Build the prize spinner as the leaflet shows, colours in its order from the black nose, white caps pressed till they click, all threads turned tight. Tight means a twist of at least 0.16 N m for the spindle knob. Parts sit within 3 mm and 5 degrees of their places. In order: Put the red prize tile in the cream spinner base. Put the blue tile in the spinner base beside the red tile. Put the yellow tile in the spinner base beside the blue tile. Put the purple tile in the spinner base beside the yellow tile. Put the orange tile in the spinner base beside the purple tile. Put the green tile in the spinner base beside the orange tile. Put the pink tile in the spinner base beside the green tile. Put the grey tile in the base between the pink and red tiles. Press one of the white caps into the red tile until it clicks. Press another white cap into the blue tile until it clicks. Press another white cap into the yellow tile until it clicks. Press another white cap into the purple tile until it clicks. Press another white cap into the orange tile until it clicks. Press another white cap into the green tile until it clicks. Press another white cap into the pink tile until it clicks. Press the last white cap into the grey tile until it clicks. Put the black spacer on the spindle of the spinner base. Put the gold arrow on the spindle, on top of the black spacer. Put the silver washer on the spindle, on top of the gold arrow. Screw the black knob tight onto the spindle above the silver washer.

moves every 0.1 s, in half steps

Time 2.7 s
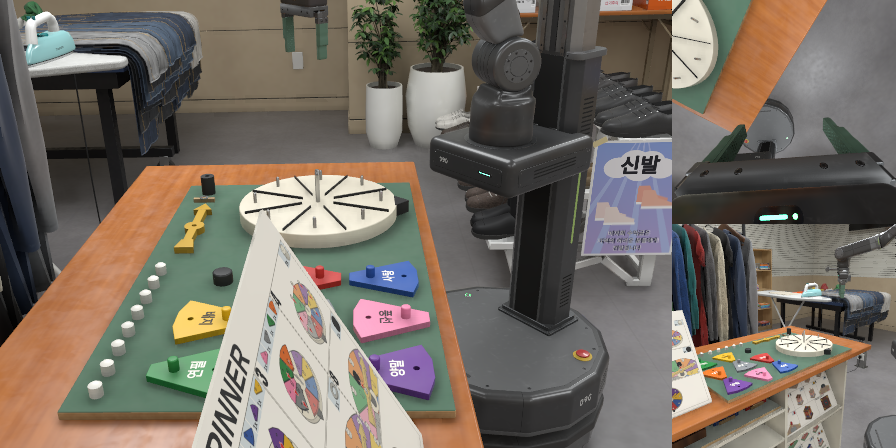C524 R480570629500600500440500580110e565474636

R502498499
B501502500
B504506500
R502500499 B507511500
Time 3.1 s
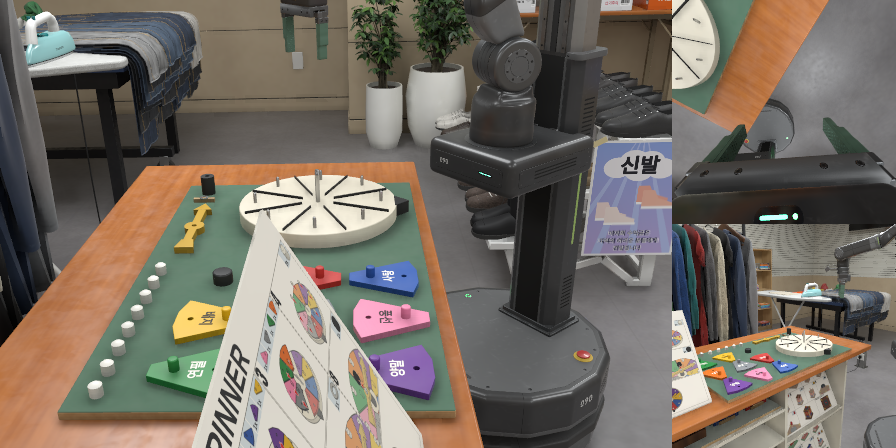C524 R480570627500600500440500580110e565474635

B511517500
B515523500
B519529500
B522534500
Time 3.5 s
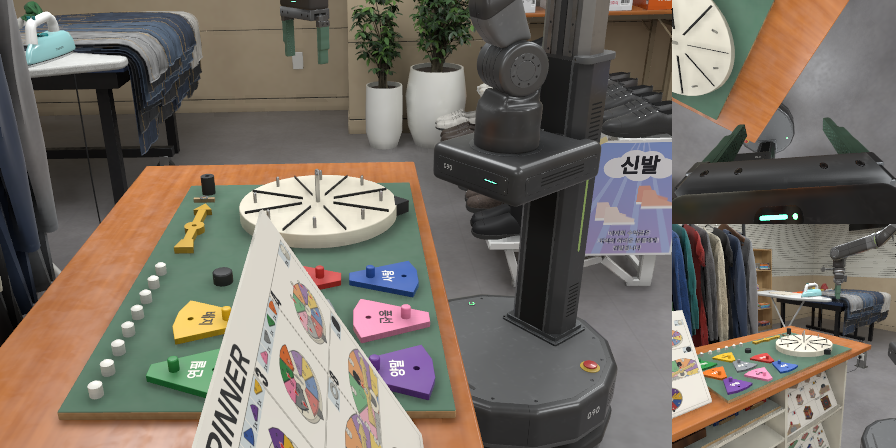C524 R481570614500600500440500580110e566474624

B525538500
B528543500
B531547501
B533551501
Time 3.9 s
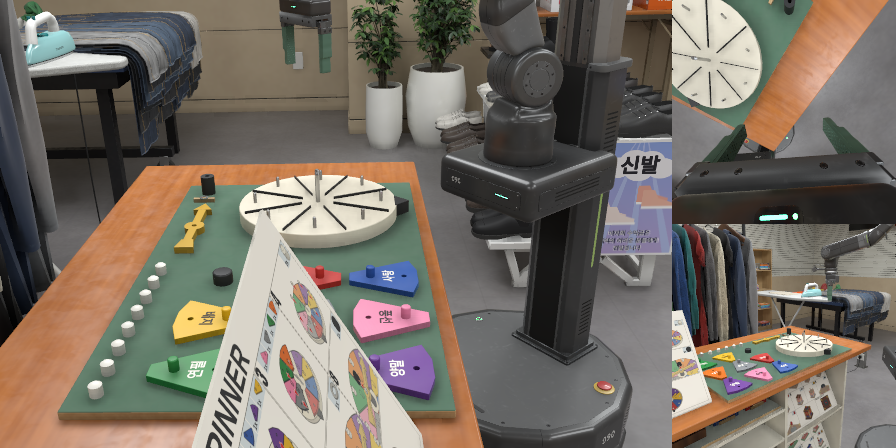C524 R483570592500600500440500580110e567474603

B535554500
B537556500
B539558500
B540560500
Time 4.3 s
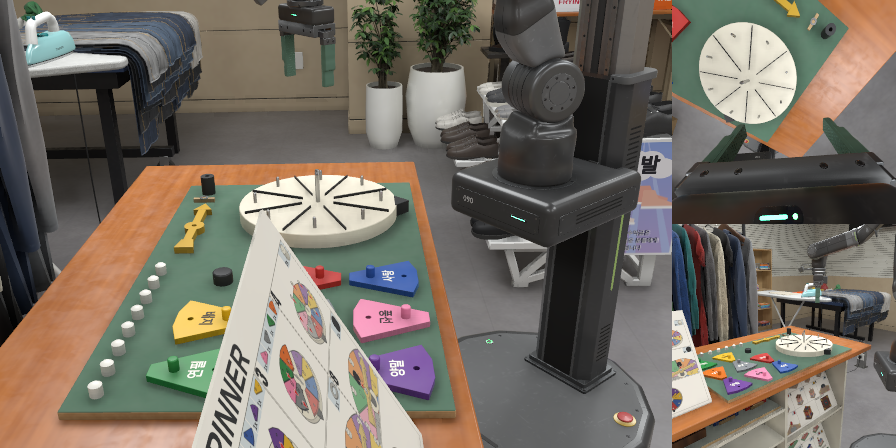C524 R484570563500600500440500580110e569474574

B540562500
B540562501
B541562501
B541562500
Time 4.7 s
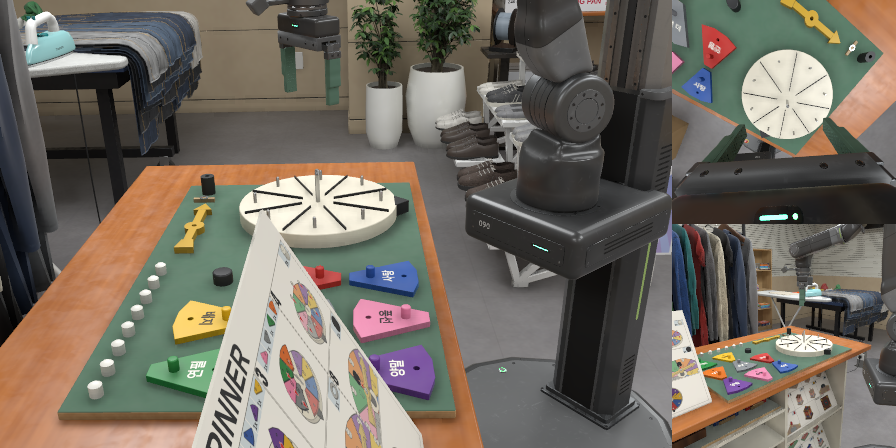C524 R487570531500600500440500580110e571474543

B540561500
B538558500
B536556500
B535554500
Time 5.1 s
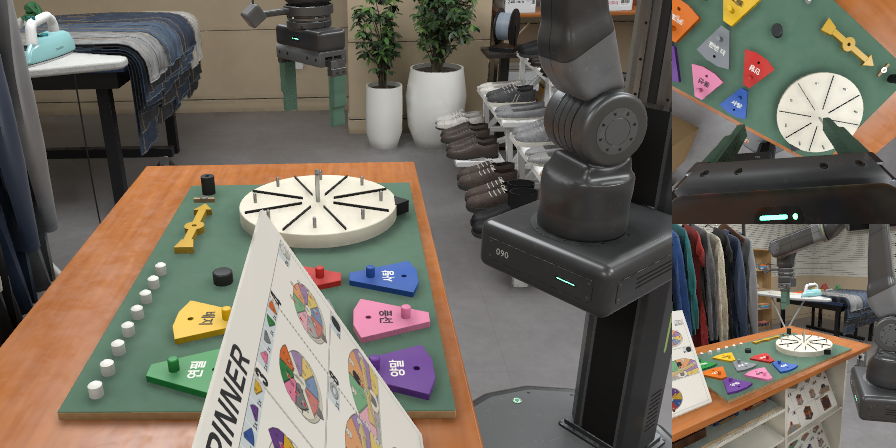C524 R489570501500600500440500580110e573474513

B533551501
B531546501
B528542500
B525538500
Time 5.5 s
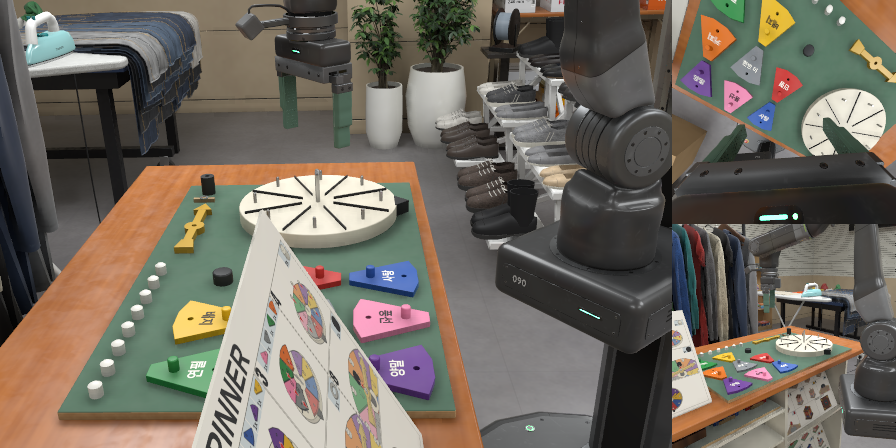C524 R490570478500600500440500580110e574474488

B522534500
B518528500
B515523500
B511517500
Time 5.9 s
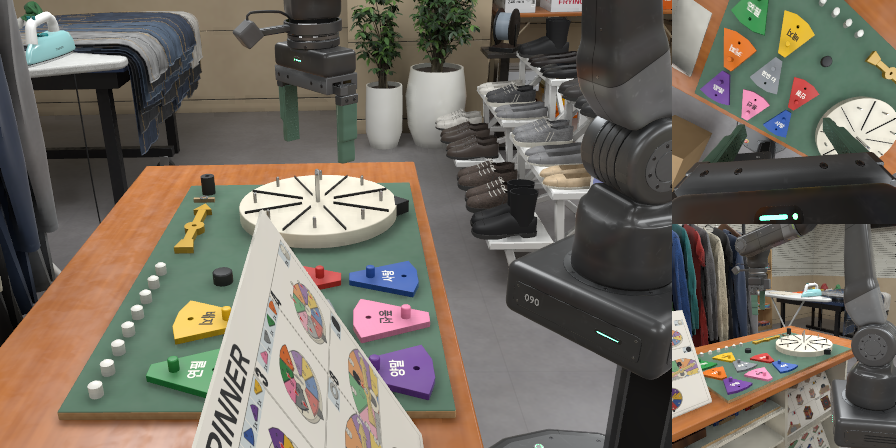C524 R491570464500600500440500580110e576474473

B507511500
B503505500
hold
hold
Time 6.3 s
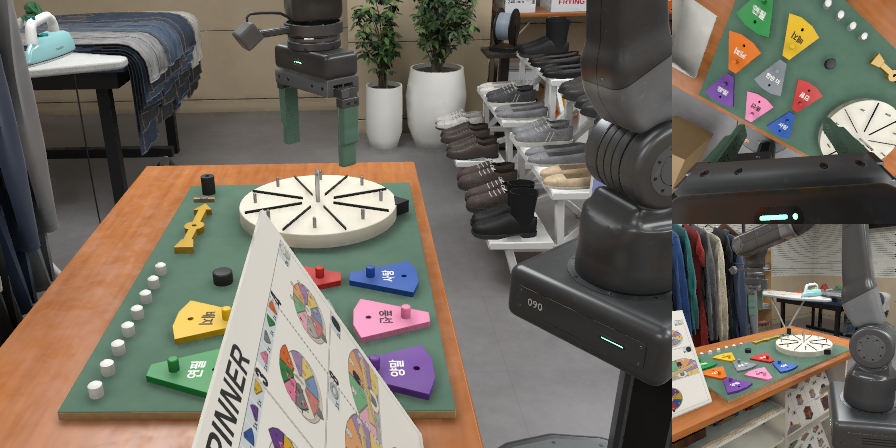C524 R491570462500600500440500580110e576474470

hold
hold
R501506502500510500460
R500514504501524502460
R501526509501542502460
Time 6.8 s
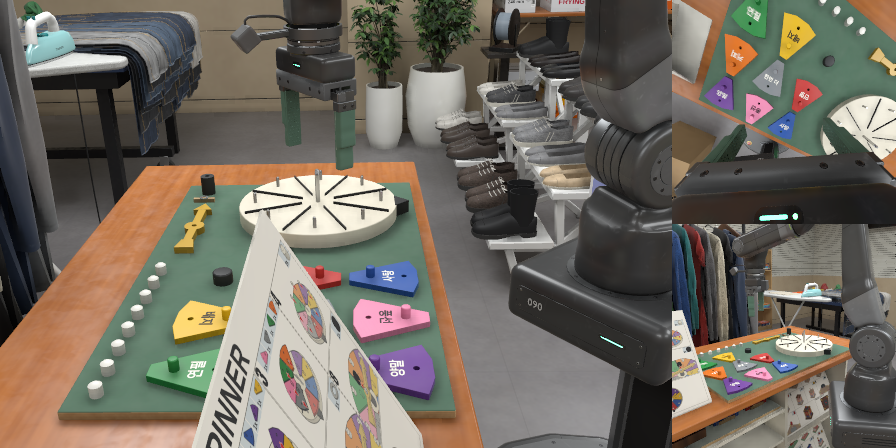C524 R491572462500600500446500584110e575475470

R501536513500560500500
R500542514500572500500
R500546514500576500460
R500544514498576501460
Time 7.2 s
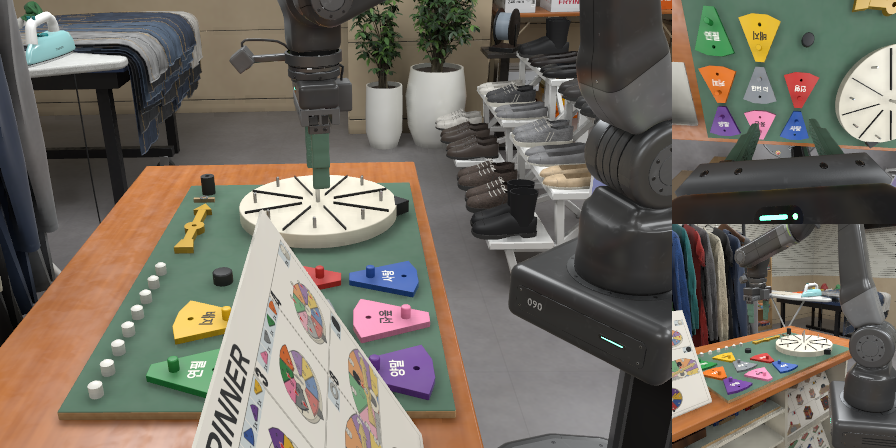C524 R491580465500600500493500600070e571476469

R501542516498576501500
R501542516500578500500
R501542516500578500500
R500542514501578502500
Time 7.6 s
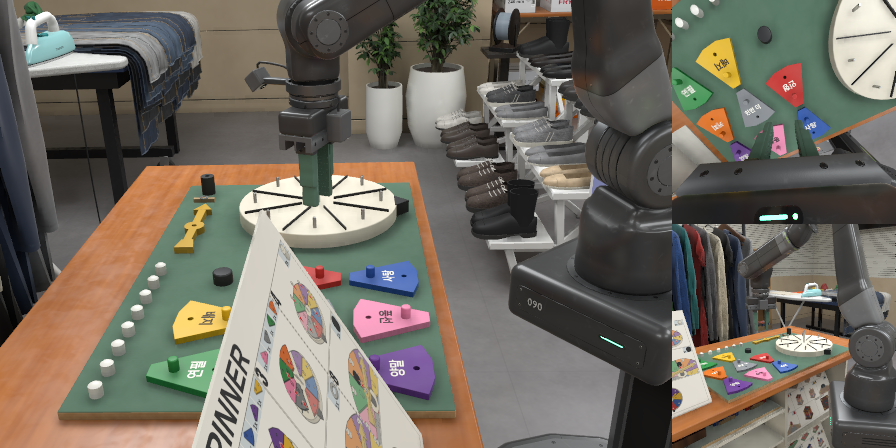C524 R490590468500600500549500587030e566477469

R500540514501578502500
R502542515500576500500
R501542516500576500500
R500540514500578500500
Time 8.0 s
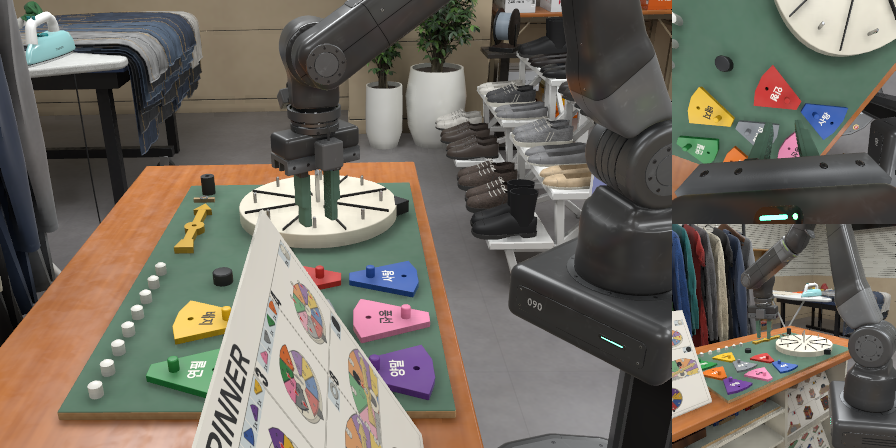C524 R490599472500600500588500547030e560480469

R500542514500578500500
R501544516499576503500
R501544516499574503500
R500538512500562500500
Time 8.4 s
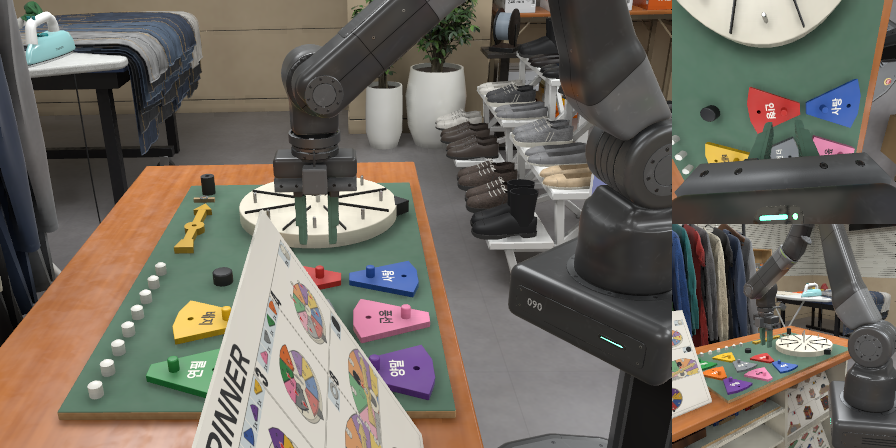C524 R490608475500600500600500492030e554483469

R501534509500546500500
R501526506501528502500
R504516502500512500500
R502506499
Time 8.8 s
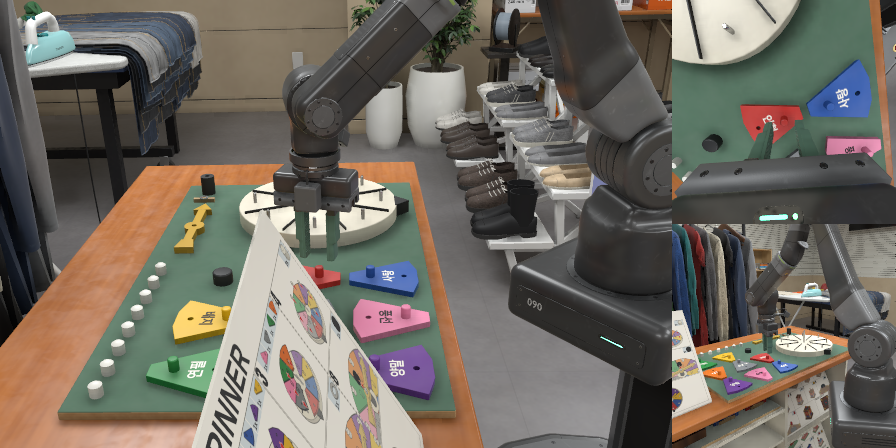C524 R490615476500600500595500469030e549485469

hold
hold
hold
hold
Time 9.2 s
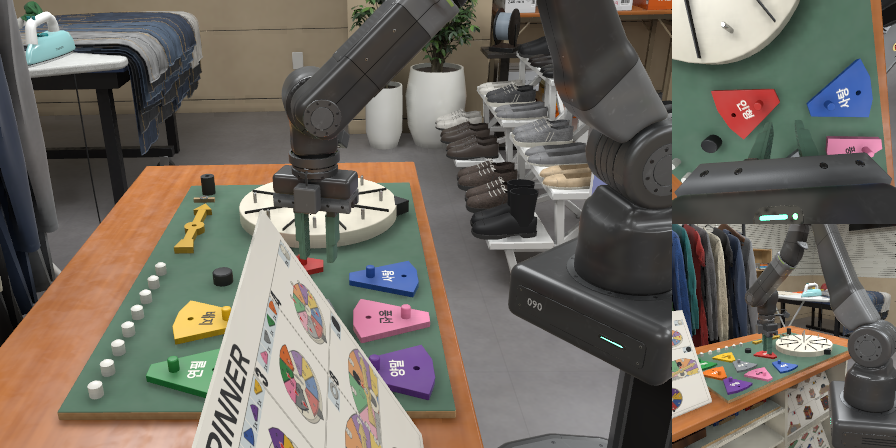C524 R490615476500600500595500470030e549485469

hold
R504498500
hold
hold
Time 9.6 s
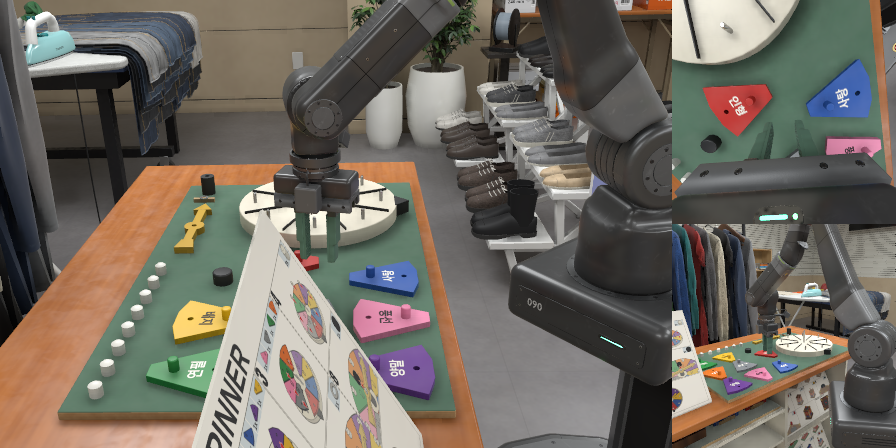C524 R490615476500600500595500470030e549485469

hold
R496496509
R488496522
R478496540
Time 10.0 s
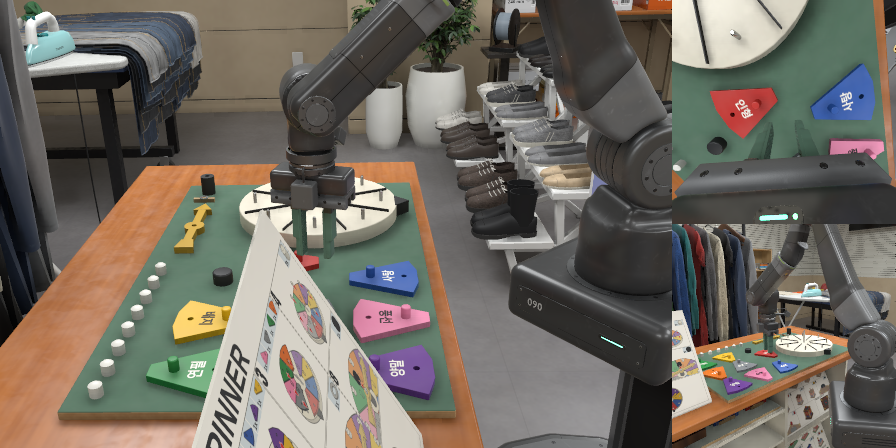C524 R488614479500600500595500470030e548485470

R471496551
R470494550
R477494538
R489500521
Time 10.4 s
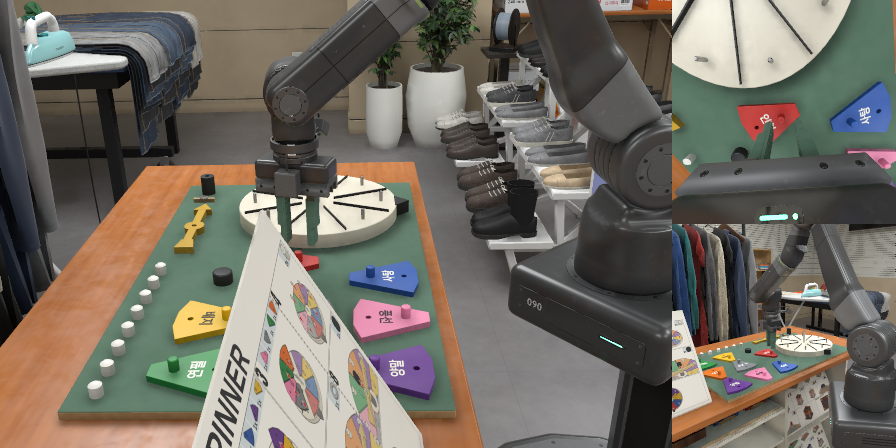C524 R482614489500600500595500469030e545488475

R498504508
R501504502
hold
hold
hold
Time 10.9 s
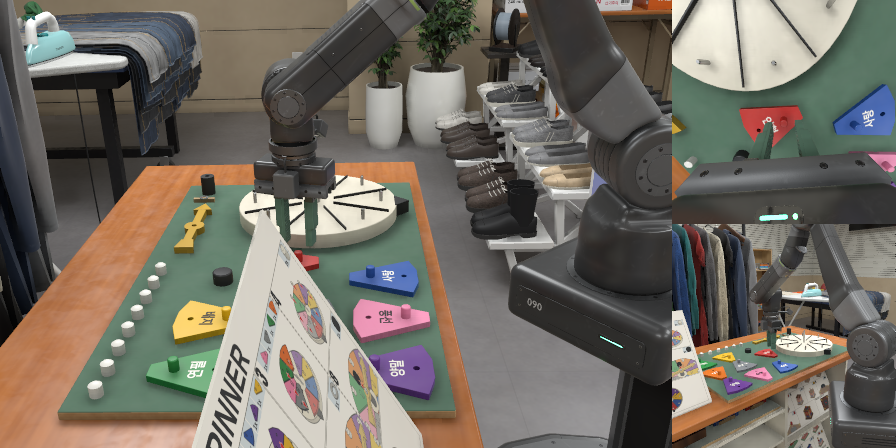C524 R482615489500600500595500470030e543488476

R501512497
R501528497
R501534497
R502530499
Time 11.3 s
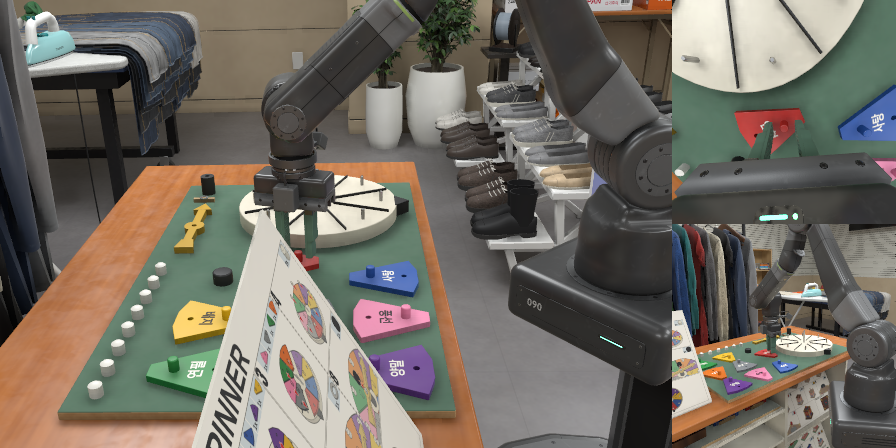C524 R481620489500600500595500470030e540491475

R503518501
R503506501
hold
R502498499501500502470
R502498499
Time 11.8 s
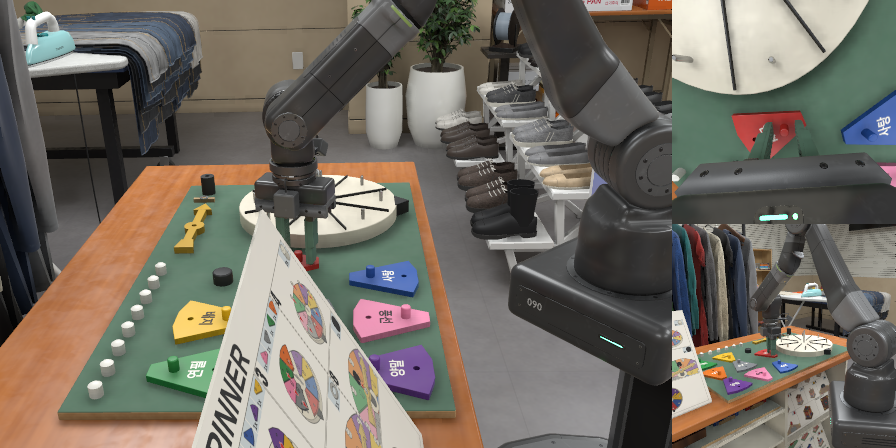C524 R481622489500600500595500470030e539492475

hold
hold
hold
hold
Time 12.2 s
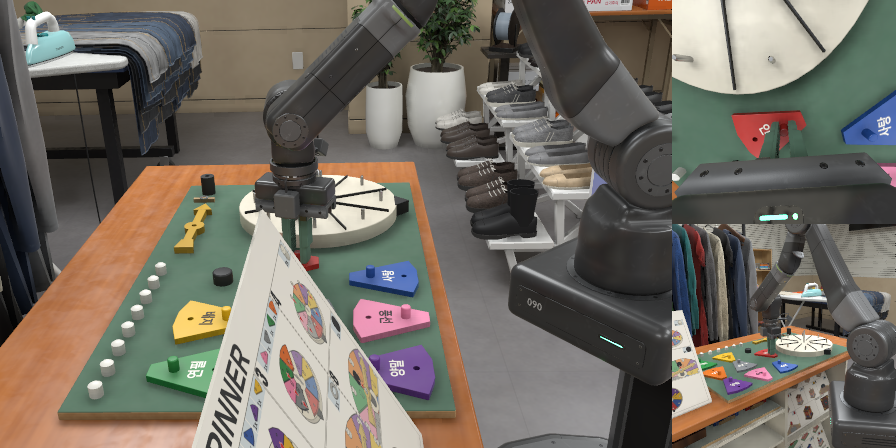C524 R481622489500600500595500470011e539492475

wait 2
R503484501500498500500
R505466504500492500500
R511450517500470500500
R516444530500446500500
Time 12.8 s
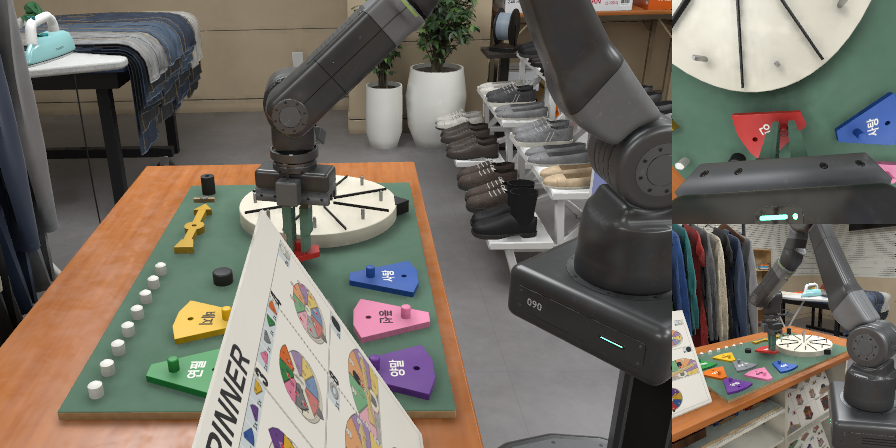C524 R482616491500600500598500479011e543489476

R520454539500430500500
R522468543500424500500
R523478545500422500500
R522482543502420499500
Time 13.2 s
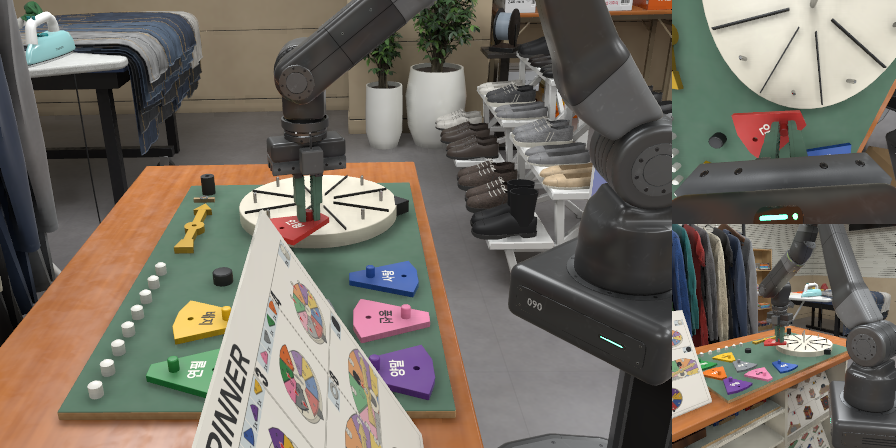C524 R486609500499600500594501533011e549485480

R522486543502420499500
R522490543502422499500
R522492543500422500500
R522492543500420500500
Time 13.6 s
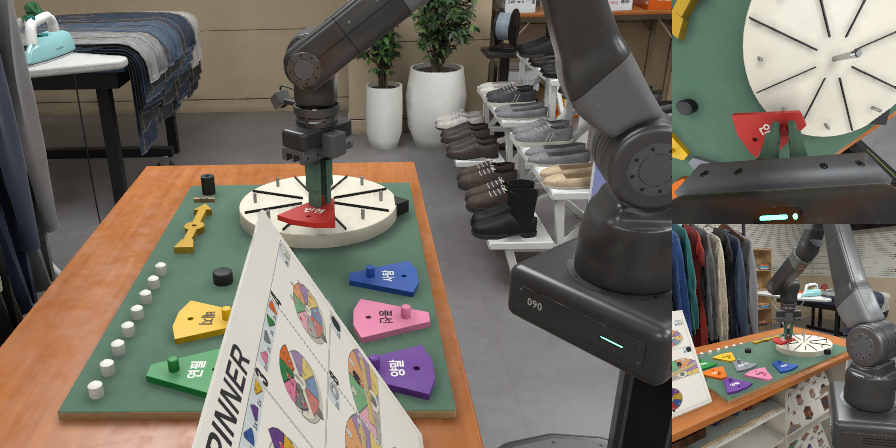C524 R490606509500600500561500580011e552483484

R522492543500420500500
R521492541500422500500
R521494541503422501500
R522494543503420501500
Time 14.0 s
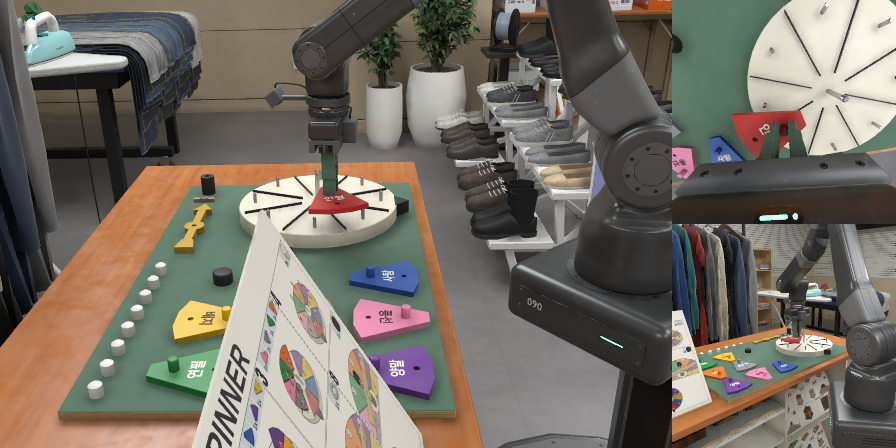C524 R494605518500600500507500600011e555482488

R522494543500420500500
R522496543500422500500
R522498543502422499500
R522498543502420499500
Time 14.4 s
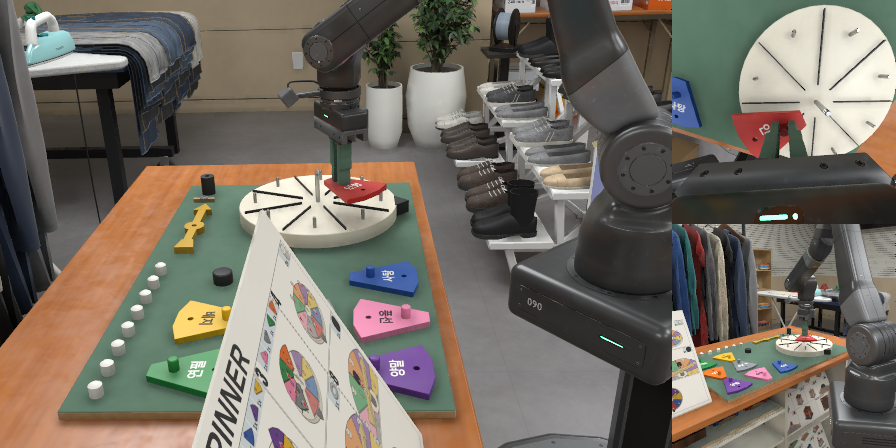C524 R499605528500600500450500587011e556482492

R521500541500420500500
R520502539500424500500
R517506534500438500500
R513512525501452502500
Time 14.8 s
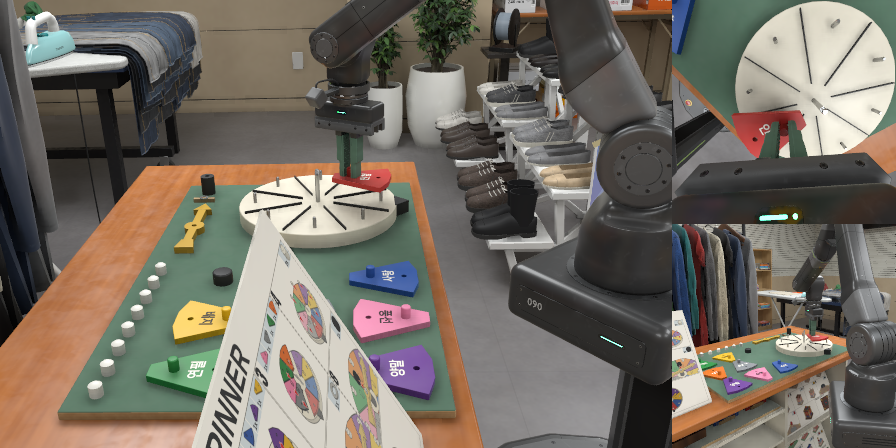C524 R503605536500600500413500549011e557483497

R508514514503472501500
R503512505502488499500
hold
hold
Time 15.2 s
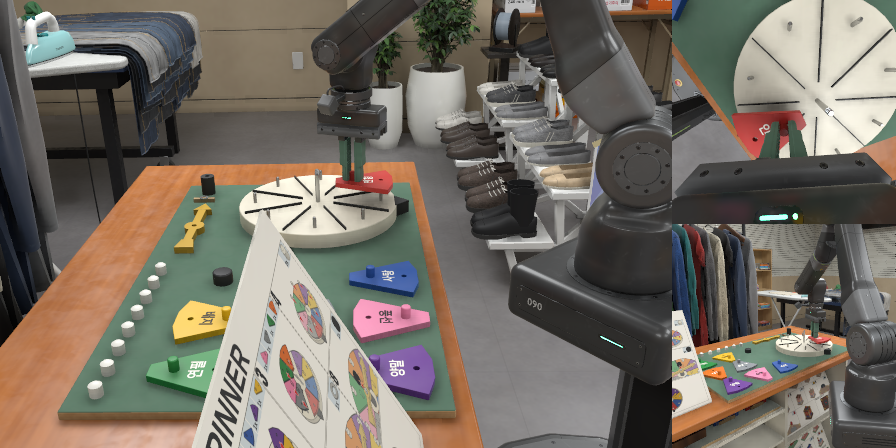C524 R503608538500600500407500537011e555484498

hold
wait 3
R503506498
R502514496500498500500
R502520496
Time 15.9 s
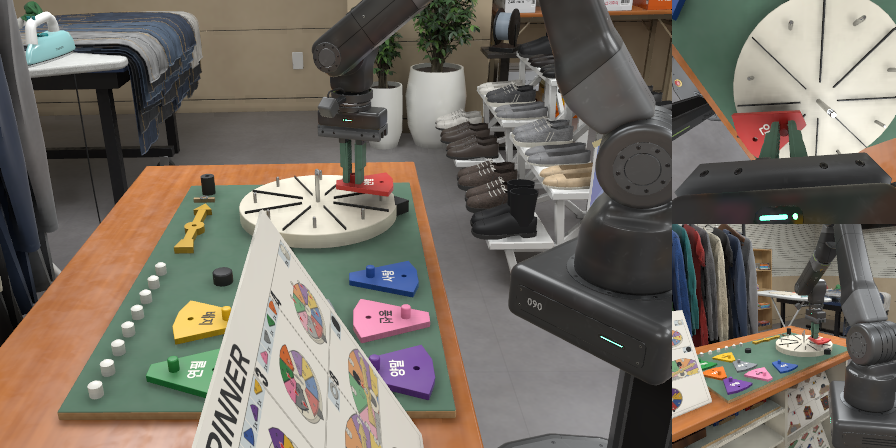C524 R504609538500600500407500537011e554484498

R501522497
R501520497
R501520497
R502516499
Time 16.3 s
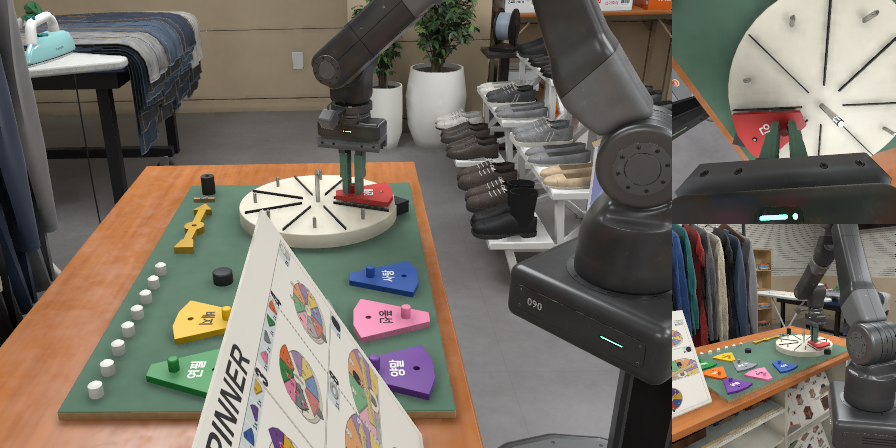C524 R503614538500600500407500536011e551486499

R502510499501500502519
hold
R502500499500500500500
hold
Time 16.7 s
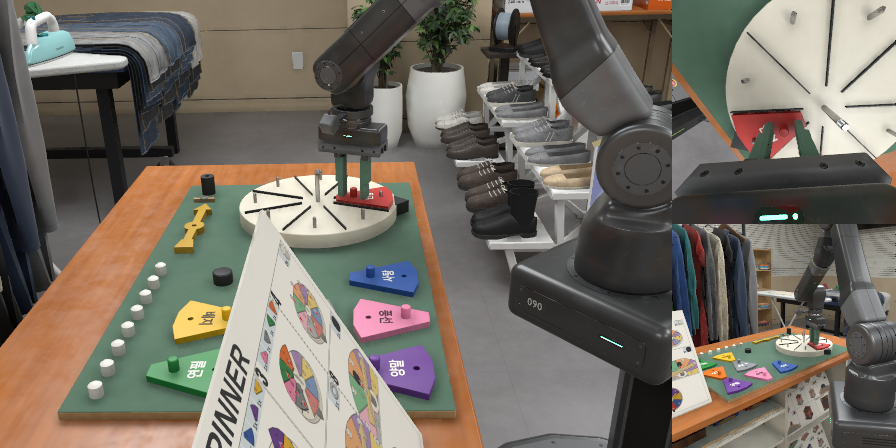C524 R503616538500600500407500536030e551487500

R502500499
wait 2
R501486497
R501470490
R504462462
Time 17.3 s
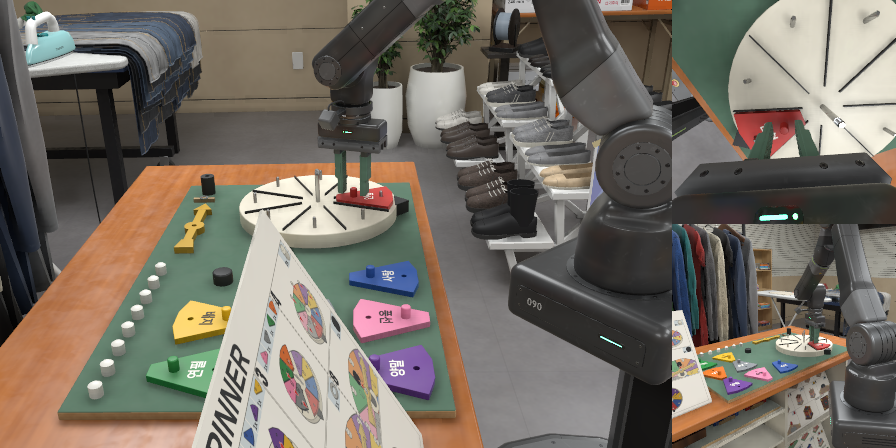C524 R503613537500600500407500536030e553485499

R507466432
R508482408
R508500396
R509512390
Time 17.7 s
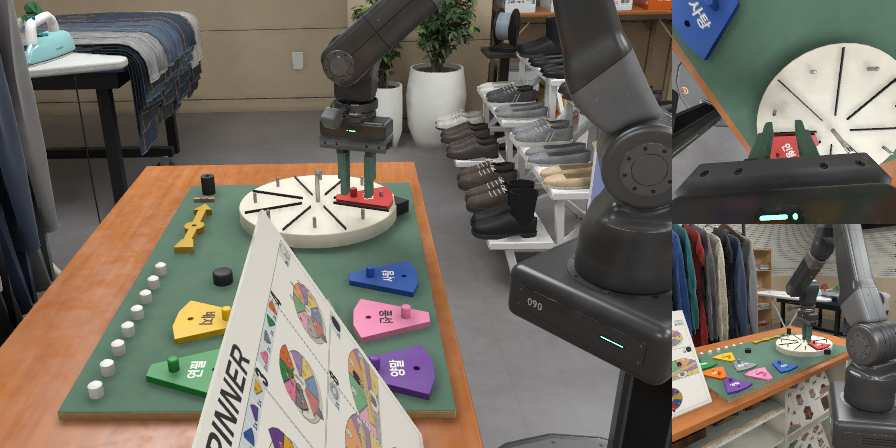C524 R505609519500600501407500536030e558481489

R509512390
R510510392
R509508390
R511506389
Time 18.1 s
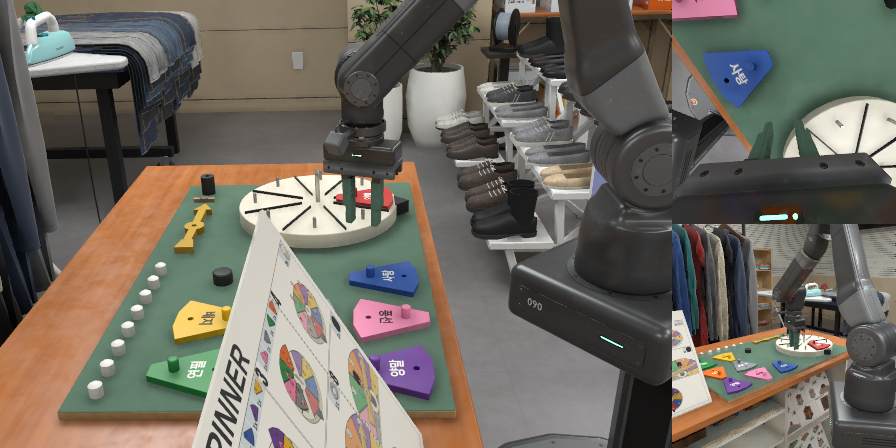C524 R507611496500600501407500536030e560479478

R510506395
R508506415
R507508436
R504510462
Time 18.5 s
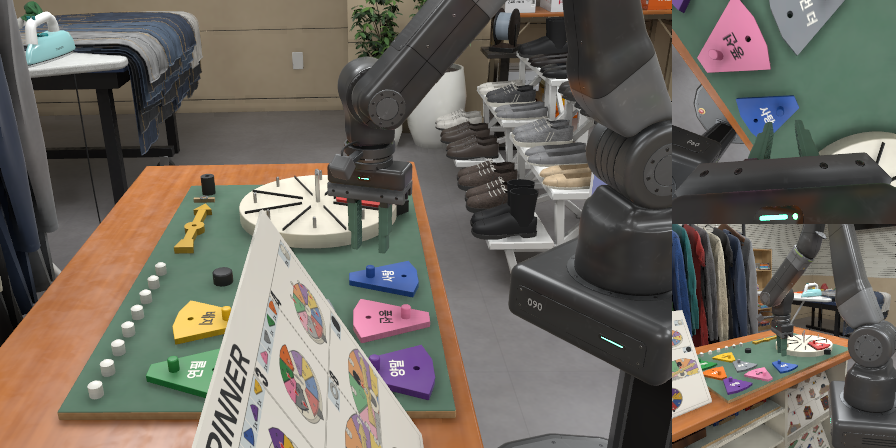C524 R509613478500600501407500536030e562479470

R501510483
R501506497
hold
hold
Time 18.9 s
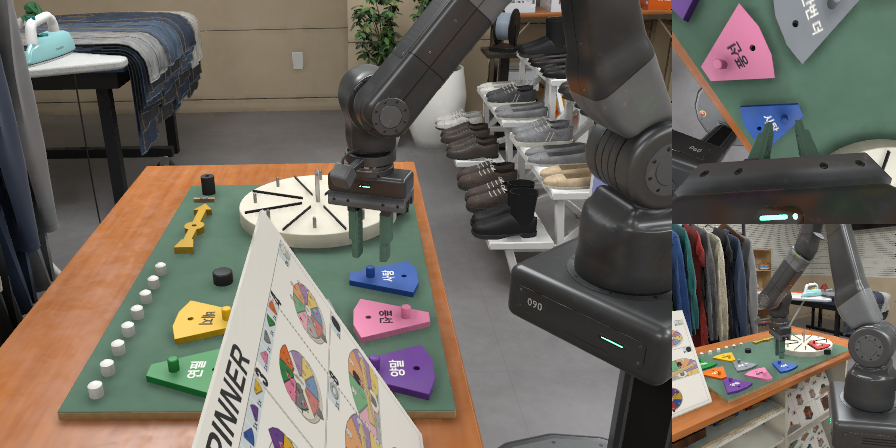C524 R509614476500600500407500536030e561479469

hold
R499514498
R499528498
R499534498
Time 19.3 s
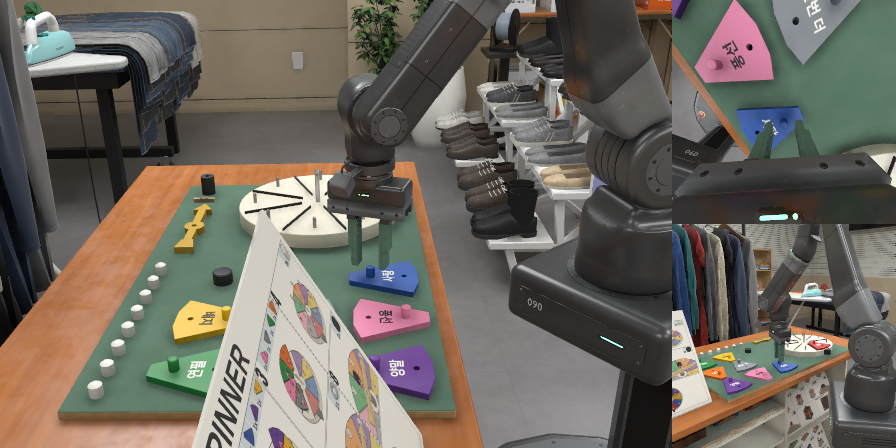C524 R508618476500600500407500536030e558481469

R502530499
R502518499
hold
hold
R503498501500500500470
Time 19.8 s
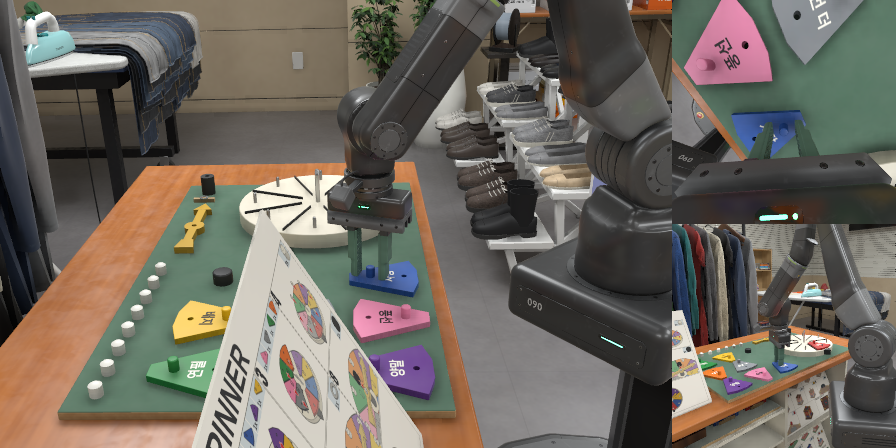C524 R508622475500600500407500536030e554483468

hold
hold
hold
hold
hold
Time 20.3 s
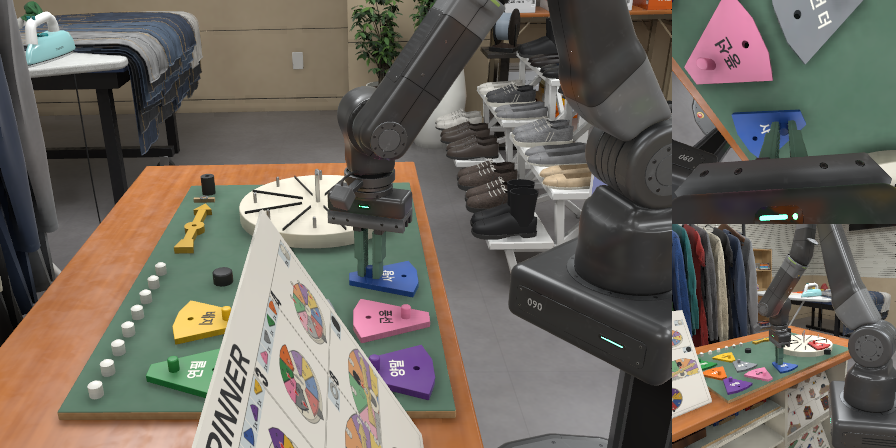C524 R508622475500600500407500536011e554483468

hold
hold
R499486503
R500470512500496500500
R498456539500488500500
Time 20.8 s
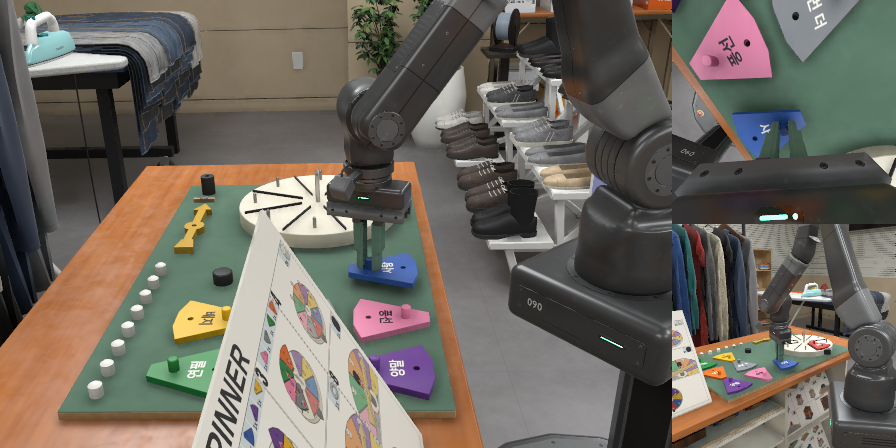C524 R508618477500600500406500534011e556481469

R495452567500480500500
R490456589500474500500
R488466602501470502500
R488474606501468502500
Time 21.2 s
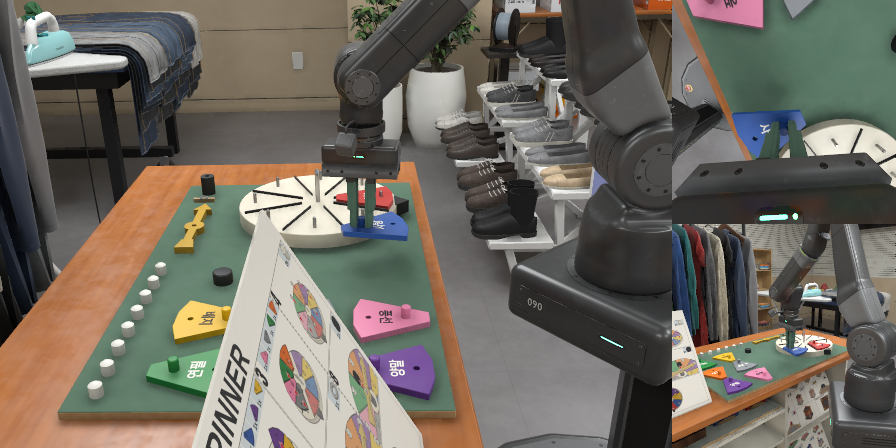C524 R506609497499600499401500515011e561479478

R490478608502466499500
R488482609502466499500
R486486610503466501500
R488490609503466501500
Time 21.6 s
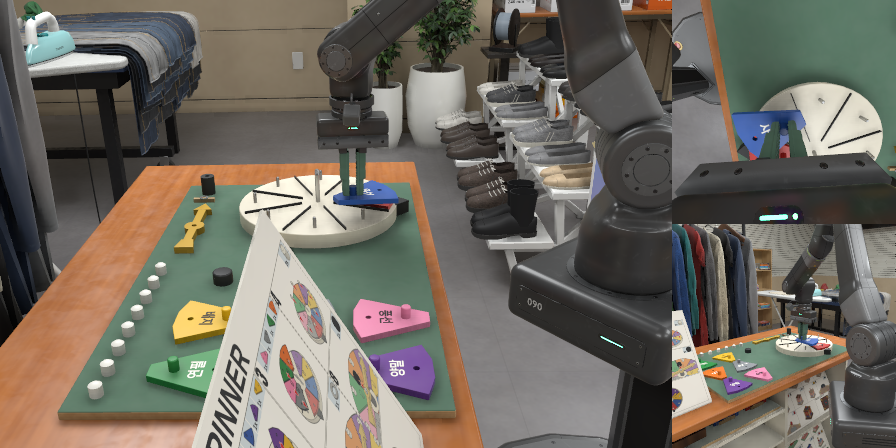C524 R503606520500600500401500490011e559480488

R488490609502466499500
R488494609502468499500
R489498603501470502500
R491506584501474502500
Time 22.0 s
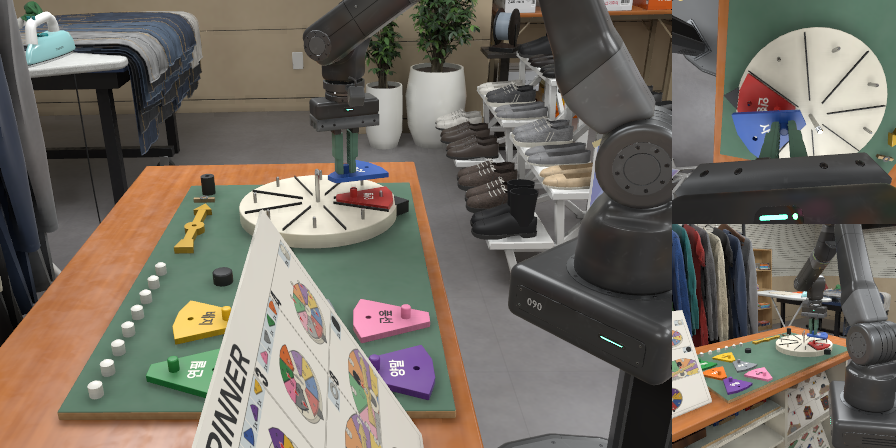C524 R500605543499600499406499467011e555484499

R494510563502480499500
R498512534502488499500
R499510513
R499506503
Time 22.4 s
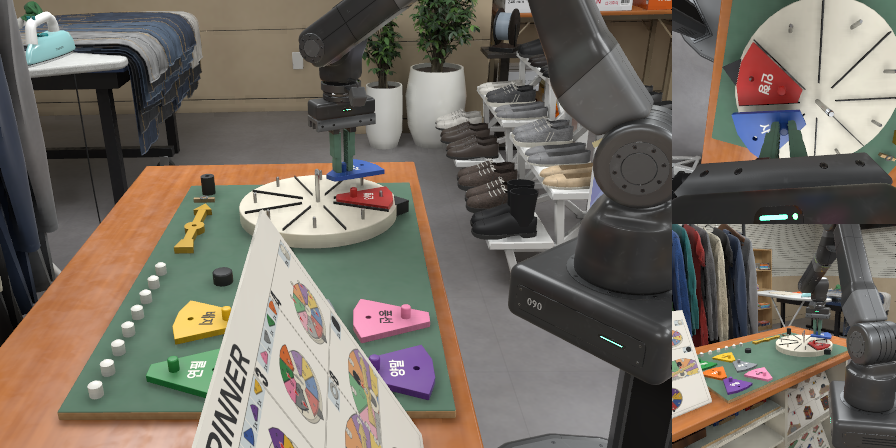C524 R499608549500600500408500460011e552487504

hold
hold
hold
R502506496
R502514496
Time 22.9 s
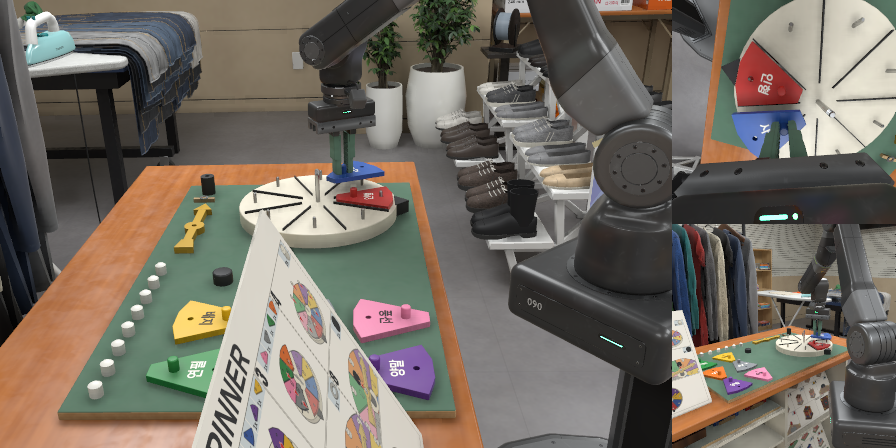C524 R499609549500600500408500460011e551487504

R502520499
R502520499500498500500
R503520498
R502518499
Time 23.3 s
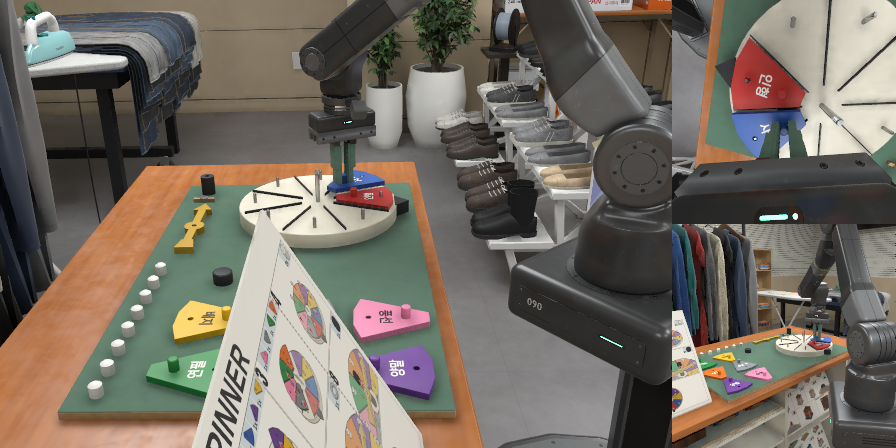C524 R499613549500600500409500460011e549489505

R502514499
R502508499500500500519
R502504499
hold
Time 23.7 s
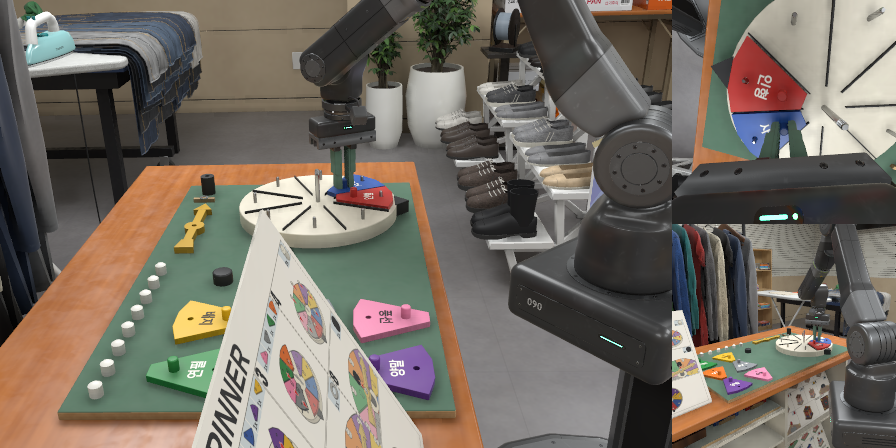C524 R499615549500600500409500460015e547490506

hold
hold
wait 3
R501484497
R500468496
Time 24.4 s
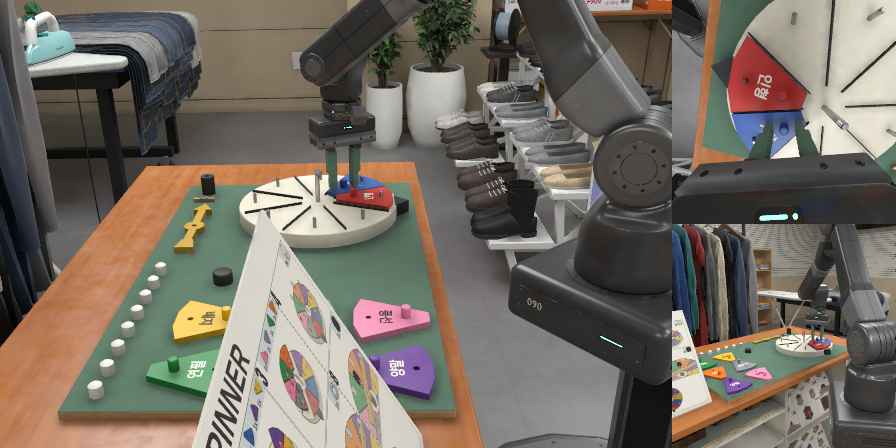C524 R499614549500600500409500460030e548490506

R495444484
R490430469
R480434442
R471452419
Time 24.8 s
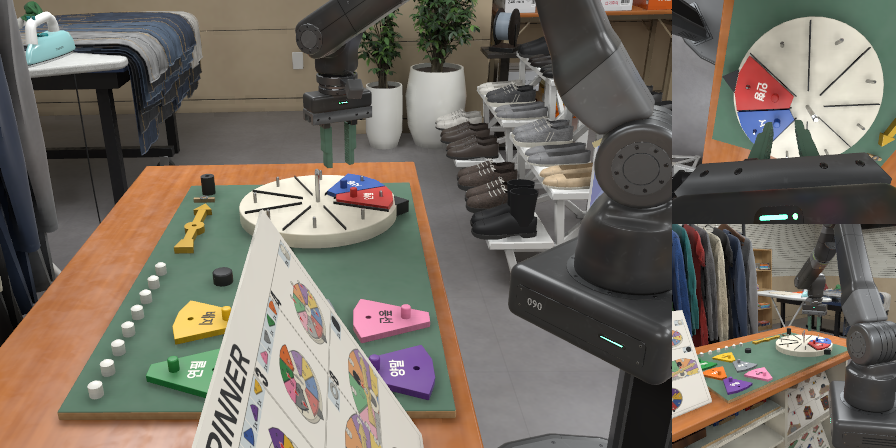C524 R496602543500600500409500460030e554484499

R463472407500500500500
R463488403
R463500403
R462506401
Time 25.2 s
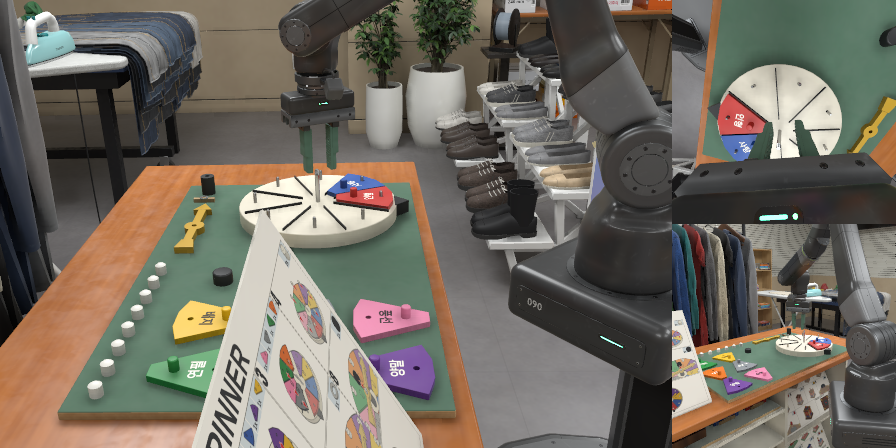C524 R488598522500600501408500460030e554483489

R462510401
R465512402
R465514402
R463516403
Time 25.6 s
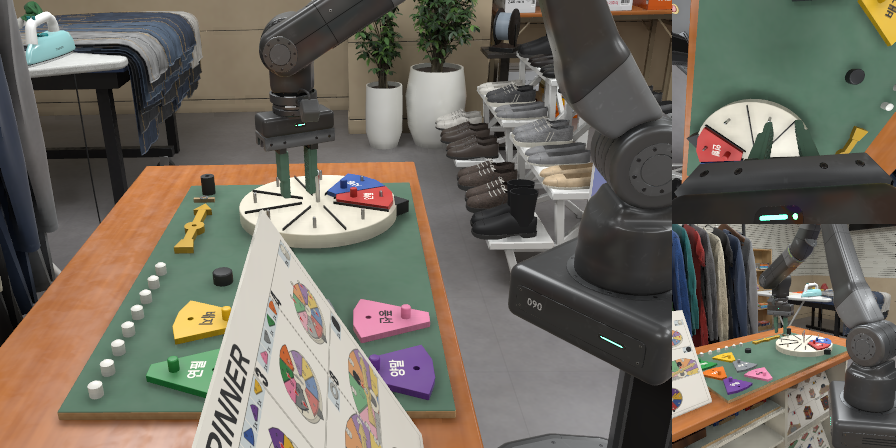C524 R480601501500600501409500460030e550484481

R461518404
R463518403
R465518402
R464518405
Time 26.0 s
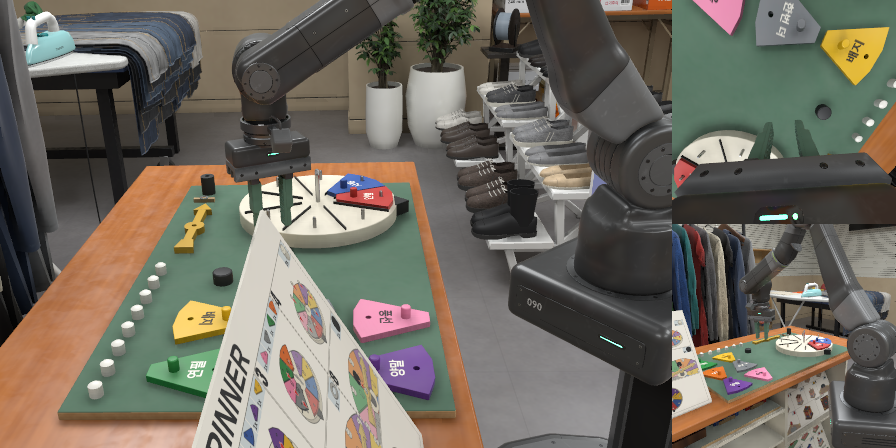C524 R472605481500600501408500460030e544488471

R464518405
R464520405
R465520406
R467518410
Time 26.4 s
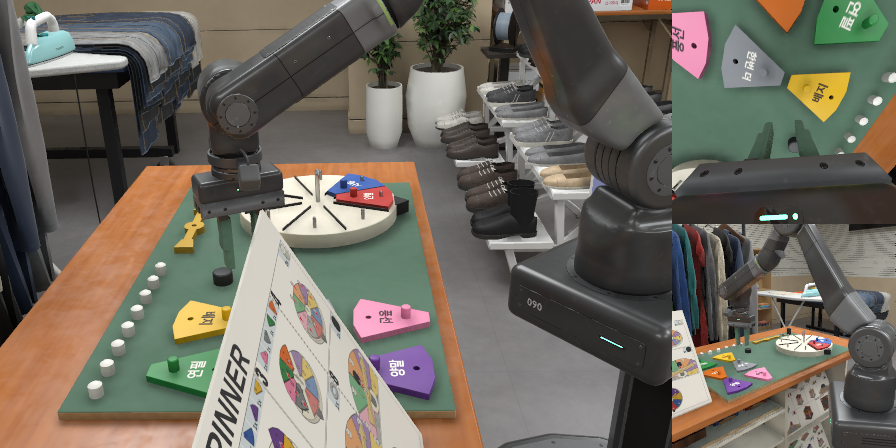C524 R464610460500600501409500460030e537494461

R475518426
R483518450
R490514473
R497510488
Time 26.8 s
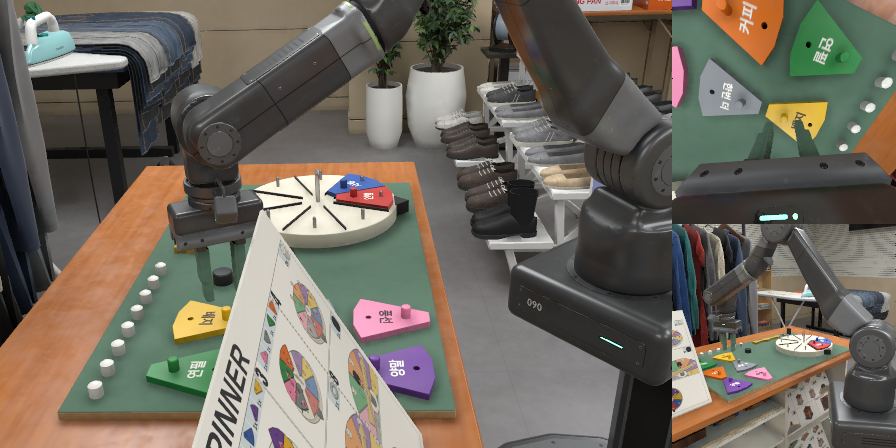C524 R459614448500600500409500460030e533499455

hold
hold
hold
R503512501
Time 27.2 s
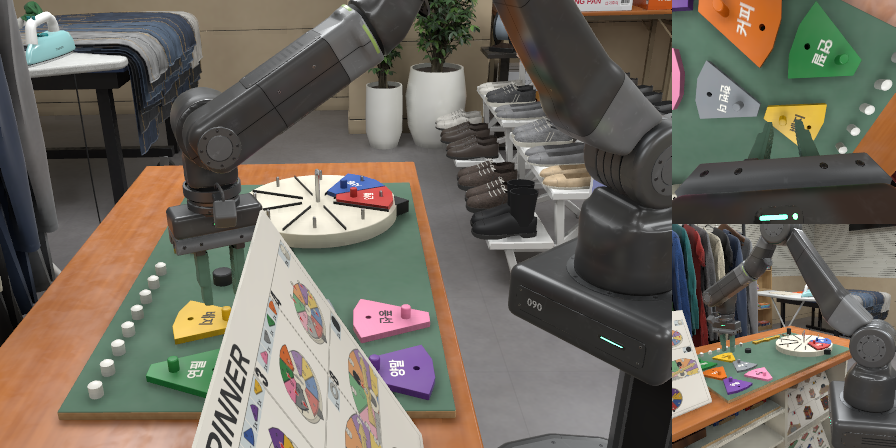C524 R459615448500600500409500460030e533499455

R503526501
R503534501
R503530501
R503518501
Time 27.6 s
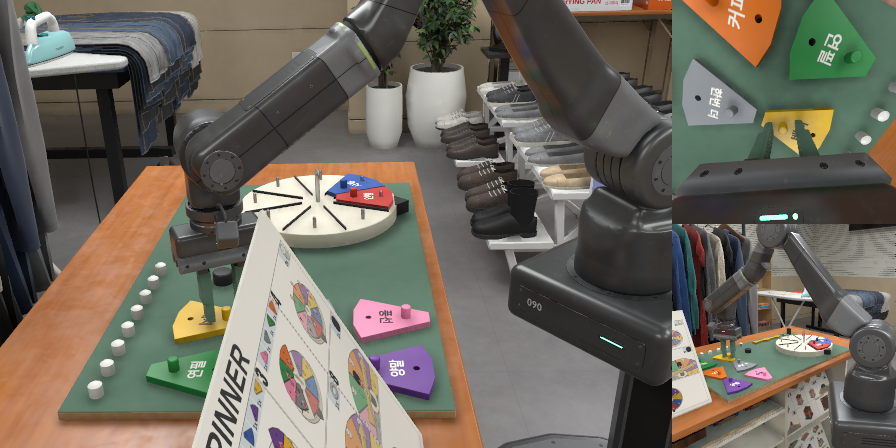C524 R459622448500600500409500460030e530502454

hold
hold
R503496501500500500470
hold
R502498499
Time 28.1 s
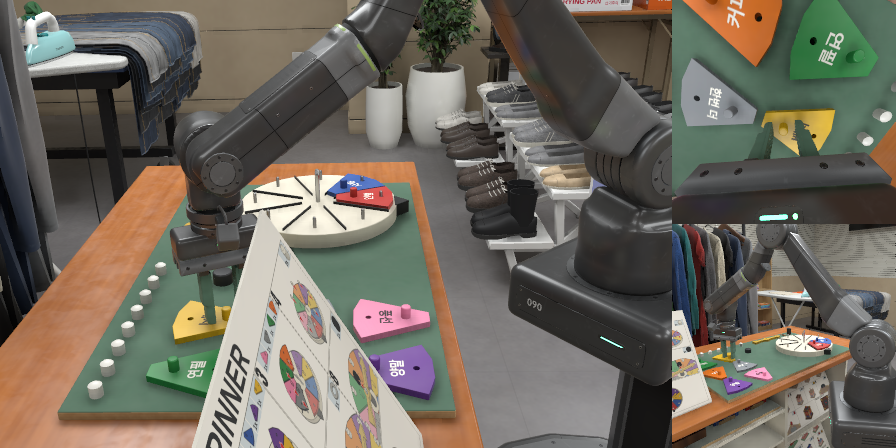C524 R460622448500600500409500460030e530502454

hold
hold
hold
hold
hold
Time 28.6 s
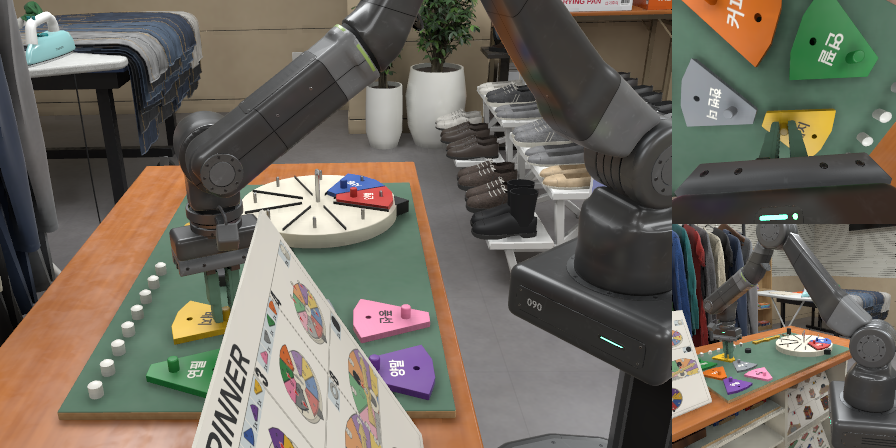C524 R459622448500600500409500460011e530503454

R502486503500502500500
R506472513500506500500
R513458539501516502500
R520456566500528500500
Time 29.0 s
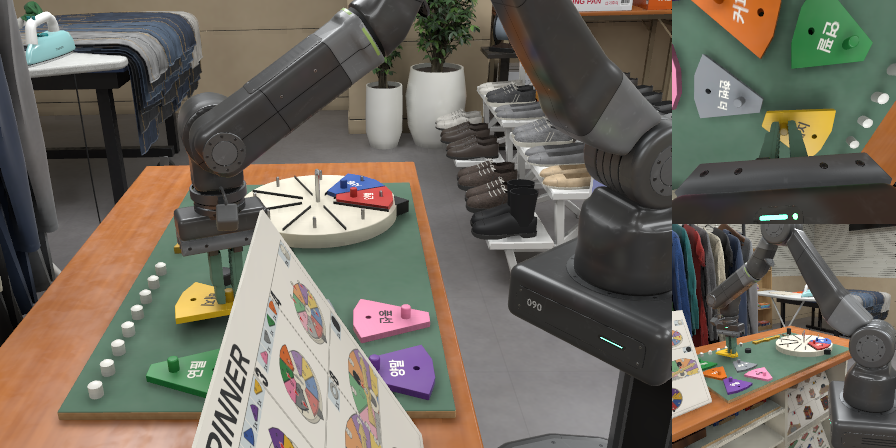C524 R461616454500600500405500467011e532499456

R526460587500536500500
R528468598500540500500
R529472600500542500500
R530472601500544500500
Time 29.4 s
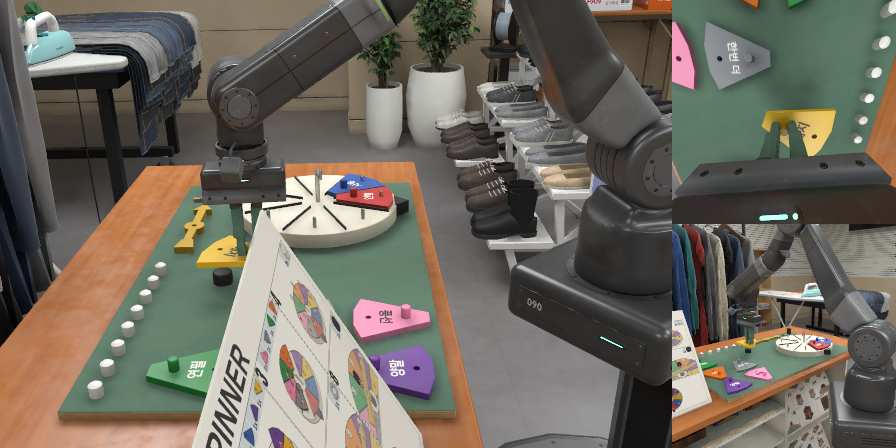C524 R466609474500600500400500497011e538493467

R532472600502544499500
R530472601502544499500
R530474601500542500500
R530472601501542502500
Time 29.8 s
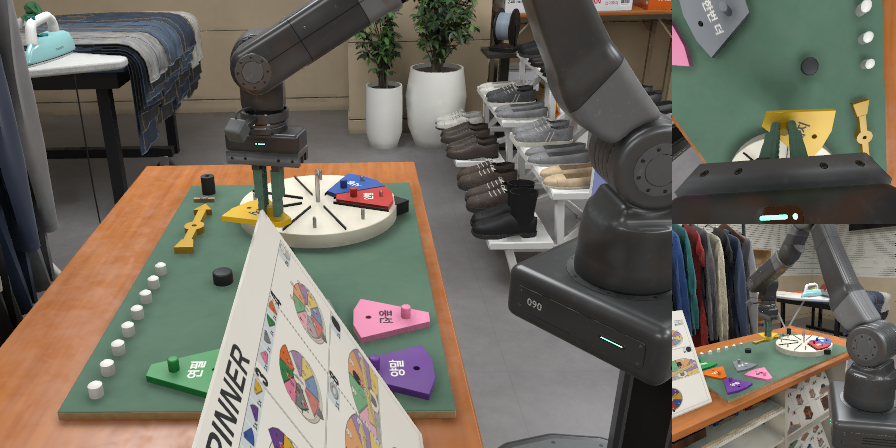C524 R472604496500600499404500529011e543489478

R531470599503544501500
R531470599502544499500
R530474601500542500500
R530474601500542500500
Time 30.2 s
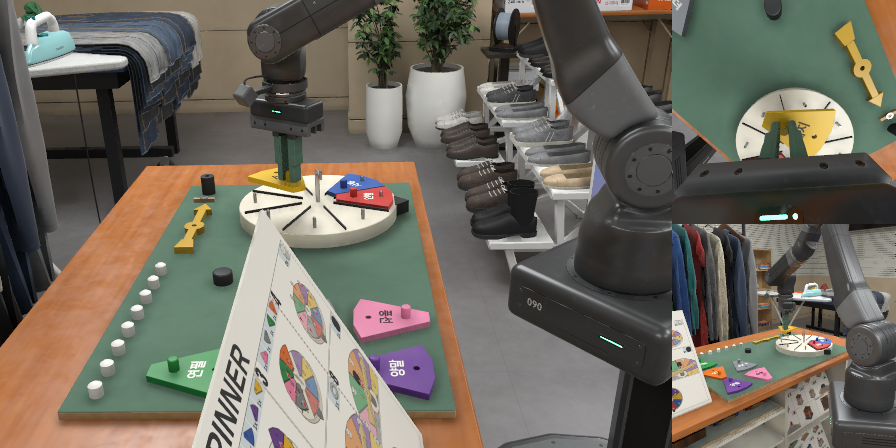C524 R478598518500600500418500558011e548486487

R530476601500544500500
R530478601502544499500
R530486601502544499500
R529498600502542499500
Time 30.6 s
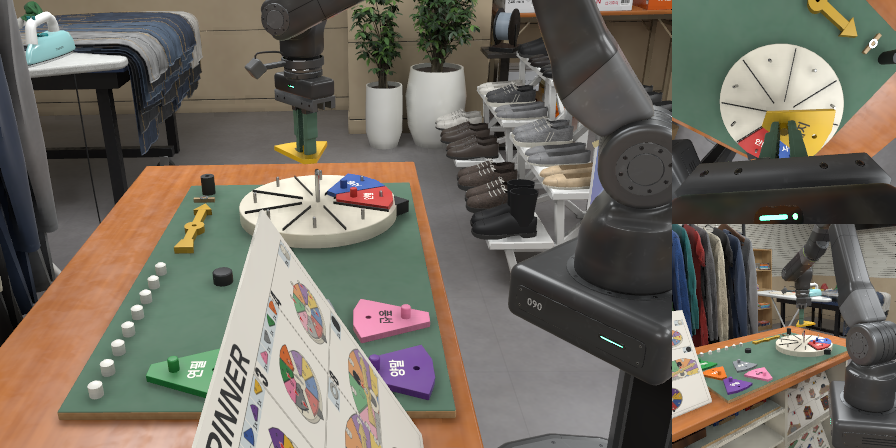C524 R484594540500600500442500581011e550486496

R527524592500538500500
R522546576501532502500
R515556547503520501500
R507550519502510499500
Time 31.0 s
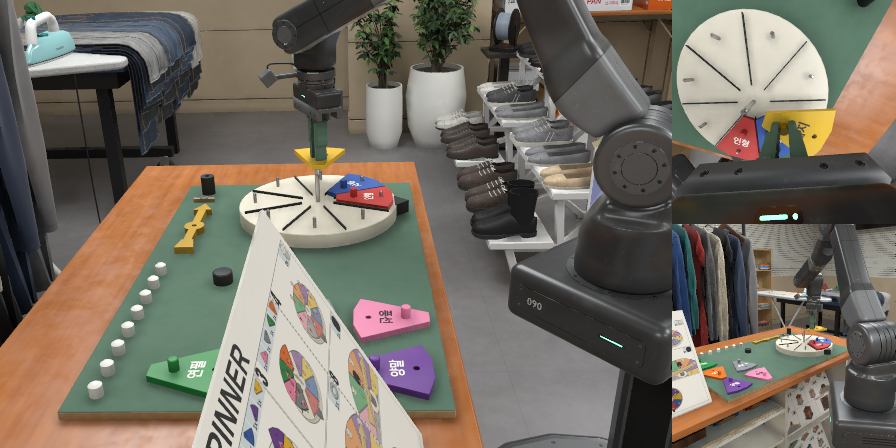C524 R488604554500600500459500591011e547490506

R502534503
R502518499
R502506499
hold
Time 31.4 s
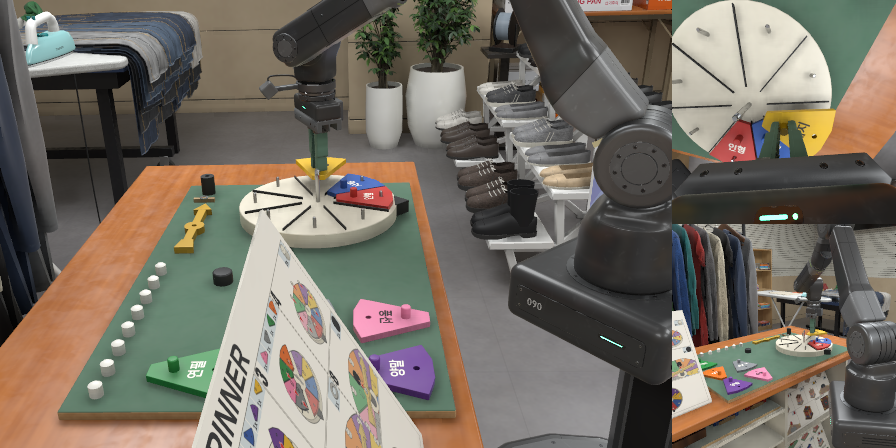C524 R488608554500600500459500591011e545492507

hold
hold
R502508499
R502518499
R502526499
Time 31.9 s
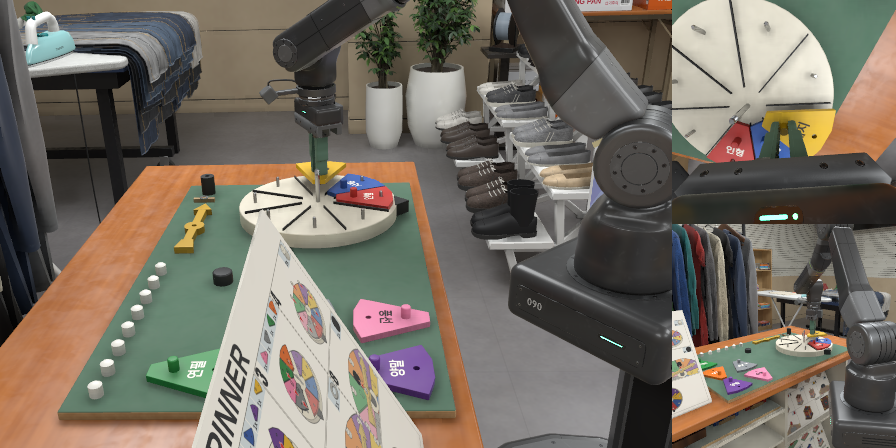C524 R488611554500600500459500591011e544493508

R501526497
R501520497501500502500
R502514499501500502518
hold
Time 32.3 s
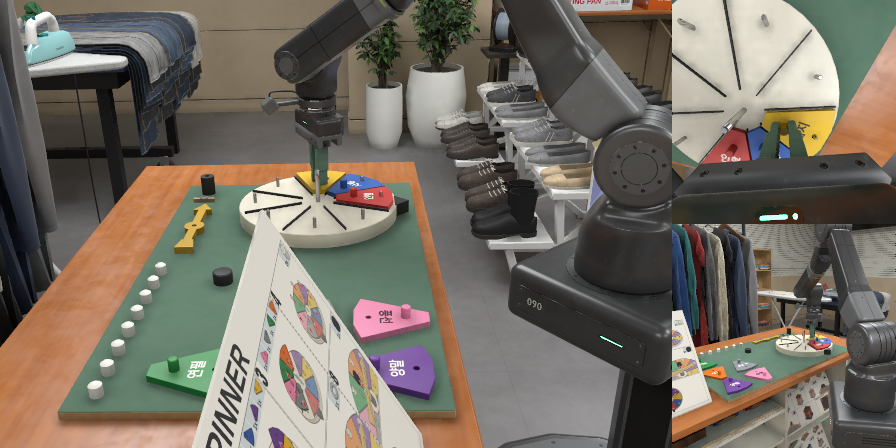C524 R488615554500600500459500591011e542495508

R500502500
hold
hold
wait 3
R503484498
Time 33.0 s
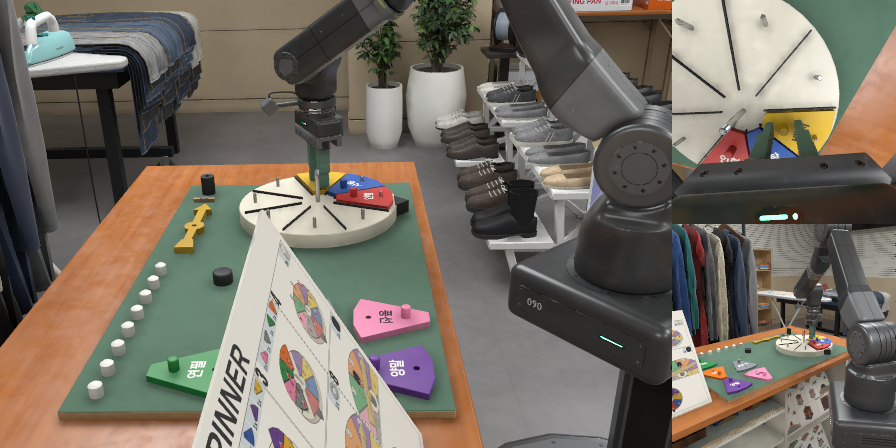C524 R488615554500600500459500591029e541495509

R504466495
R504440483
R505424466500502500500
R510430437500506500500
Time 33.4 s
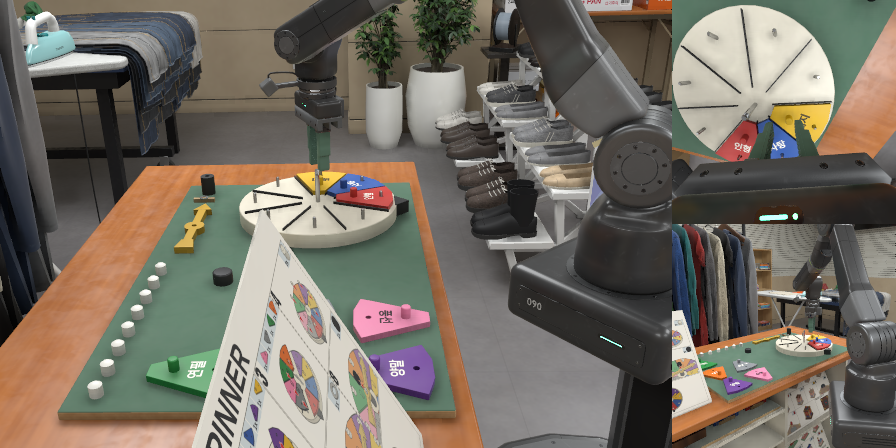C524 R488604550500600500460499592029e547490504

R513448412500508500500
R515470396500508500500
R516486393499506498500
R516498393499506498500
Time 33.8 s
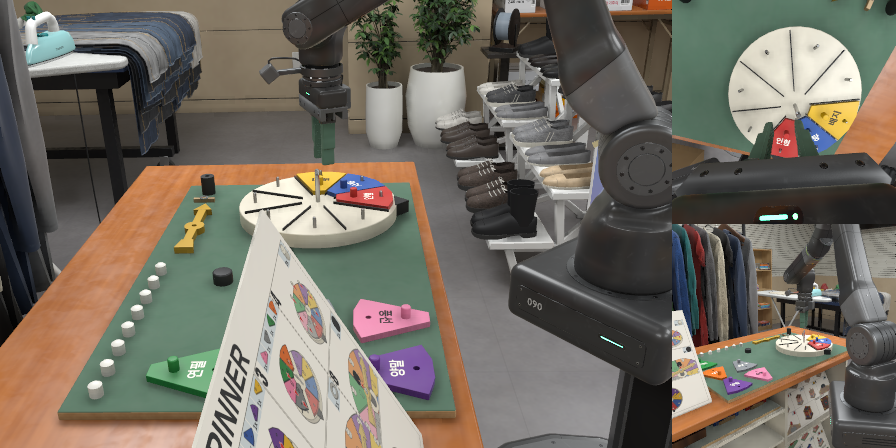C524 R491597530500600501465499594029e556482492

R515502392498508501500
R517508391498508501500
R517510391500508500500
R517512391500508500500
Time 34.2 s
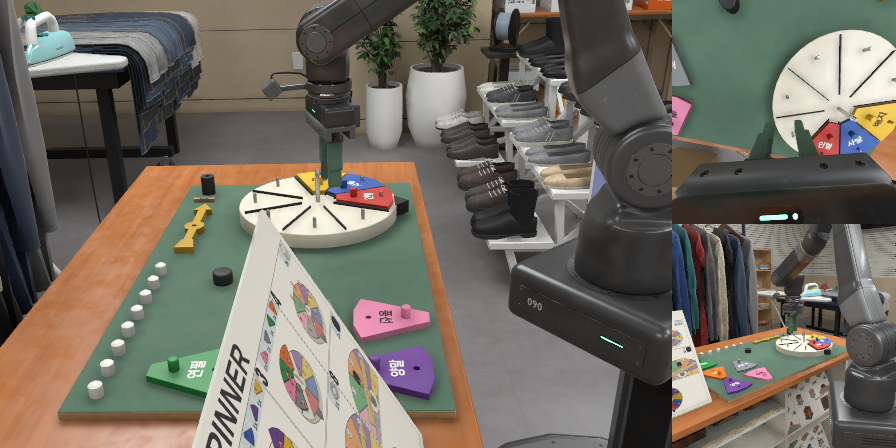C524 R495598507500600501470499596029e561479483

R517514391498508501500
R518516392497508499500
R516516393497508499500
R515516392498508501500
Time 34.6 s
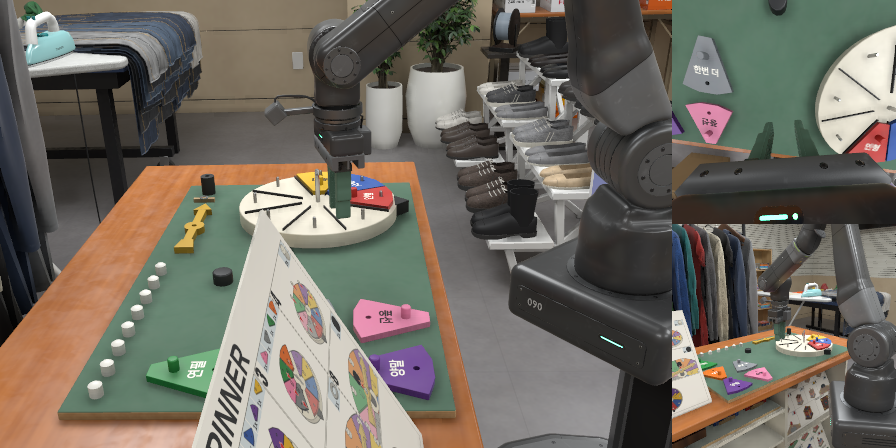C524 R498602484500600501476499597029e563478474

R517516391500508500500
R515516392500508500500
R516516393498508501500
R516516393497508499500
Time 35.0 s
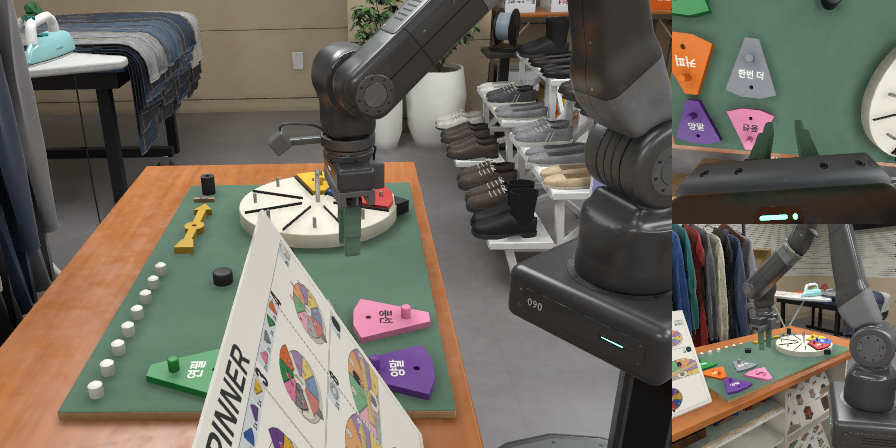C524 R501605461499600501482499598029e564479465

R515514392497508499500
R515514392498508501500
R515516392498508501500
R514518394499506498500
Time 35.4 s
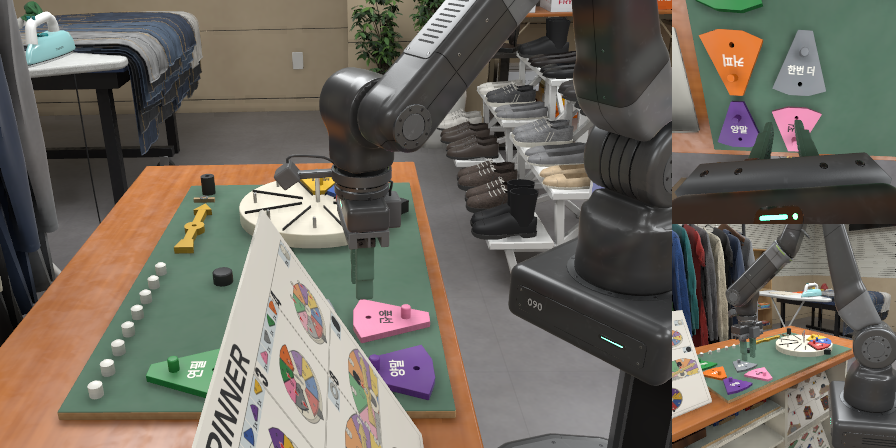C524 R505609438499600501488499599029e564481454

R513518400499506498500
R512518417498506501500
R510520440498504501500
R503516467
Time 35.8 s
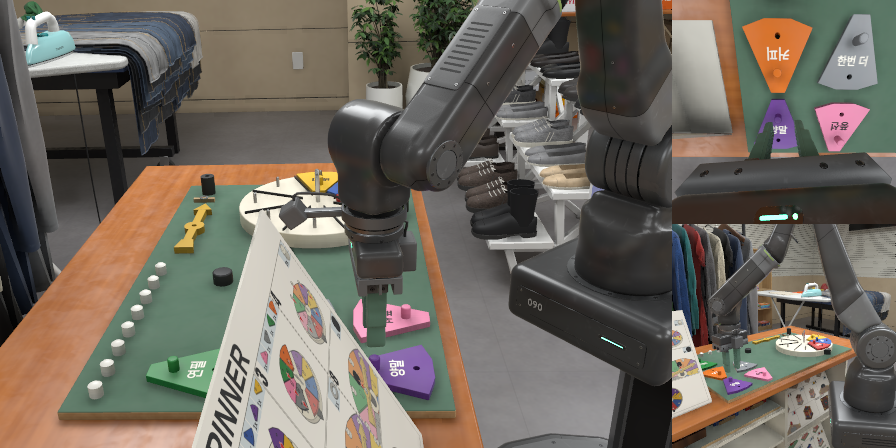C524 R507613420500600501492499600029e563484445

R501512487
R501504497
hold
hold
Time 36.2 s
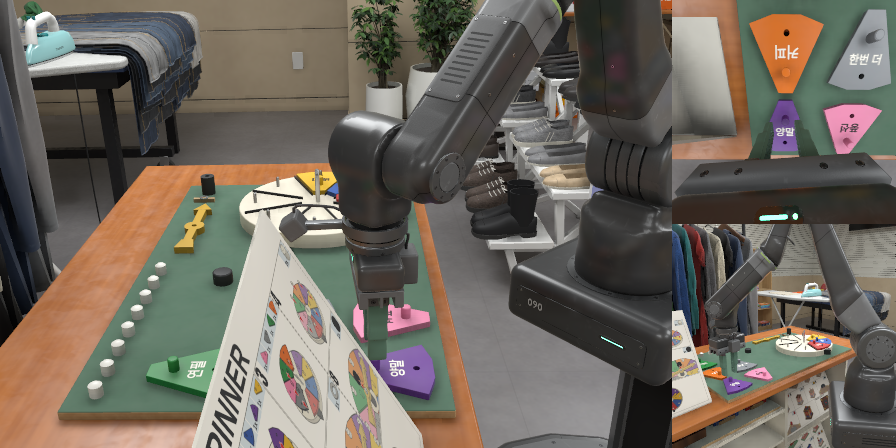C524 R507615418500600500492500600029e562485443

R501500502500502500500
R501502502
R501512502
R500526504
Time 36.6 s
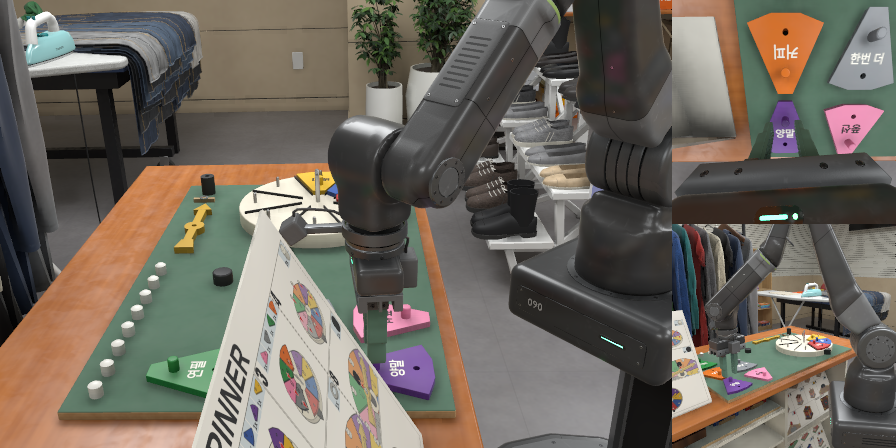C524 R507617418500600501493499600029e561486442

R500532504
R501530502
R501518502
hold
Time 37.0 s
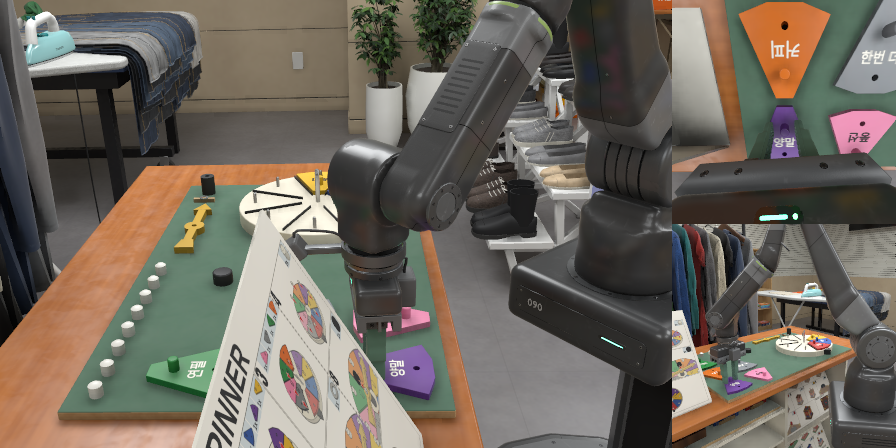C524 R507622419500600501493499600029e557488440

hold
R503498501498500501470
hold
R501498502500500500500
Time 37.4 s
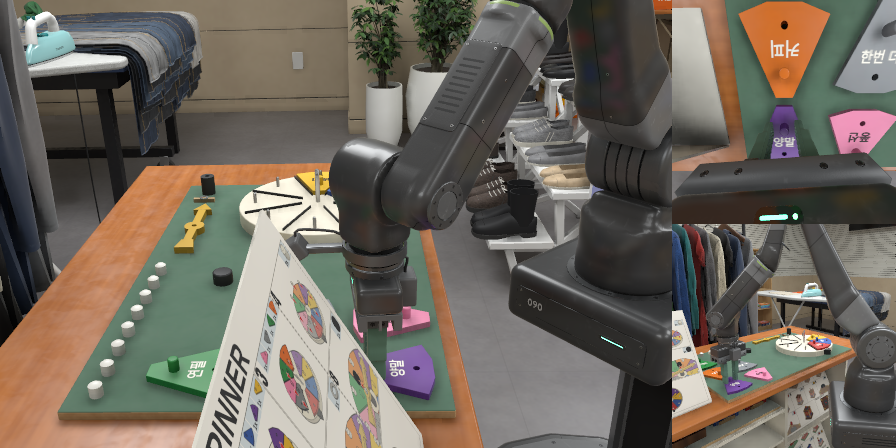C524 R507622419500600500493500600029e557488440

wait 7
R501500502
hold
hold
R500486504500498500500
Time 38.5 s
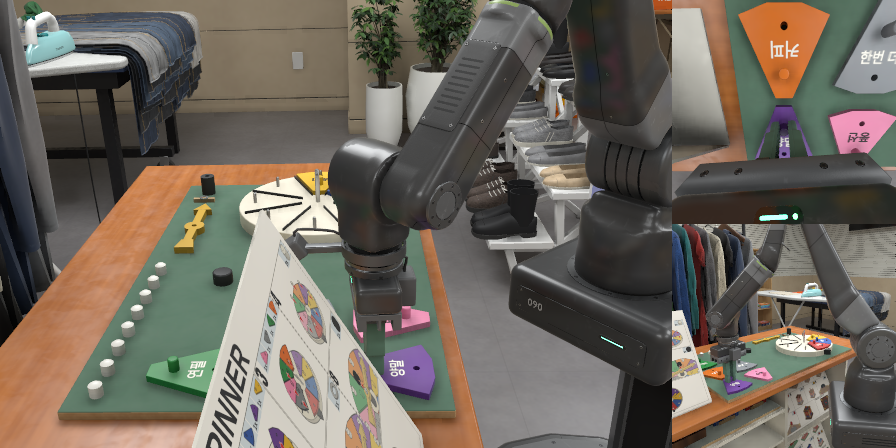C524 R507622419500600500493500600011e557488440

R499472513500494500500
R494458539500480500500
R487452567500466500500
R482456589500456500500
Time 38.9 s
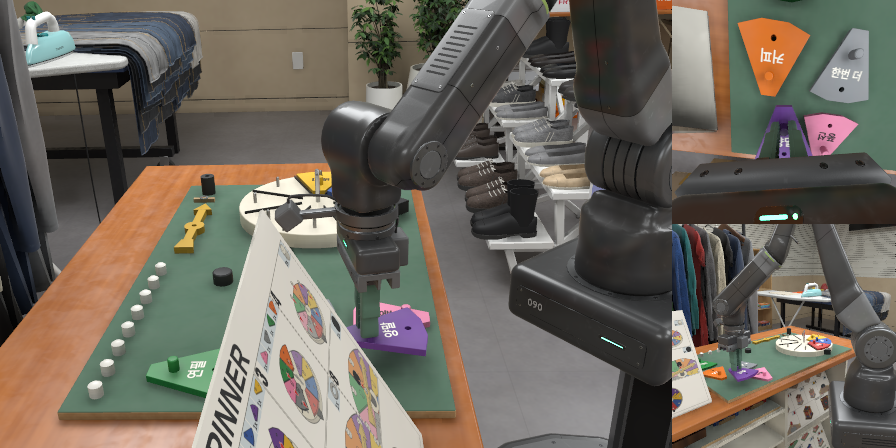C524 R505613429500600500475500597011e561484447

R479464598500450500500
R477472604502448499500
R479476605503446501500
R479476605503446501500
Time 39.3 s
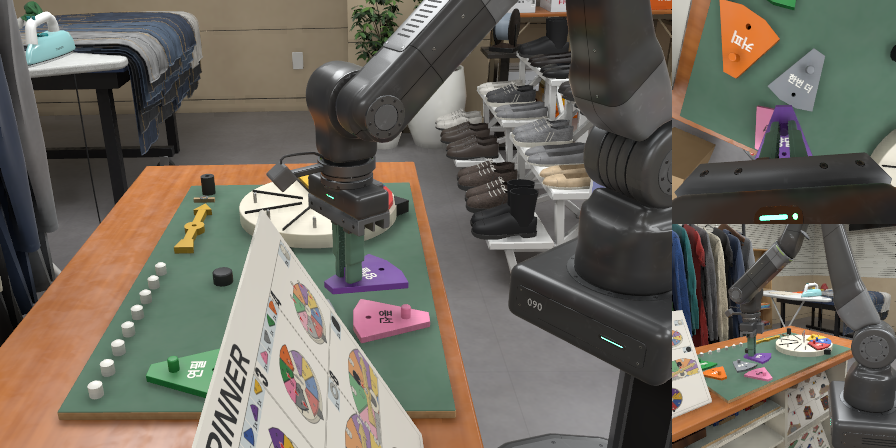C524 R500607451500600500440500580011e562480459

R479476605501446502500
R476478605500446500500
R477478606502446499500
R477478606503446501500
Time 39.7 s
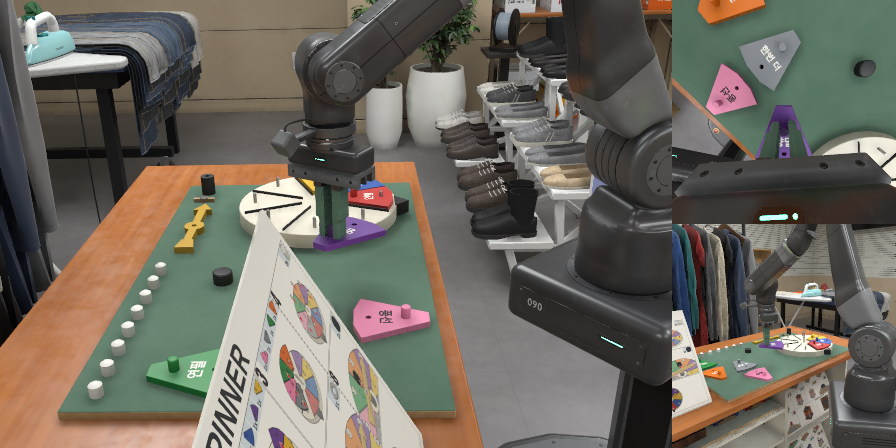C524 R494602473500600499414500550011e561479469

R479478605503446501500
R477478604503446501500
R476480605501446502500
R476480605500446500500
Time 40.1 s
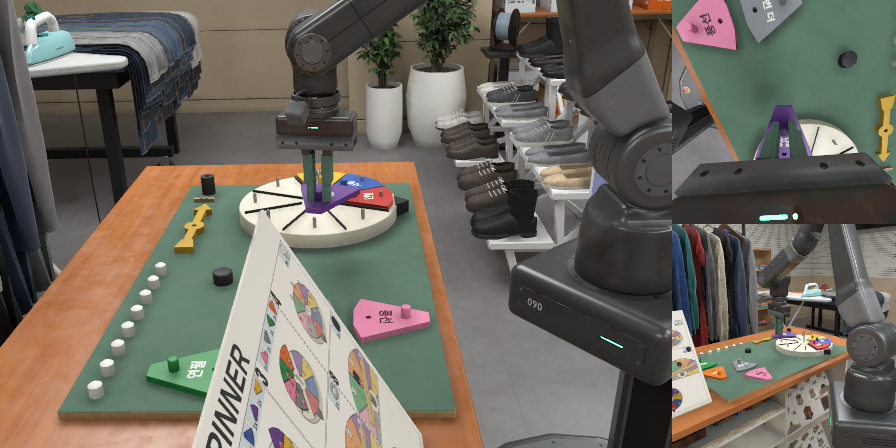C524 R489598496500600499401500513011e559480477

R477480606502446499500
R479480605503446501500
R479484605501446502500
R477486604501444502500
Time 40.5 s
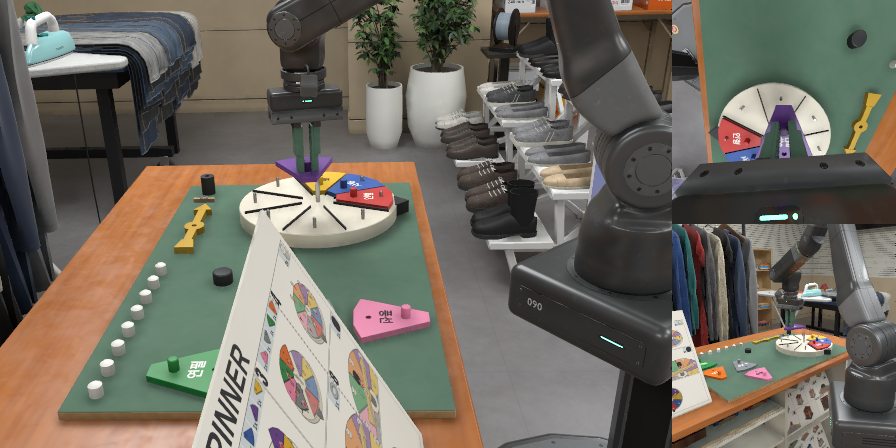C524 R484594518500600499404499473011e555482487

R477490604502444499500
R477496604502446499500
R477506604501446502500
R481528594501450502500
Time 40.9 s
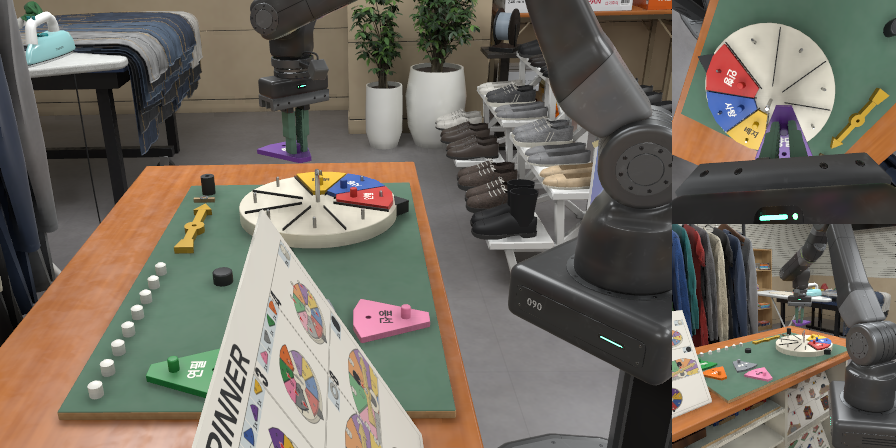C524 R479595541500600500422500437011e547488497

R485548578501458502500
R490556549503474501500
R495552522503488501500
R500534504
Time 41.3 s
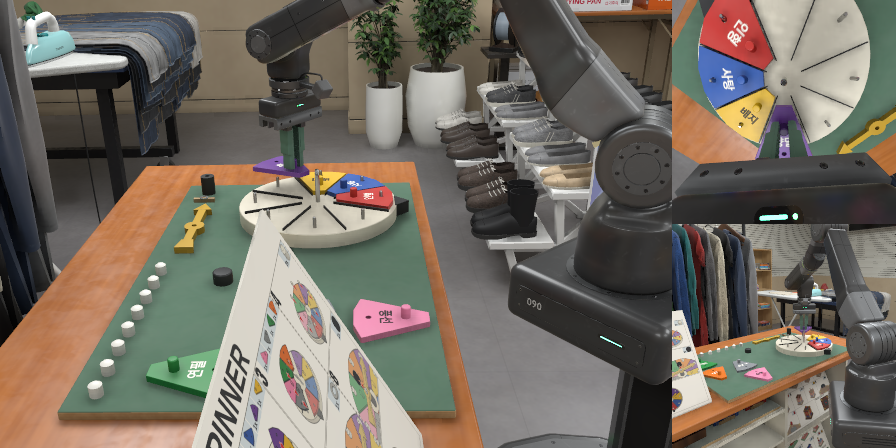C524 R477606550500600500434500425011e540495505

R503518501
R502506499
hold
hold
hold
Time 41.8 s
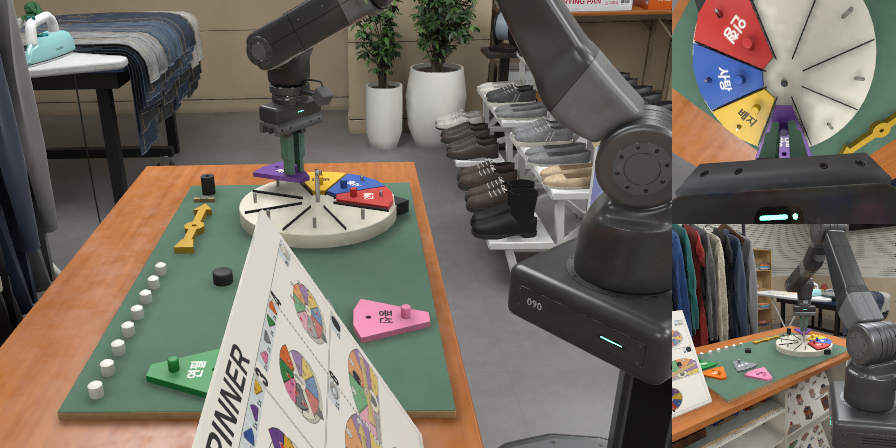C524 R477608550500600501434500425011e539496505

hold
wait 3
R502504496
R502512496500498500500
R502518496
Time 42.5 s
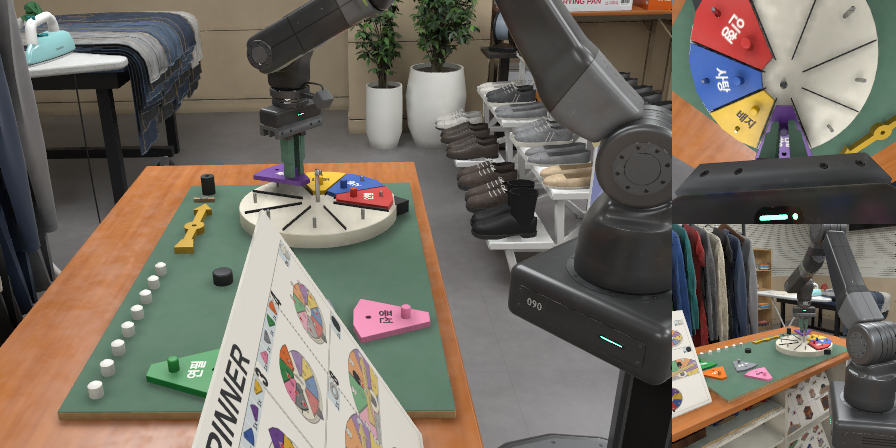C524 R477610549500600501434500425011e538496505

R502520499
R502520499
R502520499
R502514499
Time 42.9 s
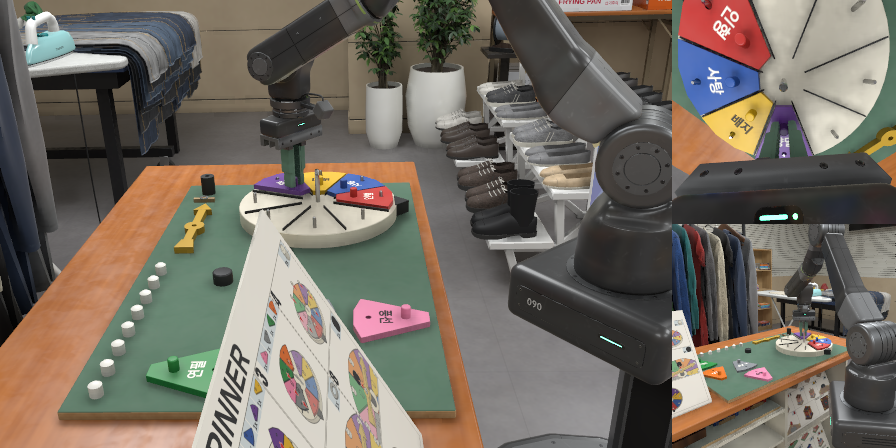C524 R477614549500600500434500425011e536498506

R502508499500500500518
R502504499
hold
hold
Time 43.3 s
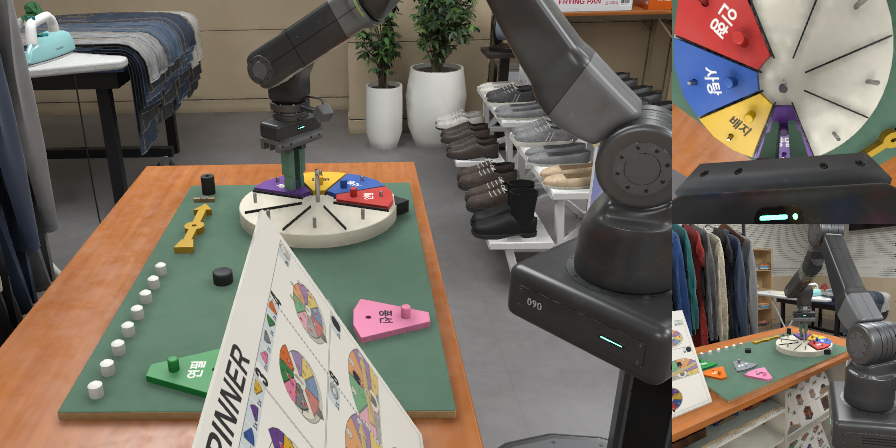C524 R477615549500600500434500425015e535499506

hold
hold
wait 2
R503484498
R502468492
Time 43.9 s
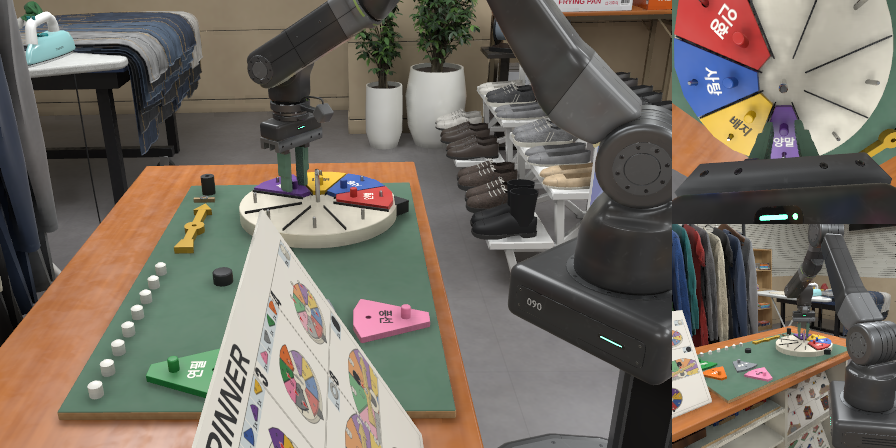C524 R477614549500600500434500425029e536498506

R504450469
R506446442
R508462415
R512484398
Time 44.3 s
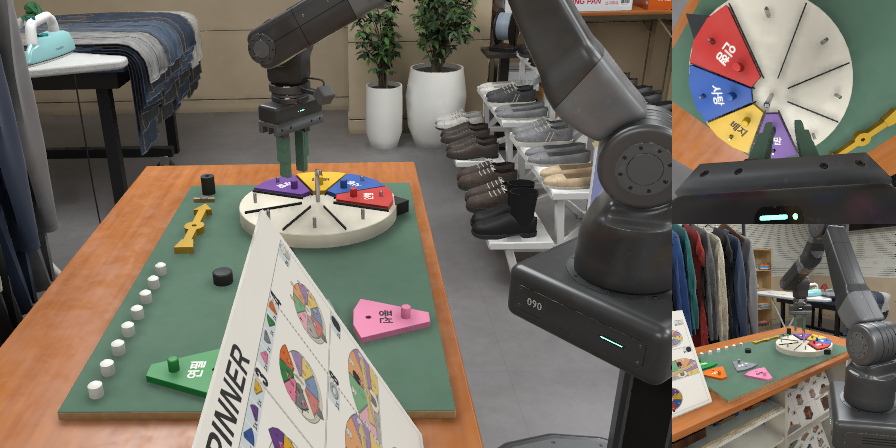C524 R478605538500600501434500425029e542492499

R512500391
R511506389
R509508390
R510508392
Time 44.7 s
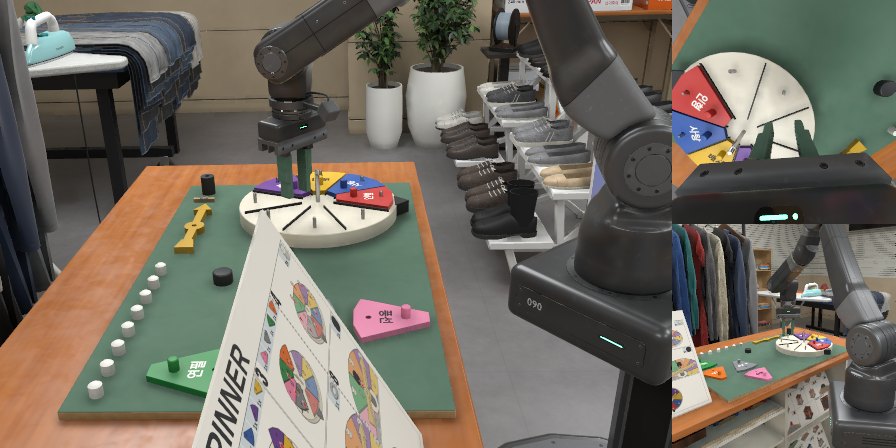C524 R480606515500600501434501425029e545488487

R512510391
R512510391
R511508389
R511506389
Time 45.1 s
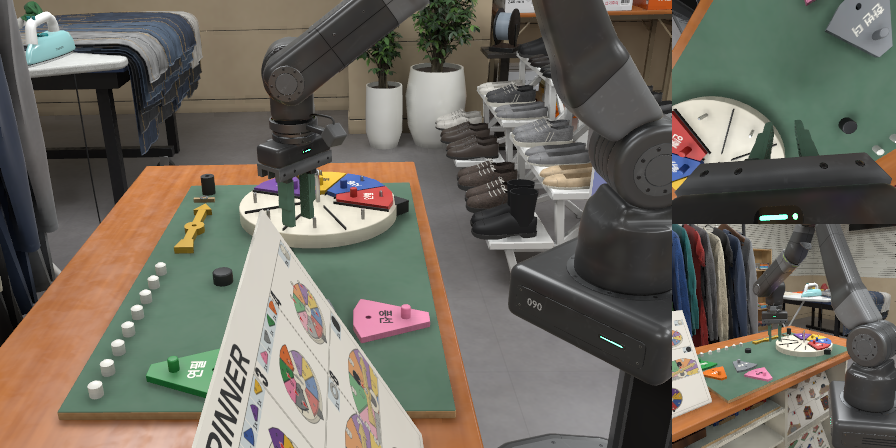C524 R482608492500600501434501425029e548486476

R511506389
R510506392
R510506392
R512506391
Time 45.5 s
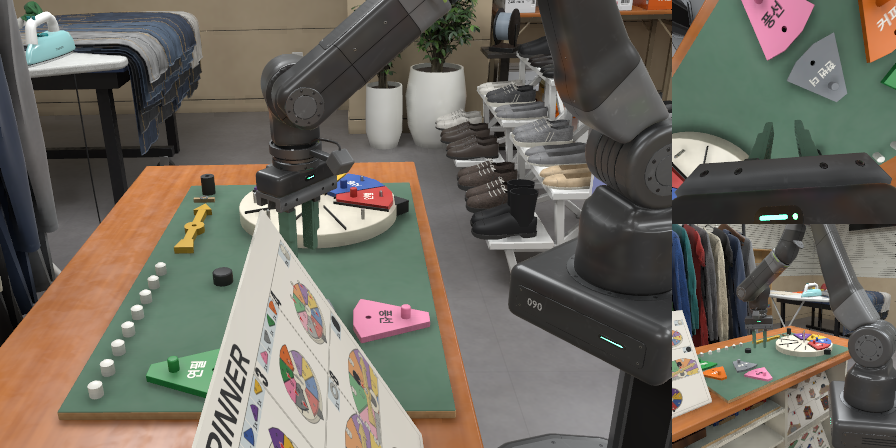C524 R484610468500600501434501425029e549485466

R512504391
R512502391
R509502390
R509502390
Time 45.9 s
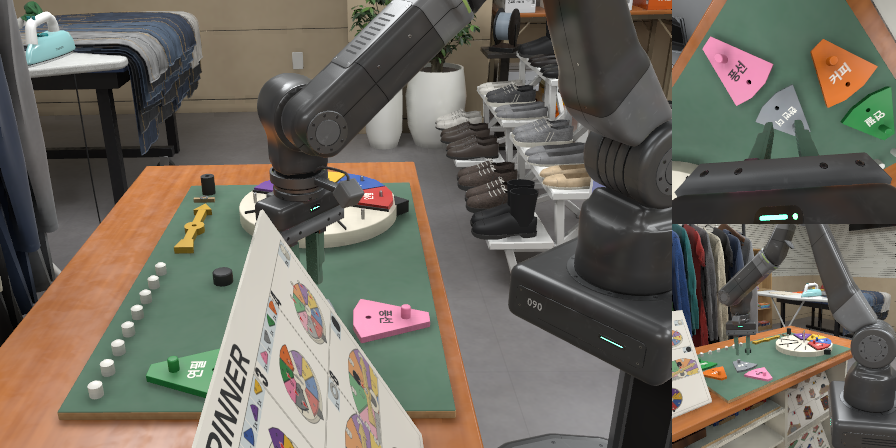C524 R486611445500600501434501425029e551487455

R510502392
R511504397
R509508416
R508512441
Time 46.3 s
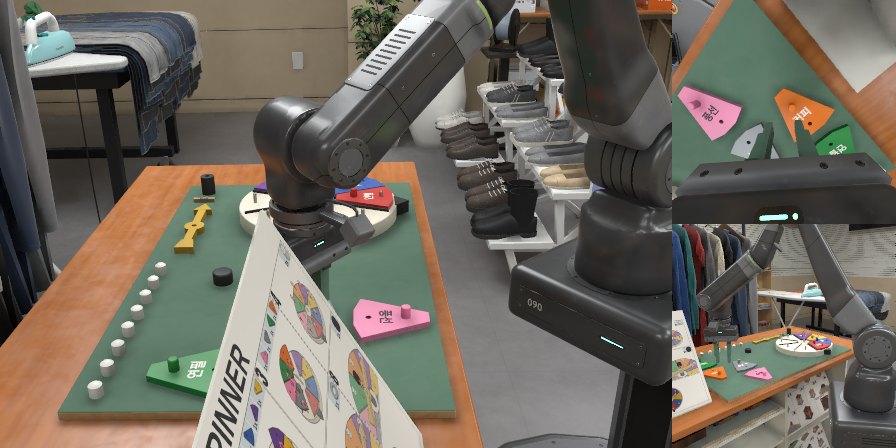C524 R488612423500600501434501425029e551489445

R506512468
R501510487
R501506497
hold
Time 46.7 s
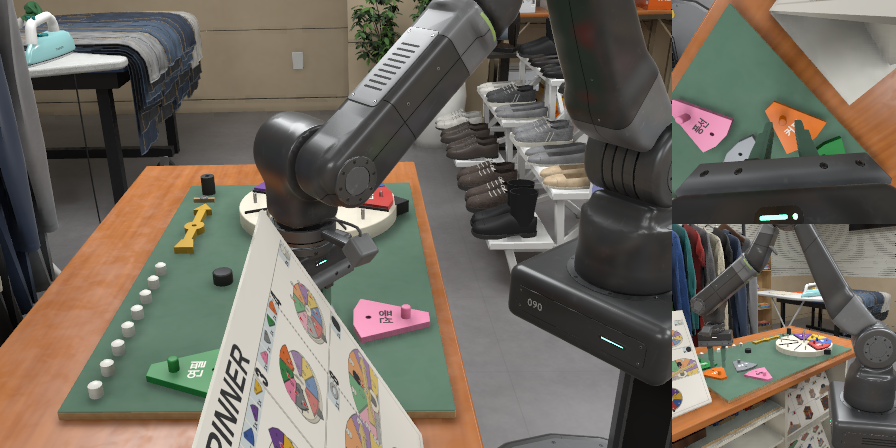C524 R488615419500600501434501425029e551491442

hold
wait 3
R502498503
hold
hold
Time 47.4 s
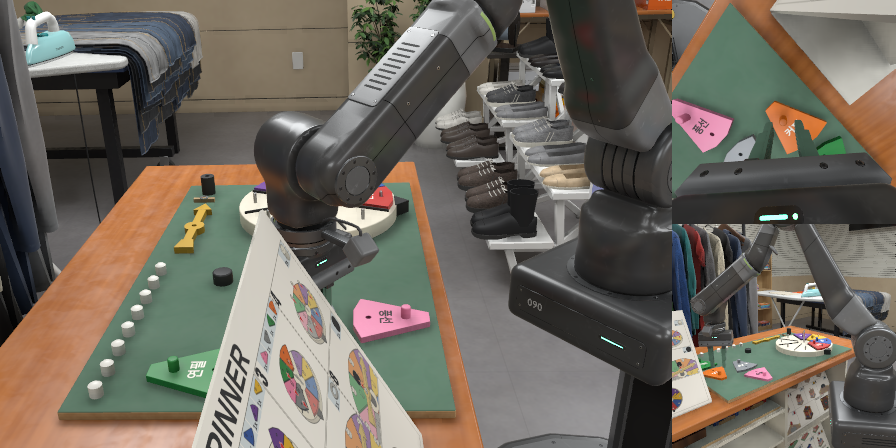C524 R488614419500600500434500425029e551491442

R501500502
hold
R501502502
R503512501
R503526501
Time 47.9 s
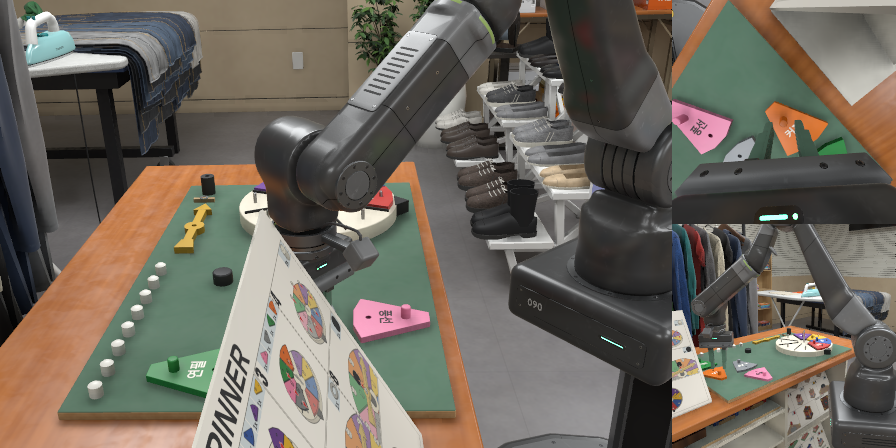C524 R489617419500600501434500425029e550492442

R501532502
R501528502
R501516502
hold
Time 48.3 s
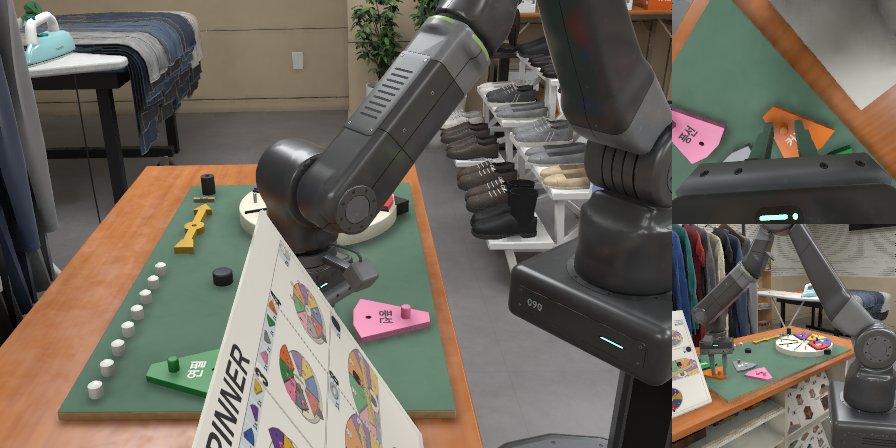C524 R488622419500600501434501425029e547494440

hold
R503500501498500501470
hold
hold
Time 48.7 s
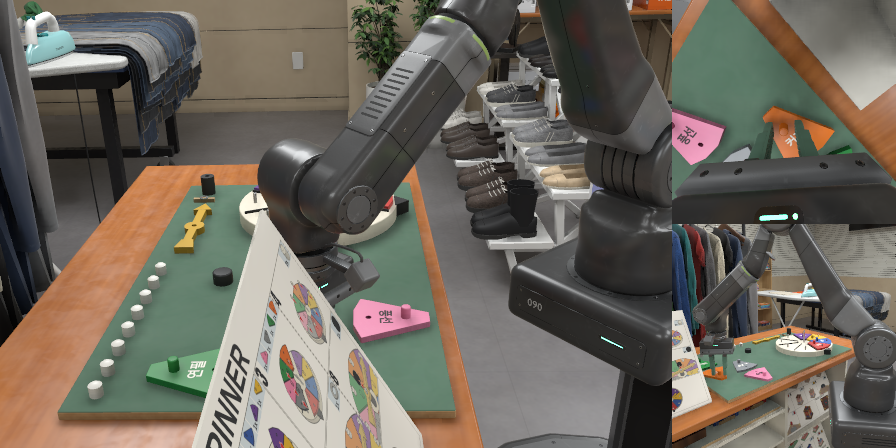C524 R489622419500600500434500425029e547494440

hold
hold
hold
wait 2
R500484504
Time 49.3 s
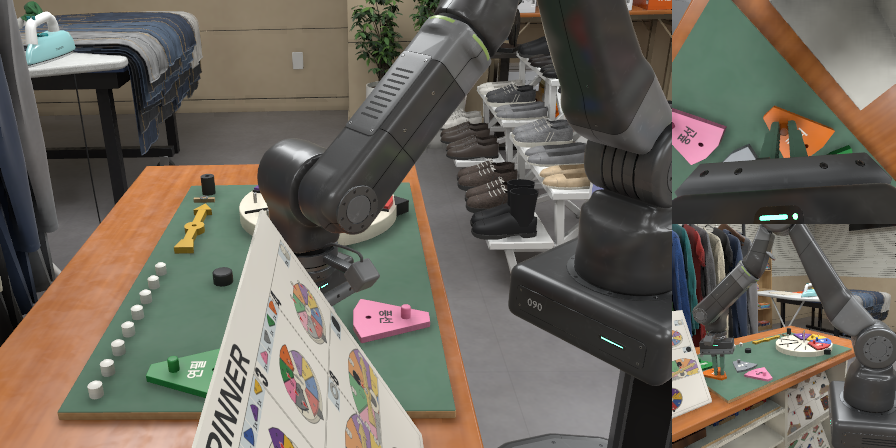C524 R489622419500600500434500425011e547494440

R499470513
R497460540
R493460568
R489466592
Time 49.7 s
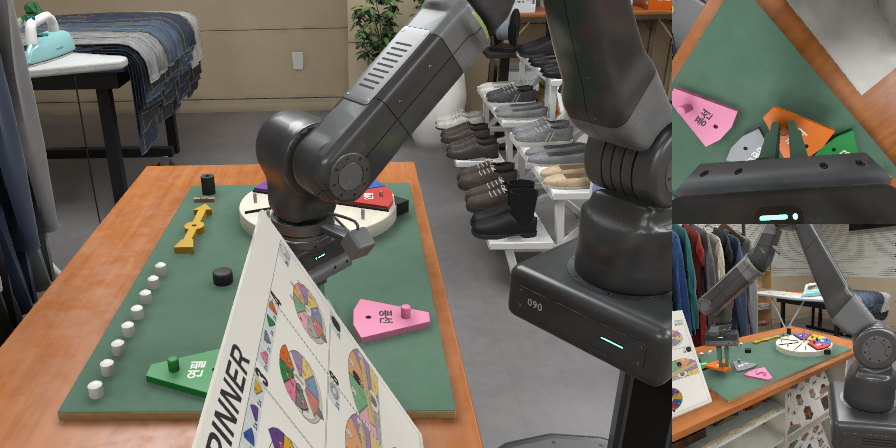C524 R487615427500600500434499425011e550490446

R486478603
R487486607
R488490609
R488490609
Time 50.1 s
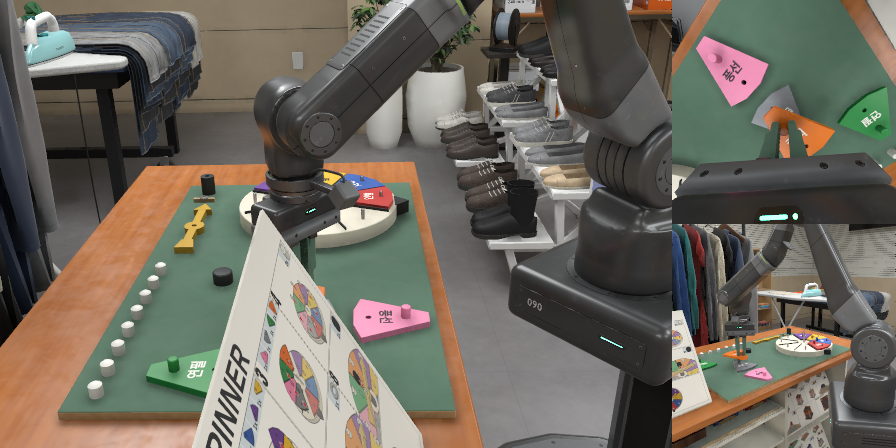C524 R484611450500600499434499425011e549487457

R487492607
R487492607
R488492609
R488492609
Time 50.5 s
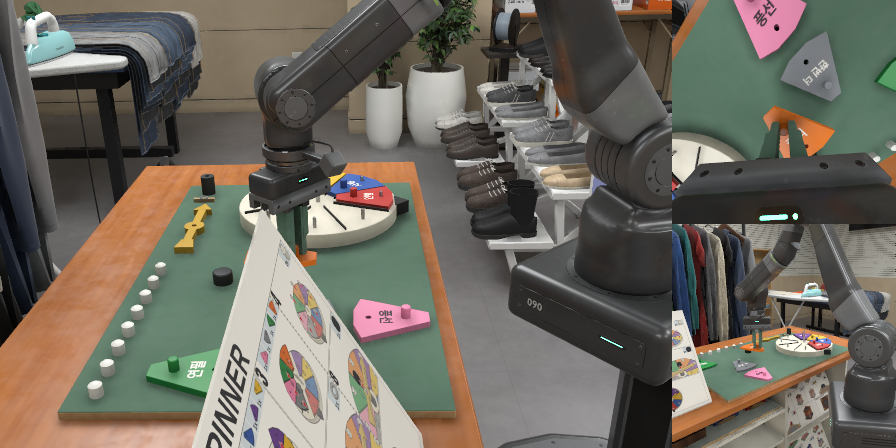C524 R481610473500600499434499425011e547486468

R487492607
R487492607
R488490606
R488490606
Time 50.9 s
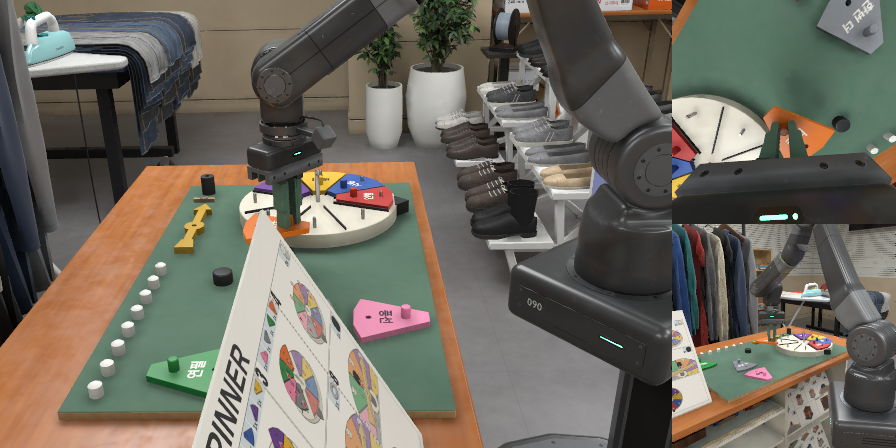C524 R478608496500600499434499425011e544488479

R487490607
R487490607
R488490606
R490492605
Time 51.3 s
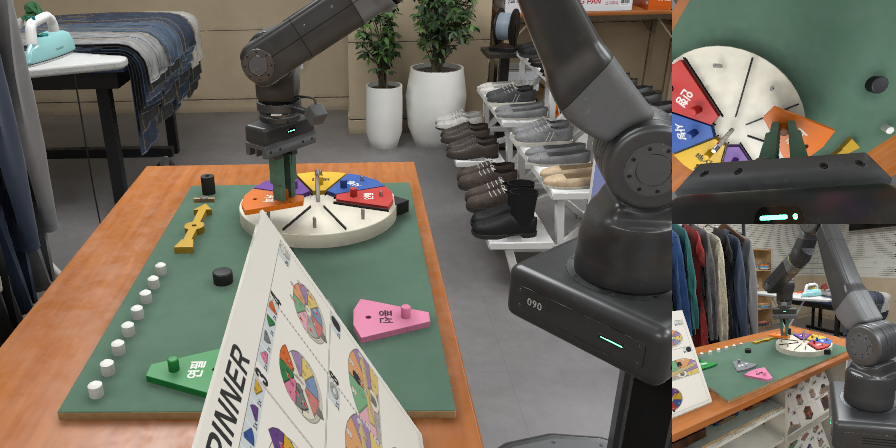C524 R474607519500600499434499425011e541491490

R488494602
R491500584
R493504561
R497506533
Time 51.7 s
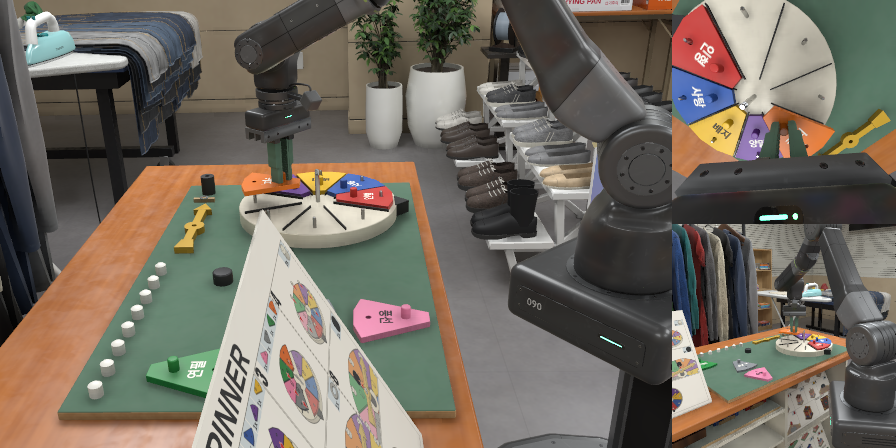C524 R472607537500600499434499425011e538495499

R500508512
R501506502
hold
hold
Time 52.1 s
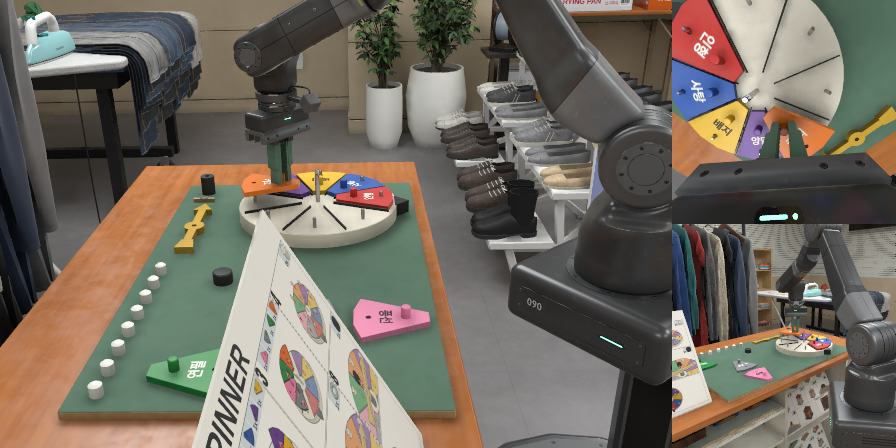C524 R472608539500600500434500425011e537496500

hold
hold
hold
R502496496
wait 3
R502508499
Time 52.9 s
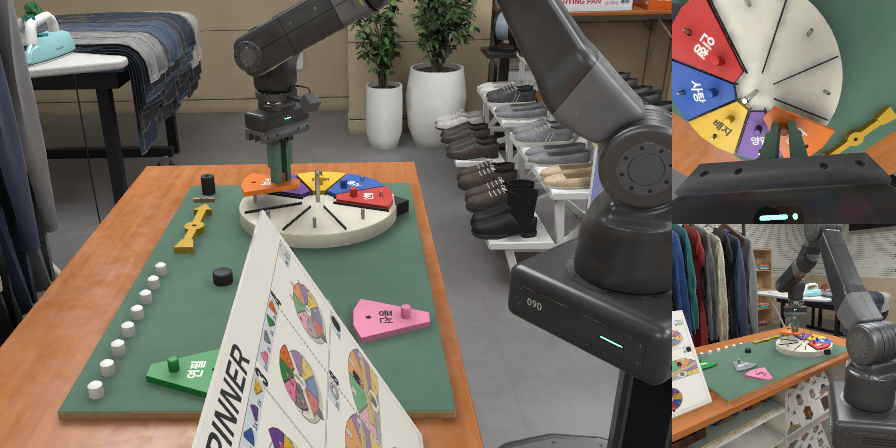C524 R472608538500600500434500425011e537496500

R500514500
R500520500
R503520501
R504520500
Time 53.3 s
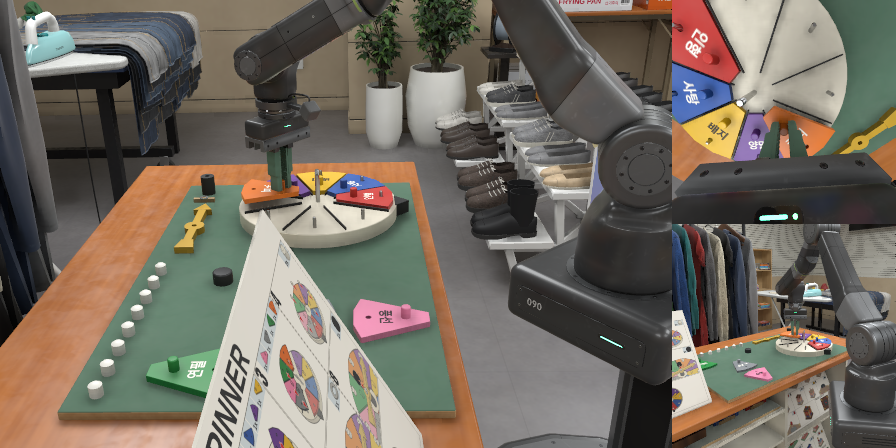C524 R472612539500600500434500425012e535497500

R502520499
R500516500
R502510499500500500518
R502510499
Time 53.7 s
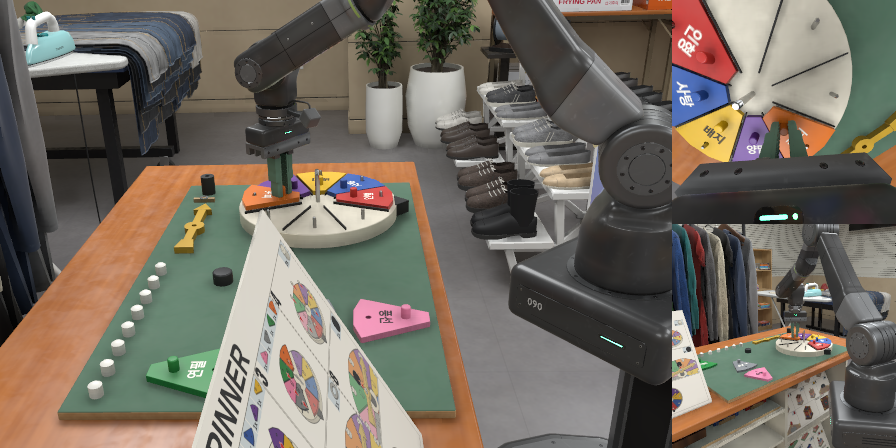C524 R472614539500600500434500425012e534498501

hold
hold
hold
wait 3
R504508500500500500471
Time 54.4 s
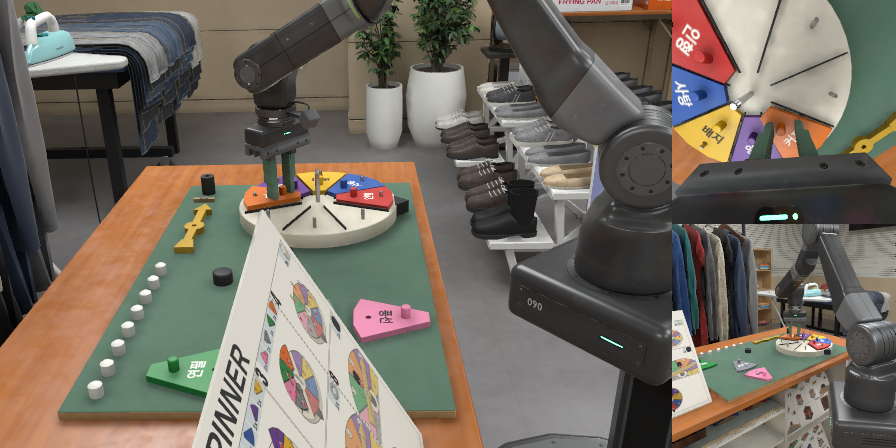C524 R471614538500600500434500425029e534499501

hold
hold
hold
hold
hold
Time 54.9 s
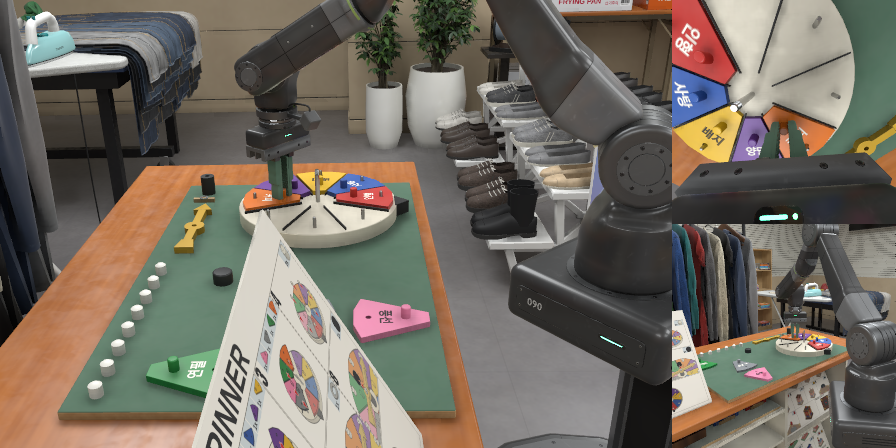C524 R472615539500600500434500425011e534499501

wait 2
R502494499
R502486499
R502476499
R502474499
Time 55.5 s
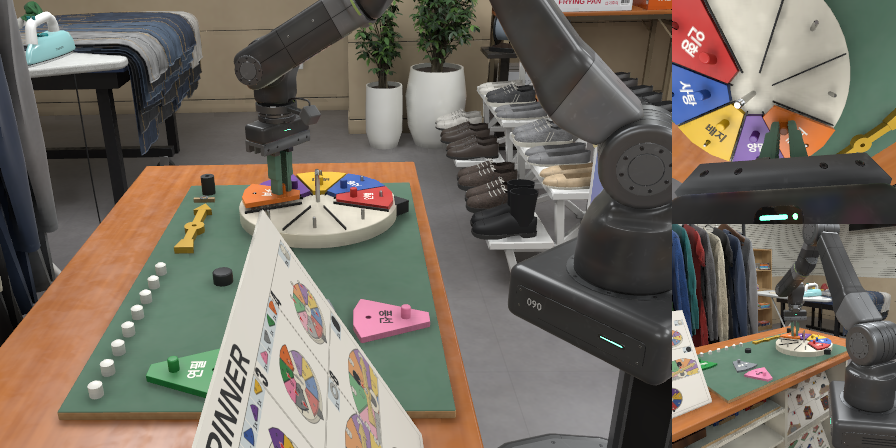C524 R472612539500600500434500425011e535498500

R502480499
R502488499
hold
hold
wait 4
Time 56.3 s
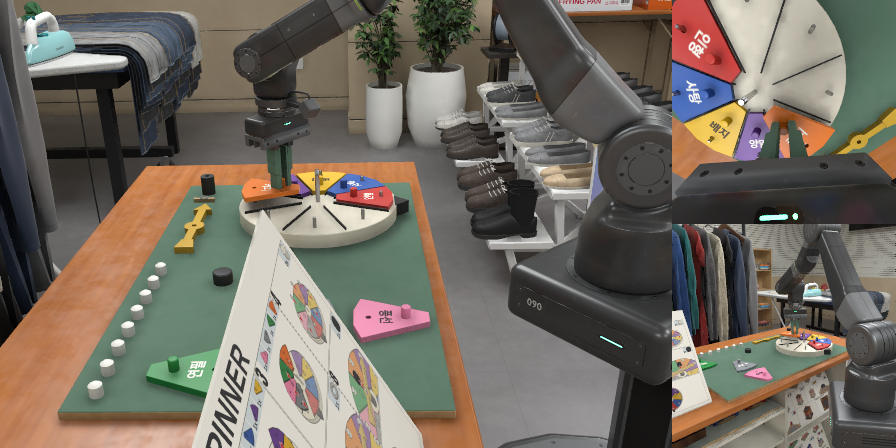C524 R472610539500600500434500425011e536497500

R502496499497502499500
R500494500494502499500
hold
hold
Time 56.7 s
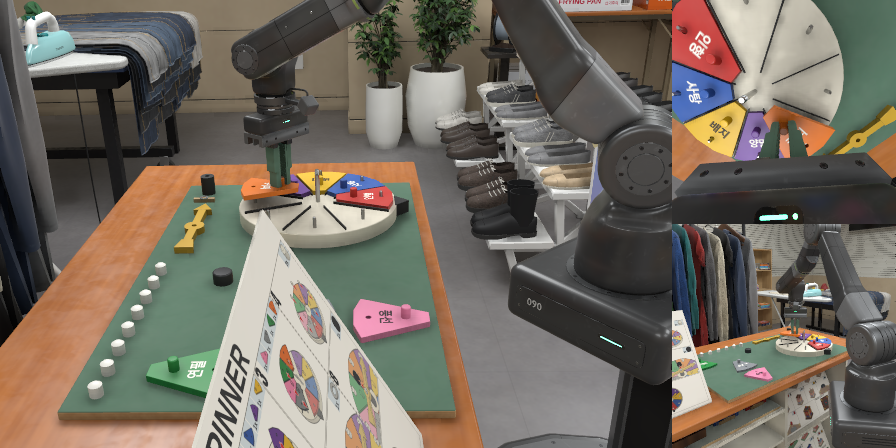C524 R471610539501600498434499425011e536497501

hold
R503506498
R503516498
R503522498
R502520499
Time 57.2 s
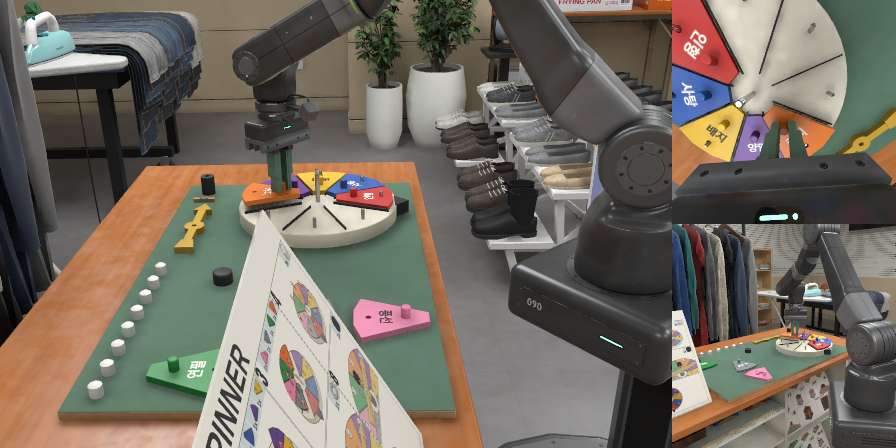C524 R472613538501600498434499425011e534498501

R502516499500500500500
R502510499500500500518
R502506499
hold
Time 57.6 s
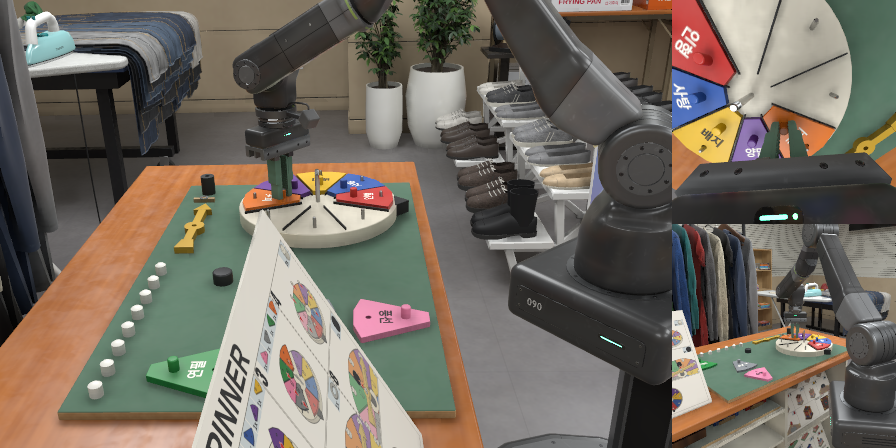C524 R472615538501600498434499425011e533499501

hold
hold
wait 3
R502484499
R501466494500502500500
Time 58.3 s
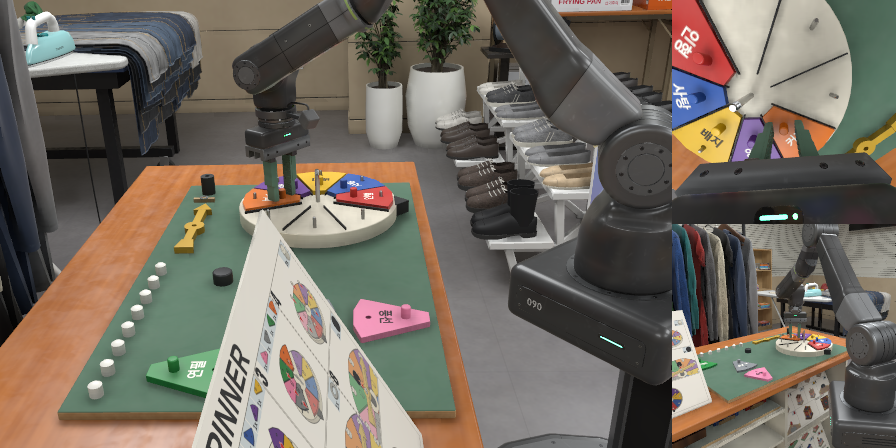C524 R472615538501600498434499425029e533499501

R497444476500508500500
R494434452500514500500
R487450423503520501500
R482478403504526502500
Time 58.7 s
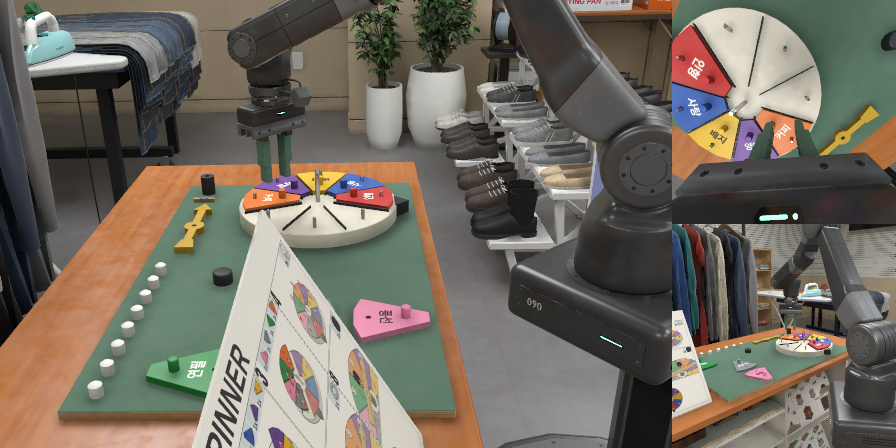C524 R470603529501600499427499432029e538493495

R477498392504530502500
R479508391501530502500
R481512390500530500500
R481514390500530500500
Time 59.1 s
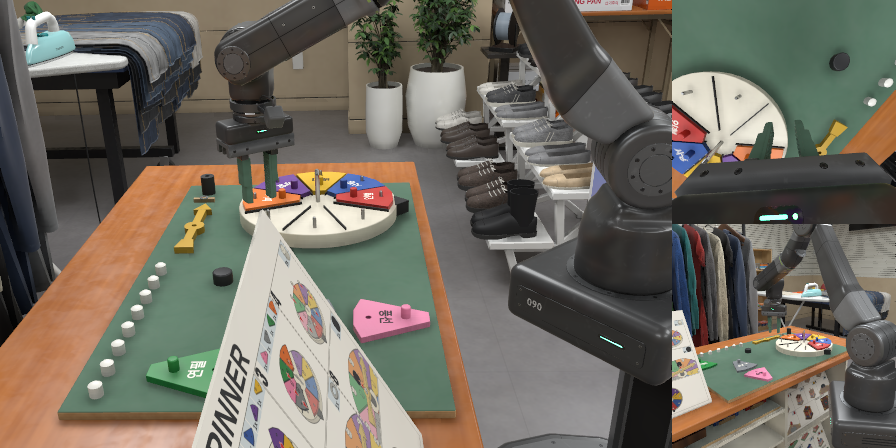C524 R465604506500600501414500450029e538492483

R479514391500530500500
R479514391498530501500
R481512390498530501500
R481510390498530501500
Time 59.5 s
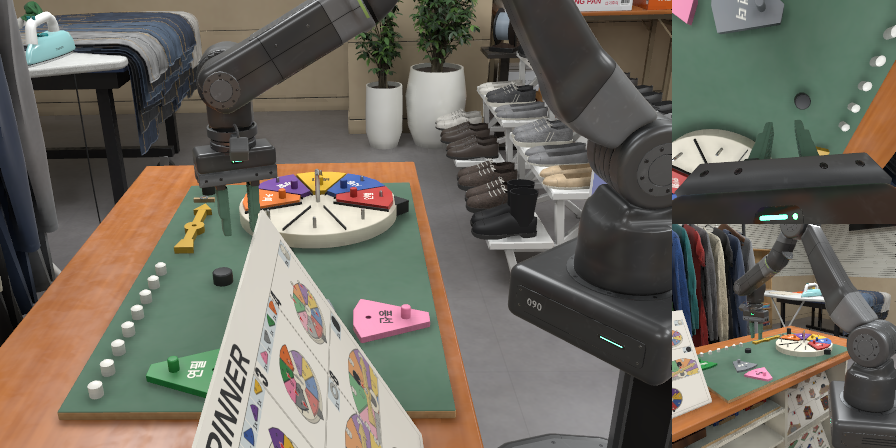C524 R460608482500600501405500470029e535495472

R481508390498530501500
R481510390500530500500
R481508390500530500500
R481506390498530501500
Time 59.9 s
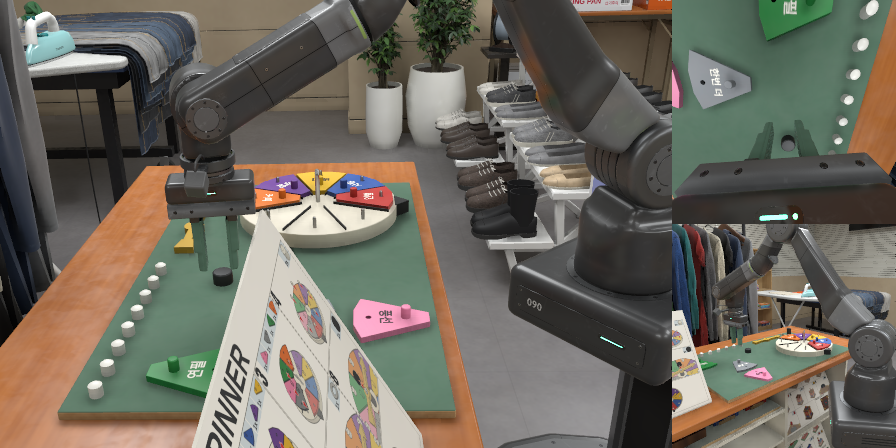C524 R456610458500600501400500492029e532499460

R479504391498530501500
R479504391498530501500
R481504390498530501500
R482504396498530501500
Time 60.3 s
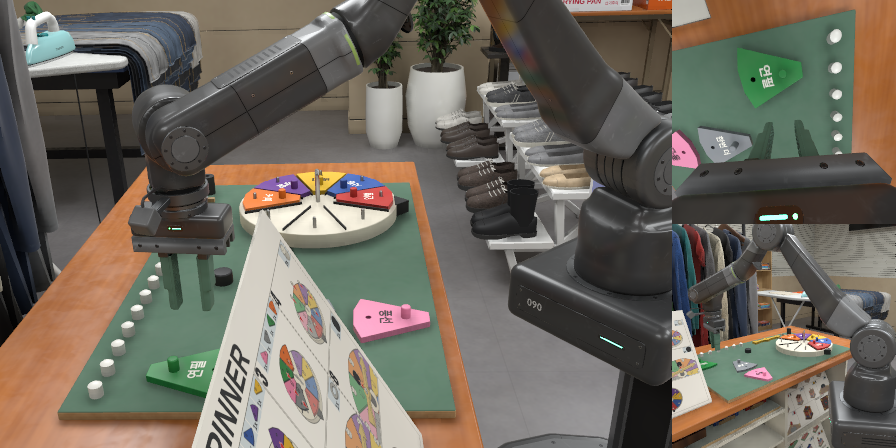C524 R451611435500600500401500515029e529505448

R485508412500524500500
R488510435500518500500
R494512464498510501500
R499510487498504501500
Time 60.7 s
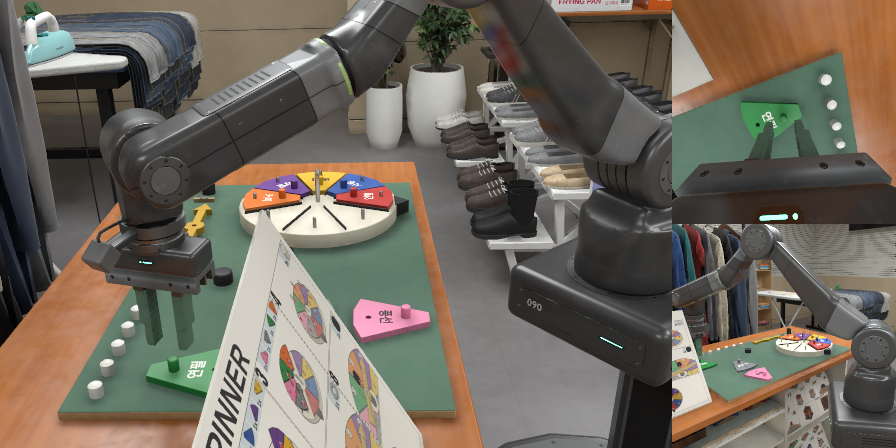C524 R448614420500600501404500529029e527511441

R501504497
R502500499
hold
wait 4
R502498503
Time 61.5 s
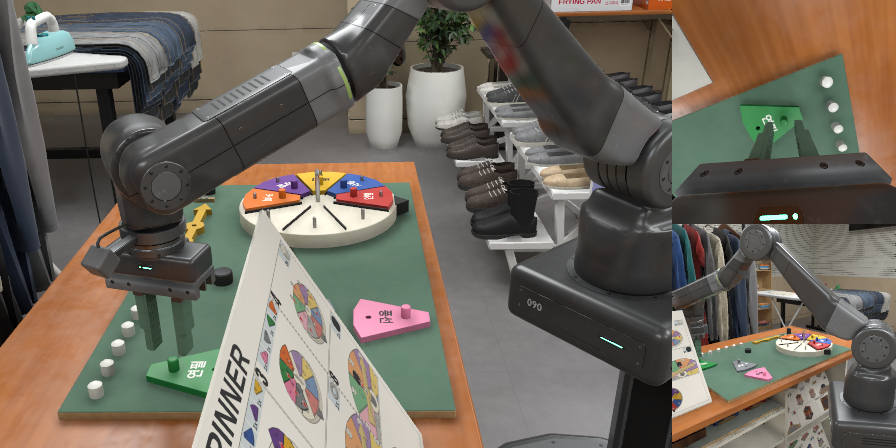C524 R448615420500600500404500529029e527511440

hold
hold
hold
R502512499
R503526501
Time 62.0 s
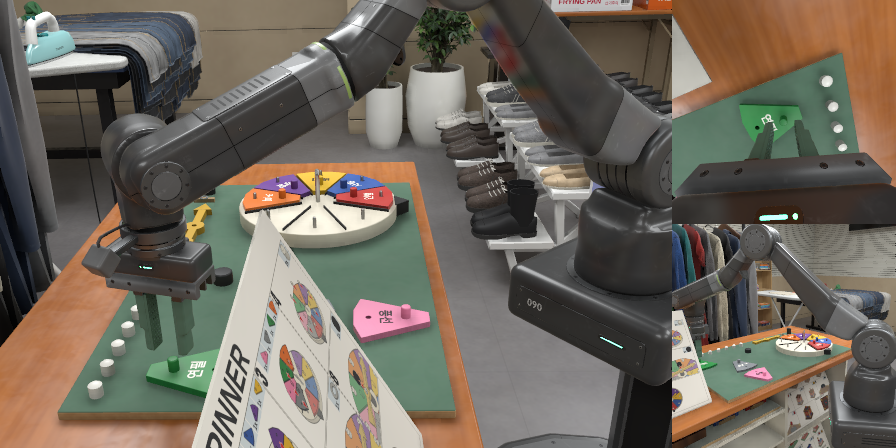C524 R448615420500600500404499529029e527511440

R503534501
R503530501
R503518501
hold
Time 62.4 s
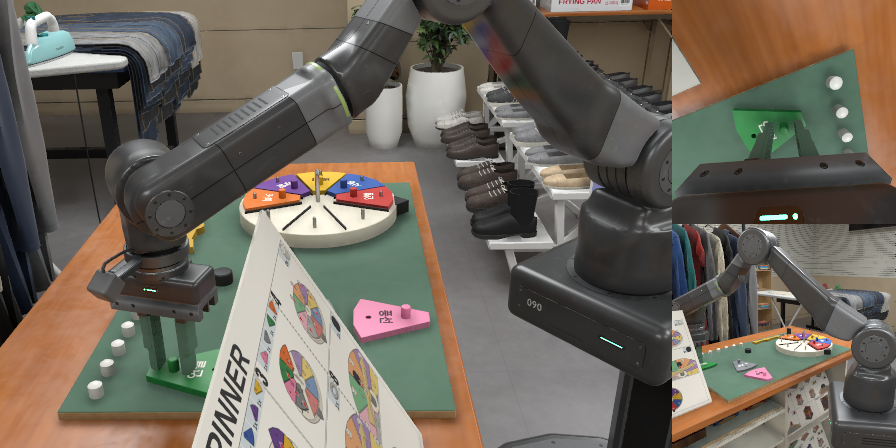C524 R448622420500600500404500529029e525514440

hold
R502498499500500500470
hold
hold
hold
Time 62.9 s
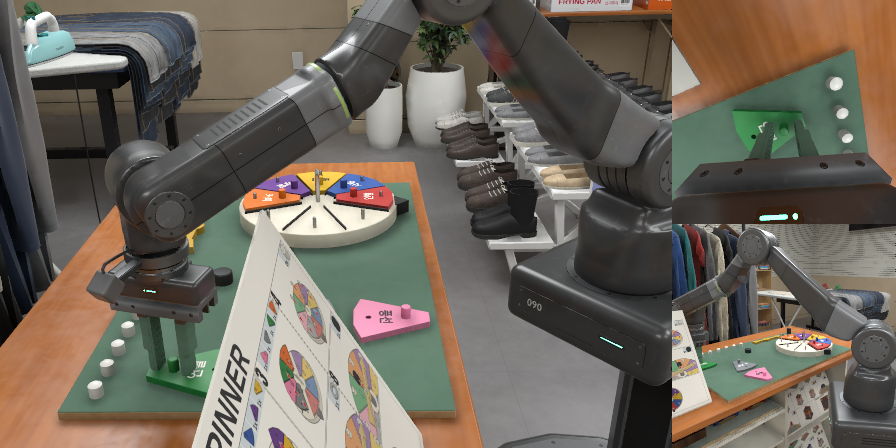C524 R448622420500600500404500529028e525514440

hold
hold
R501498502
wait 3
R504484502500502500500
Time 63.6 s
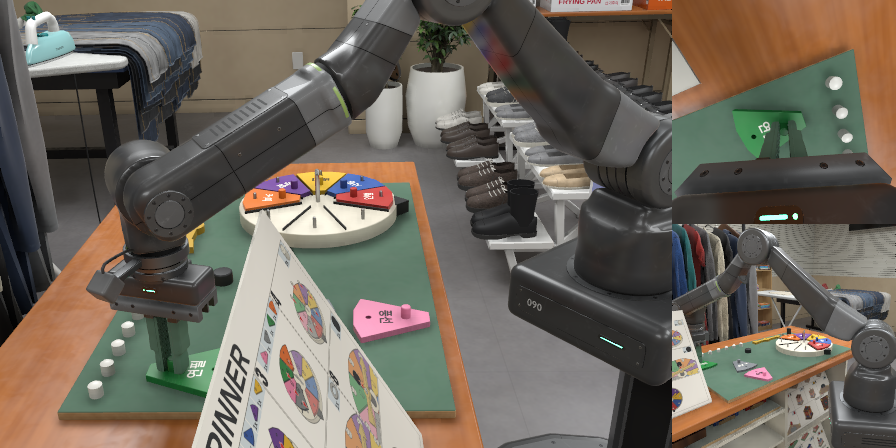C524 R448622420500600500404500529011e525514440

R506470513500508500500
R514464541500526500500
R521466572500544500500
R526474595500558500500
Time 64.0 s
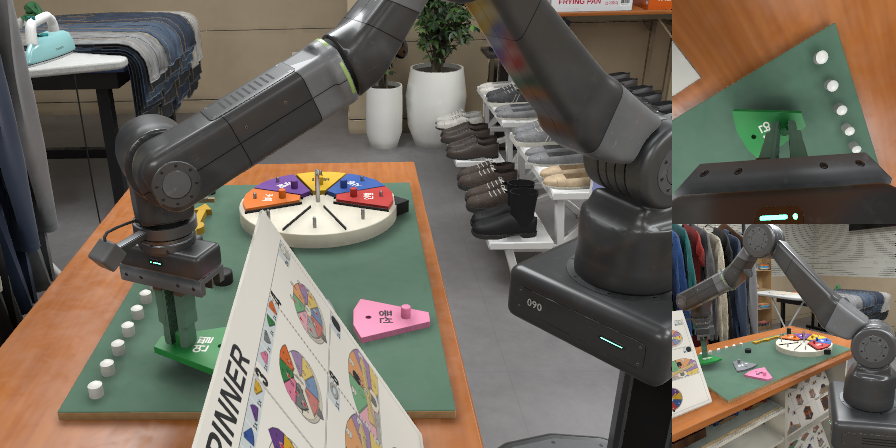C524 R450615428500600500411500546011e528508445

R530484604500566500500
R531492606500568500500
R531492606500566500500
R531492606500566500500
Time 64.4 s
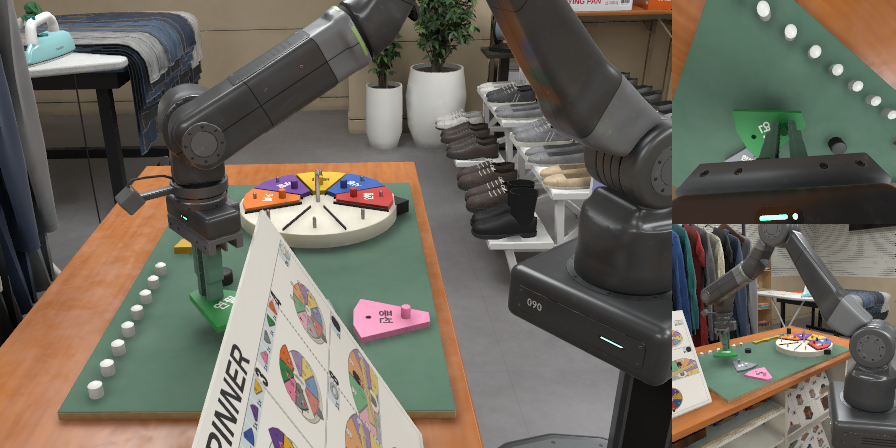C524 R456613451500600500443500582011e531500457

R531490606500568500500
R531490606502568499500
R531490606502566499500
R531488606500566500500
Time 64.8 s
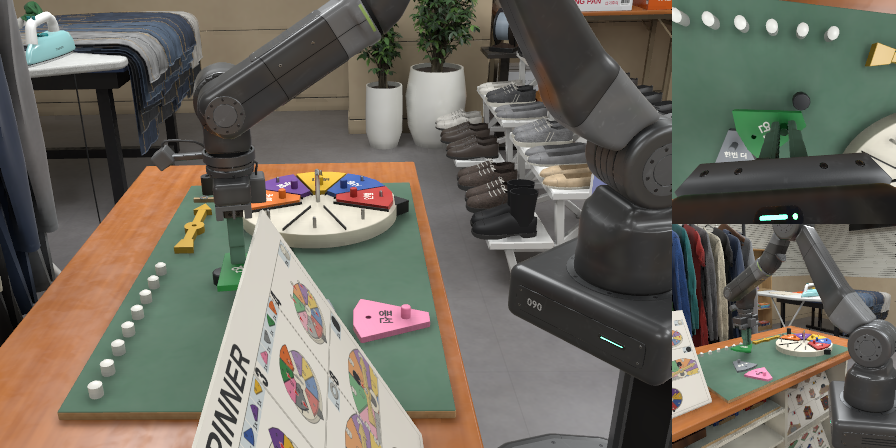C524 R462612474500600500490500599011e535495468

R531486606500566500500
R531486606500566500500
R530486604502566499500
R531486603502568499500
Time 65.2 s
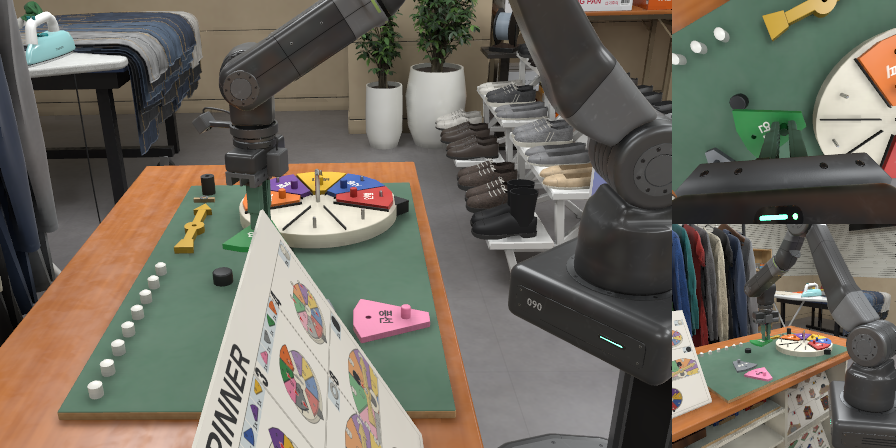C524 R468609496500600500539500592011e538492479

R531482603500566500500
R531482603501566502500
R529486600502564499500
R524494584502552499500
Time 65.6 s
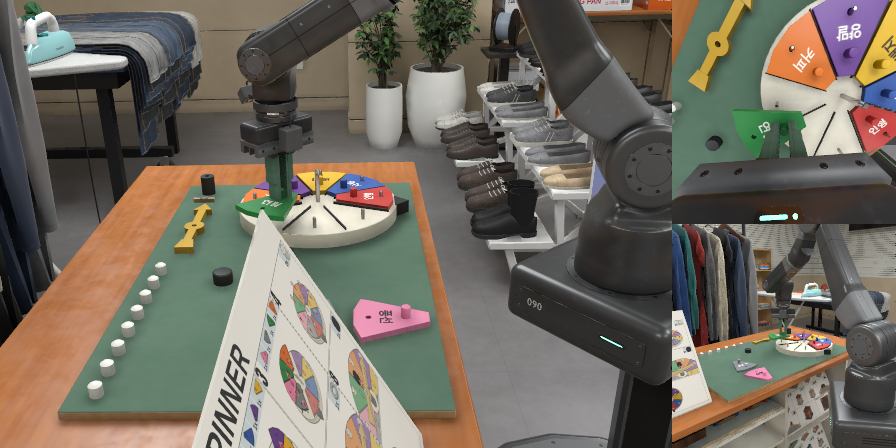C524 R474606518500600500578500563011e541490489

R519502561500538500500
R511506533501522502500
R505508511
R501506502500502500500
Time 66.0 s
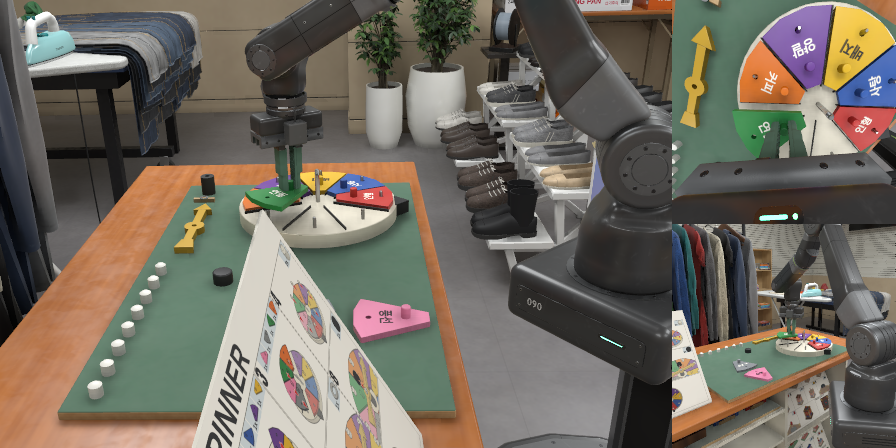C524 R476607527500600500588500547011e541491494

hold
hold
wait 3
R503498498
hold
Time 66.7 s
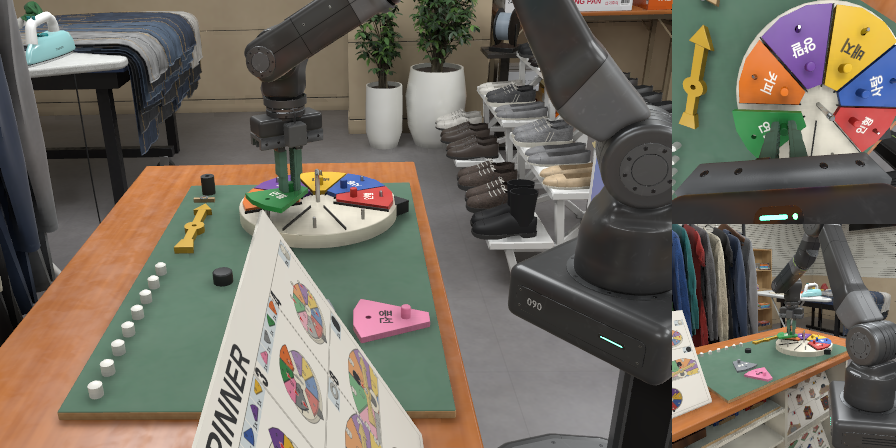C524 R476608527500600500588500547011e541491494

hold
hold
R501506497
R499514498
R499518498
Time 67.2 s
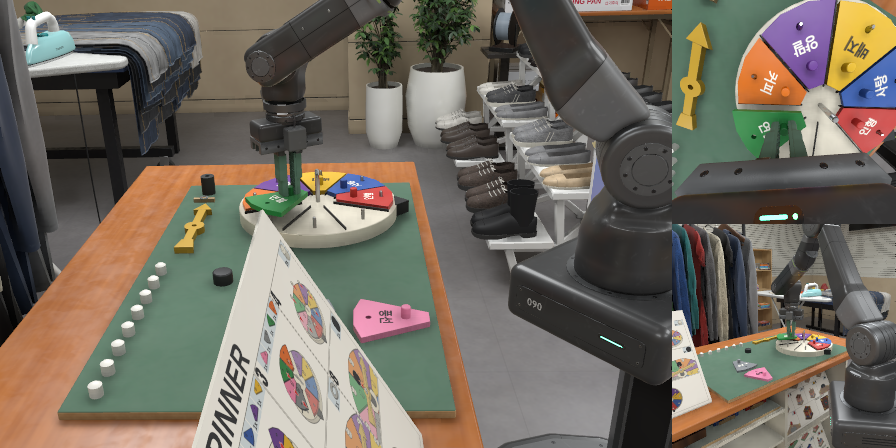C524 R476610527500600500588500547011e540492494

R502518499
R503520498
R502522499
R500518500
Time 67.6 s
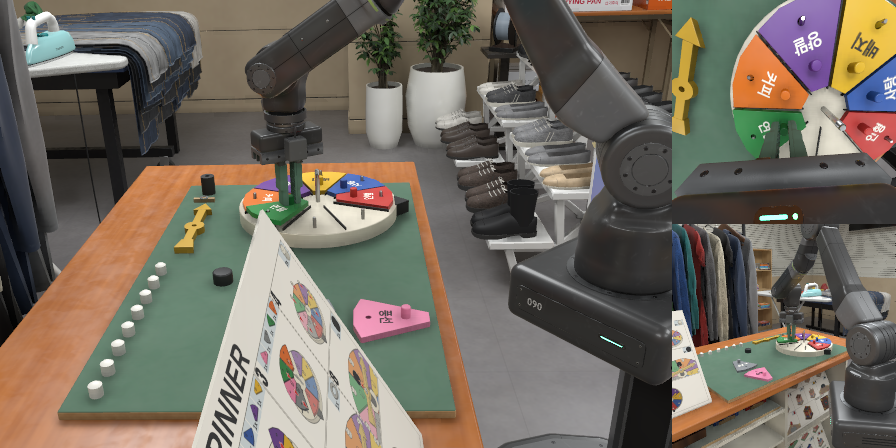C524 R476614527500600500588500547011e538494494

R502510499500500500519
hold
hold
hold
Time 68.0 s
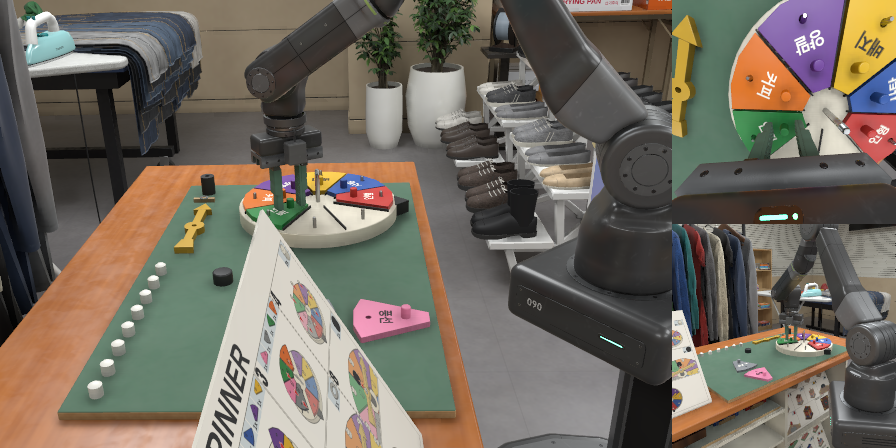C524 R476615527500600500588500547030e537495495

hold
hold
R502498499
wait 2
R504484495
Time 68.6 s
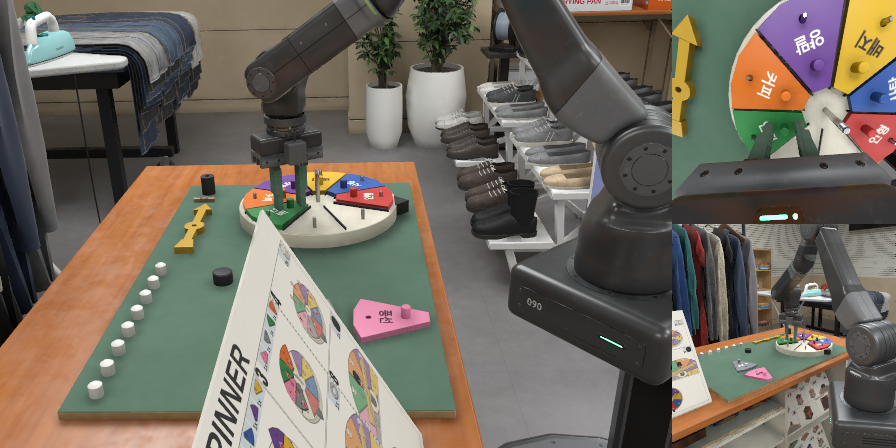C524 R476615527500600500588500547030e537494495

R509472487501502502500
R523470457501512502500
R540480428500520500500
R549492408500524500500
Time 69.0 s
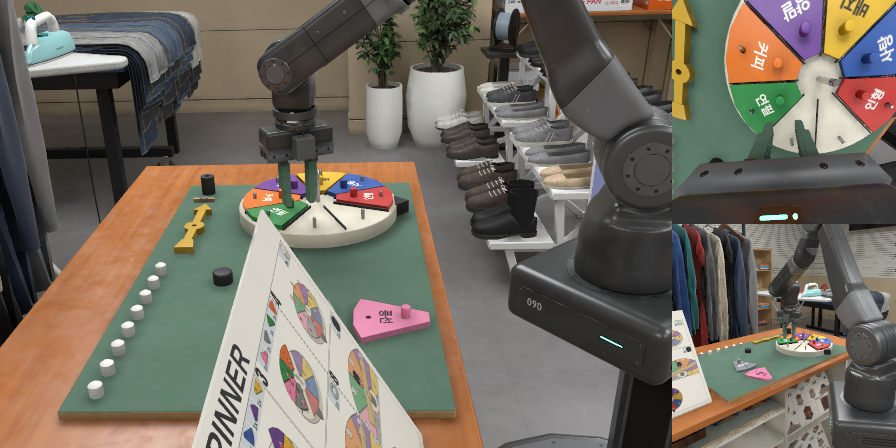C524 R482610516499600500592500538030e543489489

R552502402500528500500
R553508401500528500500
R555508400500528500500
R555506400499528498500
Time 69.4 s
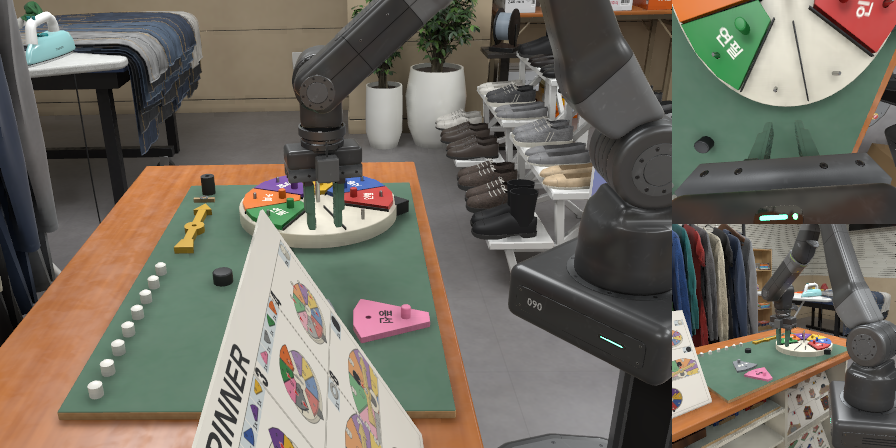C524 R493612495500600501598500518030e551484479

R555502400497528499500
R553502401498528501500
R553502401500528500500
R553500401500528500500
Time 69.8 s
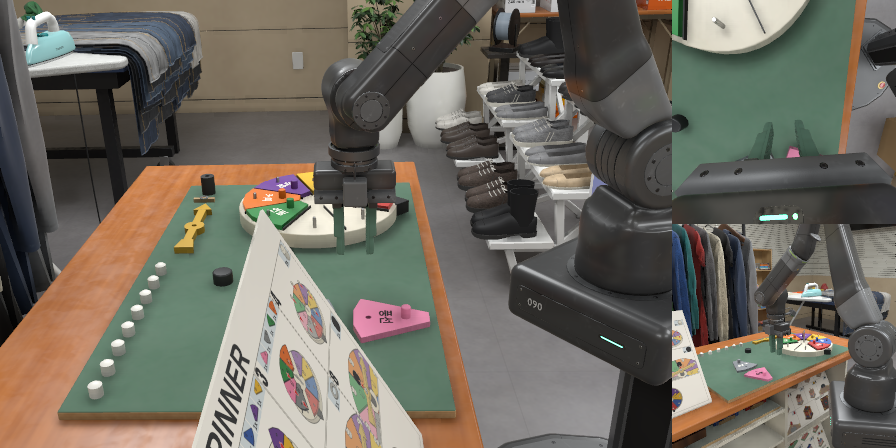C524 R504613474500600501600500497030e559480470

R552498399498528501500
R555498400497528499500
R553498403497526499500
R542502420497522499500
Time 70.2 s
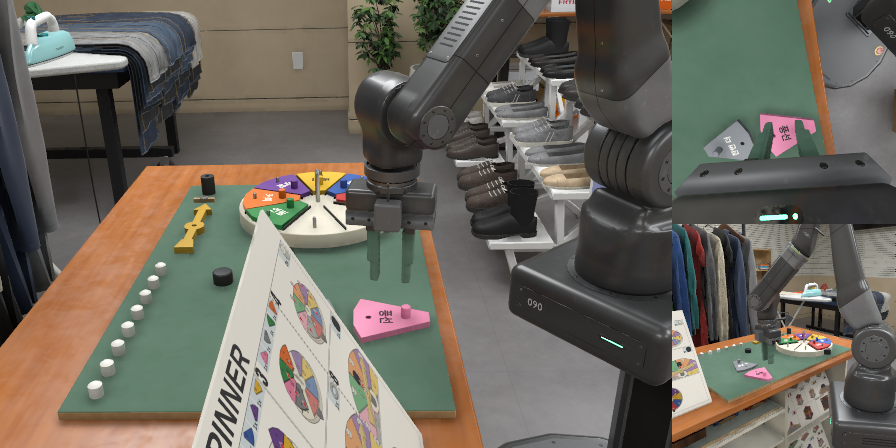C524 R515612453499600501597501477030e567478461

R531506440499516498500
R518510465499510498500
R509510485
R502506496
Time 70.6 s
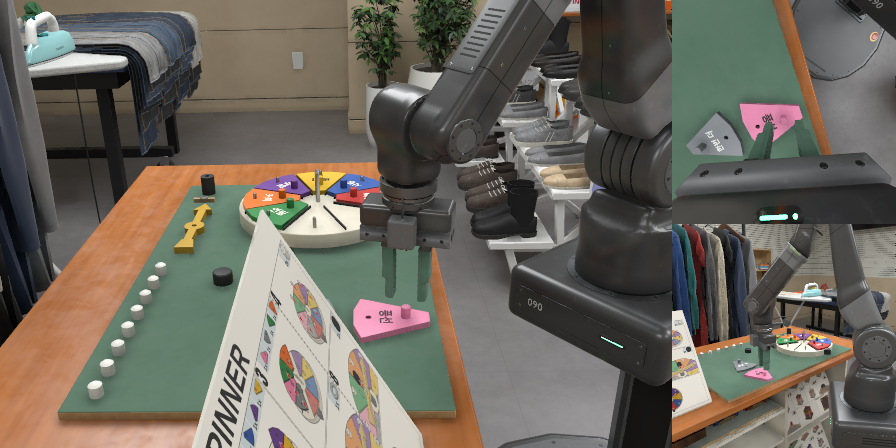C524 R519614447500600500596500471030e568478457

hold
R500500500
hold
hold
hold
R501500502
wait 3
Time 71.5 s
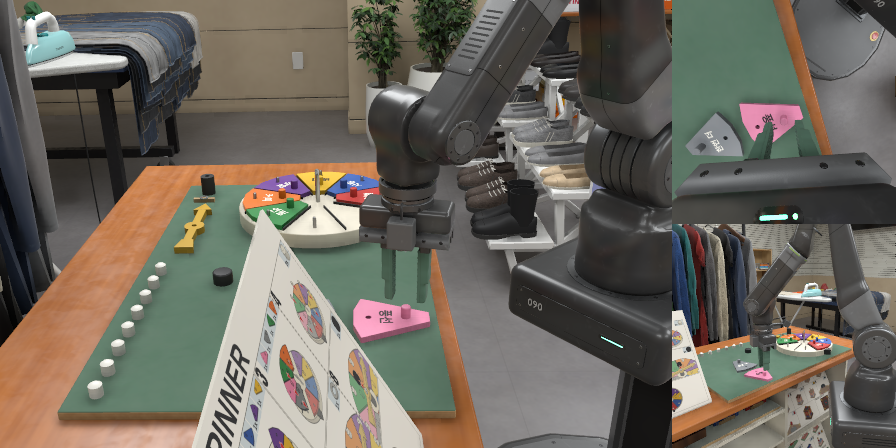C524 R519615447500600500596500472030e568478457

R501512502
R502526503
R502532503
R501530502
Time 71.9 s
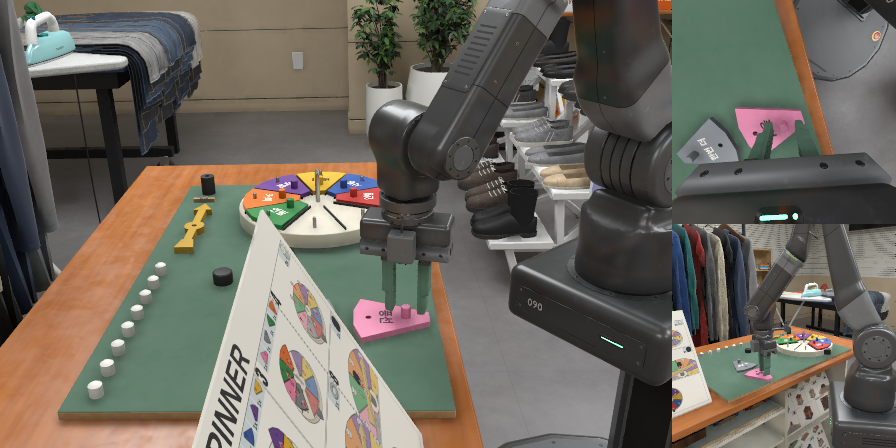C524 R519620447500600500596500472030e564480455

R500518500
hold
hold
R501498502501500502470
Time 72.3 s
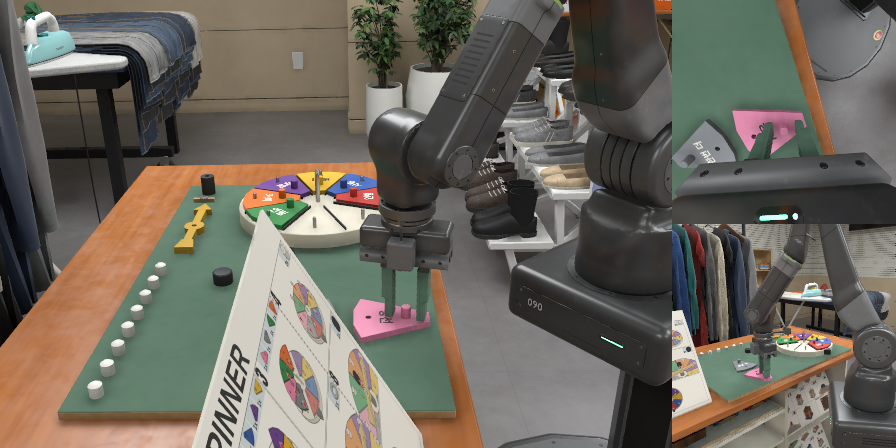C524 R519622447500600500596500472030e562482454

hold
R502500499
hold
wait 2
R499486503
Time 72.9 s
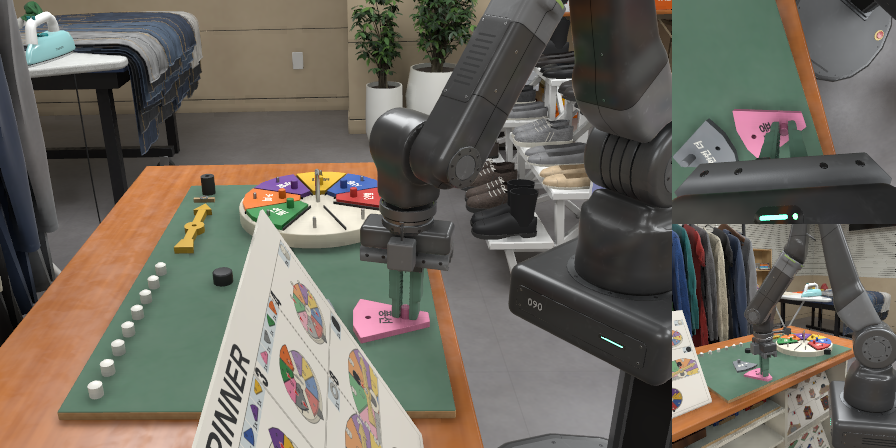C524 R519622447500600501596501472011e562481454

R497474511500494500500
R487466536498480501500
R475466563500464500500
R466474582500452500500
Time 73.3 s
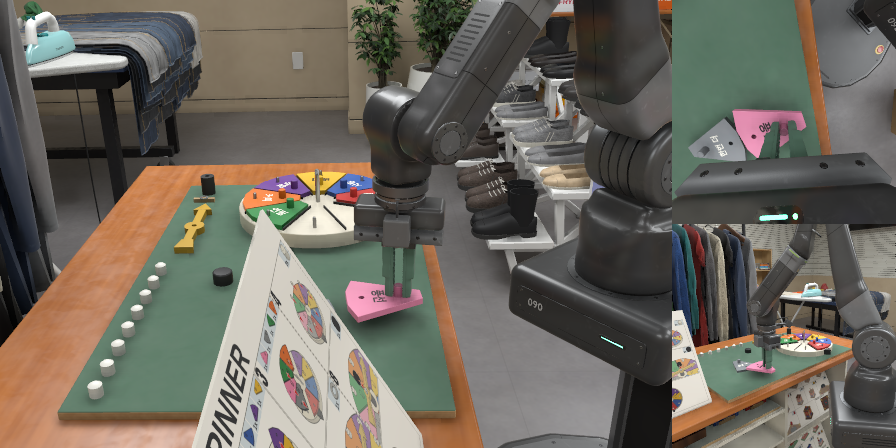C524 R516615454499600500599500485011e565479460

R463482592502444499500
R462486597502442499500
R460488598501442502500
R460488598501442502500
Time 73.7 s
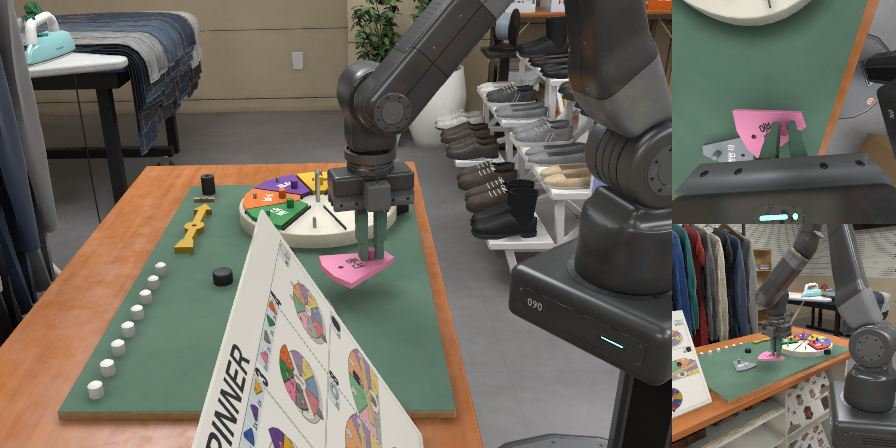C524 R507612474500600499596500527011e562479469

R462486597503442501500
R462486597502442499500
R462486597502442499500
R462484597501442502500
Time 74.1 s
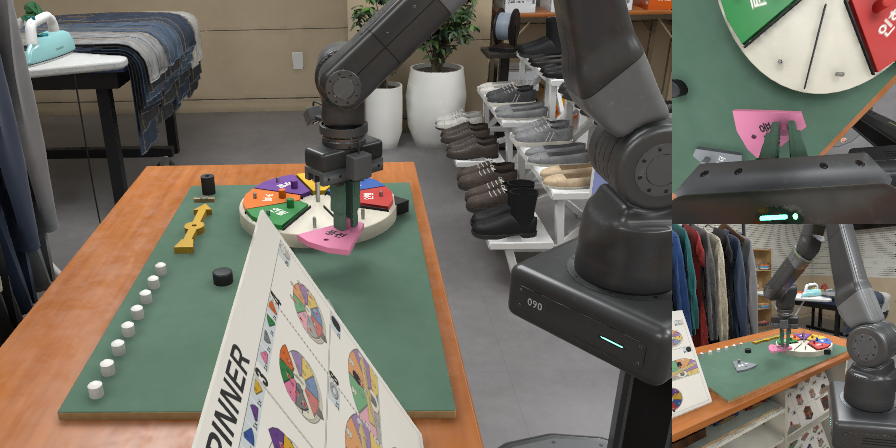C524 R499609495500600499576500564011e557481478

R462482594501442502500
R462484594503442501500
R463486589503446501500
R472494572502456499500
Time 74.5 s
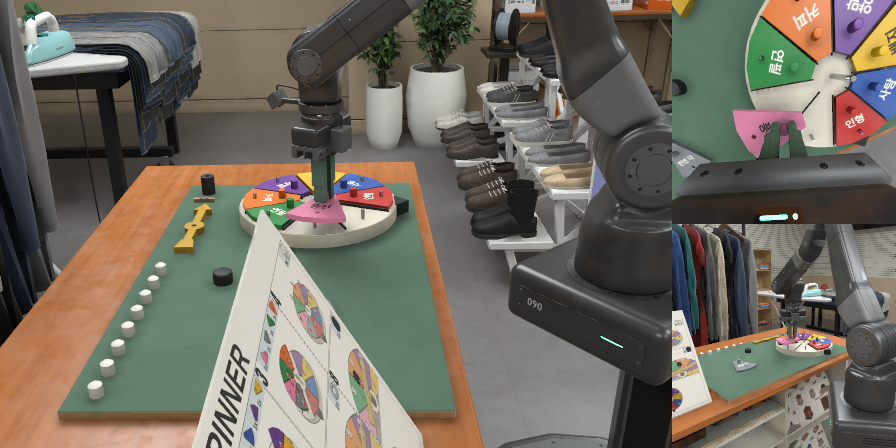C524 R490606515500600500544500590011e552484487

R481502552500468500500
R489506528501482502500
R497508511501492502500
R500504500
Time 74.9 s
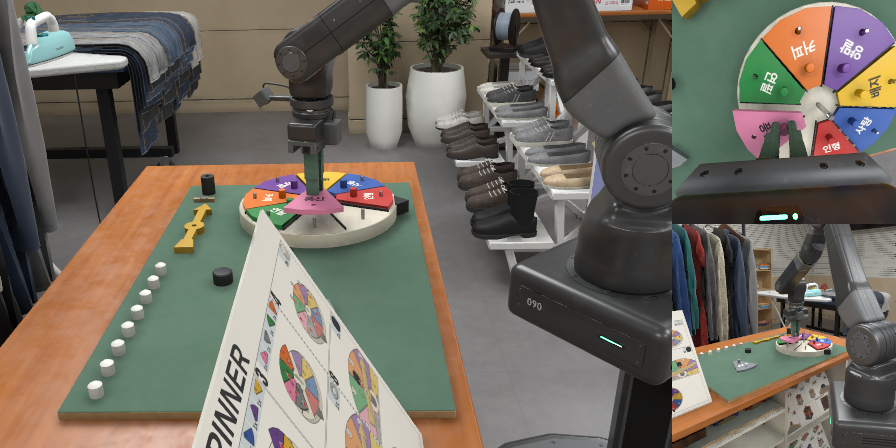C524 R487607522500600500529500596011e548486491

hold
hold
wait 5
R503506498
R503514498
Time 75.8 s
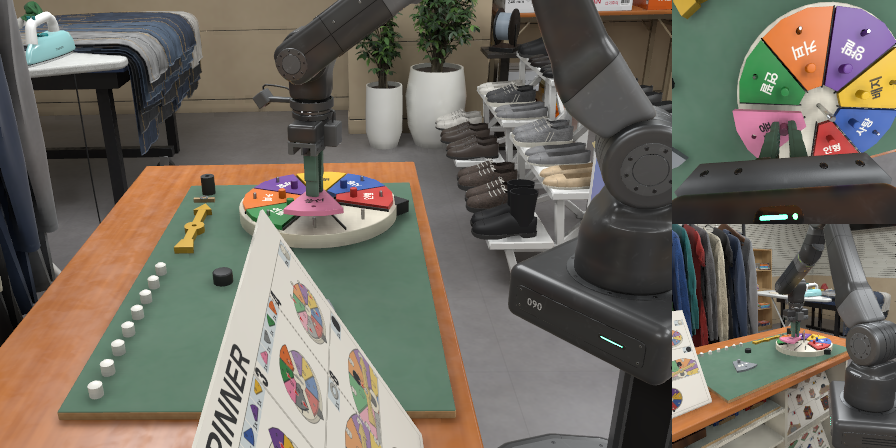C524 R487608522499600500529500596011e548486491

R503520498
R502520499
R502520499
R502518499
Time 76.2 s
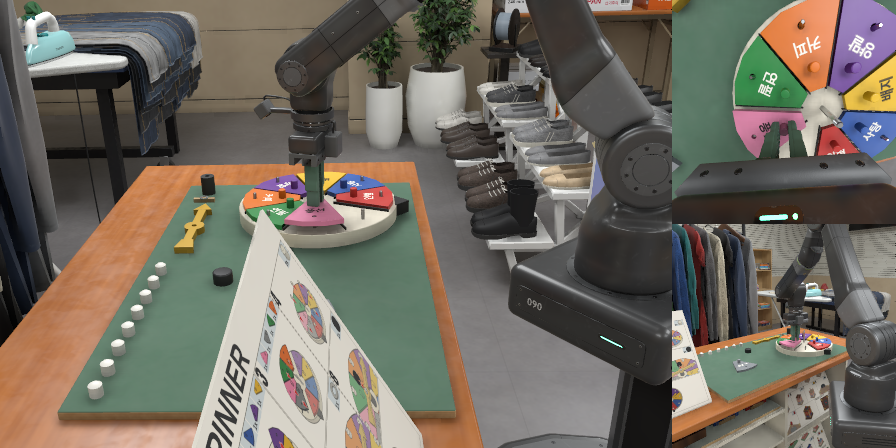C524 R487613522499600500529500596011e545488492

R502514499
R502510499500500500519
hold
hold
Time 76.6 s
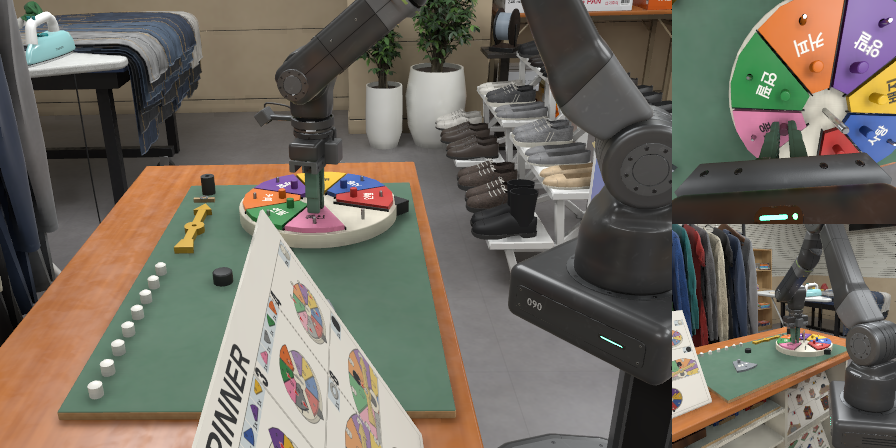C524 R487615522500600500529500596011e544489492

hold
R502500499
hold
hold
hold
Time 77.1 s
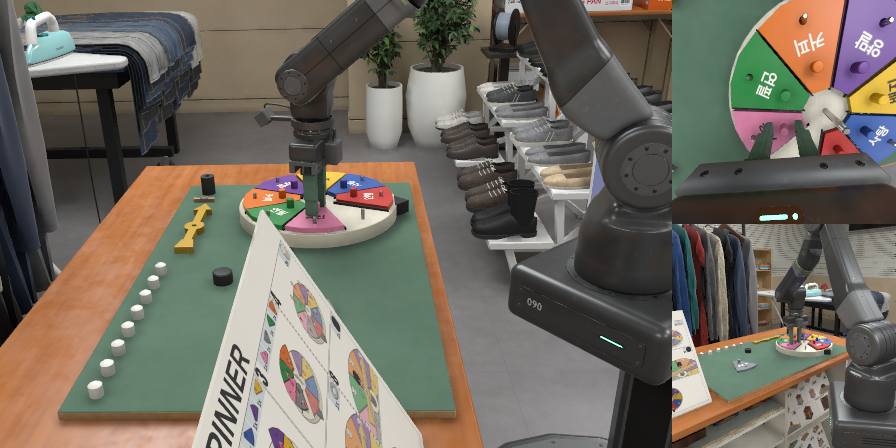C524 R487615522500600500529500596030e544489492

R502484496
R501468490
R497458464
R493462436
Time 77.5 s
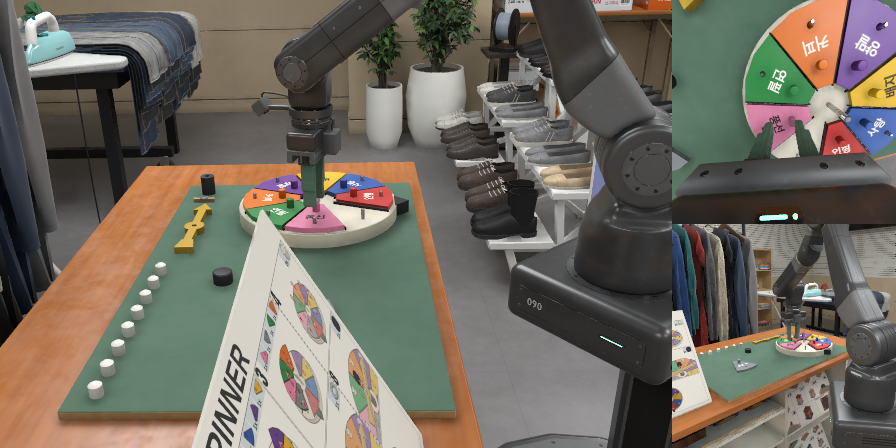C524 R487609517500600500529500596030e547487490

R491482409
R489502396
R488512390
R488514390
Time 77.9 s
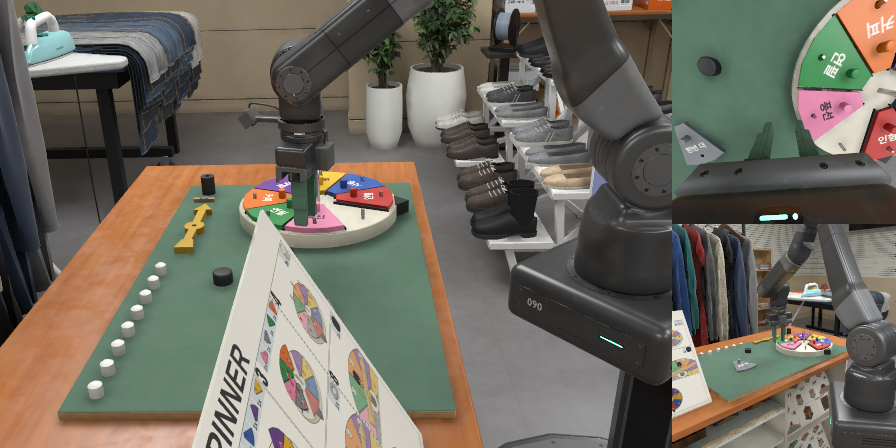C524 R484609495500600501529500596030e548485479

R488512390
R489510389
R489506389
R488504390
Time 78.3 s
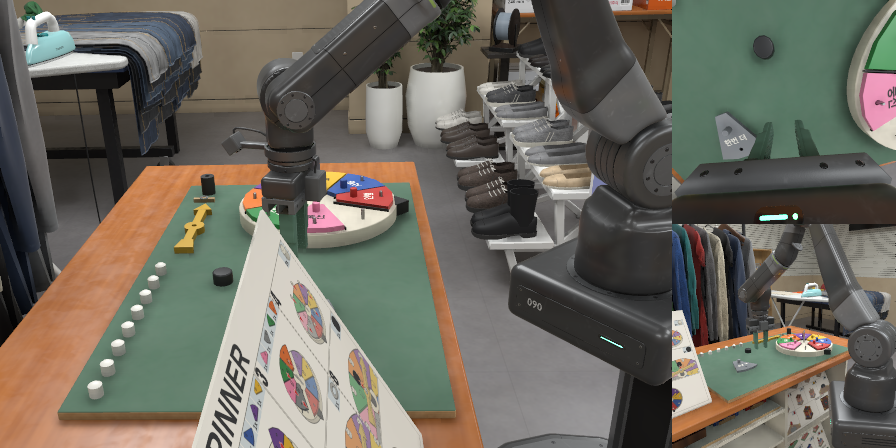C524 R481612471500600501529499596030e547487468

R488502390
R488502394
R490504412
R493508436
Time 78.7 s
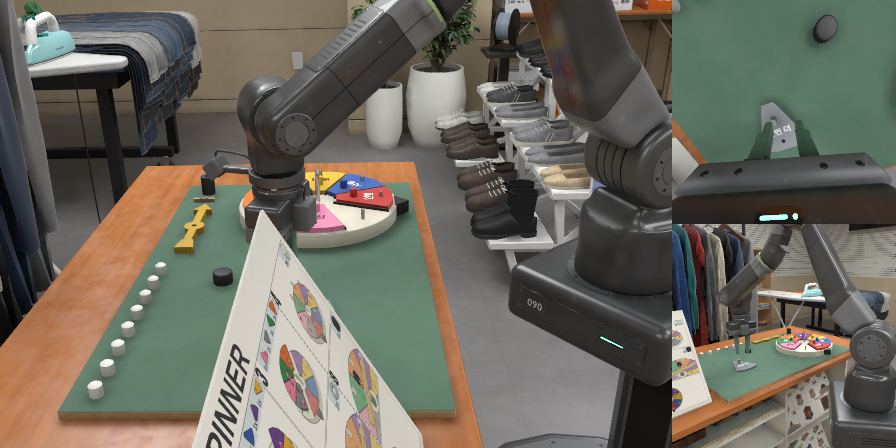C524 R478613451500600501529499596030e545489458

R498510463
R500508486
R501504497
hold
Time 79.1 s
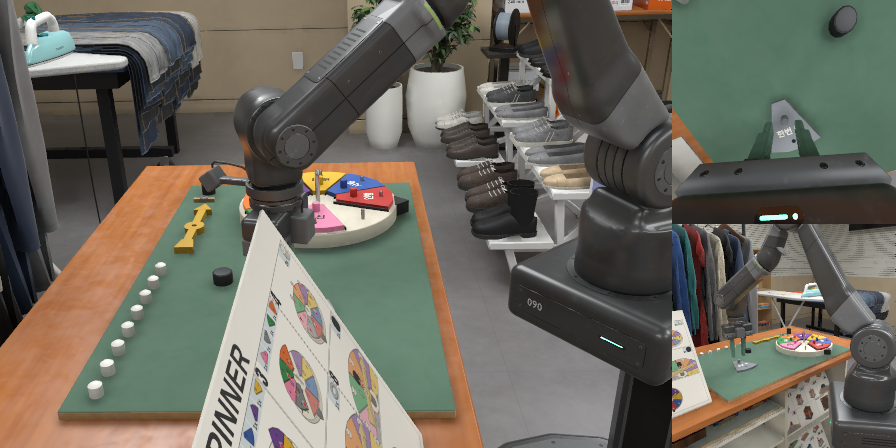C524 R478614448500600500529500596030e544491455

hold
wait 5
R504512502
R502528503
R501534502
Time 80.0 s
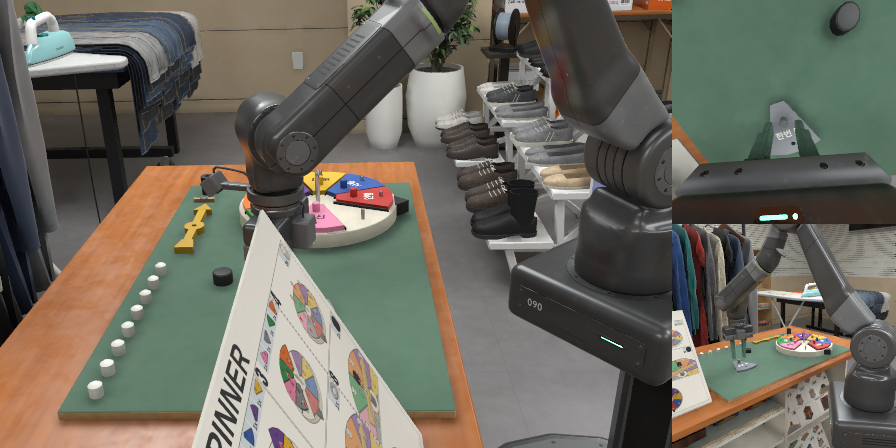C524 R478617448500600500529500596030e542492455

R502530499
R503516501
R503504501
R503498501
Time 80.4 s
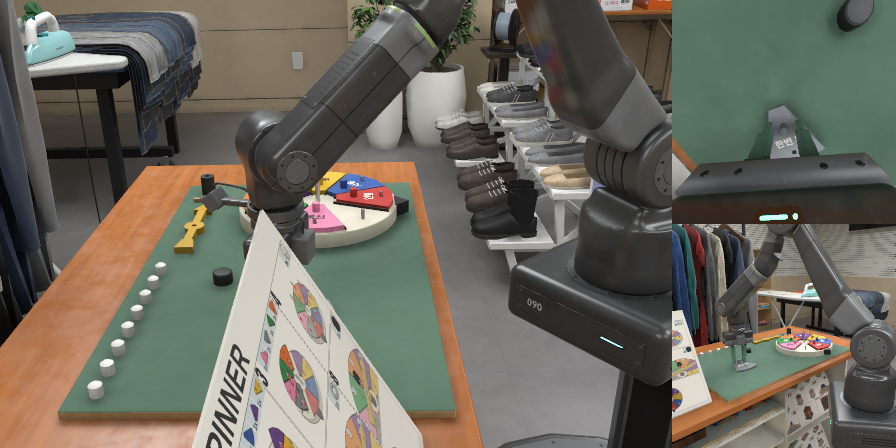C524 R478622448500600500529500596030e540494454

R503498501500500500470
hold
hold
R502500499
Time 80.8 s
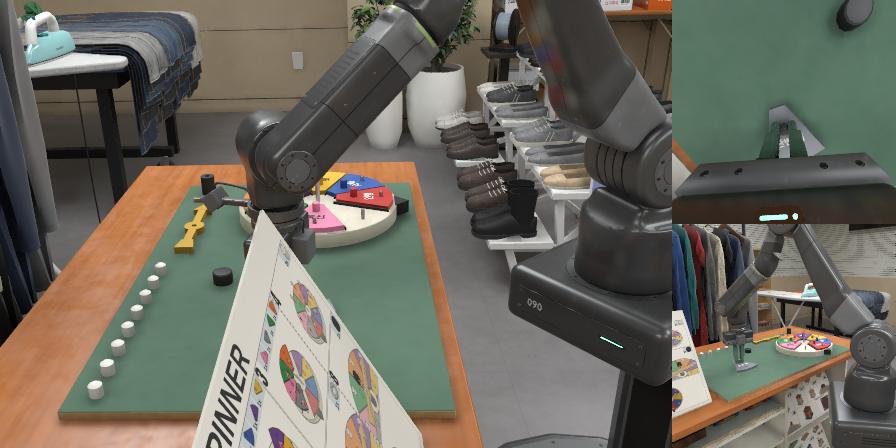C524 R478622448500600500529500596011e540494454

hold
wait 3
R502486503
R505474511500504500500
R511464536500510500500
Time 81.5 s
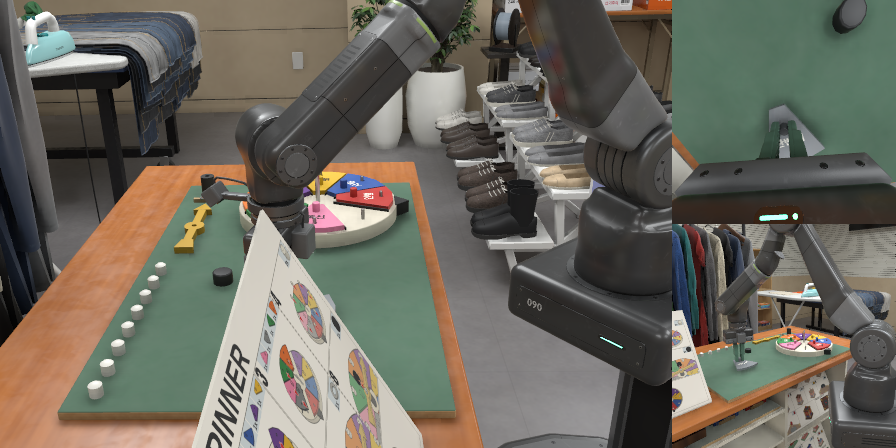C524 R478619449500600500530500596011e542492455

R519464564500518500500
R525468586500524500500
R527476596500528500500
R527482601500528500500
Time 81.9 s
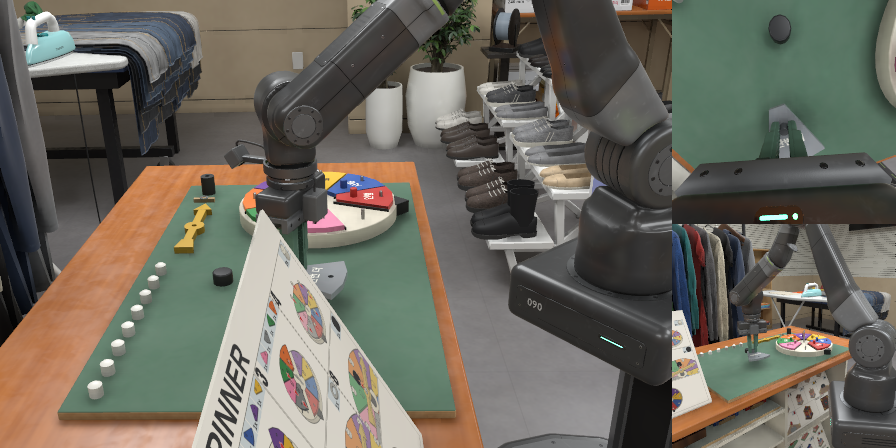C524 R483613465500600500545501589011e547487464

R529484602502528499500
R529482600502528499500
R529482600502528499500
R529482600501528502500
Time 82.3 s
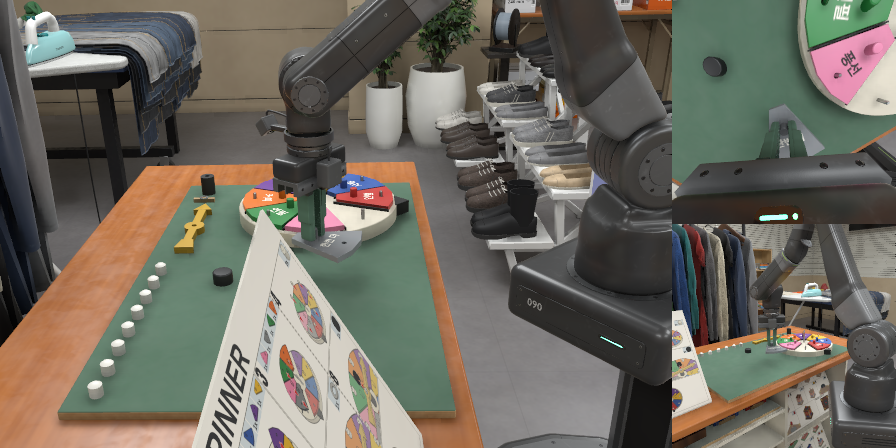C524 R488609487500600500562500578011e551484475

R527484601501528502500
R527484601502530499500
R527484601502530499500
R528486598500528500500
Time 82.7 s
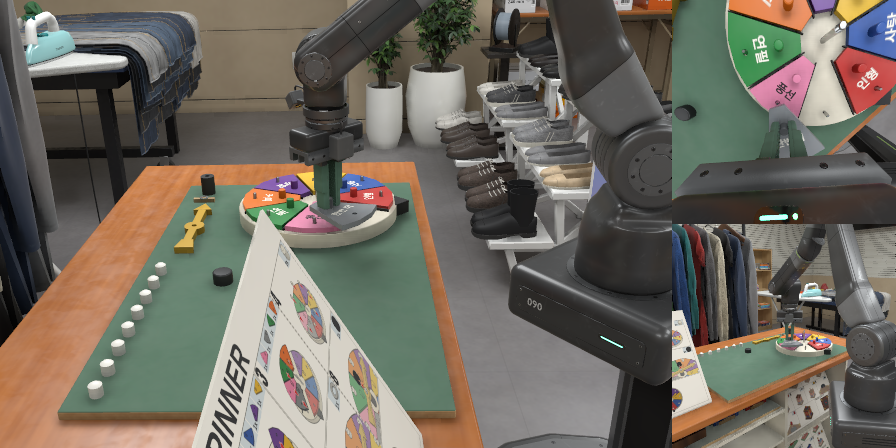C524 R494606509500600500578500563011e555482484

R527492592500526500500
R522500576502522499500
R515506554502516499500
R508510528
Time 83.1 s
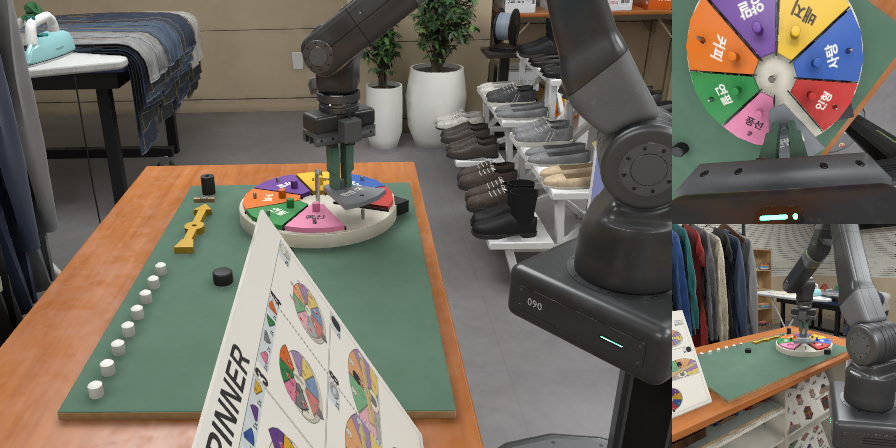C524 R498606525500600499587500549011e555483492

R505510511
hold
hold
hold
hold
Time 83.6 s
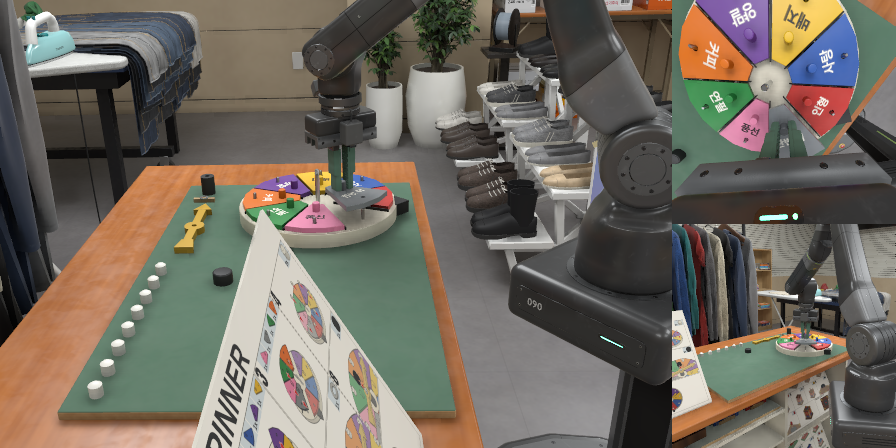C524 R499608527500600500587500549011e554483493

R501500497501502502500
hold
R501498497500500500500
hold
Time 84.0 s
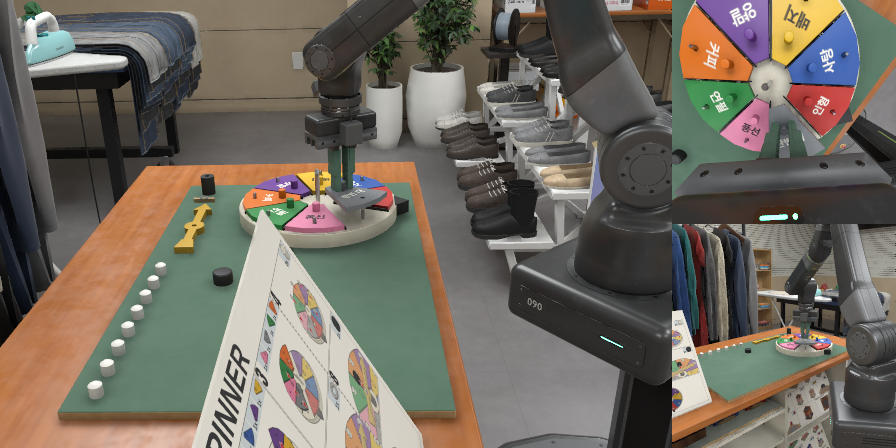C524 R498608527500600500587500548011e554483493

hold
hold
R503508498
R503516498
R503520498
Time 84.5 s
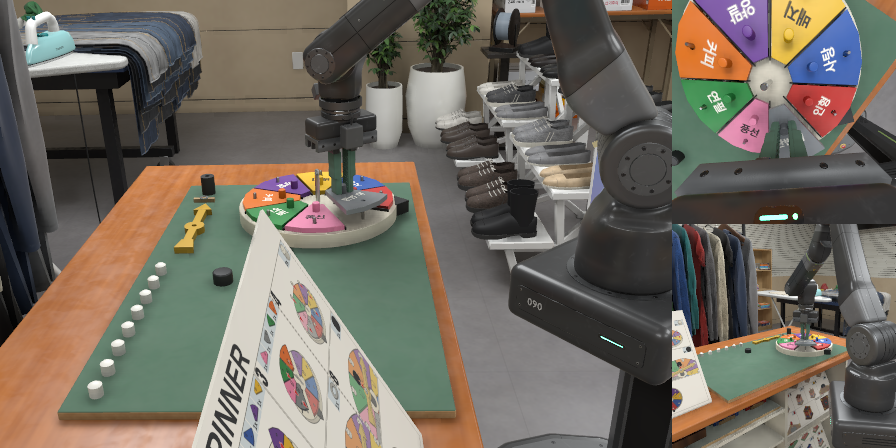C524 R499609527500600500587500548011e553484493

R502520499
R502520499
R503520498
R503516498
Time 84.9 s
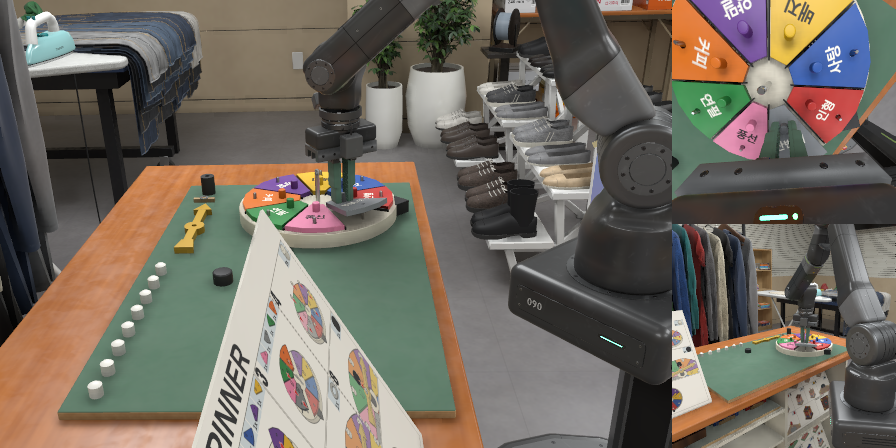C524 R498613527500600500587500549011e551485494

R503514498500500500518
R503516498
hold
hold
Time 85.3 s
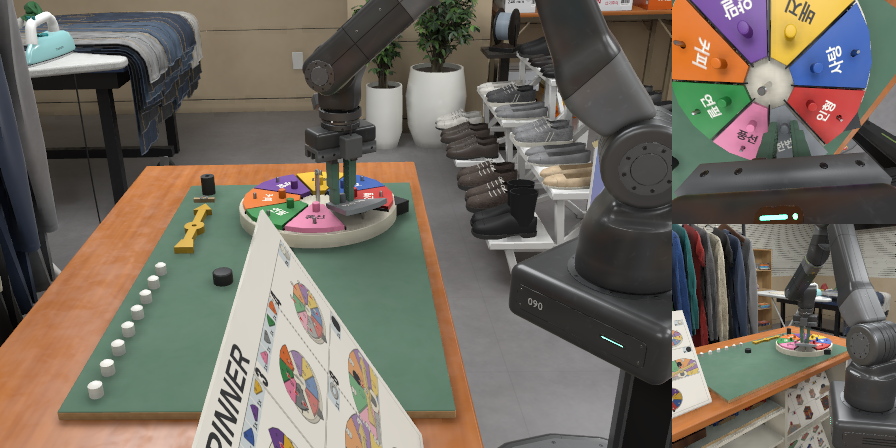C524 R498614527500600500587500549029e550486494

R505514497
hold
hold
hold
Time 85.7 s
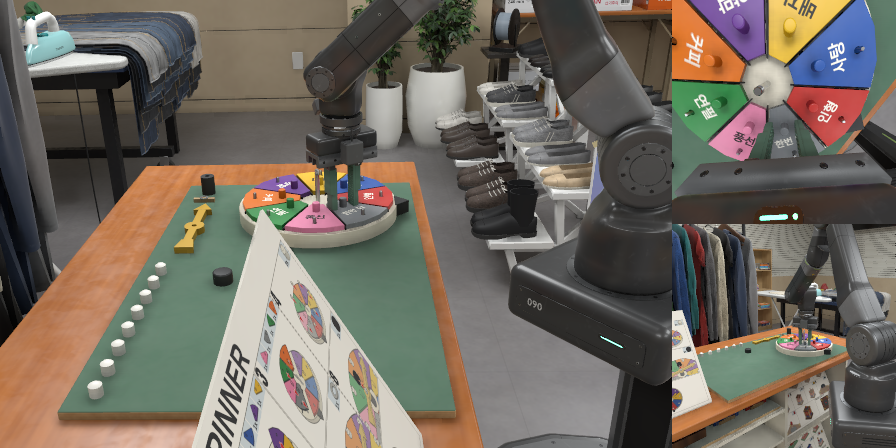C524 R499616527500600500587500549029e549486494

R502484499
R497468495
R477456486
R454454472
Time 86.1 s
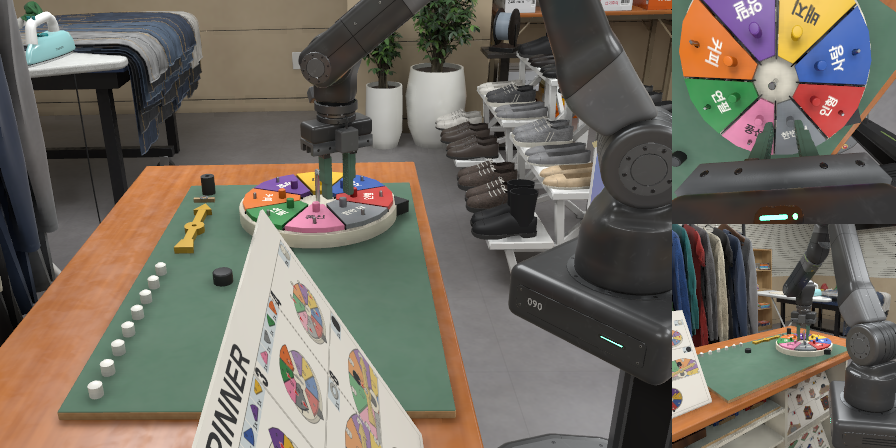C524 R495609525500600500587500549029e552484492

R431472458
R416496449
R410512446
R410516446
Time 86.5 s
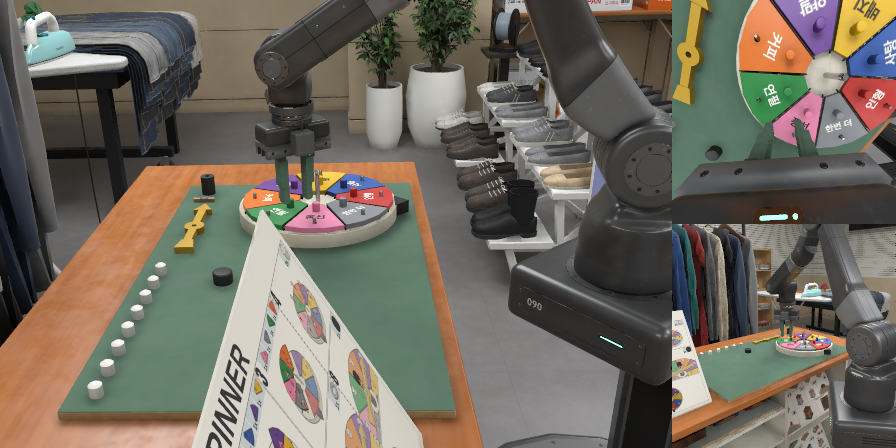C524 R477608514500600500587500549029e544488488

R412514446
R412514446
R410512446
R410510446
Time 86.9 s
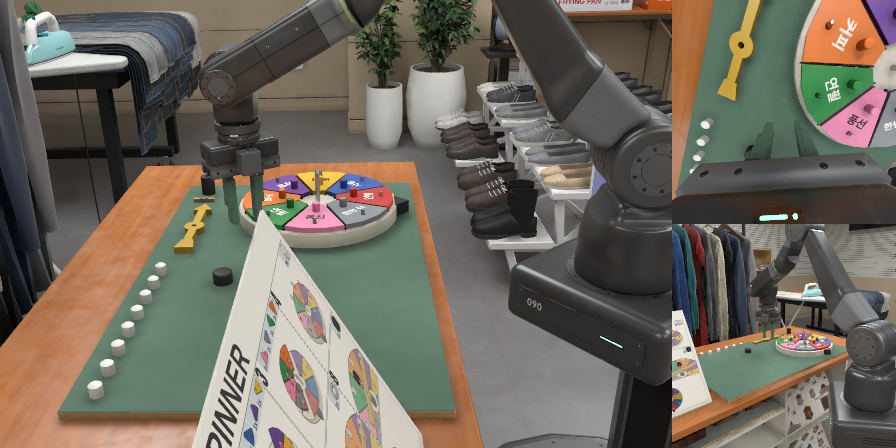C524 R458611502500600500587500549029e532497483

R411506445
R412504446
R412504446
R416504449
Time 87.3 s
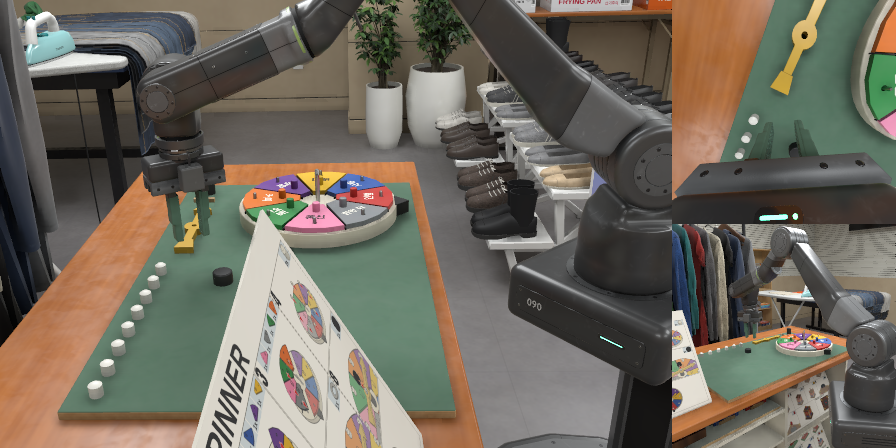C524 R438613491500600500587500549029e520509477

R432506460
R451510471
R473510484
R490508492
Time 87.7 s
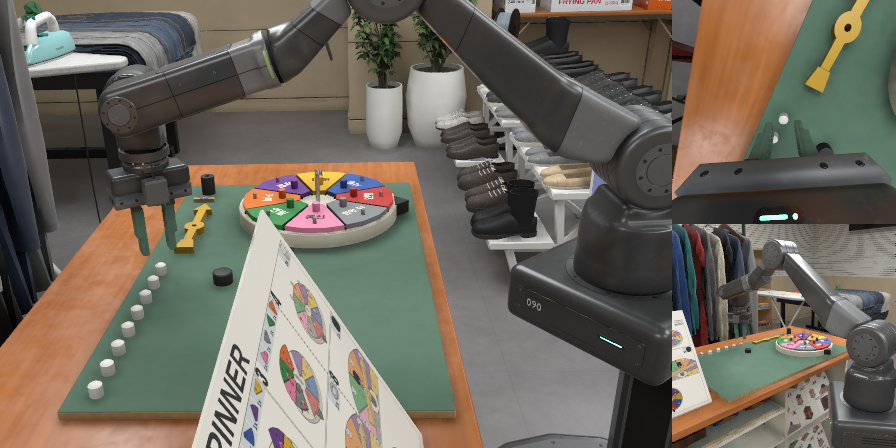C524 R429615485500600500587500549029e513518473

hold
R503500501
hold
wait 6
R503504501
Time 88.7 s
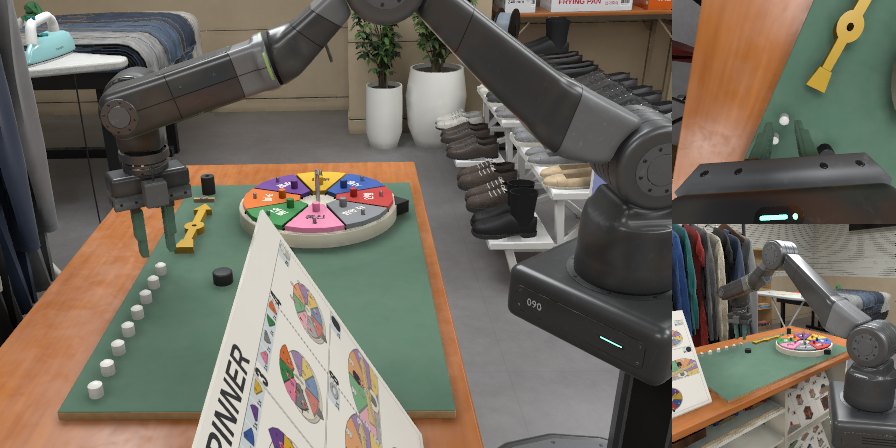C524 R429615485500600500587500549029e513518473

R503514501
R503526501
R503530501
R504526500
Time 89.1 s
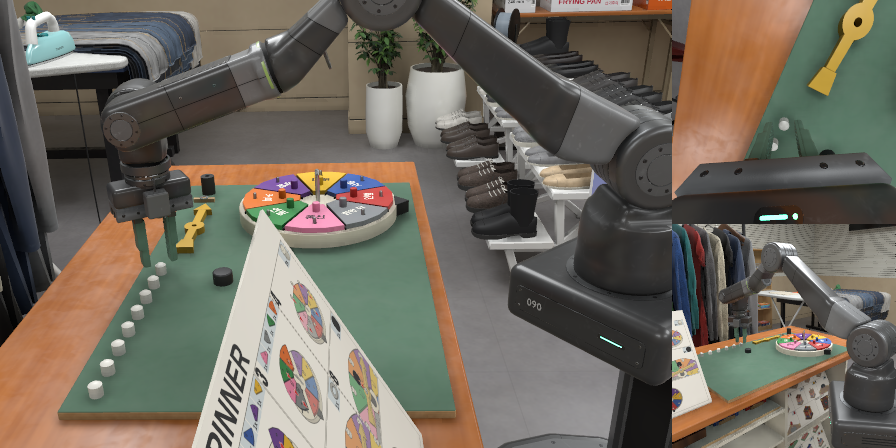C524 R429620486500600500587500549029e511521473

R504518500
R502510499
R502502499
hold
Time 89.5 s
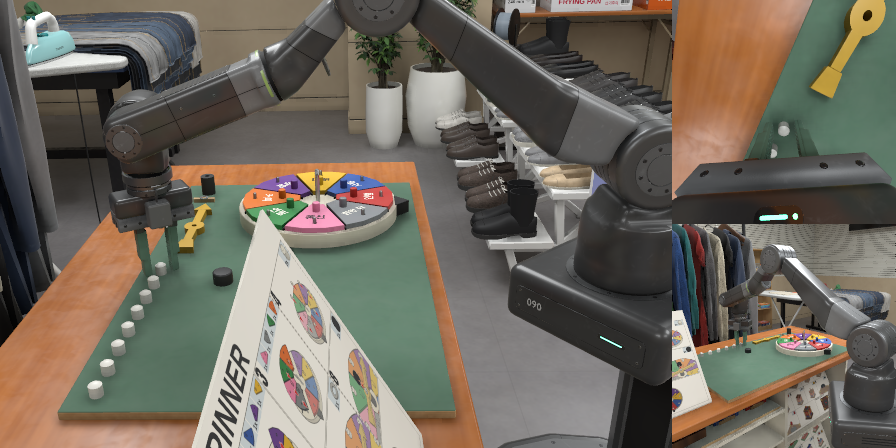C524 R429623486500600500587500549029e511522473

R503496501500500500470
R503498501
hold
hold
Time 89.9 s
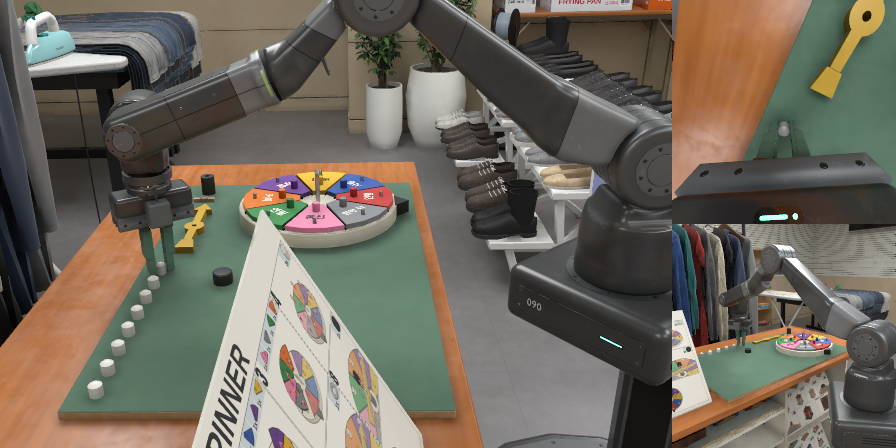C524 R429623486500600500587500549014e511522473

hold
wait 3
R506482501
R513468506
R539456521
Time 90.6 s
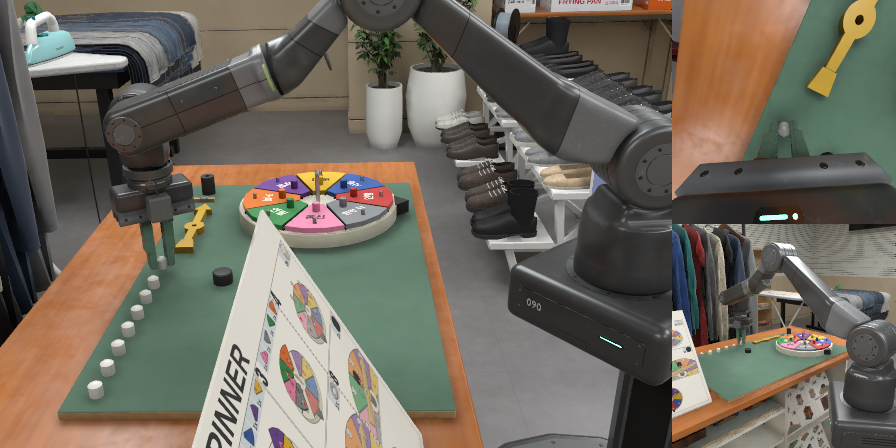C524 R430620486500600500587500549015e512519474

R565456537
R585462549
R593472555
R596480556
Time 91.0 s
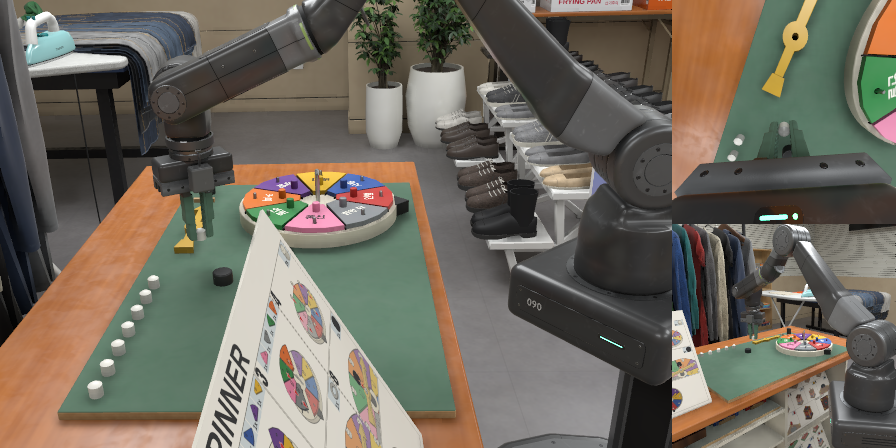C524 R446613496500600500587501549015e523505479

R599482556
R599484556
R599484556
R599486556
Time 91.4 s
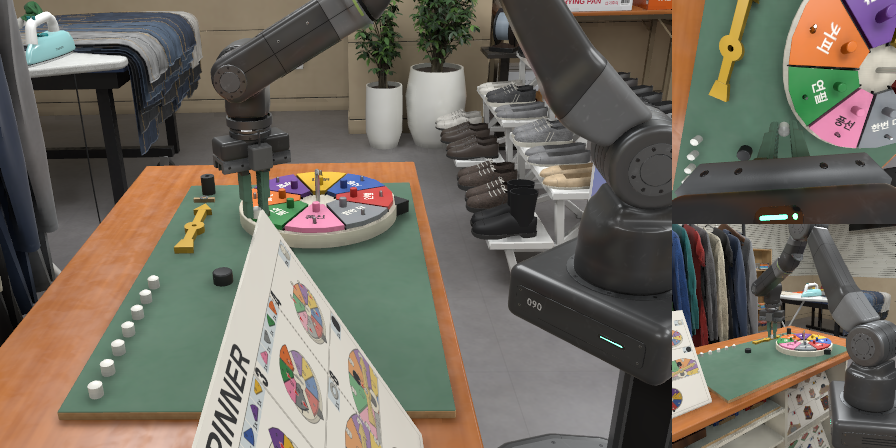C524 R466610508499600500587501549015e536494485

R599486556
R597488557
R597488557
R599490556
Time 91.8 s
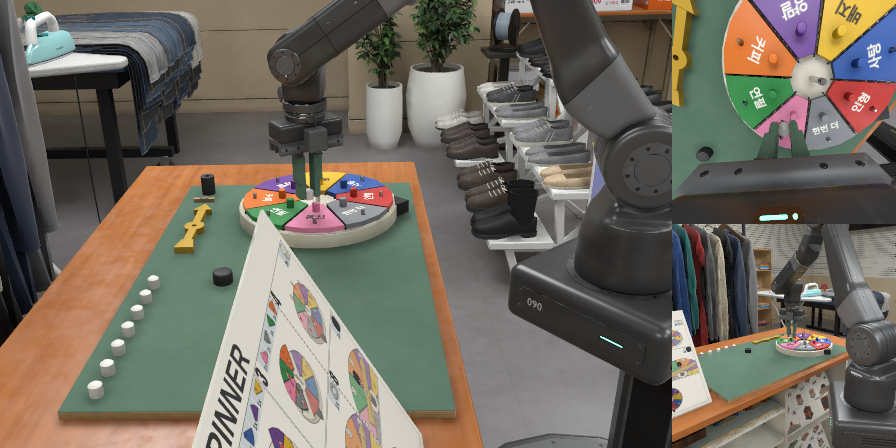C524 R487607520500600500587501549015e548486490

R599490556
R597494557
R593498555
R578506546
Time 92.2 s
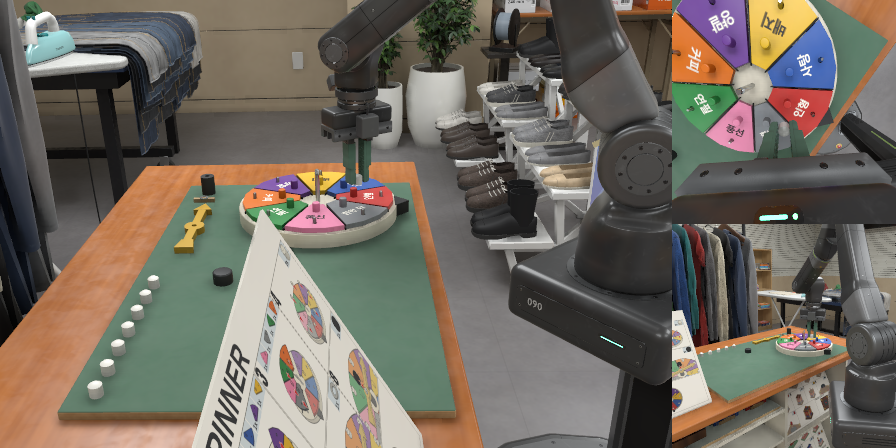C524 R507606533500600499587501549015e560481495

R558510532
R533514519
R514512508
hold
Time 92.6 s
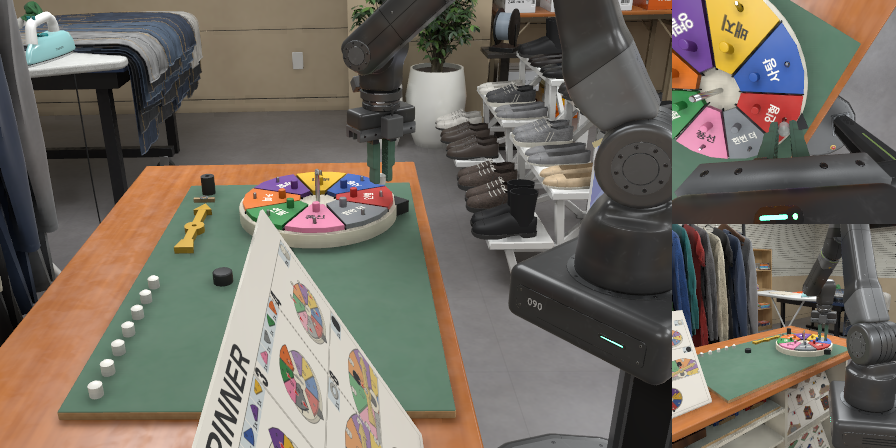C524 R516609538500600500587500549015e562481498

hold
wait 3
R501500497
R501502497
hold
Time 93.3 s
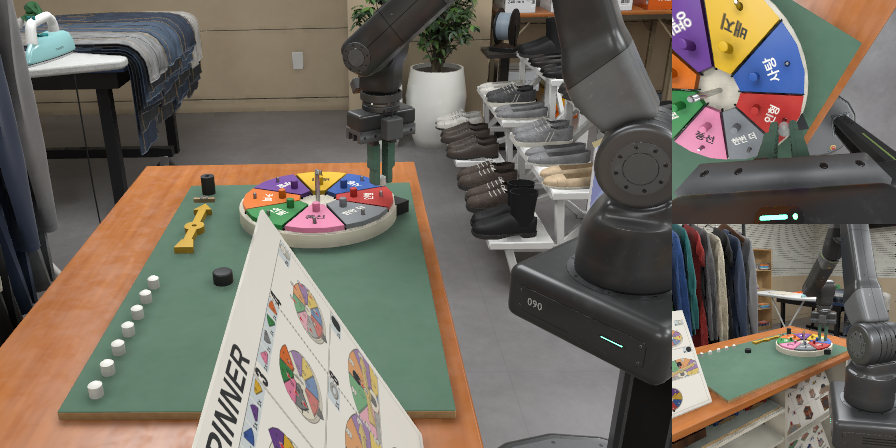C524 R516609538500600500587500549015e561481498

hold
hold
R500506500
R499512498
R501516497
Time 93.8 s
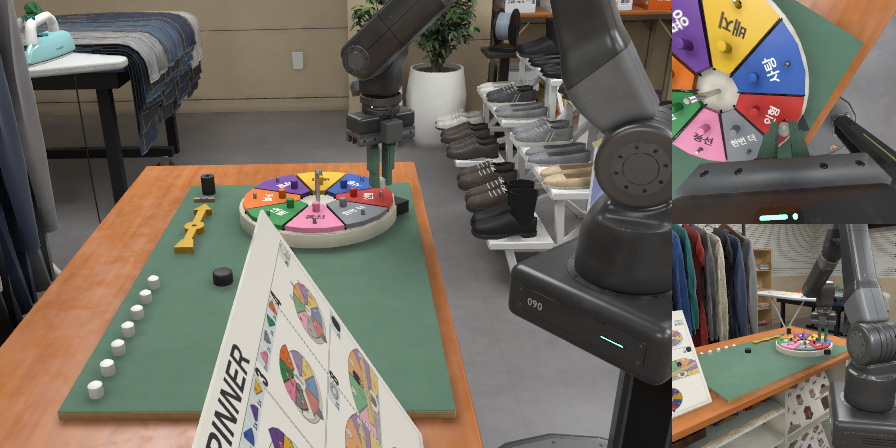C524 R515611538500600500587500549015e560481498

R502516499
R502516499
R502516499
R501516497
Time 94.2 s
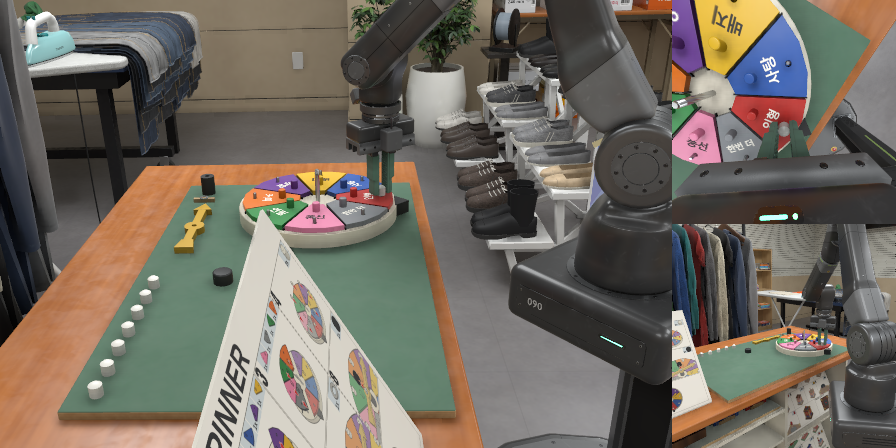C524 R515615538500600500587500549015e558483499

R501514497
hold
R501510497
R501502497
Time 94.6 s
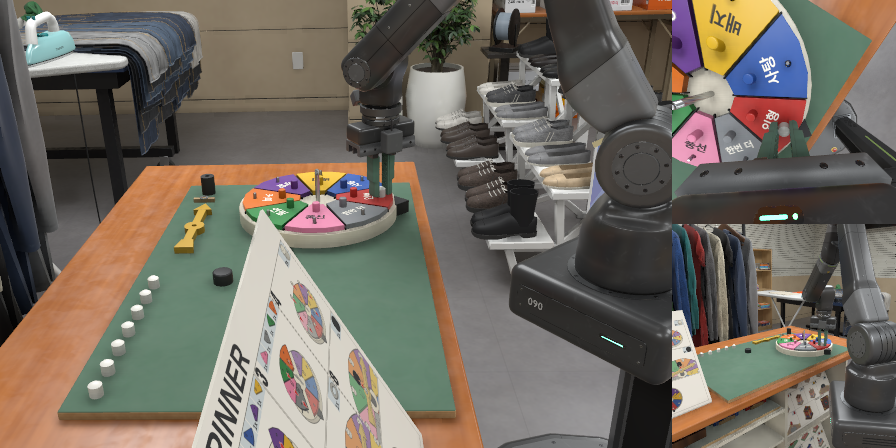C524 R515615538500600500587500549015e557483500

R501494497
R501492497
hold
hold
R501492497500500500515
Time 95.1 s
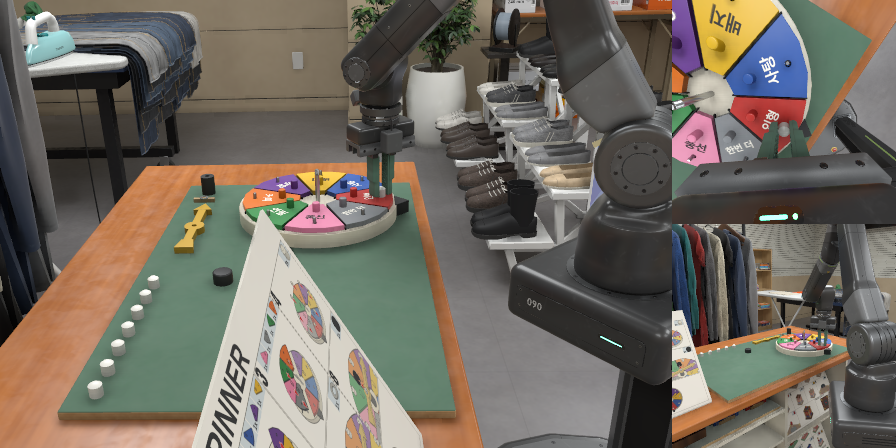C524 R515615538500600500587500548015e558483499

hold
hold
hold
hold
hold
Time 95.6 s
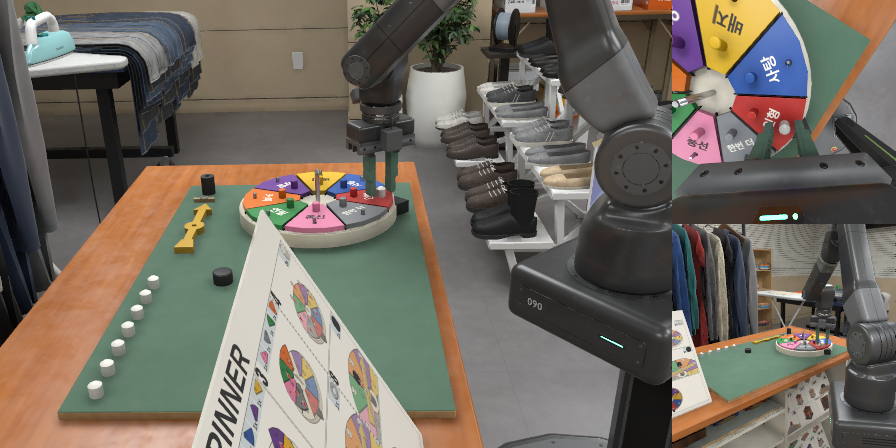C524 R515614537500600500587500549030e558482499

R502492499
R499478498
R484468486
R459464469
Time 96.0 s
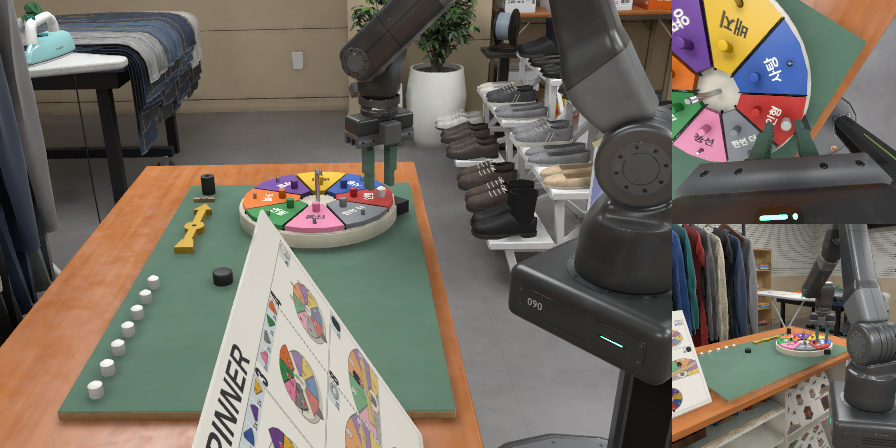C524 R514610537500600500588500548030e560481497

R437470452
R422488443
R416504437
R413510436
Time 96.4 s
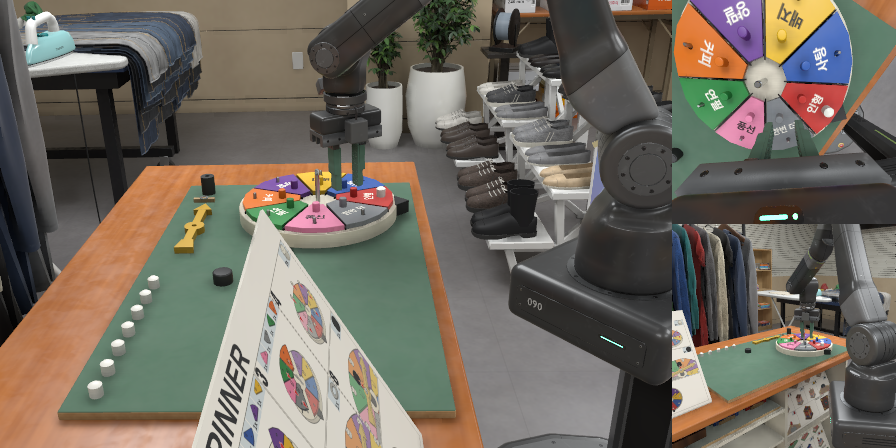C524 R498607525500600500587499548030e555483492

R413510436
R413510436
R415510435
R415510435
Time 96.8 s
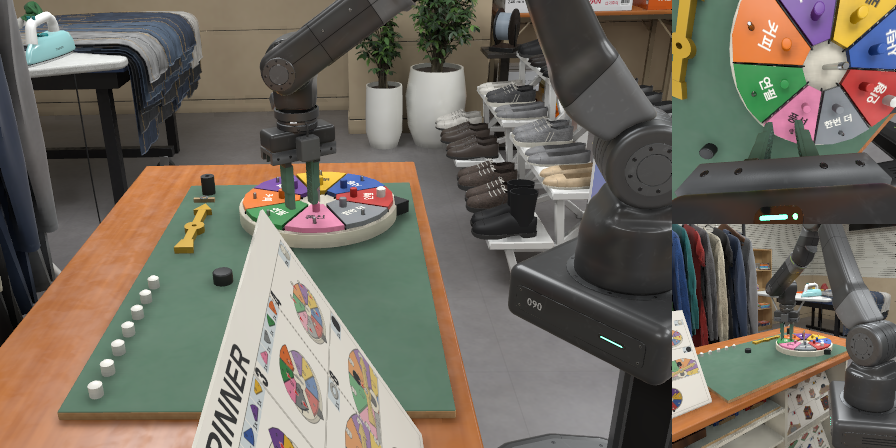C524 R480610512501600500587499548030e543489486

R414508438
R414506438
R416504437
R415504435
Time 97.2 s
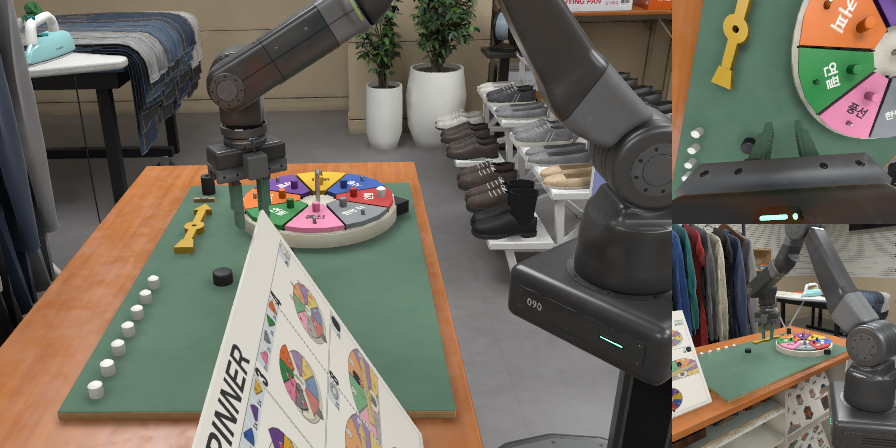C524 R461611498501600500587499548030e532497480

R414504438
R414502438
R416502437
R416502437
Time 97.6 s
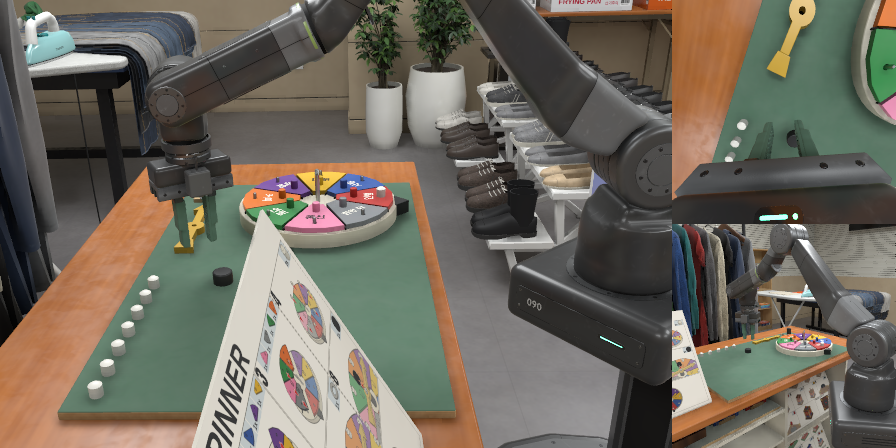C524 R442612485501600500587499548030e522507473

R426504445
R443508458
R465510475
R485510488
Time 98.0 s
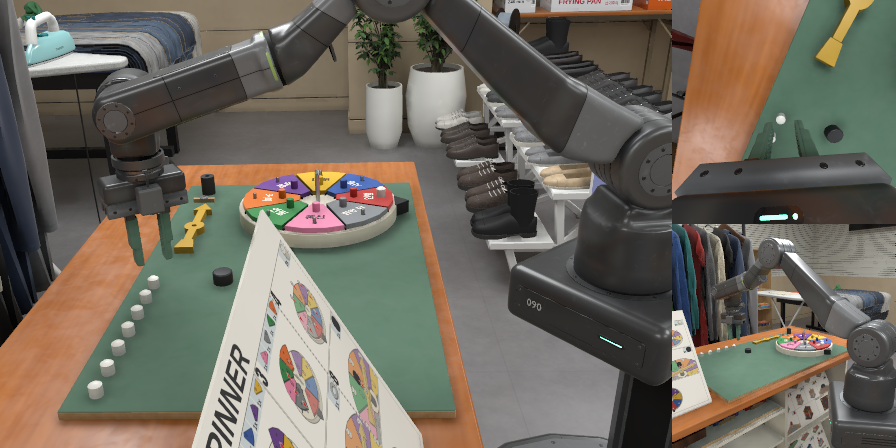C524 R429614475501600500587499548030e514518468

R497506495
hold
hold
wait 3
R504498502
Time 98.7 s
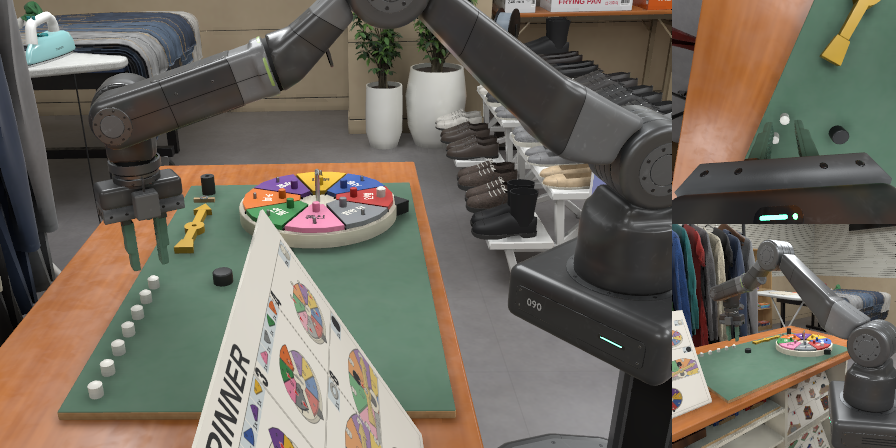C524 R428615475500600500587500549030e513519468

hold
hold
R503496498
hold
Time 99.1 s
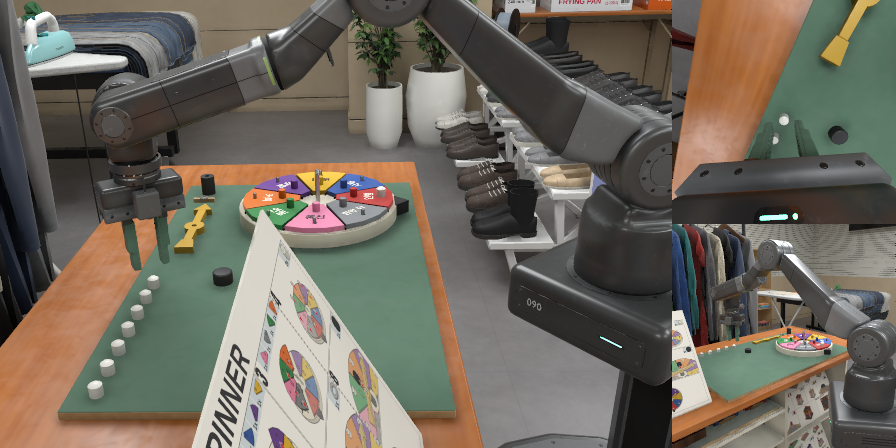C524 R429615475500600500587500549030e513519468

R502498499
R503506501
R503514501
R503524501
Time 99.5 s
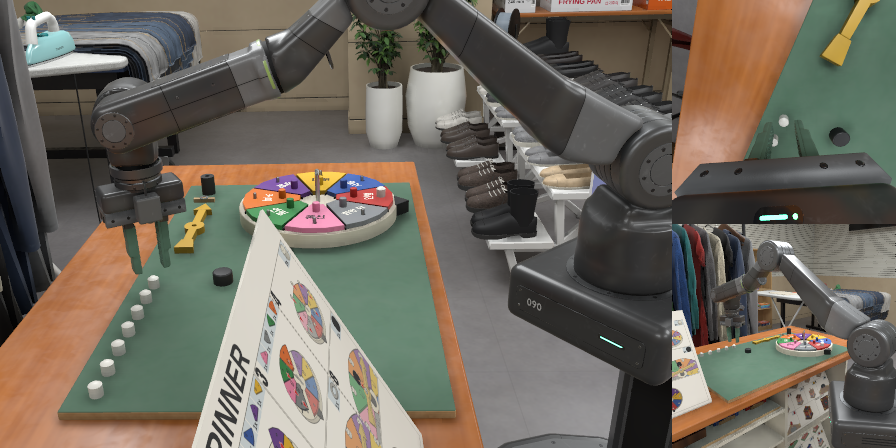C524 R429617475500600500587500549030e513519468

R502530499
R502528499
R503520498
R503510501
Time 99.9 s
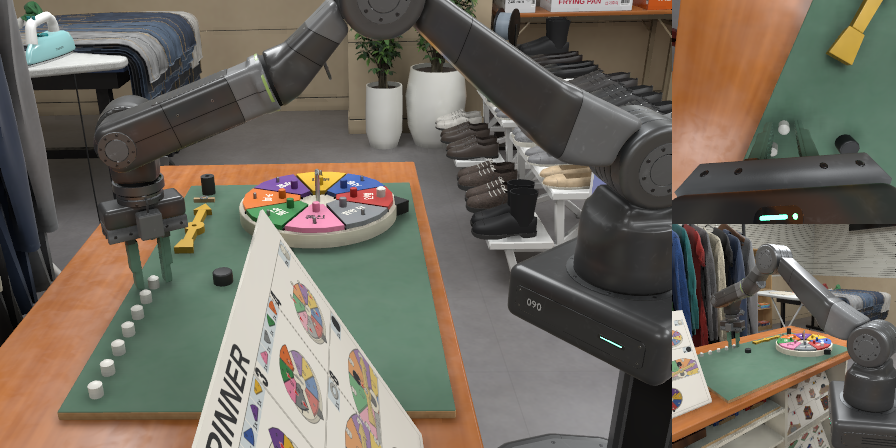C524 R429623475500600500587500549030e511522468

hold
hold
R503496498501500502470
hold
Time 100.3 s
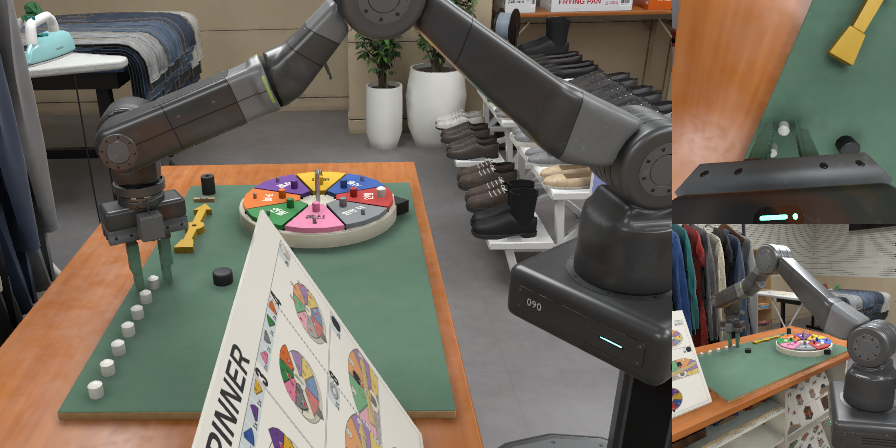C524 R429623475500600500587500549030e511522468

hold
hold
hold
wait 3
R504484502
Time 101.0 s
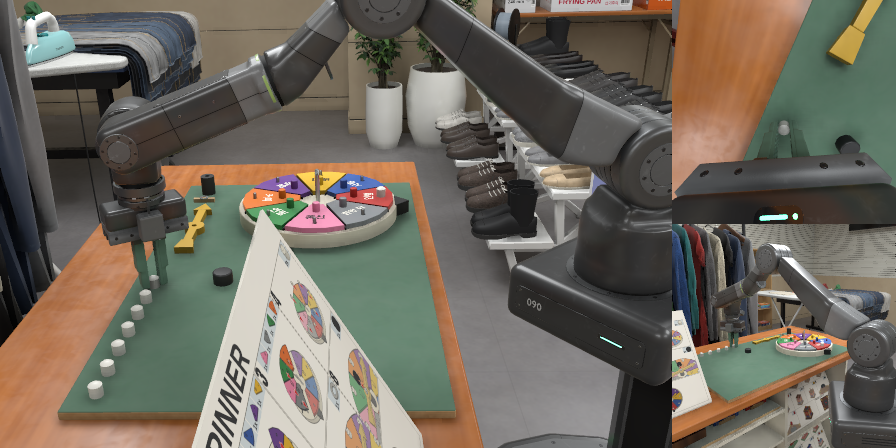C524 R429623475500600501587500549015e511522467

R510470508
R528454525
R545446542
R560446559
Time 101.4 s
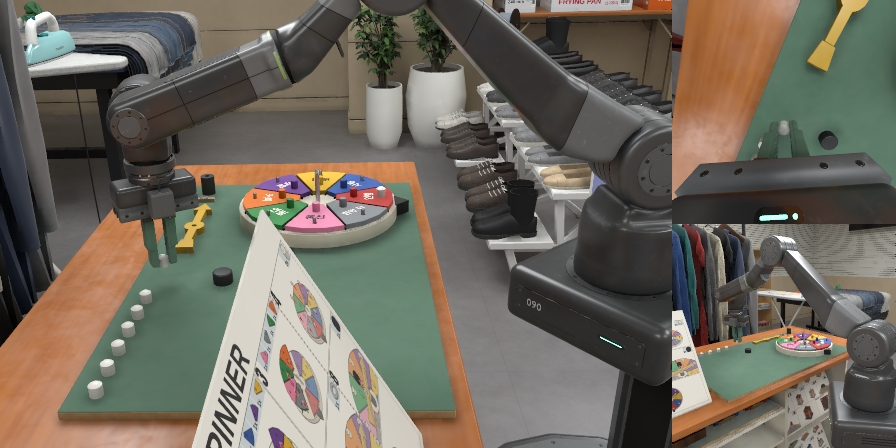C524 R434615480499600500587500549015e517514470

R569456570
R572464573
R574466574
R575470576
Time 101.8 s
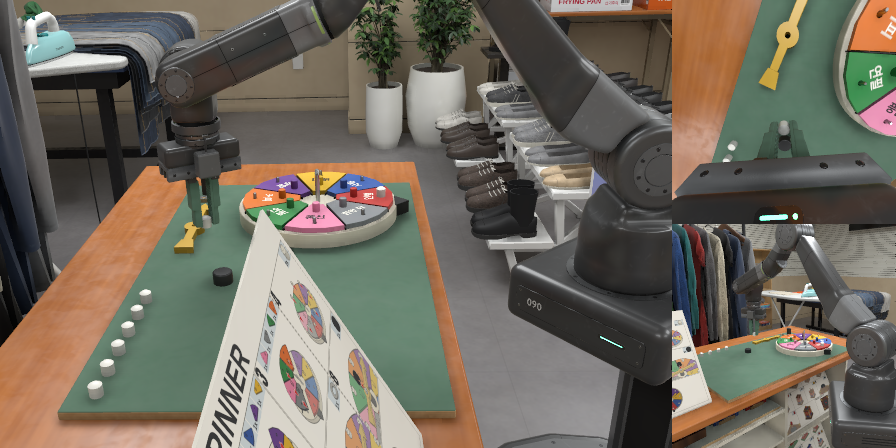C524 R448607495499600500587501549015e527501478

R575472576
R575474576
R577476574
R577478574
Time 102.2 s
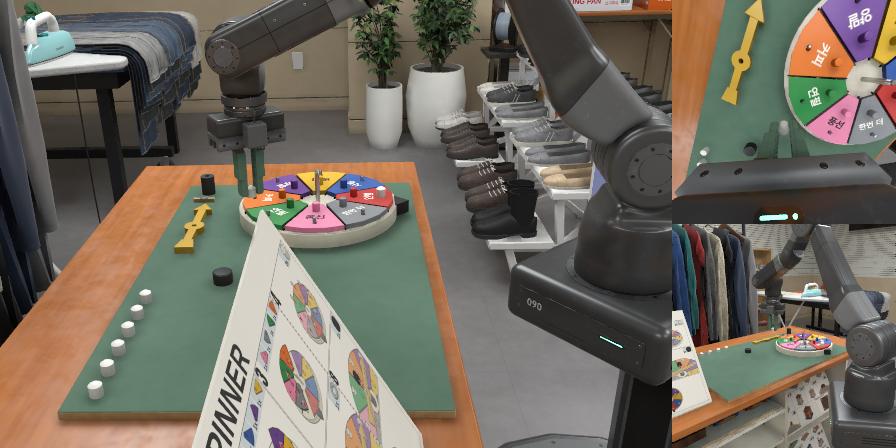C524 R464602512499600500587501549015e538492486

R575482576
R576486577
R576488577
R576492577
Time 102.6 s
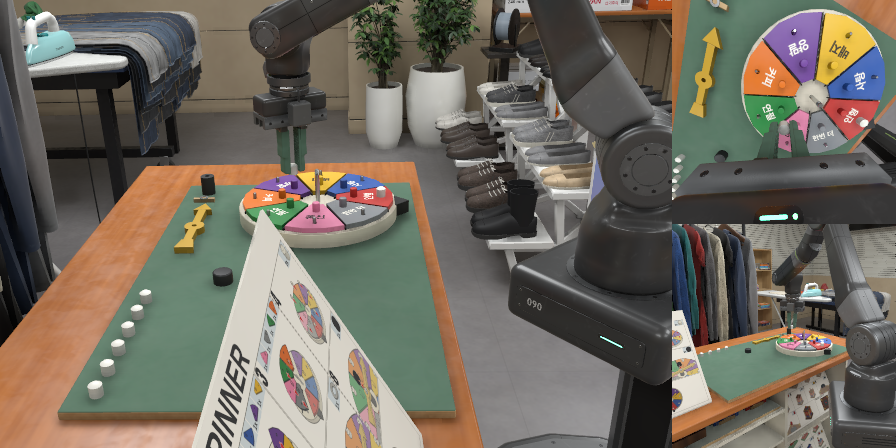C524 R480599528499600500587501549015e548487493

R578496576
R578502576
R575510576
R573520575
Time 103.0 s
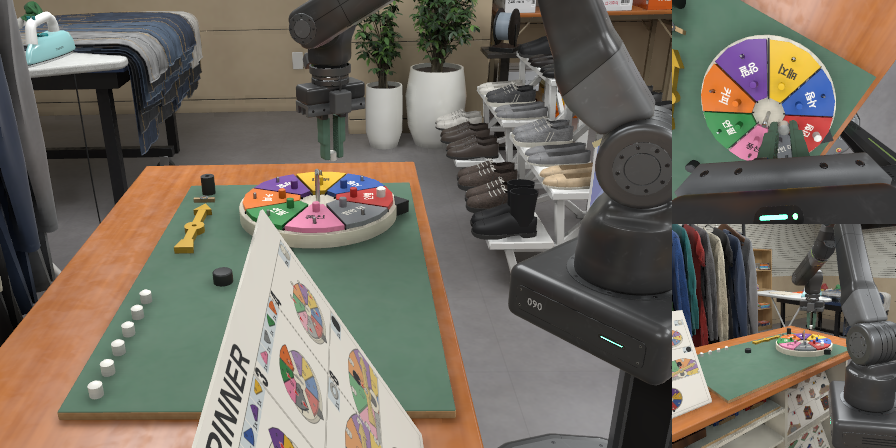C524 R496599545499600500587501549015e555484500

R568530568
R552536550
R533536531
R517528515
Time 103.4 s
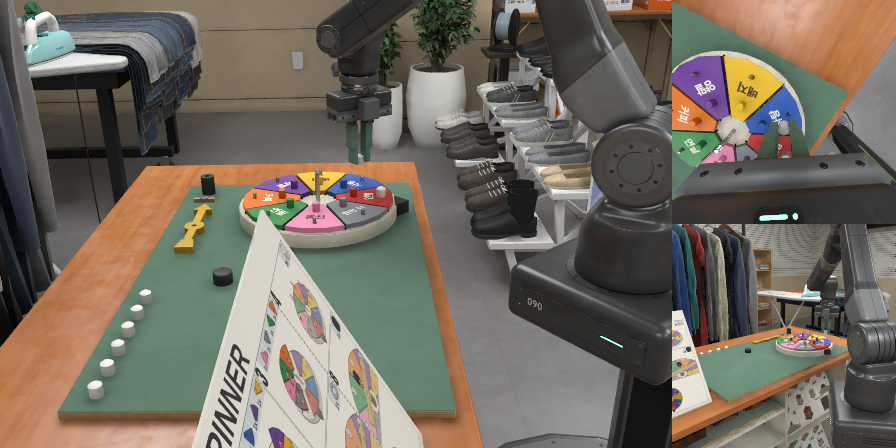C524 R507607556499600500587500548015e556486507

R506516506
R503506501
hold
hold
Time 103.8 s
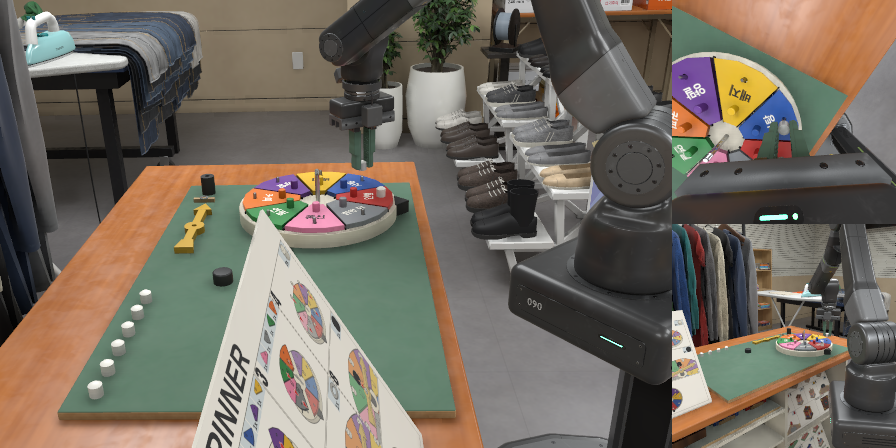C524 R508609557500600500587500549015e555487508

hold
hold
hold
R498500497
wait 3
R502506499
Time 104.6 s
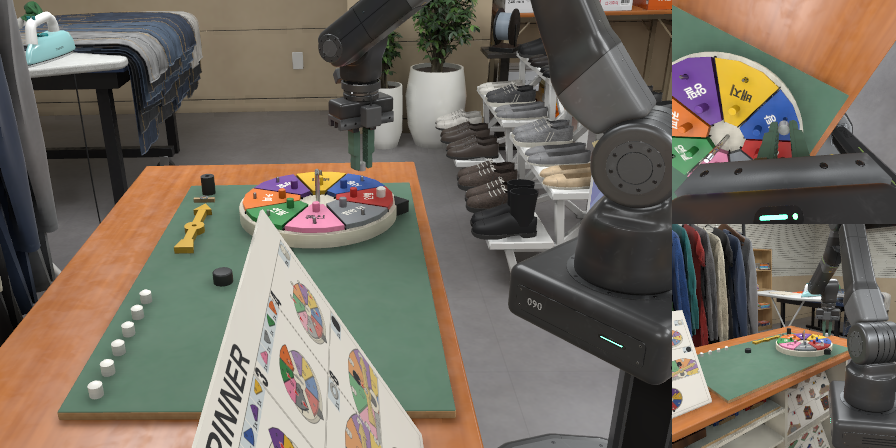C524 R508609557500600500587500548015e555487508

R502514499
R502518499
R502518499
R503516498
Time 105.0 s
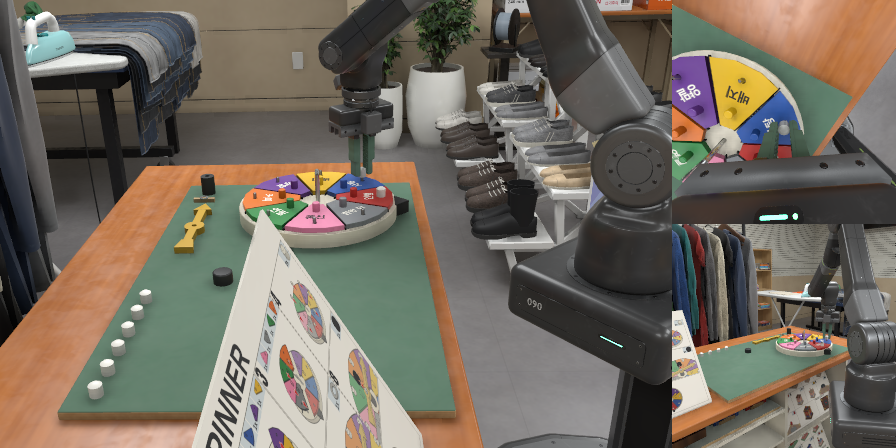C524 R508613557500600500587500549015e553488509

R502516499
R502514499
R502514499
R502514499
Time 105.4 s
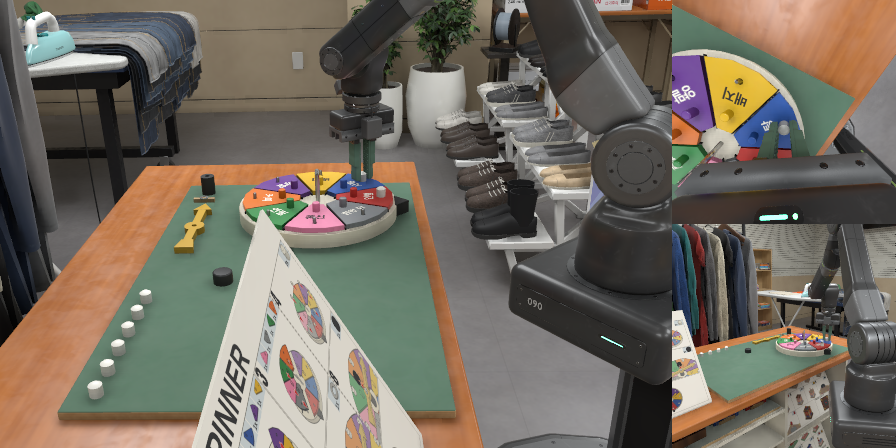C524 R508614557499600501587500549015e552489510

hold
R501504497
R501496497
R501494497
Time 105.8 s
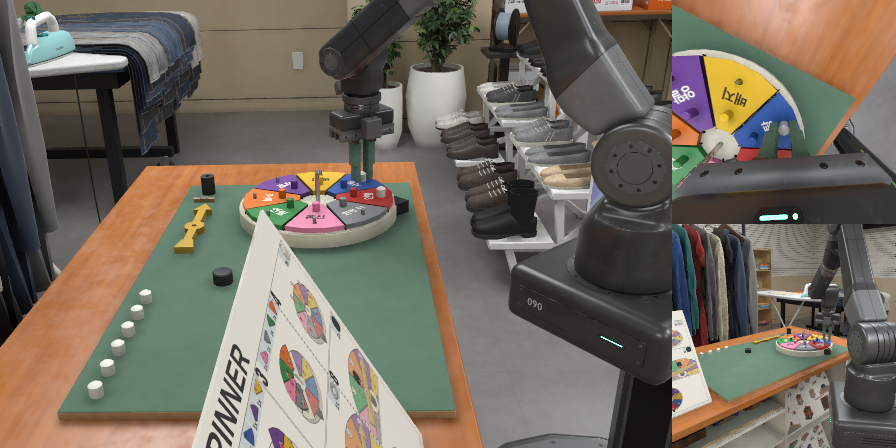C524 R508615557500600501587500548015e552489510

hold
hold
R502494499500500500515
hold
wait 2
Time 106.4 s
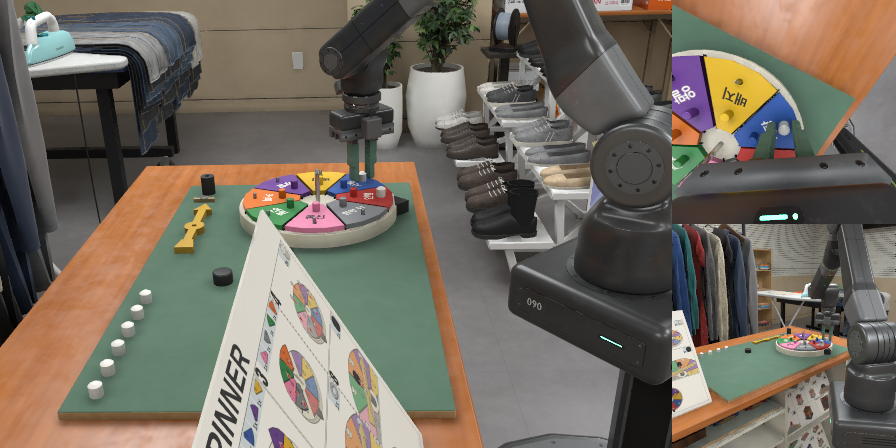C524 R508614557499600501587500548030e552489510

hold
hold
R501492497
R500476496
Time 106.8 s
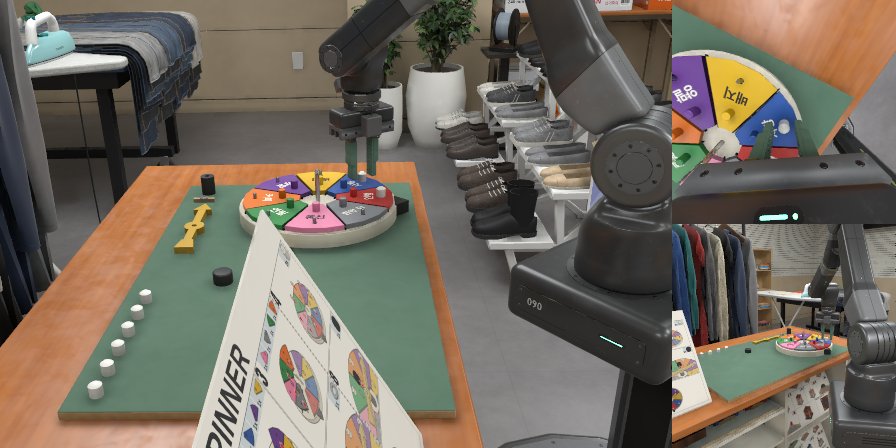C524 R508613557500600500587500548030e552488510

R489458483
R473442465
R453444444
R437460426
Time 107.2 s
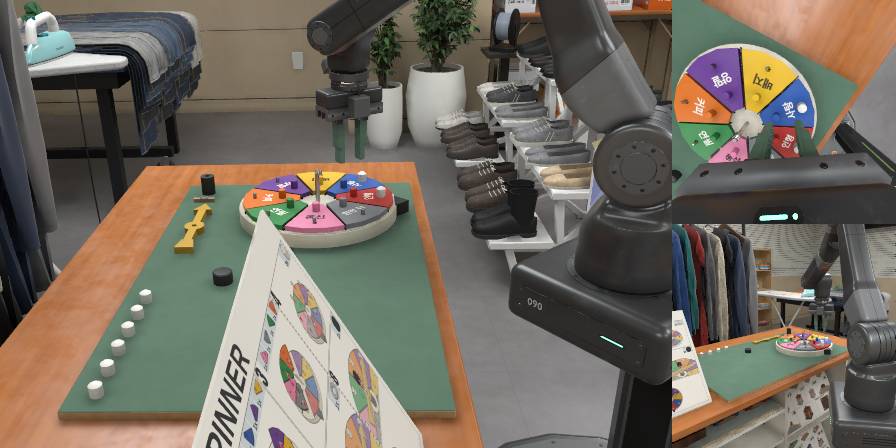C524 R500602549499600501587500548030e556485503

R429478417
R427490413
R427498413
R429504412
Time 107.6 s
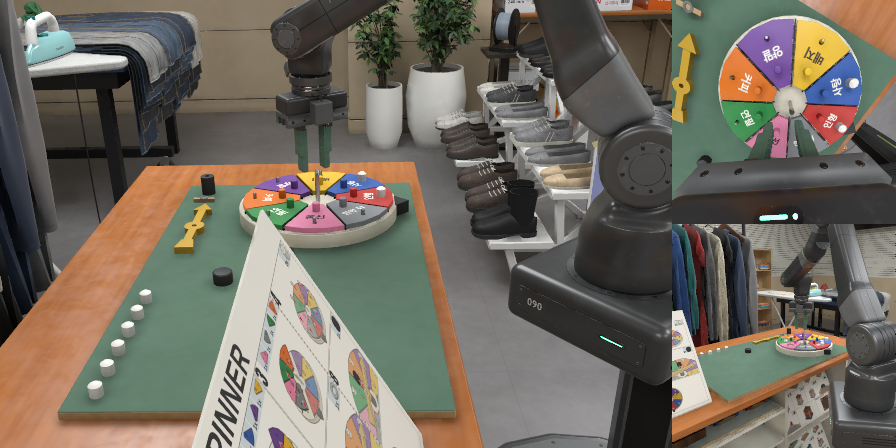C524 R485600530500600501588500548030e550486495

R429506412
R428508415
R428510415
R428512415
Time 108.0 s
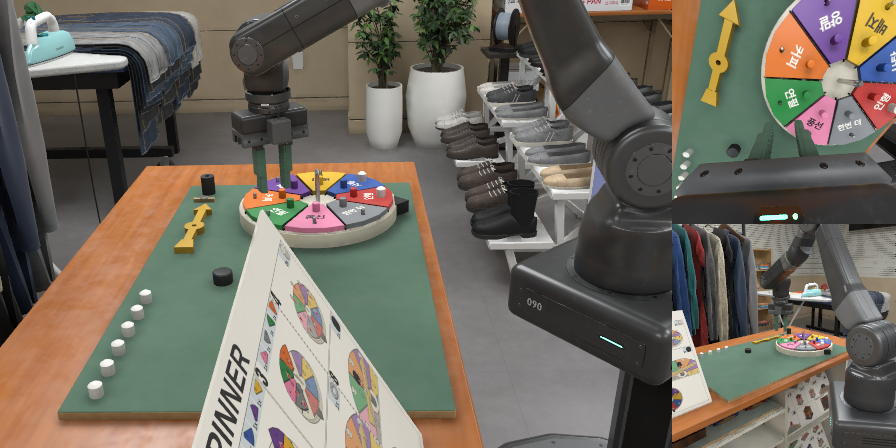C524 R469603512500600501588499548030e542490487

R430514414
R430514414
R428514415
R428514415
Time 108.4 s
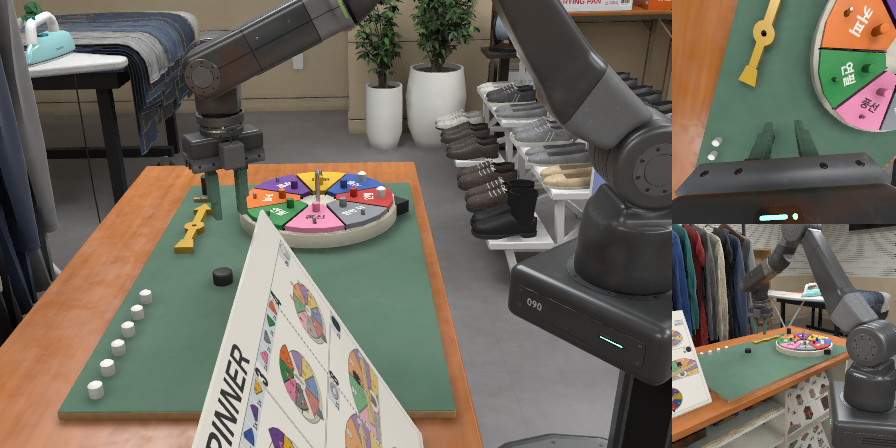C524 R453606494500600501588499548030e532497478

R431516416
R431516416
R431518416
R431518416
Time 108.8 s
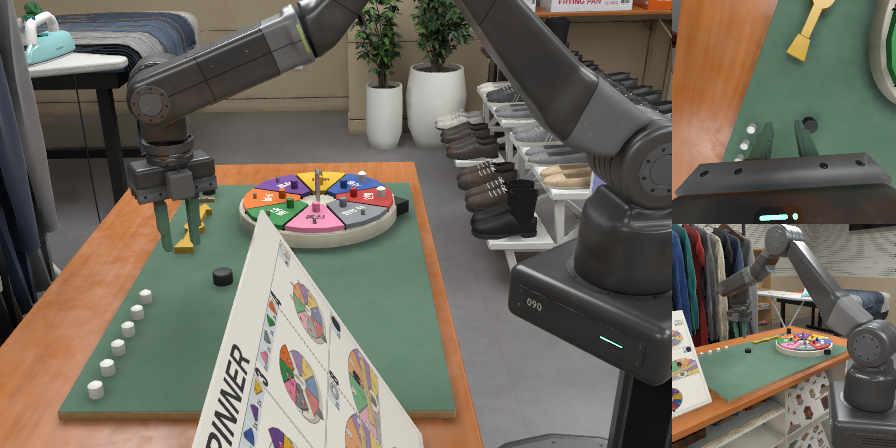C524 R438610476500600501588499548030e522507469

R437520426
R451520441
R469518462
R487514482
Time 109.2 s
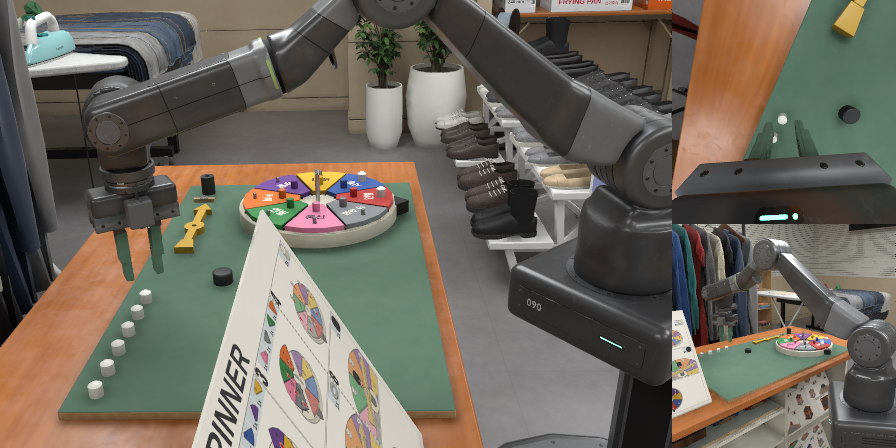C524 R429614465500600501588500548030e514518463

R497508495
R501502497
hold
hold
hold
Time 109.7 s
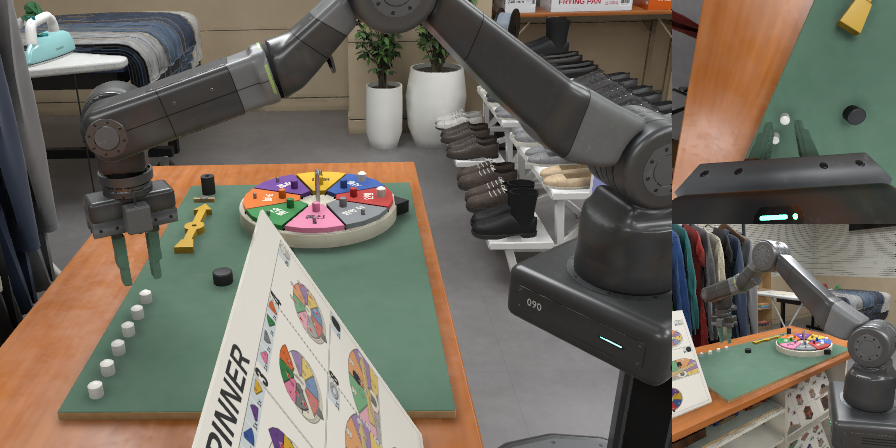C524 R428615464500600501587500548030e514519462

hold
hold
R504496502
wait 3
R504506500
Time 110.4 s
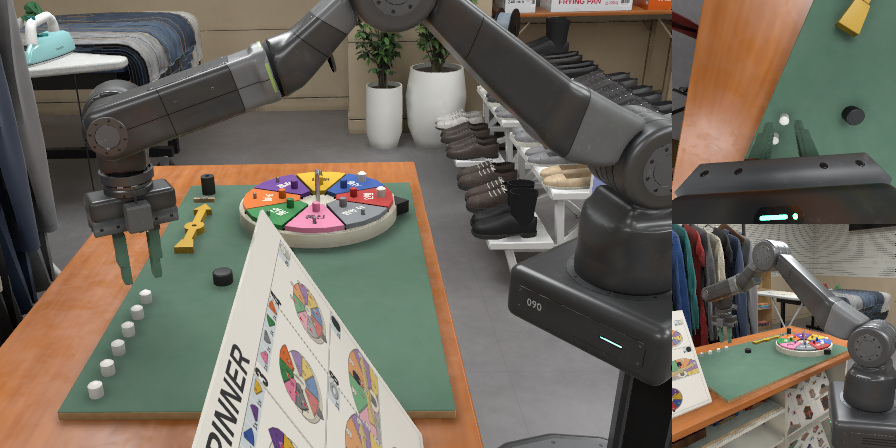C524 R428615464500600501587500548030e514519462

R504516500
R503526501
R503530501
R503528501
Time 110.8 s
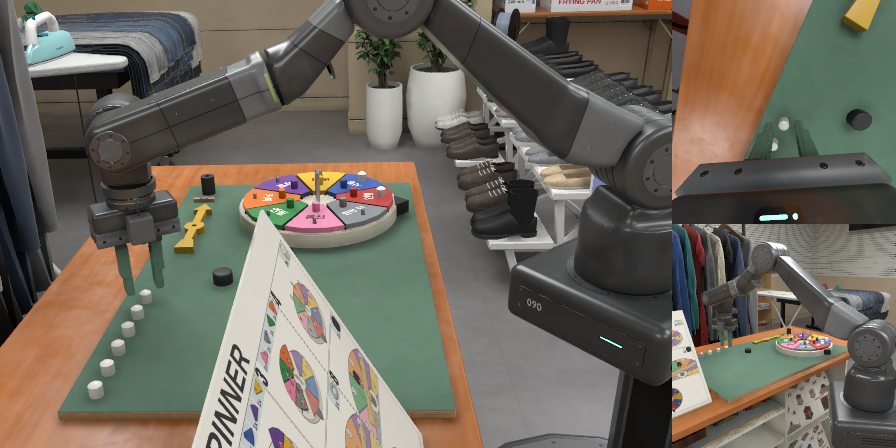C524 R429620465500600501587500548030e512521462

R503520501
hold
R503500501
R502498499500500500470
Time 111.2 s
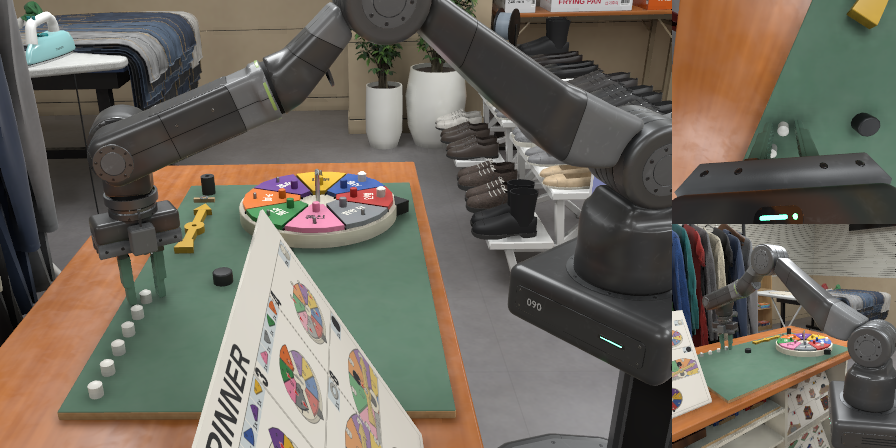C524 R429623465500600501587500548030e512522462

hold
hold
hold
hold
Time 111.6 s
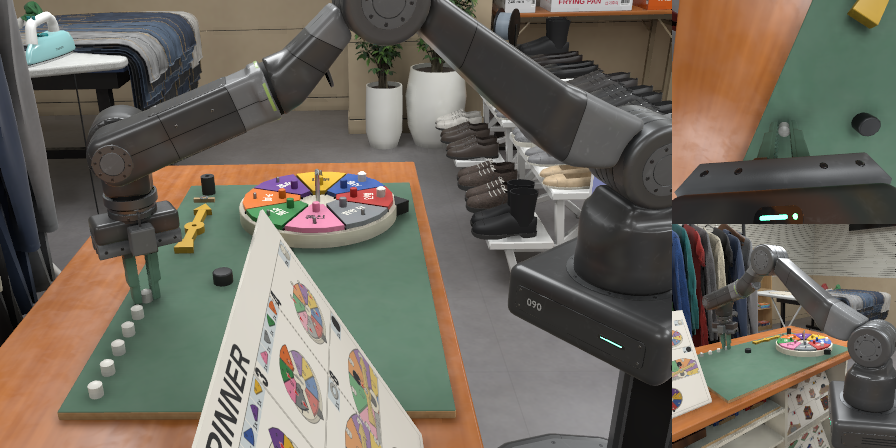C524 R429623465500600501587500548015e511522462

R503498501
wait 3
R504484502
R508470509
R522458531
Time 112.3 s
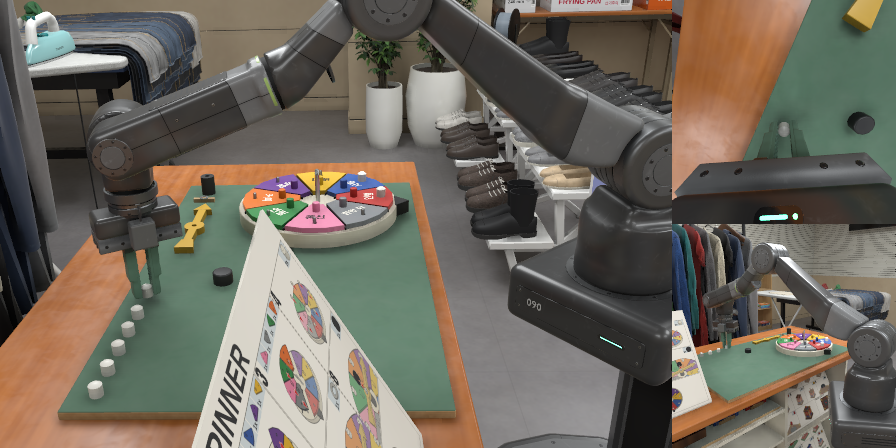C524 R429621466500600501587500548015e513521463

R538458557
R549466578
R554476587
R556482590
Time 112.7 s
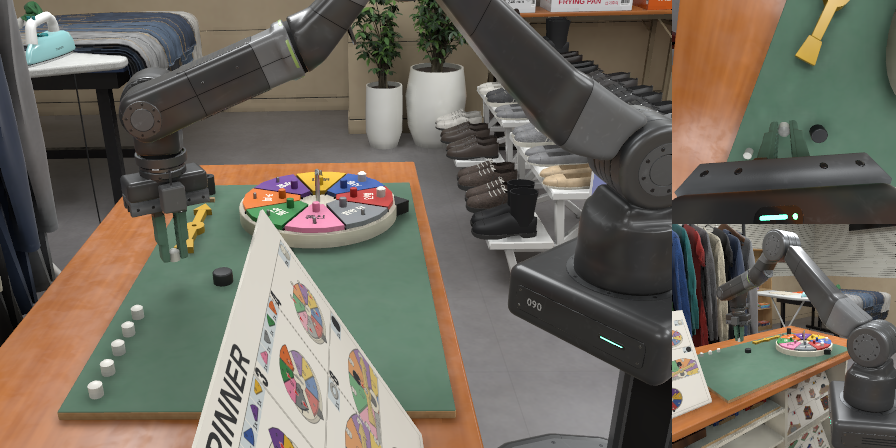C524 R438614481499600500587500549015e519510471

R556484590
R557486592
R557488592
R555488593
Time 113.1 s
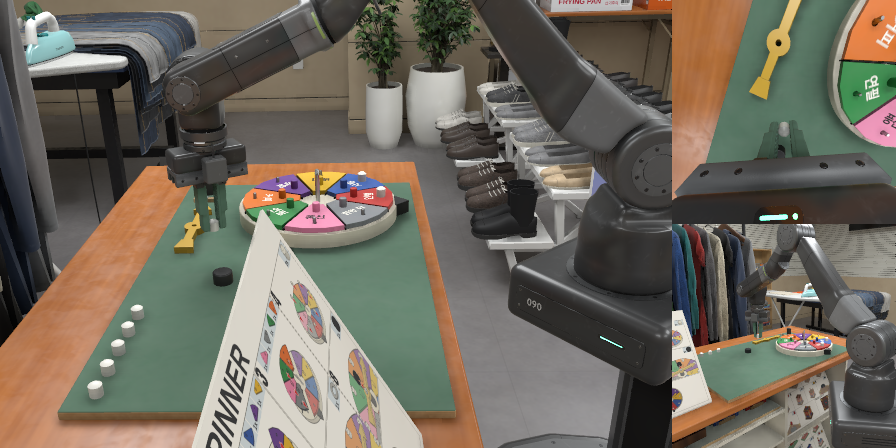C524 R450611500500600500587500549015e526503481

R557488592
R557488592
R556488590500500500500
R556490590
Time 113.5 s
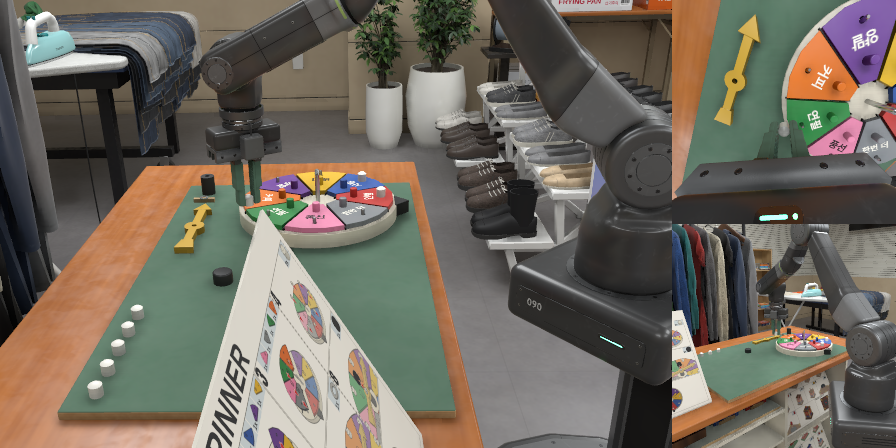C524 R461609520500600500587500549015e532498491

R557490592
R555490593
R555490593
R556490590
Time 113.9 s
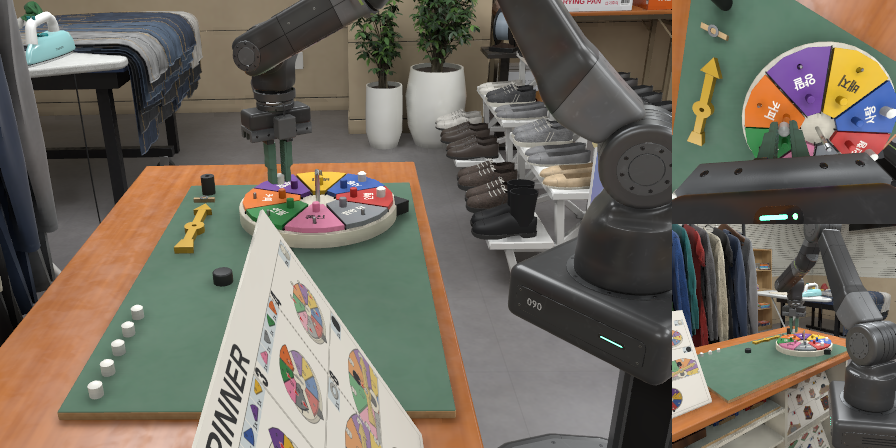C524 R473607540499600500587501549015e538495500

R556492590
R556496590
R554500587
R543506570
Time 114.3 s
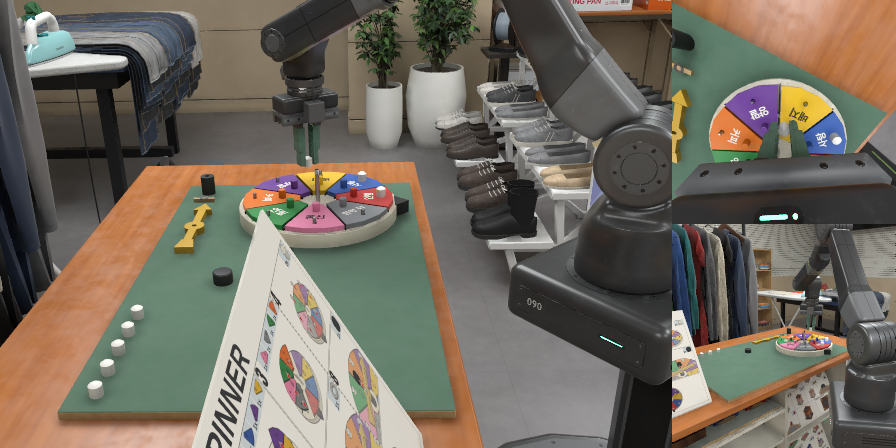C524 R484607559499600500587501549015e542495510

R531510549
R517512527
R508510509
R503504501
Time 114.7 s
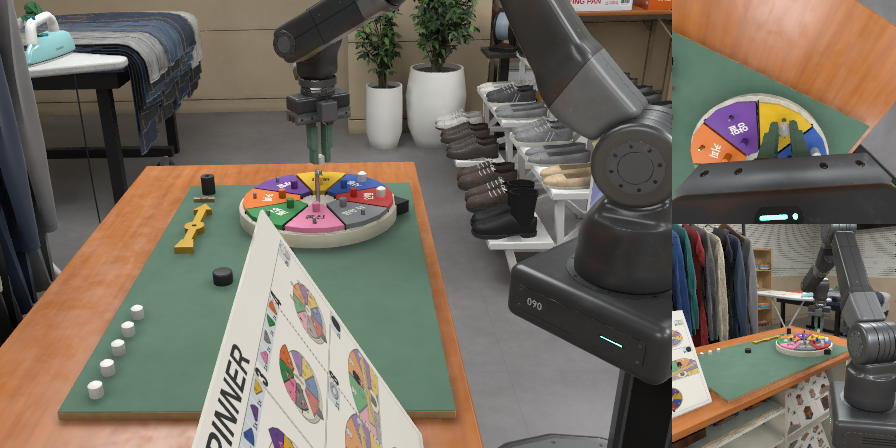C524 R488609566500600500587500549015e543496514

hold
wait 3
R500500496
hold
hold
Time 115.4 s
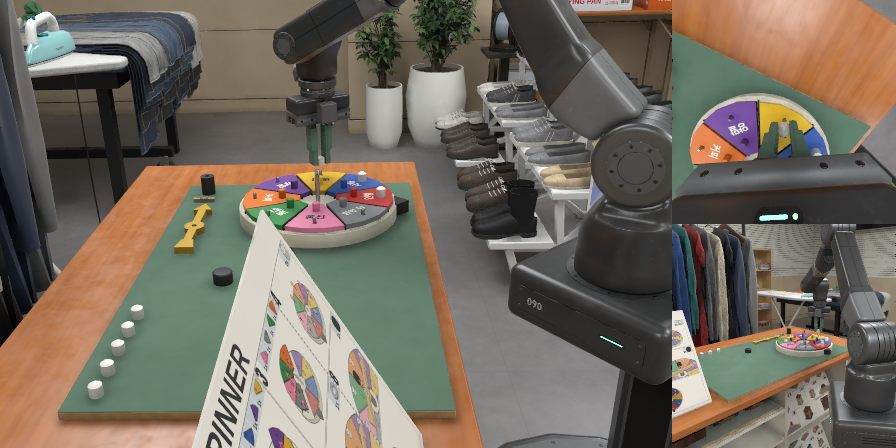C524 R488610566500600500587500549015e543496514

hold
R502506499
R500512500
R500518500
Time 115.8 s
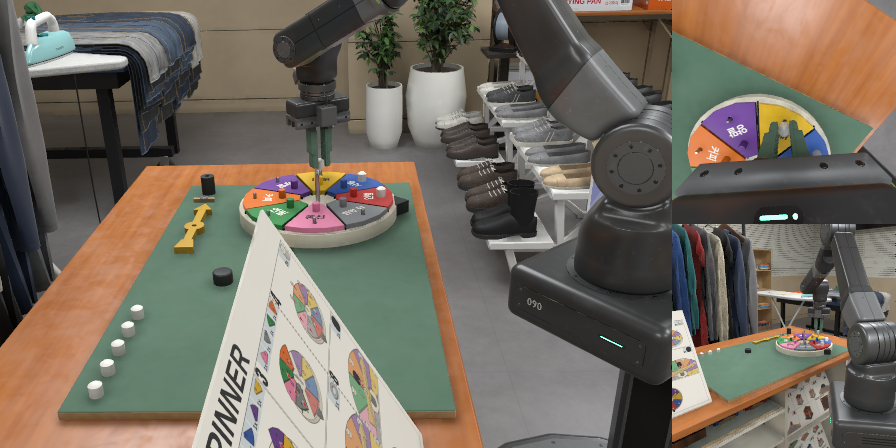C524 R488611566500600500587500549015e542497514

R502518499
R502516499
R502516499
R502514499
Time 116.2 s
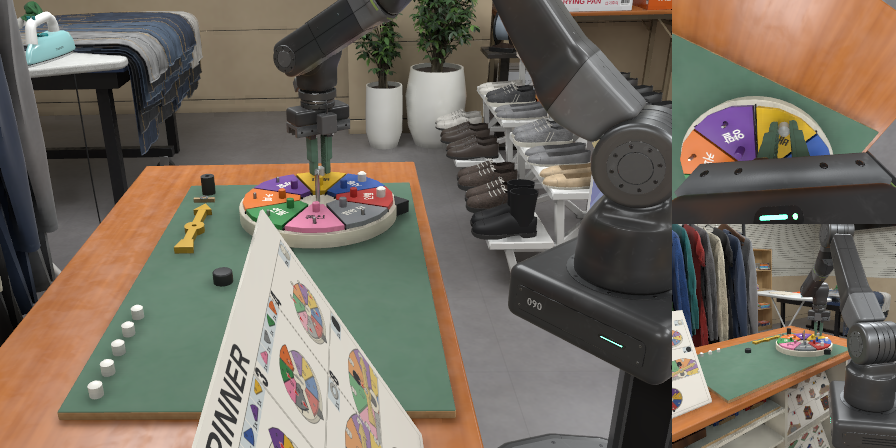C524 R488615566500600500587500549015e540499515

R502514499
hold
hold
R502504499
R502496499
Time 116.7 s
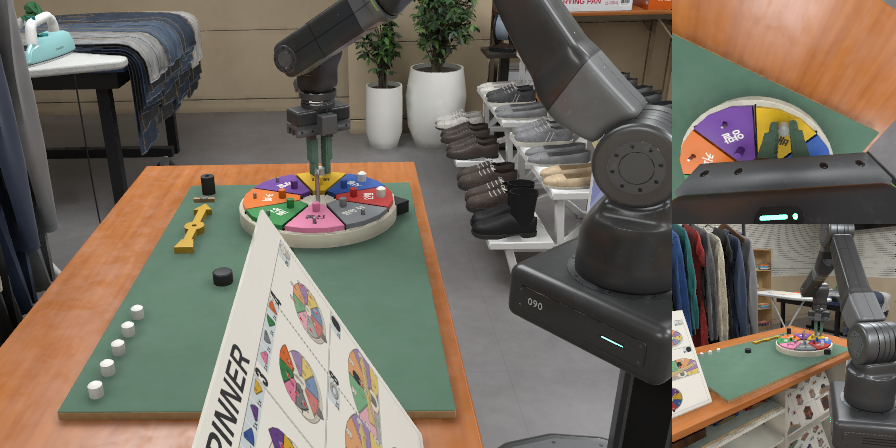C524 R488615566500600500587500549015e540499516

hold
R502494499
hold
hold
R502494499500500500515
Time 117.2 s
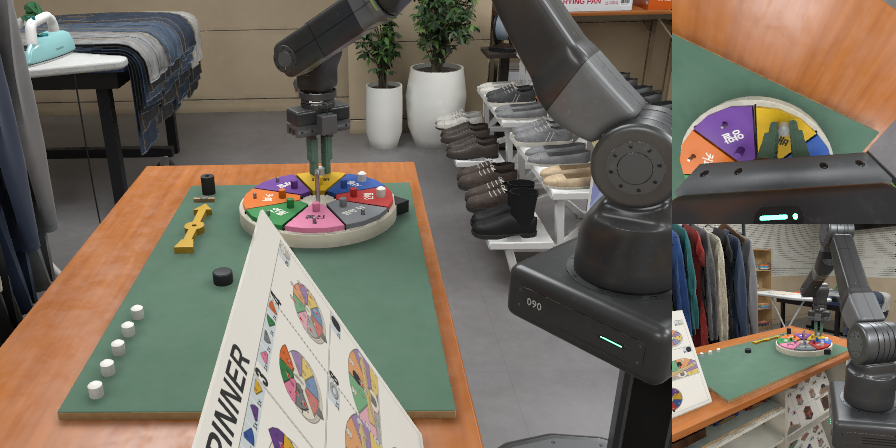C524 R488615566500600500587500548015e541499515

hold
hold
hold
R501494497
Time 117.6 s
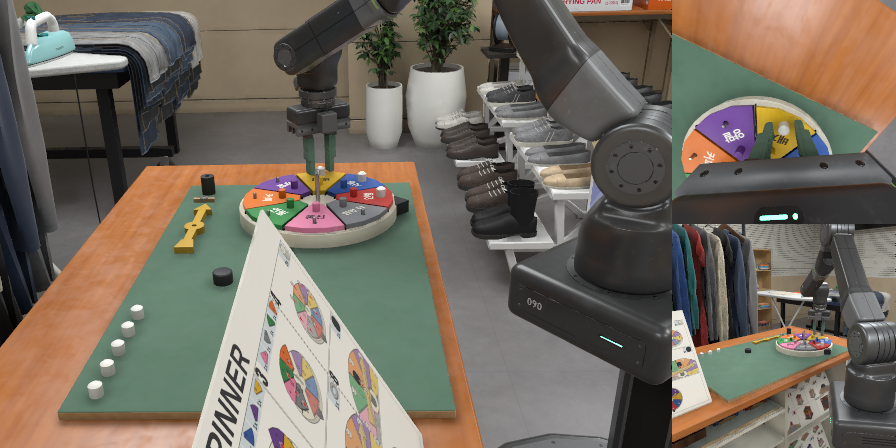C524 R488614566500600500587500548030e541498515

R500480496
R493466481
R481458458
R468464433
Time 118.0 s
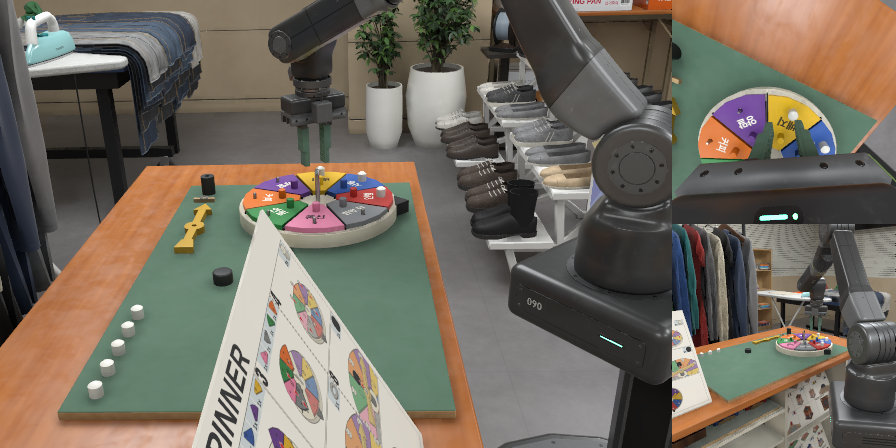C524 R485607560500600500587500548030e542495512

R457482416
R452498408
R451506406
R451508406
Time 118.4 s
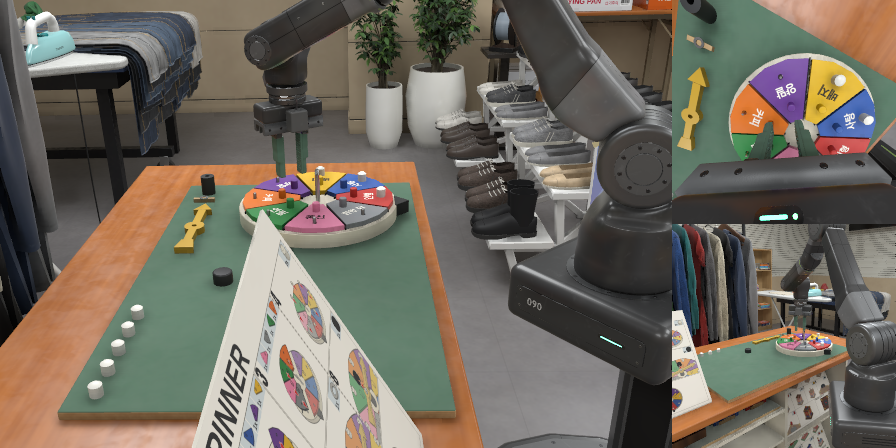C524 R475607541500600500587500548030e539494502

R451510406
R451508406
R451508406
R452508408
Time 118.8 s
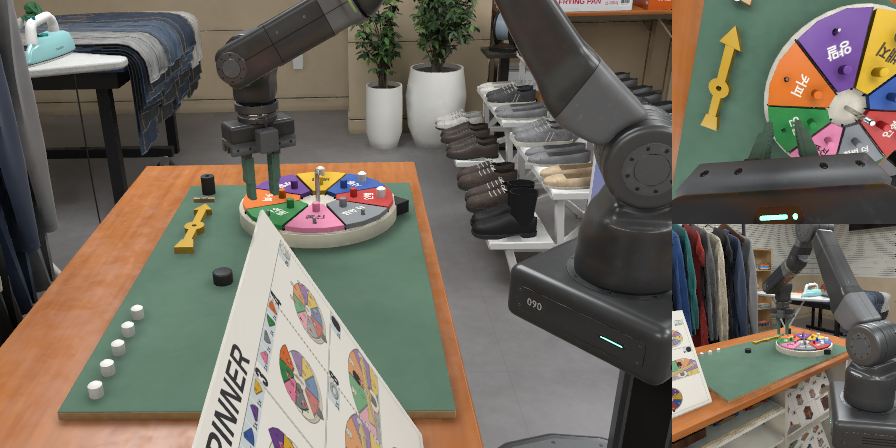C524 R464609521500600500587500548030e534496492

R452508408
R452508405
R452506405
R453504406
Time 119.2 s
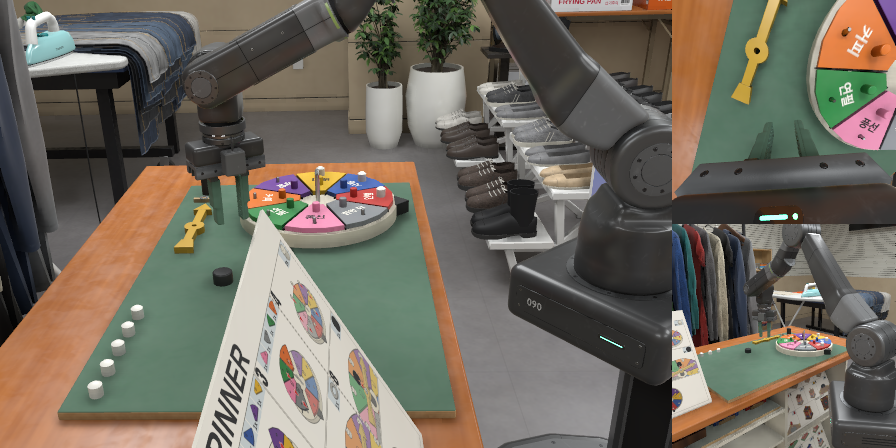C524 R453611501500600500587500548030e529500482

R452504408
R452502408
R453502406
R452502405
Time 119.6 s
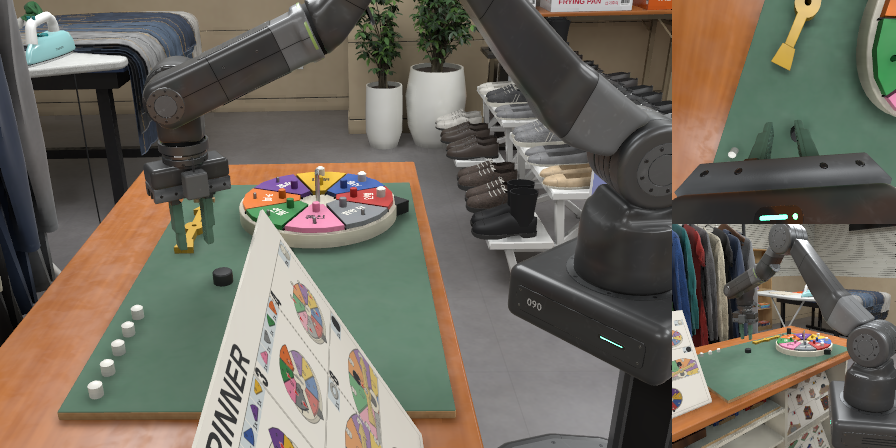C524 R443612481500600500587500548030e523506472

R451502406
R452502408
R453502409
R459504419
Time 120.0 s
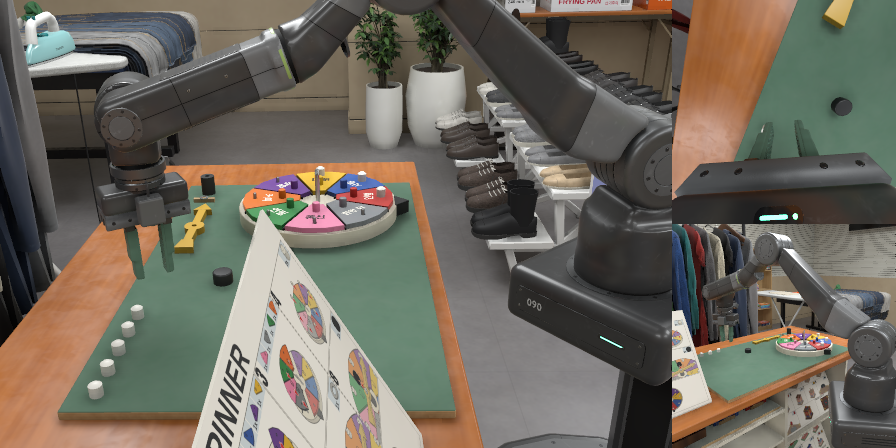C524 R432613461500600500587500548030e517514462

R471508438
R483510461
R493510481
R499506494
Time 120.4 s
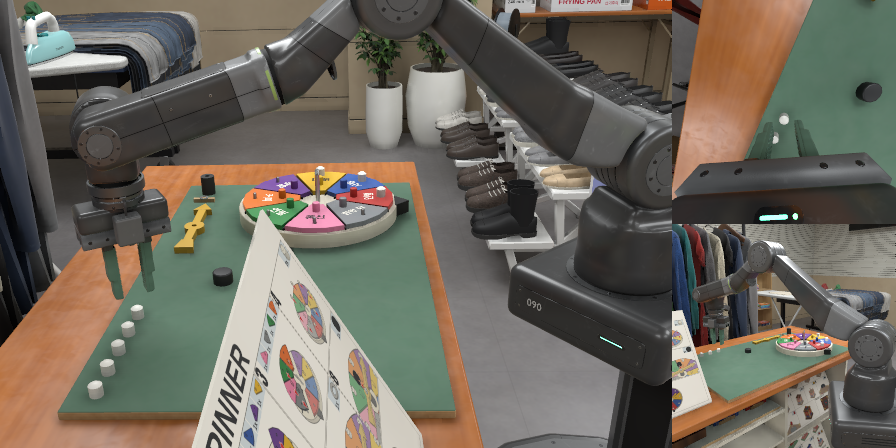C524 R428615454500600500588500548030e514520457

R502504499
hold
hold
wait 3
R503496501
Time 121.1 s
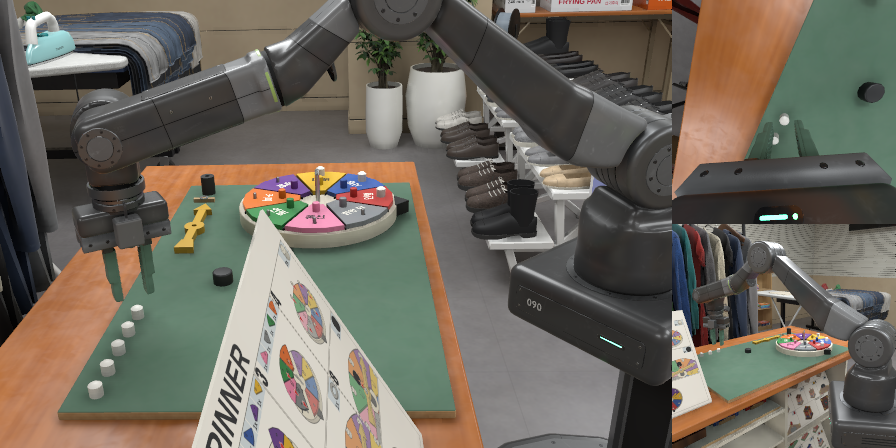C524 R428616454500600500587500548030e514520457

hold
hold
hold
R503506501
R503514501
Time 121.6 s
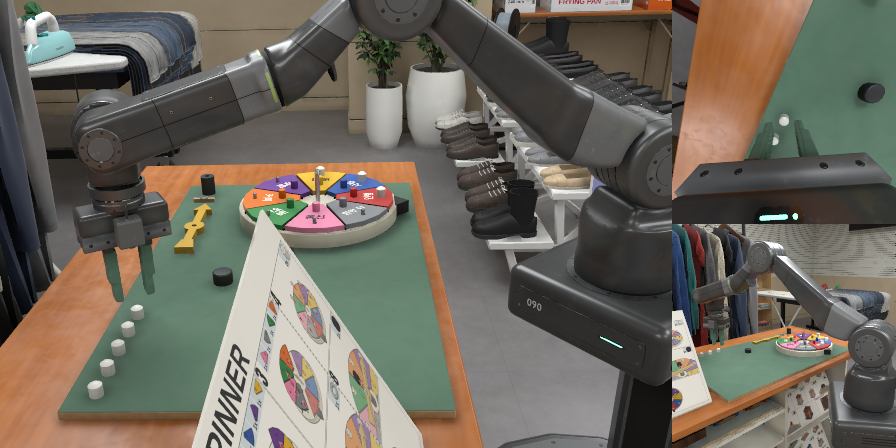C524 R428616454500600500587500548030e514521457

R503526501
R503530501
R504528500
R503518501
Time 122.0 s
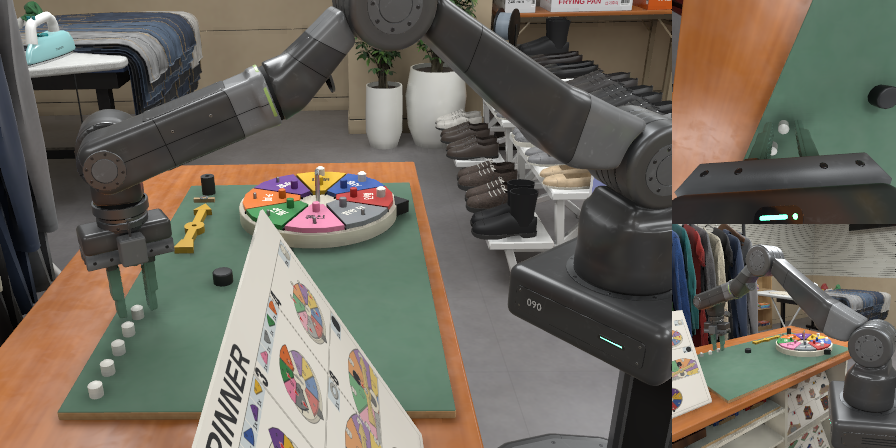C524 R428623454500600500587500548030e512523457

R503508501
hold
hold
R502498499500500500470
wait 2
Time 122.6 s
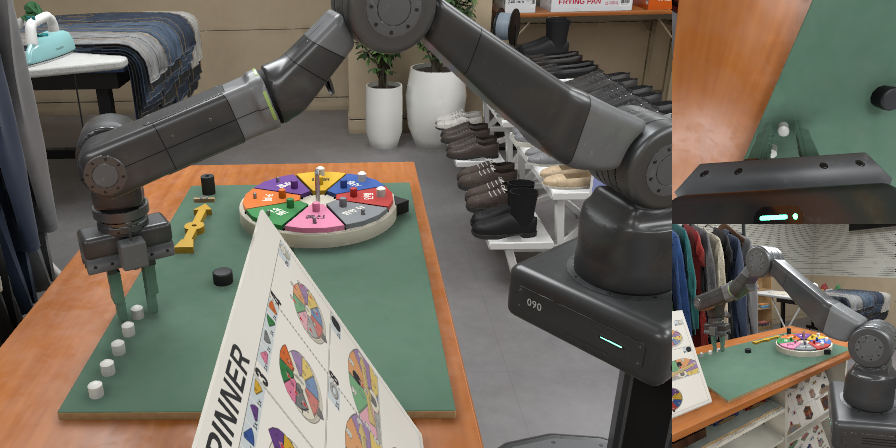C524 R428623454500600500587500548030e512524457

hold
hold
hold
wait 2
R504484502
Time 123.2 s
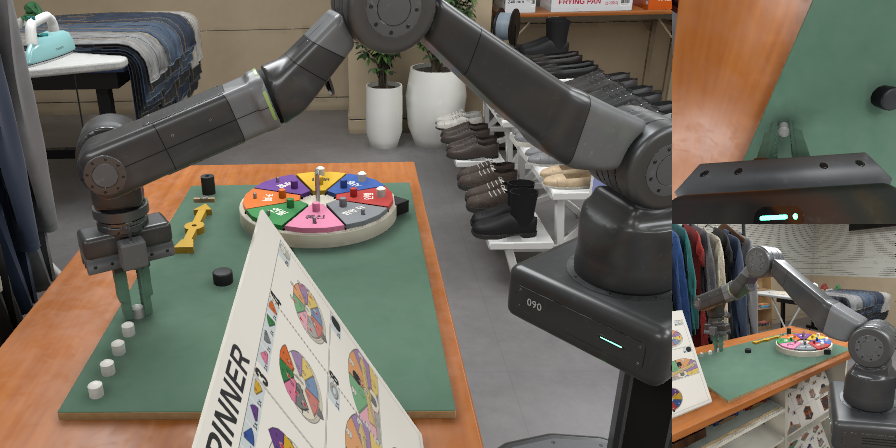C524 R428623454500600500587500548015e512524457

R506470510
R517460539
R529462569
R538472592
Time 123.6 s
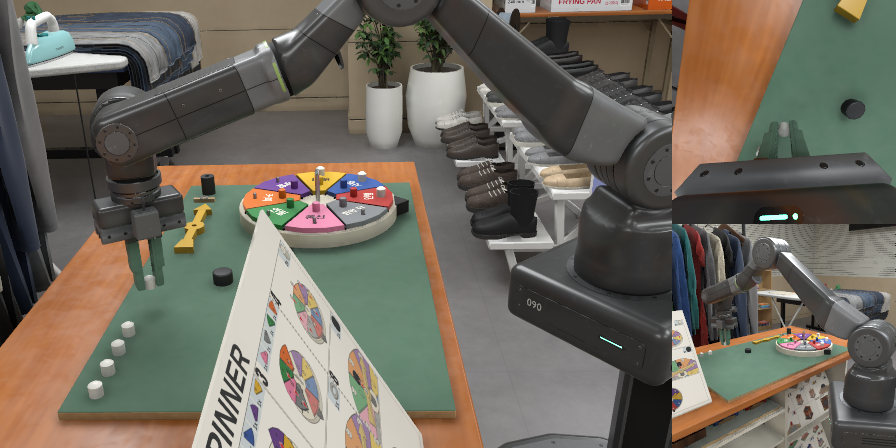C524 R432616465500600500587500549015e515517461

R543484598
R542490601
R543492603
R543492603
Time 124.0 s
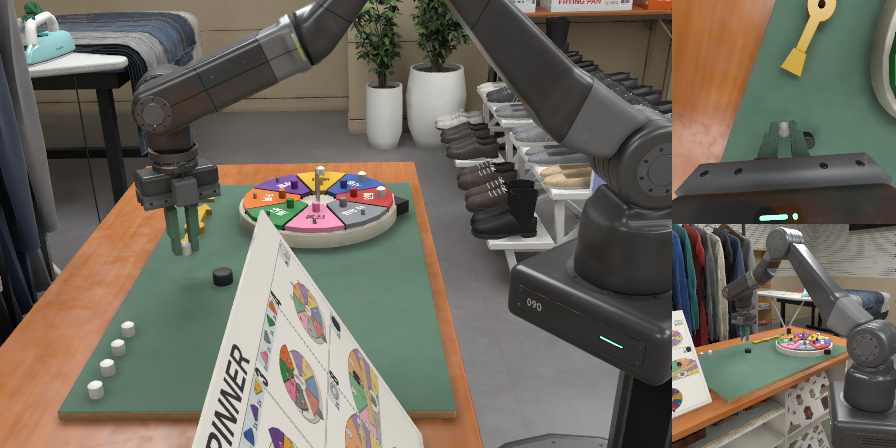C524 R441614487500600500587500549015e520509473

R541490604
R540490602
R543490603
R543490603
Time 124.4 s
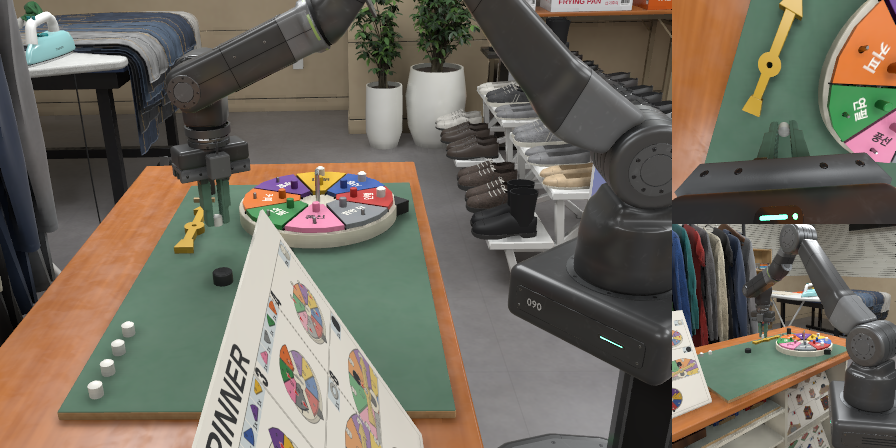C524 R449613509500600500587500548015e524505484

R543488603
R542488601
R540484602
R543484603
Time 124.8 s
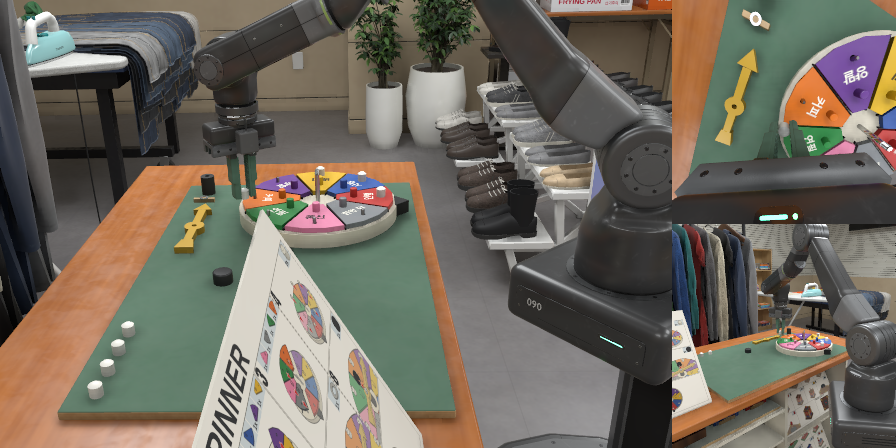C524 R457610531500600500587500548015e528502495

R543486603
R542486601
R540488598
R534494580
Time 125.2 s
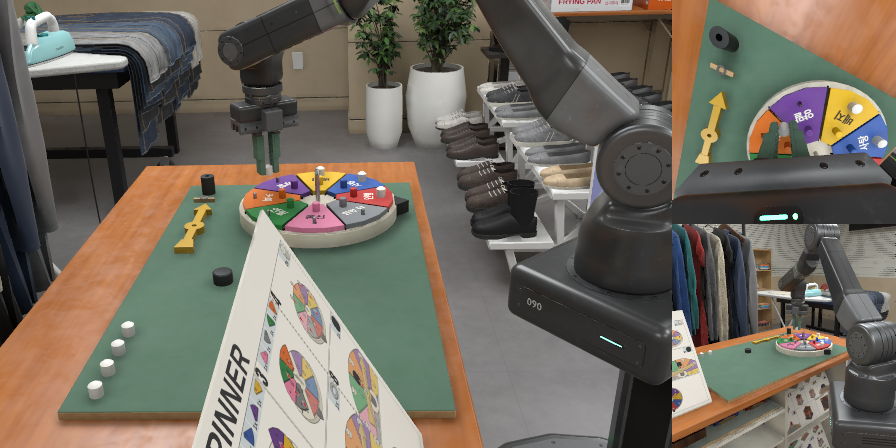C524 R466608552500600500587500548015e532502506

R525500560
R514506534
R506508513
R501506502
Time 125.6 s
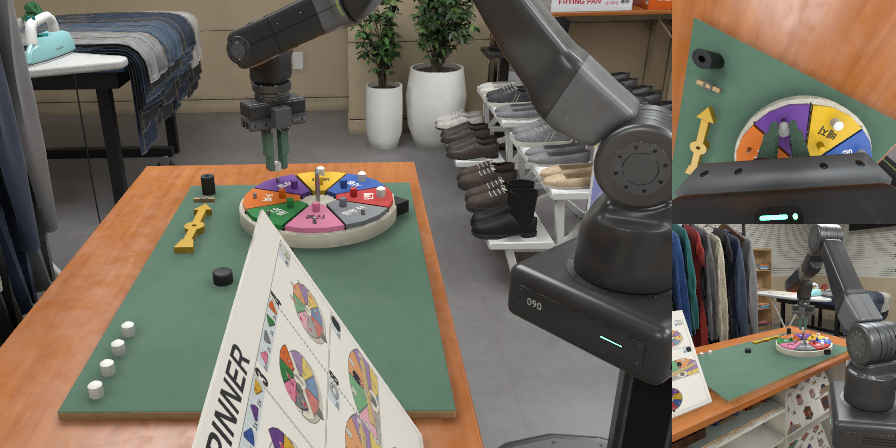C524 R468609559500600500587500549015e532503511

R502500499
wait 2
R502506499
R502514499
R502518499
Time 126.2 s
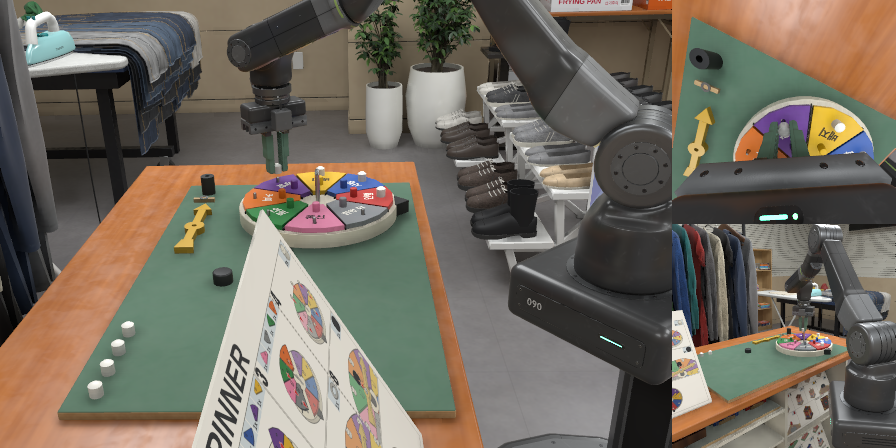C524 R468611559500600500587500548015e532504511

R502516499
R502516499
R502516499
R502514499
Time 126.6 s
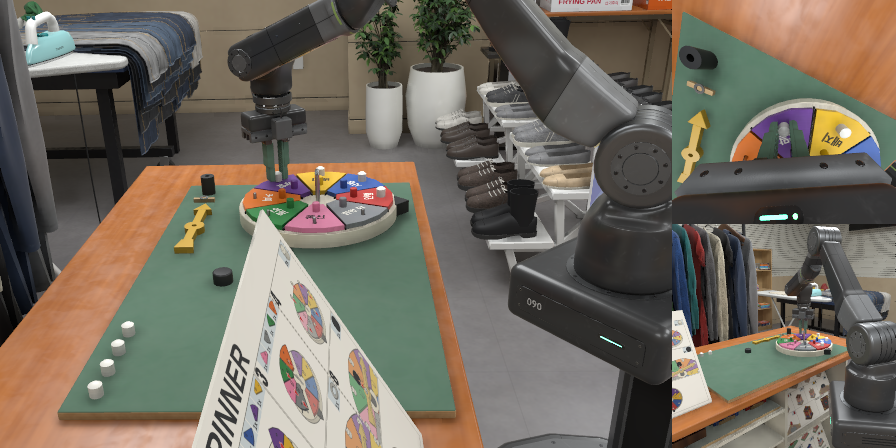C524 R468615559500600500587500548015e530506511

R502512499
R503512498
R503510498
R503504498
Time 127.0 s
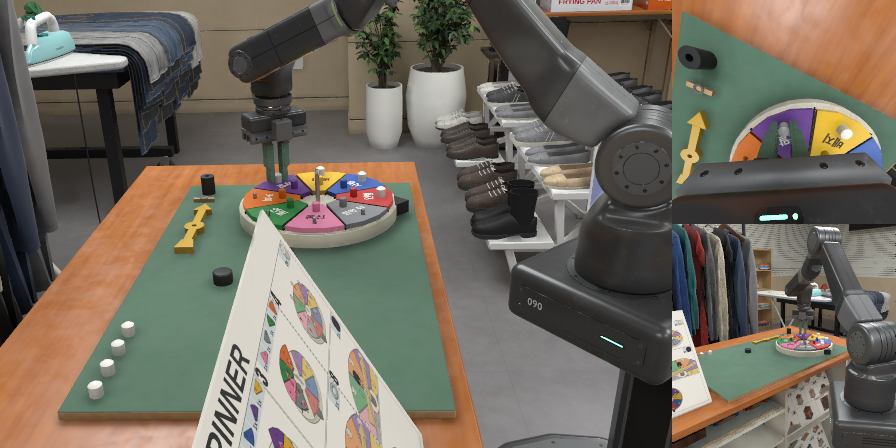C524 R468615559500600500587500548015e530506512

R503496498
R503494498
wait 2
R503494498500500500515
hold
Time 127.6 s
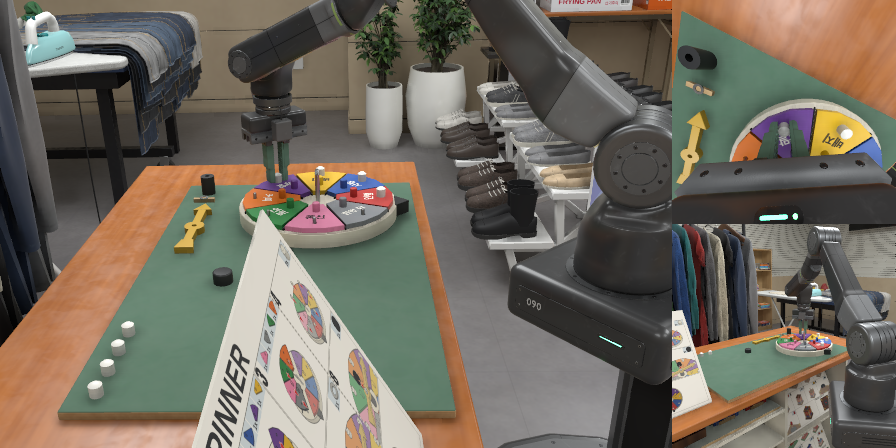C524 R468615559500600500588500548015e530505511

hold
hold
hold
R500498500
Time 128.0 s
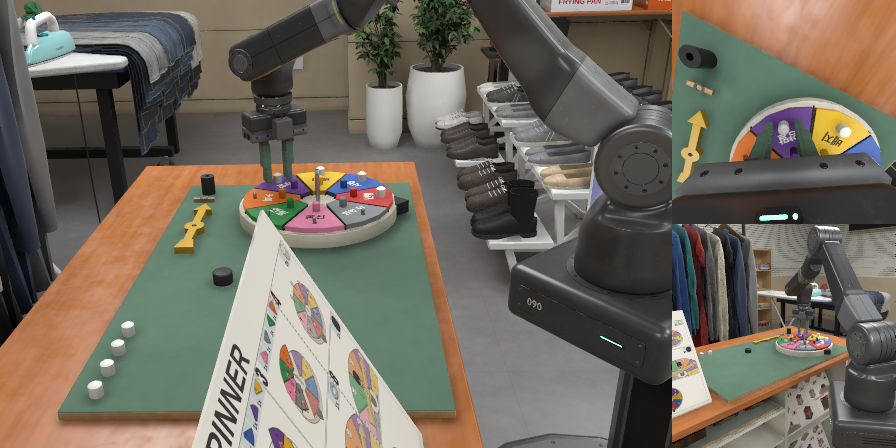C524 R468614558500600500588500548030e531505511

R500490500
R501476497
R496464479
R485458450
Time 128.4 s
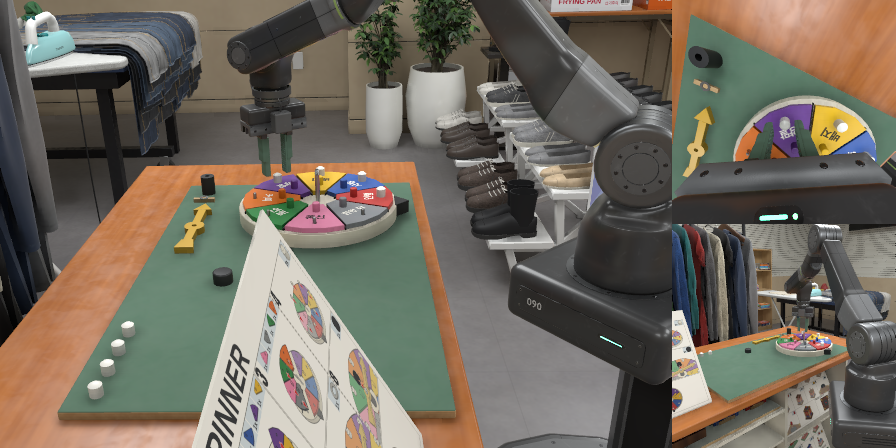C524 R468610557500600500588500548030e532503510

R475466422
R468484404
R464500397
R464506397
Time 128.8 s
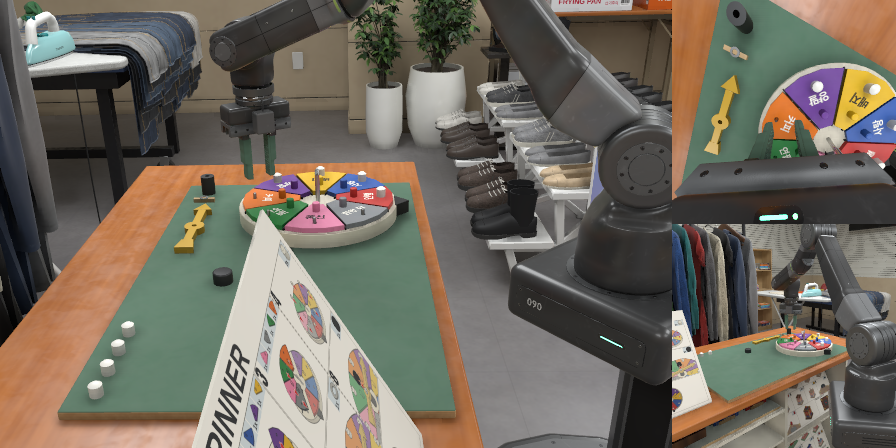C524 R461606538500600500588500548030e531500499

R466510396
R468510395
R465510395
R465508395
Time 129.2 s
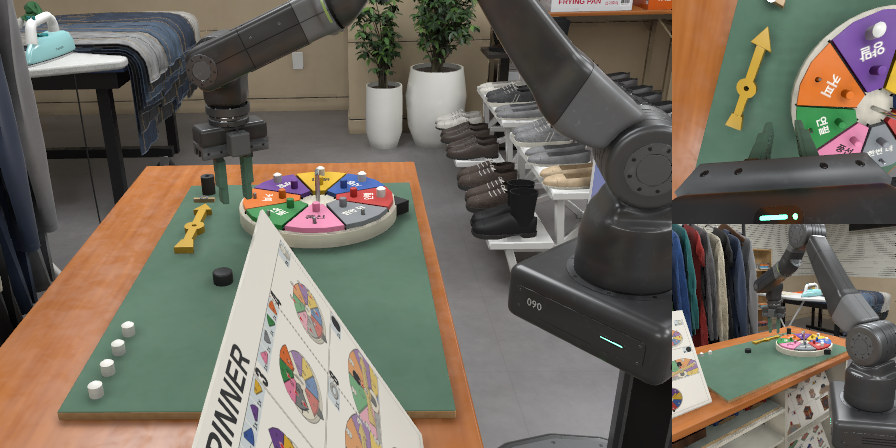C524 R453609516500600500588500548030e528501489

R466508396
R466508396
R466506396
R466504396
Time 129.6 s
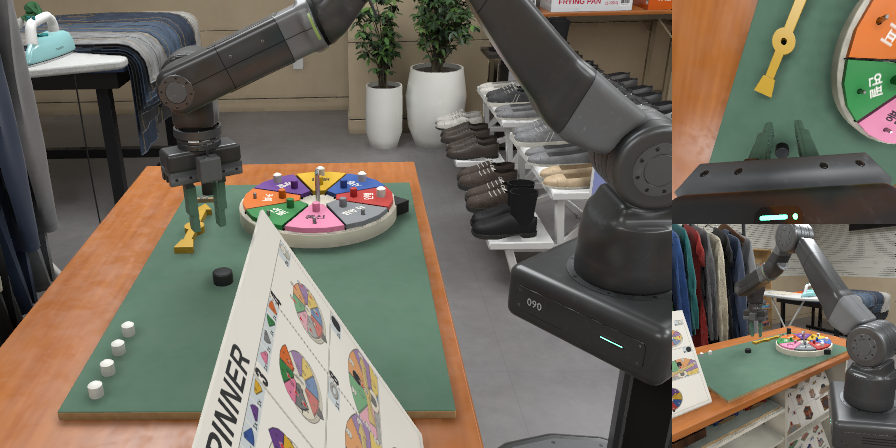C524 R446611494500600500588500548030e524505477

R466504396
R465504395
R465502395
R466502396
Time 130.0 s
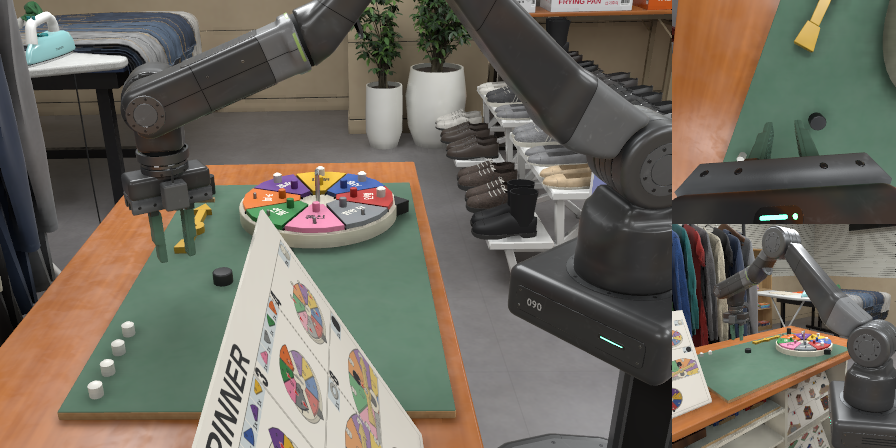C524 R438612471500600500588500548030e520510466

R467502398
R464502397
R469506409
R479510428
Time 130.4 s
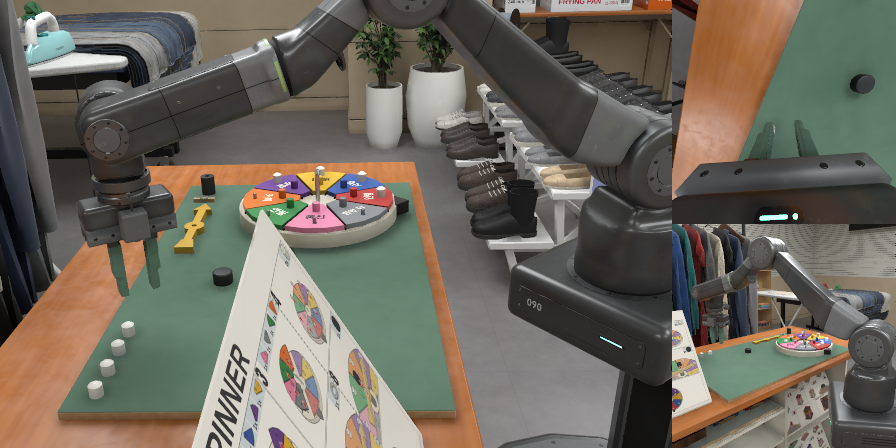C524 R430613450500600500588500548030e516518455

R488510454
R494510475
R499508494
hold
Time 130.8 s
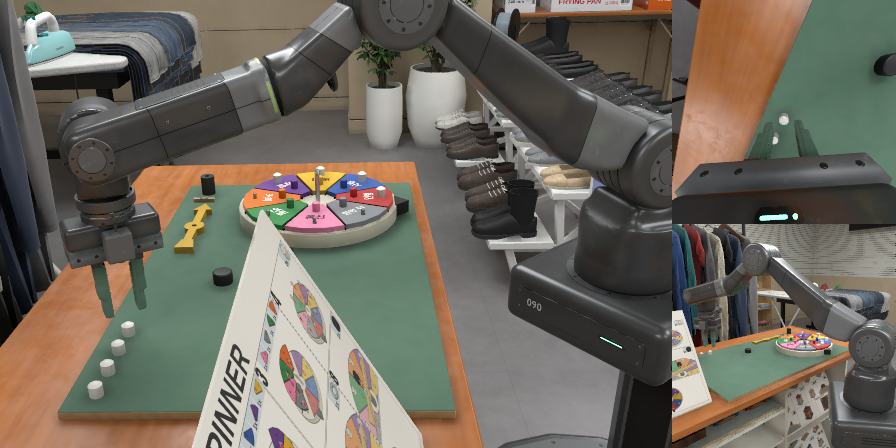C524 R428615443500600500588500548030e514522452

hold
hold
R502506499
R502514499
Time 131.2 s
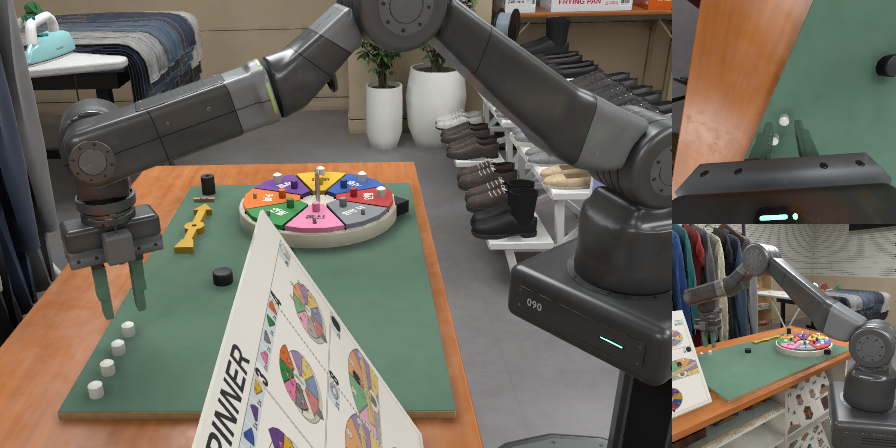C524 R428617443500600500588500548030e514523452

R504524500
R504530500
R503528501
R502520499
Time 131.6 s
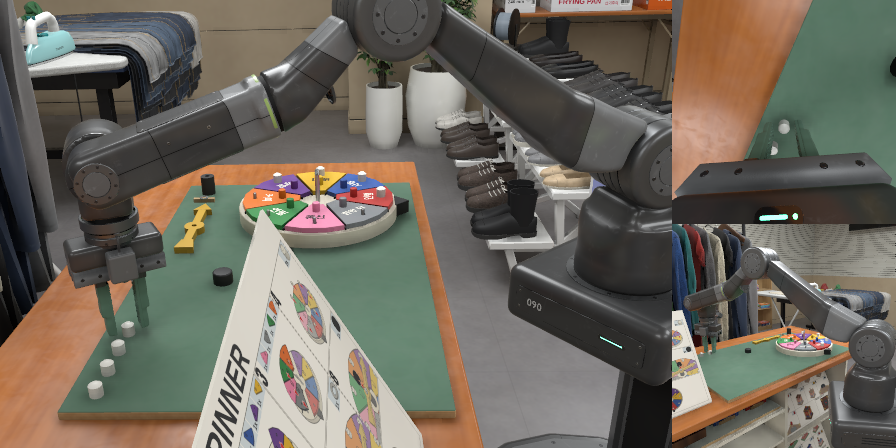C524 R428623443500600500588500548030e512525451

hold
hold
R503498501500500500470
hold
hold
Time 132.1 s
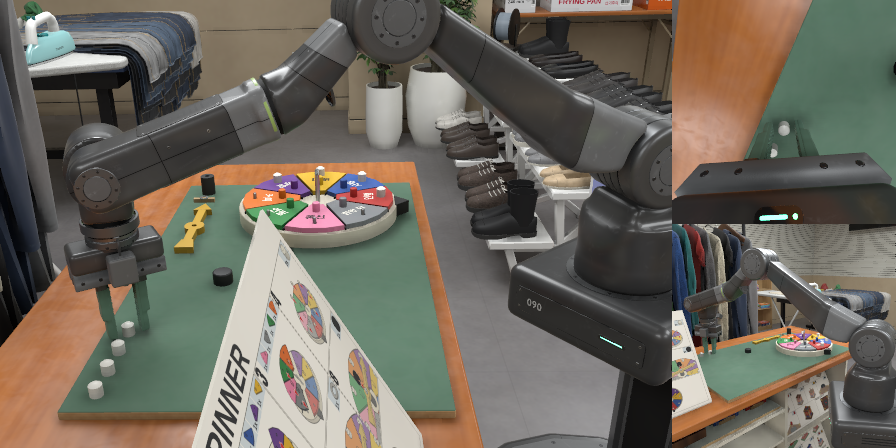C524 R428623443500600500588500548029e512526451

hold
hold
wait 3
R504484502
R507470512
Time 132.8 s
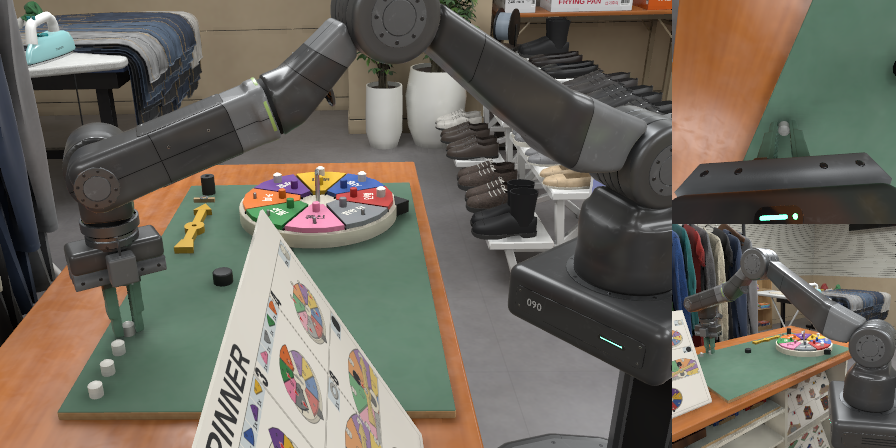C524 R428623444500600500588500548015e512525451

R515462540
R526464571
R532474593
R536484603
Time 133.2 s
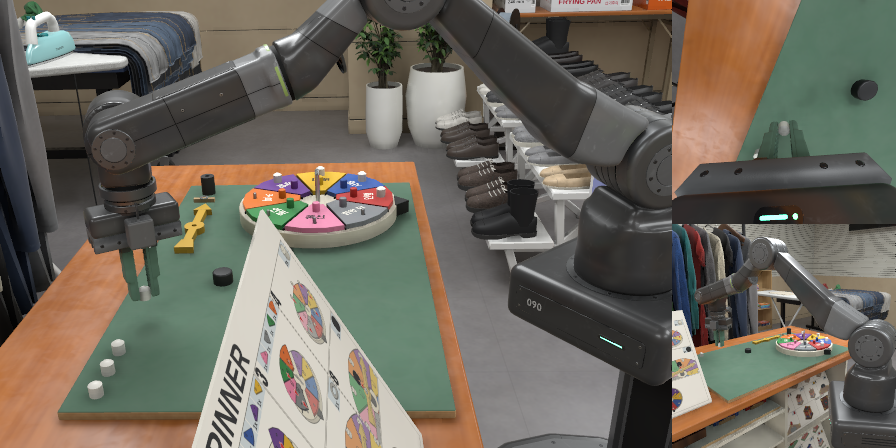C524 R432616457500600500588500548015e516516459

R537490604
R540490605
R540490605
R537490604
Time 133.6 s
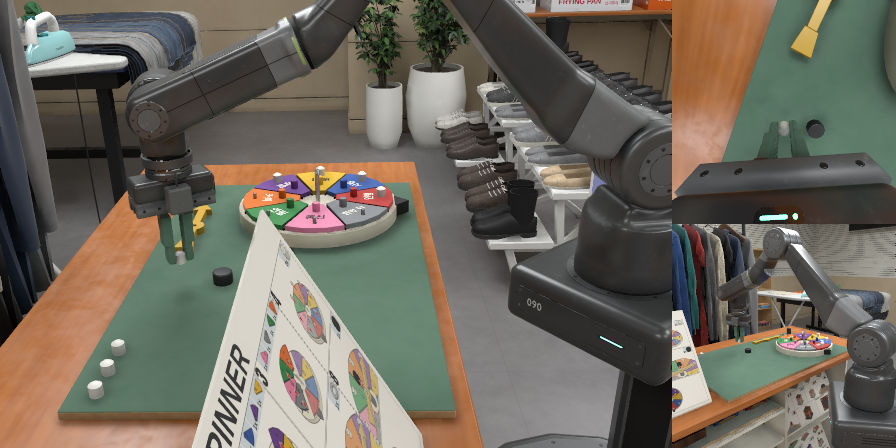C524 R440614480500600500587500548015e520509471

R537490604
R537488604
R538486606
R537484604
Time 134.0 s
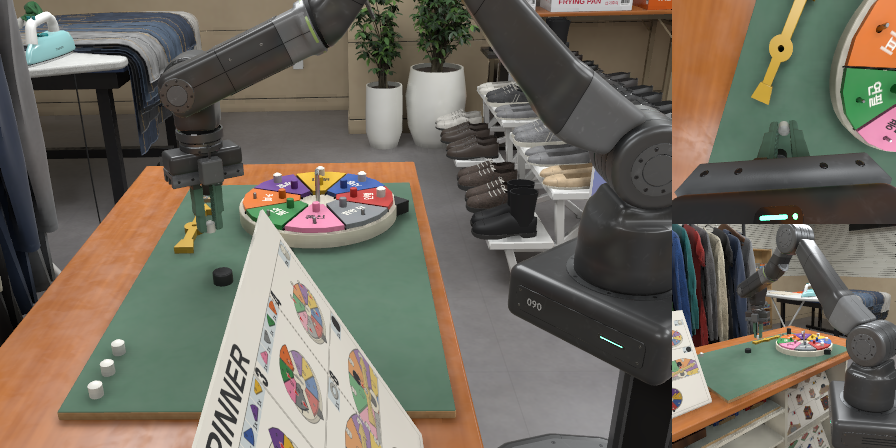C524 R447612502500600500587500548015e524505482

R537482604
R539484603
R539482603
R535484598
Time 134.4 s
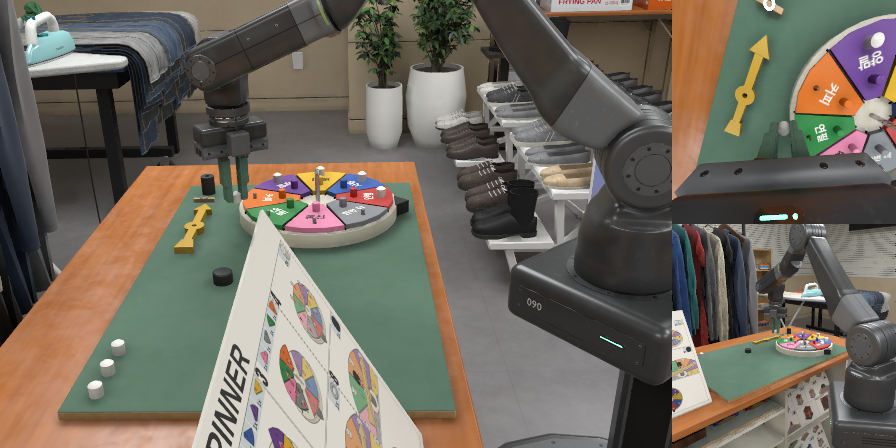C524 R455609525500600500587500548015e528502493

R530490582
R522498562
R513504536
R507508515
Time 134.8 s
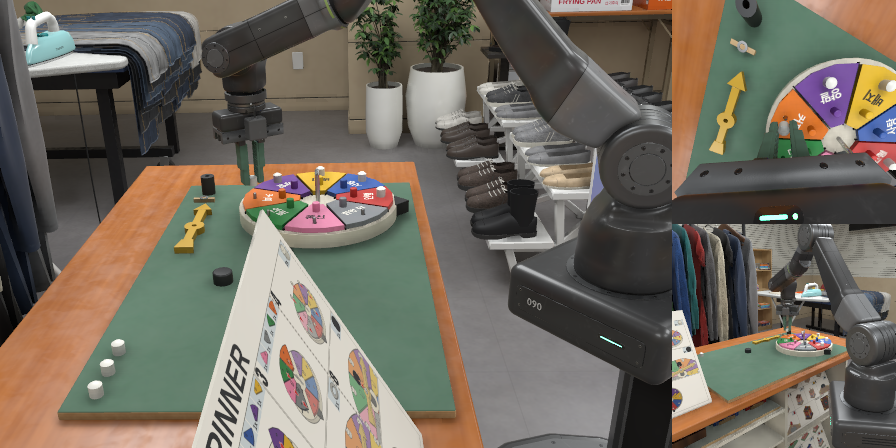C524 R459608538500600500587500548015e529502500

R504506502
hold
hold
hold
R502506499
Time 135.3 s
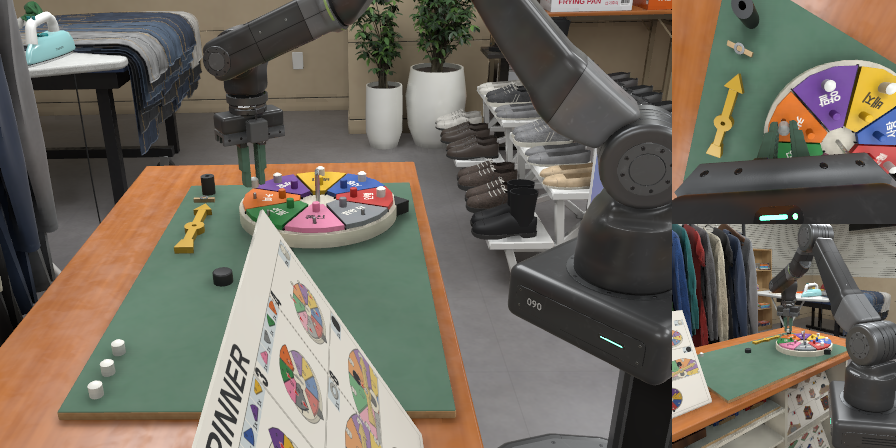C524 R460609539500600500588500548015e529503500

R501512497
R501516497
R502516499
R503516501
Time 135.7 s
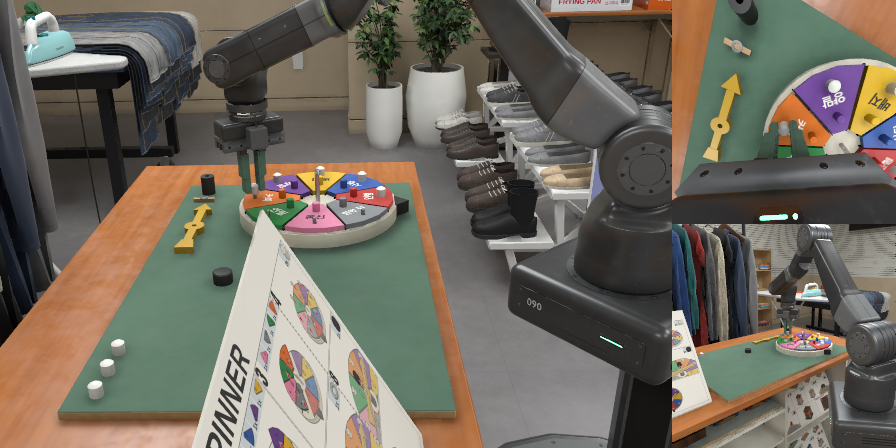C524 R459613539500600500587500548015e528504501

R502516499
R503516498
R503514498
R502514499
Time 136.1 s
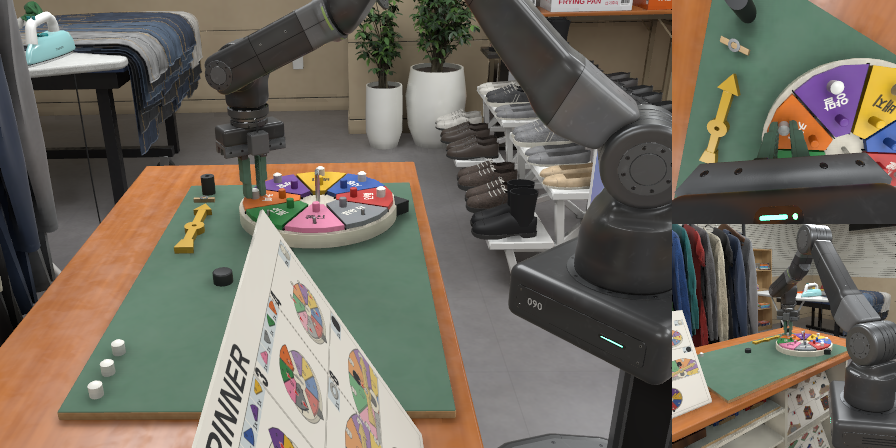C524 R460615539500600500588500548015e527505501

hold
R502506499
R502498499
R502496499
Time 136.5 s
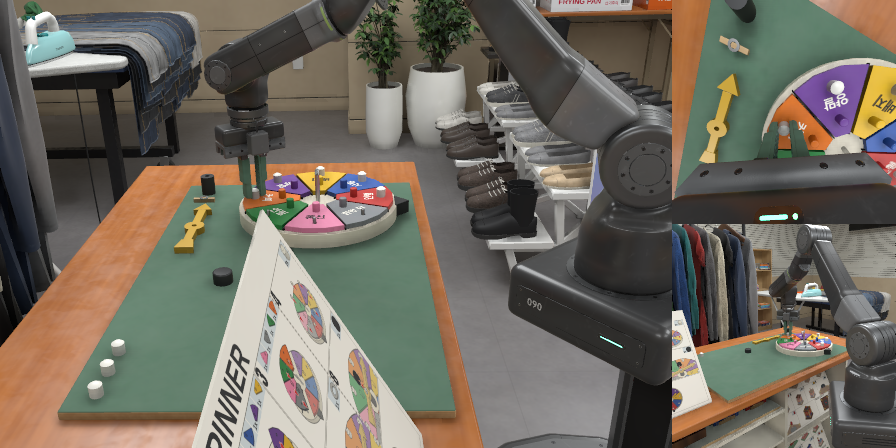C524 R460615539500600500588500548015e527505501

hold
hold
R502496499501500502515
hold
hold
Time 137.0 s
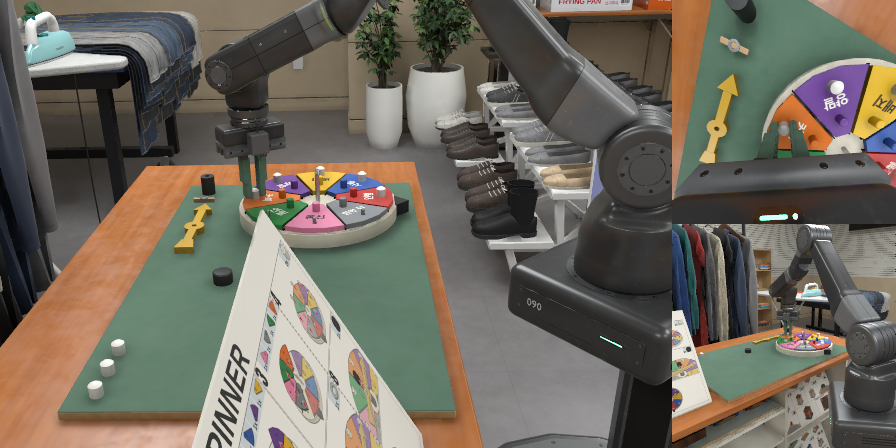C524 R460615539500600500588500548015e527505501

hold
hold
hold
R502490499
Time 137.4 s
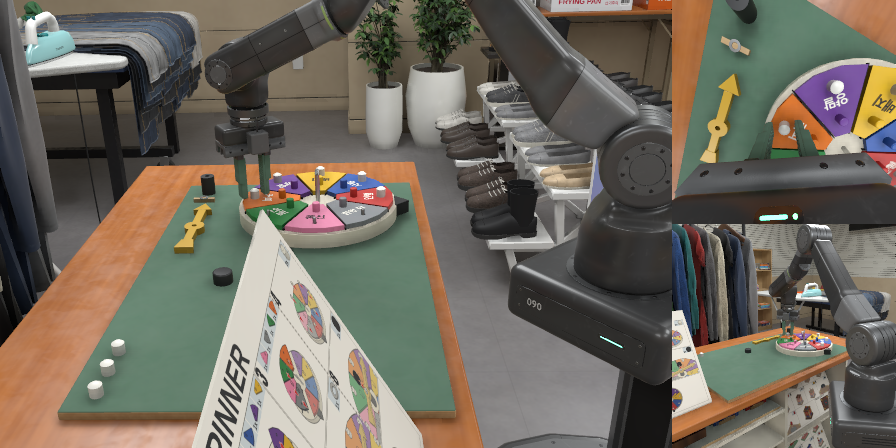C524 R459614539500600500588500548030e527504501

R502476496
R496464479
R487458449
R479468421
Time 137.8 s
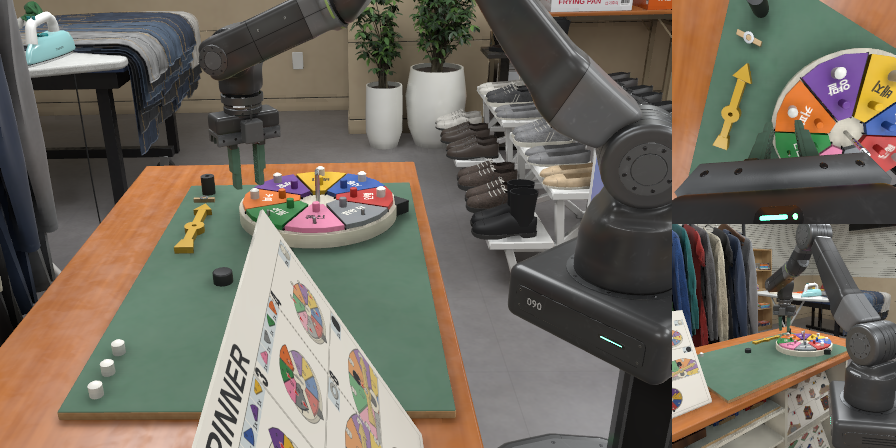C524 R457607532499600500588500548030e529501497

R473488404
R470502396
R468508392
R469510394
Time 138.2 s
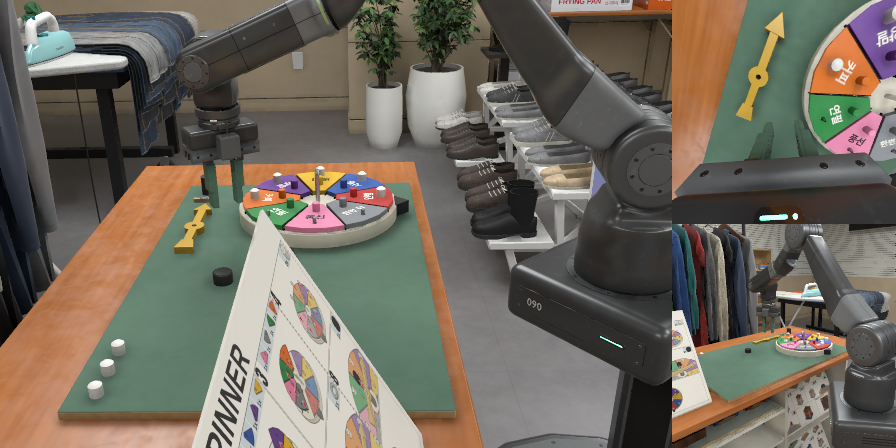C524 R451608509500600501588500548030e528501486

R469512394
R471510393
R471508393
R469506394
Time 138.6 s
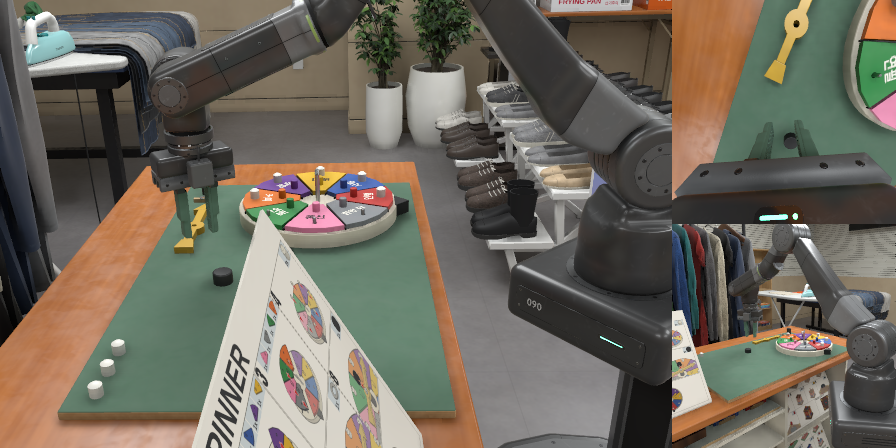C524 R444610487500600501588500548030e524504475

R469508394
R471506393
R472504395
R469502394
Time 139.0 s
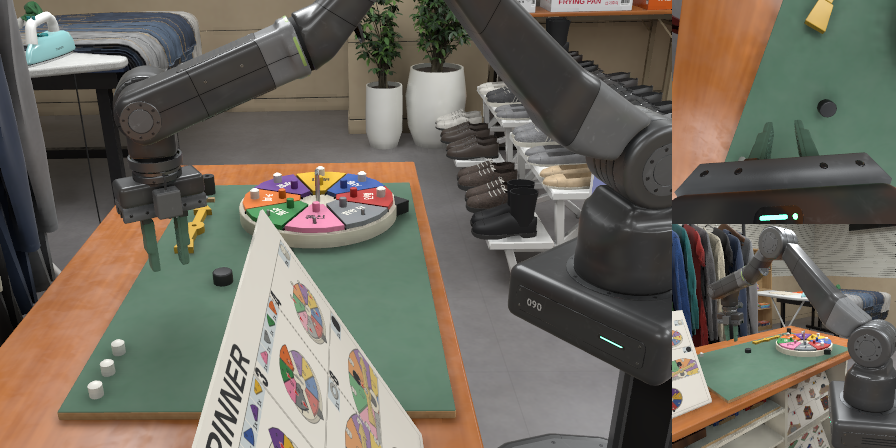C524 R437611464500600501588500548030e520510464

R469502394
R469502394
R472502395
R475504407
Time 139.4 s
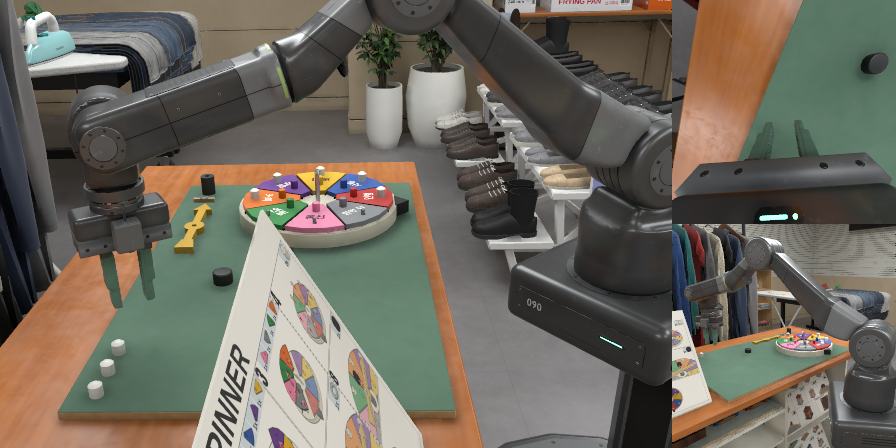C524 R430612441500600501588500548030e517518452

R481508427
R488512454
R495512477
R500508493
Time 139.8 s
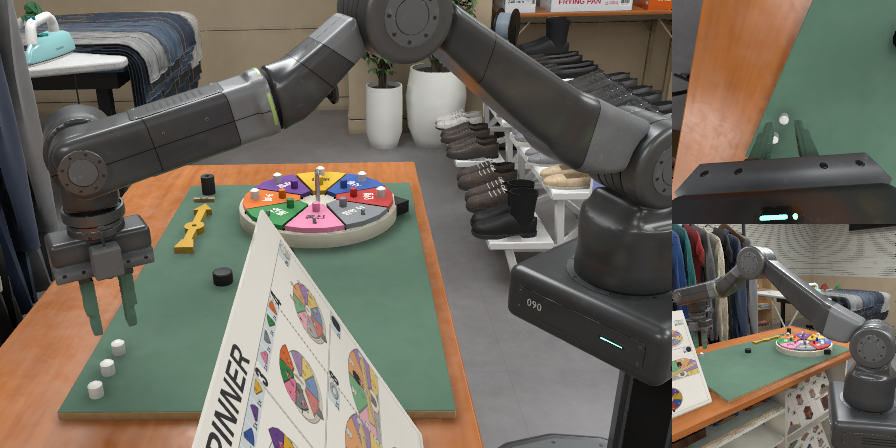C524 R428615433500600501588500548030e514525446

hold
hold
hold
R503506501
R503514501
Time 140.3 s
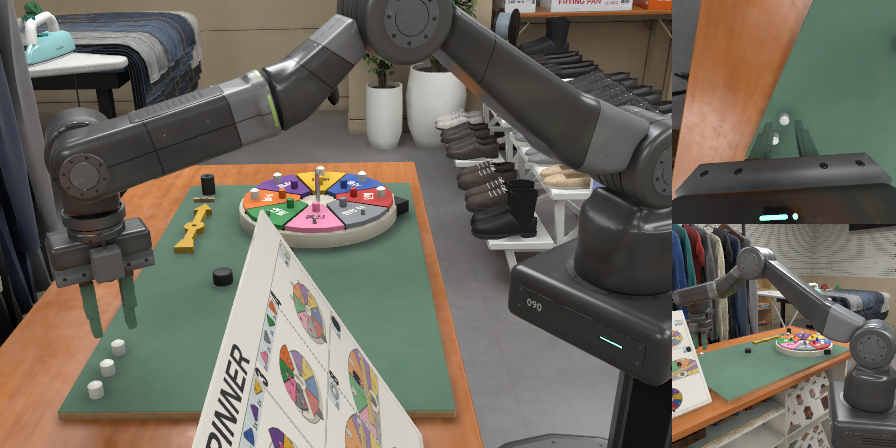C524 R428616433500600500588500548030e514525446

R503526501
R503532501
R503528501
R503518501
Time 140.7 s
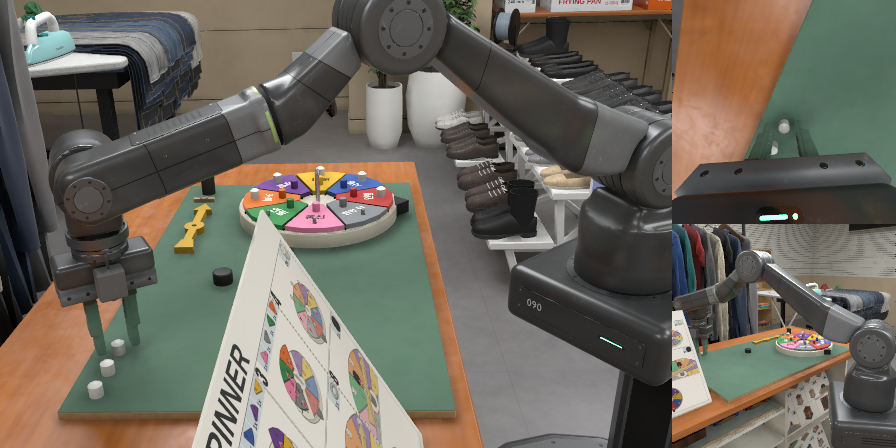C524 R428622433500600500588500548030e513528446

R503508501
hold
hold
R502498499500500500470
hold
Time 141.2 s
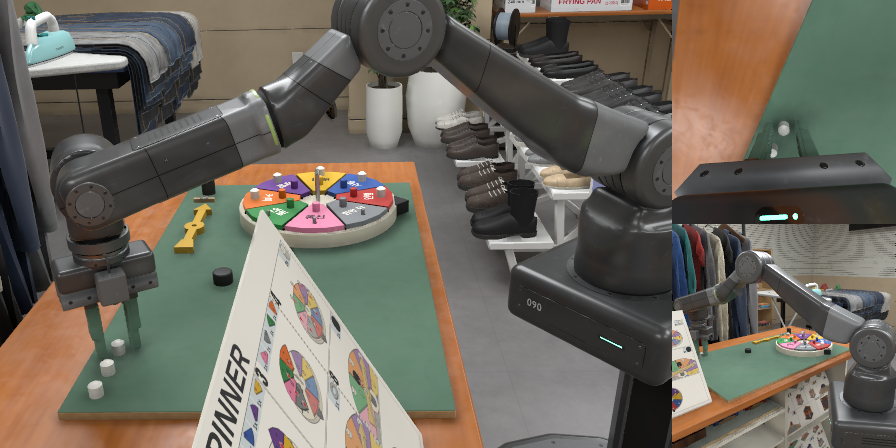C524 R428623433500600500588500548030e513528446

hold
hold
hold
hold
R502484503
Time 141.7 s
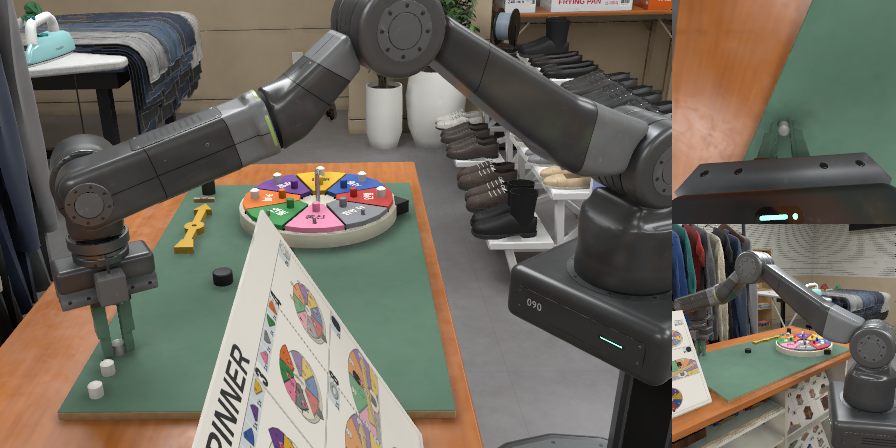C524 R428623433500600500588500548015e512528446

R506470510
R519464535
R532466563
R540474583
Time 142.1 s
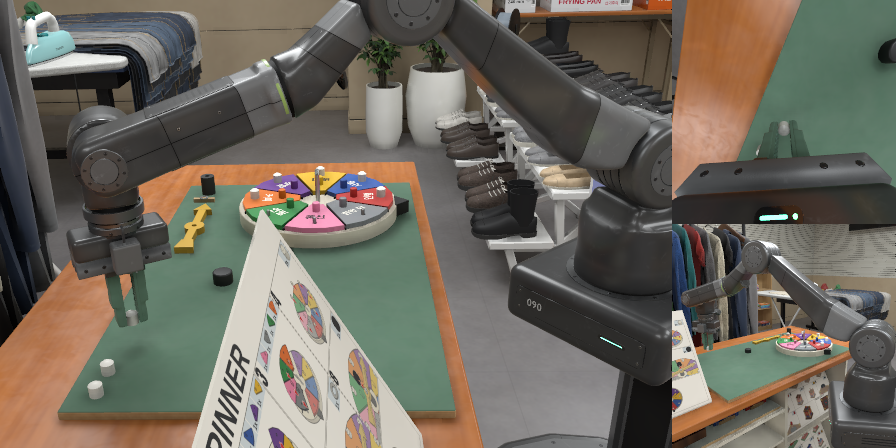C524 R432616442500600500587500548015e516521450

R546484592
R548490595
R548490595
R548490595
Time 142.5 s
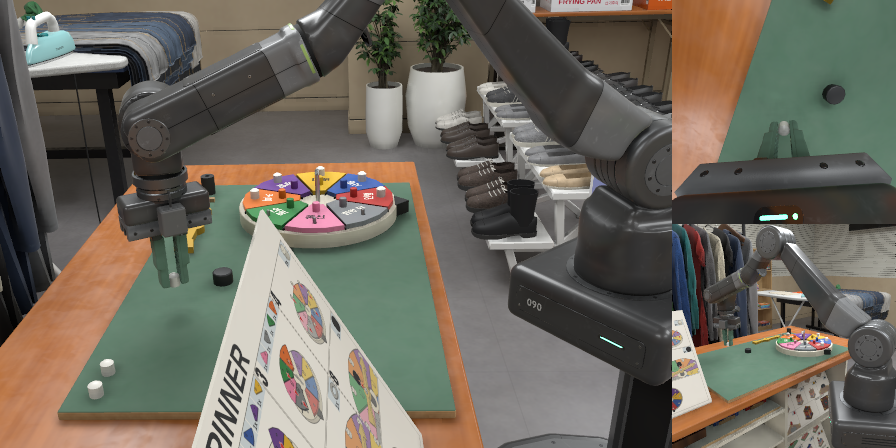C524 R442615463500600500588500548015e521510461

R548490595
R548488595
R546488596
R546486596
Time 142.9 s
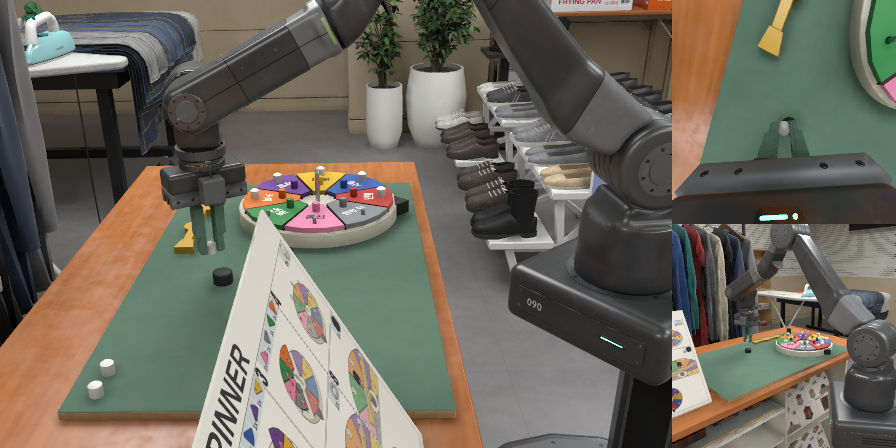C524 R451613483500600500588500548015e526502471

R548484595
R547482594
R547482594
R547482594
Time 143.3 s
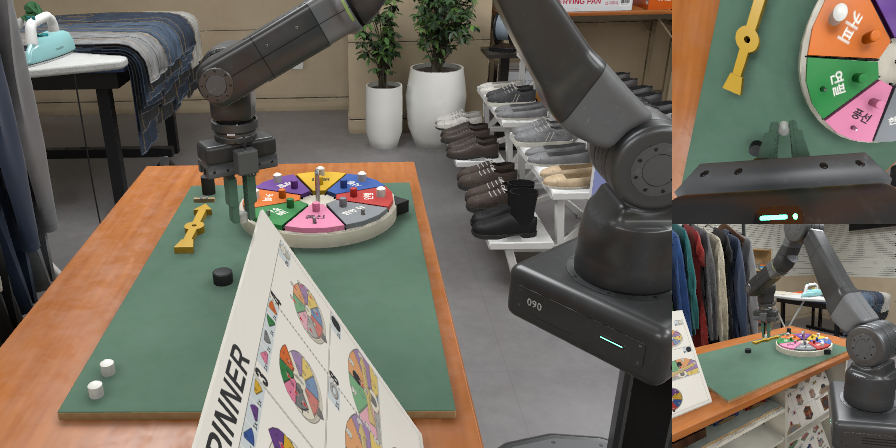C524 R461609504500600500588500548015e532497481

R544484590
R536490572
R527500551
R515506528
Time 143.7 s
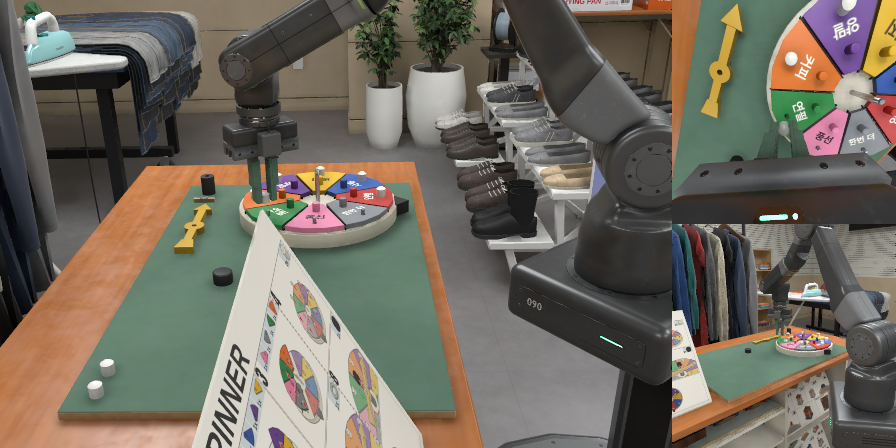C524 R467608518500600500588500548015e536494489

R507508512
hold
hold
hold
R503506501
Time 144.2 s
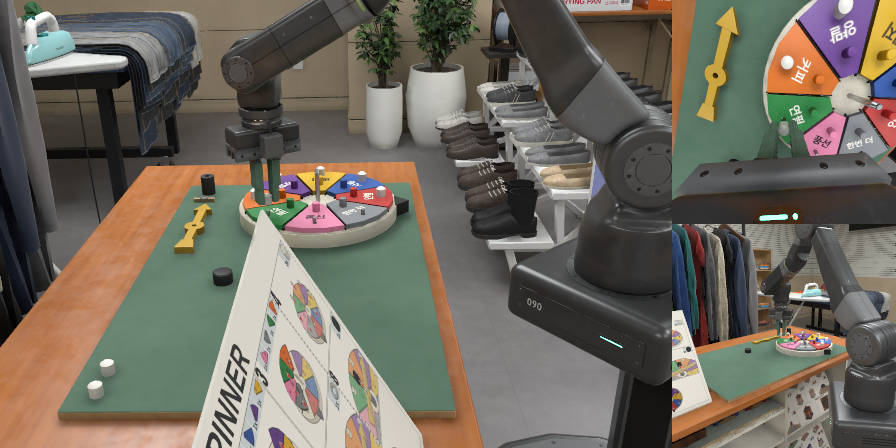C524 R467609519500600500588500548015e536495490

R503514501
R502518499
R502516499
R502516499
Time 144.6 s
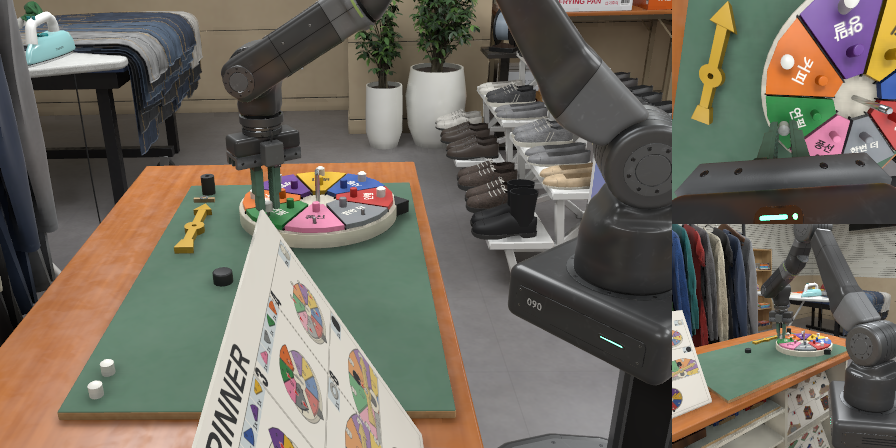C524 R467613519500600500588500548015e534496490

R503514501
R502514499
R502514499
R502514499
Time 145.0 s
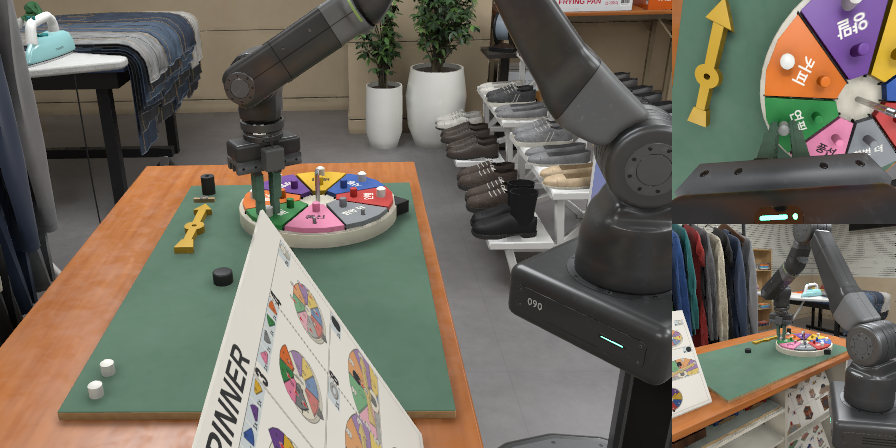C524 R467615519500600501588500548015e533497490

R502512499
R502504499
R502496499
R502494499
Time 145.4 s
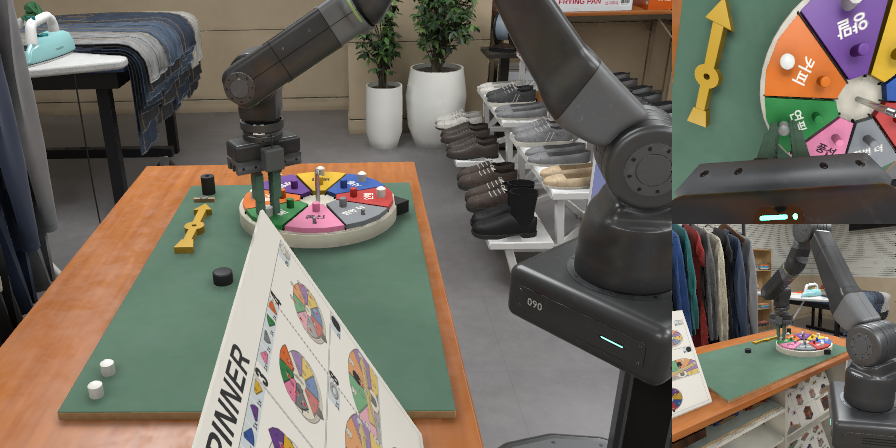C524 R467615519500600500588500548015e533497490

hold
hold
R502494499500498500515
hold
hold
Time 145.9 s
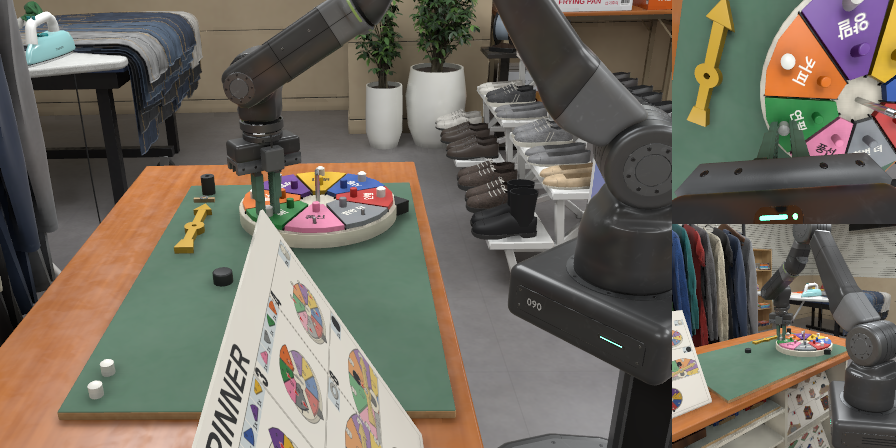C524 R467615519500600500587500549015e533497490

hold
hold
hold
R503492498
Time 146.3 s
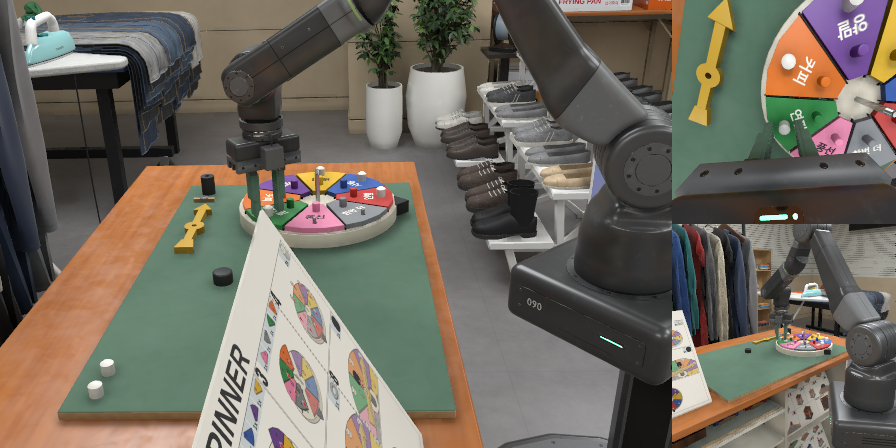C524 R467614519500600500587500549030e533497490

R503480498
R496466482
R482460457
R474468432
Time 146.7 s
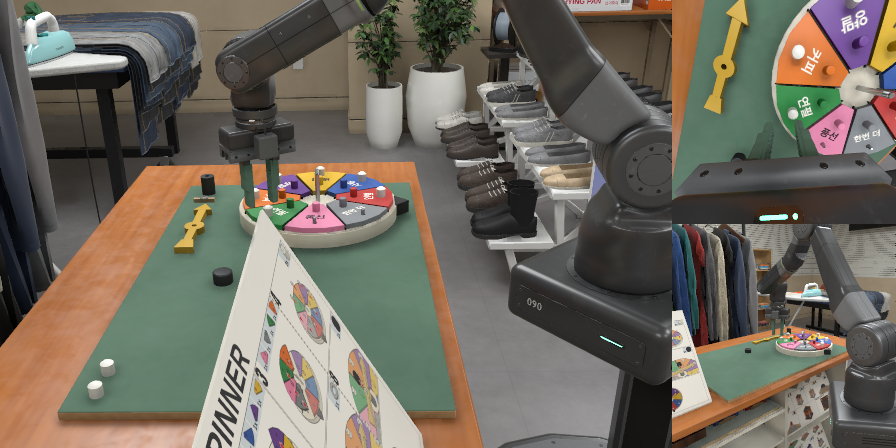C524 R465607512500600500587500549030e535494487

R468488414
R461502404
R460510402
R462510401
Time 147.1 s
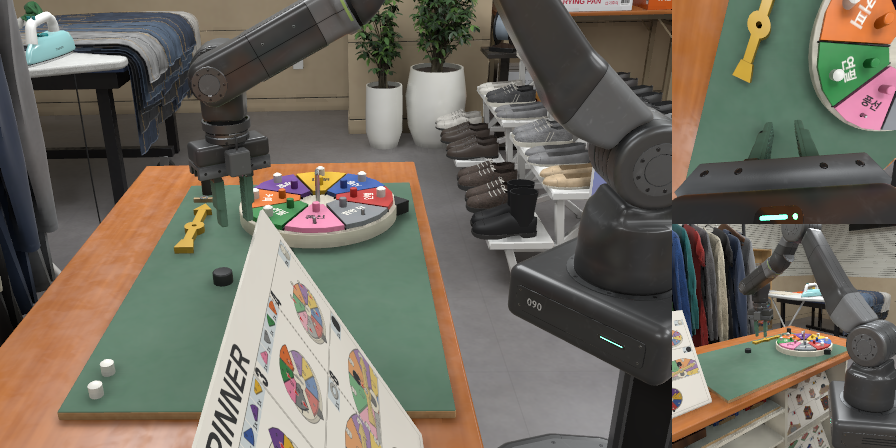C524 R456608492500600501587499549030e532497478

R463510403
R461510404
R461508404
R462508401
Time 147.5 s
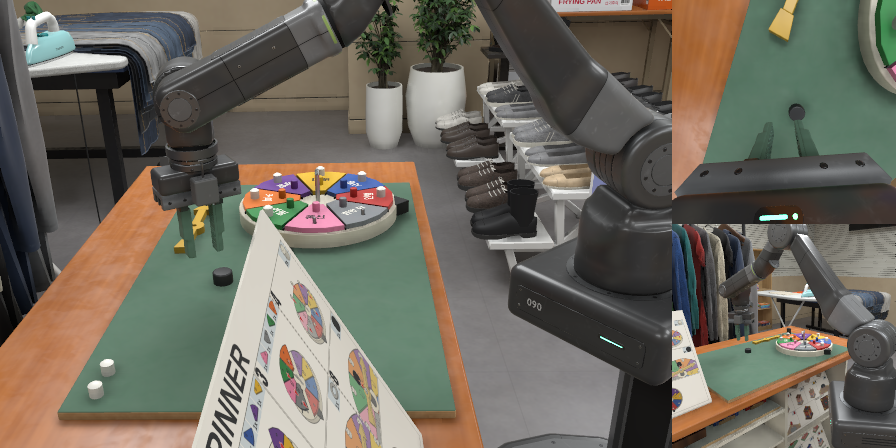C524 R448610471500600501587499549030e527502468

R462506401
R461506404
R461504404
R460502402
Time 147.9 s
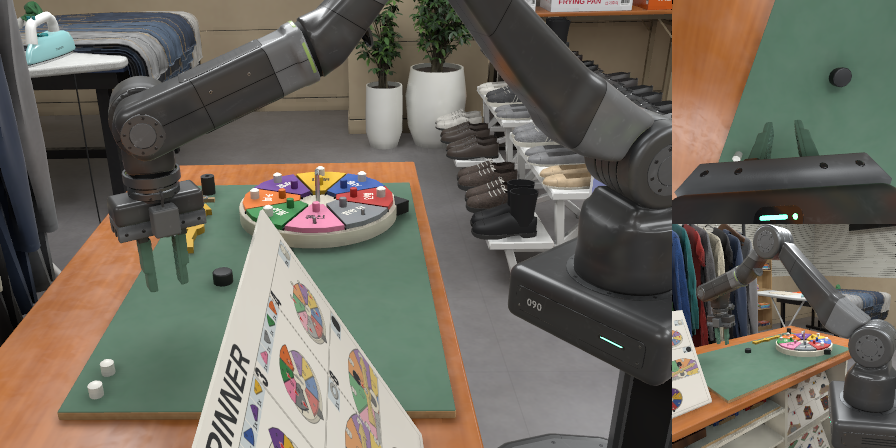C524 R439612450500600501587499549030e522510457

R462502401
R463502403
R462502406
R467504417
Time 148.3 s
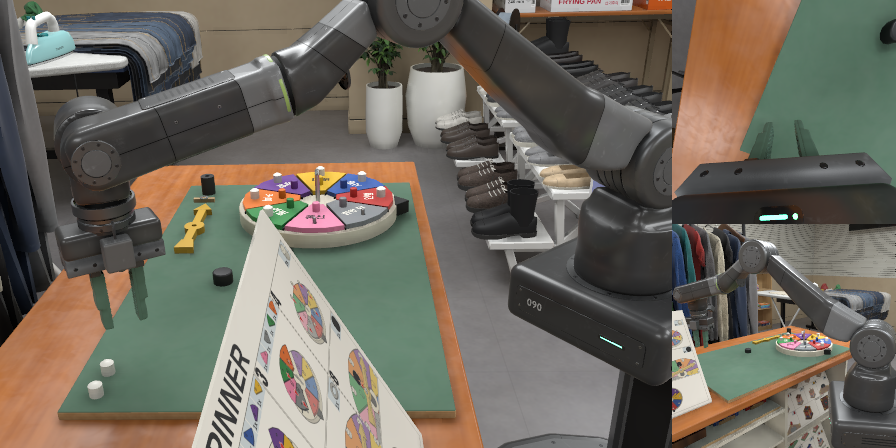C524 R431613430500600501587499549030e517521446

R474508436
R485510460
R493510481
R500506493
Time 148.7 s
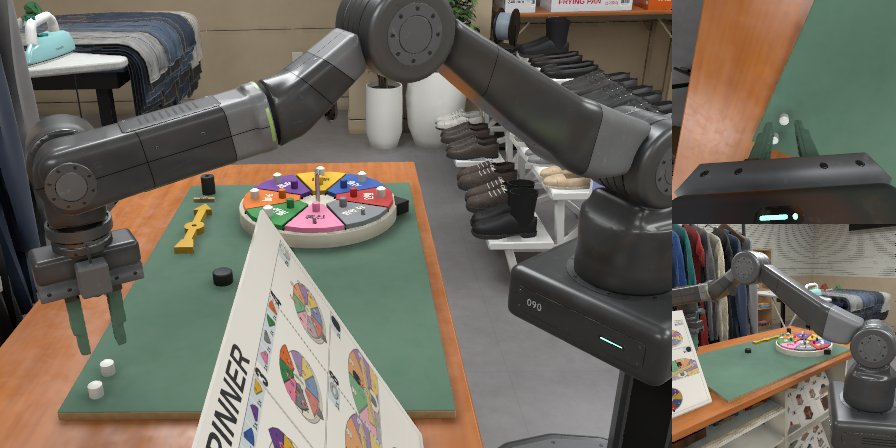C524 R427615422500600501587499549030e514528441

hold
R503500501
hold
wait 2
R503506501
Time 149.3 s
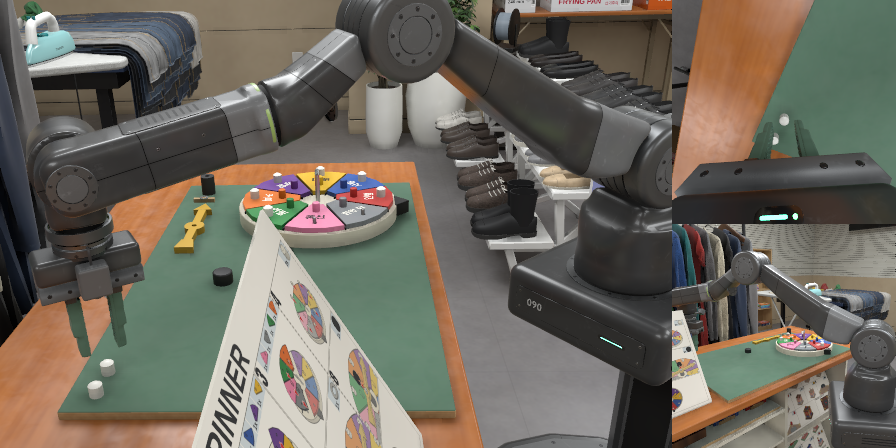C524 R427616422500600500587500549030e514529441

R503514501
R503524501
R503530501
R503528501
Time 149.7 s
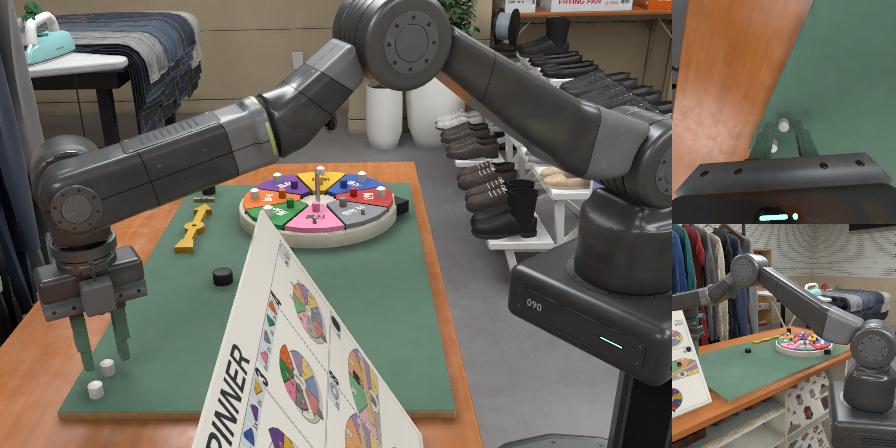C524 R428621423500600500587499549030e513531440

R502518499
R502508499
hold
hold
R503498501500500500470
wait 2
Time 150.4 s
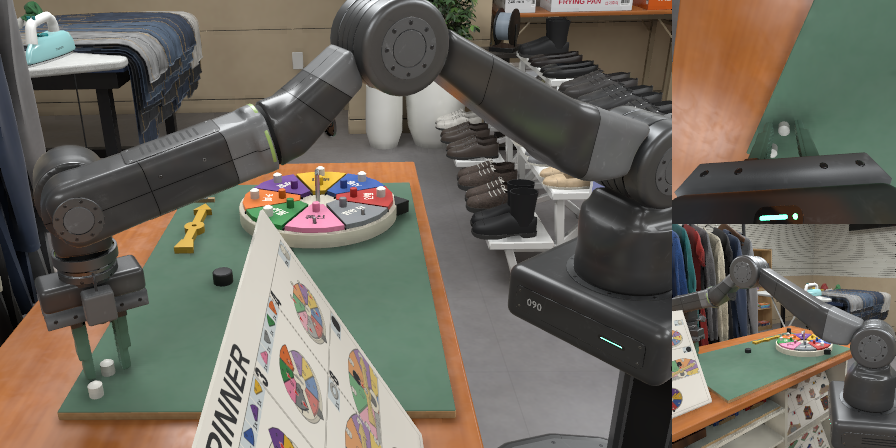C524 R428623422500600500587500549030e513532440

hold
hold
hold
hold
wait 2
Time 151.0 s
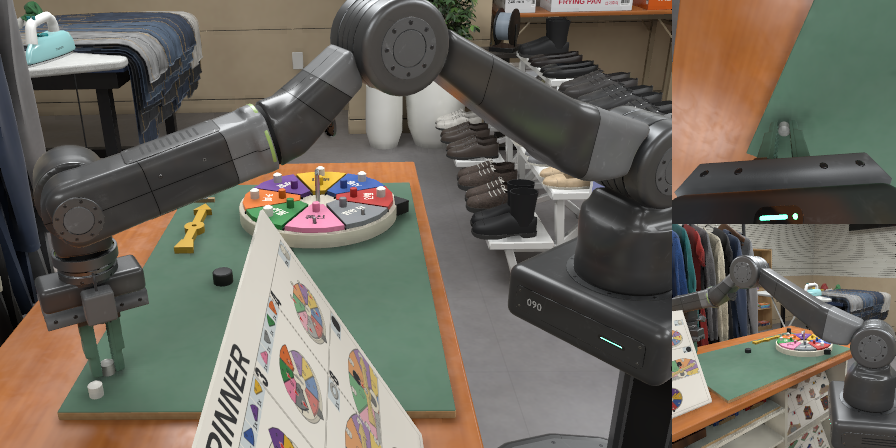C524 R428623422500600500587500549015e513532440

hold
R504486502
R508472509
R525464532
R542466556
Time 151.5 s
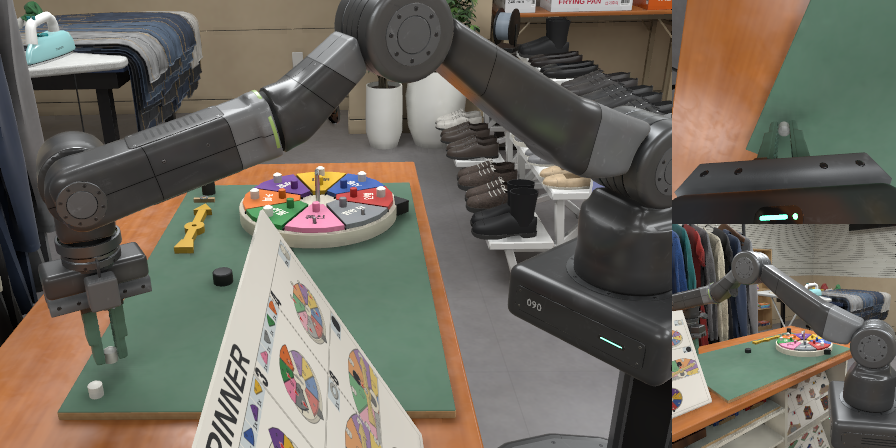C524 R430619425500600500587500549015e515527442

R555474577
R558484586
R561490587
R561490587
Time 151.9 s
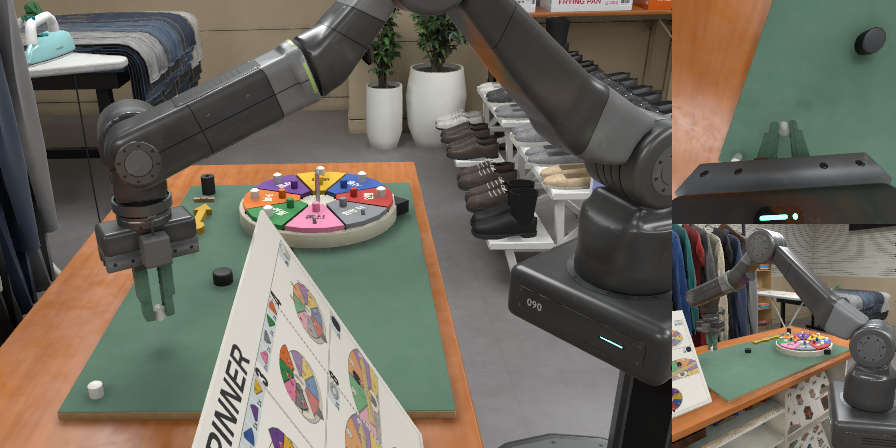C524 R441616443500600500587500549015e522511452

R562490588
R562492588
R561490587
R561488587
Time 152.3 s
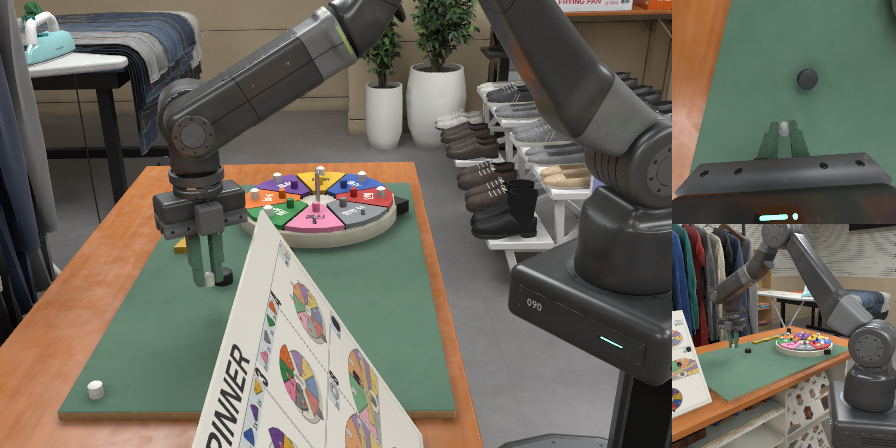C524 R454614462500600500587500549015e529501462

R561488587
R561488587
R563486586
R563486586
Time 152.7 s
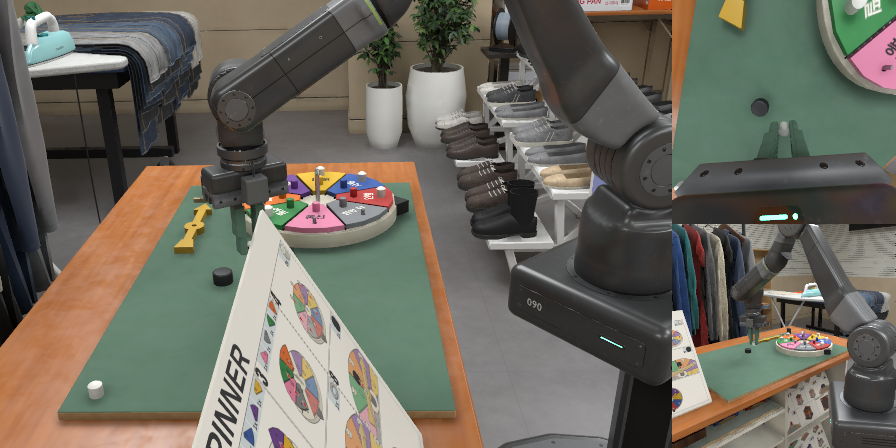C524 R467612480500600500587500549015e537493471

R561484587
R561484587
R560484585
R557486580
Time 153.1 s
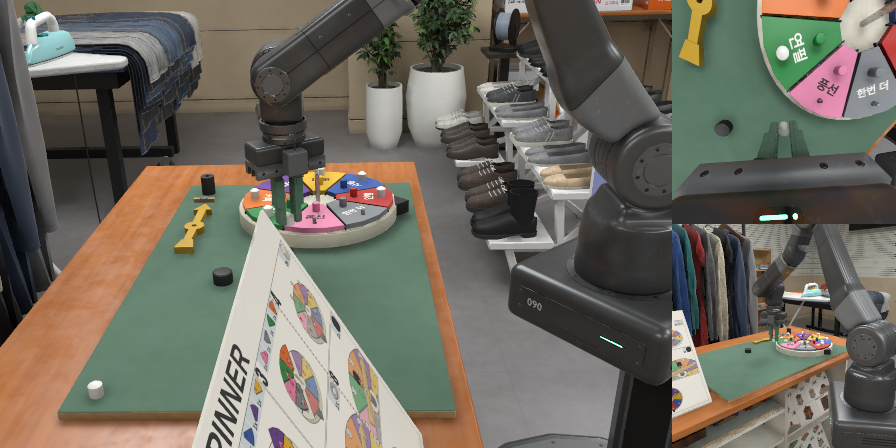C524 R479609499500600500587500549015e545487480

R548492566
R537500548
R520506525
R508508509
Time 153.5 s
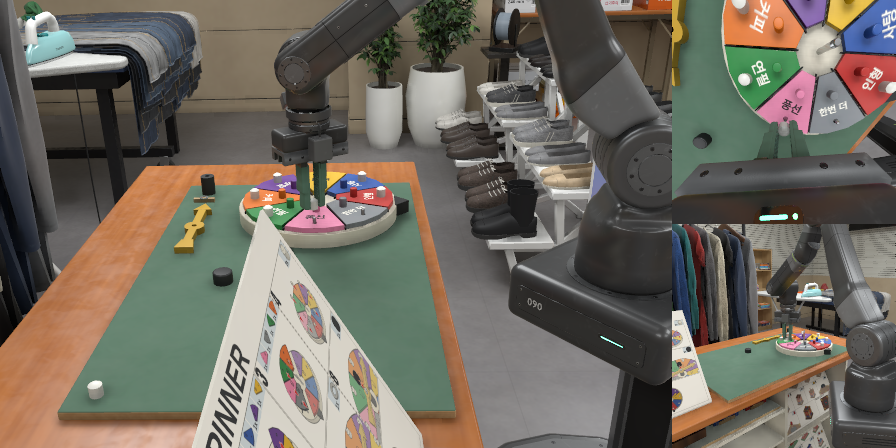C524 R487608510500600500587500549015e549485485

R504506502
hold
hold
hold
R502506499
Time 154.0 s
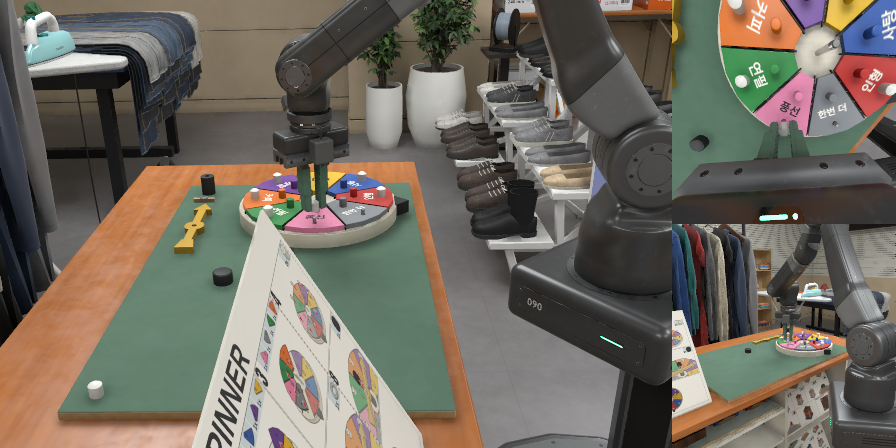C524 R487609510500600500587500549015e548486485

R502514499
R502518499
R501516497
R501516497
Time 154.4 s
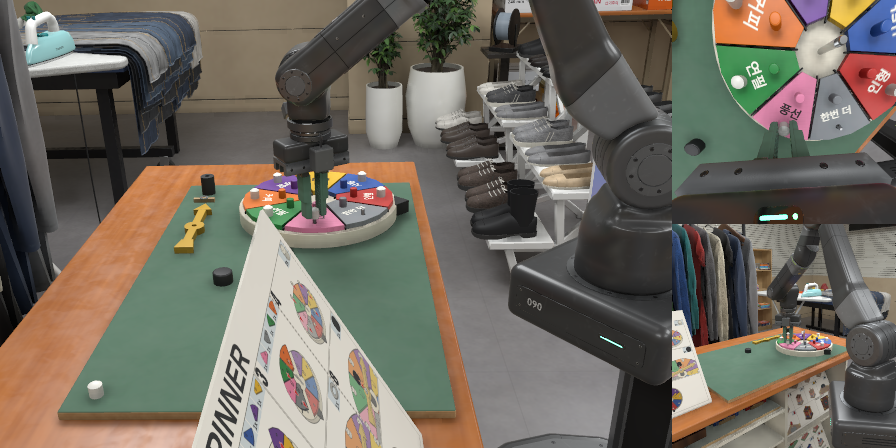C524 R487613510500600500587500549015e546487485

R502516499
R502516499
R502514499
R502514499
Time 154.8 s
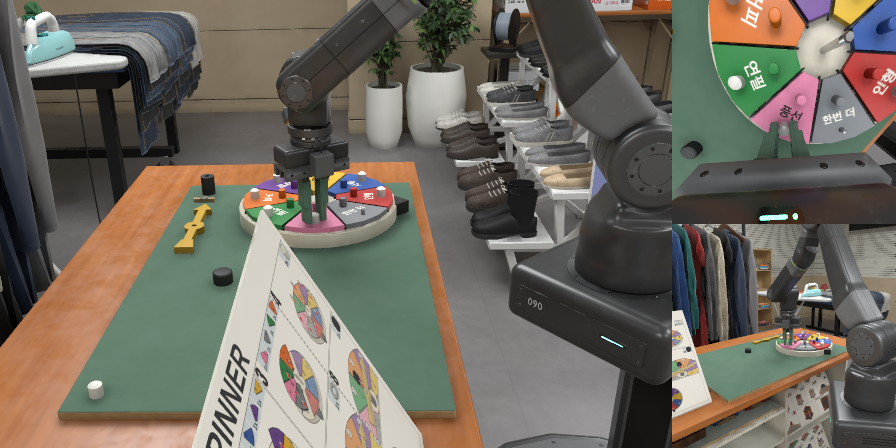C524 R487615510500600500587500549015e544488486

R502512499
R502504499
R502496499
R502494499
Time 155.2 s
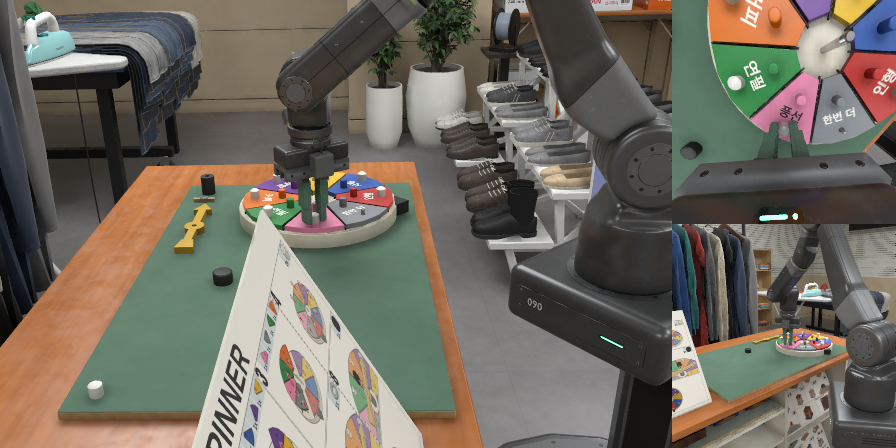C524 R487615510500600500587500549015e545488486

hold
hold
R502494499500500500515
hold
hold
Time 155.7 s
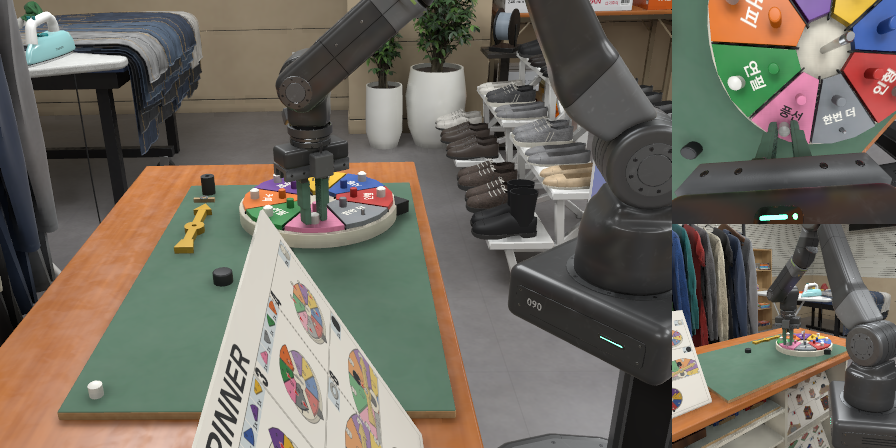C524 R487615510500600500587500549028e545488486

hold
hold
hold
R502492499
R501480497
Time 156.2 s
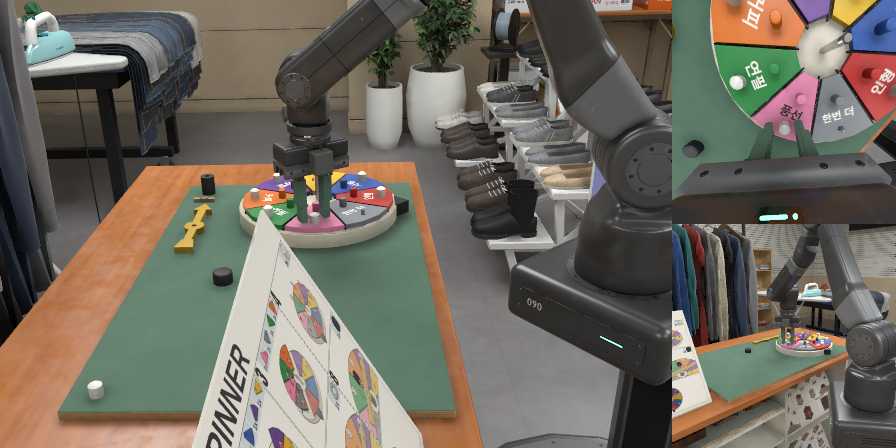C524 R487613510500600500587500549030e545487486

R492466484
R478458462
R465464437
R454484418
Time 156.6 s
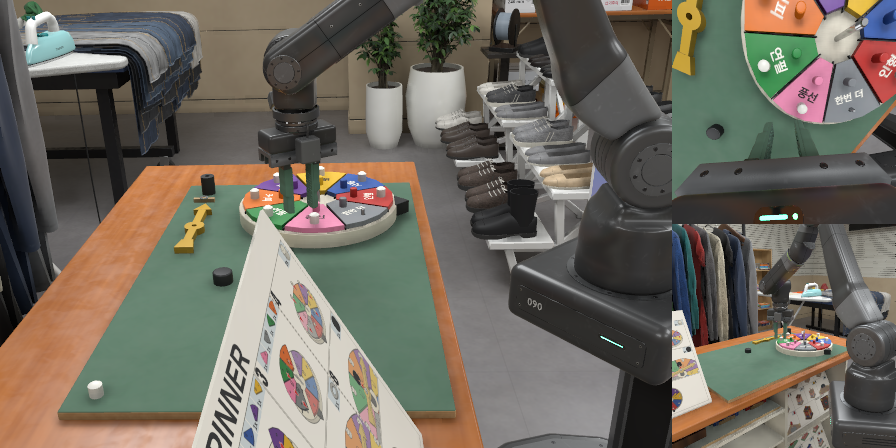C524 R481606500500600500587500549030e548486482

R448502410
R446508409
R447510411
R448510410
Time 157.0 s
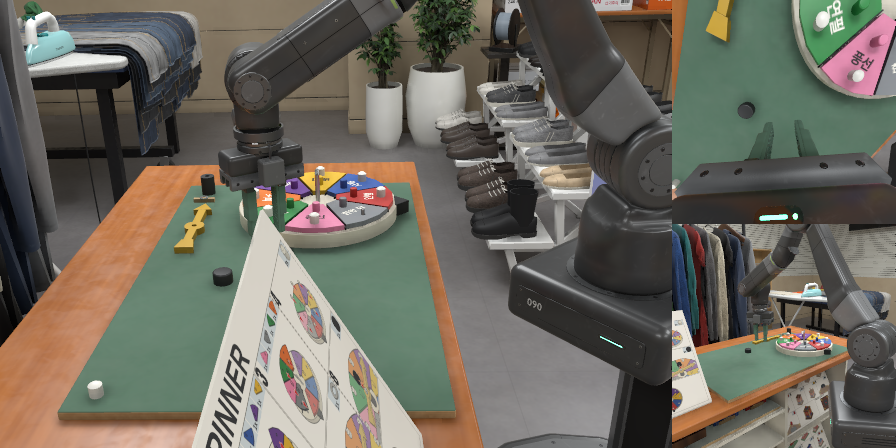C524 R469608481501600501587499549030e541490473

R448510410499500503500
R448508410
R448508410
R447506411
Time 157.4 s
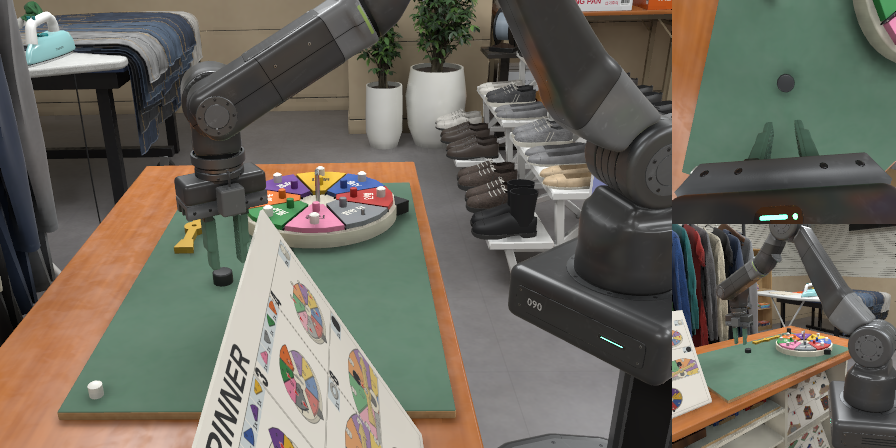C524 R458610462500600501587500549030e534496463

R447506411
R448504410
R448504410
R447504411
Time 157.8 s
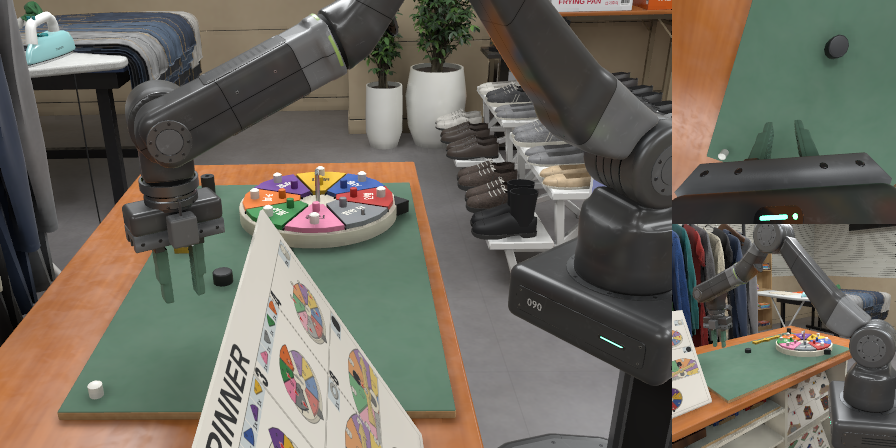C524 R446611442500600501587500549030e527505453

R447504411
R448502410
R449502411
R448502412
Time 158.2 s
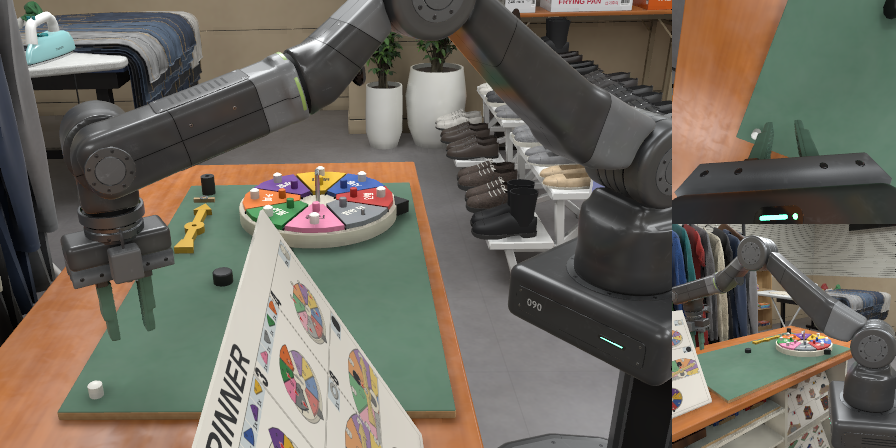C524 R434612423500600501587500549030e520518443

R455506424
R467510443
R479510463
R491510482
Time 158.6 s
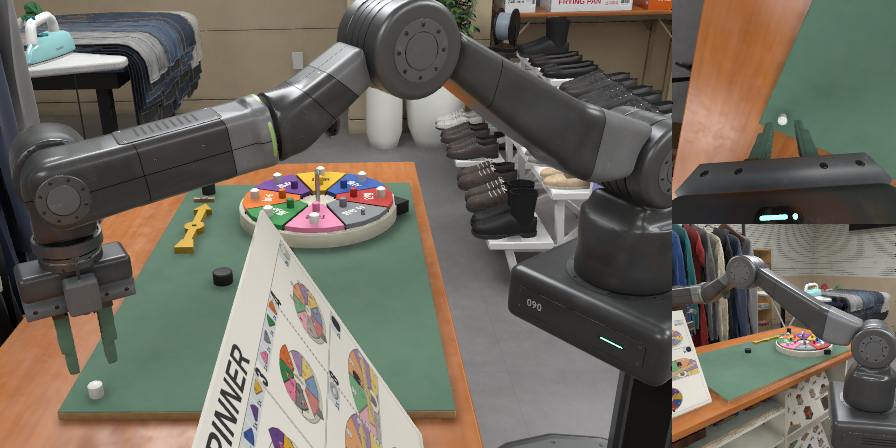C524 R428615412500600501587500549030e515532436

R499506494
hold
hold
hold
R503506501
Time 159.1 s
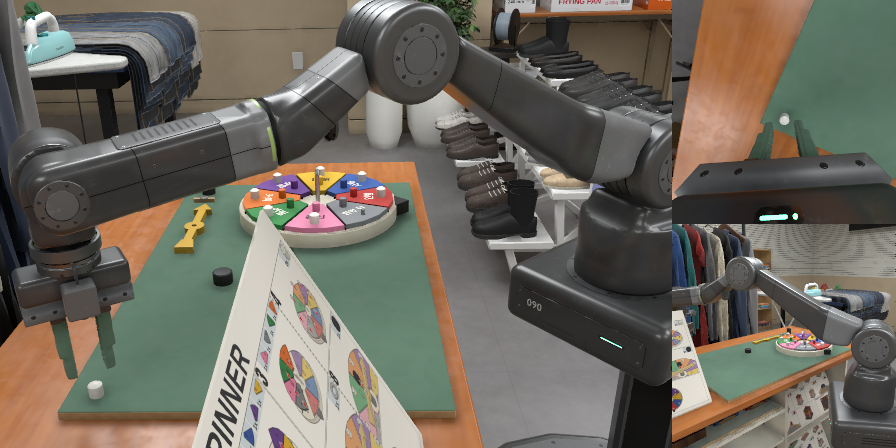C524 R427615412500600500587500549030e514533435

R503516501
R503526501
R501530502
R500528500
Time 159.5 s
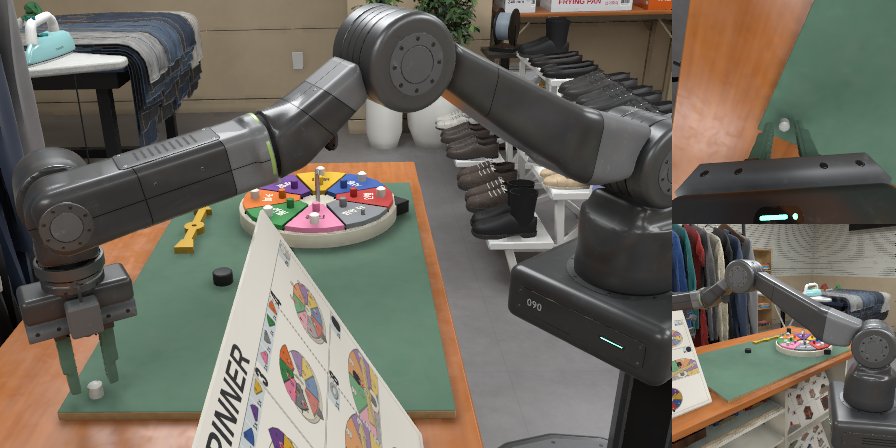C524 R427621412500600500587500549030e513535435

R503520501
hold
R503500501
hold
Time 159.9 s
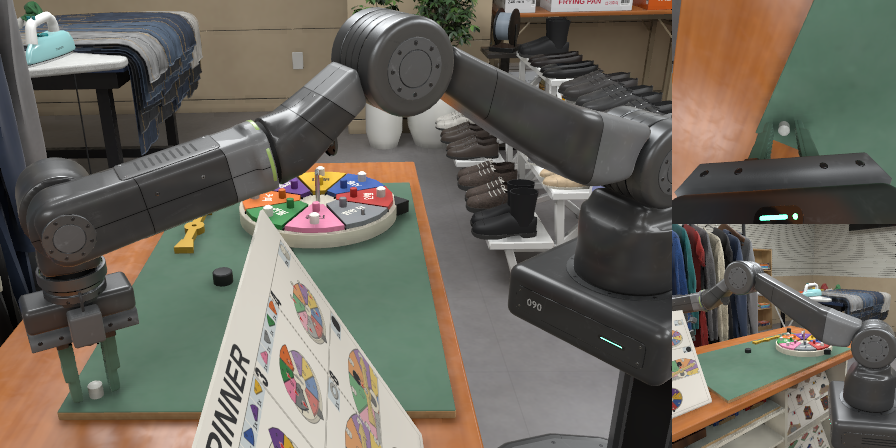C524 R427623412500600500587500549030e513536435

R502500499500500500470
hold
hold
hold
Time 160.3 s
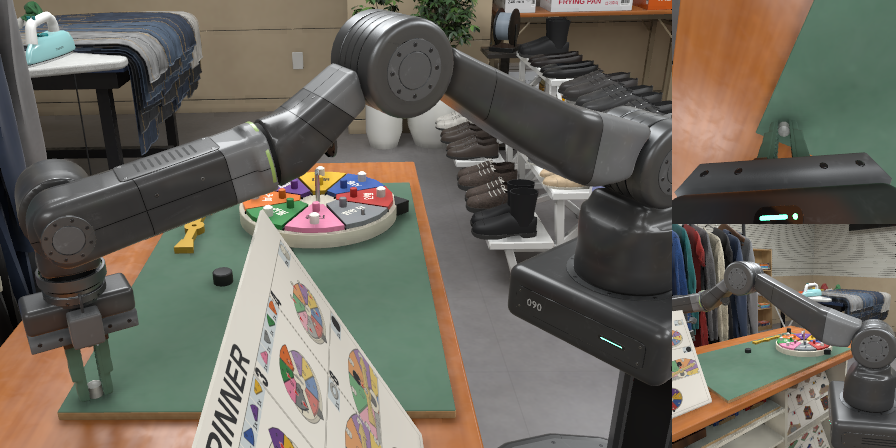C524 R427624412500600500587500549015e513536435

hold
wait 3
R505484504
R509470511
R527462532
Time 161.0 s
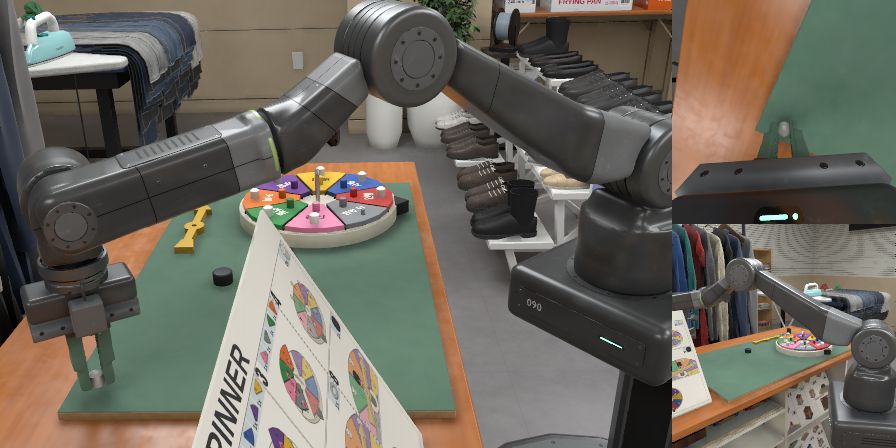C524 R429620413500600500587500549015e514534435

R545464557
R559472576
R565484585
R568492587
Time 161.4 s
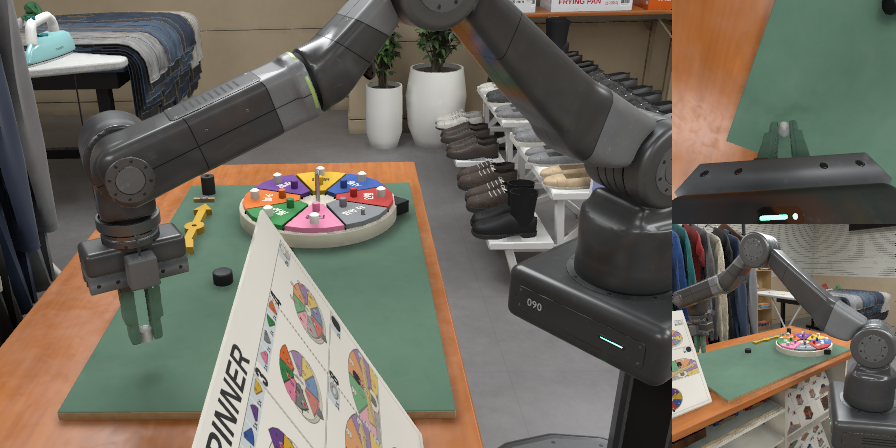C524 R441615430499600500587501549015e521516444

R568492587
R568492587
R568494587
R568494587
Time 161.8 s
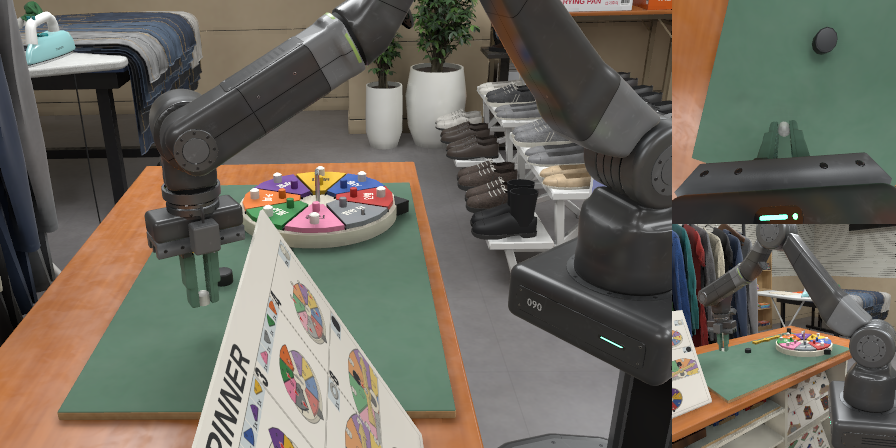C524 R455614448499600500587501549015e529503454

R567492585
R567490585
R568492587
R568490587
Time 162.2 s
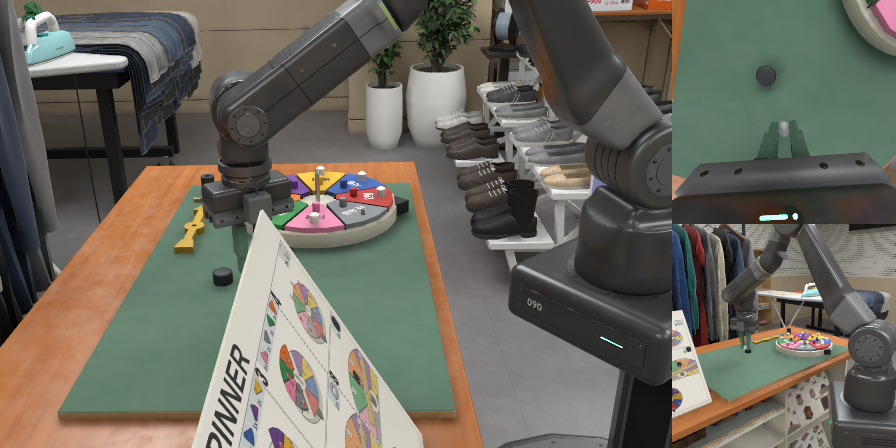C524 R469613467499600500587501549015e538494463

R567490585
R567490585
R568488587
R568488587
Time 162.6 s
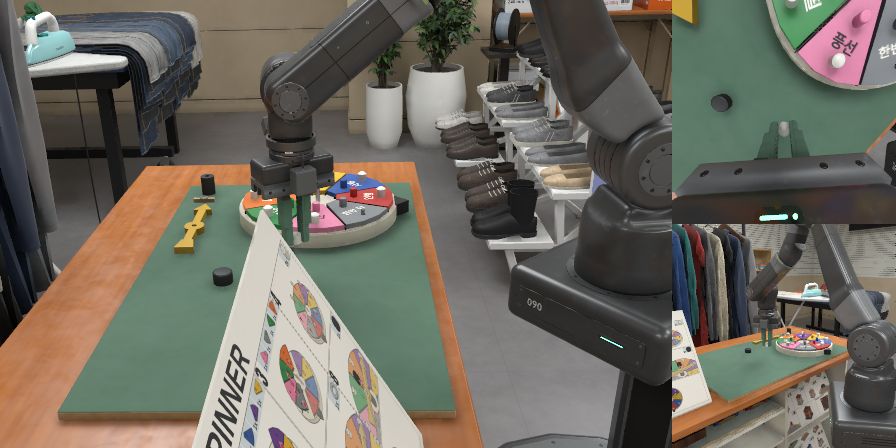C524 R483611486499600500587501549015e546487473

R567488585
R566486586
R567486585
R567488585
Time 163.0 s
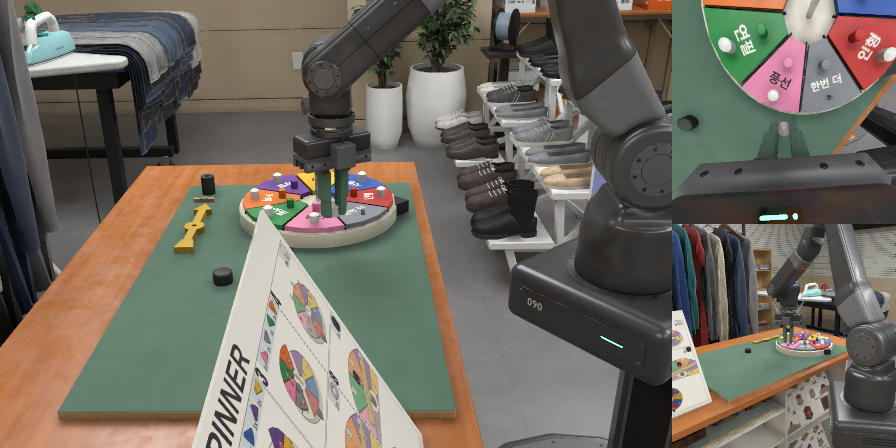C524 R497608504499600500587501549015e555482481

R562490581
R551496567
R540504548
R523510526
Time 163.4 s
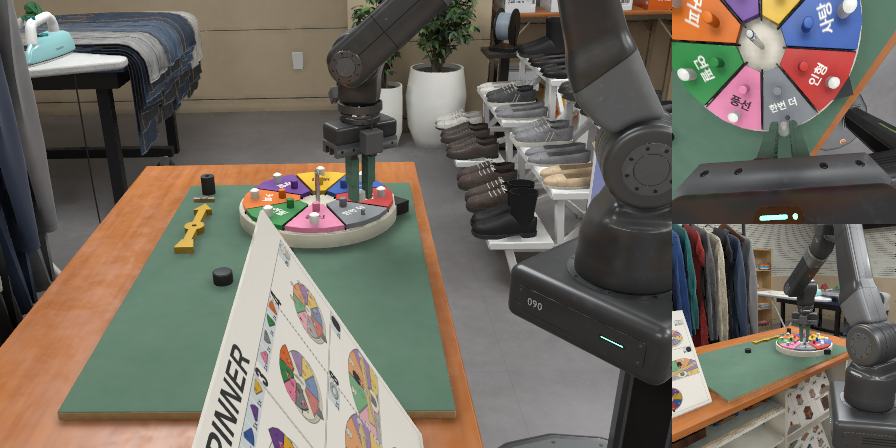C524 R507608517499600500587500549015e560480487

R508510509
R501506502
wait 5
R501500497
hold
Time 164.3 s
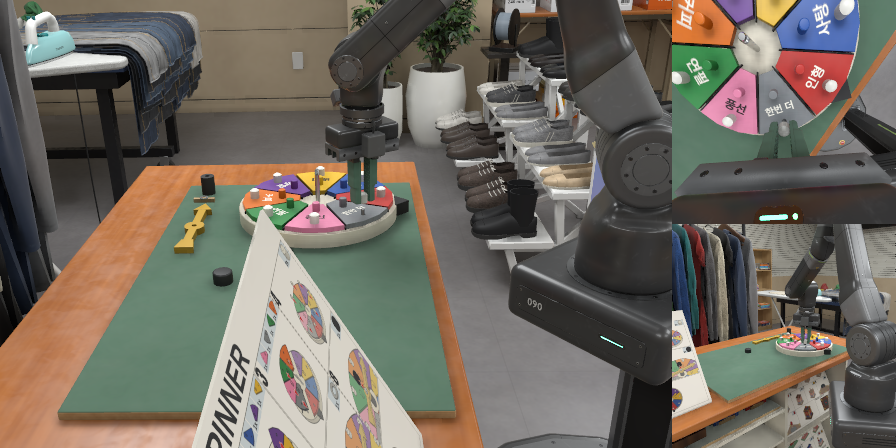C524 R507610518500600500587500549015e559480488

hold
hold
R501506497
R502512496
R503516498
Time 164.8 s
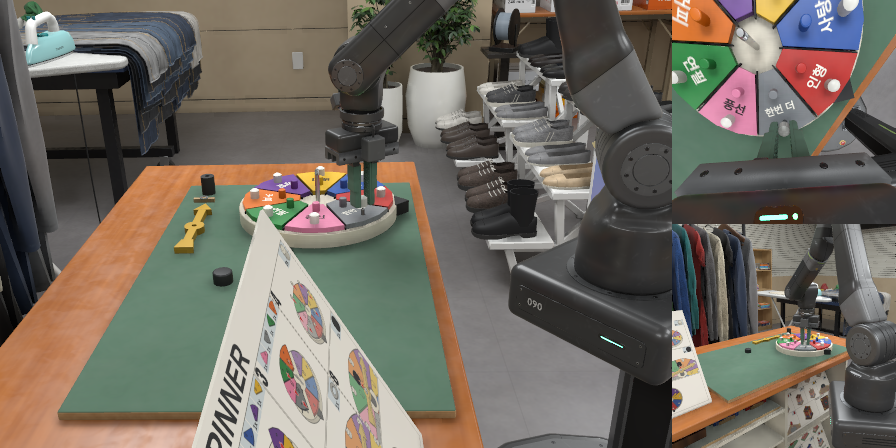C524 R507612518500600500587500549015e558481488

R502516499
R502516499
R502516499
R501516497
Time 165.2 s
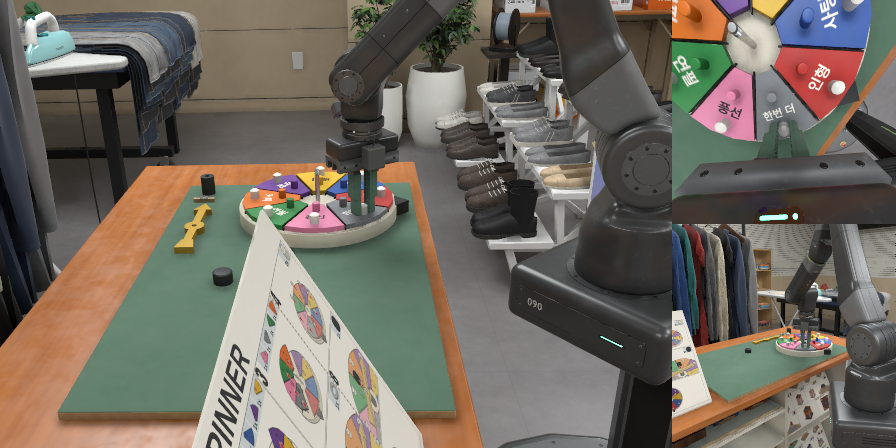C524 R507615518500600501587500549015e555482489

R501514497
hold
R501510497
R501502497
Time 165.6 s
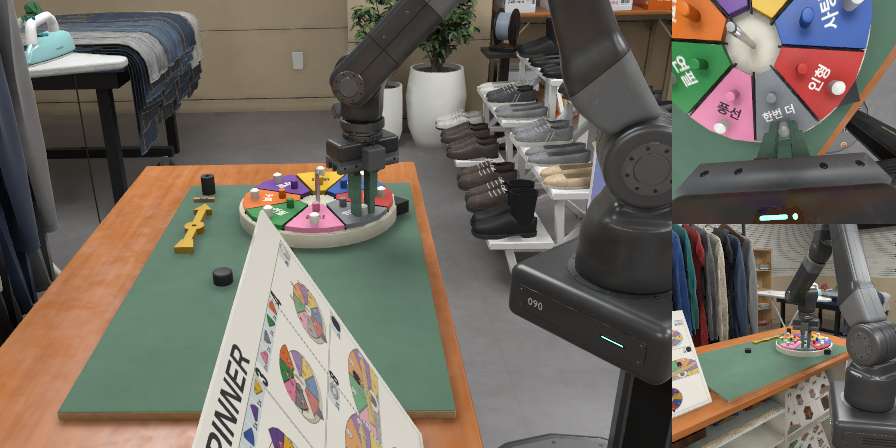C524 R507615518499600501587500549015e555482489

R502494496
hold
hold
R501492497500500500515
hold
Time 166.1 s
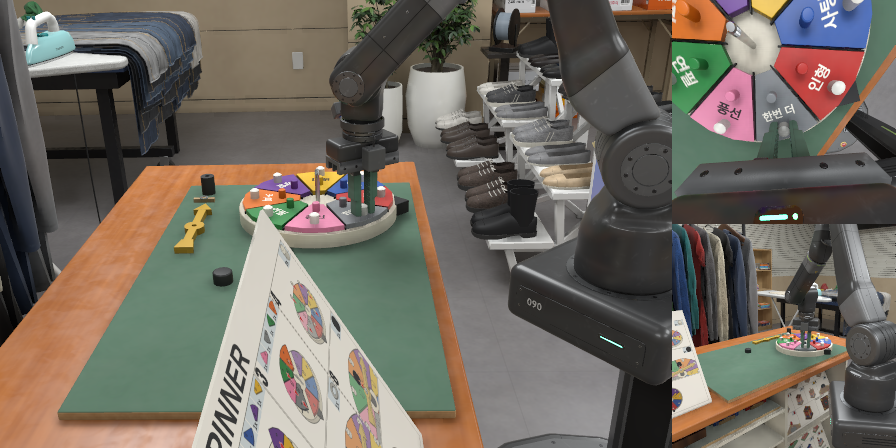C524 R507615518500600501587500549015e555482489

hold
hold
R502496499
hold
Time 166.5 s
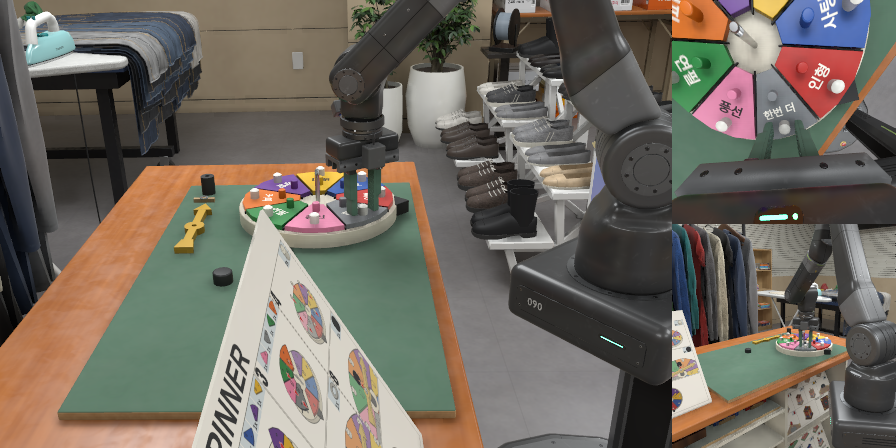C524 R507614518500600501587500549030e556482489

R502498499
R500486500
R493472504
R476458518
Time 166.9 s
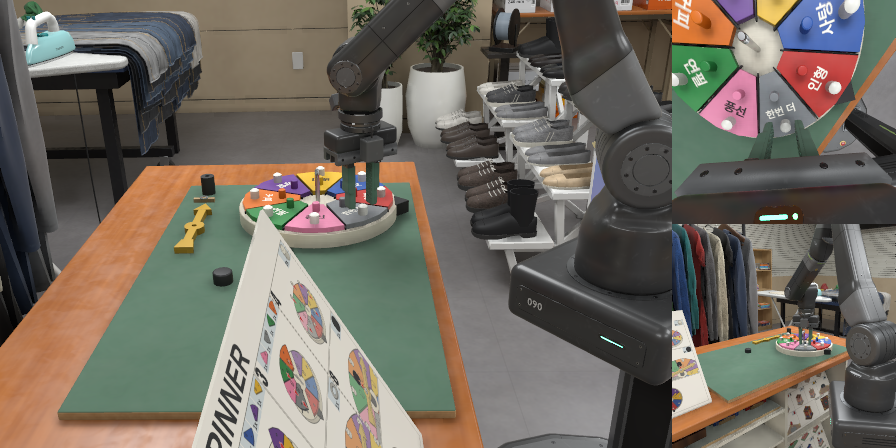C524 R506611519500600501587500549030e557481489

R455448530500500500512
R436452545
R424462552
R417474556
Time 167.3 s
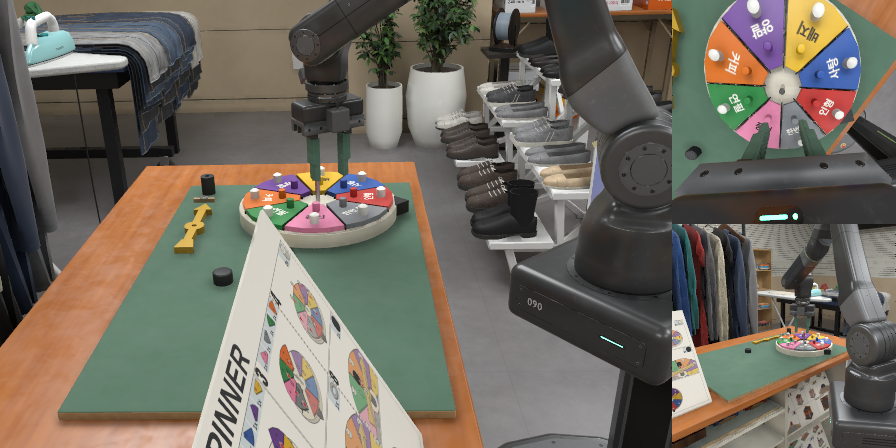C524 R491601528500600500587500549042e554483492

R417484556
R417492559
R417496559
R417502559
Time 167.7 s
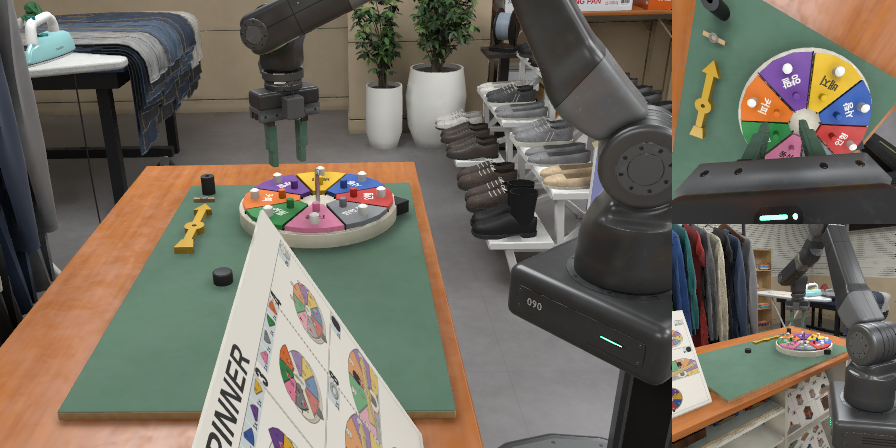C524 R473600541500600500587500549042e542492499

R416506557
R416510557
R417514556
R417518556
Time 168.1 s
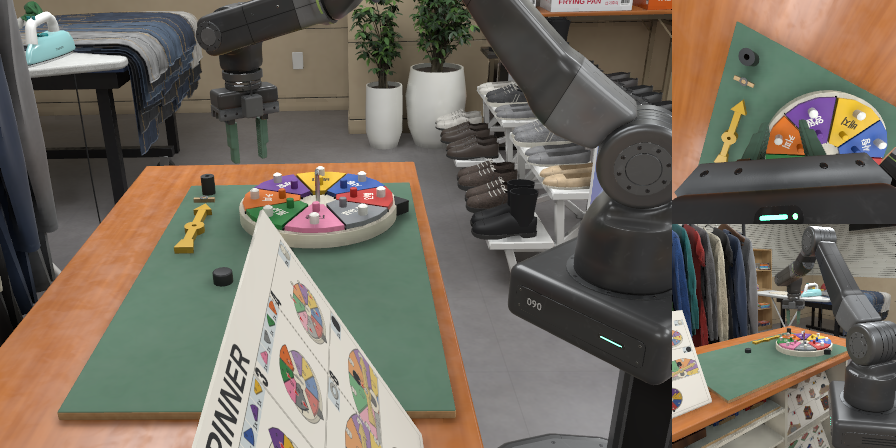C524 R454603553500600500587500549042e528506507

R418520558
R420522557
R424524552
R441526542
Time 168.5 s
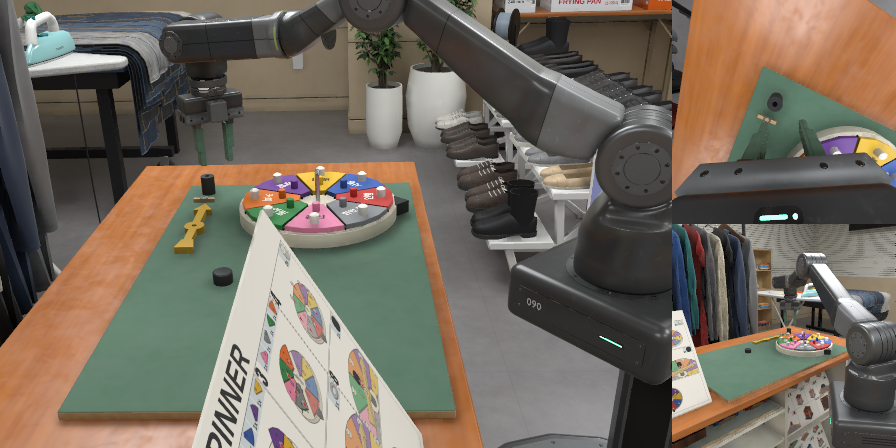C524 R437608565500600500587500549042e515527514

R459524528
R479516515
R493510507
hold
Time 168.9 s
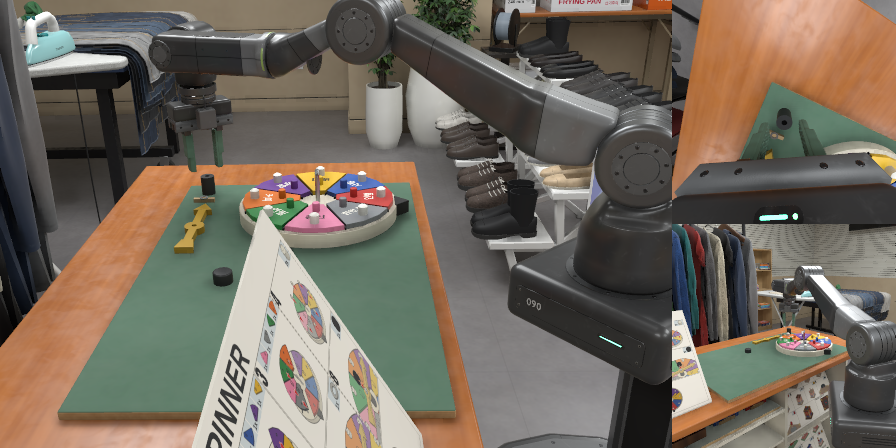C524 R433612568500600500587500549042e510539517

R502500499
hold
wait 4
R504496500
hold
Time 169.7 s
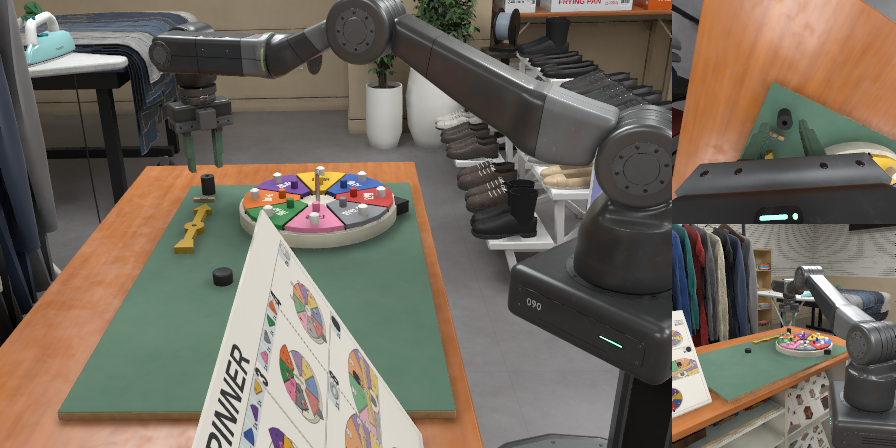C524 R433612568500600501587500549042e510539517

hold
hold
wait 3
R503508501
R504520500
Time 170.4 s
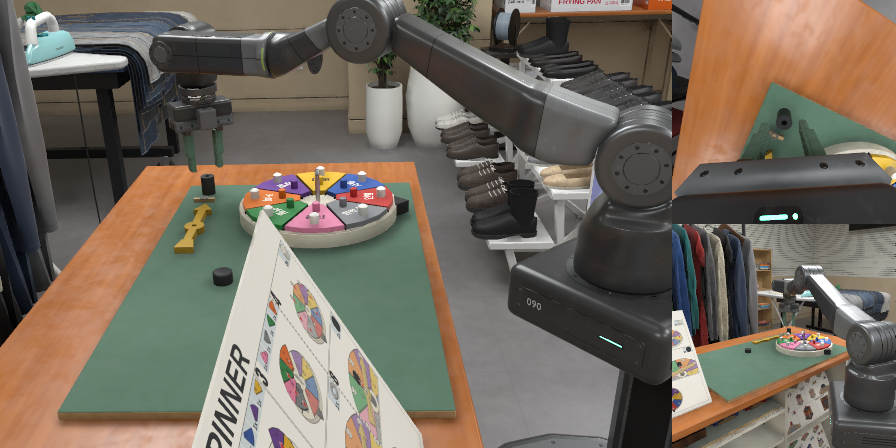C524 R433612568500600501587500549042e510539517

R504530500
R503534498
R502532499
R502522499
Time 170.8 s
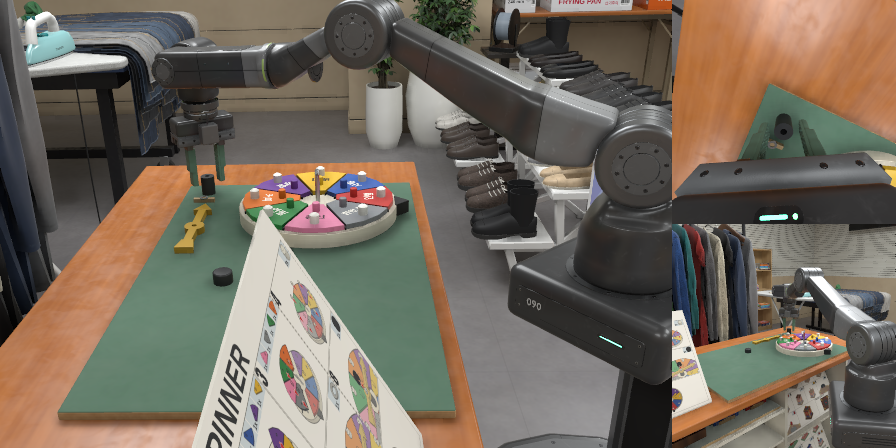C524 R433619568500600500587500549042e509541518

R503510501
hold
hold
R503498498500500500460
R502498499500500500460
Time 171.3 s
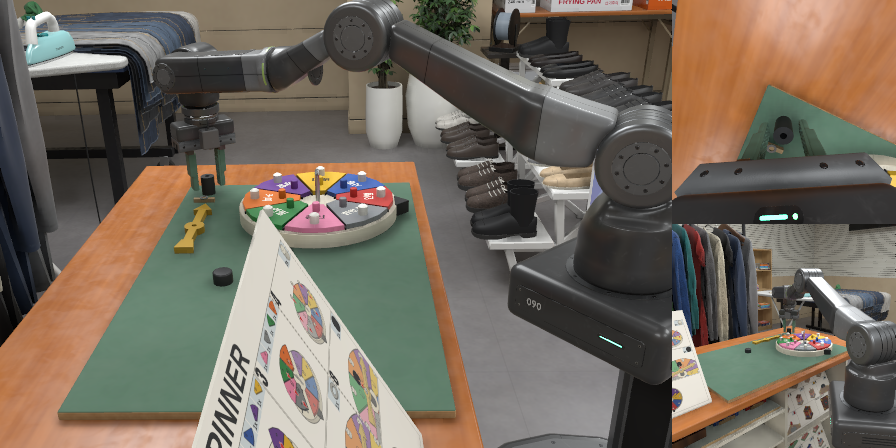C524 R433621568500600500587500549042e509542518

R502498499500500500460
R502500499500500500468
hold
hold
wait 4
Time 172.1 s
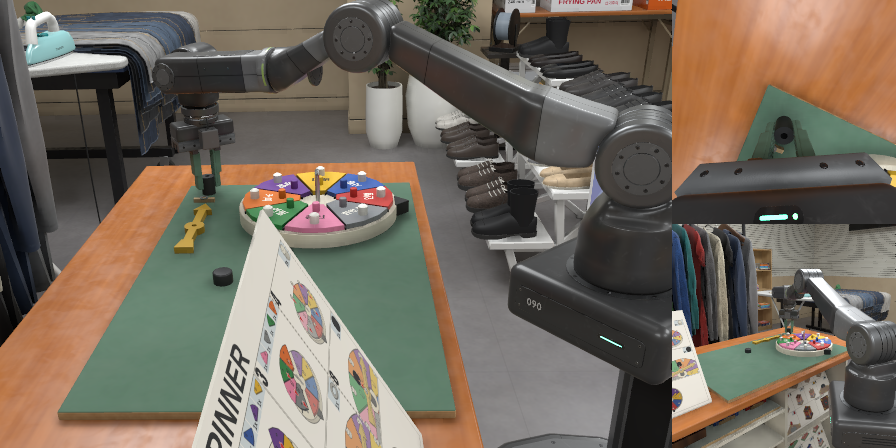C524 R433621568500600501587500549024e509542518

R503486498
R503466498
R508436497
R516418492
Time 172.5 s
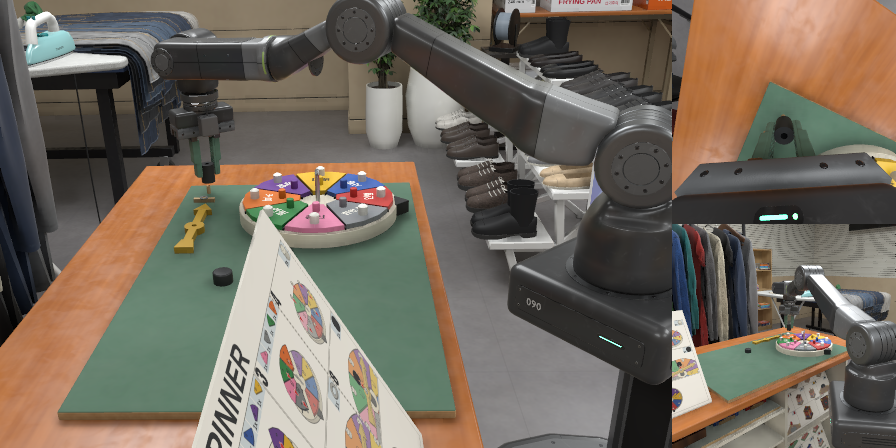C524 R434612568500600501587500549024e510539517

R539416480
R563432465
R583456455
R591478450
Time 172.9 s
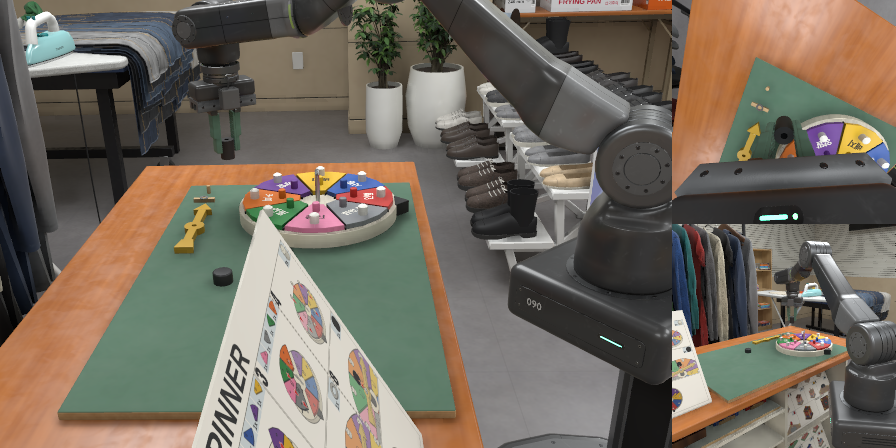C524 R448600560499600501587500549024e521517512

R596490447
R595490445
R596488447
R596484447
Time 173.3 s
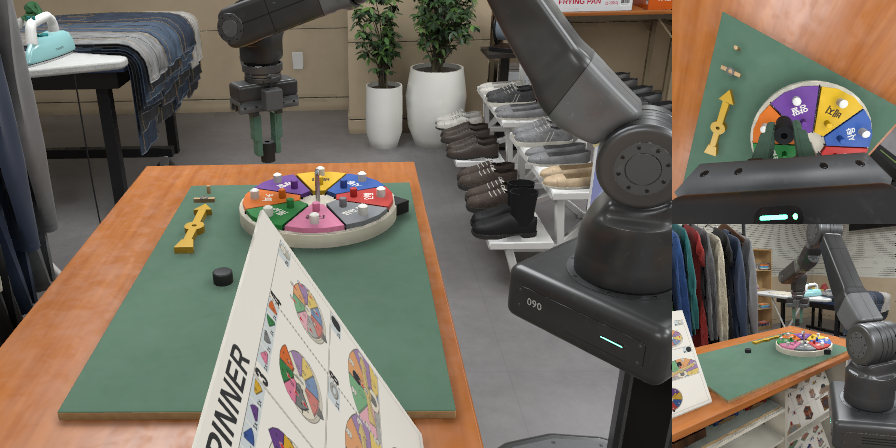C524 R468599549499600501587500549024e535498505

R595480448
R590478451
R573482459
R554490469
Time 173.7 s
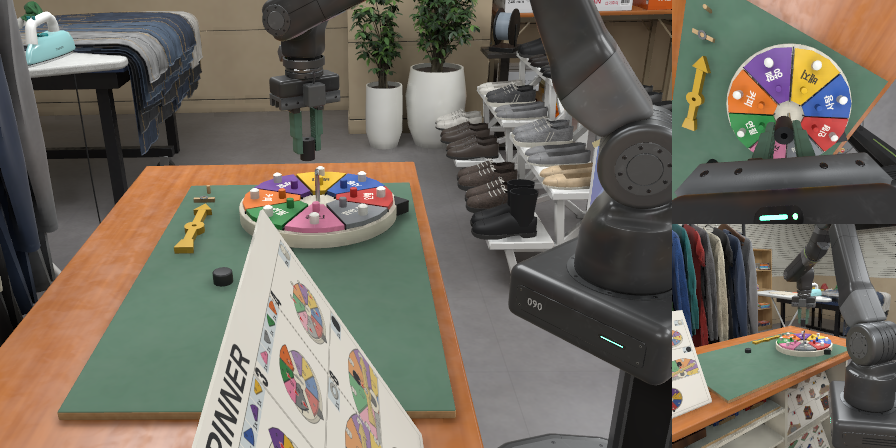C524 R485595540499600501587500549024e550487498

R532500483
R513506494
R503506498
hold
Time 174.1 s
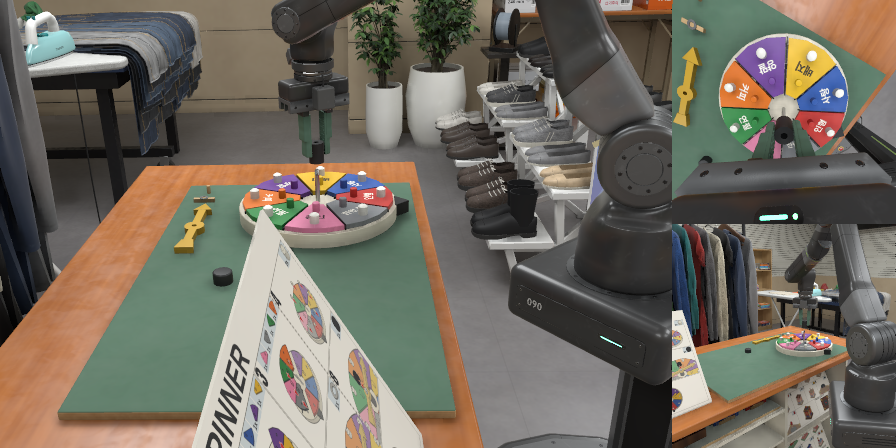C524 R488596538500600500587500549024e552485497

hold
hold
R502506499
R502512499
R502514499
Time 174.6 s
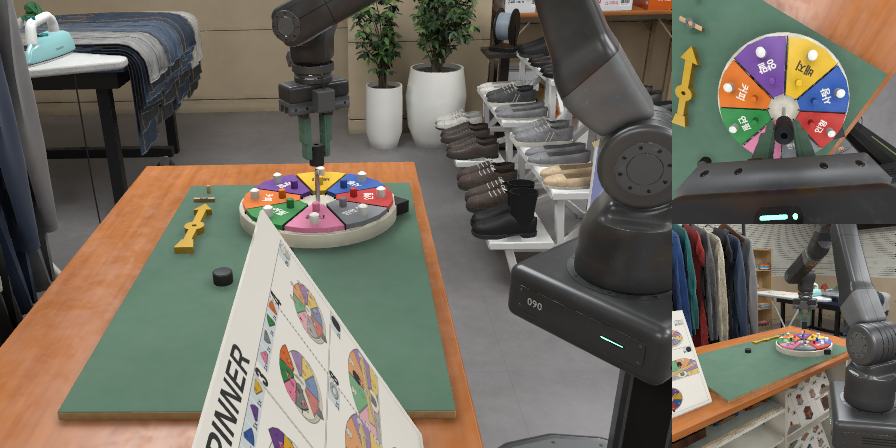C524 R488597538500600500587500549024e551485497

R501514497
R501512497
R502510499
hold
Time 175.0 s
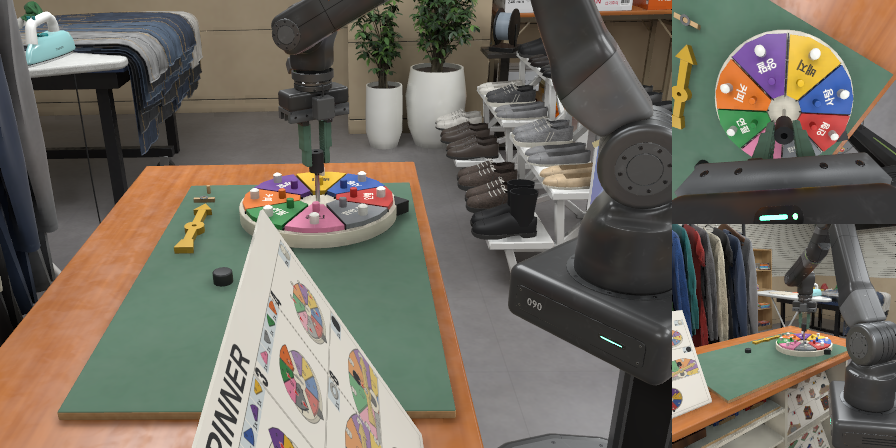C524 R487600538500600500587500549024e550486497

hold
hold
R502510499
R502522499
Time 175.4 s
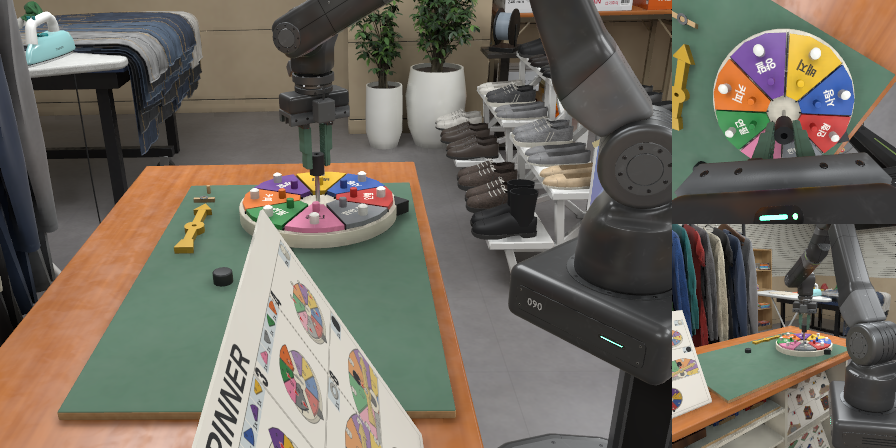C524 R488602538500600500587500549024e550487497

R502536499
R502544499
R500544500
R502538499
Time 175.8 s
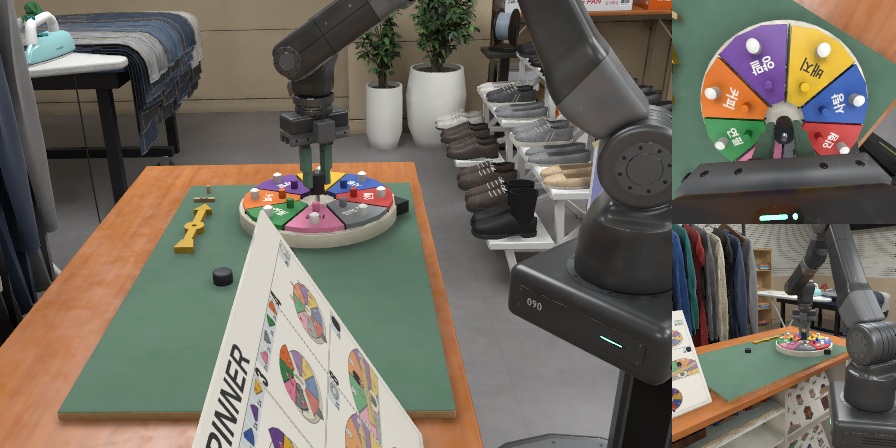C524 R487611538500600500587500549024e545490499

R502528499
R502518499
R502508499
hold
hold
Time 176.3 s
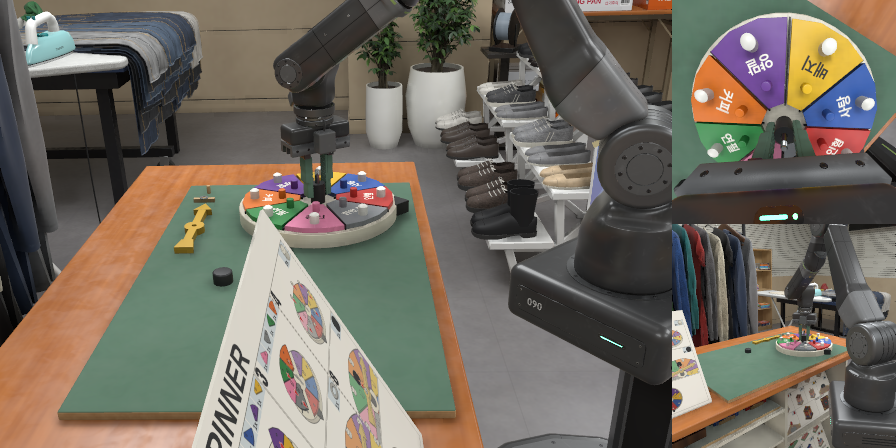C524 R487614538500600500587500549024e543492500

R502500499500500500518
hold
hold
hold
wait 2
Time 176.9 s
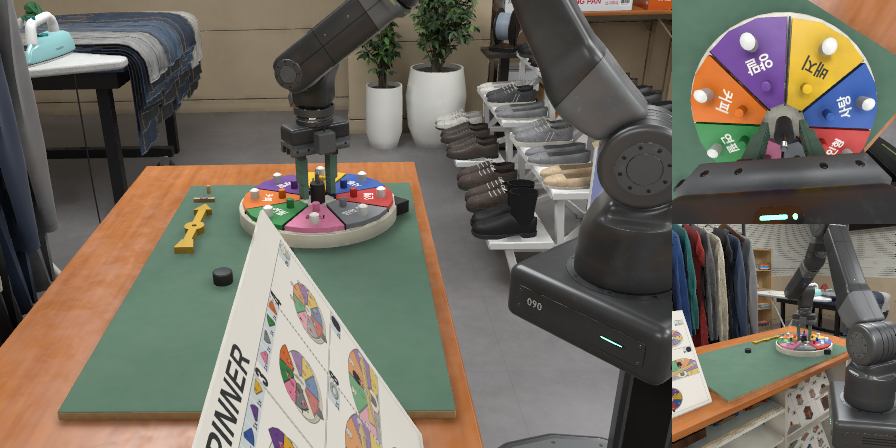C524 R487615538500600500587500549042e543492500

R502490499
R499476498
R493452497500502500500
R481428493500506500500
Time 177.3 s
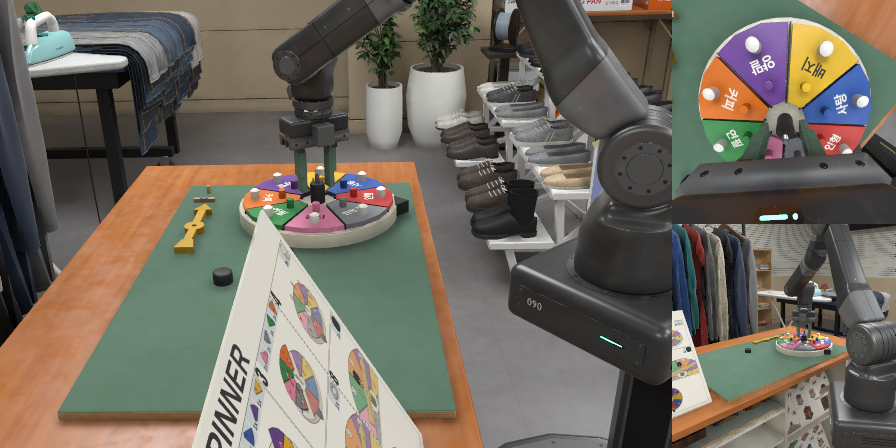C524 R487610538500600500588500548042e545490499

R458430486500514500508
R427456477500522500500
R405490472500528500500
R397514470500530500500
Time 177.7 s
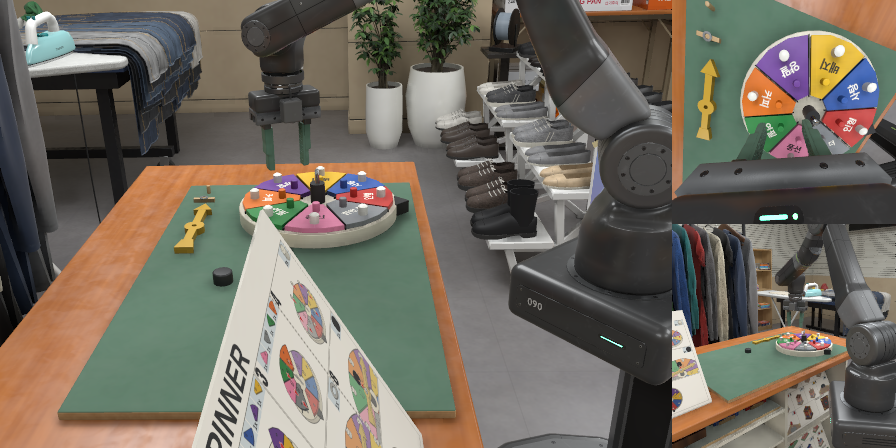C524 R473600534500600501594500535050e541492496

R398528469498530501500
R401536470498528501500
R402538472501528502500
R404538470501528502500
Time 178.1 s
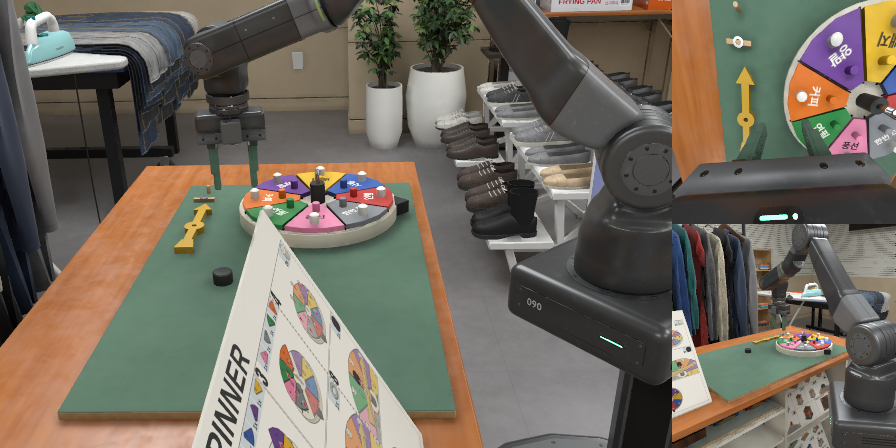C524 R451607528501600500599499514050e525505495

R416534475499526503500
R433530480499520503500
R458522489501514502500
R480516494
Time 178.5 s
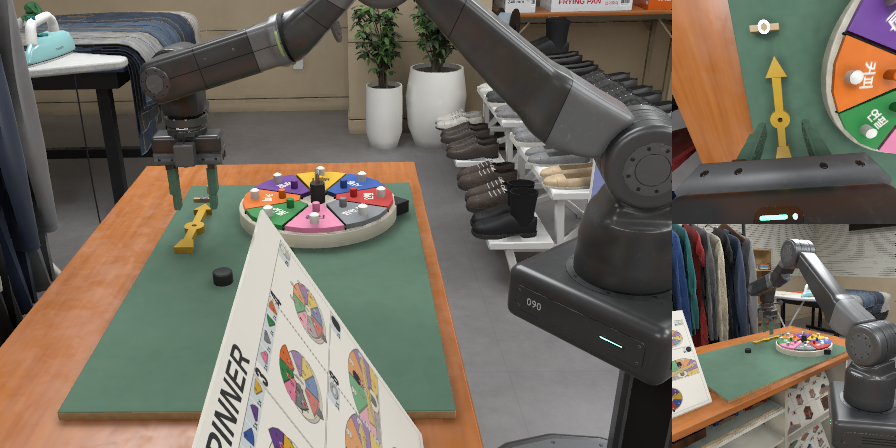C524 R436614523500600500600500498050e515517493

R494508499
R500502500498500501500
hold
hold
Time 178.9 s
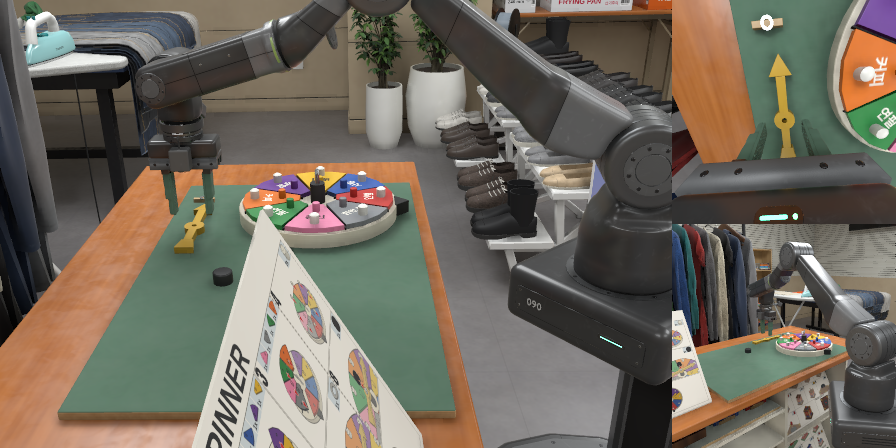C524 R435615523500600500600500498050e514519493

hold
R503504498
R503514498
R503526498
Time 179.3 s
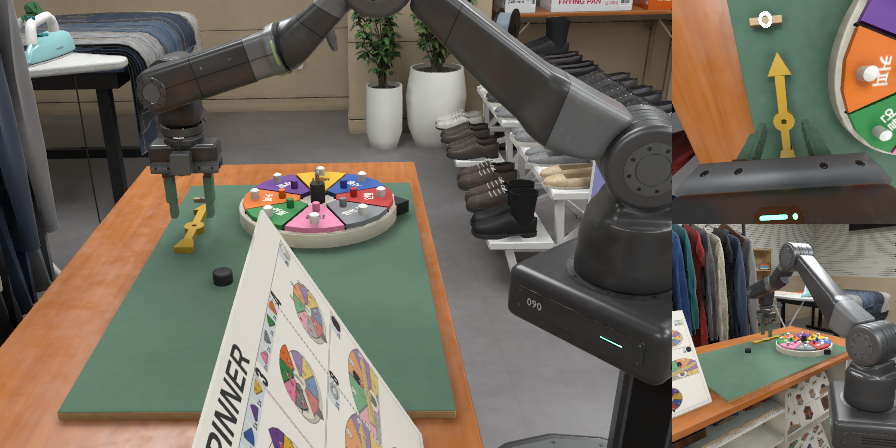C524 R435618523500600500600500498050e514519493

R503532501
R503530501
R503522501
hold
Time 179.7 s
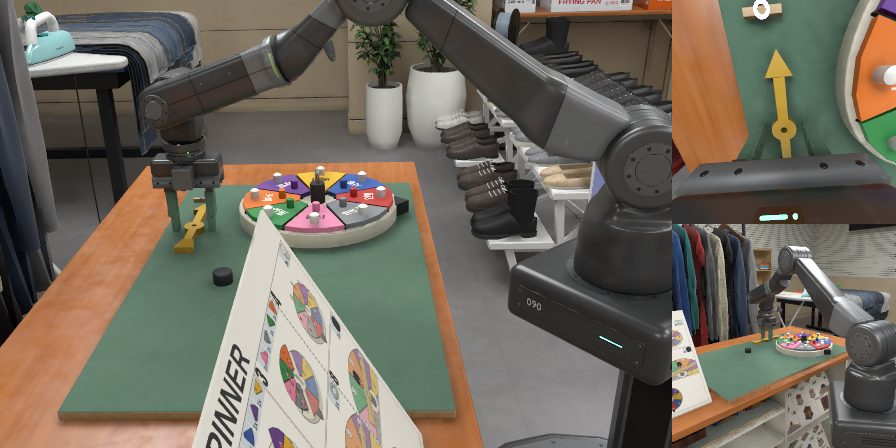C524 R435624523500600500600500498050e512522493

hold
R502498499500500500460
R502498499500500500460
R502498499500500500460
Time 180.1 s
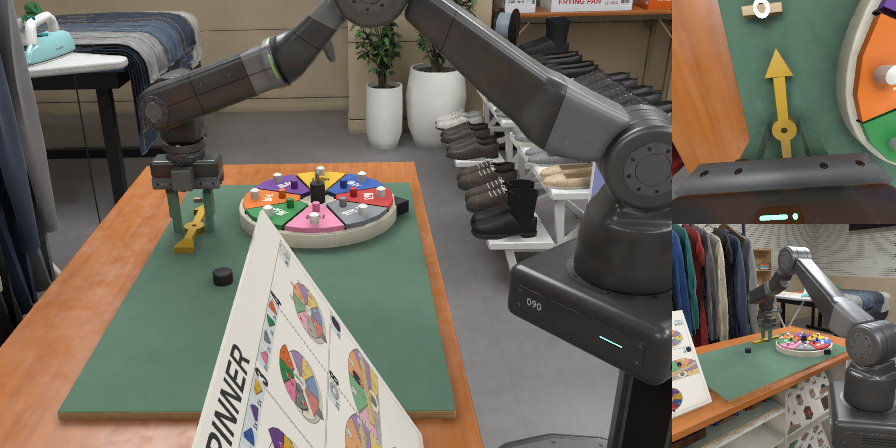C524 R435624523500600500600500498034e512522493

R503498501501500502460
R503498501501500502490
R504498500500500500490
R502498499500500500490
R502498499
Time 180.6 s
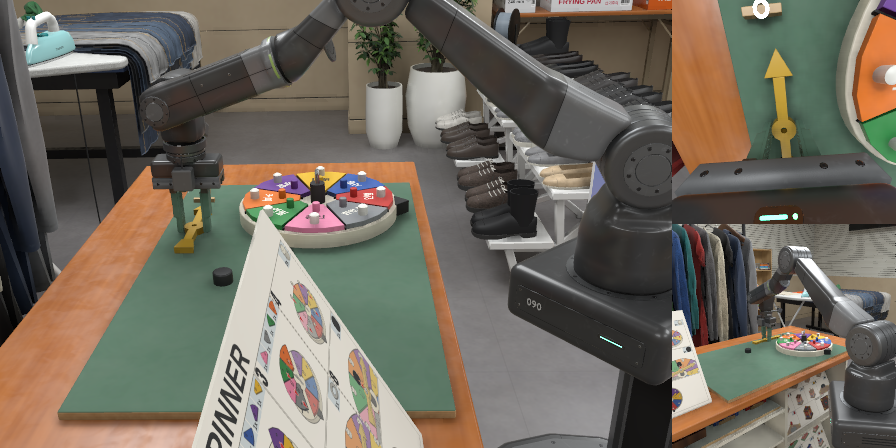C524 R435624523500600500600500498033e512522493

hold
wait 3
R506486501
R514470503500498500500
R534452509500490500500
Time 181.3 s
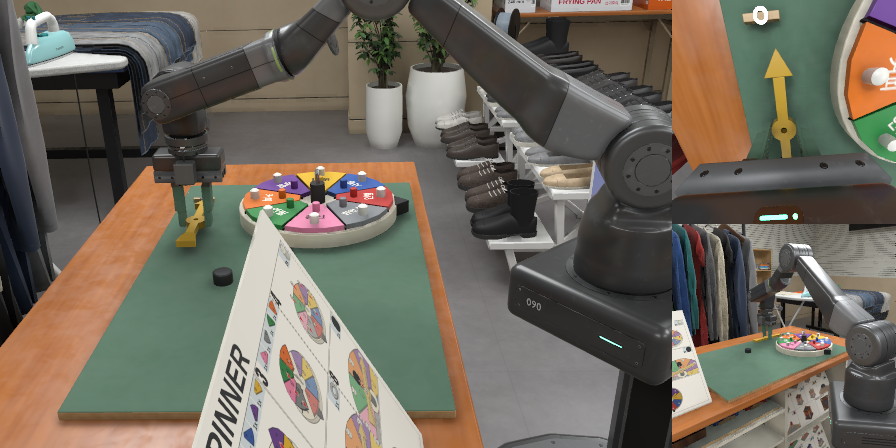C524 R436620523500600500600500499033e513520493

R556444514500484500500
R575444519500480500500
R588450523500476500500
R594454526500474500500
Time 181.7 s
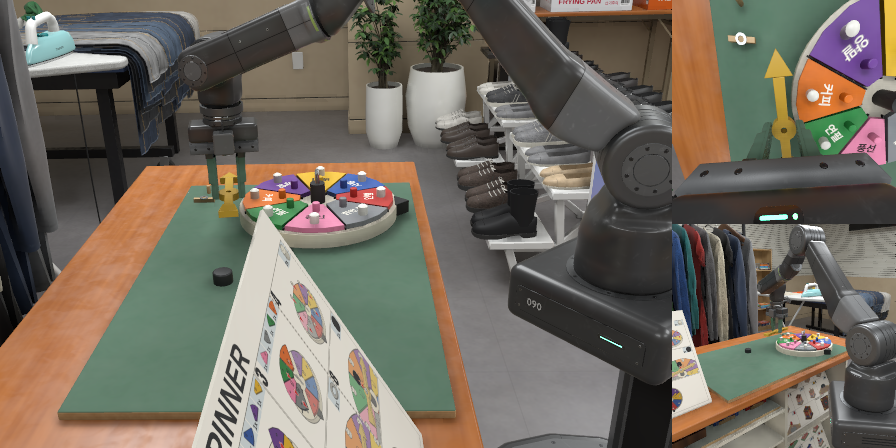C524 R453609528499600500599501515033e525506495

R596458525499474498500
R597460527501474497500
R596464525502472499500
R596466525500474500500
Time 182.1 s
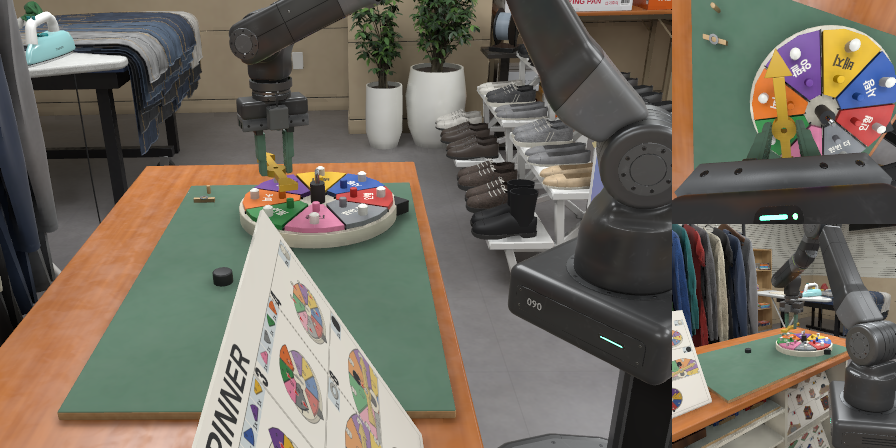C524 R473601534499600500594501535033e539493496

R591468526499476498500
R577478521501480497500
R556490514502484499500
R530500507500490500500
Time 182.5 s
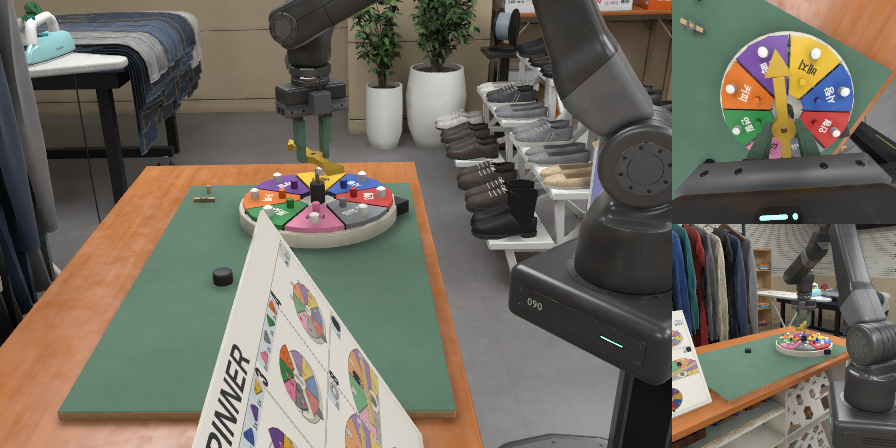C524 R487598538499600500588500547033e551486497

R514506503
hold
hold
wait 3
R499500498
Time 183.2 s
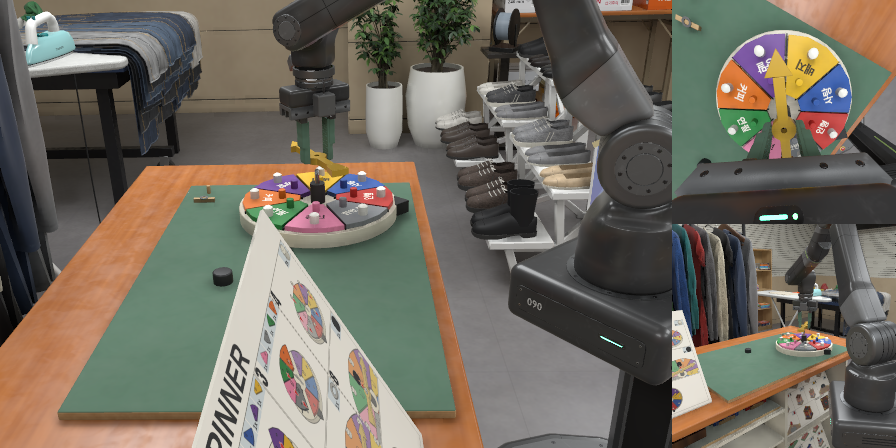C524 R488599538500600500588500548033e551486497

hold
hold
hold
R503504498
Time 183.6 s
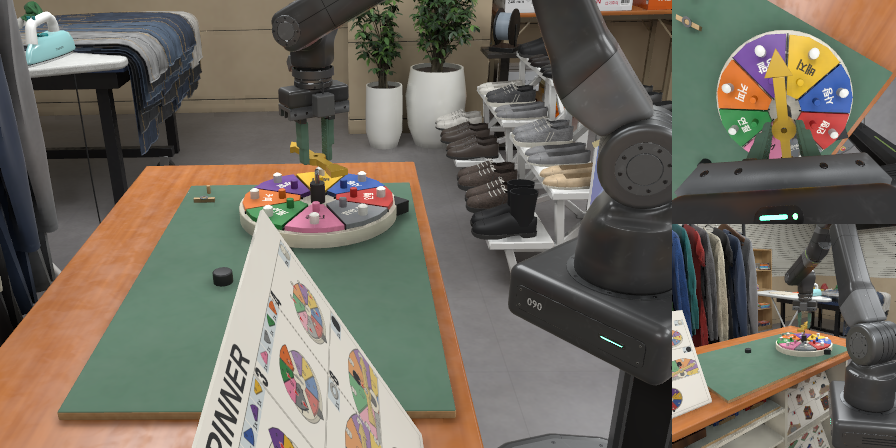C524 R487599538500600500588500548033e551486497

R503512498
R502516499
R502514499500498500500
R502512499
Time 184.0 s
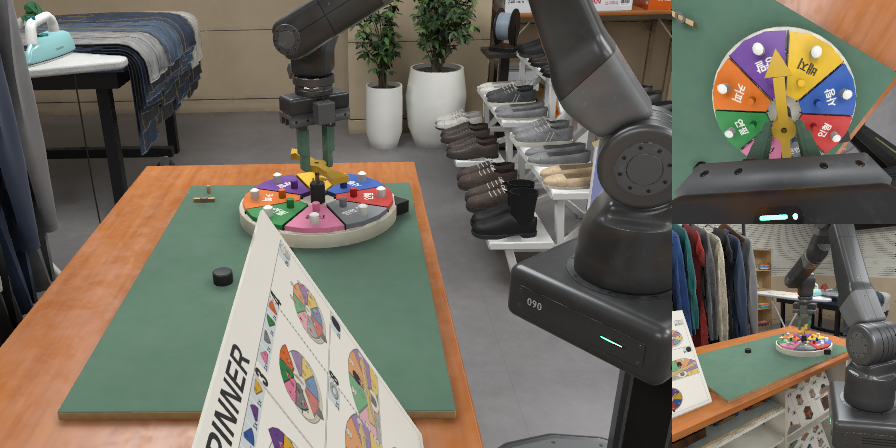C524 R488602538500600500587500549033e549487498

R502510499
R502512499
R502514499
R502514499
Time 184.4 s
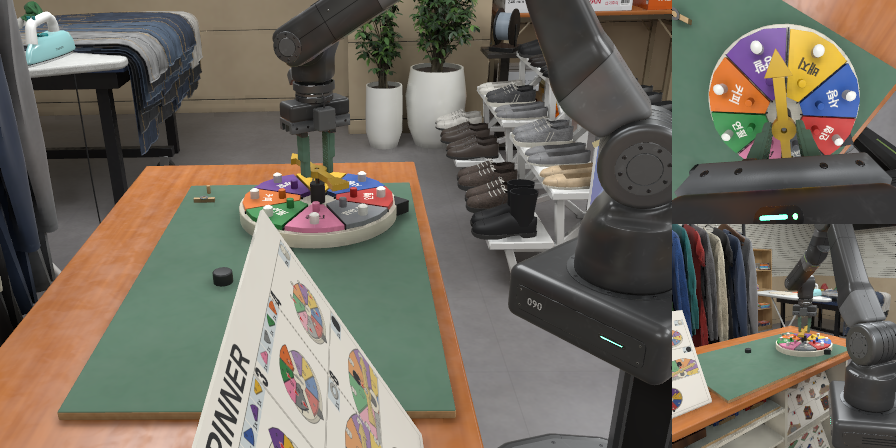C524 R488605538500600500587500549033e548488498

R502516499
R502522499
R502524499
hold
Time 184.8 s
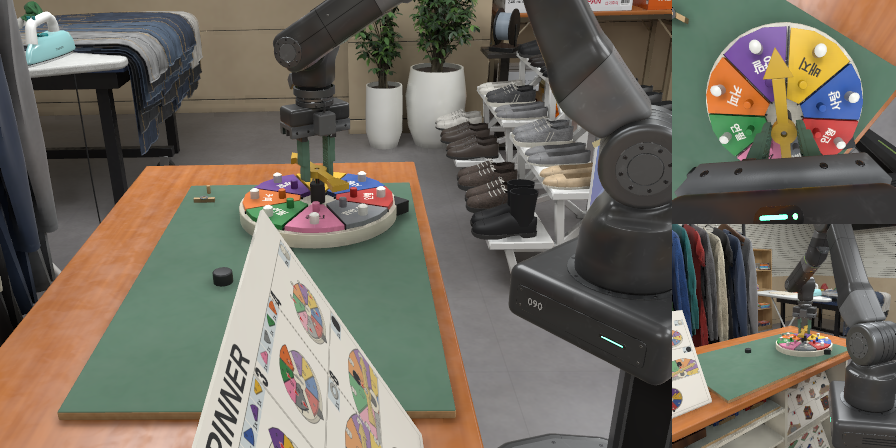C524 R488607538499600500587501549033e547488499

hold
hold
hold
R503498498500500500517
hold
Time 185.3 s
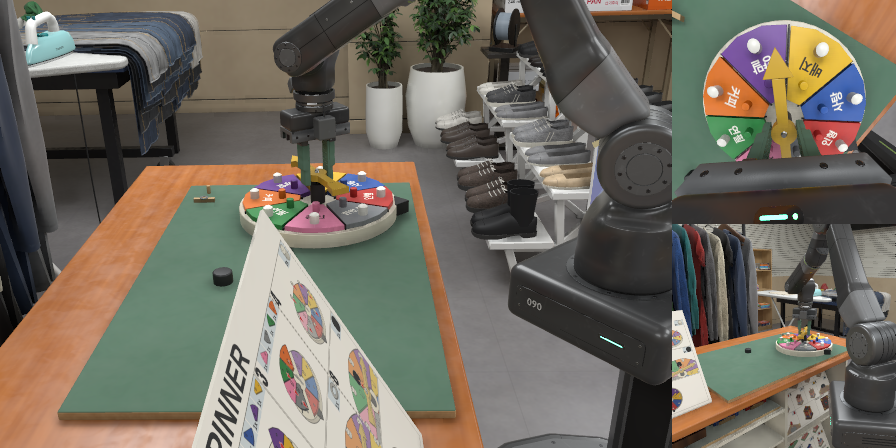C524 R488608538500600500587500549033e546489499

hold
hold
R500496500
R498484501
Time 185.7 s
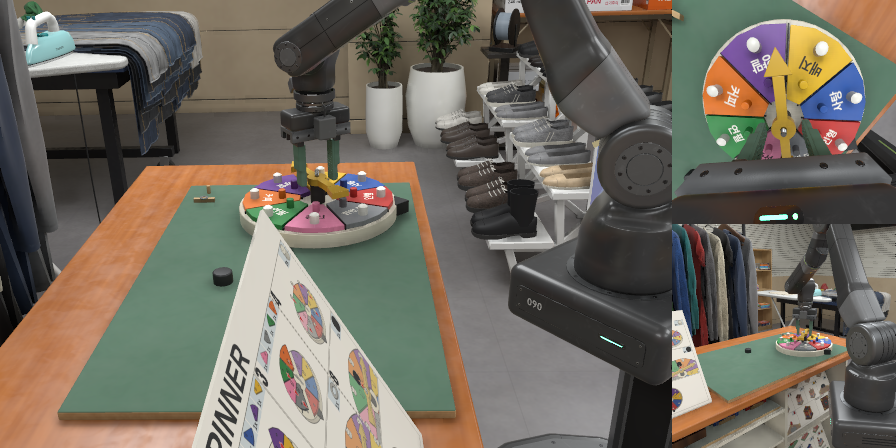C524 R488608538500600500587500549050e546489499

R494474501500496500500
R470468509501482502500
R442470520501466502480
R418486527500456500500
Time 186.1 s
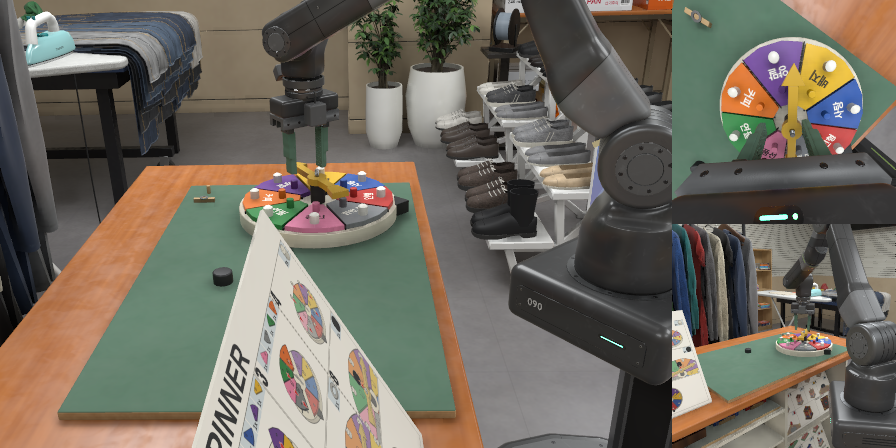C524 R481602540499600500580501560050e545490499

R407506532502450499500
R404516534502446499500
R404518534500446500500
R405520533498446501500
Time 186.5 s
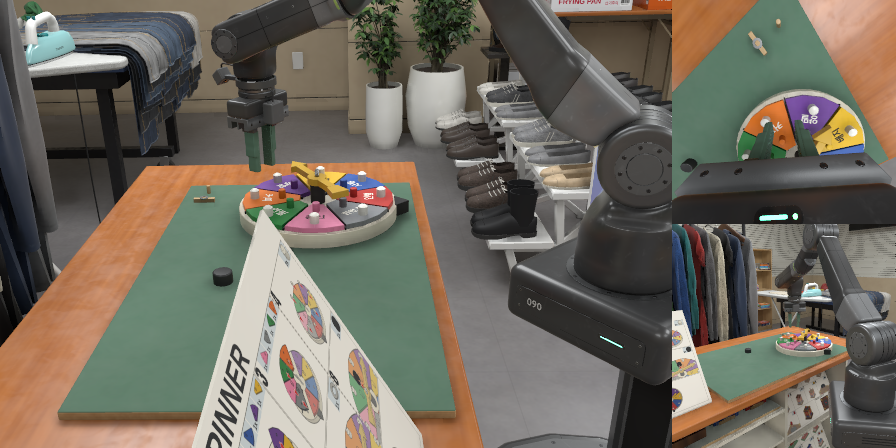C524 R460605547500600500552500585030e530503504

R405522533501448502500
R407522532501448502500
R412524529501450502500
R430524525501460502500
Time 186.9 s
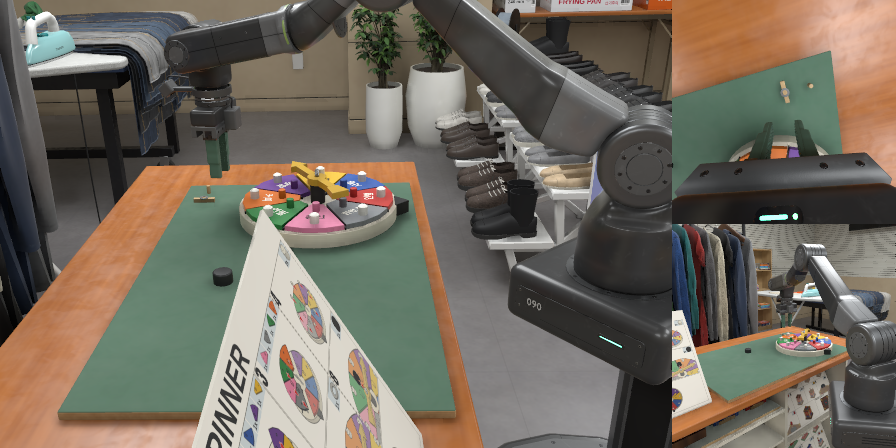C524 R440610554500600500516500599030e516522509

R452522518501472502500
R475514509501486502500
R490510504501494502500
R498504501
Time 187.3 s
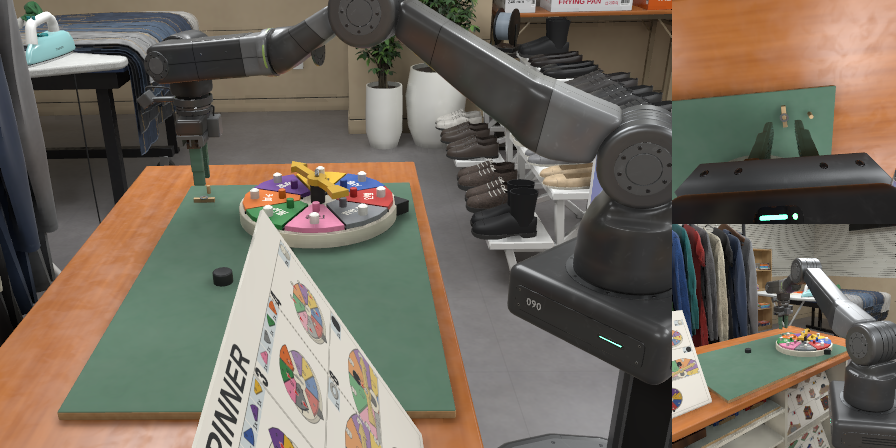C524 R433614557500600501502499600030e511532511

hold
hold
hold
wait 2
R504496500
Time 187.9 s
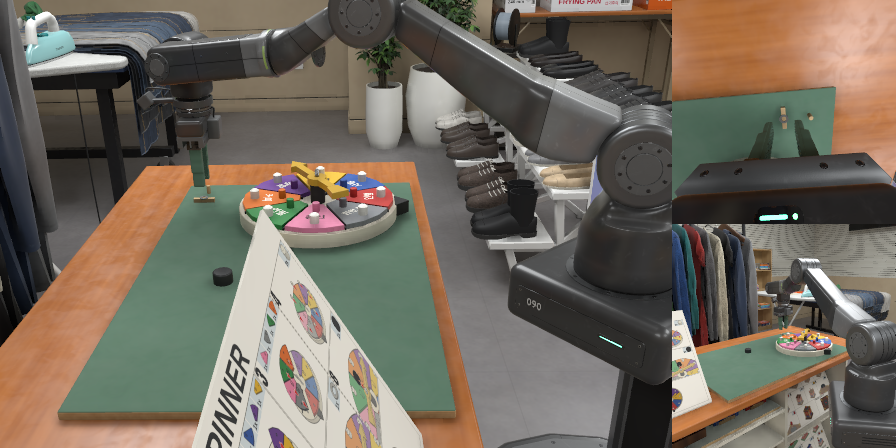C524 R433614557500600501502499600030e511532511

hold
hold
R503498501
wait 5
R502506499
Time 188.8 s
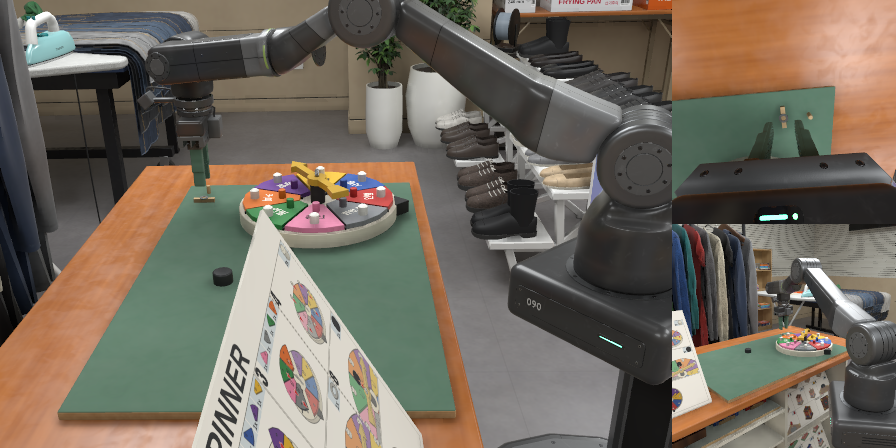C524 R433614557500600501502499600030e511532511

R502514499
R502526499
R502532499
R503530501
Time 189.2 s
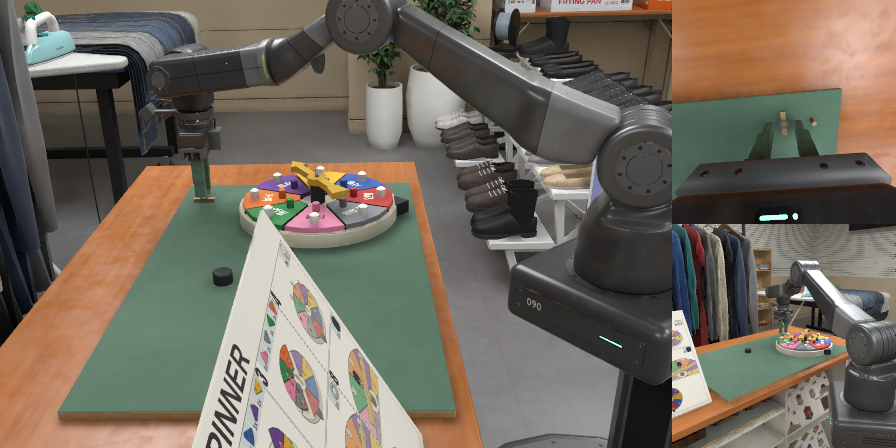C524 R433621557500600501502499600030e510534511

R503520501
hold
hold
R502498499498500501470
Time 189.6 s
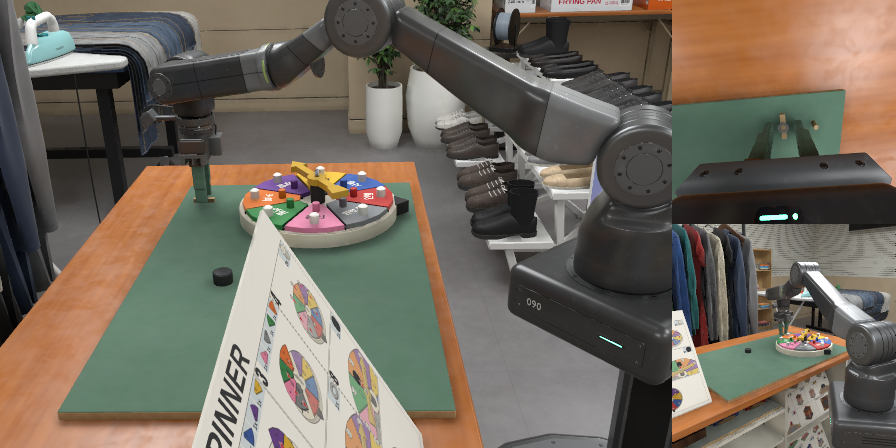C524 R433622557500600501502499600030e509535512

hold
R503498501500500500500
hold
R503498498
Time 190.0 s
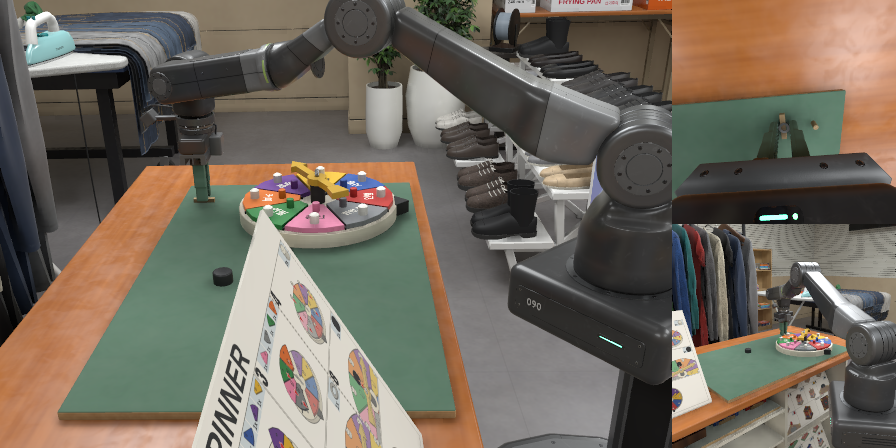C524 R433622557500600500502500600015e509535512

hold
hold
hold
R506484499
R512470497
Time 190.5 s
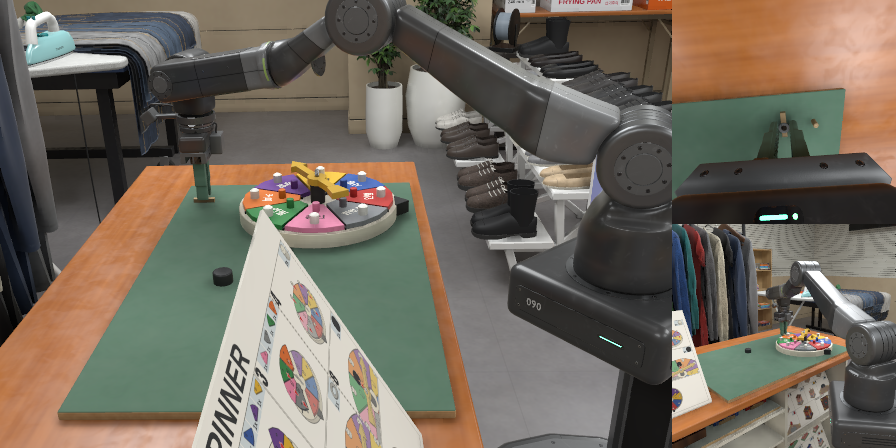C524 R433621557500600500502500600015e510535512

R538458488
R564454479
R587454469
R596460466
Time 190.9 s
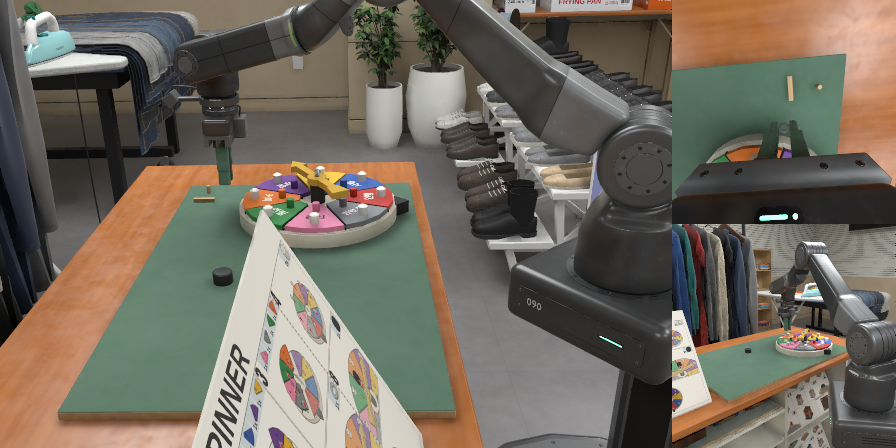C524 R447612552499600500502500600015e519518508

R598462465
R599460466
R598458467
R595458467
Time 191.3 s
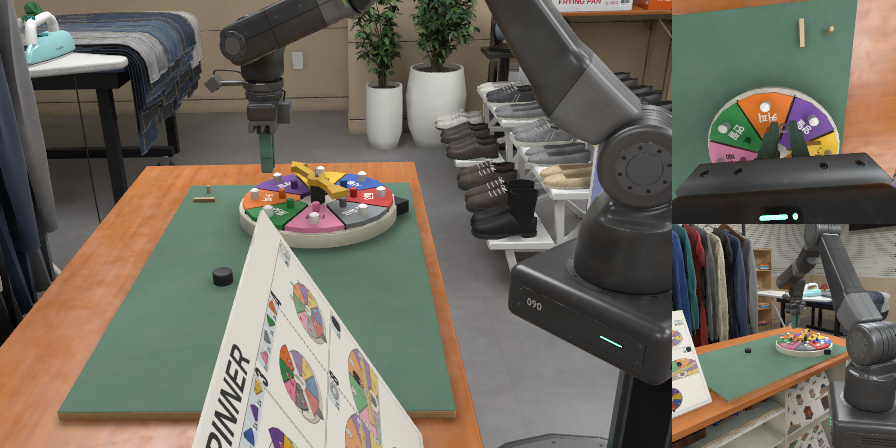C524 R468604545499600500502500600015e534499503

R593456468
R589456468
R576466474
R556482479
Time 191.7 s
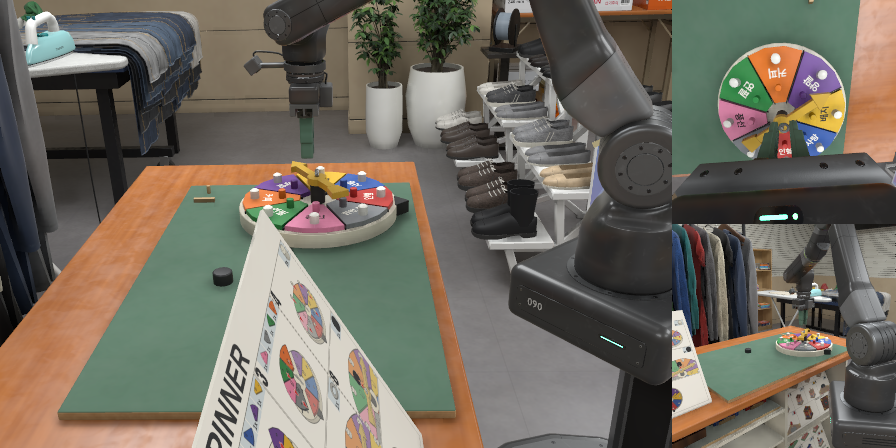C524 R485596539499600500502500600015e549487498

R530496488
R513504494
R503506498
hold
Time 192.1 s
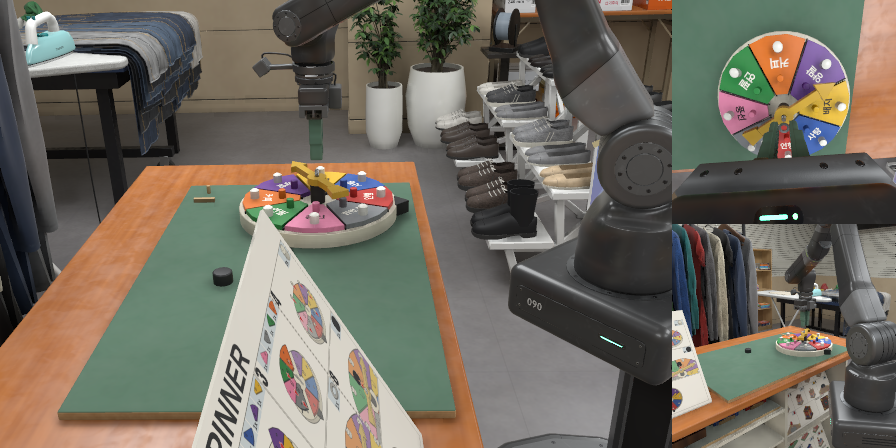C524 R488597538500600500502500600015e552485497

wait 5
R501500497
hold
hold
hold
R500506500
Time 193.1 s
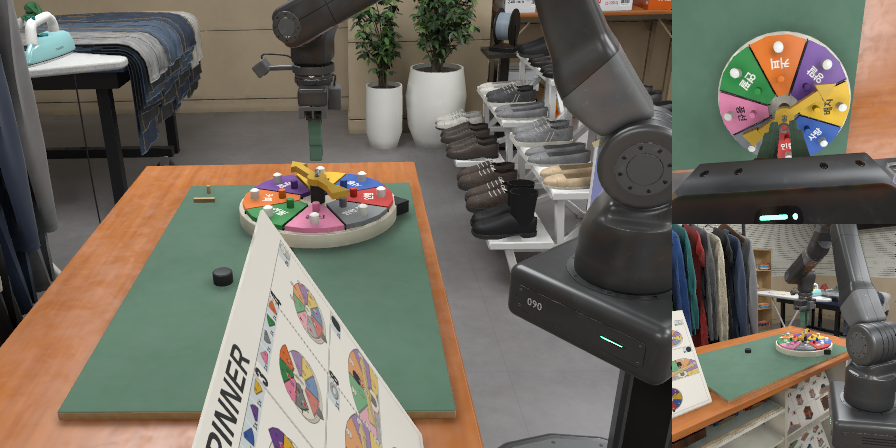C524 R488597538500600500502500600015e552485497

R500512500
R503518501
R503518501
R502516499
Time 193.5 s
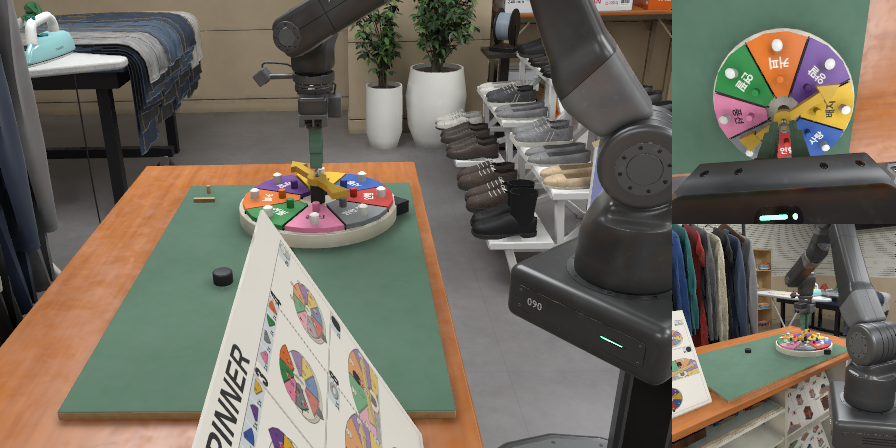C524 R488601538500600500502500600015e550486497

R502514499
R502514499
R502512499
R502514499
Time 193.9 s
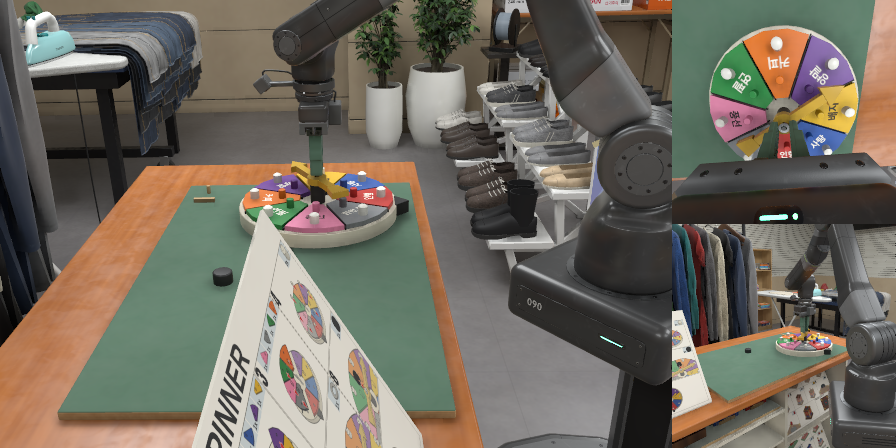C524 R488604538500600500502500600015e548487498

R502512499
R502508499
R502502499
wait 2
R502500499500500500515
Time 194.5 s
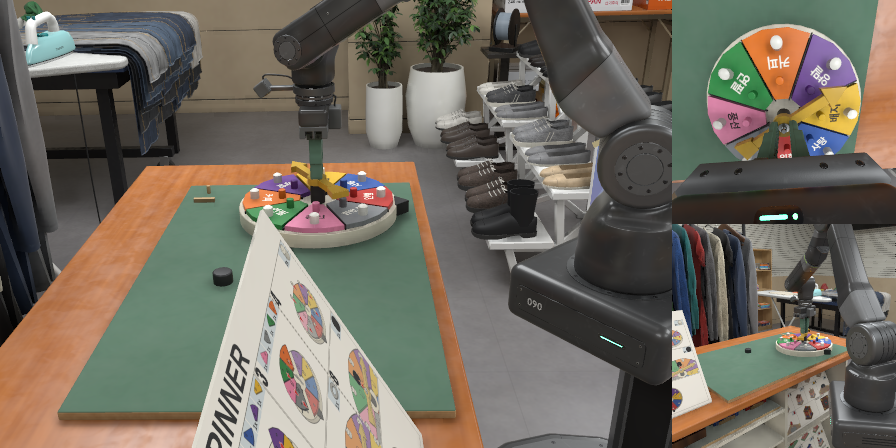C524 R488606538500600500502500600015e547488498

hold
hold
hold
R501492497
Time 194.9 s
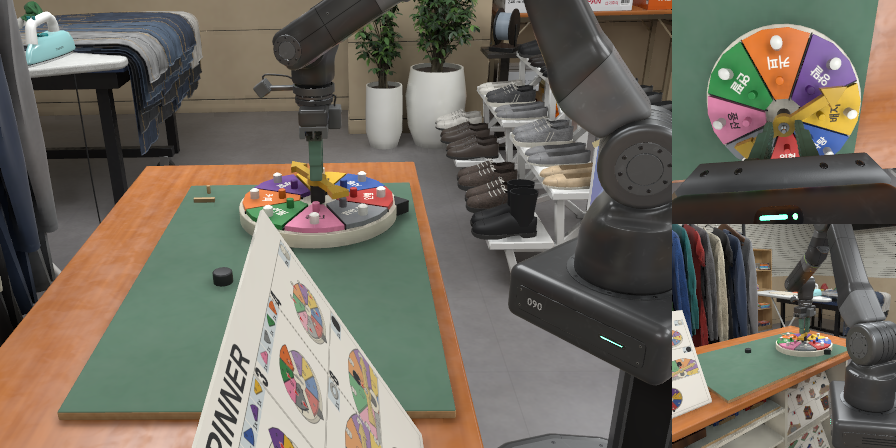C524 R487606538500600500502500600030e547488498

R500480496
R489470479
R475470452
R463480429500500500516
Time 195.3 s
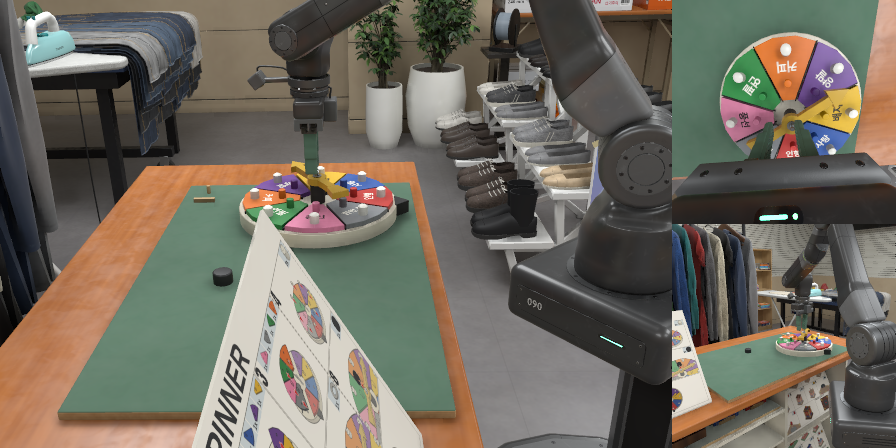C524 R485601533500600500502500600030e549487495

R454496415
R451510410
R450518409
R451522410
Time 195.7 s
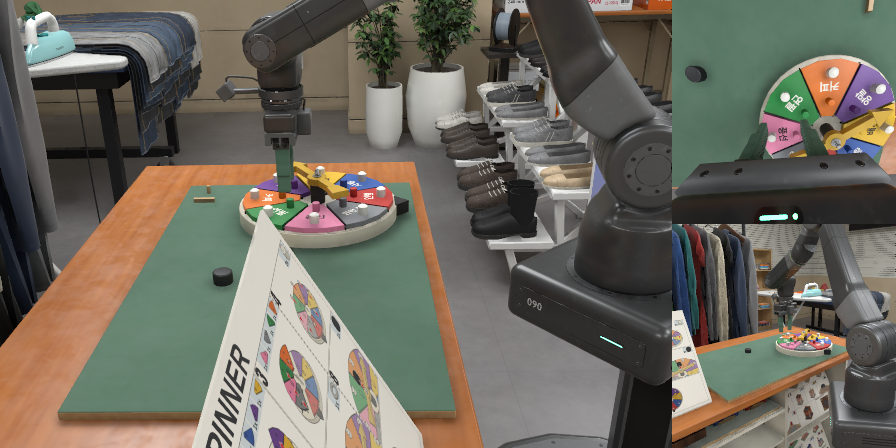C524 R474602515500600500502500600046e544489487

R451524410
R451526410
R452524412
R452524412
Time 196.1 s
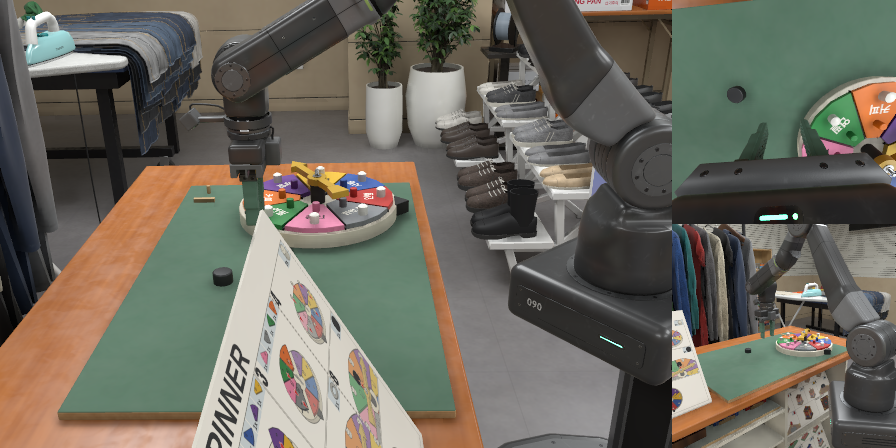C524 R464608496500600500502500600046e536494478

R455524413
R462524425
R471520443
R481516465
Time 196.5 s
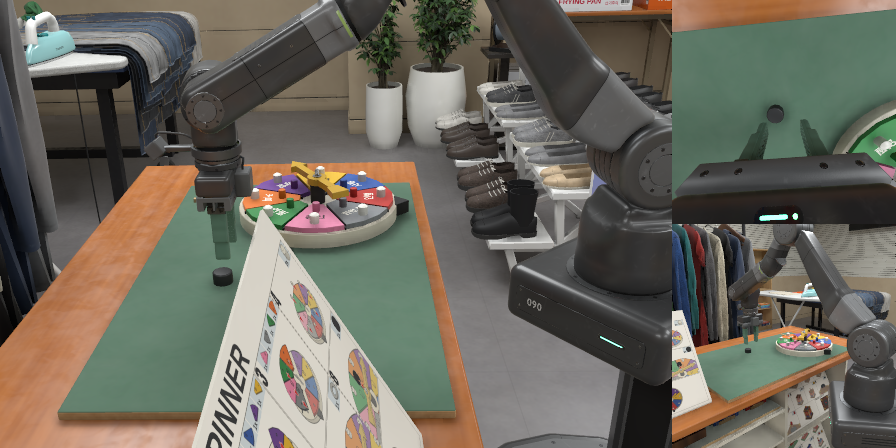C524 R455613480500600500502500600046e529500471

R492512484
R500508496
hold
hold
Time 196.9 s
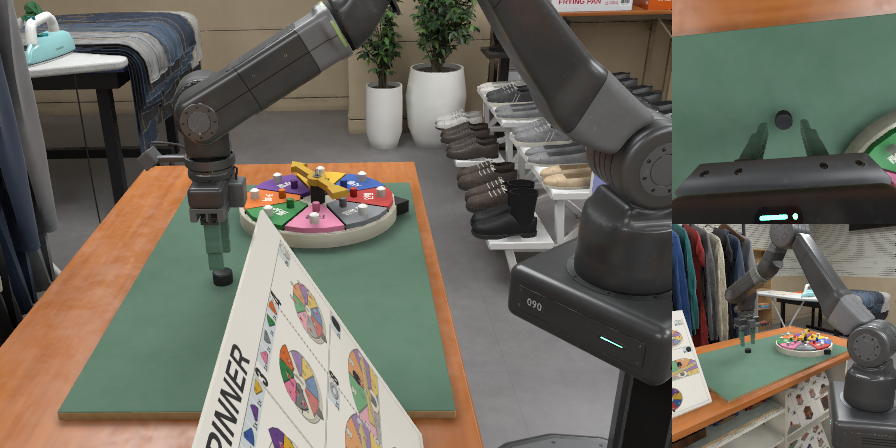C524 R454615478500600500502500600046e528501469

hold
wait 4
R504506500
R504514500
R503524498
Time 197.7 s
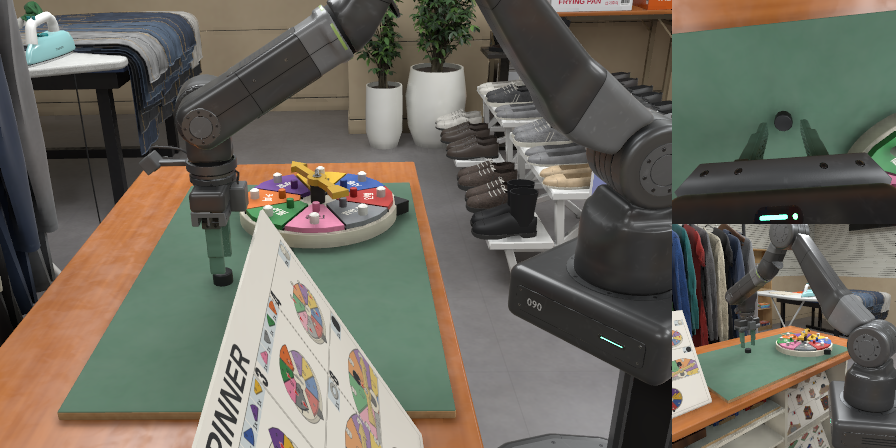C524 R454618478500600500502500600046e527502469

R503530498
R503528501
R503518501
R503508501
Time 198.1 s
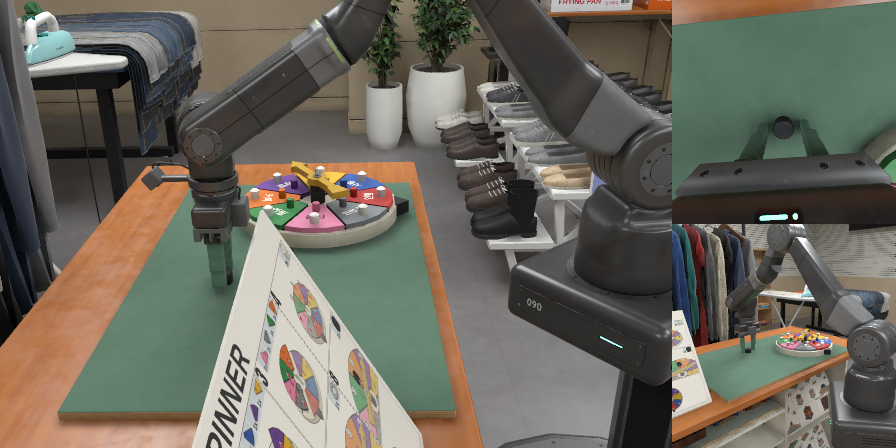C524 R454623478500600500502500600046e525504469

R502502499
hold
R502498499500500500460
R502498499500500500460
R503498501500500500460
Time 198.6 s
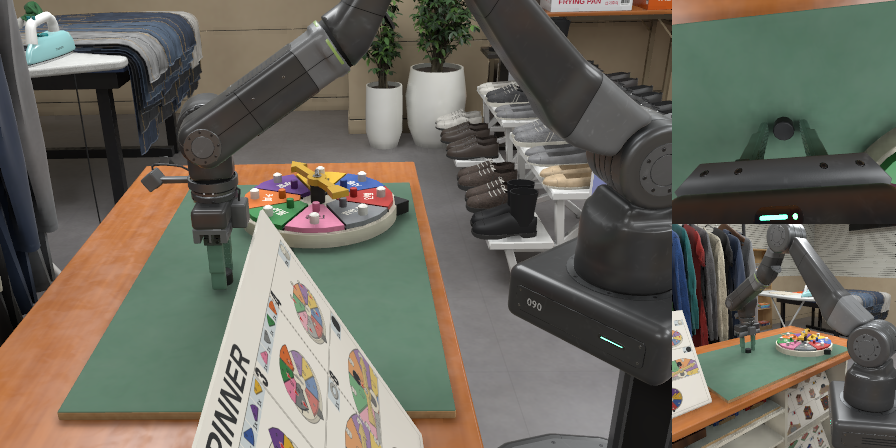C524 R454623478500600500502500600034e524505469

R503498501500500500466
hold
hold
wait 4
R503486501500498500500
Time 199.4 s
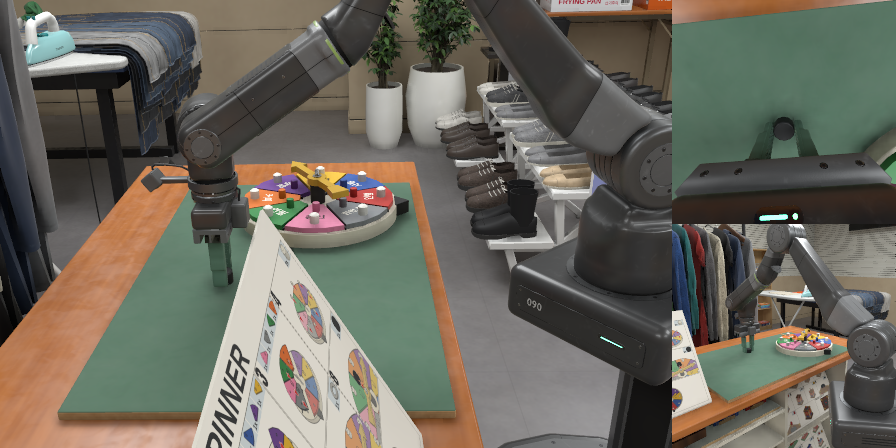C524 R454623478500600500502500600029e524505469

R506472506500492500500
R517460523501472502500
R525456541501452502500
R533462553500438500500
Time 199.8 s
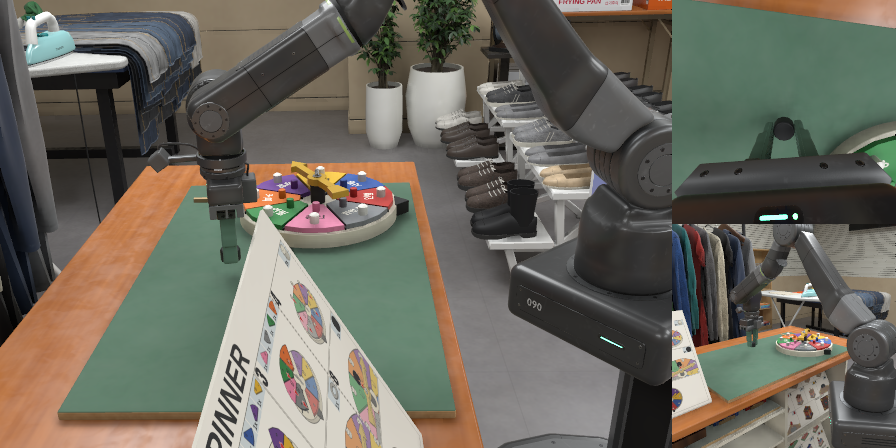C524 R457615484499600500477500597029e529500472

R536474558500430500500
R537480559502428499500
R535480560502426499500
R535480560500426500500
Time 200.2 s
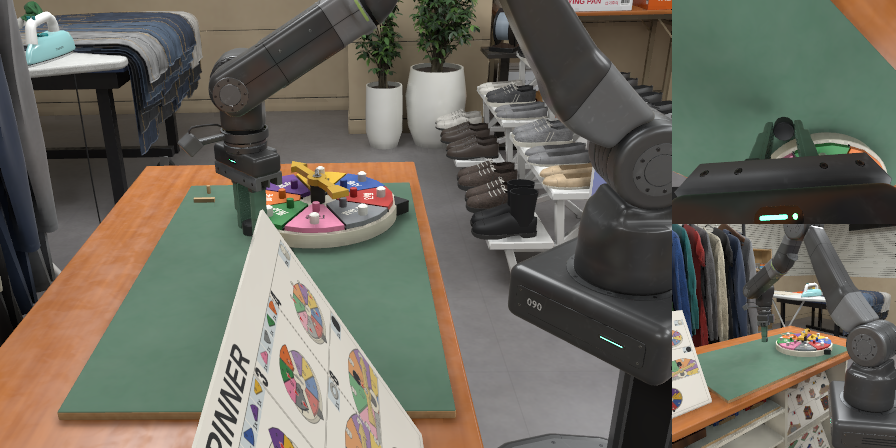C524 R464611497500600500430500571029e534495478

R538480561500426500500
R537478559502428499500
R537478559502428499500
R535476560500426500500
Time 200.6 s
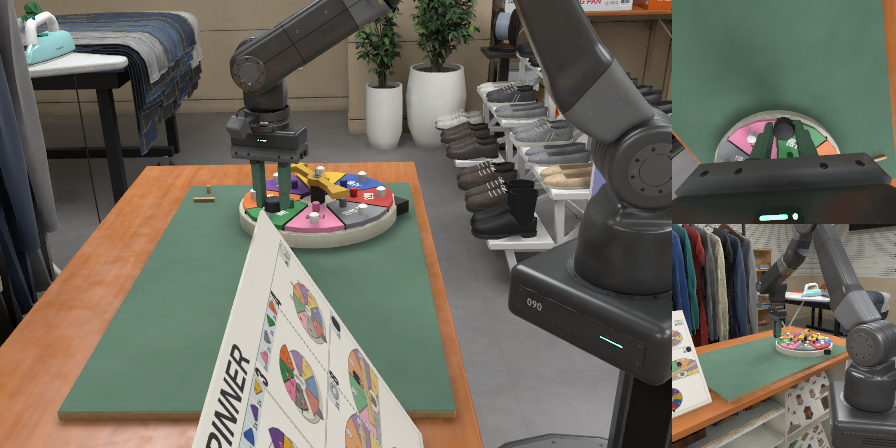C524 R472607510500600500403500525029e540491484

R537476559500426500500
R537476559500426500500
R537474559502426499500
R535472560503426501500
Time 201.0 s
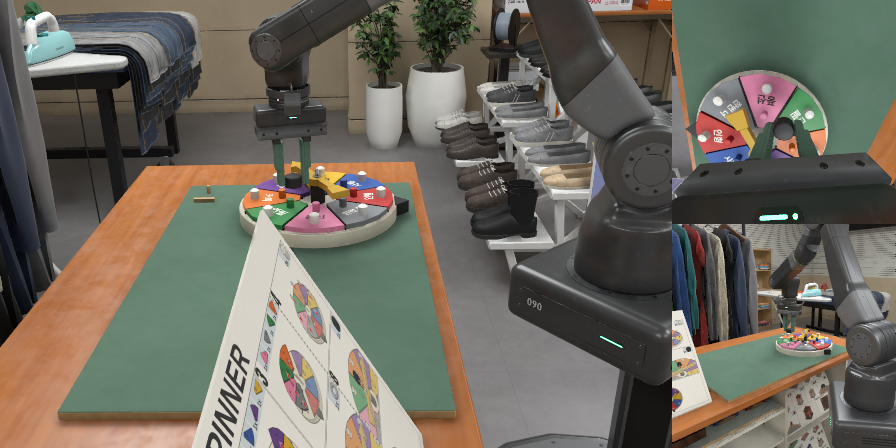C524 R479602523500600500404500471029e545488490

R534472559501428502500
R536474558500428500500
R534476554500432500500
R528486544502444499500
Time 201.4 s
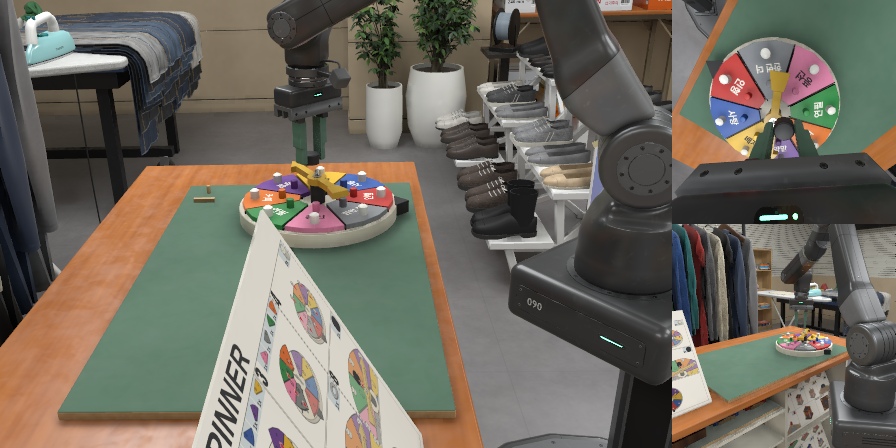C524 R486597535499600500430499428029e551485495

R520498532502460499500
R512506516500476500500
R506508506
hold
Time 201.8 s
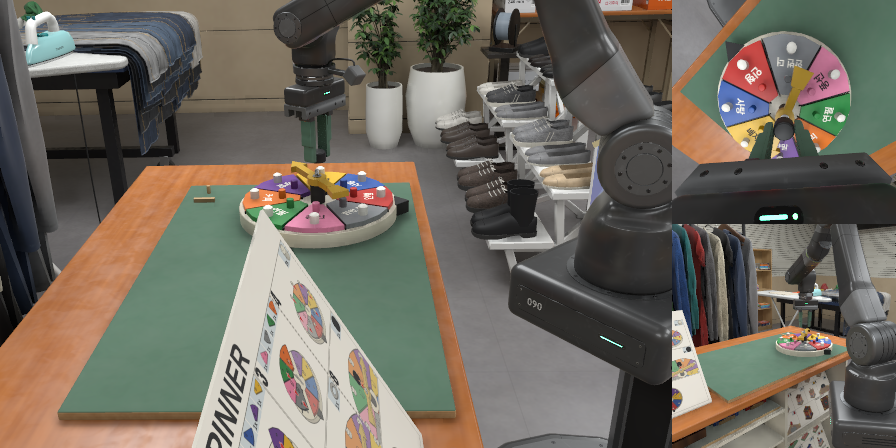C524 R488598538500600500442500419029e552485497

hold
R502500499
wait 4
R501498497
hold
hold
hold
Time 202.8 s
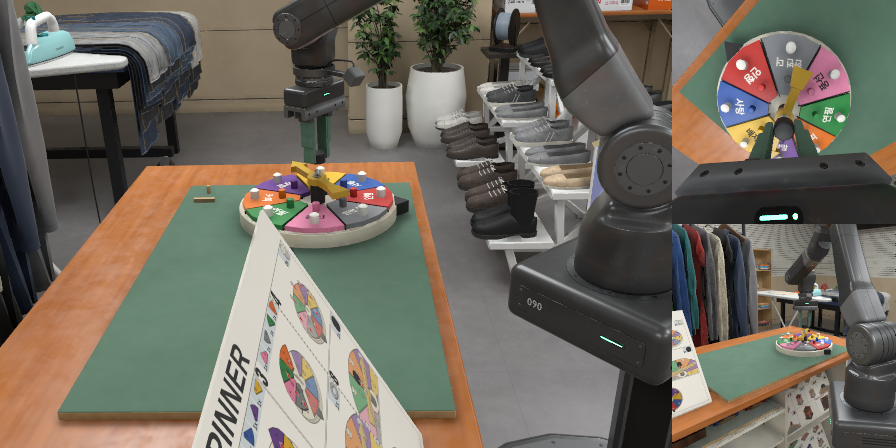C524 R488598538500600500442500419029e551485497

R502508499
R500516500
R500518500
R502516499
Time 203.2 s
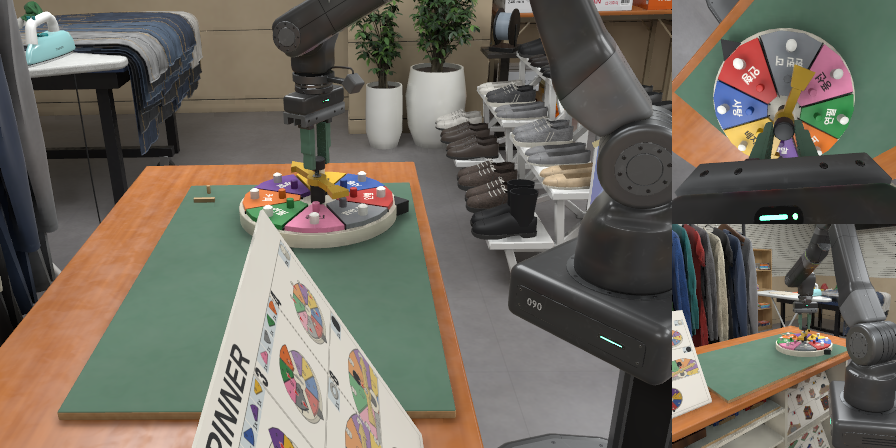C524 R488601538500600500442500419029e550486498

R502514499
R502512499
R502506499
hold
hold
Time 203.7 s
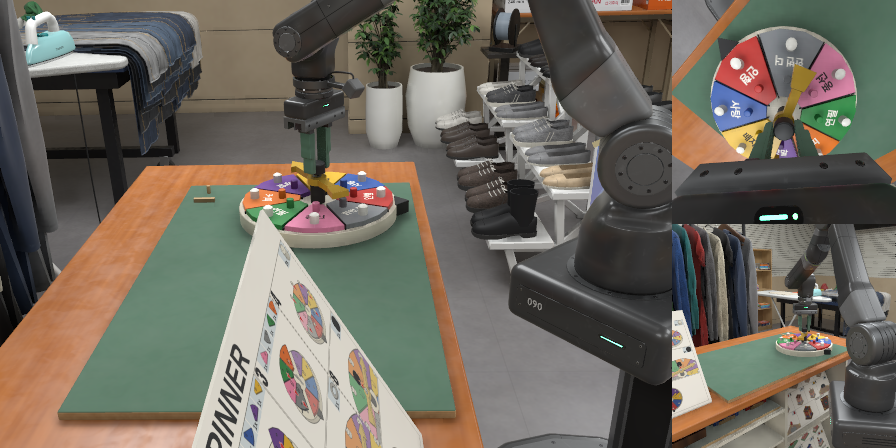C524 R488603538500600500442500419029e549487498

R502506499500548500500
R502506499500598500500
R502506499500620500500
R502506499500622500500
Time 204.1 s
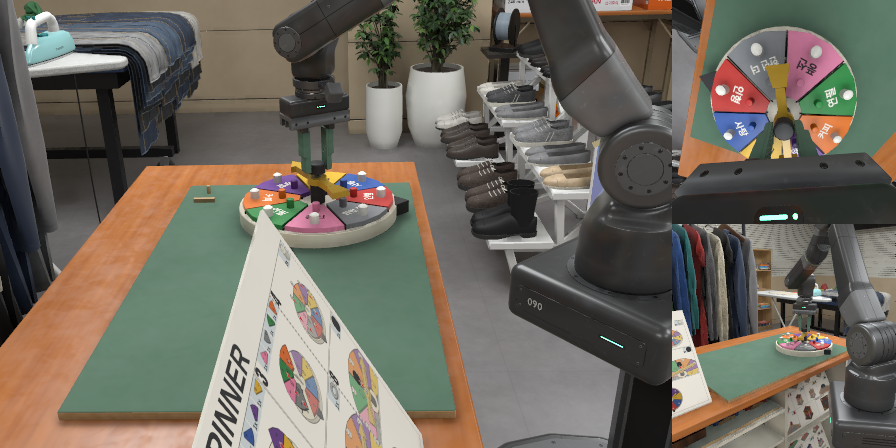C524 R488603538500600500407500462029e549487498

R502504499500622500500
R502504499500622500500
R502504499500622500500
R502504499500622500500
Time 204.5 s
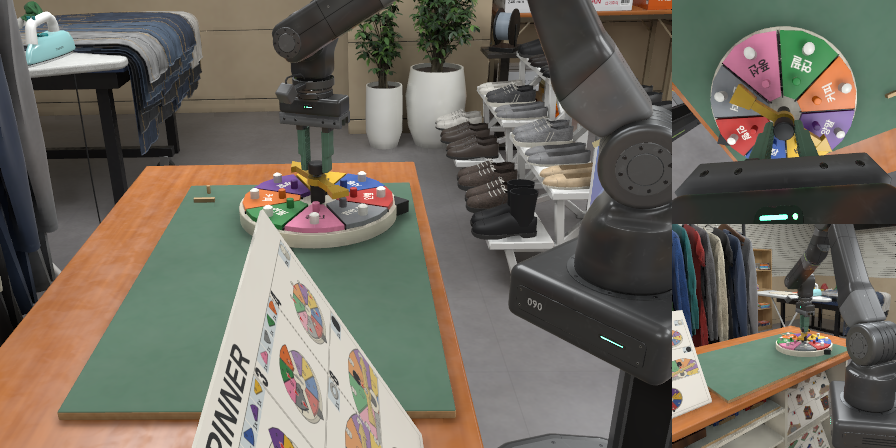C524 R488603538500600500412500548029e549487498

R502504499498622501500
R502504499498622501500
R502504499500622500500
R502504499500622500500
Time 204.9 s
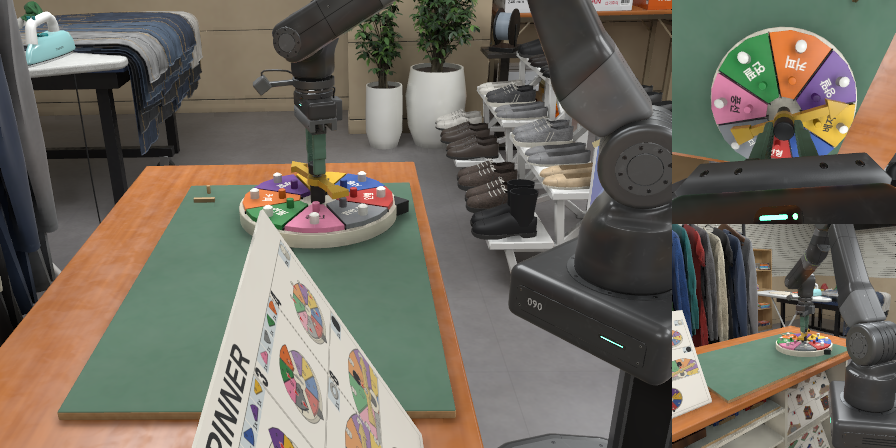C524 R487603538500600500482500598029e549487498

R502504499500622500500
R502504499500622500500
R502504499500622500500
R502504499500622500500
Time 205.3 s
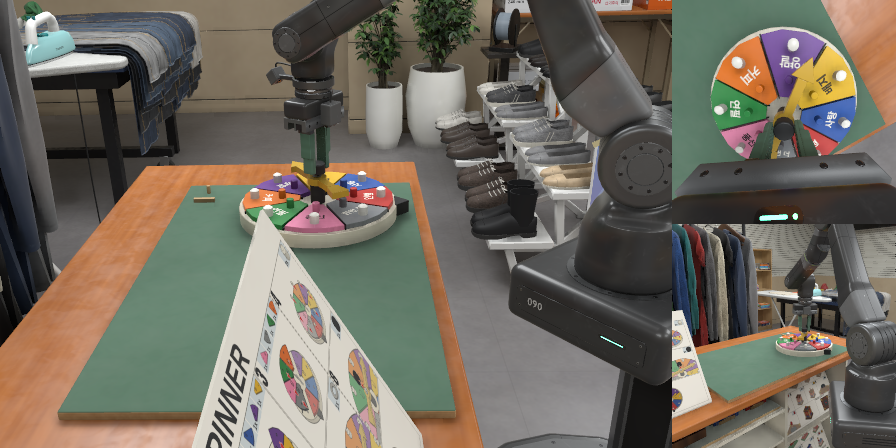C524 R488603538500600500565500576029e549487498

R500504500500622500500
R500504500500622500500
R502504499501622502500
R502504499501622502500
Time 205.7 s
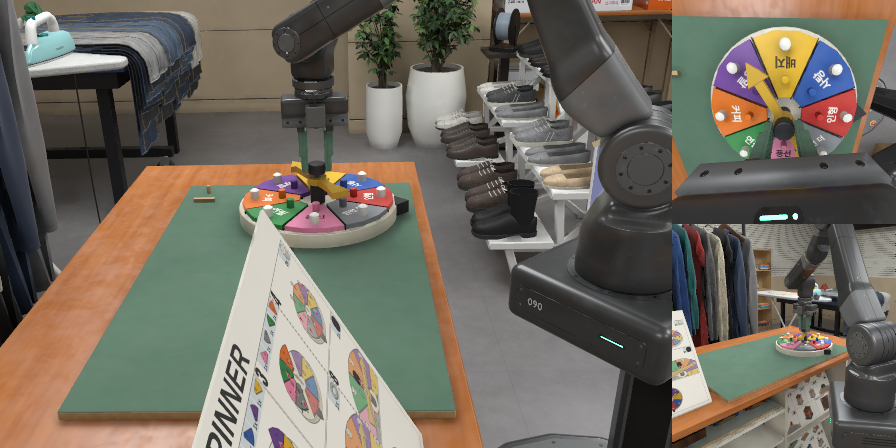C524 R488603538500600500600500497029e549487498

R502504499498622501500
R502504499498622501500
R502504499500622500500
R502504499500622500500
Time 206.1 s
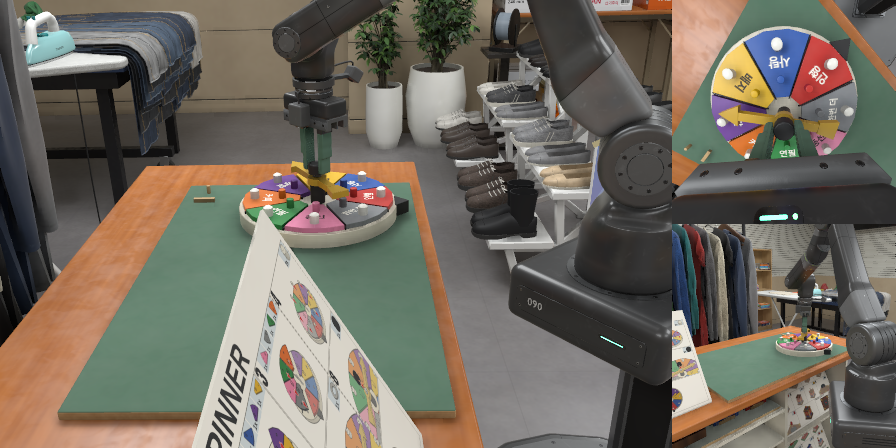C524 R488603538500600500561500421029e548487498

R502504499500622500500
R502504499500614500500
R502502499500572500500
hold
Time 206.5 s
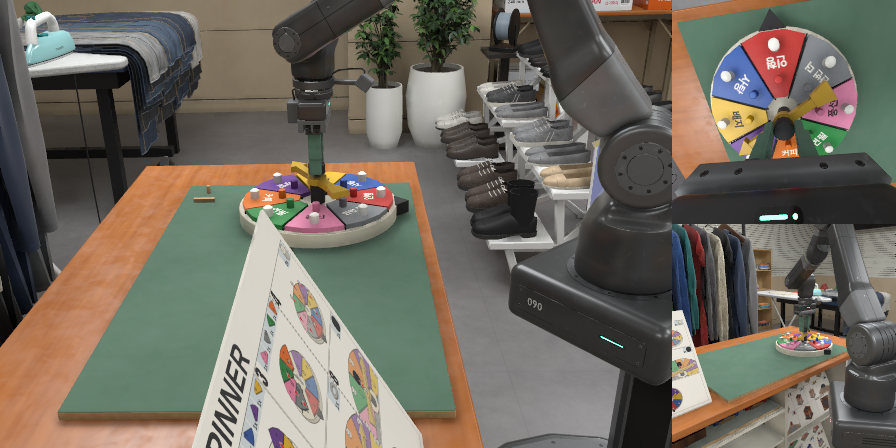C524 R488603538500600500491500400029e549487498

R502502499500506500500
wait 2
R502502499500500500510
R502502499500500500509
hold
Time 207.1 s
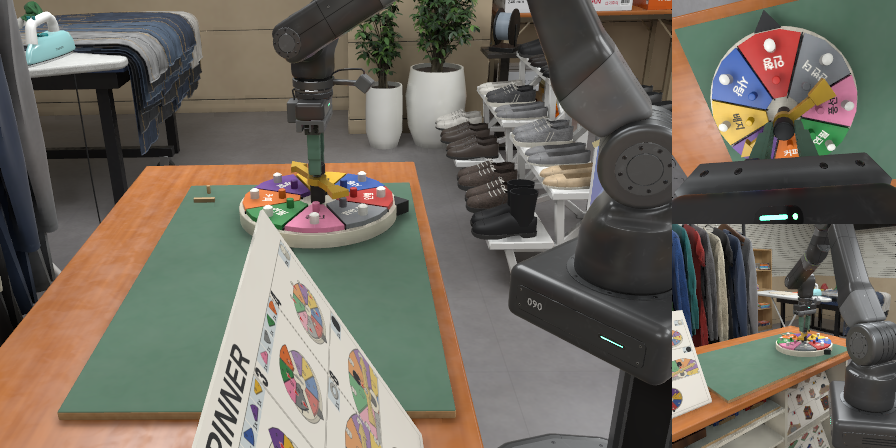C524 R488603538500600500488500401029e549487498

hold
hold
hold
R502498499500492500500
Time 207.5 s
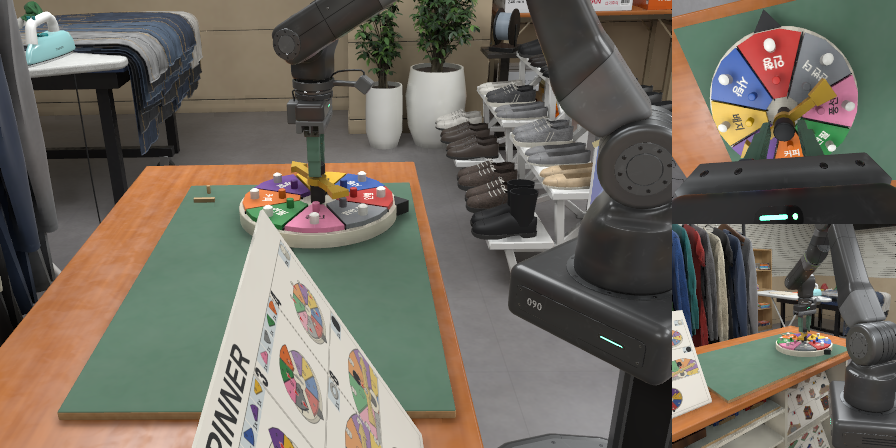C524 R488604538500600500488500401038e548487498

R502500499500450500500
R502500499501406502500
R502500499501384502500
R502500499500380500500
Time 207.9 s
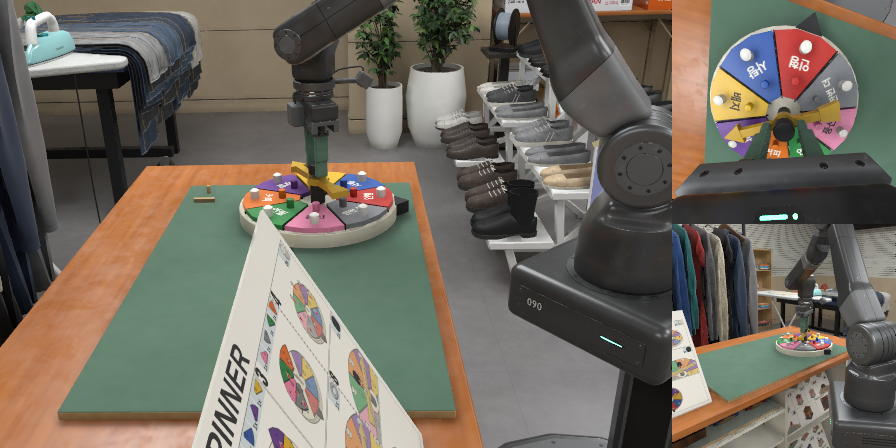C524 R488604538499600500544500410038e549487498

R502500499500378500500
R500498500500378500500
R502498499500380500500
R502500499500380500500
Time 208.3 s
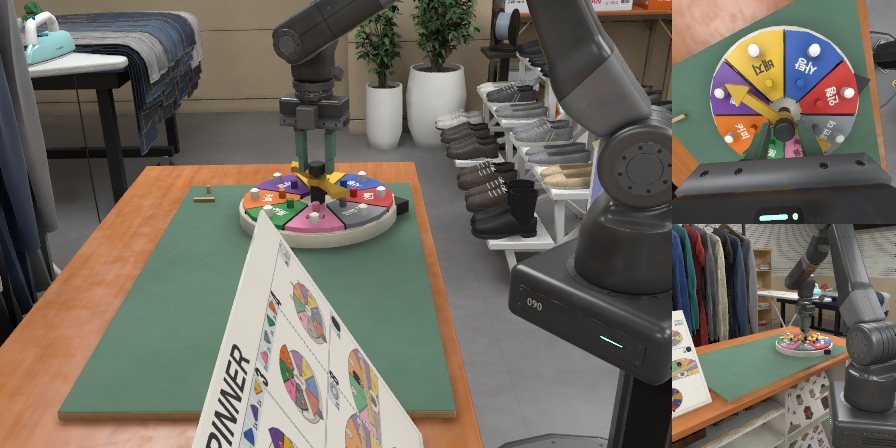C524 R488604538500600500598500478038e548487498

R502500499500380500500
R502498499500380500500
R502498499500378500500
R502498499501378502500
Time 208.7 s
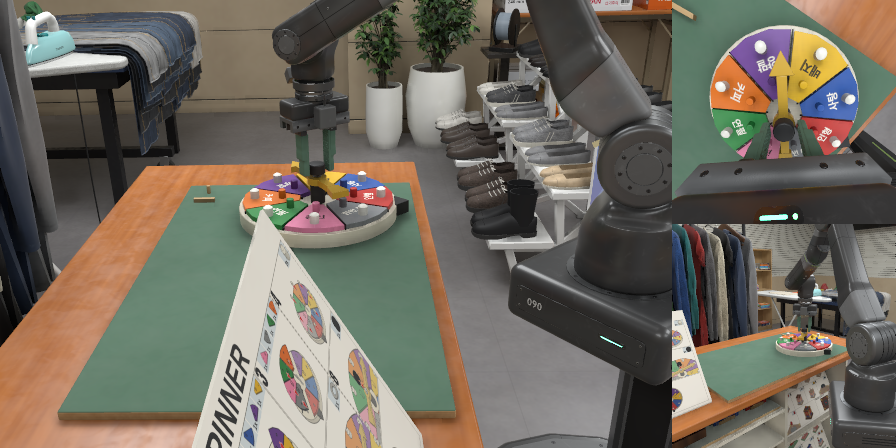C524 R488604538500600500578500562038e548488498

R502498499501380502500
R502498499502380499500
R502500499502380499500
R501500497500380500500
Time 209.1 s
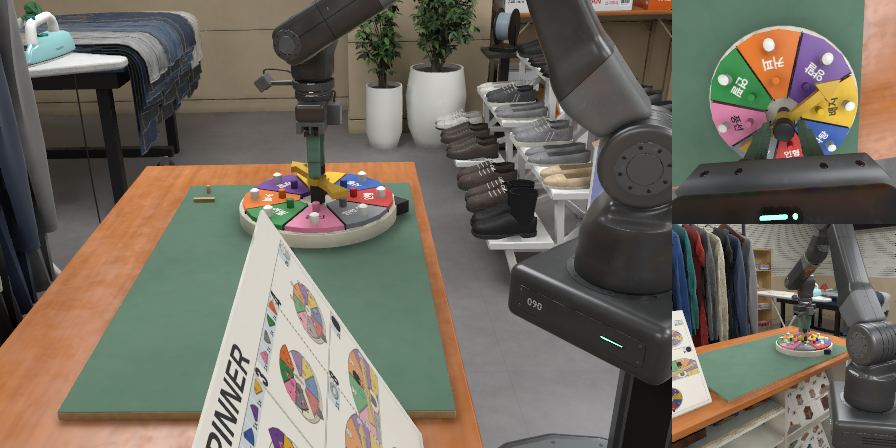C524 R488604538500600500501500600038e548487498

R502498499500378500500
R502498499500378500500
R502498499500380500500
R502498499500380500500
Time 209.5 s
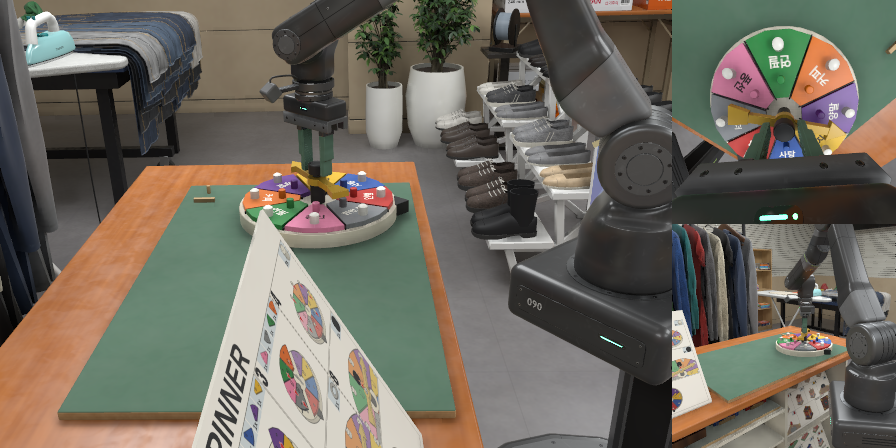C524 R488604538500600500423500563038e548487498

R502498499501380502500
R502500499501380502500
R502500499500378500500
R502500499502378499500
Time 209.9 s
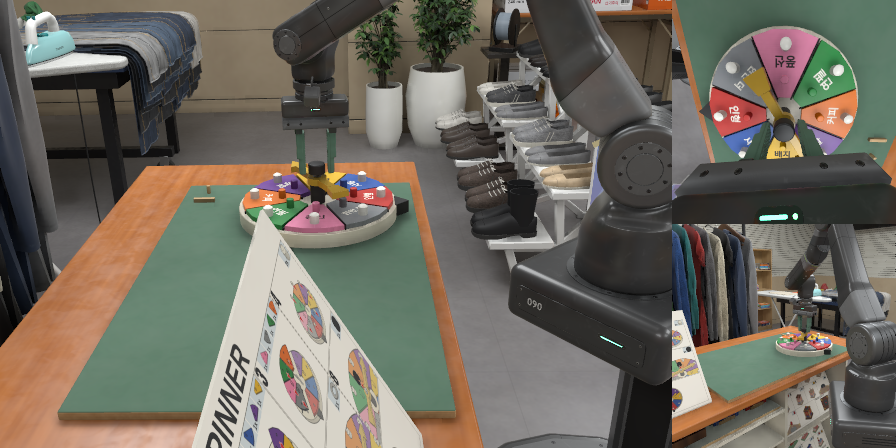C524 R488604538500600500402500480038e548488498

R502498499500380500500
R502498499500388500462
R501498502501428502500
R502498499
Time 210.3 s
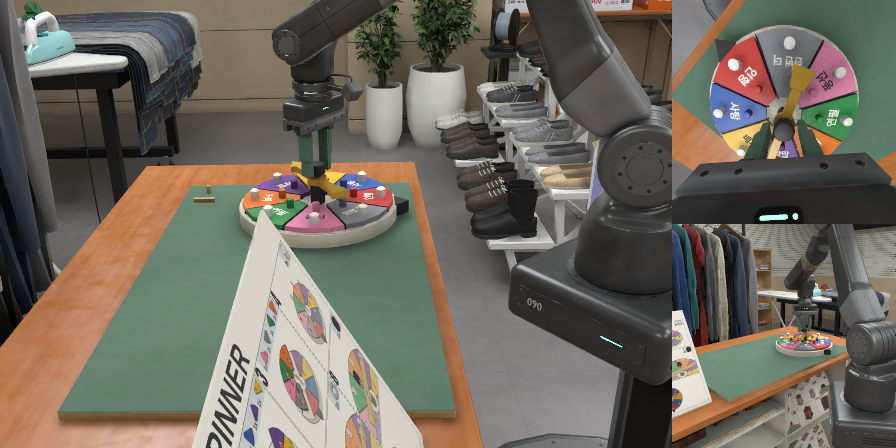C524 R487604538500600500442500418038e548487498

R502498499500496500500
hold
hold
R502500499500510500500
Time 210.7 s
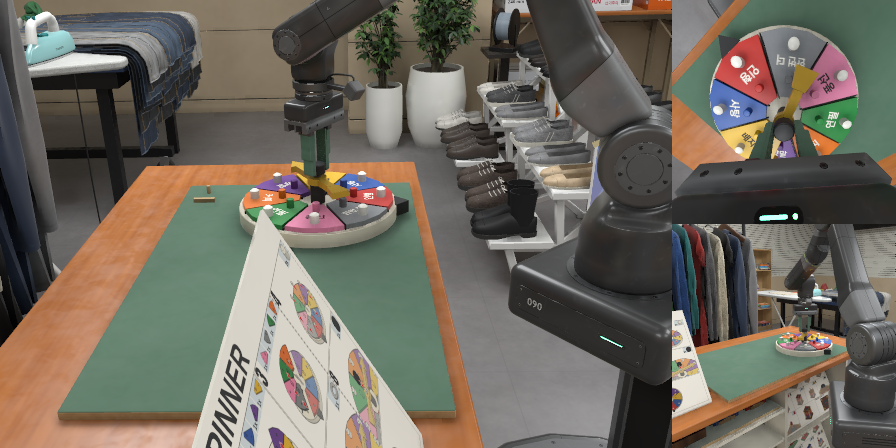C524 R488604538500600500444500417028e548487498

R502500499500550500500
R502500499500594500500
R502500499500616500500
R502500499500620500500
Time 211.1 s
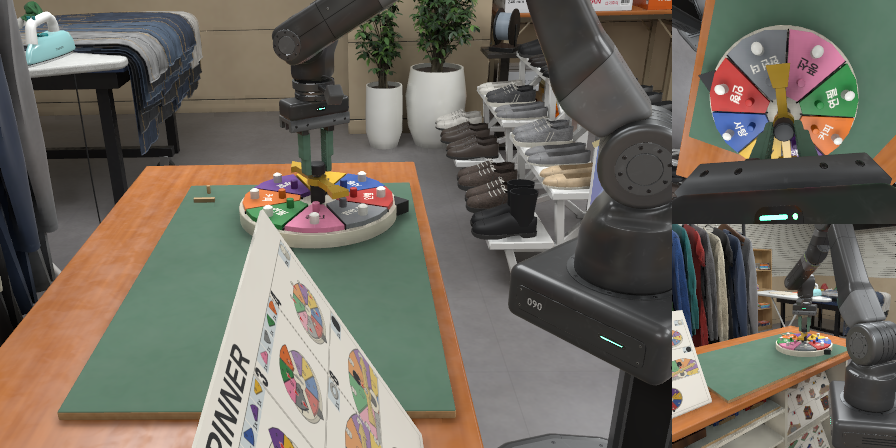C524 R488604538500600500408500461028e548487498

R502500499500620500500
R502500499500620500500
R502500499501622502500
R502498499501622502500
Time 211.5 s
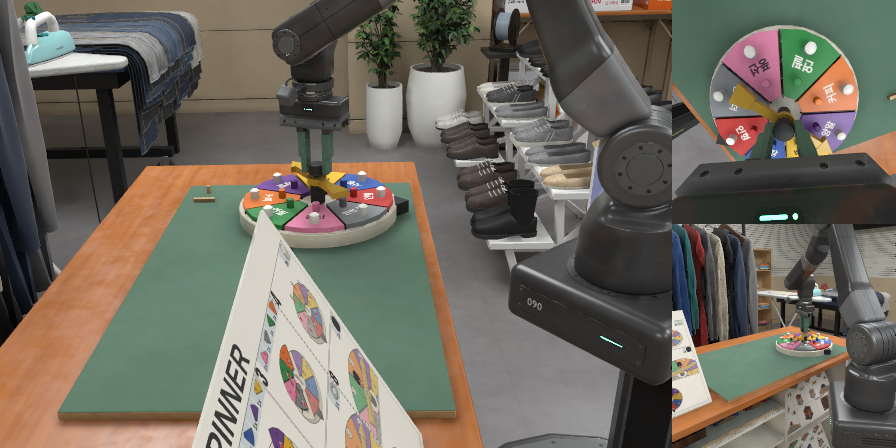C524 R488604538500600500412500547028e548488498

R502498499499620503500
R502498499501620502500
R502498499500622500500
R502498499500622500500
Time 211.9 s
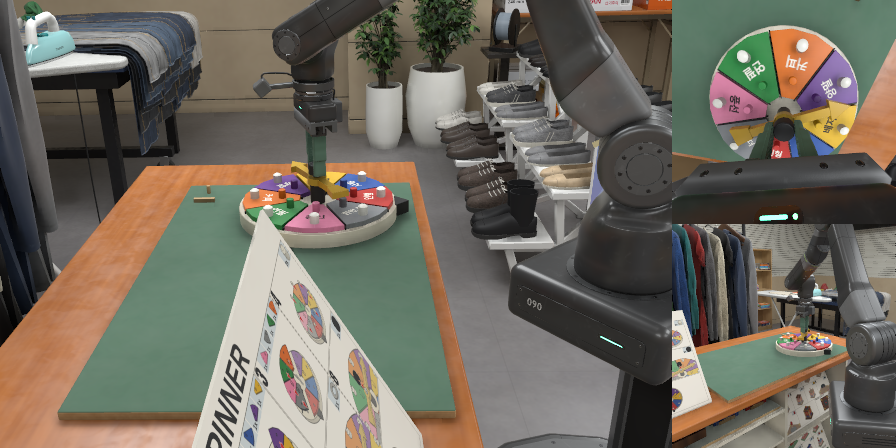C524 R488604538500600500482500598028e548487498

R502498499500620500500
R502498499500620500500
R502498499500622500500
R502498499500622500500
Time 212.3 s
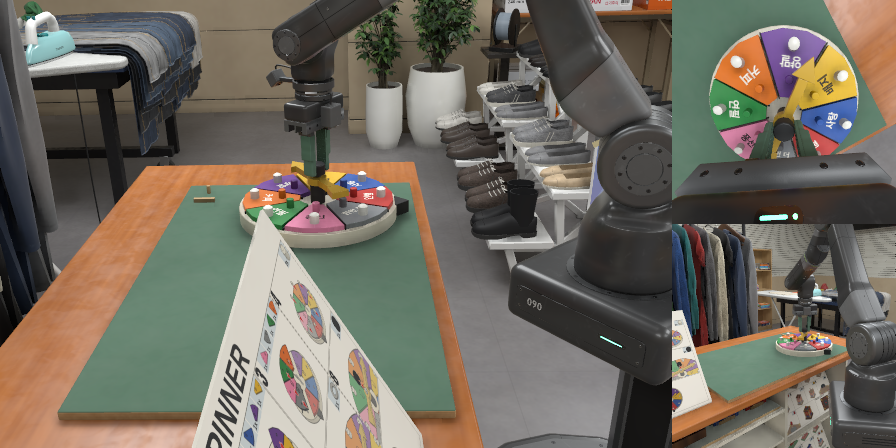C524 R488604538500600500565500576028e548488498

R502498499500620500500
R502498499500620500500
R502498499501622502500
R502498499501622502500
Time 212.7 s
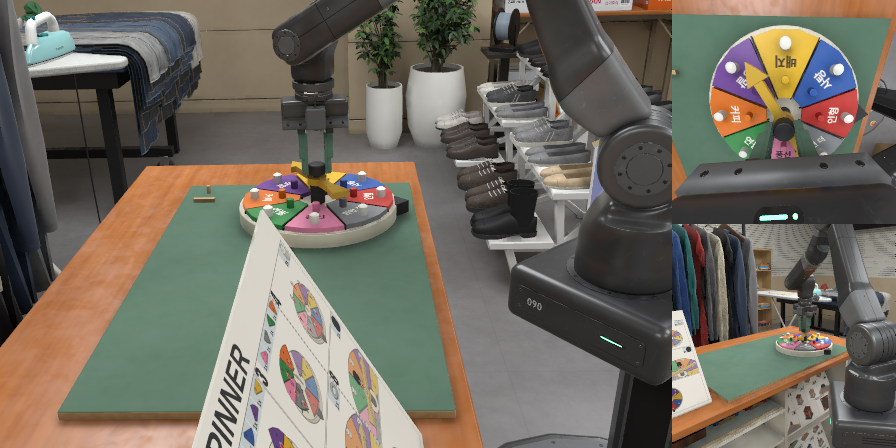C524 R488604538500600500600500497028e548487498

R502498499500620500500
R502498499500620500500
R502498499500620500500
R502498499501622502500
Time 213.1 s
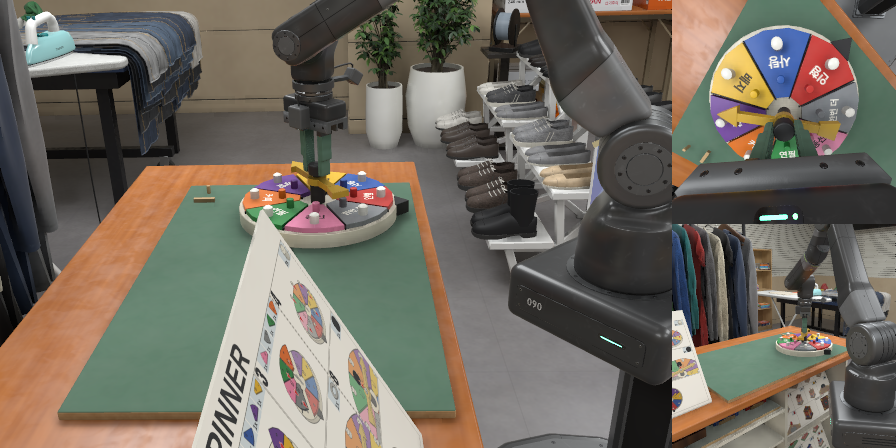C524 R488604538500600500561500421028e548488498

R502498499501622502500
R502498499500612500500
R502498499500572500500
hold
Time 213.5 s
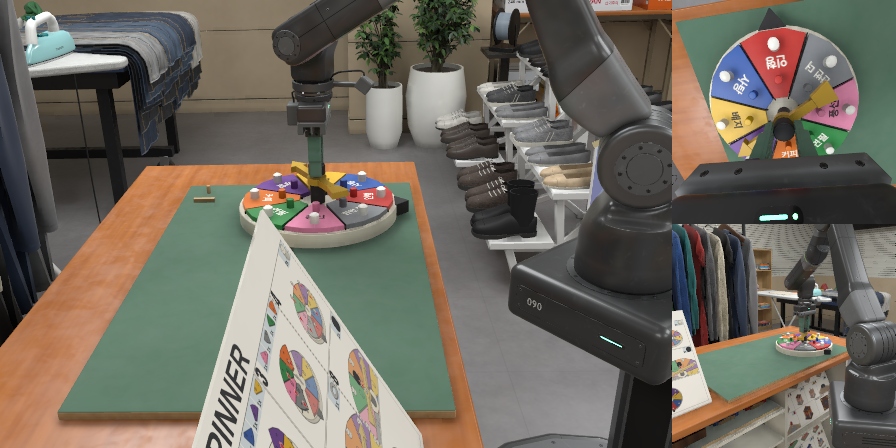C524 R488604538500600500491500400028e548488498

hold
hold
R502498499500500500510
hold
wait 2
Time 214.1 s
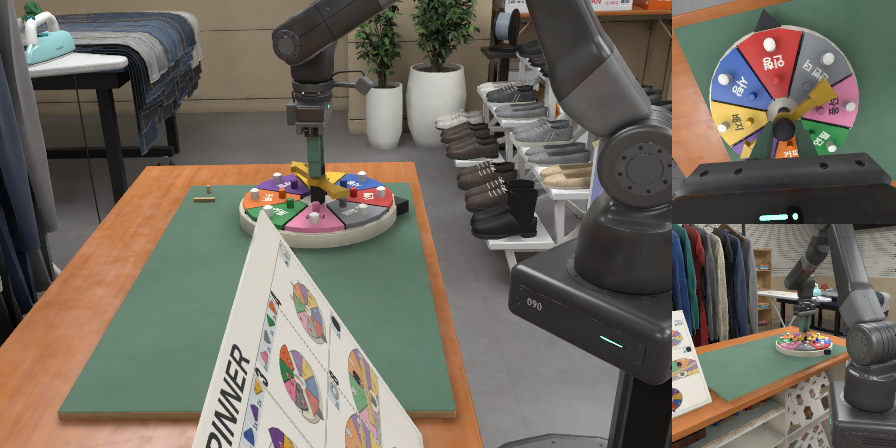C524 R488604538500600500489500401034e548488498

hold
R502498499
R502498499500474500500
R502498499500426500500
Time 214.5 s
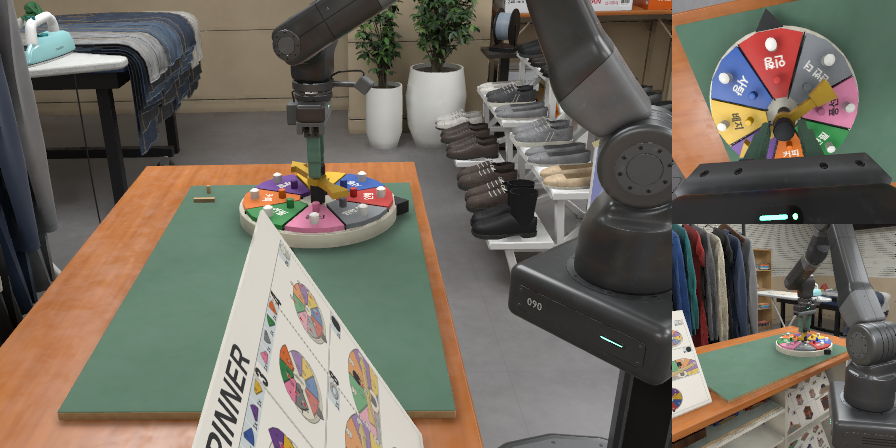C524 R488604538500600500496500400038e548488498

R502498499500392500500
R502498499500380500500
R502498499500380500500
R502500499500380500500
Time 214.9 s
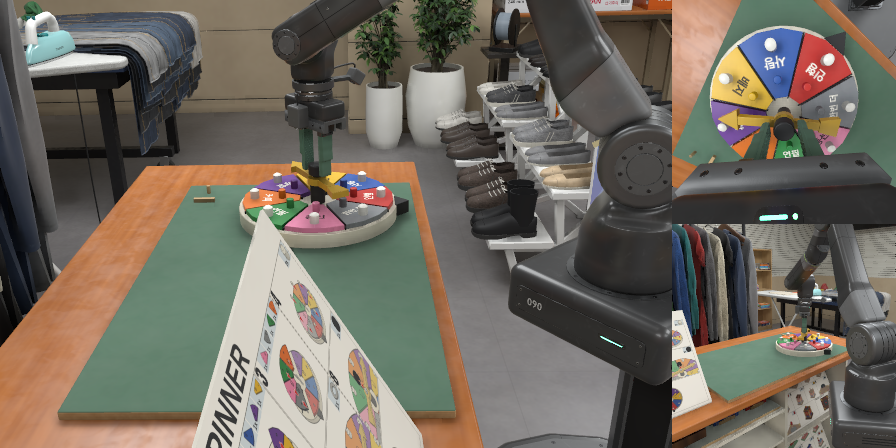C524 R487604538500600500571500430038e548487498

R502500499500378500500
R502500499500378500500
R502498499500380500500
R502498499500380500500
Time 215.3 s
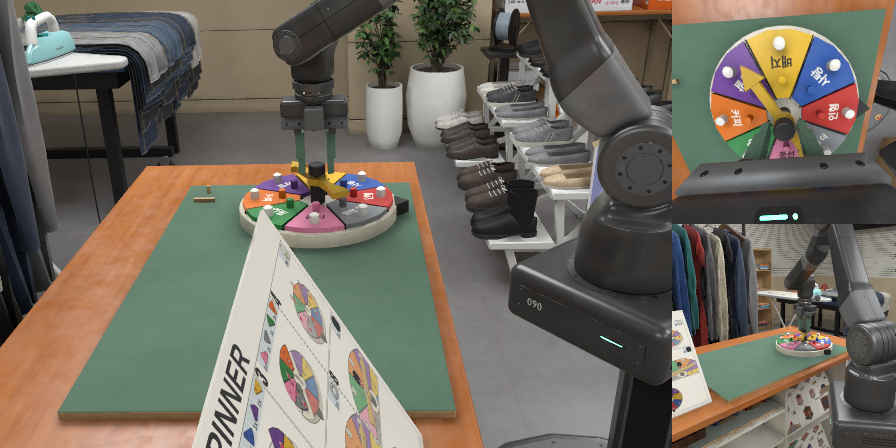C524 R487604538500600500599500511038e548487498

R502498499500380500500
R502498499500380500500
R502498499500378500500
R502498499500378500500
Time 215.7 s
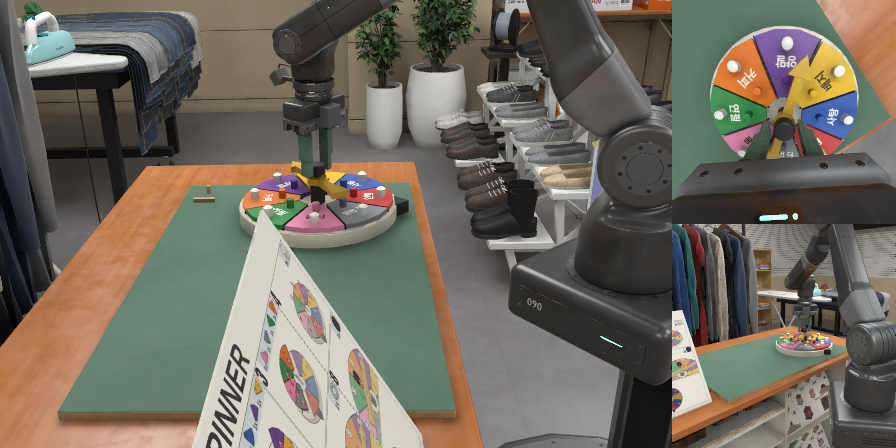C524 R488604538500600500553500585038e548487498

R502500499500380500500
R502500499500380500500
R502498499500380500500
R502498499502380499500
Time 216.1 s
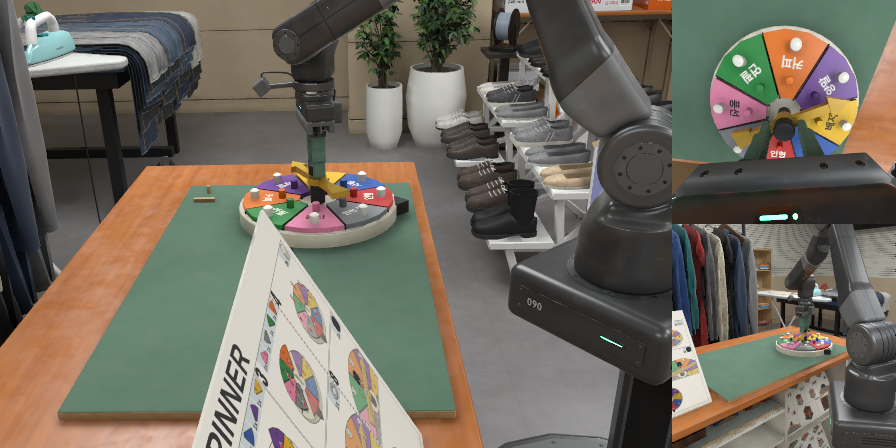C524 R488604538500600500468500595038e548488498

R502498499503378501500
R502500499500378500500
R502498499500380500500
R502498499500380500500
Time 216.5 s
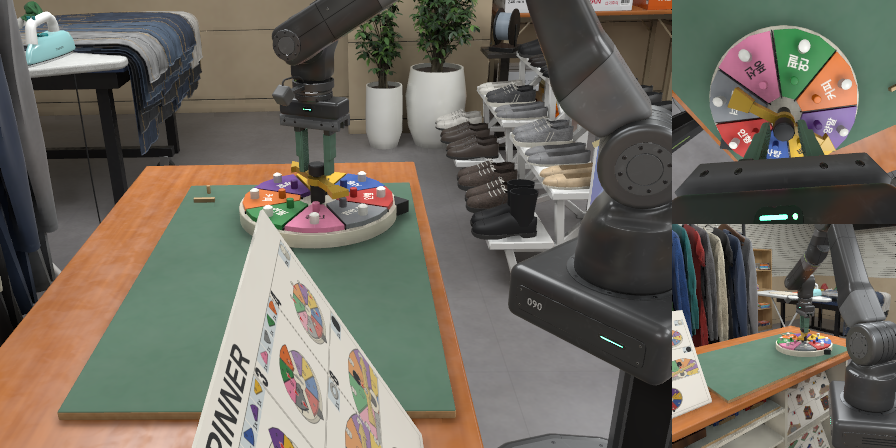C524 R488604538500600500406500535038e548488498

R502498499500380500500
R502500499500380500500
R502500499500378500500
R502498499501378502500
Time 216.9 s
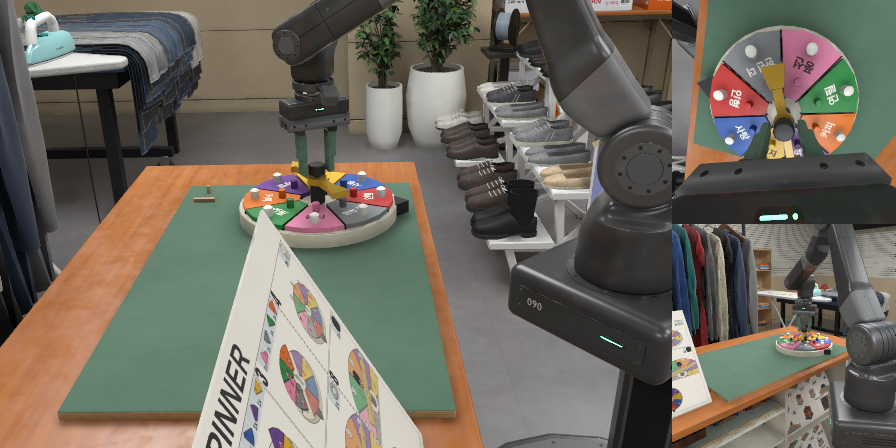C524 R488604538500600500414500449038e548488498

R502498499501406502462
R502498499500454500500
hold
hold
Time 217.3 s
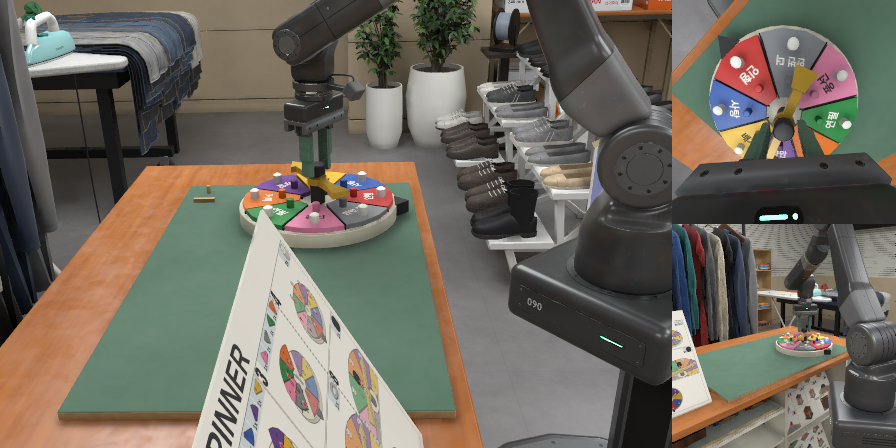C524 R487604538500600500443500418030e548487498

hold
hold
R502498499500526500500
R502498499500574500500
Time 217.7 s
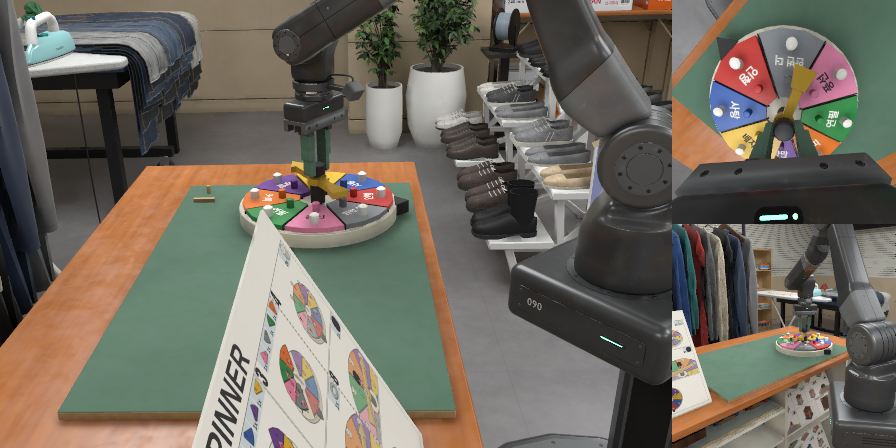C524 R488604538500600500438500422029e548487498

R502498499500608500500
R502498499500618500500
R502498499500620500500
R502498499500622500500
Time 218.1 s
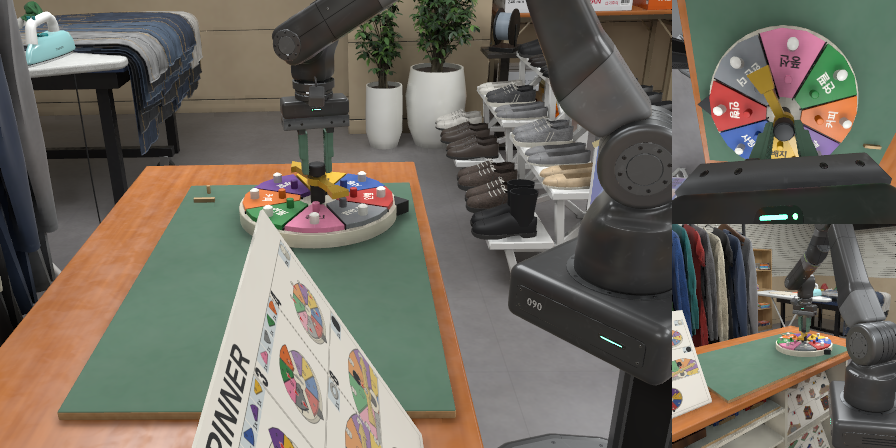C524 R488604538500600500400500493029e548487498

R502498499500622500500
R502498499500620500500
R502498499500620500500
R502498499500622500500
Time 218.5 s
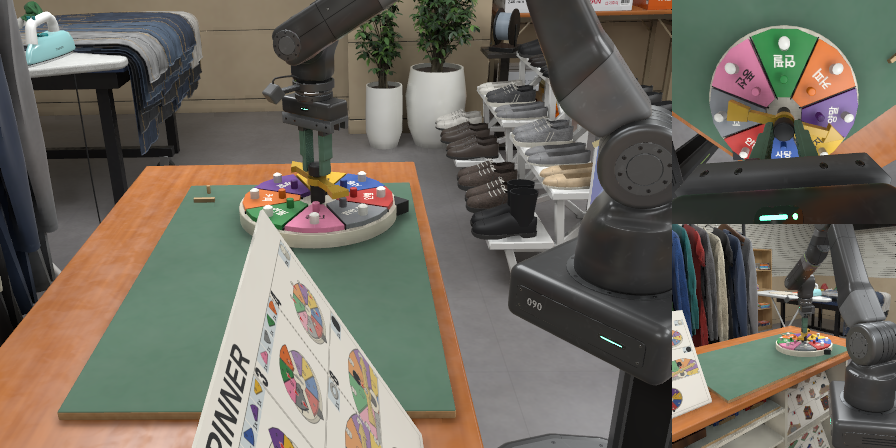C524 R488604538500600500432500574029e548487498

R502498499500622500500
R502498499500620500500
R502498499500620500500
R502498499500622500500
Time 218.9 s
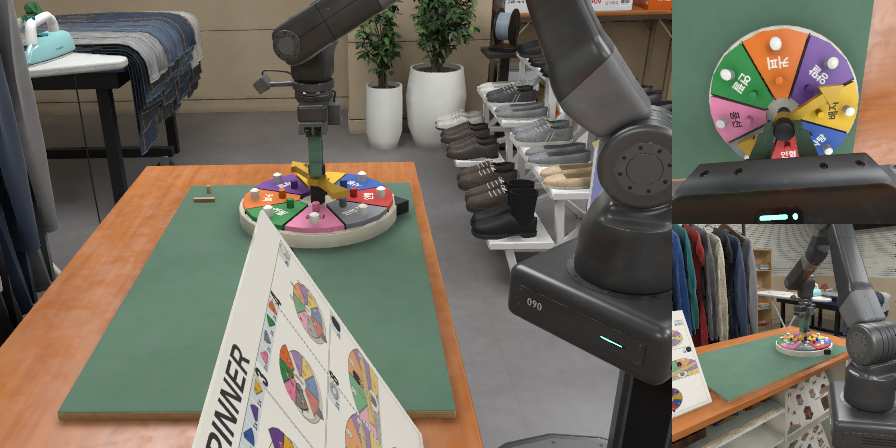C524 R488604538500600500515500599029e548488498

R502498499501622502500
R502498499501620502500
R502498499500620500500
R502498499500622500500
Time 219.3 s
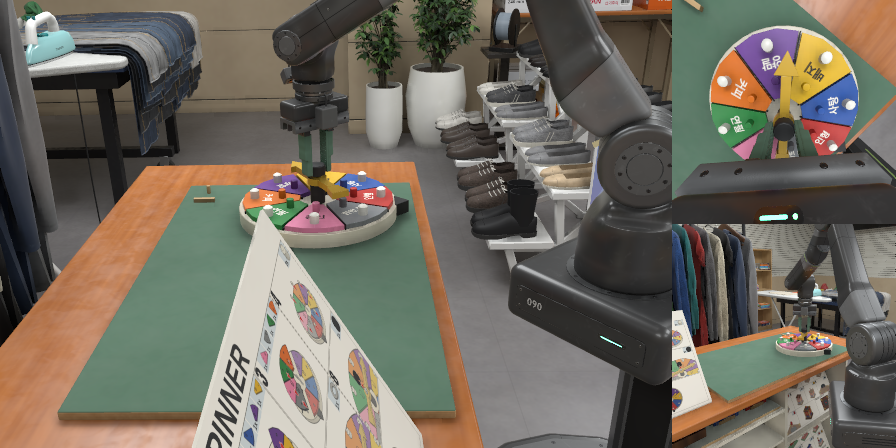C524 R488604538500600500586500551029e548488498

R502498499500622500500
R502498499500620500500
R502496499500620500500
R502496499500620500500
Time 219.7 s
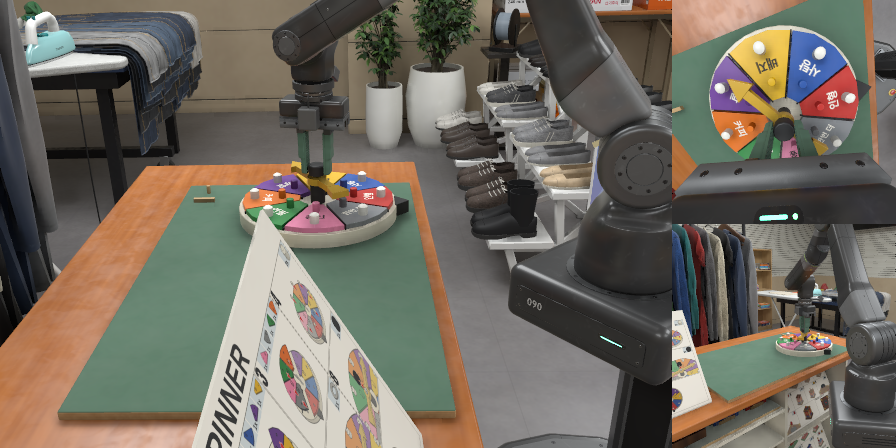C524 R488604538500600500594500465029e548488498

R502496499500622500500
R502496499500622500500
R502496499500620500500
R502496499500620500500
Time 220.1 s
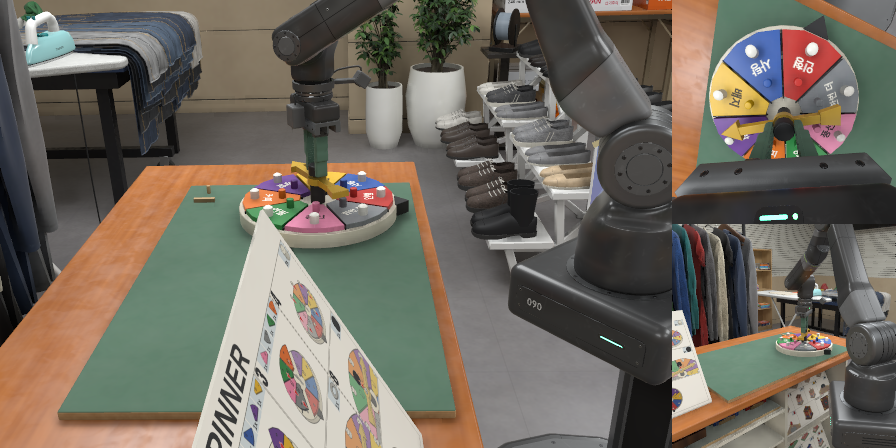C524 R488604538500600500531500405029e548488498

R502496499501594502500
R502496499501548502500
hold
hold
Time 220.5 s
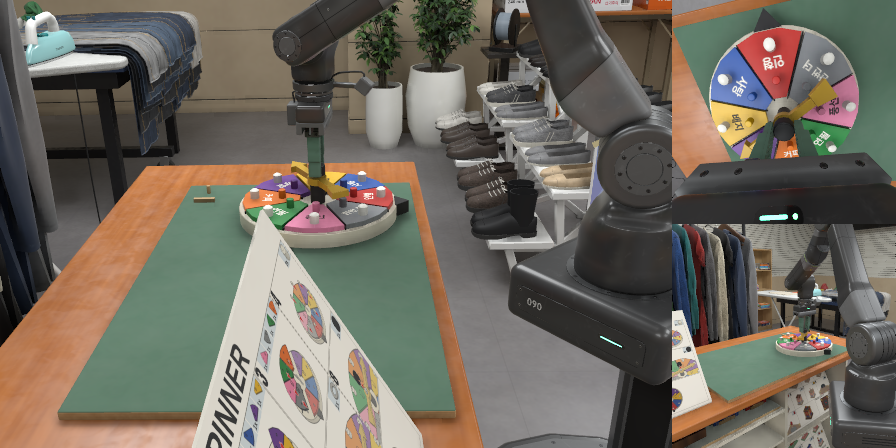C524 R488604538500600500488500401029e548487498

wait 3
R502494499
hold
hold
R502494499500500500510
R502494499500500500509
hold
hold
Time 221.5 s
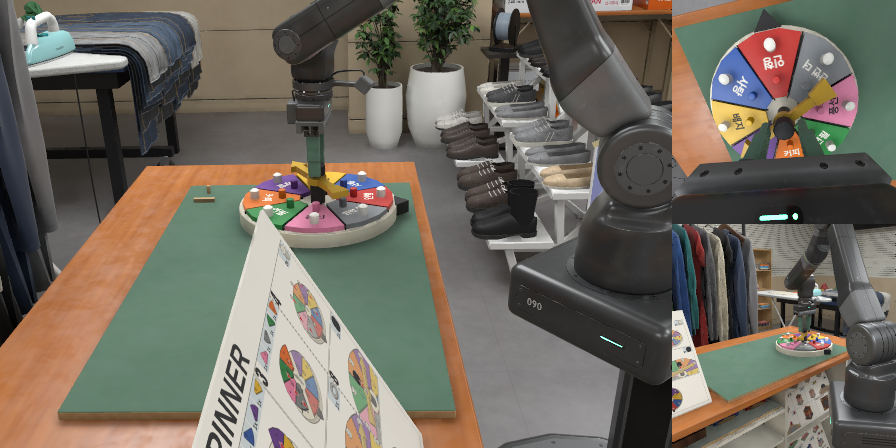C524 R488603538500600500489500401039e549487498

R502500499500474500500
R502500499500426500500
R502500499500392500500
R502498499500380500500
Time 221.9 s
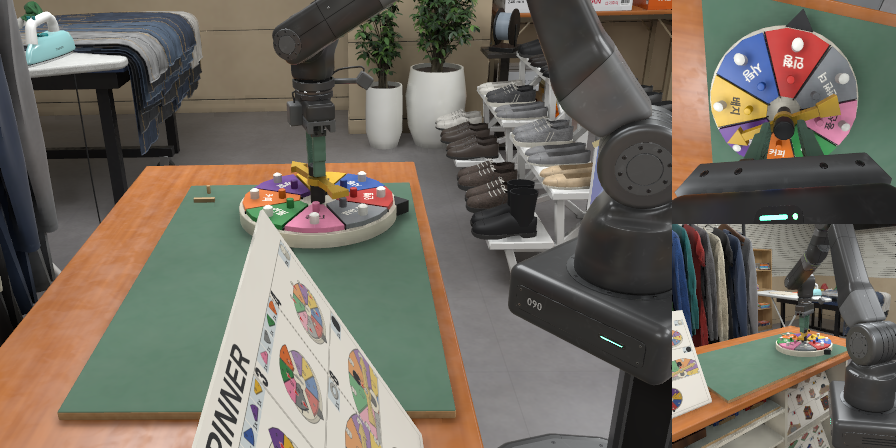C524 R487604538500600500534500406038e548487498

R502498499500380500500
R502498499500380500500
R502500499500378500500
R502500499500378500500
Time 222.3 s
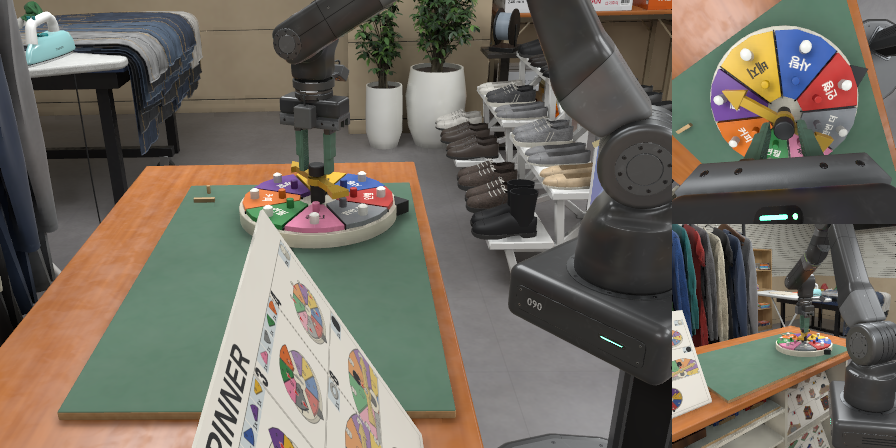C524 R487604538500600500595500468038e548487498

R502498499500380500500
R502498499500380500500
R502498499502380499500
R502498499502380499500
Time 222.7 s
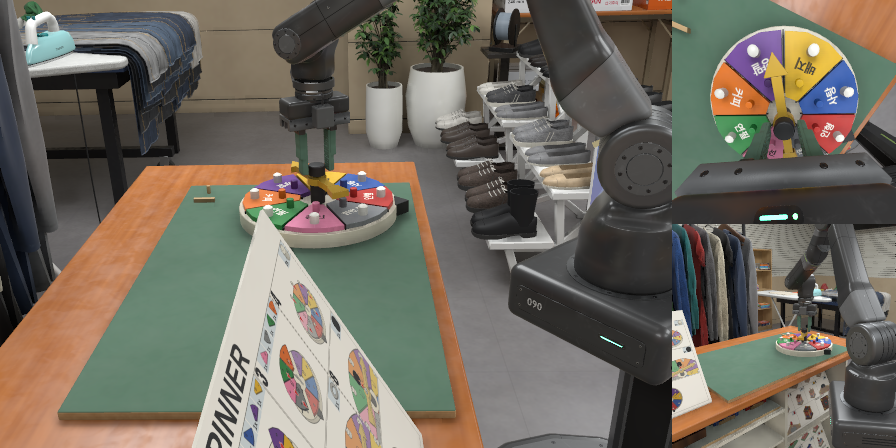C524 R487604538500600500585500553038e548487498

R502498499500378500500
R502498499500378500500
R502498499500380500500
R502500499500380500500
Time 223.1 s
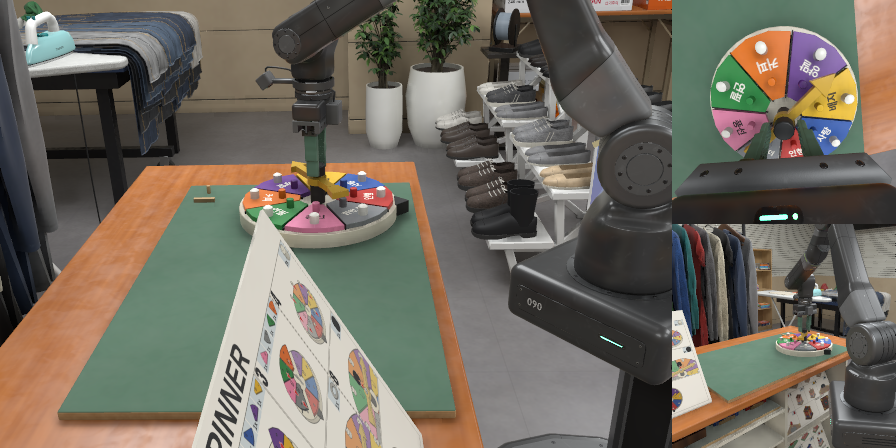C524 R487603538500600500512500599038e548487498

R502500499500380500500
R502498499500378500500
R502498499500378500500
R502498499501380502500
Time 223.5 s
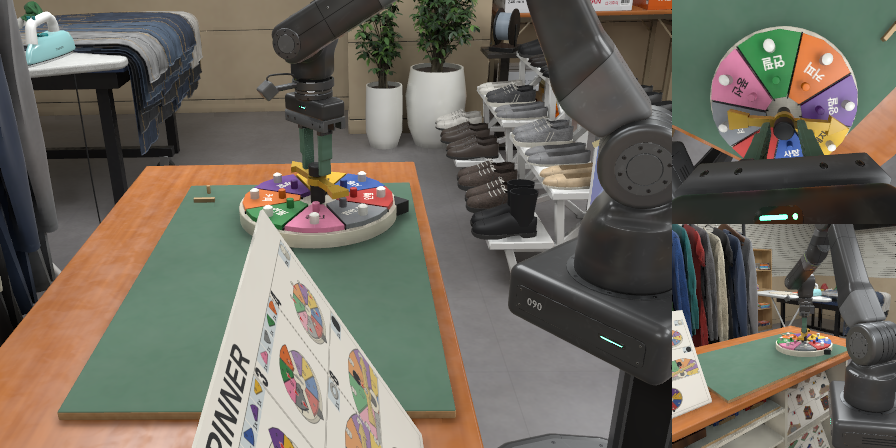C524 R487604538500600500430500571038e548487498

R502498499501380502500
R502498499502380499500
R502500499502380499500
R502500499500378500500
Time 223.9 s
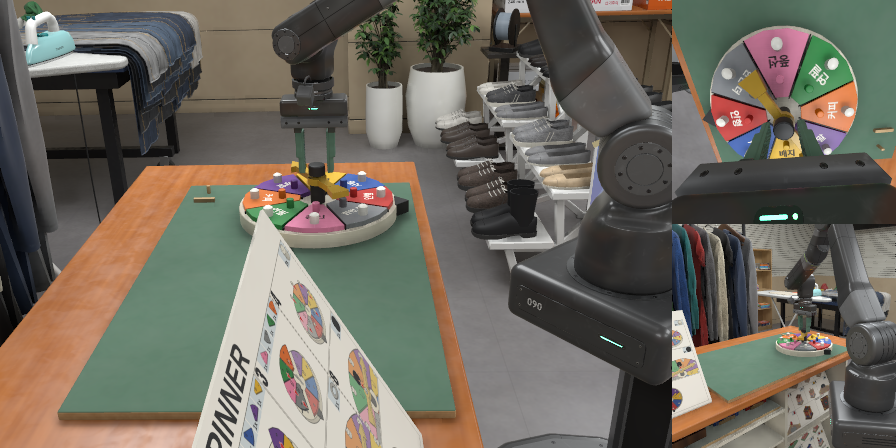C524 R487604538500600500400500491038e548487498

R502498499500378500500
R502498499500380500500
R502498499500406500462
R503498501500454500500
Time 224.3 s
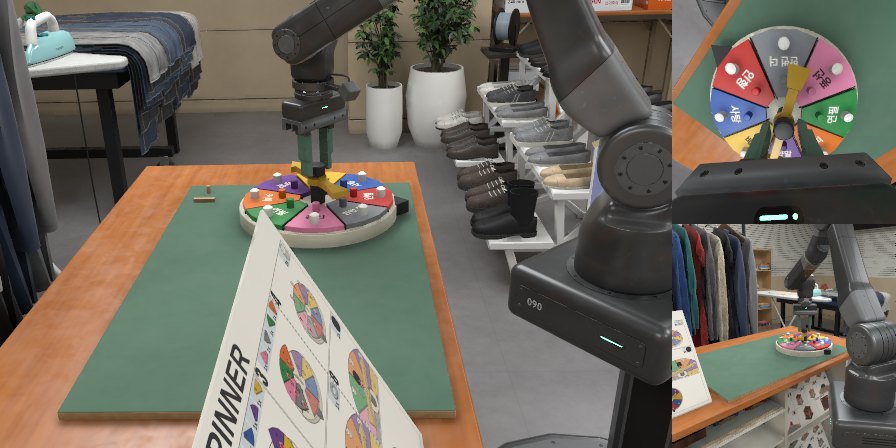C524 R488604538500600500439500421038e548487498

hold
hold
hold
hold
R502498499500526500500
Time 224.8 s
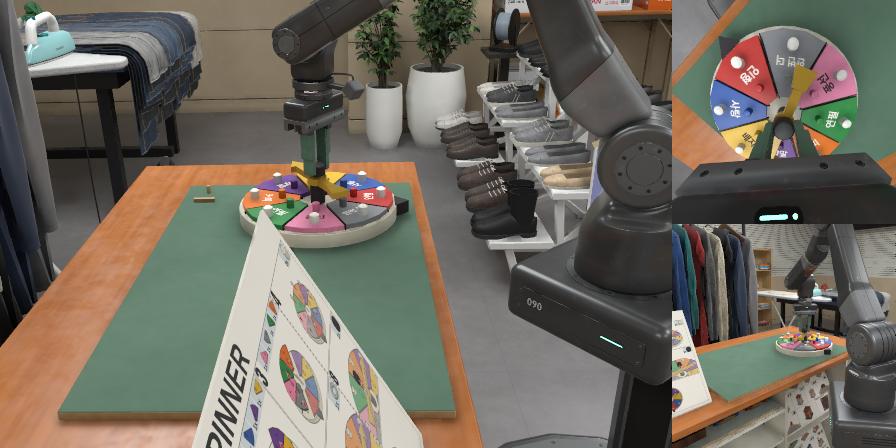C524 R488604538500600500443500418029e548487498

R502498499500572500500
R502498499501608502500
R502498499501620502500
R502498499500620500500
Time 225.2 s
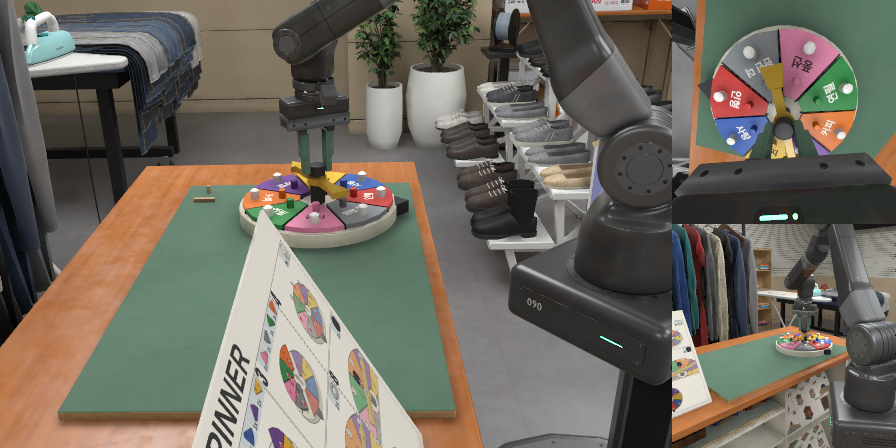C524 R488604538500600500404500472029e548487498

R502498499498620501500
R502498499499622503500
R502498499500622500500
R502498499500620500500
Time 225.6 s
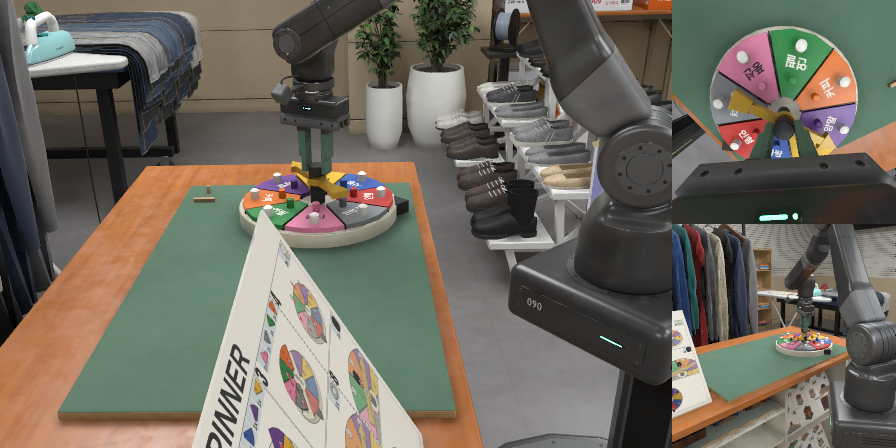C524 R488604538500600500418500557029e548487498

R502498499500620500500
R502498499500622500500
R502498499500622500500
R502498499500620500500
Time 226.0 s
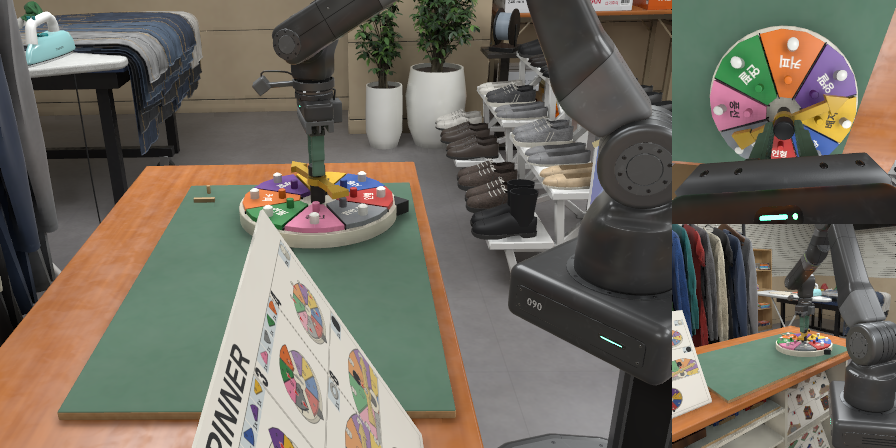C524 R488604538500600500493500600029e548487498

R502498499500620500500
R502498499500620500500
R502498499500622500500
R502498499500622500500
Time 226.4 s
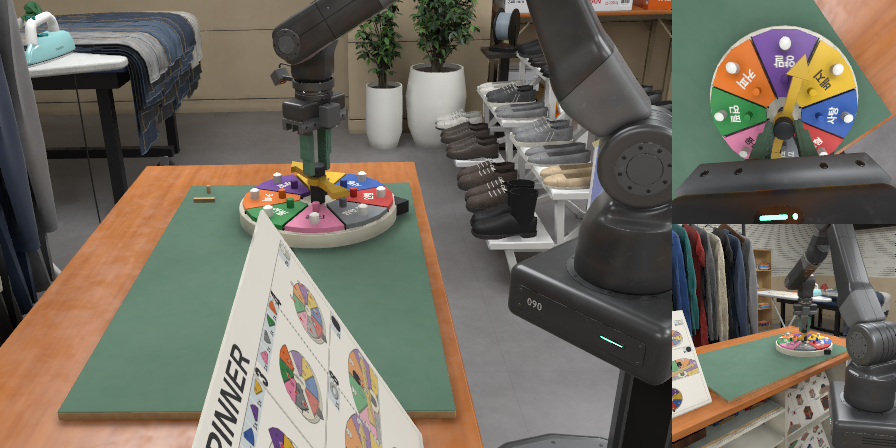C524 R488604538500600500573500568029e548487498

R502498499500620500500
R502498499500620500500
R502498499500622500500
R502498499500622500500
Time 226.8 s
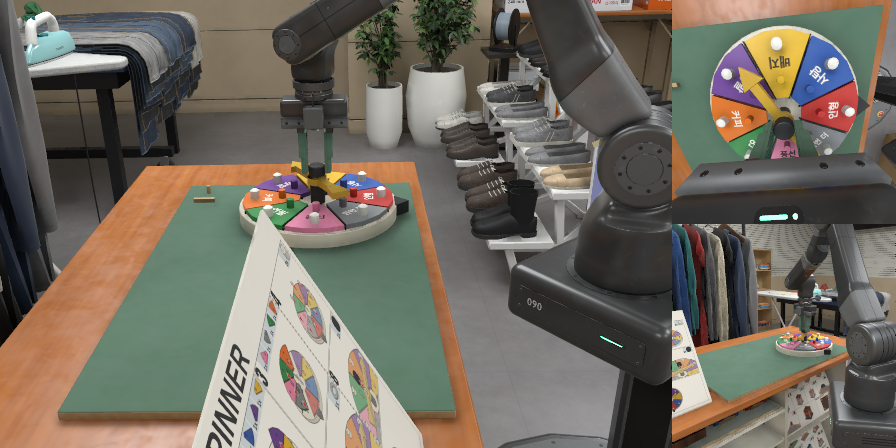C524 R488604538500600500599500486029e548487498

R502498499500620500500
R502498499500620500500
R502496499500622500500
R502496499500622500500
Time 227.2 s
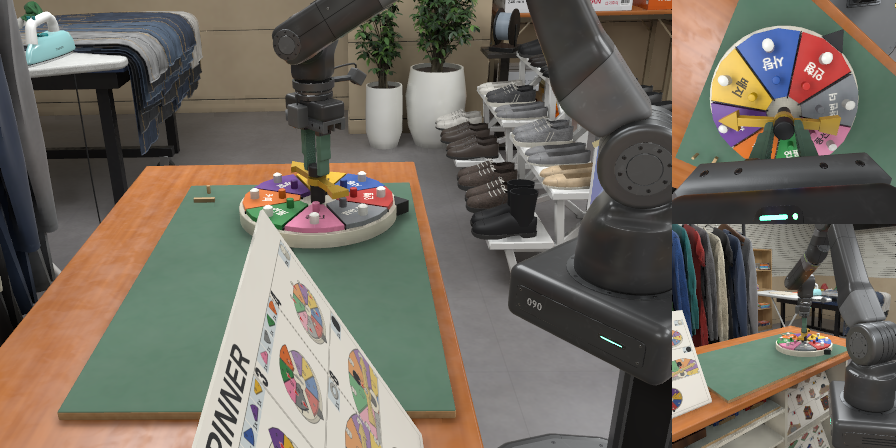C524 R488604538500600500551500414029e548487498

R502496499500620500500
R502496499500594500500
R502496499500548500500
hold
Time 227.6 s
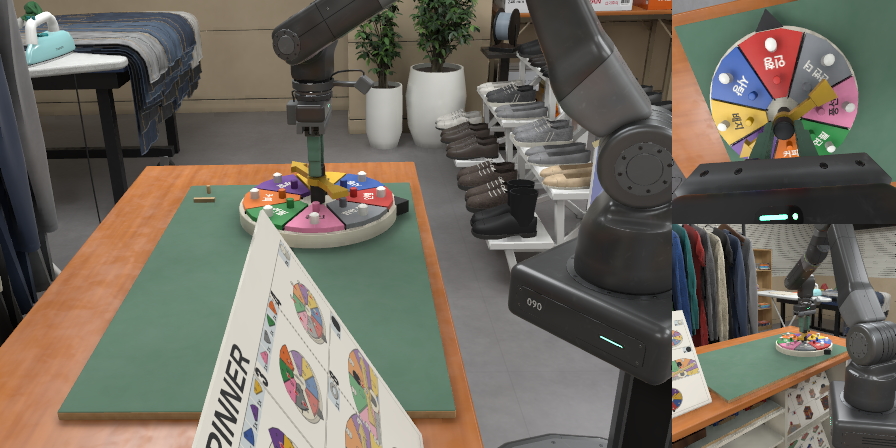C524 R488604538500600500489500401029e548487498

hold
R502496499501500502510
R502496499501500502509
hold
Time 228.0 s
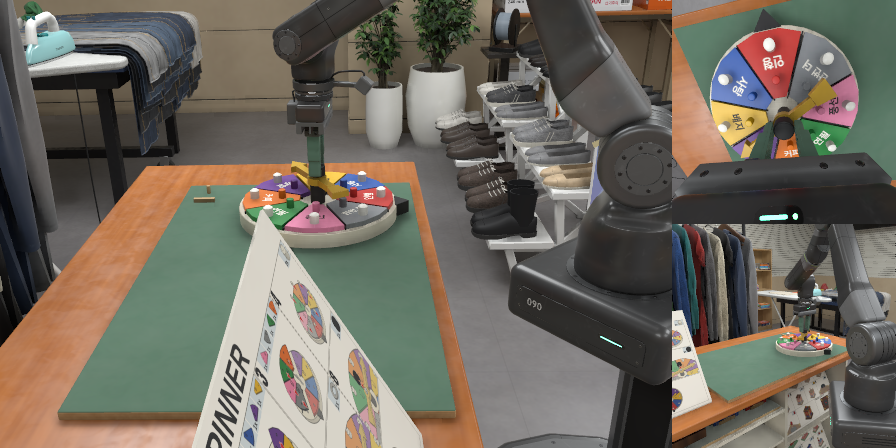C524 R488604538500600500488500401029e548487498

hold
hold
hold
R502500499500492500500
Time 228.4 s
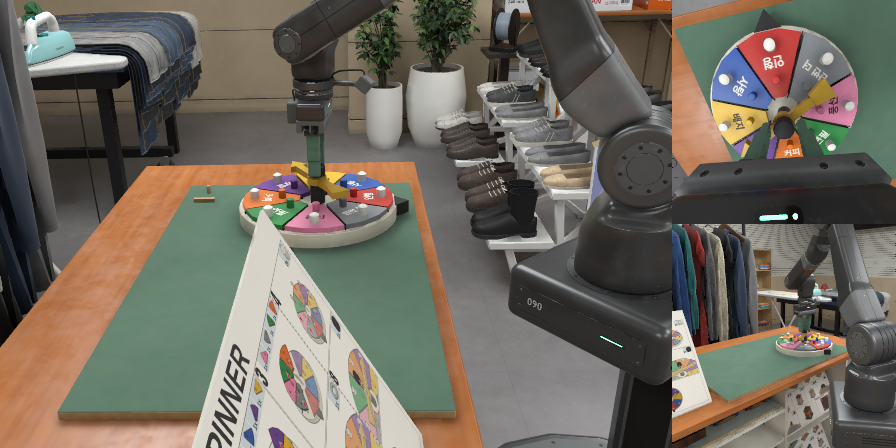C524 R488603538500600501488500401038e549487498

R502500499500452500500
R502500499500410500500
R502500499500390500500
R502498499500386500500
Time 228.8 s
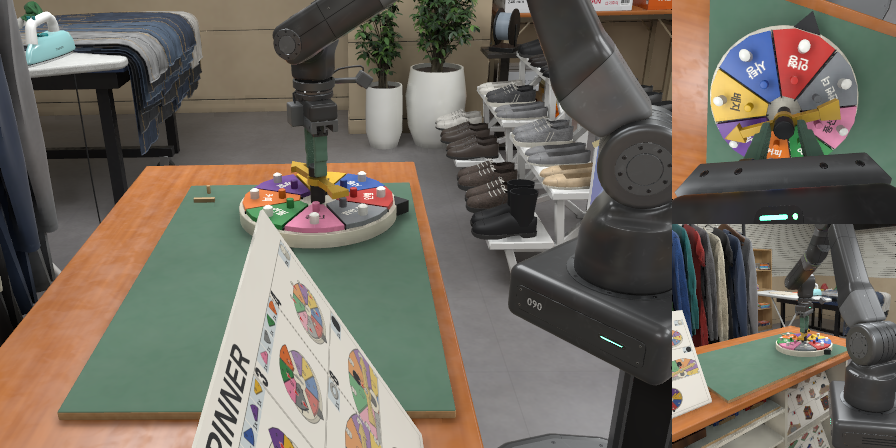C524 R487604538499600500542500409038e549487498

R502498499500386500500
R502498499500386500500
R502498499500384500500
R502498499502384499500
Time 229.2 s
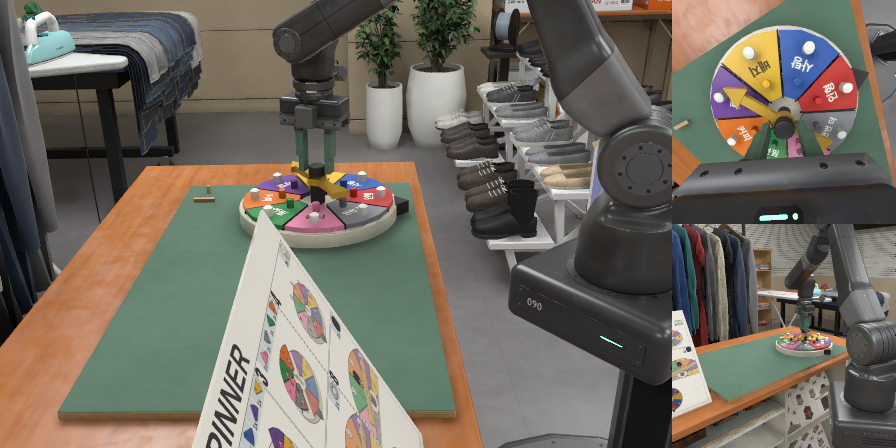C524 R487604538500600500596500471038e549487498

R502498499502386499500
R502500499500386500500
R502500499500386500500
R502498499500386500500
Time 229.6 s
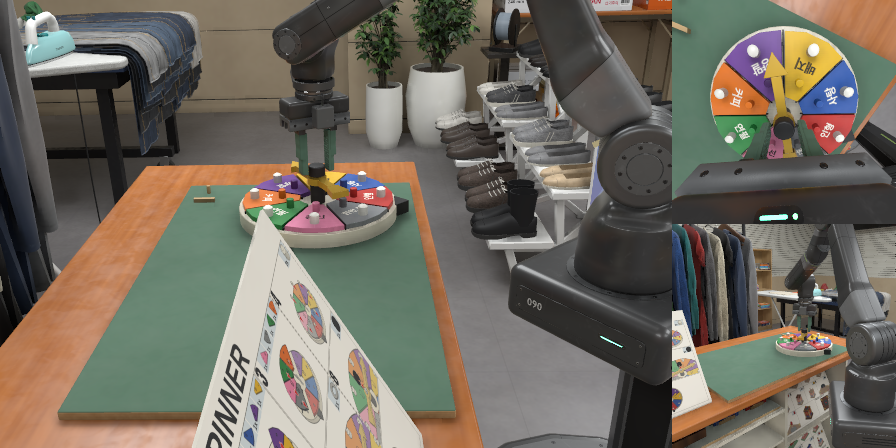C524 R488604538500600500585500552038e548487498

R502498499500386500500
R502498499500386500500
R502500499500384500500
R502498499500392500462
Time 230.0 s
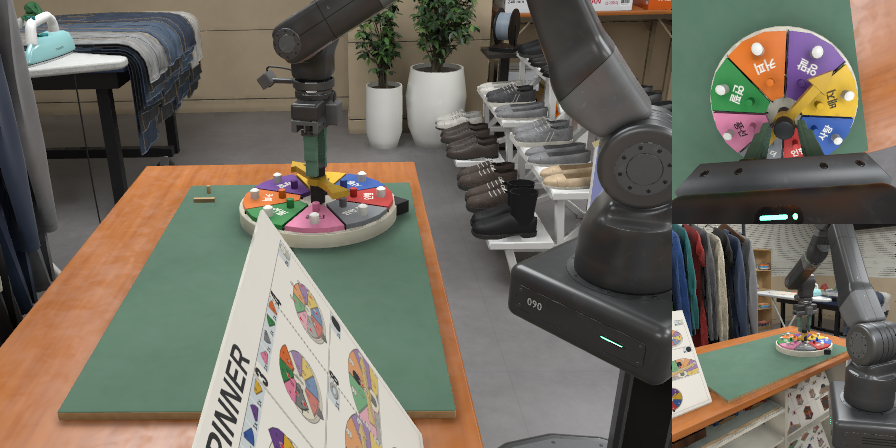C524 R487604538500600500517500599038e548487498

R502498499502432499500
hold
R502500499500496500500
hold
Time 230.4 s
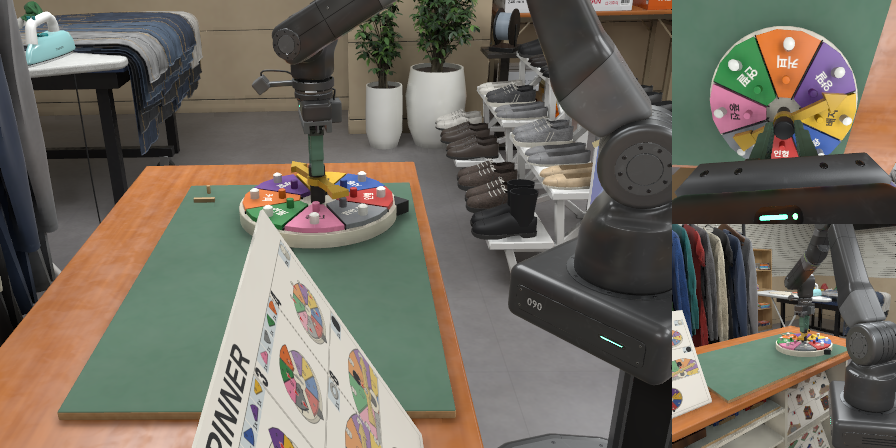C524 R487603538500600500487500599028e548487498

hold
R502500499500508500500
R502500499500548500500
R502500499500592500500
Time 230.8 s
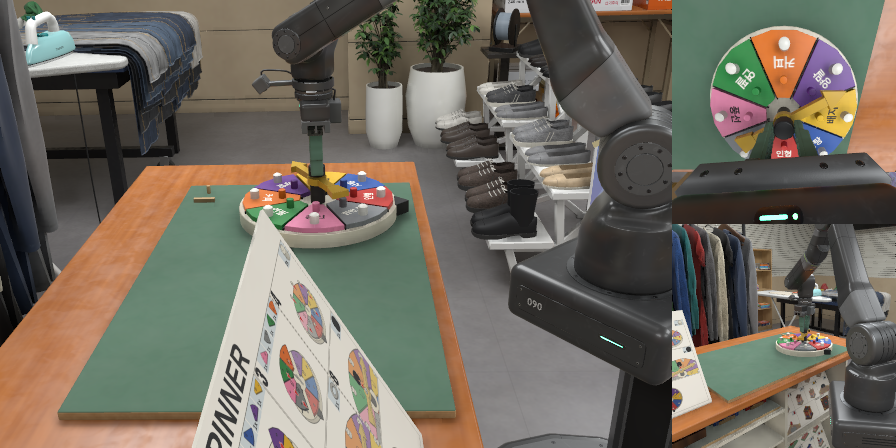C524 R487603538500600500501500600028e548487498

R502500499500612500500
R502500499500616500500
R502498499501616502500
R502498499501616502500
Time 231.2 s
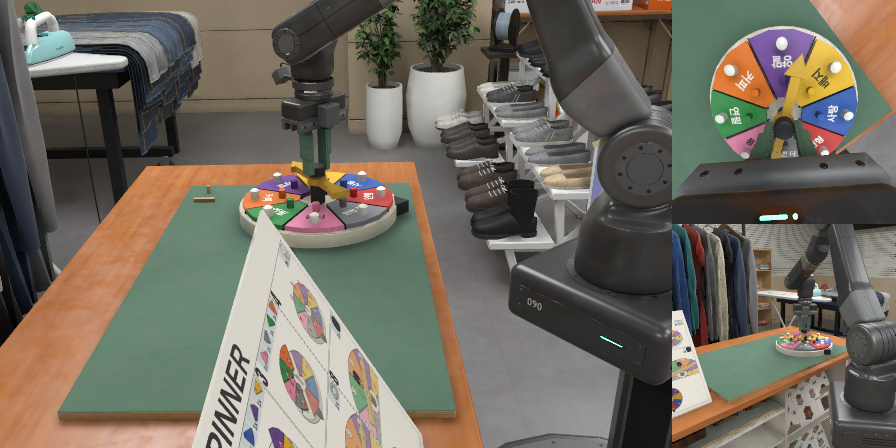C524 R488604538500600500575500566028e548487498

R502498499498618501500
R502498499498618501500
R502498499500616500500
R502498499501616502500
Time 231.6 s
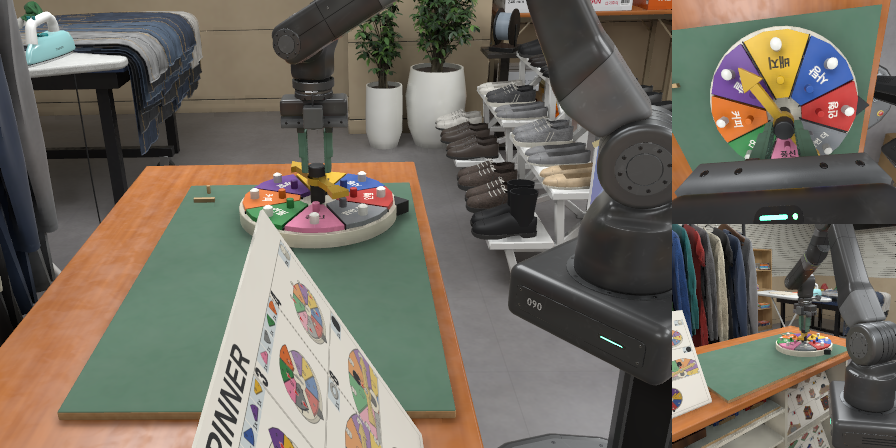C524 R488604538500600500599500486028e548487498

R502498499501618502500
R502498499500612500500
R502498499500572500500
hold
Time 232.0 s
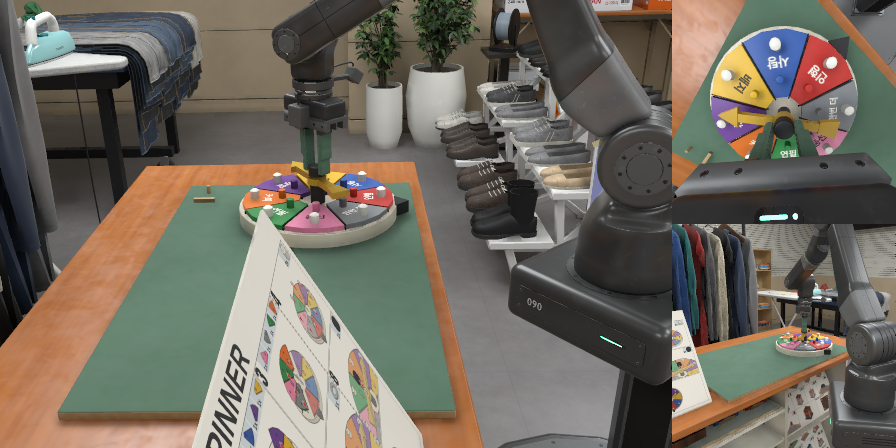C524 R488603538500600500566500424029e548487498

R502500499500506500500
hold
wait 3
R502500499500502500531
hold
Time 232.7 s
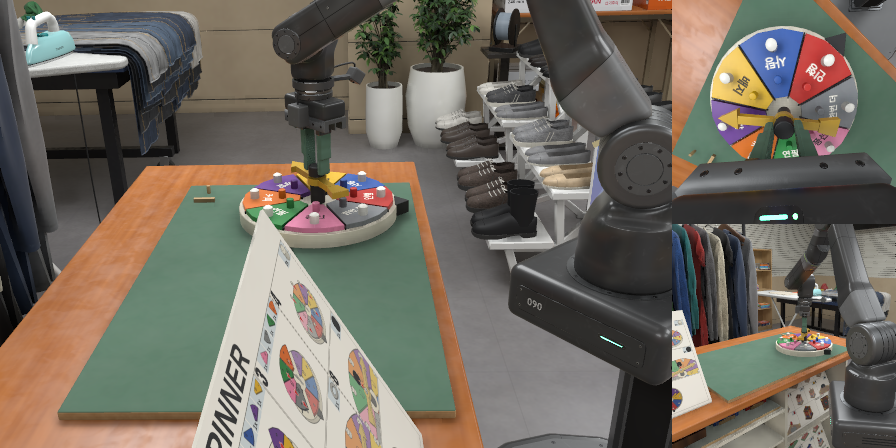C524 R488604538500600500564500423028e548487498

hold
hold
hold
hold
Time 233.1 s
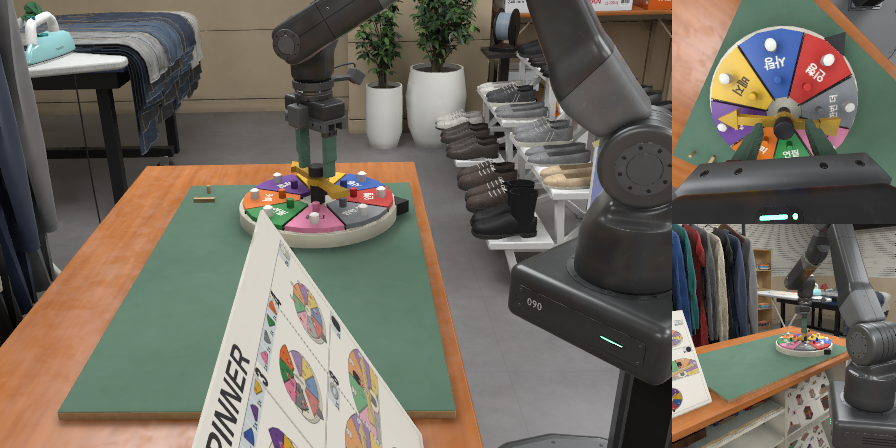C524 R488604538500600500563500423059e548487498

R502490499
R502478499
R503458498
R505436497
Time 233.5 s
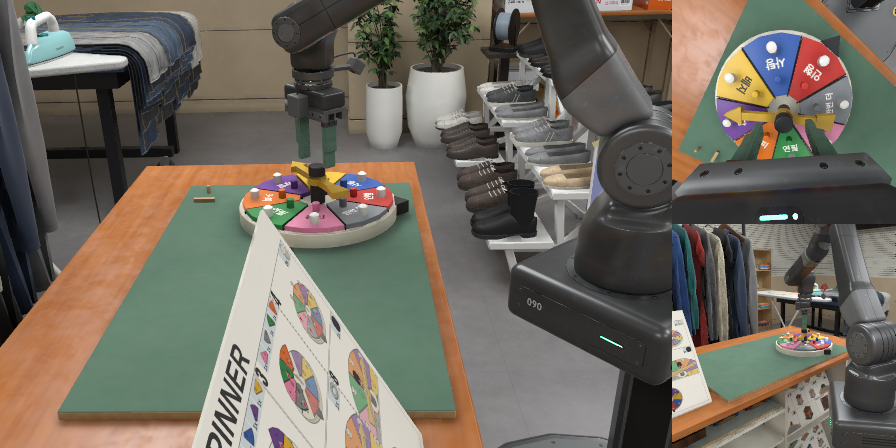C524 R488597538500600500563500423059e551486497

R516420495
R530416488
R549420481
R564428474
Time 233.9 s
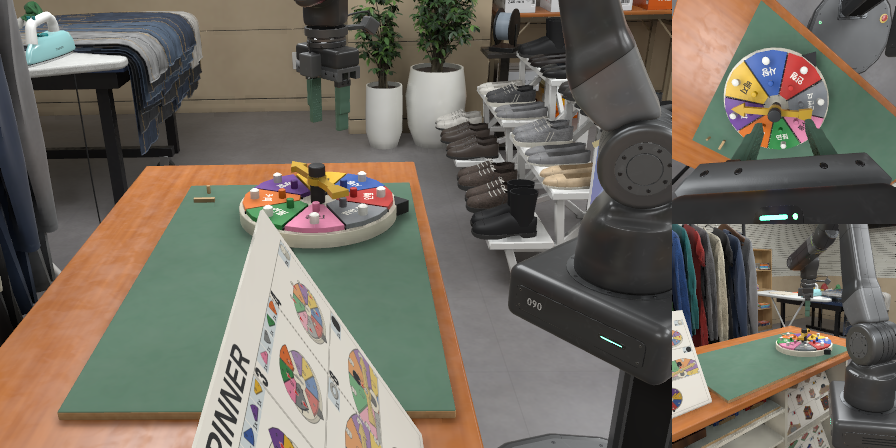C524 R495580535500600500563500423059e563479493

R575436472
R575442472
R565450476
R551462480
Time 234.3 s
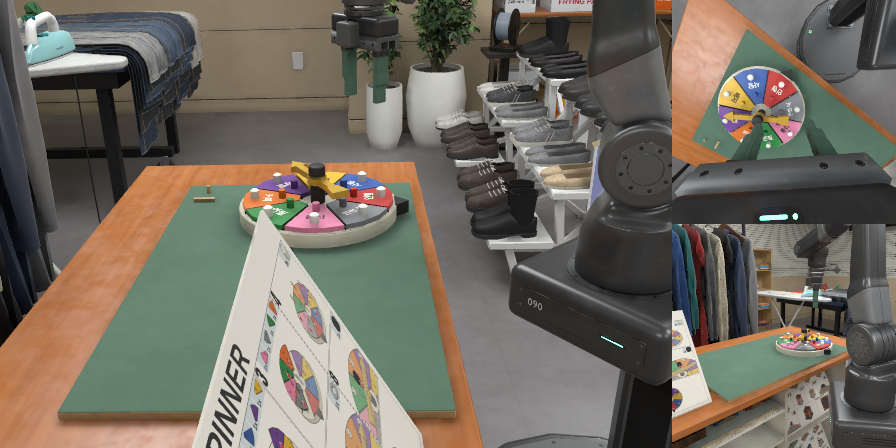C524 R510569530500600500563500423059e581473486

R534474486
R520484490
R508492495
R503498498
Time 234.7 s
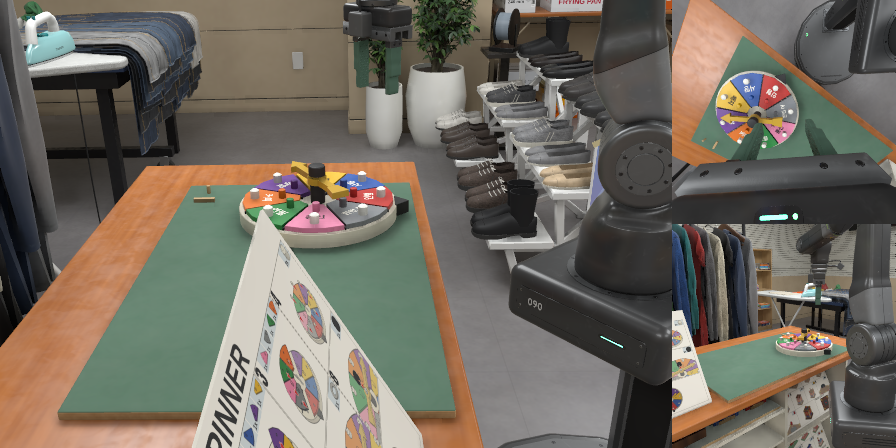C524 R513566529500600500563500423059e586472484

R502500499
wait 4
R501502497
hold
hold
hold
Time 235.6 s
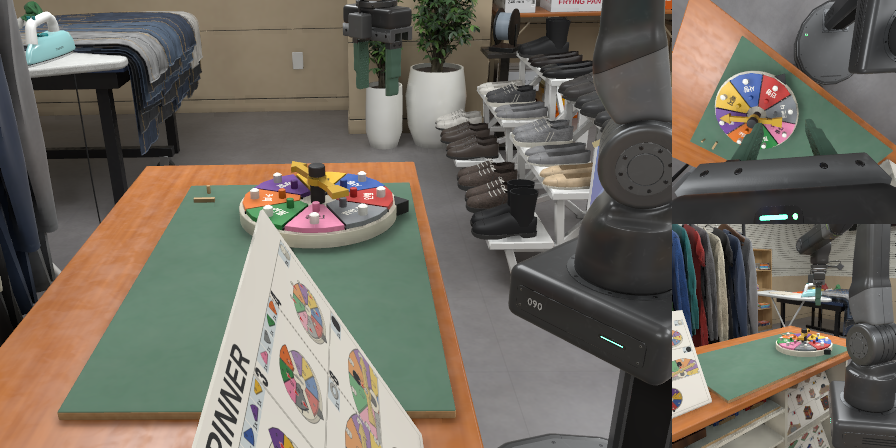C524 R513567528500600500563500423059e586472484

hold
hold
hold
hold
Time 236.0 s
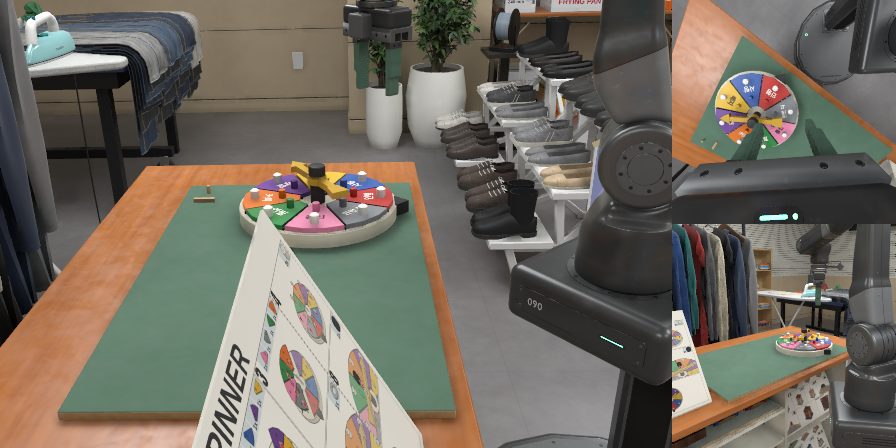C524 R513567528500600500563500423059e586472484

hold
hold
hold
hold
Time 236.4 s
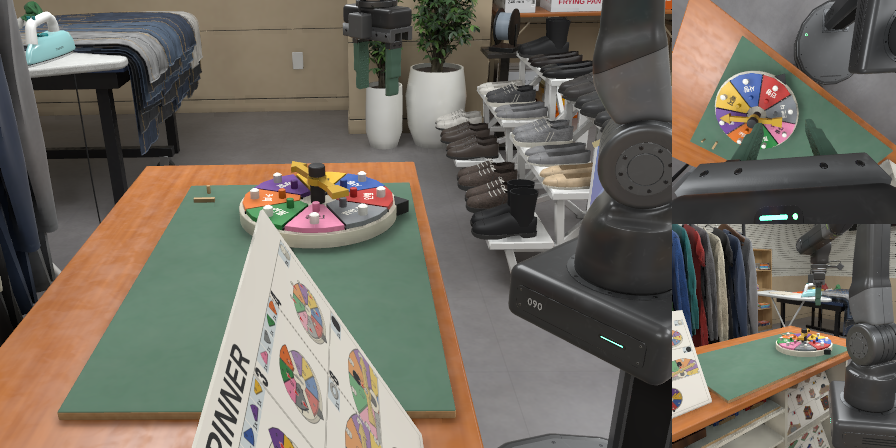C524 R513567528500600500563500423059e586472484

done
